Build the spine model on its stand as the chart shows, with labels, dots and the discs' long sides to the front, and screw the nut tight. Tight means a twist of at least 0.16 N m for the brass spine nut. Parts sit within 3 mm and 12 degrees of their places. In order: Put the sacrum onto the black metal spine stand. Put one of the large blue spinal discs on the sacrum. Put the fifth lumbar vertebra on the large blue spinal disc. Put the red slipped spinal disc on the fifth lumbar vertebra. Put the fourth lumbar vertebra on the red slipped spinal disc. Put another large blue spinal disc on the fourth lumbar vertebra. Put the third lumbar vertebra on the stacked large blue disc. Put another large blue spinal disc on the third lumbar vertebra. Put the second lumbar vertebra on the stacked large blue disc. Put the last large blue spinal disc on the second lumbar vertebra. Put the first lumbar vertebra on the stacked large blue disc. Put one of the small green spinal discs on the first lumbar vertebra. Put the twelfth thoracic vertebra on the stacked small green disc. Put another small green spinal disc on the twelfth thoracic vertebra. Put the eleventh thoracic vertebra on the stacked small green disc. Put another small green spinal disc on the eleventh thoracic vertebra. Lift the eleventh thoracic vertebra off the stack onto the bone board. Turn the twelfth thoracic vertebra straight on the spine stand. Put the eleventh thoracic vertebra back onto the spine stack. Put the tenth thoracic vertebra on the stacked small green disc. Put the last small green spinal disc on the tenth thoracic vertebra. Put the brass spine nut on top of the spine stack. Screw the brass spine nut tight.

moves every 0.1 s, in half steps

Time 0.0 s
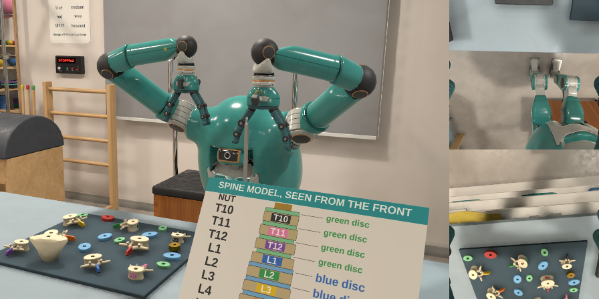C512 R469557640500600500591500459126t500425646i512574647m488574647e403515669 L527560565500600500408500540126t500575645i512426647m488426647e596520587

hold
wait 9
R500494500e500504491 L500494500e500504496
R501482503e497506477 L501480503e498508486
R501466503497500501500e500496471 L501464503497500501500e497500483
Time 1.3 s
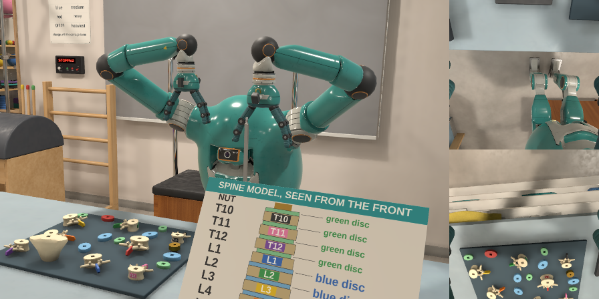C512 R469555641500600500591500459126t500425646i512574647m488574647e403515666 L527557566500600500408500540126t500575645i512426647m488426647e595521586

R502452501e504482477 L499450502e494486489
R501442503e508476482 L501440503e490478493
R501446503e508474488 L501444503500500500500e491476496
R501456503499500502500e506470496 L501454503e495470502
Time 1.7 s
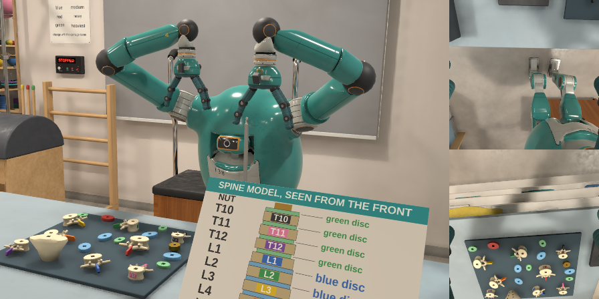C512 R470544641500600498591499459126t500425646i512574647m488574647e404511663 L527546566499600498408500540126t500575645i512426647m488426647e594516584

R502460501e507468503 L502458501e498466505
R502462501e506470507 L500462500499500502500e495468506
R500466500e506474507 L500468500e495474506
R498468499e504478506 L500470500e495476506
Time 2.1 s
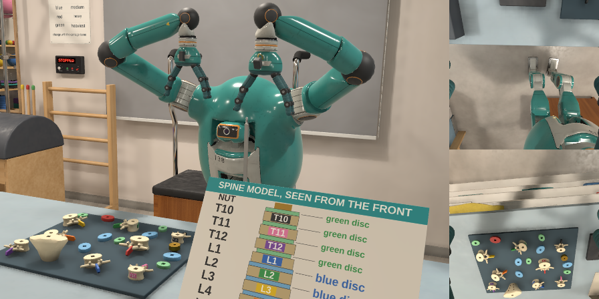C512 R470534642499600498591500459126t500425646i512574647m488574647e405504664 L528536566498600498408499540126t500575645i512426647m488426647e593510586

R499474497e506484507 L498476499501500498500e492480507
R500484496501500498500e506492507 L497488497e490486508
R498494495503500497500e504500506 L496498494503500499500e490496507
R496504494e500508500 L498510495e493506501
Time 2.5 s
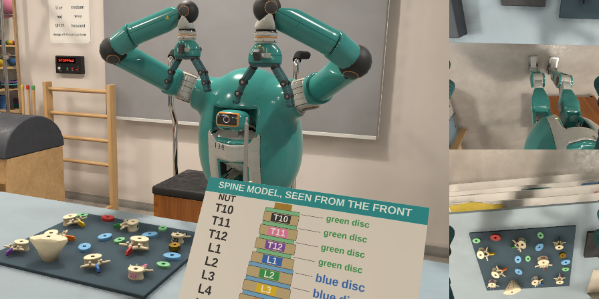C512 R470530641500600499591499459126t500425646i512574647m488574647e407501665 L527532566499600499408499540126t500575645i512426647m488426647e591506588

L500514496503500499500
hold
hold
L501496503
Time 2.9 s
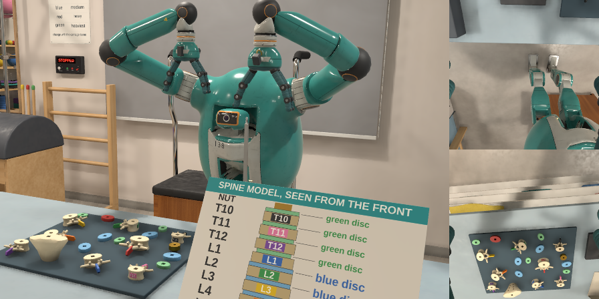C512 R469531640501600500591499459126t500425646i512574647m488574647e406503665 L527534565499600500408499540126t500575645i512426647m488426647e591508587

L499498502
hold
hold
hold
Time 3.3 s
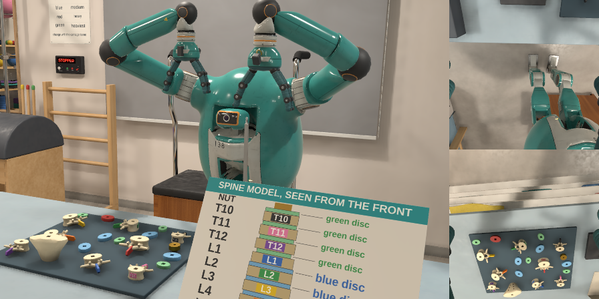C512 R469531640500600500591500458126t500425646i512574647m488574647e406503665 L527534565499600500408499540126t500575645i512426647m488426647e591508587

hold
R500500500 L502500501
R494502495503508499500e494492513 L503504499
R483506490503516497500e487486529 L508512497499498502500e515496505
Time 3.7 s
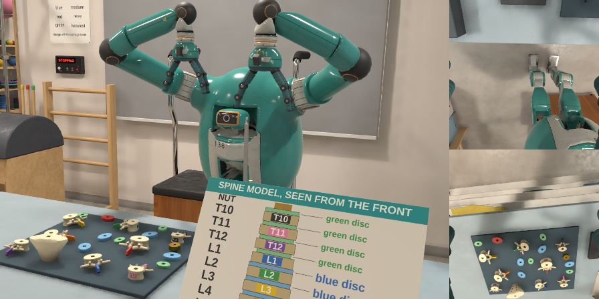C512 R468531640501600501589500455126t500425646i512574647m488574647e406502666 L527535565499600500408499540126t500575645i512426647m488426647e591508587

R472508485505526494500e480484544 L512520497497498503500e528492511
R462510478506538492500e478492545 L515526496497498503500e534492513
R450514471508550488500 L520534494496496505500e540496514
R440520467508556486500 L526544492497494507500e547508512
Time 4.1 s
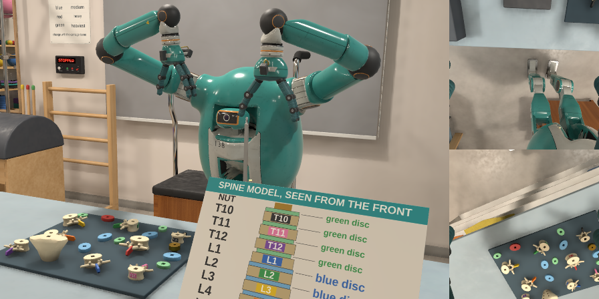C512 R459534634510599505571497429126t500425646i512574647m488574647e401501674 L531542564496600497407498538126t500575645i512426647m488426647e598507590

R437518465510560487500 L531550494497494507500
R437518465510562487500 L534556498497494507500
R437520465510562487500 L538560504499494508500
R437520465508562486500 L540562509500496509500
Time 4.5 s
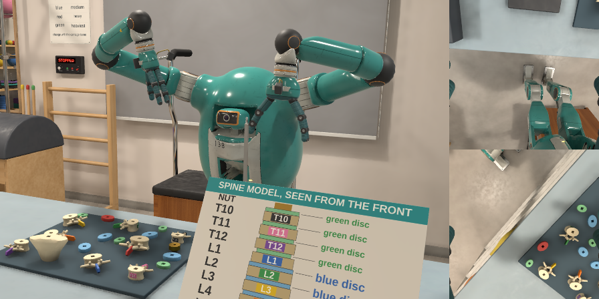C512 R445539627522597506530499405126t500425646i512574647m488574647e396507681 L539555564491599495406493534126t500575645i512426647m488426647e610512593

R435520464504562486500 L539562515500496509500
R436520467498562484500 L537562521500494509500
R436520467495562482500 L535558525502494510500
R436520467494562484500 L533552528504494511500
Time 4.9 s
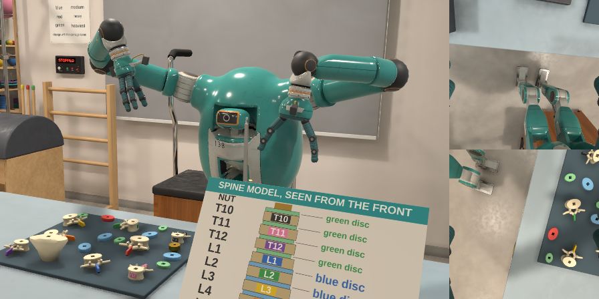C512 R432543619534594492483497401126t500425646i512574647m488574647e391511690 L546568569484599495406486530126t500575645i512426647m488426647e622516600

R438520468496560485500 L528544530504496511500
R441520469496558485500 L524540529505496509500
R449516472495550487500 L520532524504496506500
R457512478496542489500 L516524518502496505500
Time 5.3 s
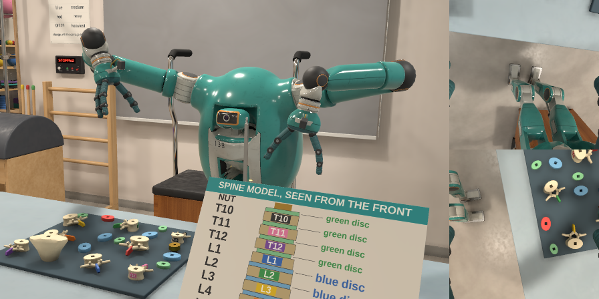C512 R420547612537589474445499416126t500425646i512574647m488574647e389514697 L551576575478598497406480526126t500575645i512426647m488426647e631516607

R470510484497532492500 L511518514502498505500
R479506488498520495500 L508512510
R490504493499510497500 L505506504
R496502498
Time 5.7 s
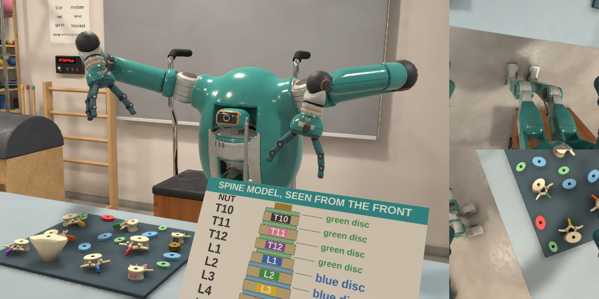C512 R416549610536588469434500425126t500425646i512574647m488574647e388515700 L553578577477597498406478526126t500575645i512426647m488426647e633516610

hold
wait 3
B501498503
B504494513
B508488527
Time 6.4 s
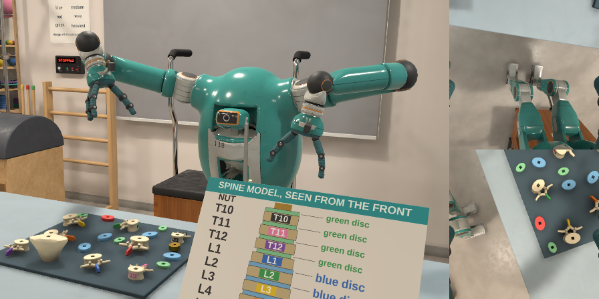C512 R416548609536588469435500424126t500425646i512574647m488574647e387515697 L553578577476597498406478525126t500575645i512426647m488426647e633516611

B513482541
B517476553
B520472562
B522470568
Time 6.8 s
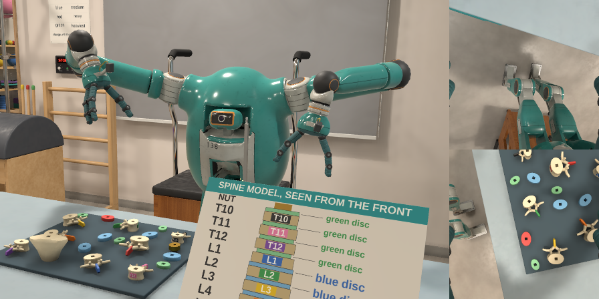C512 R419549590541588475448500415126t500425646i512574647m488574647e376515674 L559578580477597494403478510126t500575645i512426647m488426647e633516626

B524468572
B524468573
B523469570
B521471565
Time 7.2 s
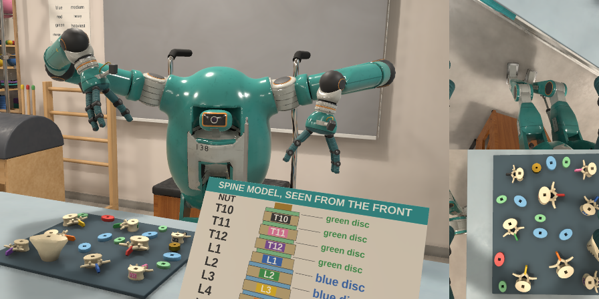C512 R427549565545588485468500405126t500425646i512574647m488574647e368515638 L566578586479597489403478488126t500575645i512426647m488426647e628516647

B518475557
B515479547
B511485534
B506491520
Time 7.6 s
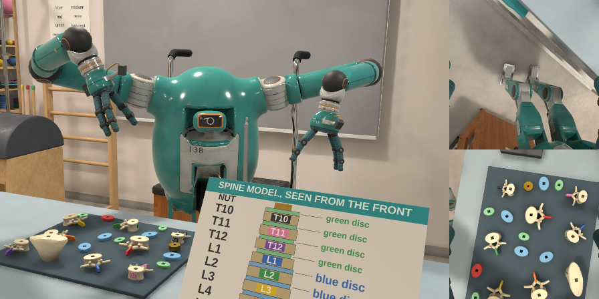C512 R436549549547588492482500402126t500425646i512574647m488574647e366515613 L570578590481597486406478474126t500575645i512426647m488426647e623516660

R503498503
hold
hold
hold
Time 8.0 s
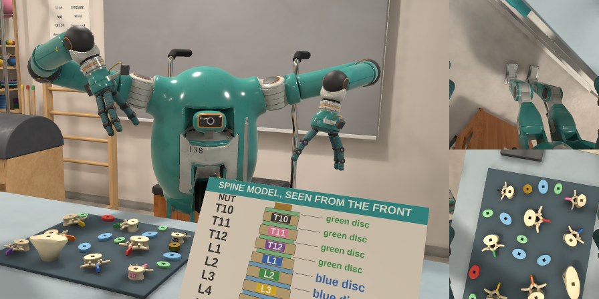C512 R437548549547588492483500401126t500425646i512574647m488574647e366515611 L571578591481597486406478473126t500575645i512426647m488426647e623516661

hold
R505502485502506496500
R513500471504516491500
R522504451507526484500
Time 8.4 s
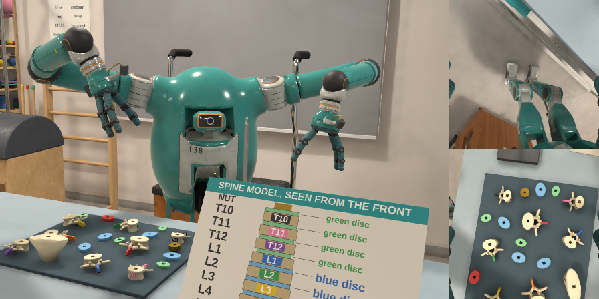C512 R438549545549586491478502403126t500425646i512574647m488574647e367516609 L571578591481597486406478473126t500575645i512426647m488426647e622516661

R529506432509534480500
R535508413513544475500
R541508400514552469500
R543508394515556467500e541518457
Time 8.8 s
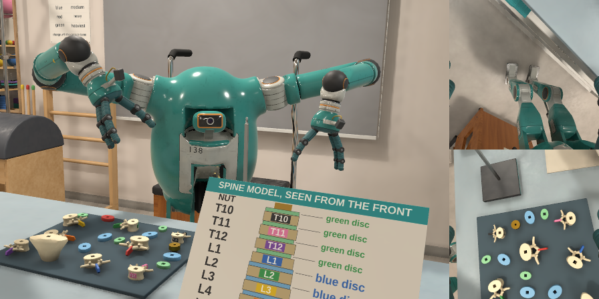C512 R446550527560577481450518415126t500425646i512574647m488574647e374520601 L571578591481597486406478473126t500575645i512426647m488426647e622516661

R544508393515556467500e546514457
R547506392514556469500
R547510392515558467500
R547504392513558466500
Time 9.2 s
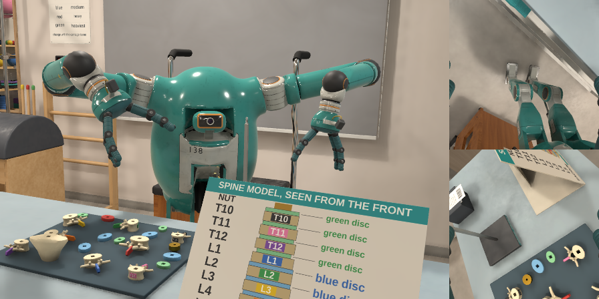C512 R456552503566566463428542445126t500425646i512574647m488574647e386524591 L571578591481597486406478473126t500575645i512426647m488426647e622516661

R544506397512554468500
R540504411512548473500
R534504425510540478500
R525502445505530485500
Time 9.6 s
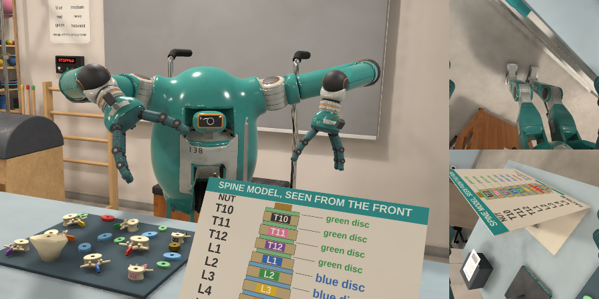C512 R465553483562557446424561477126t500425646i512574647m488574647e401527584 L571578591481597486406478473126t500575645i512426647m488426647e622516661

R515502463502520490500
R506500481502512495500
R502500495501504498500
hold
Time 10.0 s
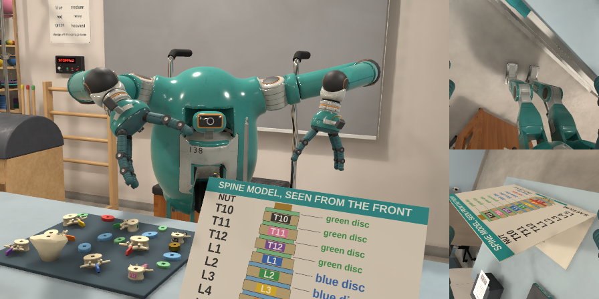C512 R467553478559555441425565486126t500425646i512574647m488574647e406527582 L571578591481597486406478473126t500575645i512426647m488426647e622516661

hold
R489510506501494507500t500504500i500496500m500496500
R476518513502486514500t500512500i500488500m500488500
R461528522505476522500
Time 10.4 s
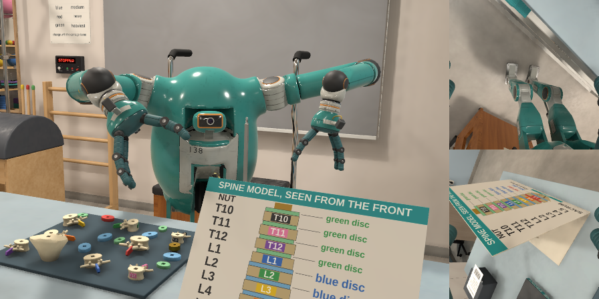C512 R465555479559557444424562483126t500427646i512571647m488571647e406528582 L571578591481597486406478473126t500575645i512426647m488426647e622516661

R449538530508468530500t500510499i500489499m500489499
R439548538511460538500t500507499i500490499m500490499
R429556545513454545500t500506500i500489500m500489500
R426560548514452548500t500506500i500488500m500488500
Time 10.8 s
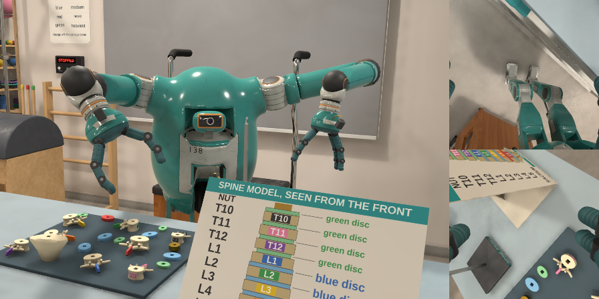C512 R451566488553578466417541463096t500441645i512555646m488555646e409528581 L571578591481597486406478473126t500575645i512426647m488426647e622516661

R423562549515452550500t500506500i500487497m500487497
R425560550515450550500t500508500i500488494m500488494e572500491
R426560552515450550500t500508500i500487487m500487487e552508493
R427558550513452550500t500509500i500489487m500489487e505514498
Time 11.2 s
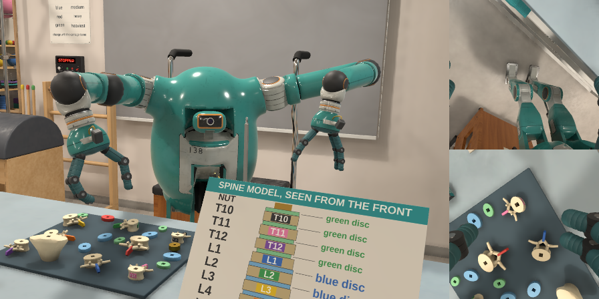C512 R436578498533594488423520439075t500448645i512541642m488541642e421528579 L571578591481597486406478473126t500575645i512426647m488426647e622516661

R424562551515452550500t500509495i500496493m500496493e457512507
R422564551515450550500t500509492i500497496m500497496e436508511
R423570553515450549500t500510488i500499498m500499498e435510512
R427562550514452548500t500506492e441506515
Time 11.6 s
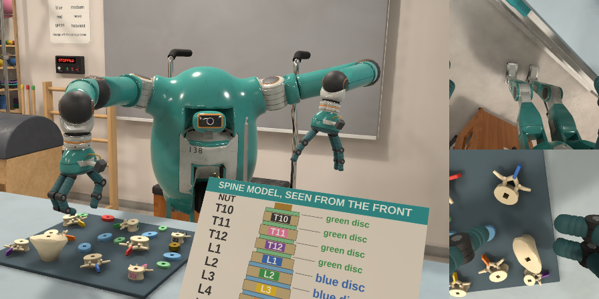C512 R416594511493600506451502413053t500461638i512532632m488532632e409531581 L571578591481597486406478473126t500575645i512426647m488426647e622516661

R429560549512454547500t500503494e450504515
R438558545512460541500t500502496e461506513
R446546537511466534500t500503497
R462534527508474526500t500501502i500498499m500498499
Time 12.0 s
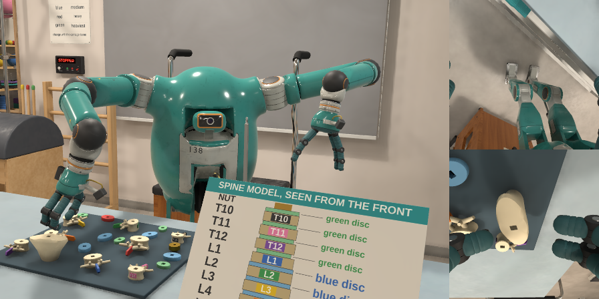C512 R401605521461592507481499402048t500466631i512531631m488531631e399532584 L571578591481597486406478473126t500575645i512426647m488426647e622516661

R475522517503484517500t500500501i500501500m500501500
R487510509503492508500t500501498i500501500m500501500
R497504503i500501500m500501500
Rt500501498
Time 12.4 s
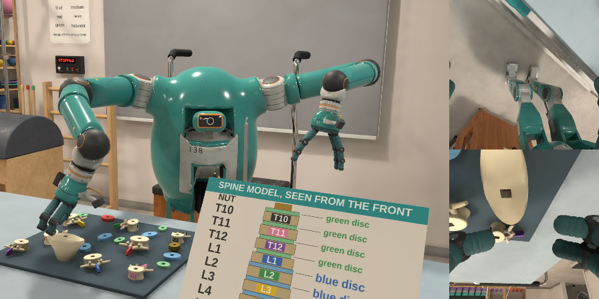C512 R398608523453588505489500401047t500467631i512531631m488531631e398532585 L571578591481597486406478473126t500575645i512426647m488426647e622516661

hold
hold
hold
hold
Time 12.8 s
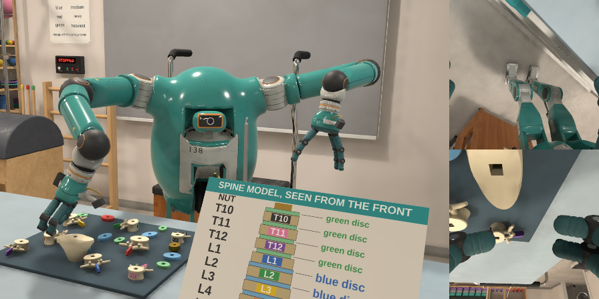C512 R398608523453588506489500401047t500467630i512532630m488532630e398532585 L571578591481597486406478473126t500575645i512426647m488426647e622516661

hold
R501492498497504492500t500499500
R501482498495508482500
R502468496492512470500
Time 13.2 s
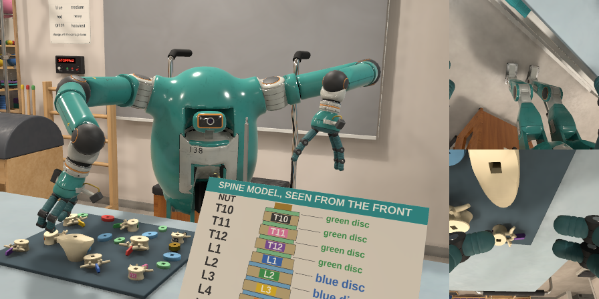C512 R398606523462592505485499401048t500467630i512531630m488531630e395531586 L571578591481597486406478473126t500575645i512426647m488426647e622516661

R502460495488516459500
R503452493485520450500
R503448493486522443500
R501448492487520446500
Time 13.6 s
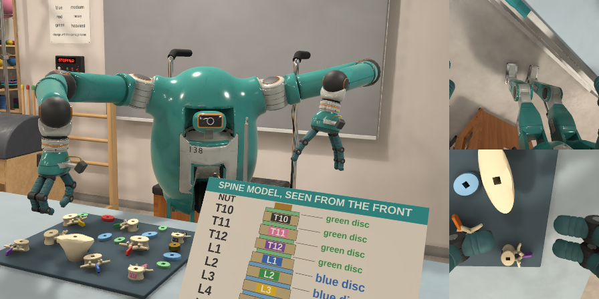C512 R400597521494600499471497404048t500467630i512532630m488532630e383528592 L571578591481597486406478473126t500575645i512426647m488426647e622516661

R501456492487518455500e459490532
R502470495491514467500
R503478497495508478500
R501492498497504488500
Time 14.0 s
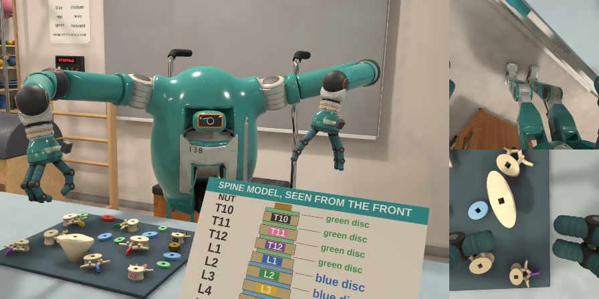C512 R401589520521597491461500408048t500467630i512532630m488532630e377526598 L571578591481597486406478473126t500575645i512426647m488426647e622516661

R500498500
hold
hold
R506508501502498510500t500500501
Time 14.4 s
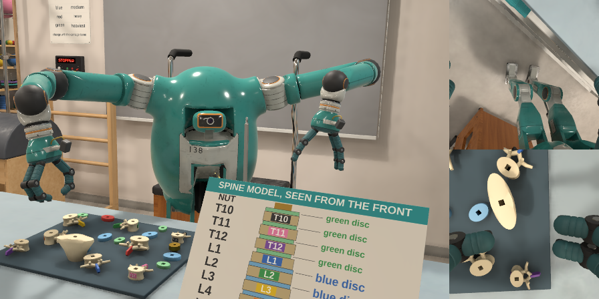C512 R401589520521597491460500408048t500467630i512532630m488532630e376527598 L571578591481597486406478473126t500575645i512426647m488426647e622516661

R514516504507494519500t500501500
R526528505511490529500
R532538506512488541500
R542546510515484550500
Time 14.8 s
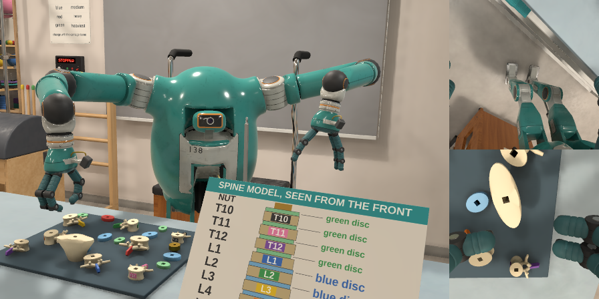C512 R406596521496600500468498405047t500467630i512532630m488532630e383527593 L571578591481597486406478473126t500575645i512426647m488426647e622516661

R547550512517482556500
R543548511516484553500
R536540508513486545500e587516463
R526530505509490533500
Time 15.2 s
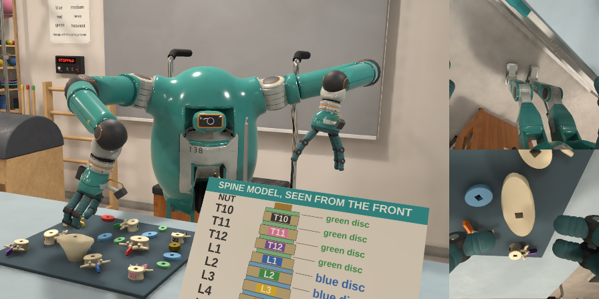C512 R414605524460592507480499402047t500467630i512532630m488532630e402530583 L571578591481597486406478473126t500575645i512426647m488426647e622516661

R518520504505492522500
R509510504504496511500
hold
R500500500
hold
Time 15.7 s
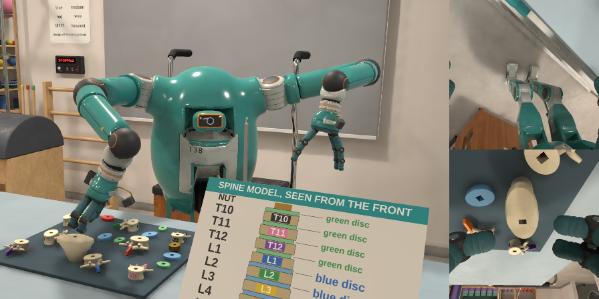C512 R416607524454588508482500402047t500467630i512532630m488532630e408532581 L571578591481597486406478473126t500575645i512426647m488426647e622516661

R500504500
R495516502
R488530503
R483538503500498500500
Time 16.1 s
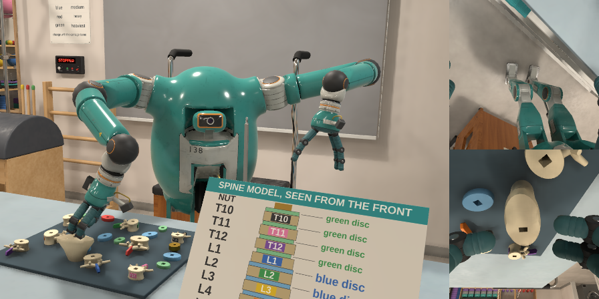C512 R414612525454588508483500402047t500467630i512532630m488532630e408534581 L571578591481597486406478473126t500575645i512426647m488426647e622516661

R481540503
R482536501
R486528502
R493516501
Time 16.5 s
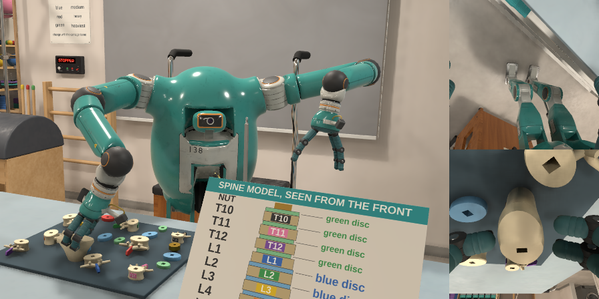C512 R411618525454588508483500401047t500467630i512532630m488532630e406539582 L571578591481597486406478473126t500575645i512426647m488426647e622516661

hold
hold
Rt500503500i500496500m500496500
Rt500504500i500495500m500495500
hold
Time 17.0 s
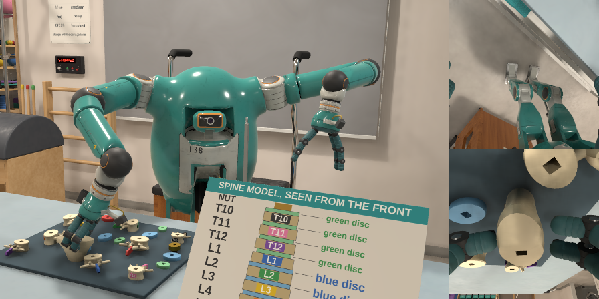C512 R410619525454588508483500401041t500470630i512528630m488528630e406539582 L571578591481597486406478473126t500575645i512426647m488426647e622516661

Rt500506500i500495500m500495500
Ri500495500m500495500
Rt500499500i500495500m500495500
Ri500495500m500501500
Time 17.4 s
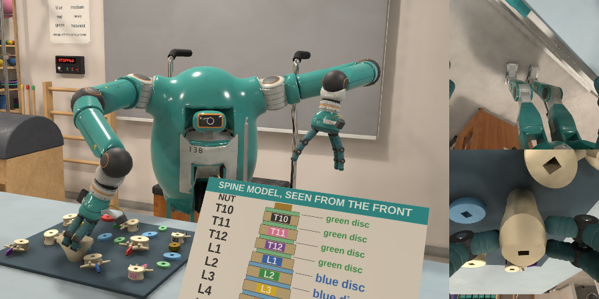C512 R410619525454588508483500401035t500472630i512523630m488524631e406539582 L571578591481597486406478473126t500575645i512426647m488426647e622516661

Rt500500499i500499500m500499500
Rt500506498i500498499m500497499
Rt500510496i500496498m500493497
Rt500508497
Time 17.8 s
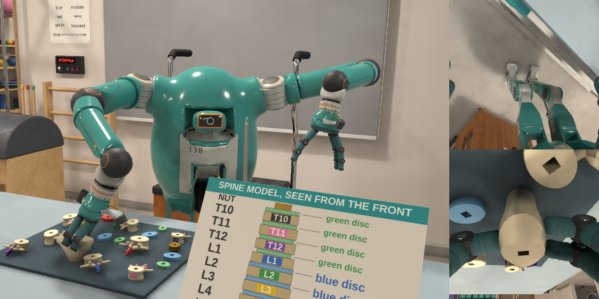C512 R410619525454588508483500401032t500474629i512522630m488524630e406539582 L571578591481597486406478473126t500575645i512426647m488426647e622516661

Rt500508497i500494498m500492498
Ri500493498
Rt500508497m500492498
Rt500509497
R500498500
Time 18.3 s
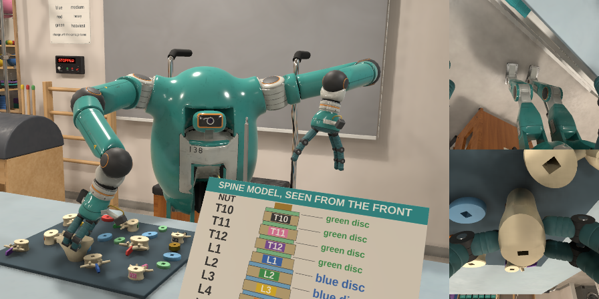C512 R410619525454588508483500401031t500474630i512522630m488523631e406539582 L571578591481597486406478473126t500575645i512426647m488426647e622516661

R500490500t500509496i500493497m500492497
R500480500
R502466501
R504450502500496500500
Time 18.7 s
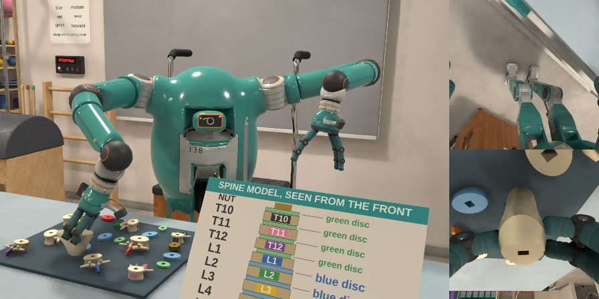C512 R411613525454588508484500401031t500474630i512522630m488523631e405537582 L571578591481597486406478473126t500575645i512426647m488426647e622516661

R519436502500486500500
R537430506500472500500e491446505
R560424507500454500500e492438507
R576420510500440500500e496440509
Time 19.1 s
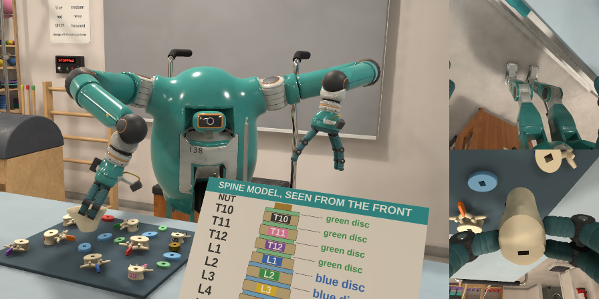C512 R418600526454589497505500400031t500474630i512522630m488523631e402525583 L571578591481597486406478473126t500575645i512426647m488426647e622516661

R584416509500434500500e500444511
R584414509500434500500e502446510
R583420511502434501500e504452511
R584420509502432501500e504454511
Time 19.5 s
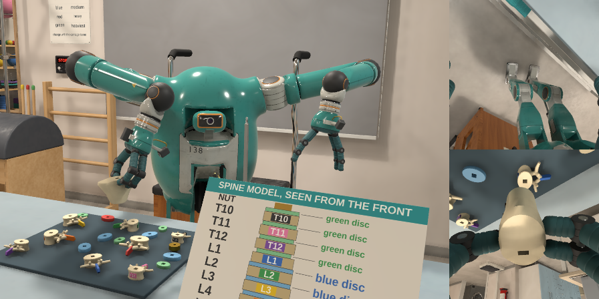C512 R439579528462588473558500419031t500474630i512522630m488523631e403514586 L571578591481597486406478473126t500575645i512426647m488426647e622516661

R583414507500434500500e505454513
R583420511500434500500e506462511
R584412509501434498500e508462512
R582418508501434498500e509468509
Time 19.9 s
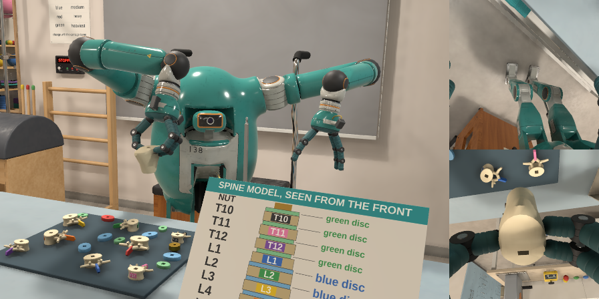C512 R458561529481589458590499457031t500474630i512522630m488523631e404505588 L571578591481597486406478473126t500575645i512426647m488426647e622516661

R584418507500432500500e512472508
R583418507500432500500e517474506
R583412505501432498500e522474505
R583418507502432501500e528482502
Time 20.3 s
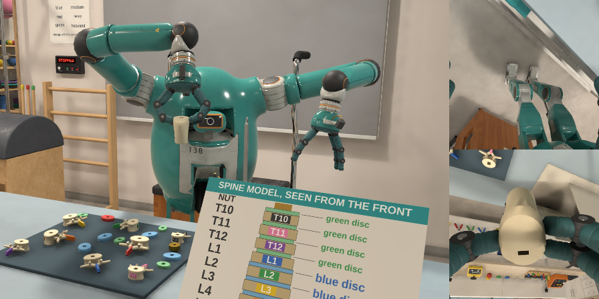C512 R477543530504589455600499507031t500474630i512522630m488523631e408499590 L571578591481597486406478473126t500575645i512426647m488426647e622516661

R583422511500432500500e533484500
R584428514500432500500
R586444523500432500500
R589460536501432498500
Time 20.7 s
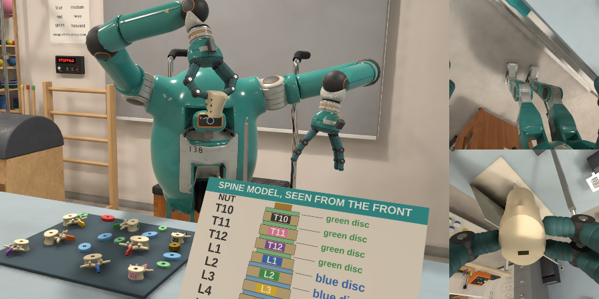C512 R494530534523589461587499550031t500474630i512522630m488523631e416496589 L571578591481597486406478473126t500575645i512426647m488426647e622516661

R589478547501434498500
R587492555498436499500e541506492
R579500553498442499500e538506493
R565502547500452500500
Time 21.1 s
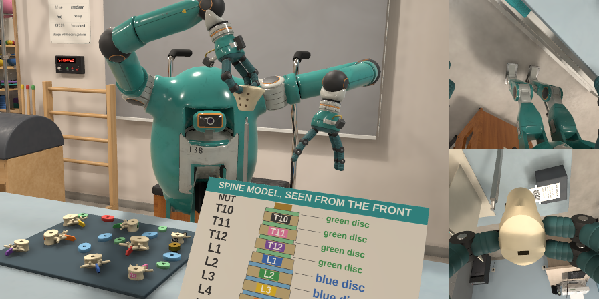C512 R515527547540589478550499587031t500474630i512522630m488523631e426498587 L571578591481597486406478473126t500575645i512426647m488426647e622516661

R548504535500466500500
R533500524500478500500
R515502511501488498500
hold
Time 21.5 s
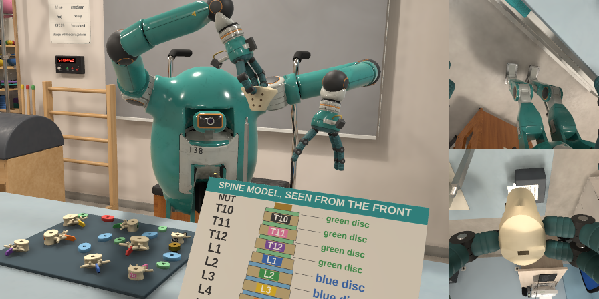C512 R521528551543589485537498593031t500474630i512522630m488523631e431500586 L571578591481597486406478473126t500575645i512426647m488426647e622516661

hold
hold
R494500489
R489498475
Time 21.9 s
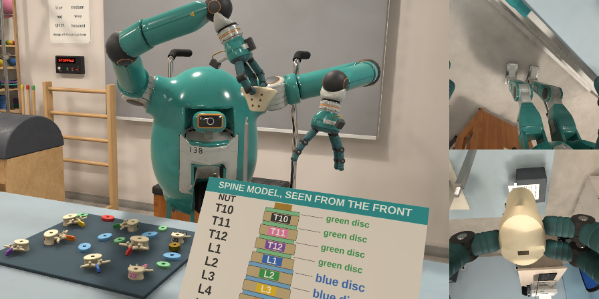C512 R520528549543589485537498593031t500474630i512522630m488523631e430500586 L571578591481597486406478473126t500575645i512426647m488426647e622516661

R483498459
R480500452499502497500t500509497m500491496
R481500459
R486498472
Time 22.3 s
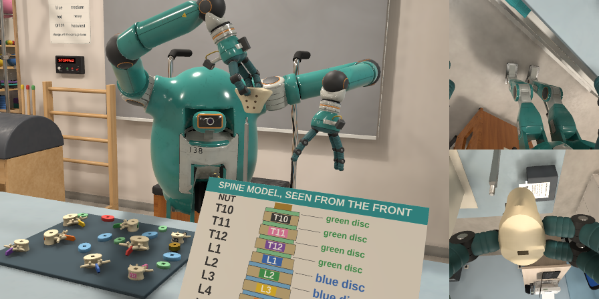C512 R516527540544588484538498593031t500474630i512521630m488523631e431502585 L571578591481597486406478473126t500575645i512426647m488426647e622516661

R494498484498500499500
hold
hold
hold
R492498490
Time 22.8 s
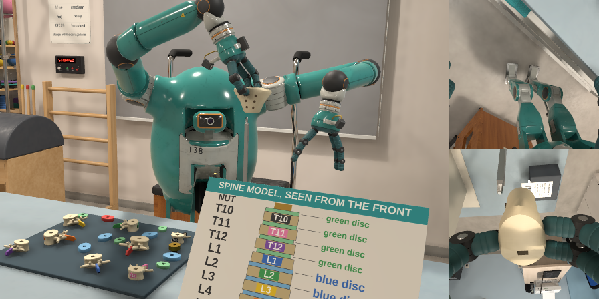C512 R516528539544588484537498593031t500474630i512521630m488523630e431502585 L571578591481597486406478473126t500575645i512426647m488426647e622516661

R486498478499500502500
R485506476
R489512482499500502500
R494510489
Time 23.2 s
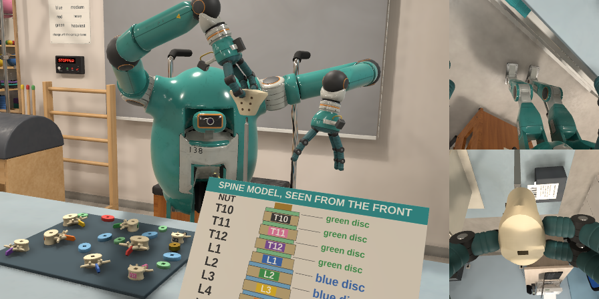C512 R513529534543589483537499593031t500474630i512521630m488523630e431504585 L571578591481597486406478473126t500575645i512426647m488426647e622516661

hold
hold
hold
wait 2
R499504502
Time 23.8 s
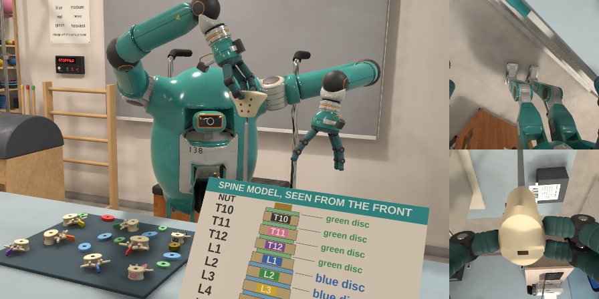C512 R513529534543589483538499593031t500474630i512521630m488523630e431504585 L571578591481597486406478473126t500575645i512426647m488426647e622516661

R499508502e493498501
R498510499
R498508499
R500512500
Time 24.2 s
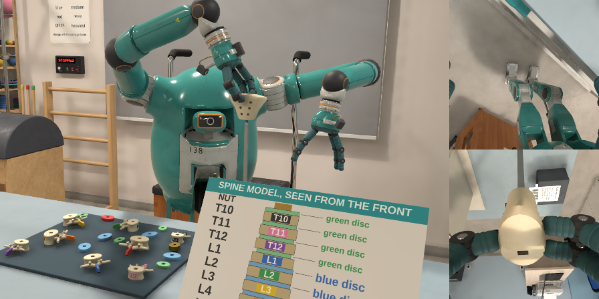C512 R512531534543589483537499593031t500474630i512521630m488523630e430504585 L571578591481597486406478473126t500575645i512426647m488426647e622516661

R500510500
R500510500
R498510499
R498512499
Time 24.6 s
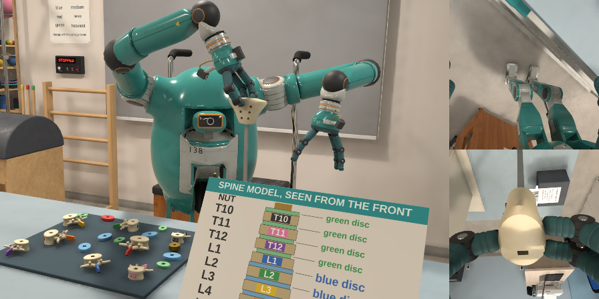C512 R512534534543589483537499593031t500474630i512521630m488523630e429505584 L571578591481597486406478473126t500575645i512426647m488426647e622516661

R500510500
hold
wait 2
R500500500
R500502500
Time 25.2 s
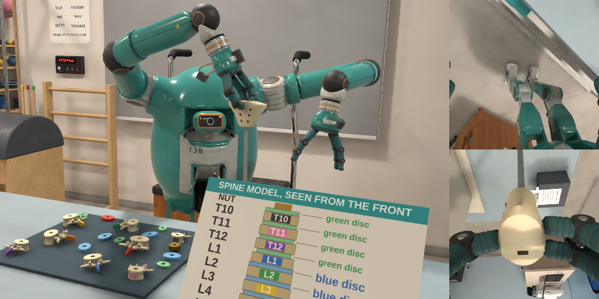C512 R512535534543589483538499593031t500474630i512521630m488523630e429506584 L571578591481597486406478473126t500575645i512426647m488426647e622516661

R500516500
R500530500
R498540499
R498546499
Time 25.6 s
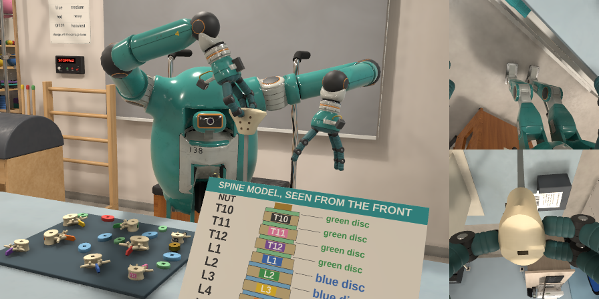C512 R513540534543589483537499593031t500474630i512521630m488523630e427509583 L571578591481597486406478473126t500575645i512426647m488426647e622516661

R500550500e486520496
R498556499e486520496
R498566499
R499582497
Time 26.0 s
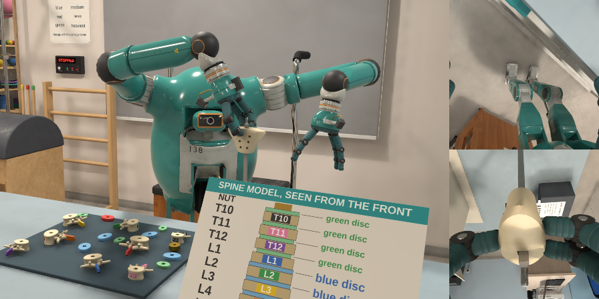C512 R512551534543588483537499593031t500474630i512521630m488523630e424515581 L571578591481597486406478473126t500575645i512426647m488426647e622516661

R501586498
R499586497
R499588497e492540494
R499592497e494540495
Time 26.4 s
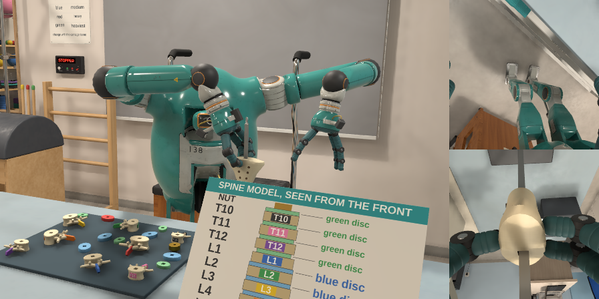C512 R512573534543589483537499593031t500474630i512522630m488523630e422524580 L571578591481597486406478473126t500575645i512426647m488426647e622516661

R499590497e497542497
R499590497
R499588497
R500592496
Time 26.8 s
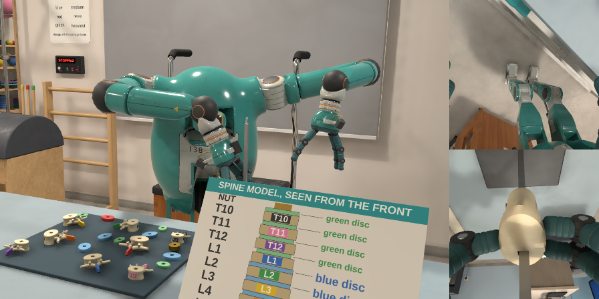C512 R512593534543589483537499593031t500474630i512522630m488523630e422534579 L571578591481597486406478473126t500575645i512426647m488426647e622516661

R500586496
R499584497e506540501
R499570497
R500552496
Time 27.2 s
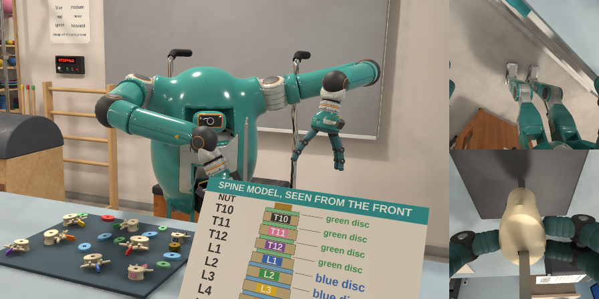C512 R512611535543589483537499593031t500474630i512522630m488523630e424544579 L571578591481597486406478473126t500575645i512426647m488426647e622516661

R500534496
R500526496
R500516496
hold
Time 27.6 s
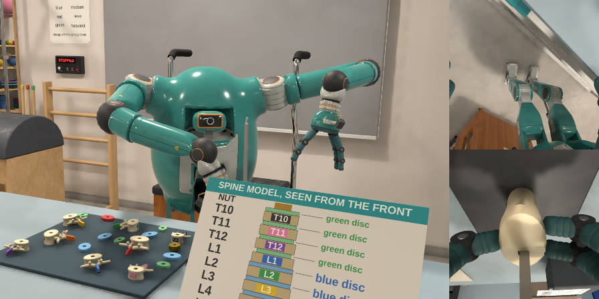C512 R512617535543589483537499593031t500474630i512522630m488523630e424548580 L571578591481597486406478473126t500575645i512426647m488426647e622516661

hold
R500500500
hold
hold
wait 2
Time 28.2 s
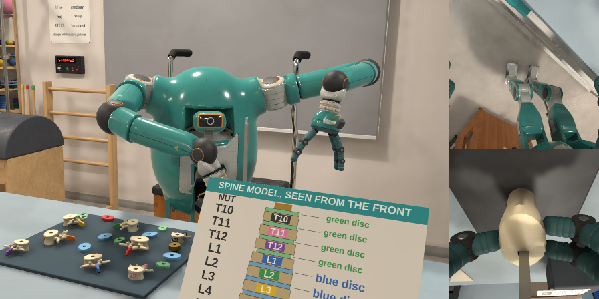C512 R512617535543589483537499593031t500474630i512522630m488523630e424547580 L571578591481597486406478473126t500575645i512426647m488426647e622516661

hold
R500500500
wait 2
Rt500504498i500497499m500496498
Rt500499500i500500501m500500501
Rt500498500i500502500m500502500
Rt500497500i500503500m500503500
Rt500496500i500504499m500504499
Rt500493501i500509500m500508500
Rt500496500i500507500m500506500
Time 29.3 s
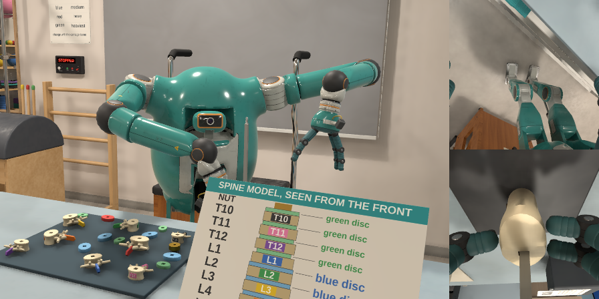C512 R512617535543589483537499593041t500469630i512527630m488528630e424547580 L571578591481597486406478473126t500575645i512426647m488426647e622516661

hold
Rt500500499
Ri500501500
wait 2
R494492499
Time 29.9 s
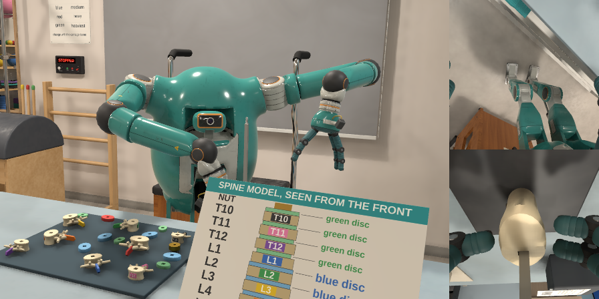C512 R512617535543589483537499593048t500467629i512532630m488532630e424547580 L571578591481597486406478473126t500575645i512426647m488426647e622516661

R485482500
R468470508
R451466515500502500500t500504500i500496500m500496500
R427470522500510500500i500495500m500495500
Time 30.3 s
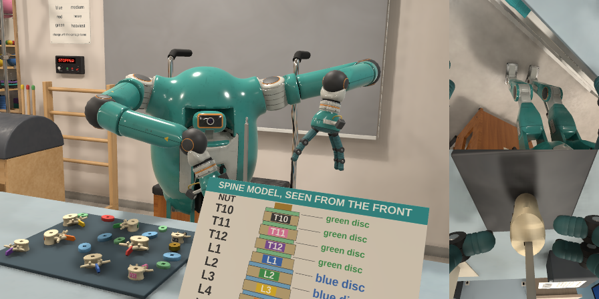C512 R504610537543588482539500592045t500468629i512530630m488530630e416544580 L571578591481597486406478473126t500575645i512426647m488426647e622516661

R403482524501518498500t500504500
R386498519503532497500t500503500i500499500m500499500e394480531
R378510513504544495500t500506498i500497499m500497499e397482539
R374516511504550495500t500501500i500499500m500499500
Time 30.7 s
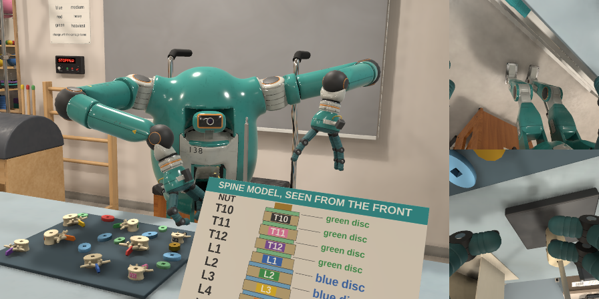C512 R482609540540588474558498581038t500472629i512527630m488527630e394539586 L571578591481597486406478473126t500575645i512426647m488426647e622516661

R372516510504552495500t500503499i500496499m500496499
R374514511504552495500t500498501i500500501m500500501
R375514509504550495500
R373516509503550497500
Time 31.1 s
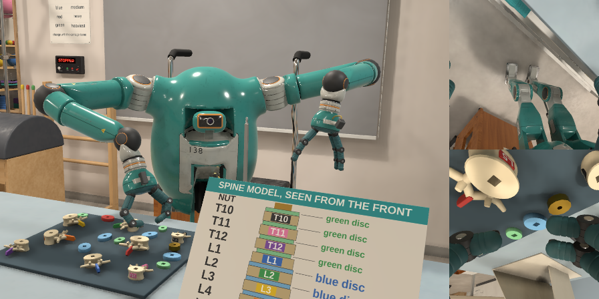C512 R450613542529587461587493549036t500473629i512526631m488526631e375538598 L571578591481597486406478473126t500575645i512426647m488426647e622516661

R375516509503550497500i500501500m500501500
R375514509504552495500
R380514507504550495500
R394514507503544497500e465480548
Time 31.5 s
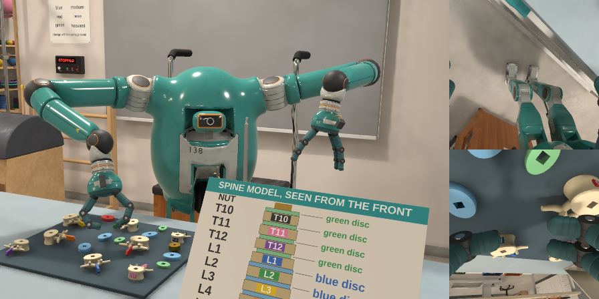C512 R426616544517588455598489517037t500472629i512526631m488527631e362535612 L571578591481597486406478473126t500575645i512426647m488426647e622516661

R410512505503536497500e477480536
R434508505503526499500
R456506504501518498500
R478502501
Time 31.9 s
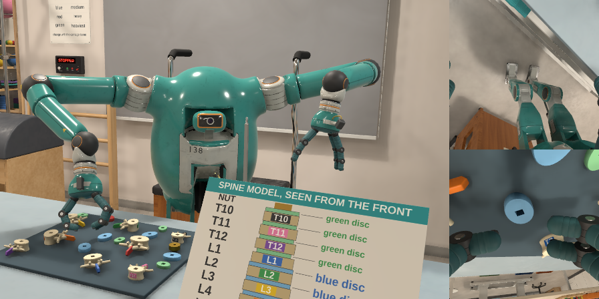C512 R411617545510588454599487496037t500472629i512526631m488527631e358532618 L571578591481597486406478473126t500575645i512426647m488426647e622516661

hold
hold
hold
R502514495
R503530488
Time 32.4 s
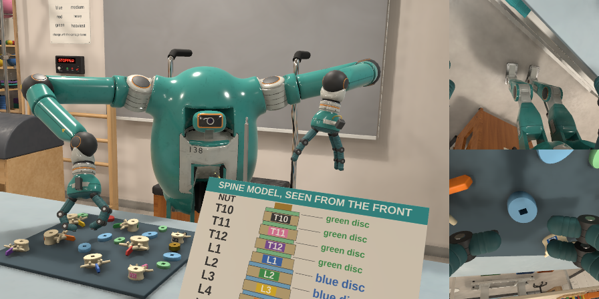C512 R410618544509588454599487496037t500472629i512526631m488527631e358533618 L571578591481597486406478473126t500575645i512426647m488426647e622516661

R502540486
R503538484500498500500
R503534484
R502528486
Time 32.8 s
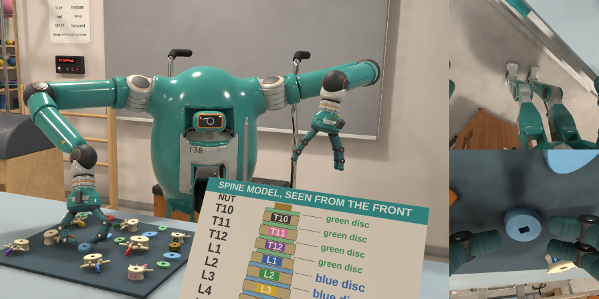C512 R411627541510588454599487496037t500472629i512526631m488527631e361538614 L571578591481597486406478473126t500575645i512426647m488426647e622516661

R501516492
hold
Rt500500501
hold
hold
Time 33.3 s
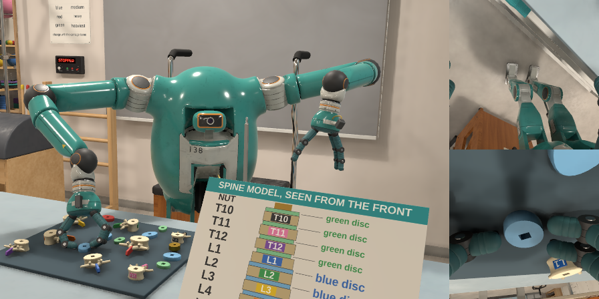C512 R411628540509588454599488496037t500473629i512527631m488527631e361540613 L571578591481597486406478473126t500575645i512426647m488426647e622516661

R500502500501500494500
R500500500500500489500t500504501i500496500m500496500
Ri500495500m500495500
Rt500504501i500495500m500495500
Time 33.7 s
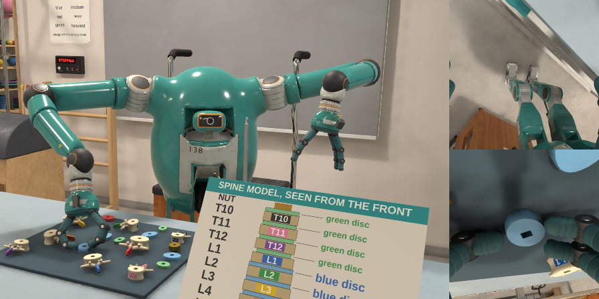C512 R410628540513588454599484496031t500475629i512523631m488523631e361539614 L571578591481597486406478473126t500575645i512426647m488426647e622516661

Rt500503500i500495500m500495500
Ri500495500m500495500
Rt500502500
Rt500499500i500499500m500500499
Rt500502499i500498499m500499499
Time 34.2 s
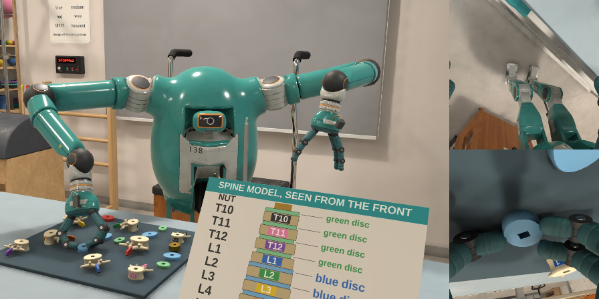C512 R411628540513588454599484496026t500476629i512520631m488519630e361539614 L571578591481597486406478473126t500575645i512426647m488426647e622516661

Rt500504498i500496498m500497498
Rt500505498
R502500501t500507498i500494498m500495499
Ri500493498
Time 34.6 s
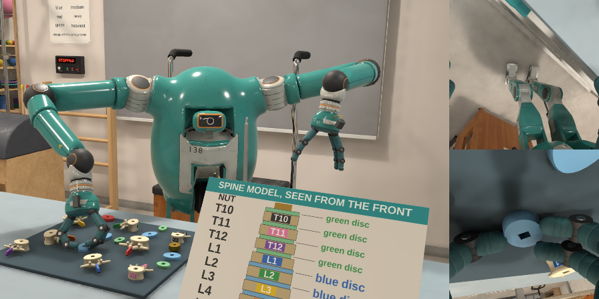C512 R411628540513588454599483496024t500477629i512520631m488516629e361539614 L571578591481597486406478473126t500575645i512426647m488426647e622516661

hold
Rt500507498i500491497m500498500
Rm500498500
Rm500499500
Rm500499500
Ri500490496
R501494498
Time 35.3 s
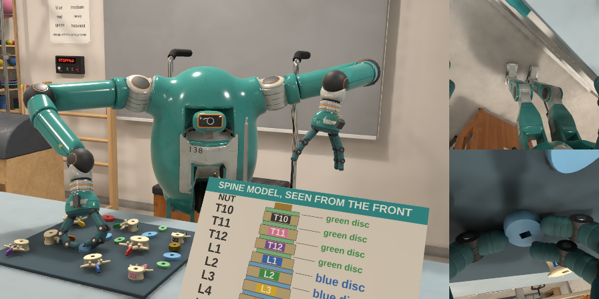C512 R411628540513588454599483496021t500478630i512521631m488512629e361539614 L571578591481597486406478473126t500575645i512426647m488426647e622516661

R500482500
R498464499t500504498i500492497m500501501
R503450499t500503498i500493497m500503501
R515438500500496500500
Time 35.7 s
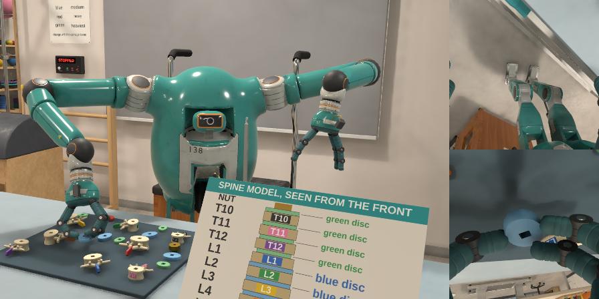C512 R412619540513588454599483497022t500478630i512520632m488513629e360535616 L571578591481597486406478473126t500575645i512426647m488426647e622516661

R532428501500490500500
R554418502500484500500
R571412503500478500500
R577408504500476500500e518468480
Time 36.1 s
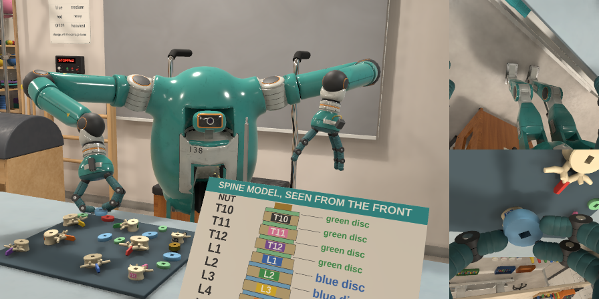C512 R424601540519588456598483510022t500478630i512520631m488515630e360529615 L571578591481597486406478473126t500575645i512426647m488426647e622516661

R579406505503476499500
R581406506503476499500
R582406504500476500500
R580406503500476500500
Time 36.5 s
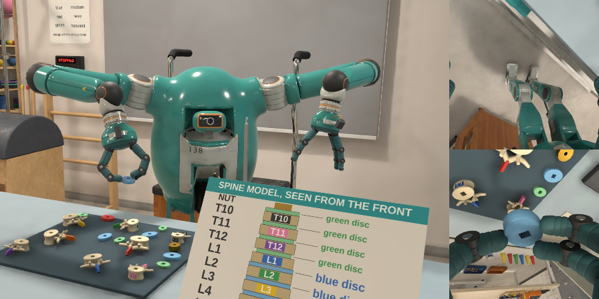C512 R440583541526588460595483525022t500478630i512520631m488515630e366523609 L571578591481597486406478473126t500575645i512426647m488426647e622516661

R578406502500476500500
R580404503500476500500
R579404505500476500500e550464461
R580406503500476500500
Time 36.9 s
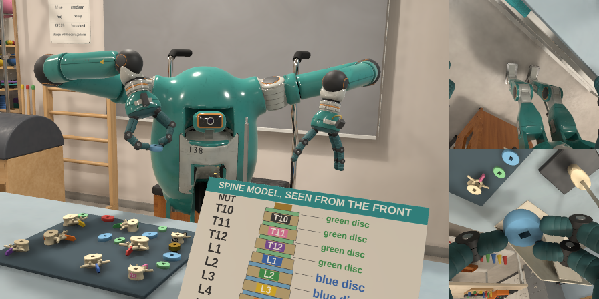C512 R460559542534588466588483544022t500478630i512520631m488515630e375517601 L571578591481597486406478473126t500575645i512426647m488426647e622516661

R582406504500476500500
R584410503501474498500
R588414500500474500500
R598430496500474500500
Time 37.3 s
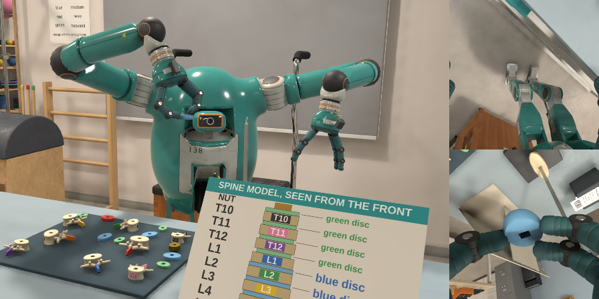C512 R476542543539588473580483558022t500478630i512520631m488515630e390510592 L571578591481597486406478473126t500575645i512426647m488426647e622516661

R609450492500474500500e601476462
R617474485500476500500e608484465
R616490482498478499500e610494471
R602504483498480499500e598504478
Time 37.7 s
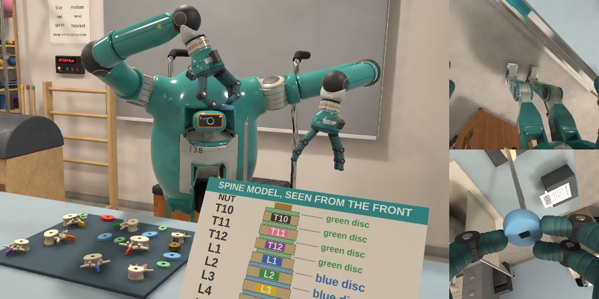C512 R504535540543588482566483573022t500478630i512520631m488515630e414507585 L571578591481597486406478473126t500575645i512426647m488426647e622516661

R585502486498484499500t500504498i500493497m500499500e585502488
R561504490498488499500t500505498i500492497e562504493
R541502492499492497500m500498499e541502497
R520498496
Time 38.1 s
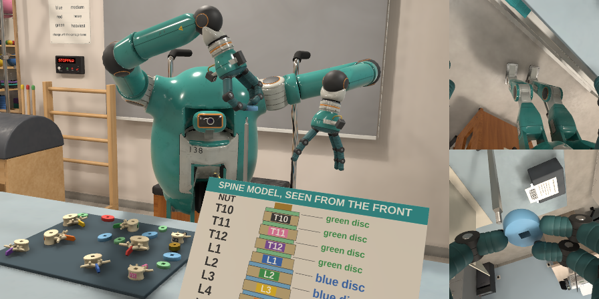C512 R516536538546588485559482578022t500478630i512520632m488513629e429508583 L571578591481597486406478473126t500575645i512426647m488426647e622516661

R503502497500500500500t500503499i500494497m500501500
R498500499
hold
R499500497
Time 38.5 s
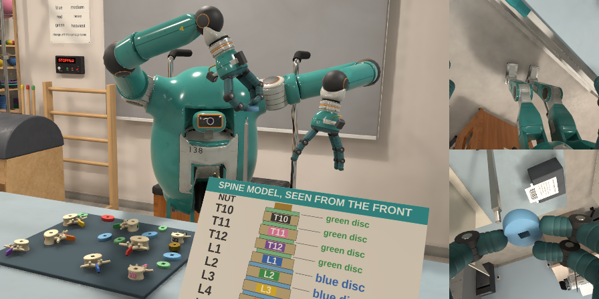C512 R516536538545588485560482578022t500478630i512520631m488514629e429508583 L571578591481597486406478473126t500575645i512426647m488426647e622516661

R495502487
R491504476
R491510476499498502500
R493516481
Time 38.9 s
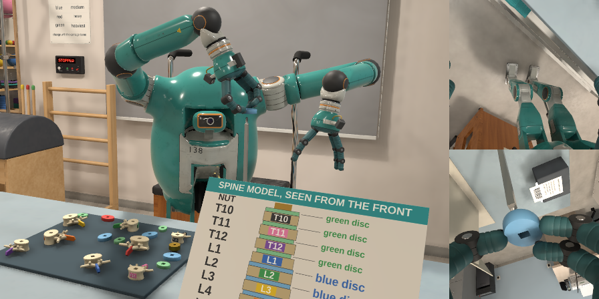C512 R514537534545588486559483579023t500478630i512520631m488514629e430509583 L571578591481597486406478473126t500575645i512426647m488426647e622516661

R496512489
hold
hold
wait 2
R500504500
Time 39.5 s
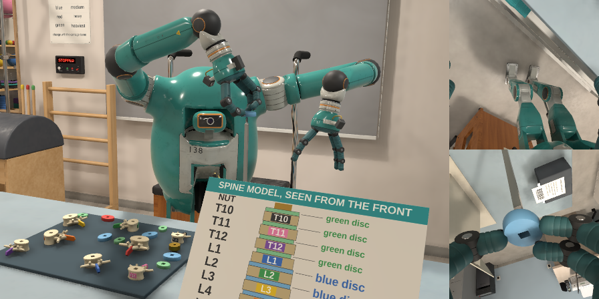C512 R514538533545588485559483579023t500478630i512520631m488514629e431509583 L571578591481597486406478473126t500575645i512426647m488426647e622516661

R500510500
R498512499
R498512499
R500510500
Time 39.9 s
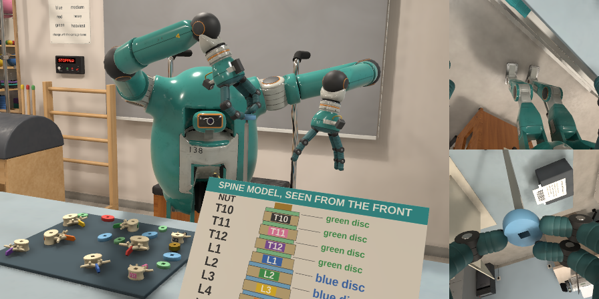C512 R514541533545588485559483579023t500478630i512520631m488514629e430511582 L571578591481597486406478473126t500575645i512426647m488426647e622516661

R502510501
R502510501
R500512500
R500512500
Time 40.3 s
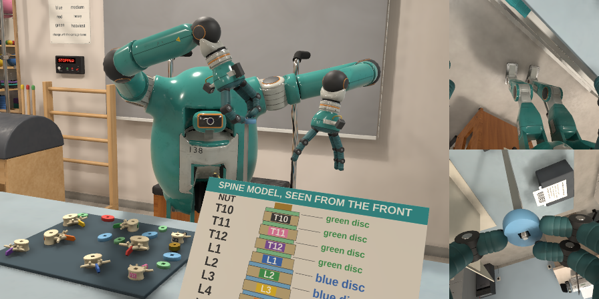C512 R514543533545588485559483579023t500478630i512520631m488514629e429512582 L571578591481597486406478473126t500575645i512426647m488426647e622516661

R498510499
R500506500
hold
hold
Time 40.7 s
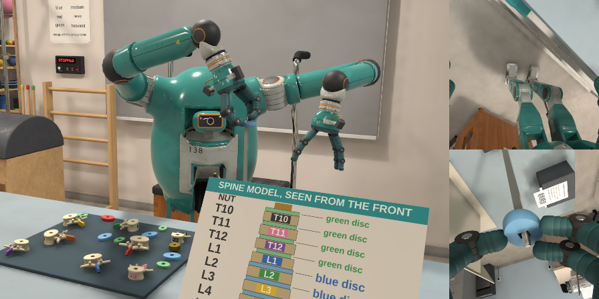C512 R514545533545588485559483579023t500478630i512520631m488514629e429513582 L571578591481597486406478473126t500575645i512426647m488426647e622516661

R500500500
R500502500
R500516500
R500532500
R498552499
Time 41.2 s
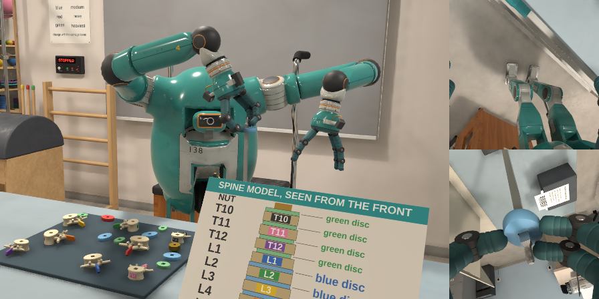C512 R514549533545588485559483579023t500478630i512520631m488514629e428515581 L571578591481597486406478473126t500575645i512426647m488426647e622516661

R498570499e485532493
R501582498e485536493
R501584498e487540494
R498588499e487544494
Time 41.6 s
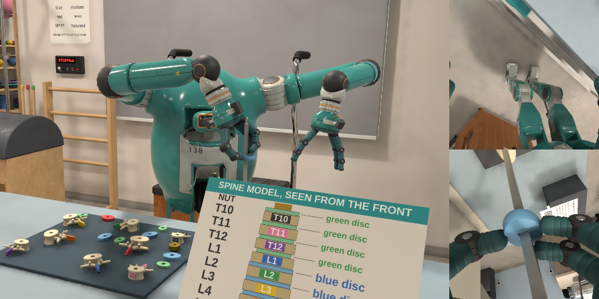C512 R514567533545588485559483579023t500478630i512520631m488514629e425523580 L571578591481597486406478473126t500575645i512426647m488426647e622516661

R498584499
R498586499
R501586498
R501586498
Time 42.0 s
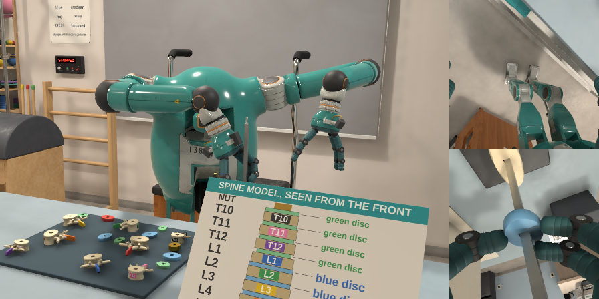C512 R514584533545588485559483579022t500478630i512520631m488514629e424533579 L571578591481597486406478473126t500575645i512426647m488426647e622516661

R500586500e500542500
R498584499e501538503
R498580499e504540502
R498564499
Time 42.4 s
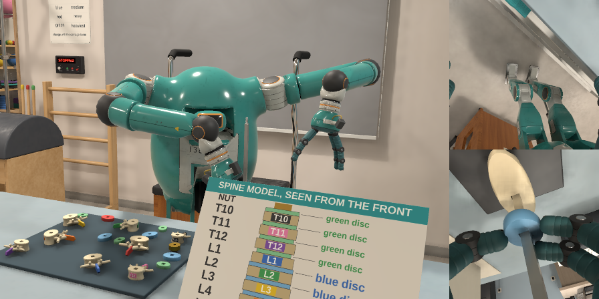C512 R514604533545588486559483579022t500478630i512520631m488514629e424542579 L571578591481597486406478473126t500575645i512426647m488426647e622516661

R501550498
R501532498
R498526499500502500500i500493497
R500514500i500493498
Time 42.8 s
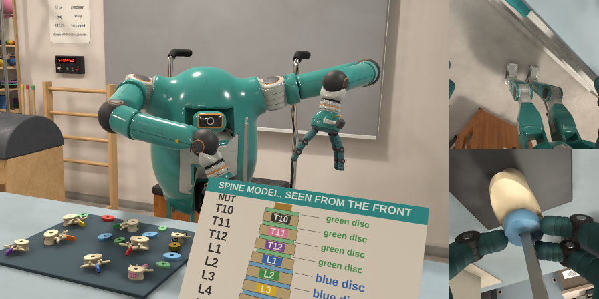C512 R514610533545588485559483579022t500478630i512521631m488514629e425547580 L571578591481597486406478473126t500575645i512426647m488426647e622516661

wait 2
Rt500502499i500495498
Rt500501499i500498499
Rt500499500i500501500m500501500
Rt500498500i500503500m500502500
Rt500496500i500504500m500504500
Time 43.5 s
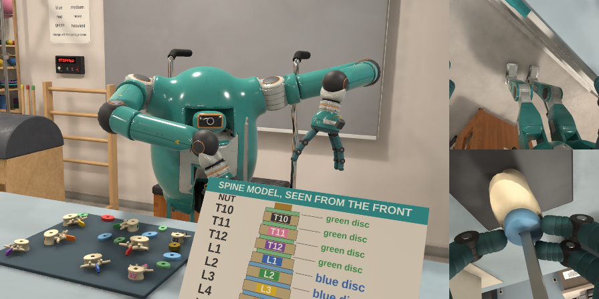C512 R514611533545588485559483579024t500477630i512521632m488515629e425547580 L571578591481597486406478473126t500575645i512426647m488426647e622516661

Rt500495500i500505500m500505500
Rm500510501
Ri500503499
hold
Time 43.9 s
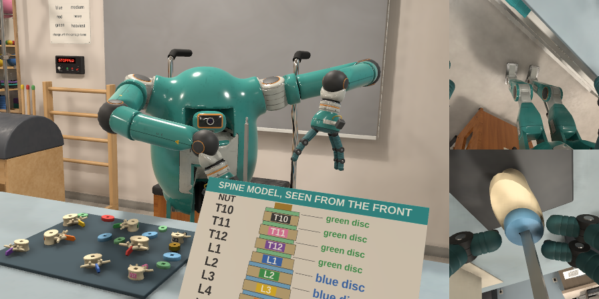C512 R514611533545588485560483579035t500472630i512526632m488523630e425547580 L571578591481597486406478473126t500575645i512426647m488426647e622516661

hold
hold
hold
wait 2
R489488504
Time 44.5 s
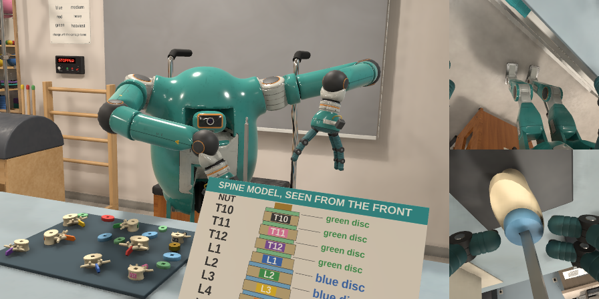C512 R514611533545588485559483579037t500472630i512527631m488526630e425547580 L571578591481597486406478473126t500575645i512426647m488426647e622516661

R477476512
R461466522
R449466530500504500500t500497500i500503500m500504501
R443468529500526500500t500492504i500508504m500509505
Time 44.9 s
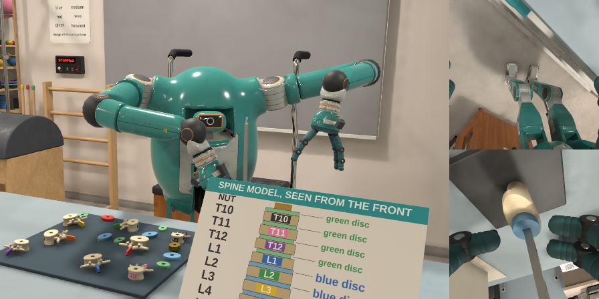C512 R504603538544588483563484576040t500471630i512528631m488527631e415543580 L571578591481597486406478473126t500575645i512426647m488426647e622516661

R443476525501550503500
R452482518501562503500t500495503m500506503e466464507
R463486510499568502500
R469488506499570502500
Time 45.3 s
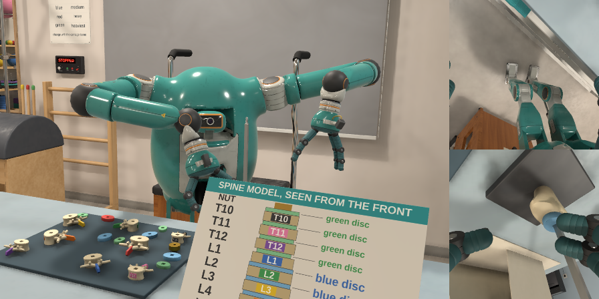C512 R495600541533588466588485545053t500464634i512535635m488535635e406536582 L571578591481597486406478473126t500575645i512426647m488426647e622516661

R469490506499570502500
R469490506499570502500
R470488504501570503500
R472488505501570503500
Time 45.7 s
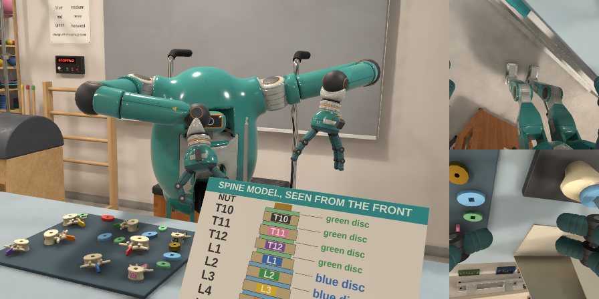C512 R487597542507589454598486489053t500464634i512535635m488535635e410534581 L571578591481597486406478473126t500575645i512426647m488426647e622516661

R470488504500570504500e538490493
R471488502500570504500e538490493
R471490502503570503500e537494495
R471496502504570502500
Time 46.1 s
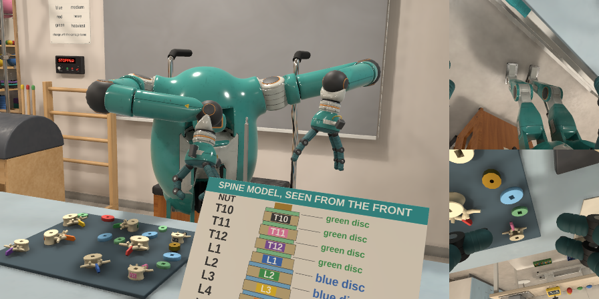C512 R480595542481589458579489440053t500464634i512535635m488535635e418533579 L571578591481597486406478473126t500575645i512426647m488426647e622516661

R471496500501568503500
R473504501501568503500
R473506501502570501500e532498497
R473510501504570502500e531478499
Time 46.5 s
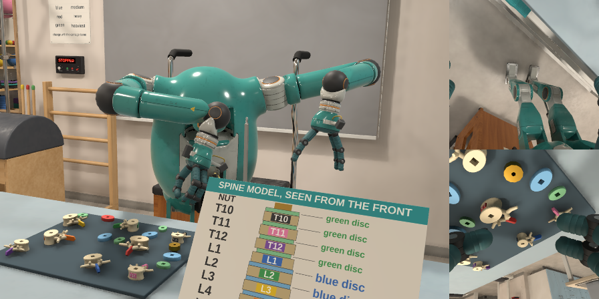C512 R473595543462589475539491408053t500464634i512535635m488535635e424534579 L571578591481597486406478473126t500575645i512426647m488426647e622516661

R474512499504568502500e529480500
R474518499502568501500e524492500
R474522499502568501500e520500500
R475522497503568499500e515512500
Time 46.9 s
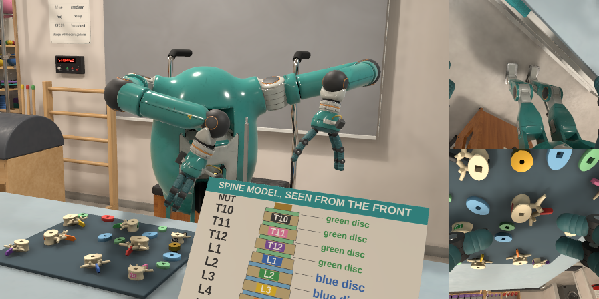C512 R467599543454589500488493401053t500464634i512535635m488535635e430532579 L571578591481597486406478473126t500575645i512426647m488426647e622516661

R475524497503568499500e509524500
R472524498503568499500
R472526498504568500500
R472524498503568499500
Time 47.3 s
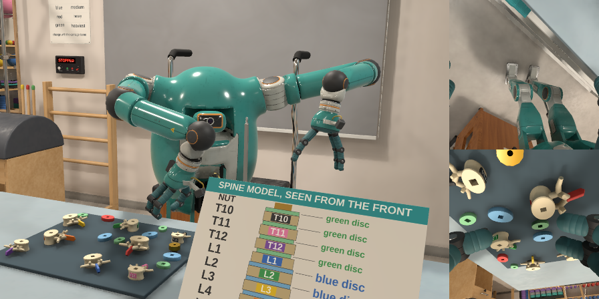C512 R462604543460589522445495417053t500464634i512535635m488535635e431538579 L571578591481597486406478473126t500575645i512426647m488426647e622516661

R471524500501568498500
R470524499501568498500
R470526499501568498500
R470526499502568496500e462516502
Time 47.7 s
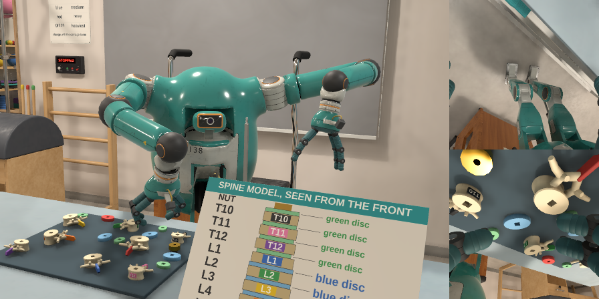C512 R455610544480589541408497461053t500464634i512535635m488535635e426543579 L571578591481597486406478473126t500575645i512426647m488426647e622516661

R470524499502570496500
R471522500502568496500
R471524502502566496500
R473522501501558498500
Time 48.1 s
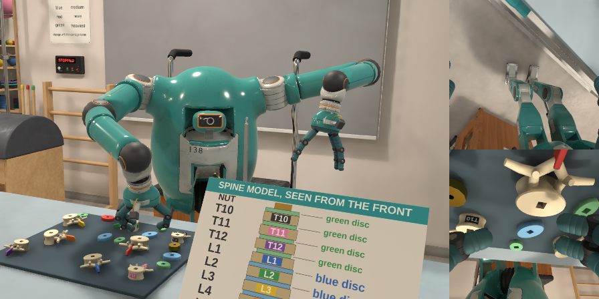C512 R449615544505589546401499511053t500464634i512535635m488535635e414547581 L571578591481597486406478473126t500575645i512426647m488426647e622516661

R478518501501550498500
R486512502501536498500
R490508502501524498500
hold
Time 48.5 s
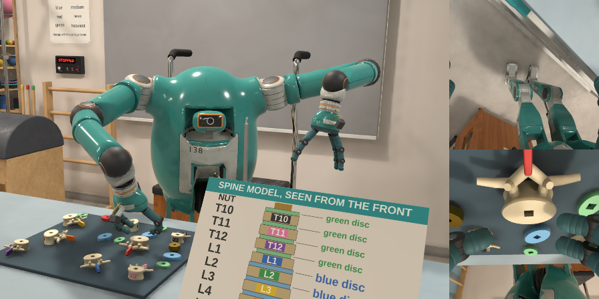C512 R447618545517588544406500535053t500464634i512535635m488535635e405549583 L571578591481597486406478473126t500575645i512426647m488426647e622516661

R498500499500502500500
hold
hold
R499514502
R497526503
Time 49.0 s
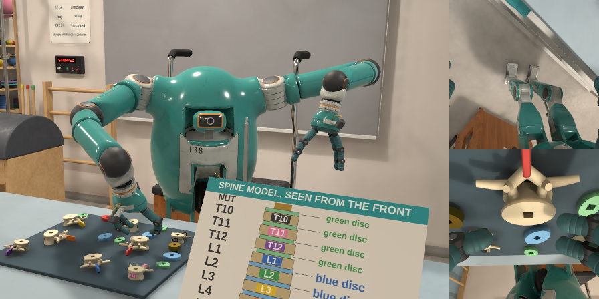C512 R447619545516588544406500535053t500464634i512535635m488535635e405550583 L571578591481597486406478473126t500575645i512426647m488426647e622516661

R496534505500498500500
R497536503
R497532501
R499526502
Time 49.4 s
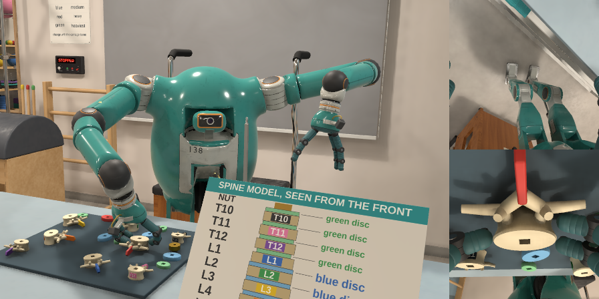C512 R446626545516588544406500534053t500464634i512535635m488535635e406554584 L571578591481597486406478473126t500575645i512426647m488426647e622516661

R500516500
R500508500
Rt500506496i500494497m500495496
hold
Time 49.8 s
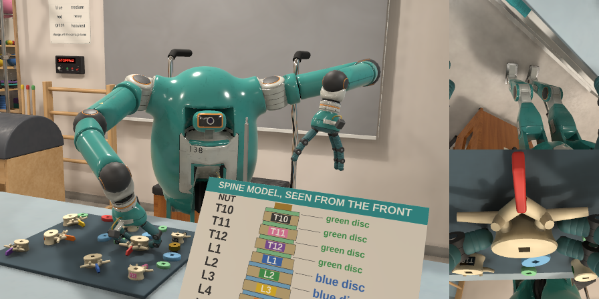C512 R446627546515588544406499534052t500465633i512535633m488534634e406555584 L571578591481597486406478473126t500575645i512426647m488426647e622516661

Rt500501498
Rt500497501i500499500m500501500
Rt500501501i500497500m500499500
Rt500507499i500495500m500496500
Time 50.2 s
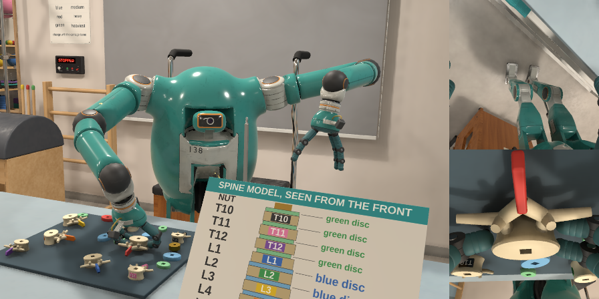C512 R445628546515588544406499534049t500466632i512533631m488532632e406555584 L571578591481597486406478473126t500575645i512426647m488426647e622516661

Rt500510497i500492498m500493498
Ri500491498
Ri500490497m500493497
Rt500508496i500490497m500493497
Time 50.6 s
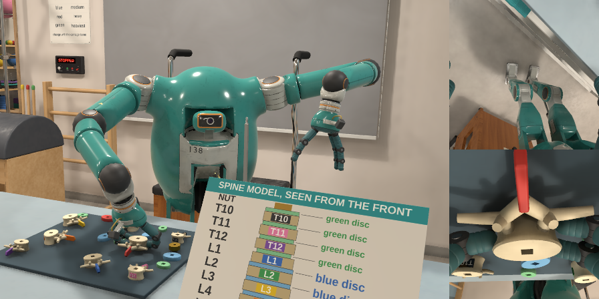C512 R446628546516588544406500534045t500469631i512532631m488530631e406555584 L571578591481597486406478473126t500575645i512426647m488426647e622516661

Rt500510495i500488497m500491497
hold
hold
R501492498
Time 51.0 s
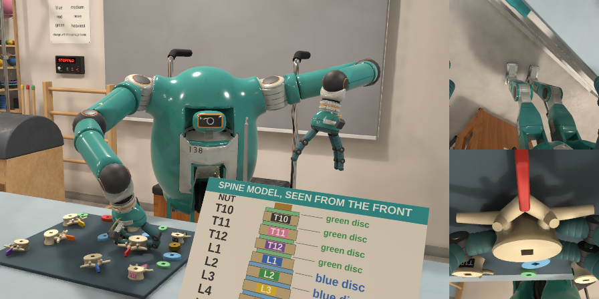C512 R446628546516588544406500534044t500469630i512532630m488529631e406555584 L571578591481597486406478473126t500575645i512426647m488426647e622516661

R500482500
R500466500e490474498
R502454501500496500500
R507440499500484500500
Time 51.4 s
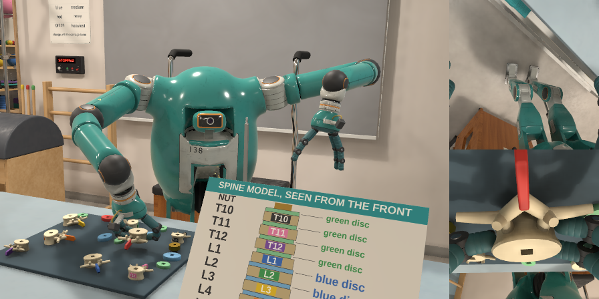C512 R446621545516588544406500533044t500469630i512531631m488529631e404550584 L571578591481597486406478473126t500575645i512426647m488426647e622516661

R513432499500470500500
R521426496500454500500
R526426496499442502500
R528424495499438502500
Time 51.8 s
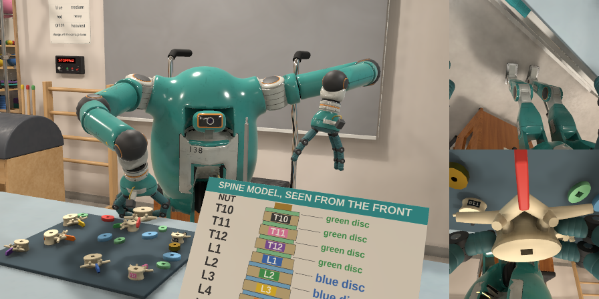C512 R450606545501589546400500501044t500469630i512531631m488529631e412543581 L571578591481597486406478473126t500575645i512426647m488426647e622516661

R530422496498436499500e554450487
R529424498498434499500e552436491
R529422498499434502500e554424496
R529422498499436502500e552420502
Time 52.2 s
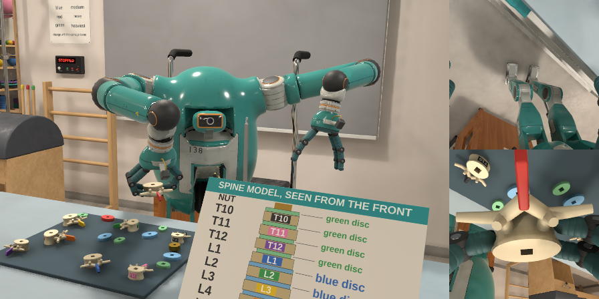C512 R456589544479589540411500454044t500469630i512531631m488529631e423529579 L571578591481597486406478473126t500575645i512426647m488426647e622516661

R529424498498434499500e547418508
R528424497498434499500e544420515
R529422498500436500500e538426522
R529426498500436500500e530434520
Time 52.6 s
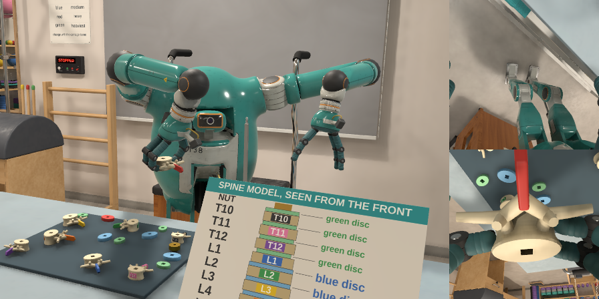C512 R462572543463589525444500417044t500469630i512531631m488529631e433512582 L571578591481597486406478473126t500575645i512426647m488426647e622516661

R528424497500434500500e523438521
R525422498498436499500e516434527
R527422499499436497500t500510497i500488496e509438528
R527424499501434498500e505450524
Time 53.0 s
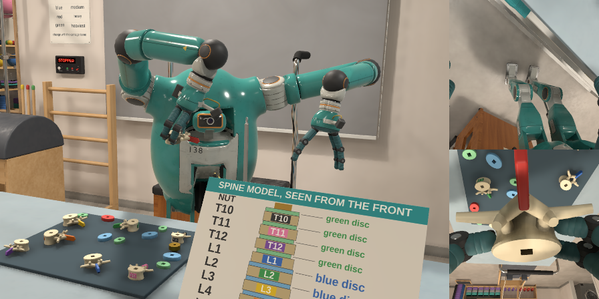C512 R468555542457590504490500400044t500469630i512531631m488529631e437498588 L571578591481597486406478473126t500575645i512426647m488426647e622516661

R527428499500434500500e496458523
R527426499500436500500e493458525
R531434499500436500500e495464522
R538444498501436498500e494472519
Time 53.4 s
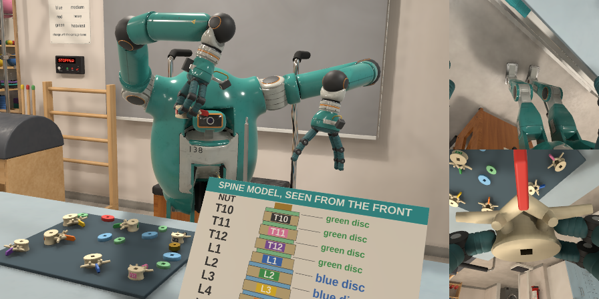C512 R474539541460590483539500408044t500469630i512531631m488529631e436489593 L571578591481597486406478473126t500575645i512426647m488426647e622516661

R543454497501436498500
R552466497501436498500
R558488498500438500500
R560498499500446500500
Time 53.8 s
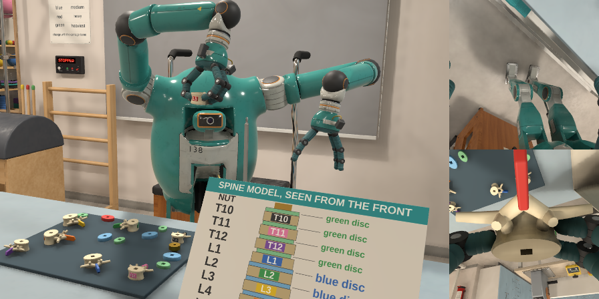C512 R485532540474591467577499437044t500469630i512531631m488529631e436486594 L571578591481597486406478473126t500575645i512426647m488426647e622516661

R552502497500454500500
R538504498501466498500
R524504500501478498500e502498501
R513502499
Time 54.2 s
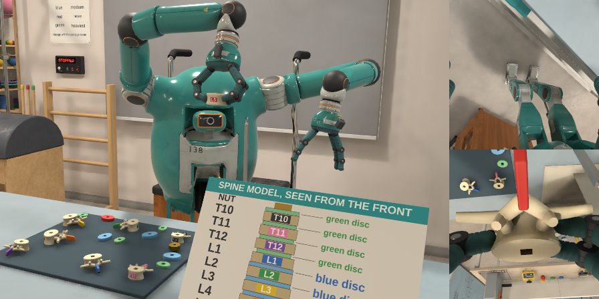C512 R494533539484591461591499459044t500469630i512531631m488529631e437487594 L571578591481597486406478473126t500575645i512426647m488426647e622516661

hold
hold
R498500499500500500500
R500500500
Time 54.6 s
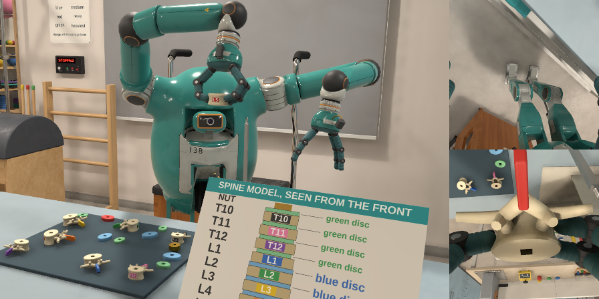C512 R495533539484591461592499460044t500469630i512531631m488529631e438487594 L571578591481597486406478473126t500575645i512426647m488426647e622516661

R509502495
R521502492501500498500
R532504488
R537504486501500498500
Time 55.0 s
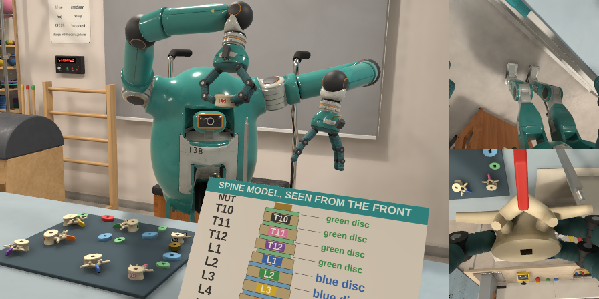C512 R500533537485591462592499460044t500469630i512531631m488529631e443488594 L571578591481597486406478473126t500575645i512426647m488426647e622516661

R533504486
R525502489501500498500
R513500495t500509498i500487495
hold
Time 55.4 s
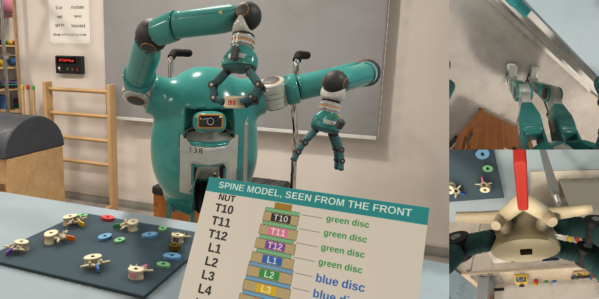C512 R505534536485592463592498460044t500469630i512531631m488528631e449491594 L571578591481597486406478473126t500575645i512426647m488426647e622516661

hold
R508502497
R521506492
R532512488
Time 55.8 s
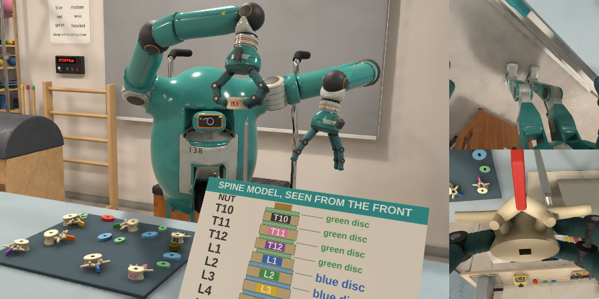C512 R508535534486592463592498460044t500468631i512531630m488528630e452492594 L571578591481597486406478473126t500575645i512426647m488426647e622516661

R536512488500498500500
R527514493
R513516495
R503512497
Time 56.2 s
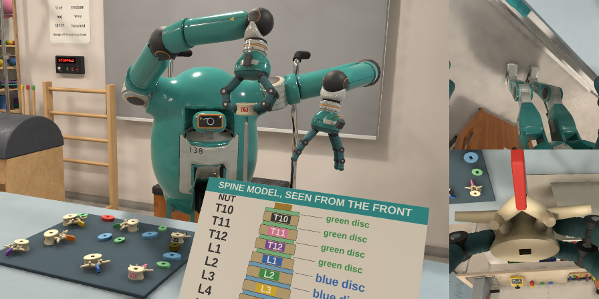C512 R512538533486592463592498461044t500468631i512531630m488528630e459496595 L571578591481597486406478473126t500575645i512426647m488426647e622516661

R501504498
hold
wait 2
R500504500
R500510500
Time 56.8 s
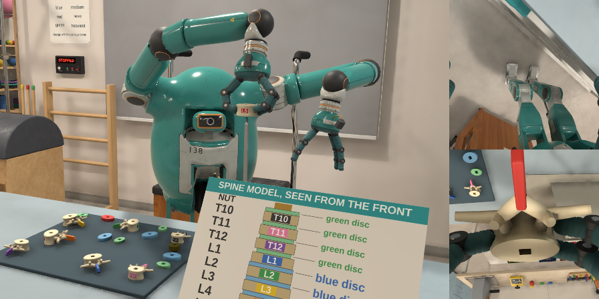C512 R513538533486592462592498461044t500468631i512531630m488528630e459496595 L571578591481597486406478473126t500575645i512426647m488426647e622516661

R500512500
R499510502
R499510502
R500510500
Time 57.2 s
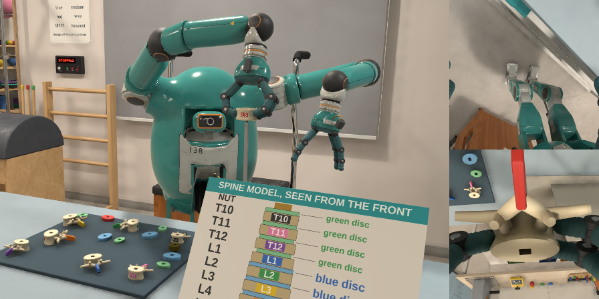C512 R512541533486592462592498461044t500468631i512531630m488528630e458497594 L571578591481597486406478473126t500575645i512426647m488426647e622516661

R500510500
R500510500
R500512500
R500512500e503500499
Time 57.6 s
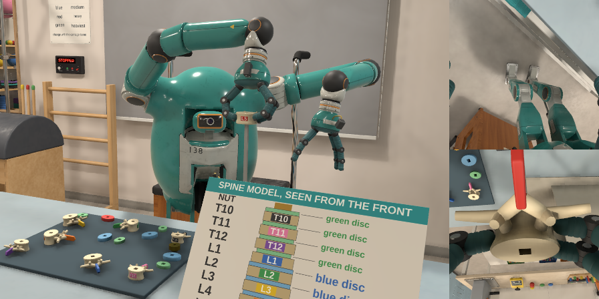C512 R512543533486591462592498461044t500468631i512531630m488528630e457498593 L571578591481597486406478473126t500575645i512426647m488426647e622516661

Re501496503
hold
hold
hold
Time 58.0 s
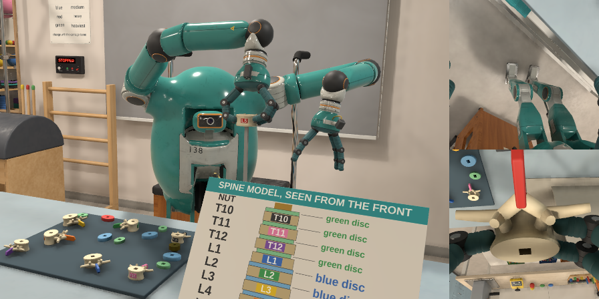C512 R513544533486592462592498461044t500468631i512531630m488528630e458498593 L571578591481597486406478473126t500575645i512426647m488426647e622516661

R500514500
R500530500
R500552500
R499566502
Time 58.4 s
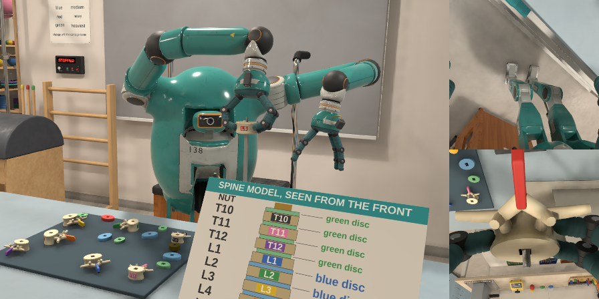C512 R513549533486592462592498461044t500468631i512531630m488528630e456500592 L571578591481597486406478473126t500575645i512426647m488426647e622516661

R499578502
R500582500
R500586500e498532486
R500584500e500532489
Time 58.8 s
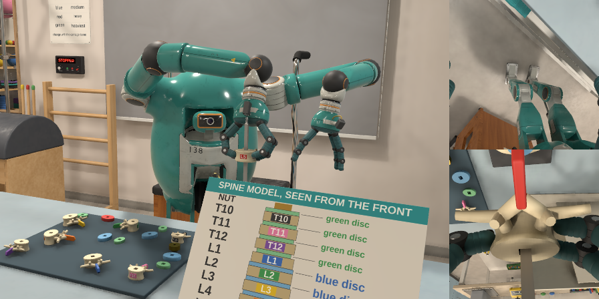C512 R513569533486592463592498461044t500468631i512531630m488528630e455507588 L571578591481597486406478473126t500575645i512426647m488426647e622516661

R500582500e500536489
R500582500t500510497i500488495m500494499e503540488
R500586500e505544489
R500582500e506542492
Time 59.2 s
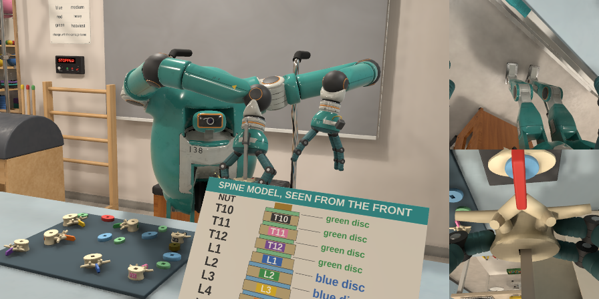C512 R513585533486592463592498461044t500468631i512531630m488528631e456516586 L571578591481597486406478473126t500575645i512426647m488426647e622516661

R498578499e508542493
R498574499e510542493
R500560500
R500544500
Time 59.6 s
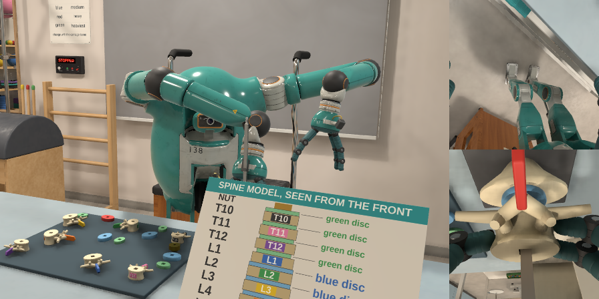C512 R512603533486592463592498461044t500468631i512531630m488528631e457525585 L571578591481597486406478473126t500575645i512426647m488426647e622516661

R500532500
R500524500
R501512498
hold
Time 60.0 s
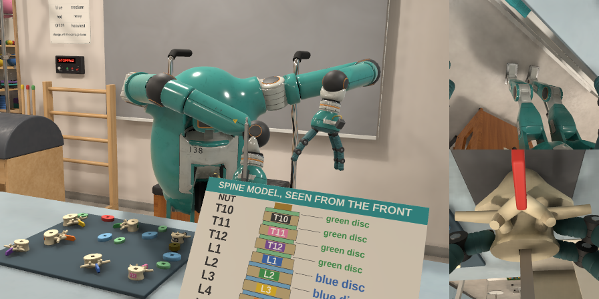C512 R513608533486592463592498461044t500468631i512531630m488528631e458528585 L571578591481597486406478473126t500575645i512426647m488426647e622516661

hold
Rt500508498i500491496m500495499
Rt500503500i500497499m500498500
Rt500499501i500501500m500501500
Rt500498503i500502502m500502500
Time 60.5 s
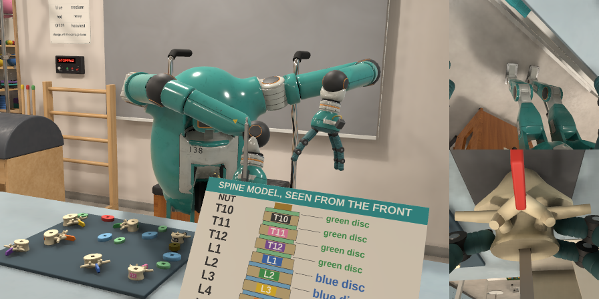C512 R513608533486592462592498461046t500467632i512532630m488529631e458528585 L571578591481597486406478473126t500575645i512426647m488426647e622516661

Rt500497505i500503504m500503500
Rt500497505i500503504m500503500
Rt500499502i500502503
Rt500500499m500505504
Rt500500498i500501501
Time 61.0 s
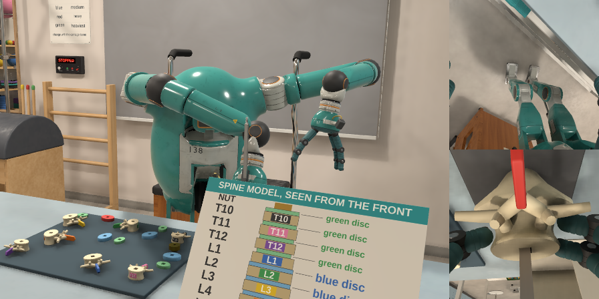C512 R513608533486592462592498461052t500464636i512535635m488532631e458528585 L571578591481597486406478473126t500575645i512426647m488426647e622516661

hold
hold
Rt500499500
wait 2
R500490500
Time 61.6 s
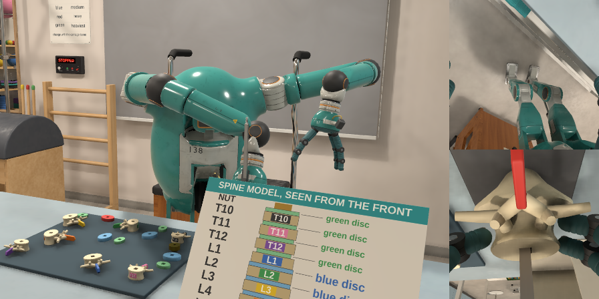C512 R513608533486592462592498461055t500463635i512536635m488536635e458528585 L571578591481597486406478473126t500575645i512426647m488426647e622516661

R504478502
R509466515
R511458534500502500500t500502497i500496495m500495495
R502460563500512500500t500505495i500495495e493452506
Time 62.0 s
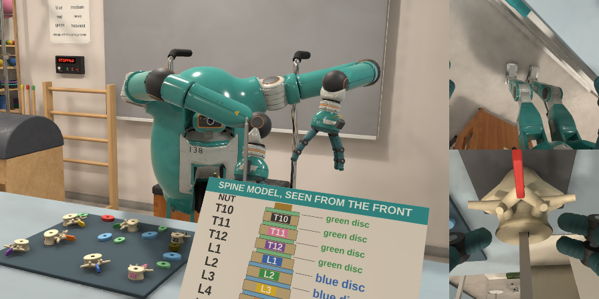C512 R514601536486592462592498461054t500464634i512535635m488535634e457523585 L571578591481597486406478473126t500575645i512426647m488426647e622516661

R485468586500522500500i500495496m500495496e487446505
R444476580497540501500i500496499m500496499
R407482565497554501500i500495500m500496500
R389482555498560499500t500501500i500496500
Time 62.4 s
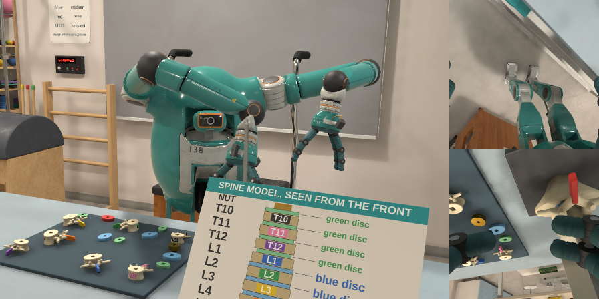C512 R503595553476591466578497437044t500468629i512529631m488529631e450513585 L571578591481597486406478473126t500575645i512426647m488426647e622516661

R386484554498562499500t500502500e429460497
R385488556497564501500t500503500m500499500
R385494556497566501500t500503500
R384504553497566501500t500504499i500498499m500498499
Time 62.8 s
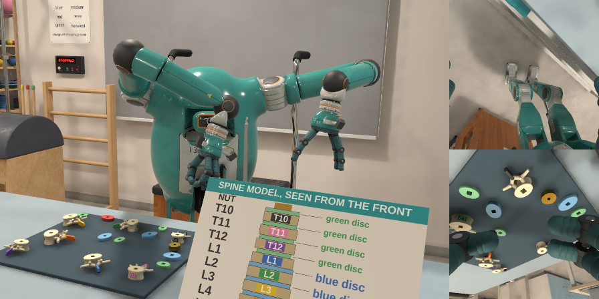C512 R478592565464590477541494409039t500471630i512527631m488527631e433505584 L571578591481597486406478473126t500575645i512426647m488426647e622516661

R384518553499564502500t500501500i500499500m500499500e426492504
R387532552498564504500t500501500i500501500
R391540552497564503500i500501500
R394550551498564504500m500501500
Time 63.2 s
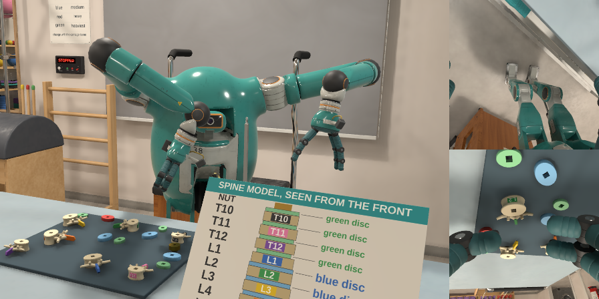C512 R453598577456590495495492400037t500472629i512526630m488526630e417505585 L571578591481597486406478473126t500575645i512426647m488426647e622516661

R395554547498562504500
R395556547498560504500e421524515
R401554545497558501500
R412548539497552501500
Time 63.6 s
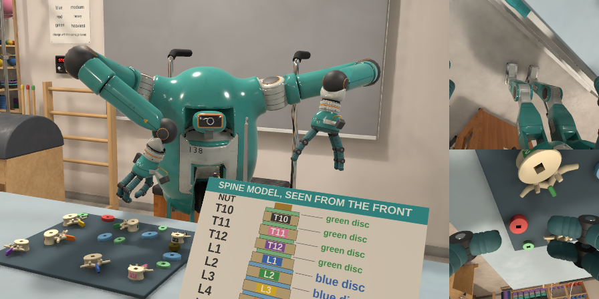C512 R431610587456589514451489413037t500473629i512527630m488527630e399511588 L571578591481597486406478473126t500575645i512426647m488426647e622516661

R427540535498544504500
R446530526499532502500
R467520516499520502500
R483508508499510502500
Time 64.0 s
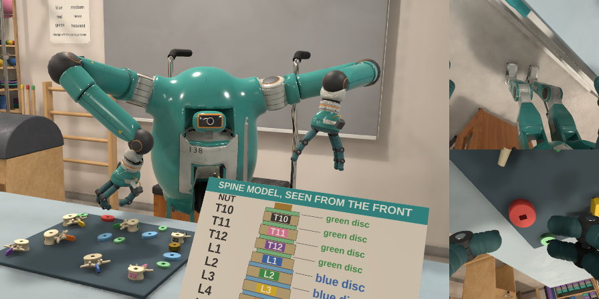C512 R419617593460589523432488428037t500473629i512527630m488527630e388515592 L571578591481597486406478473126t500575645i512426647m488426647e622516661

R495502502
hold
hold
R493514506
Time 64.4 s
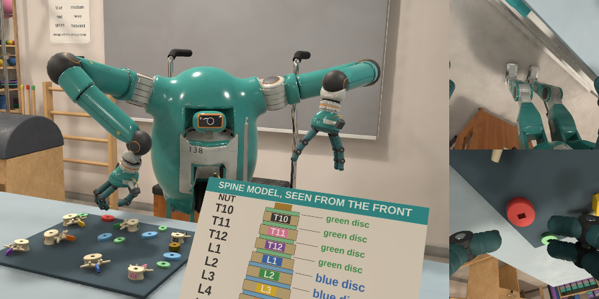C512 R417618594460588524430487430037t500473629i512527630m488527630e388515592 L571578591481597486406478473126t500575645i512426647m488426647e622516661

R486528511500502500500
R483536514
R482538511500502500500e496518498
R484536510e499516497
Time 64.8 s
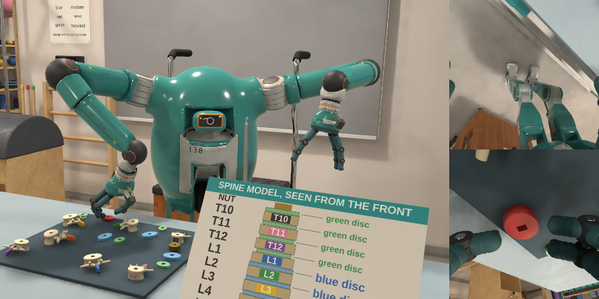C512 R414625597460588525429488431037t500473629i512527630m488527630e386519592 L571578591481597486406478473126t500575645i512426647m488426647e622516661

R488528508e496514498
R493518506e496510498
Re498502499
Rt500499501
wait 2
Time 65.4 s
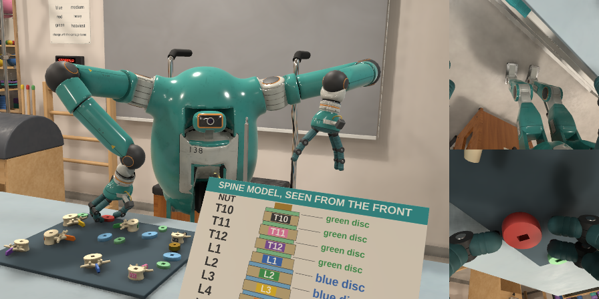C512 R412628598460588525429488431037t500473628i512527630m488527630e386521592 L571578591481597486406478473126t500575645i512426647m488426647e622516661

R498500499496502505500
R498498499492502507500t500503501i500496500m500496500
Rt500504501i500495500m500495500
R498500499
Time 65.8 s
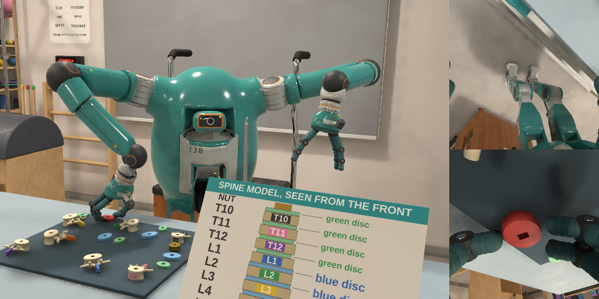C512 R412628598458588523429484432033t500474629i512524630m488524630e387521591 L571578591481597486406478473126t500575645i512426647m488426647e622516661

Rt500503500i500495500m500495500
Rt500502500i500495500m500495500
Rt500502500
Rt500499500i500501500m500501500
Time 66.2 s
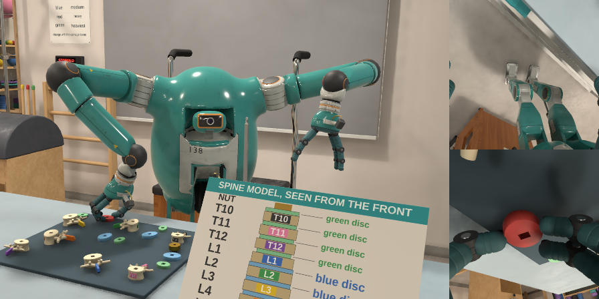C512 R412628598458588523429484432026t500477629i512520630m488520630e387521591 L571578591481597486406478473126t500575645i512426647m488426647e622516661

Rt500501499i500499499m500500499
Rt500503498i500497498m500498499
Rt500504498i500496498m500496498
Rt500506498i500494498m500495499
hold
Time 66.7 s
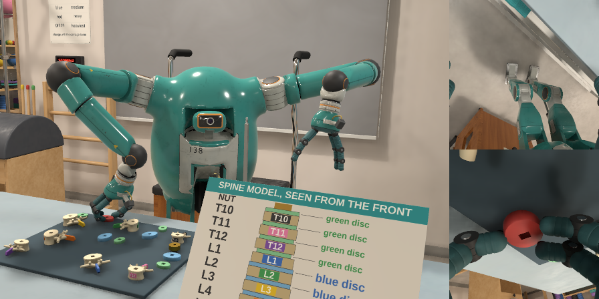C512 R412628598458588522429483432024t500477629i512521630m488516629e387521591 L571578591481597486406478473126t500575645i512426647m488426647e622516661

Rt500504499i500495499m500499500
Rt500502500m500501501
Ri500495499
Rt500502499
hold
R500500500
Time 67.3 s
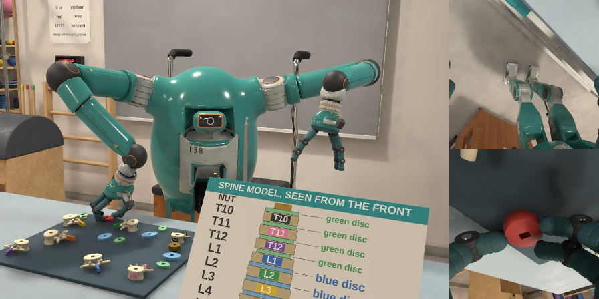C512 R412628598458588522429483432023t500478629i512520631m488516630e387521591 L571578591481597486406478473126t500575645i512426647m488426647e622516661

R500492500
R499480502
R502464501500498500500
R505450498500494500500
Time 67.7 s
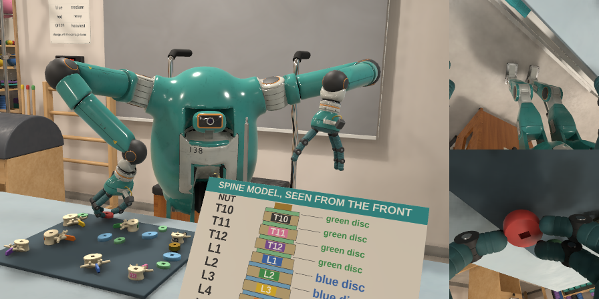C512 R412624598458588522429483431023t500477629i512520631m488516630e386518593 L571578591481597486406478473126t500575645i512426647m488426647e622516661

R520438489499482502500
R536434479501464503500
R553432469502448501500e550454487
R566432462500438500500
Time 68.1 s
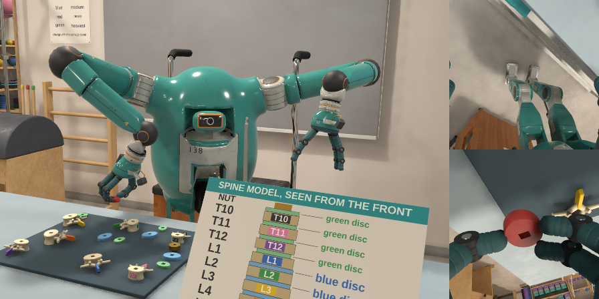C512 R418611594454588513444483419023t500477629i512520631m488516630e391509592 L571578591481597486406478473126t500575645i512426647m488426647e622516661

R571430460500432500500
R569432459502432501500
R570430457500432500500
R570430457500430500500e537450510
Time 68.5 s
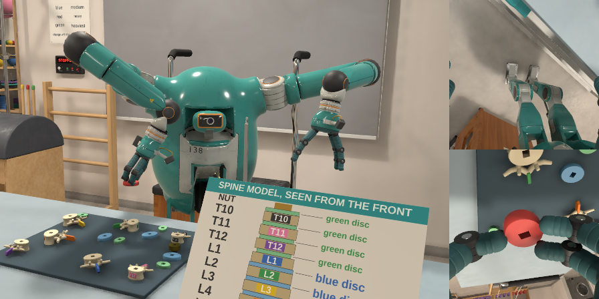C512 R435594583455588487497483401023t500477629i512520631m488516630e401500592 L571578591481597486406478473126t500575645i512426647m488426647e622516661

R570430457499430502500i500495498
R569432459500432500500t500503499
R567432458500432500500
R565432457500432500500
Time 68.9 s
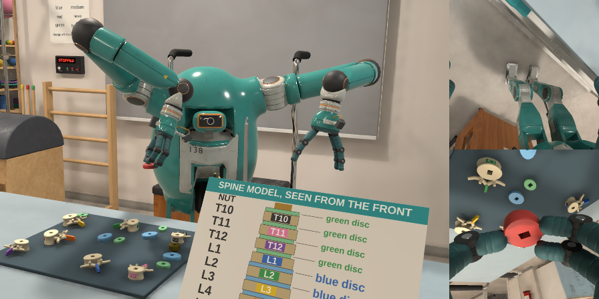C512 R451579574467588465547483413023t500477629i512520631m488516630e405491595 L571578591481597486406478473126t500575645i512426647m488426647e622516661

R566430455500430500500t500502499
R566430455500430500500e488476521
R566432455500430500500
R566432455500430500500i500496498
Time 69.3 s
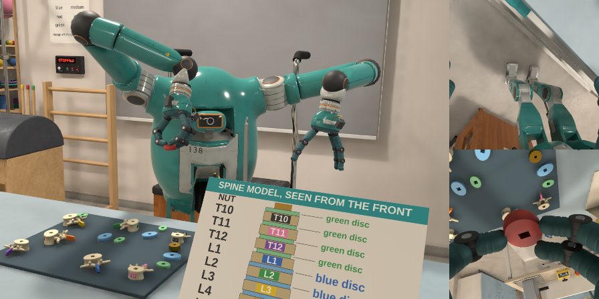C512 R464566565486588454580483443024t500477629i512520631m488516630e403486599 L571578591481597486406478473126t500575645i512426647m488426647e622516661

R567432453500430500500
R569430454500430500500
R569430454500430500500e504504495
R567432453500430500500e511508490
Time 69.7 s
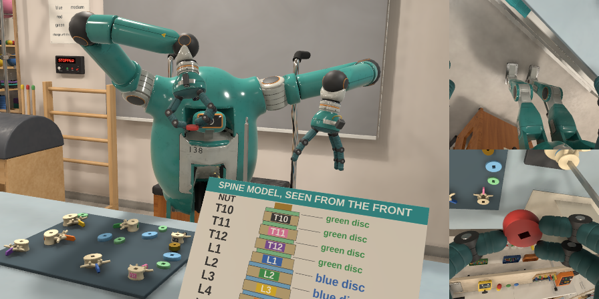C512 R482549554514588455599483497024t500477629i512520631m488516630e402487599 L571578591481597486406478473126t500575645i512426647m488426647e622516661

R569436454500430500500e522514481
R573444454500430500500e537520473
R581460457500430500500e553528465
R583472463498430499500e566534462
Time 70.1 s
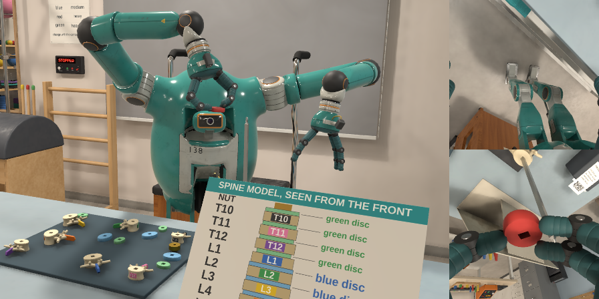C512 R498537544534589469587483547024t500477629i512520631m488516630e411491593 L571578591481597486406478473126t500575645i512426647m488426647e622516661

R579486470499440497500t500503499i500495497e568536467
R570500477499450497500t500502499i500496498e570532472
R554506483498464499500t500503499i500495498e559526481
R535504490498476499500t500502499i500496498
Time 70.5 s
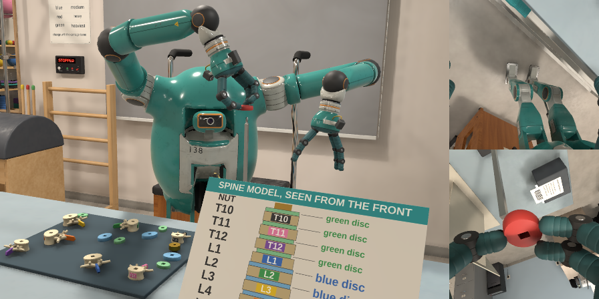C512 R514535539544588484563482575024t500477629i512520631m488516630e426498587 L571578591481597486406478473126t500575645i512426647m488426647e622516661

R517502497498488499500
hold
hold
hold
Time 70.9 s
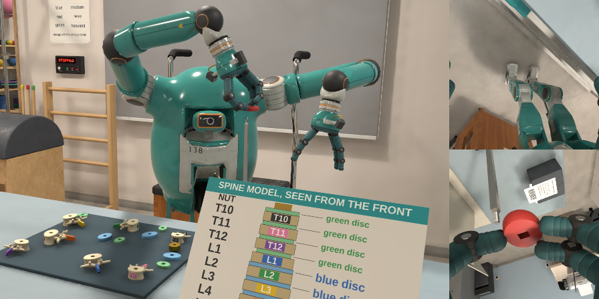C512 R516536539545588486559482579024t500477629i512520631m488516630e428499587 L571578591481597486406478473126t500575645i512426647m488426647e622516661

R494502484499500502500t500504499i500495498m500499500
R490504474498500504500
R490512474
R493516481497498501500
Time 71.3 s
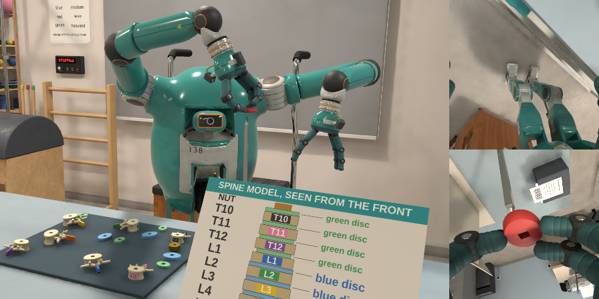C512 R514536535544588485559484579023t500477630i512520631m488515630e430501586 L571578591481597486406478473126t500575645i512426647m488426647e622516661

R496512489
hold
hold
hold
R500502500
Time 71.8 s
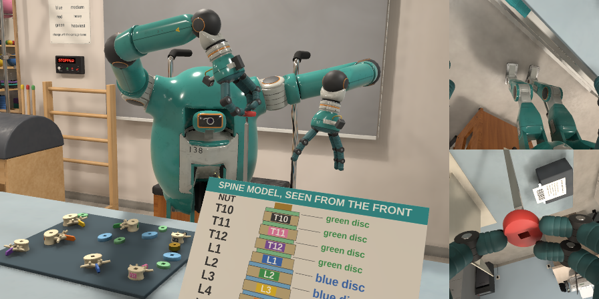C512 R514538533544588485558485580023t500477630i512520631m488515629e430502586 L571578591481597486406478473126t500575645i512426647m488426647e622516661

R502508501
R502510501
R500512500
R500510500
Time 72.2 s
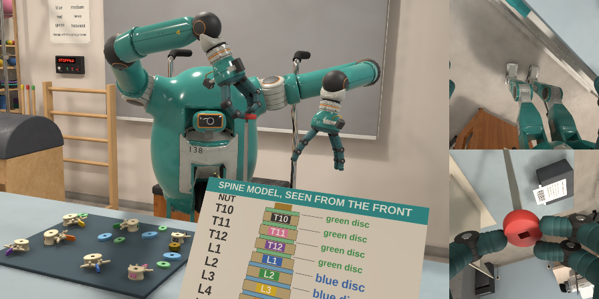C512 R514540533544588485558485580023t500477630i512520631m488515629e429503585 L571578591481597486406478473126t500575645i512426647m488426647e622516661

R500510500
R500510500
R500512500
R500512500
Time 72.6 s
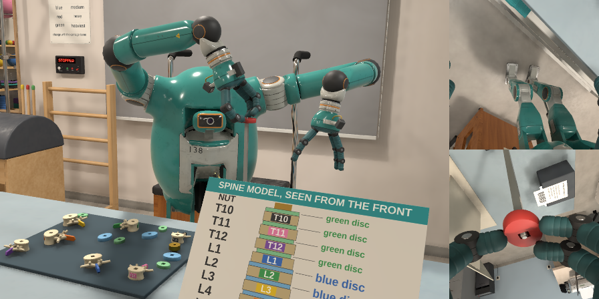C512 R514543533544588484558485580023t500477630i512520631m488515629e429504585 L571578591481597486406478473126t500575645i512426647m488426647e622516661

R500512500
R500508500
R500504500
hold
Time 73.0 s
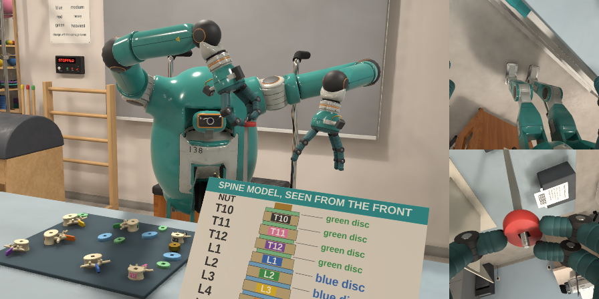C512 R514545533544588485558485580023t500477630i512520631m488515629e428505584 L571578591481597486406478473126t500575645i512426647m488426647e622516661

hold
hold
R500514500
R500532500e495508498
R500556500e492516494
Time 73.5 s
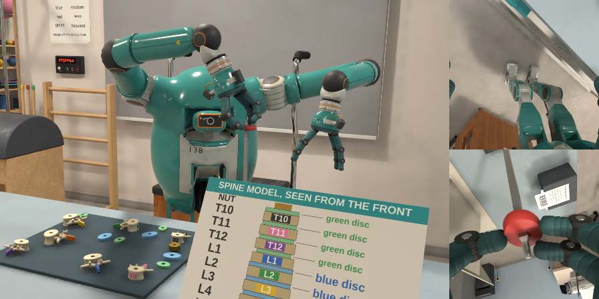C512 R514548533544588485558485580023t500477630i512520631m488515629e428506584 L571578591481597486406478473126t500575645i512426647m488426647e622516661

R500570500
R498584499
R500582500
R500584500e495534491
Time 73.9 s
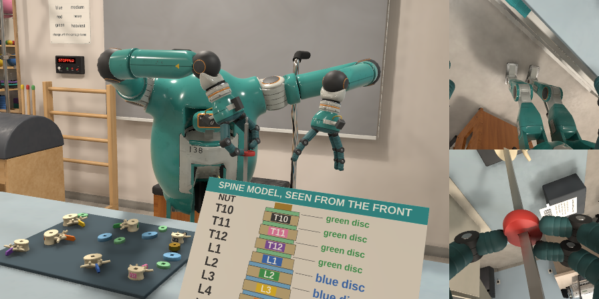C512 R514565533544588485558485580023t500477630i512520631m488515629e425513582 L571578591481597486406478473126t500575645i512426647m488426647e622516661

R500586500e500534491
R501586498500502500500e500538491
R500588500e501544492
R500584500500500500500e503542493
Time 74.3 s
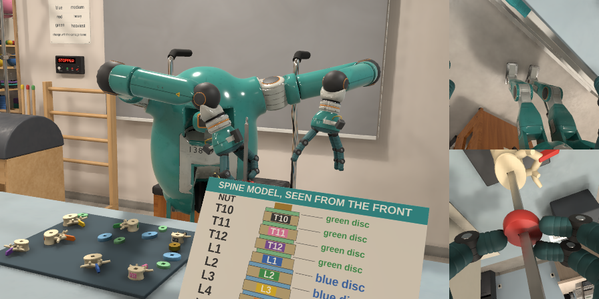C512 R514584533544589485559485579023t500477630i512520631m488515629e425522580 L571578591481597486406478473126t500575645i512426647m488426647e622516661

R500576500
R500568500
R501546498
R500532500
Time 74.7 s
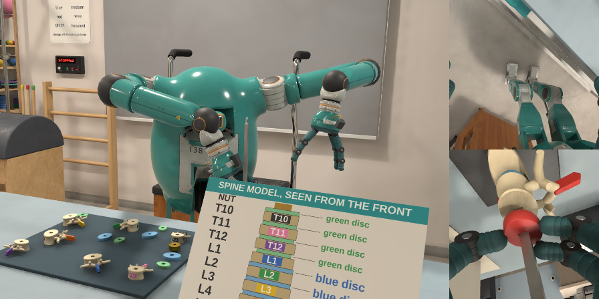C512 R514598533544589485559485580023t500477630i512520631m488515629e426529579 L571578591481597486406478473126t500575645i512426647m488426647e622516661

R500526500
hold
R500506500
R500500500
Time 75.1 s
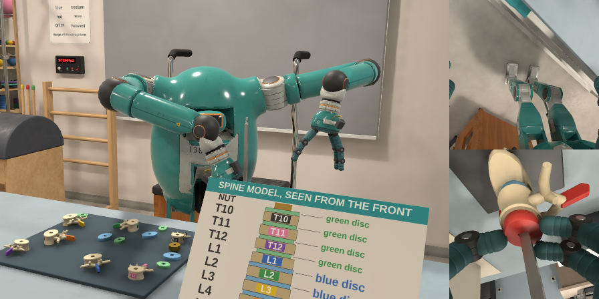C512 R514602533544589485559485579023t500477630i512520631m488515629e426531579 L571578591481597486406478473126t500575645i512426647m488426647e622516661

hold
Rt500503499i500496498
Rt500501500i500498500
Rt500499500i500501500m500501500
Rt500497500i500502500m500502500
Rt500496500i500504500m500504500
Rt500495500i500505500m500505500
Ri500505500m500509501
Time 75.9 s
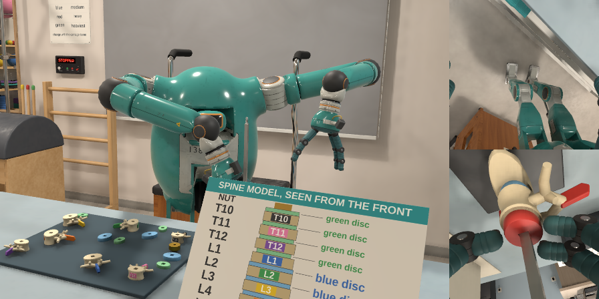C512 R514602533544589485559485579032t500473630i512524631m488519630e426531579 L571578591481597486406478473126t500575645i512426647m488426647e622516661

Rm500508501
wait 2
Rt500501499
hold
Rt500501500
hold
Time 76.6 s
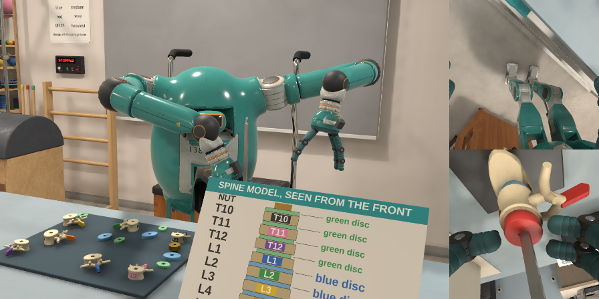C512 R514602533544589485559485580037t500472629i512527631m488526630e426531579 L571578591481597486406478473126t500575645i512426647m488426647e622516661

hold
R491488505
R479476512
R462466520e455464506
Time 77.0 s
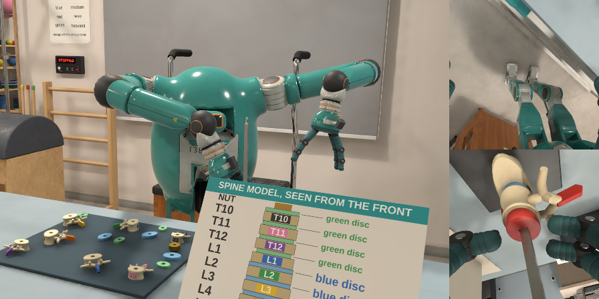C512 R511598535544588484559485580037t500472630i512527631m488526630e423529579 L571578591481597486406478473126t500575645i512426647m488426647e622516661

R446468528500504500500t500496500i500504499m500505500
R422480533499520502500t500492503i500507502m500508503
R400498532501540503500
R391512523500556504500
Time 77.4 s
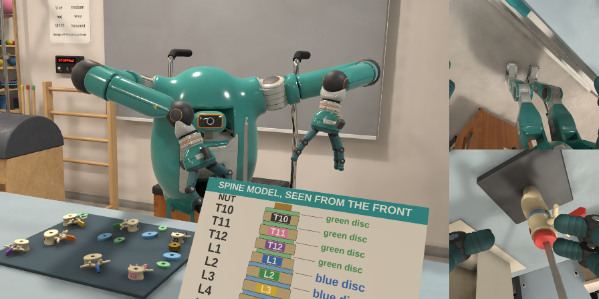C512 R492595541538589475574486566050t500466632i512533633m488533633e407520583 L571578591481597486406478473126t500575645i512426647m488426647e622516661

R391520517500564504500i500502501
R392524515498568504500
R393524513498570504500e453492522
R391524512498570504500e458498520
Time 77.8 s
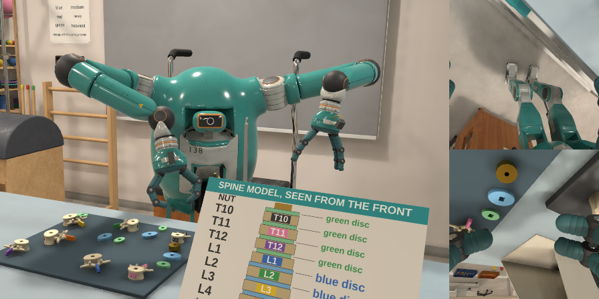C512 R471599544522589460595489528052t500465633i512534633m488534633e394516588 L571578591481597486406478473126t500575645i512426647m488426647e622516661

R391524512498570504500e462504520
R391526512498570504500e466510517
R392524511500570504500e471510515
R393528513502568505500e472514514
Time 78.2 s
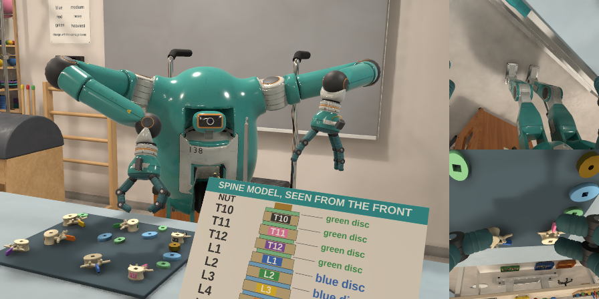C512 R443605547493589455595492470052t500465633i512534633m488534633e386518592 L571578591481597486406478473126t500575645i512426647m488426647e622516661

R394522511500568504500e473510516
R392524511503568503500e476510515
R391524508505570504500e476510515
R393524509505568504500e478512514
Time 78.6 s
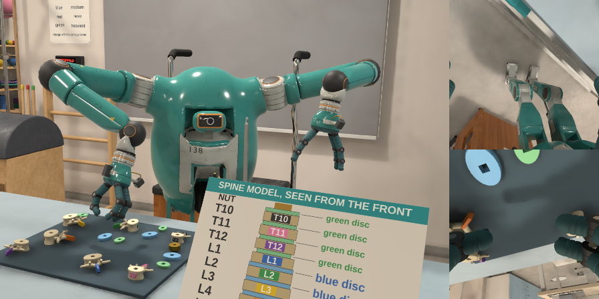C512 R419611549470589467567496426052t500465633i512534633m488534633e380520596 L571578591481597486406478473126t500575645i512426647m488426647e622516661

R393522509503568503500e477510516
R393524509503568503500e478512514
R397524509503566503500e481514513
R409520507503558503500e483512512
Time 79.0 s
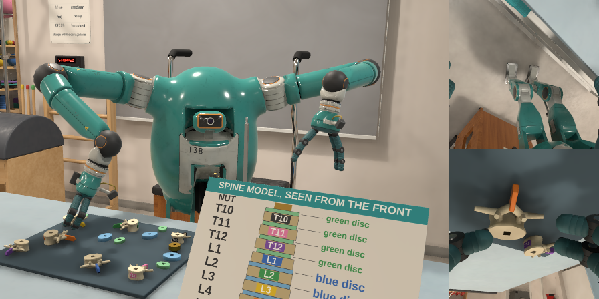C512 R396616551456589488523498403052t500465633i512534633m488534633e375523599 L571578591481597486406478473126t500575645i512426647m488426647e622516661

R423516505504548502500e490510508
R443514505504534502500
R463506503501522503500
R482504501499510502500
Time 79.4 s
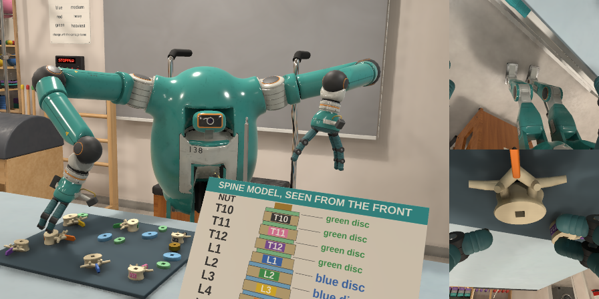C512 R385618552453588500501500400052t500465633i512534633m488534633e373525601 L571578591481597486406478473126t500575645i512426647m488426647e622516661

hold
R500500500500500500500
hold
R503502499
R502512501
R500522504500498500500
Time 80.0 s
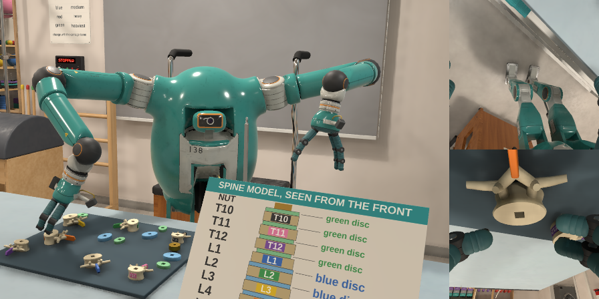C512 R384619553453588500500500400052t500465633i512534633m488534633e373526600 L571578591481597486406478473126t500575645i512426647m488426647e622516661

R498530504
R498534504500498500500
R499532502
R502526501
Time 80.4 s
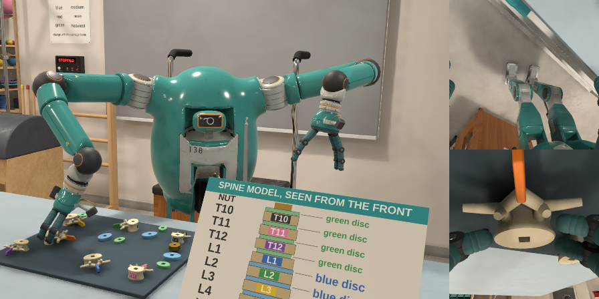C512 R384626553453588500501500400052t500465633i512534633m488534633e374529599 L571578591481597486406478473126t500575645i512426647m488426647e622516661

R500514500
hold
hold
Rt500505497i500496498m500496497
Rt500506497i500495498m500495497
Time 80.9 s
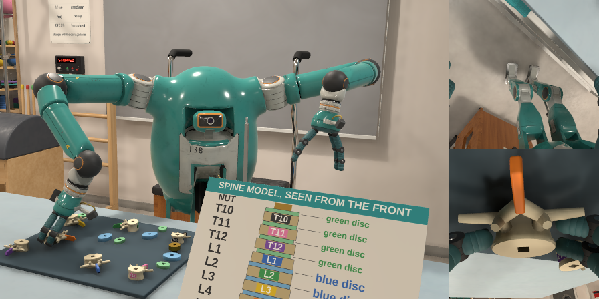C512 R384627553453588499501500400051t500465632i512533632m488533633e374530599 L571578591481597486406478473126t500575645i512426647m488426647e622516661

hold
Rt500498500i500499499m500497499
Rt500497501i500501500
Rt500501500i500498499m500497499
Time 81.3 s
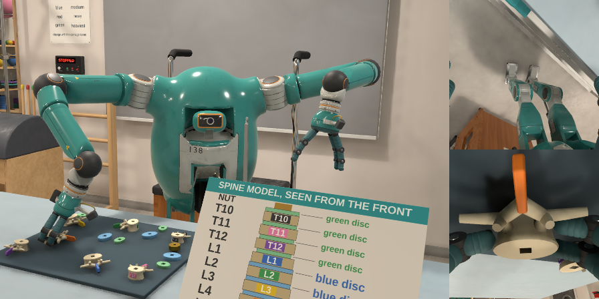C512 R384628553453588500501500400046t500467630i512531631m488529631e374530599 L571578591481597486406478473126t500575645i512426647m488426647e622516661

Rt500507498i500495498m500495498
Rt500510497i500492497m500493497
Ri500493498
Rt500509496i500491498m500492498
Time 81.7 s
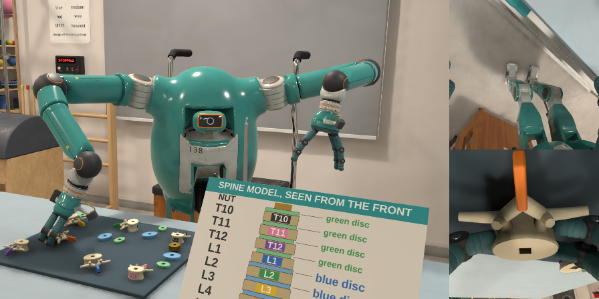C512 R384628553453588500501500400042t500469630i512530630m488527629e374530599 L571578591481597486406478473126t500575645i512426647m488426647e622516661

Rt500509496
hold
Ri500491498
hold
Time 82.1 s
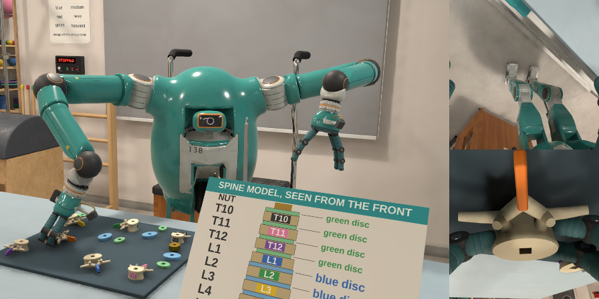C512 R384628553453588500501500400041t500469629i512530630m488526630e374530599 L571578591481597486406478473126t500575645i512426647m488426647e622516661

R500492500
R500482500
R500468500
R503454499500498500500
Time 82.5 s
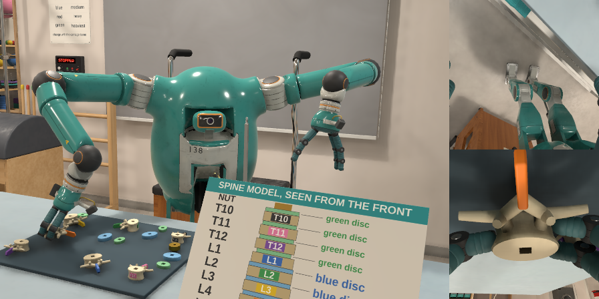C512 R384622553453588499501500400041t500470629i512530630m488526630e373528600 L571578591481597486406478473126t500575645i512426647m488426647e622516661

R519444497500494500500e497466507
R537436495500490500500e506464501
R562434493501484498500
R582428489501478498500
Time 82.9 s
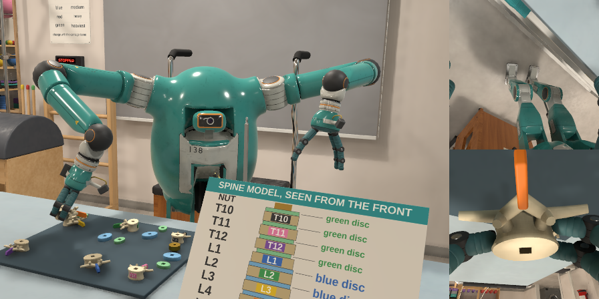C512 R395608552454589494511500401041t500470629i512530630m488526630e374521601 L571578591481597486406478473126t500575645i512426647m488426647e622516662

R591430488503474499500
R594428486503474499500
R594428486501474498500e541466477
R594426486501472498500e546464477
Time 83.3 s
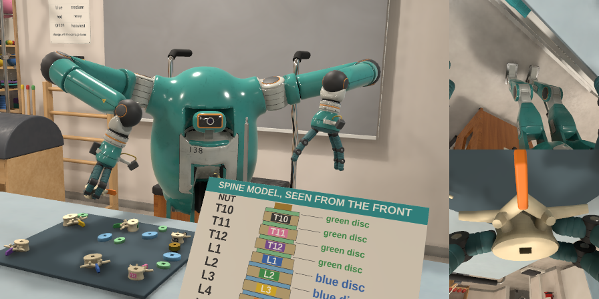C512 R415593548457589486531500405041t500470629i512530630m488526630e382515596 L571578591481597486406478473126t500575645i512426647m488426647e622516661

R593426487501472498500e547466479
R593428487501474498500e551468479
R594426486501474498500
R596428486503474499500
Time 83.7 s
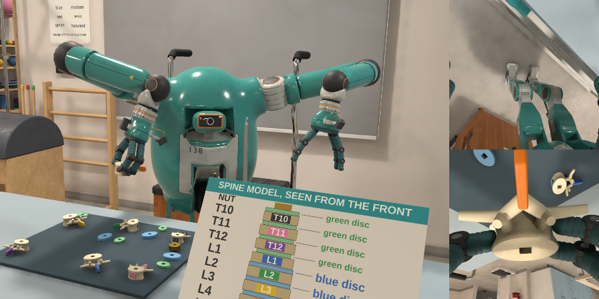C512 R434579546462590479548500412041t500470629i512530630m488526630e393508592 L571578591481597486406478473126t500575645i512426647m488426647e622516661

R594426486501474498500
R593428487501472498500
R593428487501472498500t500509497i500490496e563468491
R594428486501474498500e569468494
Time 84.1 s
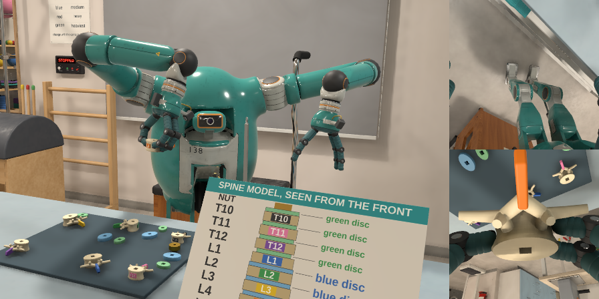C512 R455563543468591473565501424041t500470629i512530630m488526630e406501589 L571578591481597486406478473126t500575645i512426647m488426647e622516661

R594426486499474497500e570470496
R594428486501472498500e571476497
R592428487501472498500e574476501
R594428486499474497500e577478504
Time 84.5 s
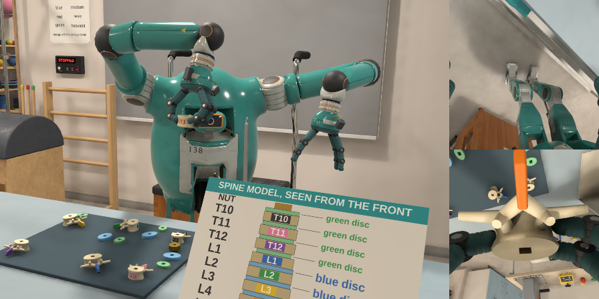C512 R478544539476591467580500441041t500470630i512530630m488526630e423496589 L571578591481597486406478473126t500575645i512426647m488426647e622516661

R596432486499474497500e582482508
R595442488501474498500e585490510
R586460489499476497500e578494511
R575486490501480498500e568504509
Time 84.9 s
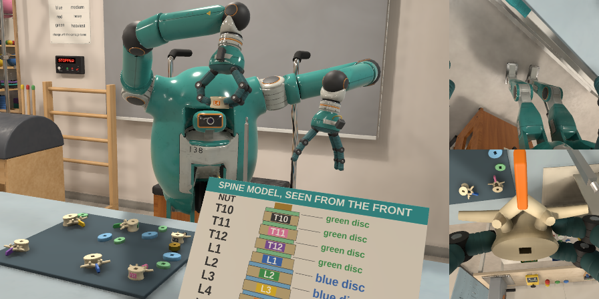C512 R496534537483592465589499455041t500470630i512530630m488526630e441493591 L571578591481597486406478473126t500575645i512426647m488426647e622516661

R556496492498486499500
R537502497498490499500
R518502499
hold
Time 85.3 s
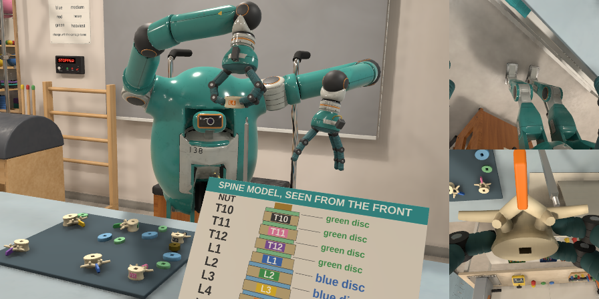C512 R505534536486592463592499462041t500470630i512530630m488526630e449494592 L571578591481597486406478473126t500575645i512426647m488426647e622516661

hold
hold
R509502495
R519506491
R530510487503500499500
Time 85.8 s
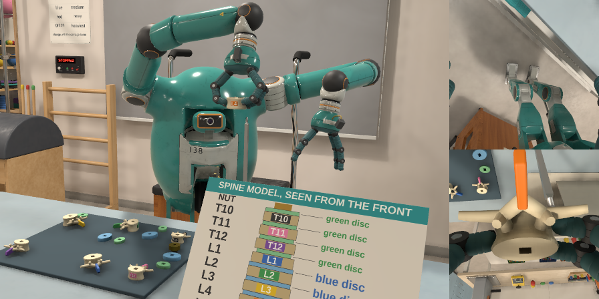C512 R507535535486592463592498462041t500470630i512530630m488526630e452495592 L571578591481597486406478473126t500575645i512426647m488426647e622516661

R536512483
R527516488
R513516495500500500500
R503510497
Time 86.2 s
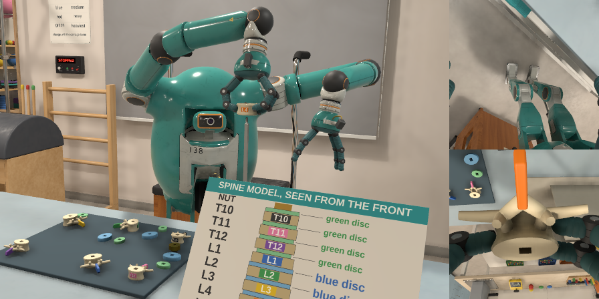C512 R513538532487593465592499462041t500470630i512530630m488526630e460499593 L571578591481597486406478473126t500575645i512426647m488426647e622516661

hold
hold
hold
R500502500
R499506502
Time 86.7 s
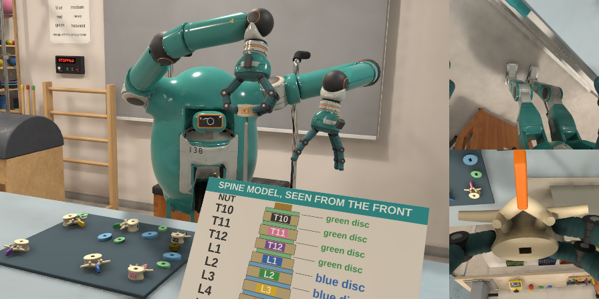C512 R513539532487592464592498462041t500470630i512530630m488526630e460500593 L571578591481597486406478473126t500575645i512426647m488426647e622516661

R499510502
R500510500t500508498
R500512500
R500512500
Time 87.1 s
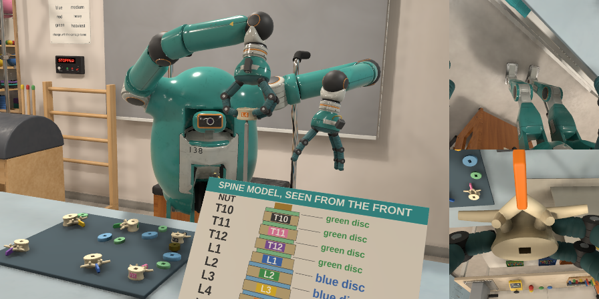C512 R513541532487592464592498462041t500469630i512530630m488526630e459500592 L571578591481597486406478473126t500575645i512426647m488426647e622516661

R500510500
R500510500
R500512500
R500512500
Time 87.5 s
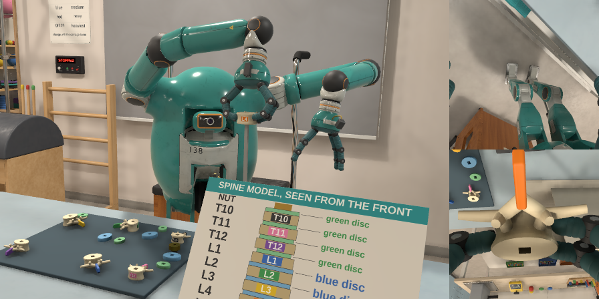C512 R513543532487592464592498461041t500469630i512529630m488525630e458501592 L571578591481597486406478473126t500575645i512426647m488426647e622516661

R500508500
hold
hold
hold
R500514500
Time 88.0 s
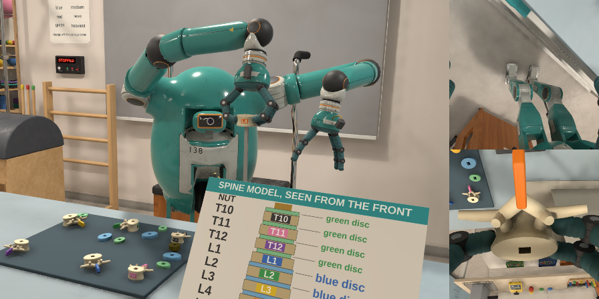C512 R513544532487592464592498462041t500469630i512529630m488525630e458502591 L571578591481597486406478473126t500575645i512426647m488426647e622516661

R500532500
R500552500
R500564500e491520487
R500576500
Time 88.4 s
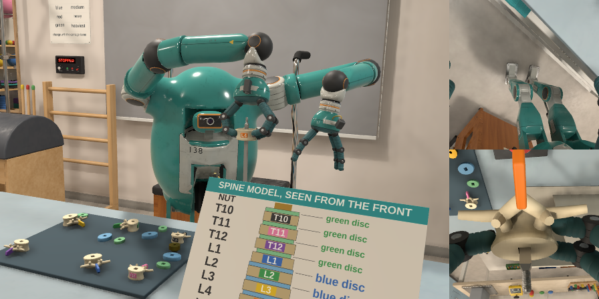C512 R513555532487592464592499462041t500469630i512529630m488525630e455506589 L571578591481597486406478473126t500575645i512426647m488426647e622516661

R500580500
R498586499
R498582499
R500582500
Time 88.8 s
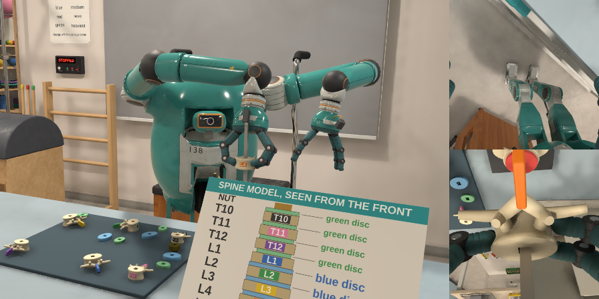C512 R512573532487592464592498462041t500469630i512529630m488525630e454514586 L571578591481597486406478473126t500575645i512426647m488426647e622516661

R500582500e503536493
R500580500e504534495
R500574500e504536495
R500562500e504534495
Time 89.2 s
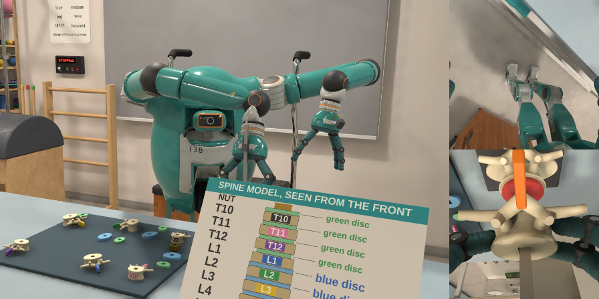C512 R512591532487592464592499462041t500469630i512529630m488525630e454522584 L571578591481597486406478473126t500575645i512426647m488426647e622516661

R501544498e503524497
R500530500
R500522500
R500512500
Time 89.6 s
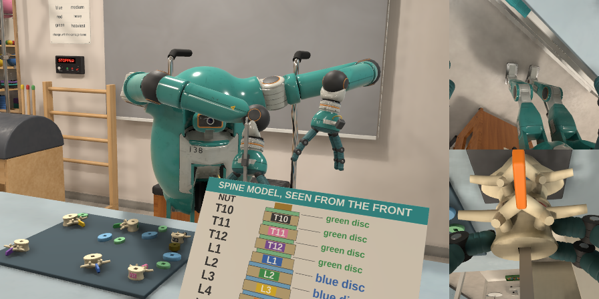C512 R513598532487592464592498462041t500469630i512529630m488525630e455527584 L571578591481597486406478473126t500575645i512426647m488426647e622516661

hold
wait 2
Rt500504499i500495498m500497499
Rt500500499i500499500m500499500
Rt500498500i500502500m500501500
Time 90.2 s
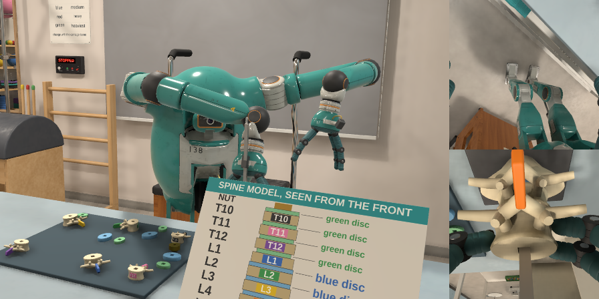C512 R513599532487592464592498462043t500468630i512530630m488526630e455527584 L571578591481597486406478473126t500575645i512426647m488426647e622516661

R500500500500502500500t500498500i500503502m500503500
Rt500497502i500504504m500504500
Rt500496504i500505506m500508504
Rt500498501i500502502
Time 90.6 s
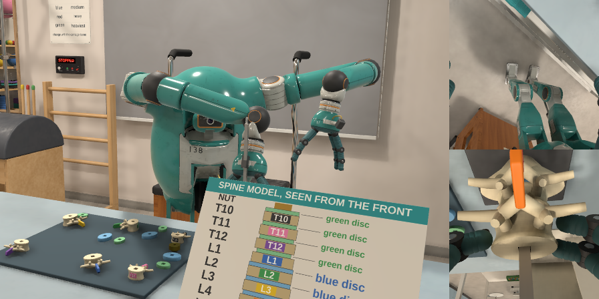C512 R513599532486592464592498461052t500464633i512535635m488532632e455527584 L571578591481597486406478473126t500575645i512426647m488426647e622516661

Rt500500501
hold
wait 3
R500490500
R502480501
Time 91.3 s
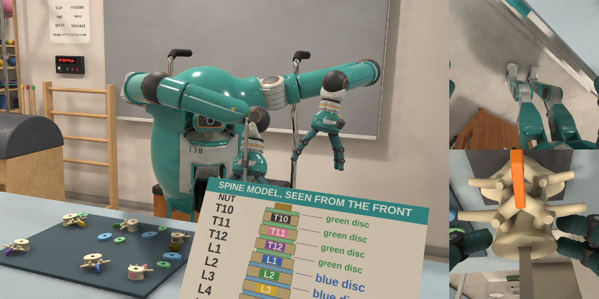C512 R513598532486592465592499461053t500464633i512534634m488534634e455527584 L571578591481597486406478473126t500575645i512426647m488426647e622516661

R507468510
R508462526t500505497i500496497m500496497
R509462552500504500500t500506497i500495497m500495497
R502470573500508500500t500505497m500495497
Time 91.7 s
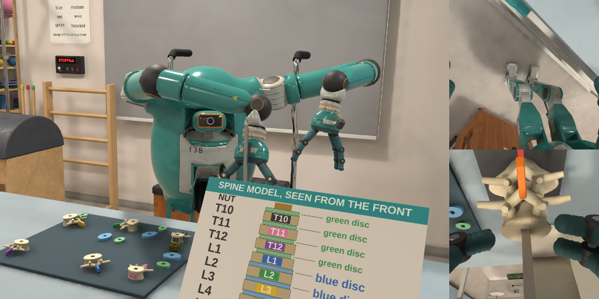C512 R514591538486592464592498460046t500468631i512531632m488532632e454521584 L571578591481597486406478473126t500575645i512426647m488426647e622516661

R460478570497520501500i500497499m500496499e456460495
R417486553496532500500i500496499m500496499e430460490
R394496540495538498500t500501500m500497500e416470491
R388508535496540498500t500502500e416482493
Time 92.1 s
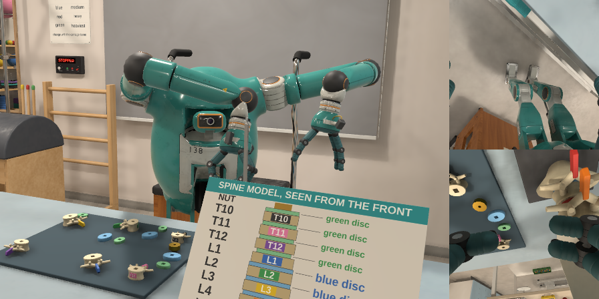C512 R500587551480591464582495443040t500470629i512527631m488527630e441514582 L571578591481597486406478473126t500575645i512426647m488426647e622516661

R393524533496540500500i500499500e426494495
R397546533496542500500e434510495
R404558529496540500500
R412568526496538500500
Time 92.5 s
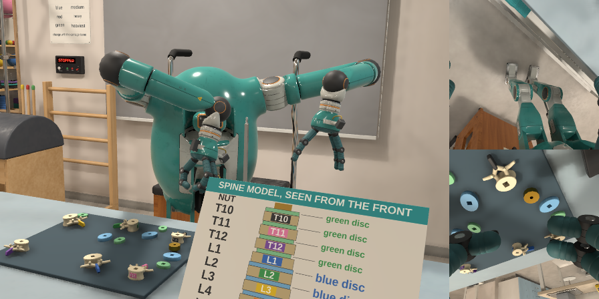C512 R477596558471590468561492421037t500472629i512527631m488527631e425515581 L571578591481597486406478473126t500575645i512426647m488426647e622516661

R419576525495538502500
R426574524495536502500
R436564521496530500500
R446554517496524500500
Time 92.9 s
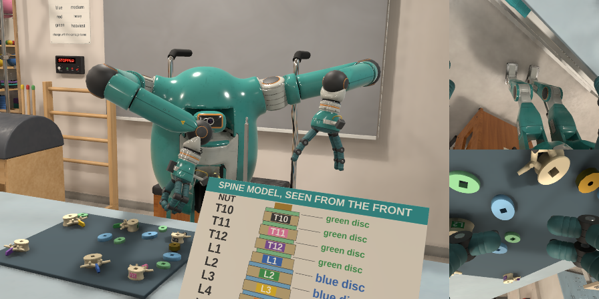C512 R462610563463589473541489409037t500472629i512527631m488527631e417524580 L571578591481597486406478473126t500575645i512426647m488426647e622516661

R462538511497518501500
R474526508499512502500e493510501
R488512503500506500500
R497504501
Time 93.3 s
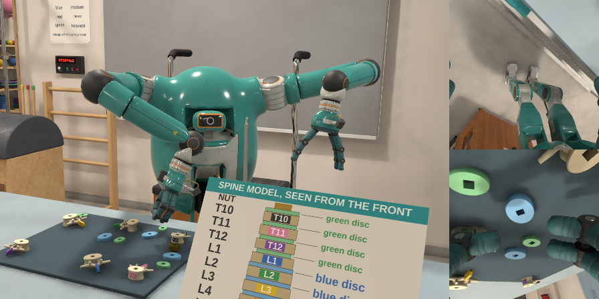C512 R454617565460588476529488405037t500472629i512527631m488527631e414526580 L571578591481597486406478473126t500575645i512426647m488426647e622516661

hold
hold
R495514498
R487528494500498500500
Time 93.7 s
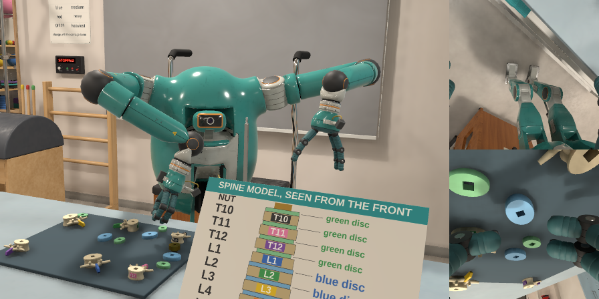C512 R454618565460588476529488405037t500472629i512527631m488527631e414527580 L571578591481597486406478473126t500575645i512426647m488426647e622516661

R483538494
R482538492
R484536493
R488528492
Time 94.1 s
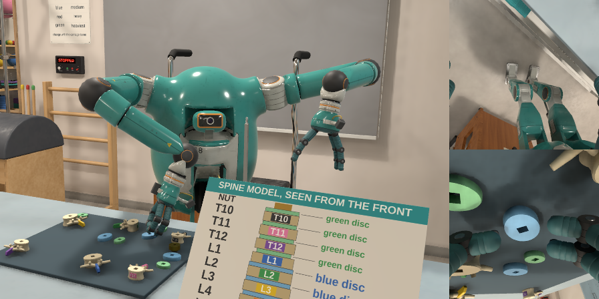C512 R450627564460588476530488405037t500472629i512527631m488527631e412532580 L571578591481597486406478473126t500575645i512426647m488426647e622516661

R494514495
R498504499
hold
hold
R500500500495500498500t500500501
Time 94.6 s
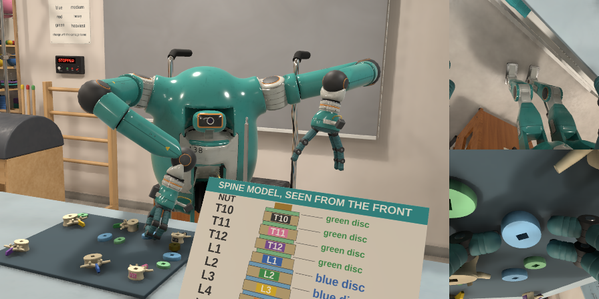C512 R449628563460588476530488405037t500472629i512527631m488527631e412534580 L571578591481597486406478473126t500575645i512426647m488426647e622516661

R500498500490500498500t500503501i500496500m500496500
Rt500504501i500495500m500495500
R500502500496500498500t500504500i500495500m500495500
Rt500504500i500495500m500495500
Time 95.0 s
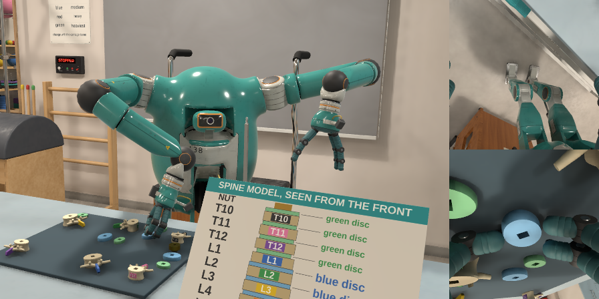C512 R449628563461588472530483406030t500475630i512522631m488522631e411533581 L571578591481597486406478473126t500575645i512426647m488426647e622516661

Ri500495500m500495500
hold
Rt500499500i500499500m500500499
Rt500501499i500498499m500499499
Rt500504497i500496497m500497498
Rt500505497i500495497
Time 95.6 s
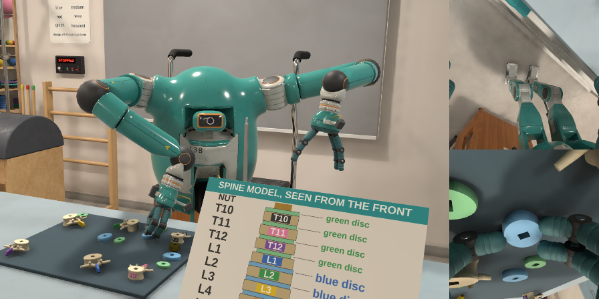C512 R449628563462588472530483406025t500477629i512520631m488518630e411533581 L571578591481597486406478473126t500575645i512426647m488426647e622516661

Rt500507498i500493498m500495499
Rt500504499i500494499m500498500
Rt500502500i500496499m500500501
Rt500503499i500495498
Rt500502499
hold
Rm500501500
hold
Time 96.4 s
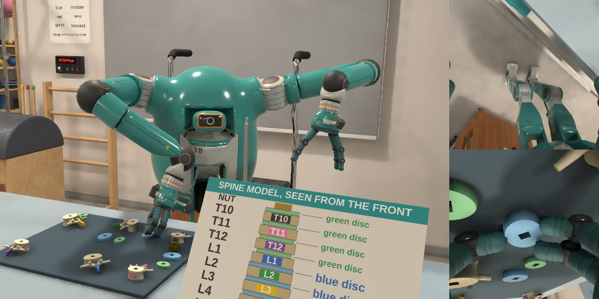C512 R449628563462588472530483406023t500477629i512520631m488515630e411533581 L571578591481597486406478473126t500575645i512426647m488426647e622516661

hold
R500492500
R498480499
R498462499500498500500e497468503
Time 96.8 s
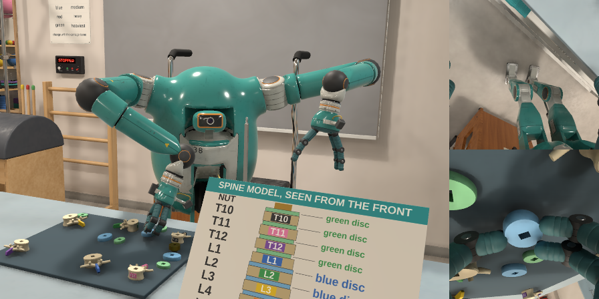C512 R449625563462588472530483406024t500477629i512520631m488516630e410532581 L571578591481597486406478473126t500575645i512426647m488426647e622516661

R503448499500496500500
R513432495500484500500
R526422490501470503500
R541408481501452503500
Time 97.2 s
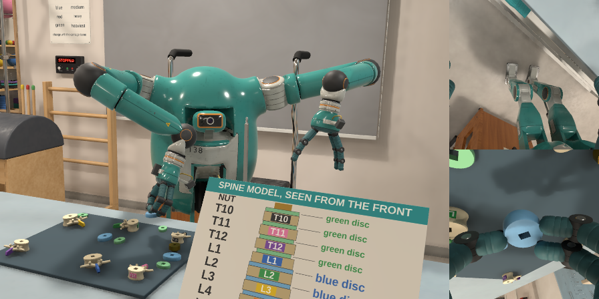C512 R453610561466588465546483413024t500477629i512520631m488516630e409522582 L571578591481597486406478473126t500575645i512426647m488426647e622516661

R552400477500440500500e492428518
R557394475500434500500
R558392474500432500500t500503499i500495498m500499500
R557392471502432501500t500504499i500494498
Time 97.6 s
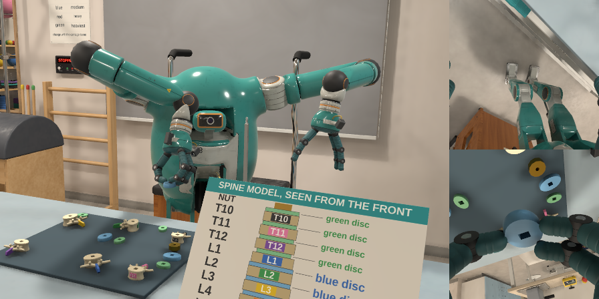C512 R466586555487588454582483445023t500477629i512520631m488516630e406507587 L571578591481597486406478473126t500575645i512426647m488426647e622516661

R557392471502430501500m500498499
R557390471500430500500t500505498i500493497m500498499e479456528
R557392471500430500500e485462524
R559392472500430500500e493474516
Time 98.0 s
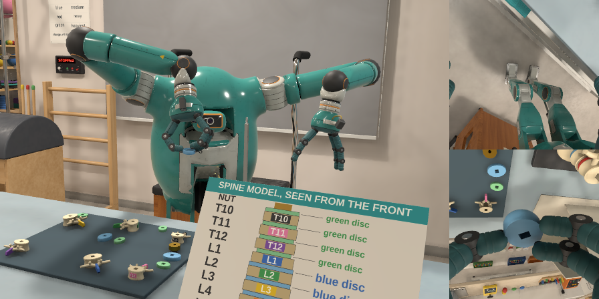C512 R478565550509588453598483487022t500478629i512520631m488514629e402498592 L571578591481597486406478473126t500575645i512426647m488426647e622516661

R559392472500430500500e500484509
R560394470500430500500t500502499i500495498m500502501e515488500
R566404471500430500500
R576424473500430500500
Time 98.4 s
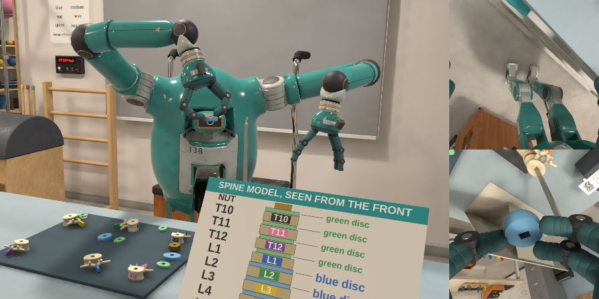C512 R494541543533588467588483543023t500477629i512520631m488515629e405495592 L571578591481597486406478473126t500575645i512426647m488426647e622516661

R584442474498432499500
R586474480498440499500
R582496484498450499500t500503499i500495498
R565504488498464499500t500504498i500494497m500499499e568518485
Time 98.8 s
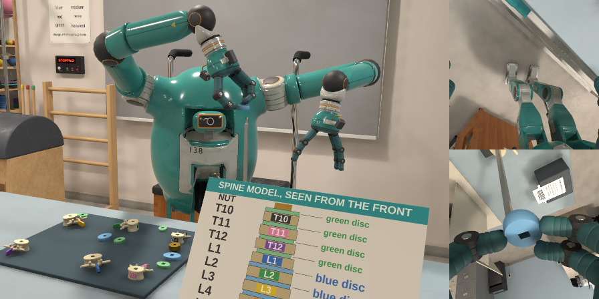C512 R512536539545588483563482576023t500477630i512520631m488515630e422500586 L571578591481597486406478473126t500575645i512426647m488426647e622516661

R541504492500476500500t500502499i500495498m500501500e546510495
R519500497498488499500
R505502498m500501500
hold
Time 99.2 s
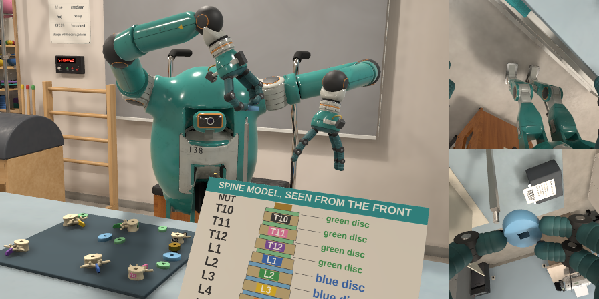C512 R516536539546588486557483581024t500477629i512520631m488516629e429502585 L571578591481597486406478473126t500575645i512426647m488426647e622516661

hold
R495502487
R490504474
R490512474502500501500
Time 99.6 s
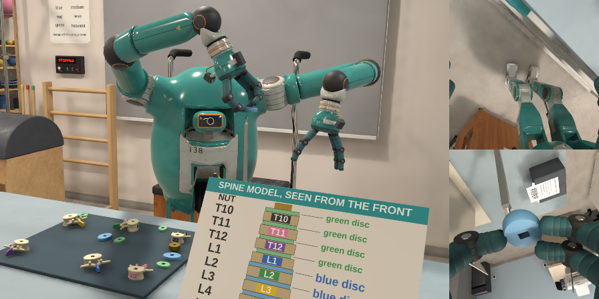C512 R515536535546588486557483580024t500477629i512520631m488516629e429503585 L571578591481597486406478473126t500575645i512426647m488426647e622516661

R494516480
R496512489
hold
hold
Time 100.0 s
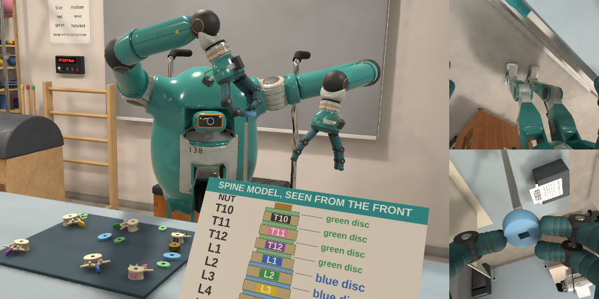C512 R514539533546588487557482580024t500477630i512520631m488516629e430504584 L571578591481597486406478473126t500575645i512426647m488426647e622516661

hold
hold
R501504498
R500508500
R500512500
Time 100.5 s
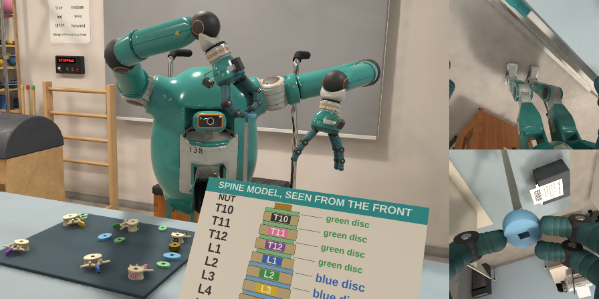C512 R514539533545588487557483580024t500477629i512520631m488516629e430505584 L571578591481597486406478473126t500575645i512426647m488426647e622516661

R500512500
R500512500
R500510500
R500510500
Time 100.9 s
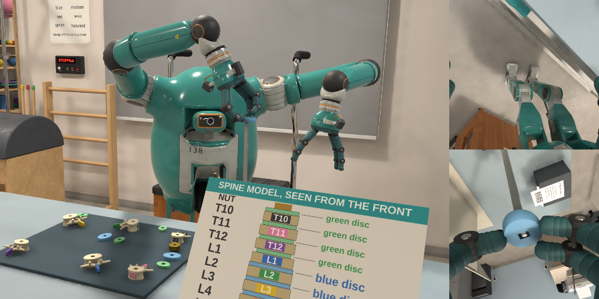C512 R514542533545588487557483580024t500477629i512520631m488516629e429506584 L571578591481597486406478473126t500575645i512426647m488426647e622516661

R500512500
R500512500
R500510500
R500506500
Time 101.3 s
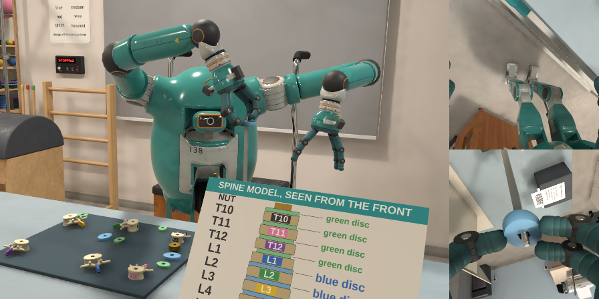C512 R514544533546588487557483580024t500477629i512520631m488516629e428507583 L571578591481597486406478473126t500575645i512426647m488426647e622516661

hold
hold
R500516500
R500534500e495508498
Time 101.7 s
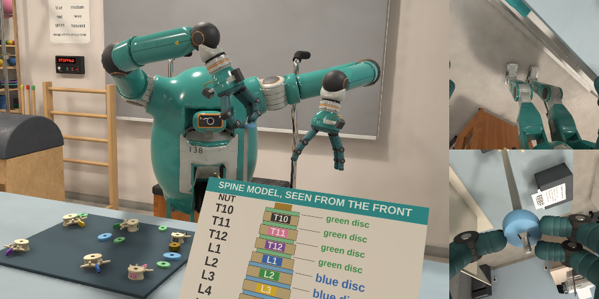C512 R514547533545588487557483580024t500477629i512520631m488516629e428508583 L571578591481597486406478473126t500575645i512426647m488426647e622516661

R499556497
R500568500
R498584499
R499584497
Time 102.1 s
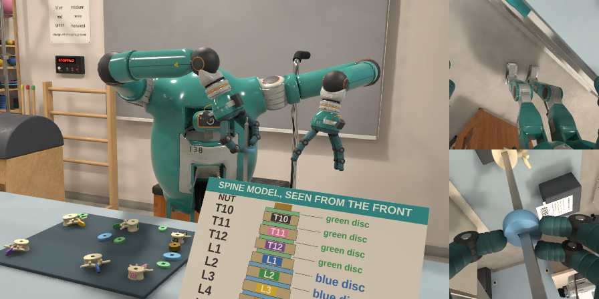C512 R514563533545588487557483580024t500477629i512520631m488516629e426514581 L571578591481597486406478473126t500575645i512426647m488426647e622516661

R501588498e493536492
R500588500t500503499m500499500
R498586499t500502499
R498580499
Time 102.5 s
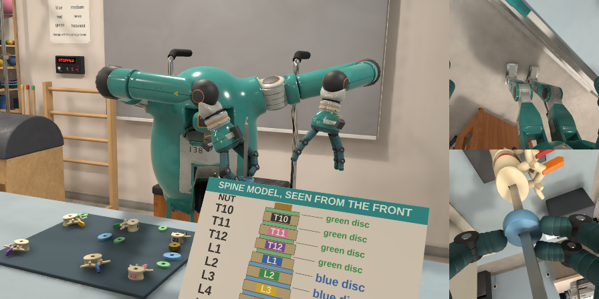C512 R514582533545588487557483580023t500477629i512520631m488515629e424523580 L571578591481597486406478473126t500575645i512426647m488426647e622516661

R500564500
R501548498t500502500
R501534498
R498526499e503506499
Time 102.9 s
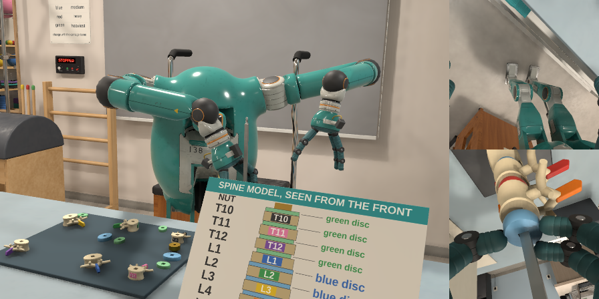C512 R514591533545588487557483580023t500477630i512520631m488515629e425530579 L571578591481597486406478473126t500575645i512426647m488426647e622516661

Rt500503499i500494497
R501504498t500502499i500495497m500501500
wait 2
Ri500495498m500499500
Rt500501500i500498500m500499500
Rt500499500i500501500m500501500
Rt500497500i500502500m500503500
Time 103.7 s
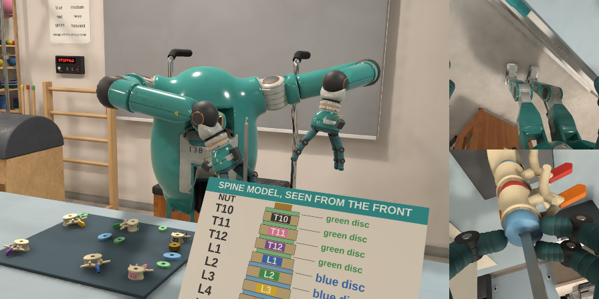C512 R514593533545588487557483580023t500478630i512521631m488515629e425530579 L571578591481597486406478473126t500575645i512426647m488426647e622516661

Rt500496500i500504500m500504500
Rt500495500i500505500m500505500
Ri500505500m500508501
Rm500507501
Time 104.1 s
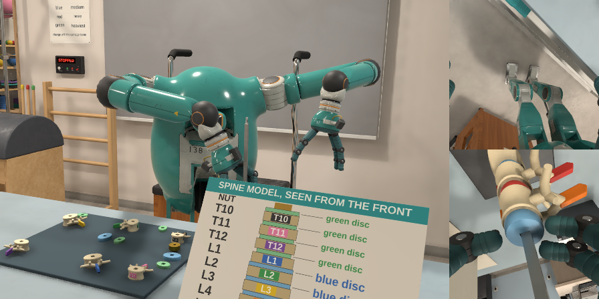C512 R514593533545588487557483580033t500473630i512526631m488521629e425530579 L571578591481597486406478473126t500575645i512426647m488426647e622516661

Ri500501500
Rm500503501
hold
hold
Rt500501500
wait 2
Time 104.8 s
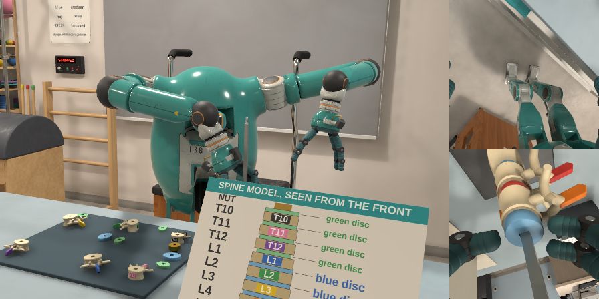C512 R514593533545588487557483580037t500472629i512527631m488526631e425530579 L571578591481597486406478473126t500575645i512426647m488426647e622516661

R491488505
R480476511
R463468518
R450468528500504500500t500496500i500504500m500504500
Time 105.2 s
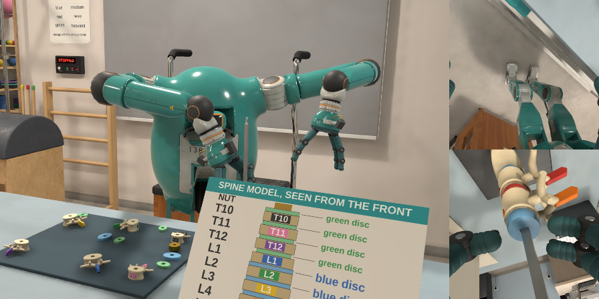C512 R510589535545588487557483580037t500473629i512527631m488526631e419527580 L571578591481597486406478473126t500575645i512426647m488426647e622516661

R431478537499518502500t500493501i500506501m500507501
R417496544501536503500i500506501
R413512542501552503500
R417520539500560504500e444462527
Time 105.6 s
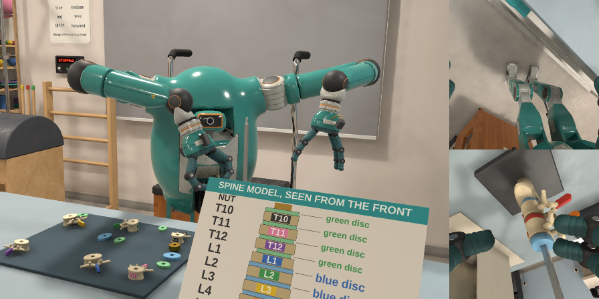C512 R493587544540589475575484564049t500466630i512532632m488532632e402519585 L571578591481597486406478473126t500575645i512426647m488426647e622516661

R419524538500564504500
R419526538500566504500
R420526536500568504500
R420526536500568504500
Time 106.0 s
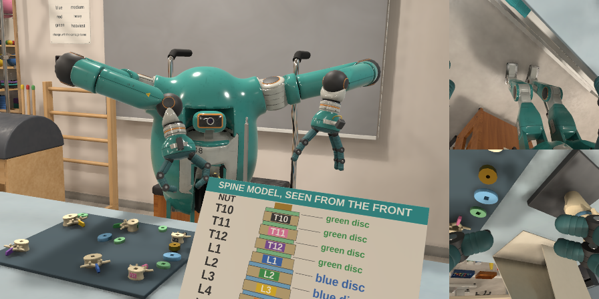C512 R477591551524589461595487527050t500466630i512533632m488533632e394515589 L571578591481597486406478473126t500575645i512426647m488426647e622516661

R421526534500566504500
R421526534498566504500
R421526534498566504500
R418526535500566504500e489508504
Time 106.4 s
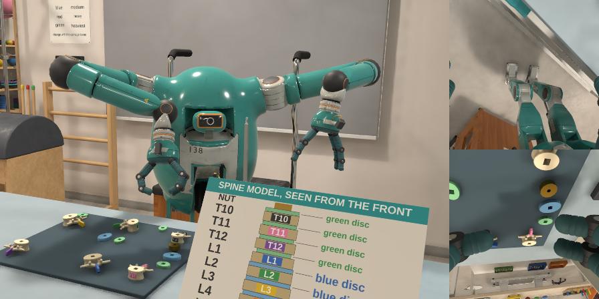C512 R456597559497589454596489472050t500466630i512533632m488533632e389518591 L571578591481597486406478473126t500575645i512426647m488426647e622516661

R419526534500566504500e489508504
R422524533500566504500e487512505
R421526534503566503500e483514508
R419526534504566502500
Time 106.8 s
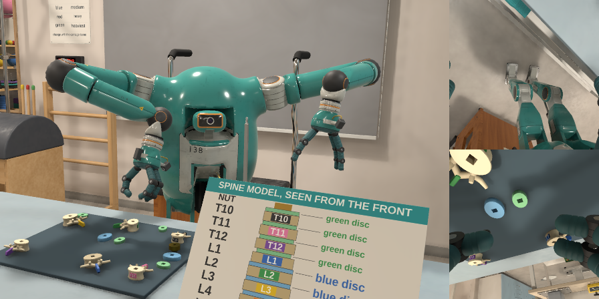C512 R438603567473589463571492430050t500466630i512533632m488533632e386520592 L571578591481597486406478473126t500575645i512426647m488426647e622516661

R420526532504566502500
R420524532505566502500
R418524531506566501500
R418526531504564500500
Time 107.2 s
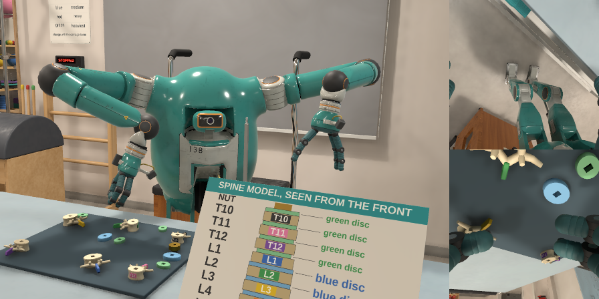C512 R420608574459590483529495404050t500466630i512533632m488533632e378524597 L571578591481597486406478473126t500575645i512426647m488426647e622516661

R418526531504566502500e462504531
R418524531504566502500
R421524530504564502500
R421524528504560502500
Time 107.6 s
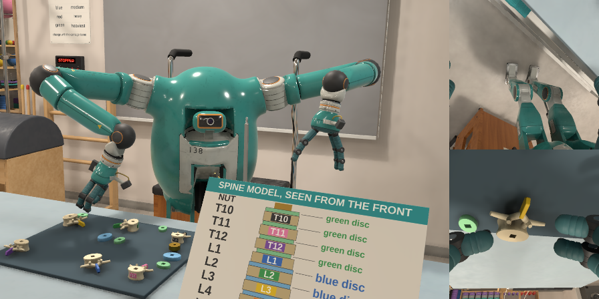C512 R401614581455589508479498402050t500466630i512533632m488533632e369525605 L571578591481597486406478473126t500575645i512426647m488426647e622516661

R431520526504552502500
R442516522502544501500
R458512514502532501500
R474508510502522501500
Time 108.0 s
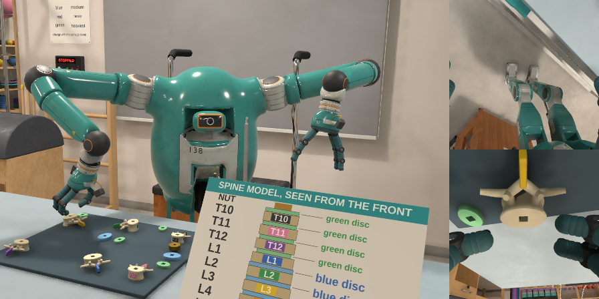C512 R389618587460589524448500414050t500466630i512533632m488533632e363525612 L571578591481597486406478473126t500575645i512426647m488426647e622516661

R487504505
R496502500500502500500
hold
hold
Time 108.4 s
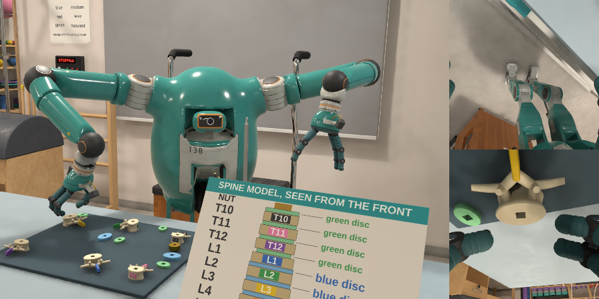C512 R387618587461588526444500417050t500466630i512533632m488533632e363526612 L571578591481597486406478473126t500575645i512426647m488426647e622516661

R499510502500498500500
R498522504
R498532504500496500500
R499534502
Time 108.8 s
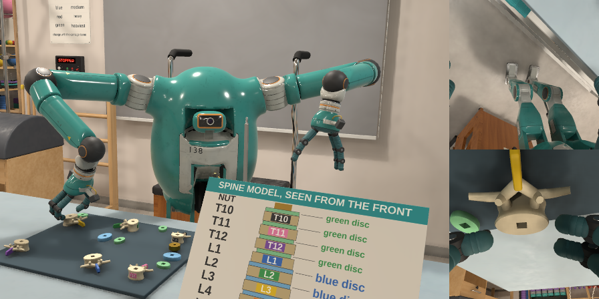C512 R387622588461588525445500416050t500466630i512533632m488533632e363528611 L571578591481597486406478473126t500575645i512426647m488426647e622516661

R502532501
R502524501e510506487
R500514500e505500494
hold
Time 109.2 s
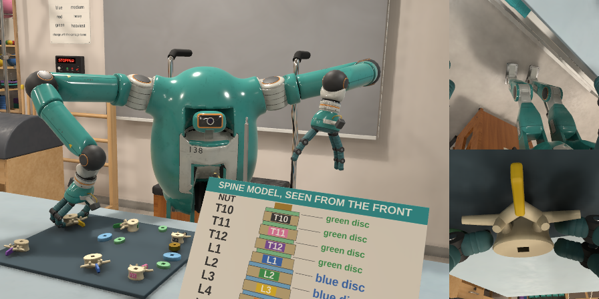C512 R387627588460588525446500416050t500466630i512532631m488533632e365529609 L571578591481597486406478473126t500575645i512426647m488426647e622516661

hold
hold
hold
Rt500506499i500495500m500495499
hold
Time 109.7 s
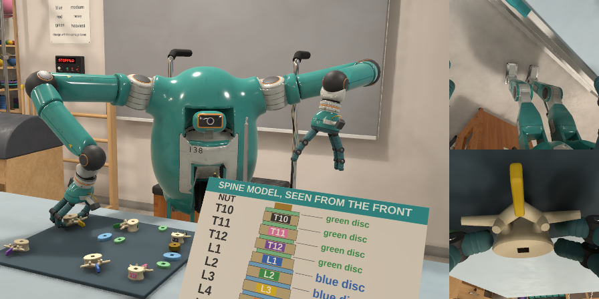C512 R387627588460588525446499416049t500466630i512532631m488532632e364529610 L571578591481597486406478473126t500575645i512426647m488426647e622516661

Rt500505499
R502502501t500497500i500495499m500494499
Ri500499500m500498500
Rt500506499i500497499m500498499
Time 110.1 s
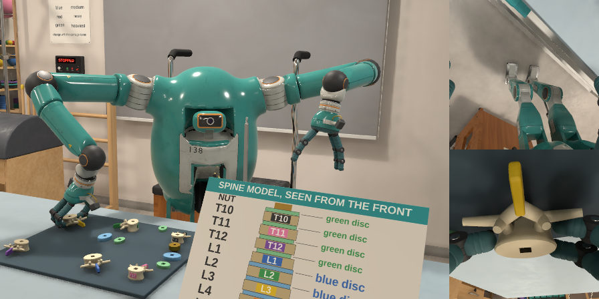C512 R387627588460588525446499416043t500468630i512530631m488528631e364529610 L571578591481597486406478473126t500575645i512426647m488426647e622516661

Rt500511497i500495498m500496498
Rt500514496i500492498m500493497
Rt500510496
Rt500509497i500491498
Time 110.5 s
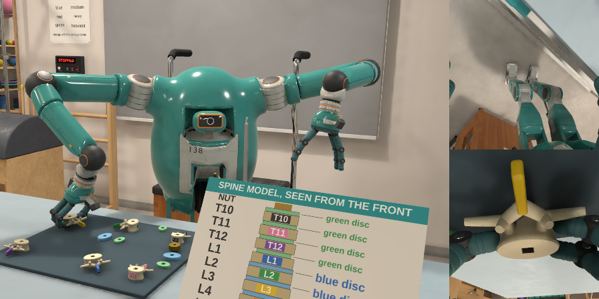C512 R387628588461588525446500416040t500472629i512531630m488527630e364529610 L571578591481597486406478473126t500575645i512426647m488426647e622516661

hold
hold
R500492500
R500482500
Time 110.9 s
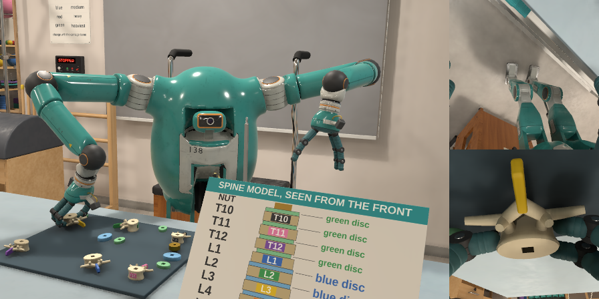C512 R387626588461588525446500416040t500472629i512530631m488527630e364529610 L571578591481597486406478473126t500575645i512426647m488426647e622516661

R500466500
R505452498500498500500
R521440492500490500500
R541434483500482500500
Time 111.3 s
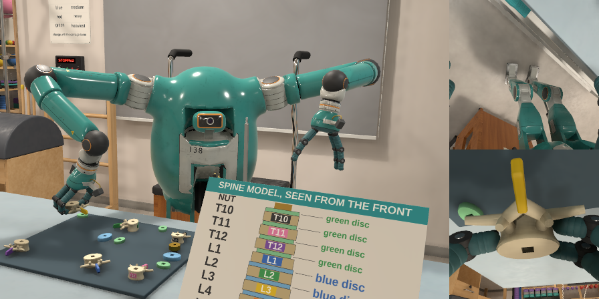C512 R390615587460589522451499413039t500472630i512530631m488527630e363525612 L571578591481597486406478473126t500575645i512426647m488426647e622516661

R565430472500474500500
R584430465503466499500
R592428462503462499500e552476449
R592428461500462500500e556472449
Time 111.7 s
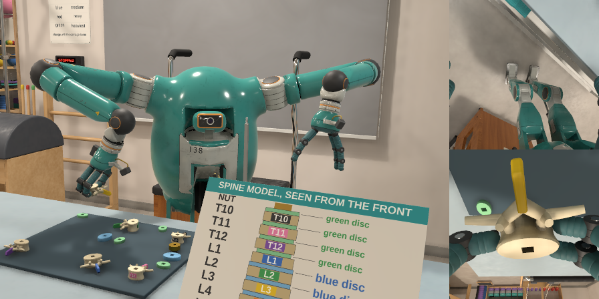C512 R408600579456589512474500403039t500472630i512530631m488527630e371520604 L571578591481597486406478473126t500575645i512426647m488426647e622516661

R594428461498462499500e562472451
R593430463501460498500e564472456
R592426461501460498500
R592428461500462500500
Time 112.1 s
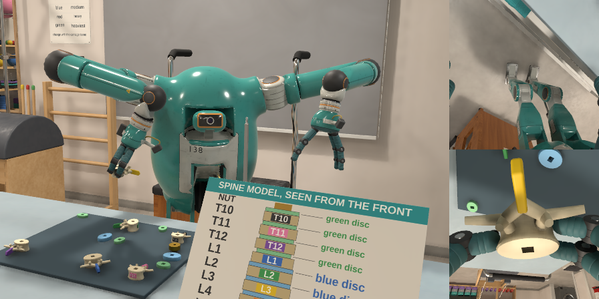C512 R428584570455589498504500400039t500472630i512530631m488527630e385514595 L571578591481597486406478473126t500575645i512426647m488426647e622516661

R592430462500462500500
R592428462499462497500e571452479
R592428461499462497500e575444485
R594426461498462499500e576456488
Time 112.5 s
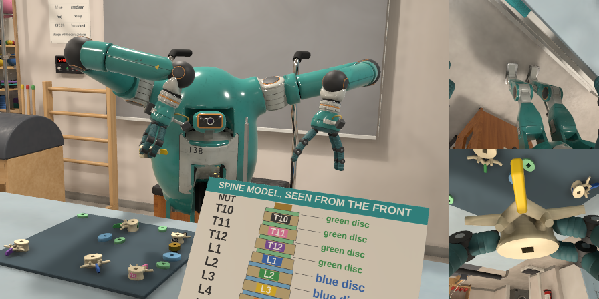C512 R449568561458590486532500405039t500472630i512530631m488527630e401504589 L571578591481597486406478473126t500575645i512426647m488426647e622516661

R592428462500462500500e574454496
R592428461499460497500e573448504
R590432462499460497500e569464503
R592428462499460497500e570476501
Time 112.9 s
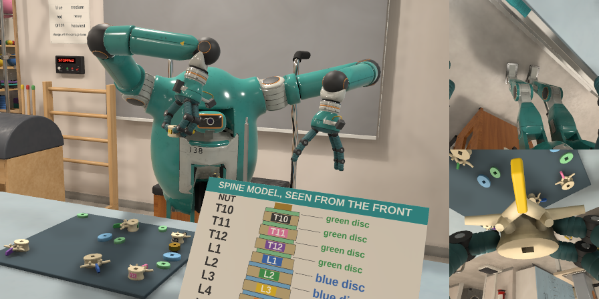C512 R469552552465590474559499419039t500472630i512530631m488527630e417496589 L571578591481597486406478473126t500575645i512426647m488426647e622516661

R592424461498460499500i500490497e573478504
R592430461498460499500e574484505
R593432459499460497500e575488508
R591442458499462497500e579492509
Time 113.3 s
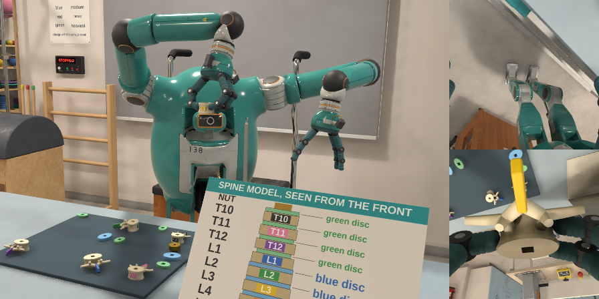C512 R490537543475591465580499440039t500472630i512530631m488527630e434492591 L571578591481597486406478473126t500575645i512426647m488426647e622516661

R582464460498466499500
R571482464498470499500
R553494471498478499500
R535504481498486499500
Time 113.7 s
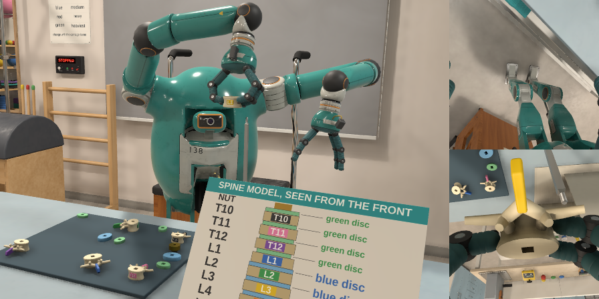C512 R503534537482591461589498455039t500472630i512530631m488527630e448493592 L571578591481597486406478473126t500575645i512426647m488426647e622516661

R516504490
hold
hold
R500500500
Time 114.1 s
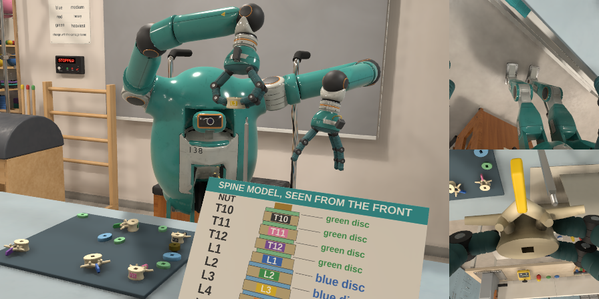C512 R505534535484590460591498458039t500472630i512530631m488527630e450494592 L571578591481597486406478473126t500575645i512426647m488426647e622516661

R503502499
R516506494503500499500
R530510487503502499500
R534518487503504499500
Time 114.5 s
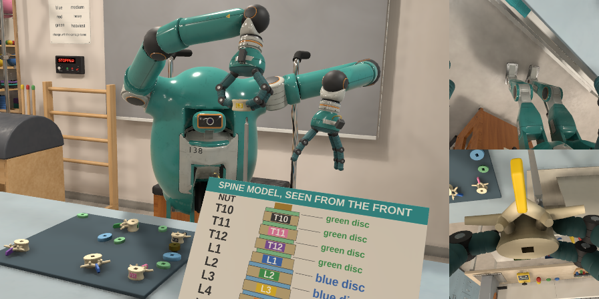C512 R510536534484591462590498457039t500472630i512530631m488527630e455496593 L571578591481597486406478473126t500575645i512426647m488426647e622516661

R526522490
R511516494
R503504499
hold
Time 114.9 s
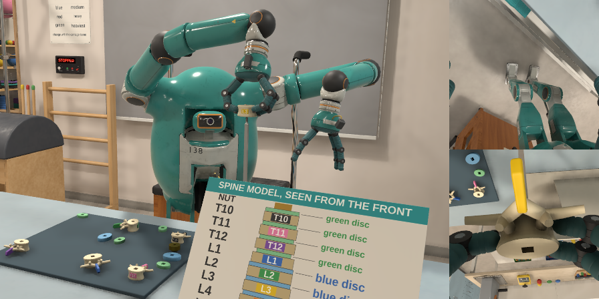C512 R512538533484591463590498456039t500472630i512530631m488527630e460499594 L571578591481597486406478473126t500575645i512426647m488426647e622516661

hold
R500500500
R500504500
R500510500
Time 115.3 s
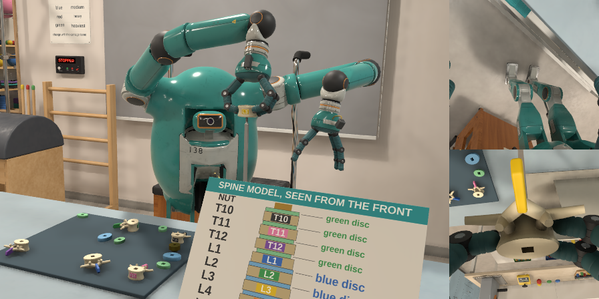C512 R512539533484591462590498456039t500472630i512530631m488527630e460499594 L571578591481597486406478473126t500575645i512426647m488426647e622516661

R500512500
R498510499
R498510499
R500512500
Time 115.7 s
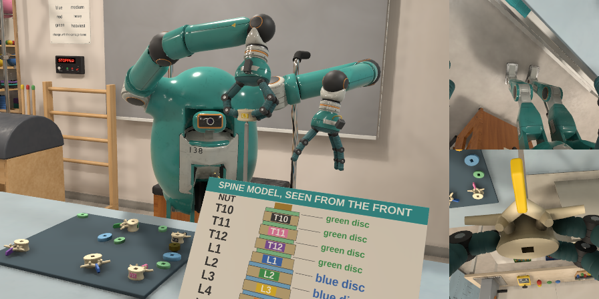C512 R512541533484591462590498456039t500472630i512530631m488527630e459500593 L571578591481597486406478473126t500575645i512426647m488426647e622516661

R500512500
R500510500
R500510500
R500510500i500490496m500494499
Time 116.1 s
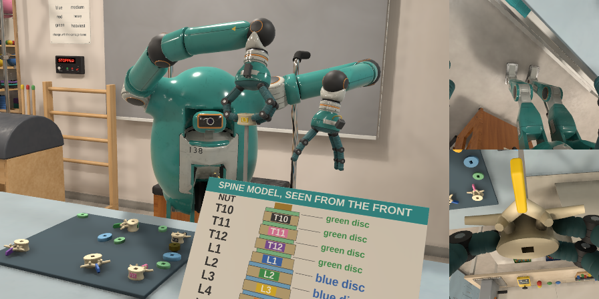C512 R512544533484591462590498456039t500472630i512530631m488527630e458501592 L571578591481597486406478473126t500575645i512426647m488426647e622516661

R500506500
hold
hold
R500514500
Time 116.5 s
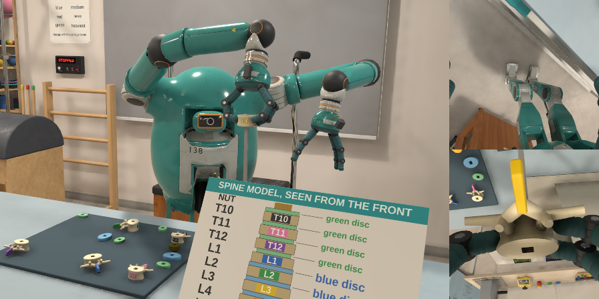C512 R512544533484591462590498456039t500472630i512530631m488527631e458501592 L571578591481597486406478473126t500575645i512426647m488426647e622516661

R500532500
R500552500502500501500e493516490
R500568500e492522488
R500578500e491530485
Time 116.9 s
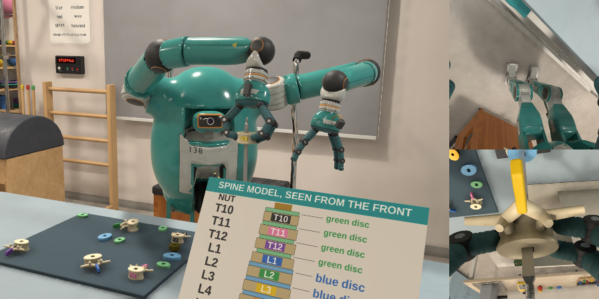C512 R512557533483591463590499456039t500472630i512530631m488527631e457505590 L571578591481597486406478473126t500575645i512426647m488426647e622516661

R500582500
R500582500
R500584500
R501580498
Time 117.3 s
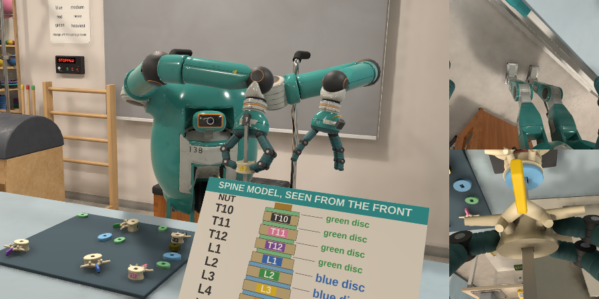C512 R512575533483591463590499456039t500472630i512530631m488527631e455514586 L571578591481597486406478473126t500575645i512426647m488426647e622516661

R500574500
R500560500e502526495
R500546500
R500530500
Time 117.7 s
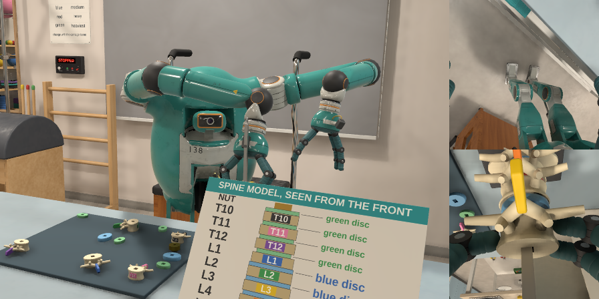C512 R512588533483591463590499456039t500472630i512530630m488527631e455520585 L571578591481597486406478473126t500575645i512426647m488426647e622516661

R500524500
R500512500
hold
R500500500
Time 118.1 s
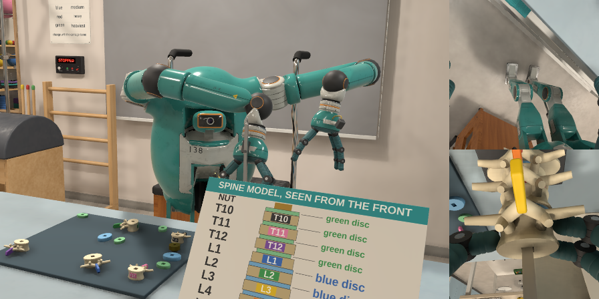C512 R512590533483591463590499456039t500472630i512530630m488527631e455522585 L571578591481597486406478473126t500575645i512426647m488426647e622516661

hold
Rt500506498i500492497m500496499
Rt500502499i500497499m500498499
Rt500499500i500501500m500501500
Rt500498500i500502501m500502500
Rt500497500i500504503m500503500
Rt500496502i500504505m500504500
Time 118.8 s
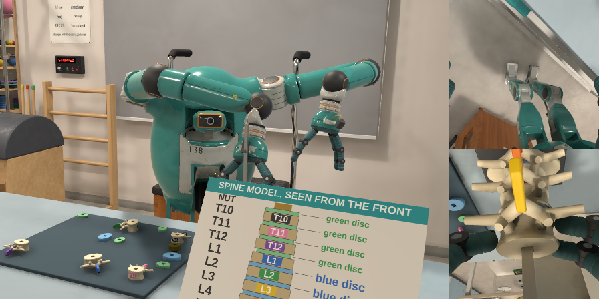C512 R512590533483591463590499456045t500469630i512533632m488529631e455522585 L571578591481597486406478473126t500575645i512426647m488426647e622516661

hold
Ri500499500m500504502
Ri500498498
Rt500499500
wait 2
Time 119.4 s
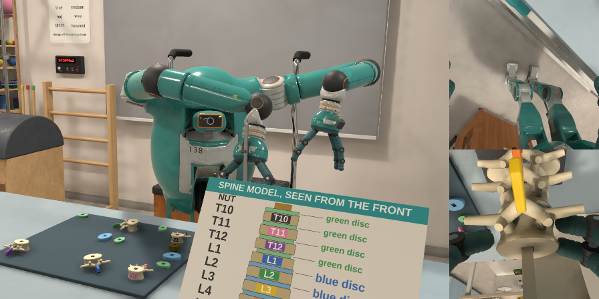C512 R512590533483591463590499456050t500466632i512533633m488533633e455522585 L571578591481597486406478473126t500575645i512426647m488426647e622516661

R503494499
R505486498
R508470506
R511458518
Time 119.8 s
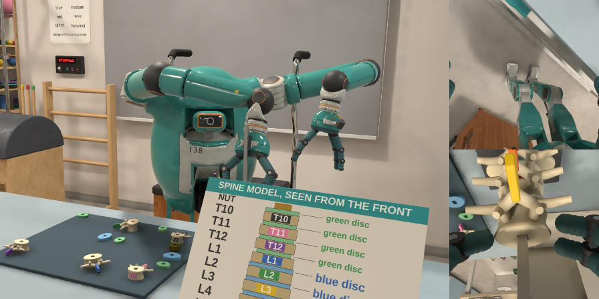C512 R514585534484591463590498456051t500466631i512533633m488533633e456521585 L571578591481597486406478473126t500575645i512426647m488426647e622516661

R524460548
R536472580t500502498i500498498m500498498e514466513
R531488602498500499500t500503499i500498499m500498499e507466510
R512500611t500502498i500498498m500498498e491470505
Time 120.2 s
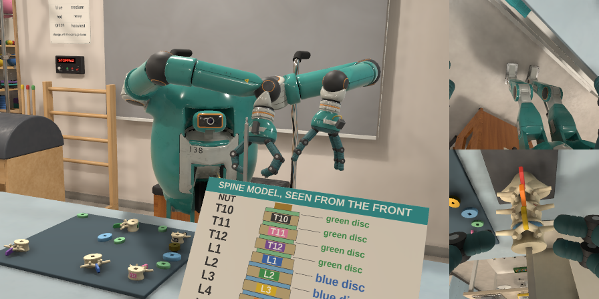C512 R520580552484591462590497456047t500468630i512532632m488532632e457513587 L571578591481597486406478473126t500575645i512426647m488426647e622516661

R471514608498498499500t500503500i500498500m500498500
R434524593496498498500t500506499i500495499m500495499
R407542559496498498500t500499501i500500499m500499500
R396556521498498499500t500498499m500501499
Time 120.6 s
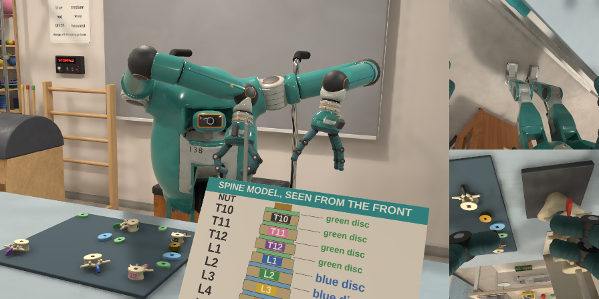C512 R508585568486590458591495458040t500471630i512529631m488529631e446510585 L571578591481597486406478473126t500575645i512426647m488426647e622516661

R403564476499498497500t500496500e412522480
R415564440499498497500e419528485
R424564420498498499500m500501500e428536489
R430562411496498498500e435538493
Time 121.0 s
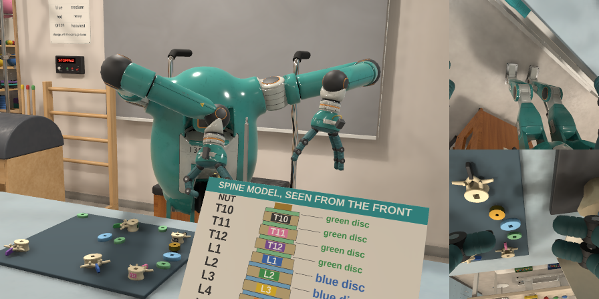C512 R489599558488590457591493460046t500468630i512531630m488531630e428516581 L571578591481597486406478473126t500575645i512426647m488426647e622516661

R432562412497498497500e443538496
R434560413497498497500
R442550424496498498500
R451544438496498498500
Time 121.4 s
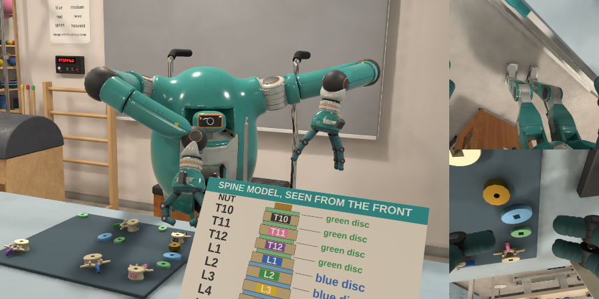C512 R473613538491589455592490461047t500467630i512531630m488531630e417524580 L571578591481597486406478473126t500575645i512426647m488426647e622516661

R466532454
R478520470
R489510486
hold
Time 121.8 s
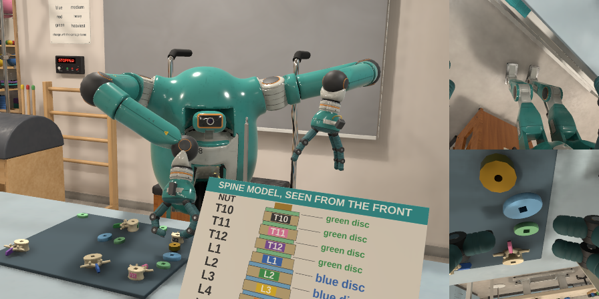C512 R469617532491589454592490462047t500467630i512531630m488531630e414528580 L571578591481597486406478473126t500575645i512426647m488426647e622516661

hold
hold
R501514494
R499530488
R496540485
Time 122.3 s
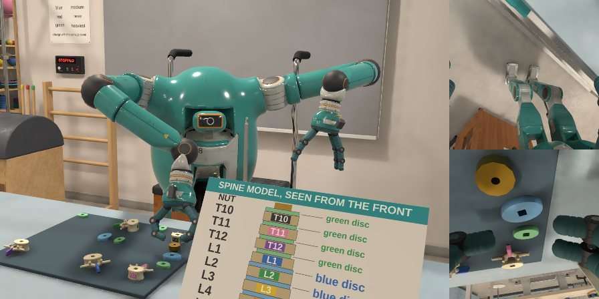C512 R469620531491588454592489462047t500467630i512531630m488531630e414531580 L571578591481597486406478473126t500575645i512426647m488426647e622516661

R495540482498498499500
R497536483e510520498
R498528486
R500514491500500500500
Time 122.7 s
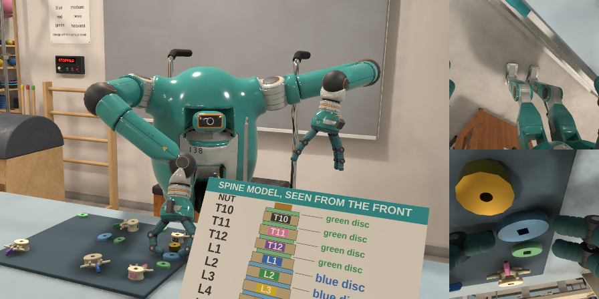C512 R468628527492588454592489463047t500467630i512531630m488531630e416535579 L571578591481597486406478473126t500575645i512426647m488426647e622516661

hold
hold
R500502500
R500504500
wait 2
R499502502498500495500
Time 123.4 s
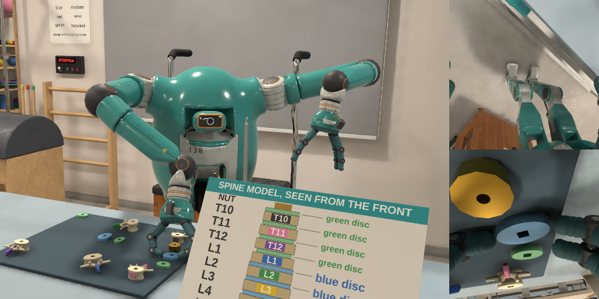C512 R468629527491588454592489463046t500468629i512531630m488531630e417536579 L571578591481597486406478473126t500575645i512426647m488426647e622516661

R499500502496500489500t500506500i500496500m500496500
Rt500507500i500495500m500495500
hold
Rt500499500i500500501m500501500
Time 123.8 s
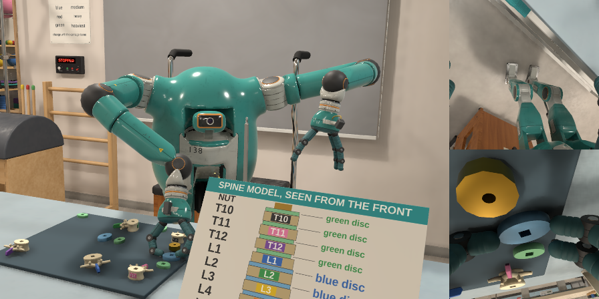C512 R468628527495588452592485463039t500472629i512528631m488527630e414536580 L571578591481597486406478473126t500575645i512426647m488426647e622516661

Rt500501499i500498499m500500499
Rt500502499i500497499m500499499
Rt500504500
Rm500498500
hold
Ri500497499
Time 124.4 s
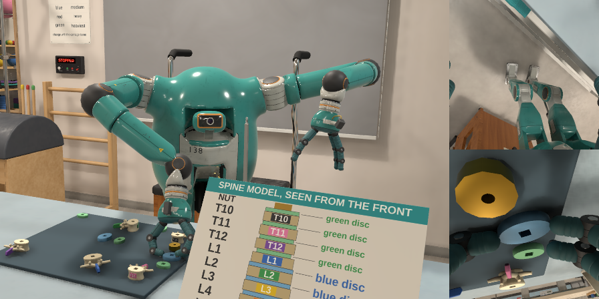C512 R468628527495588452592485463038t500472629i512528630m488525630e414536580 L571578591481597486406478473126t500575645i512426647m488426647e622516661

Rm500499500
Ri500496499
hold
R503500499
R503494499
R503484499t500504499
R501466498m500499500
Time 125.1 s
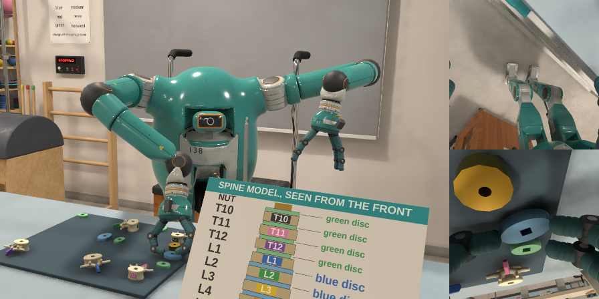C512 R468627527495588452592485463037t500472629i512528630m488525630e414535580 L571578591481597486406478473126t500575645i512426647m488426647e622516661

R500452500i500496499
R502438501500502500500
R504422502e493450506
R506404501500504500500e496438509
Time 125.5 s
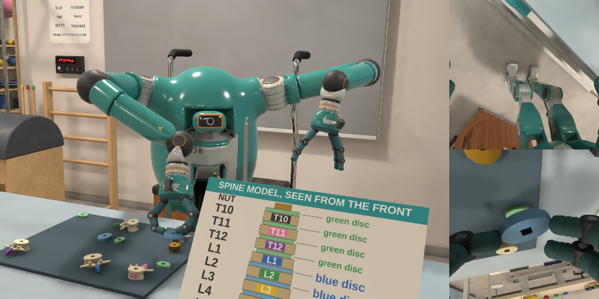C512 R469613527495588452591484462036t500473629i512528631m488524630e411527581 L571578591481597486406478473126t500575645i512426647m488426647e622516661

R510392502500508500500e498436510
R510384502502508501500e501436513
R512382503502508501500e502438514
R511376500500508500500i500495499e503438517
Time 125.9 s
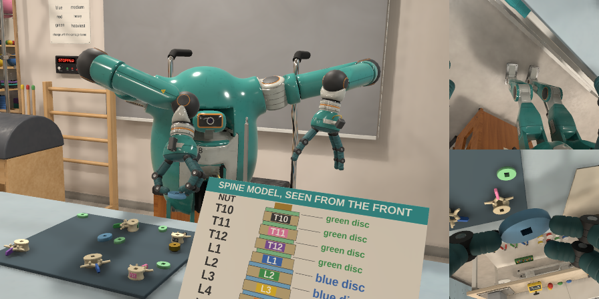C512 R471585527492588452589484456036t500473629i512528631m488524630e411512584 L571578591481597486406478473126t500575645i512426647m488426647e622516661

R512384503502508501500i500496499e509446515
R513376501500508500500e511444518
R510378502500508500500e516448518
R512378503502508501500t500502499e522448519
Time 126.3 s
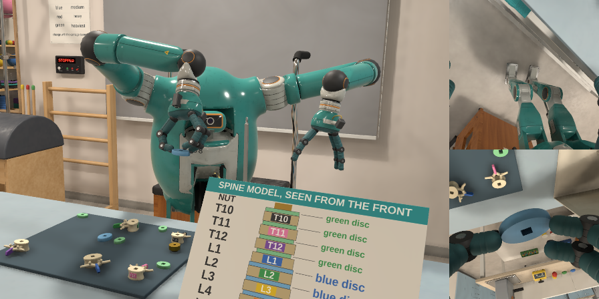C512 R473558528490588453586484451036t500473629i512528631m488524630e413500588 L571578591481597486406478473126t500575645i512426647m488426647e622516661

R518384504501508503500e531452518
R541394507499508502500e553458513
R566406510500508500500e576464512
R590446514500510500500e598480507
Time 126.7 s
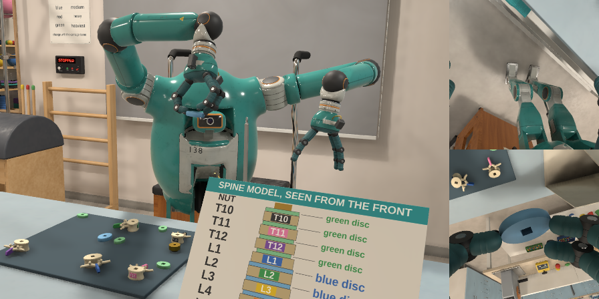C512 R481538529487588455583485447036t500473629i512528631m488524630e424491591 L571578591481597486406478473126t500575645i512426647m488426647e622516661

R605474519499508502500
R599500518499506502500t500503499i500495498m500499500
R583504516498506499500
R559504511
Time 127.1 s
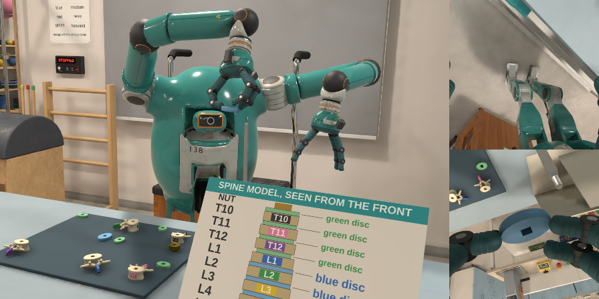C512 R504535533484588455580485442036t500473629i512528631m488524629e446492593 L571578591481597486406478473126t500575645i512426647m488426647e622516661

R539502507500502500500i500495499
R519502502
R506502501
hold
hold
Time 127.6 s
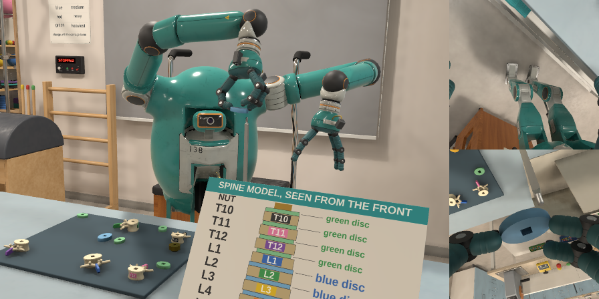C512 R507536534483588455580485441036t500473629i512528631m488523629e452493594 L571578591481597486406478473126t500575645i512426647m488426647e622516661

R511500496499498493500
R521502492499498487500
R521508492501498487500
R515514496502498490500
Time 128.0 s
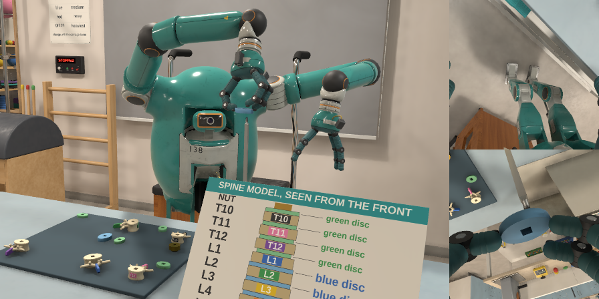C512 R511536533490589455579480442036t500473629i512528631m488523629e452494593 L571578591481597486406478473126t500575645i512426647m488426647e622516661

R510510498501498494500
R503504499
hold
hold
hold
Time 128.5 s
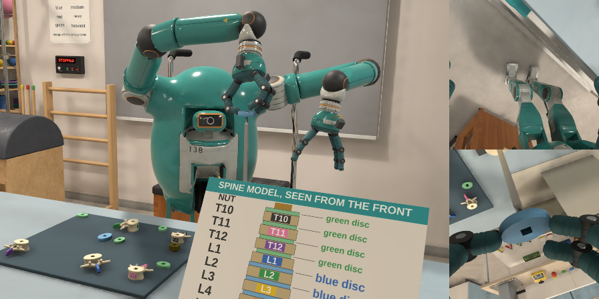C512 R512538533493589456579478443036t500473629i512528631m488523629e451495592 L571578591481597486406478473126t500575645i512426647m488426647e622516661

R500504500
R500510500
R500512500
R500510500e499496502
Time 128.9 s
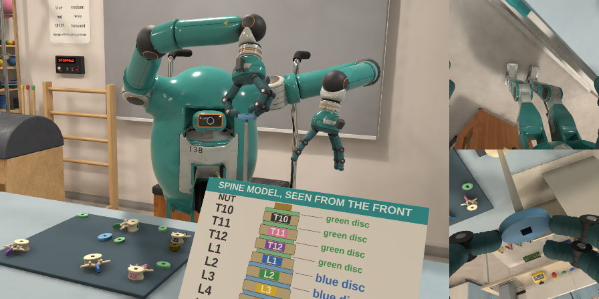C512 R512540533493589456579478443036t500473629i512528631m488523629e451496592 L571578591481597486406478473126t500575645i512426647m488426647e622516661

R500510500
R500510500
R500514500
R500512500
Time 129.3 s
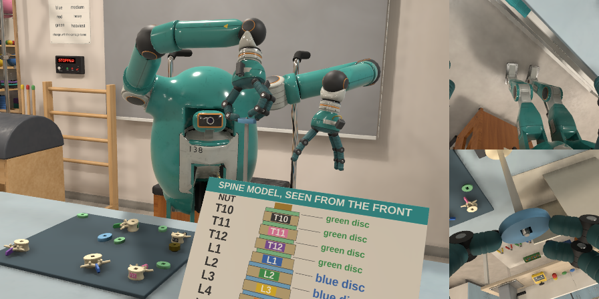C512 R512542533493589456579478443036t500473629i512528631m488523629e450496592 L571578591481597486406478473126t500575645i512426647m488426647e622516661

R500510500
R500508500
R500506500
hold
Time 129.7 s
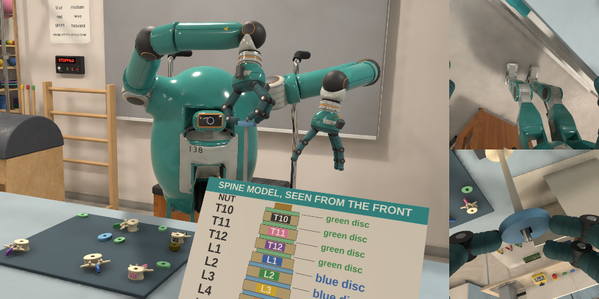C512 R512544533493589456579478443036t500473629i512528631m488523629e450496591 L571578591481597486406478473126t500575645i512426647m488426647e622516661

hold
hold
R500516500
R500534500
R498556499
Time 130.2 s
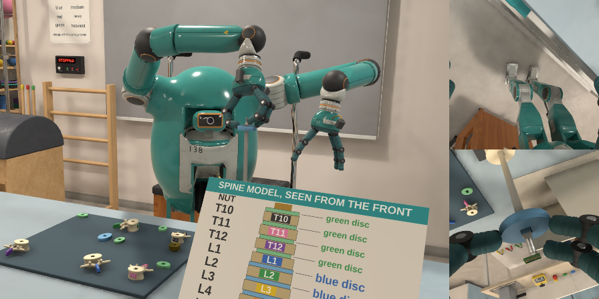C512 R512548533493589456579478443035t500473629i512528631m488523629e449498590 L571578591481597486406478473126t500575645i512426647m488426647e622516661

R500572500
R500582500e496530485
R501586498e499532487
R500586500e500536485
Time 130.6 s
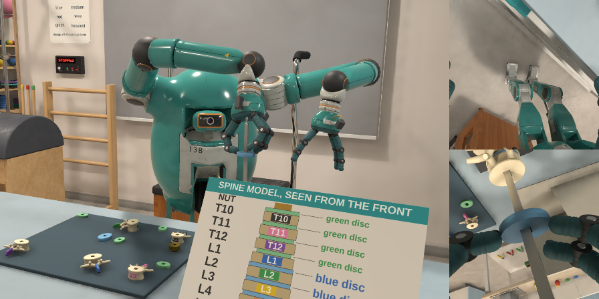C512 R512565533492589456579478443035t500473629i512528631m488523629e448505587 L571578591481597486406478473126t500575645i512426647m488426647e622516661

R500582500e501536487
R500568500
R500548500
R500538500
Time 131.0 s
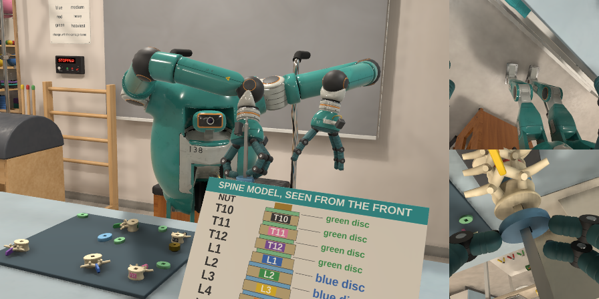C512 R512580533493589455579478443035t500473629i512528631m488523629e449512585 L571578591481597486406478473126t500575645i512426647m488426647e622516661

R500526500
R500512500
hold
hold
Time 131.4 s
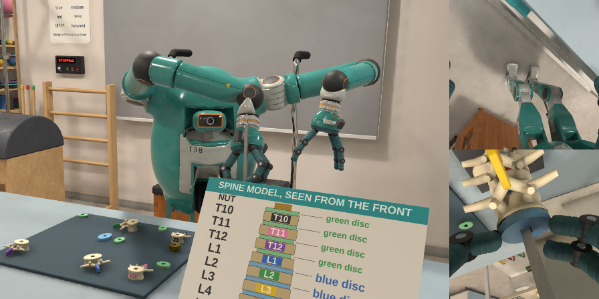C512 R512583533493589456579478443036t500473629i512528631m488523629e449513584 L571578591481597486406478473126t500575645i512426647m488426647e622516661

Rt500501500i500497499
Rt500499500i500499500
Rt500498500i500502500m500502500
Rt500497500i500503500m500503500
Rt500496500i500505500m500505500
Ri500503500m500506500
hold
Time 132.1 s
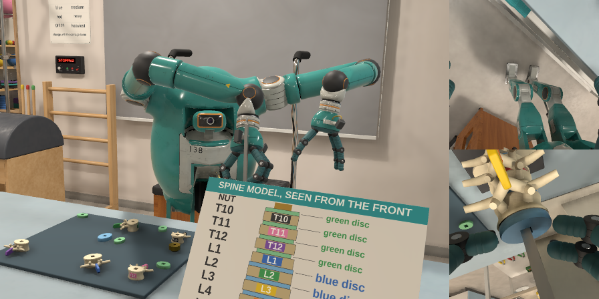C512 R512583533493589456579478443043t500469629i512531631m488528630e449514584 L571578591481597486406478473126t500575645i512426647m488426647e622516661

Ri500500499m500503501
Rt500499500
Rm500501501
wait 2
R505488509
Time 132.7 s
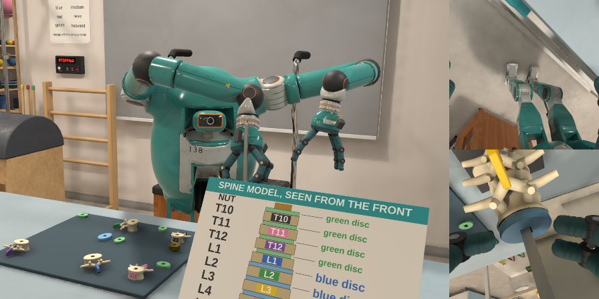C512 R512583533493589456579478443046t500468629i512531630m488531631e449513584 L571578591481597486406478473126t500575645i512426647m488426647e622516661

R508476521
R517466536
R517466549499498502500t500499500i500501500m500501500
R491478559500478504500
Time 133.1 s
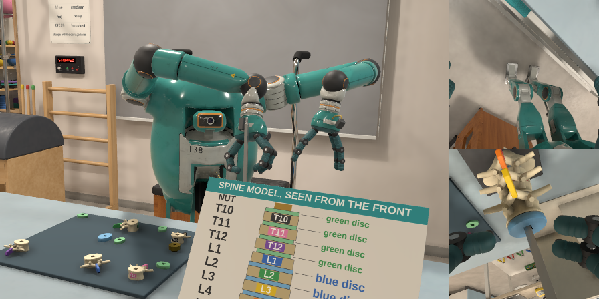C512 R515576542493589455581478445047t500468629i512532630m488531631e449509586 L571578591481597486406478473126t500575645i512426647m488426647e622516661

R450490563500456504500e414460496
R416502554500444504500e376466497
R396510545501436507500e359482502
R392516541500432509500e354494513
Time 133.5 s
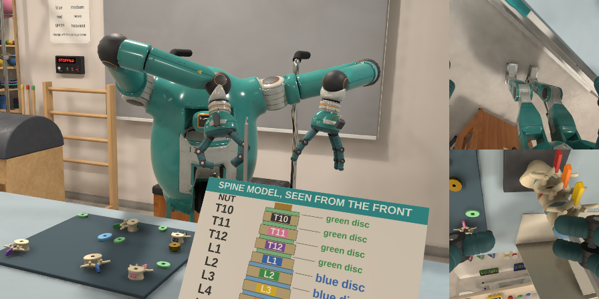C512 R497577553510589455597482485048t500467629i512532630m488532631e425502585 L571578591481597486406478473126t500575645i512426647m488426647e622516661

R394520540500432509500
R397524539499434506500
R399532538498434505500
R402540537497434507500
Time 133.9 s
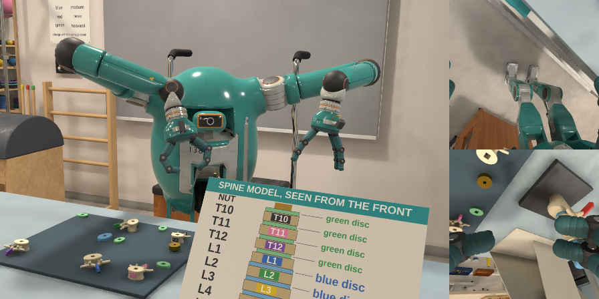C512 R475582562527589462593487535048t500467629i512532630m488532631e393505593 L571578591481597486406478473126t500575645i512426647m488426647e622516661

R405544536495434506500e389522566
R407550535496434505500e399520573
R413552533496436505500
R419552529494440504500
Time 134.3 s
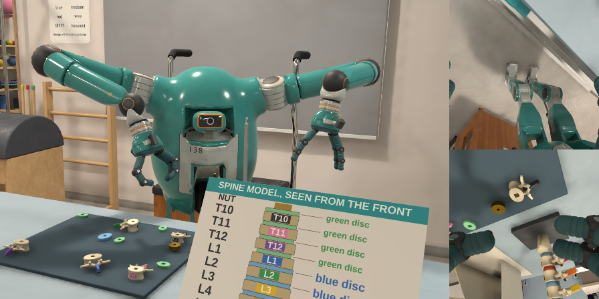C512 R455593570539588475566492575048t500467629i512532630m488532631e371510607 L571578591481597486406478473126t500575645i512426647m488426647e622516661

R425550525494444504500
R430550523495446502500
R437554524495444502500
R444560521494444504500
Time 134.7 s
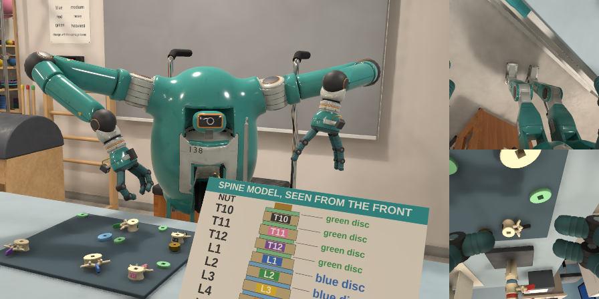C512 R441605576546588489531496595048t500467629i512532630m488532631e361515618 L571578591481597486406478473126t500575645i512426647m488426647e622516661

R464564512495448502500
R482562505496454500500
R494550499496466500500
R498534499497478501500
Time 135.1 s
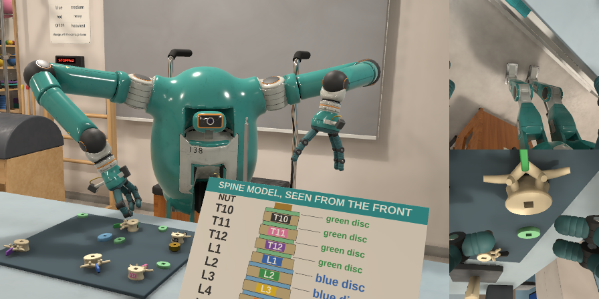C512 R437617577547588500502499600048t500467629i512532630m488532631e362521615 L571578591481597486406478473126t500575645i512426647m488426647e622516661

R500516500497490501500
hold
R500500500
hold
R500504500
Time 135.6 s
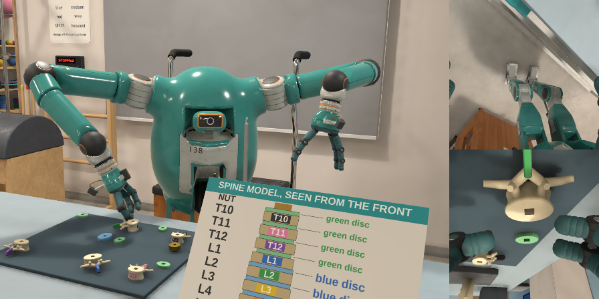C512 R437618577547588500499500600048t500467629i512532630m488532631e362523614 L571578591481597486406478473126t500575645i512426647m488426647e622516661

R499512502
R498522505
R498532505
R498536504
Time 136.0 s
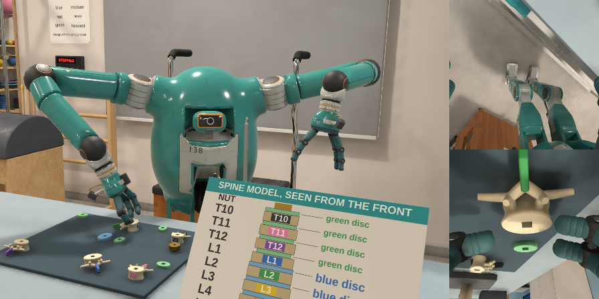C512 R437623578547588500499500600048t500467629i512532630m488532631e363525613 L571578591481597486406478473126t500575645i512426647m488426647e622516661

R499532502
R499522502
R499512502
R500504500
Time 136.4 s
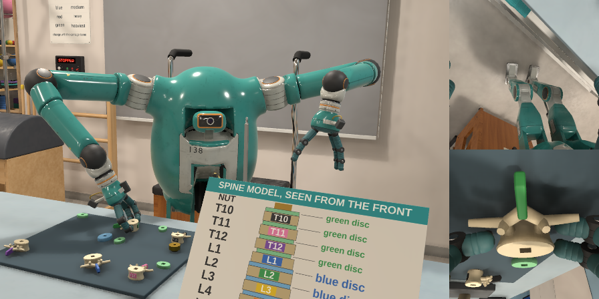C512 R436628578547588500499500600048t500467629i512532630m488532631e363527611 L571578591481597486406478473126t500575645i512426647m488426647e622516661

Ri500499500m500499500
Rt500504500i500495500m500495500
Ri500495501
Rm500495500
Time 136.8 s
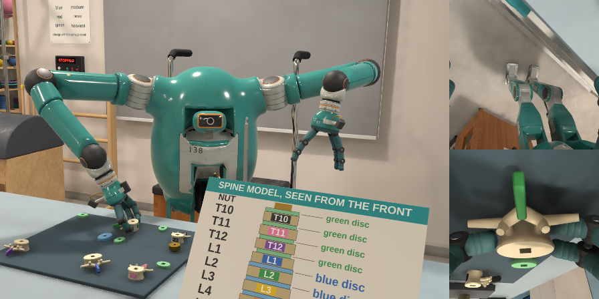C512 R436628579547588501499500600042t500470629i512530630m488528631e363528611 L571578591481597486406478473126t500575645i512426647m488426647e622516661

Rt500503500i500496501m500495500
Rt500501500i500495500m500500499
Rm500501500
Ri500495500
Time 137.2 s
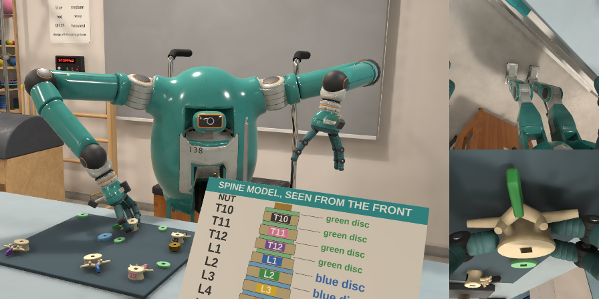C512 R436628579547588501499500600041t500470629i512529630m488528631e363528611 L571578591481597486406478473126t500575645i512426647m488426647e622516661

Rt500502499i500498499m500497499
Rt500506498i500495499m500493498
Rt500509497i500493498m500491497
Rt500509497
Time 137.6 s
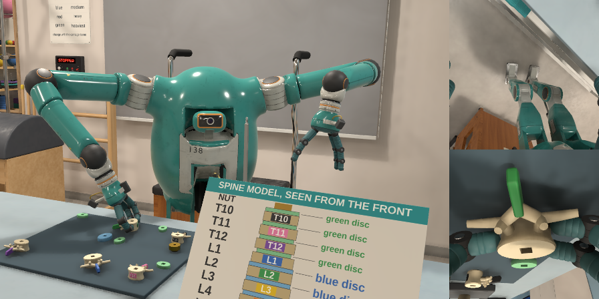C512 R436628578547588501499500600038t500472629i512529630m488525630e363528611 L571578591481597486406478473126t500575645i512426647m488426647e622516661

Ri500492498
Rm500493498
hold
Rt500508497
R501496498
R501488498
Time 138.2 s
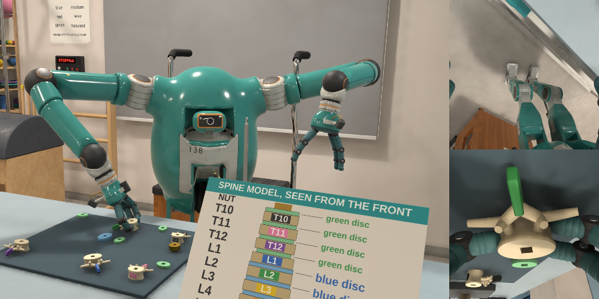C512 R436628578547588500499500600037t500472629i512529630m488525630e363527611 L571578591481597486406478473126t500575645i512426647m488426647e622516661

R500472500t500507498i500493498m500494498
R500458500t500505498i500494498m500495498
R500442496500506500500m500495499
R499428488500518500500
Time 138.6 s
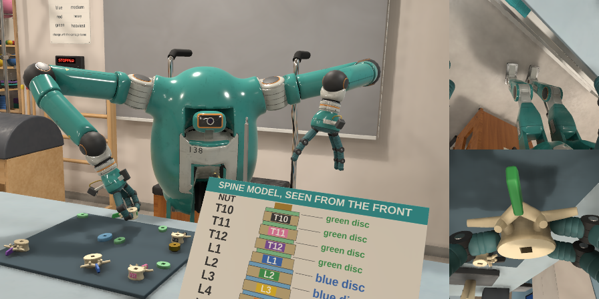C512 R436617577547588498503500600038t500472629i512528630m488525630e361523615 L571578591481597486406478473126t500575645i512426647m488426647e622516661

R496414479502534501500
R497400468503548499500e486456540
R498390462501558498500t500506498m500495498e489456539
R497386459500562500500e495464535
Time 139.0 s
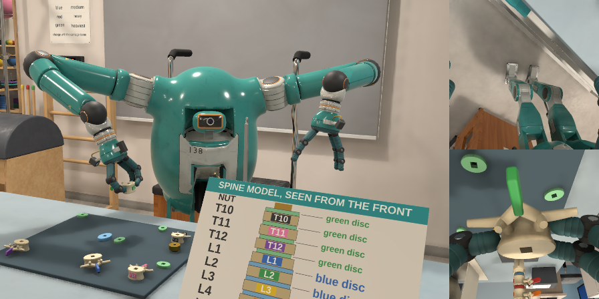C512 R436594570543588481540500592037t500472629i512528630m488525631e358514623 L571578591481597486406478473126t500575645i512426647m488426647e622516661

R496386456500562500500t500507498i500493498m500494498e497470525
R497392453502564501500t500508497m500493498e506474505
R498396442500564500500i500492498e517472488
R497404433500564500500t500509496i500491497m500492497e526470472
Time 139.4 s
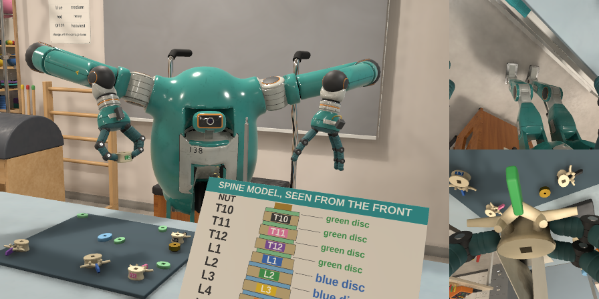C512 R435574559532588465573500568037t500472629i512528630m488525630e360508626 L571578591481597486406478473126t500575645i512426647m488426647e622516661

R497420429501558498500t500508498i500492498m500494498
R496440430501550498500t500509497i500492497m500493498
R495458443500538500500i500491497
R497474459499526502500t500506498i500494498m500495498
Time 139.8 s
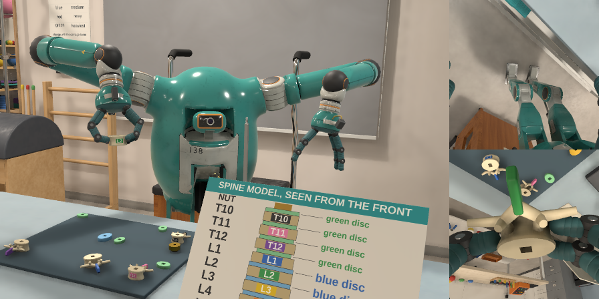C512 R433560545517589457593499536037t500472629i512528631m488525631e366503617 L571578591481597486406478473126t500575645i512426647m488426647e622516661

R499484478499514502500
hold
hold
R500502500498500499500
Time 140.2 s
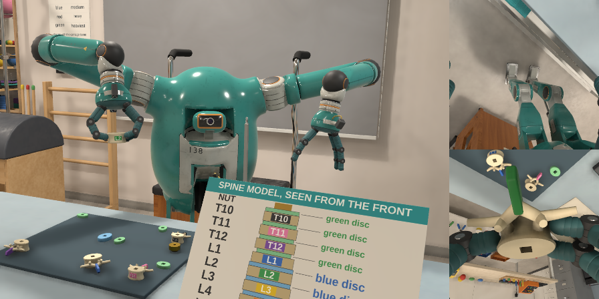C512 R433558542514588455595500530037t500472629i512528631m488525631e368502615 L571578591481597486406478473126t500575645i512426647m488426647e622516661

hold
B500500501
B499499509
B497497522
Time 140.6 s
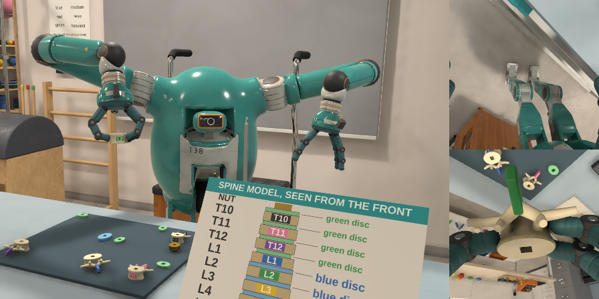C512 R436558541515588455595500532037t500472629i512528631m488525631e369502615 L572578593481597486407478471126t500575645i512426647m488426647e622516663

B496495536
B494494549
B493492559
B492491567
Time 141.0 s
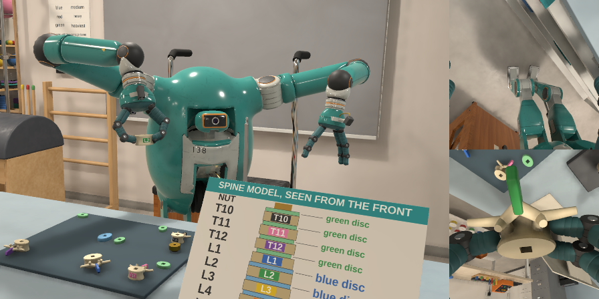C512 R451558537521588458590500544037t500472629i512528631m488525631e376502601 L580578607483597483411478459126t500575645i512426647m488426647e620516684

B492491571
B492491573
B492491571
B492491566
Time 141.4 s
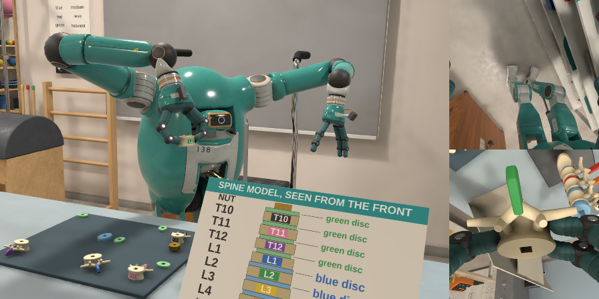C512 R478558536529588463578500562037t500472629i512528631m488525631e390502582 L588578632487597480422478441126t500575645i512426647m488426647e611516716

B493492558
B494494548
B496496535
B498497521
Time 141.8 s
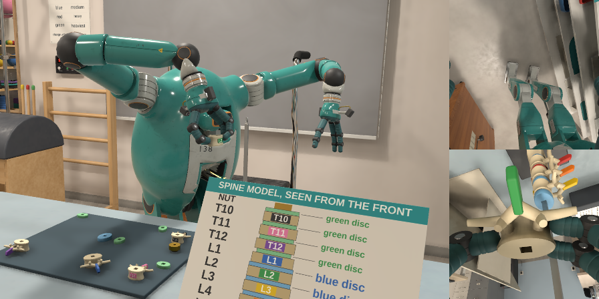C512 R496558539535588468567500574037t500472629i512528631m488525631e402502571 L590578651491597478432478430126t500575645i512426647m488426647e600516737

hold
hold
hold
hold
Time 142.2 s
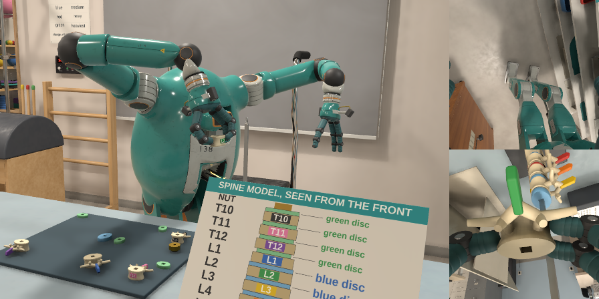C512 R497558539535588468567500574037t500472629i512528631m488525631e403502570 L590578651491597478433478429126t500575645i512426647m488426647e599516738

hold
hold
R500494500500508500500
R499484502500520500500
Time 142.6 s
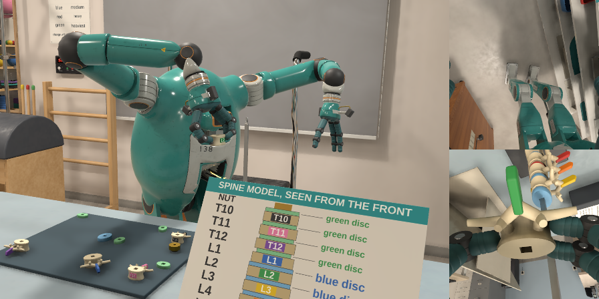C512 R497557539534588468569500573037t500472629i512528631m488525631e404502570 L590578651491597478433478429126t500575645i512426647m488426647e599516738

R499474502502532501500
R499466502502544501500
R498456504504556502500
R498450504504564502500
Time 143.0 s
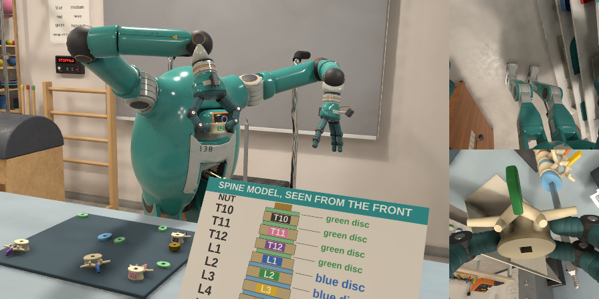C512 R496549539519589459591499541037t500472629i512528631m488525631e409498569 L590578651491597478433478429126t500575645i512426647m488426647e599516738

R500448504504566502500t500507498i500492497m500494498e554462502
R500450504502568501500t500508498m500493498e559460505
R499452502502568501500t500507498m500494498e560464507
R500460500504566502500t500506498i500493497m500495498e561472506
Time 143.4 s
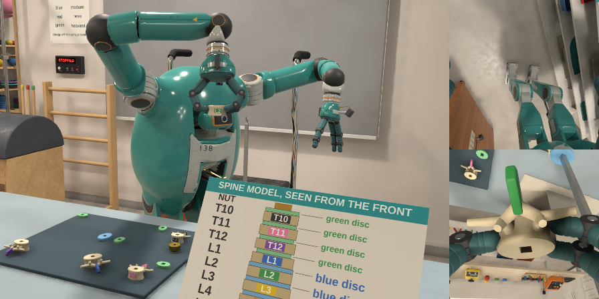C512 R495538540497590457600499492037t500472630i512528631m488525631e422490571 L590578651491597478433478429126t500575645i512426647m488426647e599516738

R504470500503558499500e557478506
R507486499502548501500e549486504
R505496498502536501500
R505502498500524500500
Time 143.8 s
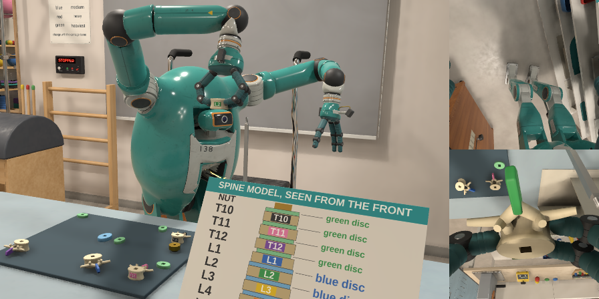C512 R496535540484591461592500462037t500472630i512528631m488525630e432487572 L590578651491597478433478429126t500575645i512426647m488426647e599516738

R503504499500512500500
hold
hold
hold
R511498496501500498500
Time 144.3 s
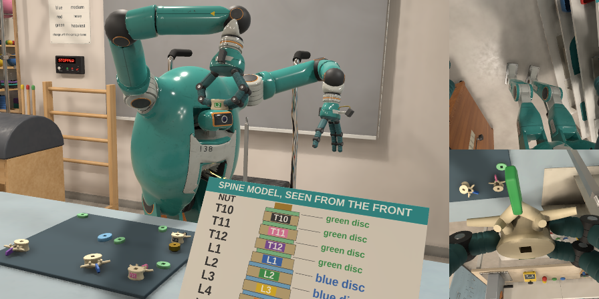C512 R496536540482591462590500457037t500472630i512528631m488525630e434487572 L590578651491597478433478429126t500575645i512426647m488426647e599516738

R521496492503502499500
R532496488504502500500
R538496484505504498500
R533496486
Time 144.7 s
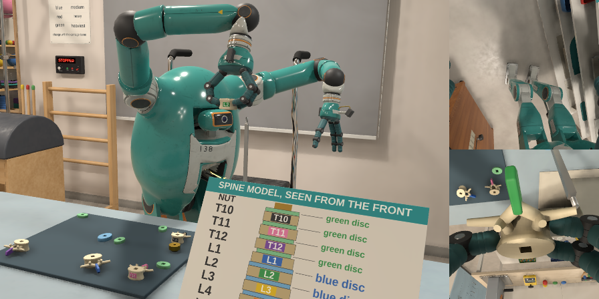C512 R503535537482592465589501455037t500472630i512528631m488525630e441488572 L590578651491597478433478429126t500575645i512426647m488426647e599516738

R524496491501502498500
R513498495
hold
hold
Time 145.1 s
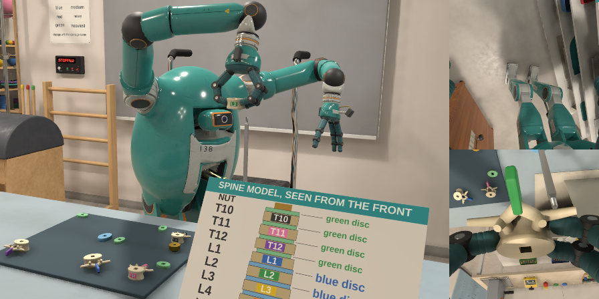C512 R506535536482592466589500454037t500472630i512528631m488525630e445489572 L590578651491597478433478429126t500575645i512426647m488426647e599516738

hold
R508502497
R519504493
R527508488
R533510486
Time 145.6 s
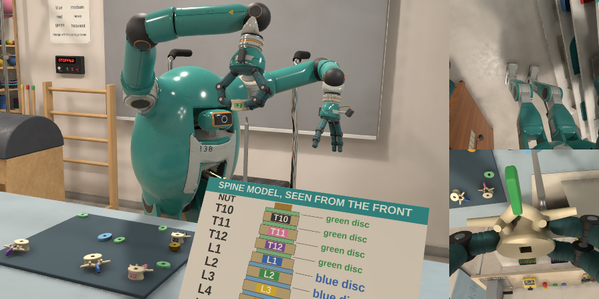C512 R509535535482592466589500454037t500472630i512528631m488525630e448490572 L590578651491597478433478429126t500575645i512426647m488426647e599516738

R524514491500502500500
R511516496
R503510499500500500500
hold
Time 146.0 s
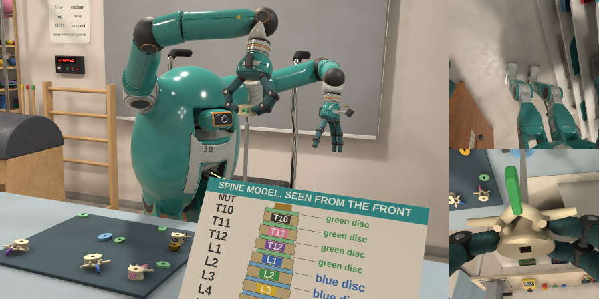C512 R513538533482592466588501453037t500472630i512528631m488525630e452491572 L590578651491597478433478429126t500575645i512426647m488426647e599516738

R500500500
hold
hold
R500504500
R500508500
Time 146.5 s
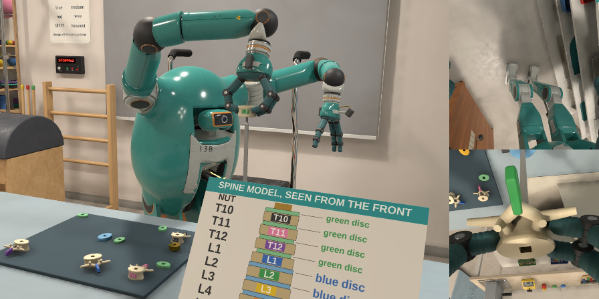C512 R513539533482592466588500453037t500472630i512528631m488525630e452492572 L590578651491597478433478429126t500575645i512426647m488426647e599516738

R500512500e499496502
R500512500e499496502
R502510501
R500510500
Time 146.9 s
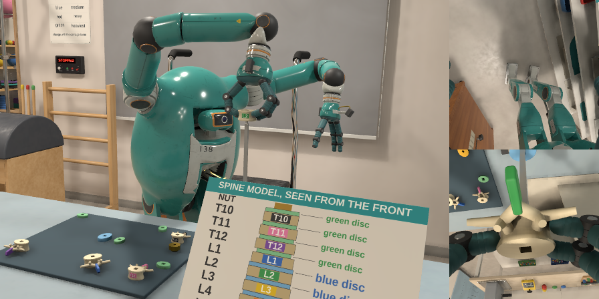C512 R513541533482592466588500453037t500472630i512528631m488525630e452491572 L590578651491597478433478429126t500575645i512426647m488426647e599516738

R500512500
R500510500
R500510500
R500510500
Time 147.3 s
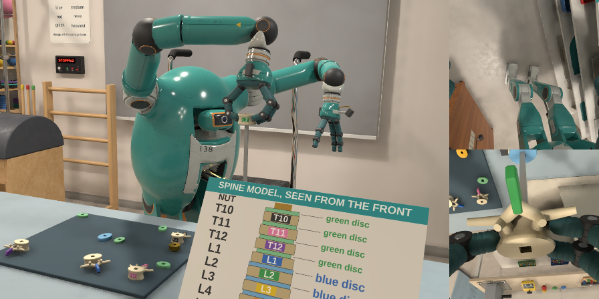C512 R513544533482592466589500453037t500472630i512528630m488525630e452492571 L590578651491597478433478429126t500575645i512426647m488426647e599516738

R500508500
hold
hold
hold
R500514500
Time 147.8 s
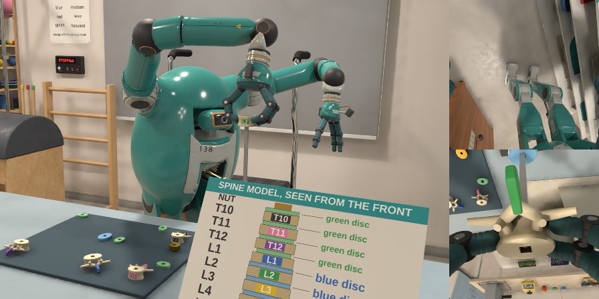C512 R513545533482592466589500453037t500472630i512528630m488525630e452493571 L590578651491597478433478429126t500575645i512426647m488426647e599516738

R500532500
R500552500
R500566500
R500578500
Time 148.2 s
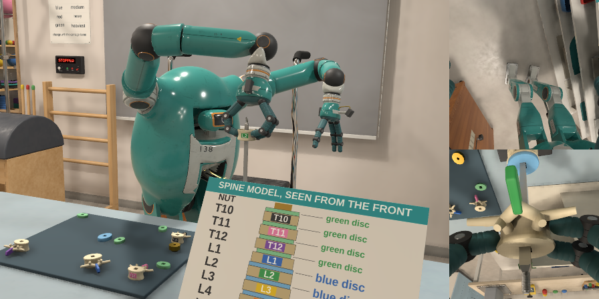C512 R513555533482592466589501454037t500472630i512528630m488525630e451497568 L590578651491597478433478429126t500575645i512426647m488426647e599516738

R501582498e503526488
R501580498
R500576500
R500564500
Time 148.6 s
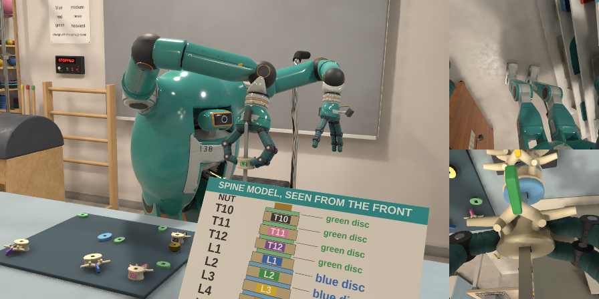C512 R513573533482592466589501453037t500472630i512528630m488525630e452503566 L590578651491597478433478429126t500575645i512426647m488426647e599516738

R502546501
R502532501
R500524500
R500512500m500496499
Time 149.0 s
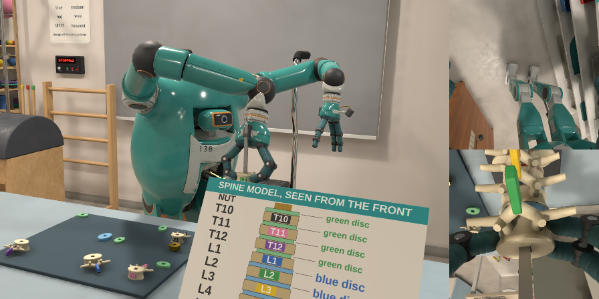C512 R513581533482592466589500454037t500472630i512528630m488525630e453507564 L590578651491597478433478429126t500575645i512426647m488426647e599516738

hold
R500500500
hold
Rt500505498i500495498m500497499
Rt500502500i500498500m500499500
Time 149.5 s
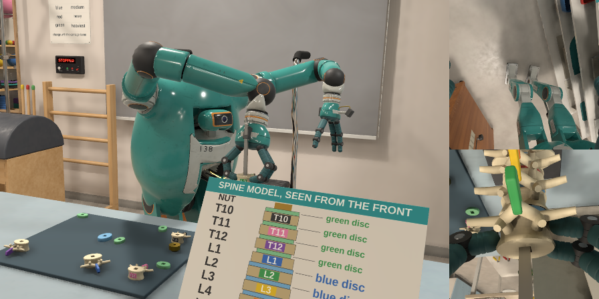C512 R513581533482592466589500454038t500472630i512528630m488525630e453508564 L590578651491597478433478429126t500575645i512426647m488426647e599516738

Rt500499500i500501500m500501500
Rt500498500i500502500m500502500
Rt500496500i500504500m500503500
Rt500496501i500505502m500504500
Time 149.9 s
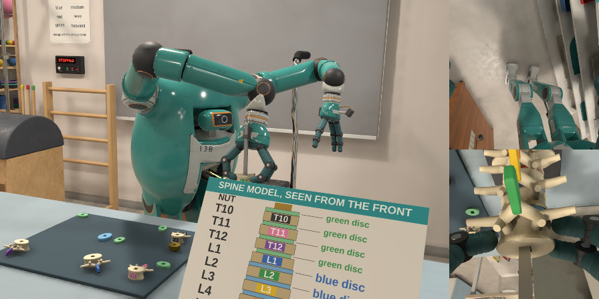C512 R513581533482592466589500454043t500469630i512530631m488527631e453508564 L590578651491597478433478429126t500575645i512426647m488426647e599516738

Ri500503501
Rt500498500i500501500m500504500
hold
hold
R503492499
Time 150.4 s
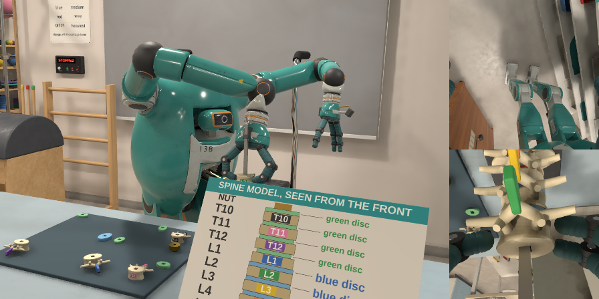C512 R513581533482592466589500454049t500466630i512532631m488532631e453508564 L590578651491597478433478429126t500575645i512426647m488426647e599516738

R504480500
R509466513
R511458529t500501500
R505464553500504500500t500503500i500498500m500498500e501468513
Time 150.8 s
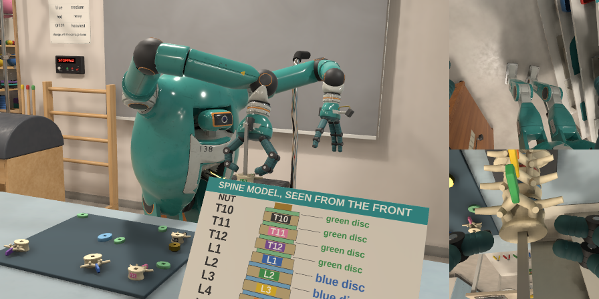C512 R515575536482592466589500454049t500466630i512532631m488532631e453505566 L590578651491597478433478429126t500575645i512426647m488426647e599516738

R487478569500508500500t500501500i500499500m500501500
R442496555499512502500t500502500i500498500m500499500
R399510529499516502500t500500499i500500499
R377516515500520500500
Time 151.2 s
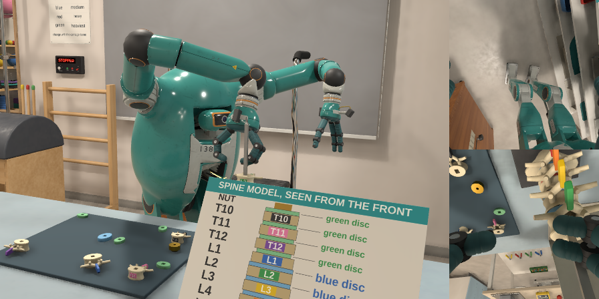C512 R503573547479592467584500446046t500468630i512531631m488531631e443500566 L591578652491597478433478429126t500575645i512426647m488426647e599516738

R375518514500522500500e395492499
R382526515500530500500
R386534514497540501500
R388546511497552503500
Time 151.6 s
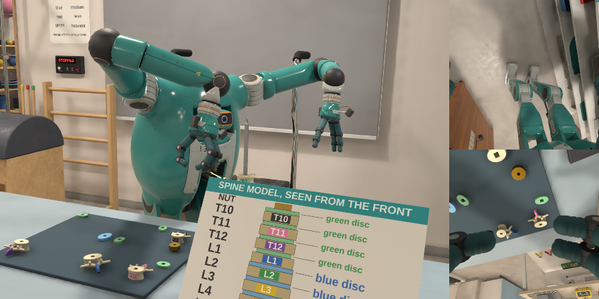C512 R477578550473592471570498429046t500468629i512531630m488531631e422500565 L590578652491597478433478429126t500575645i512426647m488426647e599516738

R395554510497560503500
R408558509498564504500
R420558508496566505500
R427560506496568505500e474522499
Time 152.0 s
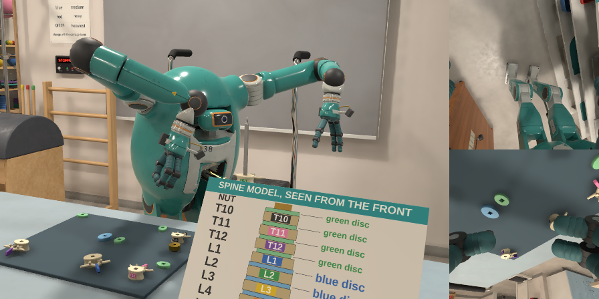C512 R458589552461591483536498407046t500468629i512531630m488531631e412506565 L590578651491597478433478429126t500575645i512426647m488426647e599516738

R431560506497568503500e476522500
R431560506497566503500e471524502
R431560506494566504500
R432556504494566504500
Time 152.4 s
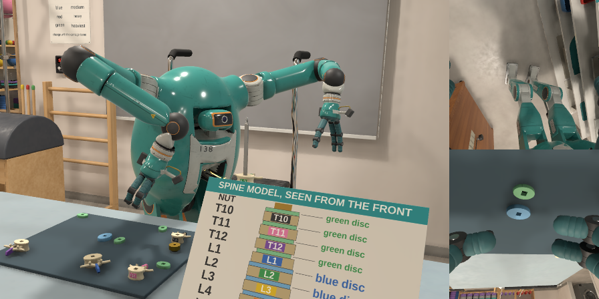C512 R440603554454589504479494402046t500468629i512531630m488531631e405512565 L590578651491597478433478429126t500575645i512426647m488426647e599516738

R434558505497562503500
R441550504497554503500
R450542504496546500500
R466530502496534500500
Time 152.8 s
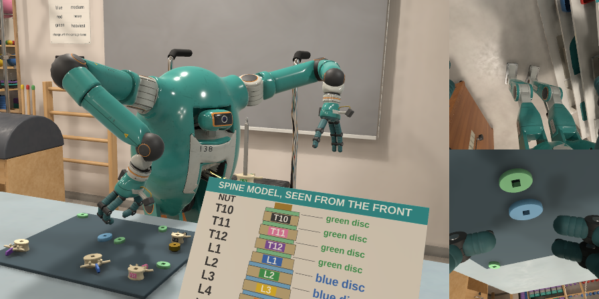C512 R427614556458588520441490420046t500468629i512531630m488531631e398516567 L590578651491597478433478429126t500575645i512426647m488426647e599516738

R477520503497522501500
R488508501500510500500
hold
R500500500500500500500
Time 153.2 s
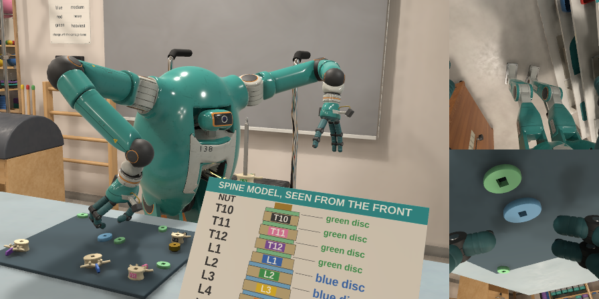C512 R424617556460588524433489426046t500468629i512531630m488531631e396517568 L590578651491597478433478429126t500575645i512426647m488426647e599516738

hold
R500502500
R494514504
R487528509500498500500
R481536513500496500500
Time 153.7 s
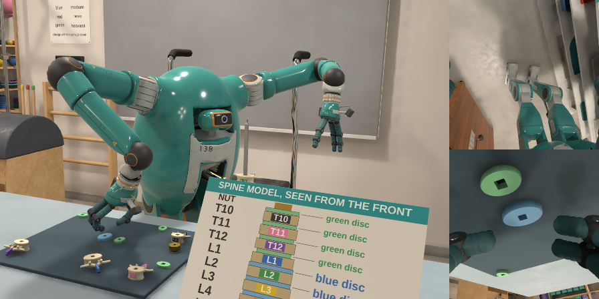C512 R423619557459588524433489426046t500468629i512531630m488531631e396519567 L590578651491597478433478429126t500575645i512426647m488426647e599516738

R480540515
R483536512
R488528508
R492516503
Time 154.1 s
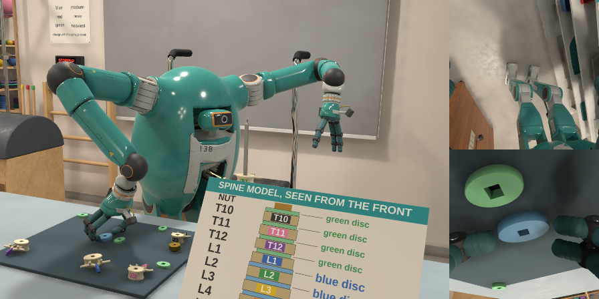C512 R419628560459588523435489425046t500468629i512531630m488531631e396521567 L590578651491597478433478429126t500575645i512426647m488426647e599516738

R497506501
hold
Rt500500501
hold
R500500500496500505500
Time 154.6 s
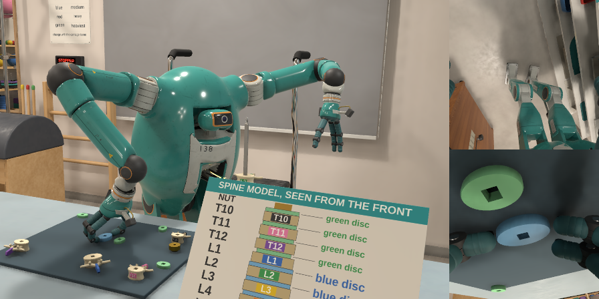C512 R418628560459588523435490425046t500468629i512531630m488531631e396522567 L590578651491597478433478429126t500575645i512426647m488426647e599516738

R500500500492500507500t500506501i500496501m500496500
R500500500m500495500
Ri500495501m500495500
Rt500499500i500499500m500499500
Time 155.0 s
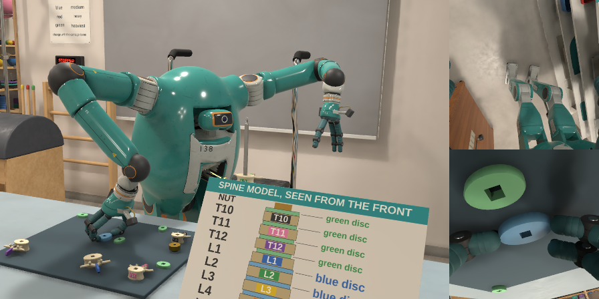C512 R419628560457588520435485425039t500472630i512529631m488527631e397522566 L590578652491597478433478429126t500575645i512426647m488426647e599516738

Rt500501499i500498499m500499499
Rt500502499i500498498m500499499
Rt500504499i500497499m500498499
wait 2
Rm500499500
Ri500496499
hold
Rm500499500
R498500499
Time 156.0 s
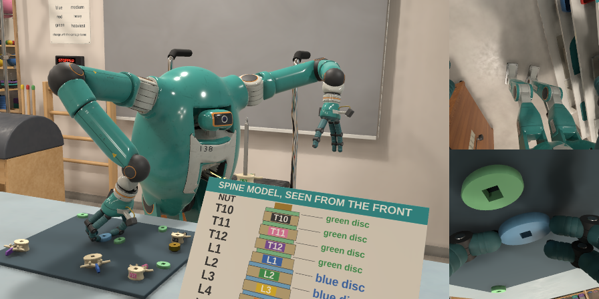C512 R418628560457588520435485425036t500472629i512528631m488524630e397522566 L590578651491597478433478429126t500575645i512426647m488426647e599516738

R498492499
R499482502t500504499
R501466503i500496499
R504452500500498500500t500503499
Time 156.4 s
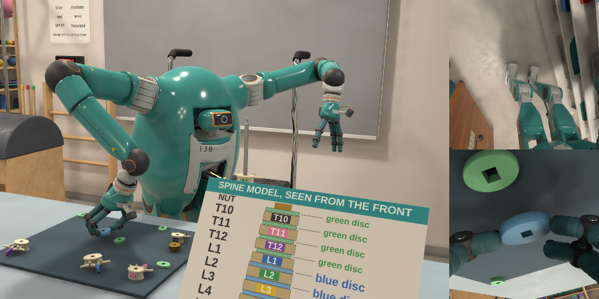C512 R418624560457588520435485425036t500473629i512528631m488524630e395520568 L590578651491597478433478429126t500575645i512426647m488426647e599516738

R518440495500490500500
R535430491500480500500
R556420488499468502500
R572414482501460503500i500495499
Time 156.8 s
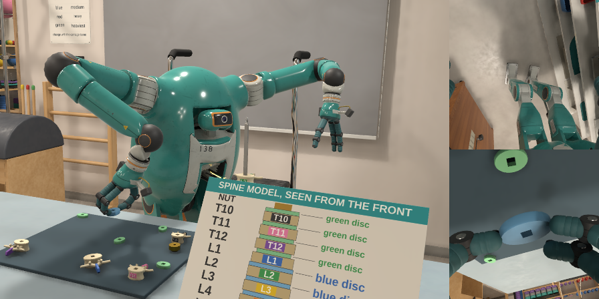C512 R428606557454588511450484415036t500473629i512528631m488524630e394515570 L590578651491597478433478429126t500575645i512426647m488426647e599516738

R580412479502456501500t500504499m500499500
R582410480500454500500i500494498
R581412482500454500500t500505498m500498499
R583412481500454500500m500499500e554460492
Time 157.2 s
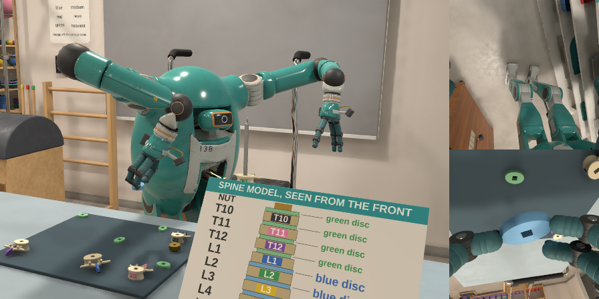C512 R446587553453588495482485403035t500473629i512528631m488522629e403509567 L590578651491597478433478429126t500575645i512426647m488426647e599516738

R582410480501452503500t500503499
R582410480501454503500t500502499i500495498m500501500
R582410480500454500500
R580410479500454500500m500501500
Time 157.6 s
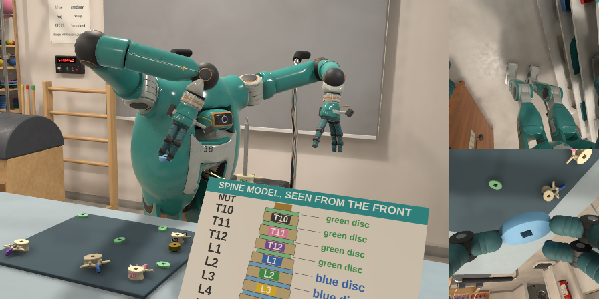C512 R464567548457588479518485403035t500473629i512528631m488523629e415501566 L590578651491597478433478429126t500575645i512426647m488426647e599516738

R579412481500454500500
R582410480500454500500e548462511
R582410480500452500500
R582412480500452500500
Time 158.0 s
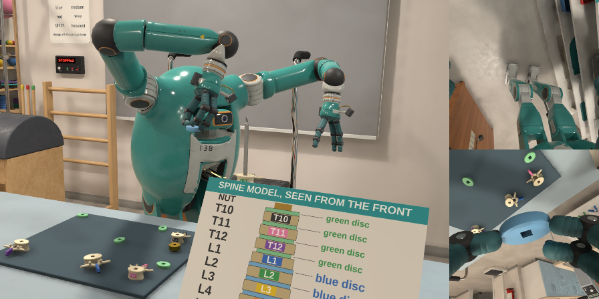C512 R480549543466588467546485413035t500473629i512528631m488523629e426493568 L590578651491597478433478429126t500575645i512426647m488426647e599516738

R585424477500452500500t500503499
R588432474498452499500
R584458474498458499500
R574484476498466499500e548494506
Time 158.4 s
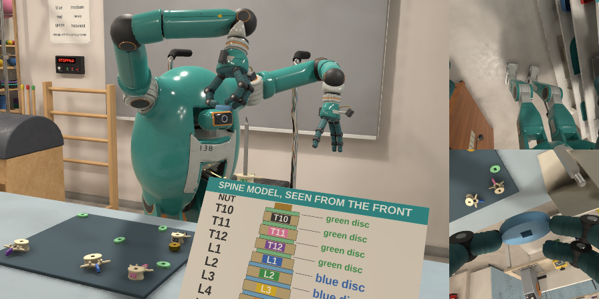C512 R501535537480588457575485436035t500473629i512528631m488523629e438490570 L590578651491597478433478429126t500575645i512426647m488426647e599516738

R557500482500476500500t500504498i500494498m500499500
R539502487500484500500t500505498
R519502493499490497500
Rt500502499i500496498m500501500
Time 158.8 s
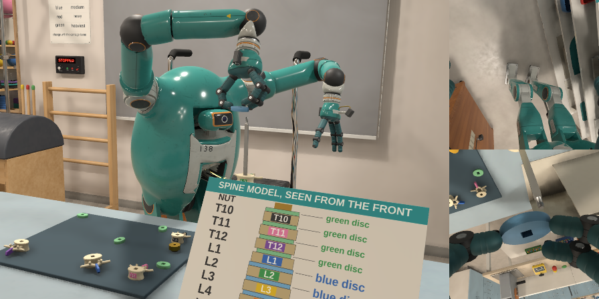C512 R508536535485588455582485444035t500473629i512528631m488522629e444490571 L590578651491597478433478429126t500575645i512426647m488426647e599516738

hold
hold
R511502494t500503499i500495499
R522504490501502498500
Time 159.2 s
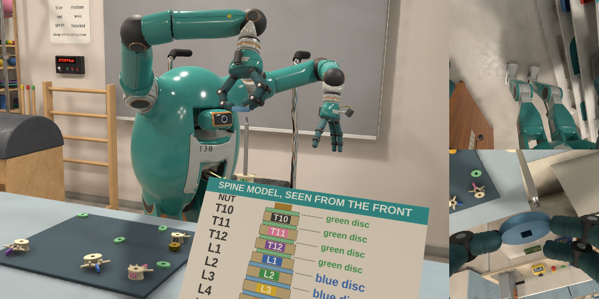C512 R510536534486588455581485444036t500473629i512528631m488523629e444491571 L590578651491597478433478429126t500575645i512426647m488426647e599516738

R521512492500502496500
R516516494
R506510496
R503504499
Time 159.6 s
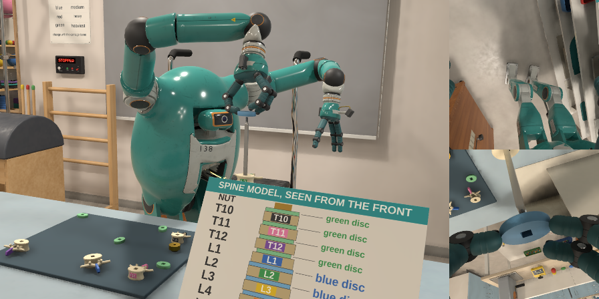C512 R512538533487588455581483443035t500473629i512528631m488523629e447492570 L590578651491597478433478429126t500575645i512426647m488426647e599516738

hold
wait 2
R500504500
R500508500
R500512500
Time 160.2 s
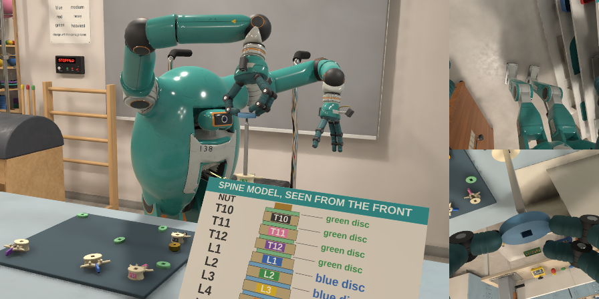C512 R513540533487588455581483443035t500473629i512528631m488523629e447492570 L590578651491597478433478429126t500575645i512426647m488426647e599516738

R500512500
R500510500
R498510499
R498512499
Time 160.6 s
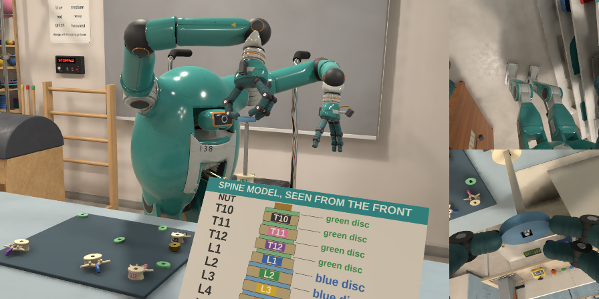C512 R512542533487588455581483444035t500473629i512528631m488523629e446493569 L590578651491597478433478429126t500575645i512426647m488426647e599516738

R500512500
R500510500
R500510500
hold
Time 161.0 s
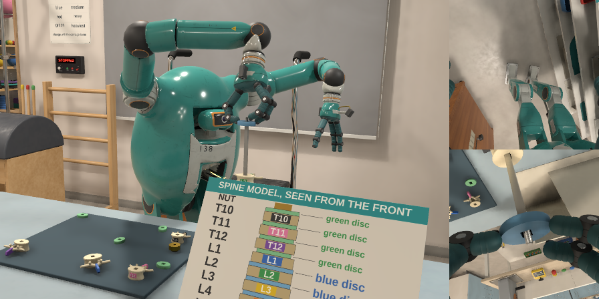C512 R512544533487588455581483444035t500473629i512528631m488523629e446494569 L590578651491597478433478429126t500575645i512426647m488426647e599516738

R500502500
hold
hold
R500516500
R500536500
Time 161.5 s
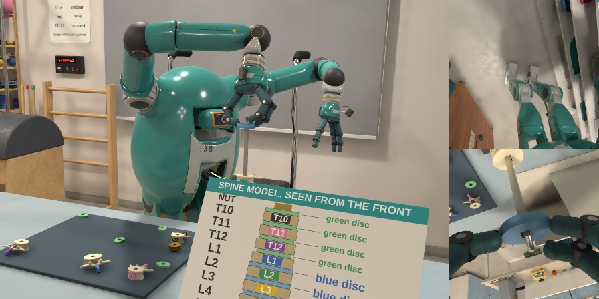C512 R512546533487588455581483443035t500473629i512528631m488523629e446495568 L590578651491597478433478429126t500575645i512426647m488426647e599516738

R500558500
R500574500e500522489
R500584500e503526488
R500582500e504530486
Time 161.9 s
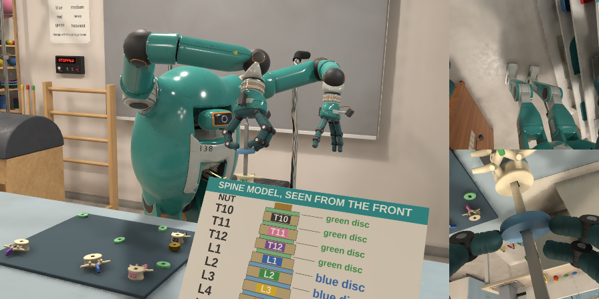C512 R512563533487588455581483444035t500473629i512528631m488523629e447500566 L590578651491597478433478429126t500575645i512426647m488426647e599516738

R498572499
R498554499
R498536499
R500528500t500503499i500494498m500499500
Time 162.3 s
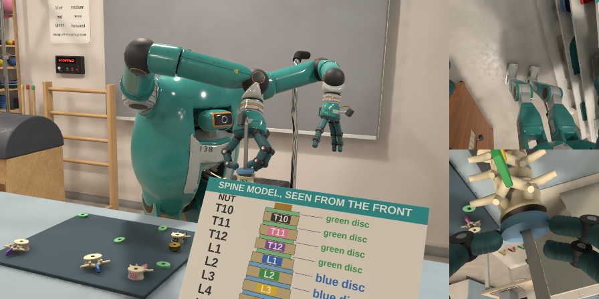C512 R512574533487588455581483444035t500473629i512528631m488523629e447505564 L590578651491597478433478429126t500575645i512426647m488426647e599516738

Ri500495498
hold
R500502500i500494498
Rt500502500i500495498
Ri500496499
Rt500501500i500499500
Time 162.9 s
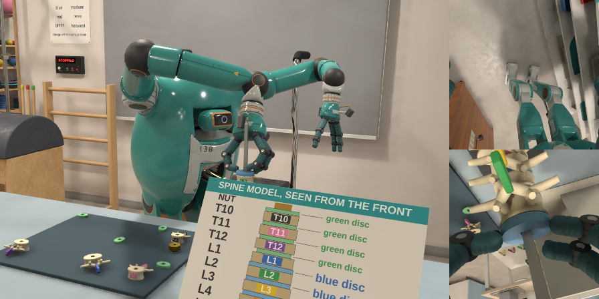C512 R512575533487588455581483444035t500473629i512528631m488522629e448506564 L590578651491597478433478429126t500575645i512426647m488426647e599516738

Rt500499500i500501500m500501500
Rt500497500i500502500m500503500
Rt500496500i500504500m500504500
Rt500495500i500504501m500505500
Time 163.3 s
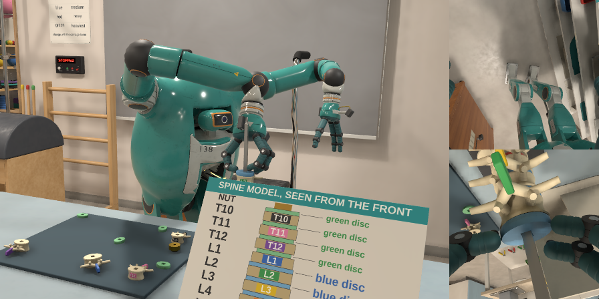C512 R512575533487588455581483444039t500471629i512530631m488525629e448506564 L590578651491597478433478429126t500575645i512426647m488426647e599516738

Ri500503500m500505500
Ri500500499m500505500
Ri500499499m500503501
Rm500502501
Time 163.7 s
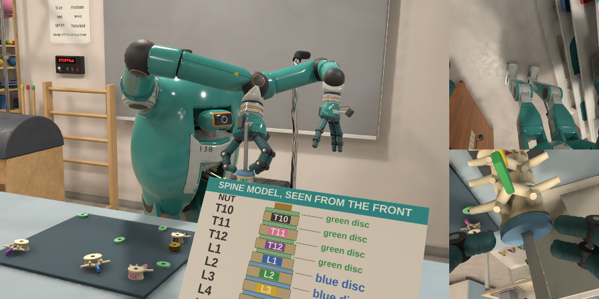C512 R512575533487588455581483444046t500468629i512532631m488530630e448506564 L590578651491597478433478429126t500575645i512426647m488426647e599516738

hold
hold
R503488508
R509476519
R519468535
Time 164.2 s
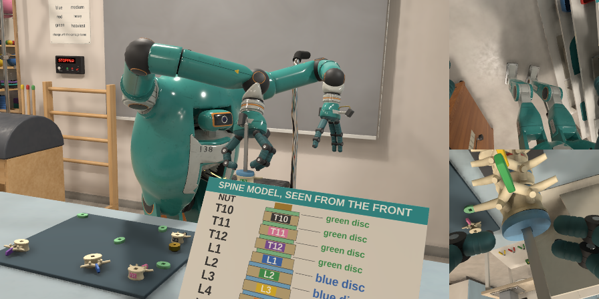C512 R513572535487588455581483444046t500468629i512531631m488531630e448505564 L590578651491597478433478429126t500575645i512426647m488426647e599516738

R523470550
R520482573e522478514
R511498593e522480514
R489518602502502501500e513486510
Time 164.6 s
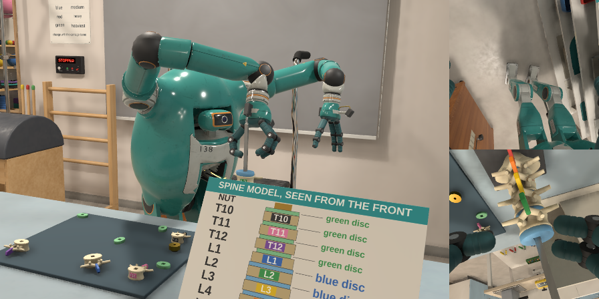C512 R517568550487588455581483444046t500468629i512531631m488531630e453501567 L590578651491597478433478429126t500575645i512426647m488426647e599516738

R468534600502506501500
R435544565501518503500
R411548523503530503500
R400546483504538502500
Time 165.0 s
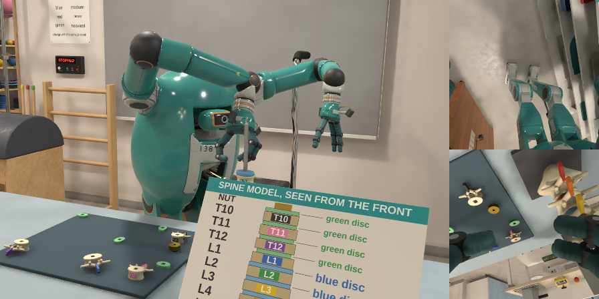C512 R504577565481588457573484434046t500468629i512531631m488531630e449502566 L590578652491597478433478429126t500575645i512426647m488426647e599516738

R399540457504542502500
R400536444504542502500e425520486
R402534440503542503500e423514491
R402532440503542503500e427518496
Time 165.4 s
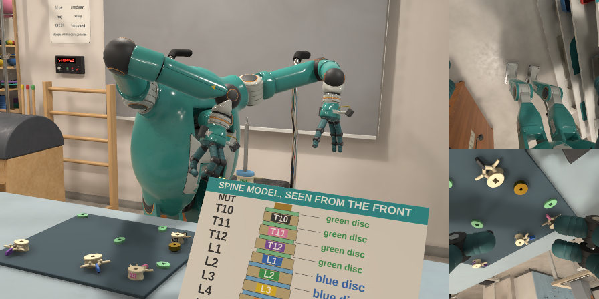C512 R482585554468589468549486414046t500468629i512531631m488531630e433506562 L590578651491597478433478429126t500575645i512426647m488426647e599516738

R402532440503542503500e428520498
R406534442504548502500e436522500
R409532444506556501500e445522501
R412530443506562501500e455522502
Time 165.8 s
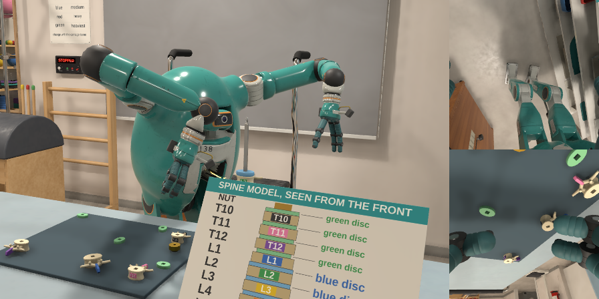C512 R461593542457589485515491402046t500468629i512531631m488531630e418511562 L590578651491597478433478429126t500575645i512426647m488426647e599516738

R414528443504564500500e462522502
R413530445504564500500e466524502
R413530445504564500500e473526501
R411530444504564500500e483526499
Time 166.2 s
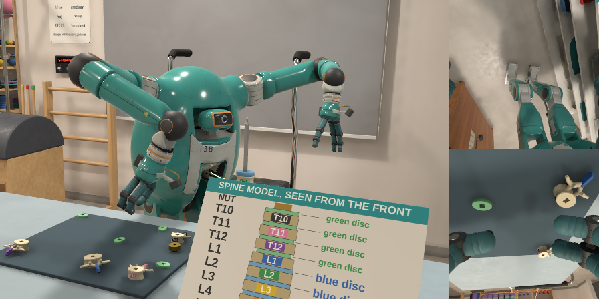C512 R444598532456589507472494404046t500468629i512531631m488531630e411516562 L590578651491597478433478429126t500575645i512426647m488426647e599516738

R413532445505564498500e491530496
R422538449505562498500
R433546459504560500500
R460552473503552499500
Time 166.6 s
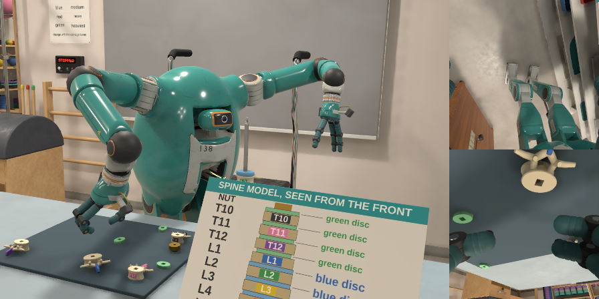C512 R424607520467588534426498432046t500468629i512531631m488531630e411525560 L590578651491597478433478429126t500575645i512426647m488426647e599516738

R480556486501542498500
R494548495501530498500
R499534497501522498500
R501518498
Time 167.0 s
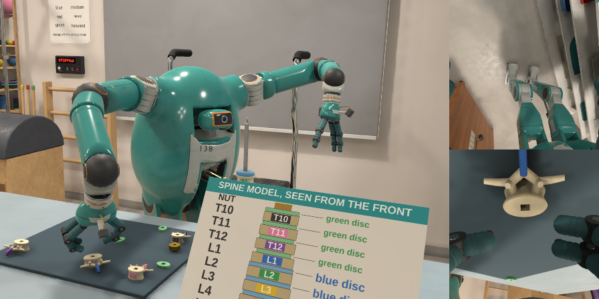C512 R422617519477588541412500452046t500468629i512531631m488531630e415535559 L590578651491597478433478429126t500575645i512426647m488426647e599516738

R500506500
hold
hold
R497512501
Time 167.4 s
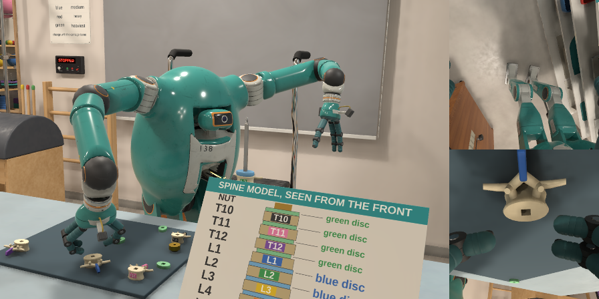C512 R422618519479588542411500454046t500468629i512531631m488531630e415535559 L590578651491597478433478429126t500575645i512426647m488426647e599516738

R497524501500498500500
R497532501500496500500
R500534500500496500500
R500532500
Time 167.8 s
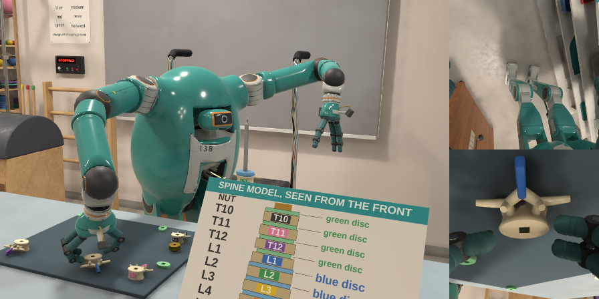C512 R421624519478588542412500452046t500468629i512531631m488531630e416539559 L590578651491597478433478429126t500575645i512426647m488426647e599516738

R500526500
R500514500
hold
hold
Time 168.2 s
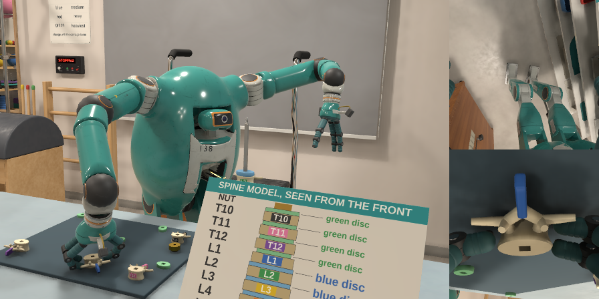C512 R421628519478588541412500452046t500468629i512531630m488531630e417542559 L590578651491597478433478429126t500575645i512426647m488426647e599516738

R500502500
Rt500507500i500495500m500495500
hold
Rm500495500
Rt500501500i500495500m500495500
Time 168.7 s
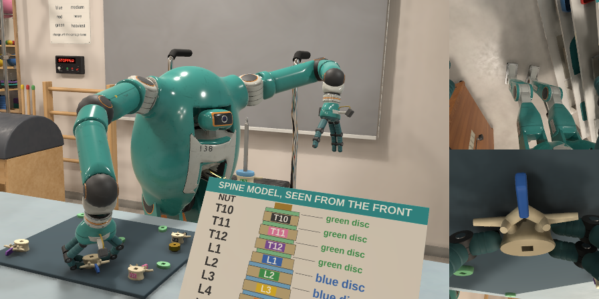C512 R421628519477588541412500452038t500473629i512529630m488527631e417542558 L590578651491597478433478429126t500575645i512426647m488426647e599516738

Ri500499500m500499500
Rt500503498i500496499m500496498
Rt500508496i500494498m500494497
Ri500493498
Rt500508497i500492498m500493498
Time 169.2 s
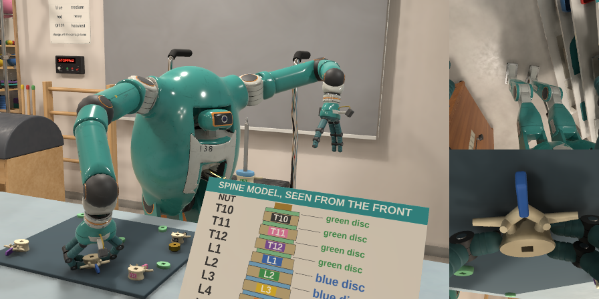C512 R421628519478588541412500452036t500474628i512528630m488525630e417542558 L590578651491597478433478429126t500575645i512426647m488426647e599516738

hold
Rt500505499i500494499m500496499
Rt500506499m500495499
Rt500507498i500493498
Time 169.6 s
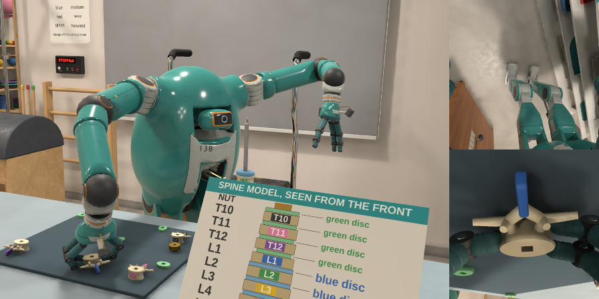C512 R421628519478588541412500452036t500474629i512528630m488525630e417542558 L590578651491597478433478429126t500575645i512426647m488426647e599516738

R500496500i500492498m500494498
R500490500t500508497i500491497m500493497
R500476500t500507498i500492498m500494498e496476500
R500460500t500505498i500494498m500495498
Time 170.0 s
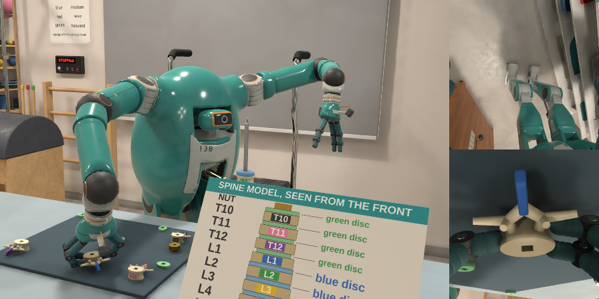C512 R421625519478588541412500452035t500474629i512528630m488525630e417539558 L590578651491597478433478429126t500575645i512426647m488426647e599516738

R508446501500494500500
R520434505500482500500
R541424507500468500500
R562416513500454500500
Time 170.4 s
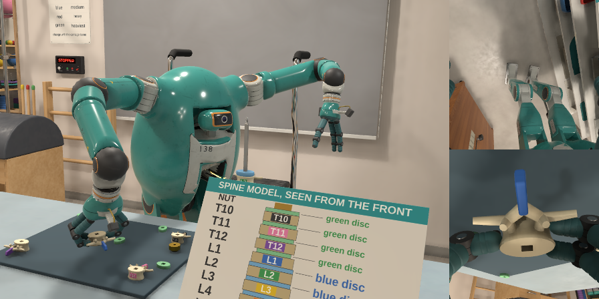C512 R426611519473588538419500441036t500474629i512528630m488525630e414529559 L590578651491597478433478429126t500575645i512426647m488426647e599516738

R575412514498444499500
R578410516498438499500e520440505
R578408516500438500500
R580408517500438500500
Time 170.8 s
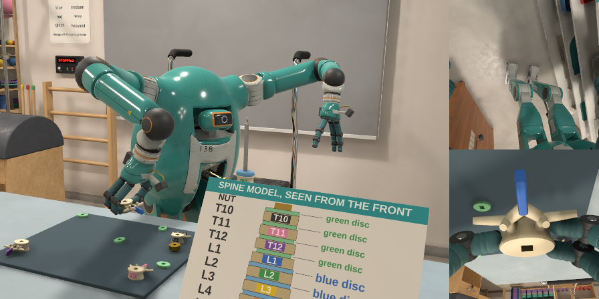C512 R443592522460589521453500412036t500474629i512528630m488525630e417516561 L590578651491597478433478429126t500575645i512426647m488426647e599516738

R580408517500438500500
R578410518500438500500
R578410518500440500500e533454510
R579408518500438500500e536454512
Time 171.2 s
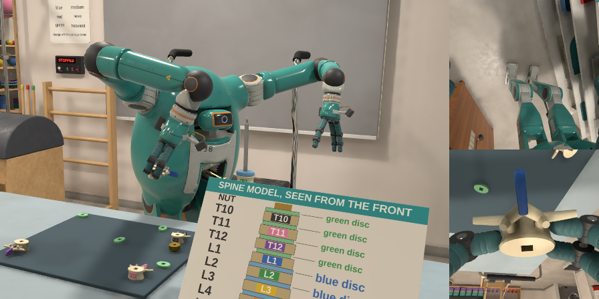C512 R460572525455589500499500400036t500474629i512528630m488525630e423507563 L590578651491597478433478429126t500575645i512426647m488426647e599516738

R578410518500438500500e535456514
R578408516501440498500
R578412516503440499500
R577410515500438500500e537456521
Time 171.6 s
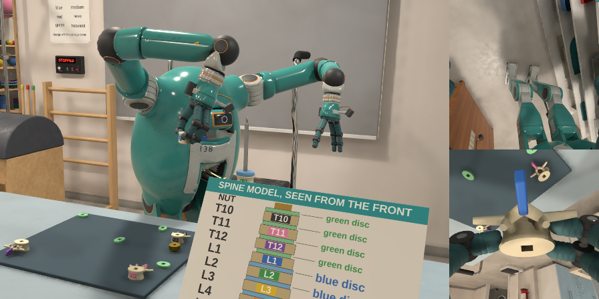C512 R478552529461590481544500410036t500474629i512528630m488525630e431498566 L590578651491597478433478429126t500575645i512426647m488426647e599516738

R578414518500438500500e536450527
R580420521501438498500i500493498e534456526
R580444521501442498500m500495499e531474518
R576470521500450500500t500506499
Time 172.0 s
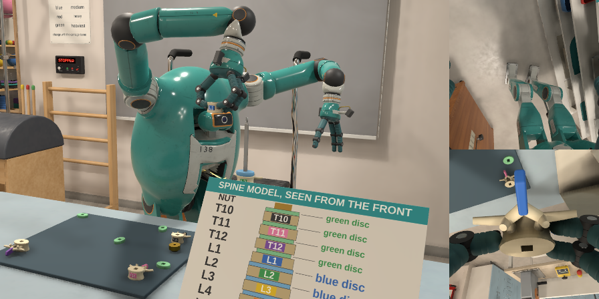C512 R496536533474590466580500440036t500474629i512528630m488525630e439489571 L590578652491597478433478429126t500575645i512426647m488426647e599516738

R560492518500462500500m500496499
R544504515500474500500
R526504510500486500500
R509502504501494498500
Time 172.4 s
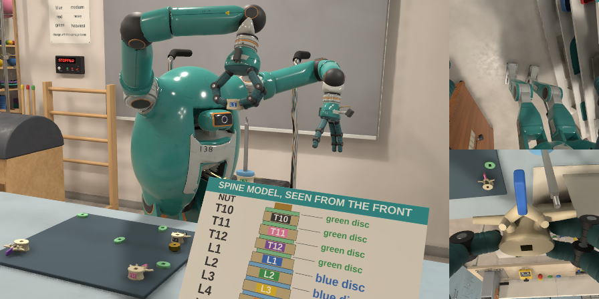C512 R506535536481590461591500458036t500473630i512528631m488525630e444489572 L590578651491597478433478429126t500575645i512426647m488426647e599516738

hold
hold
R500500500
R509502495
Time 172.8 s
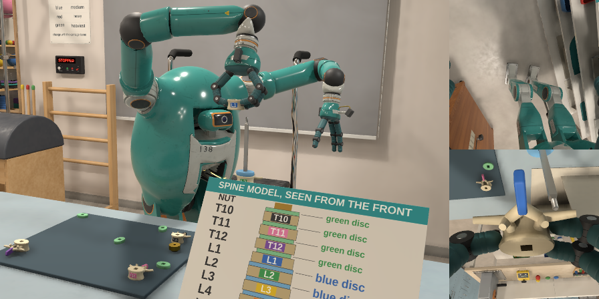C512 R506535536483590461591500459036t500473630i512528631m488525630e443489572 L590578651491597478433478429126t500575645i512426647m488426647e599516738

R525504489503498499500
R533510486504498500500
R530518487504500500500
R519518491503500499500
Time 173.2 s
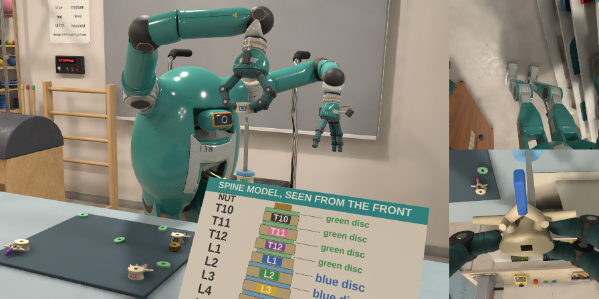C512 R511536534483591463591501459036t500473630i512528631m488525630e450491571 L590578651491597478433478429126t500575645i512426647m488426647e599516738

hold
hold
hold
hold
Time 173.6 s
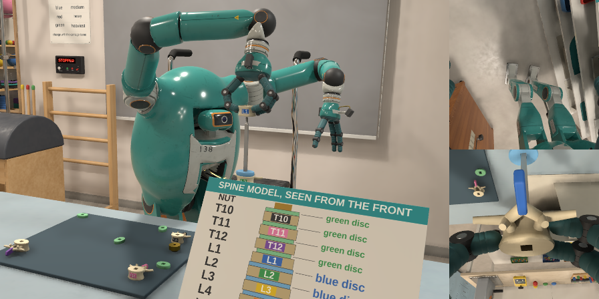C512 R513538533483592464591500459036t500473630i512528631m488525630e450492571 L590578651491597478433478429126t500575645i512426647m488426647e599516738

R500502500
R500508500
R500510500
R500510500
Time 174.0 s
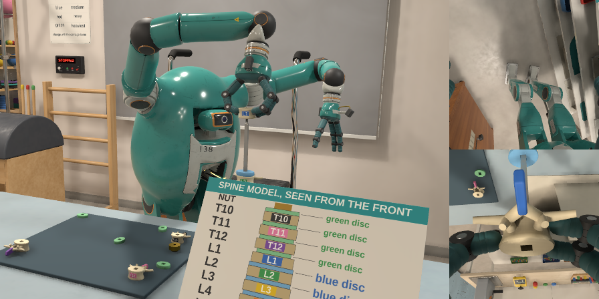C512 R513540533483592464591500459036t500473630i512528631m488525630e450492571 L590578651491597478433478429126t500575645i512426647m488426647e599516738

R500512500
R500512500
R500512500
R500510500e502498501
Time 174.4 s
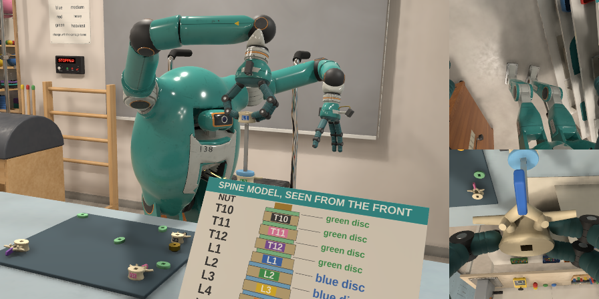C512 R513542533483592464591500459036t500473630i512528631m488525630e450493570 L590578651491597478433478429126t500575645i512426647m488426647e599516738

R500510500e502498501
R502510501e498502499
R500510500e499504497
R500504500
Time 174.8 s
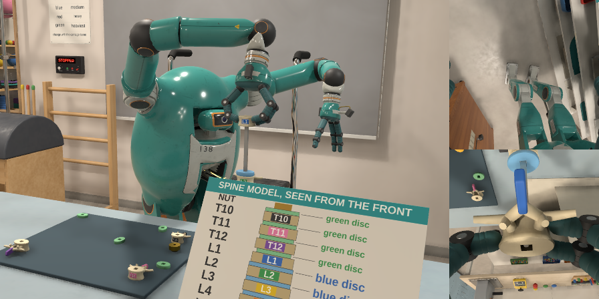C512 R513544533483592464591500459036t500473630i512527631m488525630e450493570 L590578651491597478433478429126t500575645i512426647m488426647e599516738

hold
hold
R500514500
R500532500
R500554500
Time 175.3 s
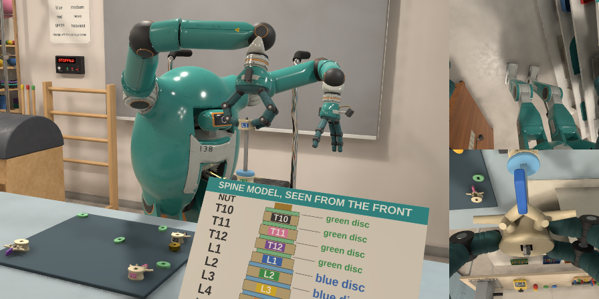C512 R513548533483592463591500459036t500473630i512527631m488525630e450495569 L590578651491597478433478429126t500575645i512426647m488426647e599516738

R500570500
R500578500e499526487
R500578500e503526488
R500564500e502524490
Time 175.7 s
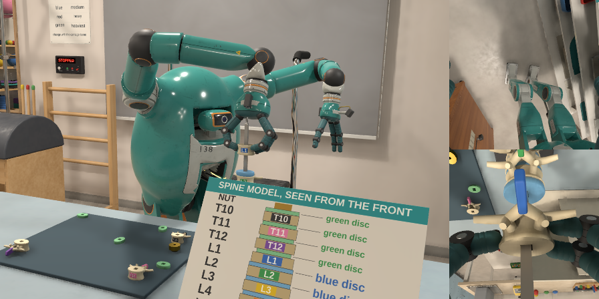C512 R513562533483592463591500459036t500473630i512527631m488525631e450501566 L590578651491597478433478429126t500575645i512426647m488426647e599516738

R500546500e503518493
R500534500
R500524500
R500514500
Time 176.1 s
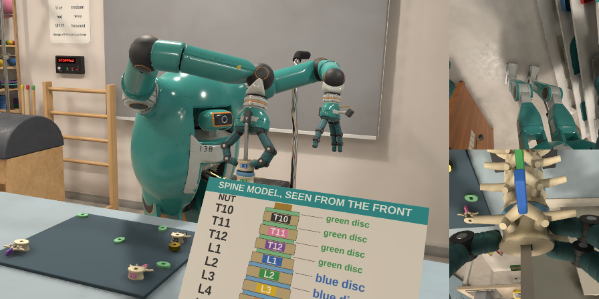C512 R513572533483592464591500459036t500473630i512527631m488525631e450504565 L590578651491597478433478429126t500575645i512426647m488426647e599516738

R500504500
Rt500507497i500493497
Rt500506497
Rt500505498i500495498m500497499
Rt500501500i500498500m500499500
Rt500499500i500501500m500501500
Rt500498500i500502500m500502500
Rt500497500i500504500m500503500
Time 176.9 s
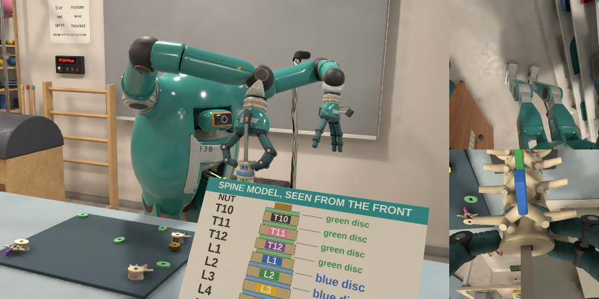C512 R513572533483592464591500459038t500472629i512529631m488526631e450504565 L590578651491597478433478429126t500575645i512426647m488426647e599516738

Rt500495501i500505502m500504500
Rt500496500m500505500
Rt500497500i500501500
hold
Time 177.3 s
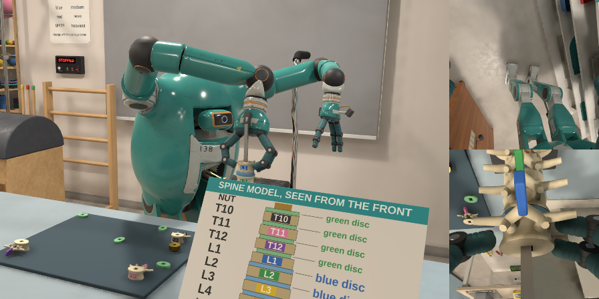C512 R513573533483592464591500459047t500468630i512533632m488531631e450504565 L590578651491597478433478429126t500575645i512426647m488426647e599516738

hold
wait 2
R503494499
R504484500
R507468508
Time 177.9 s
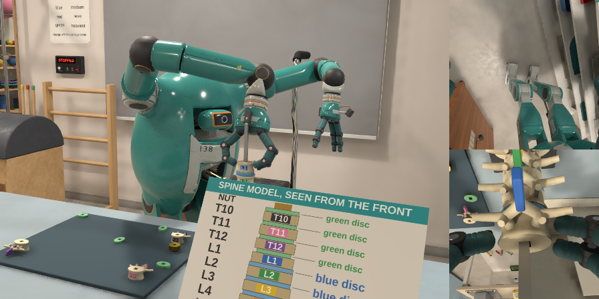C512 R513572533483592464591500459047t500467630i512532631m488532631e451504565 L590578651491597478433478429126t500575645i512426647m488426647e599516738

R511460520
R519464550502504501500
R530476579500512500500t500503500i500496500m500496500e535476520
R530496595498532499500t500504500m500495500e550480525
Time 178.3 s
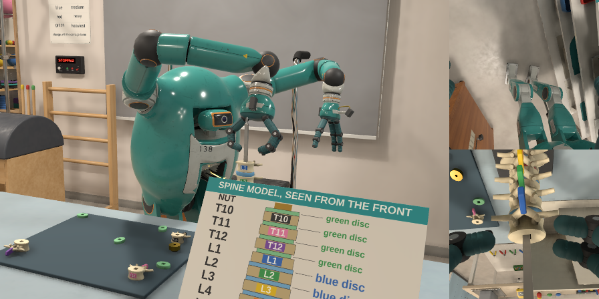C512 R517564543482592464590500456047t500468630i512531631m488531631e454499568 L590578651491597478433478429126t500575645i512426647m488426647e599516738

R521510599497552501500i500495500m500495500
R516518595498564499500t500506500i500495500m500495500
R511524588498566499500t500503500i500498500m500498500
R500526577498566499500t500504498i500497498m500496498
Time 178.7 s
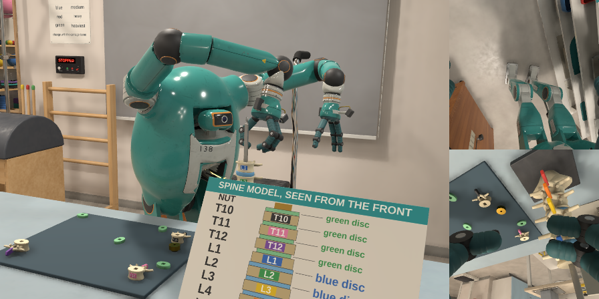C512 R521567564469591473562498422035t500473630i512526631m488526631e466499573 L590578651491597478433478429126t500575645i512426647m488426647e599516738

R492528567496566498500t500501500i500497500m500498500e526504512
R480530555497568501500t500502499i500496499m500497499e511504505
R468532541497568501500t500507497i500492498m500493498
R454536525497566501500t500501500i500499500m500499500
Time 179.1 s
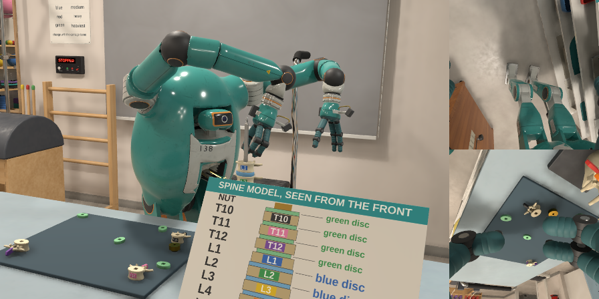C512 R516573577459591489517496401028t500476628i512522630m488522630e469500574 L590578652491597478433478429126t500575645i512426647m488426647e599516738

R442538511497566501500t500504499i500496499m500496499
R430540499497566501500t500497502i500504501m500503501
R421542491497566501500i500503501m500503501e426506469
R417542489497566501500e418504472
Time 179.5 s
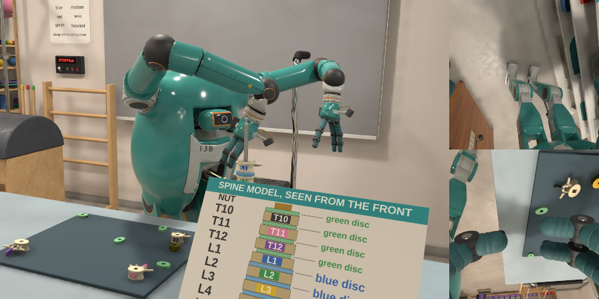C512 R501582578457590508468493406028t500477629i512522630m488522630e457503568 L590578651491597478433478429126t500575645i512426647m488426647e599516738

R417542489497566501500e413510474
R416542486499566502500e409514479
R416540486501566503500e406514484
R416542486500566504500e404518489
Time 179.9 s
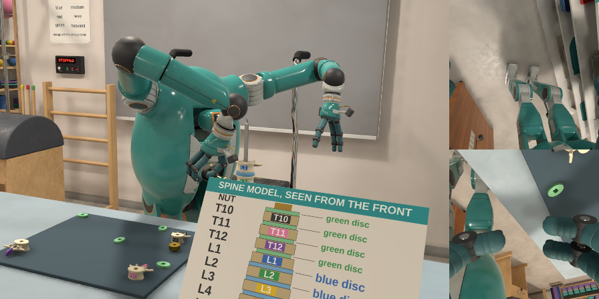C512 R483591576465590527426492433030t500476629i512523630m488523630e437505563 L590578651491597478433478429126t500575645i512426647m488426647e599516738

R415544488500566504500e401518497
R418540487499564502500e401516506
R419546490501564503500e403518511
R428550489500564504500
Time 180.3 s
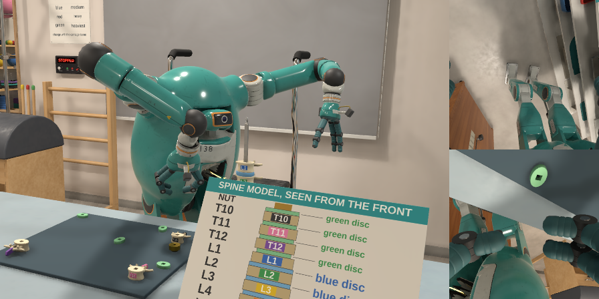C512 R465601574480589541403489477030t500476629i512523630m488523630e415509563 L590578651491597478433478429126t500575645i512426647m488426647e599516738

R442554492500562504500
R465556495501554503500
R486556498501544503500
R496544498499532502500
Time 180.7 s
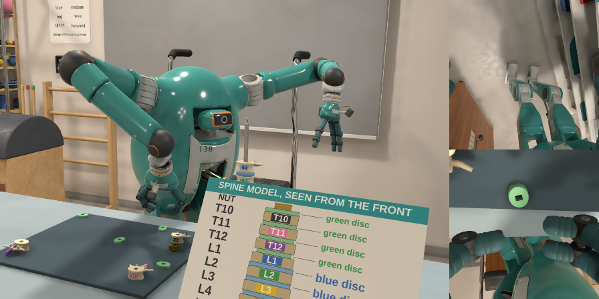C512 R457613573496588547402486518030t500476629i512523630m488523630e405514565 L590578651491597478433478429126t500575645i512426647m488426647e599516738

R499530497500522500500
R500516500500512500500
hold
hold
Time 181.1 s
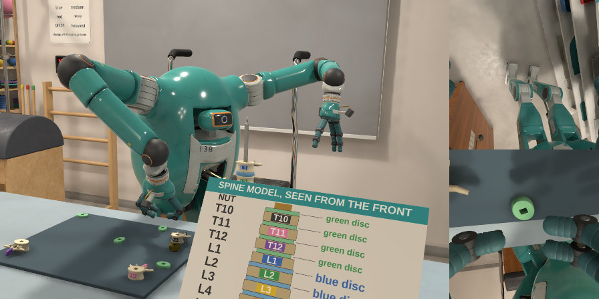C512 R457617573501588547405486528030t500476629i512523630m488523630e404516564 L590578651491597478433478429126t500575645i512426647m488426647e599516738

hold
R499514506
R500530515
R499538522500498500500
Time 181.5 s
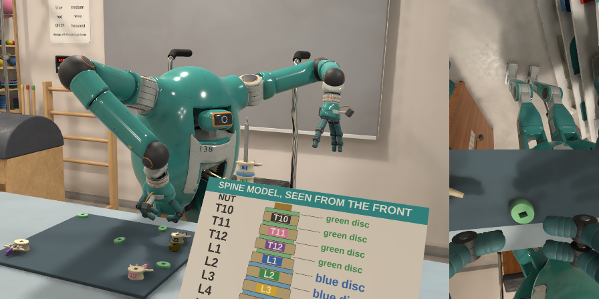C512 R457620574501588547405486528030t500476629i512523630m488523630e405517564 L590578651491597478433478429126t500575645i512426647m488426647e599516738

R499540522
R500536520e517512492
R502530516e514508493
R500516509e508504497
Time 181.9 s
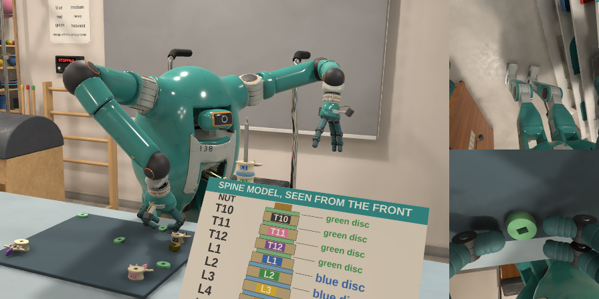C512 R457628579500588547405486527030t500476629i512523630m488523630e409520562 L590578651491597478433478429126t500575645i512426647m488426647e599516738

hold
hold
hold
Rt500500501
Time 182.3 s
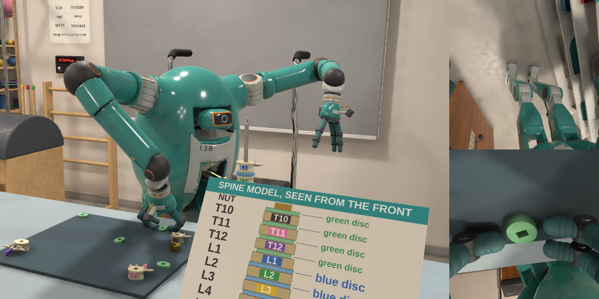C512 R457628579501588547405486527030t500476629i512523630m488523630e409520562 L590578651491597478433478429126t500575645i512426647m488426647e599516738

R500500500501500503500t500505501i500496500m500496500
Rt500506501
Rt500505500i500495500m500495500
Rt500503500i500495500m500496500
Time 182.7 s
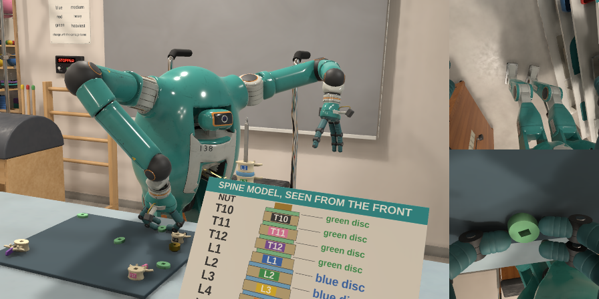C512 R457628579500588547405485527022t500480629i512520630m488520630e409520562 L590578651491597478433478429126t500575645i512426647m488426647e599516738

Rt500502500m500496500
Ri500495500m500496500
Rt500499500i500499500m500499500
Rt500501498i500498499m500499499
Rt500504497i500496498m500498498
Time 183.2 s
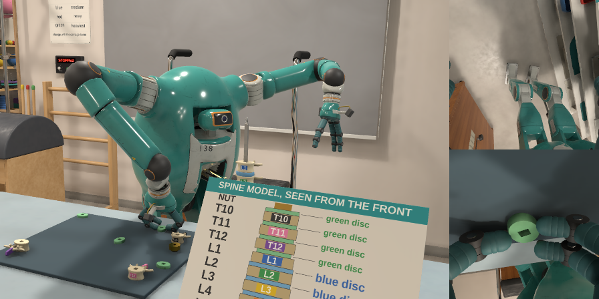C512 R457628579499588547405485527019t500481629i512518630m488516630e409520562 L590578651491597478433478429126t500575645i512426647m488426647e599516738

Rt500502498i500497499m500499499
Rt500504499i500495499m500498500
Rm500498500
Rt500504499i500494498m500497500
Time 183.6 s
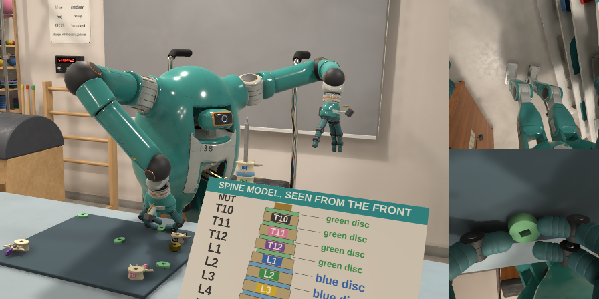C512 R457628579499588547405485527017t500482629i512518630m488514629e409520562 L590578651491597478433478429126t500575645i512426647m488426647e599516738

Rt500505498i500492498
R500502500t500506497i500492497m500497499
hold
Ri500491497
R500500500
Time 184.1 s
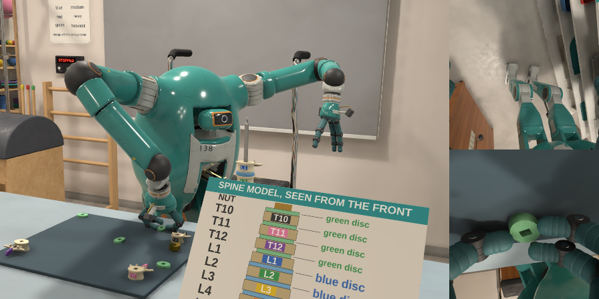C512 R457628579499588547405485527015t500482629i512518631m488510628e409520562 L590578651491597478433478429126t500575645i512426647m488426647e599516738

R500494500
R500482500
R500464500t500504498i500492497m500501501
R502450501500496500500t500502499i500494497m500502501
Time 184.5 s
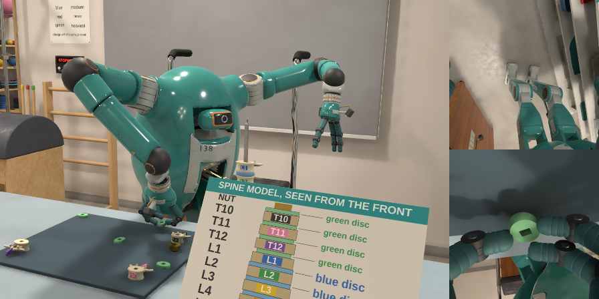C512 R457623579500588547405485527015t500482629i512518631m488511628e407518563 L590578651491597478433478429126t500575645i512426647m488426647e599516738

R510440493500478500500
R517436488502460501500t500503499
R525438483501446503500i500494498
R531442481499436502500t500504498e560474490
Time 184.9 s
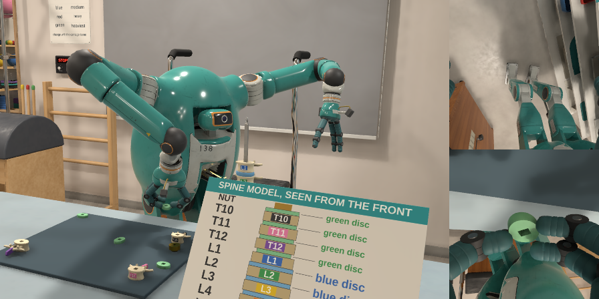C512 R461609576484588544401485495016t500482630i512517631m488512629e411513563 L590578651491597478433478429126t500575645i512426647m488426647e599516738

R531444479500432500500t500505497i500493497m500499500e568474491
R531444481500430500500t500503499i500495498m500500501
R531442481500432500500
R529444480499432502500
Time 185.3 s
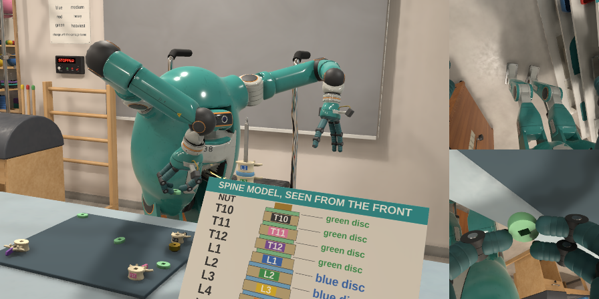C512 R467597571465588531417485446016t500482630i512517631m488512630e423507562 L590578651491597478433478429126t500575645i512426647m488426647e599516738

R529446480499432502500
R529444480500432500500
R528444482500432500500e537472510
R528444482500432500500e534468513
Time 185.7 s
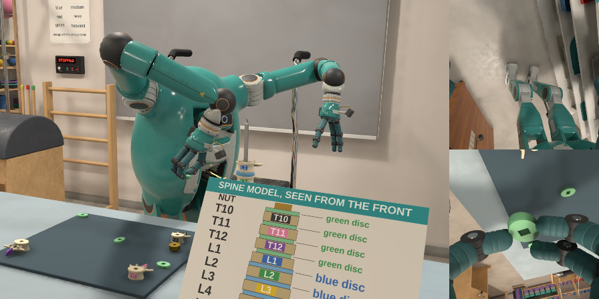C512 R473584566454588509455485412016t500482630i512517631m488512630e432502564 L590578651491597478433478429126t500575645i512426647m488426647e599516738

R528444482500432500500e527470514
R526444481499432502500
R526444481499432502500
R526448481500432500500
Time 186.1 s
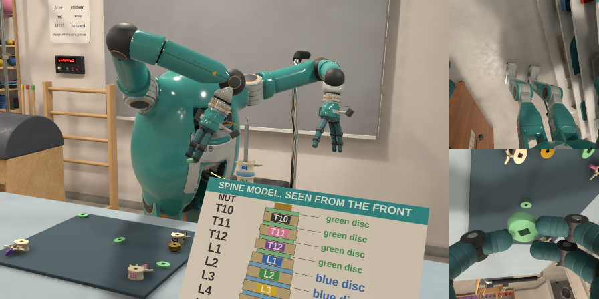C512 R480572561456588485505485401016t500482630i512517631m488512630e436496567 L590578651491597478433478429126t500575645i512426647m488426647e599516738

R526444481500432500500
R524444480500432500500e486472516
R524444480500432500500
R524444480499432502500
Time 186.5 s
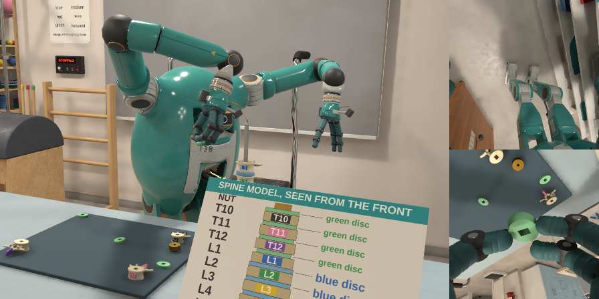C512 R486560556470588465553485417016t500482630i512517631m488512630e432491570 L590578651491597478433478429126t500575645i512426647m488426647e599516738

R524444480499432502500
R524446480502432501500
R525446478502432501500t500504498i500494498
R525448478500432500500i500495498e458494510
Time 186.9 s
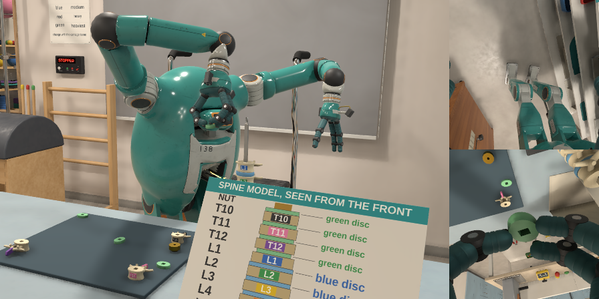C512 R492548552490589455587486454016t500482630i512517631m488512630e425489571 L590578651491597478433478429126t500575645i512426647m488426647e599516738

R528452482500432500500
R533456484500432500500
R537464486500432500500t500503498
R540470489500430500500
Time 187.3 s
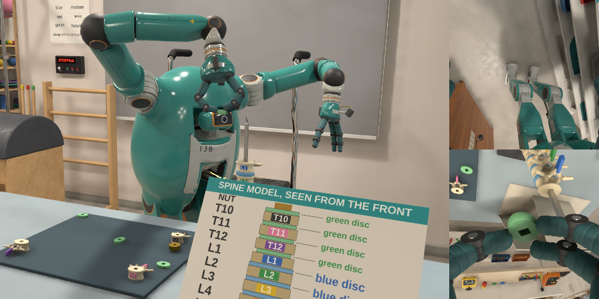C512 R500539548514589456599486503016t500482630i512517631m488512630e418490572 L590578651491597478433478429126t500575645i512426647m488426647e599516738

R546478495500430500500e490508498
R551486499500432500500e497506497
R556494503500432500500
R558500507500434500500
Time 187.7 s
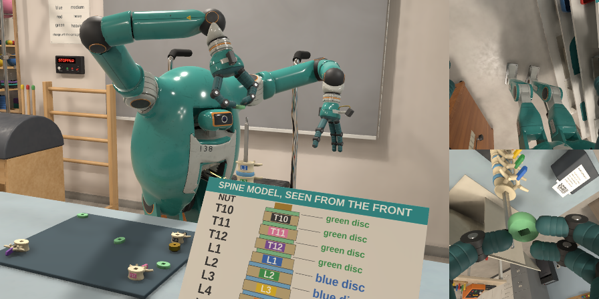C512 R512536549534589469585486551016t500482630i512517631m488512630e418492571 L590578651491597478433478429126t500575645i512426647m488426647e599516738

R555506505500442500500
R546504505498452499500
R533502504498464499500
R521502503500476500500
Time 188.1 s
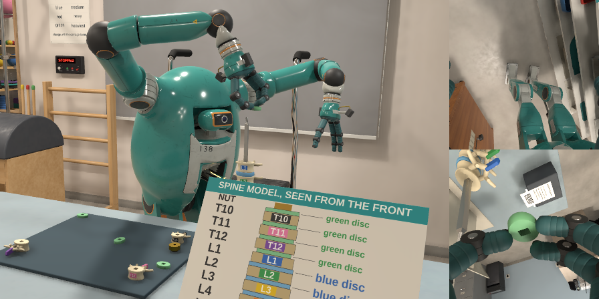C512 R521537550542589481564486576016t500482630i512517631m488512630e423495568 L590578651491597478433478429126t500575645i512426647m488426647e599516738

R510502502501488498500
R503500499501496498500
hold
R500500500
R498500499
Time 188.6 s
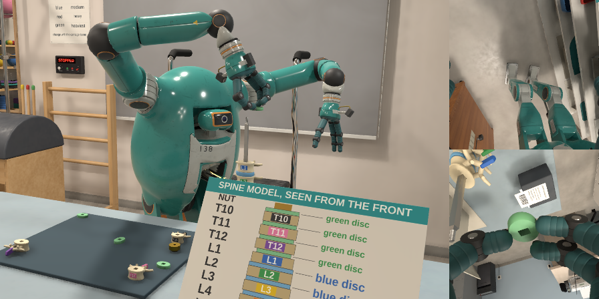C512 R522537550543589483561485578016t500482630i512517631m488512630e423496567 L590578651491597478433478429126t500575645i512426647m488426647e599516738

R494500489
R490500474499500502500
R484498458497498501500e491502500
R479496449e494502499
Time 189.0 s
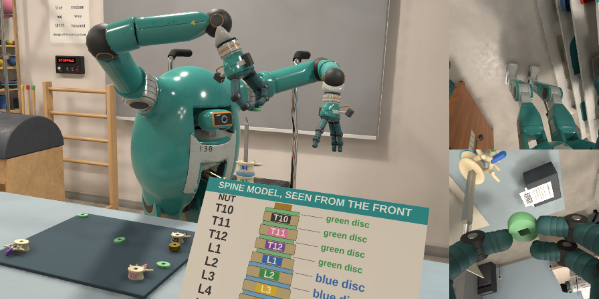C512 R520537545543589482560487579016t500482630i512517631m488512630e422497567 L590578651491597478433478429126t500575645i512426647m488426647e599516738

R481496454e495506498
R488498468499500502500e498502499
R494498484
hold
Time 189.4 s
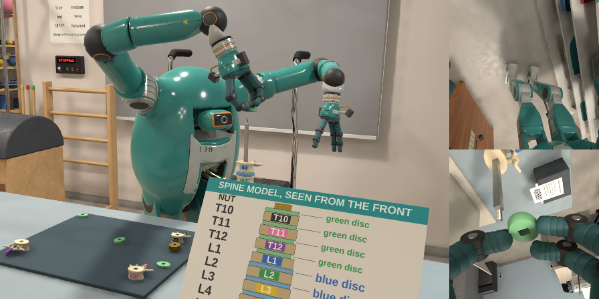C512 R517537538542589482560487579016t500482630i512517631m488512630e421497567 L590578651491597478433478429126t500575645i512426647m488426647e599516738

hold
hold
R495502487
R491504476
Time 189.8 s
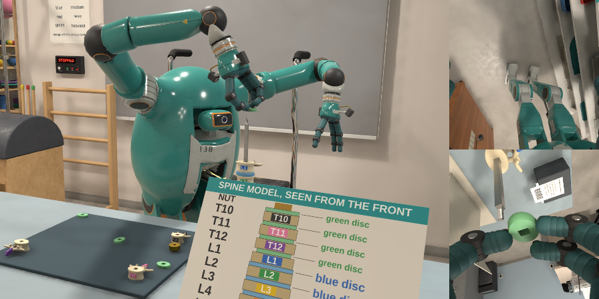C512 R516536537542589482560487579016t500482630i512517631m488512630e421497567 L590578651491597478433478429126t500575645i512426647m488426647e599516738

R489508475
R492514483
R495510491
hold
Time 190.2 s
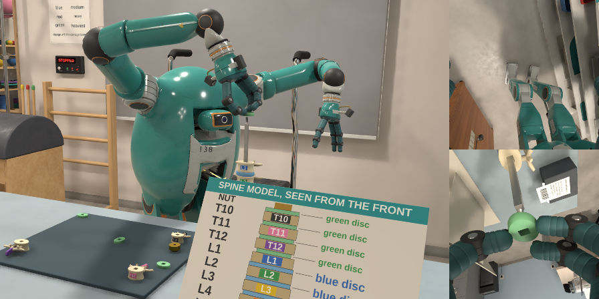C512 R514539533542589482560487579016t500482630i512517631m488512630e420499566 L590578651491597478433478429126t500575645i512426647m488426647e599516738

hold
hold
R502504501t500503499i500494497
R502508501
R502510501
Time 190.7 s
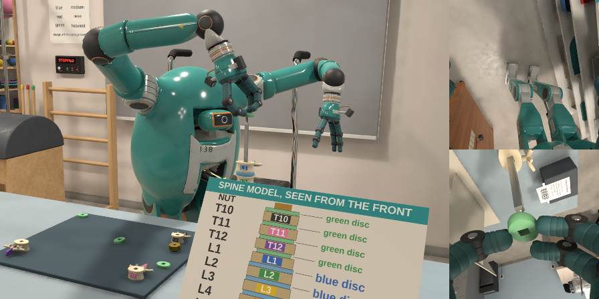C512 R515539533542589482560487579016t500482630i512517631m488512630e420499566 L590578651491597478433478429126t500575645i512426647m488426647e599516738

R500510500
R500512500
R500512500
R500512500
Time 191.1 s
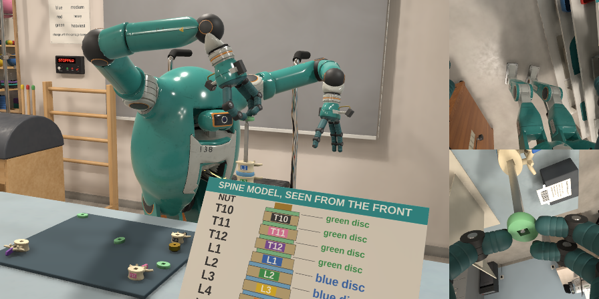C512 R515542533542589482560487579016t500481630i512517631m488512630e420500566 L590578651491597478433478429126t500575645i512426647m488426647e599516738

R501512498
R501512498
R500510500
R500508500
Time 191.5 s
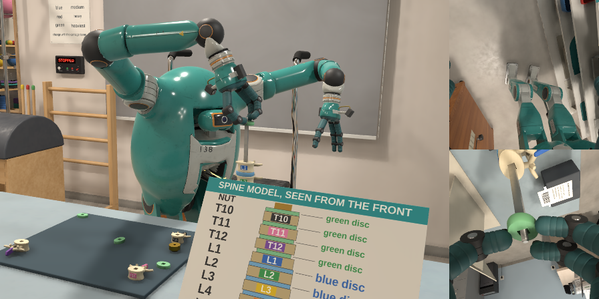C512 R515544533542589482560488579016t500481630i512517631m488512630e420501565 L590578651491597478433478429126t500575645i512426647m488426647e599516738

hold
hold
hold
R500518500
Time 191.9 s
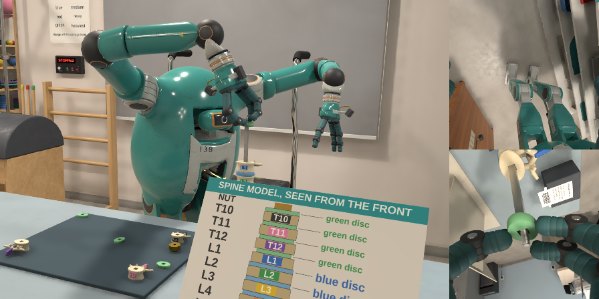C512 R515545533542589482560487579016t500481631i512517631m488512630e420501565 L590578651491597478433478429126t500575645i512426647m488426647e599516738

R500538500
R500562500
R500572500e496518494
R500570500e498516495
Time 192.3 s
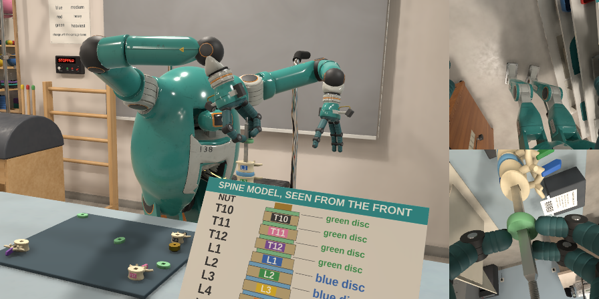C512 R515557533542589482560488579016t500481631i512517631m488512630e419505564 L590578651491597478433478429126t500575645i512426647m488426647e599516738

R500554500
R500544500
R502528501
R500514500
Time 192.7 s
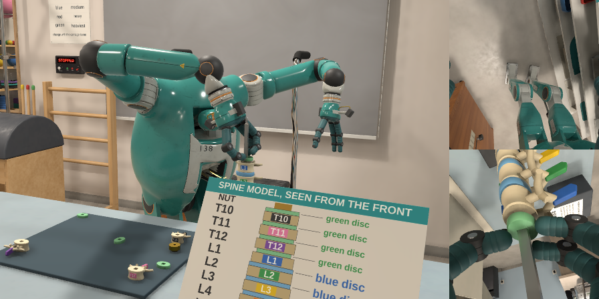C512 R515566533542589482560487579016t500481631i512517631m488512630e419508563 L590578651491597478433478429126t500575645i512426647m488426647e599516738

hold
hold
Ri500496499
Rt500501500i500499500
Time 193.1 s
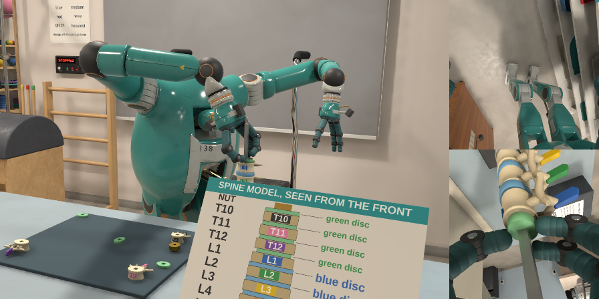C512 R515567533542589482560487579016t500481631i512517631m488512630e419508563 L590578651491597478433478429126t500575645i512426647m488426647e599516738

Rt500499500i500501500m500501500
Rt500497500i500502500m500503500
Rt500496500i500504500m500504500
Rt500495500i500505500m500505500
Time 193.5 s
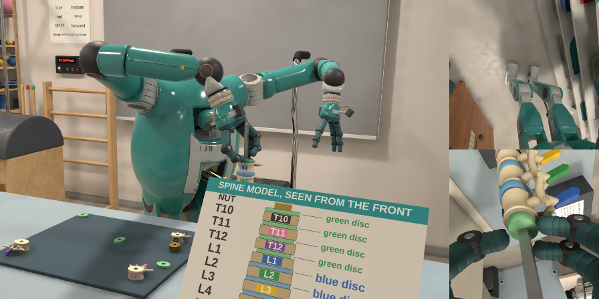C512 R515567533542589482560487579020t500479631i512519631m488514630e419508563 L590578651491597478433478429126t500575645i512426647m488426647e599516738

Rt500496499m500508500
hold
Rm500506500
Rm500503501
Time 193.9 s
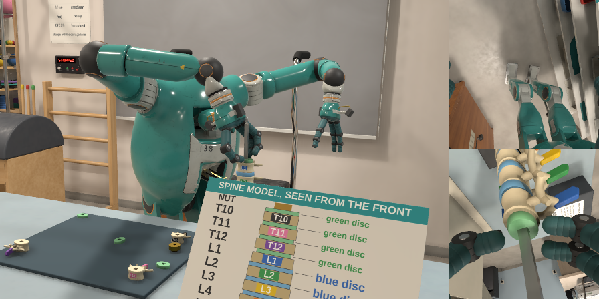C512 R515567533542589482560487579030t500475630i512523631m488522630e419508563 L590578651491597478433478429126t500575645i512426647m488426647e599516738

hold
hold
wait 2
R491490505
R480478511
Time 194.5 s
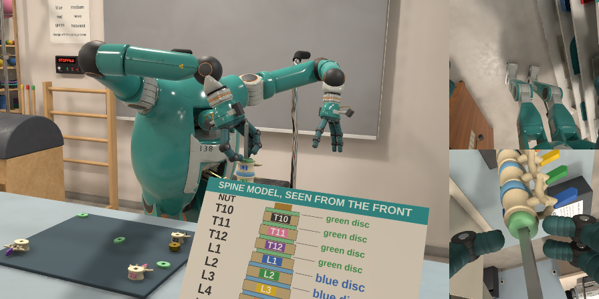C512 R514566533542589482560487579031t500475630i512523631m488523631e418508563 L590578651491597478433478429126t500575645i512426647m488426647e599516738

R467468520
R452468529500504500500t500497500i500504499m500503500
R434482529500520500500t500492501i500509499m500508500
R424500527501540503500
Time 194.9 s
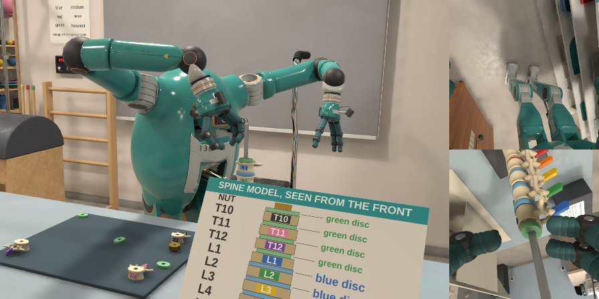C512 R501560539540589477568488572040t500471630i512528631m488528631e407505567 L590578651491597478433478429126t500575645i512426647m488426647e599516738

R424518518501556503500t500495500
R431528508499564502500
R433532503501566503500e481496509
R434532501501566503500
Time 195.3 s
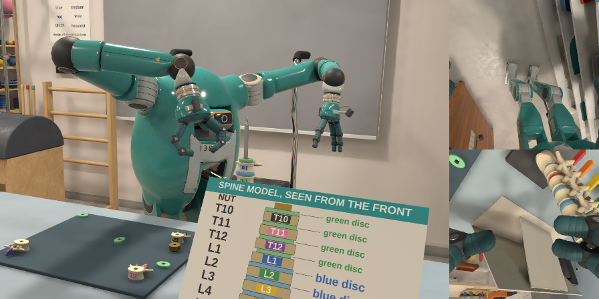C512 R487565541526589463592489539047t500467630i512532630m488531631e399505571 L590578651491597478433478429126t500575645i512426647m488426647e599516738

R436530502499566502500
R436534502501568503500
R436532500501568503500
R436532500498566504500
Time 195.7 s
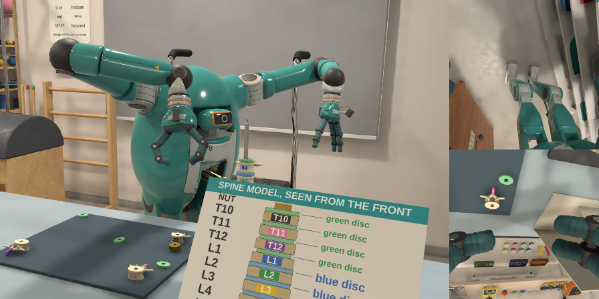C512 R471573541501589455598490483047t500467630i512532630m488531631e397506571 L590578651491597478433478429126t500575645i512426647m488426647e599516738

R436532502498566504500
R436532500499566502500e502502495
R436530500502566501500e503502497
R436530500502566501500e499506497
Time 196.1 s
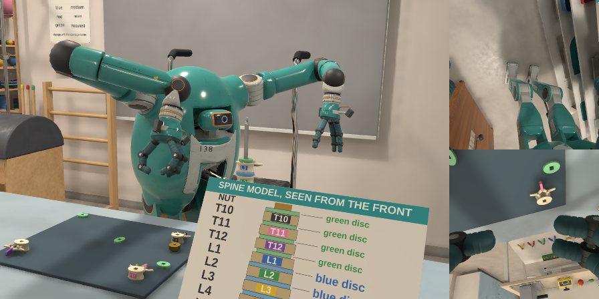C512 R456580541478589460578492438047t500467630i512532630m488531631e398508570 L590578651491597478433478429126t500575645i512426647m488426647e599516738

R435528497502566501500
R435530497502566501500
R435532499504568502500
R435532497504566502500
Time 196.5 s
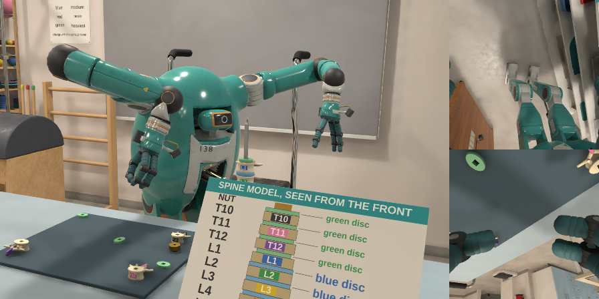C512 R441586541461589478538494408047t500467630i512532630m488531631e396510570 L590578651491597478433478429126t500575645i512426647m488426647e599516738

R434532496502566501500
R434530496501566503500
R433530498502566501500
R433532498502566501500
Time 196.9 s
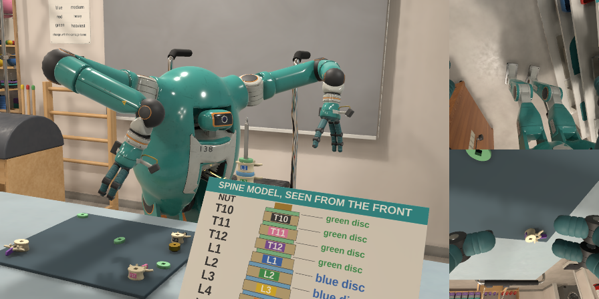C512 R428592540455589498495495400047t500467630i512532630m488531631e392513571 L590578651491597478433478429126t500575645i512426647m488426647e599516738

R434532496502564501500
R432532496502564501500e482506510
R432530496503566499500e482506511
R431530497501566498500e482506511
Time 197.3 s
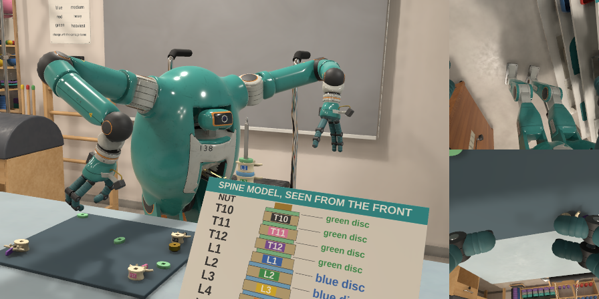C512 R413599540459589521448496415047t500467630i512532630m488531631e388515573 L590578651491597478433478429126t500575645i512426647m488426647e599516738

R430534499501566498500
R431530497501564498500
R431532497501564498500
R429532497501566498500
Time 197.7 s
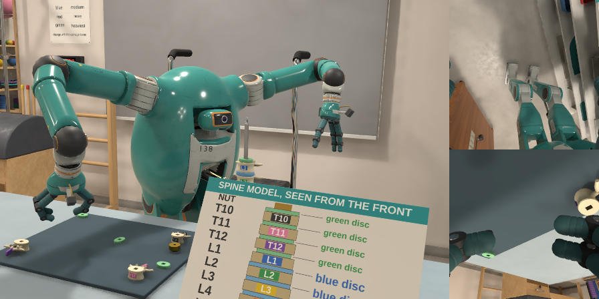C512 R398606540475589539413497451047t500467630i512532630m488531631e384517576 L590578651491597478433478429126t500575645i512426647m488426647e599516738

R431530497501564498500
R430530499501564498500
R429532501501564498500
R432532500501562498500
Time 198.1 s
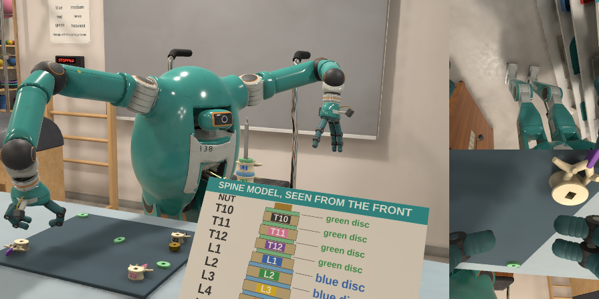C512 R381613540501589546400499504047t500467630i512532630m488531631e382521576 L590578651491597478433478429126t500575645i512426647m488426647e599516738

R441526500501554498500
R450522499499546497500
R465516500499532497500
R478510501500520500500
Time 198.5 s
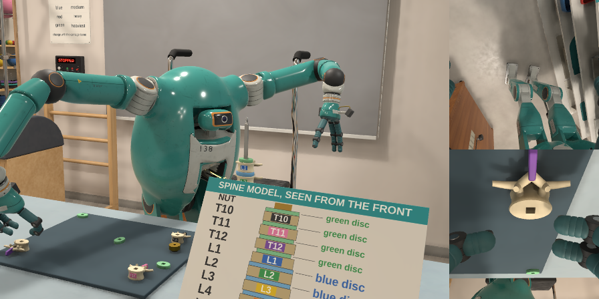C512 R372617540516588544406500533047t500467630i512532630m488531631e382527575 L590578651491597478433478429126t500575645i512426647m488426647e599516738

R491506500500510500500
R496502500500504500500
R500500500
hold
R500502500
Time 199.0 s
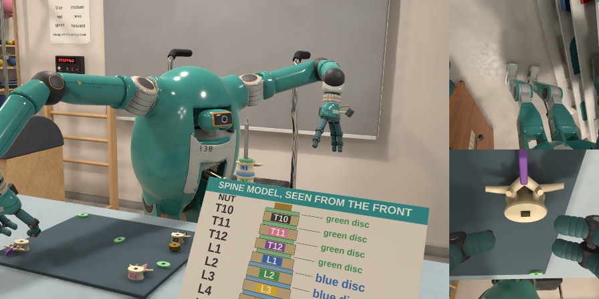C512 R371618540518588543407500537047t500467630i512532630m488531631e381528575 L590578651491597478433478429126t500575645i512426647m488426647e599516738

R499512502
R498522504500502500500
R498530504e498520499
R499534502500502500500
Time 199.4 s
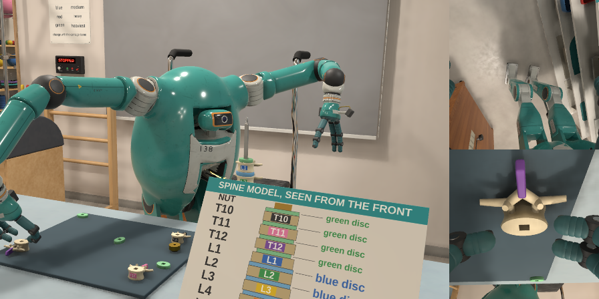C512 R371622541518588543408500538047t500467630i512532630m488531631e382530575 L590578651491597478433478429126t500575645i512426647m488426647e599516738

R499530502
R500522500
R500514500
hold
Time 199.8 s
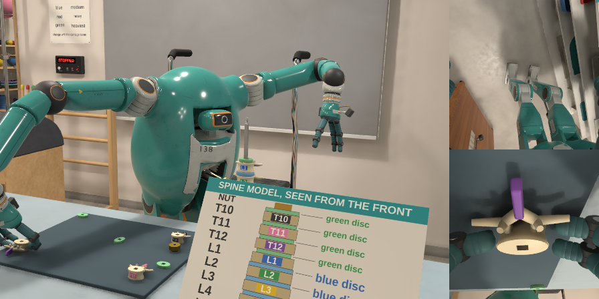C512 R371627541518588543408500539047t500467630i512531630m488531631e382534574 L590578651491597478433478429126t500575645i512426647m488426647e599516738

Ri500500501
hold
Rt500504500i500496501m500495500
hold
Ri500496501m500495500
Rt500505500i500495501m500495500
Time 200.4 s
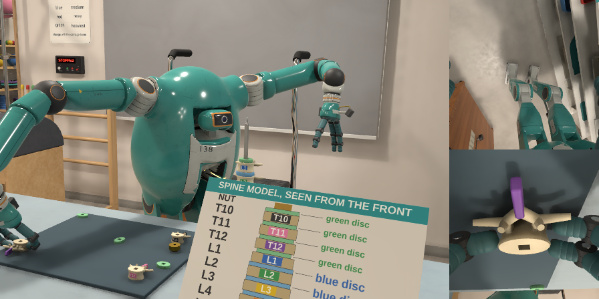C512 R370627541518588543408500539041t500471630i512530630m488527631e382534574 L590578652491597478433478429126t500575645i512426647m488426647e599516738

Rt500505500m500495500
Ri500495500m500495500
Rt500498500i500495500m500498500
Ri500495500m500500499
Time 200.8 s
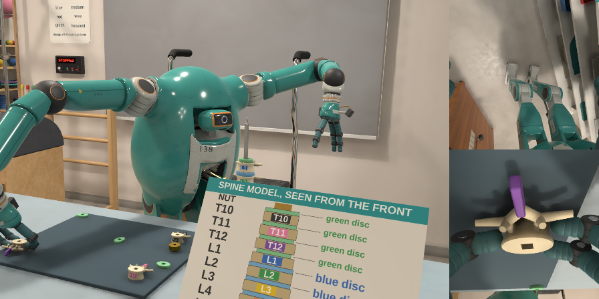C512 R370627541518588543408499539035t500474630i512528631m488523631e382534574 L590578652491597478433478429126t500575645i512426647m488426647e599516738

Rt500500499i500499500m500498499
Rt500505498i500496499m500495498
R504504500t500509496i500494497m500493497
Rt500509496i500492497m500492497
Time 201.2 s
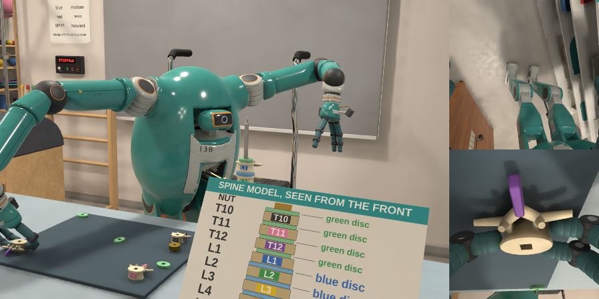C512 R371627541518588543408500539033t500474629i512527630m488522630e382534574 L590578651491597478433478429126t500575645i512426647m488426647e599516738

Rt500508497i500492498m500492497
hold
hold
R503494499
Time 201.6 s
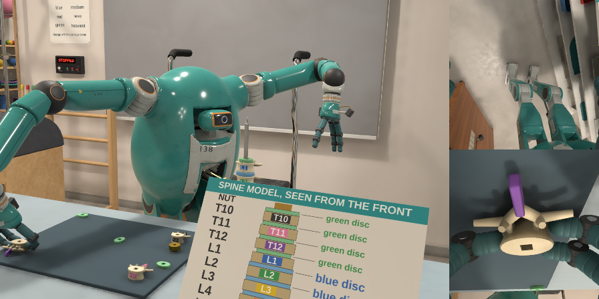C512 R371627541518588543408500539032t500475629i512527630m488521630e382534574 L590578651491597478433478429126t500575645i512426647m488426647e599516738

R503484499
R500468500t500506498i500493498m500495498
R503454499500498500500t500505499i500494499m500496499
R520442500500488500500
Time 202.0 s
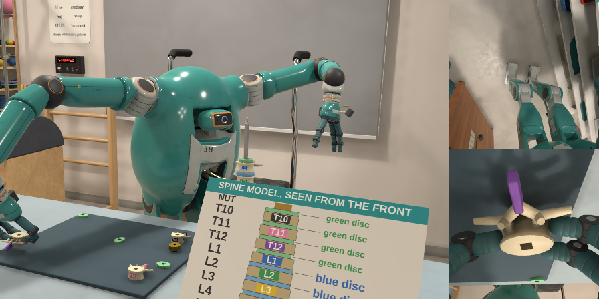C512 R371621541518589543408500538032t500475629i512527630m488520630e381529575 L590578651491597478433478429126t500575645i512426647m488426647e599516738

R542436499500474500500t500505498i500494498
R568434496500456500500
R588434496500444500500
R598432496500438500500
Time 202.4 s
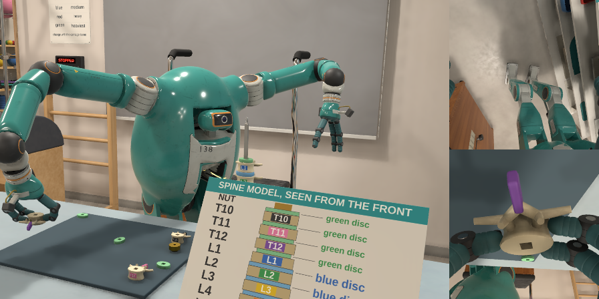C512 R385607540504589546400500509032t500475629i512527631m488520630e379520579 L590578651491597478433478429126t500575645i512426647m488426647e599516738

R600432497500436500500
R601432495500434500500
R601432495500436500500
R602432498500436500500
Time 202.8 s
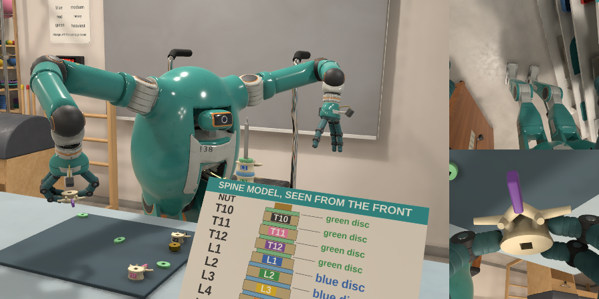C512 R406592539482589542408500461032t500475629i512527630m488520630e383517577 L590578651491597478433478429126t500575645i512426647m488426647e599516738

R602434498500434500500
R602434498500434500500
R599432499501436498500
R599432499501436498500e562482469
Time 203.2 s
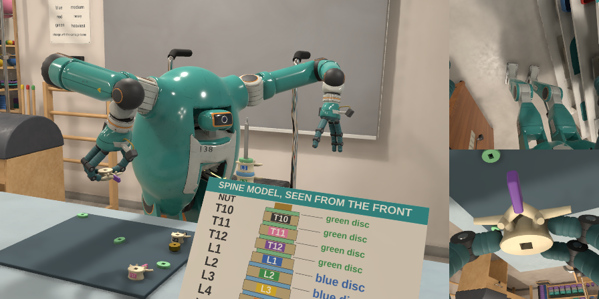C512 R428577538465589528438500421032t500475629i512527630m488520630e393516570 L590578651491597478433478429126t500575645i512426647m488426647e599516738

R599434499500436500500
R600432497500436500500e572472476
R599434499500436500500e579452485
R599432499500436500500e580436497
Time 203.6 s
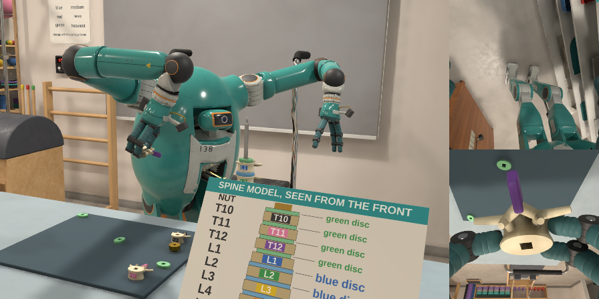C512 R447565537457589511477500403032t500475629i512527630m488520630e409508565 L590578651491597478433478429126t500575645i512426647m488426647e599516738

R597432498501436498500e577428509
R597436500501436498500t500506498i500493498m500495498e578426518
R597430498499434497500t500507497i500492497m500494497e573422528
R596432497498436499500t500508497e566440528
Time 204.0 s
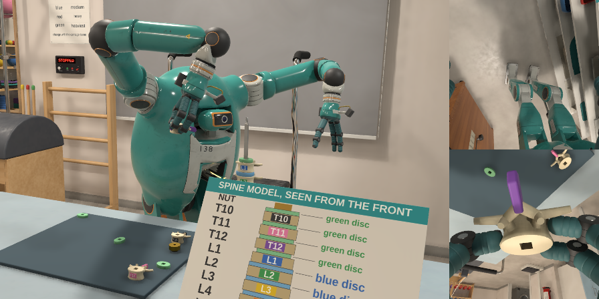C512 R472548536458590487532501405032t500475629i512527630m488520630e426492569 L590578651491597478433478429126t500575645i512426647m488426647e599516738

R596436497500436500500t500509497i500491497m500493497
R597440498501436498500t500507498i500492497m500494498
R595454499501438498500t500506498i500493497m500495498
R585474497498444499500
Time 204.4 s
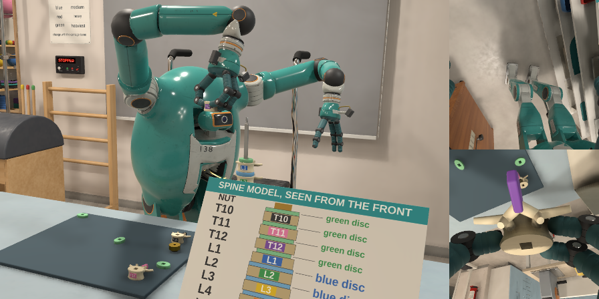C512 R493535536470590470572501430031t500475629i512527630m488520630e439487573 L590578651491597478433478429126t500575645i512426647m488426647e599516738

R573492498498454499500
R555502499500468500500m500495499
R537504497500478500500
R518504499
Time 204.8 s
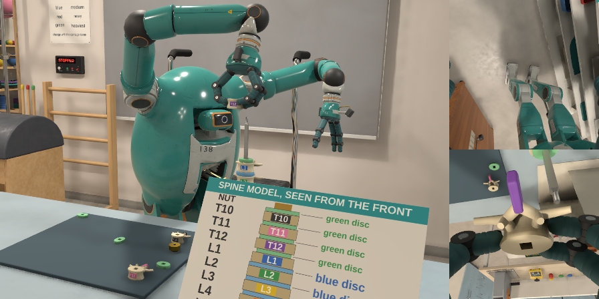C512 R506535535478590462588501452032t500475629i512527630m488520631e446487573 L590578651491597478433478429126t500575645i512426647m488426647e599516738

Rm500495498
R500500500501500498500
hold
R503500499
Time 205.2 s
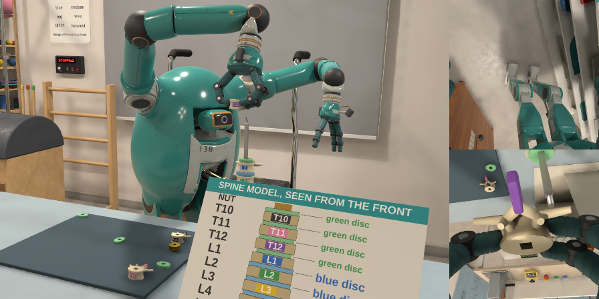C512 R507535535480590462588500453031t500475629i512527630m488520631e446488573 L590578651491597478433478429126t500575645i512426647m488426647e599516738

R514504493503502499500e518500504
R525508487506502496500e528506502
R527514488506502496500e529512498
R522522490505502498500e524516495
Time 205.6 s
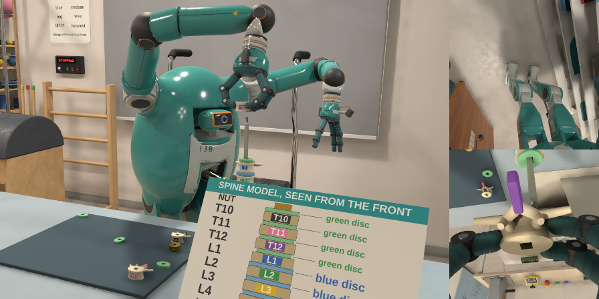C512 R511537533480592466588501452031t500475629i512527630m488520631e451489573 L590578651491597478433478429126t500575645i512426647m488426647e599516738

R511510494503502497500e509506500
R503504499
hold
hold
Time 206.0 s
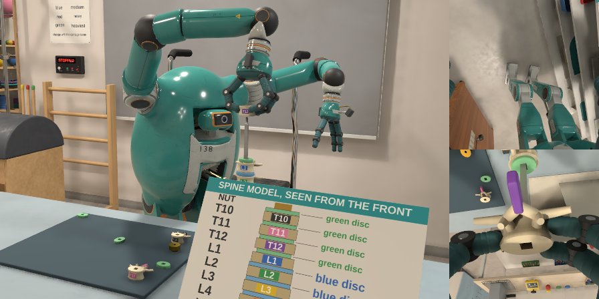C512 R513538533481593468587501451031t500475629i512527630m488520631e453490573 L590578651491597478433478429126t500575645i512426647m488426647e599516738

hold
R500504500
R500508500
R500512500
R500512500
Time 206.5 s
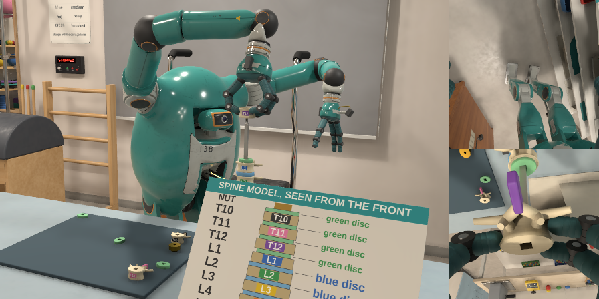C512 R513540532481593468587500451031t500475629i512527630m488520631e452491573 L590578651491597478433478429126t500575645i512426647m488426647e599516738

R500512500
R500510500
R500510500
R500512500
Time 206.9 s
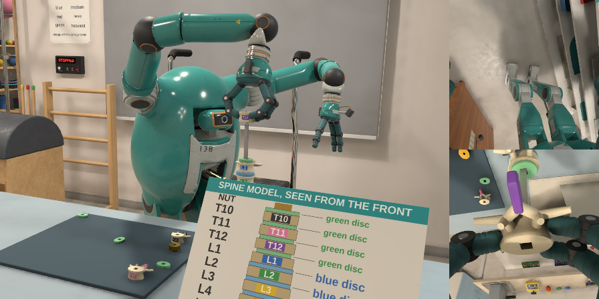C512 R512542532481593468587500451031t500475629i512527630m488520631e452491572 L590578651491597478433478429126t500575645i512426647m488426647e599516738

R500512500
R500510500
hold
hold
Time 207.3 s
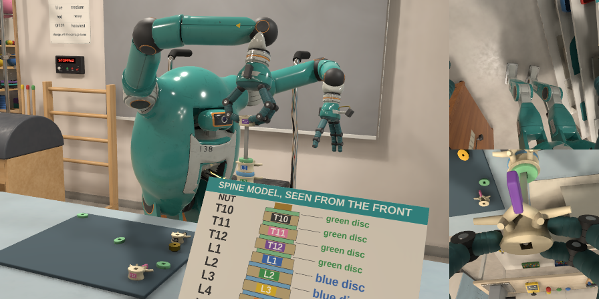C512 R512544532481593468587500451031t500475629i512527630m488520631e452492571 L590578651491597478433478429126t500575645i512426647m488426647e599516738

R500500500
hold
R500502500
R500516500
R500534500
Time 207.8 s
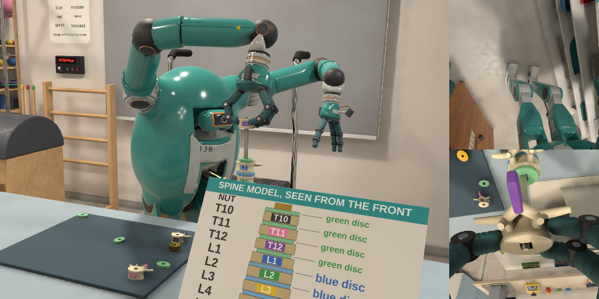C512 R512546532481593468587500451031t500475629i512527630m488520631e452493571 L590578651491597478433478429126t500575645i512426647m488426647e599516738

R500554500
R500566500
R500562500e502518490
R500550500
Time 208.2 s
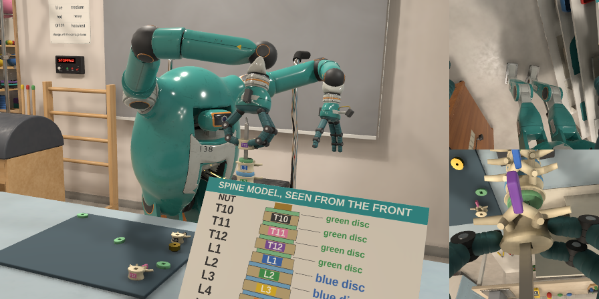C512 R512560532481593468587501451031t500475629i512527630m488520631e451497568 L590578651491597478433478429126t500575645i512426647m488426647e599516738

R500536500
R500528500
R500514500
hold
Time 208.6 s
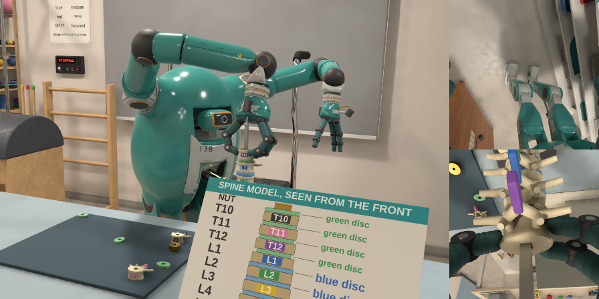C512 R512565533481593467587500451031t500475629i512527630m488520631e451499567 L590578651491597478433478429126t500575645i512426647m488426647e599516738

hold
Rt500504499i500495498m500496498
Rt500501500i500498500m500499500
Rt500499500i500501500m500501500
Rt500498500i500502500m500502500
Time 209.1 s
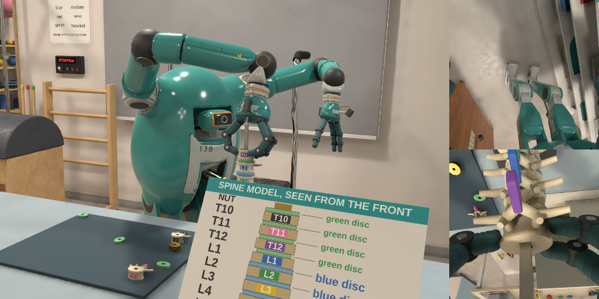C512 R512565533481593468587500451034t500473630i512527631m488521631e451499567 L590578651491597478433478429126t500575645i512426647m488426647e599516738

Rt500497500i500504500m500503500
Rt500496500i500505501m500504500
Rt500494500i500507504m500512499
Rt500496500i500503501m500509500
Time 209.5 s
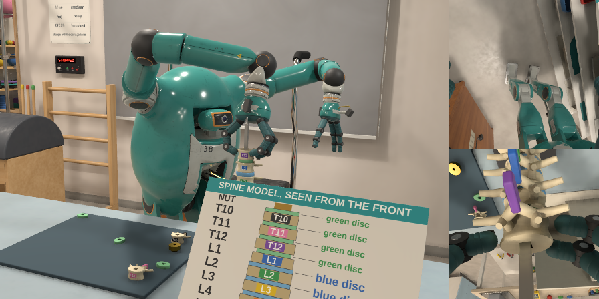C512 R512565533481593468587500451045t500468630i512533633m488528631e451499567 L590578651491597478433478429126t500575645i512426647m488426647e599516738

Ri500500499
hold
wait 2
R503492499
R504482500
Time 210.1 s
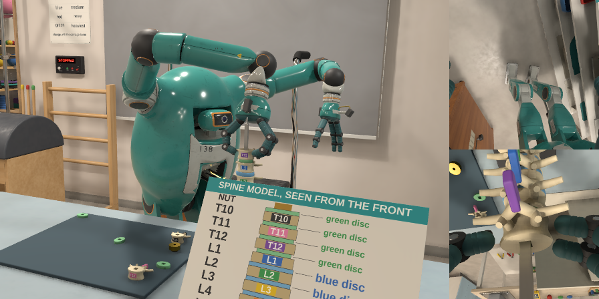C512 R512564533481593468587500451048t500467630i512532631m488532631e452499567 L590578651491597478433478429126t500575645i512426647m488426647e599516738

R509468509
R512460523500502500500t500504500i500496500m500496500
R506468545500512500500i500495500
R490488552499524502500m500495500e501480512
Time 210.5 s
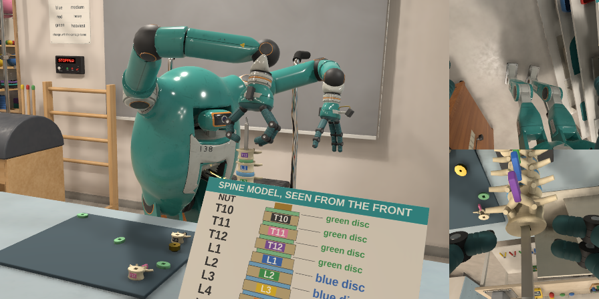C512 R514557538480593468585500448043t500469630i512530631m488529631e453496569 L590578651491597478433478429126t500575645i512426647m488426647e599516738

R450514523499540502500t500506500i500495500m500495500e476490500
R407534487500552500500t500501500i500499500m500499500e446506484
R384546465502558501500t500505498i500496498m500497499e427516478
R377548457503560499500t500510496i500492497m500492497e424520479
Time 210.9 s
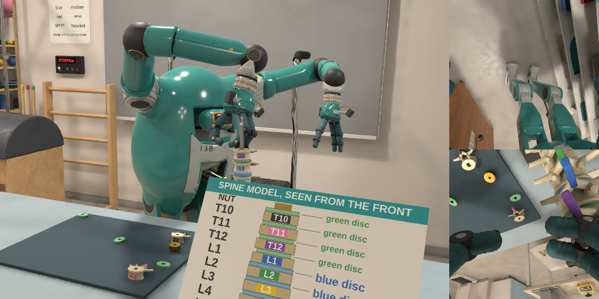C512 R499561539471593476563499422035t500473629i512524629m488526630e443495568 L591578652491597478433478429126t500575645i512426647m488426647e599516738

R377558456504560502500t500515493i500490497m500487495e428528480
R380560455504560502500t500513495i500492499e430528486
R385544463502560501500t500507498i500494499m500493498
R387542469502560501500t500490505i500507504m500508504
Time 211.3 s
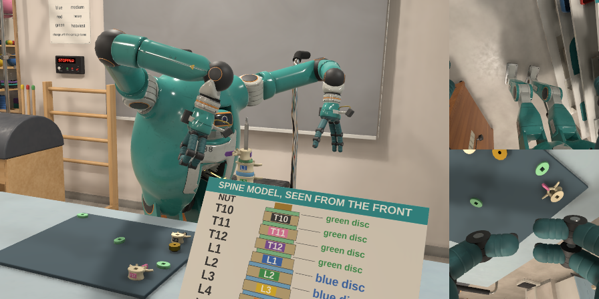C512 R472572530464593492522500403009t500488624i512514626m488514626e427501564 L590578651491597478433478429126t500575645i512426647m488426647e599516738

R390546468502558501500t500488506
R398554467500558500500
R427564476499552502500
R460568486499544502500e497526492
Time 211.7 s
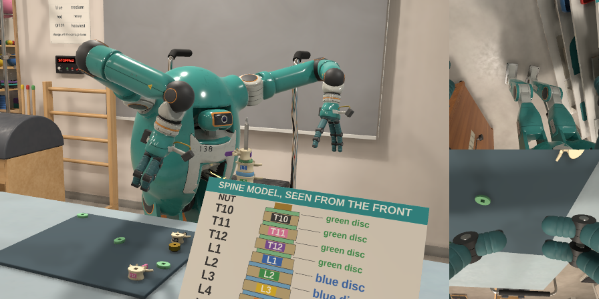C512 R451584524463593509480501402029t500476629i512522630m488523630e416508563 L590578651491597478433478429126t500575645i512426647m488426647e599516738

R485556493500532500500e509522491
R496540498500520500500e508518493
R500522500500510500500e506508496
hold
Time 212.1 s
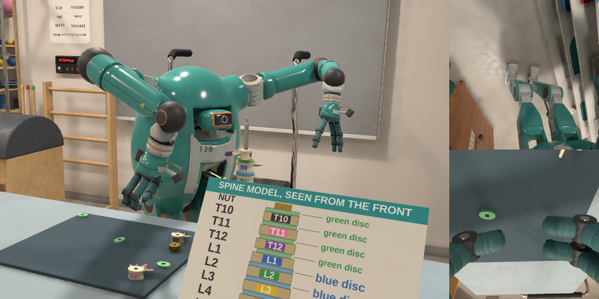C512 R449593524465593515463501407030t500476630i512523630m488523630e418512562 L590578651491597478433478429126t500575645i512426647m488426647e599516738

R502500501
hold
hold
hold
B501501498
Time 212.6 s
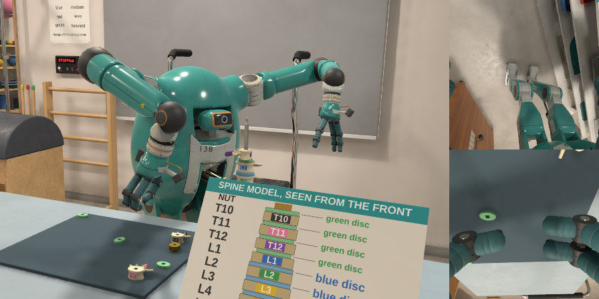C512 R449593524465593515463501407030t500476630i512523630m488523630e418512562 L590578651491597478433478429126t500575645i512426647m488426647e599516738

B503505492
B506511484
B509516476
B512521469
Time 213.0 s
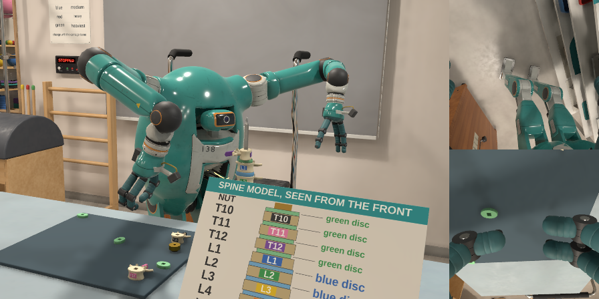C512 R447593526466593516459501409030t500476630i512523630m488523630e418512565 L593578647490597479430478432126t500575645i512426647m488426647e606516733

B515526462
B518529456
B520531452
B521533449
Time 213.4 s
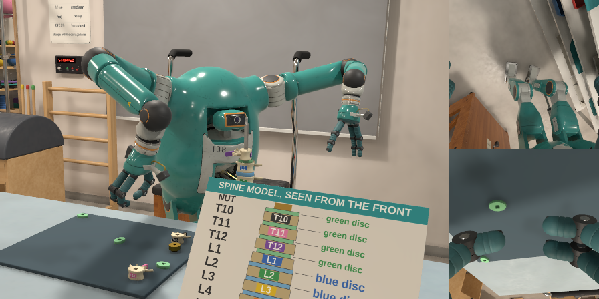C512 R441593532468593520447501415030t500476630i512523630m488523630e417512574 L602578633487597480422478442126t500575645i512426647m488426647e626516717

B521535447
B522535446
B521534447
B520532450
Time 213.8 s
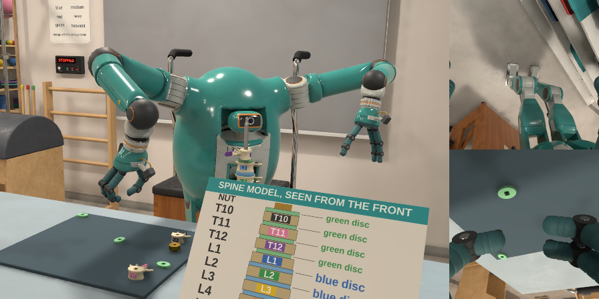C512 R435593540472593525434501425030t500476630i512523630m488523630e418511586 L611578614484597483413478455126t500575645i512426647m488426647e648516693

B519531453
B517528458
B515524463
B512519470
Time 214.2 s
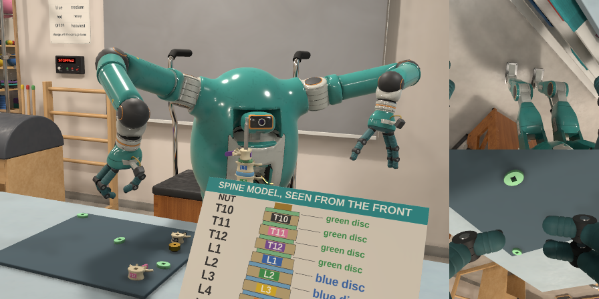C512 R432593547476593529425501434030t500476630i512523630m488523630e421512595 L615578597482597485408478467126t500575645i512426647m488426647e662516671

B508514477
B505509486
B502504494
hold
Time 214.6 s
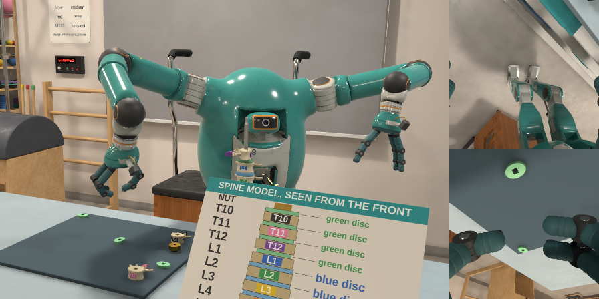C512 R430593550477593530422501438030t500476630i512523630m488523630e422512598 L616578591481597486407478472126t500575645i512426647m488426647e666516662

hold
hold
hold
hold
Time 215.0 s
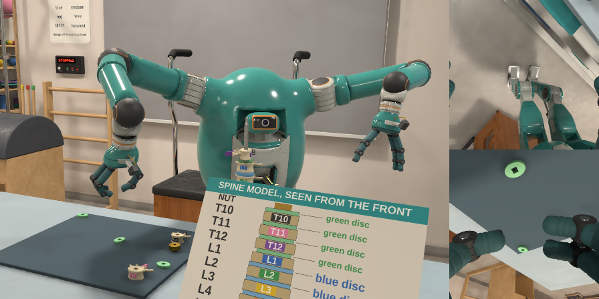C512 R430593550477593530422501438030t500476630i512523630m488523630e422512598 L615578592481597486407478472126t500575645i512426647m488426647e666516663

R501504503500492500500
R501508503497482501500
R502514505497470503500
R503520508497460503500
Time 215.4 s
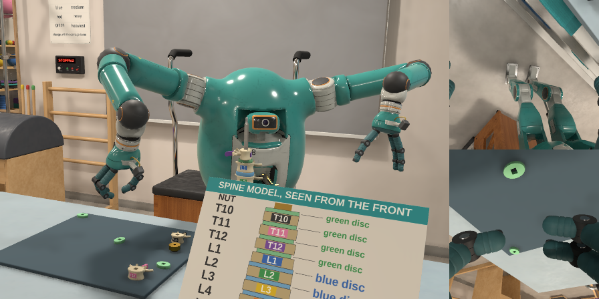C512 R430595551474593527428500430030t500476630i512523630m488523630e421511599 L616578592481597486407478472126t500575645i512426647m488426647e666516663

R504524511497450503500
R504528511494442504500
R505532513494436504500e482494520
R504532515494436504500
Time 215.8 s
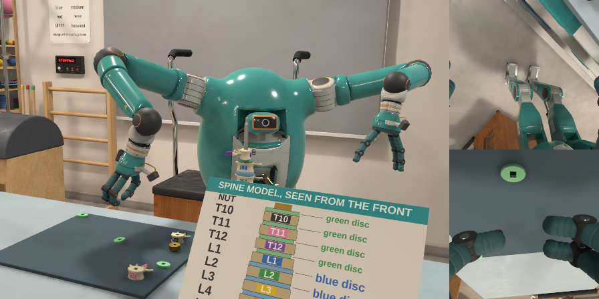C512 R431601553463592508467495406030t500476630i512523630m488523630e417511603 L616578592481597486407478472126t500575645i512426647m488426647e666516663

R505530513494436504500
R503532512494434504500
R501534512494434504500
R501532512494436504500
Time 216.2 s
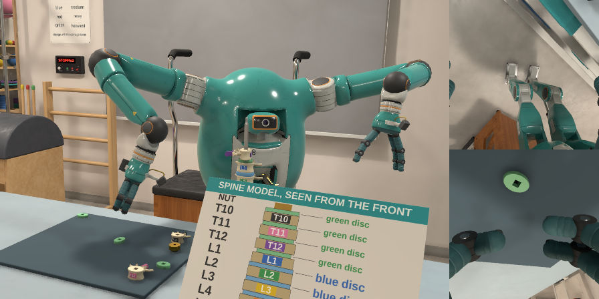C512 R432608555462591484516490402030t500476630i512523630m488523630e412512608 L616578592481597486407478472126t500575645i512426647m488426647e666516663

R502532514494438504500
R503530512494440504500
R501528512495446502500
R500522509495456502500
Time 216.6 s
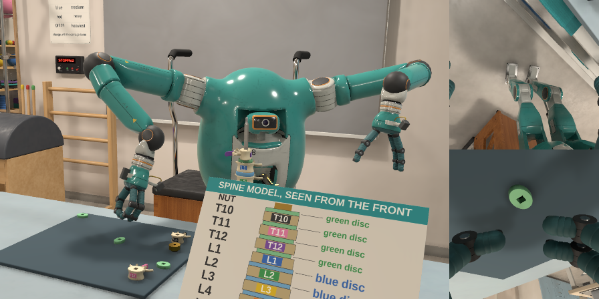C512 R433615557471589465558487419030t500476630i512523630m488523630e406515615 L616578592481597486407478472126t500575645i512426647m488426647e666516663

R499516506497468503500
R500510504497478501500
hold
R500502500500496500500
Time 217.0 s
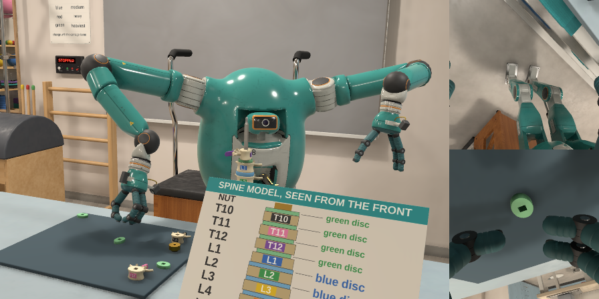C512 R433617558477588459571486431030t500476630i512523630m488523630e403516618 L616578592481597486407478472126t500575645i512426647m488426647e666516663

hold
hold
R498514495
R494530489
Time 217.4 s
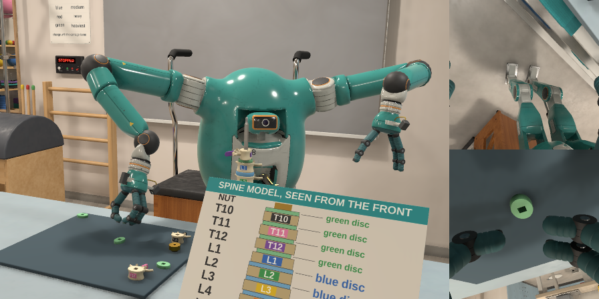C512 R433618558477588459572487432030t500476630i512523630m488523630e404517617 L616578592481597486407478472126t500575645i512426647m488426647e666516663

R491540485500502500500
R492540483
R493536486
R492528488
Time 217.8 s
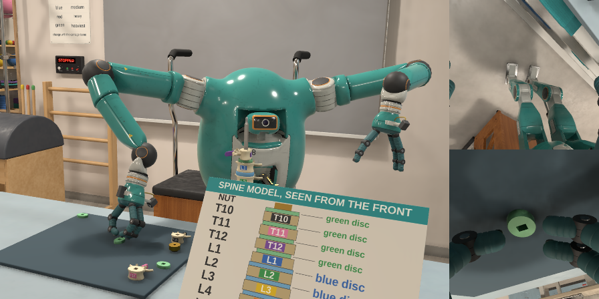C512 R431627554477588459571487431030t500476630i512523630m488523630e406520612 L616578591481597486407478472126t500575645i512426647m488426647e666516663

R494516493
hold
hold
hold
R501502498499500497500
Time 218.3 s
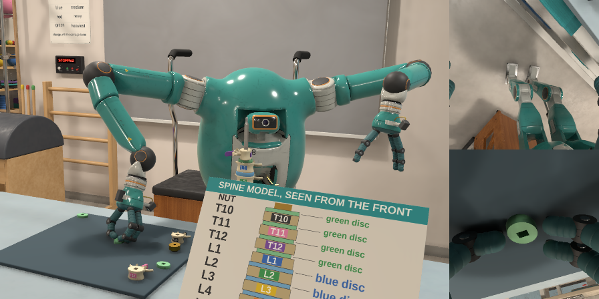C512 R430628554477588459571487431030t500476629i512523630m488523630e407521611 L616578592481597486407478472126t500575645i512426647m488426647e666516663

R501502498497500497500t500504501i500496500m500496500
Rt500505500i500495500m500495500
R501502498
R501502498t500504500i500495500m500495500
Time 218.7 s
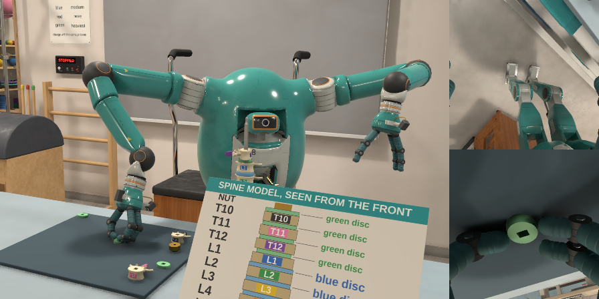C512 R430628554478588458571485431023t500480629i512519630m488519630e406521612 L616578592481597486407478472126t500575645i512426647m488426647e666516663

Ri500495500m500495500
hold
Rt500499500i500499500m500500499
Rt500501498i500498498m500499499
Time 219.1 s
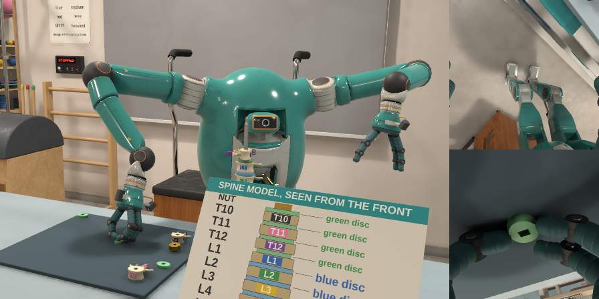C512 R431628553478588458571485431019t500481629i512517631m488515630e406521612 L616578592481597486407478472126t500575645i512426647m488426647e666516663

Rt500504497i500496497m500498498
Rt500502498i500497498m500499499
Rt500504499i500495499m500497499
Rt500502500i500496500m500499501
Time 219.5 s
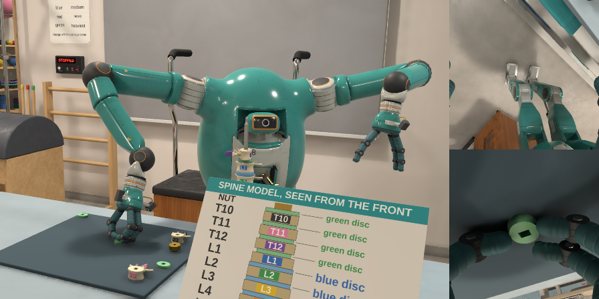C512 R430628554478588458571485431017t500481628i512518630m488514629e406522612 L616578592481597486407478472126t500575645i512426647m488426647e666516663

Rm500500501
Ri500495499
Rt500503499m500499500
Rt500504498i500494498m500499499
Rm500498499
R498500499t500505498i500493498m500498499
R500492500i500493497
R500482500t500506497i500492497m500498499
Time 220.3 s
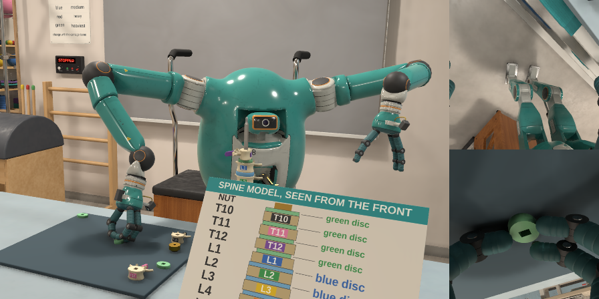C512 R430628554478588458571485431016t500482629i512518631m488512629e406521612 L616578591481597486407478472126t500575645i512426647m488426647e666516663

R503464499t500504498i500493497m500499500
R504448500500498500500t500503499i500494498m500501501e483484532
R517434497500488500500
R532426492500480500500
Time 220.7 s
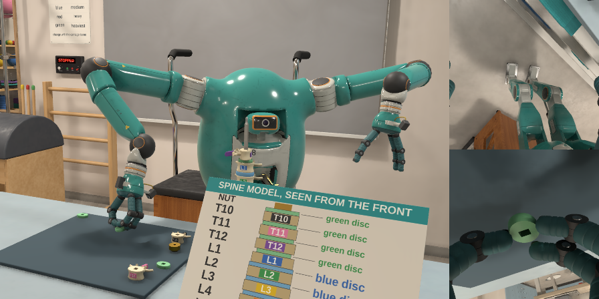C512 R432617553480588457573485434016t500482630i512517631m488512629e403518618 L616578592481597486407478472126t500575645i512426647m488426647e666516663

R552414486500468500500
R566406484502460501500
R574402483500456500500
R575402484500454500500
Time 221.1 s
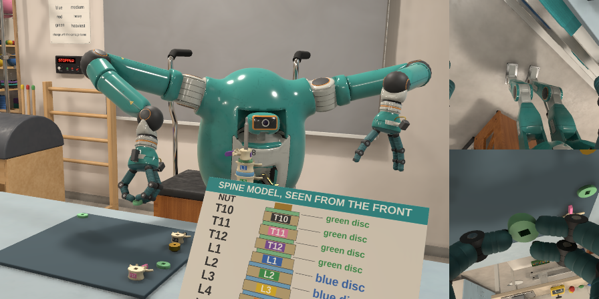C512 R446597550492588453589485456016t500481630i512517631m488512629e402512623 L616578592481597486407478472126t500575645i512426647m488426647e666516663

R575402484500454500500
R575402484500454500500t500504498i500494497m500499500e516470494
R576402482500454500500
R576400482500454500500t500503498m500501500
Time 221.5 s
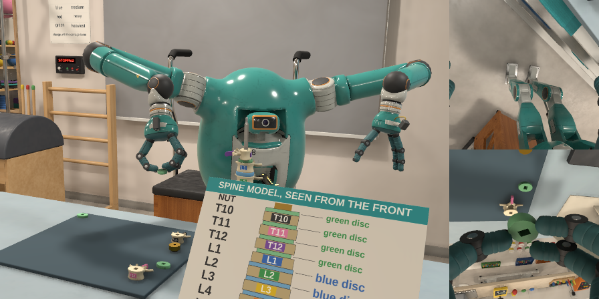C512 R463575546509588453598485489016t500481630i512517631m488512629e405506622 L616578592481597486407478472126t500575645i512426647m488426647e666516663

R576402482500454500500i500495498
R574400481500454500500
R576402482500454500500t500503499
R577404484500454500500e542466466
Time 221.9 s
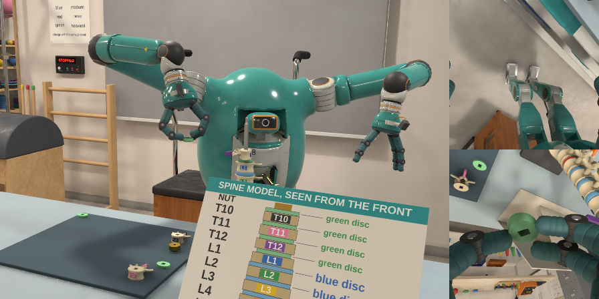C512 R478556543522588458597485519016t500481630i512517631m488513629e411500616 L616578592481597486407478472126t500575645i512426647m488426647e666516662

R586410490500450500500e550464461
R597424500500450500500
R606450513500450500500
R609474525500452500500
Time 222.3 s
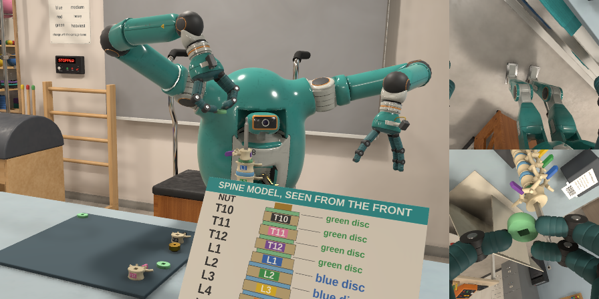C512 R501537543537588471581485557016t500481630i512517631m488513629e423494607 L616578592481597486407478472126t500575645i512426647m488426647e666516662

R600494532500458500500e549488465
R583502531499466497500e540490474
R560502523499476497500
R539504515500484500500
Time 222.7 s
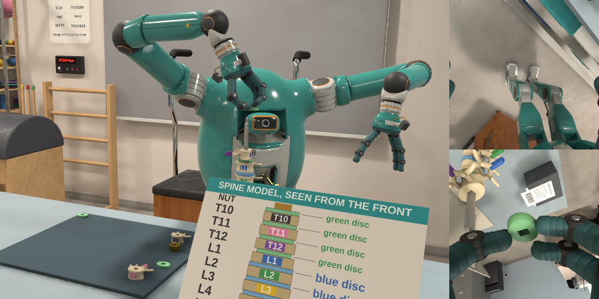C512 R519537549544588482563485576016t500481630i512517631m488513629e432492601 L616578592481597486407478472126t500575645i512426647m488426647e666516662

R519502506
R505502502
hold
hold
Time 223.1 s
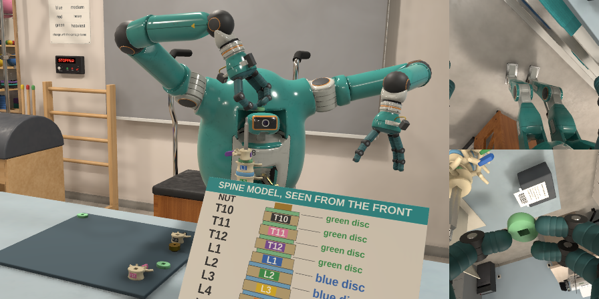C512 R522537550544588483561485578016t500481630i512517631m488513629e434492600 L616578592481597486407478472126t500575645i512426647m488426647e666516663

R493500486
R489498471497500501500
R482498457497500503500
R478498451496500505500
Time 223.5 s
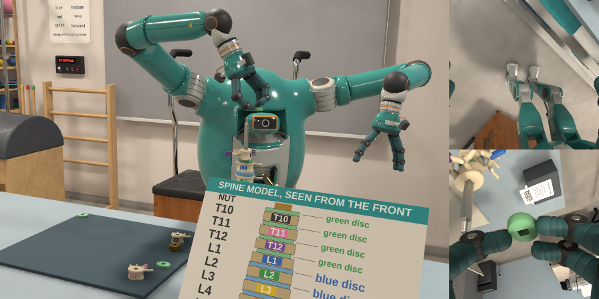C512 R520537545543588482561486578016t500481630i512517631m488513629e435493598 L616578592481597486407478472126t500575645i512426647m488426647e666516663

R480498456
R488496468497500503500
R495498482
R498500495
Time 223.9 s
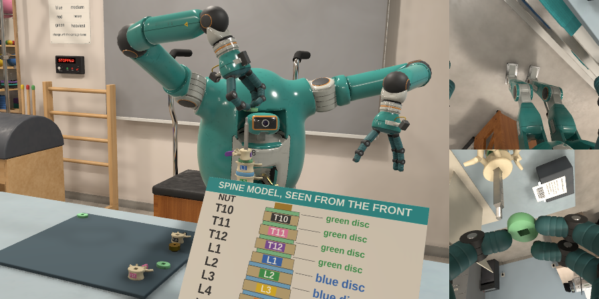C512 R517536537541589480561489578016t500481630i512517631m488513629e436495597 L616578591481597486407478472126t500575645i512426647m488426647e666516663

hold
hold
R494500489e502498501
R488502477e503502497
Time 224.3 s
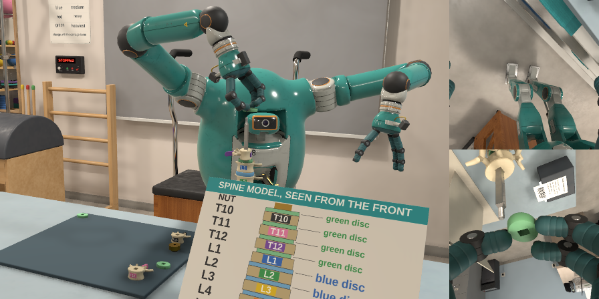C512 R516536536541589480561490578016t500481630i512517631m488513629e436495597 L616578592481597486407478472126t500575645i512426647m488426647e666516663

R489508480e501504498
R491518485
R495508491
hold
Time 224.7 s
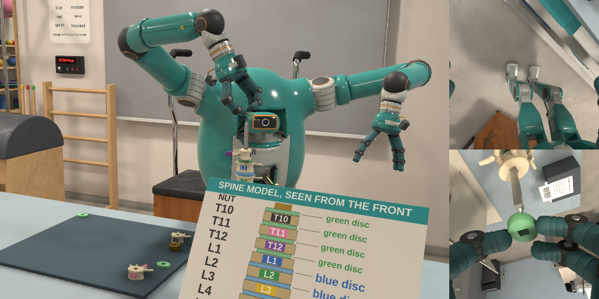C512 R514539533541589480561489578016t500481630i512517631m488513629e437496596 L616578592481597486407478472126t500575645i512426647m488426647e666516663

hold
hold
R500502500
R500508500
R500512500
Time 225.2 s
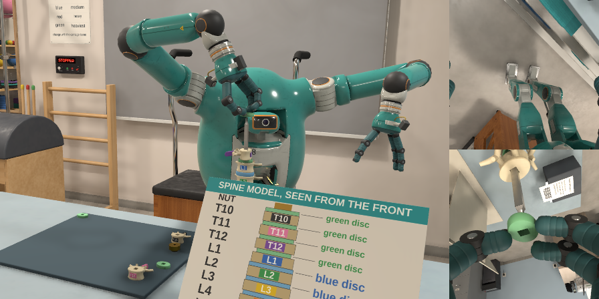C512 R514539533541589480561490578016t500481630i512517631m488513629e437496596 L616578592481597486407478472126t500575645i512426647m488426647e666516663

R500512500
R500510500
R500510500
R500510500
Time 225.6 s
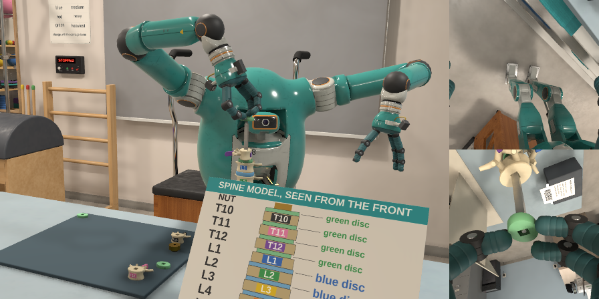C512 R514542533541589480561490578016t500481630i512517631m488513629e436497595 L616578592481597486407478472126t500575645i512426647m488426647e666516663

R500512500
R500512500
R500512500
R500508500
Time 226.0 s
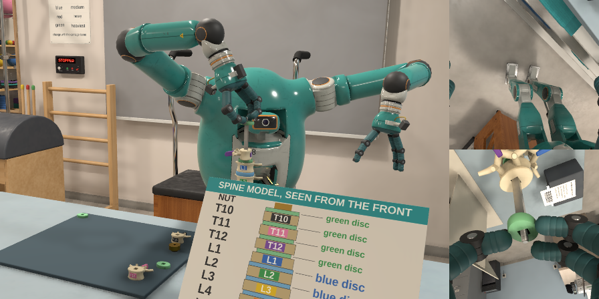C512 R514544533541589480561490578016t500481630i512517631m488513629e436498595 L616578591481597486407478472126t500575645i512426647m488426647e666516663

R500504500
hold
hold
R500512500
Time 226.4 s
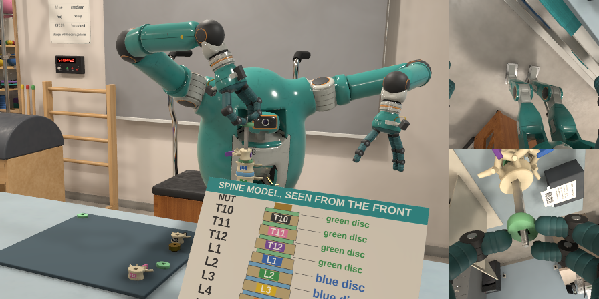C512 R514545533541589480561490578016t500481630i512517631m488513629e436498595 L616578592481597486407478472126t500575645i512426647m488426647e666516663

R500526500
R500540500501500498500
R500548500e495512496
R500544500
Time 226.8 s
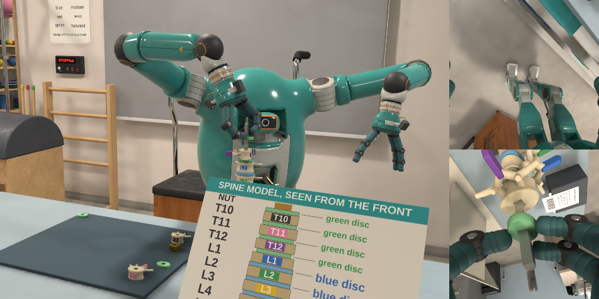C512 R514554533542589480561489578016t500481630i512517631m488513629e435501594 L616578591481597486407478472126t500575645i512426647m488426647e666516663

R500532500
R500524500
R500520500
R500512500
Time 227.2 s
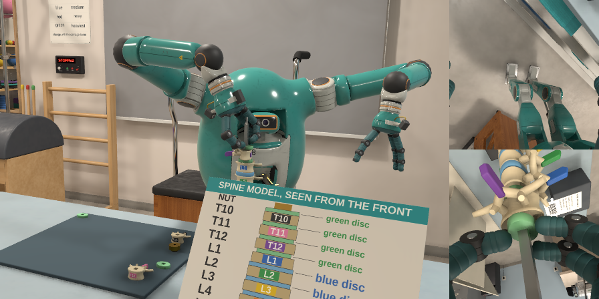C512 R514559533542589480561489578016t500481630i512517631m488513629e434503594 L616578592481597486407478472126t500575645i512426647m488426647e666516663

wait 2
Rt500502499i500496498
Rt500501500i500499500
Rt500499500i500501500m500501500
Rt500498500i500502500m500502500
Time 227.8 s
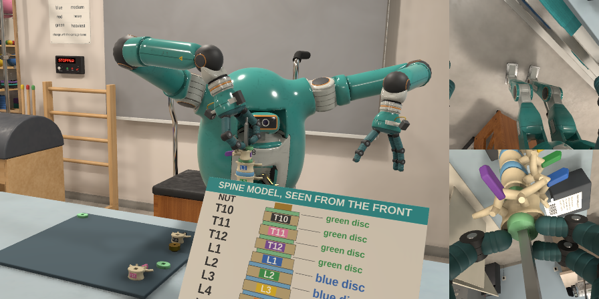C512 R514559533542589480561489578017t500481630i512517631m488513629e434503594 L616578592481597486407478472126t500575645i512426647m488426647e666516663

Rt500496500i500504500m500504500
Rt500495500i500505500m500505500
Ri500506500m500508501
Ri500504500
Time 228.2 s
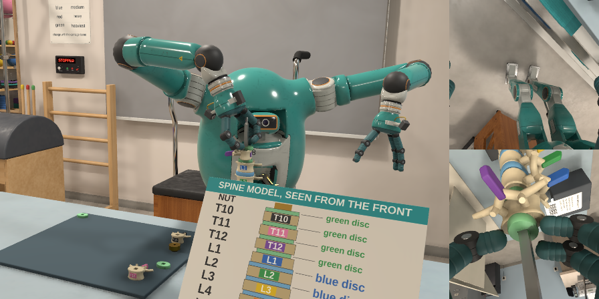C512 R514559533542589480561489578026t500476630i512522631m488518630e434503593 L616578592481597486407478472126t500575645i512426647m488426647e666516663

Ri500502500m500505501
hold
hold
hold
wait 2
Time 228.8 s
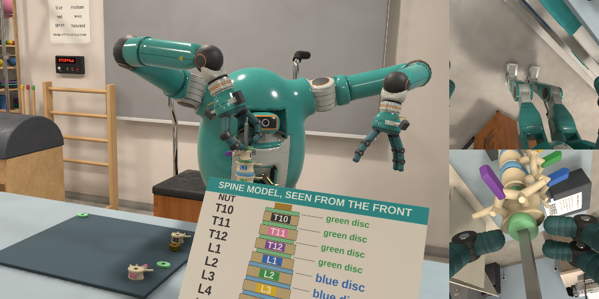C512 R514559533542589480561489578031t500475630i512524631m488523631e434503593 L616578592481597486407478472126t500575645i512426647m488426647e666516663

R491488505
R479476512
R462466525t500500499
R449470530500502500500t500497499i500503499m500504500
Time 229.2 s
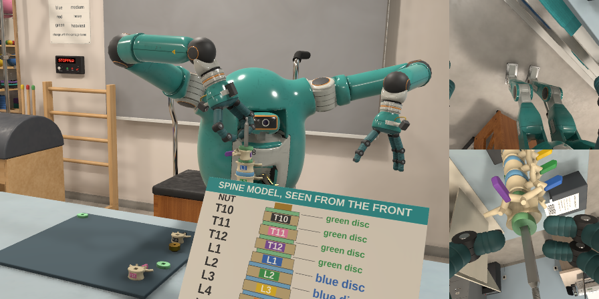C512 R510555536542589480561489578031t500475630i512524631m488523631e429502597 L616578591481597486407478472126t500575645i512426647m488426647e666516663

R433504513499516502500t500492500i500508499m500508500e457494538
R422544489500534504500
R423572467498544504500i500505500
R428588455498548504500t500498500
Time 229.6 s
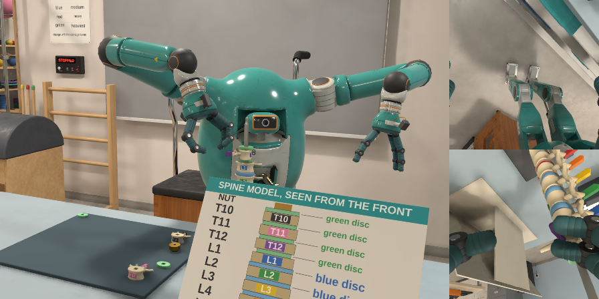C512 R492564533533589469580491560045t500468630i512531630m488530631e421503603 L616578592481597486407478472126t500575645i512426647m488426647e666516663

R431592449498550504500m500501500
R432592447498550504500e504520486
R432594447498552505500e514518478
R432590447498552505500e519522473
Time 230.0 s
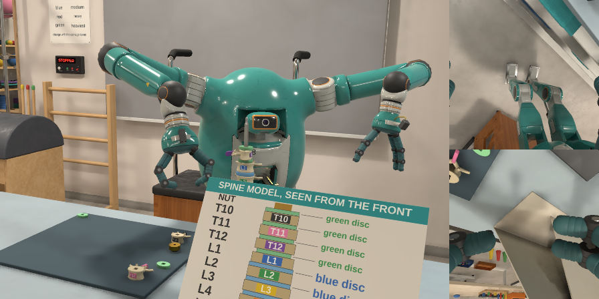C512 R476584522516590459596495526046t500468630i512531630m488531631e421508601 L616578592481597486407478472126t500575645i512426647m488426647e666516663

R433592450498550505500
R432590447496550505500
R433592448496550505500
R435588449498548505500
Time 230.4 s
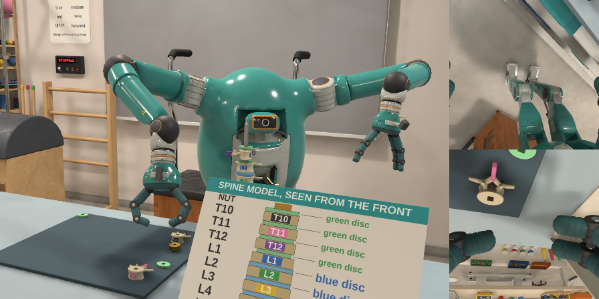C512 R461605510497589455599498489046t500468630i512531630m488531631e427516593 L616578592481597486407478472126t500575645i512426647m488426647e666516663

R444578455498544504500e539546463
R454564462498536504500e538542469
R465546471498526504500e530536478
R478528481497518501500e519524487
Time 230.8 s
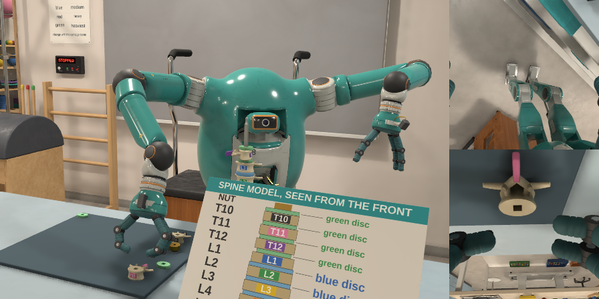C512 R451617503484588456594500465046t500468630i512531630m488531631e434526586 L616578591481597485407478472126t500575645i512426647m488426647e666516663

R490516493
R496506498
hold
hold
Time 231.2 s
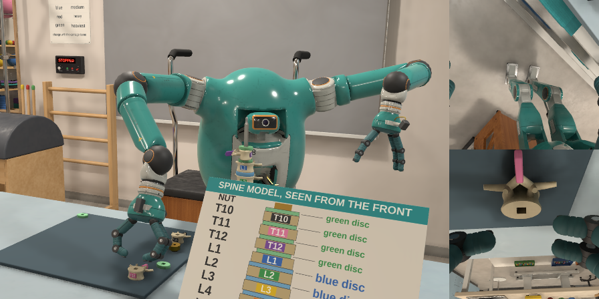C512 R451618502483588456593500463046t500468630i512531630m488531631e435527586 L616578592481597486407478472126t500575645i512426647m488426647e666516663

R500512500500502500500
R498526499
R498534499500502500500
R498536499
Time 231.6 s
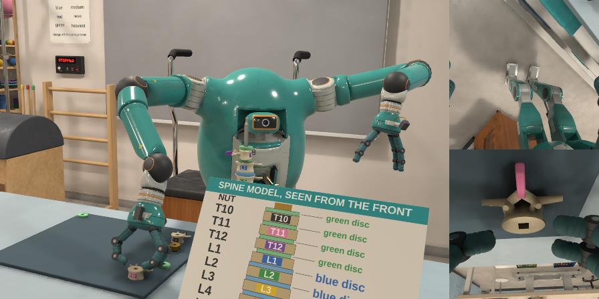C512 R450624502482588457592500462046t500468630i512531630m488531631e436530585 L616578591481597486407478472126t500575645i512426647m488426647e666516663

R500534500
R500528500
R500514500
hold
R499504502t500503500i500496501m500496500
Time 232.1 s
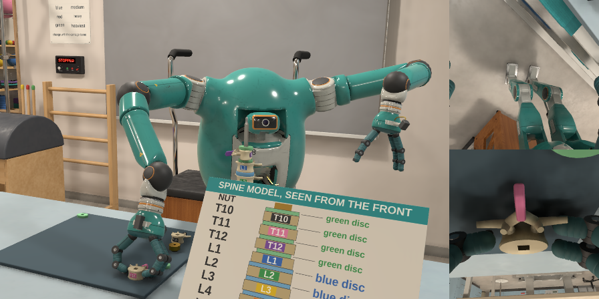C512 R450628502482588456592500462046t500468630i512531630m488531631e438534584 L616578592481597486407478472126t500575645i512426647m488426647e666516663

Rt500504500m500495500
Rt500504500m500495500
Rt500505500i500495500m500495500
Ri500495500m500495500
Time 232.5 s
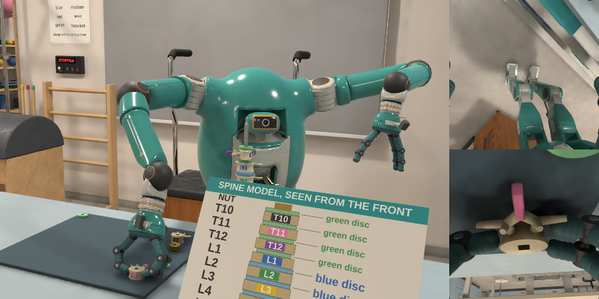C512 R451628502483588456592499462039t500471630i512529630m488526630e438534584 L616578592481597486407478472126t500575645i512426647m488426647e666516663

Rt500504500m500495500
Ri500495500m500495500
Rt500498500m500501500
Ri500495501m500501500
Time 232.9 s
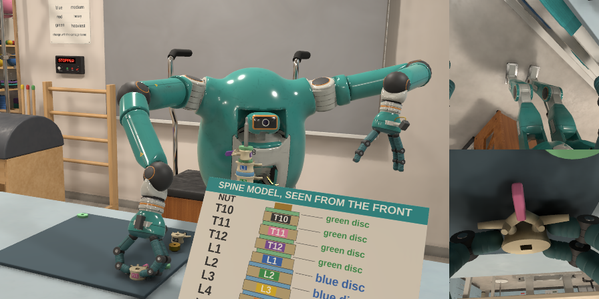C512 R451628502483588456592499462034t500473630i512525630m488523631e438534584 L616578592481597486407478472126t500575645i512426647m488426647e666516662

Rt500500499i500500501m500499499
Rt500504498i500497499m500495498
Rt500508497i500495498m500492497
Rt500510496i500492497m500492497
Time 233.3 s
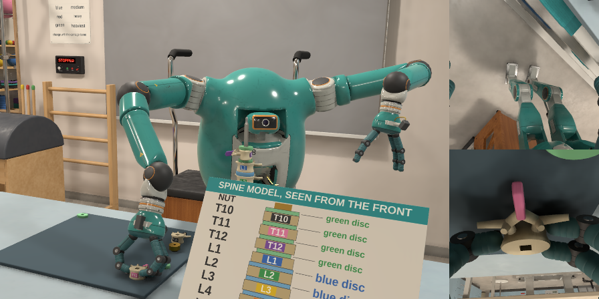C512 R451628502483588456592499462031t500475629i512525630m488521630e438534584 L616578592481597486407478472126t500575645i512426647m488426647e666516663

Rt500508497
Rt500508497m500493498
Ri500492498
hold
R497502501
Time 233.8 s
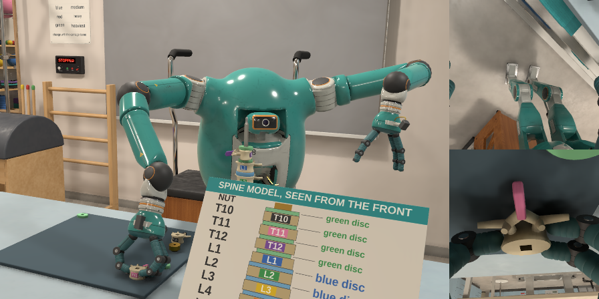C512 R451628502483588456592499462031t500475629i512525630m488521630e438534584 L616578592481597486407478472126t500575645i512426647m488426647e666516663

R496496500
R496486500
R498468499t500506498i500493498
R504454502t500505498i500494498m500495498
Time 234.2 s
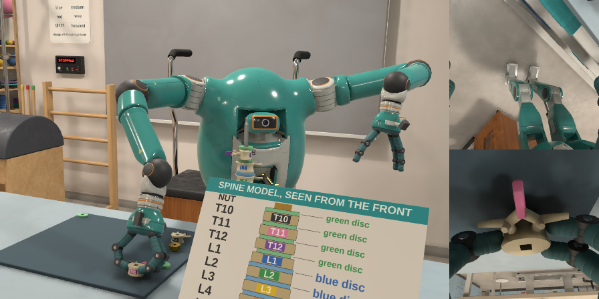C512 R450625502482588457592500462030t500475629i512525630m488521630e436532585 L616578591481597486407478472126t500575645i512426647m488426647e666516663

R510440507e492456507
R519428511
R536416518502502501500t500506498
R548408526i500495498
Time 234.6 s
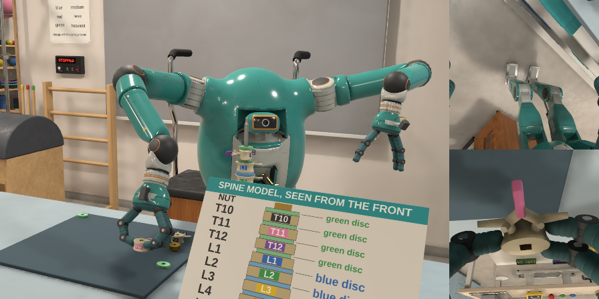C512 R454610505482588457592500461031t500475629i512524631m488521630e434521587 L616578591481597486407478472126t500575645i512426647m488426647e666516663

R553402528501502498500i500494498e500438515
R557400530t500507497i500494497m500494497
R557400530503502499500t500508497i500493497m500493497
R557400530
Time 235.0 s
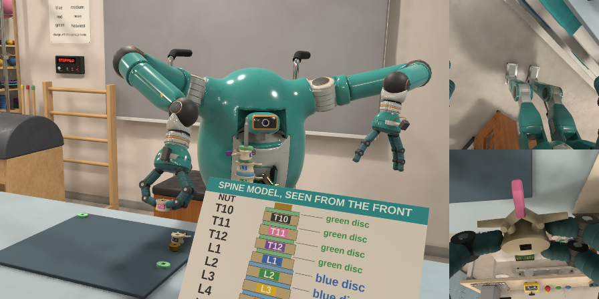C512 R467588511482589457592499460030t500475629i512524630m488521630e434509591 L616578592481597486407478472126t500575645i512426647m488426647e666516663

R557400530e518446513
R557400530503502499500i500492497
R559400529
R559400529t500507497i500493497m500494498
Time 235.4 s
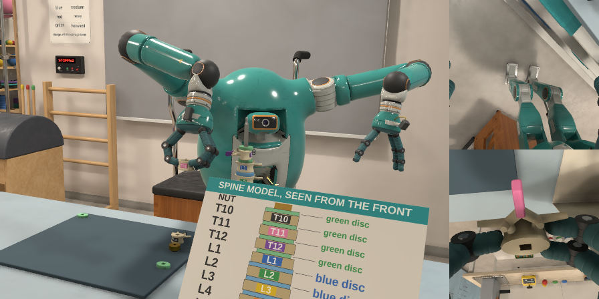C512 R479566517482589458591499459030t500475629i512524630m488521630e438498594 L616578592481597486407478472126t500575645i512426647m488426647e666516663

R557400530503502499500t500506498i500494498
R556400532t500505498i500495498m500495498e533452515
R556404536
R553412544
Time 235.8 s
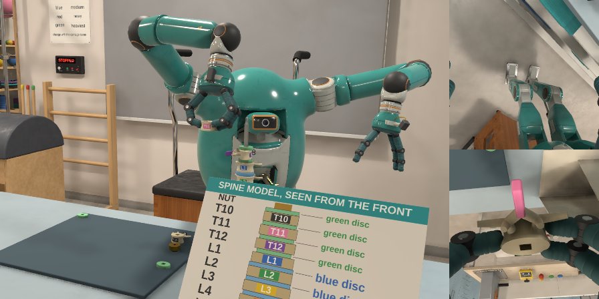C512 R491544524483590459591499459031t500475629i512524630m488521630e445488597 L616578591481597486407478472126t500575645i512426647m488426647e666516663

R539446555501502498500
R525476562
R512494551t500506498
R506502536e491488516
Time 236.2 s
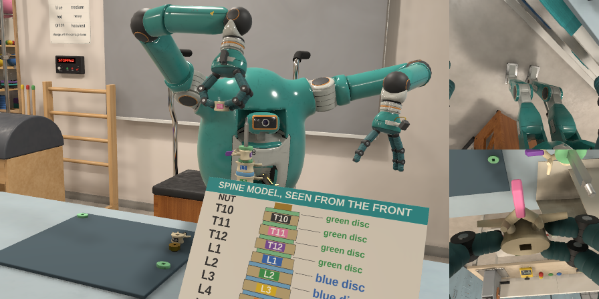C512 R498536536483590459591498458031t500475629i512524630m488521630e445484600 L616578592481597486407478472126t500575645i512426647m488426647e666516663

R503504519
R501502507503500499500
R500500500
hold
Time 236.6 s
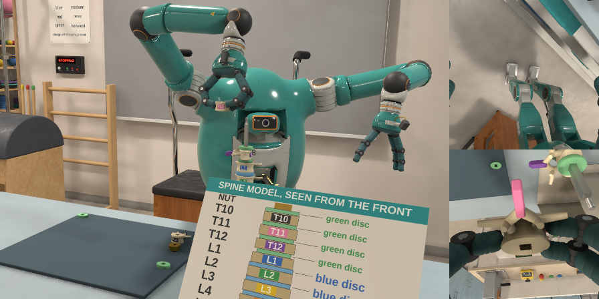C512 R498536539483590460591498458031t500475629i512524630m488521630e444482601 L616578591481597486407478472126t500575645i512426647m488426647e666516663

R501500498
R511498496
R521498492503500499500
R532496488505500498500
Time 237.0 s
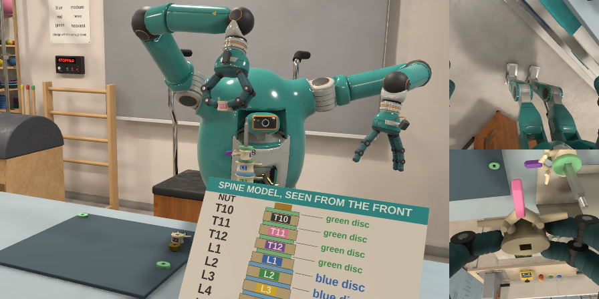C512 R499536538484590460591498458031t500475629i512524630m488521630e447483600 L616578592481597486407478472126t500575645i512426647m488426647e666516663

R537496486505500498500
R533496486503500497500
R522498490
R511498496
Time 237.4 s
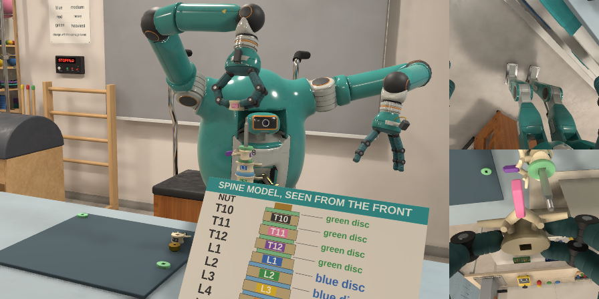C512 R507535535485592463590498457031t500475629i512524630m488521630e453483597 L616578591481597486407478472126t500575645i512426647m488426647e666516663

hold
hold
R514502493500502500500
R527506488
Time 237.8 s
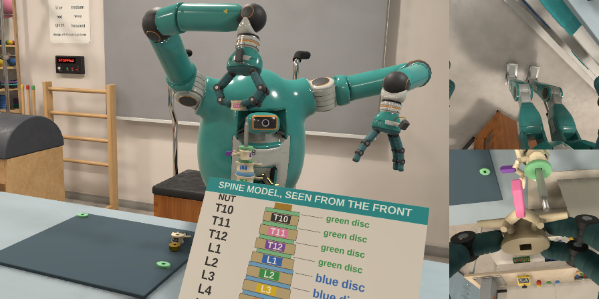C512 R508535535485592463590498457031t500475629i512524630m488521630e455483597 L616578592481597486407478472126t500575645i512426647m488426647e666516663

R528514491500502500500
R520518494500502500500
R511514496
R501504498
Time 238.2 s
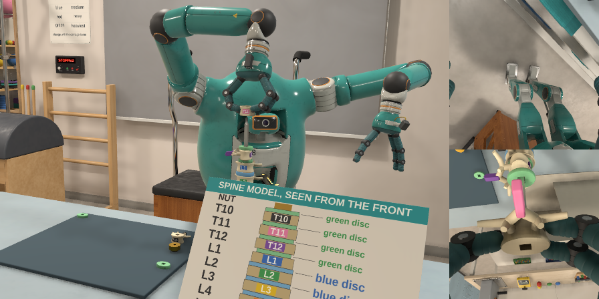C512 R513538533484592464590498456031t500475629i512524630m488521630e460485594 L616578591481597486407478472126t500575645i512426647m488426647e666516663

hold
hold
hold
R502504501
R502510501
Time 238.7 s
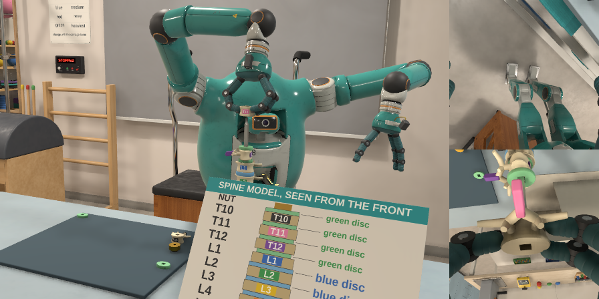C512 R513539533485592464590498456031t500475629i512524630m488521630e459485594 L616578592481597486407478472126t500575645i512426647m488426647e666516663

R500512500
R500512500
R500512500e502498501
R500512500
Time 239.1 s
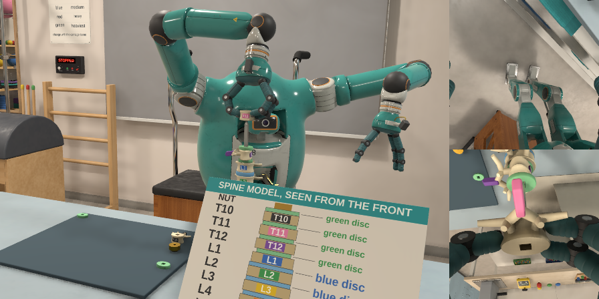C512 R513541533484592464590498456031t500475629i512524630m488521630e459485594 L616578591481597486407478472126t500575645i512426647m488426647e666516663

R500510500
R500512500
R500512500
R500510500
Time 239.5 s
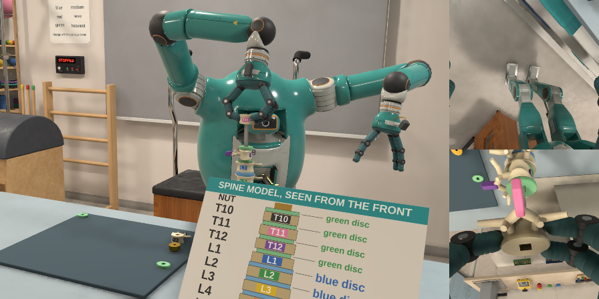C512 R513544533484592464590498456030t500475629i512524630m488521630e459486594 L616578591481597486407478472126t500575645i512426647m488426647e666516663

Ri500494497
R502502501
hold
Rm500496499
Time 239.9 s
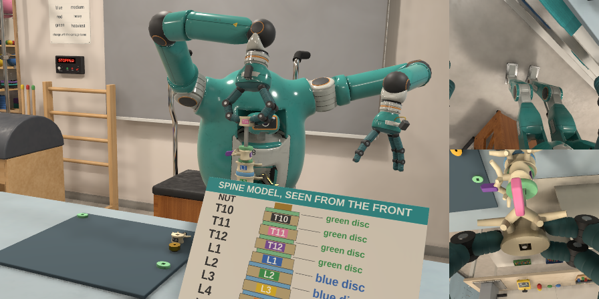C512 R513545533484592464590498456030t500475629i512524630m488520630e459486593 L616578591481597486407478472126t500575645i512426647m488426647e666516663

R500502500
R500516500
R500534500
R501544498
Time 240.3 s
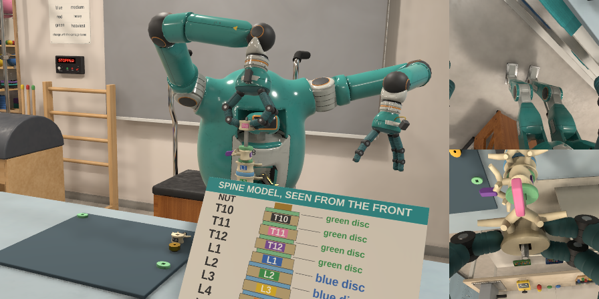C512 R513547533485592464590498456031t500475629i512524630m488521630e459487593 L616578592481597486407478472126t500575645i512426647m488426647e666516663

R501546498m500494498
R502538501i500495498m500495498
R500528500
R500516500
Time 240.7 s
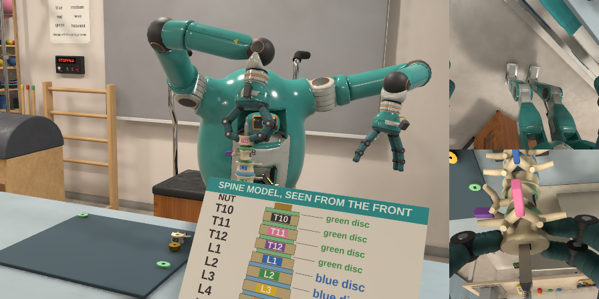C512 R513557533485592464590498456030t500474629i512524630m488520630e458491591 L616578591481597486407478472126t500575645i512426647m488426647e666516663

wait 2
Rt500507498i500494498m500494498
Rt500508497i500493497m500494497
Rt500504499i500496499m500497499
Rt500499500i500499500m500500501
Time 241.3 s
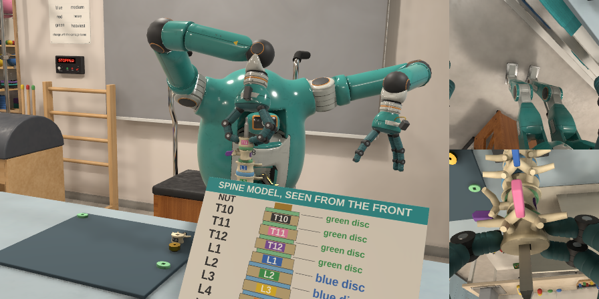C512 R513557533485592464590498456030t500475629i512524630m488520630e458491590 L616578592481597486407478472126t500575645i512426647m488426647e666516663

Rt500498500i500502500m500502500
Rt500497500i500503500m500503500
Rt500496500i500505500m500504499
Rt500494500i500507501m500510499
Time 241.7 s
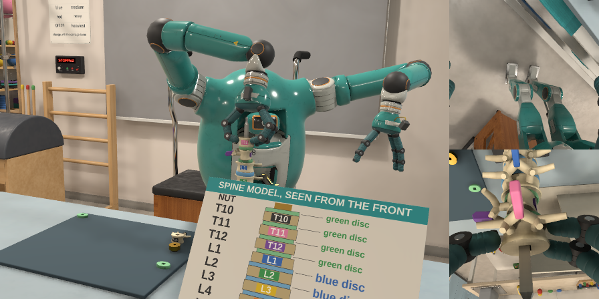C512 R513557533485592464590498456036t500471629i512526630m488523631e458491590 L616578591481597486407478472126t500575645i512426647m488426647e666516663

Ri500505500m500509500
Rt500498500m500506500
Ri500501500
hold
hold
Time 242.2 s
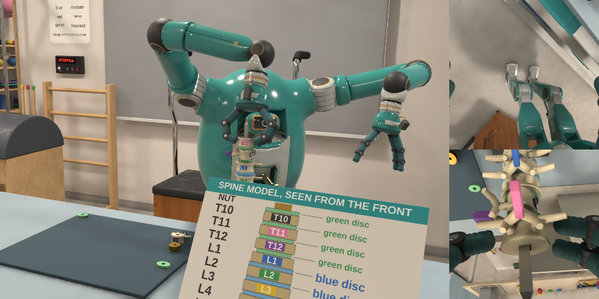C512 R513557533485592464590498456047t500467629i512531630m488531630e458491590 L616578592481597486407478472126t500575645i512426647m488426647e666516663

R503490499e506490505
R504478500
R509464513
R512464532502502501500t500503500i500496500m500496500
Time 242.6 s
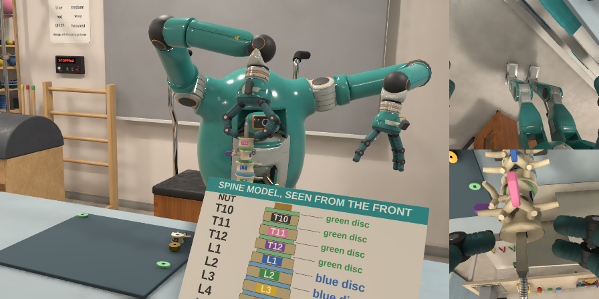C512 R514553534485592464590498456047t500467629i512531630m488531630e459488592 L616578592481597486407478472126t500575645i512426647m488426647e666516663

R506470560500508500500t500504500i500495500m500495500
R492484582498514499500t500506500
R451504579498524499500t500505500i500495500m500495500e453474531
R412524563498534499500t500504500i500496500m500496500e435486532
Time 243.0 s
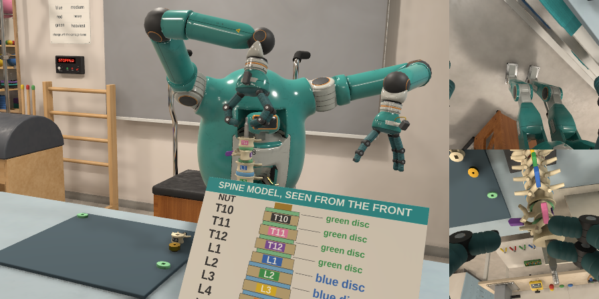C512 R513549547482592464586497450038t500472629i512527630m488527630e454483597 L616578592481597486407478472126t500575645i512426647m488426647e666516663

R393532553498538499500t500500499i500499500m500499500e425500530
R392532550498538499500t500505497i500495498m500495498e422506533
R391534552500538500500t500499500i500499500m500499500e423514535 Le501498498
R391534552499538502500t500505499i500495499m500495499e421518539
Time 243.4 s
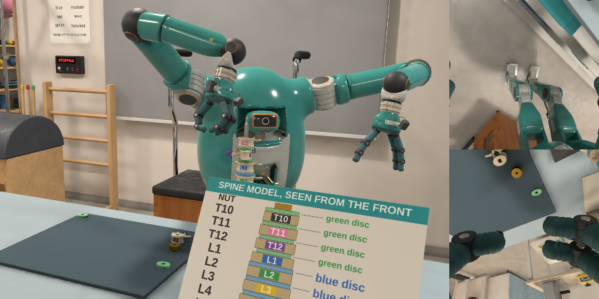C512 R487556561472591469566495425029t500476628i512522629m488522629e436484605 L616578591481597485407478472126t500575645i512426647m488426647e666515663

R392536550497540501500t500500501i500501501m500501501e425524541
R395534549496540500500t500500501
R396542550497538501500
R399554549500538500500
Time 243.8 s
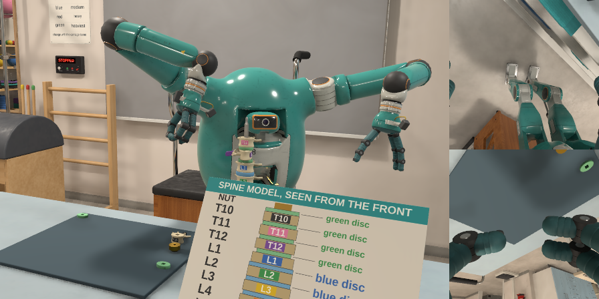C512 R463565572464590476542493409029t500476629i512523630m488523630e419491614 L616578592481597485407478472126t500575645i512426647m488426647e666516663

R402560546499538502500
R405566545497540501500
R409570542497538501500
R411574541498538504500
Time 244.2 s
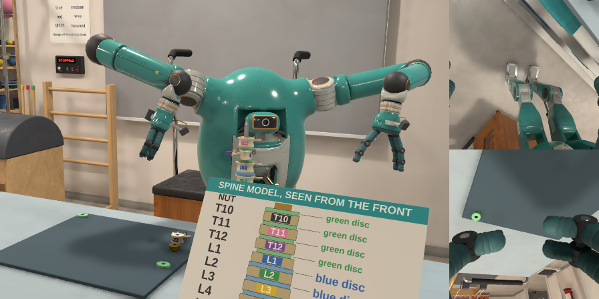C512 R442579582459590486514491401030t500476629i512523630m488523630e405503625 L616578591481597486407478472126t500575645i512426647m488426647e666516663

R413576542498538504500
R414578540497538501500
R412578539497538501500
R411576541497538503500
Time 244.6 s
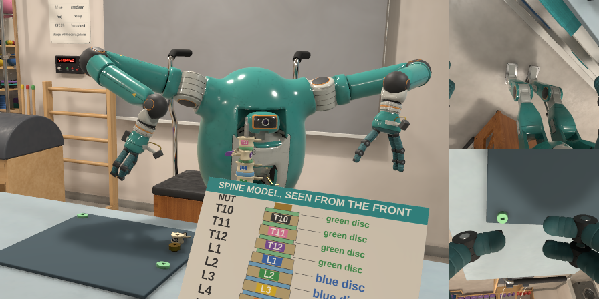C512 R425594590455589496488490401030t500476629i512523630m488523630e397512636 L616578591481597486407478472126t500575645i512426647m488426647e666516663

R414576540497536503500
R417574539497536501500
R425564534497532501500
R439552527497526501500
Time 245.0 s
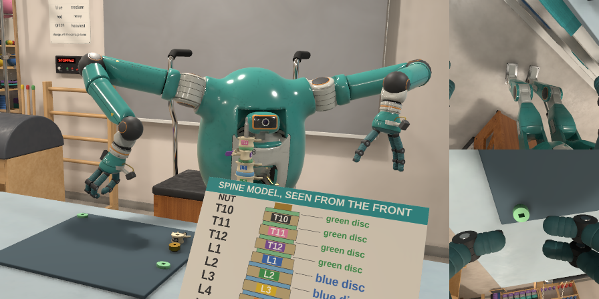C512 R404611600455589508459488409030t500476629i512523630m488523630e395516643 L616578592481597486407478472126t500575645i512426647m488426647e666516663

R456538520499518502500
R472526514499512502500
R486512507
hold
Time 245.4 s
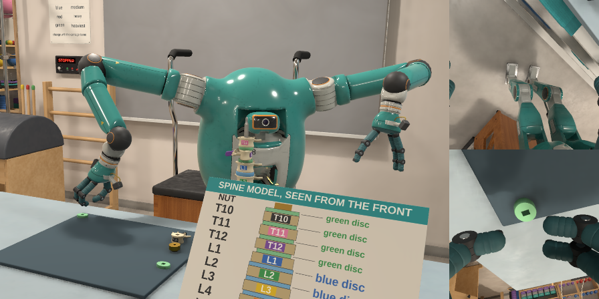C512 R397617603455588512451487414030t500476629i512523630m488523630e394516643 L616578591481597486407478472126t500575645i512426647m488426647e666516663

R500500500
hold
R500502500
R493514501
R486528502
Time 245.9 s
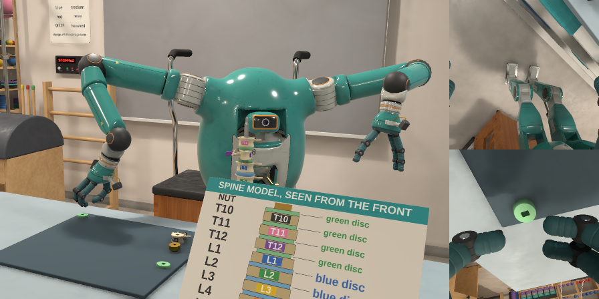C512 R397619603455588512451487414030t500476629i512523630m488523630e395516642 L616578592481597486407478472126t500575645i512426647m488426647e666516663

R481536503
R479538502
R483536503
R487528505e498508490
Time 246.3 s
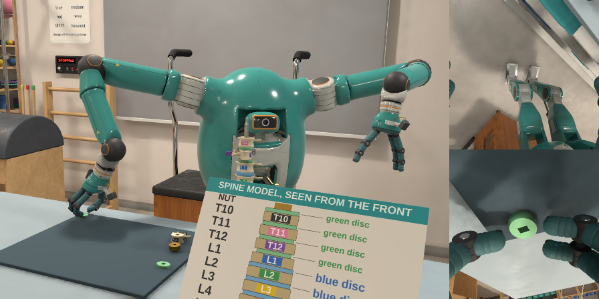C512 R393627604455588512451487414030t500476629i512523630m488523630e396517636 L616578591481597486407478472126t500575645i512426647m488426647e666516663

R492516503e496512500
Re499502502
hold
Rt500499502i500500501
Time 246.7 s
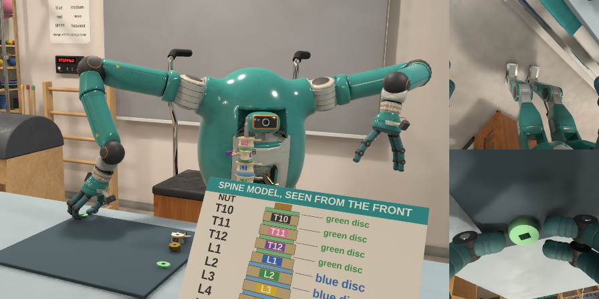C512 R392628604455588512451487414030t500476628i512523630m488523630e396518636 L616578592481597486407478472126t500575645i512426647m488426647e666516662

hold
hold
R497502501497500501500t500498502
Rt500503502i500496501m500496501
R497502501t500504501i500495500m500495500
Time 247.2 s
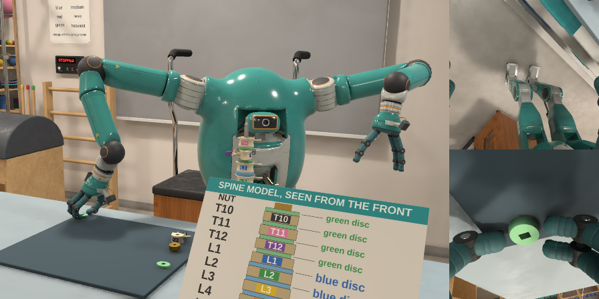C512 R392628604455588511451486414029t500477629i512523631m488523631e395518637 L616578592481597486407478472126t500575645i512426647m488426647e666516663

Ri500495500
Rt500503500i500495500m500495500
R498502499t500503500i500495500m500495500
Ri500495500
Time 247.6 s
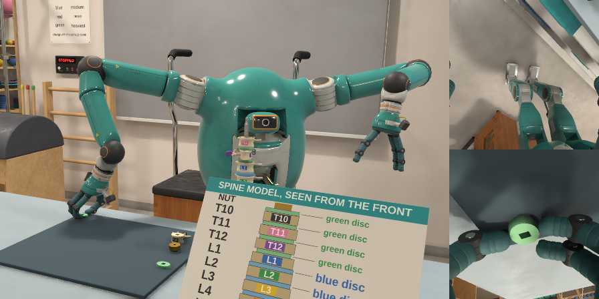C512 R392628604454588511451486414020t500481629i512519631m488517631e395518637 L616578592481597486407478472126t500575645i512426647m488426647e666516663

Rt500503500i500495500
Rt500499500i500499500
R501502503500500500500t500501499i500497499m500498499
Rt500502498m500497499
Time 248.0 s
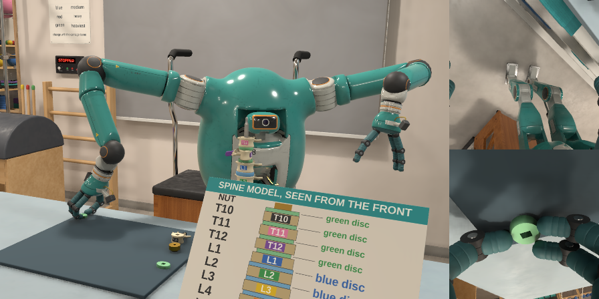C512 R392628604454588511451485414017t500482629i512518631m488514630e395518637 L616578592481597486407478472126t500575645i512426647m488426647e666516663

Ri500496499
Rt500503499
Ri500495499m500498499
Rt500504498i500494498m500498499
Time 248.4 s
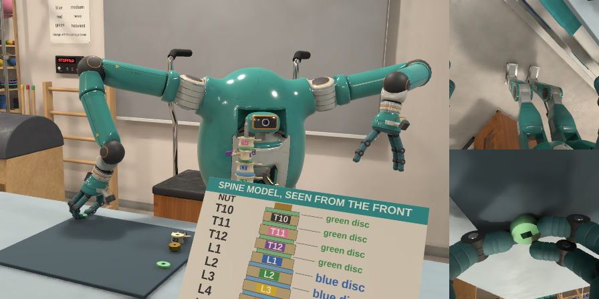C512 R392628604454588511451485414015t500483629i512519631m488511630e395518637 L616578592481597486407478472126t500575645i512426647m488426647e666516663

Ri500493498m500498499
Rt500505498m500498499
Ri500492497m500498499
Rt500506497m500498499
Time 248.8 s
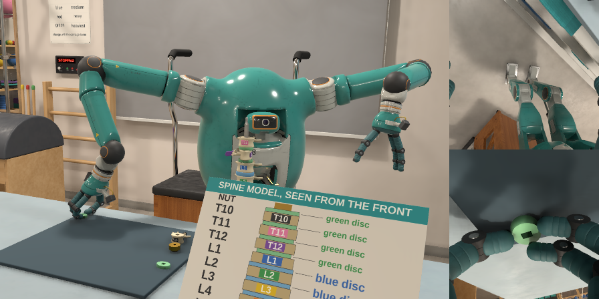C512 R392628604454588511451485414014t500483629i512519631m488509628e395518637 L616578592481597486407478472126t500575645i512426647m488426647e666516663

Ri500491497
R499494502
R501482503
R503466499t500505498m500500501
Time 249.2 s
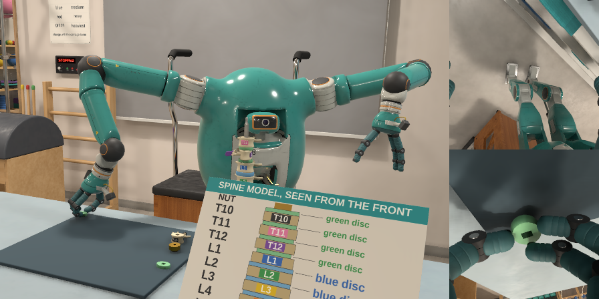C512 R392625604454588511451485414013t500483629i512519631m488508628e395517639 L616578591481597486407478472126t500575645i512426647m488426647e666516663

R505452498t500503499i500493498m500501502
R520440489500498500500t500502499i500494498m500502502
R540436479500496500500
R563434463502492501500t500504498i500494497
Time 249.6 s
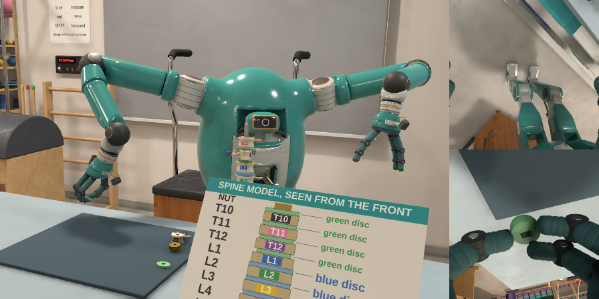C512 R396614602454588510452485413014t500483630i512518632m488509630e394515646 L616578592481597485407478472126t500575645i512426647m488426647e666516663

R580432453502492501500m500499499
R588432450502490501500t500505498i500493497
R588430450500490500500t500506497i500492496
R588430450500490500500m500498499
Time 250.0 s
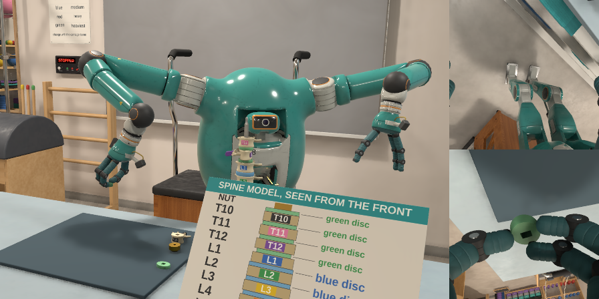C512 R417597590454588506460485410013t500483630i512518632m488509629e397514636 L616578591481597486407478472126t500575645i512426647m488426647e666516663

R589432448502490501500t500507496
R589432448502492501500i500491495m500498499
R589430448500490500500t500506497i500491496m500499500
R588430450500486500500t500504498i500493497m500501501
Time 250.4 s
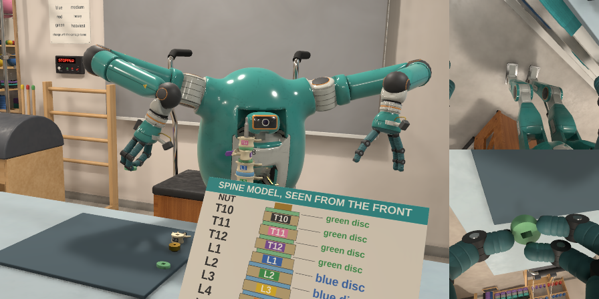C512 R437582578453588502467485407012t500483630i512518632m488507628e405509620 L616578591481597486407478472126t500575645i512426647m488426647e666516663

R582436454500480500500t500503499m500502501
R570446461500462500500
R560454468500442500500
R554458472500434500500
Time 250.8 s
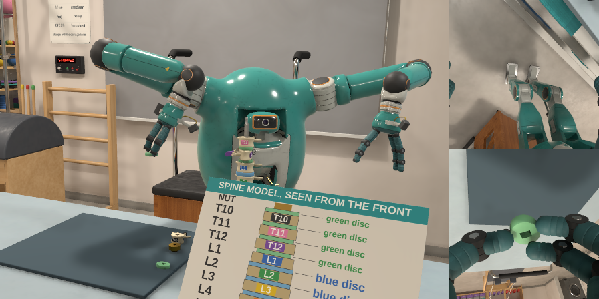C512 R452570570455588487500485401013t500483630i512518632m488509629e413505611 L616578591481597486407478472126t500575645i512426647m488426647e666516663

R552458473500432500500t500504498
R552458473500432500500t500505497i500493497m500499500
R553458471500432500500t500506497e507482503
R553458471500434500500i500492496m500498499
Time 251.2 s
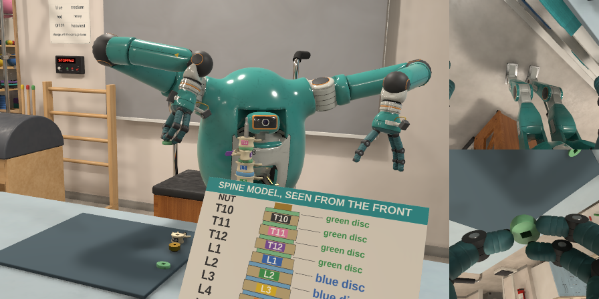C512 R464561563467588466548485414013t500483630i512518632m488508629e415501610 L616578591481597486407478472126t500575645i512426647m488426647e666516663

R553456469501432498500t500507496i500491496
R552456468501432498500t500506497
R551458470500432500500t500505497i500492496
R551458470500432500500t500503498i500493497m500502501
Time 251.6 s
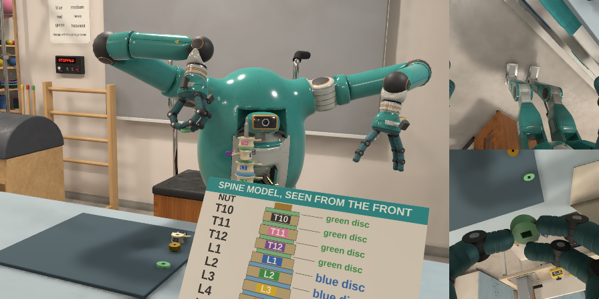C512 R476551556488589455584486448012t500483630i512518632m488507628e415500611 L616578592481597486407478472126t500575645i512426647m488426647e666516663

R552458468500432500500
R552458468498432499500
R553458469499432497500t500504498
R554460467501432498500
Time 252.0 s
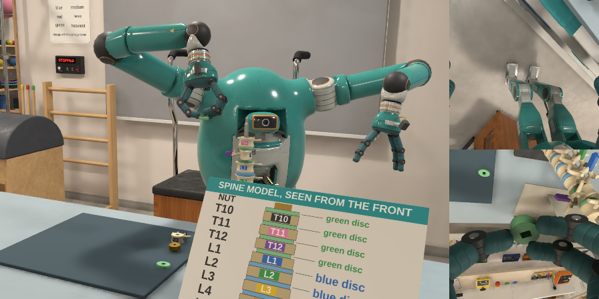C512 R488542549512589455599485496014t500483630i512517632m488509629e416500610 L616578592481597486407478472126t500575645i512426647m488426647e666516663

R556466468500432500500
R558472469498432499500e525498474
R558478469498432499500
R561488471500432500500
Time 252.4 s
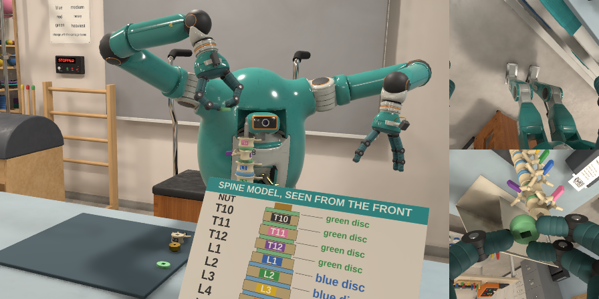C512 R502536543533589467588484545014t500483630i512517632m488509629e422500604 L616578592481597486407478472126t500575645i512426647m488426647e666516662

R563496472500434500500
R558502474498442499500
R549504478498452499500
R534504487498466499500
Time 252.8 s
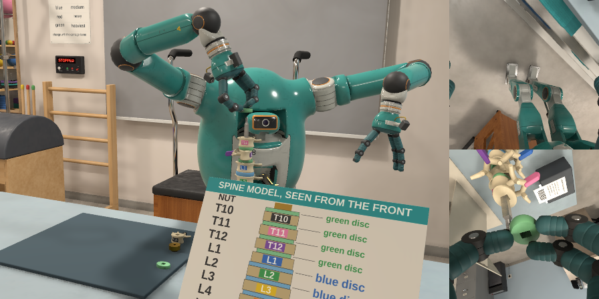C512 R514537538543588483563484576014t500483630i512517632m488509629e432504594 L616578591481597486407478472126t500575645i512426647m488426647e666516663

R524502491498478499500
R511502496499488502500
R503500499500496500500
Re498494504
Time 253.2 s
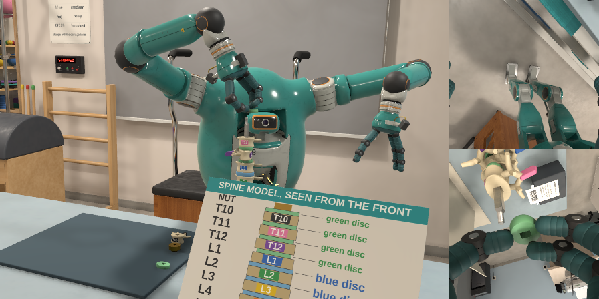C512 R516537537545588486557484581014t500483630i512517632m488509629e435505592 L616578591481597486407478472126t500575645i512426647m488426647e666516663

hold
R500500500
hold
hold
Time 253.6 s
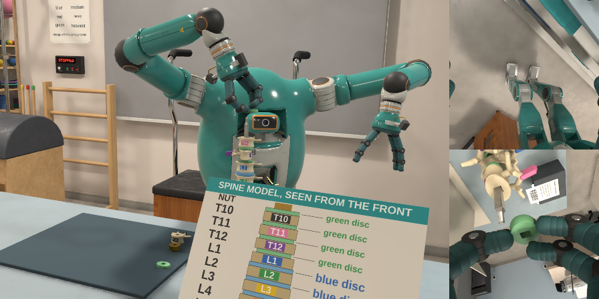C512 R516537537545588486557484581014t500483630i512517632m488509629e435504592 L616578591481597486407478472126t500575645i512426647m488426647e666516663

R494500489500498504500
R488500479499494506500
R489508480499494506500
R493514486500496504500
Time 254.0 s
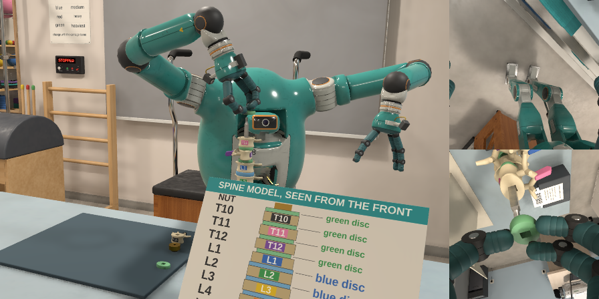C512 R514538534542590487555486582013t500483630i512517632m488509629e437505591 L616578591481597486407478472126t500575645i512426647m488426647e666516663

R497510492
hold
hold
R500500500
R500504500
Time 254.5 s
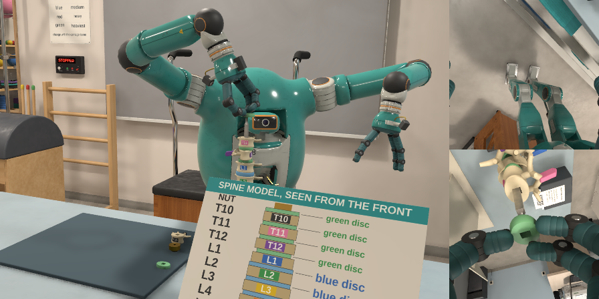C512 R514539533541590487555487583013t500483630i512517632m488509629e438505590 L616578592481597486407478472126t500575645i512426647m488426647e666516663

R498510499
R498512499
R500510500
R500510500
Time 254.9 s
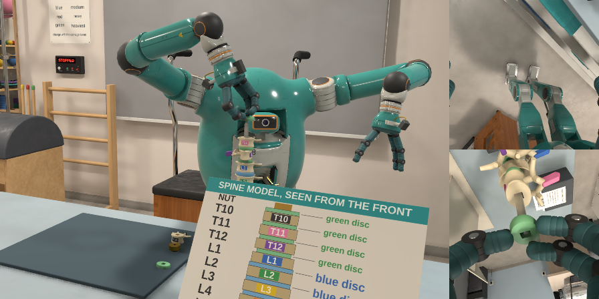C512 R514542533541590487555487583013t500483630i512517632m488509629e437506590 L616578592481597486407478472126t500575645i512426647m488426647e666516663

R500512500
R500512500
R500510500
R500510500
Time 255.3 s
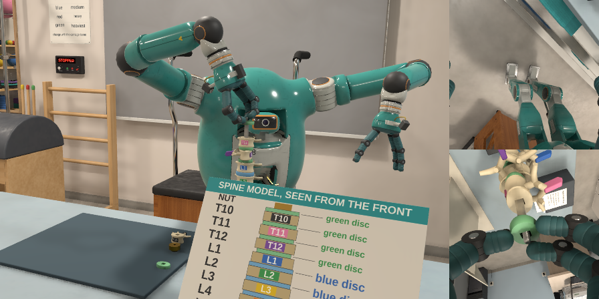C512 R513544533541590487555487583014t500483630i512517632m488509629e437507590 L616578592481597486407478472126t500575645i512426647m488426647e666516663

R500510500
R501508498
hold
hold
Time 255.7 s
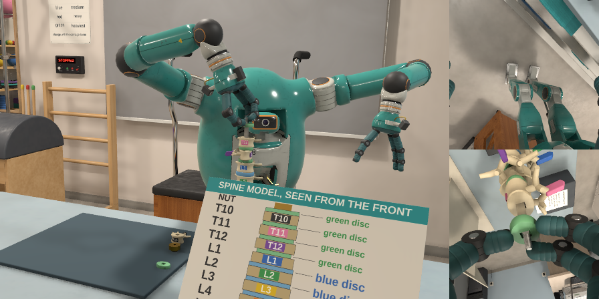C512 R513545533541590487555487583013t500483630i512517632m488509629e436508590 L616578592481597486407478472126t500575645i512426647m488426647e666516663

R502510501i500493496
R503520499
R501524498
R501524498i500494497e497502501
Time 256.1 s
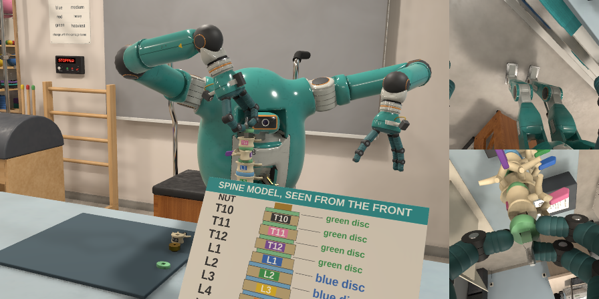C512 R513549533541590487555487583014t500483630i512518631m488509629e436510590 L616578592481597486407478472126t500575645i512426647m488426647e666516663

R500522500i500493497m500499500
R500518500t500505498
R501514498i500492496m500498499
hold
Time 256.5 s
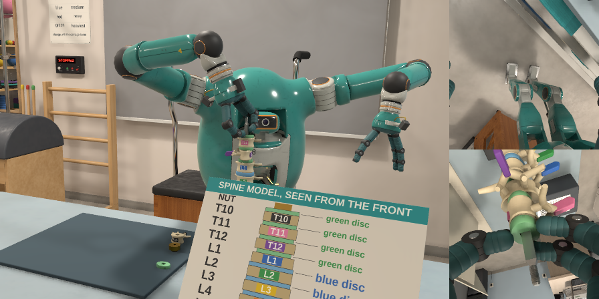C512 R513552533541590487555487583014t500483630i512518631m488509630e435510590 L616578592481597486407478472126t500575645i512426647m488426647e666516663

Rt500506497
Rt500507497i500491496m500498499
R500502500t500505498i500493497
Rt500502499i500497499m500499500
Rt500499500i500501500m500501500
Rt500497500i500502500m500503500
Rt500496500i500504500m500504500
Rt500495500i500505500m500505500
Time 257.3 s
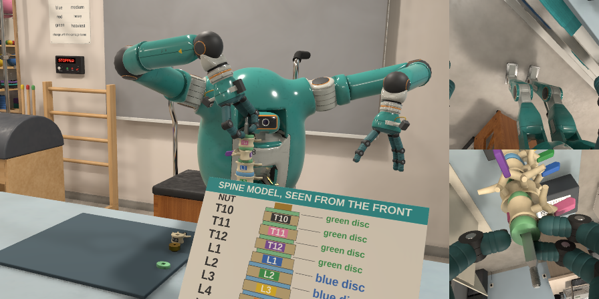C512 R514552533541590487555487583019t500480630i512520631m488512630e435510590 L616578591481597486407478472126t500575645i512426647m488426647e666516663

Rt500494500i500506500m500514501
Rt500496500i500503500m500511501
hold
Ri500499499
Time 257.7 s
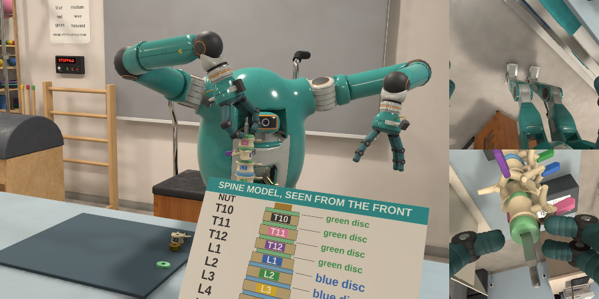C512 R513552533541590487555487583031t500475630i512524631m488522631e435510590 L616578592481597486407478472126t500575645i512426647m488426647e666516663

hold
Rt500501500
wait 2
R500492500499506502500t500492500i500508500m500508500
R502484501498514504500
R504486502498526505500
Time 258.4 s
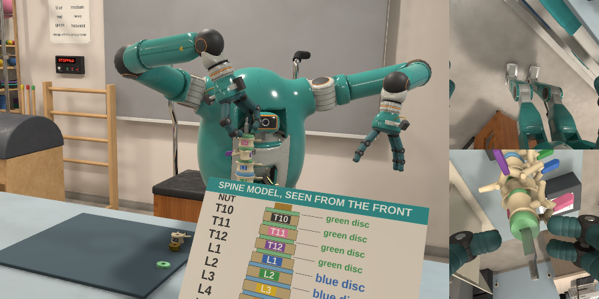C512 R514550533539591484559488580040t500471630i512528631m488528631e435509590 L616578591481597486407478472126t500575645i512426647m488426647e666516663

R505496502497538507500
R505500502493550510500
R505498502493560510500
R505498502497564507500
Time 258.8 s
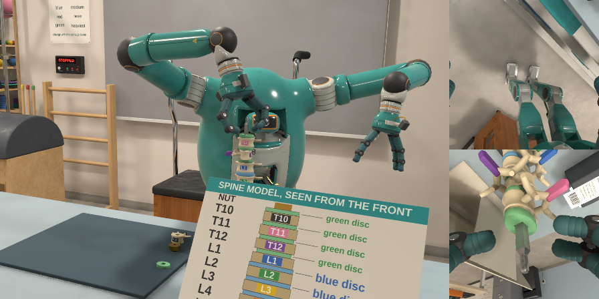C512 R514550533525592469584496554046t500468630i512531631m488531631e438503591 L616578592481597486407478472126t500575645i512426647m488426647e666516663

R504502502498566505500e536466499
R501502498498568504500
R501500498500568500500
R501502498501566498500
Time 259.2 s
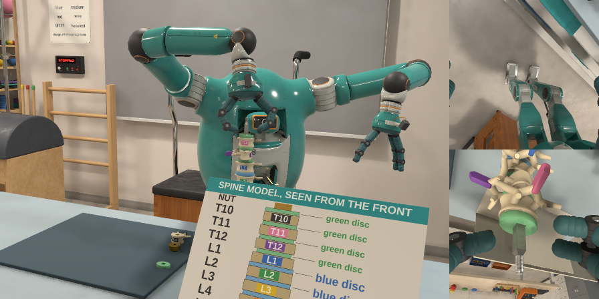C512 R514550533505592461600498507047t500468630i512531631m488531631e446498590 L616578592481597486407478472126t500575645i512426647m488426647e666516663

R500502500500564500500
R500504500500556500500
R501506498500546500500e537490495
R499506497500534500500
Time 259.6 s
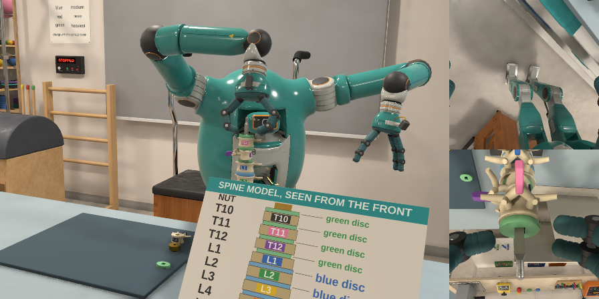C512 R514551533488592462594498466047t500468630i512531631m488531631e455495589 L616578592481597486407478472126t500575645i512426647m488426647e666516663

R500504500500522500500
R500506500502512501500
R500502500
hold
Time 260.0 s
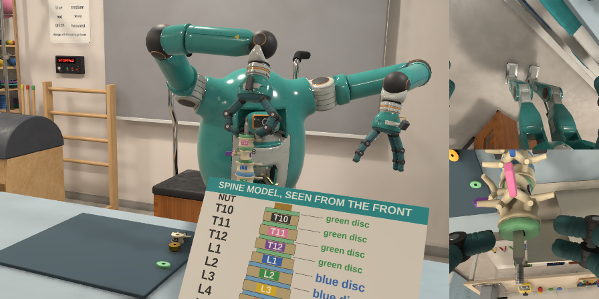C512 R514552533484592464590498455047t500468630i512531631m488531631e458495588 L616578591481597486407478472126t500575645i512426647m488426647e666516663

hold
R497504501
R497512503
R497518503
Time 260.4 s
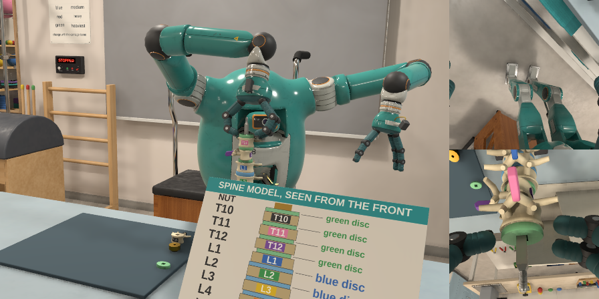C512 R513553533484592464590498456047t500468630i512531631m488531631e457496588 L616578592481597486407478472126t500575645i512426647m488426647e666516663

R497518501
R498518499
R500516500
R500510500
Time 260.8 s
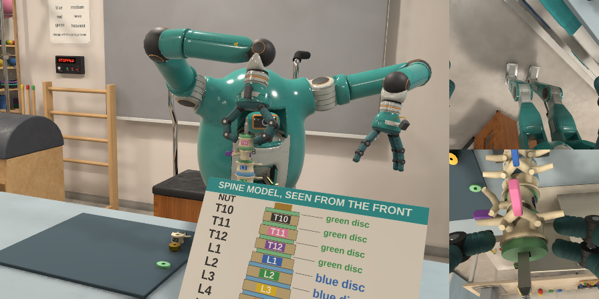C512 R513556533484592464590498456047t500468630i512531631m488531631e456497587 L616578592481597486407478472126t500575645i512426647m488426647e666516663

hold
hold
Rt500503500i500496500m500496500
Rt500504500i500495500m500495500
Ri500495500m500495500
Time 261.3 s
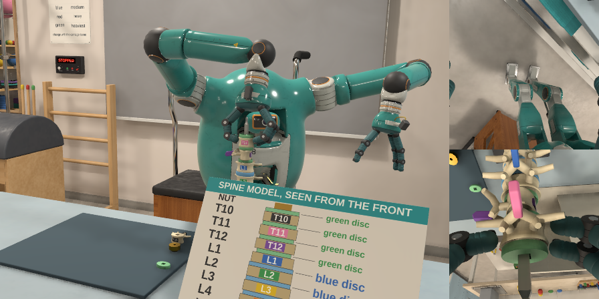C512 R513557533484592464590498456042t500470630i512529631m488529631e456497587 L616578592481597486407478472126t500575645i512426647m488426647e666516663

Rt500506500i500495500m500495500
Ri500495500m500495500
Rt500501500i500495500m500495500
Rt500498499i500495500m500495500
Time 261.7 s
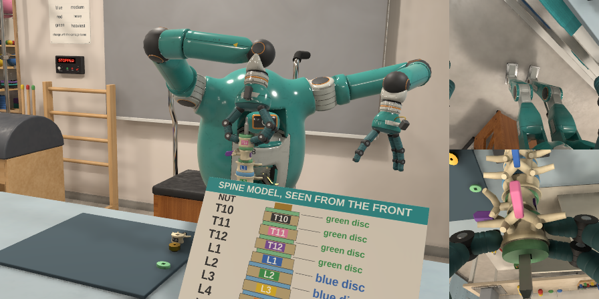C512 R513557533484592464590498456033t500473630i512524631m488523631e456497587 L616578592481597486407478472126t500575645i512426647m488426647e666516663

Ri500501500m500495500
Rt500502498i500499499m500499499
Rt500507497i500497498m500498498
Rt500508498i500495498m500497498
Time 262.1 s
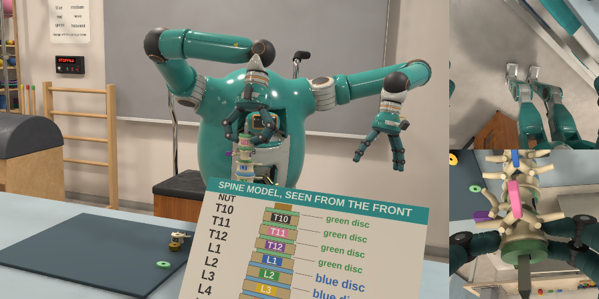C512 R513557533484592464590498456031t500473628i512523630m488521630e456497587 L616578591481597486407478472126t500575645i512426647m488426647e666516663

Rt500505499i500496499m500497499
Rt500505499i500495498m500496498
hold
Rt500507498i500493498m500495498
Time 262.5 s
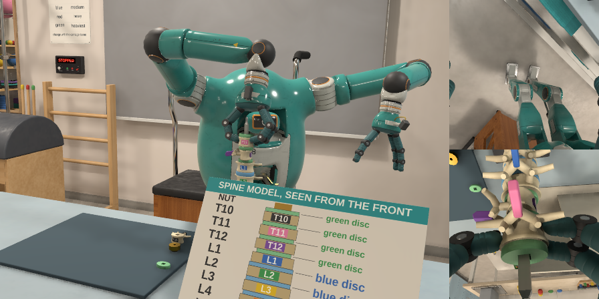C512 R513557533484592464590498456031t500474629i512523630m488521630e456497587 L616578591481597486407478472126t500575645i512426647m488426647e666516663

hold
R500492500
R500480500
R502466501
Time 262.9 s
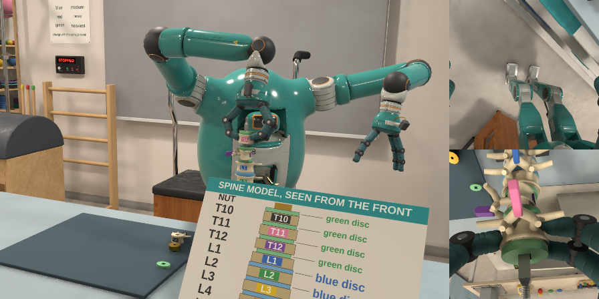C512 R513554533484592464590498456031t500474629i512523631m488521630e456497588 L616578591481597486407478472126t500575645i512426647m488426647e666516663

R502456501
R502448501i500492497m500495498
R501446503t500508498m500494498e507472514
R501448503t500509497i500491496m500493497
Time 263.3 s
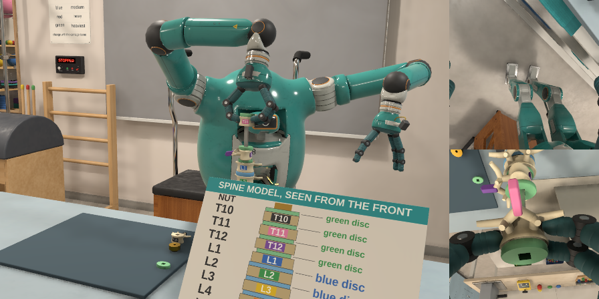C512 R513543533484592464590498456030t500474629i512523631m488520630e457492590 L616578591481597486407478472126t500575645i512426647m488426647e666516663

R497450501
R485456500
R467466500i500490496
R438482501
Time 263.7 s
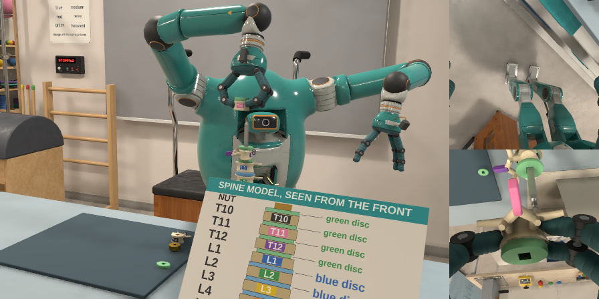C512 R508534533484592464590498456030t500474629i512523631m488520630e456489592 L616578591481597486407478472126t500575645i512426647m488426647e666516663

R415494503
R402502504
R397504504e418508535
R398518502e422512537
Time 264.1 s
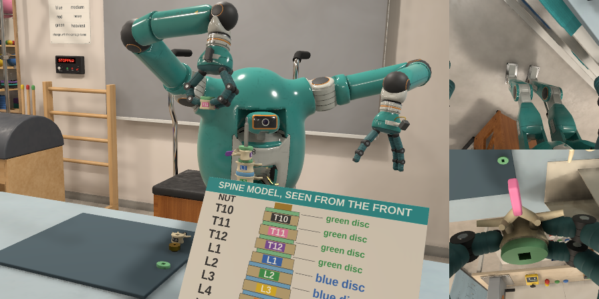C512 R486535534484592464590498456030t500474629i512523631m488520630e439491598 L616578591481597485407478472126t500575645i512426647m488426647e666516663

R403534500
R413556498
R425566497
R435580497
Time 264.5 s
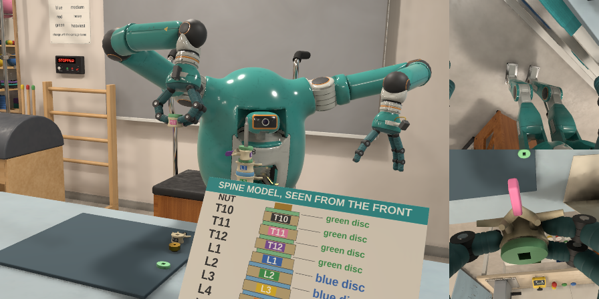C512 R468548534484592464590498456030t500474630i512523631m488520630e424497604 L616578591481597486407478472126t500575645i512426647m488426647e666516663

R447588496
R454592495503500499500e470528513
R456596495
R458596496
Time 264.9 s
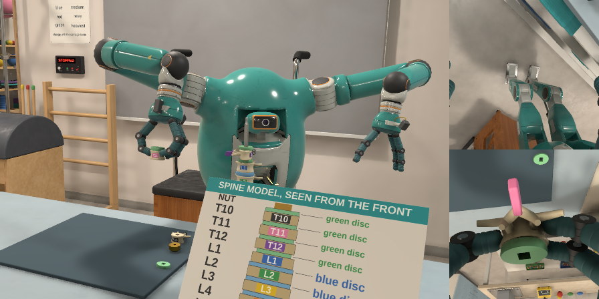C512 R458568533484593465590499456030t500474630i512523631m488520630e417504606 L616578591481597486407478472126t500575645i512426647m488426647e666516663

R456594495
R459594494
R458596496i500490495m500494498
R462596496e493528497
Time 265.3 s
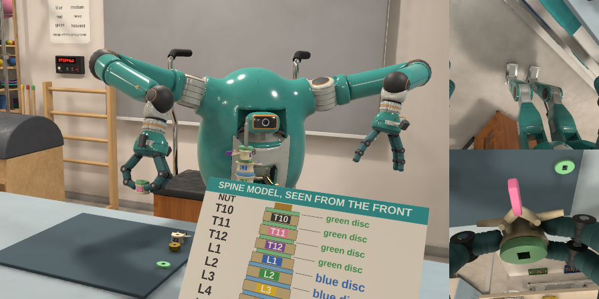C512 R449589532484593466590499456030t500474630i512523631m488520630e413512607 L616578592481597486407478472126t500575645i512426647m488426647e666516663

R469598497e497528492
R477600496500500500500e503534484
R484602497e508540477
R492592499e510536478
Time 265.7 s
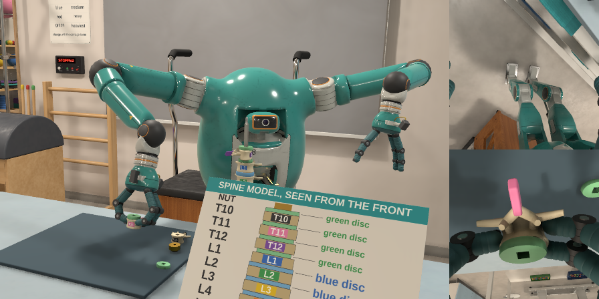C512 R444611531484593466590499456030t500474630i512523631m488520630e414520603 L616578591481597486407478472126t500575645i512426647m488426647e666516663

R497580501
R500560500
R501538498
R502520501
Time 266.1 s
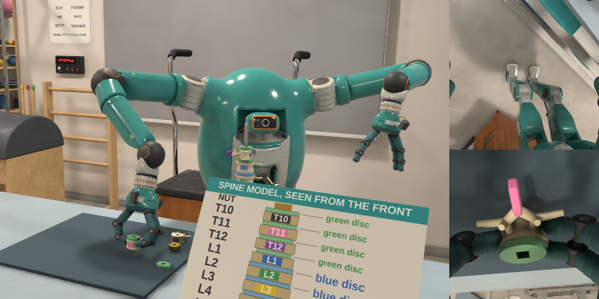C512 R444623532484593466590499456030t500474630i512523631m488520630e416526600 L616578591481597485407478472126t500575645i512426647m488426647e666516663

hold
hold
hold
R498508499503500497500
R500516500507500494500
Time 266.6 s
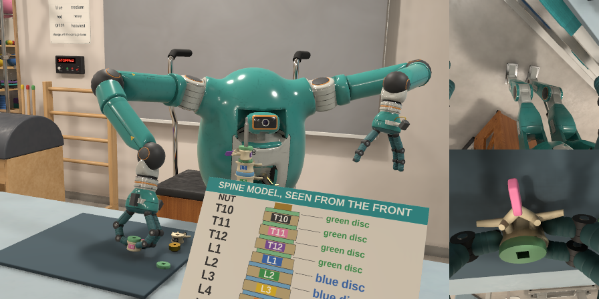C512 R444624532485593467590499456030t500474630i512523631m488520630e416527599 L616578592481597486407478472126t500575645i512426647m488426647e666516663

R500518500507500494500
R501516498504500495500t500509497i500489494
R500514500
R500512500
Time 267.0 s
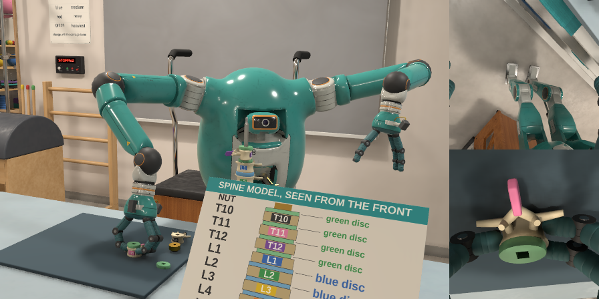C512 R444628532488595470590497456030t500474630i512522631m488520630e417529598 L616578591481597486407478472126t500575645i512426647m488426647e666516663

R500508500
hold
hold
R500500500
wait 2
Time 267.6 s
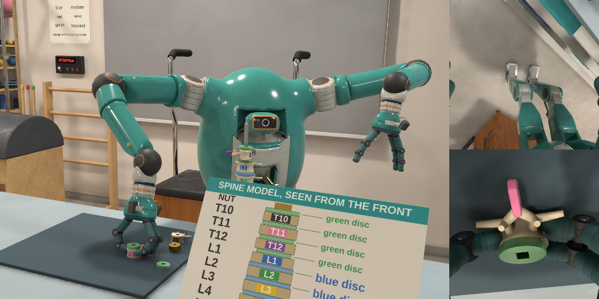C512 R444628532488595470590497456030t500474630i512522630m488520630e417529598 L616578592481597486407478472126t500575645i512426647m488426647e666516662

hold
Rt500505499i500493497m500497499
Rt500501500i500499500m500499500
Rt500499500i500501500m500501500
Rt500497500i500503500m500503500
Rt500496500i500504500m500504500
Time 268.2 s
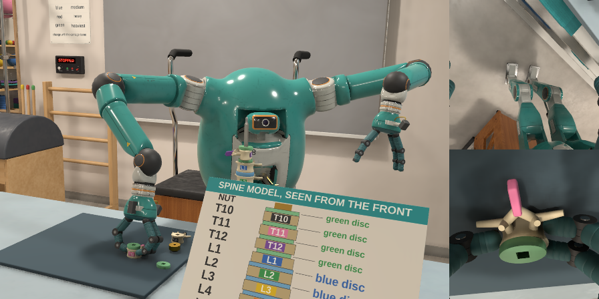C512 R444628532488595470590497456033t500472630i512523631m488522631e417529598 L616578592481597486407478472126t500575645i512426647m488426647e666516663

Rt500493501i500507500m500509500
Rt500495500i500507500m500509500
Rt500497500
Rt500500499
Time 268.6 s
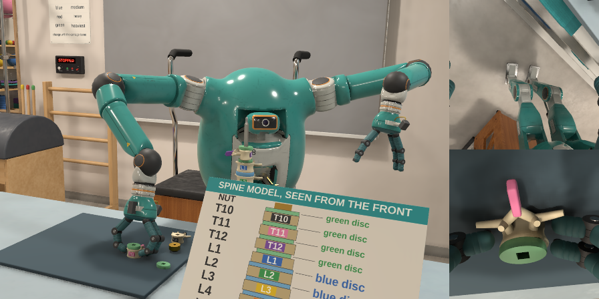C512 R444628532488595470590497456047t500467630i512531631m488531631e417529598 L616578592481597486407478472126t500575645i512426647m488426647e666516663

hold
hold
R500492500
R502480501
R502462501
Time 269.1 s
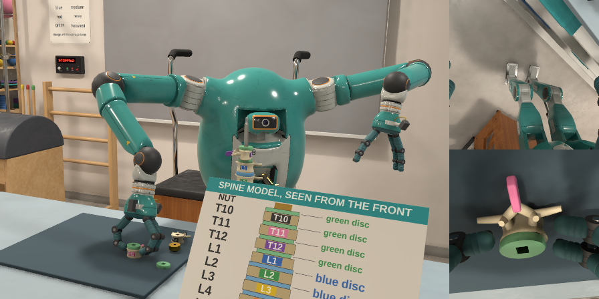C512 R444627531488595470590497456047t500467629i512532631m488532631e416528599 L616578591481597486407478472126t500575645i512426647m488426647e666516663

R502448501500496500500
R507438503500486500500
R516434507500476500500
R526428510498460499500
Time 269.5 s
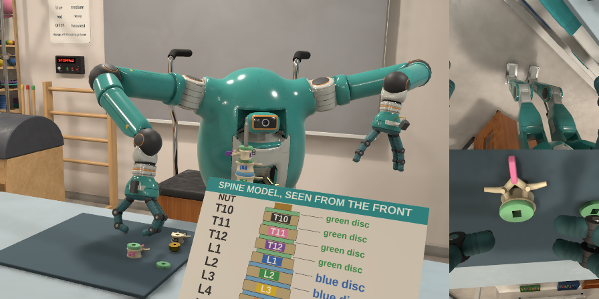C512 R446613532491595469594497465047t500467629i512532631m488532631e413522603 L616578591481597486407478472126t500575645i512426647m488426647e666516663

R534426511498446499500
R540424514496438498500e483466534
R542420514496436498500
R542418514496436498500
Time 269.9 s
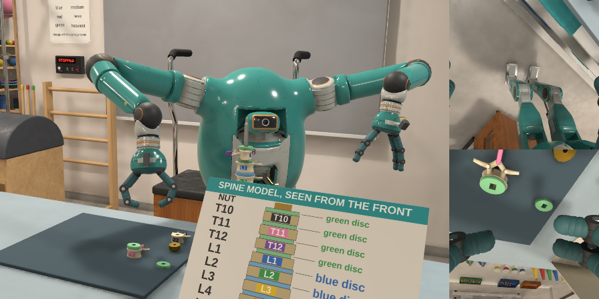C512 R454599535505594465600496503048t500467629i512532631m488532631e409515610 L616578591481597486407478472126t500575645i512426647m488426647e666516663

R542420514496434498500
R543418513496434498500
R543418513496434500500
R544416513496434500500
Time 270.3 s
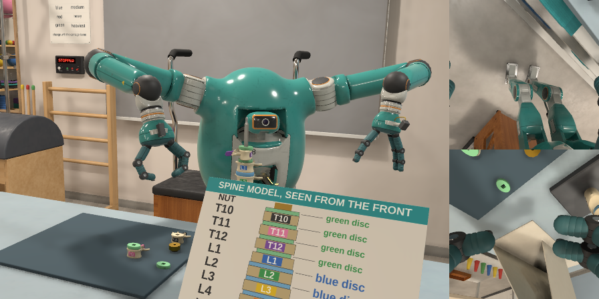C512 R465578538524593470584496555048t500467629i512532631m488532631e407512614 L616578592481597486407478472126t500575645i512426647m488426647e666516663

R547418512496434498500
R555420509496434498500e522478479
R567422506496436498500e533480466
R587434497497444501500e547486449
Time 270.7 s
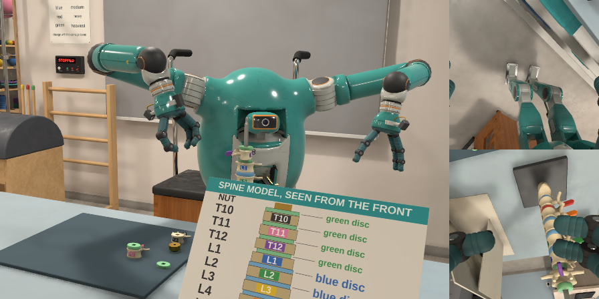C512 R477560541536591483548498588048t500467629i512532631m488532631e412508610 L616578592481597486407478472126t500575645i512426647m488426647e666516663

R602456487497458501500e562490436
R604478479498476499500e567488438
R596502477
R577508480
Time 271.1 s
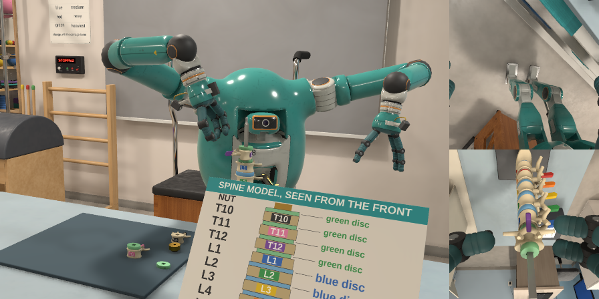C512 R499555537539592490529498596048t500467629i512532631m488532631e426506597 L616578591481597486407478472126t500575645i512426647m488426647e666516662

R560506483
R547510488
R540512489
R535510490
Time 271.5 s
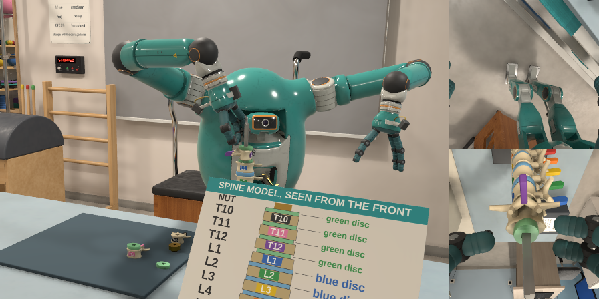C512 R510557534539591490529498596048t500467629i512532631m488532631e434507592 L616578592481597486407478472126t500575645i512426647m488426647e666516663

R528508491
R518504495e516496494
hold
hold
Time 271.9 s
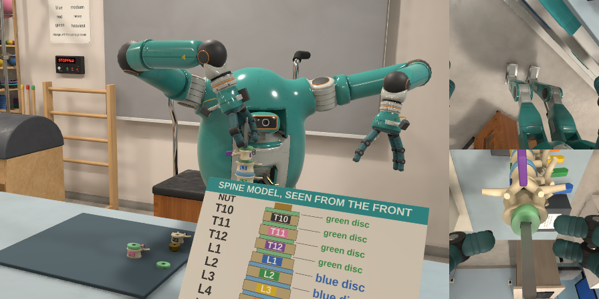C512 R515558533539591489529499596048t500467629i512532631m488532631e438506590 L616578591481597485407478472126t500575645i512426647m488426647e666516663

hold
hold
hold
hold
hold
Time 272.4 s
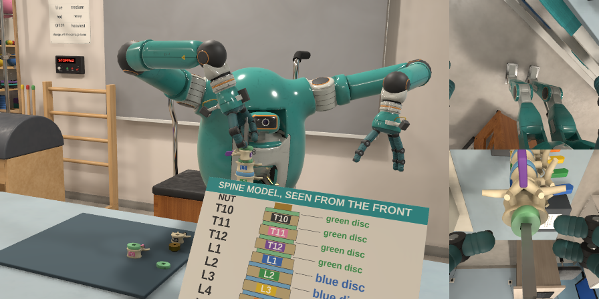C512 R515558533539591489529499596048t500467629i512532631m488532631e437507590 L616578592481597486407478472126t500575645i512426647m488426647e666516663

hold
R497506501501504503500
R497514503501508503500
R497520503501508503500
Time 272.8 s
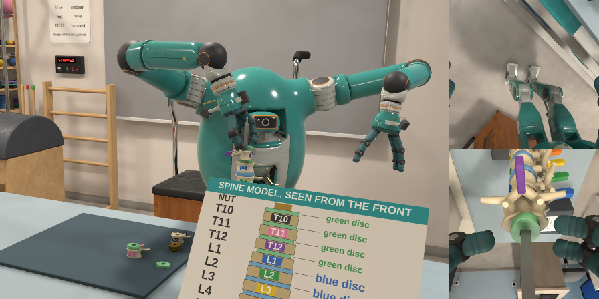C512 R514560533538592488533498594048t500467629i512532631m488532631e437507590 L616578592481597486407478472126t500575645i512426647m488426647e666516663

R497522503
R499522502
R500520500
R500512500
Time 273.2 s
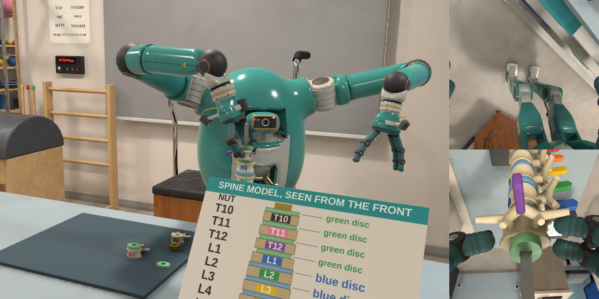C512 R514564534537592488534498594048t500467629i512532631m488532631e437508590 L616578591481597486407478472126t500575645i512426647m488426647e666516663

R500504500
hold
Rt500504500i500495500m500495500
hold
Ri500495500m500495500
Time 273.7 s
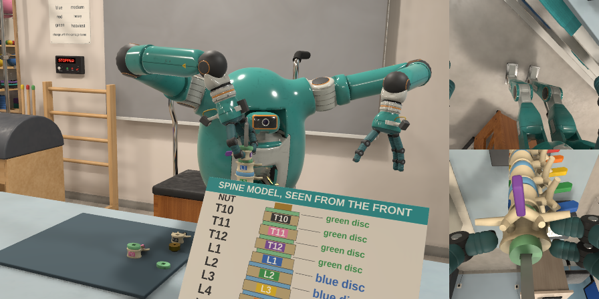C512 R514565534537592488534498594041t500470629i512528631m488528631e437509590 L616578592481597486407478472126t500575645i512426647m488426647e666516663

Rt500506500i500495500m500495500
Ri500495500m500495500
Ri500495500m500495500
Rt500498500i500499500m500499500
Rt500501499i500498499m500498499
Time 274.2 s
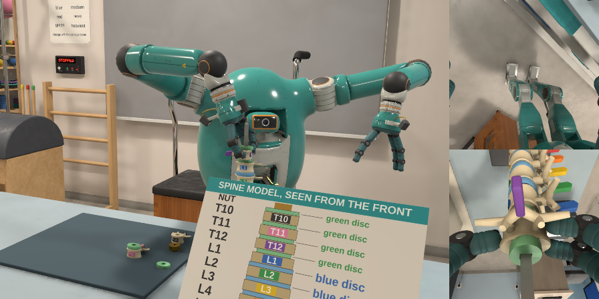C512 R514564534537592488534498594035t500473630i512525631m488524631e437509590 L616578592481597486407478472126t500575645i512426647m488426647e666516663

Rt500504498i500496498m500497498
Rt500506497i500495498m500496498
hold
Rt500506498i500494498m500495499
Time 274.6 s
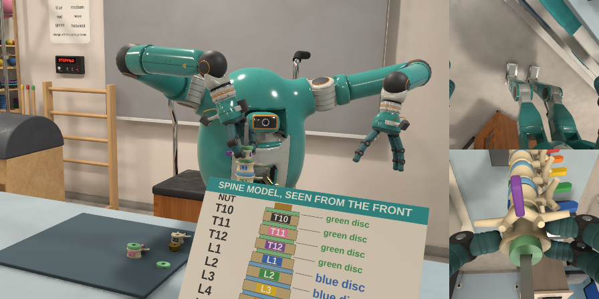C512 R514565534537592488534498594034t500473629i512525631m488523630e437509590 L616578592481597486407478472126t500575645i512426647m488426647e666516663

hold
hold
hold
R500496500
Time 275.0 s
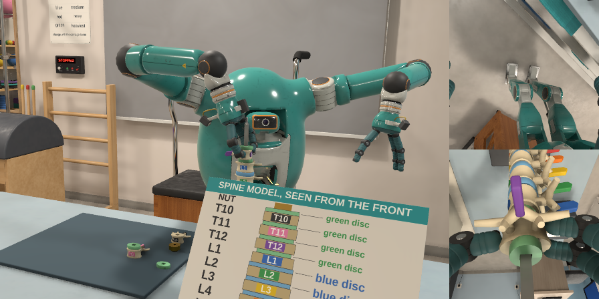C512 R514565534537592488534498594033t500473629i512524631m488523631e437509590 L616578592481597486407478472126t500575645i512426647m488426647e666516663

R500494500500504500500
R500496500500512500500
R500500500500520500500
R501500498500528500500e499484506
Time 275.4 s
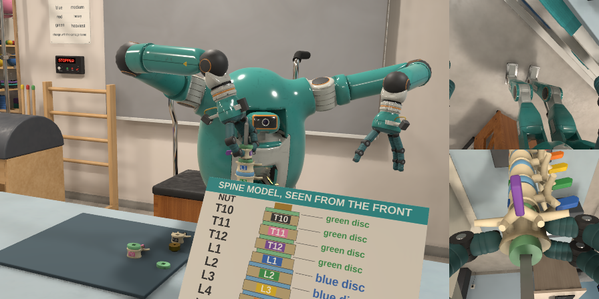C512 R514564534536592484544498590033t500473629i512524631m488523631e436508590 L616578591481597486407478472126t500575645i512426647m488426647e666516663

R500500500500534500500
R500500500500536500500
R501500498500538500500
R501500498500538500500
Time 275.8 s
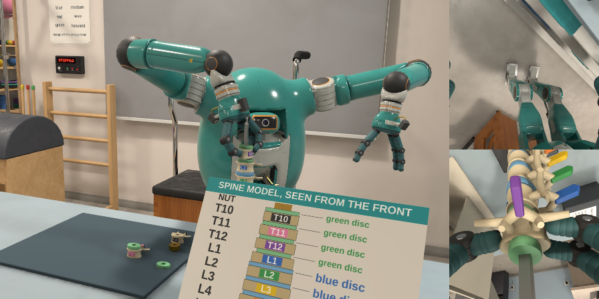C512 R514564533531592476564498577033t500473629i512525631m488523631e436504592 L616578592481597486407478472126t500575645i512426647m488426647e666516663

R499500497500538500500e511478505
R499500497500538500500
R501500498500538500500
R501500498500538500500
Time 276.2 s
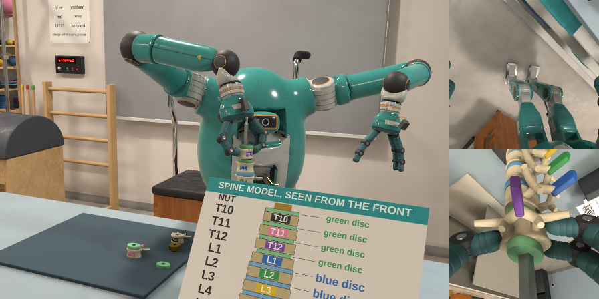C512 R514564533522592468585498552033t500473629i512525631m488523631e439500592 L616578592481597486407478472126t500575645i512426647m488426647e666516663

R498500499500538500500
R498500499500538500500
R500500500500538500500
R500500500500538500500e525482498
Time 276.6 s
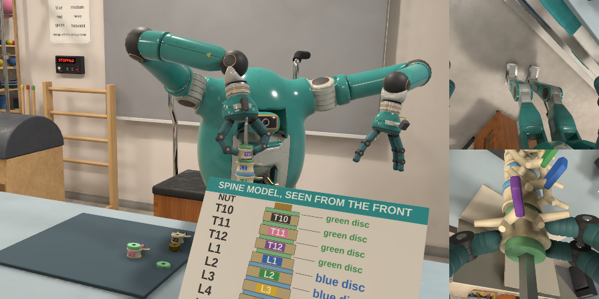C512 R513564533512592463597498526033t500473629i512525631m488523631e443497592 L616578592481597486407478472126t500575645i512426647m488426647e666516663

R501500498500538500500
R501500498500538500500
R500500500500536500500
R500500500500536500500
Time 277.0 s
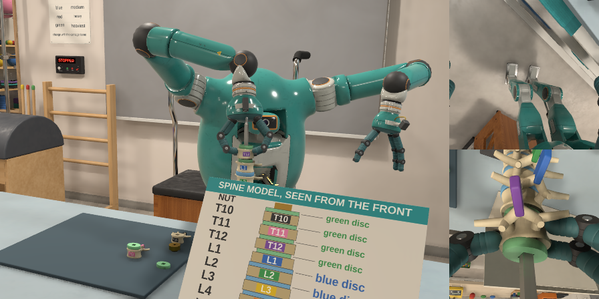C512 R513564533501592461600498498033t500473629i512525631m488523631e448494591 L616578592481597486407478472126t500575645i512426647m488426647e666516663

R500500500499538502500
R500500500500538500500e535488496
R500500500502536501500
R500500500502536501500
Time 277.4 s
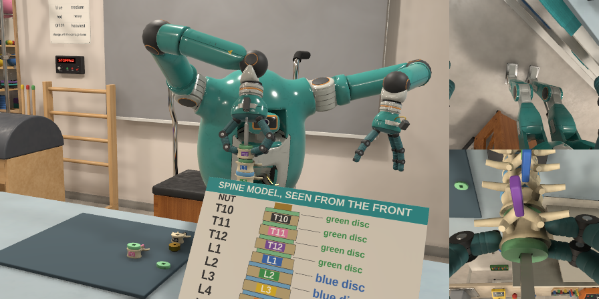C512 R513564533490592463595498470033t500473629i512525631m488523631e455492590 L616578592481597486407478472126t500575645i512426647m488426647e666516663

R500502500500530500500
R500500500500522500500
R498502499500514500500
R501504498
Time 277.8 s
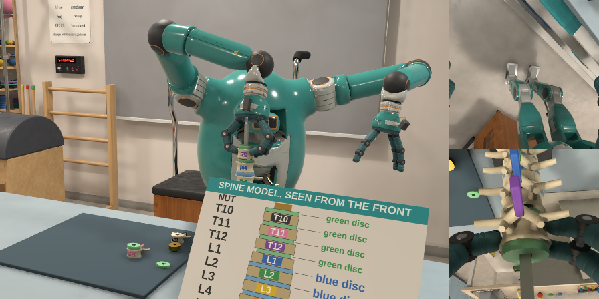C512 R513564533485592464590498456033t500473629i512525631m488523631e459492590 L616578592481597486407478472126t500575645i512426647m488426647e666516663

R501506498500502500500
hold
hold
Rt500504499i500495498m500497498
Rt500501500i500498500m500499500
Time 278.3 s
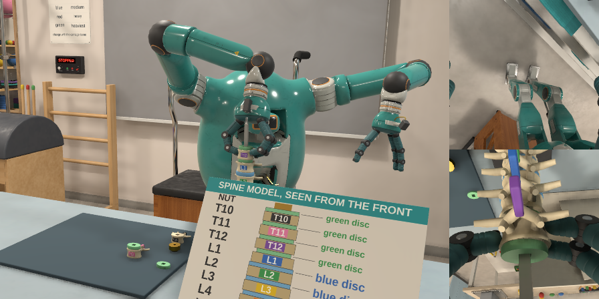C512 R513564533484592465589498455033t500473629i512525631m488523631e459492589 L616578592481597486407478472126t500575645i512426647m488426647e666516663

Rt500499500i500501500m500501500
Rt500498500i500502500m500502500
Rt500497500i500504500m500504500
Rt500495501i500505500m500505500
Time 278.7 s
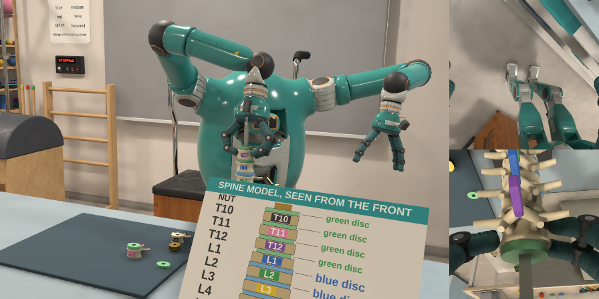C512 R513565533484592465589498455037t500471629i512526631m488525631e459492589 L616578592481597486407478472126t500575645i512426647m488426647e666516663

Rt500494502i500506500m500508500
Rt500497500
hold
hold
hold
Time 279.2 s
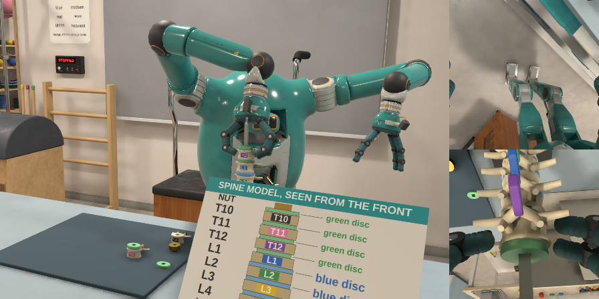C512 R513565533484592465590498455048t500467630i512532631m488532631e459492589 L616578592481597486407478472126t500575645i512426647m488426647e666516663

hold
hold
hold
R500502500
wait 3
R500490500
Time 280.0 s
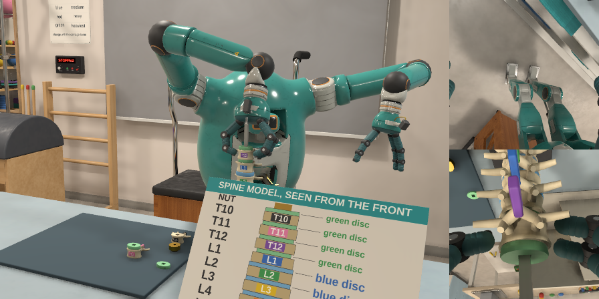C512 R513565533484592465590498455049t500467629i512532631m488533631e459493589 L616578592481597486407478472126t500575645i512426647m488426647e666516663

R502480501
R505464504
R507454514
R517458541e503470519
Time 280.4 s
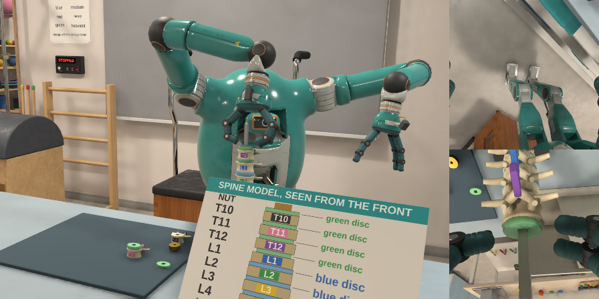C512 R514557535485592464589498455049t500467629i512532631m488533631e459490591 L616578591481597486407478472126t500575645i512426647m488426647e666516663

R521470566e500464524
R484482574e472470529
R437490571
R405494556500500500500
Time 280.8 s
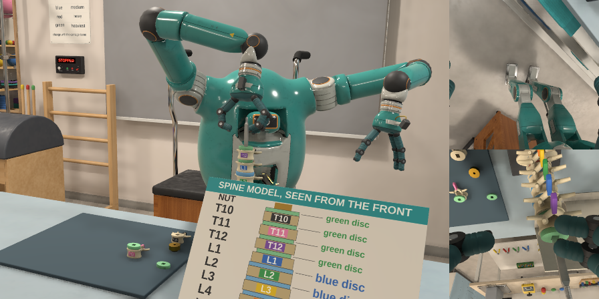C512 R507552551485592464590497456049t500467629i512532631m488533631e451483598 L616578592481597485407478472126t500575645i512426647m488426647e666515663

R387512541
R385520522
R388532511503500499500e405532545
R398554493e423538535
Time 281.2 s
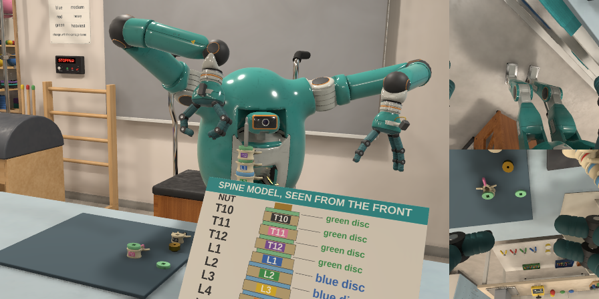C512 R483559555485592465590497456049t500467629i512532631m488533631e428488607 L616578592481597486407478472126t500575645i512426647m488426647e666516663

R408570476504500500500e443542520
R419578461504500500500
R428586455503500497500
R431592454
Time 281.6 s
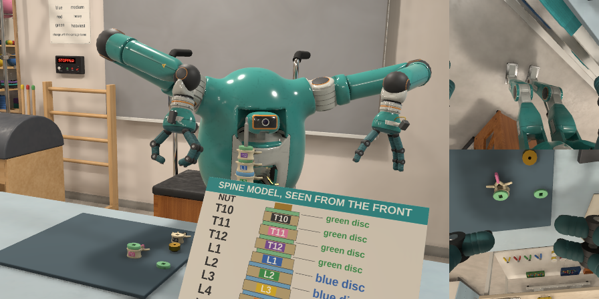C512 R465577547486594468590498456049t500467629i512532631m488533631e418498609 L616578592481597486407478472126t500575645i512426647m488426647e666516663

R430586451501500498500
R431588454503500499500
R433590454503500497500e499532482
R442594458
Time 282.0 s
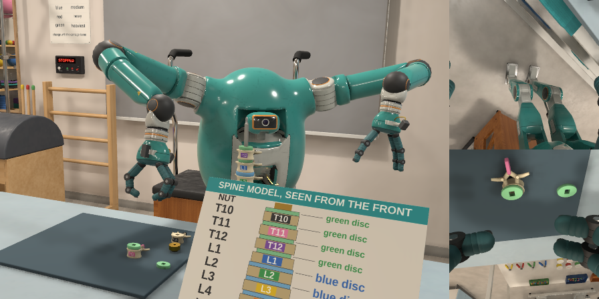C512 R450596537488595470590498456049t500467629i512532631m488533631e416506606 L616578592481597486407478472126t500575645i512426647m488426647e666516663

R455594464
R472590474500500500500
R488580483
R497558492
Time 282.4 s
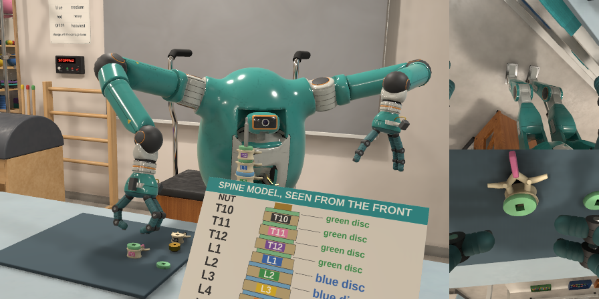C512 R445615532488595471590498456049t500467629i512532631m488533631e419515600 L616578591481597486407478472126t500575645i512426647m488426647e666516663

R500538496
R499518497
R500506500
hold
hold
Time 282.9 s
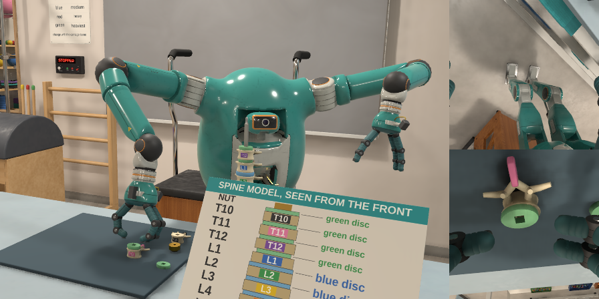C512 R445619531488595470590498456049t500467629i512532631m488533631e420518598 L616578592481597486407478472126t500575645i512426647m488426647e666516663

hold
R498510499494496504500e503498497
R496522498489492506500
R496532500489492506500
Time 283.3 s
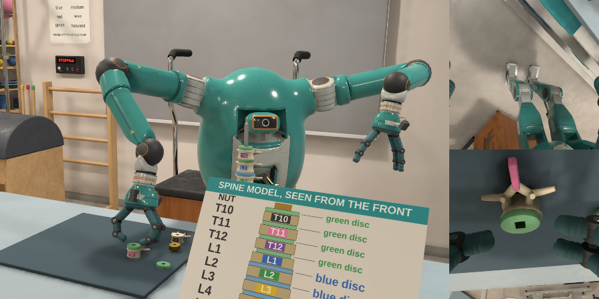C512 R444622531486593465591498459049t500467629i512532631m488533631e420518598 L616578592481597486407478472126t500575645i512426647m488426647e666516662

R497534501492494503500
R498534499495498502500
R498528499
R500516500
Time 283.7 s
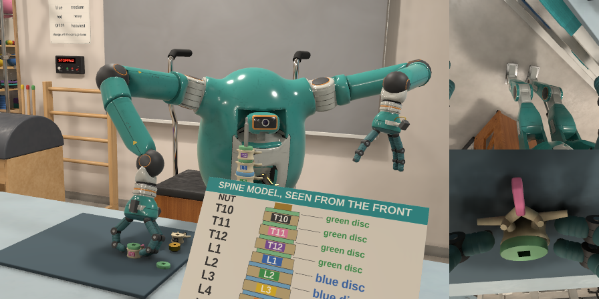C512 R444628531486591462592498461048t500467629i512532631m488533631e421522596 L616578591481597486407478472126t500575645i512426647m488426647e666516663

hold
R500502500
Rt500504500i500496500m500496500
Ri500495500m500495500
Rt500504500
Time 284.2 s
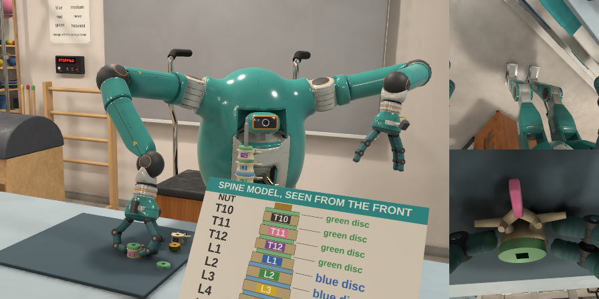C512 R444628531486591462592498461042t500470630i512529630m488529631e421523596 L616578592481597486407478472126t500575645i512426647m488426647e666516663

Rt500506500i500495500m500494499
Ri500495500m500495499
Rt500504500i500495500m500495500
Rt500503500i500495500m500495500
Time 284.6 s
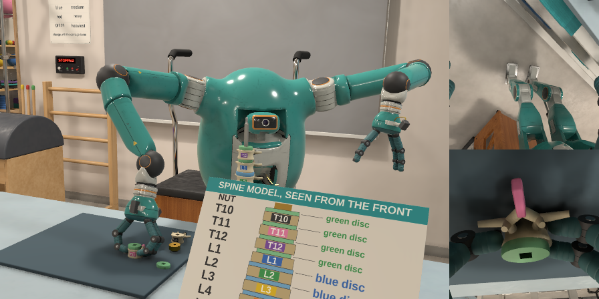C512 R444628531486591462592498461034t500474630i512526631m488524631e421523596 L616578592481597486407478472126t500575645i512426647m488426647e666516663

Rt500497500i500500501m500495500
Rm500495500
Rt500500499i500498500m500499500
Rt500506498i500495499m500497499
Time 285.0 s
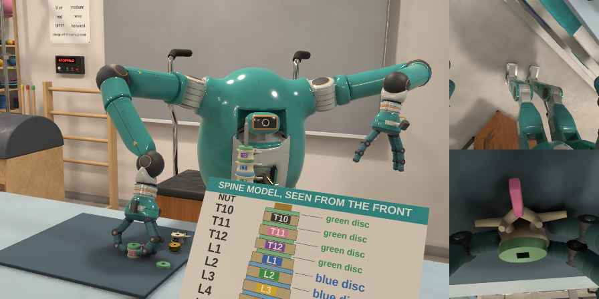C512 R444628531486591462592498461034t500472629i512526631m488520631e421523596 L616578592481597486407478472126t500575645i512426647m488426647e666516663

Rt500509496i500492497m500495497
Rt500509497i500492497m500494497
Rt500509497i500491497m500493497
hold
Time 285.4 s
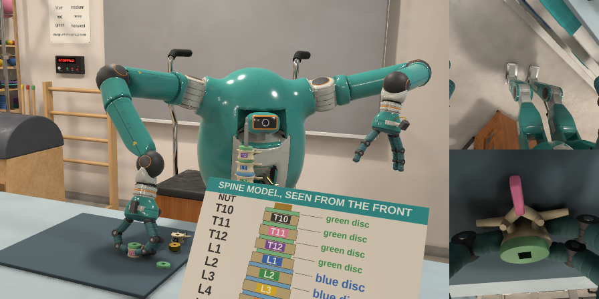C512 R444628531486591462592498461029t500475629i512525630m488518630e421523596 L616578592481597486407478472126t500575645i512426647m488426647e666516663

hold
hold
R500492500i500490497
R500482500
R500470500503500499500
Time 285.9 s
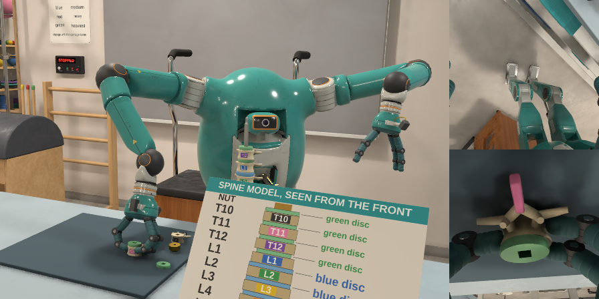C512 R444627531486591462592498461029t500476629i512525631m488518630e420522597 L616578591481597486407478472126t500575645i512426647m488426647e666516663

R501460498505500498500
R504444500506500496500e496466514
R510432502506500496500
R518420504503502497500
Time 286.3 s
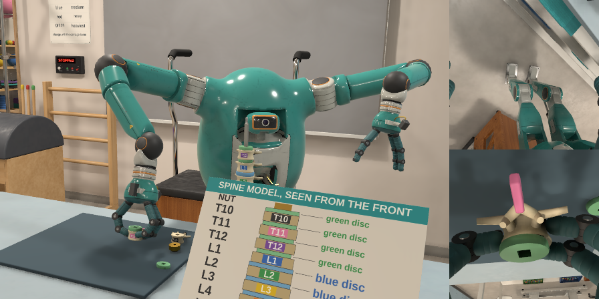C512 R445615531488593466592498461029t500476629i512525631m488518630e419515600 L616578591481597485407478472126t500575645i512426647m488426647e666516663

R527412508
R533404509502502501500
R536402508502502501500e503458517
R536400508500502500500e506458516
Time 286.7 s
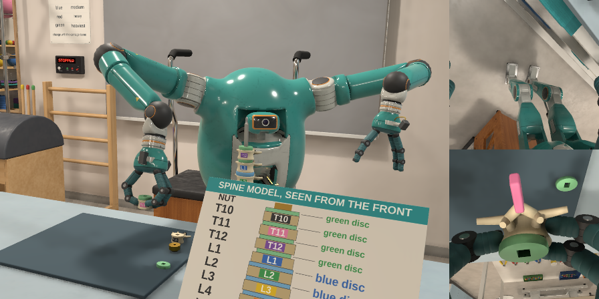C512 R452595533488593467591497459028t500476629i512525631m488518630e418507604 L616578592481597486407478472126t500575645i512426647m488426647e666516663

R536400508500502500500e507462514
R537402510502504501500e510462511
R538400508
R538400508500502500500
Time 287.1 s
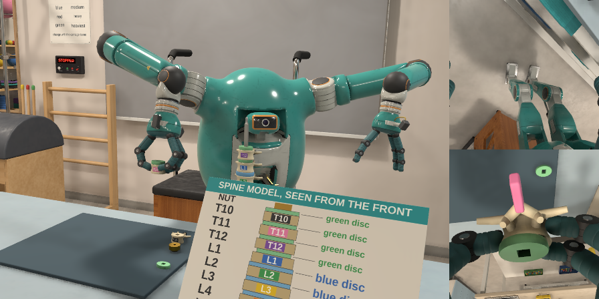C512 R460573535487593467590497457029t500476629i512525631m488518630e419498607 L616578591481597486407478472126t500575645i512426647m488426647e666516663

R538402508500502500500i500490496m500496499
R541402507
R547406508500502500500e533460500
R557412506502504501500
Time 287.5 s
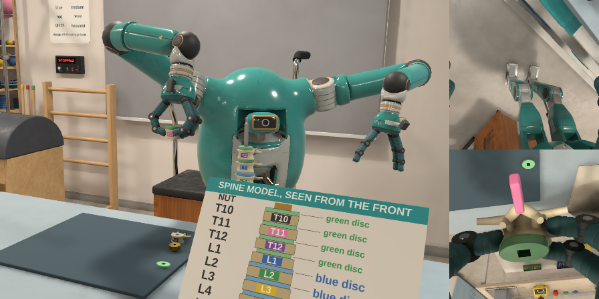C512 R468554536487593467590497456029t500476629i512525631m488518630e424491608 L616578592481597486407478472126t500575645i512426647m488426647e666516663

R566418504
R579436500500502500500
R589452496e569468478
R593476494e575474475
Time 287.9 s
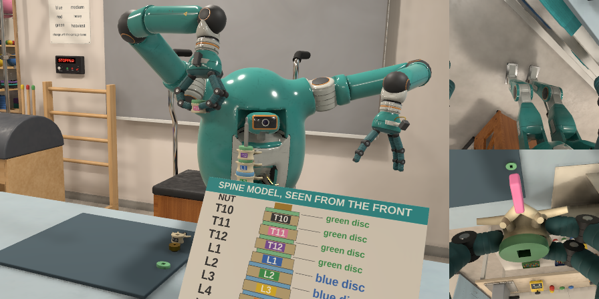C512 R486537537486593467589497455029t500476629i512525631m488518630e437484604 L616578592481597486407478472126t500575645i512426647m488426647e666516663

R591492493
R578502492
R562504493
R546502496
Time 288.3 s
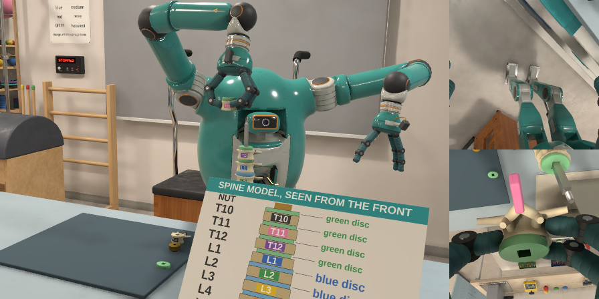C512 R503536535486593467589498454029t500476629i512525631m488518630e452482599 L616578591481597486407478472126t500575645i512426647m488426647e666516663

R532500497
R516500498
hold
hold
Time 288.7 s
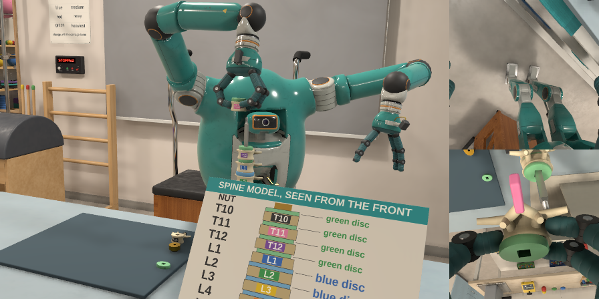C512 R507536535486593467589498454029t500476629i512525631m488518630e455482598 L616578591481597486407478472126t500575645i512426647m488426647e666516663

hold
hold
R514504493507502499500
R525508487514504498500
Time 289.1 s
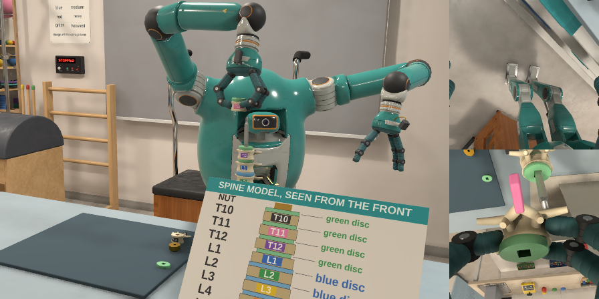C512 R507536535486594468589498454029t500476629i512525631m488518630e457482597 L616578592481597486407478472126t500575645i512426647m488426647e666516663

R525514487516504498500
R520516489512502499500
R511510496505502498500
R503504499
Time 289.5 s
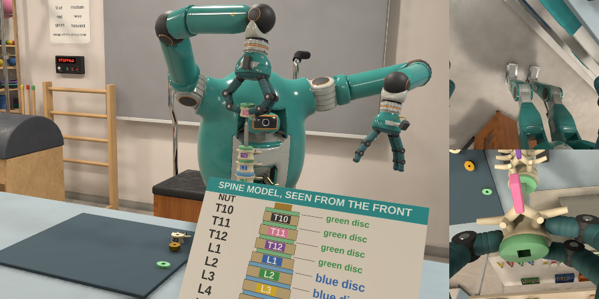C512 R513539532486597478588501452029t500476629i512525631m488518630e463486593 L616578591481597486407478472126t500575645i512426647m488426647e666516663

hold
hold
hold
R500504500
R497508501e502496501
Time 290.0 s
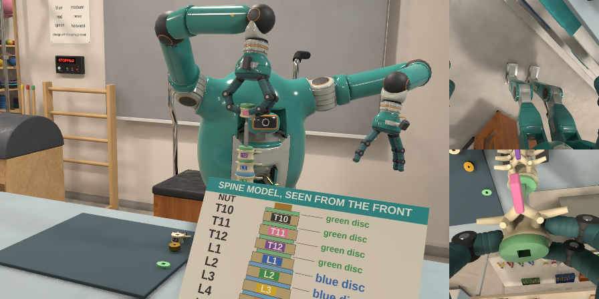C512 R513540532487597478587501452029t500476629i512525631m488518630e463486593 L616578591481597486407478472126t500575645i512426647m488426647e666516663

R497510501
R500510500i500489495
R501512498
R500512500
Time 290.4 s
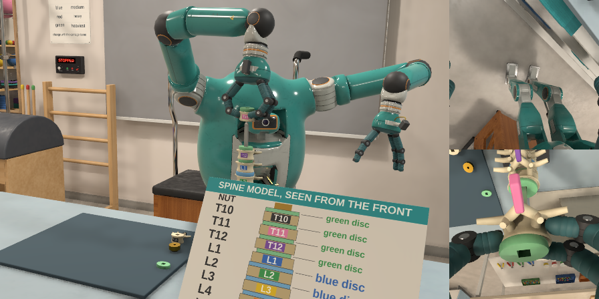C512 R512542532487597478587501452029t500476629i512525631m488518630e463486593 L616578592481597486407478472126t500575645i512426647m488426647e666516663

R500510500
R500510500
R500510500
R500510500
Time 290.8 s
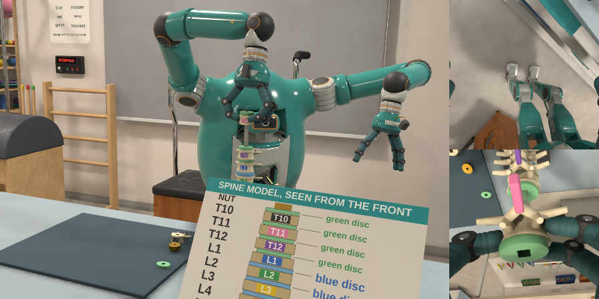C512 R512544533487597478588501452029t500475629i512525631m488518630e462487593 L616578592481597486407478472126t500575645i512426647m488426647e666516663

R500510500
R500508500
R500506500
R502504501
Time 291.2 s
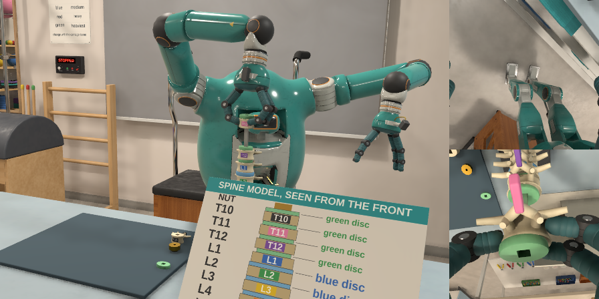C512 R512546533487597478587501452029t500476629i512525631m488518630e462487592 L616578592481597486407478472126t500575645i512426647m488426647e666516663

hold
R501502498
hold
hold
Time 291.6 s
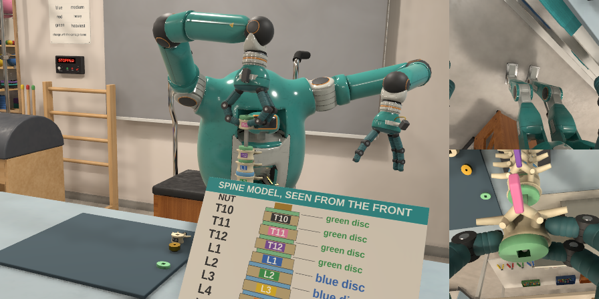C512 R512546533487597478588501452029t500475629i512525631m488518630e462487592 L616578592481597486407478472126t500575645i512426647m488426647e666516663

R502504501496500500500
R501508503488500501500m500497500
R501512503488500501500
R499516502
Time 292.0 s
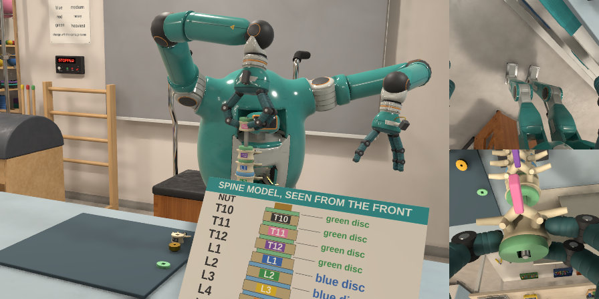C512 R512548533486595472588498452029t500475629i512525631m488518631e460487593 L616578592481597486407478472126t500575645i512426647m488426647e666516663

R500520500498500499500
R500522500
R500526500e501502498
R500530500
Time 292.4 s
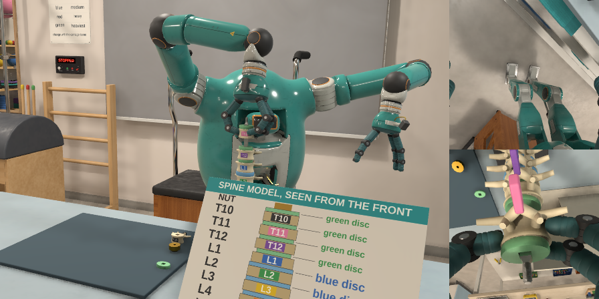C512 R512553533487595471588497452029t500475629i512525631m488518631e460488592 L616578591481597486407478472126t500575645i512426647m488426647e666516663

R500528500
R500520500
R500512500
hold
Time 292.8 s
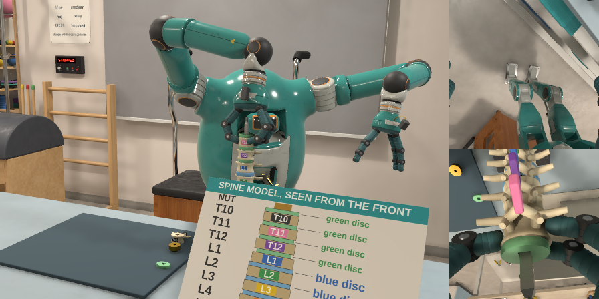C512 R512557533487595471588497452029t500475629i512525631m488517631e460489591 L616578592481597486407478472126t500575645i512426647m488426647e666516663

R500502500
hold
Rt500506498i500492496
Rt500502500i500497499m500499500
Rt500499500i500501500m500501500
Rt500498500i500502500m500502500
Rt500496500i500504500m500504500
Rt500496500i500504500m500505500
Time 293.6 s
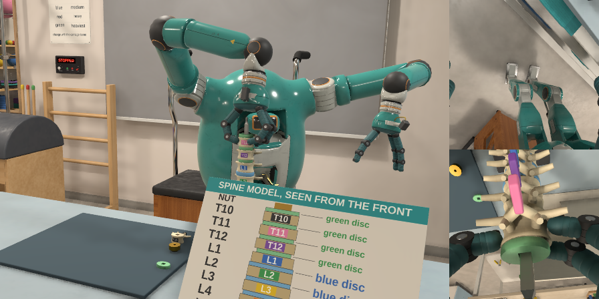C512 R512558533487595471588498452033t500473629i512527631m488519631e460489591 L616578592481597486407478472126t500575645i512426647m488426647e666516663

Rt500492501i500508504m500514500
Rt500495501i500504501m500511500
Rt500497500i500502499
hold
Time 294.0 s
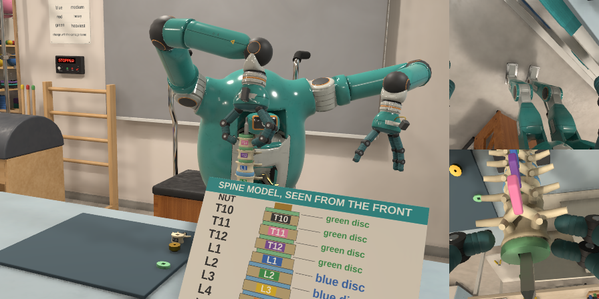C512 R512558533487595471588498452048t500467630i512532632m488531631e460489591 L616578592481597486407478472126t500575645i512426647m488426647e666516663

hold
hold
R503490499
R504480500
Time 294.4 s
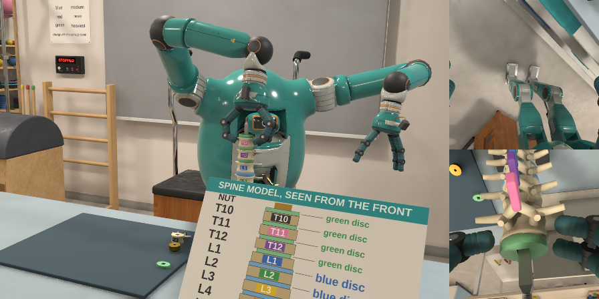C512 R513556533487595471588497452048t500467629i512532630m488532631e460489591 L616578591481597486407478472126t500575645i512426647m488426647e666516663

R509468513
R515460529t500500501
R526468560499500502500t500503500i500497499m500498499
R530488590t500502500i500498500e501464527
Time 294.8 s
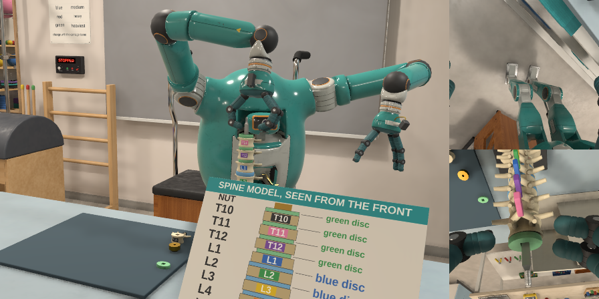C512 R516550540487595471588498452047t500467630i512532630m488532631e460485594 L616578591481597486407478472126t500575645i512426647m488426647e666516663

R518518607498500504500t500503499i500497499m500497499e492466527
R499544609497500503500t500501500i500500501m500499500e484478521
R473574589497500503500e474496508
R453588560497500503500t500499500e470510499
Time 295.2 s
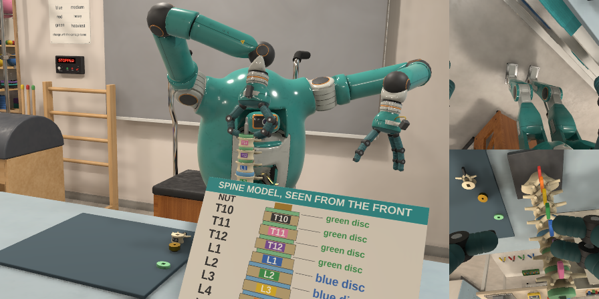C512 R515561563484593467588498453043t500469630i512530631m488530630e457480599 L616578592481597486407478472126t500575645i512426647m488426647e666516663

R437600528496500505500e466526489
R429600503496498505500e461534485
R423600487497498503500
R421596480497500503500
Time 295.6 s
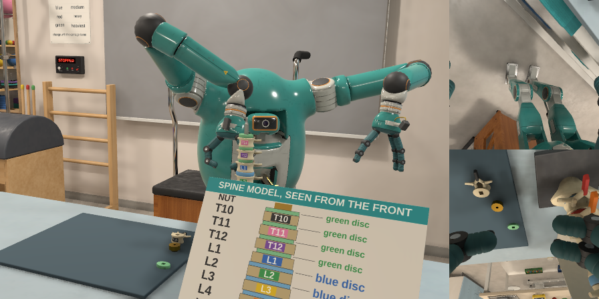C512 R499583563482592464588499453044t500469629i512531631m488530630e449487596 L616578591481597486407478472126t500575645i512426647m488426647e666516662

R421596480497500503500
R422598478496498505500
R424598479494498504500
R426594480495500502500e454570490
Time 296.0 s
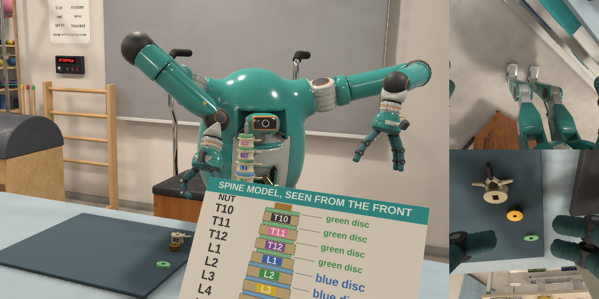C512 R484602559480590461589500454044t500469629i512531631m488530630e440500592 L616578592481597486407478472126t500575645i512426647m488426647e666516663

R434582481497500503500e454570495
R444568483497498503500e458566501
R461552489e466550502
R475532493497500501500
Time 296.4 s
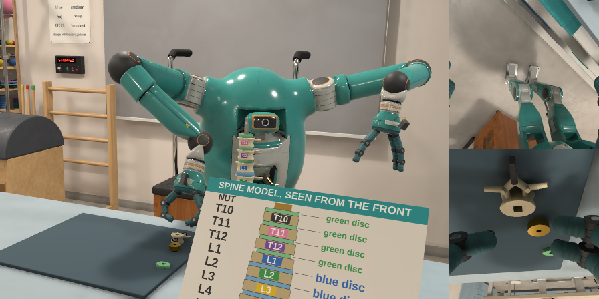C512 R471618556479589459589500454044t500469629i512531631m488530630e431514591 L616578591481597486407478472126t500575645i512426647m488426647e666516663

R488516497
R496502498
hold
hold
R500512500500498500500
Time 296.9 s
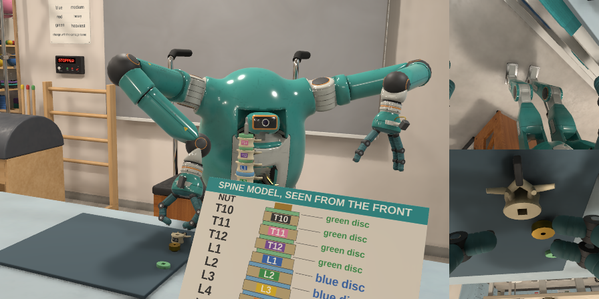C512 R470619555478588459589500454044t500469629i512531631m488530630e430515591 L616578592481597486407478472126t500575645i512426647m488426647e666516663

R500526500
R500534500500498500500
R501534498
R500532500500498500500
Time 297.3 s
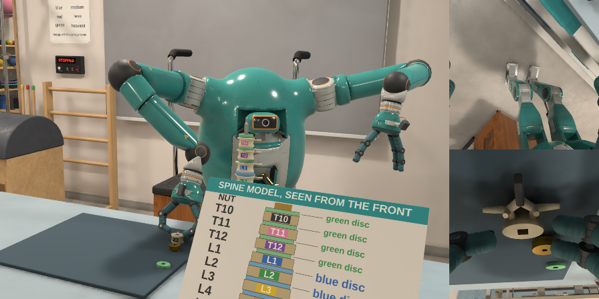C512 R470625555479588458590500455044t500469629i512531631m488530630e431520589 L616578591481597486407478472126t500575645i512426647m488426647e666516663

R500526500
R500514500
hold
hold
hold
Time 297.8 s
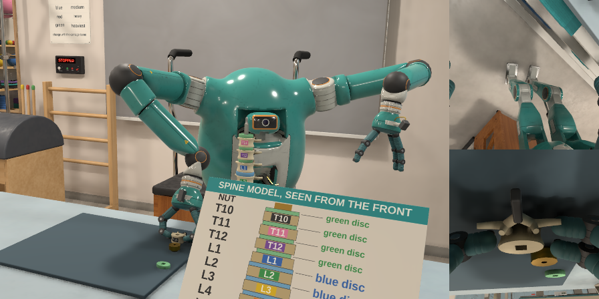C512 R470628555480588458590500456044t500469629i512529629m488530630e432522589 L616578592481597486407478472126t500575645i512426647m488426647e666516663

Rt500506500i500496501m500495500
hold
Rm500495500
R497506503t500503500i500496501m500495500
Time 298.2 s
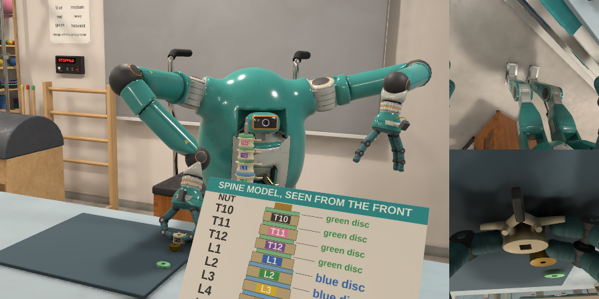C512 R470628555480588458590500456035t500474630i512528629m488525630e432522589 L616578592481597486407478472126t500575645i512426647m488426647e666516663

Rt500502500m500495500
Rt500502500i500496501m500495500
Rt500503500m500495500
Rt500498500i500496501m500501500
Rm500501500
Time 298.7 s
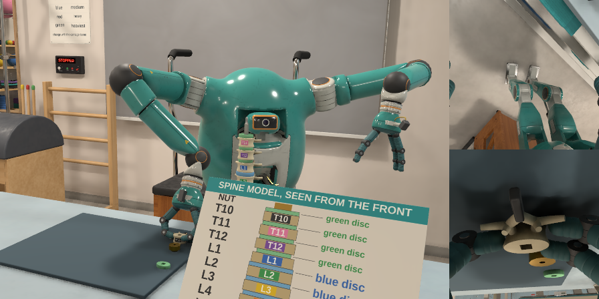C512 R471628555480588458590499456032t500475630i512527630m488521631e432522588 L616578592481597486407478472126t500575645i512426647m488426647e666516663

Rt500501499i500499501m500498499
Rt500506498i500496500m500494498
Rt500509496i500494499m500492497
Rt500508496i500493498m500492497
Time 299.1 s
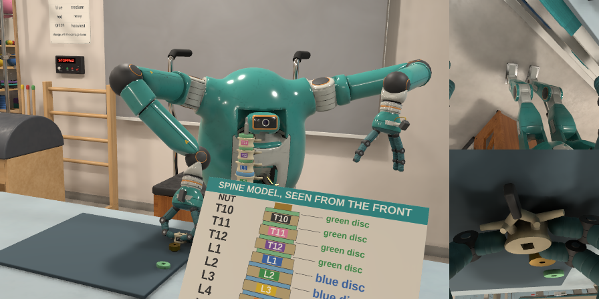C512 R471628555480588458590499456028t500478628i512527629m488518630e432522588 L616578592481597486407478472126t500575645i512426647m488426647e666516663

Rt500506497i500492498
hold
Rt500506498i500492499
Rm500494498
Ri500491499
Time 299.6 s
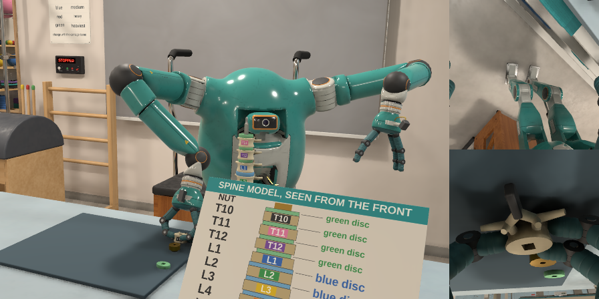C512 R471628555480588458590500456026t500479628i512526629m488517630e432522588 L616578592481597486407478472126t500575645i512426647m488426647e666516663

hold
R500500500500500500500
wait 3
R500500500500500500500
hold
hold
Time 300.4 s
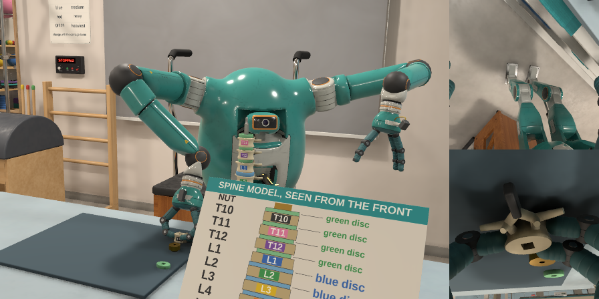C512 R471628555480589458590499456026t500478628i512525630m488517630e432522589 L616578592481597486407478472126t500575645i512426647m488426647e666516663

hold
Rt500505498i500494498m500496498
Rt500502500i500498500m500499500
Rt500499500i500501500m500501500
Rt500498500i500502500m500502500
Rt500497500i500504500m500504500
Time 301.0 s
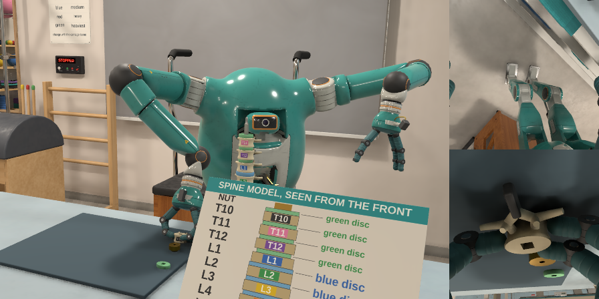C512 R471628555480589458590499456029t500477629i512527630m488518631e432522589 L616578592481597486407478472126t500575645i512426647m488426647e666516663

Rt500495501i500505500m500506500
Rt500492500i500508504m500512499
Rt500494501i500509505m500509500
Rt500497500i500509505
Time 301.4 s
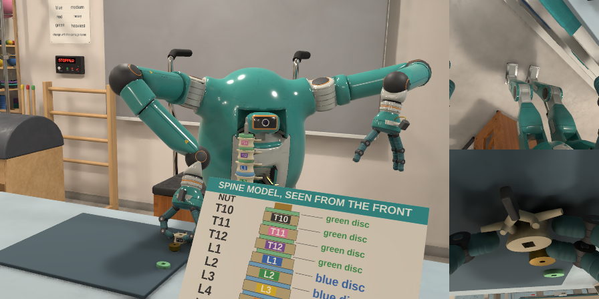C512 R471628555480588458590499456042t500470629i512530631m488528630e431522589 L616578592481597486407478472126t500575645i512426647m488426647e666516663

Rt500499500i500509505
Ri500510505
Ri500510505
Ri500511505
Ri500512504
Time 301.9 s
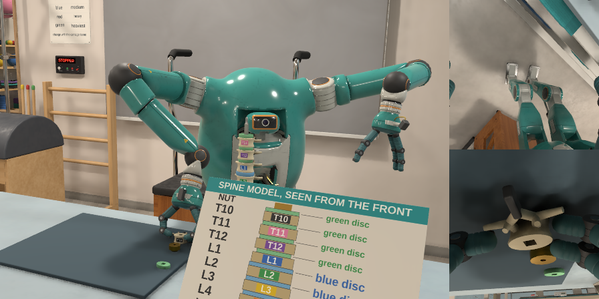C512 R470627555481589458590499456044t500469629i512531633m488530630e431522589 L616578592481597486407478472126t500575645i512426647m488426647e666516663

Ri500513504
R501504498
R502496505501500503500i500514504
R503486512i500514504
R507468519
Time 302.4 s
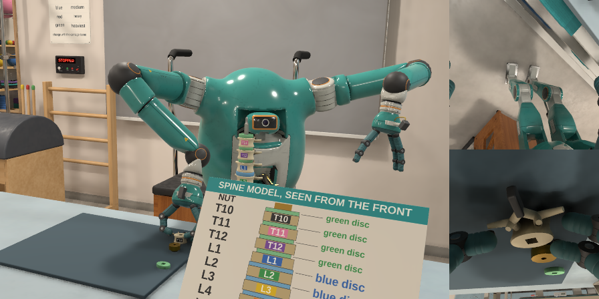C512 R471626556480589458590499456048t500469629i512539636m488530630e431521589 L616578592481597486407478472126t500575645i512426647m488426647e666516663

R510456522499500502500i500496497
R509460519i500488494
R507474514i500487494
R504486506
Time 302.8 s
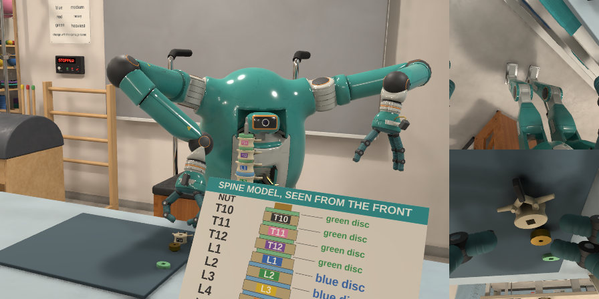C512 R473618561480588458590500457046t500469629i512534632m488530630e429516591 L616578592481597485407478472126t500575645i512426647m488426647e666516663

Ri500496499
hold
hold
R498504495500492500500i500499500
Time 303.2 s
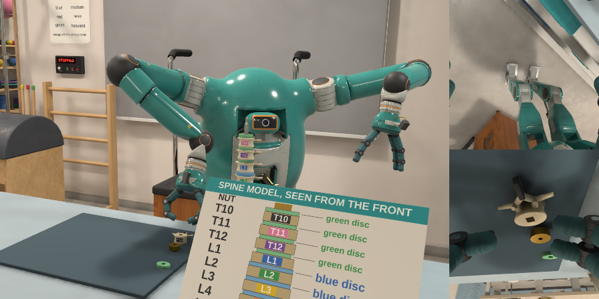C512 R473617561480588458590500457044t500469629i512531631m488530630e429516591 L616578592481597486407478472126t500575645i512426647m488426647e666516663

R497506488500484500500
R497506481500476500500
R497506477500470500500
R498506479500472500500
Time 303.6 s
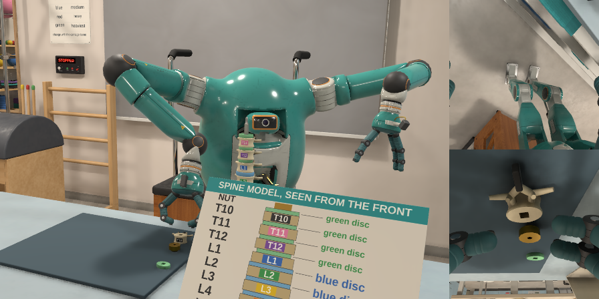C512 R472619556488588455597500475044t500469629i512530631m488530630e426516593 L616578592481597486407478472126t500575645i512426647m488426647e666516663

R500504485500480500500
R500502491500490500500
hold
hold
hold
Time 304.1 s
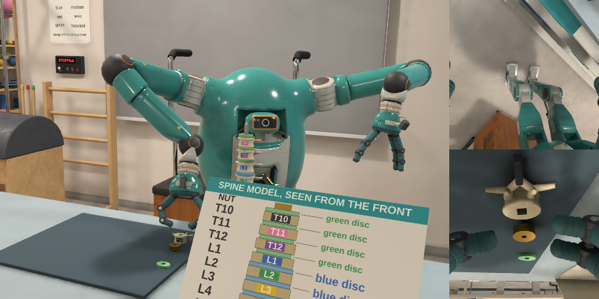C512 R472619555491588454598500481044t500469629i512530631m488530630e425516594 L616578592481597486407478472126t500575645i512426647m488426647e666516663

R500512500500498500500
R499524502
R499534502
R500536500
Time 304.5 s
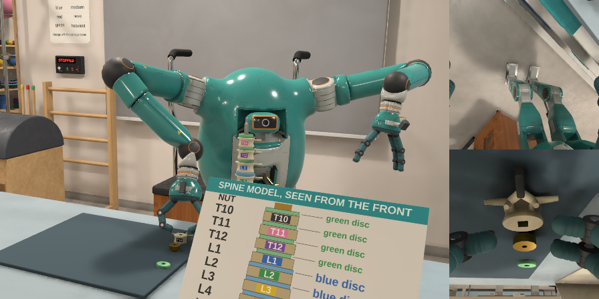C512 R472623555491588454598500482044t500469629i512530631m488530630e426519593 L616578592481597486407478472126t500575645i512426647m488426647e666516663

R501532498
R500524500
R502514501
R499508502
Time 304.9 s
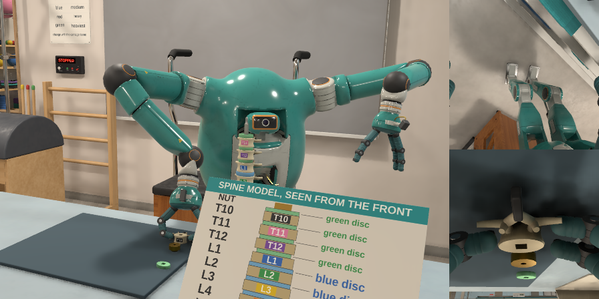C512 R473628555492588454598500482043t500469629i512529629m488530630e427522591 L616578592481597485407478472126t500575645i512426647m488426647e666516663

hold
Ri500502502
Rt500505500i500497502m500496500
Rt500506500i500496502m500495500
hold
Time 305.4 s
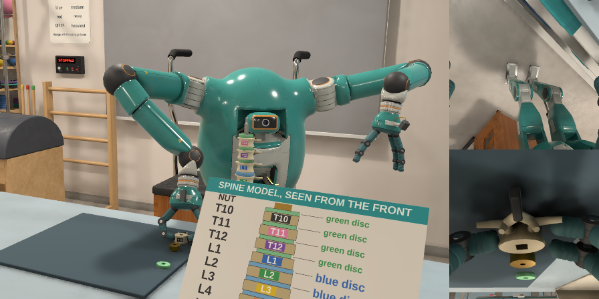C512 R473628555492588454598499482038t500472629i512528629m488527630e427522591 L616578592481597486407478472126t500575645i512426647m488426647e666516663

Rt500503500i500496501m500495500
Rt500502500i500496501m500495500
Rt500502500i500496501m500495500
Rt500503500m500495500
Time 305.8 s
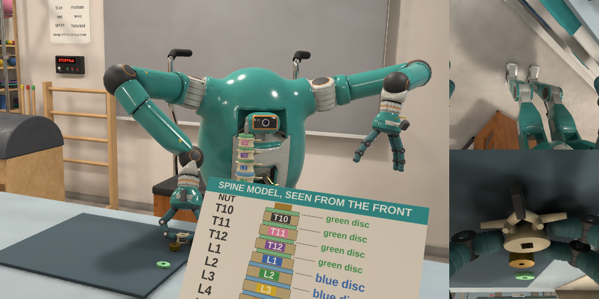C512 R473628555492588454598499482033t500475630i512527630m488522630e427522591 L616578592481597486407478472126t500575645i512426647m488426647e666516663

Rt500503500i500496501m500495500
Rt500498500m500495500
Ri500499501m500501500
Rt500502498i500498500m500498499
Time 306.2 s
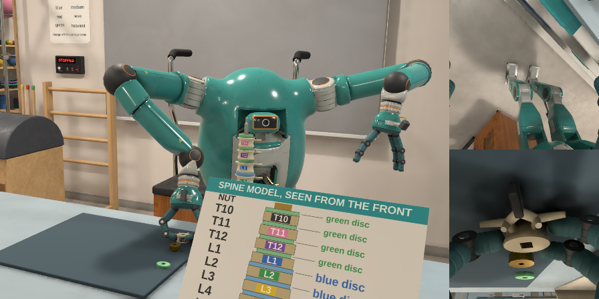C512 R473628555492588454598499482030t500475630i512527630m488518631e427522591 L616578592481597486407478472126t500575645i512426647m488426647e666516663

Rt500507497i500495499m500496498
Rt500510496i500492498m500493497
hold
Ri500491498m500494498
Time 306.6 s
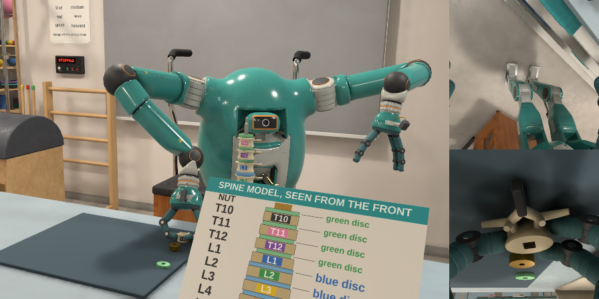C512 R473628555492588454598499482025t500479628i512527629m488516630e427523591 L616578592481597486407478472126t500575645i512426647m488426647e666516663

Rt500506498i500490498
hold
R500500500500500500500t500507497
hold
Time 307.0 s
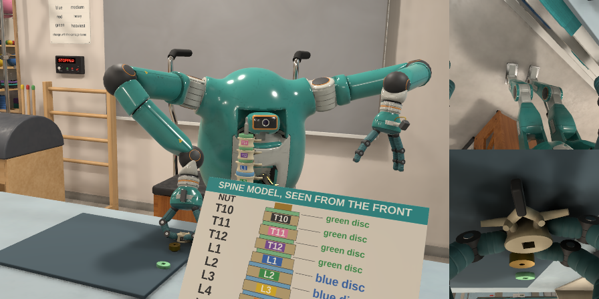C512 R473628555492588454598499482025t500479628i512526629m488515630e427522591 L616578592481597486407478472126t500575645i512426647m488426647e666516663

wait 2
Rt500506498i500492499
Rt500503499i500496499m500498499
Rt500499500i500501500m500501500
Rt500498500i500502500m500502500
Rt500497500i500503500m500503500
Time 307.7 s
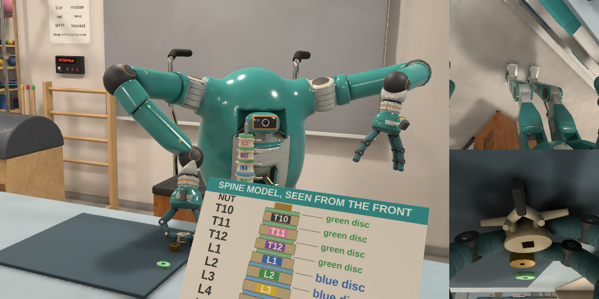C512 R473628555492588454598499482027t500477629i512527629m488516630e427522591 L616578592481597486407478472126t500575645i512426647m488426647e666516663

Rt500496500i500504501m500504500
Rt500492502i500508506m500514500
Rt500493501i500509507m500512500
Ri500510507
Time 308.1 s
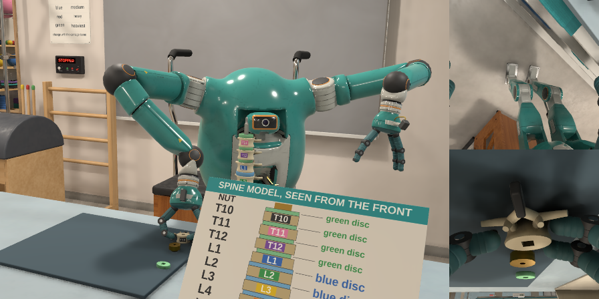C512 R473628555492588454598499482037t500472630i512528630m488524631e427522592 L616578592481597485407478472126t500575645i512426647m488426647e666516663

Ri500513507
Ri500515507
Ri500516507
Ri500518507
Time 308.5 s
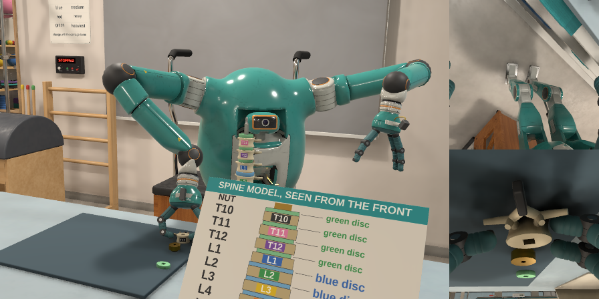C512 R473627555493588454598499482044t500468630i512529633m488530630e426522592 L616578592481597486407478472126t500575645i512426647m488426647e666516663

Ri500519507
Ri500520506
Ri500522506
R502502501501500503500i500523506
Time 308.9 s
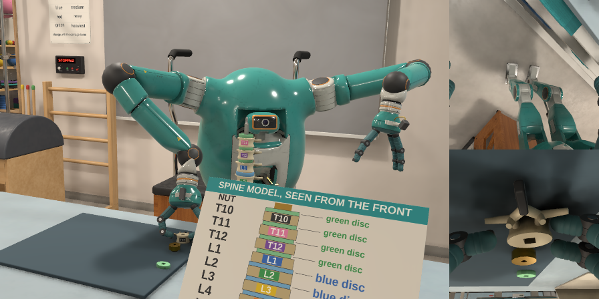C512 R472627555493588454598499483044t500468630i512530634m488530630e426522592 L616578592481597486407478472126t500575645i512426647m488426647e666516663

R500492509i500525506
R503478519i500522504
R506462527i500514501
R505458522i500491496
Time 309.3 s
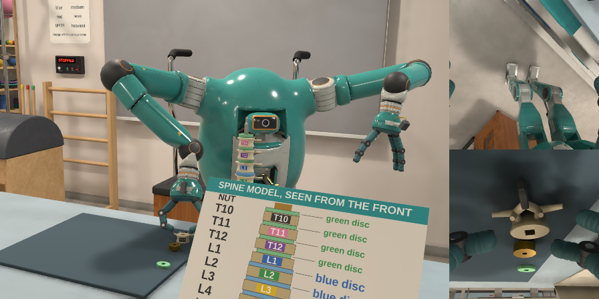C512 R473622559492589454599500483056t500469630i512553640m488530630e424519594 L616578591481597486407478472126t500575645i512426647m488426647e666516663

R502468516499500502500i500483493
R502484510i500481494
R501494503i500486494
hold
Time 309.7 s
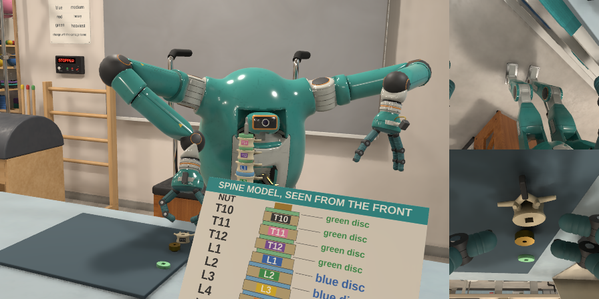C512 R473617561492588454599500483047t500469630i512536634m488530630e423516596 L616578592481597486407478472126t500575645i512426647m488426647e666516663

hold
R500504489500494500500
R501508478500490500500
R503508475500488500500
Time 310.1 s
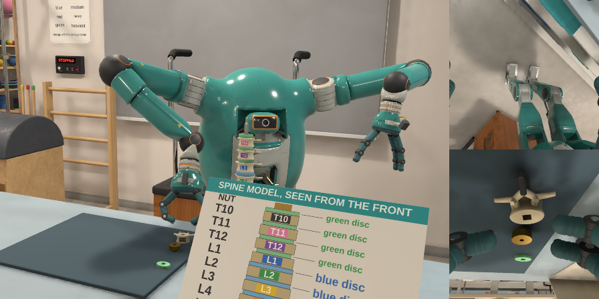C512 R474618559493588454599500486045t500468630i512530631m488530630e423516596 L616578592481597486407478472126t500575645i512426647m488426647e666516663

R504508477500488500500
R502504486
hold
hold
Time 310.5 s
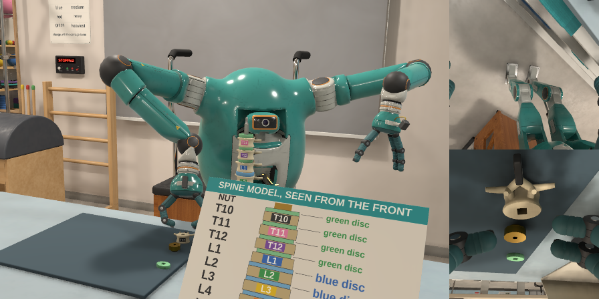C512 R474619555496588453600500492045t500468630i512530631m488530630e423516595 L616578592481597486407478472126t500575645i512426647m488426647e666516663

hold
R500514500
R500526500500498500500e509512489
R500534500
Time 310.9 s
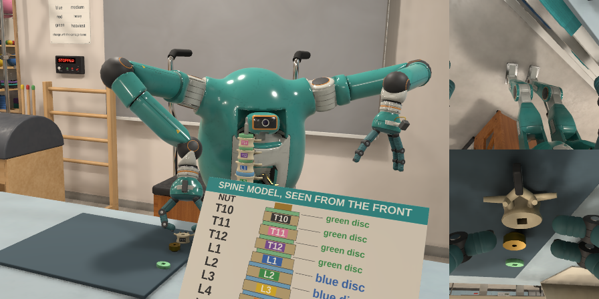C512 R474622555496588453600500493045t500468630i512530631m488530630e424518594 L616578592481597486407478472126t500575645i512426647m488426647e666516663

R500534500500498500500
R499530502
R500524500
R500516500
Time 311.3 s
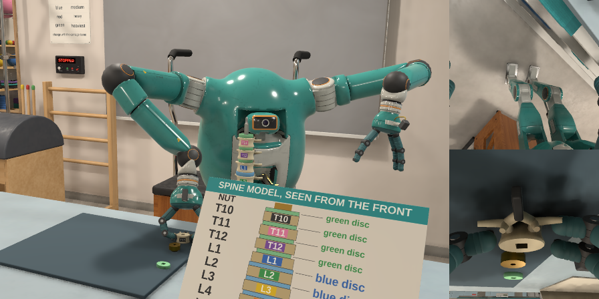C512 R474628555497588453600500493044t500468630i512530630m488530630e426522592 L616578592481597486407478472126t500575645i512426647m488426647e666516663

hold
hold
R497506503t500502500i500497502m500496501
Ri500496502m500495501
Rt500503500m500495500
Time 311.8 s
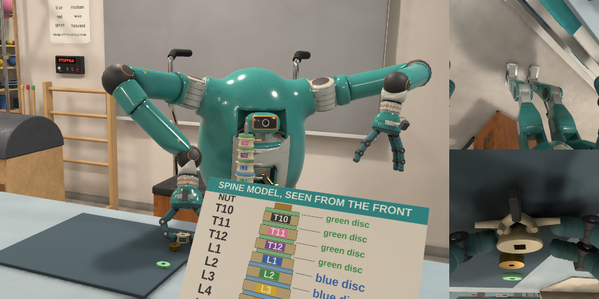C512 R475628555497588453600499493041t500470630i512528629m488527631e426522592 L616578592481597486407478472126t500575645i512426647m488426647e666516663

Rt500506500i500496501m500494500
Ri500496501m500494500
Ri500496501m500495500
Rt500503500m500495500
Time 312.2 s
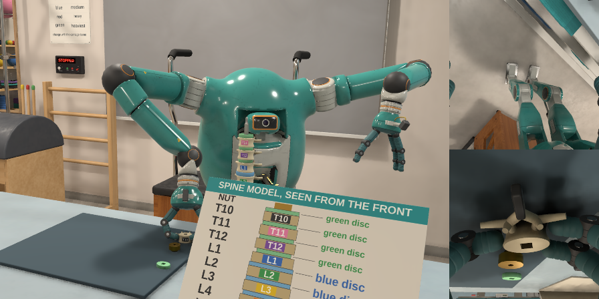C512 R475628555497588453600499493032t500475630i512527630m488521631e426522592 L616578592481597486407478472126t500575645i512426647m488426647e666516663

Ri500496501m500494500
Rt500503500i500495501
Rt500499499i500500501m500499499
Rt500502498i500497500m500498498
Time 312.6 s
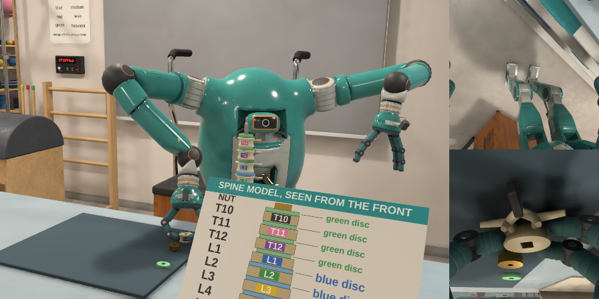C512 R475628555498588453600499493028t500476630i512527630m488517631e426522592 L616578592481597486407478472126t500575645i512426647m488426647e666516663

Rt500505497i500494499m500496497
Rt500508496i500492498m500494497
hold
Rt500507498i500491498m500494498
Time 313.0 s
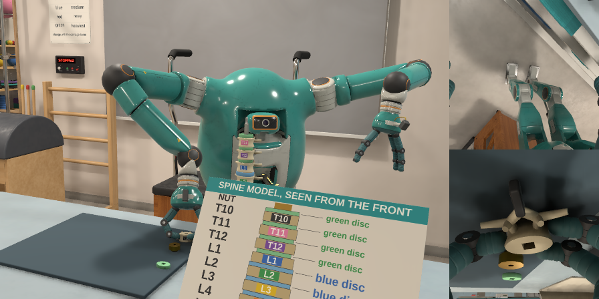C512 R475628555497588453600499493026t500478628i512527629m488516630e426523592 L616578592481597486407478472126t500575645i512426647m488426647e666516663

hold
Ri500490498
R495504502m500494498
R495498502t500507497
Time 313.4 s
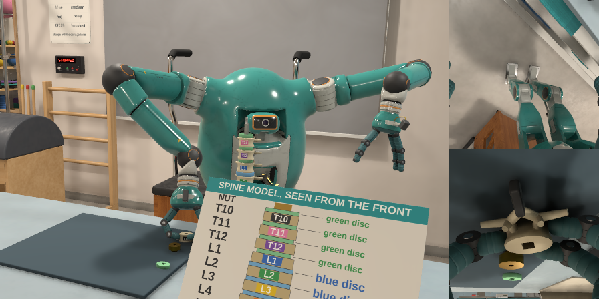C512 R475628555497588453600500493025t500479629i512526629m488515630e426522592 L616578592481597486407478472126t500575645i512426647m488426647e666516663

R495486502
R497468501t500506498i500491498m500495498
R500454500t500504498i500493498m500497498
R502438501500502500500m500498499e494454519
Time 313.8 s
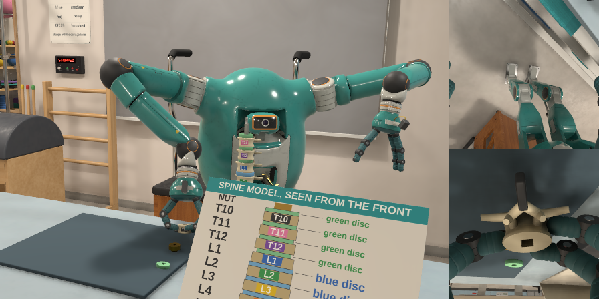C512 R474620556497588453600500493023t500479629i512526630m488512629e424518595 L616578592481597485407478472126t500575645i512426647m488426647e666516663

R503424499502504501500i500492498
R504406495502508501500t500506498i500491497m500499500
R506392496503512499500
R508384497503516499500t500507498i500490497m500498500
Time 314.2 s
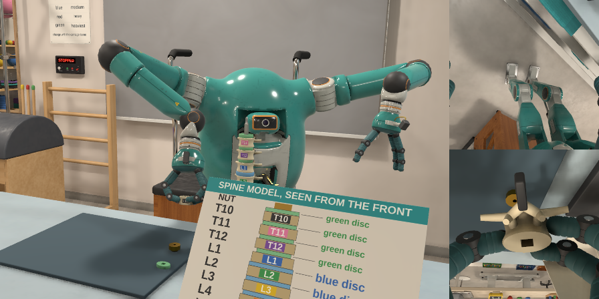C512 R475602555494589454599500487023t500479629i512525630m488512630e421506601 L616578591481597486407478472126t500575645i512426647m488426647e666516663

R510380498504516500500t500508497i500490496m500497499e500440535
R511380496504514500500i500489496e500444533
R509380495503514499500t500509496i500488496m500497499e503454532
R509382495503516499500e507458527
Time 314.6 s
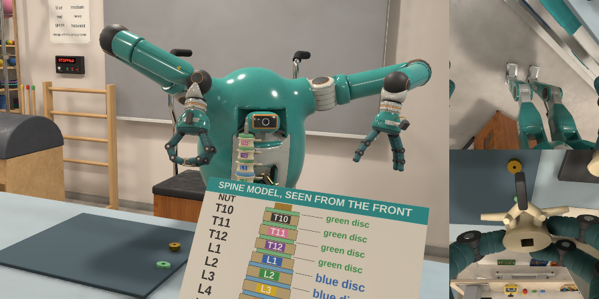C512 R477572554490590457597499475022t500479629i512526630m488511630e421494609 L616578591481597485407478472126t500575645i512426647m488426647e666516663

R509380495504516500500t500507497i500489496m500499500e512458523
R511384496504516502500t500508496i500488495m500498499e518464515
R515378491502516501500t500509496e526460512
R531390481503518499500m500498499e548456495
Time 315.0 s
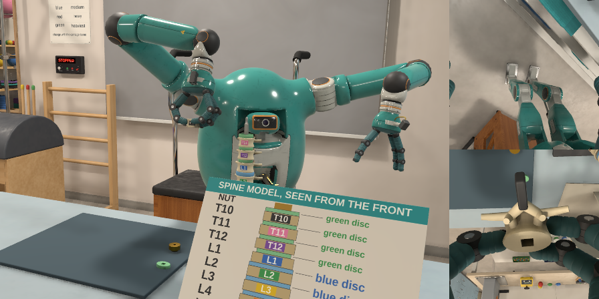C512 R480546552485591461593500463022t500479629i512526630m488511630e424486613 L616578592481597485407478472126t500575645i512426647m488426647e666516663

R553406465503518499500t500507497i500489496m500499500
R575444450504518500500t500506497m500500501
R588474441503516499500i500490496
R583496443502514501500i500489496
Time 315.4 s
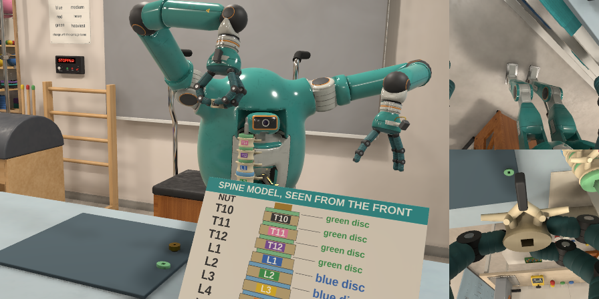C512 R496535541481592466588501452022t500479629i512526630m488512631e443479605 L616578591481597486407478472126t500575645i512426647m488426647e666516663

R570502452500510500500t500507497m500499499
R550504468499506497500t500508496i500488495m500498498e562502475
R532504477499504497500t500507497m500499499
R516500490t500506497i500490496m500501500
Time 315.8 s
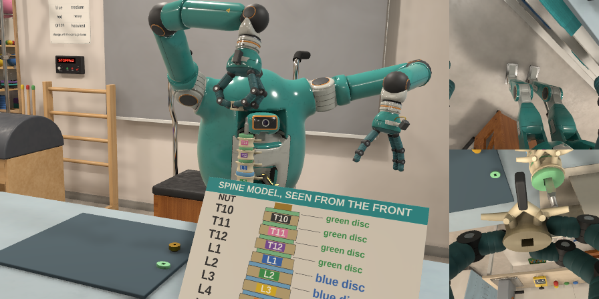C512 R506536535480592467585500447022t500479629i512526630m488511630e458480599 L616578591481597486407478472126t500575645i512426647m488426647e666516663

hold
R498500499
Rt500506498
hold
hold
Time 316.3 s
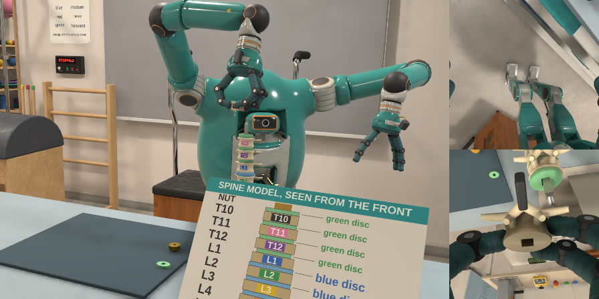C512 R506536535480592467585500448022t500479630i512526630m488512630e458480599 L616578592481597486407478472126t500575645i512426647m488426647e666516663

R512504492505492498500
R524508487509486495500
R525516487510486493500
R520518489509488495500
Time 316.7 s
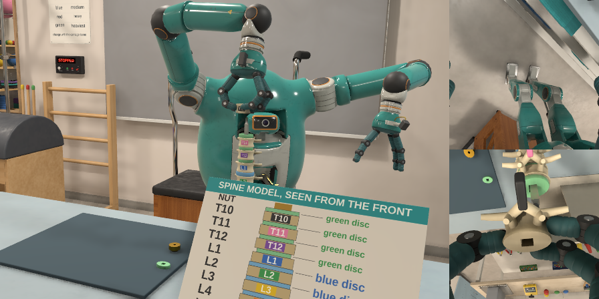C512 R510538533485594471589500454022t500479630i512526630m488512630e460482596 L616578591481597486407478472126t500575645i512426647m488426647e666516663

R511514494505492498500
hold
hold
hold
R498502499
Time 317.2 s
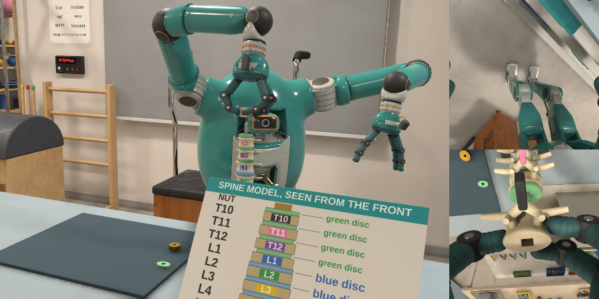C512 R512540532487595472590500457022t500479630i512526630m488512630e461484595 L616578592481597486407478472126t500575645i512426647m488426647e666516663

R498508499
R500510500
R500512500
R500512500
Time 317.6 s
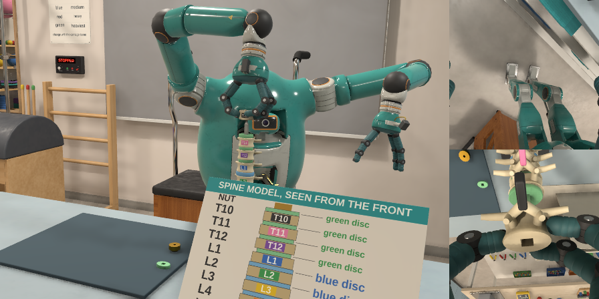C512 R511542532487595472590500457022t500479630i512526630m488512630e461484594 L616578592481597486407478472126t500575645i512426647m488426647e666516663

R500512500
R500510500i500489495m500501501
R500510500
R500510500
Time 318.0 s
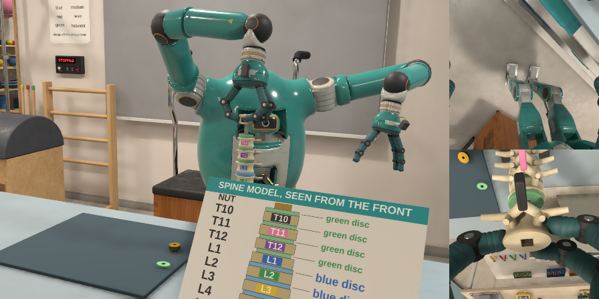C512 R511544532487595472590500457023t500479630i512525630m488512631e460485594 L616578592481597486407478472126t500575645i512426647m488426647e666516663

R500512500
R500510500
hold
hold
hold
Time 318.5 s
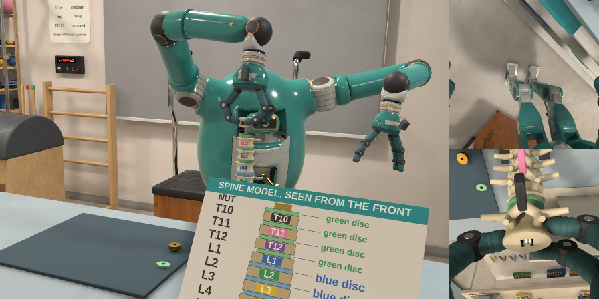C512 R512546532487595472590500457023t500479630i512525630m488513631e460486593 L616578592481597486407478472126t500575645i512426647m488426647e666516663

R500510500
R498520499e503500499
R498522499
R499518502t500506497m500499500
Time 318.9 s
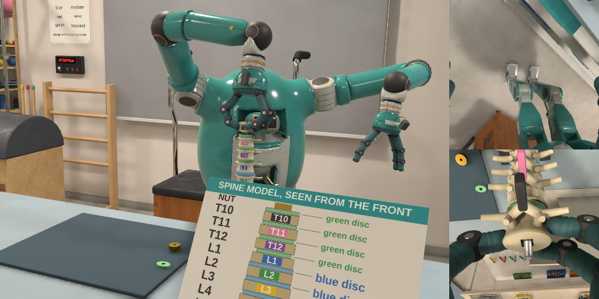C512 R511548532487595472590500457023t500479630i512525630m488513631e460486593 L616578591481597486407478472126t500575645i512426647m488426647e666516663

R497514501
R498506499
Ri500488495
Rt500507497i500487495m500498499
R500500500t500508497
Rm500498499
hold
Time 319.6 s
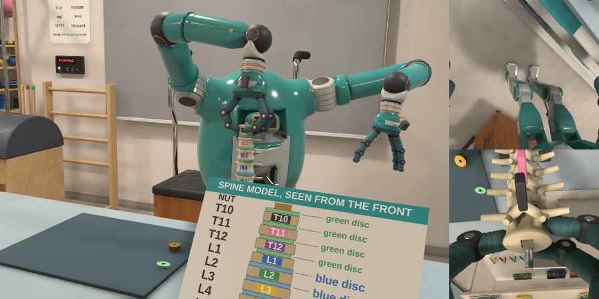C512 R511550532487595472590500457022t500479629i512526630m488511631e460487593 L616578592481597486407478472126t500575645i512426647m488426647e666516662

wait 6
Rt500504499i500494498m500499500
Rt500499500i500500501m500501500
Rt500498500i500501500m500502500
Rt500497500i500503500m500503500
Rt500496500i500504500m500504500
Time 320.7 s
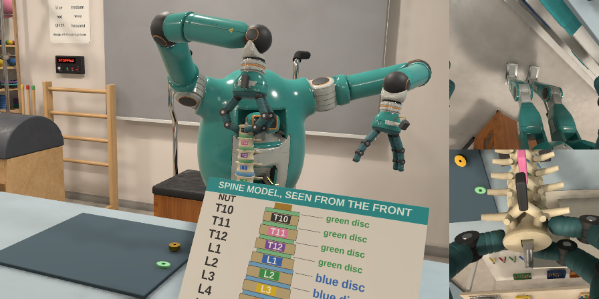C512 R511550532487595472590500457026t500477630i512528630m488513631e460486593 L616578592481597486407478472126t500575645i512426647m488426647e666516663

Rt500491501i500509506m500515499
Rt500492500i500509508m500517500
Ri500504504
Ri500498497m500507500
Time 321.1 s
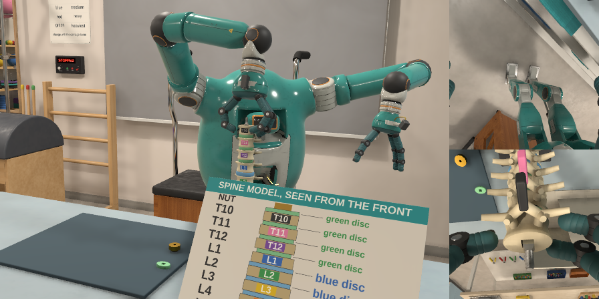C512 R511550532487595472590500457046t500469630i512537637m488528631e460486593 L616578592481597486407478472126t500575645i512426647m488426647e666516663

Ri500494494
hold
hold
hold
hold
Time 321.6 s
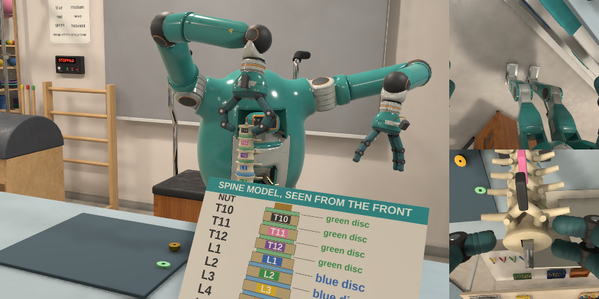C512 R511550532487595472590500457045t500468629i512531631m488530631e460486593 L616578592481597486407478472126t500575645i512426647m488426647e666516663

R503496499
R503488497
R503468499
R500452500
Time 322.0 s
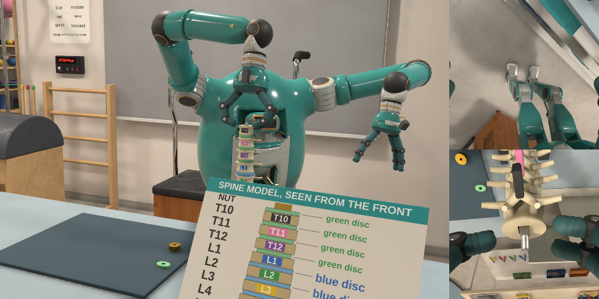C512 R512545532487595472590500457045t500468629i512531631m488530631e461486593 L616578591481597486407478472126t500575645i512426647m488426647e666516663

R497440501
R492438499500498500500t500502500i500496500m500496500
R462454492498488499500t500503500i500495500m500495500e470486517
R429478483496478498500t500505500i500495500m500495500e436494521
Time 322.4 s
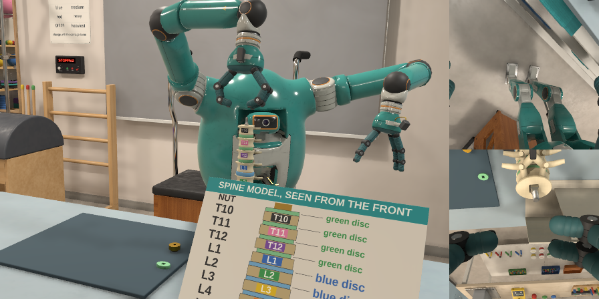C512 R506534530489595471593499463040t500470629i512527631m488527631e459483596 L616578592481597486407478472126t500575645i512426647m488426647e666516663

R402494478496470498500i500498500m500498500
R391506475495462498500t500505499i500497499m500497499
R393534476495458496500t500502500i500497500m500497500
R404564479495456496500t500502499i500496499m500496499
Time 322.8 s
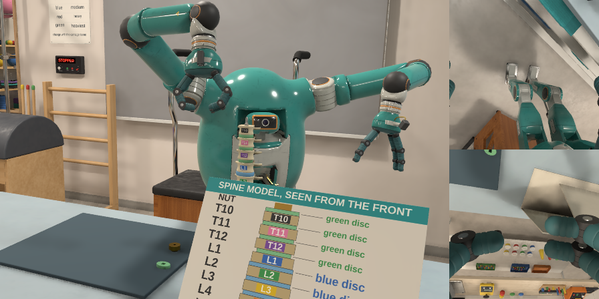C512 R484539525501594466600496491032t500475629i512524630m488524630e437488600 L616578592481597486407478472126t500575645i512426647m488426647e666516663

R427590482495456496500t500508496i500492497m500492497e420550521
R449604486495458496500t500501500i500499500m500499500e438550516
R465614491496462494500t500504499i500496499m500496499e452550509
R468618492496462494500t500497503i500504502m500504502
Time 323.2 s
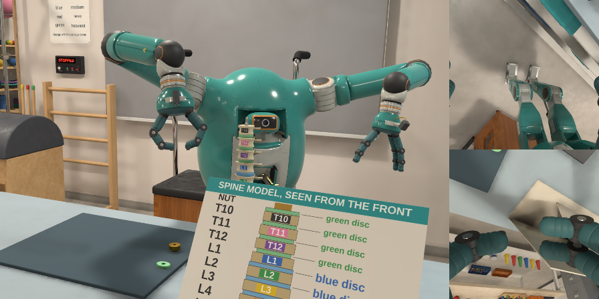C512 R474562523515593466597492522024t500479628i512520629m488520629e423500603 L616578592481597486407478472126t500575645i512426647m488426647e666516663

R470614493496462494500
R470620493496464494500
R471618491496464494500e482556492
R470616493496464494500t500499500e488558488
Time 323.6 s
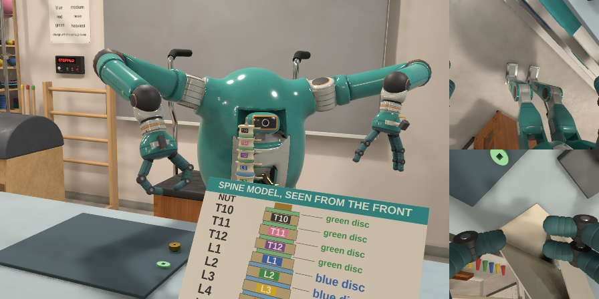C512 R467588521528591470587489548030t500476630i512523631m488523631e417512602 L616578592481597486407478472126t500575645i512426647m488426647e666516663

R472616494496464494500e494564484
R473610492495464496500
R476598494495468496500
R480582495497474497500
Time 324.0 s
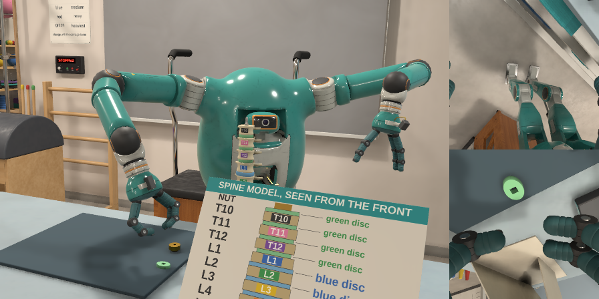C512 R462611520539589476572487568030t500476630i512523631m488523631e417527599 L616578591481597486407478472126t500575645i512426647m488426647e666516663

R486556496496482498500
R492538499498488499500
R496518498498494499500
R500506500
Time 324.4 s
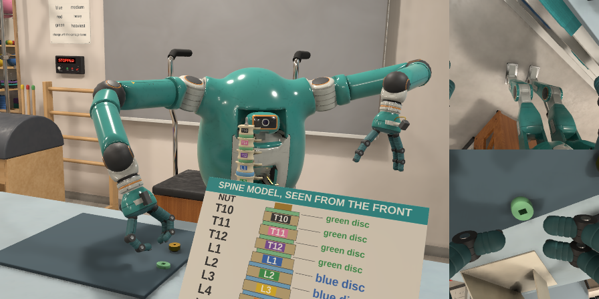C512 R460618520541588478566487574030t500476630i512523631m488523631e418535597 L616578592481597486407478472126t500575645i512426647m488426647e666516663

R500500500500500500500
hold
R500502500
R503516497
R510530493e515514487
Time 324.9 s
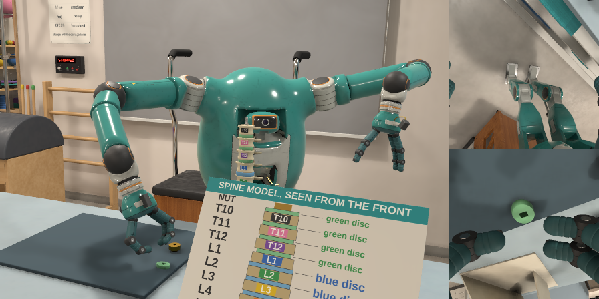C512 R461620520541588478566487574030t500476630i512523631m488523631e418536597 L616578592481597486407478472126t500575645i512426647m488426647e666516663

R515538491e519518482
R516538490
R515536491
R512526492
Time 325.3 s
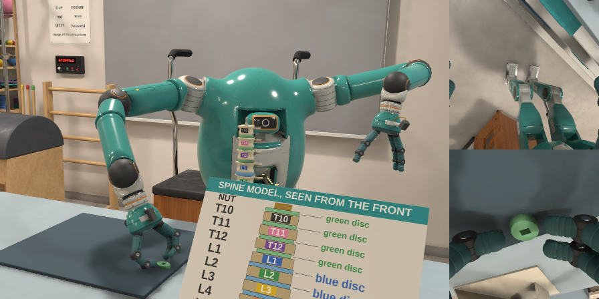C512 R464628517541588478566487574030t500476630i512523631m488523631e422540593 L616578591481597486407478472126t500575645i512426647m488426647e666516663

R508516497
R503506499
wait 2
R502504501
R502504501503500497500t500504501i500496501m500496500
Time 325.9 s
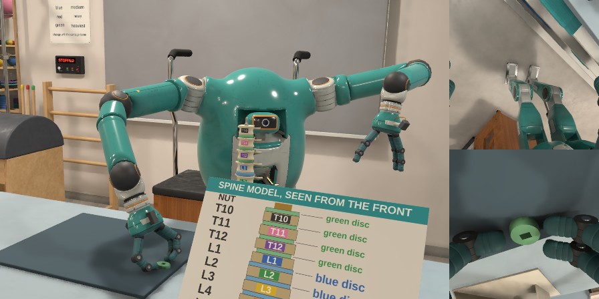C512 R464629517541588478566487574030t500476629i512523630m488523631e423542593 L616578592481597486407478472126t500575645i512426647m488426647e666516663

Rm500495500
Rt500504500i500495500m500495500
Rt500503500i500495500m500495500
R502504501t500503500i500495500m500495500
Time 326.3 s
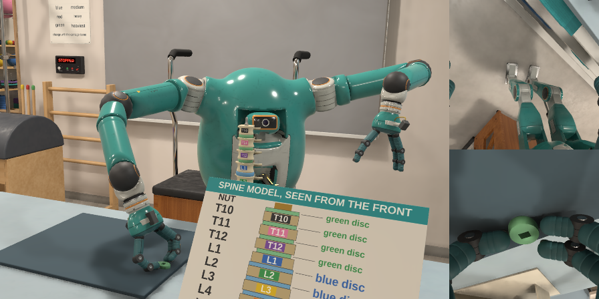C512 R465629517542588479566486574022t500480629i512521631m488518631e423542593 L616578592481597486407478472126t500575645i512426647m488426647e666516663

Ri500495500
Rt500503500i500495500
Rt500499500i500499500
Rt500501499i500498499m500498499
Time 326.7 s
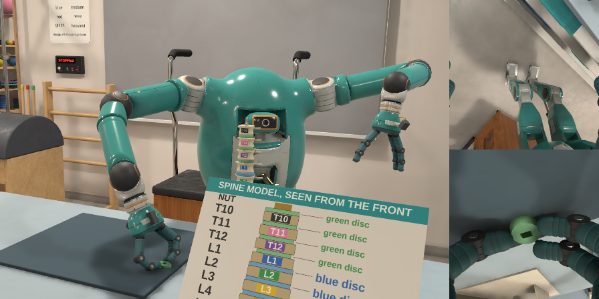C512 R465629517542588480566485574017t500482630i512519630m488514631e423542593 L616578592481597486407478472126t500575645i512426647m488426647e666516663

Rt500502498i500497499m500497499
hold
Ri500496499
Rt500503499i500495499m500498499
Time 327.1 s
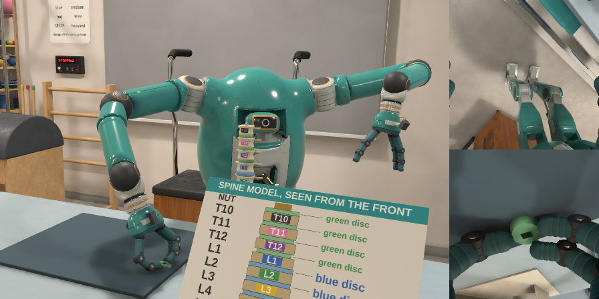C512 R465629517542588480566485574016t500483629i512519630m488512630e423542593 L616578592481597486407478472126t500575645i512426647m488426647e666516663

hold
Rt500504498i500494498m500498499
Ri500493498m500498499
Rt500505498m500498499
R497502501i500492498
R497494501t500506498m500498500
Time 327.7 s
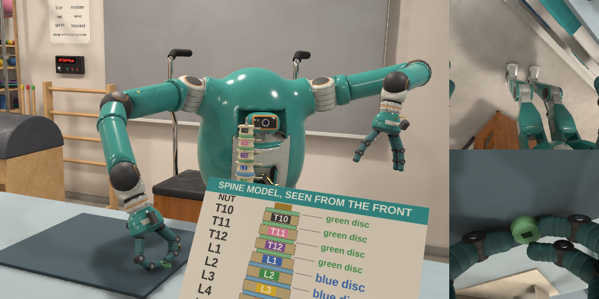C512 R465629517542588479566485574014t500483629i512519630m488509628e423542593 L616578592481597486407478472126t500575645i512426647m488426647e666516663

R498486499
R500468500t500505498
R502454501t500503499i500493497m500501501
R505440502500498500500t500502499m500502501e492458507
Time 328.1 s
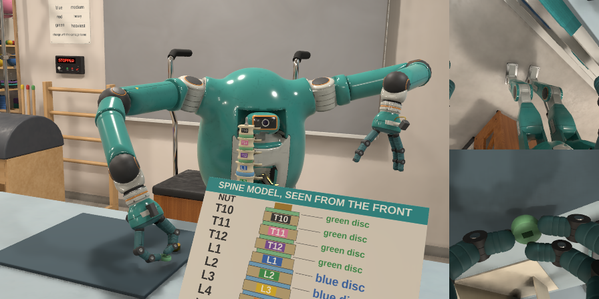C512 R465623517542588479566486574013t500484630i512519631m488508629e422538594 L616578591481597486407478472126t500575645i512426647m488426647e666516663

R515428507
R525412509500498500500
R534402513500496500500
R537392515e497440512
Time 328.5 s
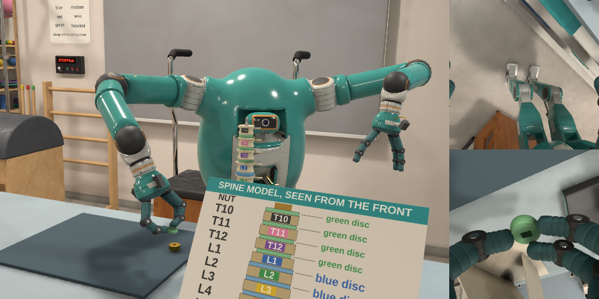C512 R469607519543588480565486575014t500483630i512518631m488510629e420527596 L616578591481597486407478472126t500575645i512426647m488426647e666516663

R539388515500496500500e500442511
R539388515e502448510
R539392515503496499500e508452506
R540386514i500495498
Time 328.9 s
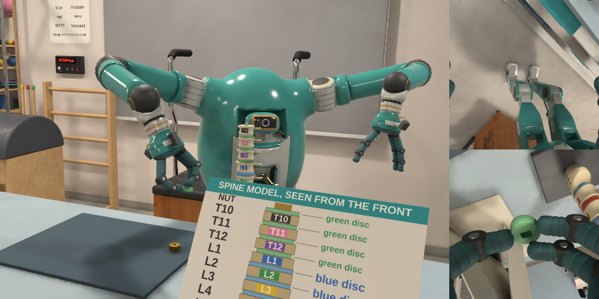C512 R478579522543588480563486576014t500483630i512518631m488510629e420515599 L616578591481597486407478472126t500575645i512426647m488426647e666516663

R542390514502496501500
R542390514500494500500
R542390514e522456501
R545392518500496500500
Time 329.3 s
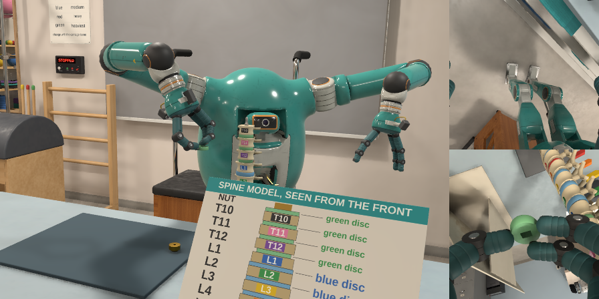C512 R486558525544588482561486578014t500483630i512518631m488510629e423506599 L616578591481597486407478472126t500575645i512426647m488426647e666516663

R554398522500496500500
R570422529500496500500
R582448537500496500500e535468491
R581476539e529474493
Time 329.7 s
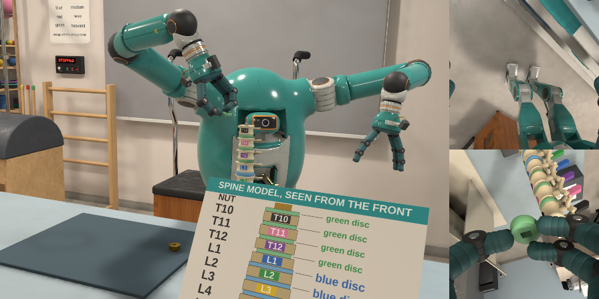C512 R502538532544588483559486580014t500483630i512518631m488510629e430498598 L616578592481597486407478472126t500575645i512426647m488426647e666516663

R570498534501498498500e524486491
R550508525503498499500e518496490
R535502516e512492499
R516502507500498500500e506494501
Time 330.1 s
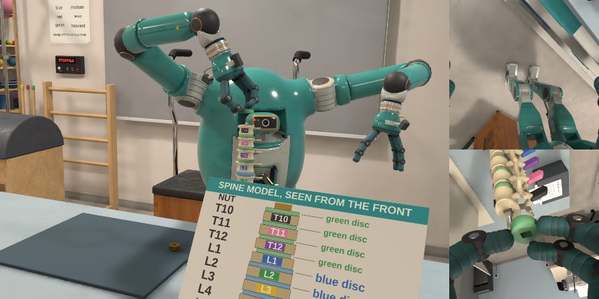C512 R514538538545588484558485580014t500483630i512518631m488510629e434496597 L616578591481597486407478472126t500575645i512426647m488426647e666516663

R505500502
hold
hold
hold
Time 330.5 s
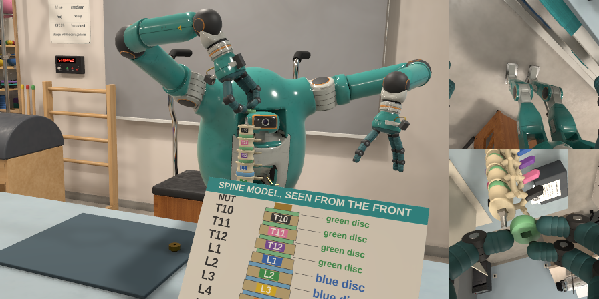C512 R515538538545588484557485581014t500483630i512518631m488510629e435495597 L616578591481597486407478472126t500575645i512426647m488426647e666516663

hold
R496500489500498500500
R493502477501496503500
R493508477
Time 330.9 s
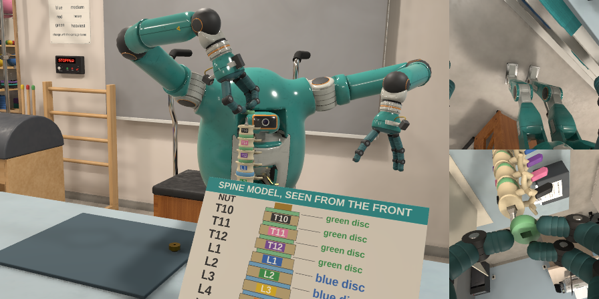C512 R514538535544589486556485582014t500483630i512518631m488510629e436496596 L616578592481597486407478472126t500575645i512426647m488426647e666516663

R495512482499498502500
R497510492
R499504497
hold
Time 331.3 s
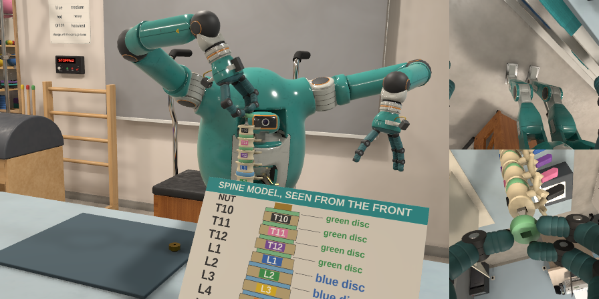C512 R513540533544589485555486582014t500483630i512518631m488510629e437497595 L616578592481597486407478472126t500575645i512426647m488426647e666516663

R500500500
hold
R500504500
R500508500
R500510500
R500510500
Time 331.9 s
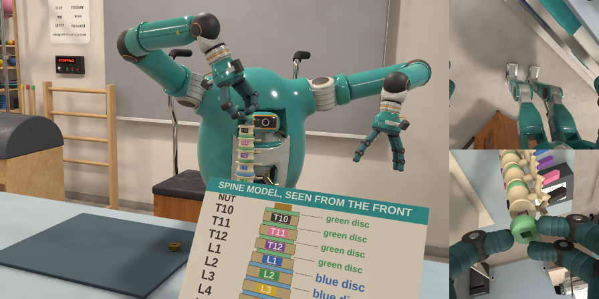C512 R513541533544589485555486582014t500483630i512518631m488510629e436498595 L616578592481597486407478472126t500575645i512426647m488426647e666516663

R500512500
R500512500
R500510500
R500510500
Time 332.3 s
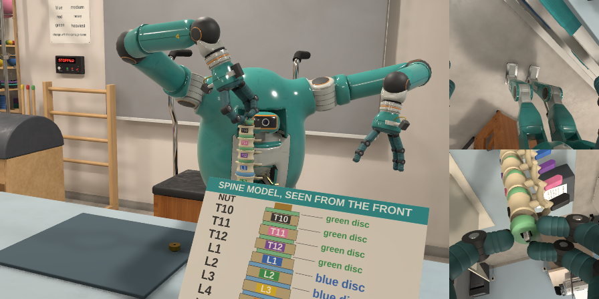C512 R513543533544589485555486582014t500483630i512518631m488510629e436499594 L616578592481597486407478472126t500575645i512426647m488426647e666516663

R500510500
R500510500
Ri500494497
R500504500502500501500t500504498i500493497m500499500
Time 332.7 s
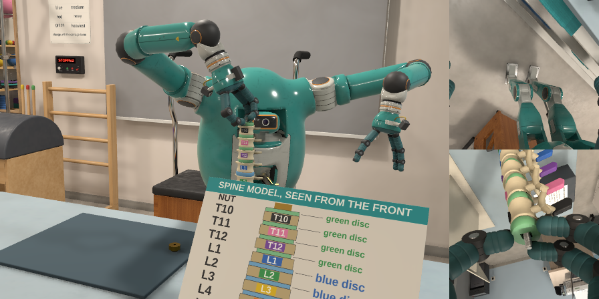C512 R513545533544589485555486582014t500483630i512518631m488510629e436499594 L616578592481597486407478472126t500575645i512426647m488426647e666516663

R500500500t500505498
R500498500500500500500i500493497
hold
Rm500499499
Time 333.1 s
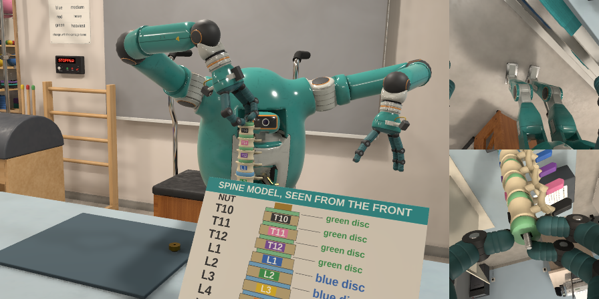C512 R513545533544589486555486582014t500483630i512518631m488510630e436499594 L616578591481597486407478472126t500575645i512426647m488426647e666516663

hold
hold
Rt500502499i500496498
Rt500500499i500499500m500500501
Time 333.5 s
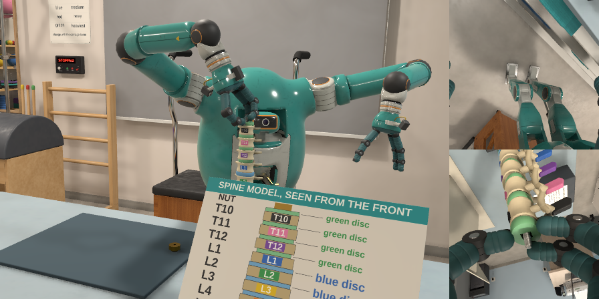C512 R513545533544589486555486582014t500483630i512518631m488509629e436499594 L616578592481597486407478472126t500575645i512426647m488426647e666516663

Rt500498500i500502500m500502500
Rt500497500i500503500m500503500
Rt500496500i500505500m500505500
Rt500493500i500507500m500512501
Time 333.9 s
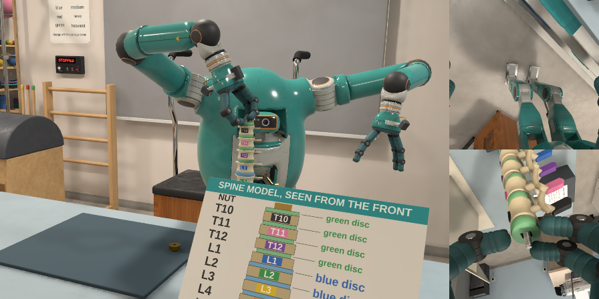C512 R513545533544589486555486582021t500480630i512521631m488513630e436499594 L616578592481597486407478472126t500575645i512426647m488426647e666516663

Rt500495500i500504500
Ri500501500
Ri500499499
hold
Rm500501500
hold
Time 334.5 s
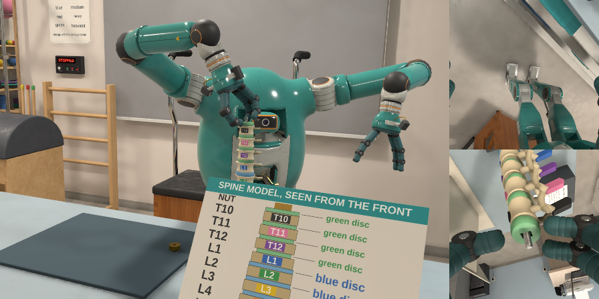C512 R513545533544589486555486582031t500475630i512523630m488523631e436499594 L616578592481597486407478472126t500575645i512426647m488426647e666516663

hold
hold
R500484500
R497466501t500496499i500504500m500504500
R492450503t500495499i500506500m500506500
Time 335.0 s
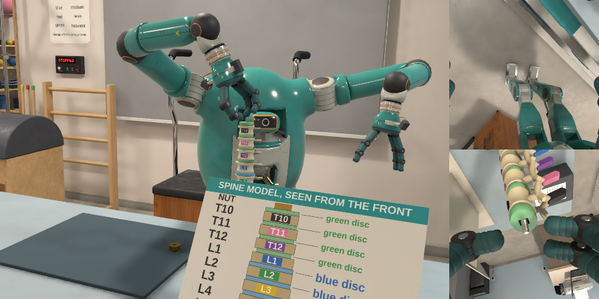C512 R513541533544589486555486582032t500475630i512524630m488524631e436498595 L616578591481597486407478472126t500575645i512426647m488426647e666516663

R478446505501498503500t500495500i500505500
R444462512503498508500
R412486520504496511500e459492532
R392508521505496513500e448500538
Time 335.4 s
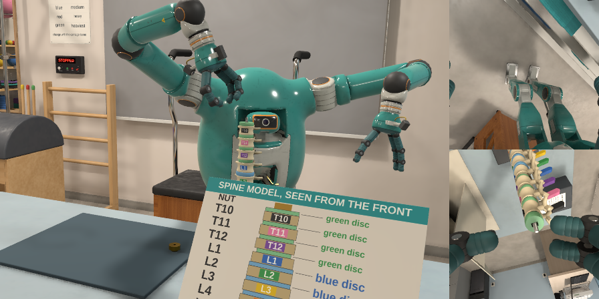C512 R499533536539591488554488583042t500470630i512529630m488529631e432496599 L616578591481597486407478472126t500575645i512426647m488426647e666516663

R389524522503494517500e449506536
R406562519504494520500
R430592514505494518500
R453612507505496518500
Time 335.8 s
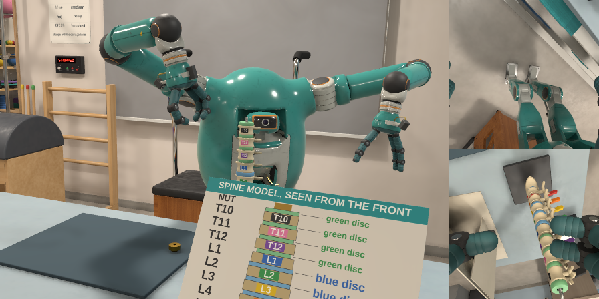C512 R479549540527596492552492585042t500470630i512529630m488529631e421500604 L616578592481597486407478472126t500575645i512426647m488426647e666516663

R472622505503496517500e490528493
R481624503504496515500e497528488
R483624503504496515500e501530483
R483628503504496515500e505534478
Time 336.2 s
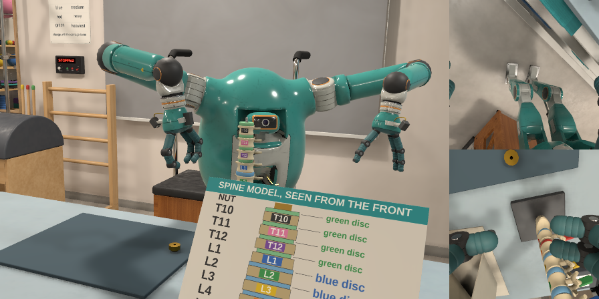C512 R475576541515599496550495587042t500470630i512529630m488529631e420507602 L616578592481597486407478472126t500575645i512426647m488426647e666516662

R484622502502494514500e507534479
R481622503502496514500e512538474
R483622503502496514500e518540471
R486608502501496513500
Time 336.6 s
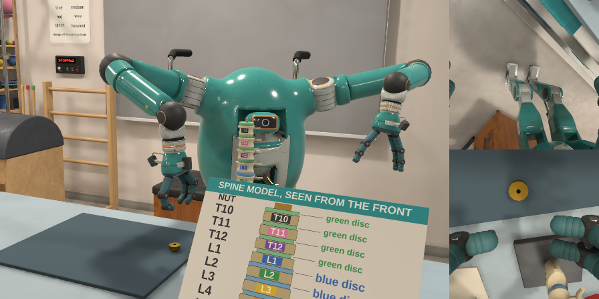C512 R471600542506600499547498588042t500470630i512529630m488529631e423515596 L616578592481597486407478472126t500575645i512426647m488426647e666516662

R488584501500496511500
R490566502501498507500
R493542501500500504500
R497520501
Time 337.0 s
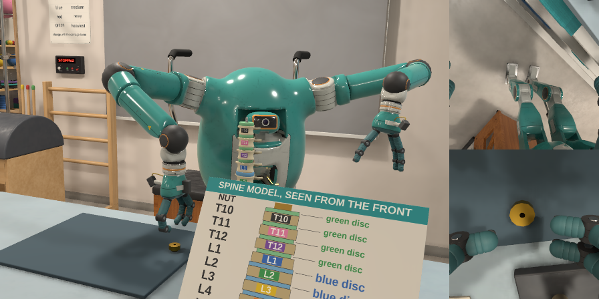C512 R469615543500600499546501589042t500470630i512529630m488529631e426522593 L616578591481597486407478472126t500575645i512426647m488426647e666516663

hold
hold
R497514501
R496530500
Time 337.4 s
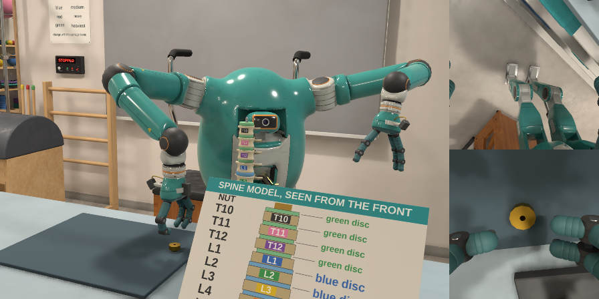C512 R468618543500600499546501589042t500470630i512529630m488529631e426522592 L616578592481597486407478472126t500575645i512426647m488426647e666516663

R495542502
R496542500e509516491
R497538501
R501528498
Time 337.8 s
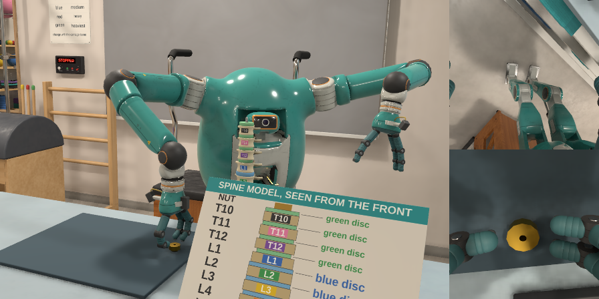C512 R468625543500600499546500589042t500470630i512529630m488529631e427526591 L616578591481597486407478472126t500575645i512426647m488426647e666516663

R498518499
hold
R500500500
Rt500507500i500496500m500496500
Ri500495500m500495500
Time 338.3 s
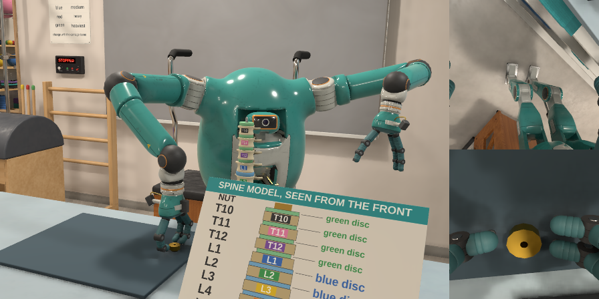C512 R468628543500600499546501589041t500471630i512528630m488529631e427528590 L616578592481597486407478472126t500575645i512426647m488426647e666516663

Ri500495500m500495500
Ri500495500m500495500
Rt500501500i500495500m500495500
Rt500501500i500495500m500495500
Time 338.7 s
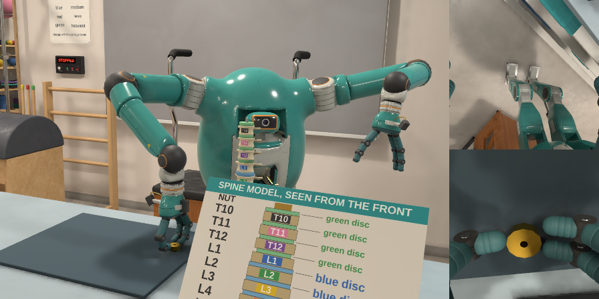C512 R468628543500600499546501589029t500477630i512522630m488522631e428528590 L616578592481597486407478472126t500575645i512426647m488426647e666516663

Rt500502500i500495500m500495500
Rt500503500i500495500m500495500
Rt500504500i500495500m500499500
Rt500499499i500495500
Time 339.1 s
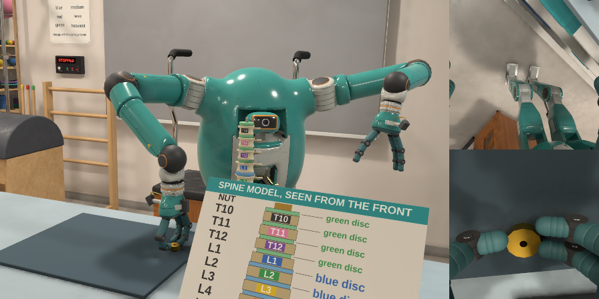C512 R468628543500600499546501589022t500478630i512516630m488519631e428528590 L616578592481597486407478472126t500575645i512426647m488426647e666516663

Ri500495500m500501499
Ri500495500
Ri500495500
Ri500495500
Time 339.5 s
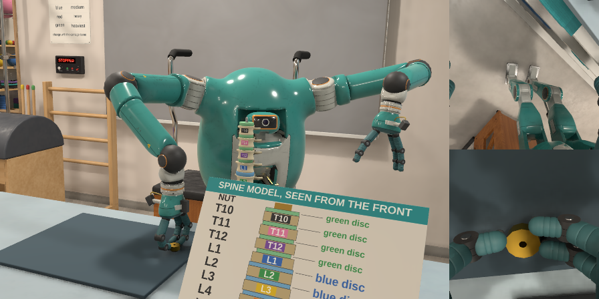C512 R468628543500600499546501589021t500477629i512511631m488520630e428528590 L616578592481597486407478472126t500575645i512426647m488426647e666516663

Ri500495500
Ri500495500
Rt500503500i500499499
Rt500506499i500499498m500498499
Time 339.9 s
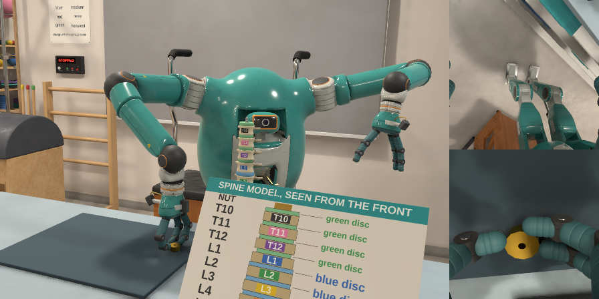C512 R468628543500600499546501589019t500477629i512507631m488520630e427528590 L616578592481597486407478472126t500575645i512426647m488426647e666516663

Rm500497500
Ri500498499m500497499
Rt500504499m500496499
Rt500504498m500495498
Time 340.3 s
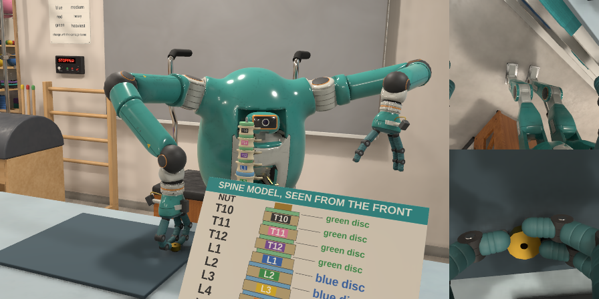C512 R468628543500600499546501589016t500480629i512506630m488520631e427528590 L616578592481597486407478472126t500575645i512426647m488426647e666516663

hold
R502500501t500506497i500497499m500494498
R502492501
R500482500
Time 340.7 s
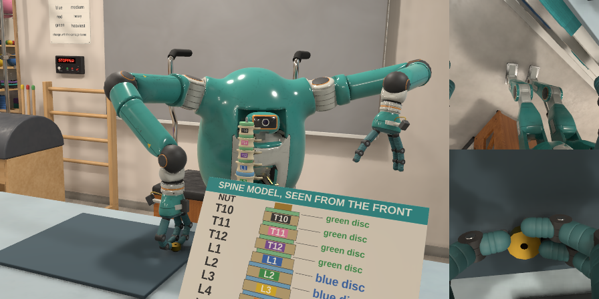C512 R468627543500600499546501589015t500480629i512505629m488520631e427527590 L616578591481597486407478472126t500575645i512426647m488426647e666516663

R498468499i500498500m500493498
R500456500500498500500t500506497m500492497
R504440500502494501500t500507497
R512426499502492501500
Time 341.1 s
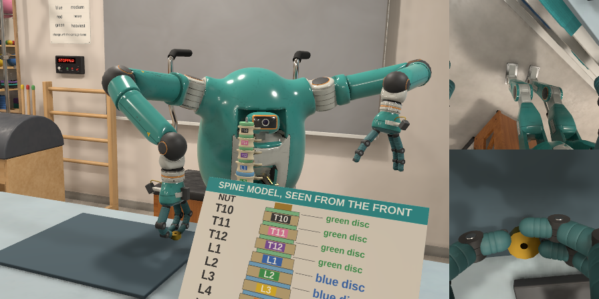C512 R468619543500600499545501589014t500480630i512504630m488520631e426523592 L616578591481597486407478472126t500575645i512426647m488426647e666516663

R521412496500486500500t500508496i500498499m500491496e503456508
R528398495500478500500e507452508
R533390495500474500500e510454507
R533388495500474500500e514458504
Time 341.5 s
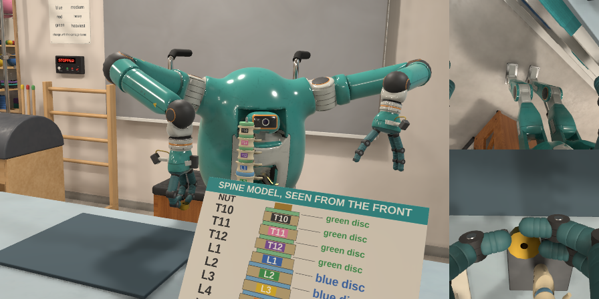C512 R474596542500600499531501595014t500481630i512504630m488520631e426513594 L616578591481597485407478472126t500575645i512426647m488426647e666516663

R534388493500474500500e516460503
R534386493500474500500e522460501
R533386495502474501500e527460499
R536386494502474501500e531460499
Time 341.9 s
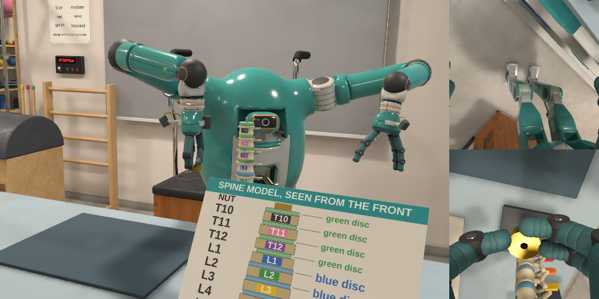C512 R480574540500600499514501599014t500481630i512504630m488520631e431504595 L616578591481597486407478472126t500575645i512426647m488426647e666516663

R536388494500474500500e534462498
R534386493500472500500e538462498
R534388493500472500500e546462495
R540390494499474502500i500499500
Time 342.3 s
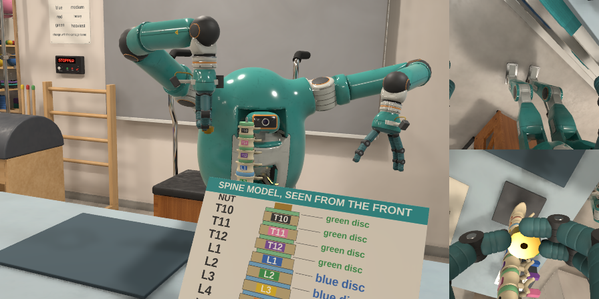C512 R489546539501600499491501600014t500481630i512504630m488520631e439496594 L616578592481597486407478472126t500575645i512426647m488426647e666516663

R554402492499472502500
R567422487500470500500
R574458483500476500500
R572486482500482500500
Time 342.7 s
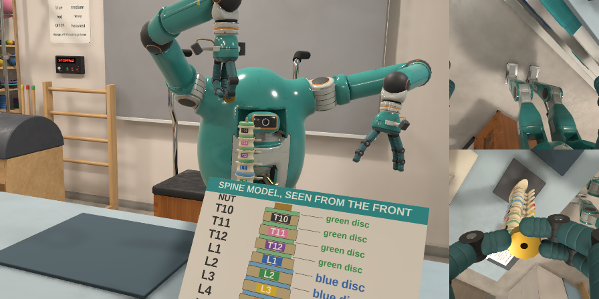C512 R502529536501600499471501596014t500481630i512504630m488520631e456491591 L616578592481597486407478472126t500575645i512426647m488426647e666516663

R555504485500486500500e558498489
R535504490500490500500e539498496
R517500497e516502498
R504500500498500499500
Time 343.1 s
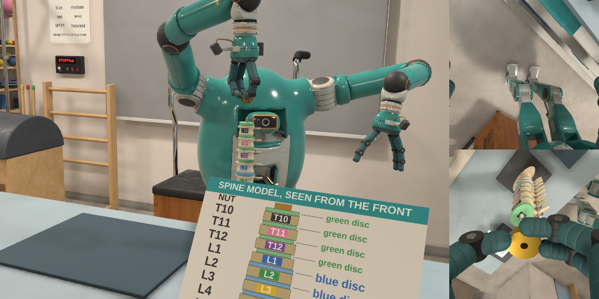C512 R511530534500600500463500593014t500481630i512504630m488520631e465491589 L616578591481597485407478472126t500575645i512426647m488426647e666516663

hold
hold
R499516497495500498500
R499532497491500496500
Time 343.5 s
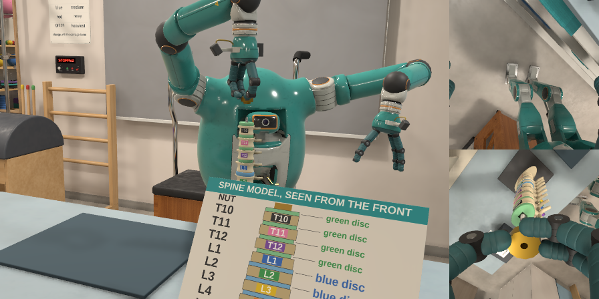C512 R511530534501600499464502593014t500481630i512504630m488520631e463492589 L616578591481597486407478472126t500575645i512426647m488426647e666516663

R496536498t500508495i500500501
R498530499
R500520500
hold
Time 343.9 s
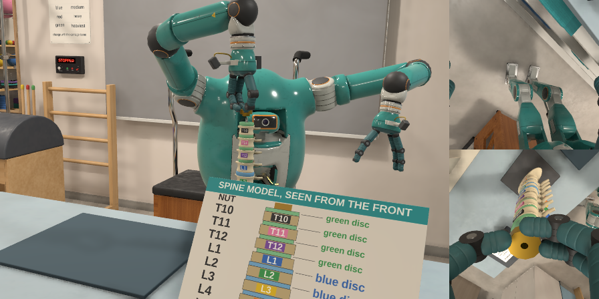C512 R511538533502600495464505593014t500481630i512505631m488520631e459494588 L616578591481597486407478472126t500575645i512426647m488426647e666516663

hold
R500498500
hold
R501502498
R500506500
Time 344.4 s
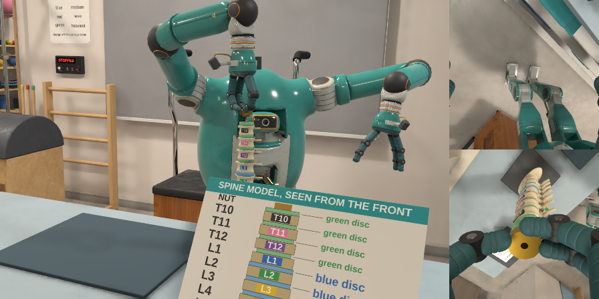C512 R511538533502600495464505593014t500481630i512505631m488520631e459494588 L616578591481597486407478472126t500575645i512426647m488426647e666516663

R500508500
R500506500
R500500500
hold
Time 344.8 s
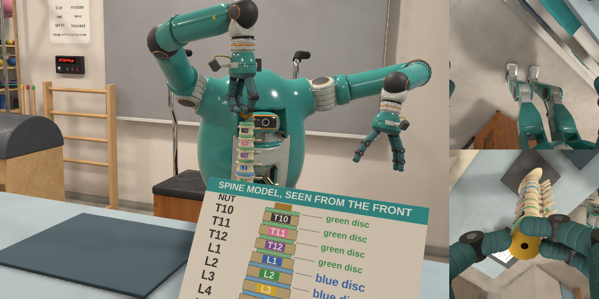C512 R511539533502600495464505593014t500481630i512505631m488520631e458495588 L616578591481597486407478472126t500575645i512426647m488426647e666516663

hold
hold
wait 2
R500488500
R499476502
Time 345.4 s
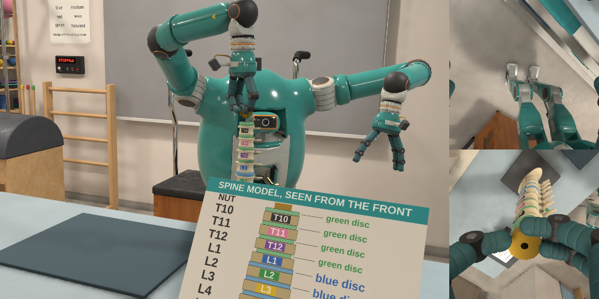C512 R511538533502600495464505593014t500481630i512505631m488520631e459495588 L616578591481597486407478472126t500575645i512426647m488426647e666516663

R501464503499500502500
R502460501499500506500
R501470503500500509500
R501484503500500511500i500499500m500490495
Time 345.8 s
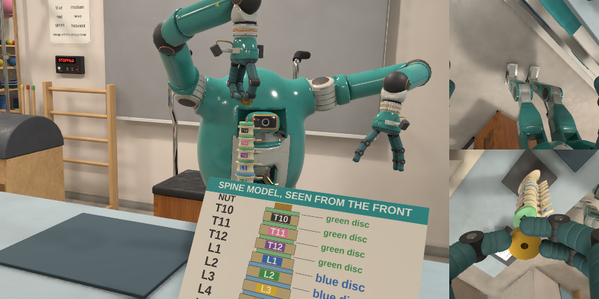C512 R511531533500600495463504593014t500481630i512505631m488520631e463492589 L616578592481597486407478472126t500575645i512426647m488426647e666516663

hold
R500498500
hold
hold
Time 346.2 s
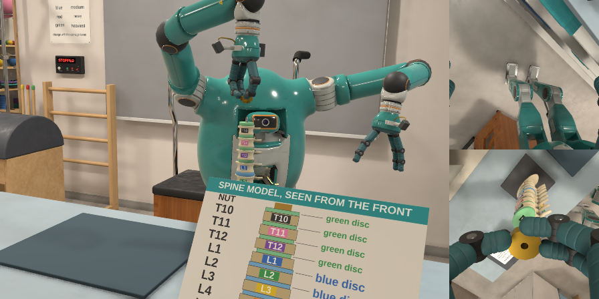C512 R511530534496600495463503593014t500481630i512505631m488520631e465491589 L616578591481597486407478472126t500575645i512426647m488426647e666516663

R501516498
R501532498
R499538497
R501532498
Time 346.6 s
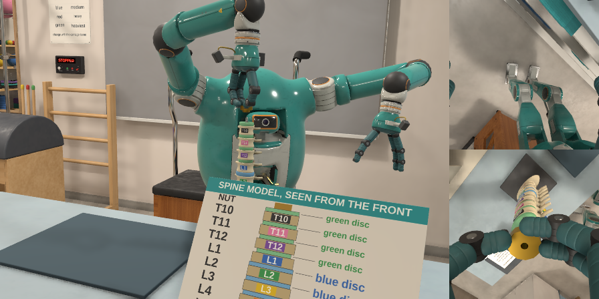C512 R511536533496600495463503593014t500481630i512505631m488520631e463494588 L616578591481597486407478472126t500575645i512426647m488426647e666516663

R500520500e496500500
Re498494504
hold
hold
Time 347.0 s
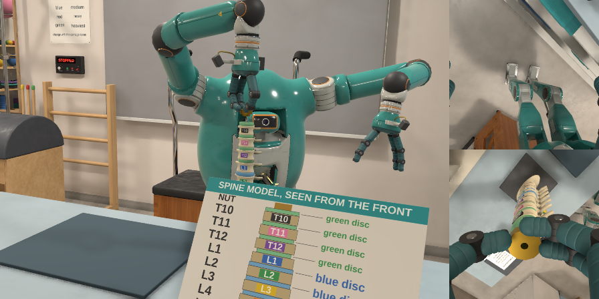C512 R511538533496600495463503593014t500481630i512505631m488520631e462493588 L616578592481597486407478472126t500575645i512426647m488426647e666516663

hold
hold
R500500500
R500502500
R501506498
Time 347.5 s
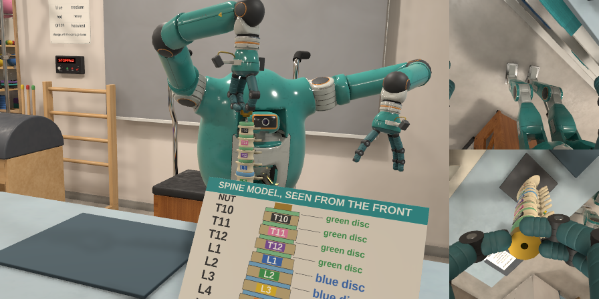C512 R511538533496600495463503593014t500481630i512505631m488520631e462494588 L616578592481597486407478472126t500575645i512426647m488426647e666516663

R501508498
R500508500
R499506502
R500504500
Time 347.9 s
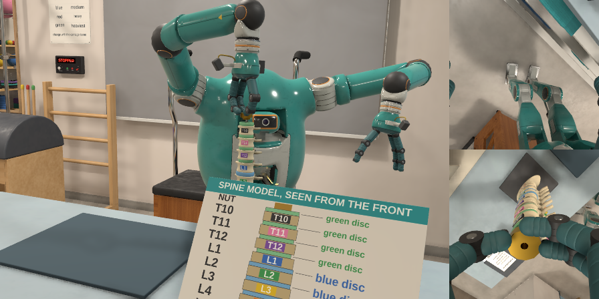C512 R511540533496600495463503593014t500481630i512504631m488520631e461494588 L616578591481597486407478472126t500575645i512426647m488426647e666516663

R500506500
R499508502t500507497i500497497
R500500500
hold
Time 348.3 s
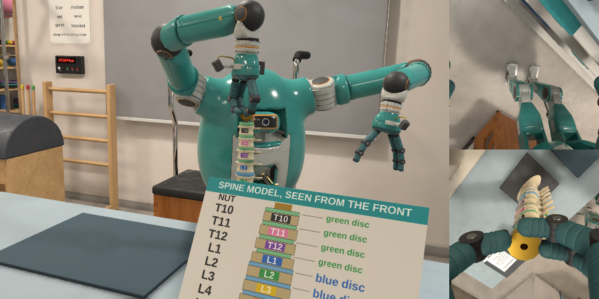C512 R511540533496600495463504593013t500481629i512502629m488520631e461495588 L616578592481597486407478472126t500575645i512426647m488426647e666516663

hold
R499500502
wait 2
R497500503506500496500
R495500502510500492500
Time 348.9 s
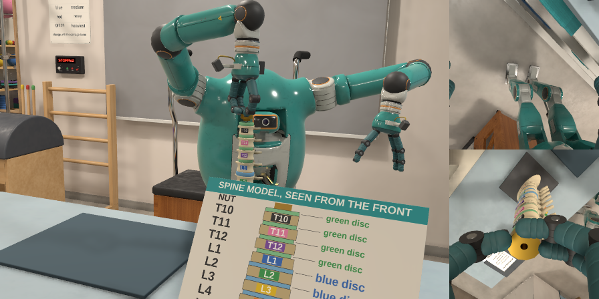C512 R511540533496600495463503593012t500481630i512502628m488519631e461495588 L616578591481597486407478472126t500575645i512426647m488426647e666516663

R495500502508500493500
hold
hold
R499500502500500500500
hold
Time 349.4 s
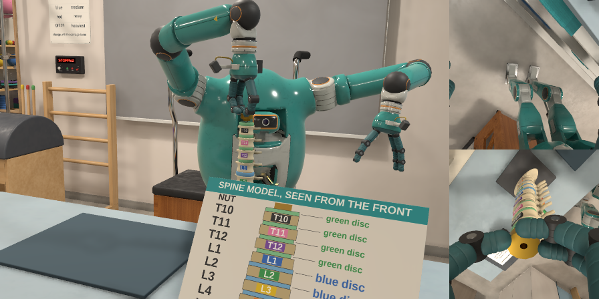C512 R511540533501600499464501593012t500481630i512502628m488519631e461496587 L616578591481597486407478472126t500575645i512426647m488426647e666516663

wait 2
Rt500505498m500495498
Rt500501500m500499500
Rt500499500i500501500m500501500
Rt500497500i500503500m500503500
Rt500496499i500505500m500504500
Rt500494500i500510501m500507500
Rt500491500i500518502m500509500
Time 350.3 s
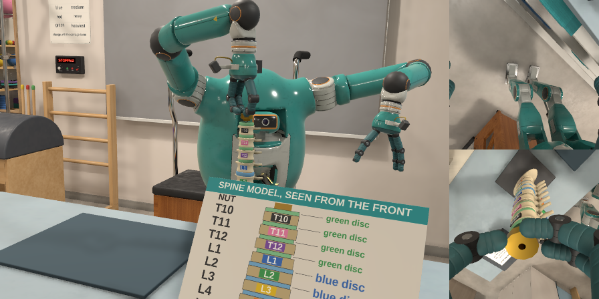C512 R510540533500600499464501593019t500477630i512505628m488522631e461496587 L616578592481597486407478472126t500575645i512426647m488426647e666516663

Rt500496500i500519502m500505500
Rm500500499
Rt500502500m500498500
Rt500501500m500498500
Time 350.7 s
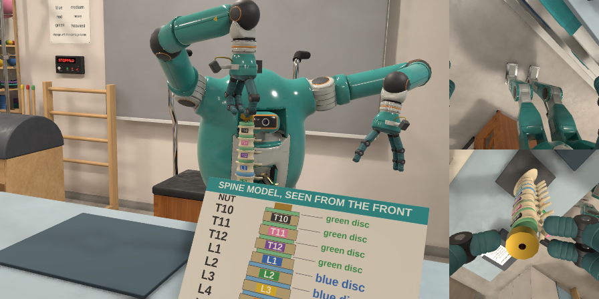C512 R510540533501600499464501593036t500472630i512523630m488527631e461496587 L616578592481597486407478472126t500575645i512426647m488426647e666516663

hold
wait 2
R504502502
R505506502
R507508503
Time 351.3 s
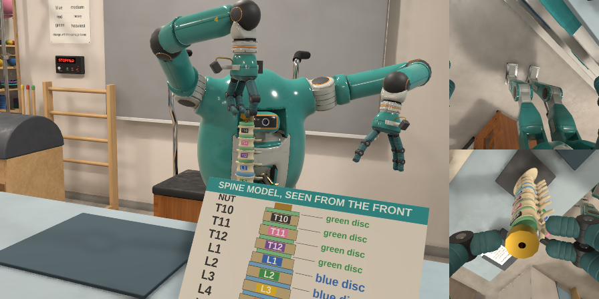C512 R511541534501600499464501593036t500473630i512525630m488526631e461496587 L616578592481597486407478472126t500575645i512426647m488426647e666516663

R509506504
hold
R503500499
hold
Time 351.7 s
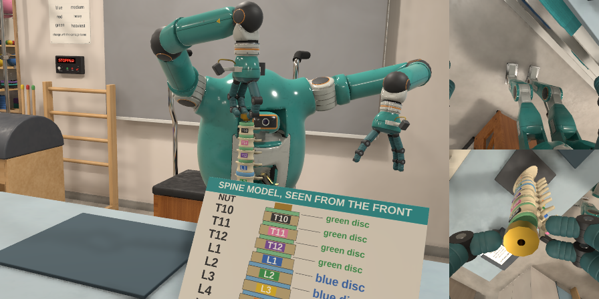C512 R512541534500600499464501593036t500473630i512525630m488526631e461496587 L616578592481597486407478472126t500575645i512426647m488426647e666516663

hold
R500498500
R503498499t500505500i500496501m500496500
Rm500495500
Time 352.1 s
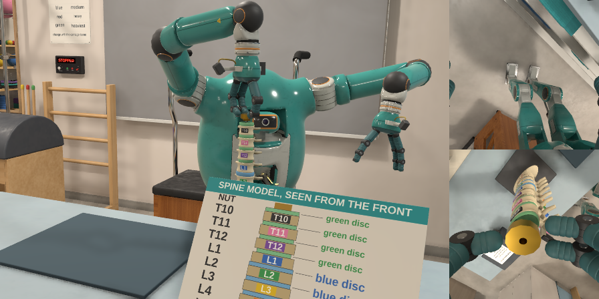C512 R513541534501600499464501593034t500474630i512525630m488525631e462496587 L616578592481597486407478472126t500575645i512426647m488426647e666516663

Rt500505500i500495500m500495500
Ri500495500m500495500
Rt500498500i500494500m500495500
Rt500497499i500495500m500495500
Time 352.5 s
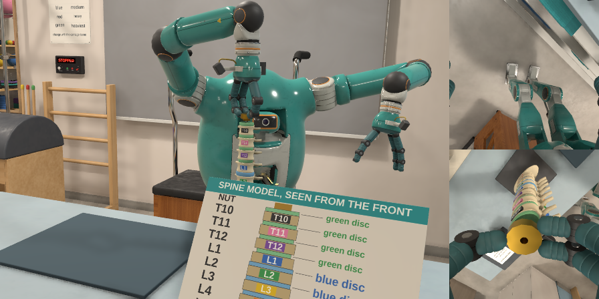C512 R513541534501600499464501593025t500477630i512519631m488519631e462496587 L616578591481597486407478472126t500575645i512426647m488426647e666516663

Ri500495500m500495500
Ri500494500m500500499
Rt500503499i500499499m500499499
Rt500506499i500498498m500498498
R501500498502506501500m500497499
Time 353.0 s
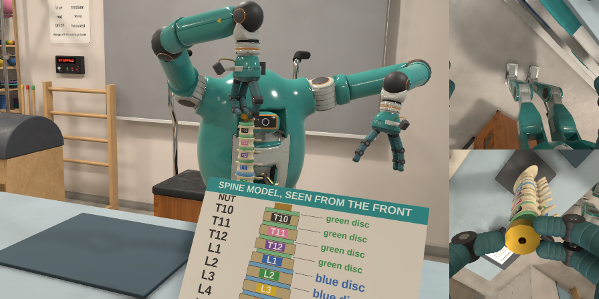C512 R513541534501600499464501593023t500476629i512516631m488517630e462496587 L616578592481597486407478472126t500575645i512426647m488426647e666516663

R500500500502534501500t500505499i500496498m500496499
R500500500500564500500m500495499
R500500500501586498500e502488505
R501500498501600498500
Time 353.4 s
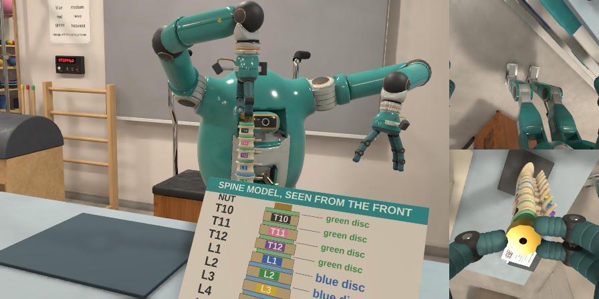C512 R513541534500600500505500600021t500478629i512515631m488517631e462495587 L616578592481597486407478472126t500575645i512426647m488426647e666516663

R501500498501606498500t500503499i500497499m500496499
R501500498501606498500i500496498m500496498e504486506
R499500497501606498500m500495498
R499500497501608498500t500504499
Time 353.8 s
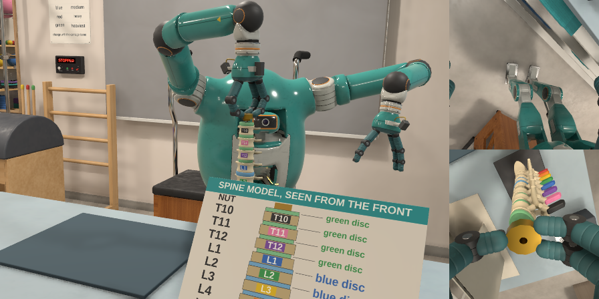C512 R513541534501600499575500566021t500478629i512516631m488517631e463493589 L616578592481597486407478472126t500575645i512426647m488426647e666516663

R499500497501608498500t500504498e506486507
R497500497501608498500
R497500497501606498500e507484508
R497502497503606499500
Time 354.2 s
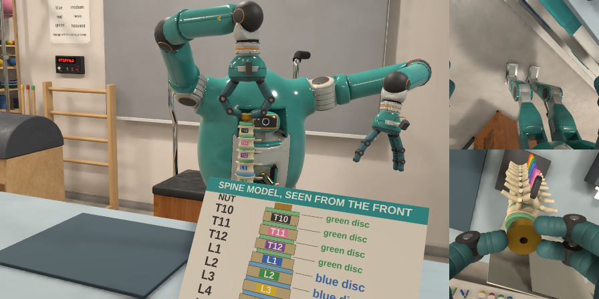C512 R513541534502600499600499502021t500478629i512516631m488517631e464490591 L616578592481597486407478472126t500575645i512426647m488426647e666516663

R497500497501606498500
R495500496501606498500e507484510
R495500498501606498500
R495500498501606498500
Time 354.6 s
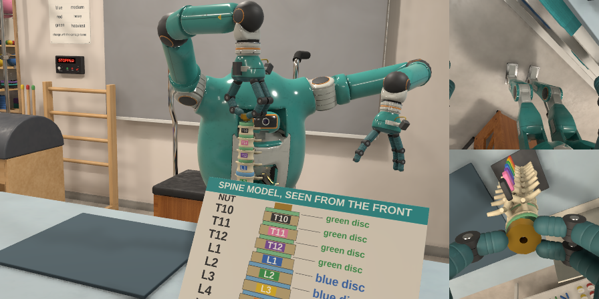C512 R513541534501600498564498423021t500478629i512516631m488517631e465487592 L616578592481597486407478472126t500575645i512426647m488426647e666515663

R495500498501606498500e508484510
R494500499501606498500
R494500499501608498500
R496500500501606498500
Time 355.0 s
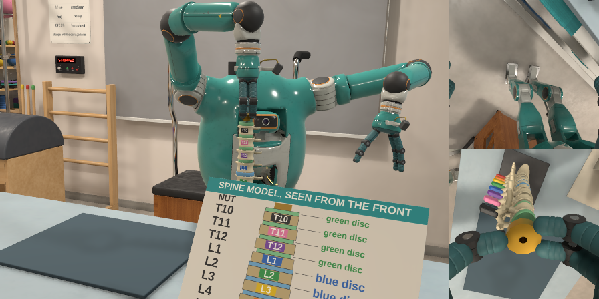C512 R513541534501600498489498401021t500478629i512516631m488517631e467484594 L616578591481597486407478472126t500575645i512426647m488426647e666516663

R496500500503606499500e500502500
R495500502503606499500
R495500502501606498500e498500499
R497500503501606498500
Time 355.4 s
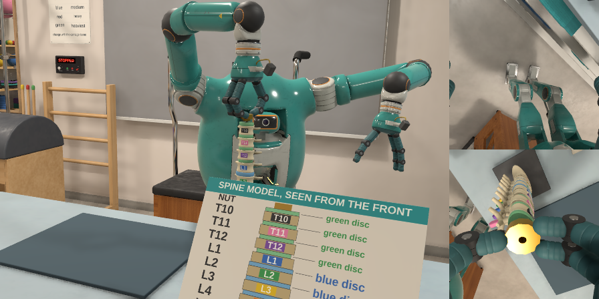C512 R513541534500600498421499438021t500478629i512515631m488517631e468484594 L616578591481597486407478472126t500575645i512426647m488426647e666516663

R497500503501608498500e496502500
R499502502501606498500
R499502502501594498500
R499500502501580498500i500497499m500495497
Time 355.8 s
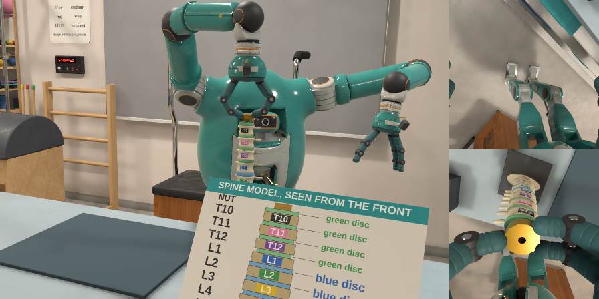C512 R513541534500600498401500511021t500477629i512515630m488516631e468483594 L616578591481597486407478472126t500575645i512426647m488426647e666516663

R499500502501548498500t500504499i500498500
R500500500500516500500t500503499m500496498
hold
hold
Rt500502499i500499500m500498499
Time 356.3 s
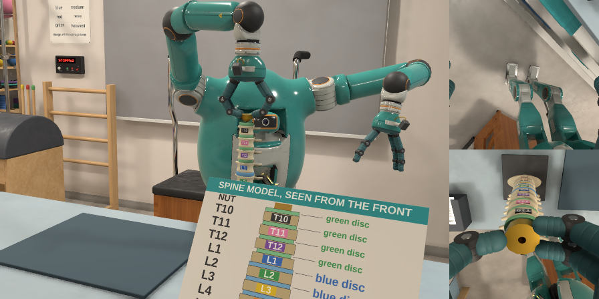C512 R513541534500600499405500531022t500477630i512515631m488517631e468483595 L616578592481597486407478472126t500575645i512426647m488426647e666516663

Rt500501500i500500499m500499500
Rt500498500i500502500m500502500
R500500500500494500500t500497500i500503500m500503500
R500500500500466500500t500496500i500504500m500504500
R499502502499434502500t500495500i500509500m500507500
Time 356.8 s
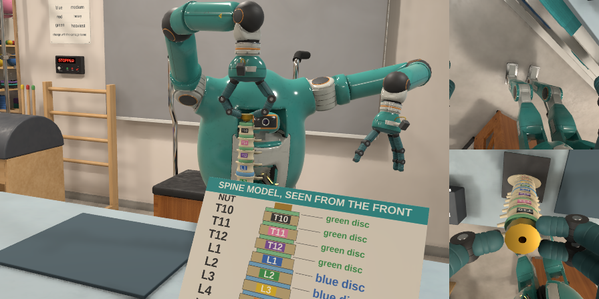C512 R513541534500600499401500514028t500474630i512518631m488520631e468483594 L616578592481597486407478472126t500575645i512426647m488426647e666516663

R500500500499412502500t500498500e491508496
R500500500499400502500t500501500
R500500500499396502500t500502500
R498500499499396502500e491512491
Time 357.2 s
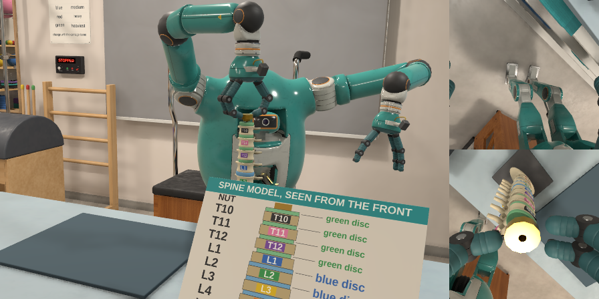C512 R513541534500600498418499443034t500473630i512525631m488525631e465486593 L616578592481597486407478472126t500575645i512426647m488426647e666516663

R498500499499394502500
R500500500499394502500
R500500500499396502500e493514490
R501500498499396502500
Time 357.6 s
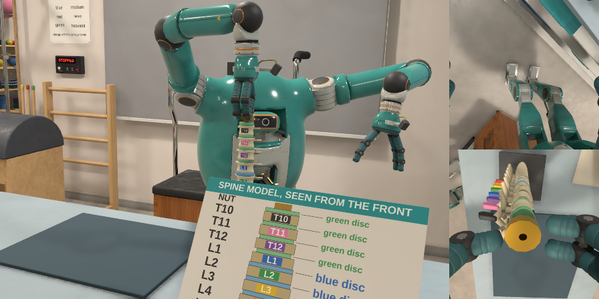C512 R512541534501600498473498404034t500474630i512525631m488525631e463489591 L616578592481597486407478472126t500575645i512426647m488426647e666516663

R502500501499394502500
R500502500501394503500e497514492
R501500498499396502500
R502500501499396502500
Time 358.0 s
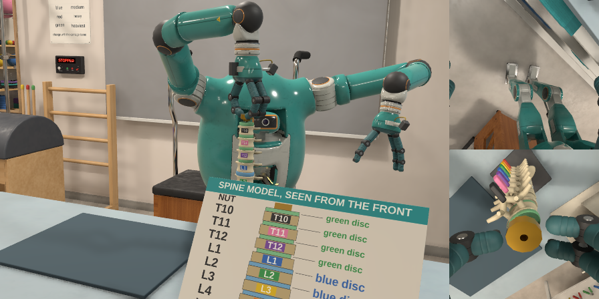C512 R513541534501600498558498419034t500474630i512525631m488525631e462492589 L616578591481597486407478472126t500575645i512426647m488426647e666516663

R500500500499394502500e498510495
R500500500500394500500
R500500500499396502500
R500502500499396502500e499512493
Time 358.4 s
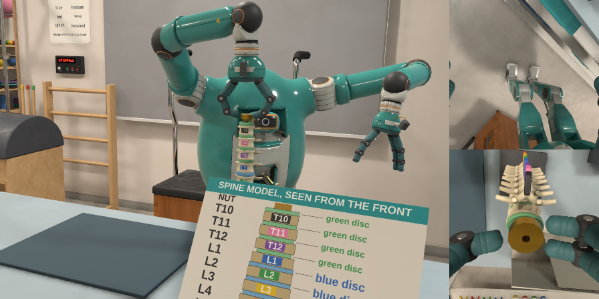C512 R513541534501600499599498485034t500474630i512525631m488525631e461495588 L616578592481597486407478472126t500575645i512426647m488426647e666516663

R502500501499394502500
R502500501499396502500
R500500500499396502500e502508496
R500500500499394502500
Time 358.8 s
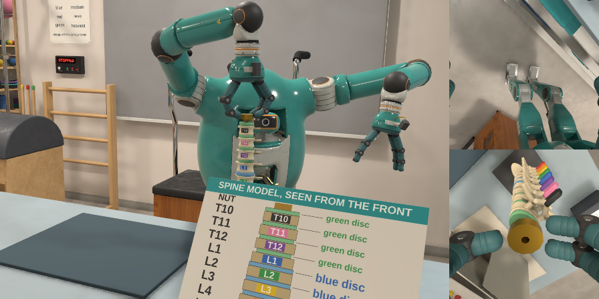C512 R513541534501600499580500560034t500474630i512525631m488525631e461497586 L616578591481597485407478472126t500575645i512426647m488426647e666516663

R500500500499394502500
R500502500499396502500e500508496
R500500500499396502500
R500500500499396502500
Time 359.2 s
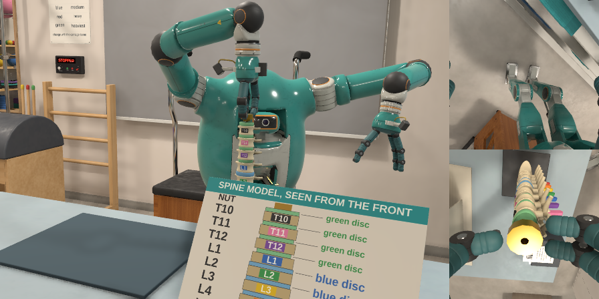C512 R513541534500600500514500599034t500474630i512525631m488525631e462500585 L616578591481597486407478472126t500575645i512426647m488426647e666516663

R500500500499406502500e501506498
R499500502499422502500
R501498503500452500500
R500502500
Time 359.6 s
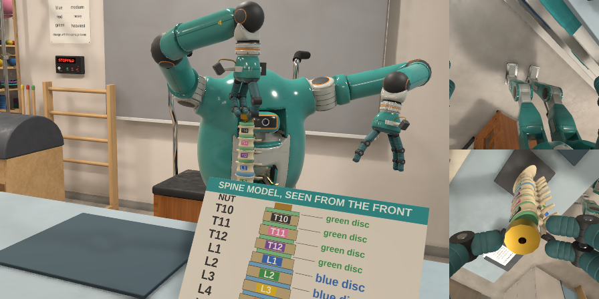C512 R513541534500600500467500594034t500474630i512525631m488525631e462501585 L616578592481597486407478472126t500575645i512426647m488426647e666516663

hold
hold
hold
R502498501t500505500i500495500m500495500
Rt500506500
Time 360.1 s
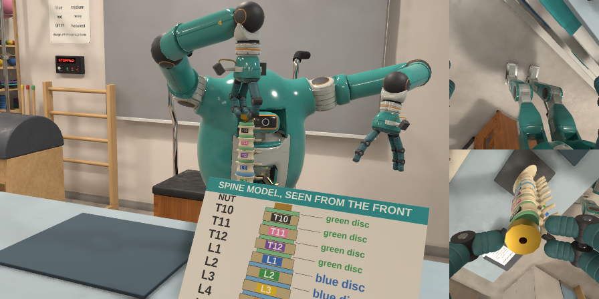C512 R513541534500600500467500594030t500476630i512524631m488523631e462501585 L616578592481597486407478472126t500575645i512426647m488426647e666516663

Ri500495500m500495500
Rt500498500i500494500m500495500
Ri500495500m500495500
Ri500494500m500495500
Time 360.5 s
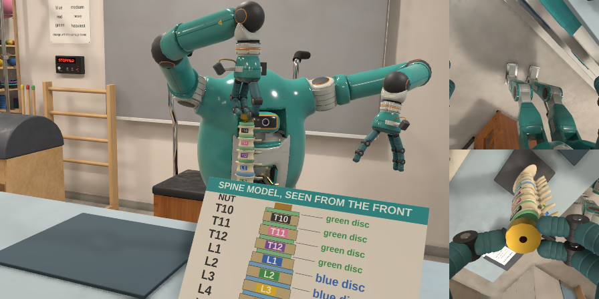C512 R513541534500600500467500595025t500476630i512517631m488518631e462501585 L616578592481597486407478472126t500575645i512426647m488426647e666516663

Ri500494500m500499500
Ri500494500
Rt500503499i500499499m500498499
Rt500505498i500498497m500496498
R501502498500504500500t500506498i500497497
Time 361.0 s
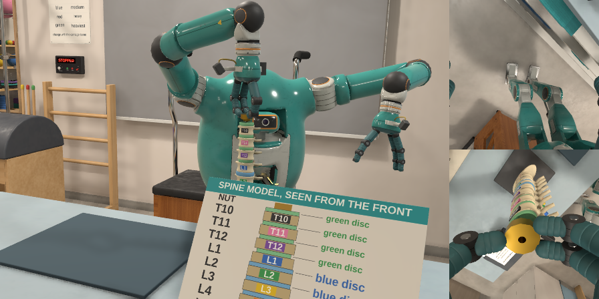C512 R513541534500600500468500595022t500477629i512516631m488517631e462501585 L616578592481597486407478472126t500575645i512426647m488426647e666516663

R501500498500532500500t500503499i500497498
R501500498500564500500
R501500498500588500500t500503499m500496498e502488505
R501500498500600500500i500496498m500495498
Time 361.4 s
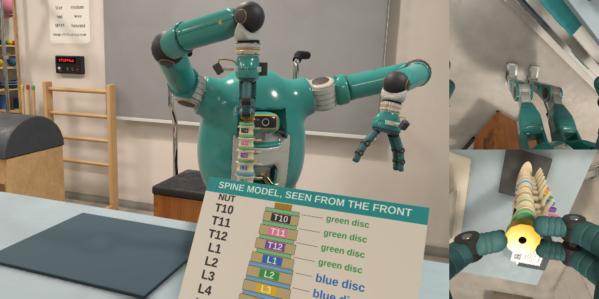C512 R513541534500600500518500598022t500478629i512516631m488517631e462500585 L616578592481597486407478472126t500575645i512426647m488426647e666516663

R501500498500604500500
R499500497500606500500e504488506
R500500496500606500500
R499500497500606500500
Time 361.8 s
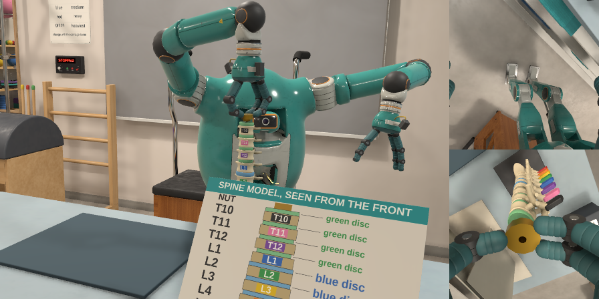C512 R513541534500600500582500557021t500478629i512516631m488517631e463498586 L616578592481597485407478472126t500575645i512426647m488426647e666515663

R499500497500606500500e505488504
R497500497500606500500
R497500497500606500500
R497500497500606500500e504488506
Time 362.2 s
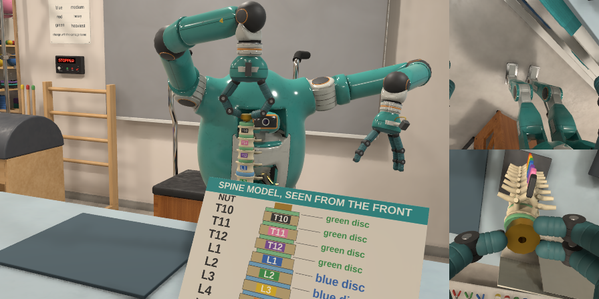C512 R513541534499600500600501490021t500478629i512516631m488517631e463496587 L616578592481597486407478472126t500575645i512426647m488426647e666516663

R496500498500604500500
R496500498500606500500
R495500498501606498500e501486507
R496500500501606498500
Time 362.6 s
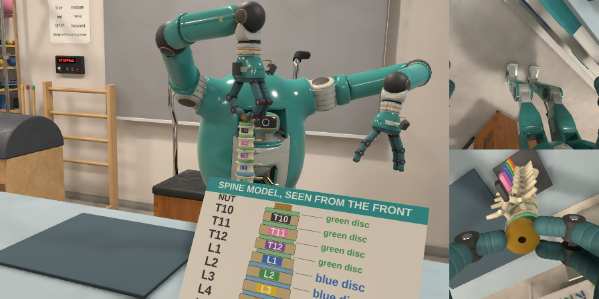C512 R513541534500600500555500417021t500478629i512515631m488517631e464493588 L616578591481597486407478472126t500575645i512426647m488426647e666516663

R496500500500606500500
R496500500500606500500e503486508
R496500500500604500500
R497500501500604500500
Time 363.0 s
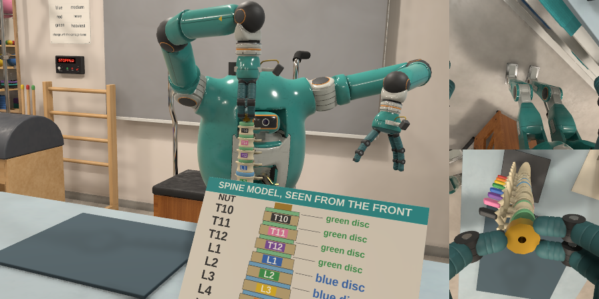C512 R513541533500600500480500402021t500478629i512515631m488517631e465490590 L616578591481597486407478472126t500575645i512426647m488426647e666516663

R497500501501606498500e505484509
R497500501501606498500
R498500504500604500500
R499500502500604500500i500498499e507486508
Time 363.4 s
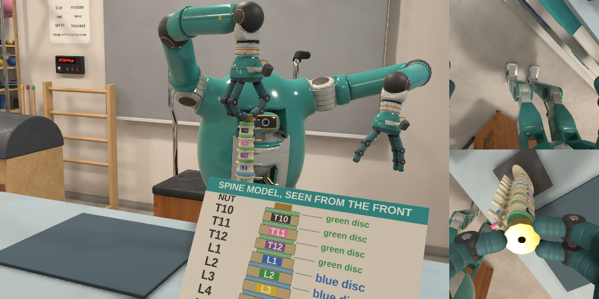C512 R513542534500600500416500446021t500477629i512515631m488517631e466488592 L616578591481597486407478472126t500575645i512426647m488426647e666516663

R499500502501606498500
R499500502501604498500e508484510
R502500501500594500500
R502500501500578500500
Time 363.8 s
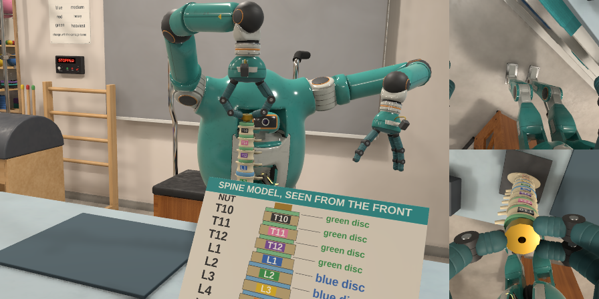C512 R513542534500600500401500516022t500477629i512515631m488517631e468484594 L616578592481597486407478472126t500575645i512426647m488426647e666516663

R500500500500546500500m500496498
R500500500500516500500
Rt500503499i500499500
hold
Rt500502499m500497499
Rt500501500i500499500m500499500
Rt500499500i500501500m500501500
Rt500498500i500502500m500502500
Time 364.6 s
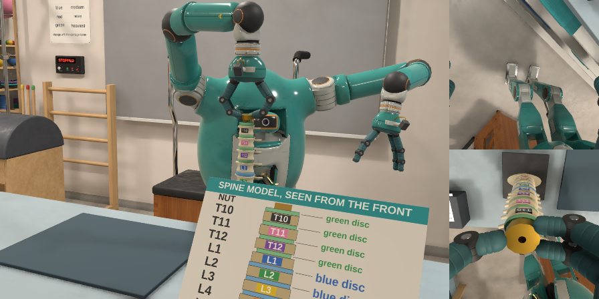C512 R513541534500600500404500529022t500477630i512516631m488517631e468484594 L616578592481597486407478472126t500575645i512426647m488426647e666516663

R500500500500494500500t500496500i500504500m500504500
R500500500500466500500t500495500i500505499m500505499
R500500500500436500500t500497500i500508500m500507500e495506496
R500502500500414500500t500499500i500506500m500505500
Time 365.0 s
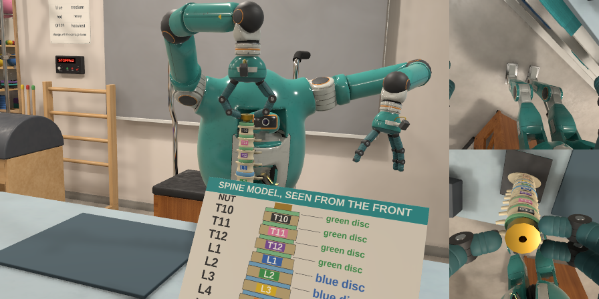C512 R513542534501600500400501504032t500472629i512521631m488522631e467485593 L616578592481597486407478472126t500575645i512426647m488426647e666516663

R500500500500400500500t500501500i500504500m500503500
R500500500499396502500e495512491
R501500498499396502500t500501500
R500500500500396500500
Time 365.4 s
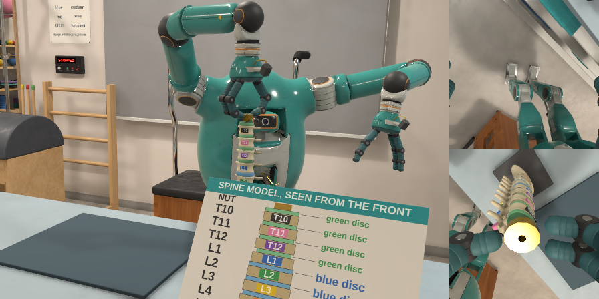C512 R513541534500600500425500434034t500473629i512525631m488525631e466487592 L616578591481597485407478472126t500575645i512426647m488426647e666515663

R498504499500396500500e494514489
R500500500500396500500
R502498501500394500500
R501498498499394502500e497510497
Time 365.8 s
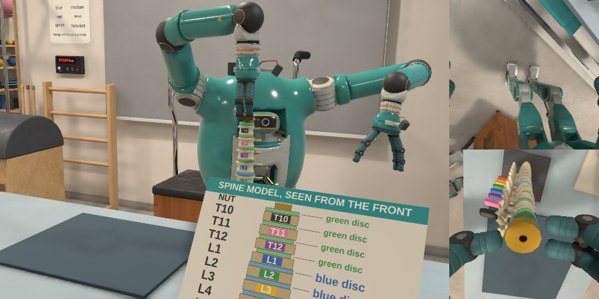C512 R513541534501600500495500400034t500473629i512525631m488525631e464491589 L616578591481597486407478472126t500575645i512426647m488426647e666516663

R501500498499396502500
R502500501500396500500
R500502500500396500500e496510494
R498502499500394500500
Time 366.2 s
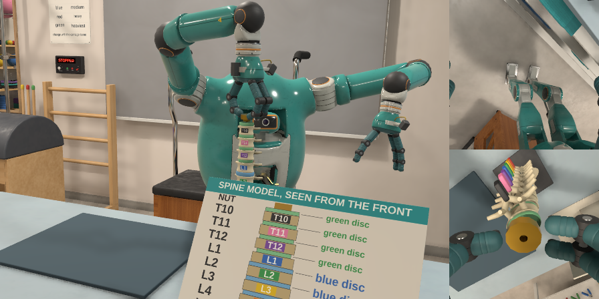C512 R513541534500600500559500420034t500473629i512525631m488525631e464493588 L616578592481597486407478472126t500575645i512426647m488426647e666516663

R502500501499396502500
R502500501499396502500e498512495
R502500501500394500500
R500500500500394500500e497508497
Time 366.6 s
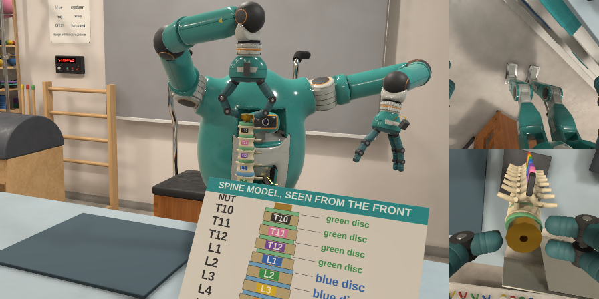C512 R513541534500600500600500496034t500473629i512525631m488525631e463496587 L616578592481597485407478472126t500575645i512426647m488426647e666516663

R498502499500396500500
R500500500499396502500
R499500502499396502500e499506497
R501500503500396500500
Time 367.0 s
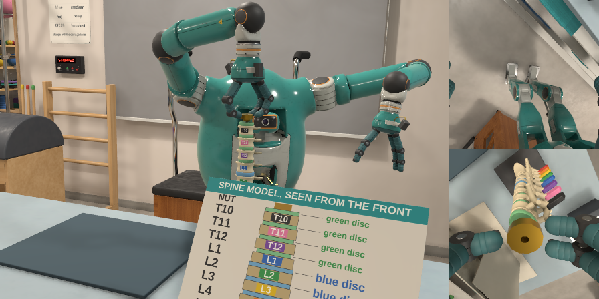C512 R513542534499600499573501568034t500473629i512525631m488525631e462498586 L616578591481597486407478472126t500575645i512426647m488426647e666516663

R502498501500394500500
R500504500499394502500e498510495
R500502500500398500500
R500498500500406500500
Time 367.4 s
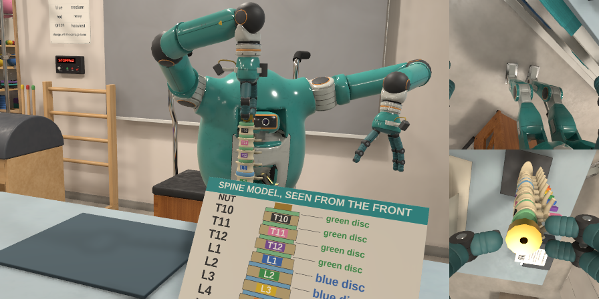C512 R513542534500600500504500600034t500473629i512525631m488525631e462500585 L616578591481597486407478472126t500575645i512426647m488426647e666516662

R500498500500422500500e498504499
R500500500500454500500
R500500500500484500500
hold
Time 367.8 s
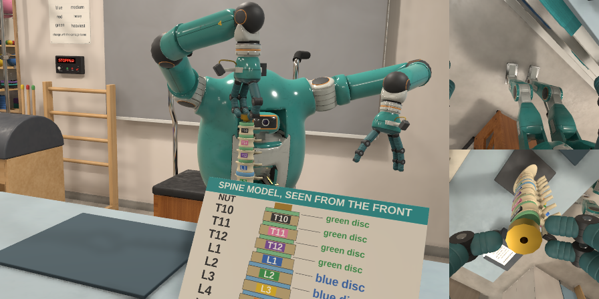C512 R513542534500600500467500594034t500473629i512525631m488525631e462501585 L616578591481597486407478472126t500575645i512426647m488426647e666516663

hold
R497502501
Rt500504500i500495500m500496500
Rt500505500m500495500
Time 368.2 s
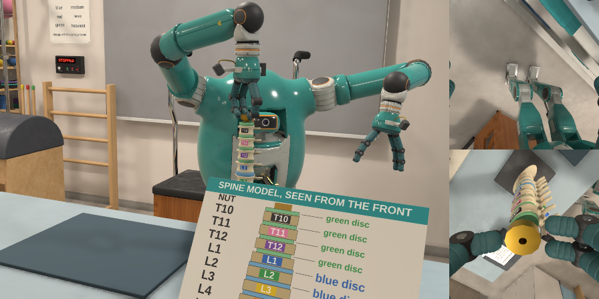C512 R513542534500600500467500594033t500474629i512524631m488525631e461501585 L616578592481597486407478472126t500575645i512426647m488426647e666516663

Rt500505500i500495500m500495500
Ri500495500m500495500
Rt500498500i500495500m500495500
Rt500497500i500495500m500495500
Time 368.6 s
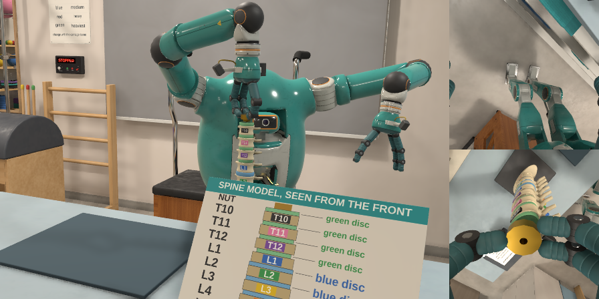C512 R513542534500600500467500594024t500477630i512518631m488519631e461501585 L616578591481597486407478472126t500575645i512426647m488426647e666516663

Ri500495500m500498500
Rt500501499i500499499
Rt500504499i500499499m500498499
Rt500505499
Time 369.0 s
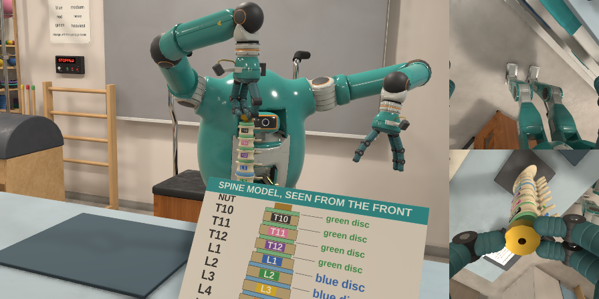C512 R513542534500600500467500594023t500477629i512516631m488517631e461501585 L616578592481597486407478472126t500575645i512426647m488426647e666516663

R500500500500506500500t500503499
R500498500500532500500i500498498
R500498500500564500500
R501500498500588500500m500497498e502490505
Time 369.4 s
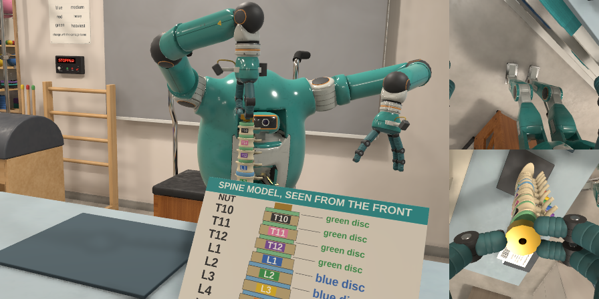C512 R513542534500600500491500600022t500477629i512516631m488517631e461501585 L616578592481597486407478472126t500575645i512426647m488426647e666516663

R501500498500598500500i500497499
R501498498500604500500t500503499
R499500497501606498500e502488505
R499500497501606498500m500496498
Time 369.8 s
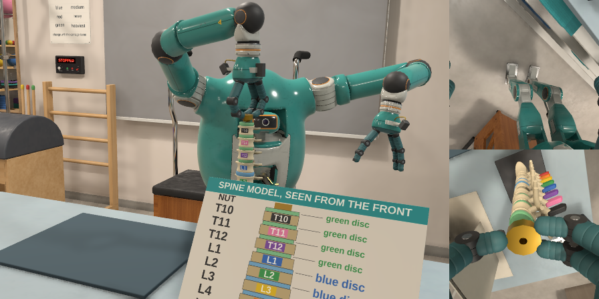C512 R513542534500600500570500572022t500478629i512516631m488518631e462498586 L616578592481597485407478472126t500575645i512426647m488426647e666516663

R499500497500606500500
R499500497500606500500i500496498e505490504
R497500497500606500500
R497500497501606498500
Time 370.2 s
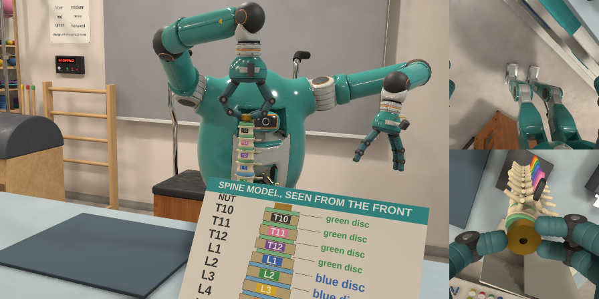C512 R513542534500600500600500500022t500478629i512516631m488518631e462496587 L616578592481597486407478472126t500575645i512426647m488426647e666515663

R497500497501604498500e505486504
R495500496500606500500
R495500498500606500500
R495500498500606500500e501488507
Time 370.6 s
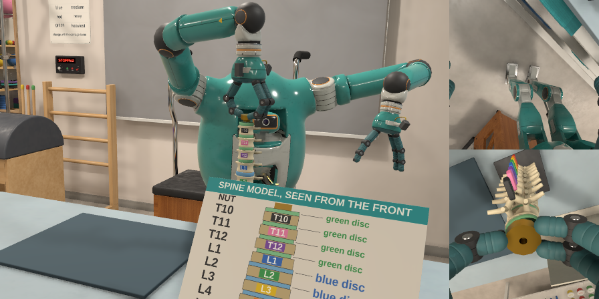C512 R513542534500600500571500429022t500478629i512516631m488517631e463494588 L616578592481597486407478472126t500575645i512426647m488426647e666516663

R495500498503604499500
R494500499501606498500e501486507
R494500499500606500500
R494500499500606500500
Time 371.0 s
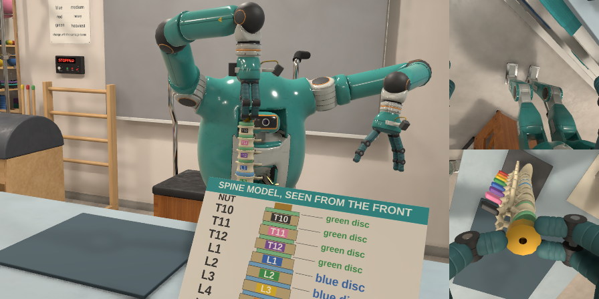C512 R513542534500600500509500400022t500478629i512516631m488517631e464491589 L616578591481597486407478472126t500575645i512426647m488426647e666516663

R494500499501606498500e506484507
R493500501501604498500
R495500502500604500500
R495500502503606499500e507484510
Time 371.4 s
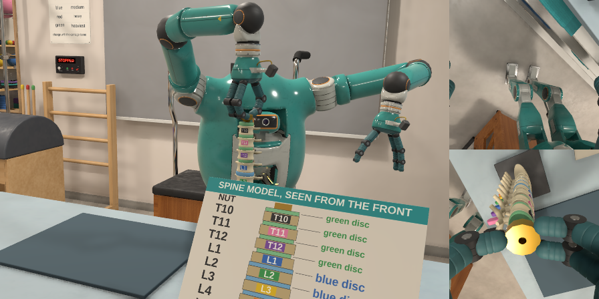C512 R513542533501600499429500430022t500478629i512516631m488517630e465488591 L616578591481597486407478472126t500575645i512426647m488426647e666516663

R497500503503606499500
R497500503500606500500
R497498503500604500500
R498498504500594500500e511484509
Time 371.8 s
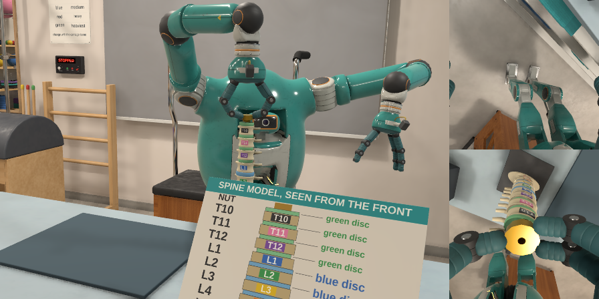C512 R513542534501600500400501501022t500477629i512515630m488516630e466486593 L616578591481597486407478472126t500575645i512426647m488426647e666516663

R499498502500580500500
R499498502500548500500
hold
hold
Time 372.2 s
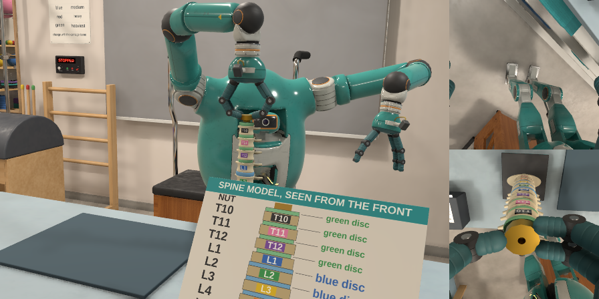C512 R513542534500600499404500529022t500477629i512515631m488516630e468484594 L616578591481597486407478472126t500575645i512426647m488426647e666516663

hold
Rt500502499i500499499m500499499
Rt500499500i500499500m500499500
Rt500498500i500502500m500502500
R500500500500494500500t500497500i500503500m500503500
R500500500500466500500t500496500i500505500m500505500
R500502500500434500500t500496500i500508500m500507500e495506496
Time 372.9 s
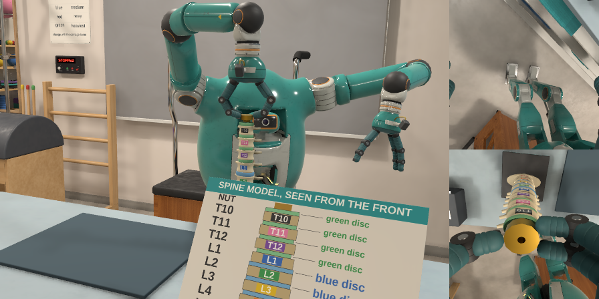C512 R513542534500600499402500519028t500474630i512518631m488519630e467484594 L616578592481597486407478472126t500575645i512426647m488426647e666516663

R498502499500412500500t500499500
R500500500500402500500t500501500
R500502500500396500500m500502500e491514491
R501498498500396500500
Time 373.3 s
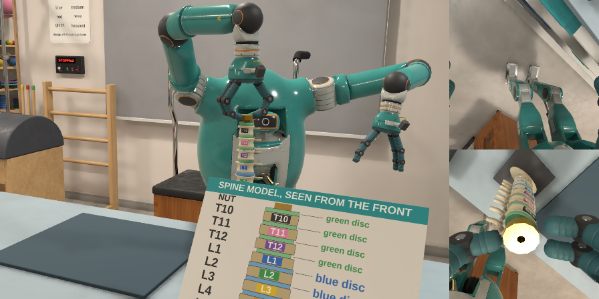C512 R512542534501600500414501449034t500473629i512524631m488524631e466487592 L616578591481597486407478472126t500575645i512426647m488426647e666516663

R500498500499396502500
R500500500499396502500
R500500500500394500500e496510494
R501500498500394500500
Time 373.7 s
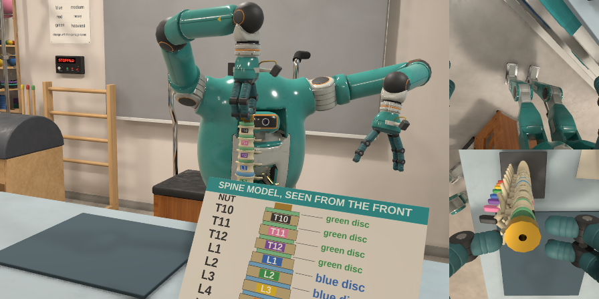C512 R512542534500600500475500403034t500473629i512525631m488525631e464490590 L616578591481597486407478472126t500575645i512426647m488426647e666516663

R500500500500396500500
R500502500500396500500e497512492
R500500500500396500500
R502500501497394501500
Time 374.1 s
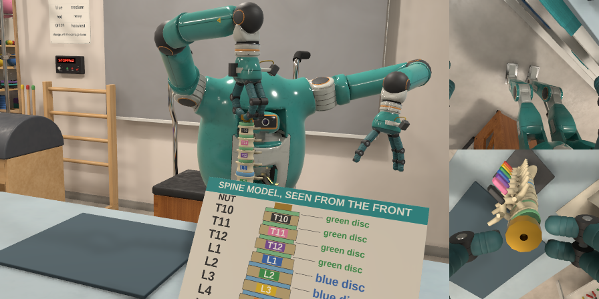C512 R513542534500600500551500414034t500473629i512525631m488525631e463493589 L616578591481597486407478472126t500575645i512426647m488426647e666516663

R500500500500394500500e498510495
R500500500500396500500
R502500501499396502500
R500500500499394502500e498512495
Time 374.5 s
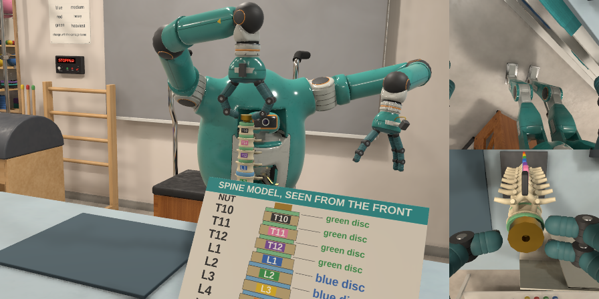C512 R513542534500600500597500476034t500473629i512525631m488525631e462496587 L616578592481597486407478472126t500575645i512426647m488426647e666516663

R500500500500394500500
R502500501500396500500e497510497
R500500500499396502500
R500500500499396502500e499506497
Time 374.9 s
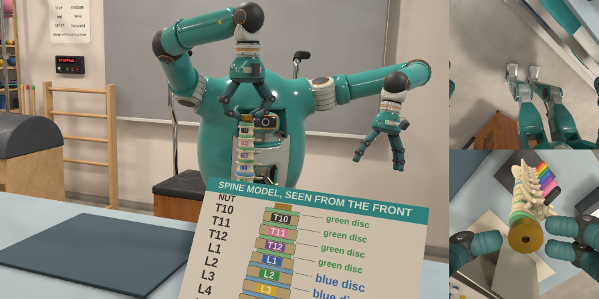C512 R513542534500600500585500553034t500473629i512525631m488525631e462498586 L616578591481597486407478472126t500575645i512426647m488426647e666516663

R500502500500394500500
R501500503500394500500
R499500502500396500500e496506498
R500500500500398500500
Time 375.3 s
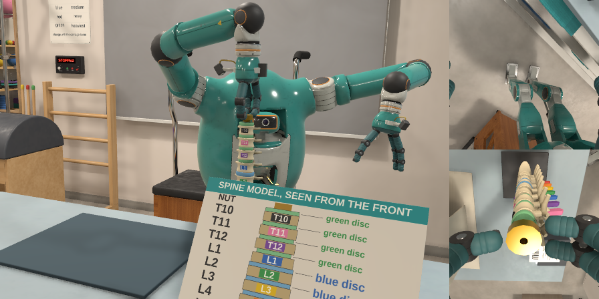C512 R513542534500600500522500597034t500473629i512525631m488525631e461500585 L616578591481597486407478472126t500575645i512426647m488426647e666516663

R500500500498406499500
R500502500500422500500
R500500500499454502500
R500500500
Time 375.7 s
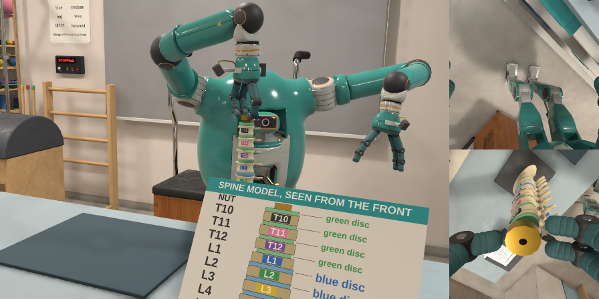C512 R513542534500600500467500594034t500473629i512525631m488525631e461502584 L616578591481597486407478472126t500575645i512426647m488426647e666516663

R500500500500498500500
hold
R500500500
R500498500
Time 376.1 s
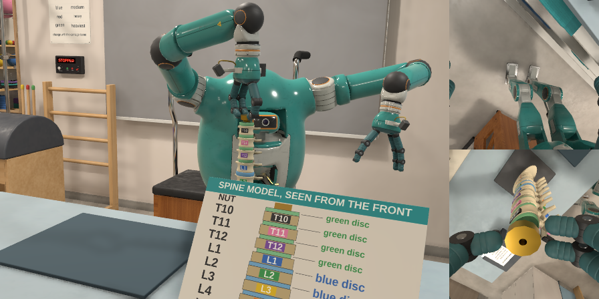C512 R513542534500600500466500594034t500473629i512525631m488525631e461502584 L616578591481597486407478472126t500575645i512426647m488426647e666516663

Rt500505500i500496500m500496500
R502498501t500506500i500495500m500495500
Ri500495500m500495500
Rt500499500i500495500m500495500
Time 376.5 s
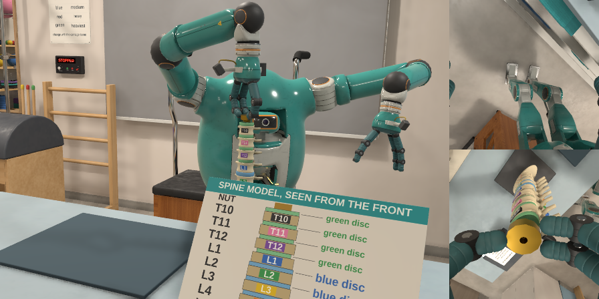C512 R513542534500600500466500594026t500477630i512520631m488520631e461502584 L616578591481597486407478472126t500575645i512426647m488426647e666516663

Ri500495500m500495500
Ri500495500m500495500
R500500500i500495500m500495500
Ri500500499m500495500
Rt500503499i500499499m500499499
Rt500506498i500497498m500498498
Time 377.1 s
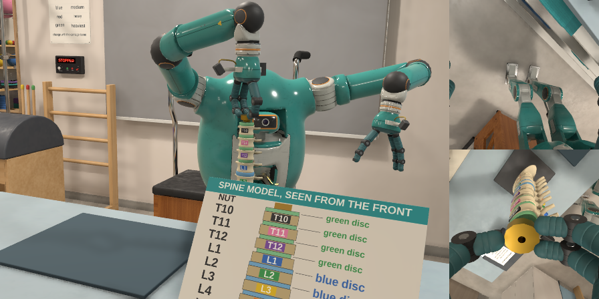C512 R513541534500600500466500594024t500475630i512517631m488516631e461502584 L616578592481597486407478472126t500575645i512426647m488426647e666516663

R501500498500504500500
R501500498500532500500t500503499i500497499e502490505
R500500500500564500500
R500500500498586499500
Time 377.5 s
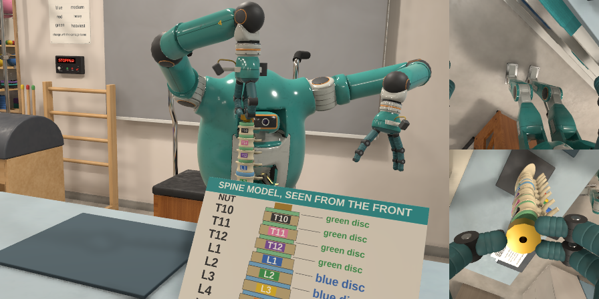C512 R513541534500600499490501600022t500477630i512517631m488517631e462500585 L616578592481597485407478472126t500575645i512426647m488426647e666516663

R501500498500600500500t500503499
R499500497501606498500e502488505
R499500497501604498500i500496498m500496498
R499500497500604500500t500504498
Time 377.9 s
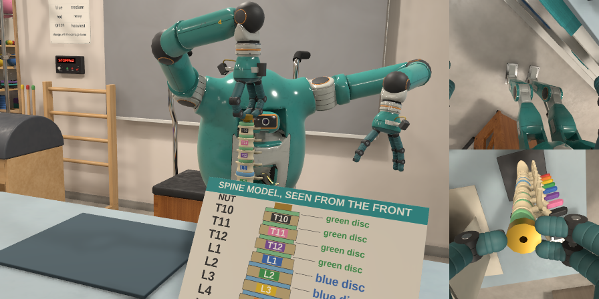C512 R513542534500600499562500579022t500477630i512517631m488517631e462499586 L616578592481597485407478472126t500575645i512426647m488426647e666516663

R499500497500606500500e502488505
R499500497498606499500
R497500497500606500500t500503499
R496500498501606498500e504486506
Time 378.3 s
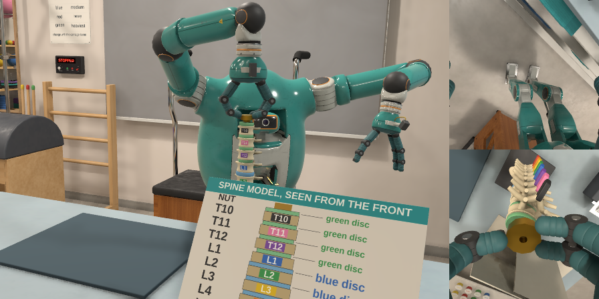C512 R513542534499600499599501511022t500478629i512517631m488517630e462497587 L616578592481597486407478472126t500575645i512426647m488426647e666516663

R496500498501606498500
R496500498500604500500
R496500498500606500500
R496500498500606500500e502486510
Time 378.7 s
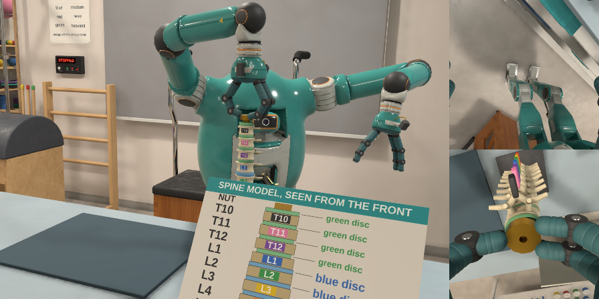C512 R513542534499600499578500437022t500478629i512517631m488517630e463494588 L616578592481597486407478472126t500575645i512426647m488426647e666516663

R496500498501604498500
R496500500499606497500
R496500500498606499500e501486507
R496500500500606500500
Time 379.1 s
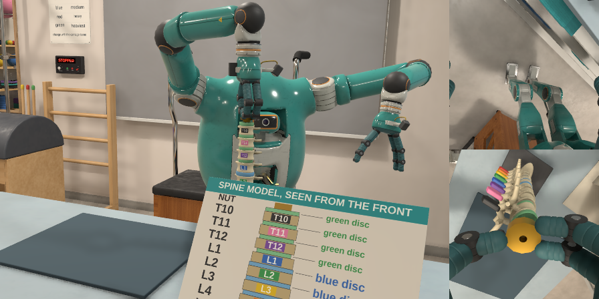C512 R513542534500600499510499401022t500478629i512517631m488516630e464491589 L616578591481597486407478472126t500575645i512426647m488426647e666516663

R497500501501606498500e507484508
R497500501501604498500
R497500501501604498500
R497500501500606500500e507486508
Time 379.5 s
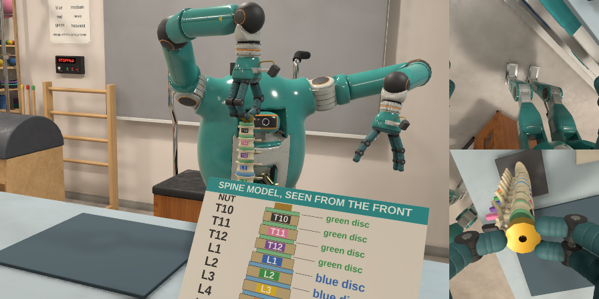C512 R513542534500600500437500423022t500477630i512517631m488516630e465489591 L616578591481597486407478472126t500575645i512426647m488426647e666516663

R497500501500606500500
R500500500498604499500
R500500500499604497500e509484509
R500500500501594498500
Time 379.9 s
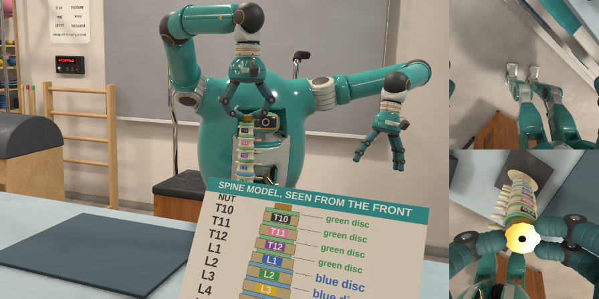C512 R513542534500600500400500491022t500477630i512516631m488516630e467486593 L616578592481597486407478472126t500575645i512426647m488426647e666516663

R500500500500578500500
R498500499500546500500m500498500
R498500499500516500500t500503499i500497499
hold
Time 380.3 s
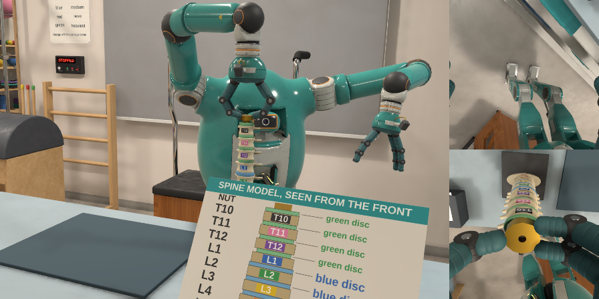C512 R513542534500600500404500528022t500477630i512516631m488516630e468484594 L616578592481597486407478472126t500575645i512426647m488426647e666516663

Rm500498499
Rt500502499i500498499
Rt500501500i500499500m500499500
Rt500499500i500501500m500501500
Rt500498500i500502500m500503500
R501500498500494500500t500497500i500504500m500504500
R501500498500466500500t500496500i500505500m500505500
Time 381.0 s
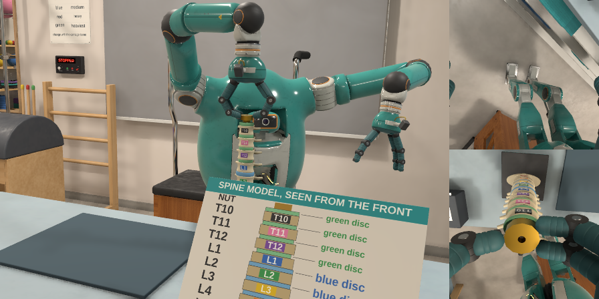C512 R513542534500600500403500526026t500474630i512518631m488518630e468485594 L616578592481597486407478472126t500575645i512426647m488426647e666516663

R500500500500436500500t500496500i500507500m500507500e494504499
R499500502500414500500t500500499
R500500500500400500500
R500502500499396502500t500502500e493512490
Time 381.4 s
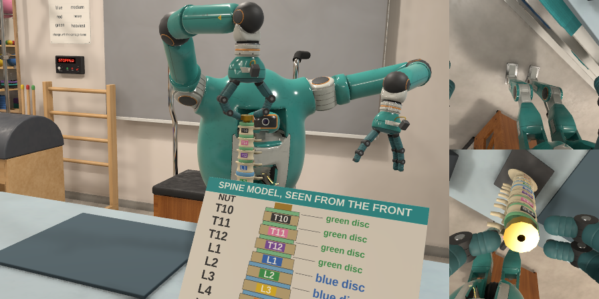C512 R512542534500600500406500466035t500473629i512524631m488524631e466487592 L616578592481597486407478472126t500575645i512426647m488426647e666516663

R500500500499396502500
R502500501499396502500
R500500500502396501500e497512492
R500500500502394501500
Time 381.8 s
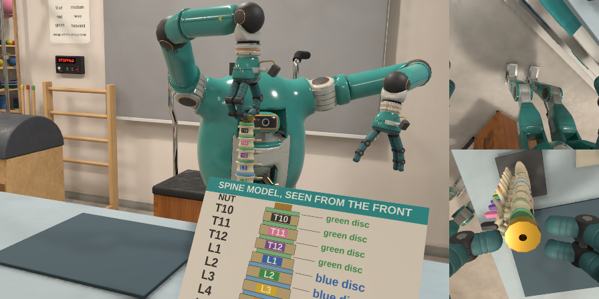C512 R513542534500600499449499414034t500473630i512525631m488525631e465489590 L616578592481597486407478472126t500575645i512426647m488426647e666516663

R501500498500396500500
R501500498499396502500e496512494
R500502500499396502500
R502500501500394500500
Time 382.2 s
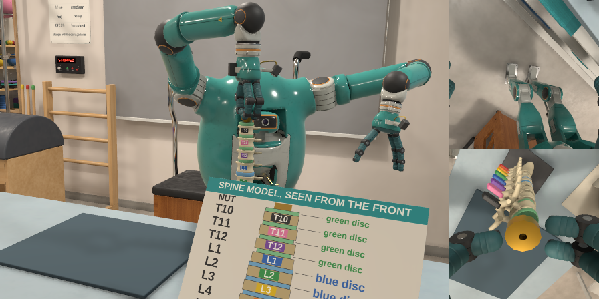C512 R513542534499600499534499406034t500473630i512525631m488525631e463492589 L616578591481597485407478472126t500575645i512426647m488426647e666516663

R500502500502394501500e495512496
R500500500499396502500
R502500501499396502500
R502502501502396501500e500510496
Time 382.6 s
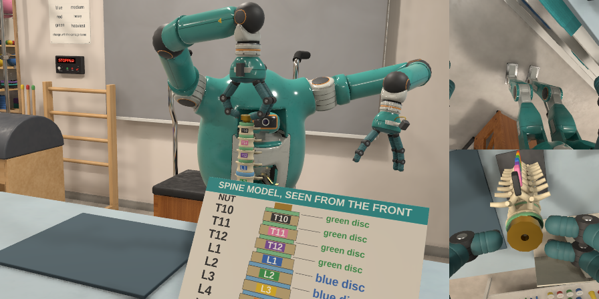C512 R513542534500600499591500458034t500473630i512525631m488525631e462495587 L616578592481597486407478472126t500575645i512426647m488426647e666516663

R500500500500394500500
R500498500499394502500
R500502500499396502500e498510495
R502500501500396500500
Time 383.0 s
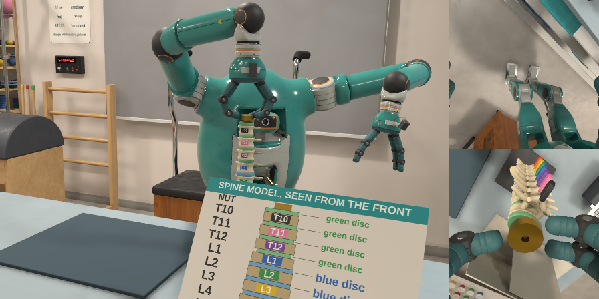C512 R513542534500600499596501526034t500473630i512525631m488525631e462497586 L616578592481597486407478472126t500575645i512426647m488426647e666516663

R499500502500396500500
R500500500499396502500e499508497
R500500500499394502500
R500500500499396502500
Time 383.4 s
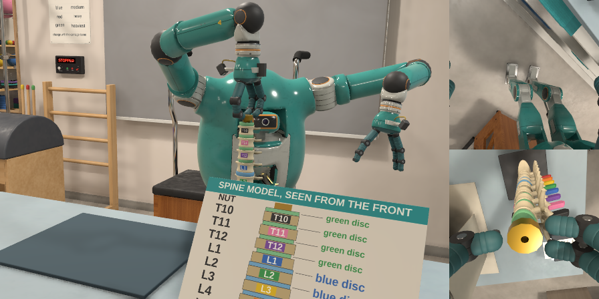C512 R513542534500600499541501591034t500473630i512525631m488525631e461499586 L616578591481597485407478472126t500575645i512426647m488426647e666516663

R500502500501398503500e502508496
R500500500500406500500
R499500502500422500500
R499500502500454500500
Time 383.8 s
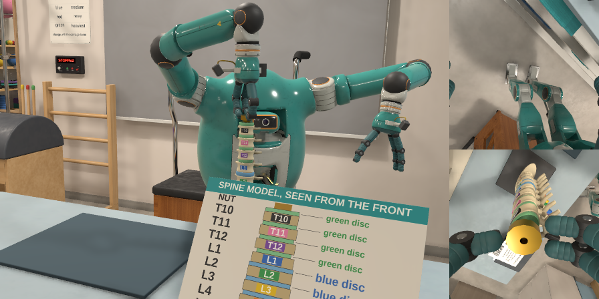C512 R513542534501600499479501598034t500473630i512525631m488525631e461501585 L616578591481597486407478472126t500575645i512426647m488426647e666516663

R500500500500482500500
hold
hold
hold
R502498501t500505500i500495500m500496500
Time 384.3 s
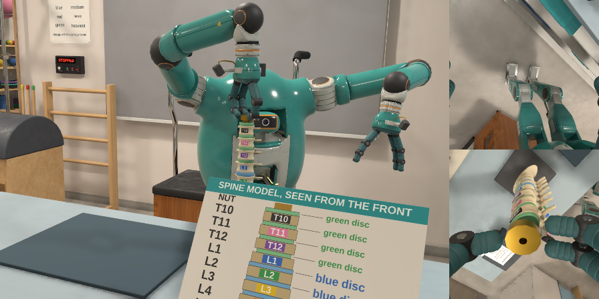C512 R513542534501600499465501594034t500474630i512525631m488525631e461502584 L616578592481597486407478472126t500575645i512426647m488426647e666516663

Rt500506500m500495500
Ri500495500m500495500
Rt500498500i500495500m500495500
Ri500495500m500495500
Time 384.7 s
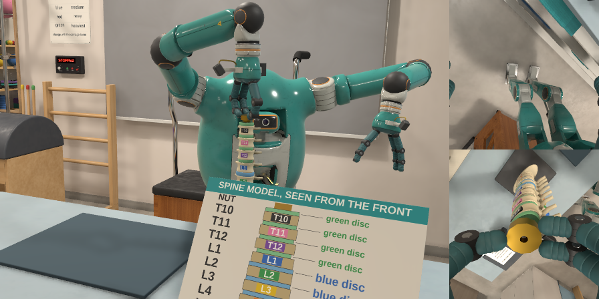C512 R513542534501600499466501594025t500476630i512519631m488519631e461502584 L616578591481597486407478472126t500575645i512426647m488426647e666516663

Rt500498499i500495500m500495500
Ri500495500m500495500
Ri500494500m500500499
Rt500505499i500498499m500498499
Rt500511496i500494496m500494497
Rt500516493i500490493m500489495
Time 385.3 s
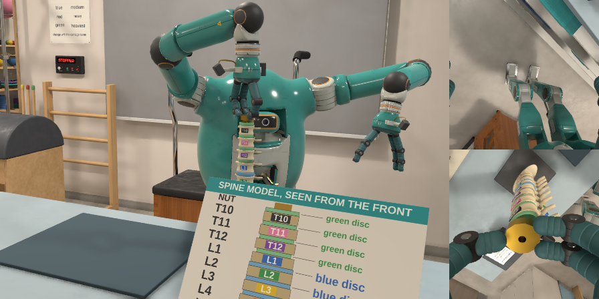C512 R513542534501600499466501594021t500478629i512516631m488516630e461502584 L616578592481597486407478472126t500575645i512426647m488426647e666516663

Rt500511495i500491495m500491496
R501502498500504500500
R501502498500526500500
R501502498500550500500i500490494e504492502
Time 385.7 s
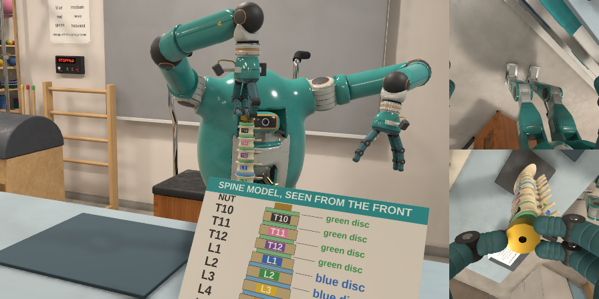C512 R513542534501600500474501596021t500478629i512515631m488516630e461502584 L616578592481597486407478472126t500575645i512426647m488426647e666516663

R501502498500568500500t500512494i500489493m500489495
R501500498500578500500t500513493i500488492m500488494
R501500498502580501500i500487492e502492505
R501500498500582500500
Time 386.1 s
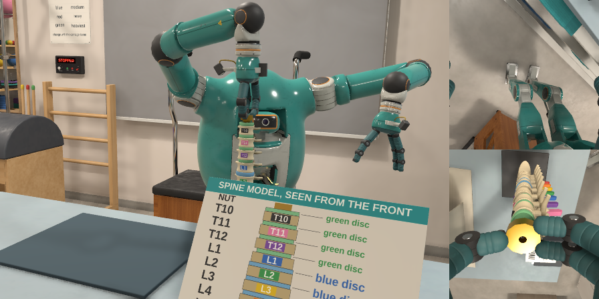C512 R513542534500600500535500594021t500478629i512516631m488517630e462500585 L616578592481597486407478472126t500575645i512426647m488426647e666516663

R499500497500582500500
R499500497501582498500e503490503
R499500497501582498500
R499500497500582500500
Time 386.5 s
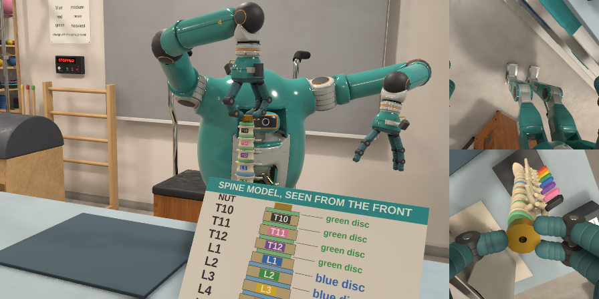C512 R513542534501600500578500563021t500478629i512516631m488517631e462498586 L616578592481597485407478472126t500575645i512426647m488426647e666516663

R499500497502582501500
R497500497501584498500e503488503
R497500497501582498500
R497500497500582500500
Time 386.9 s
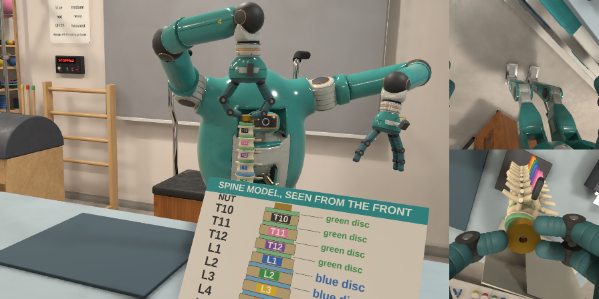C512 R513542534501600500600499500021t500478629i512516631m488517631e462496587 L616578592481597486407478472126t500575645i512426647m488426647e666516663

R497500497500582500500
R497500497501584498500e500490504
R496500498501582498500
R495500498501582498500
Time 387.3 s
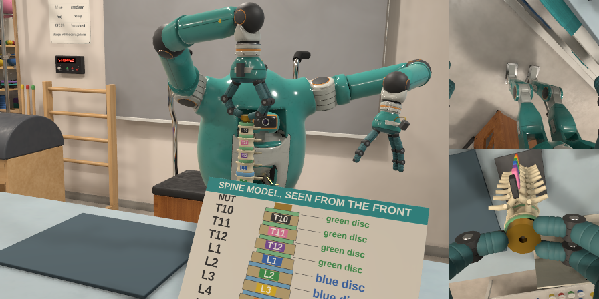C512 R513542534501600499586499448021t500478629i512516631m488517631e462495588 L616578592481597486407478472126t500575645i512426647m488426647e666516663

R496500498503574499500e501490507
R496500498502564501500
R496500498500546500500
R496500500500532500500
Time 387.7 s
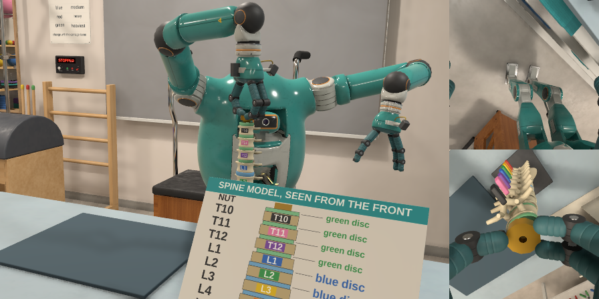C512 R513542534501600500551499414021t500478629i512516631m488517631e463493588 L616578592481597486407478472126t500575645i512426647m488426647e666516663

R496500500500526500500
R496500500500524500500
R496500500500522500500
R496500500500522500500
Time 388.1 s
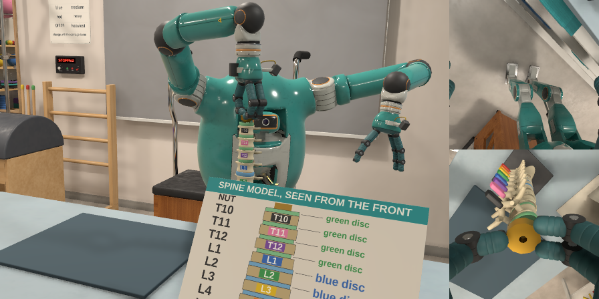C512 R513542534501600499537499407021t500478629i512516631m488517631e463493589 L616578591481597486407478472126t500575645i512426647m488426647e666516663

R496500500501524498500
R496500500501524498500
R496500500500524500500
R496500500500522500500e500492504
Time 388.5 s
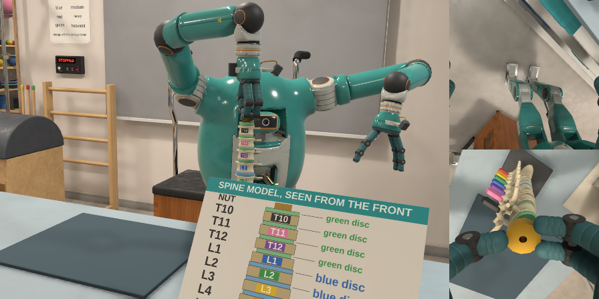C512 R513542534501600499518499402021t500478629i512516631m488517631e463492589 L616578591481597486407478472126t500575645i512426647m488426647e666516663

R496500500500522500500
R496500500500524500500
R496500500500524500500
R496500500500524500500
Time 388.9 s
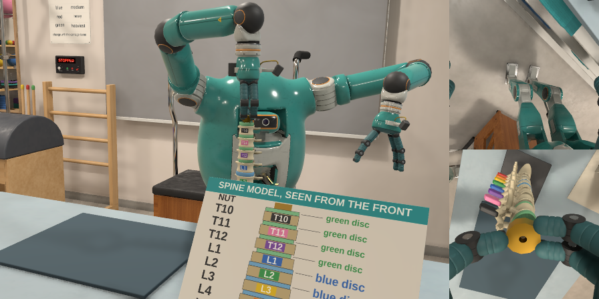C512 R513542534501600499501499400021t500478629i512516631m488517631e463491589 L616578591481597486407478472126t500575645i512426647m488426647e666516663

R496500500501524498500
R496500500501522498500t500513494i500486491
R496500500500524500500
R496500500502524501500
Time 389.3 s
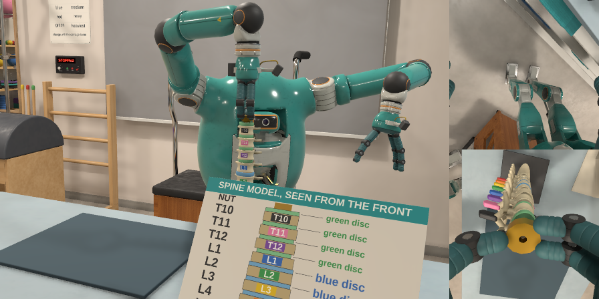C512 R513542534501600499484499401021t500478629i512515631m488517631e463491590 L616578591481597486407478472126t500575645i512426647m488426647e666516663

R496500500502518501500
R496500500500512500500
R496500500500508500500
R495500502500508500500
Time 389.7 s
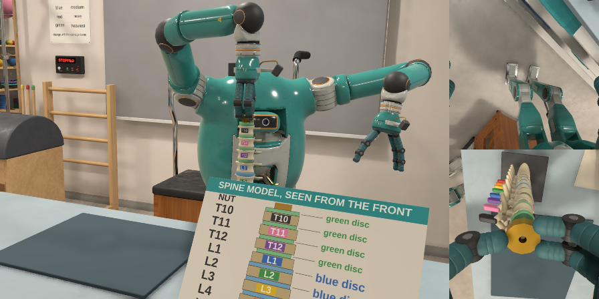C512 R513542533501600500476500403020t500478629i512515631m488517631e464491590 L616578591481597486407478472126t500575645i512426647m488426647e666516663

R495500502500508500500e499490506
R500500500500500500500e499500502
hold
hold
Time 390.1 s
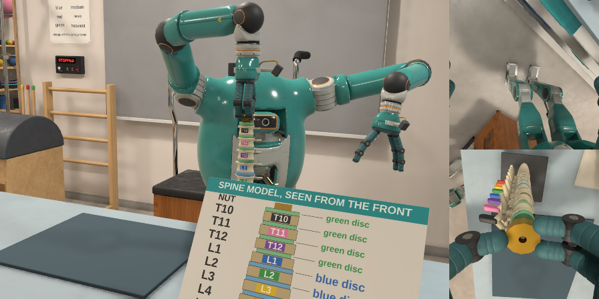C512 R513542533501600499475500403020t500478629i512515631m488517631e464491590 L616578591481597486407478472126t500575645i512426647m488426647e666516662

hold
hold
R497500501500502500500
R497500501500508500500t500509497i500490493m500491496
R498500499500514500500t500509496i500489492
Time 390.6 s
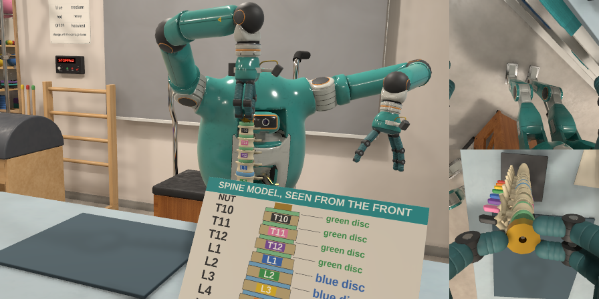C512 R513542533501600499474500403020t500478629i512515631m488517631e464491590 L616578591481597486407478472126t500575645i512426647m488426647e666516663

R497500501500512500500t500511495i500488492m500489495
Rt500513494i500488491m500488494
Ri500487491
hold
hold
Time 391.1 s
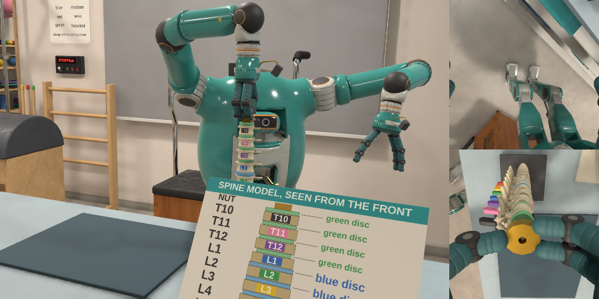C512 R513542533501600499468500405020t500478629i512515631m488517631e464491590 L616578591481597486407478472126t500575645i512426647m488426647e666516663

R497500501500510500500
R497500501500516500500
R497500501500520500500
R499500502500500500500
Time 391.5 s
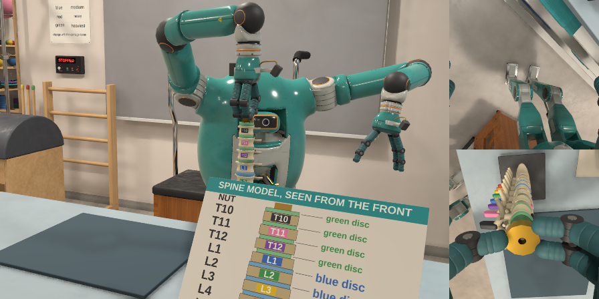C512 R513542533501600499460500409020t500478629i512514631m488517631e464491590 L616578591481597486407478472126t500575645i512426647m488426647e666516663

hold
hold
hold
hold
R497500501500508500500
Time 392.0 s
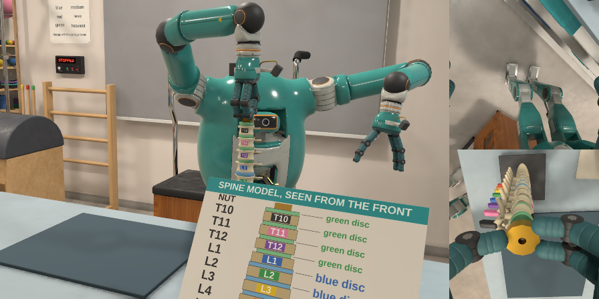C512 R513542533501600499463500407020t500478629i512514631m488517631e464491590 L616578591481597486407478472126t500575645i512426647m488426647e666516663

R497500501500514500500
R497500501500512500500
hold
Rt500513493i500489492m500487494
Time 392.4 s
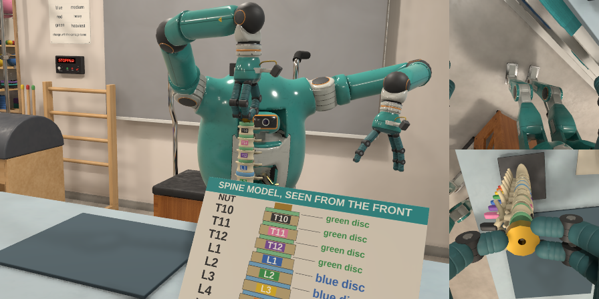C512 R513542533501600499457500410020t500478629i512513630m488517631e464491590 L616578591481597486407478472126t500575645i512426647m488426647e666516663

hold
hold
R499500502500500500500
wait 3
Rt500508497i500493496m500492497
Rt500501499i500499499m500498499
Rt500499500i500501500m500501500
Rt500497500i500503500m500502500
Rt500496500i500504500m500503500
Rt500493501i500509500m500506500
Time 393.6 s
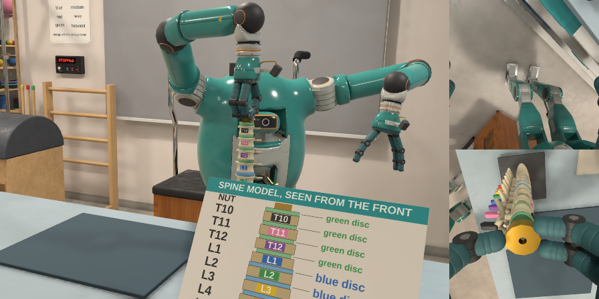C512 R513542533501600500457500410025t500476629i512516631m488519631e464491590 L616578592481597486407478472126t500575645i512426647m488426647e666516663

Rt500491502i500515500m500512500
Rt500494501i500512500m500510500
hold
Rt500500499
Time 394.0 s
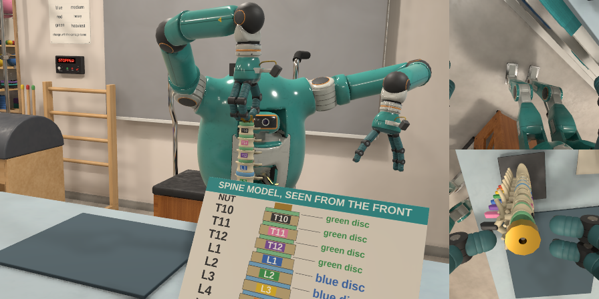C512 R513542533501600500456500410044t500468631i512529631m488530631e464491590 L616578592481597486407478472126t500575645i512426647m488426647e666516663

hold
Rt500501499
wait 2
R500486500
R499470502
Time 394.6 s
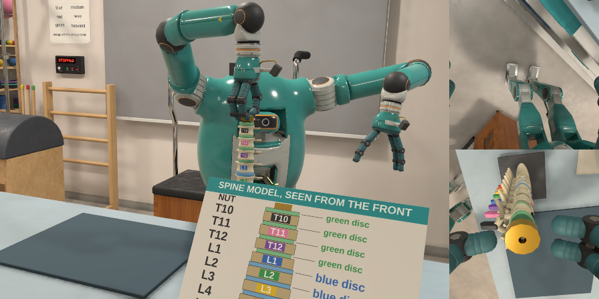C512 R513542533501600500456500410044t500469629i512530631m488530631e465491590 L616578592481597486407478472126t500575645i512426647m488426647e666516663

R498454504
R500448511t500497501i500504502m500503502
R500458535t500494507i500512513m500512513
R497476560t500489514i500509513m500509513
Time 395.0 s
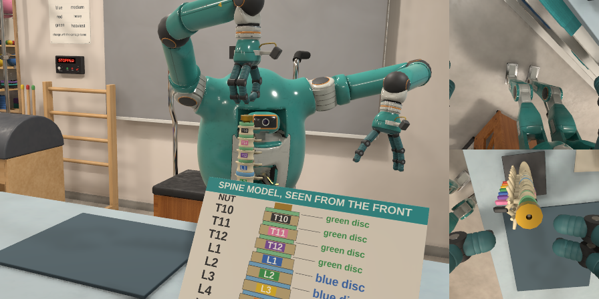C512 R513531537501600499456500410051t500466631i512534635m488534635e464487592 L616578591481597486407478472126t500575645i512426647m488426647e666516663

R494492585t500490513m500505509e441468535
R492502604t500493508i500503504m500503504e433466542
R493506613t500496503e435472543
R493508613t500499500e442480542 Le502498501
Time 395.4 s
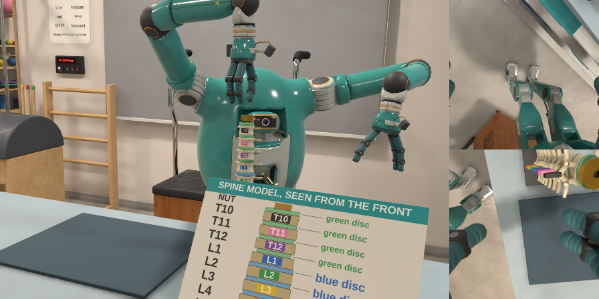C512 R512531558501600499457499410069t500456645i512542645m488542645e450480601 L616578592481597486407478472126t500575645i512426647m488426647e666515663

R494508611e451482540
R493512607
R496502592
R494504576
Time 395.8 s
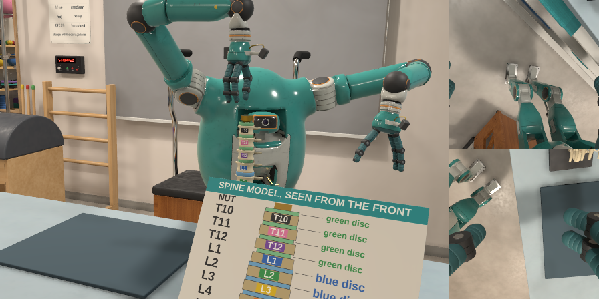C512 R510532581501600498457499410070t500456644i512543645m488543645e440477609 L616578591481597485407478472126t500575645i512426647m488426647e666515663

R498504554
R500502535
R499500517
hold
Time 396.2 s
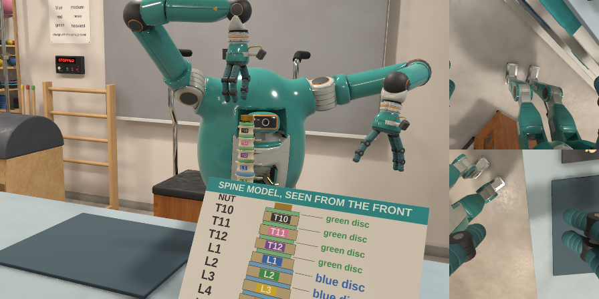C512 R510532590501600499457500410070t500456644i512543645m488543645e438476611 L616578591481597486407478472126t500575645i512426647m488426647e666516663

hold
hold
hold
hold
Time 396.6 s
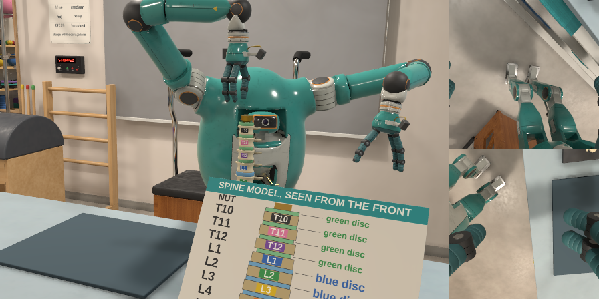C512 R510532590501600499457500410070t500456644i512543645m488543645e438476611 L616578592481597486407478472126t500575645i512426647m488426647e666516663

hold
hold
hold
hold
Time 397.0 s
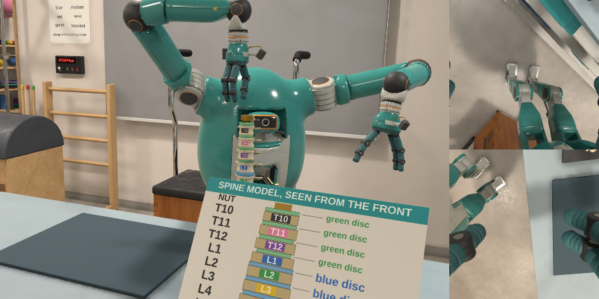C512 R510532590501600499457500410070t500456644i512543645m488543645e438476611 L616578592481597486407478472126t500575645i512426647m488426647e666516663

done
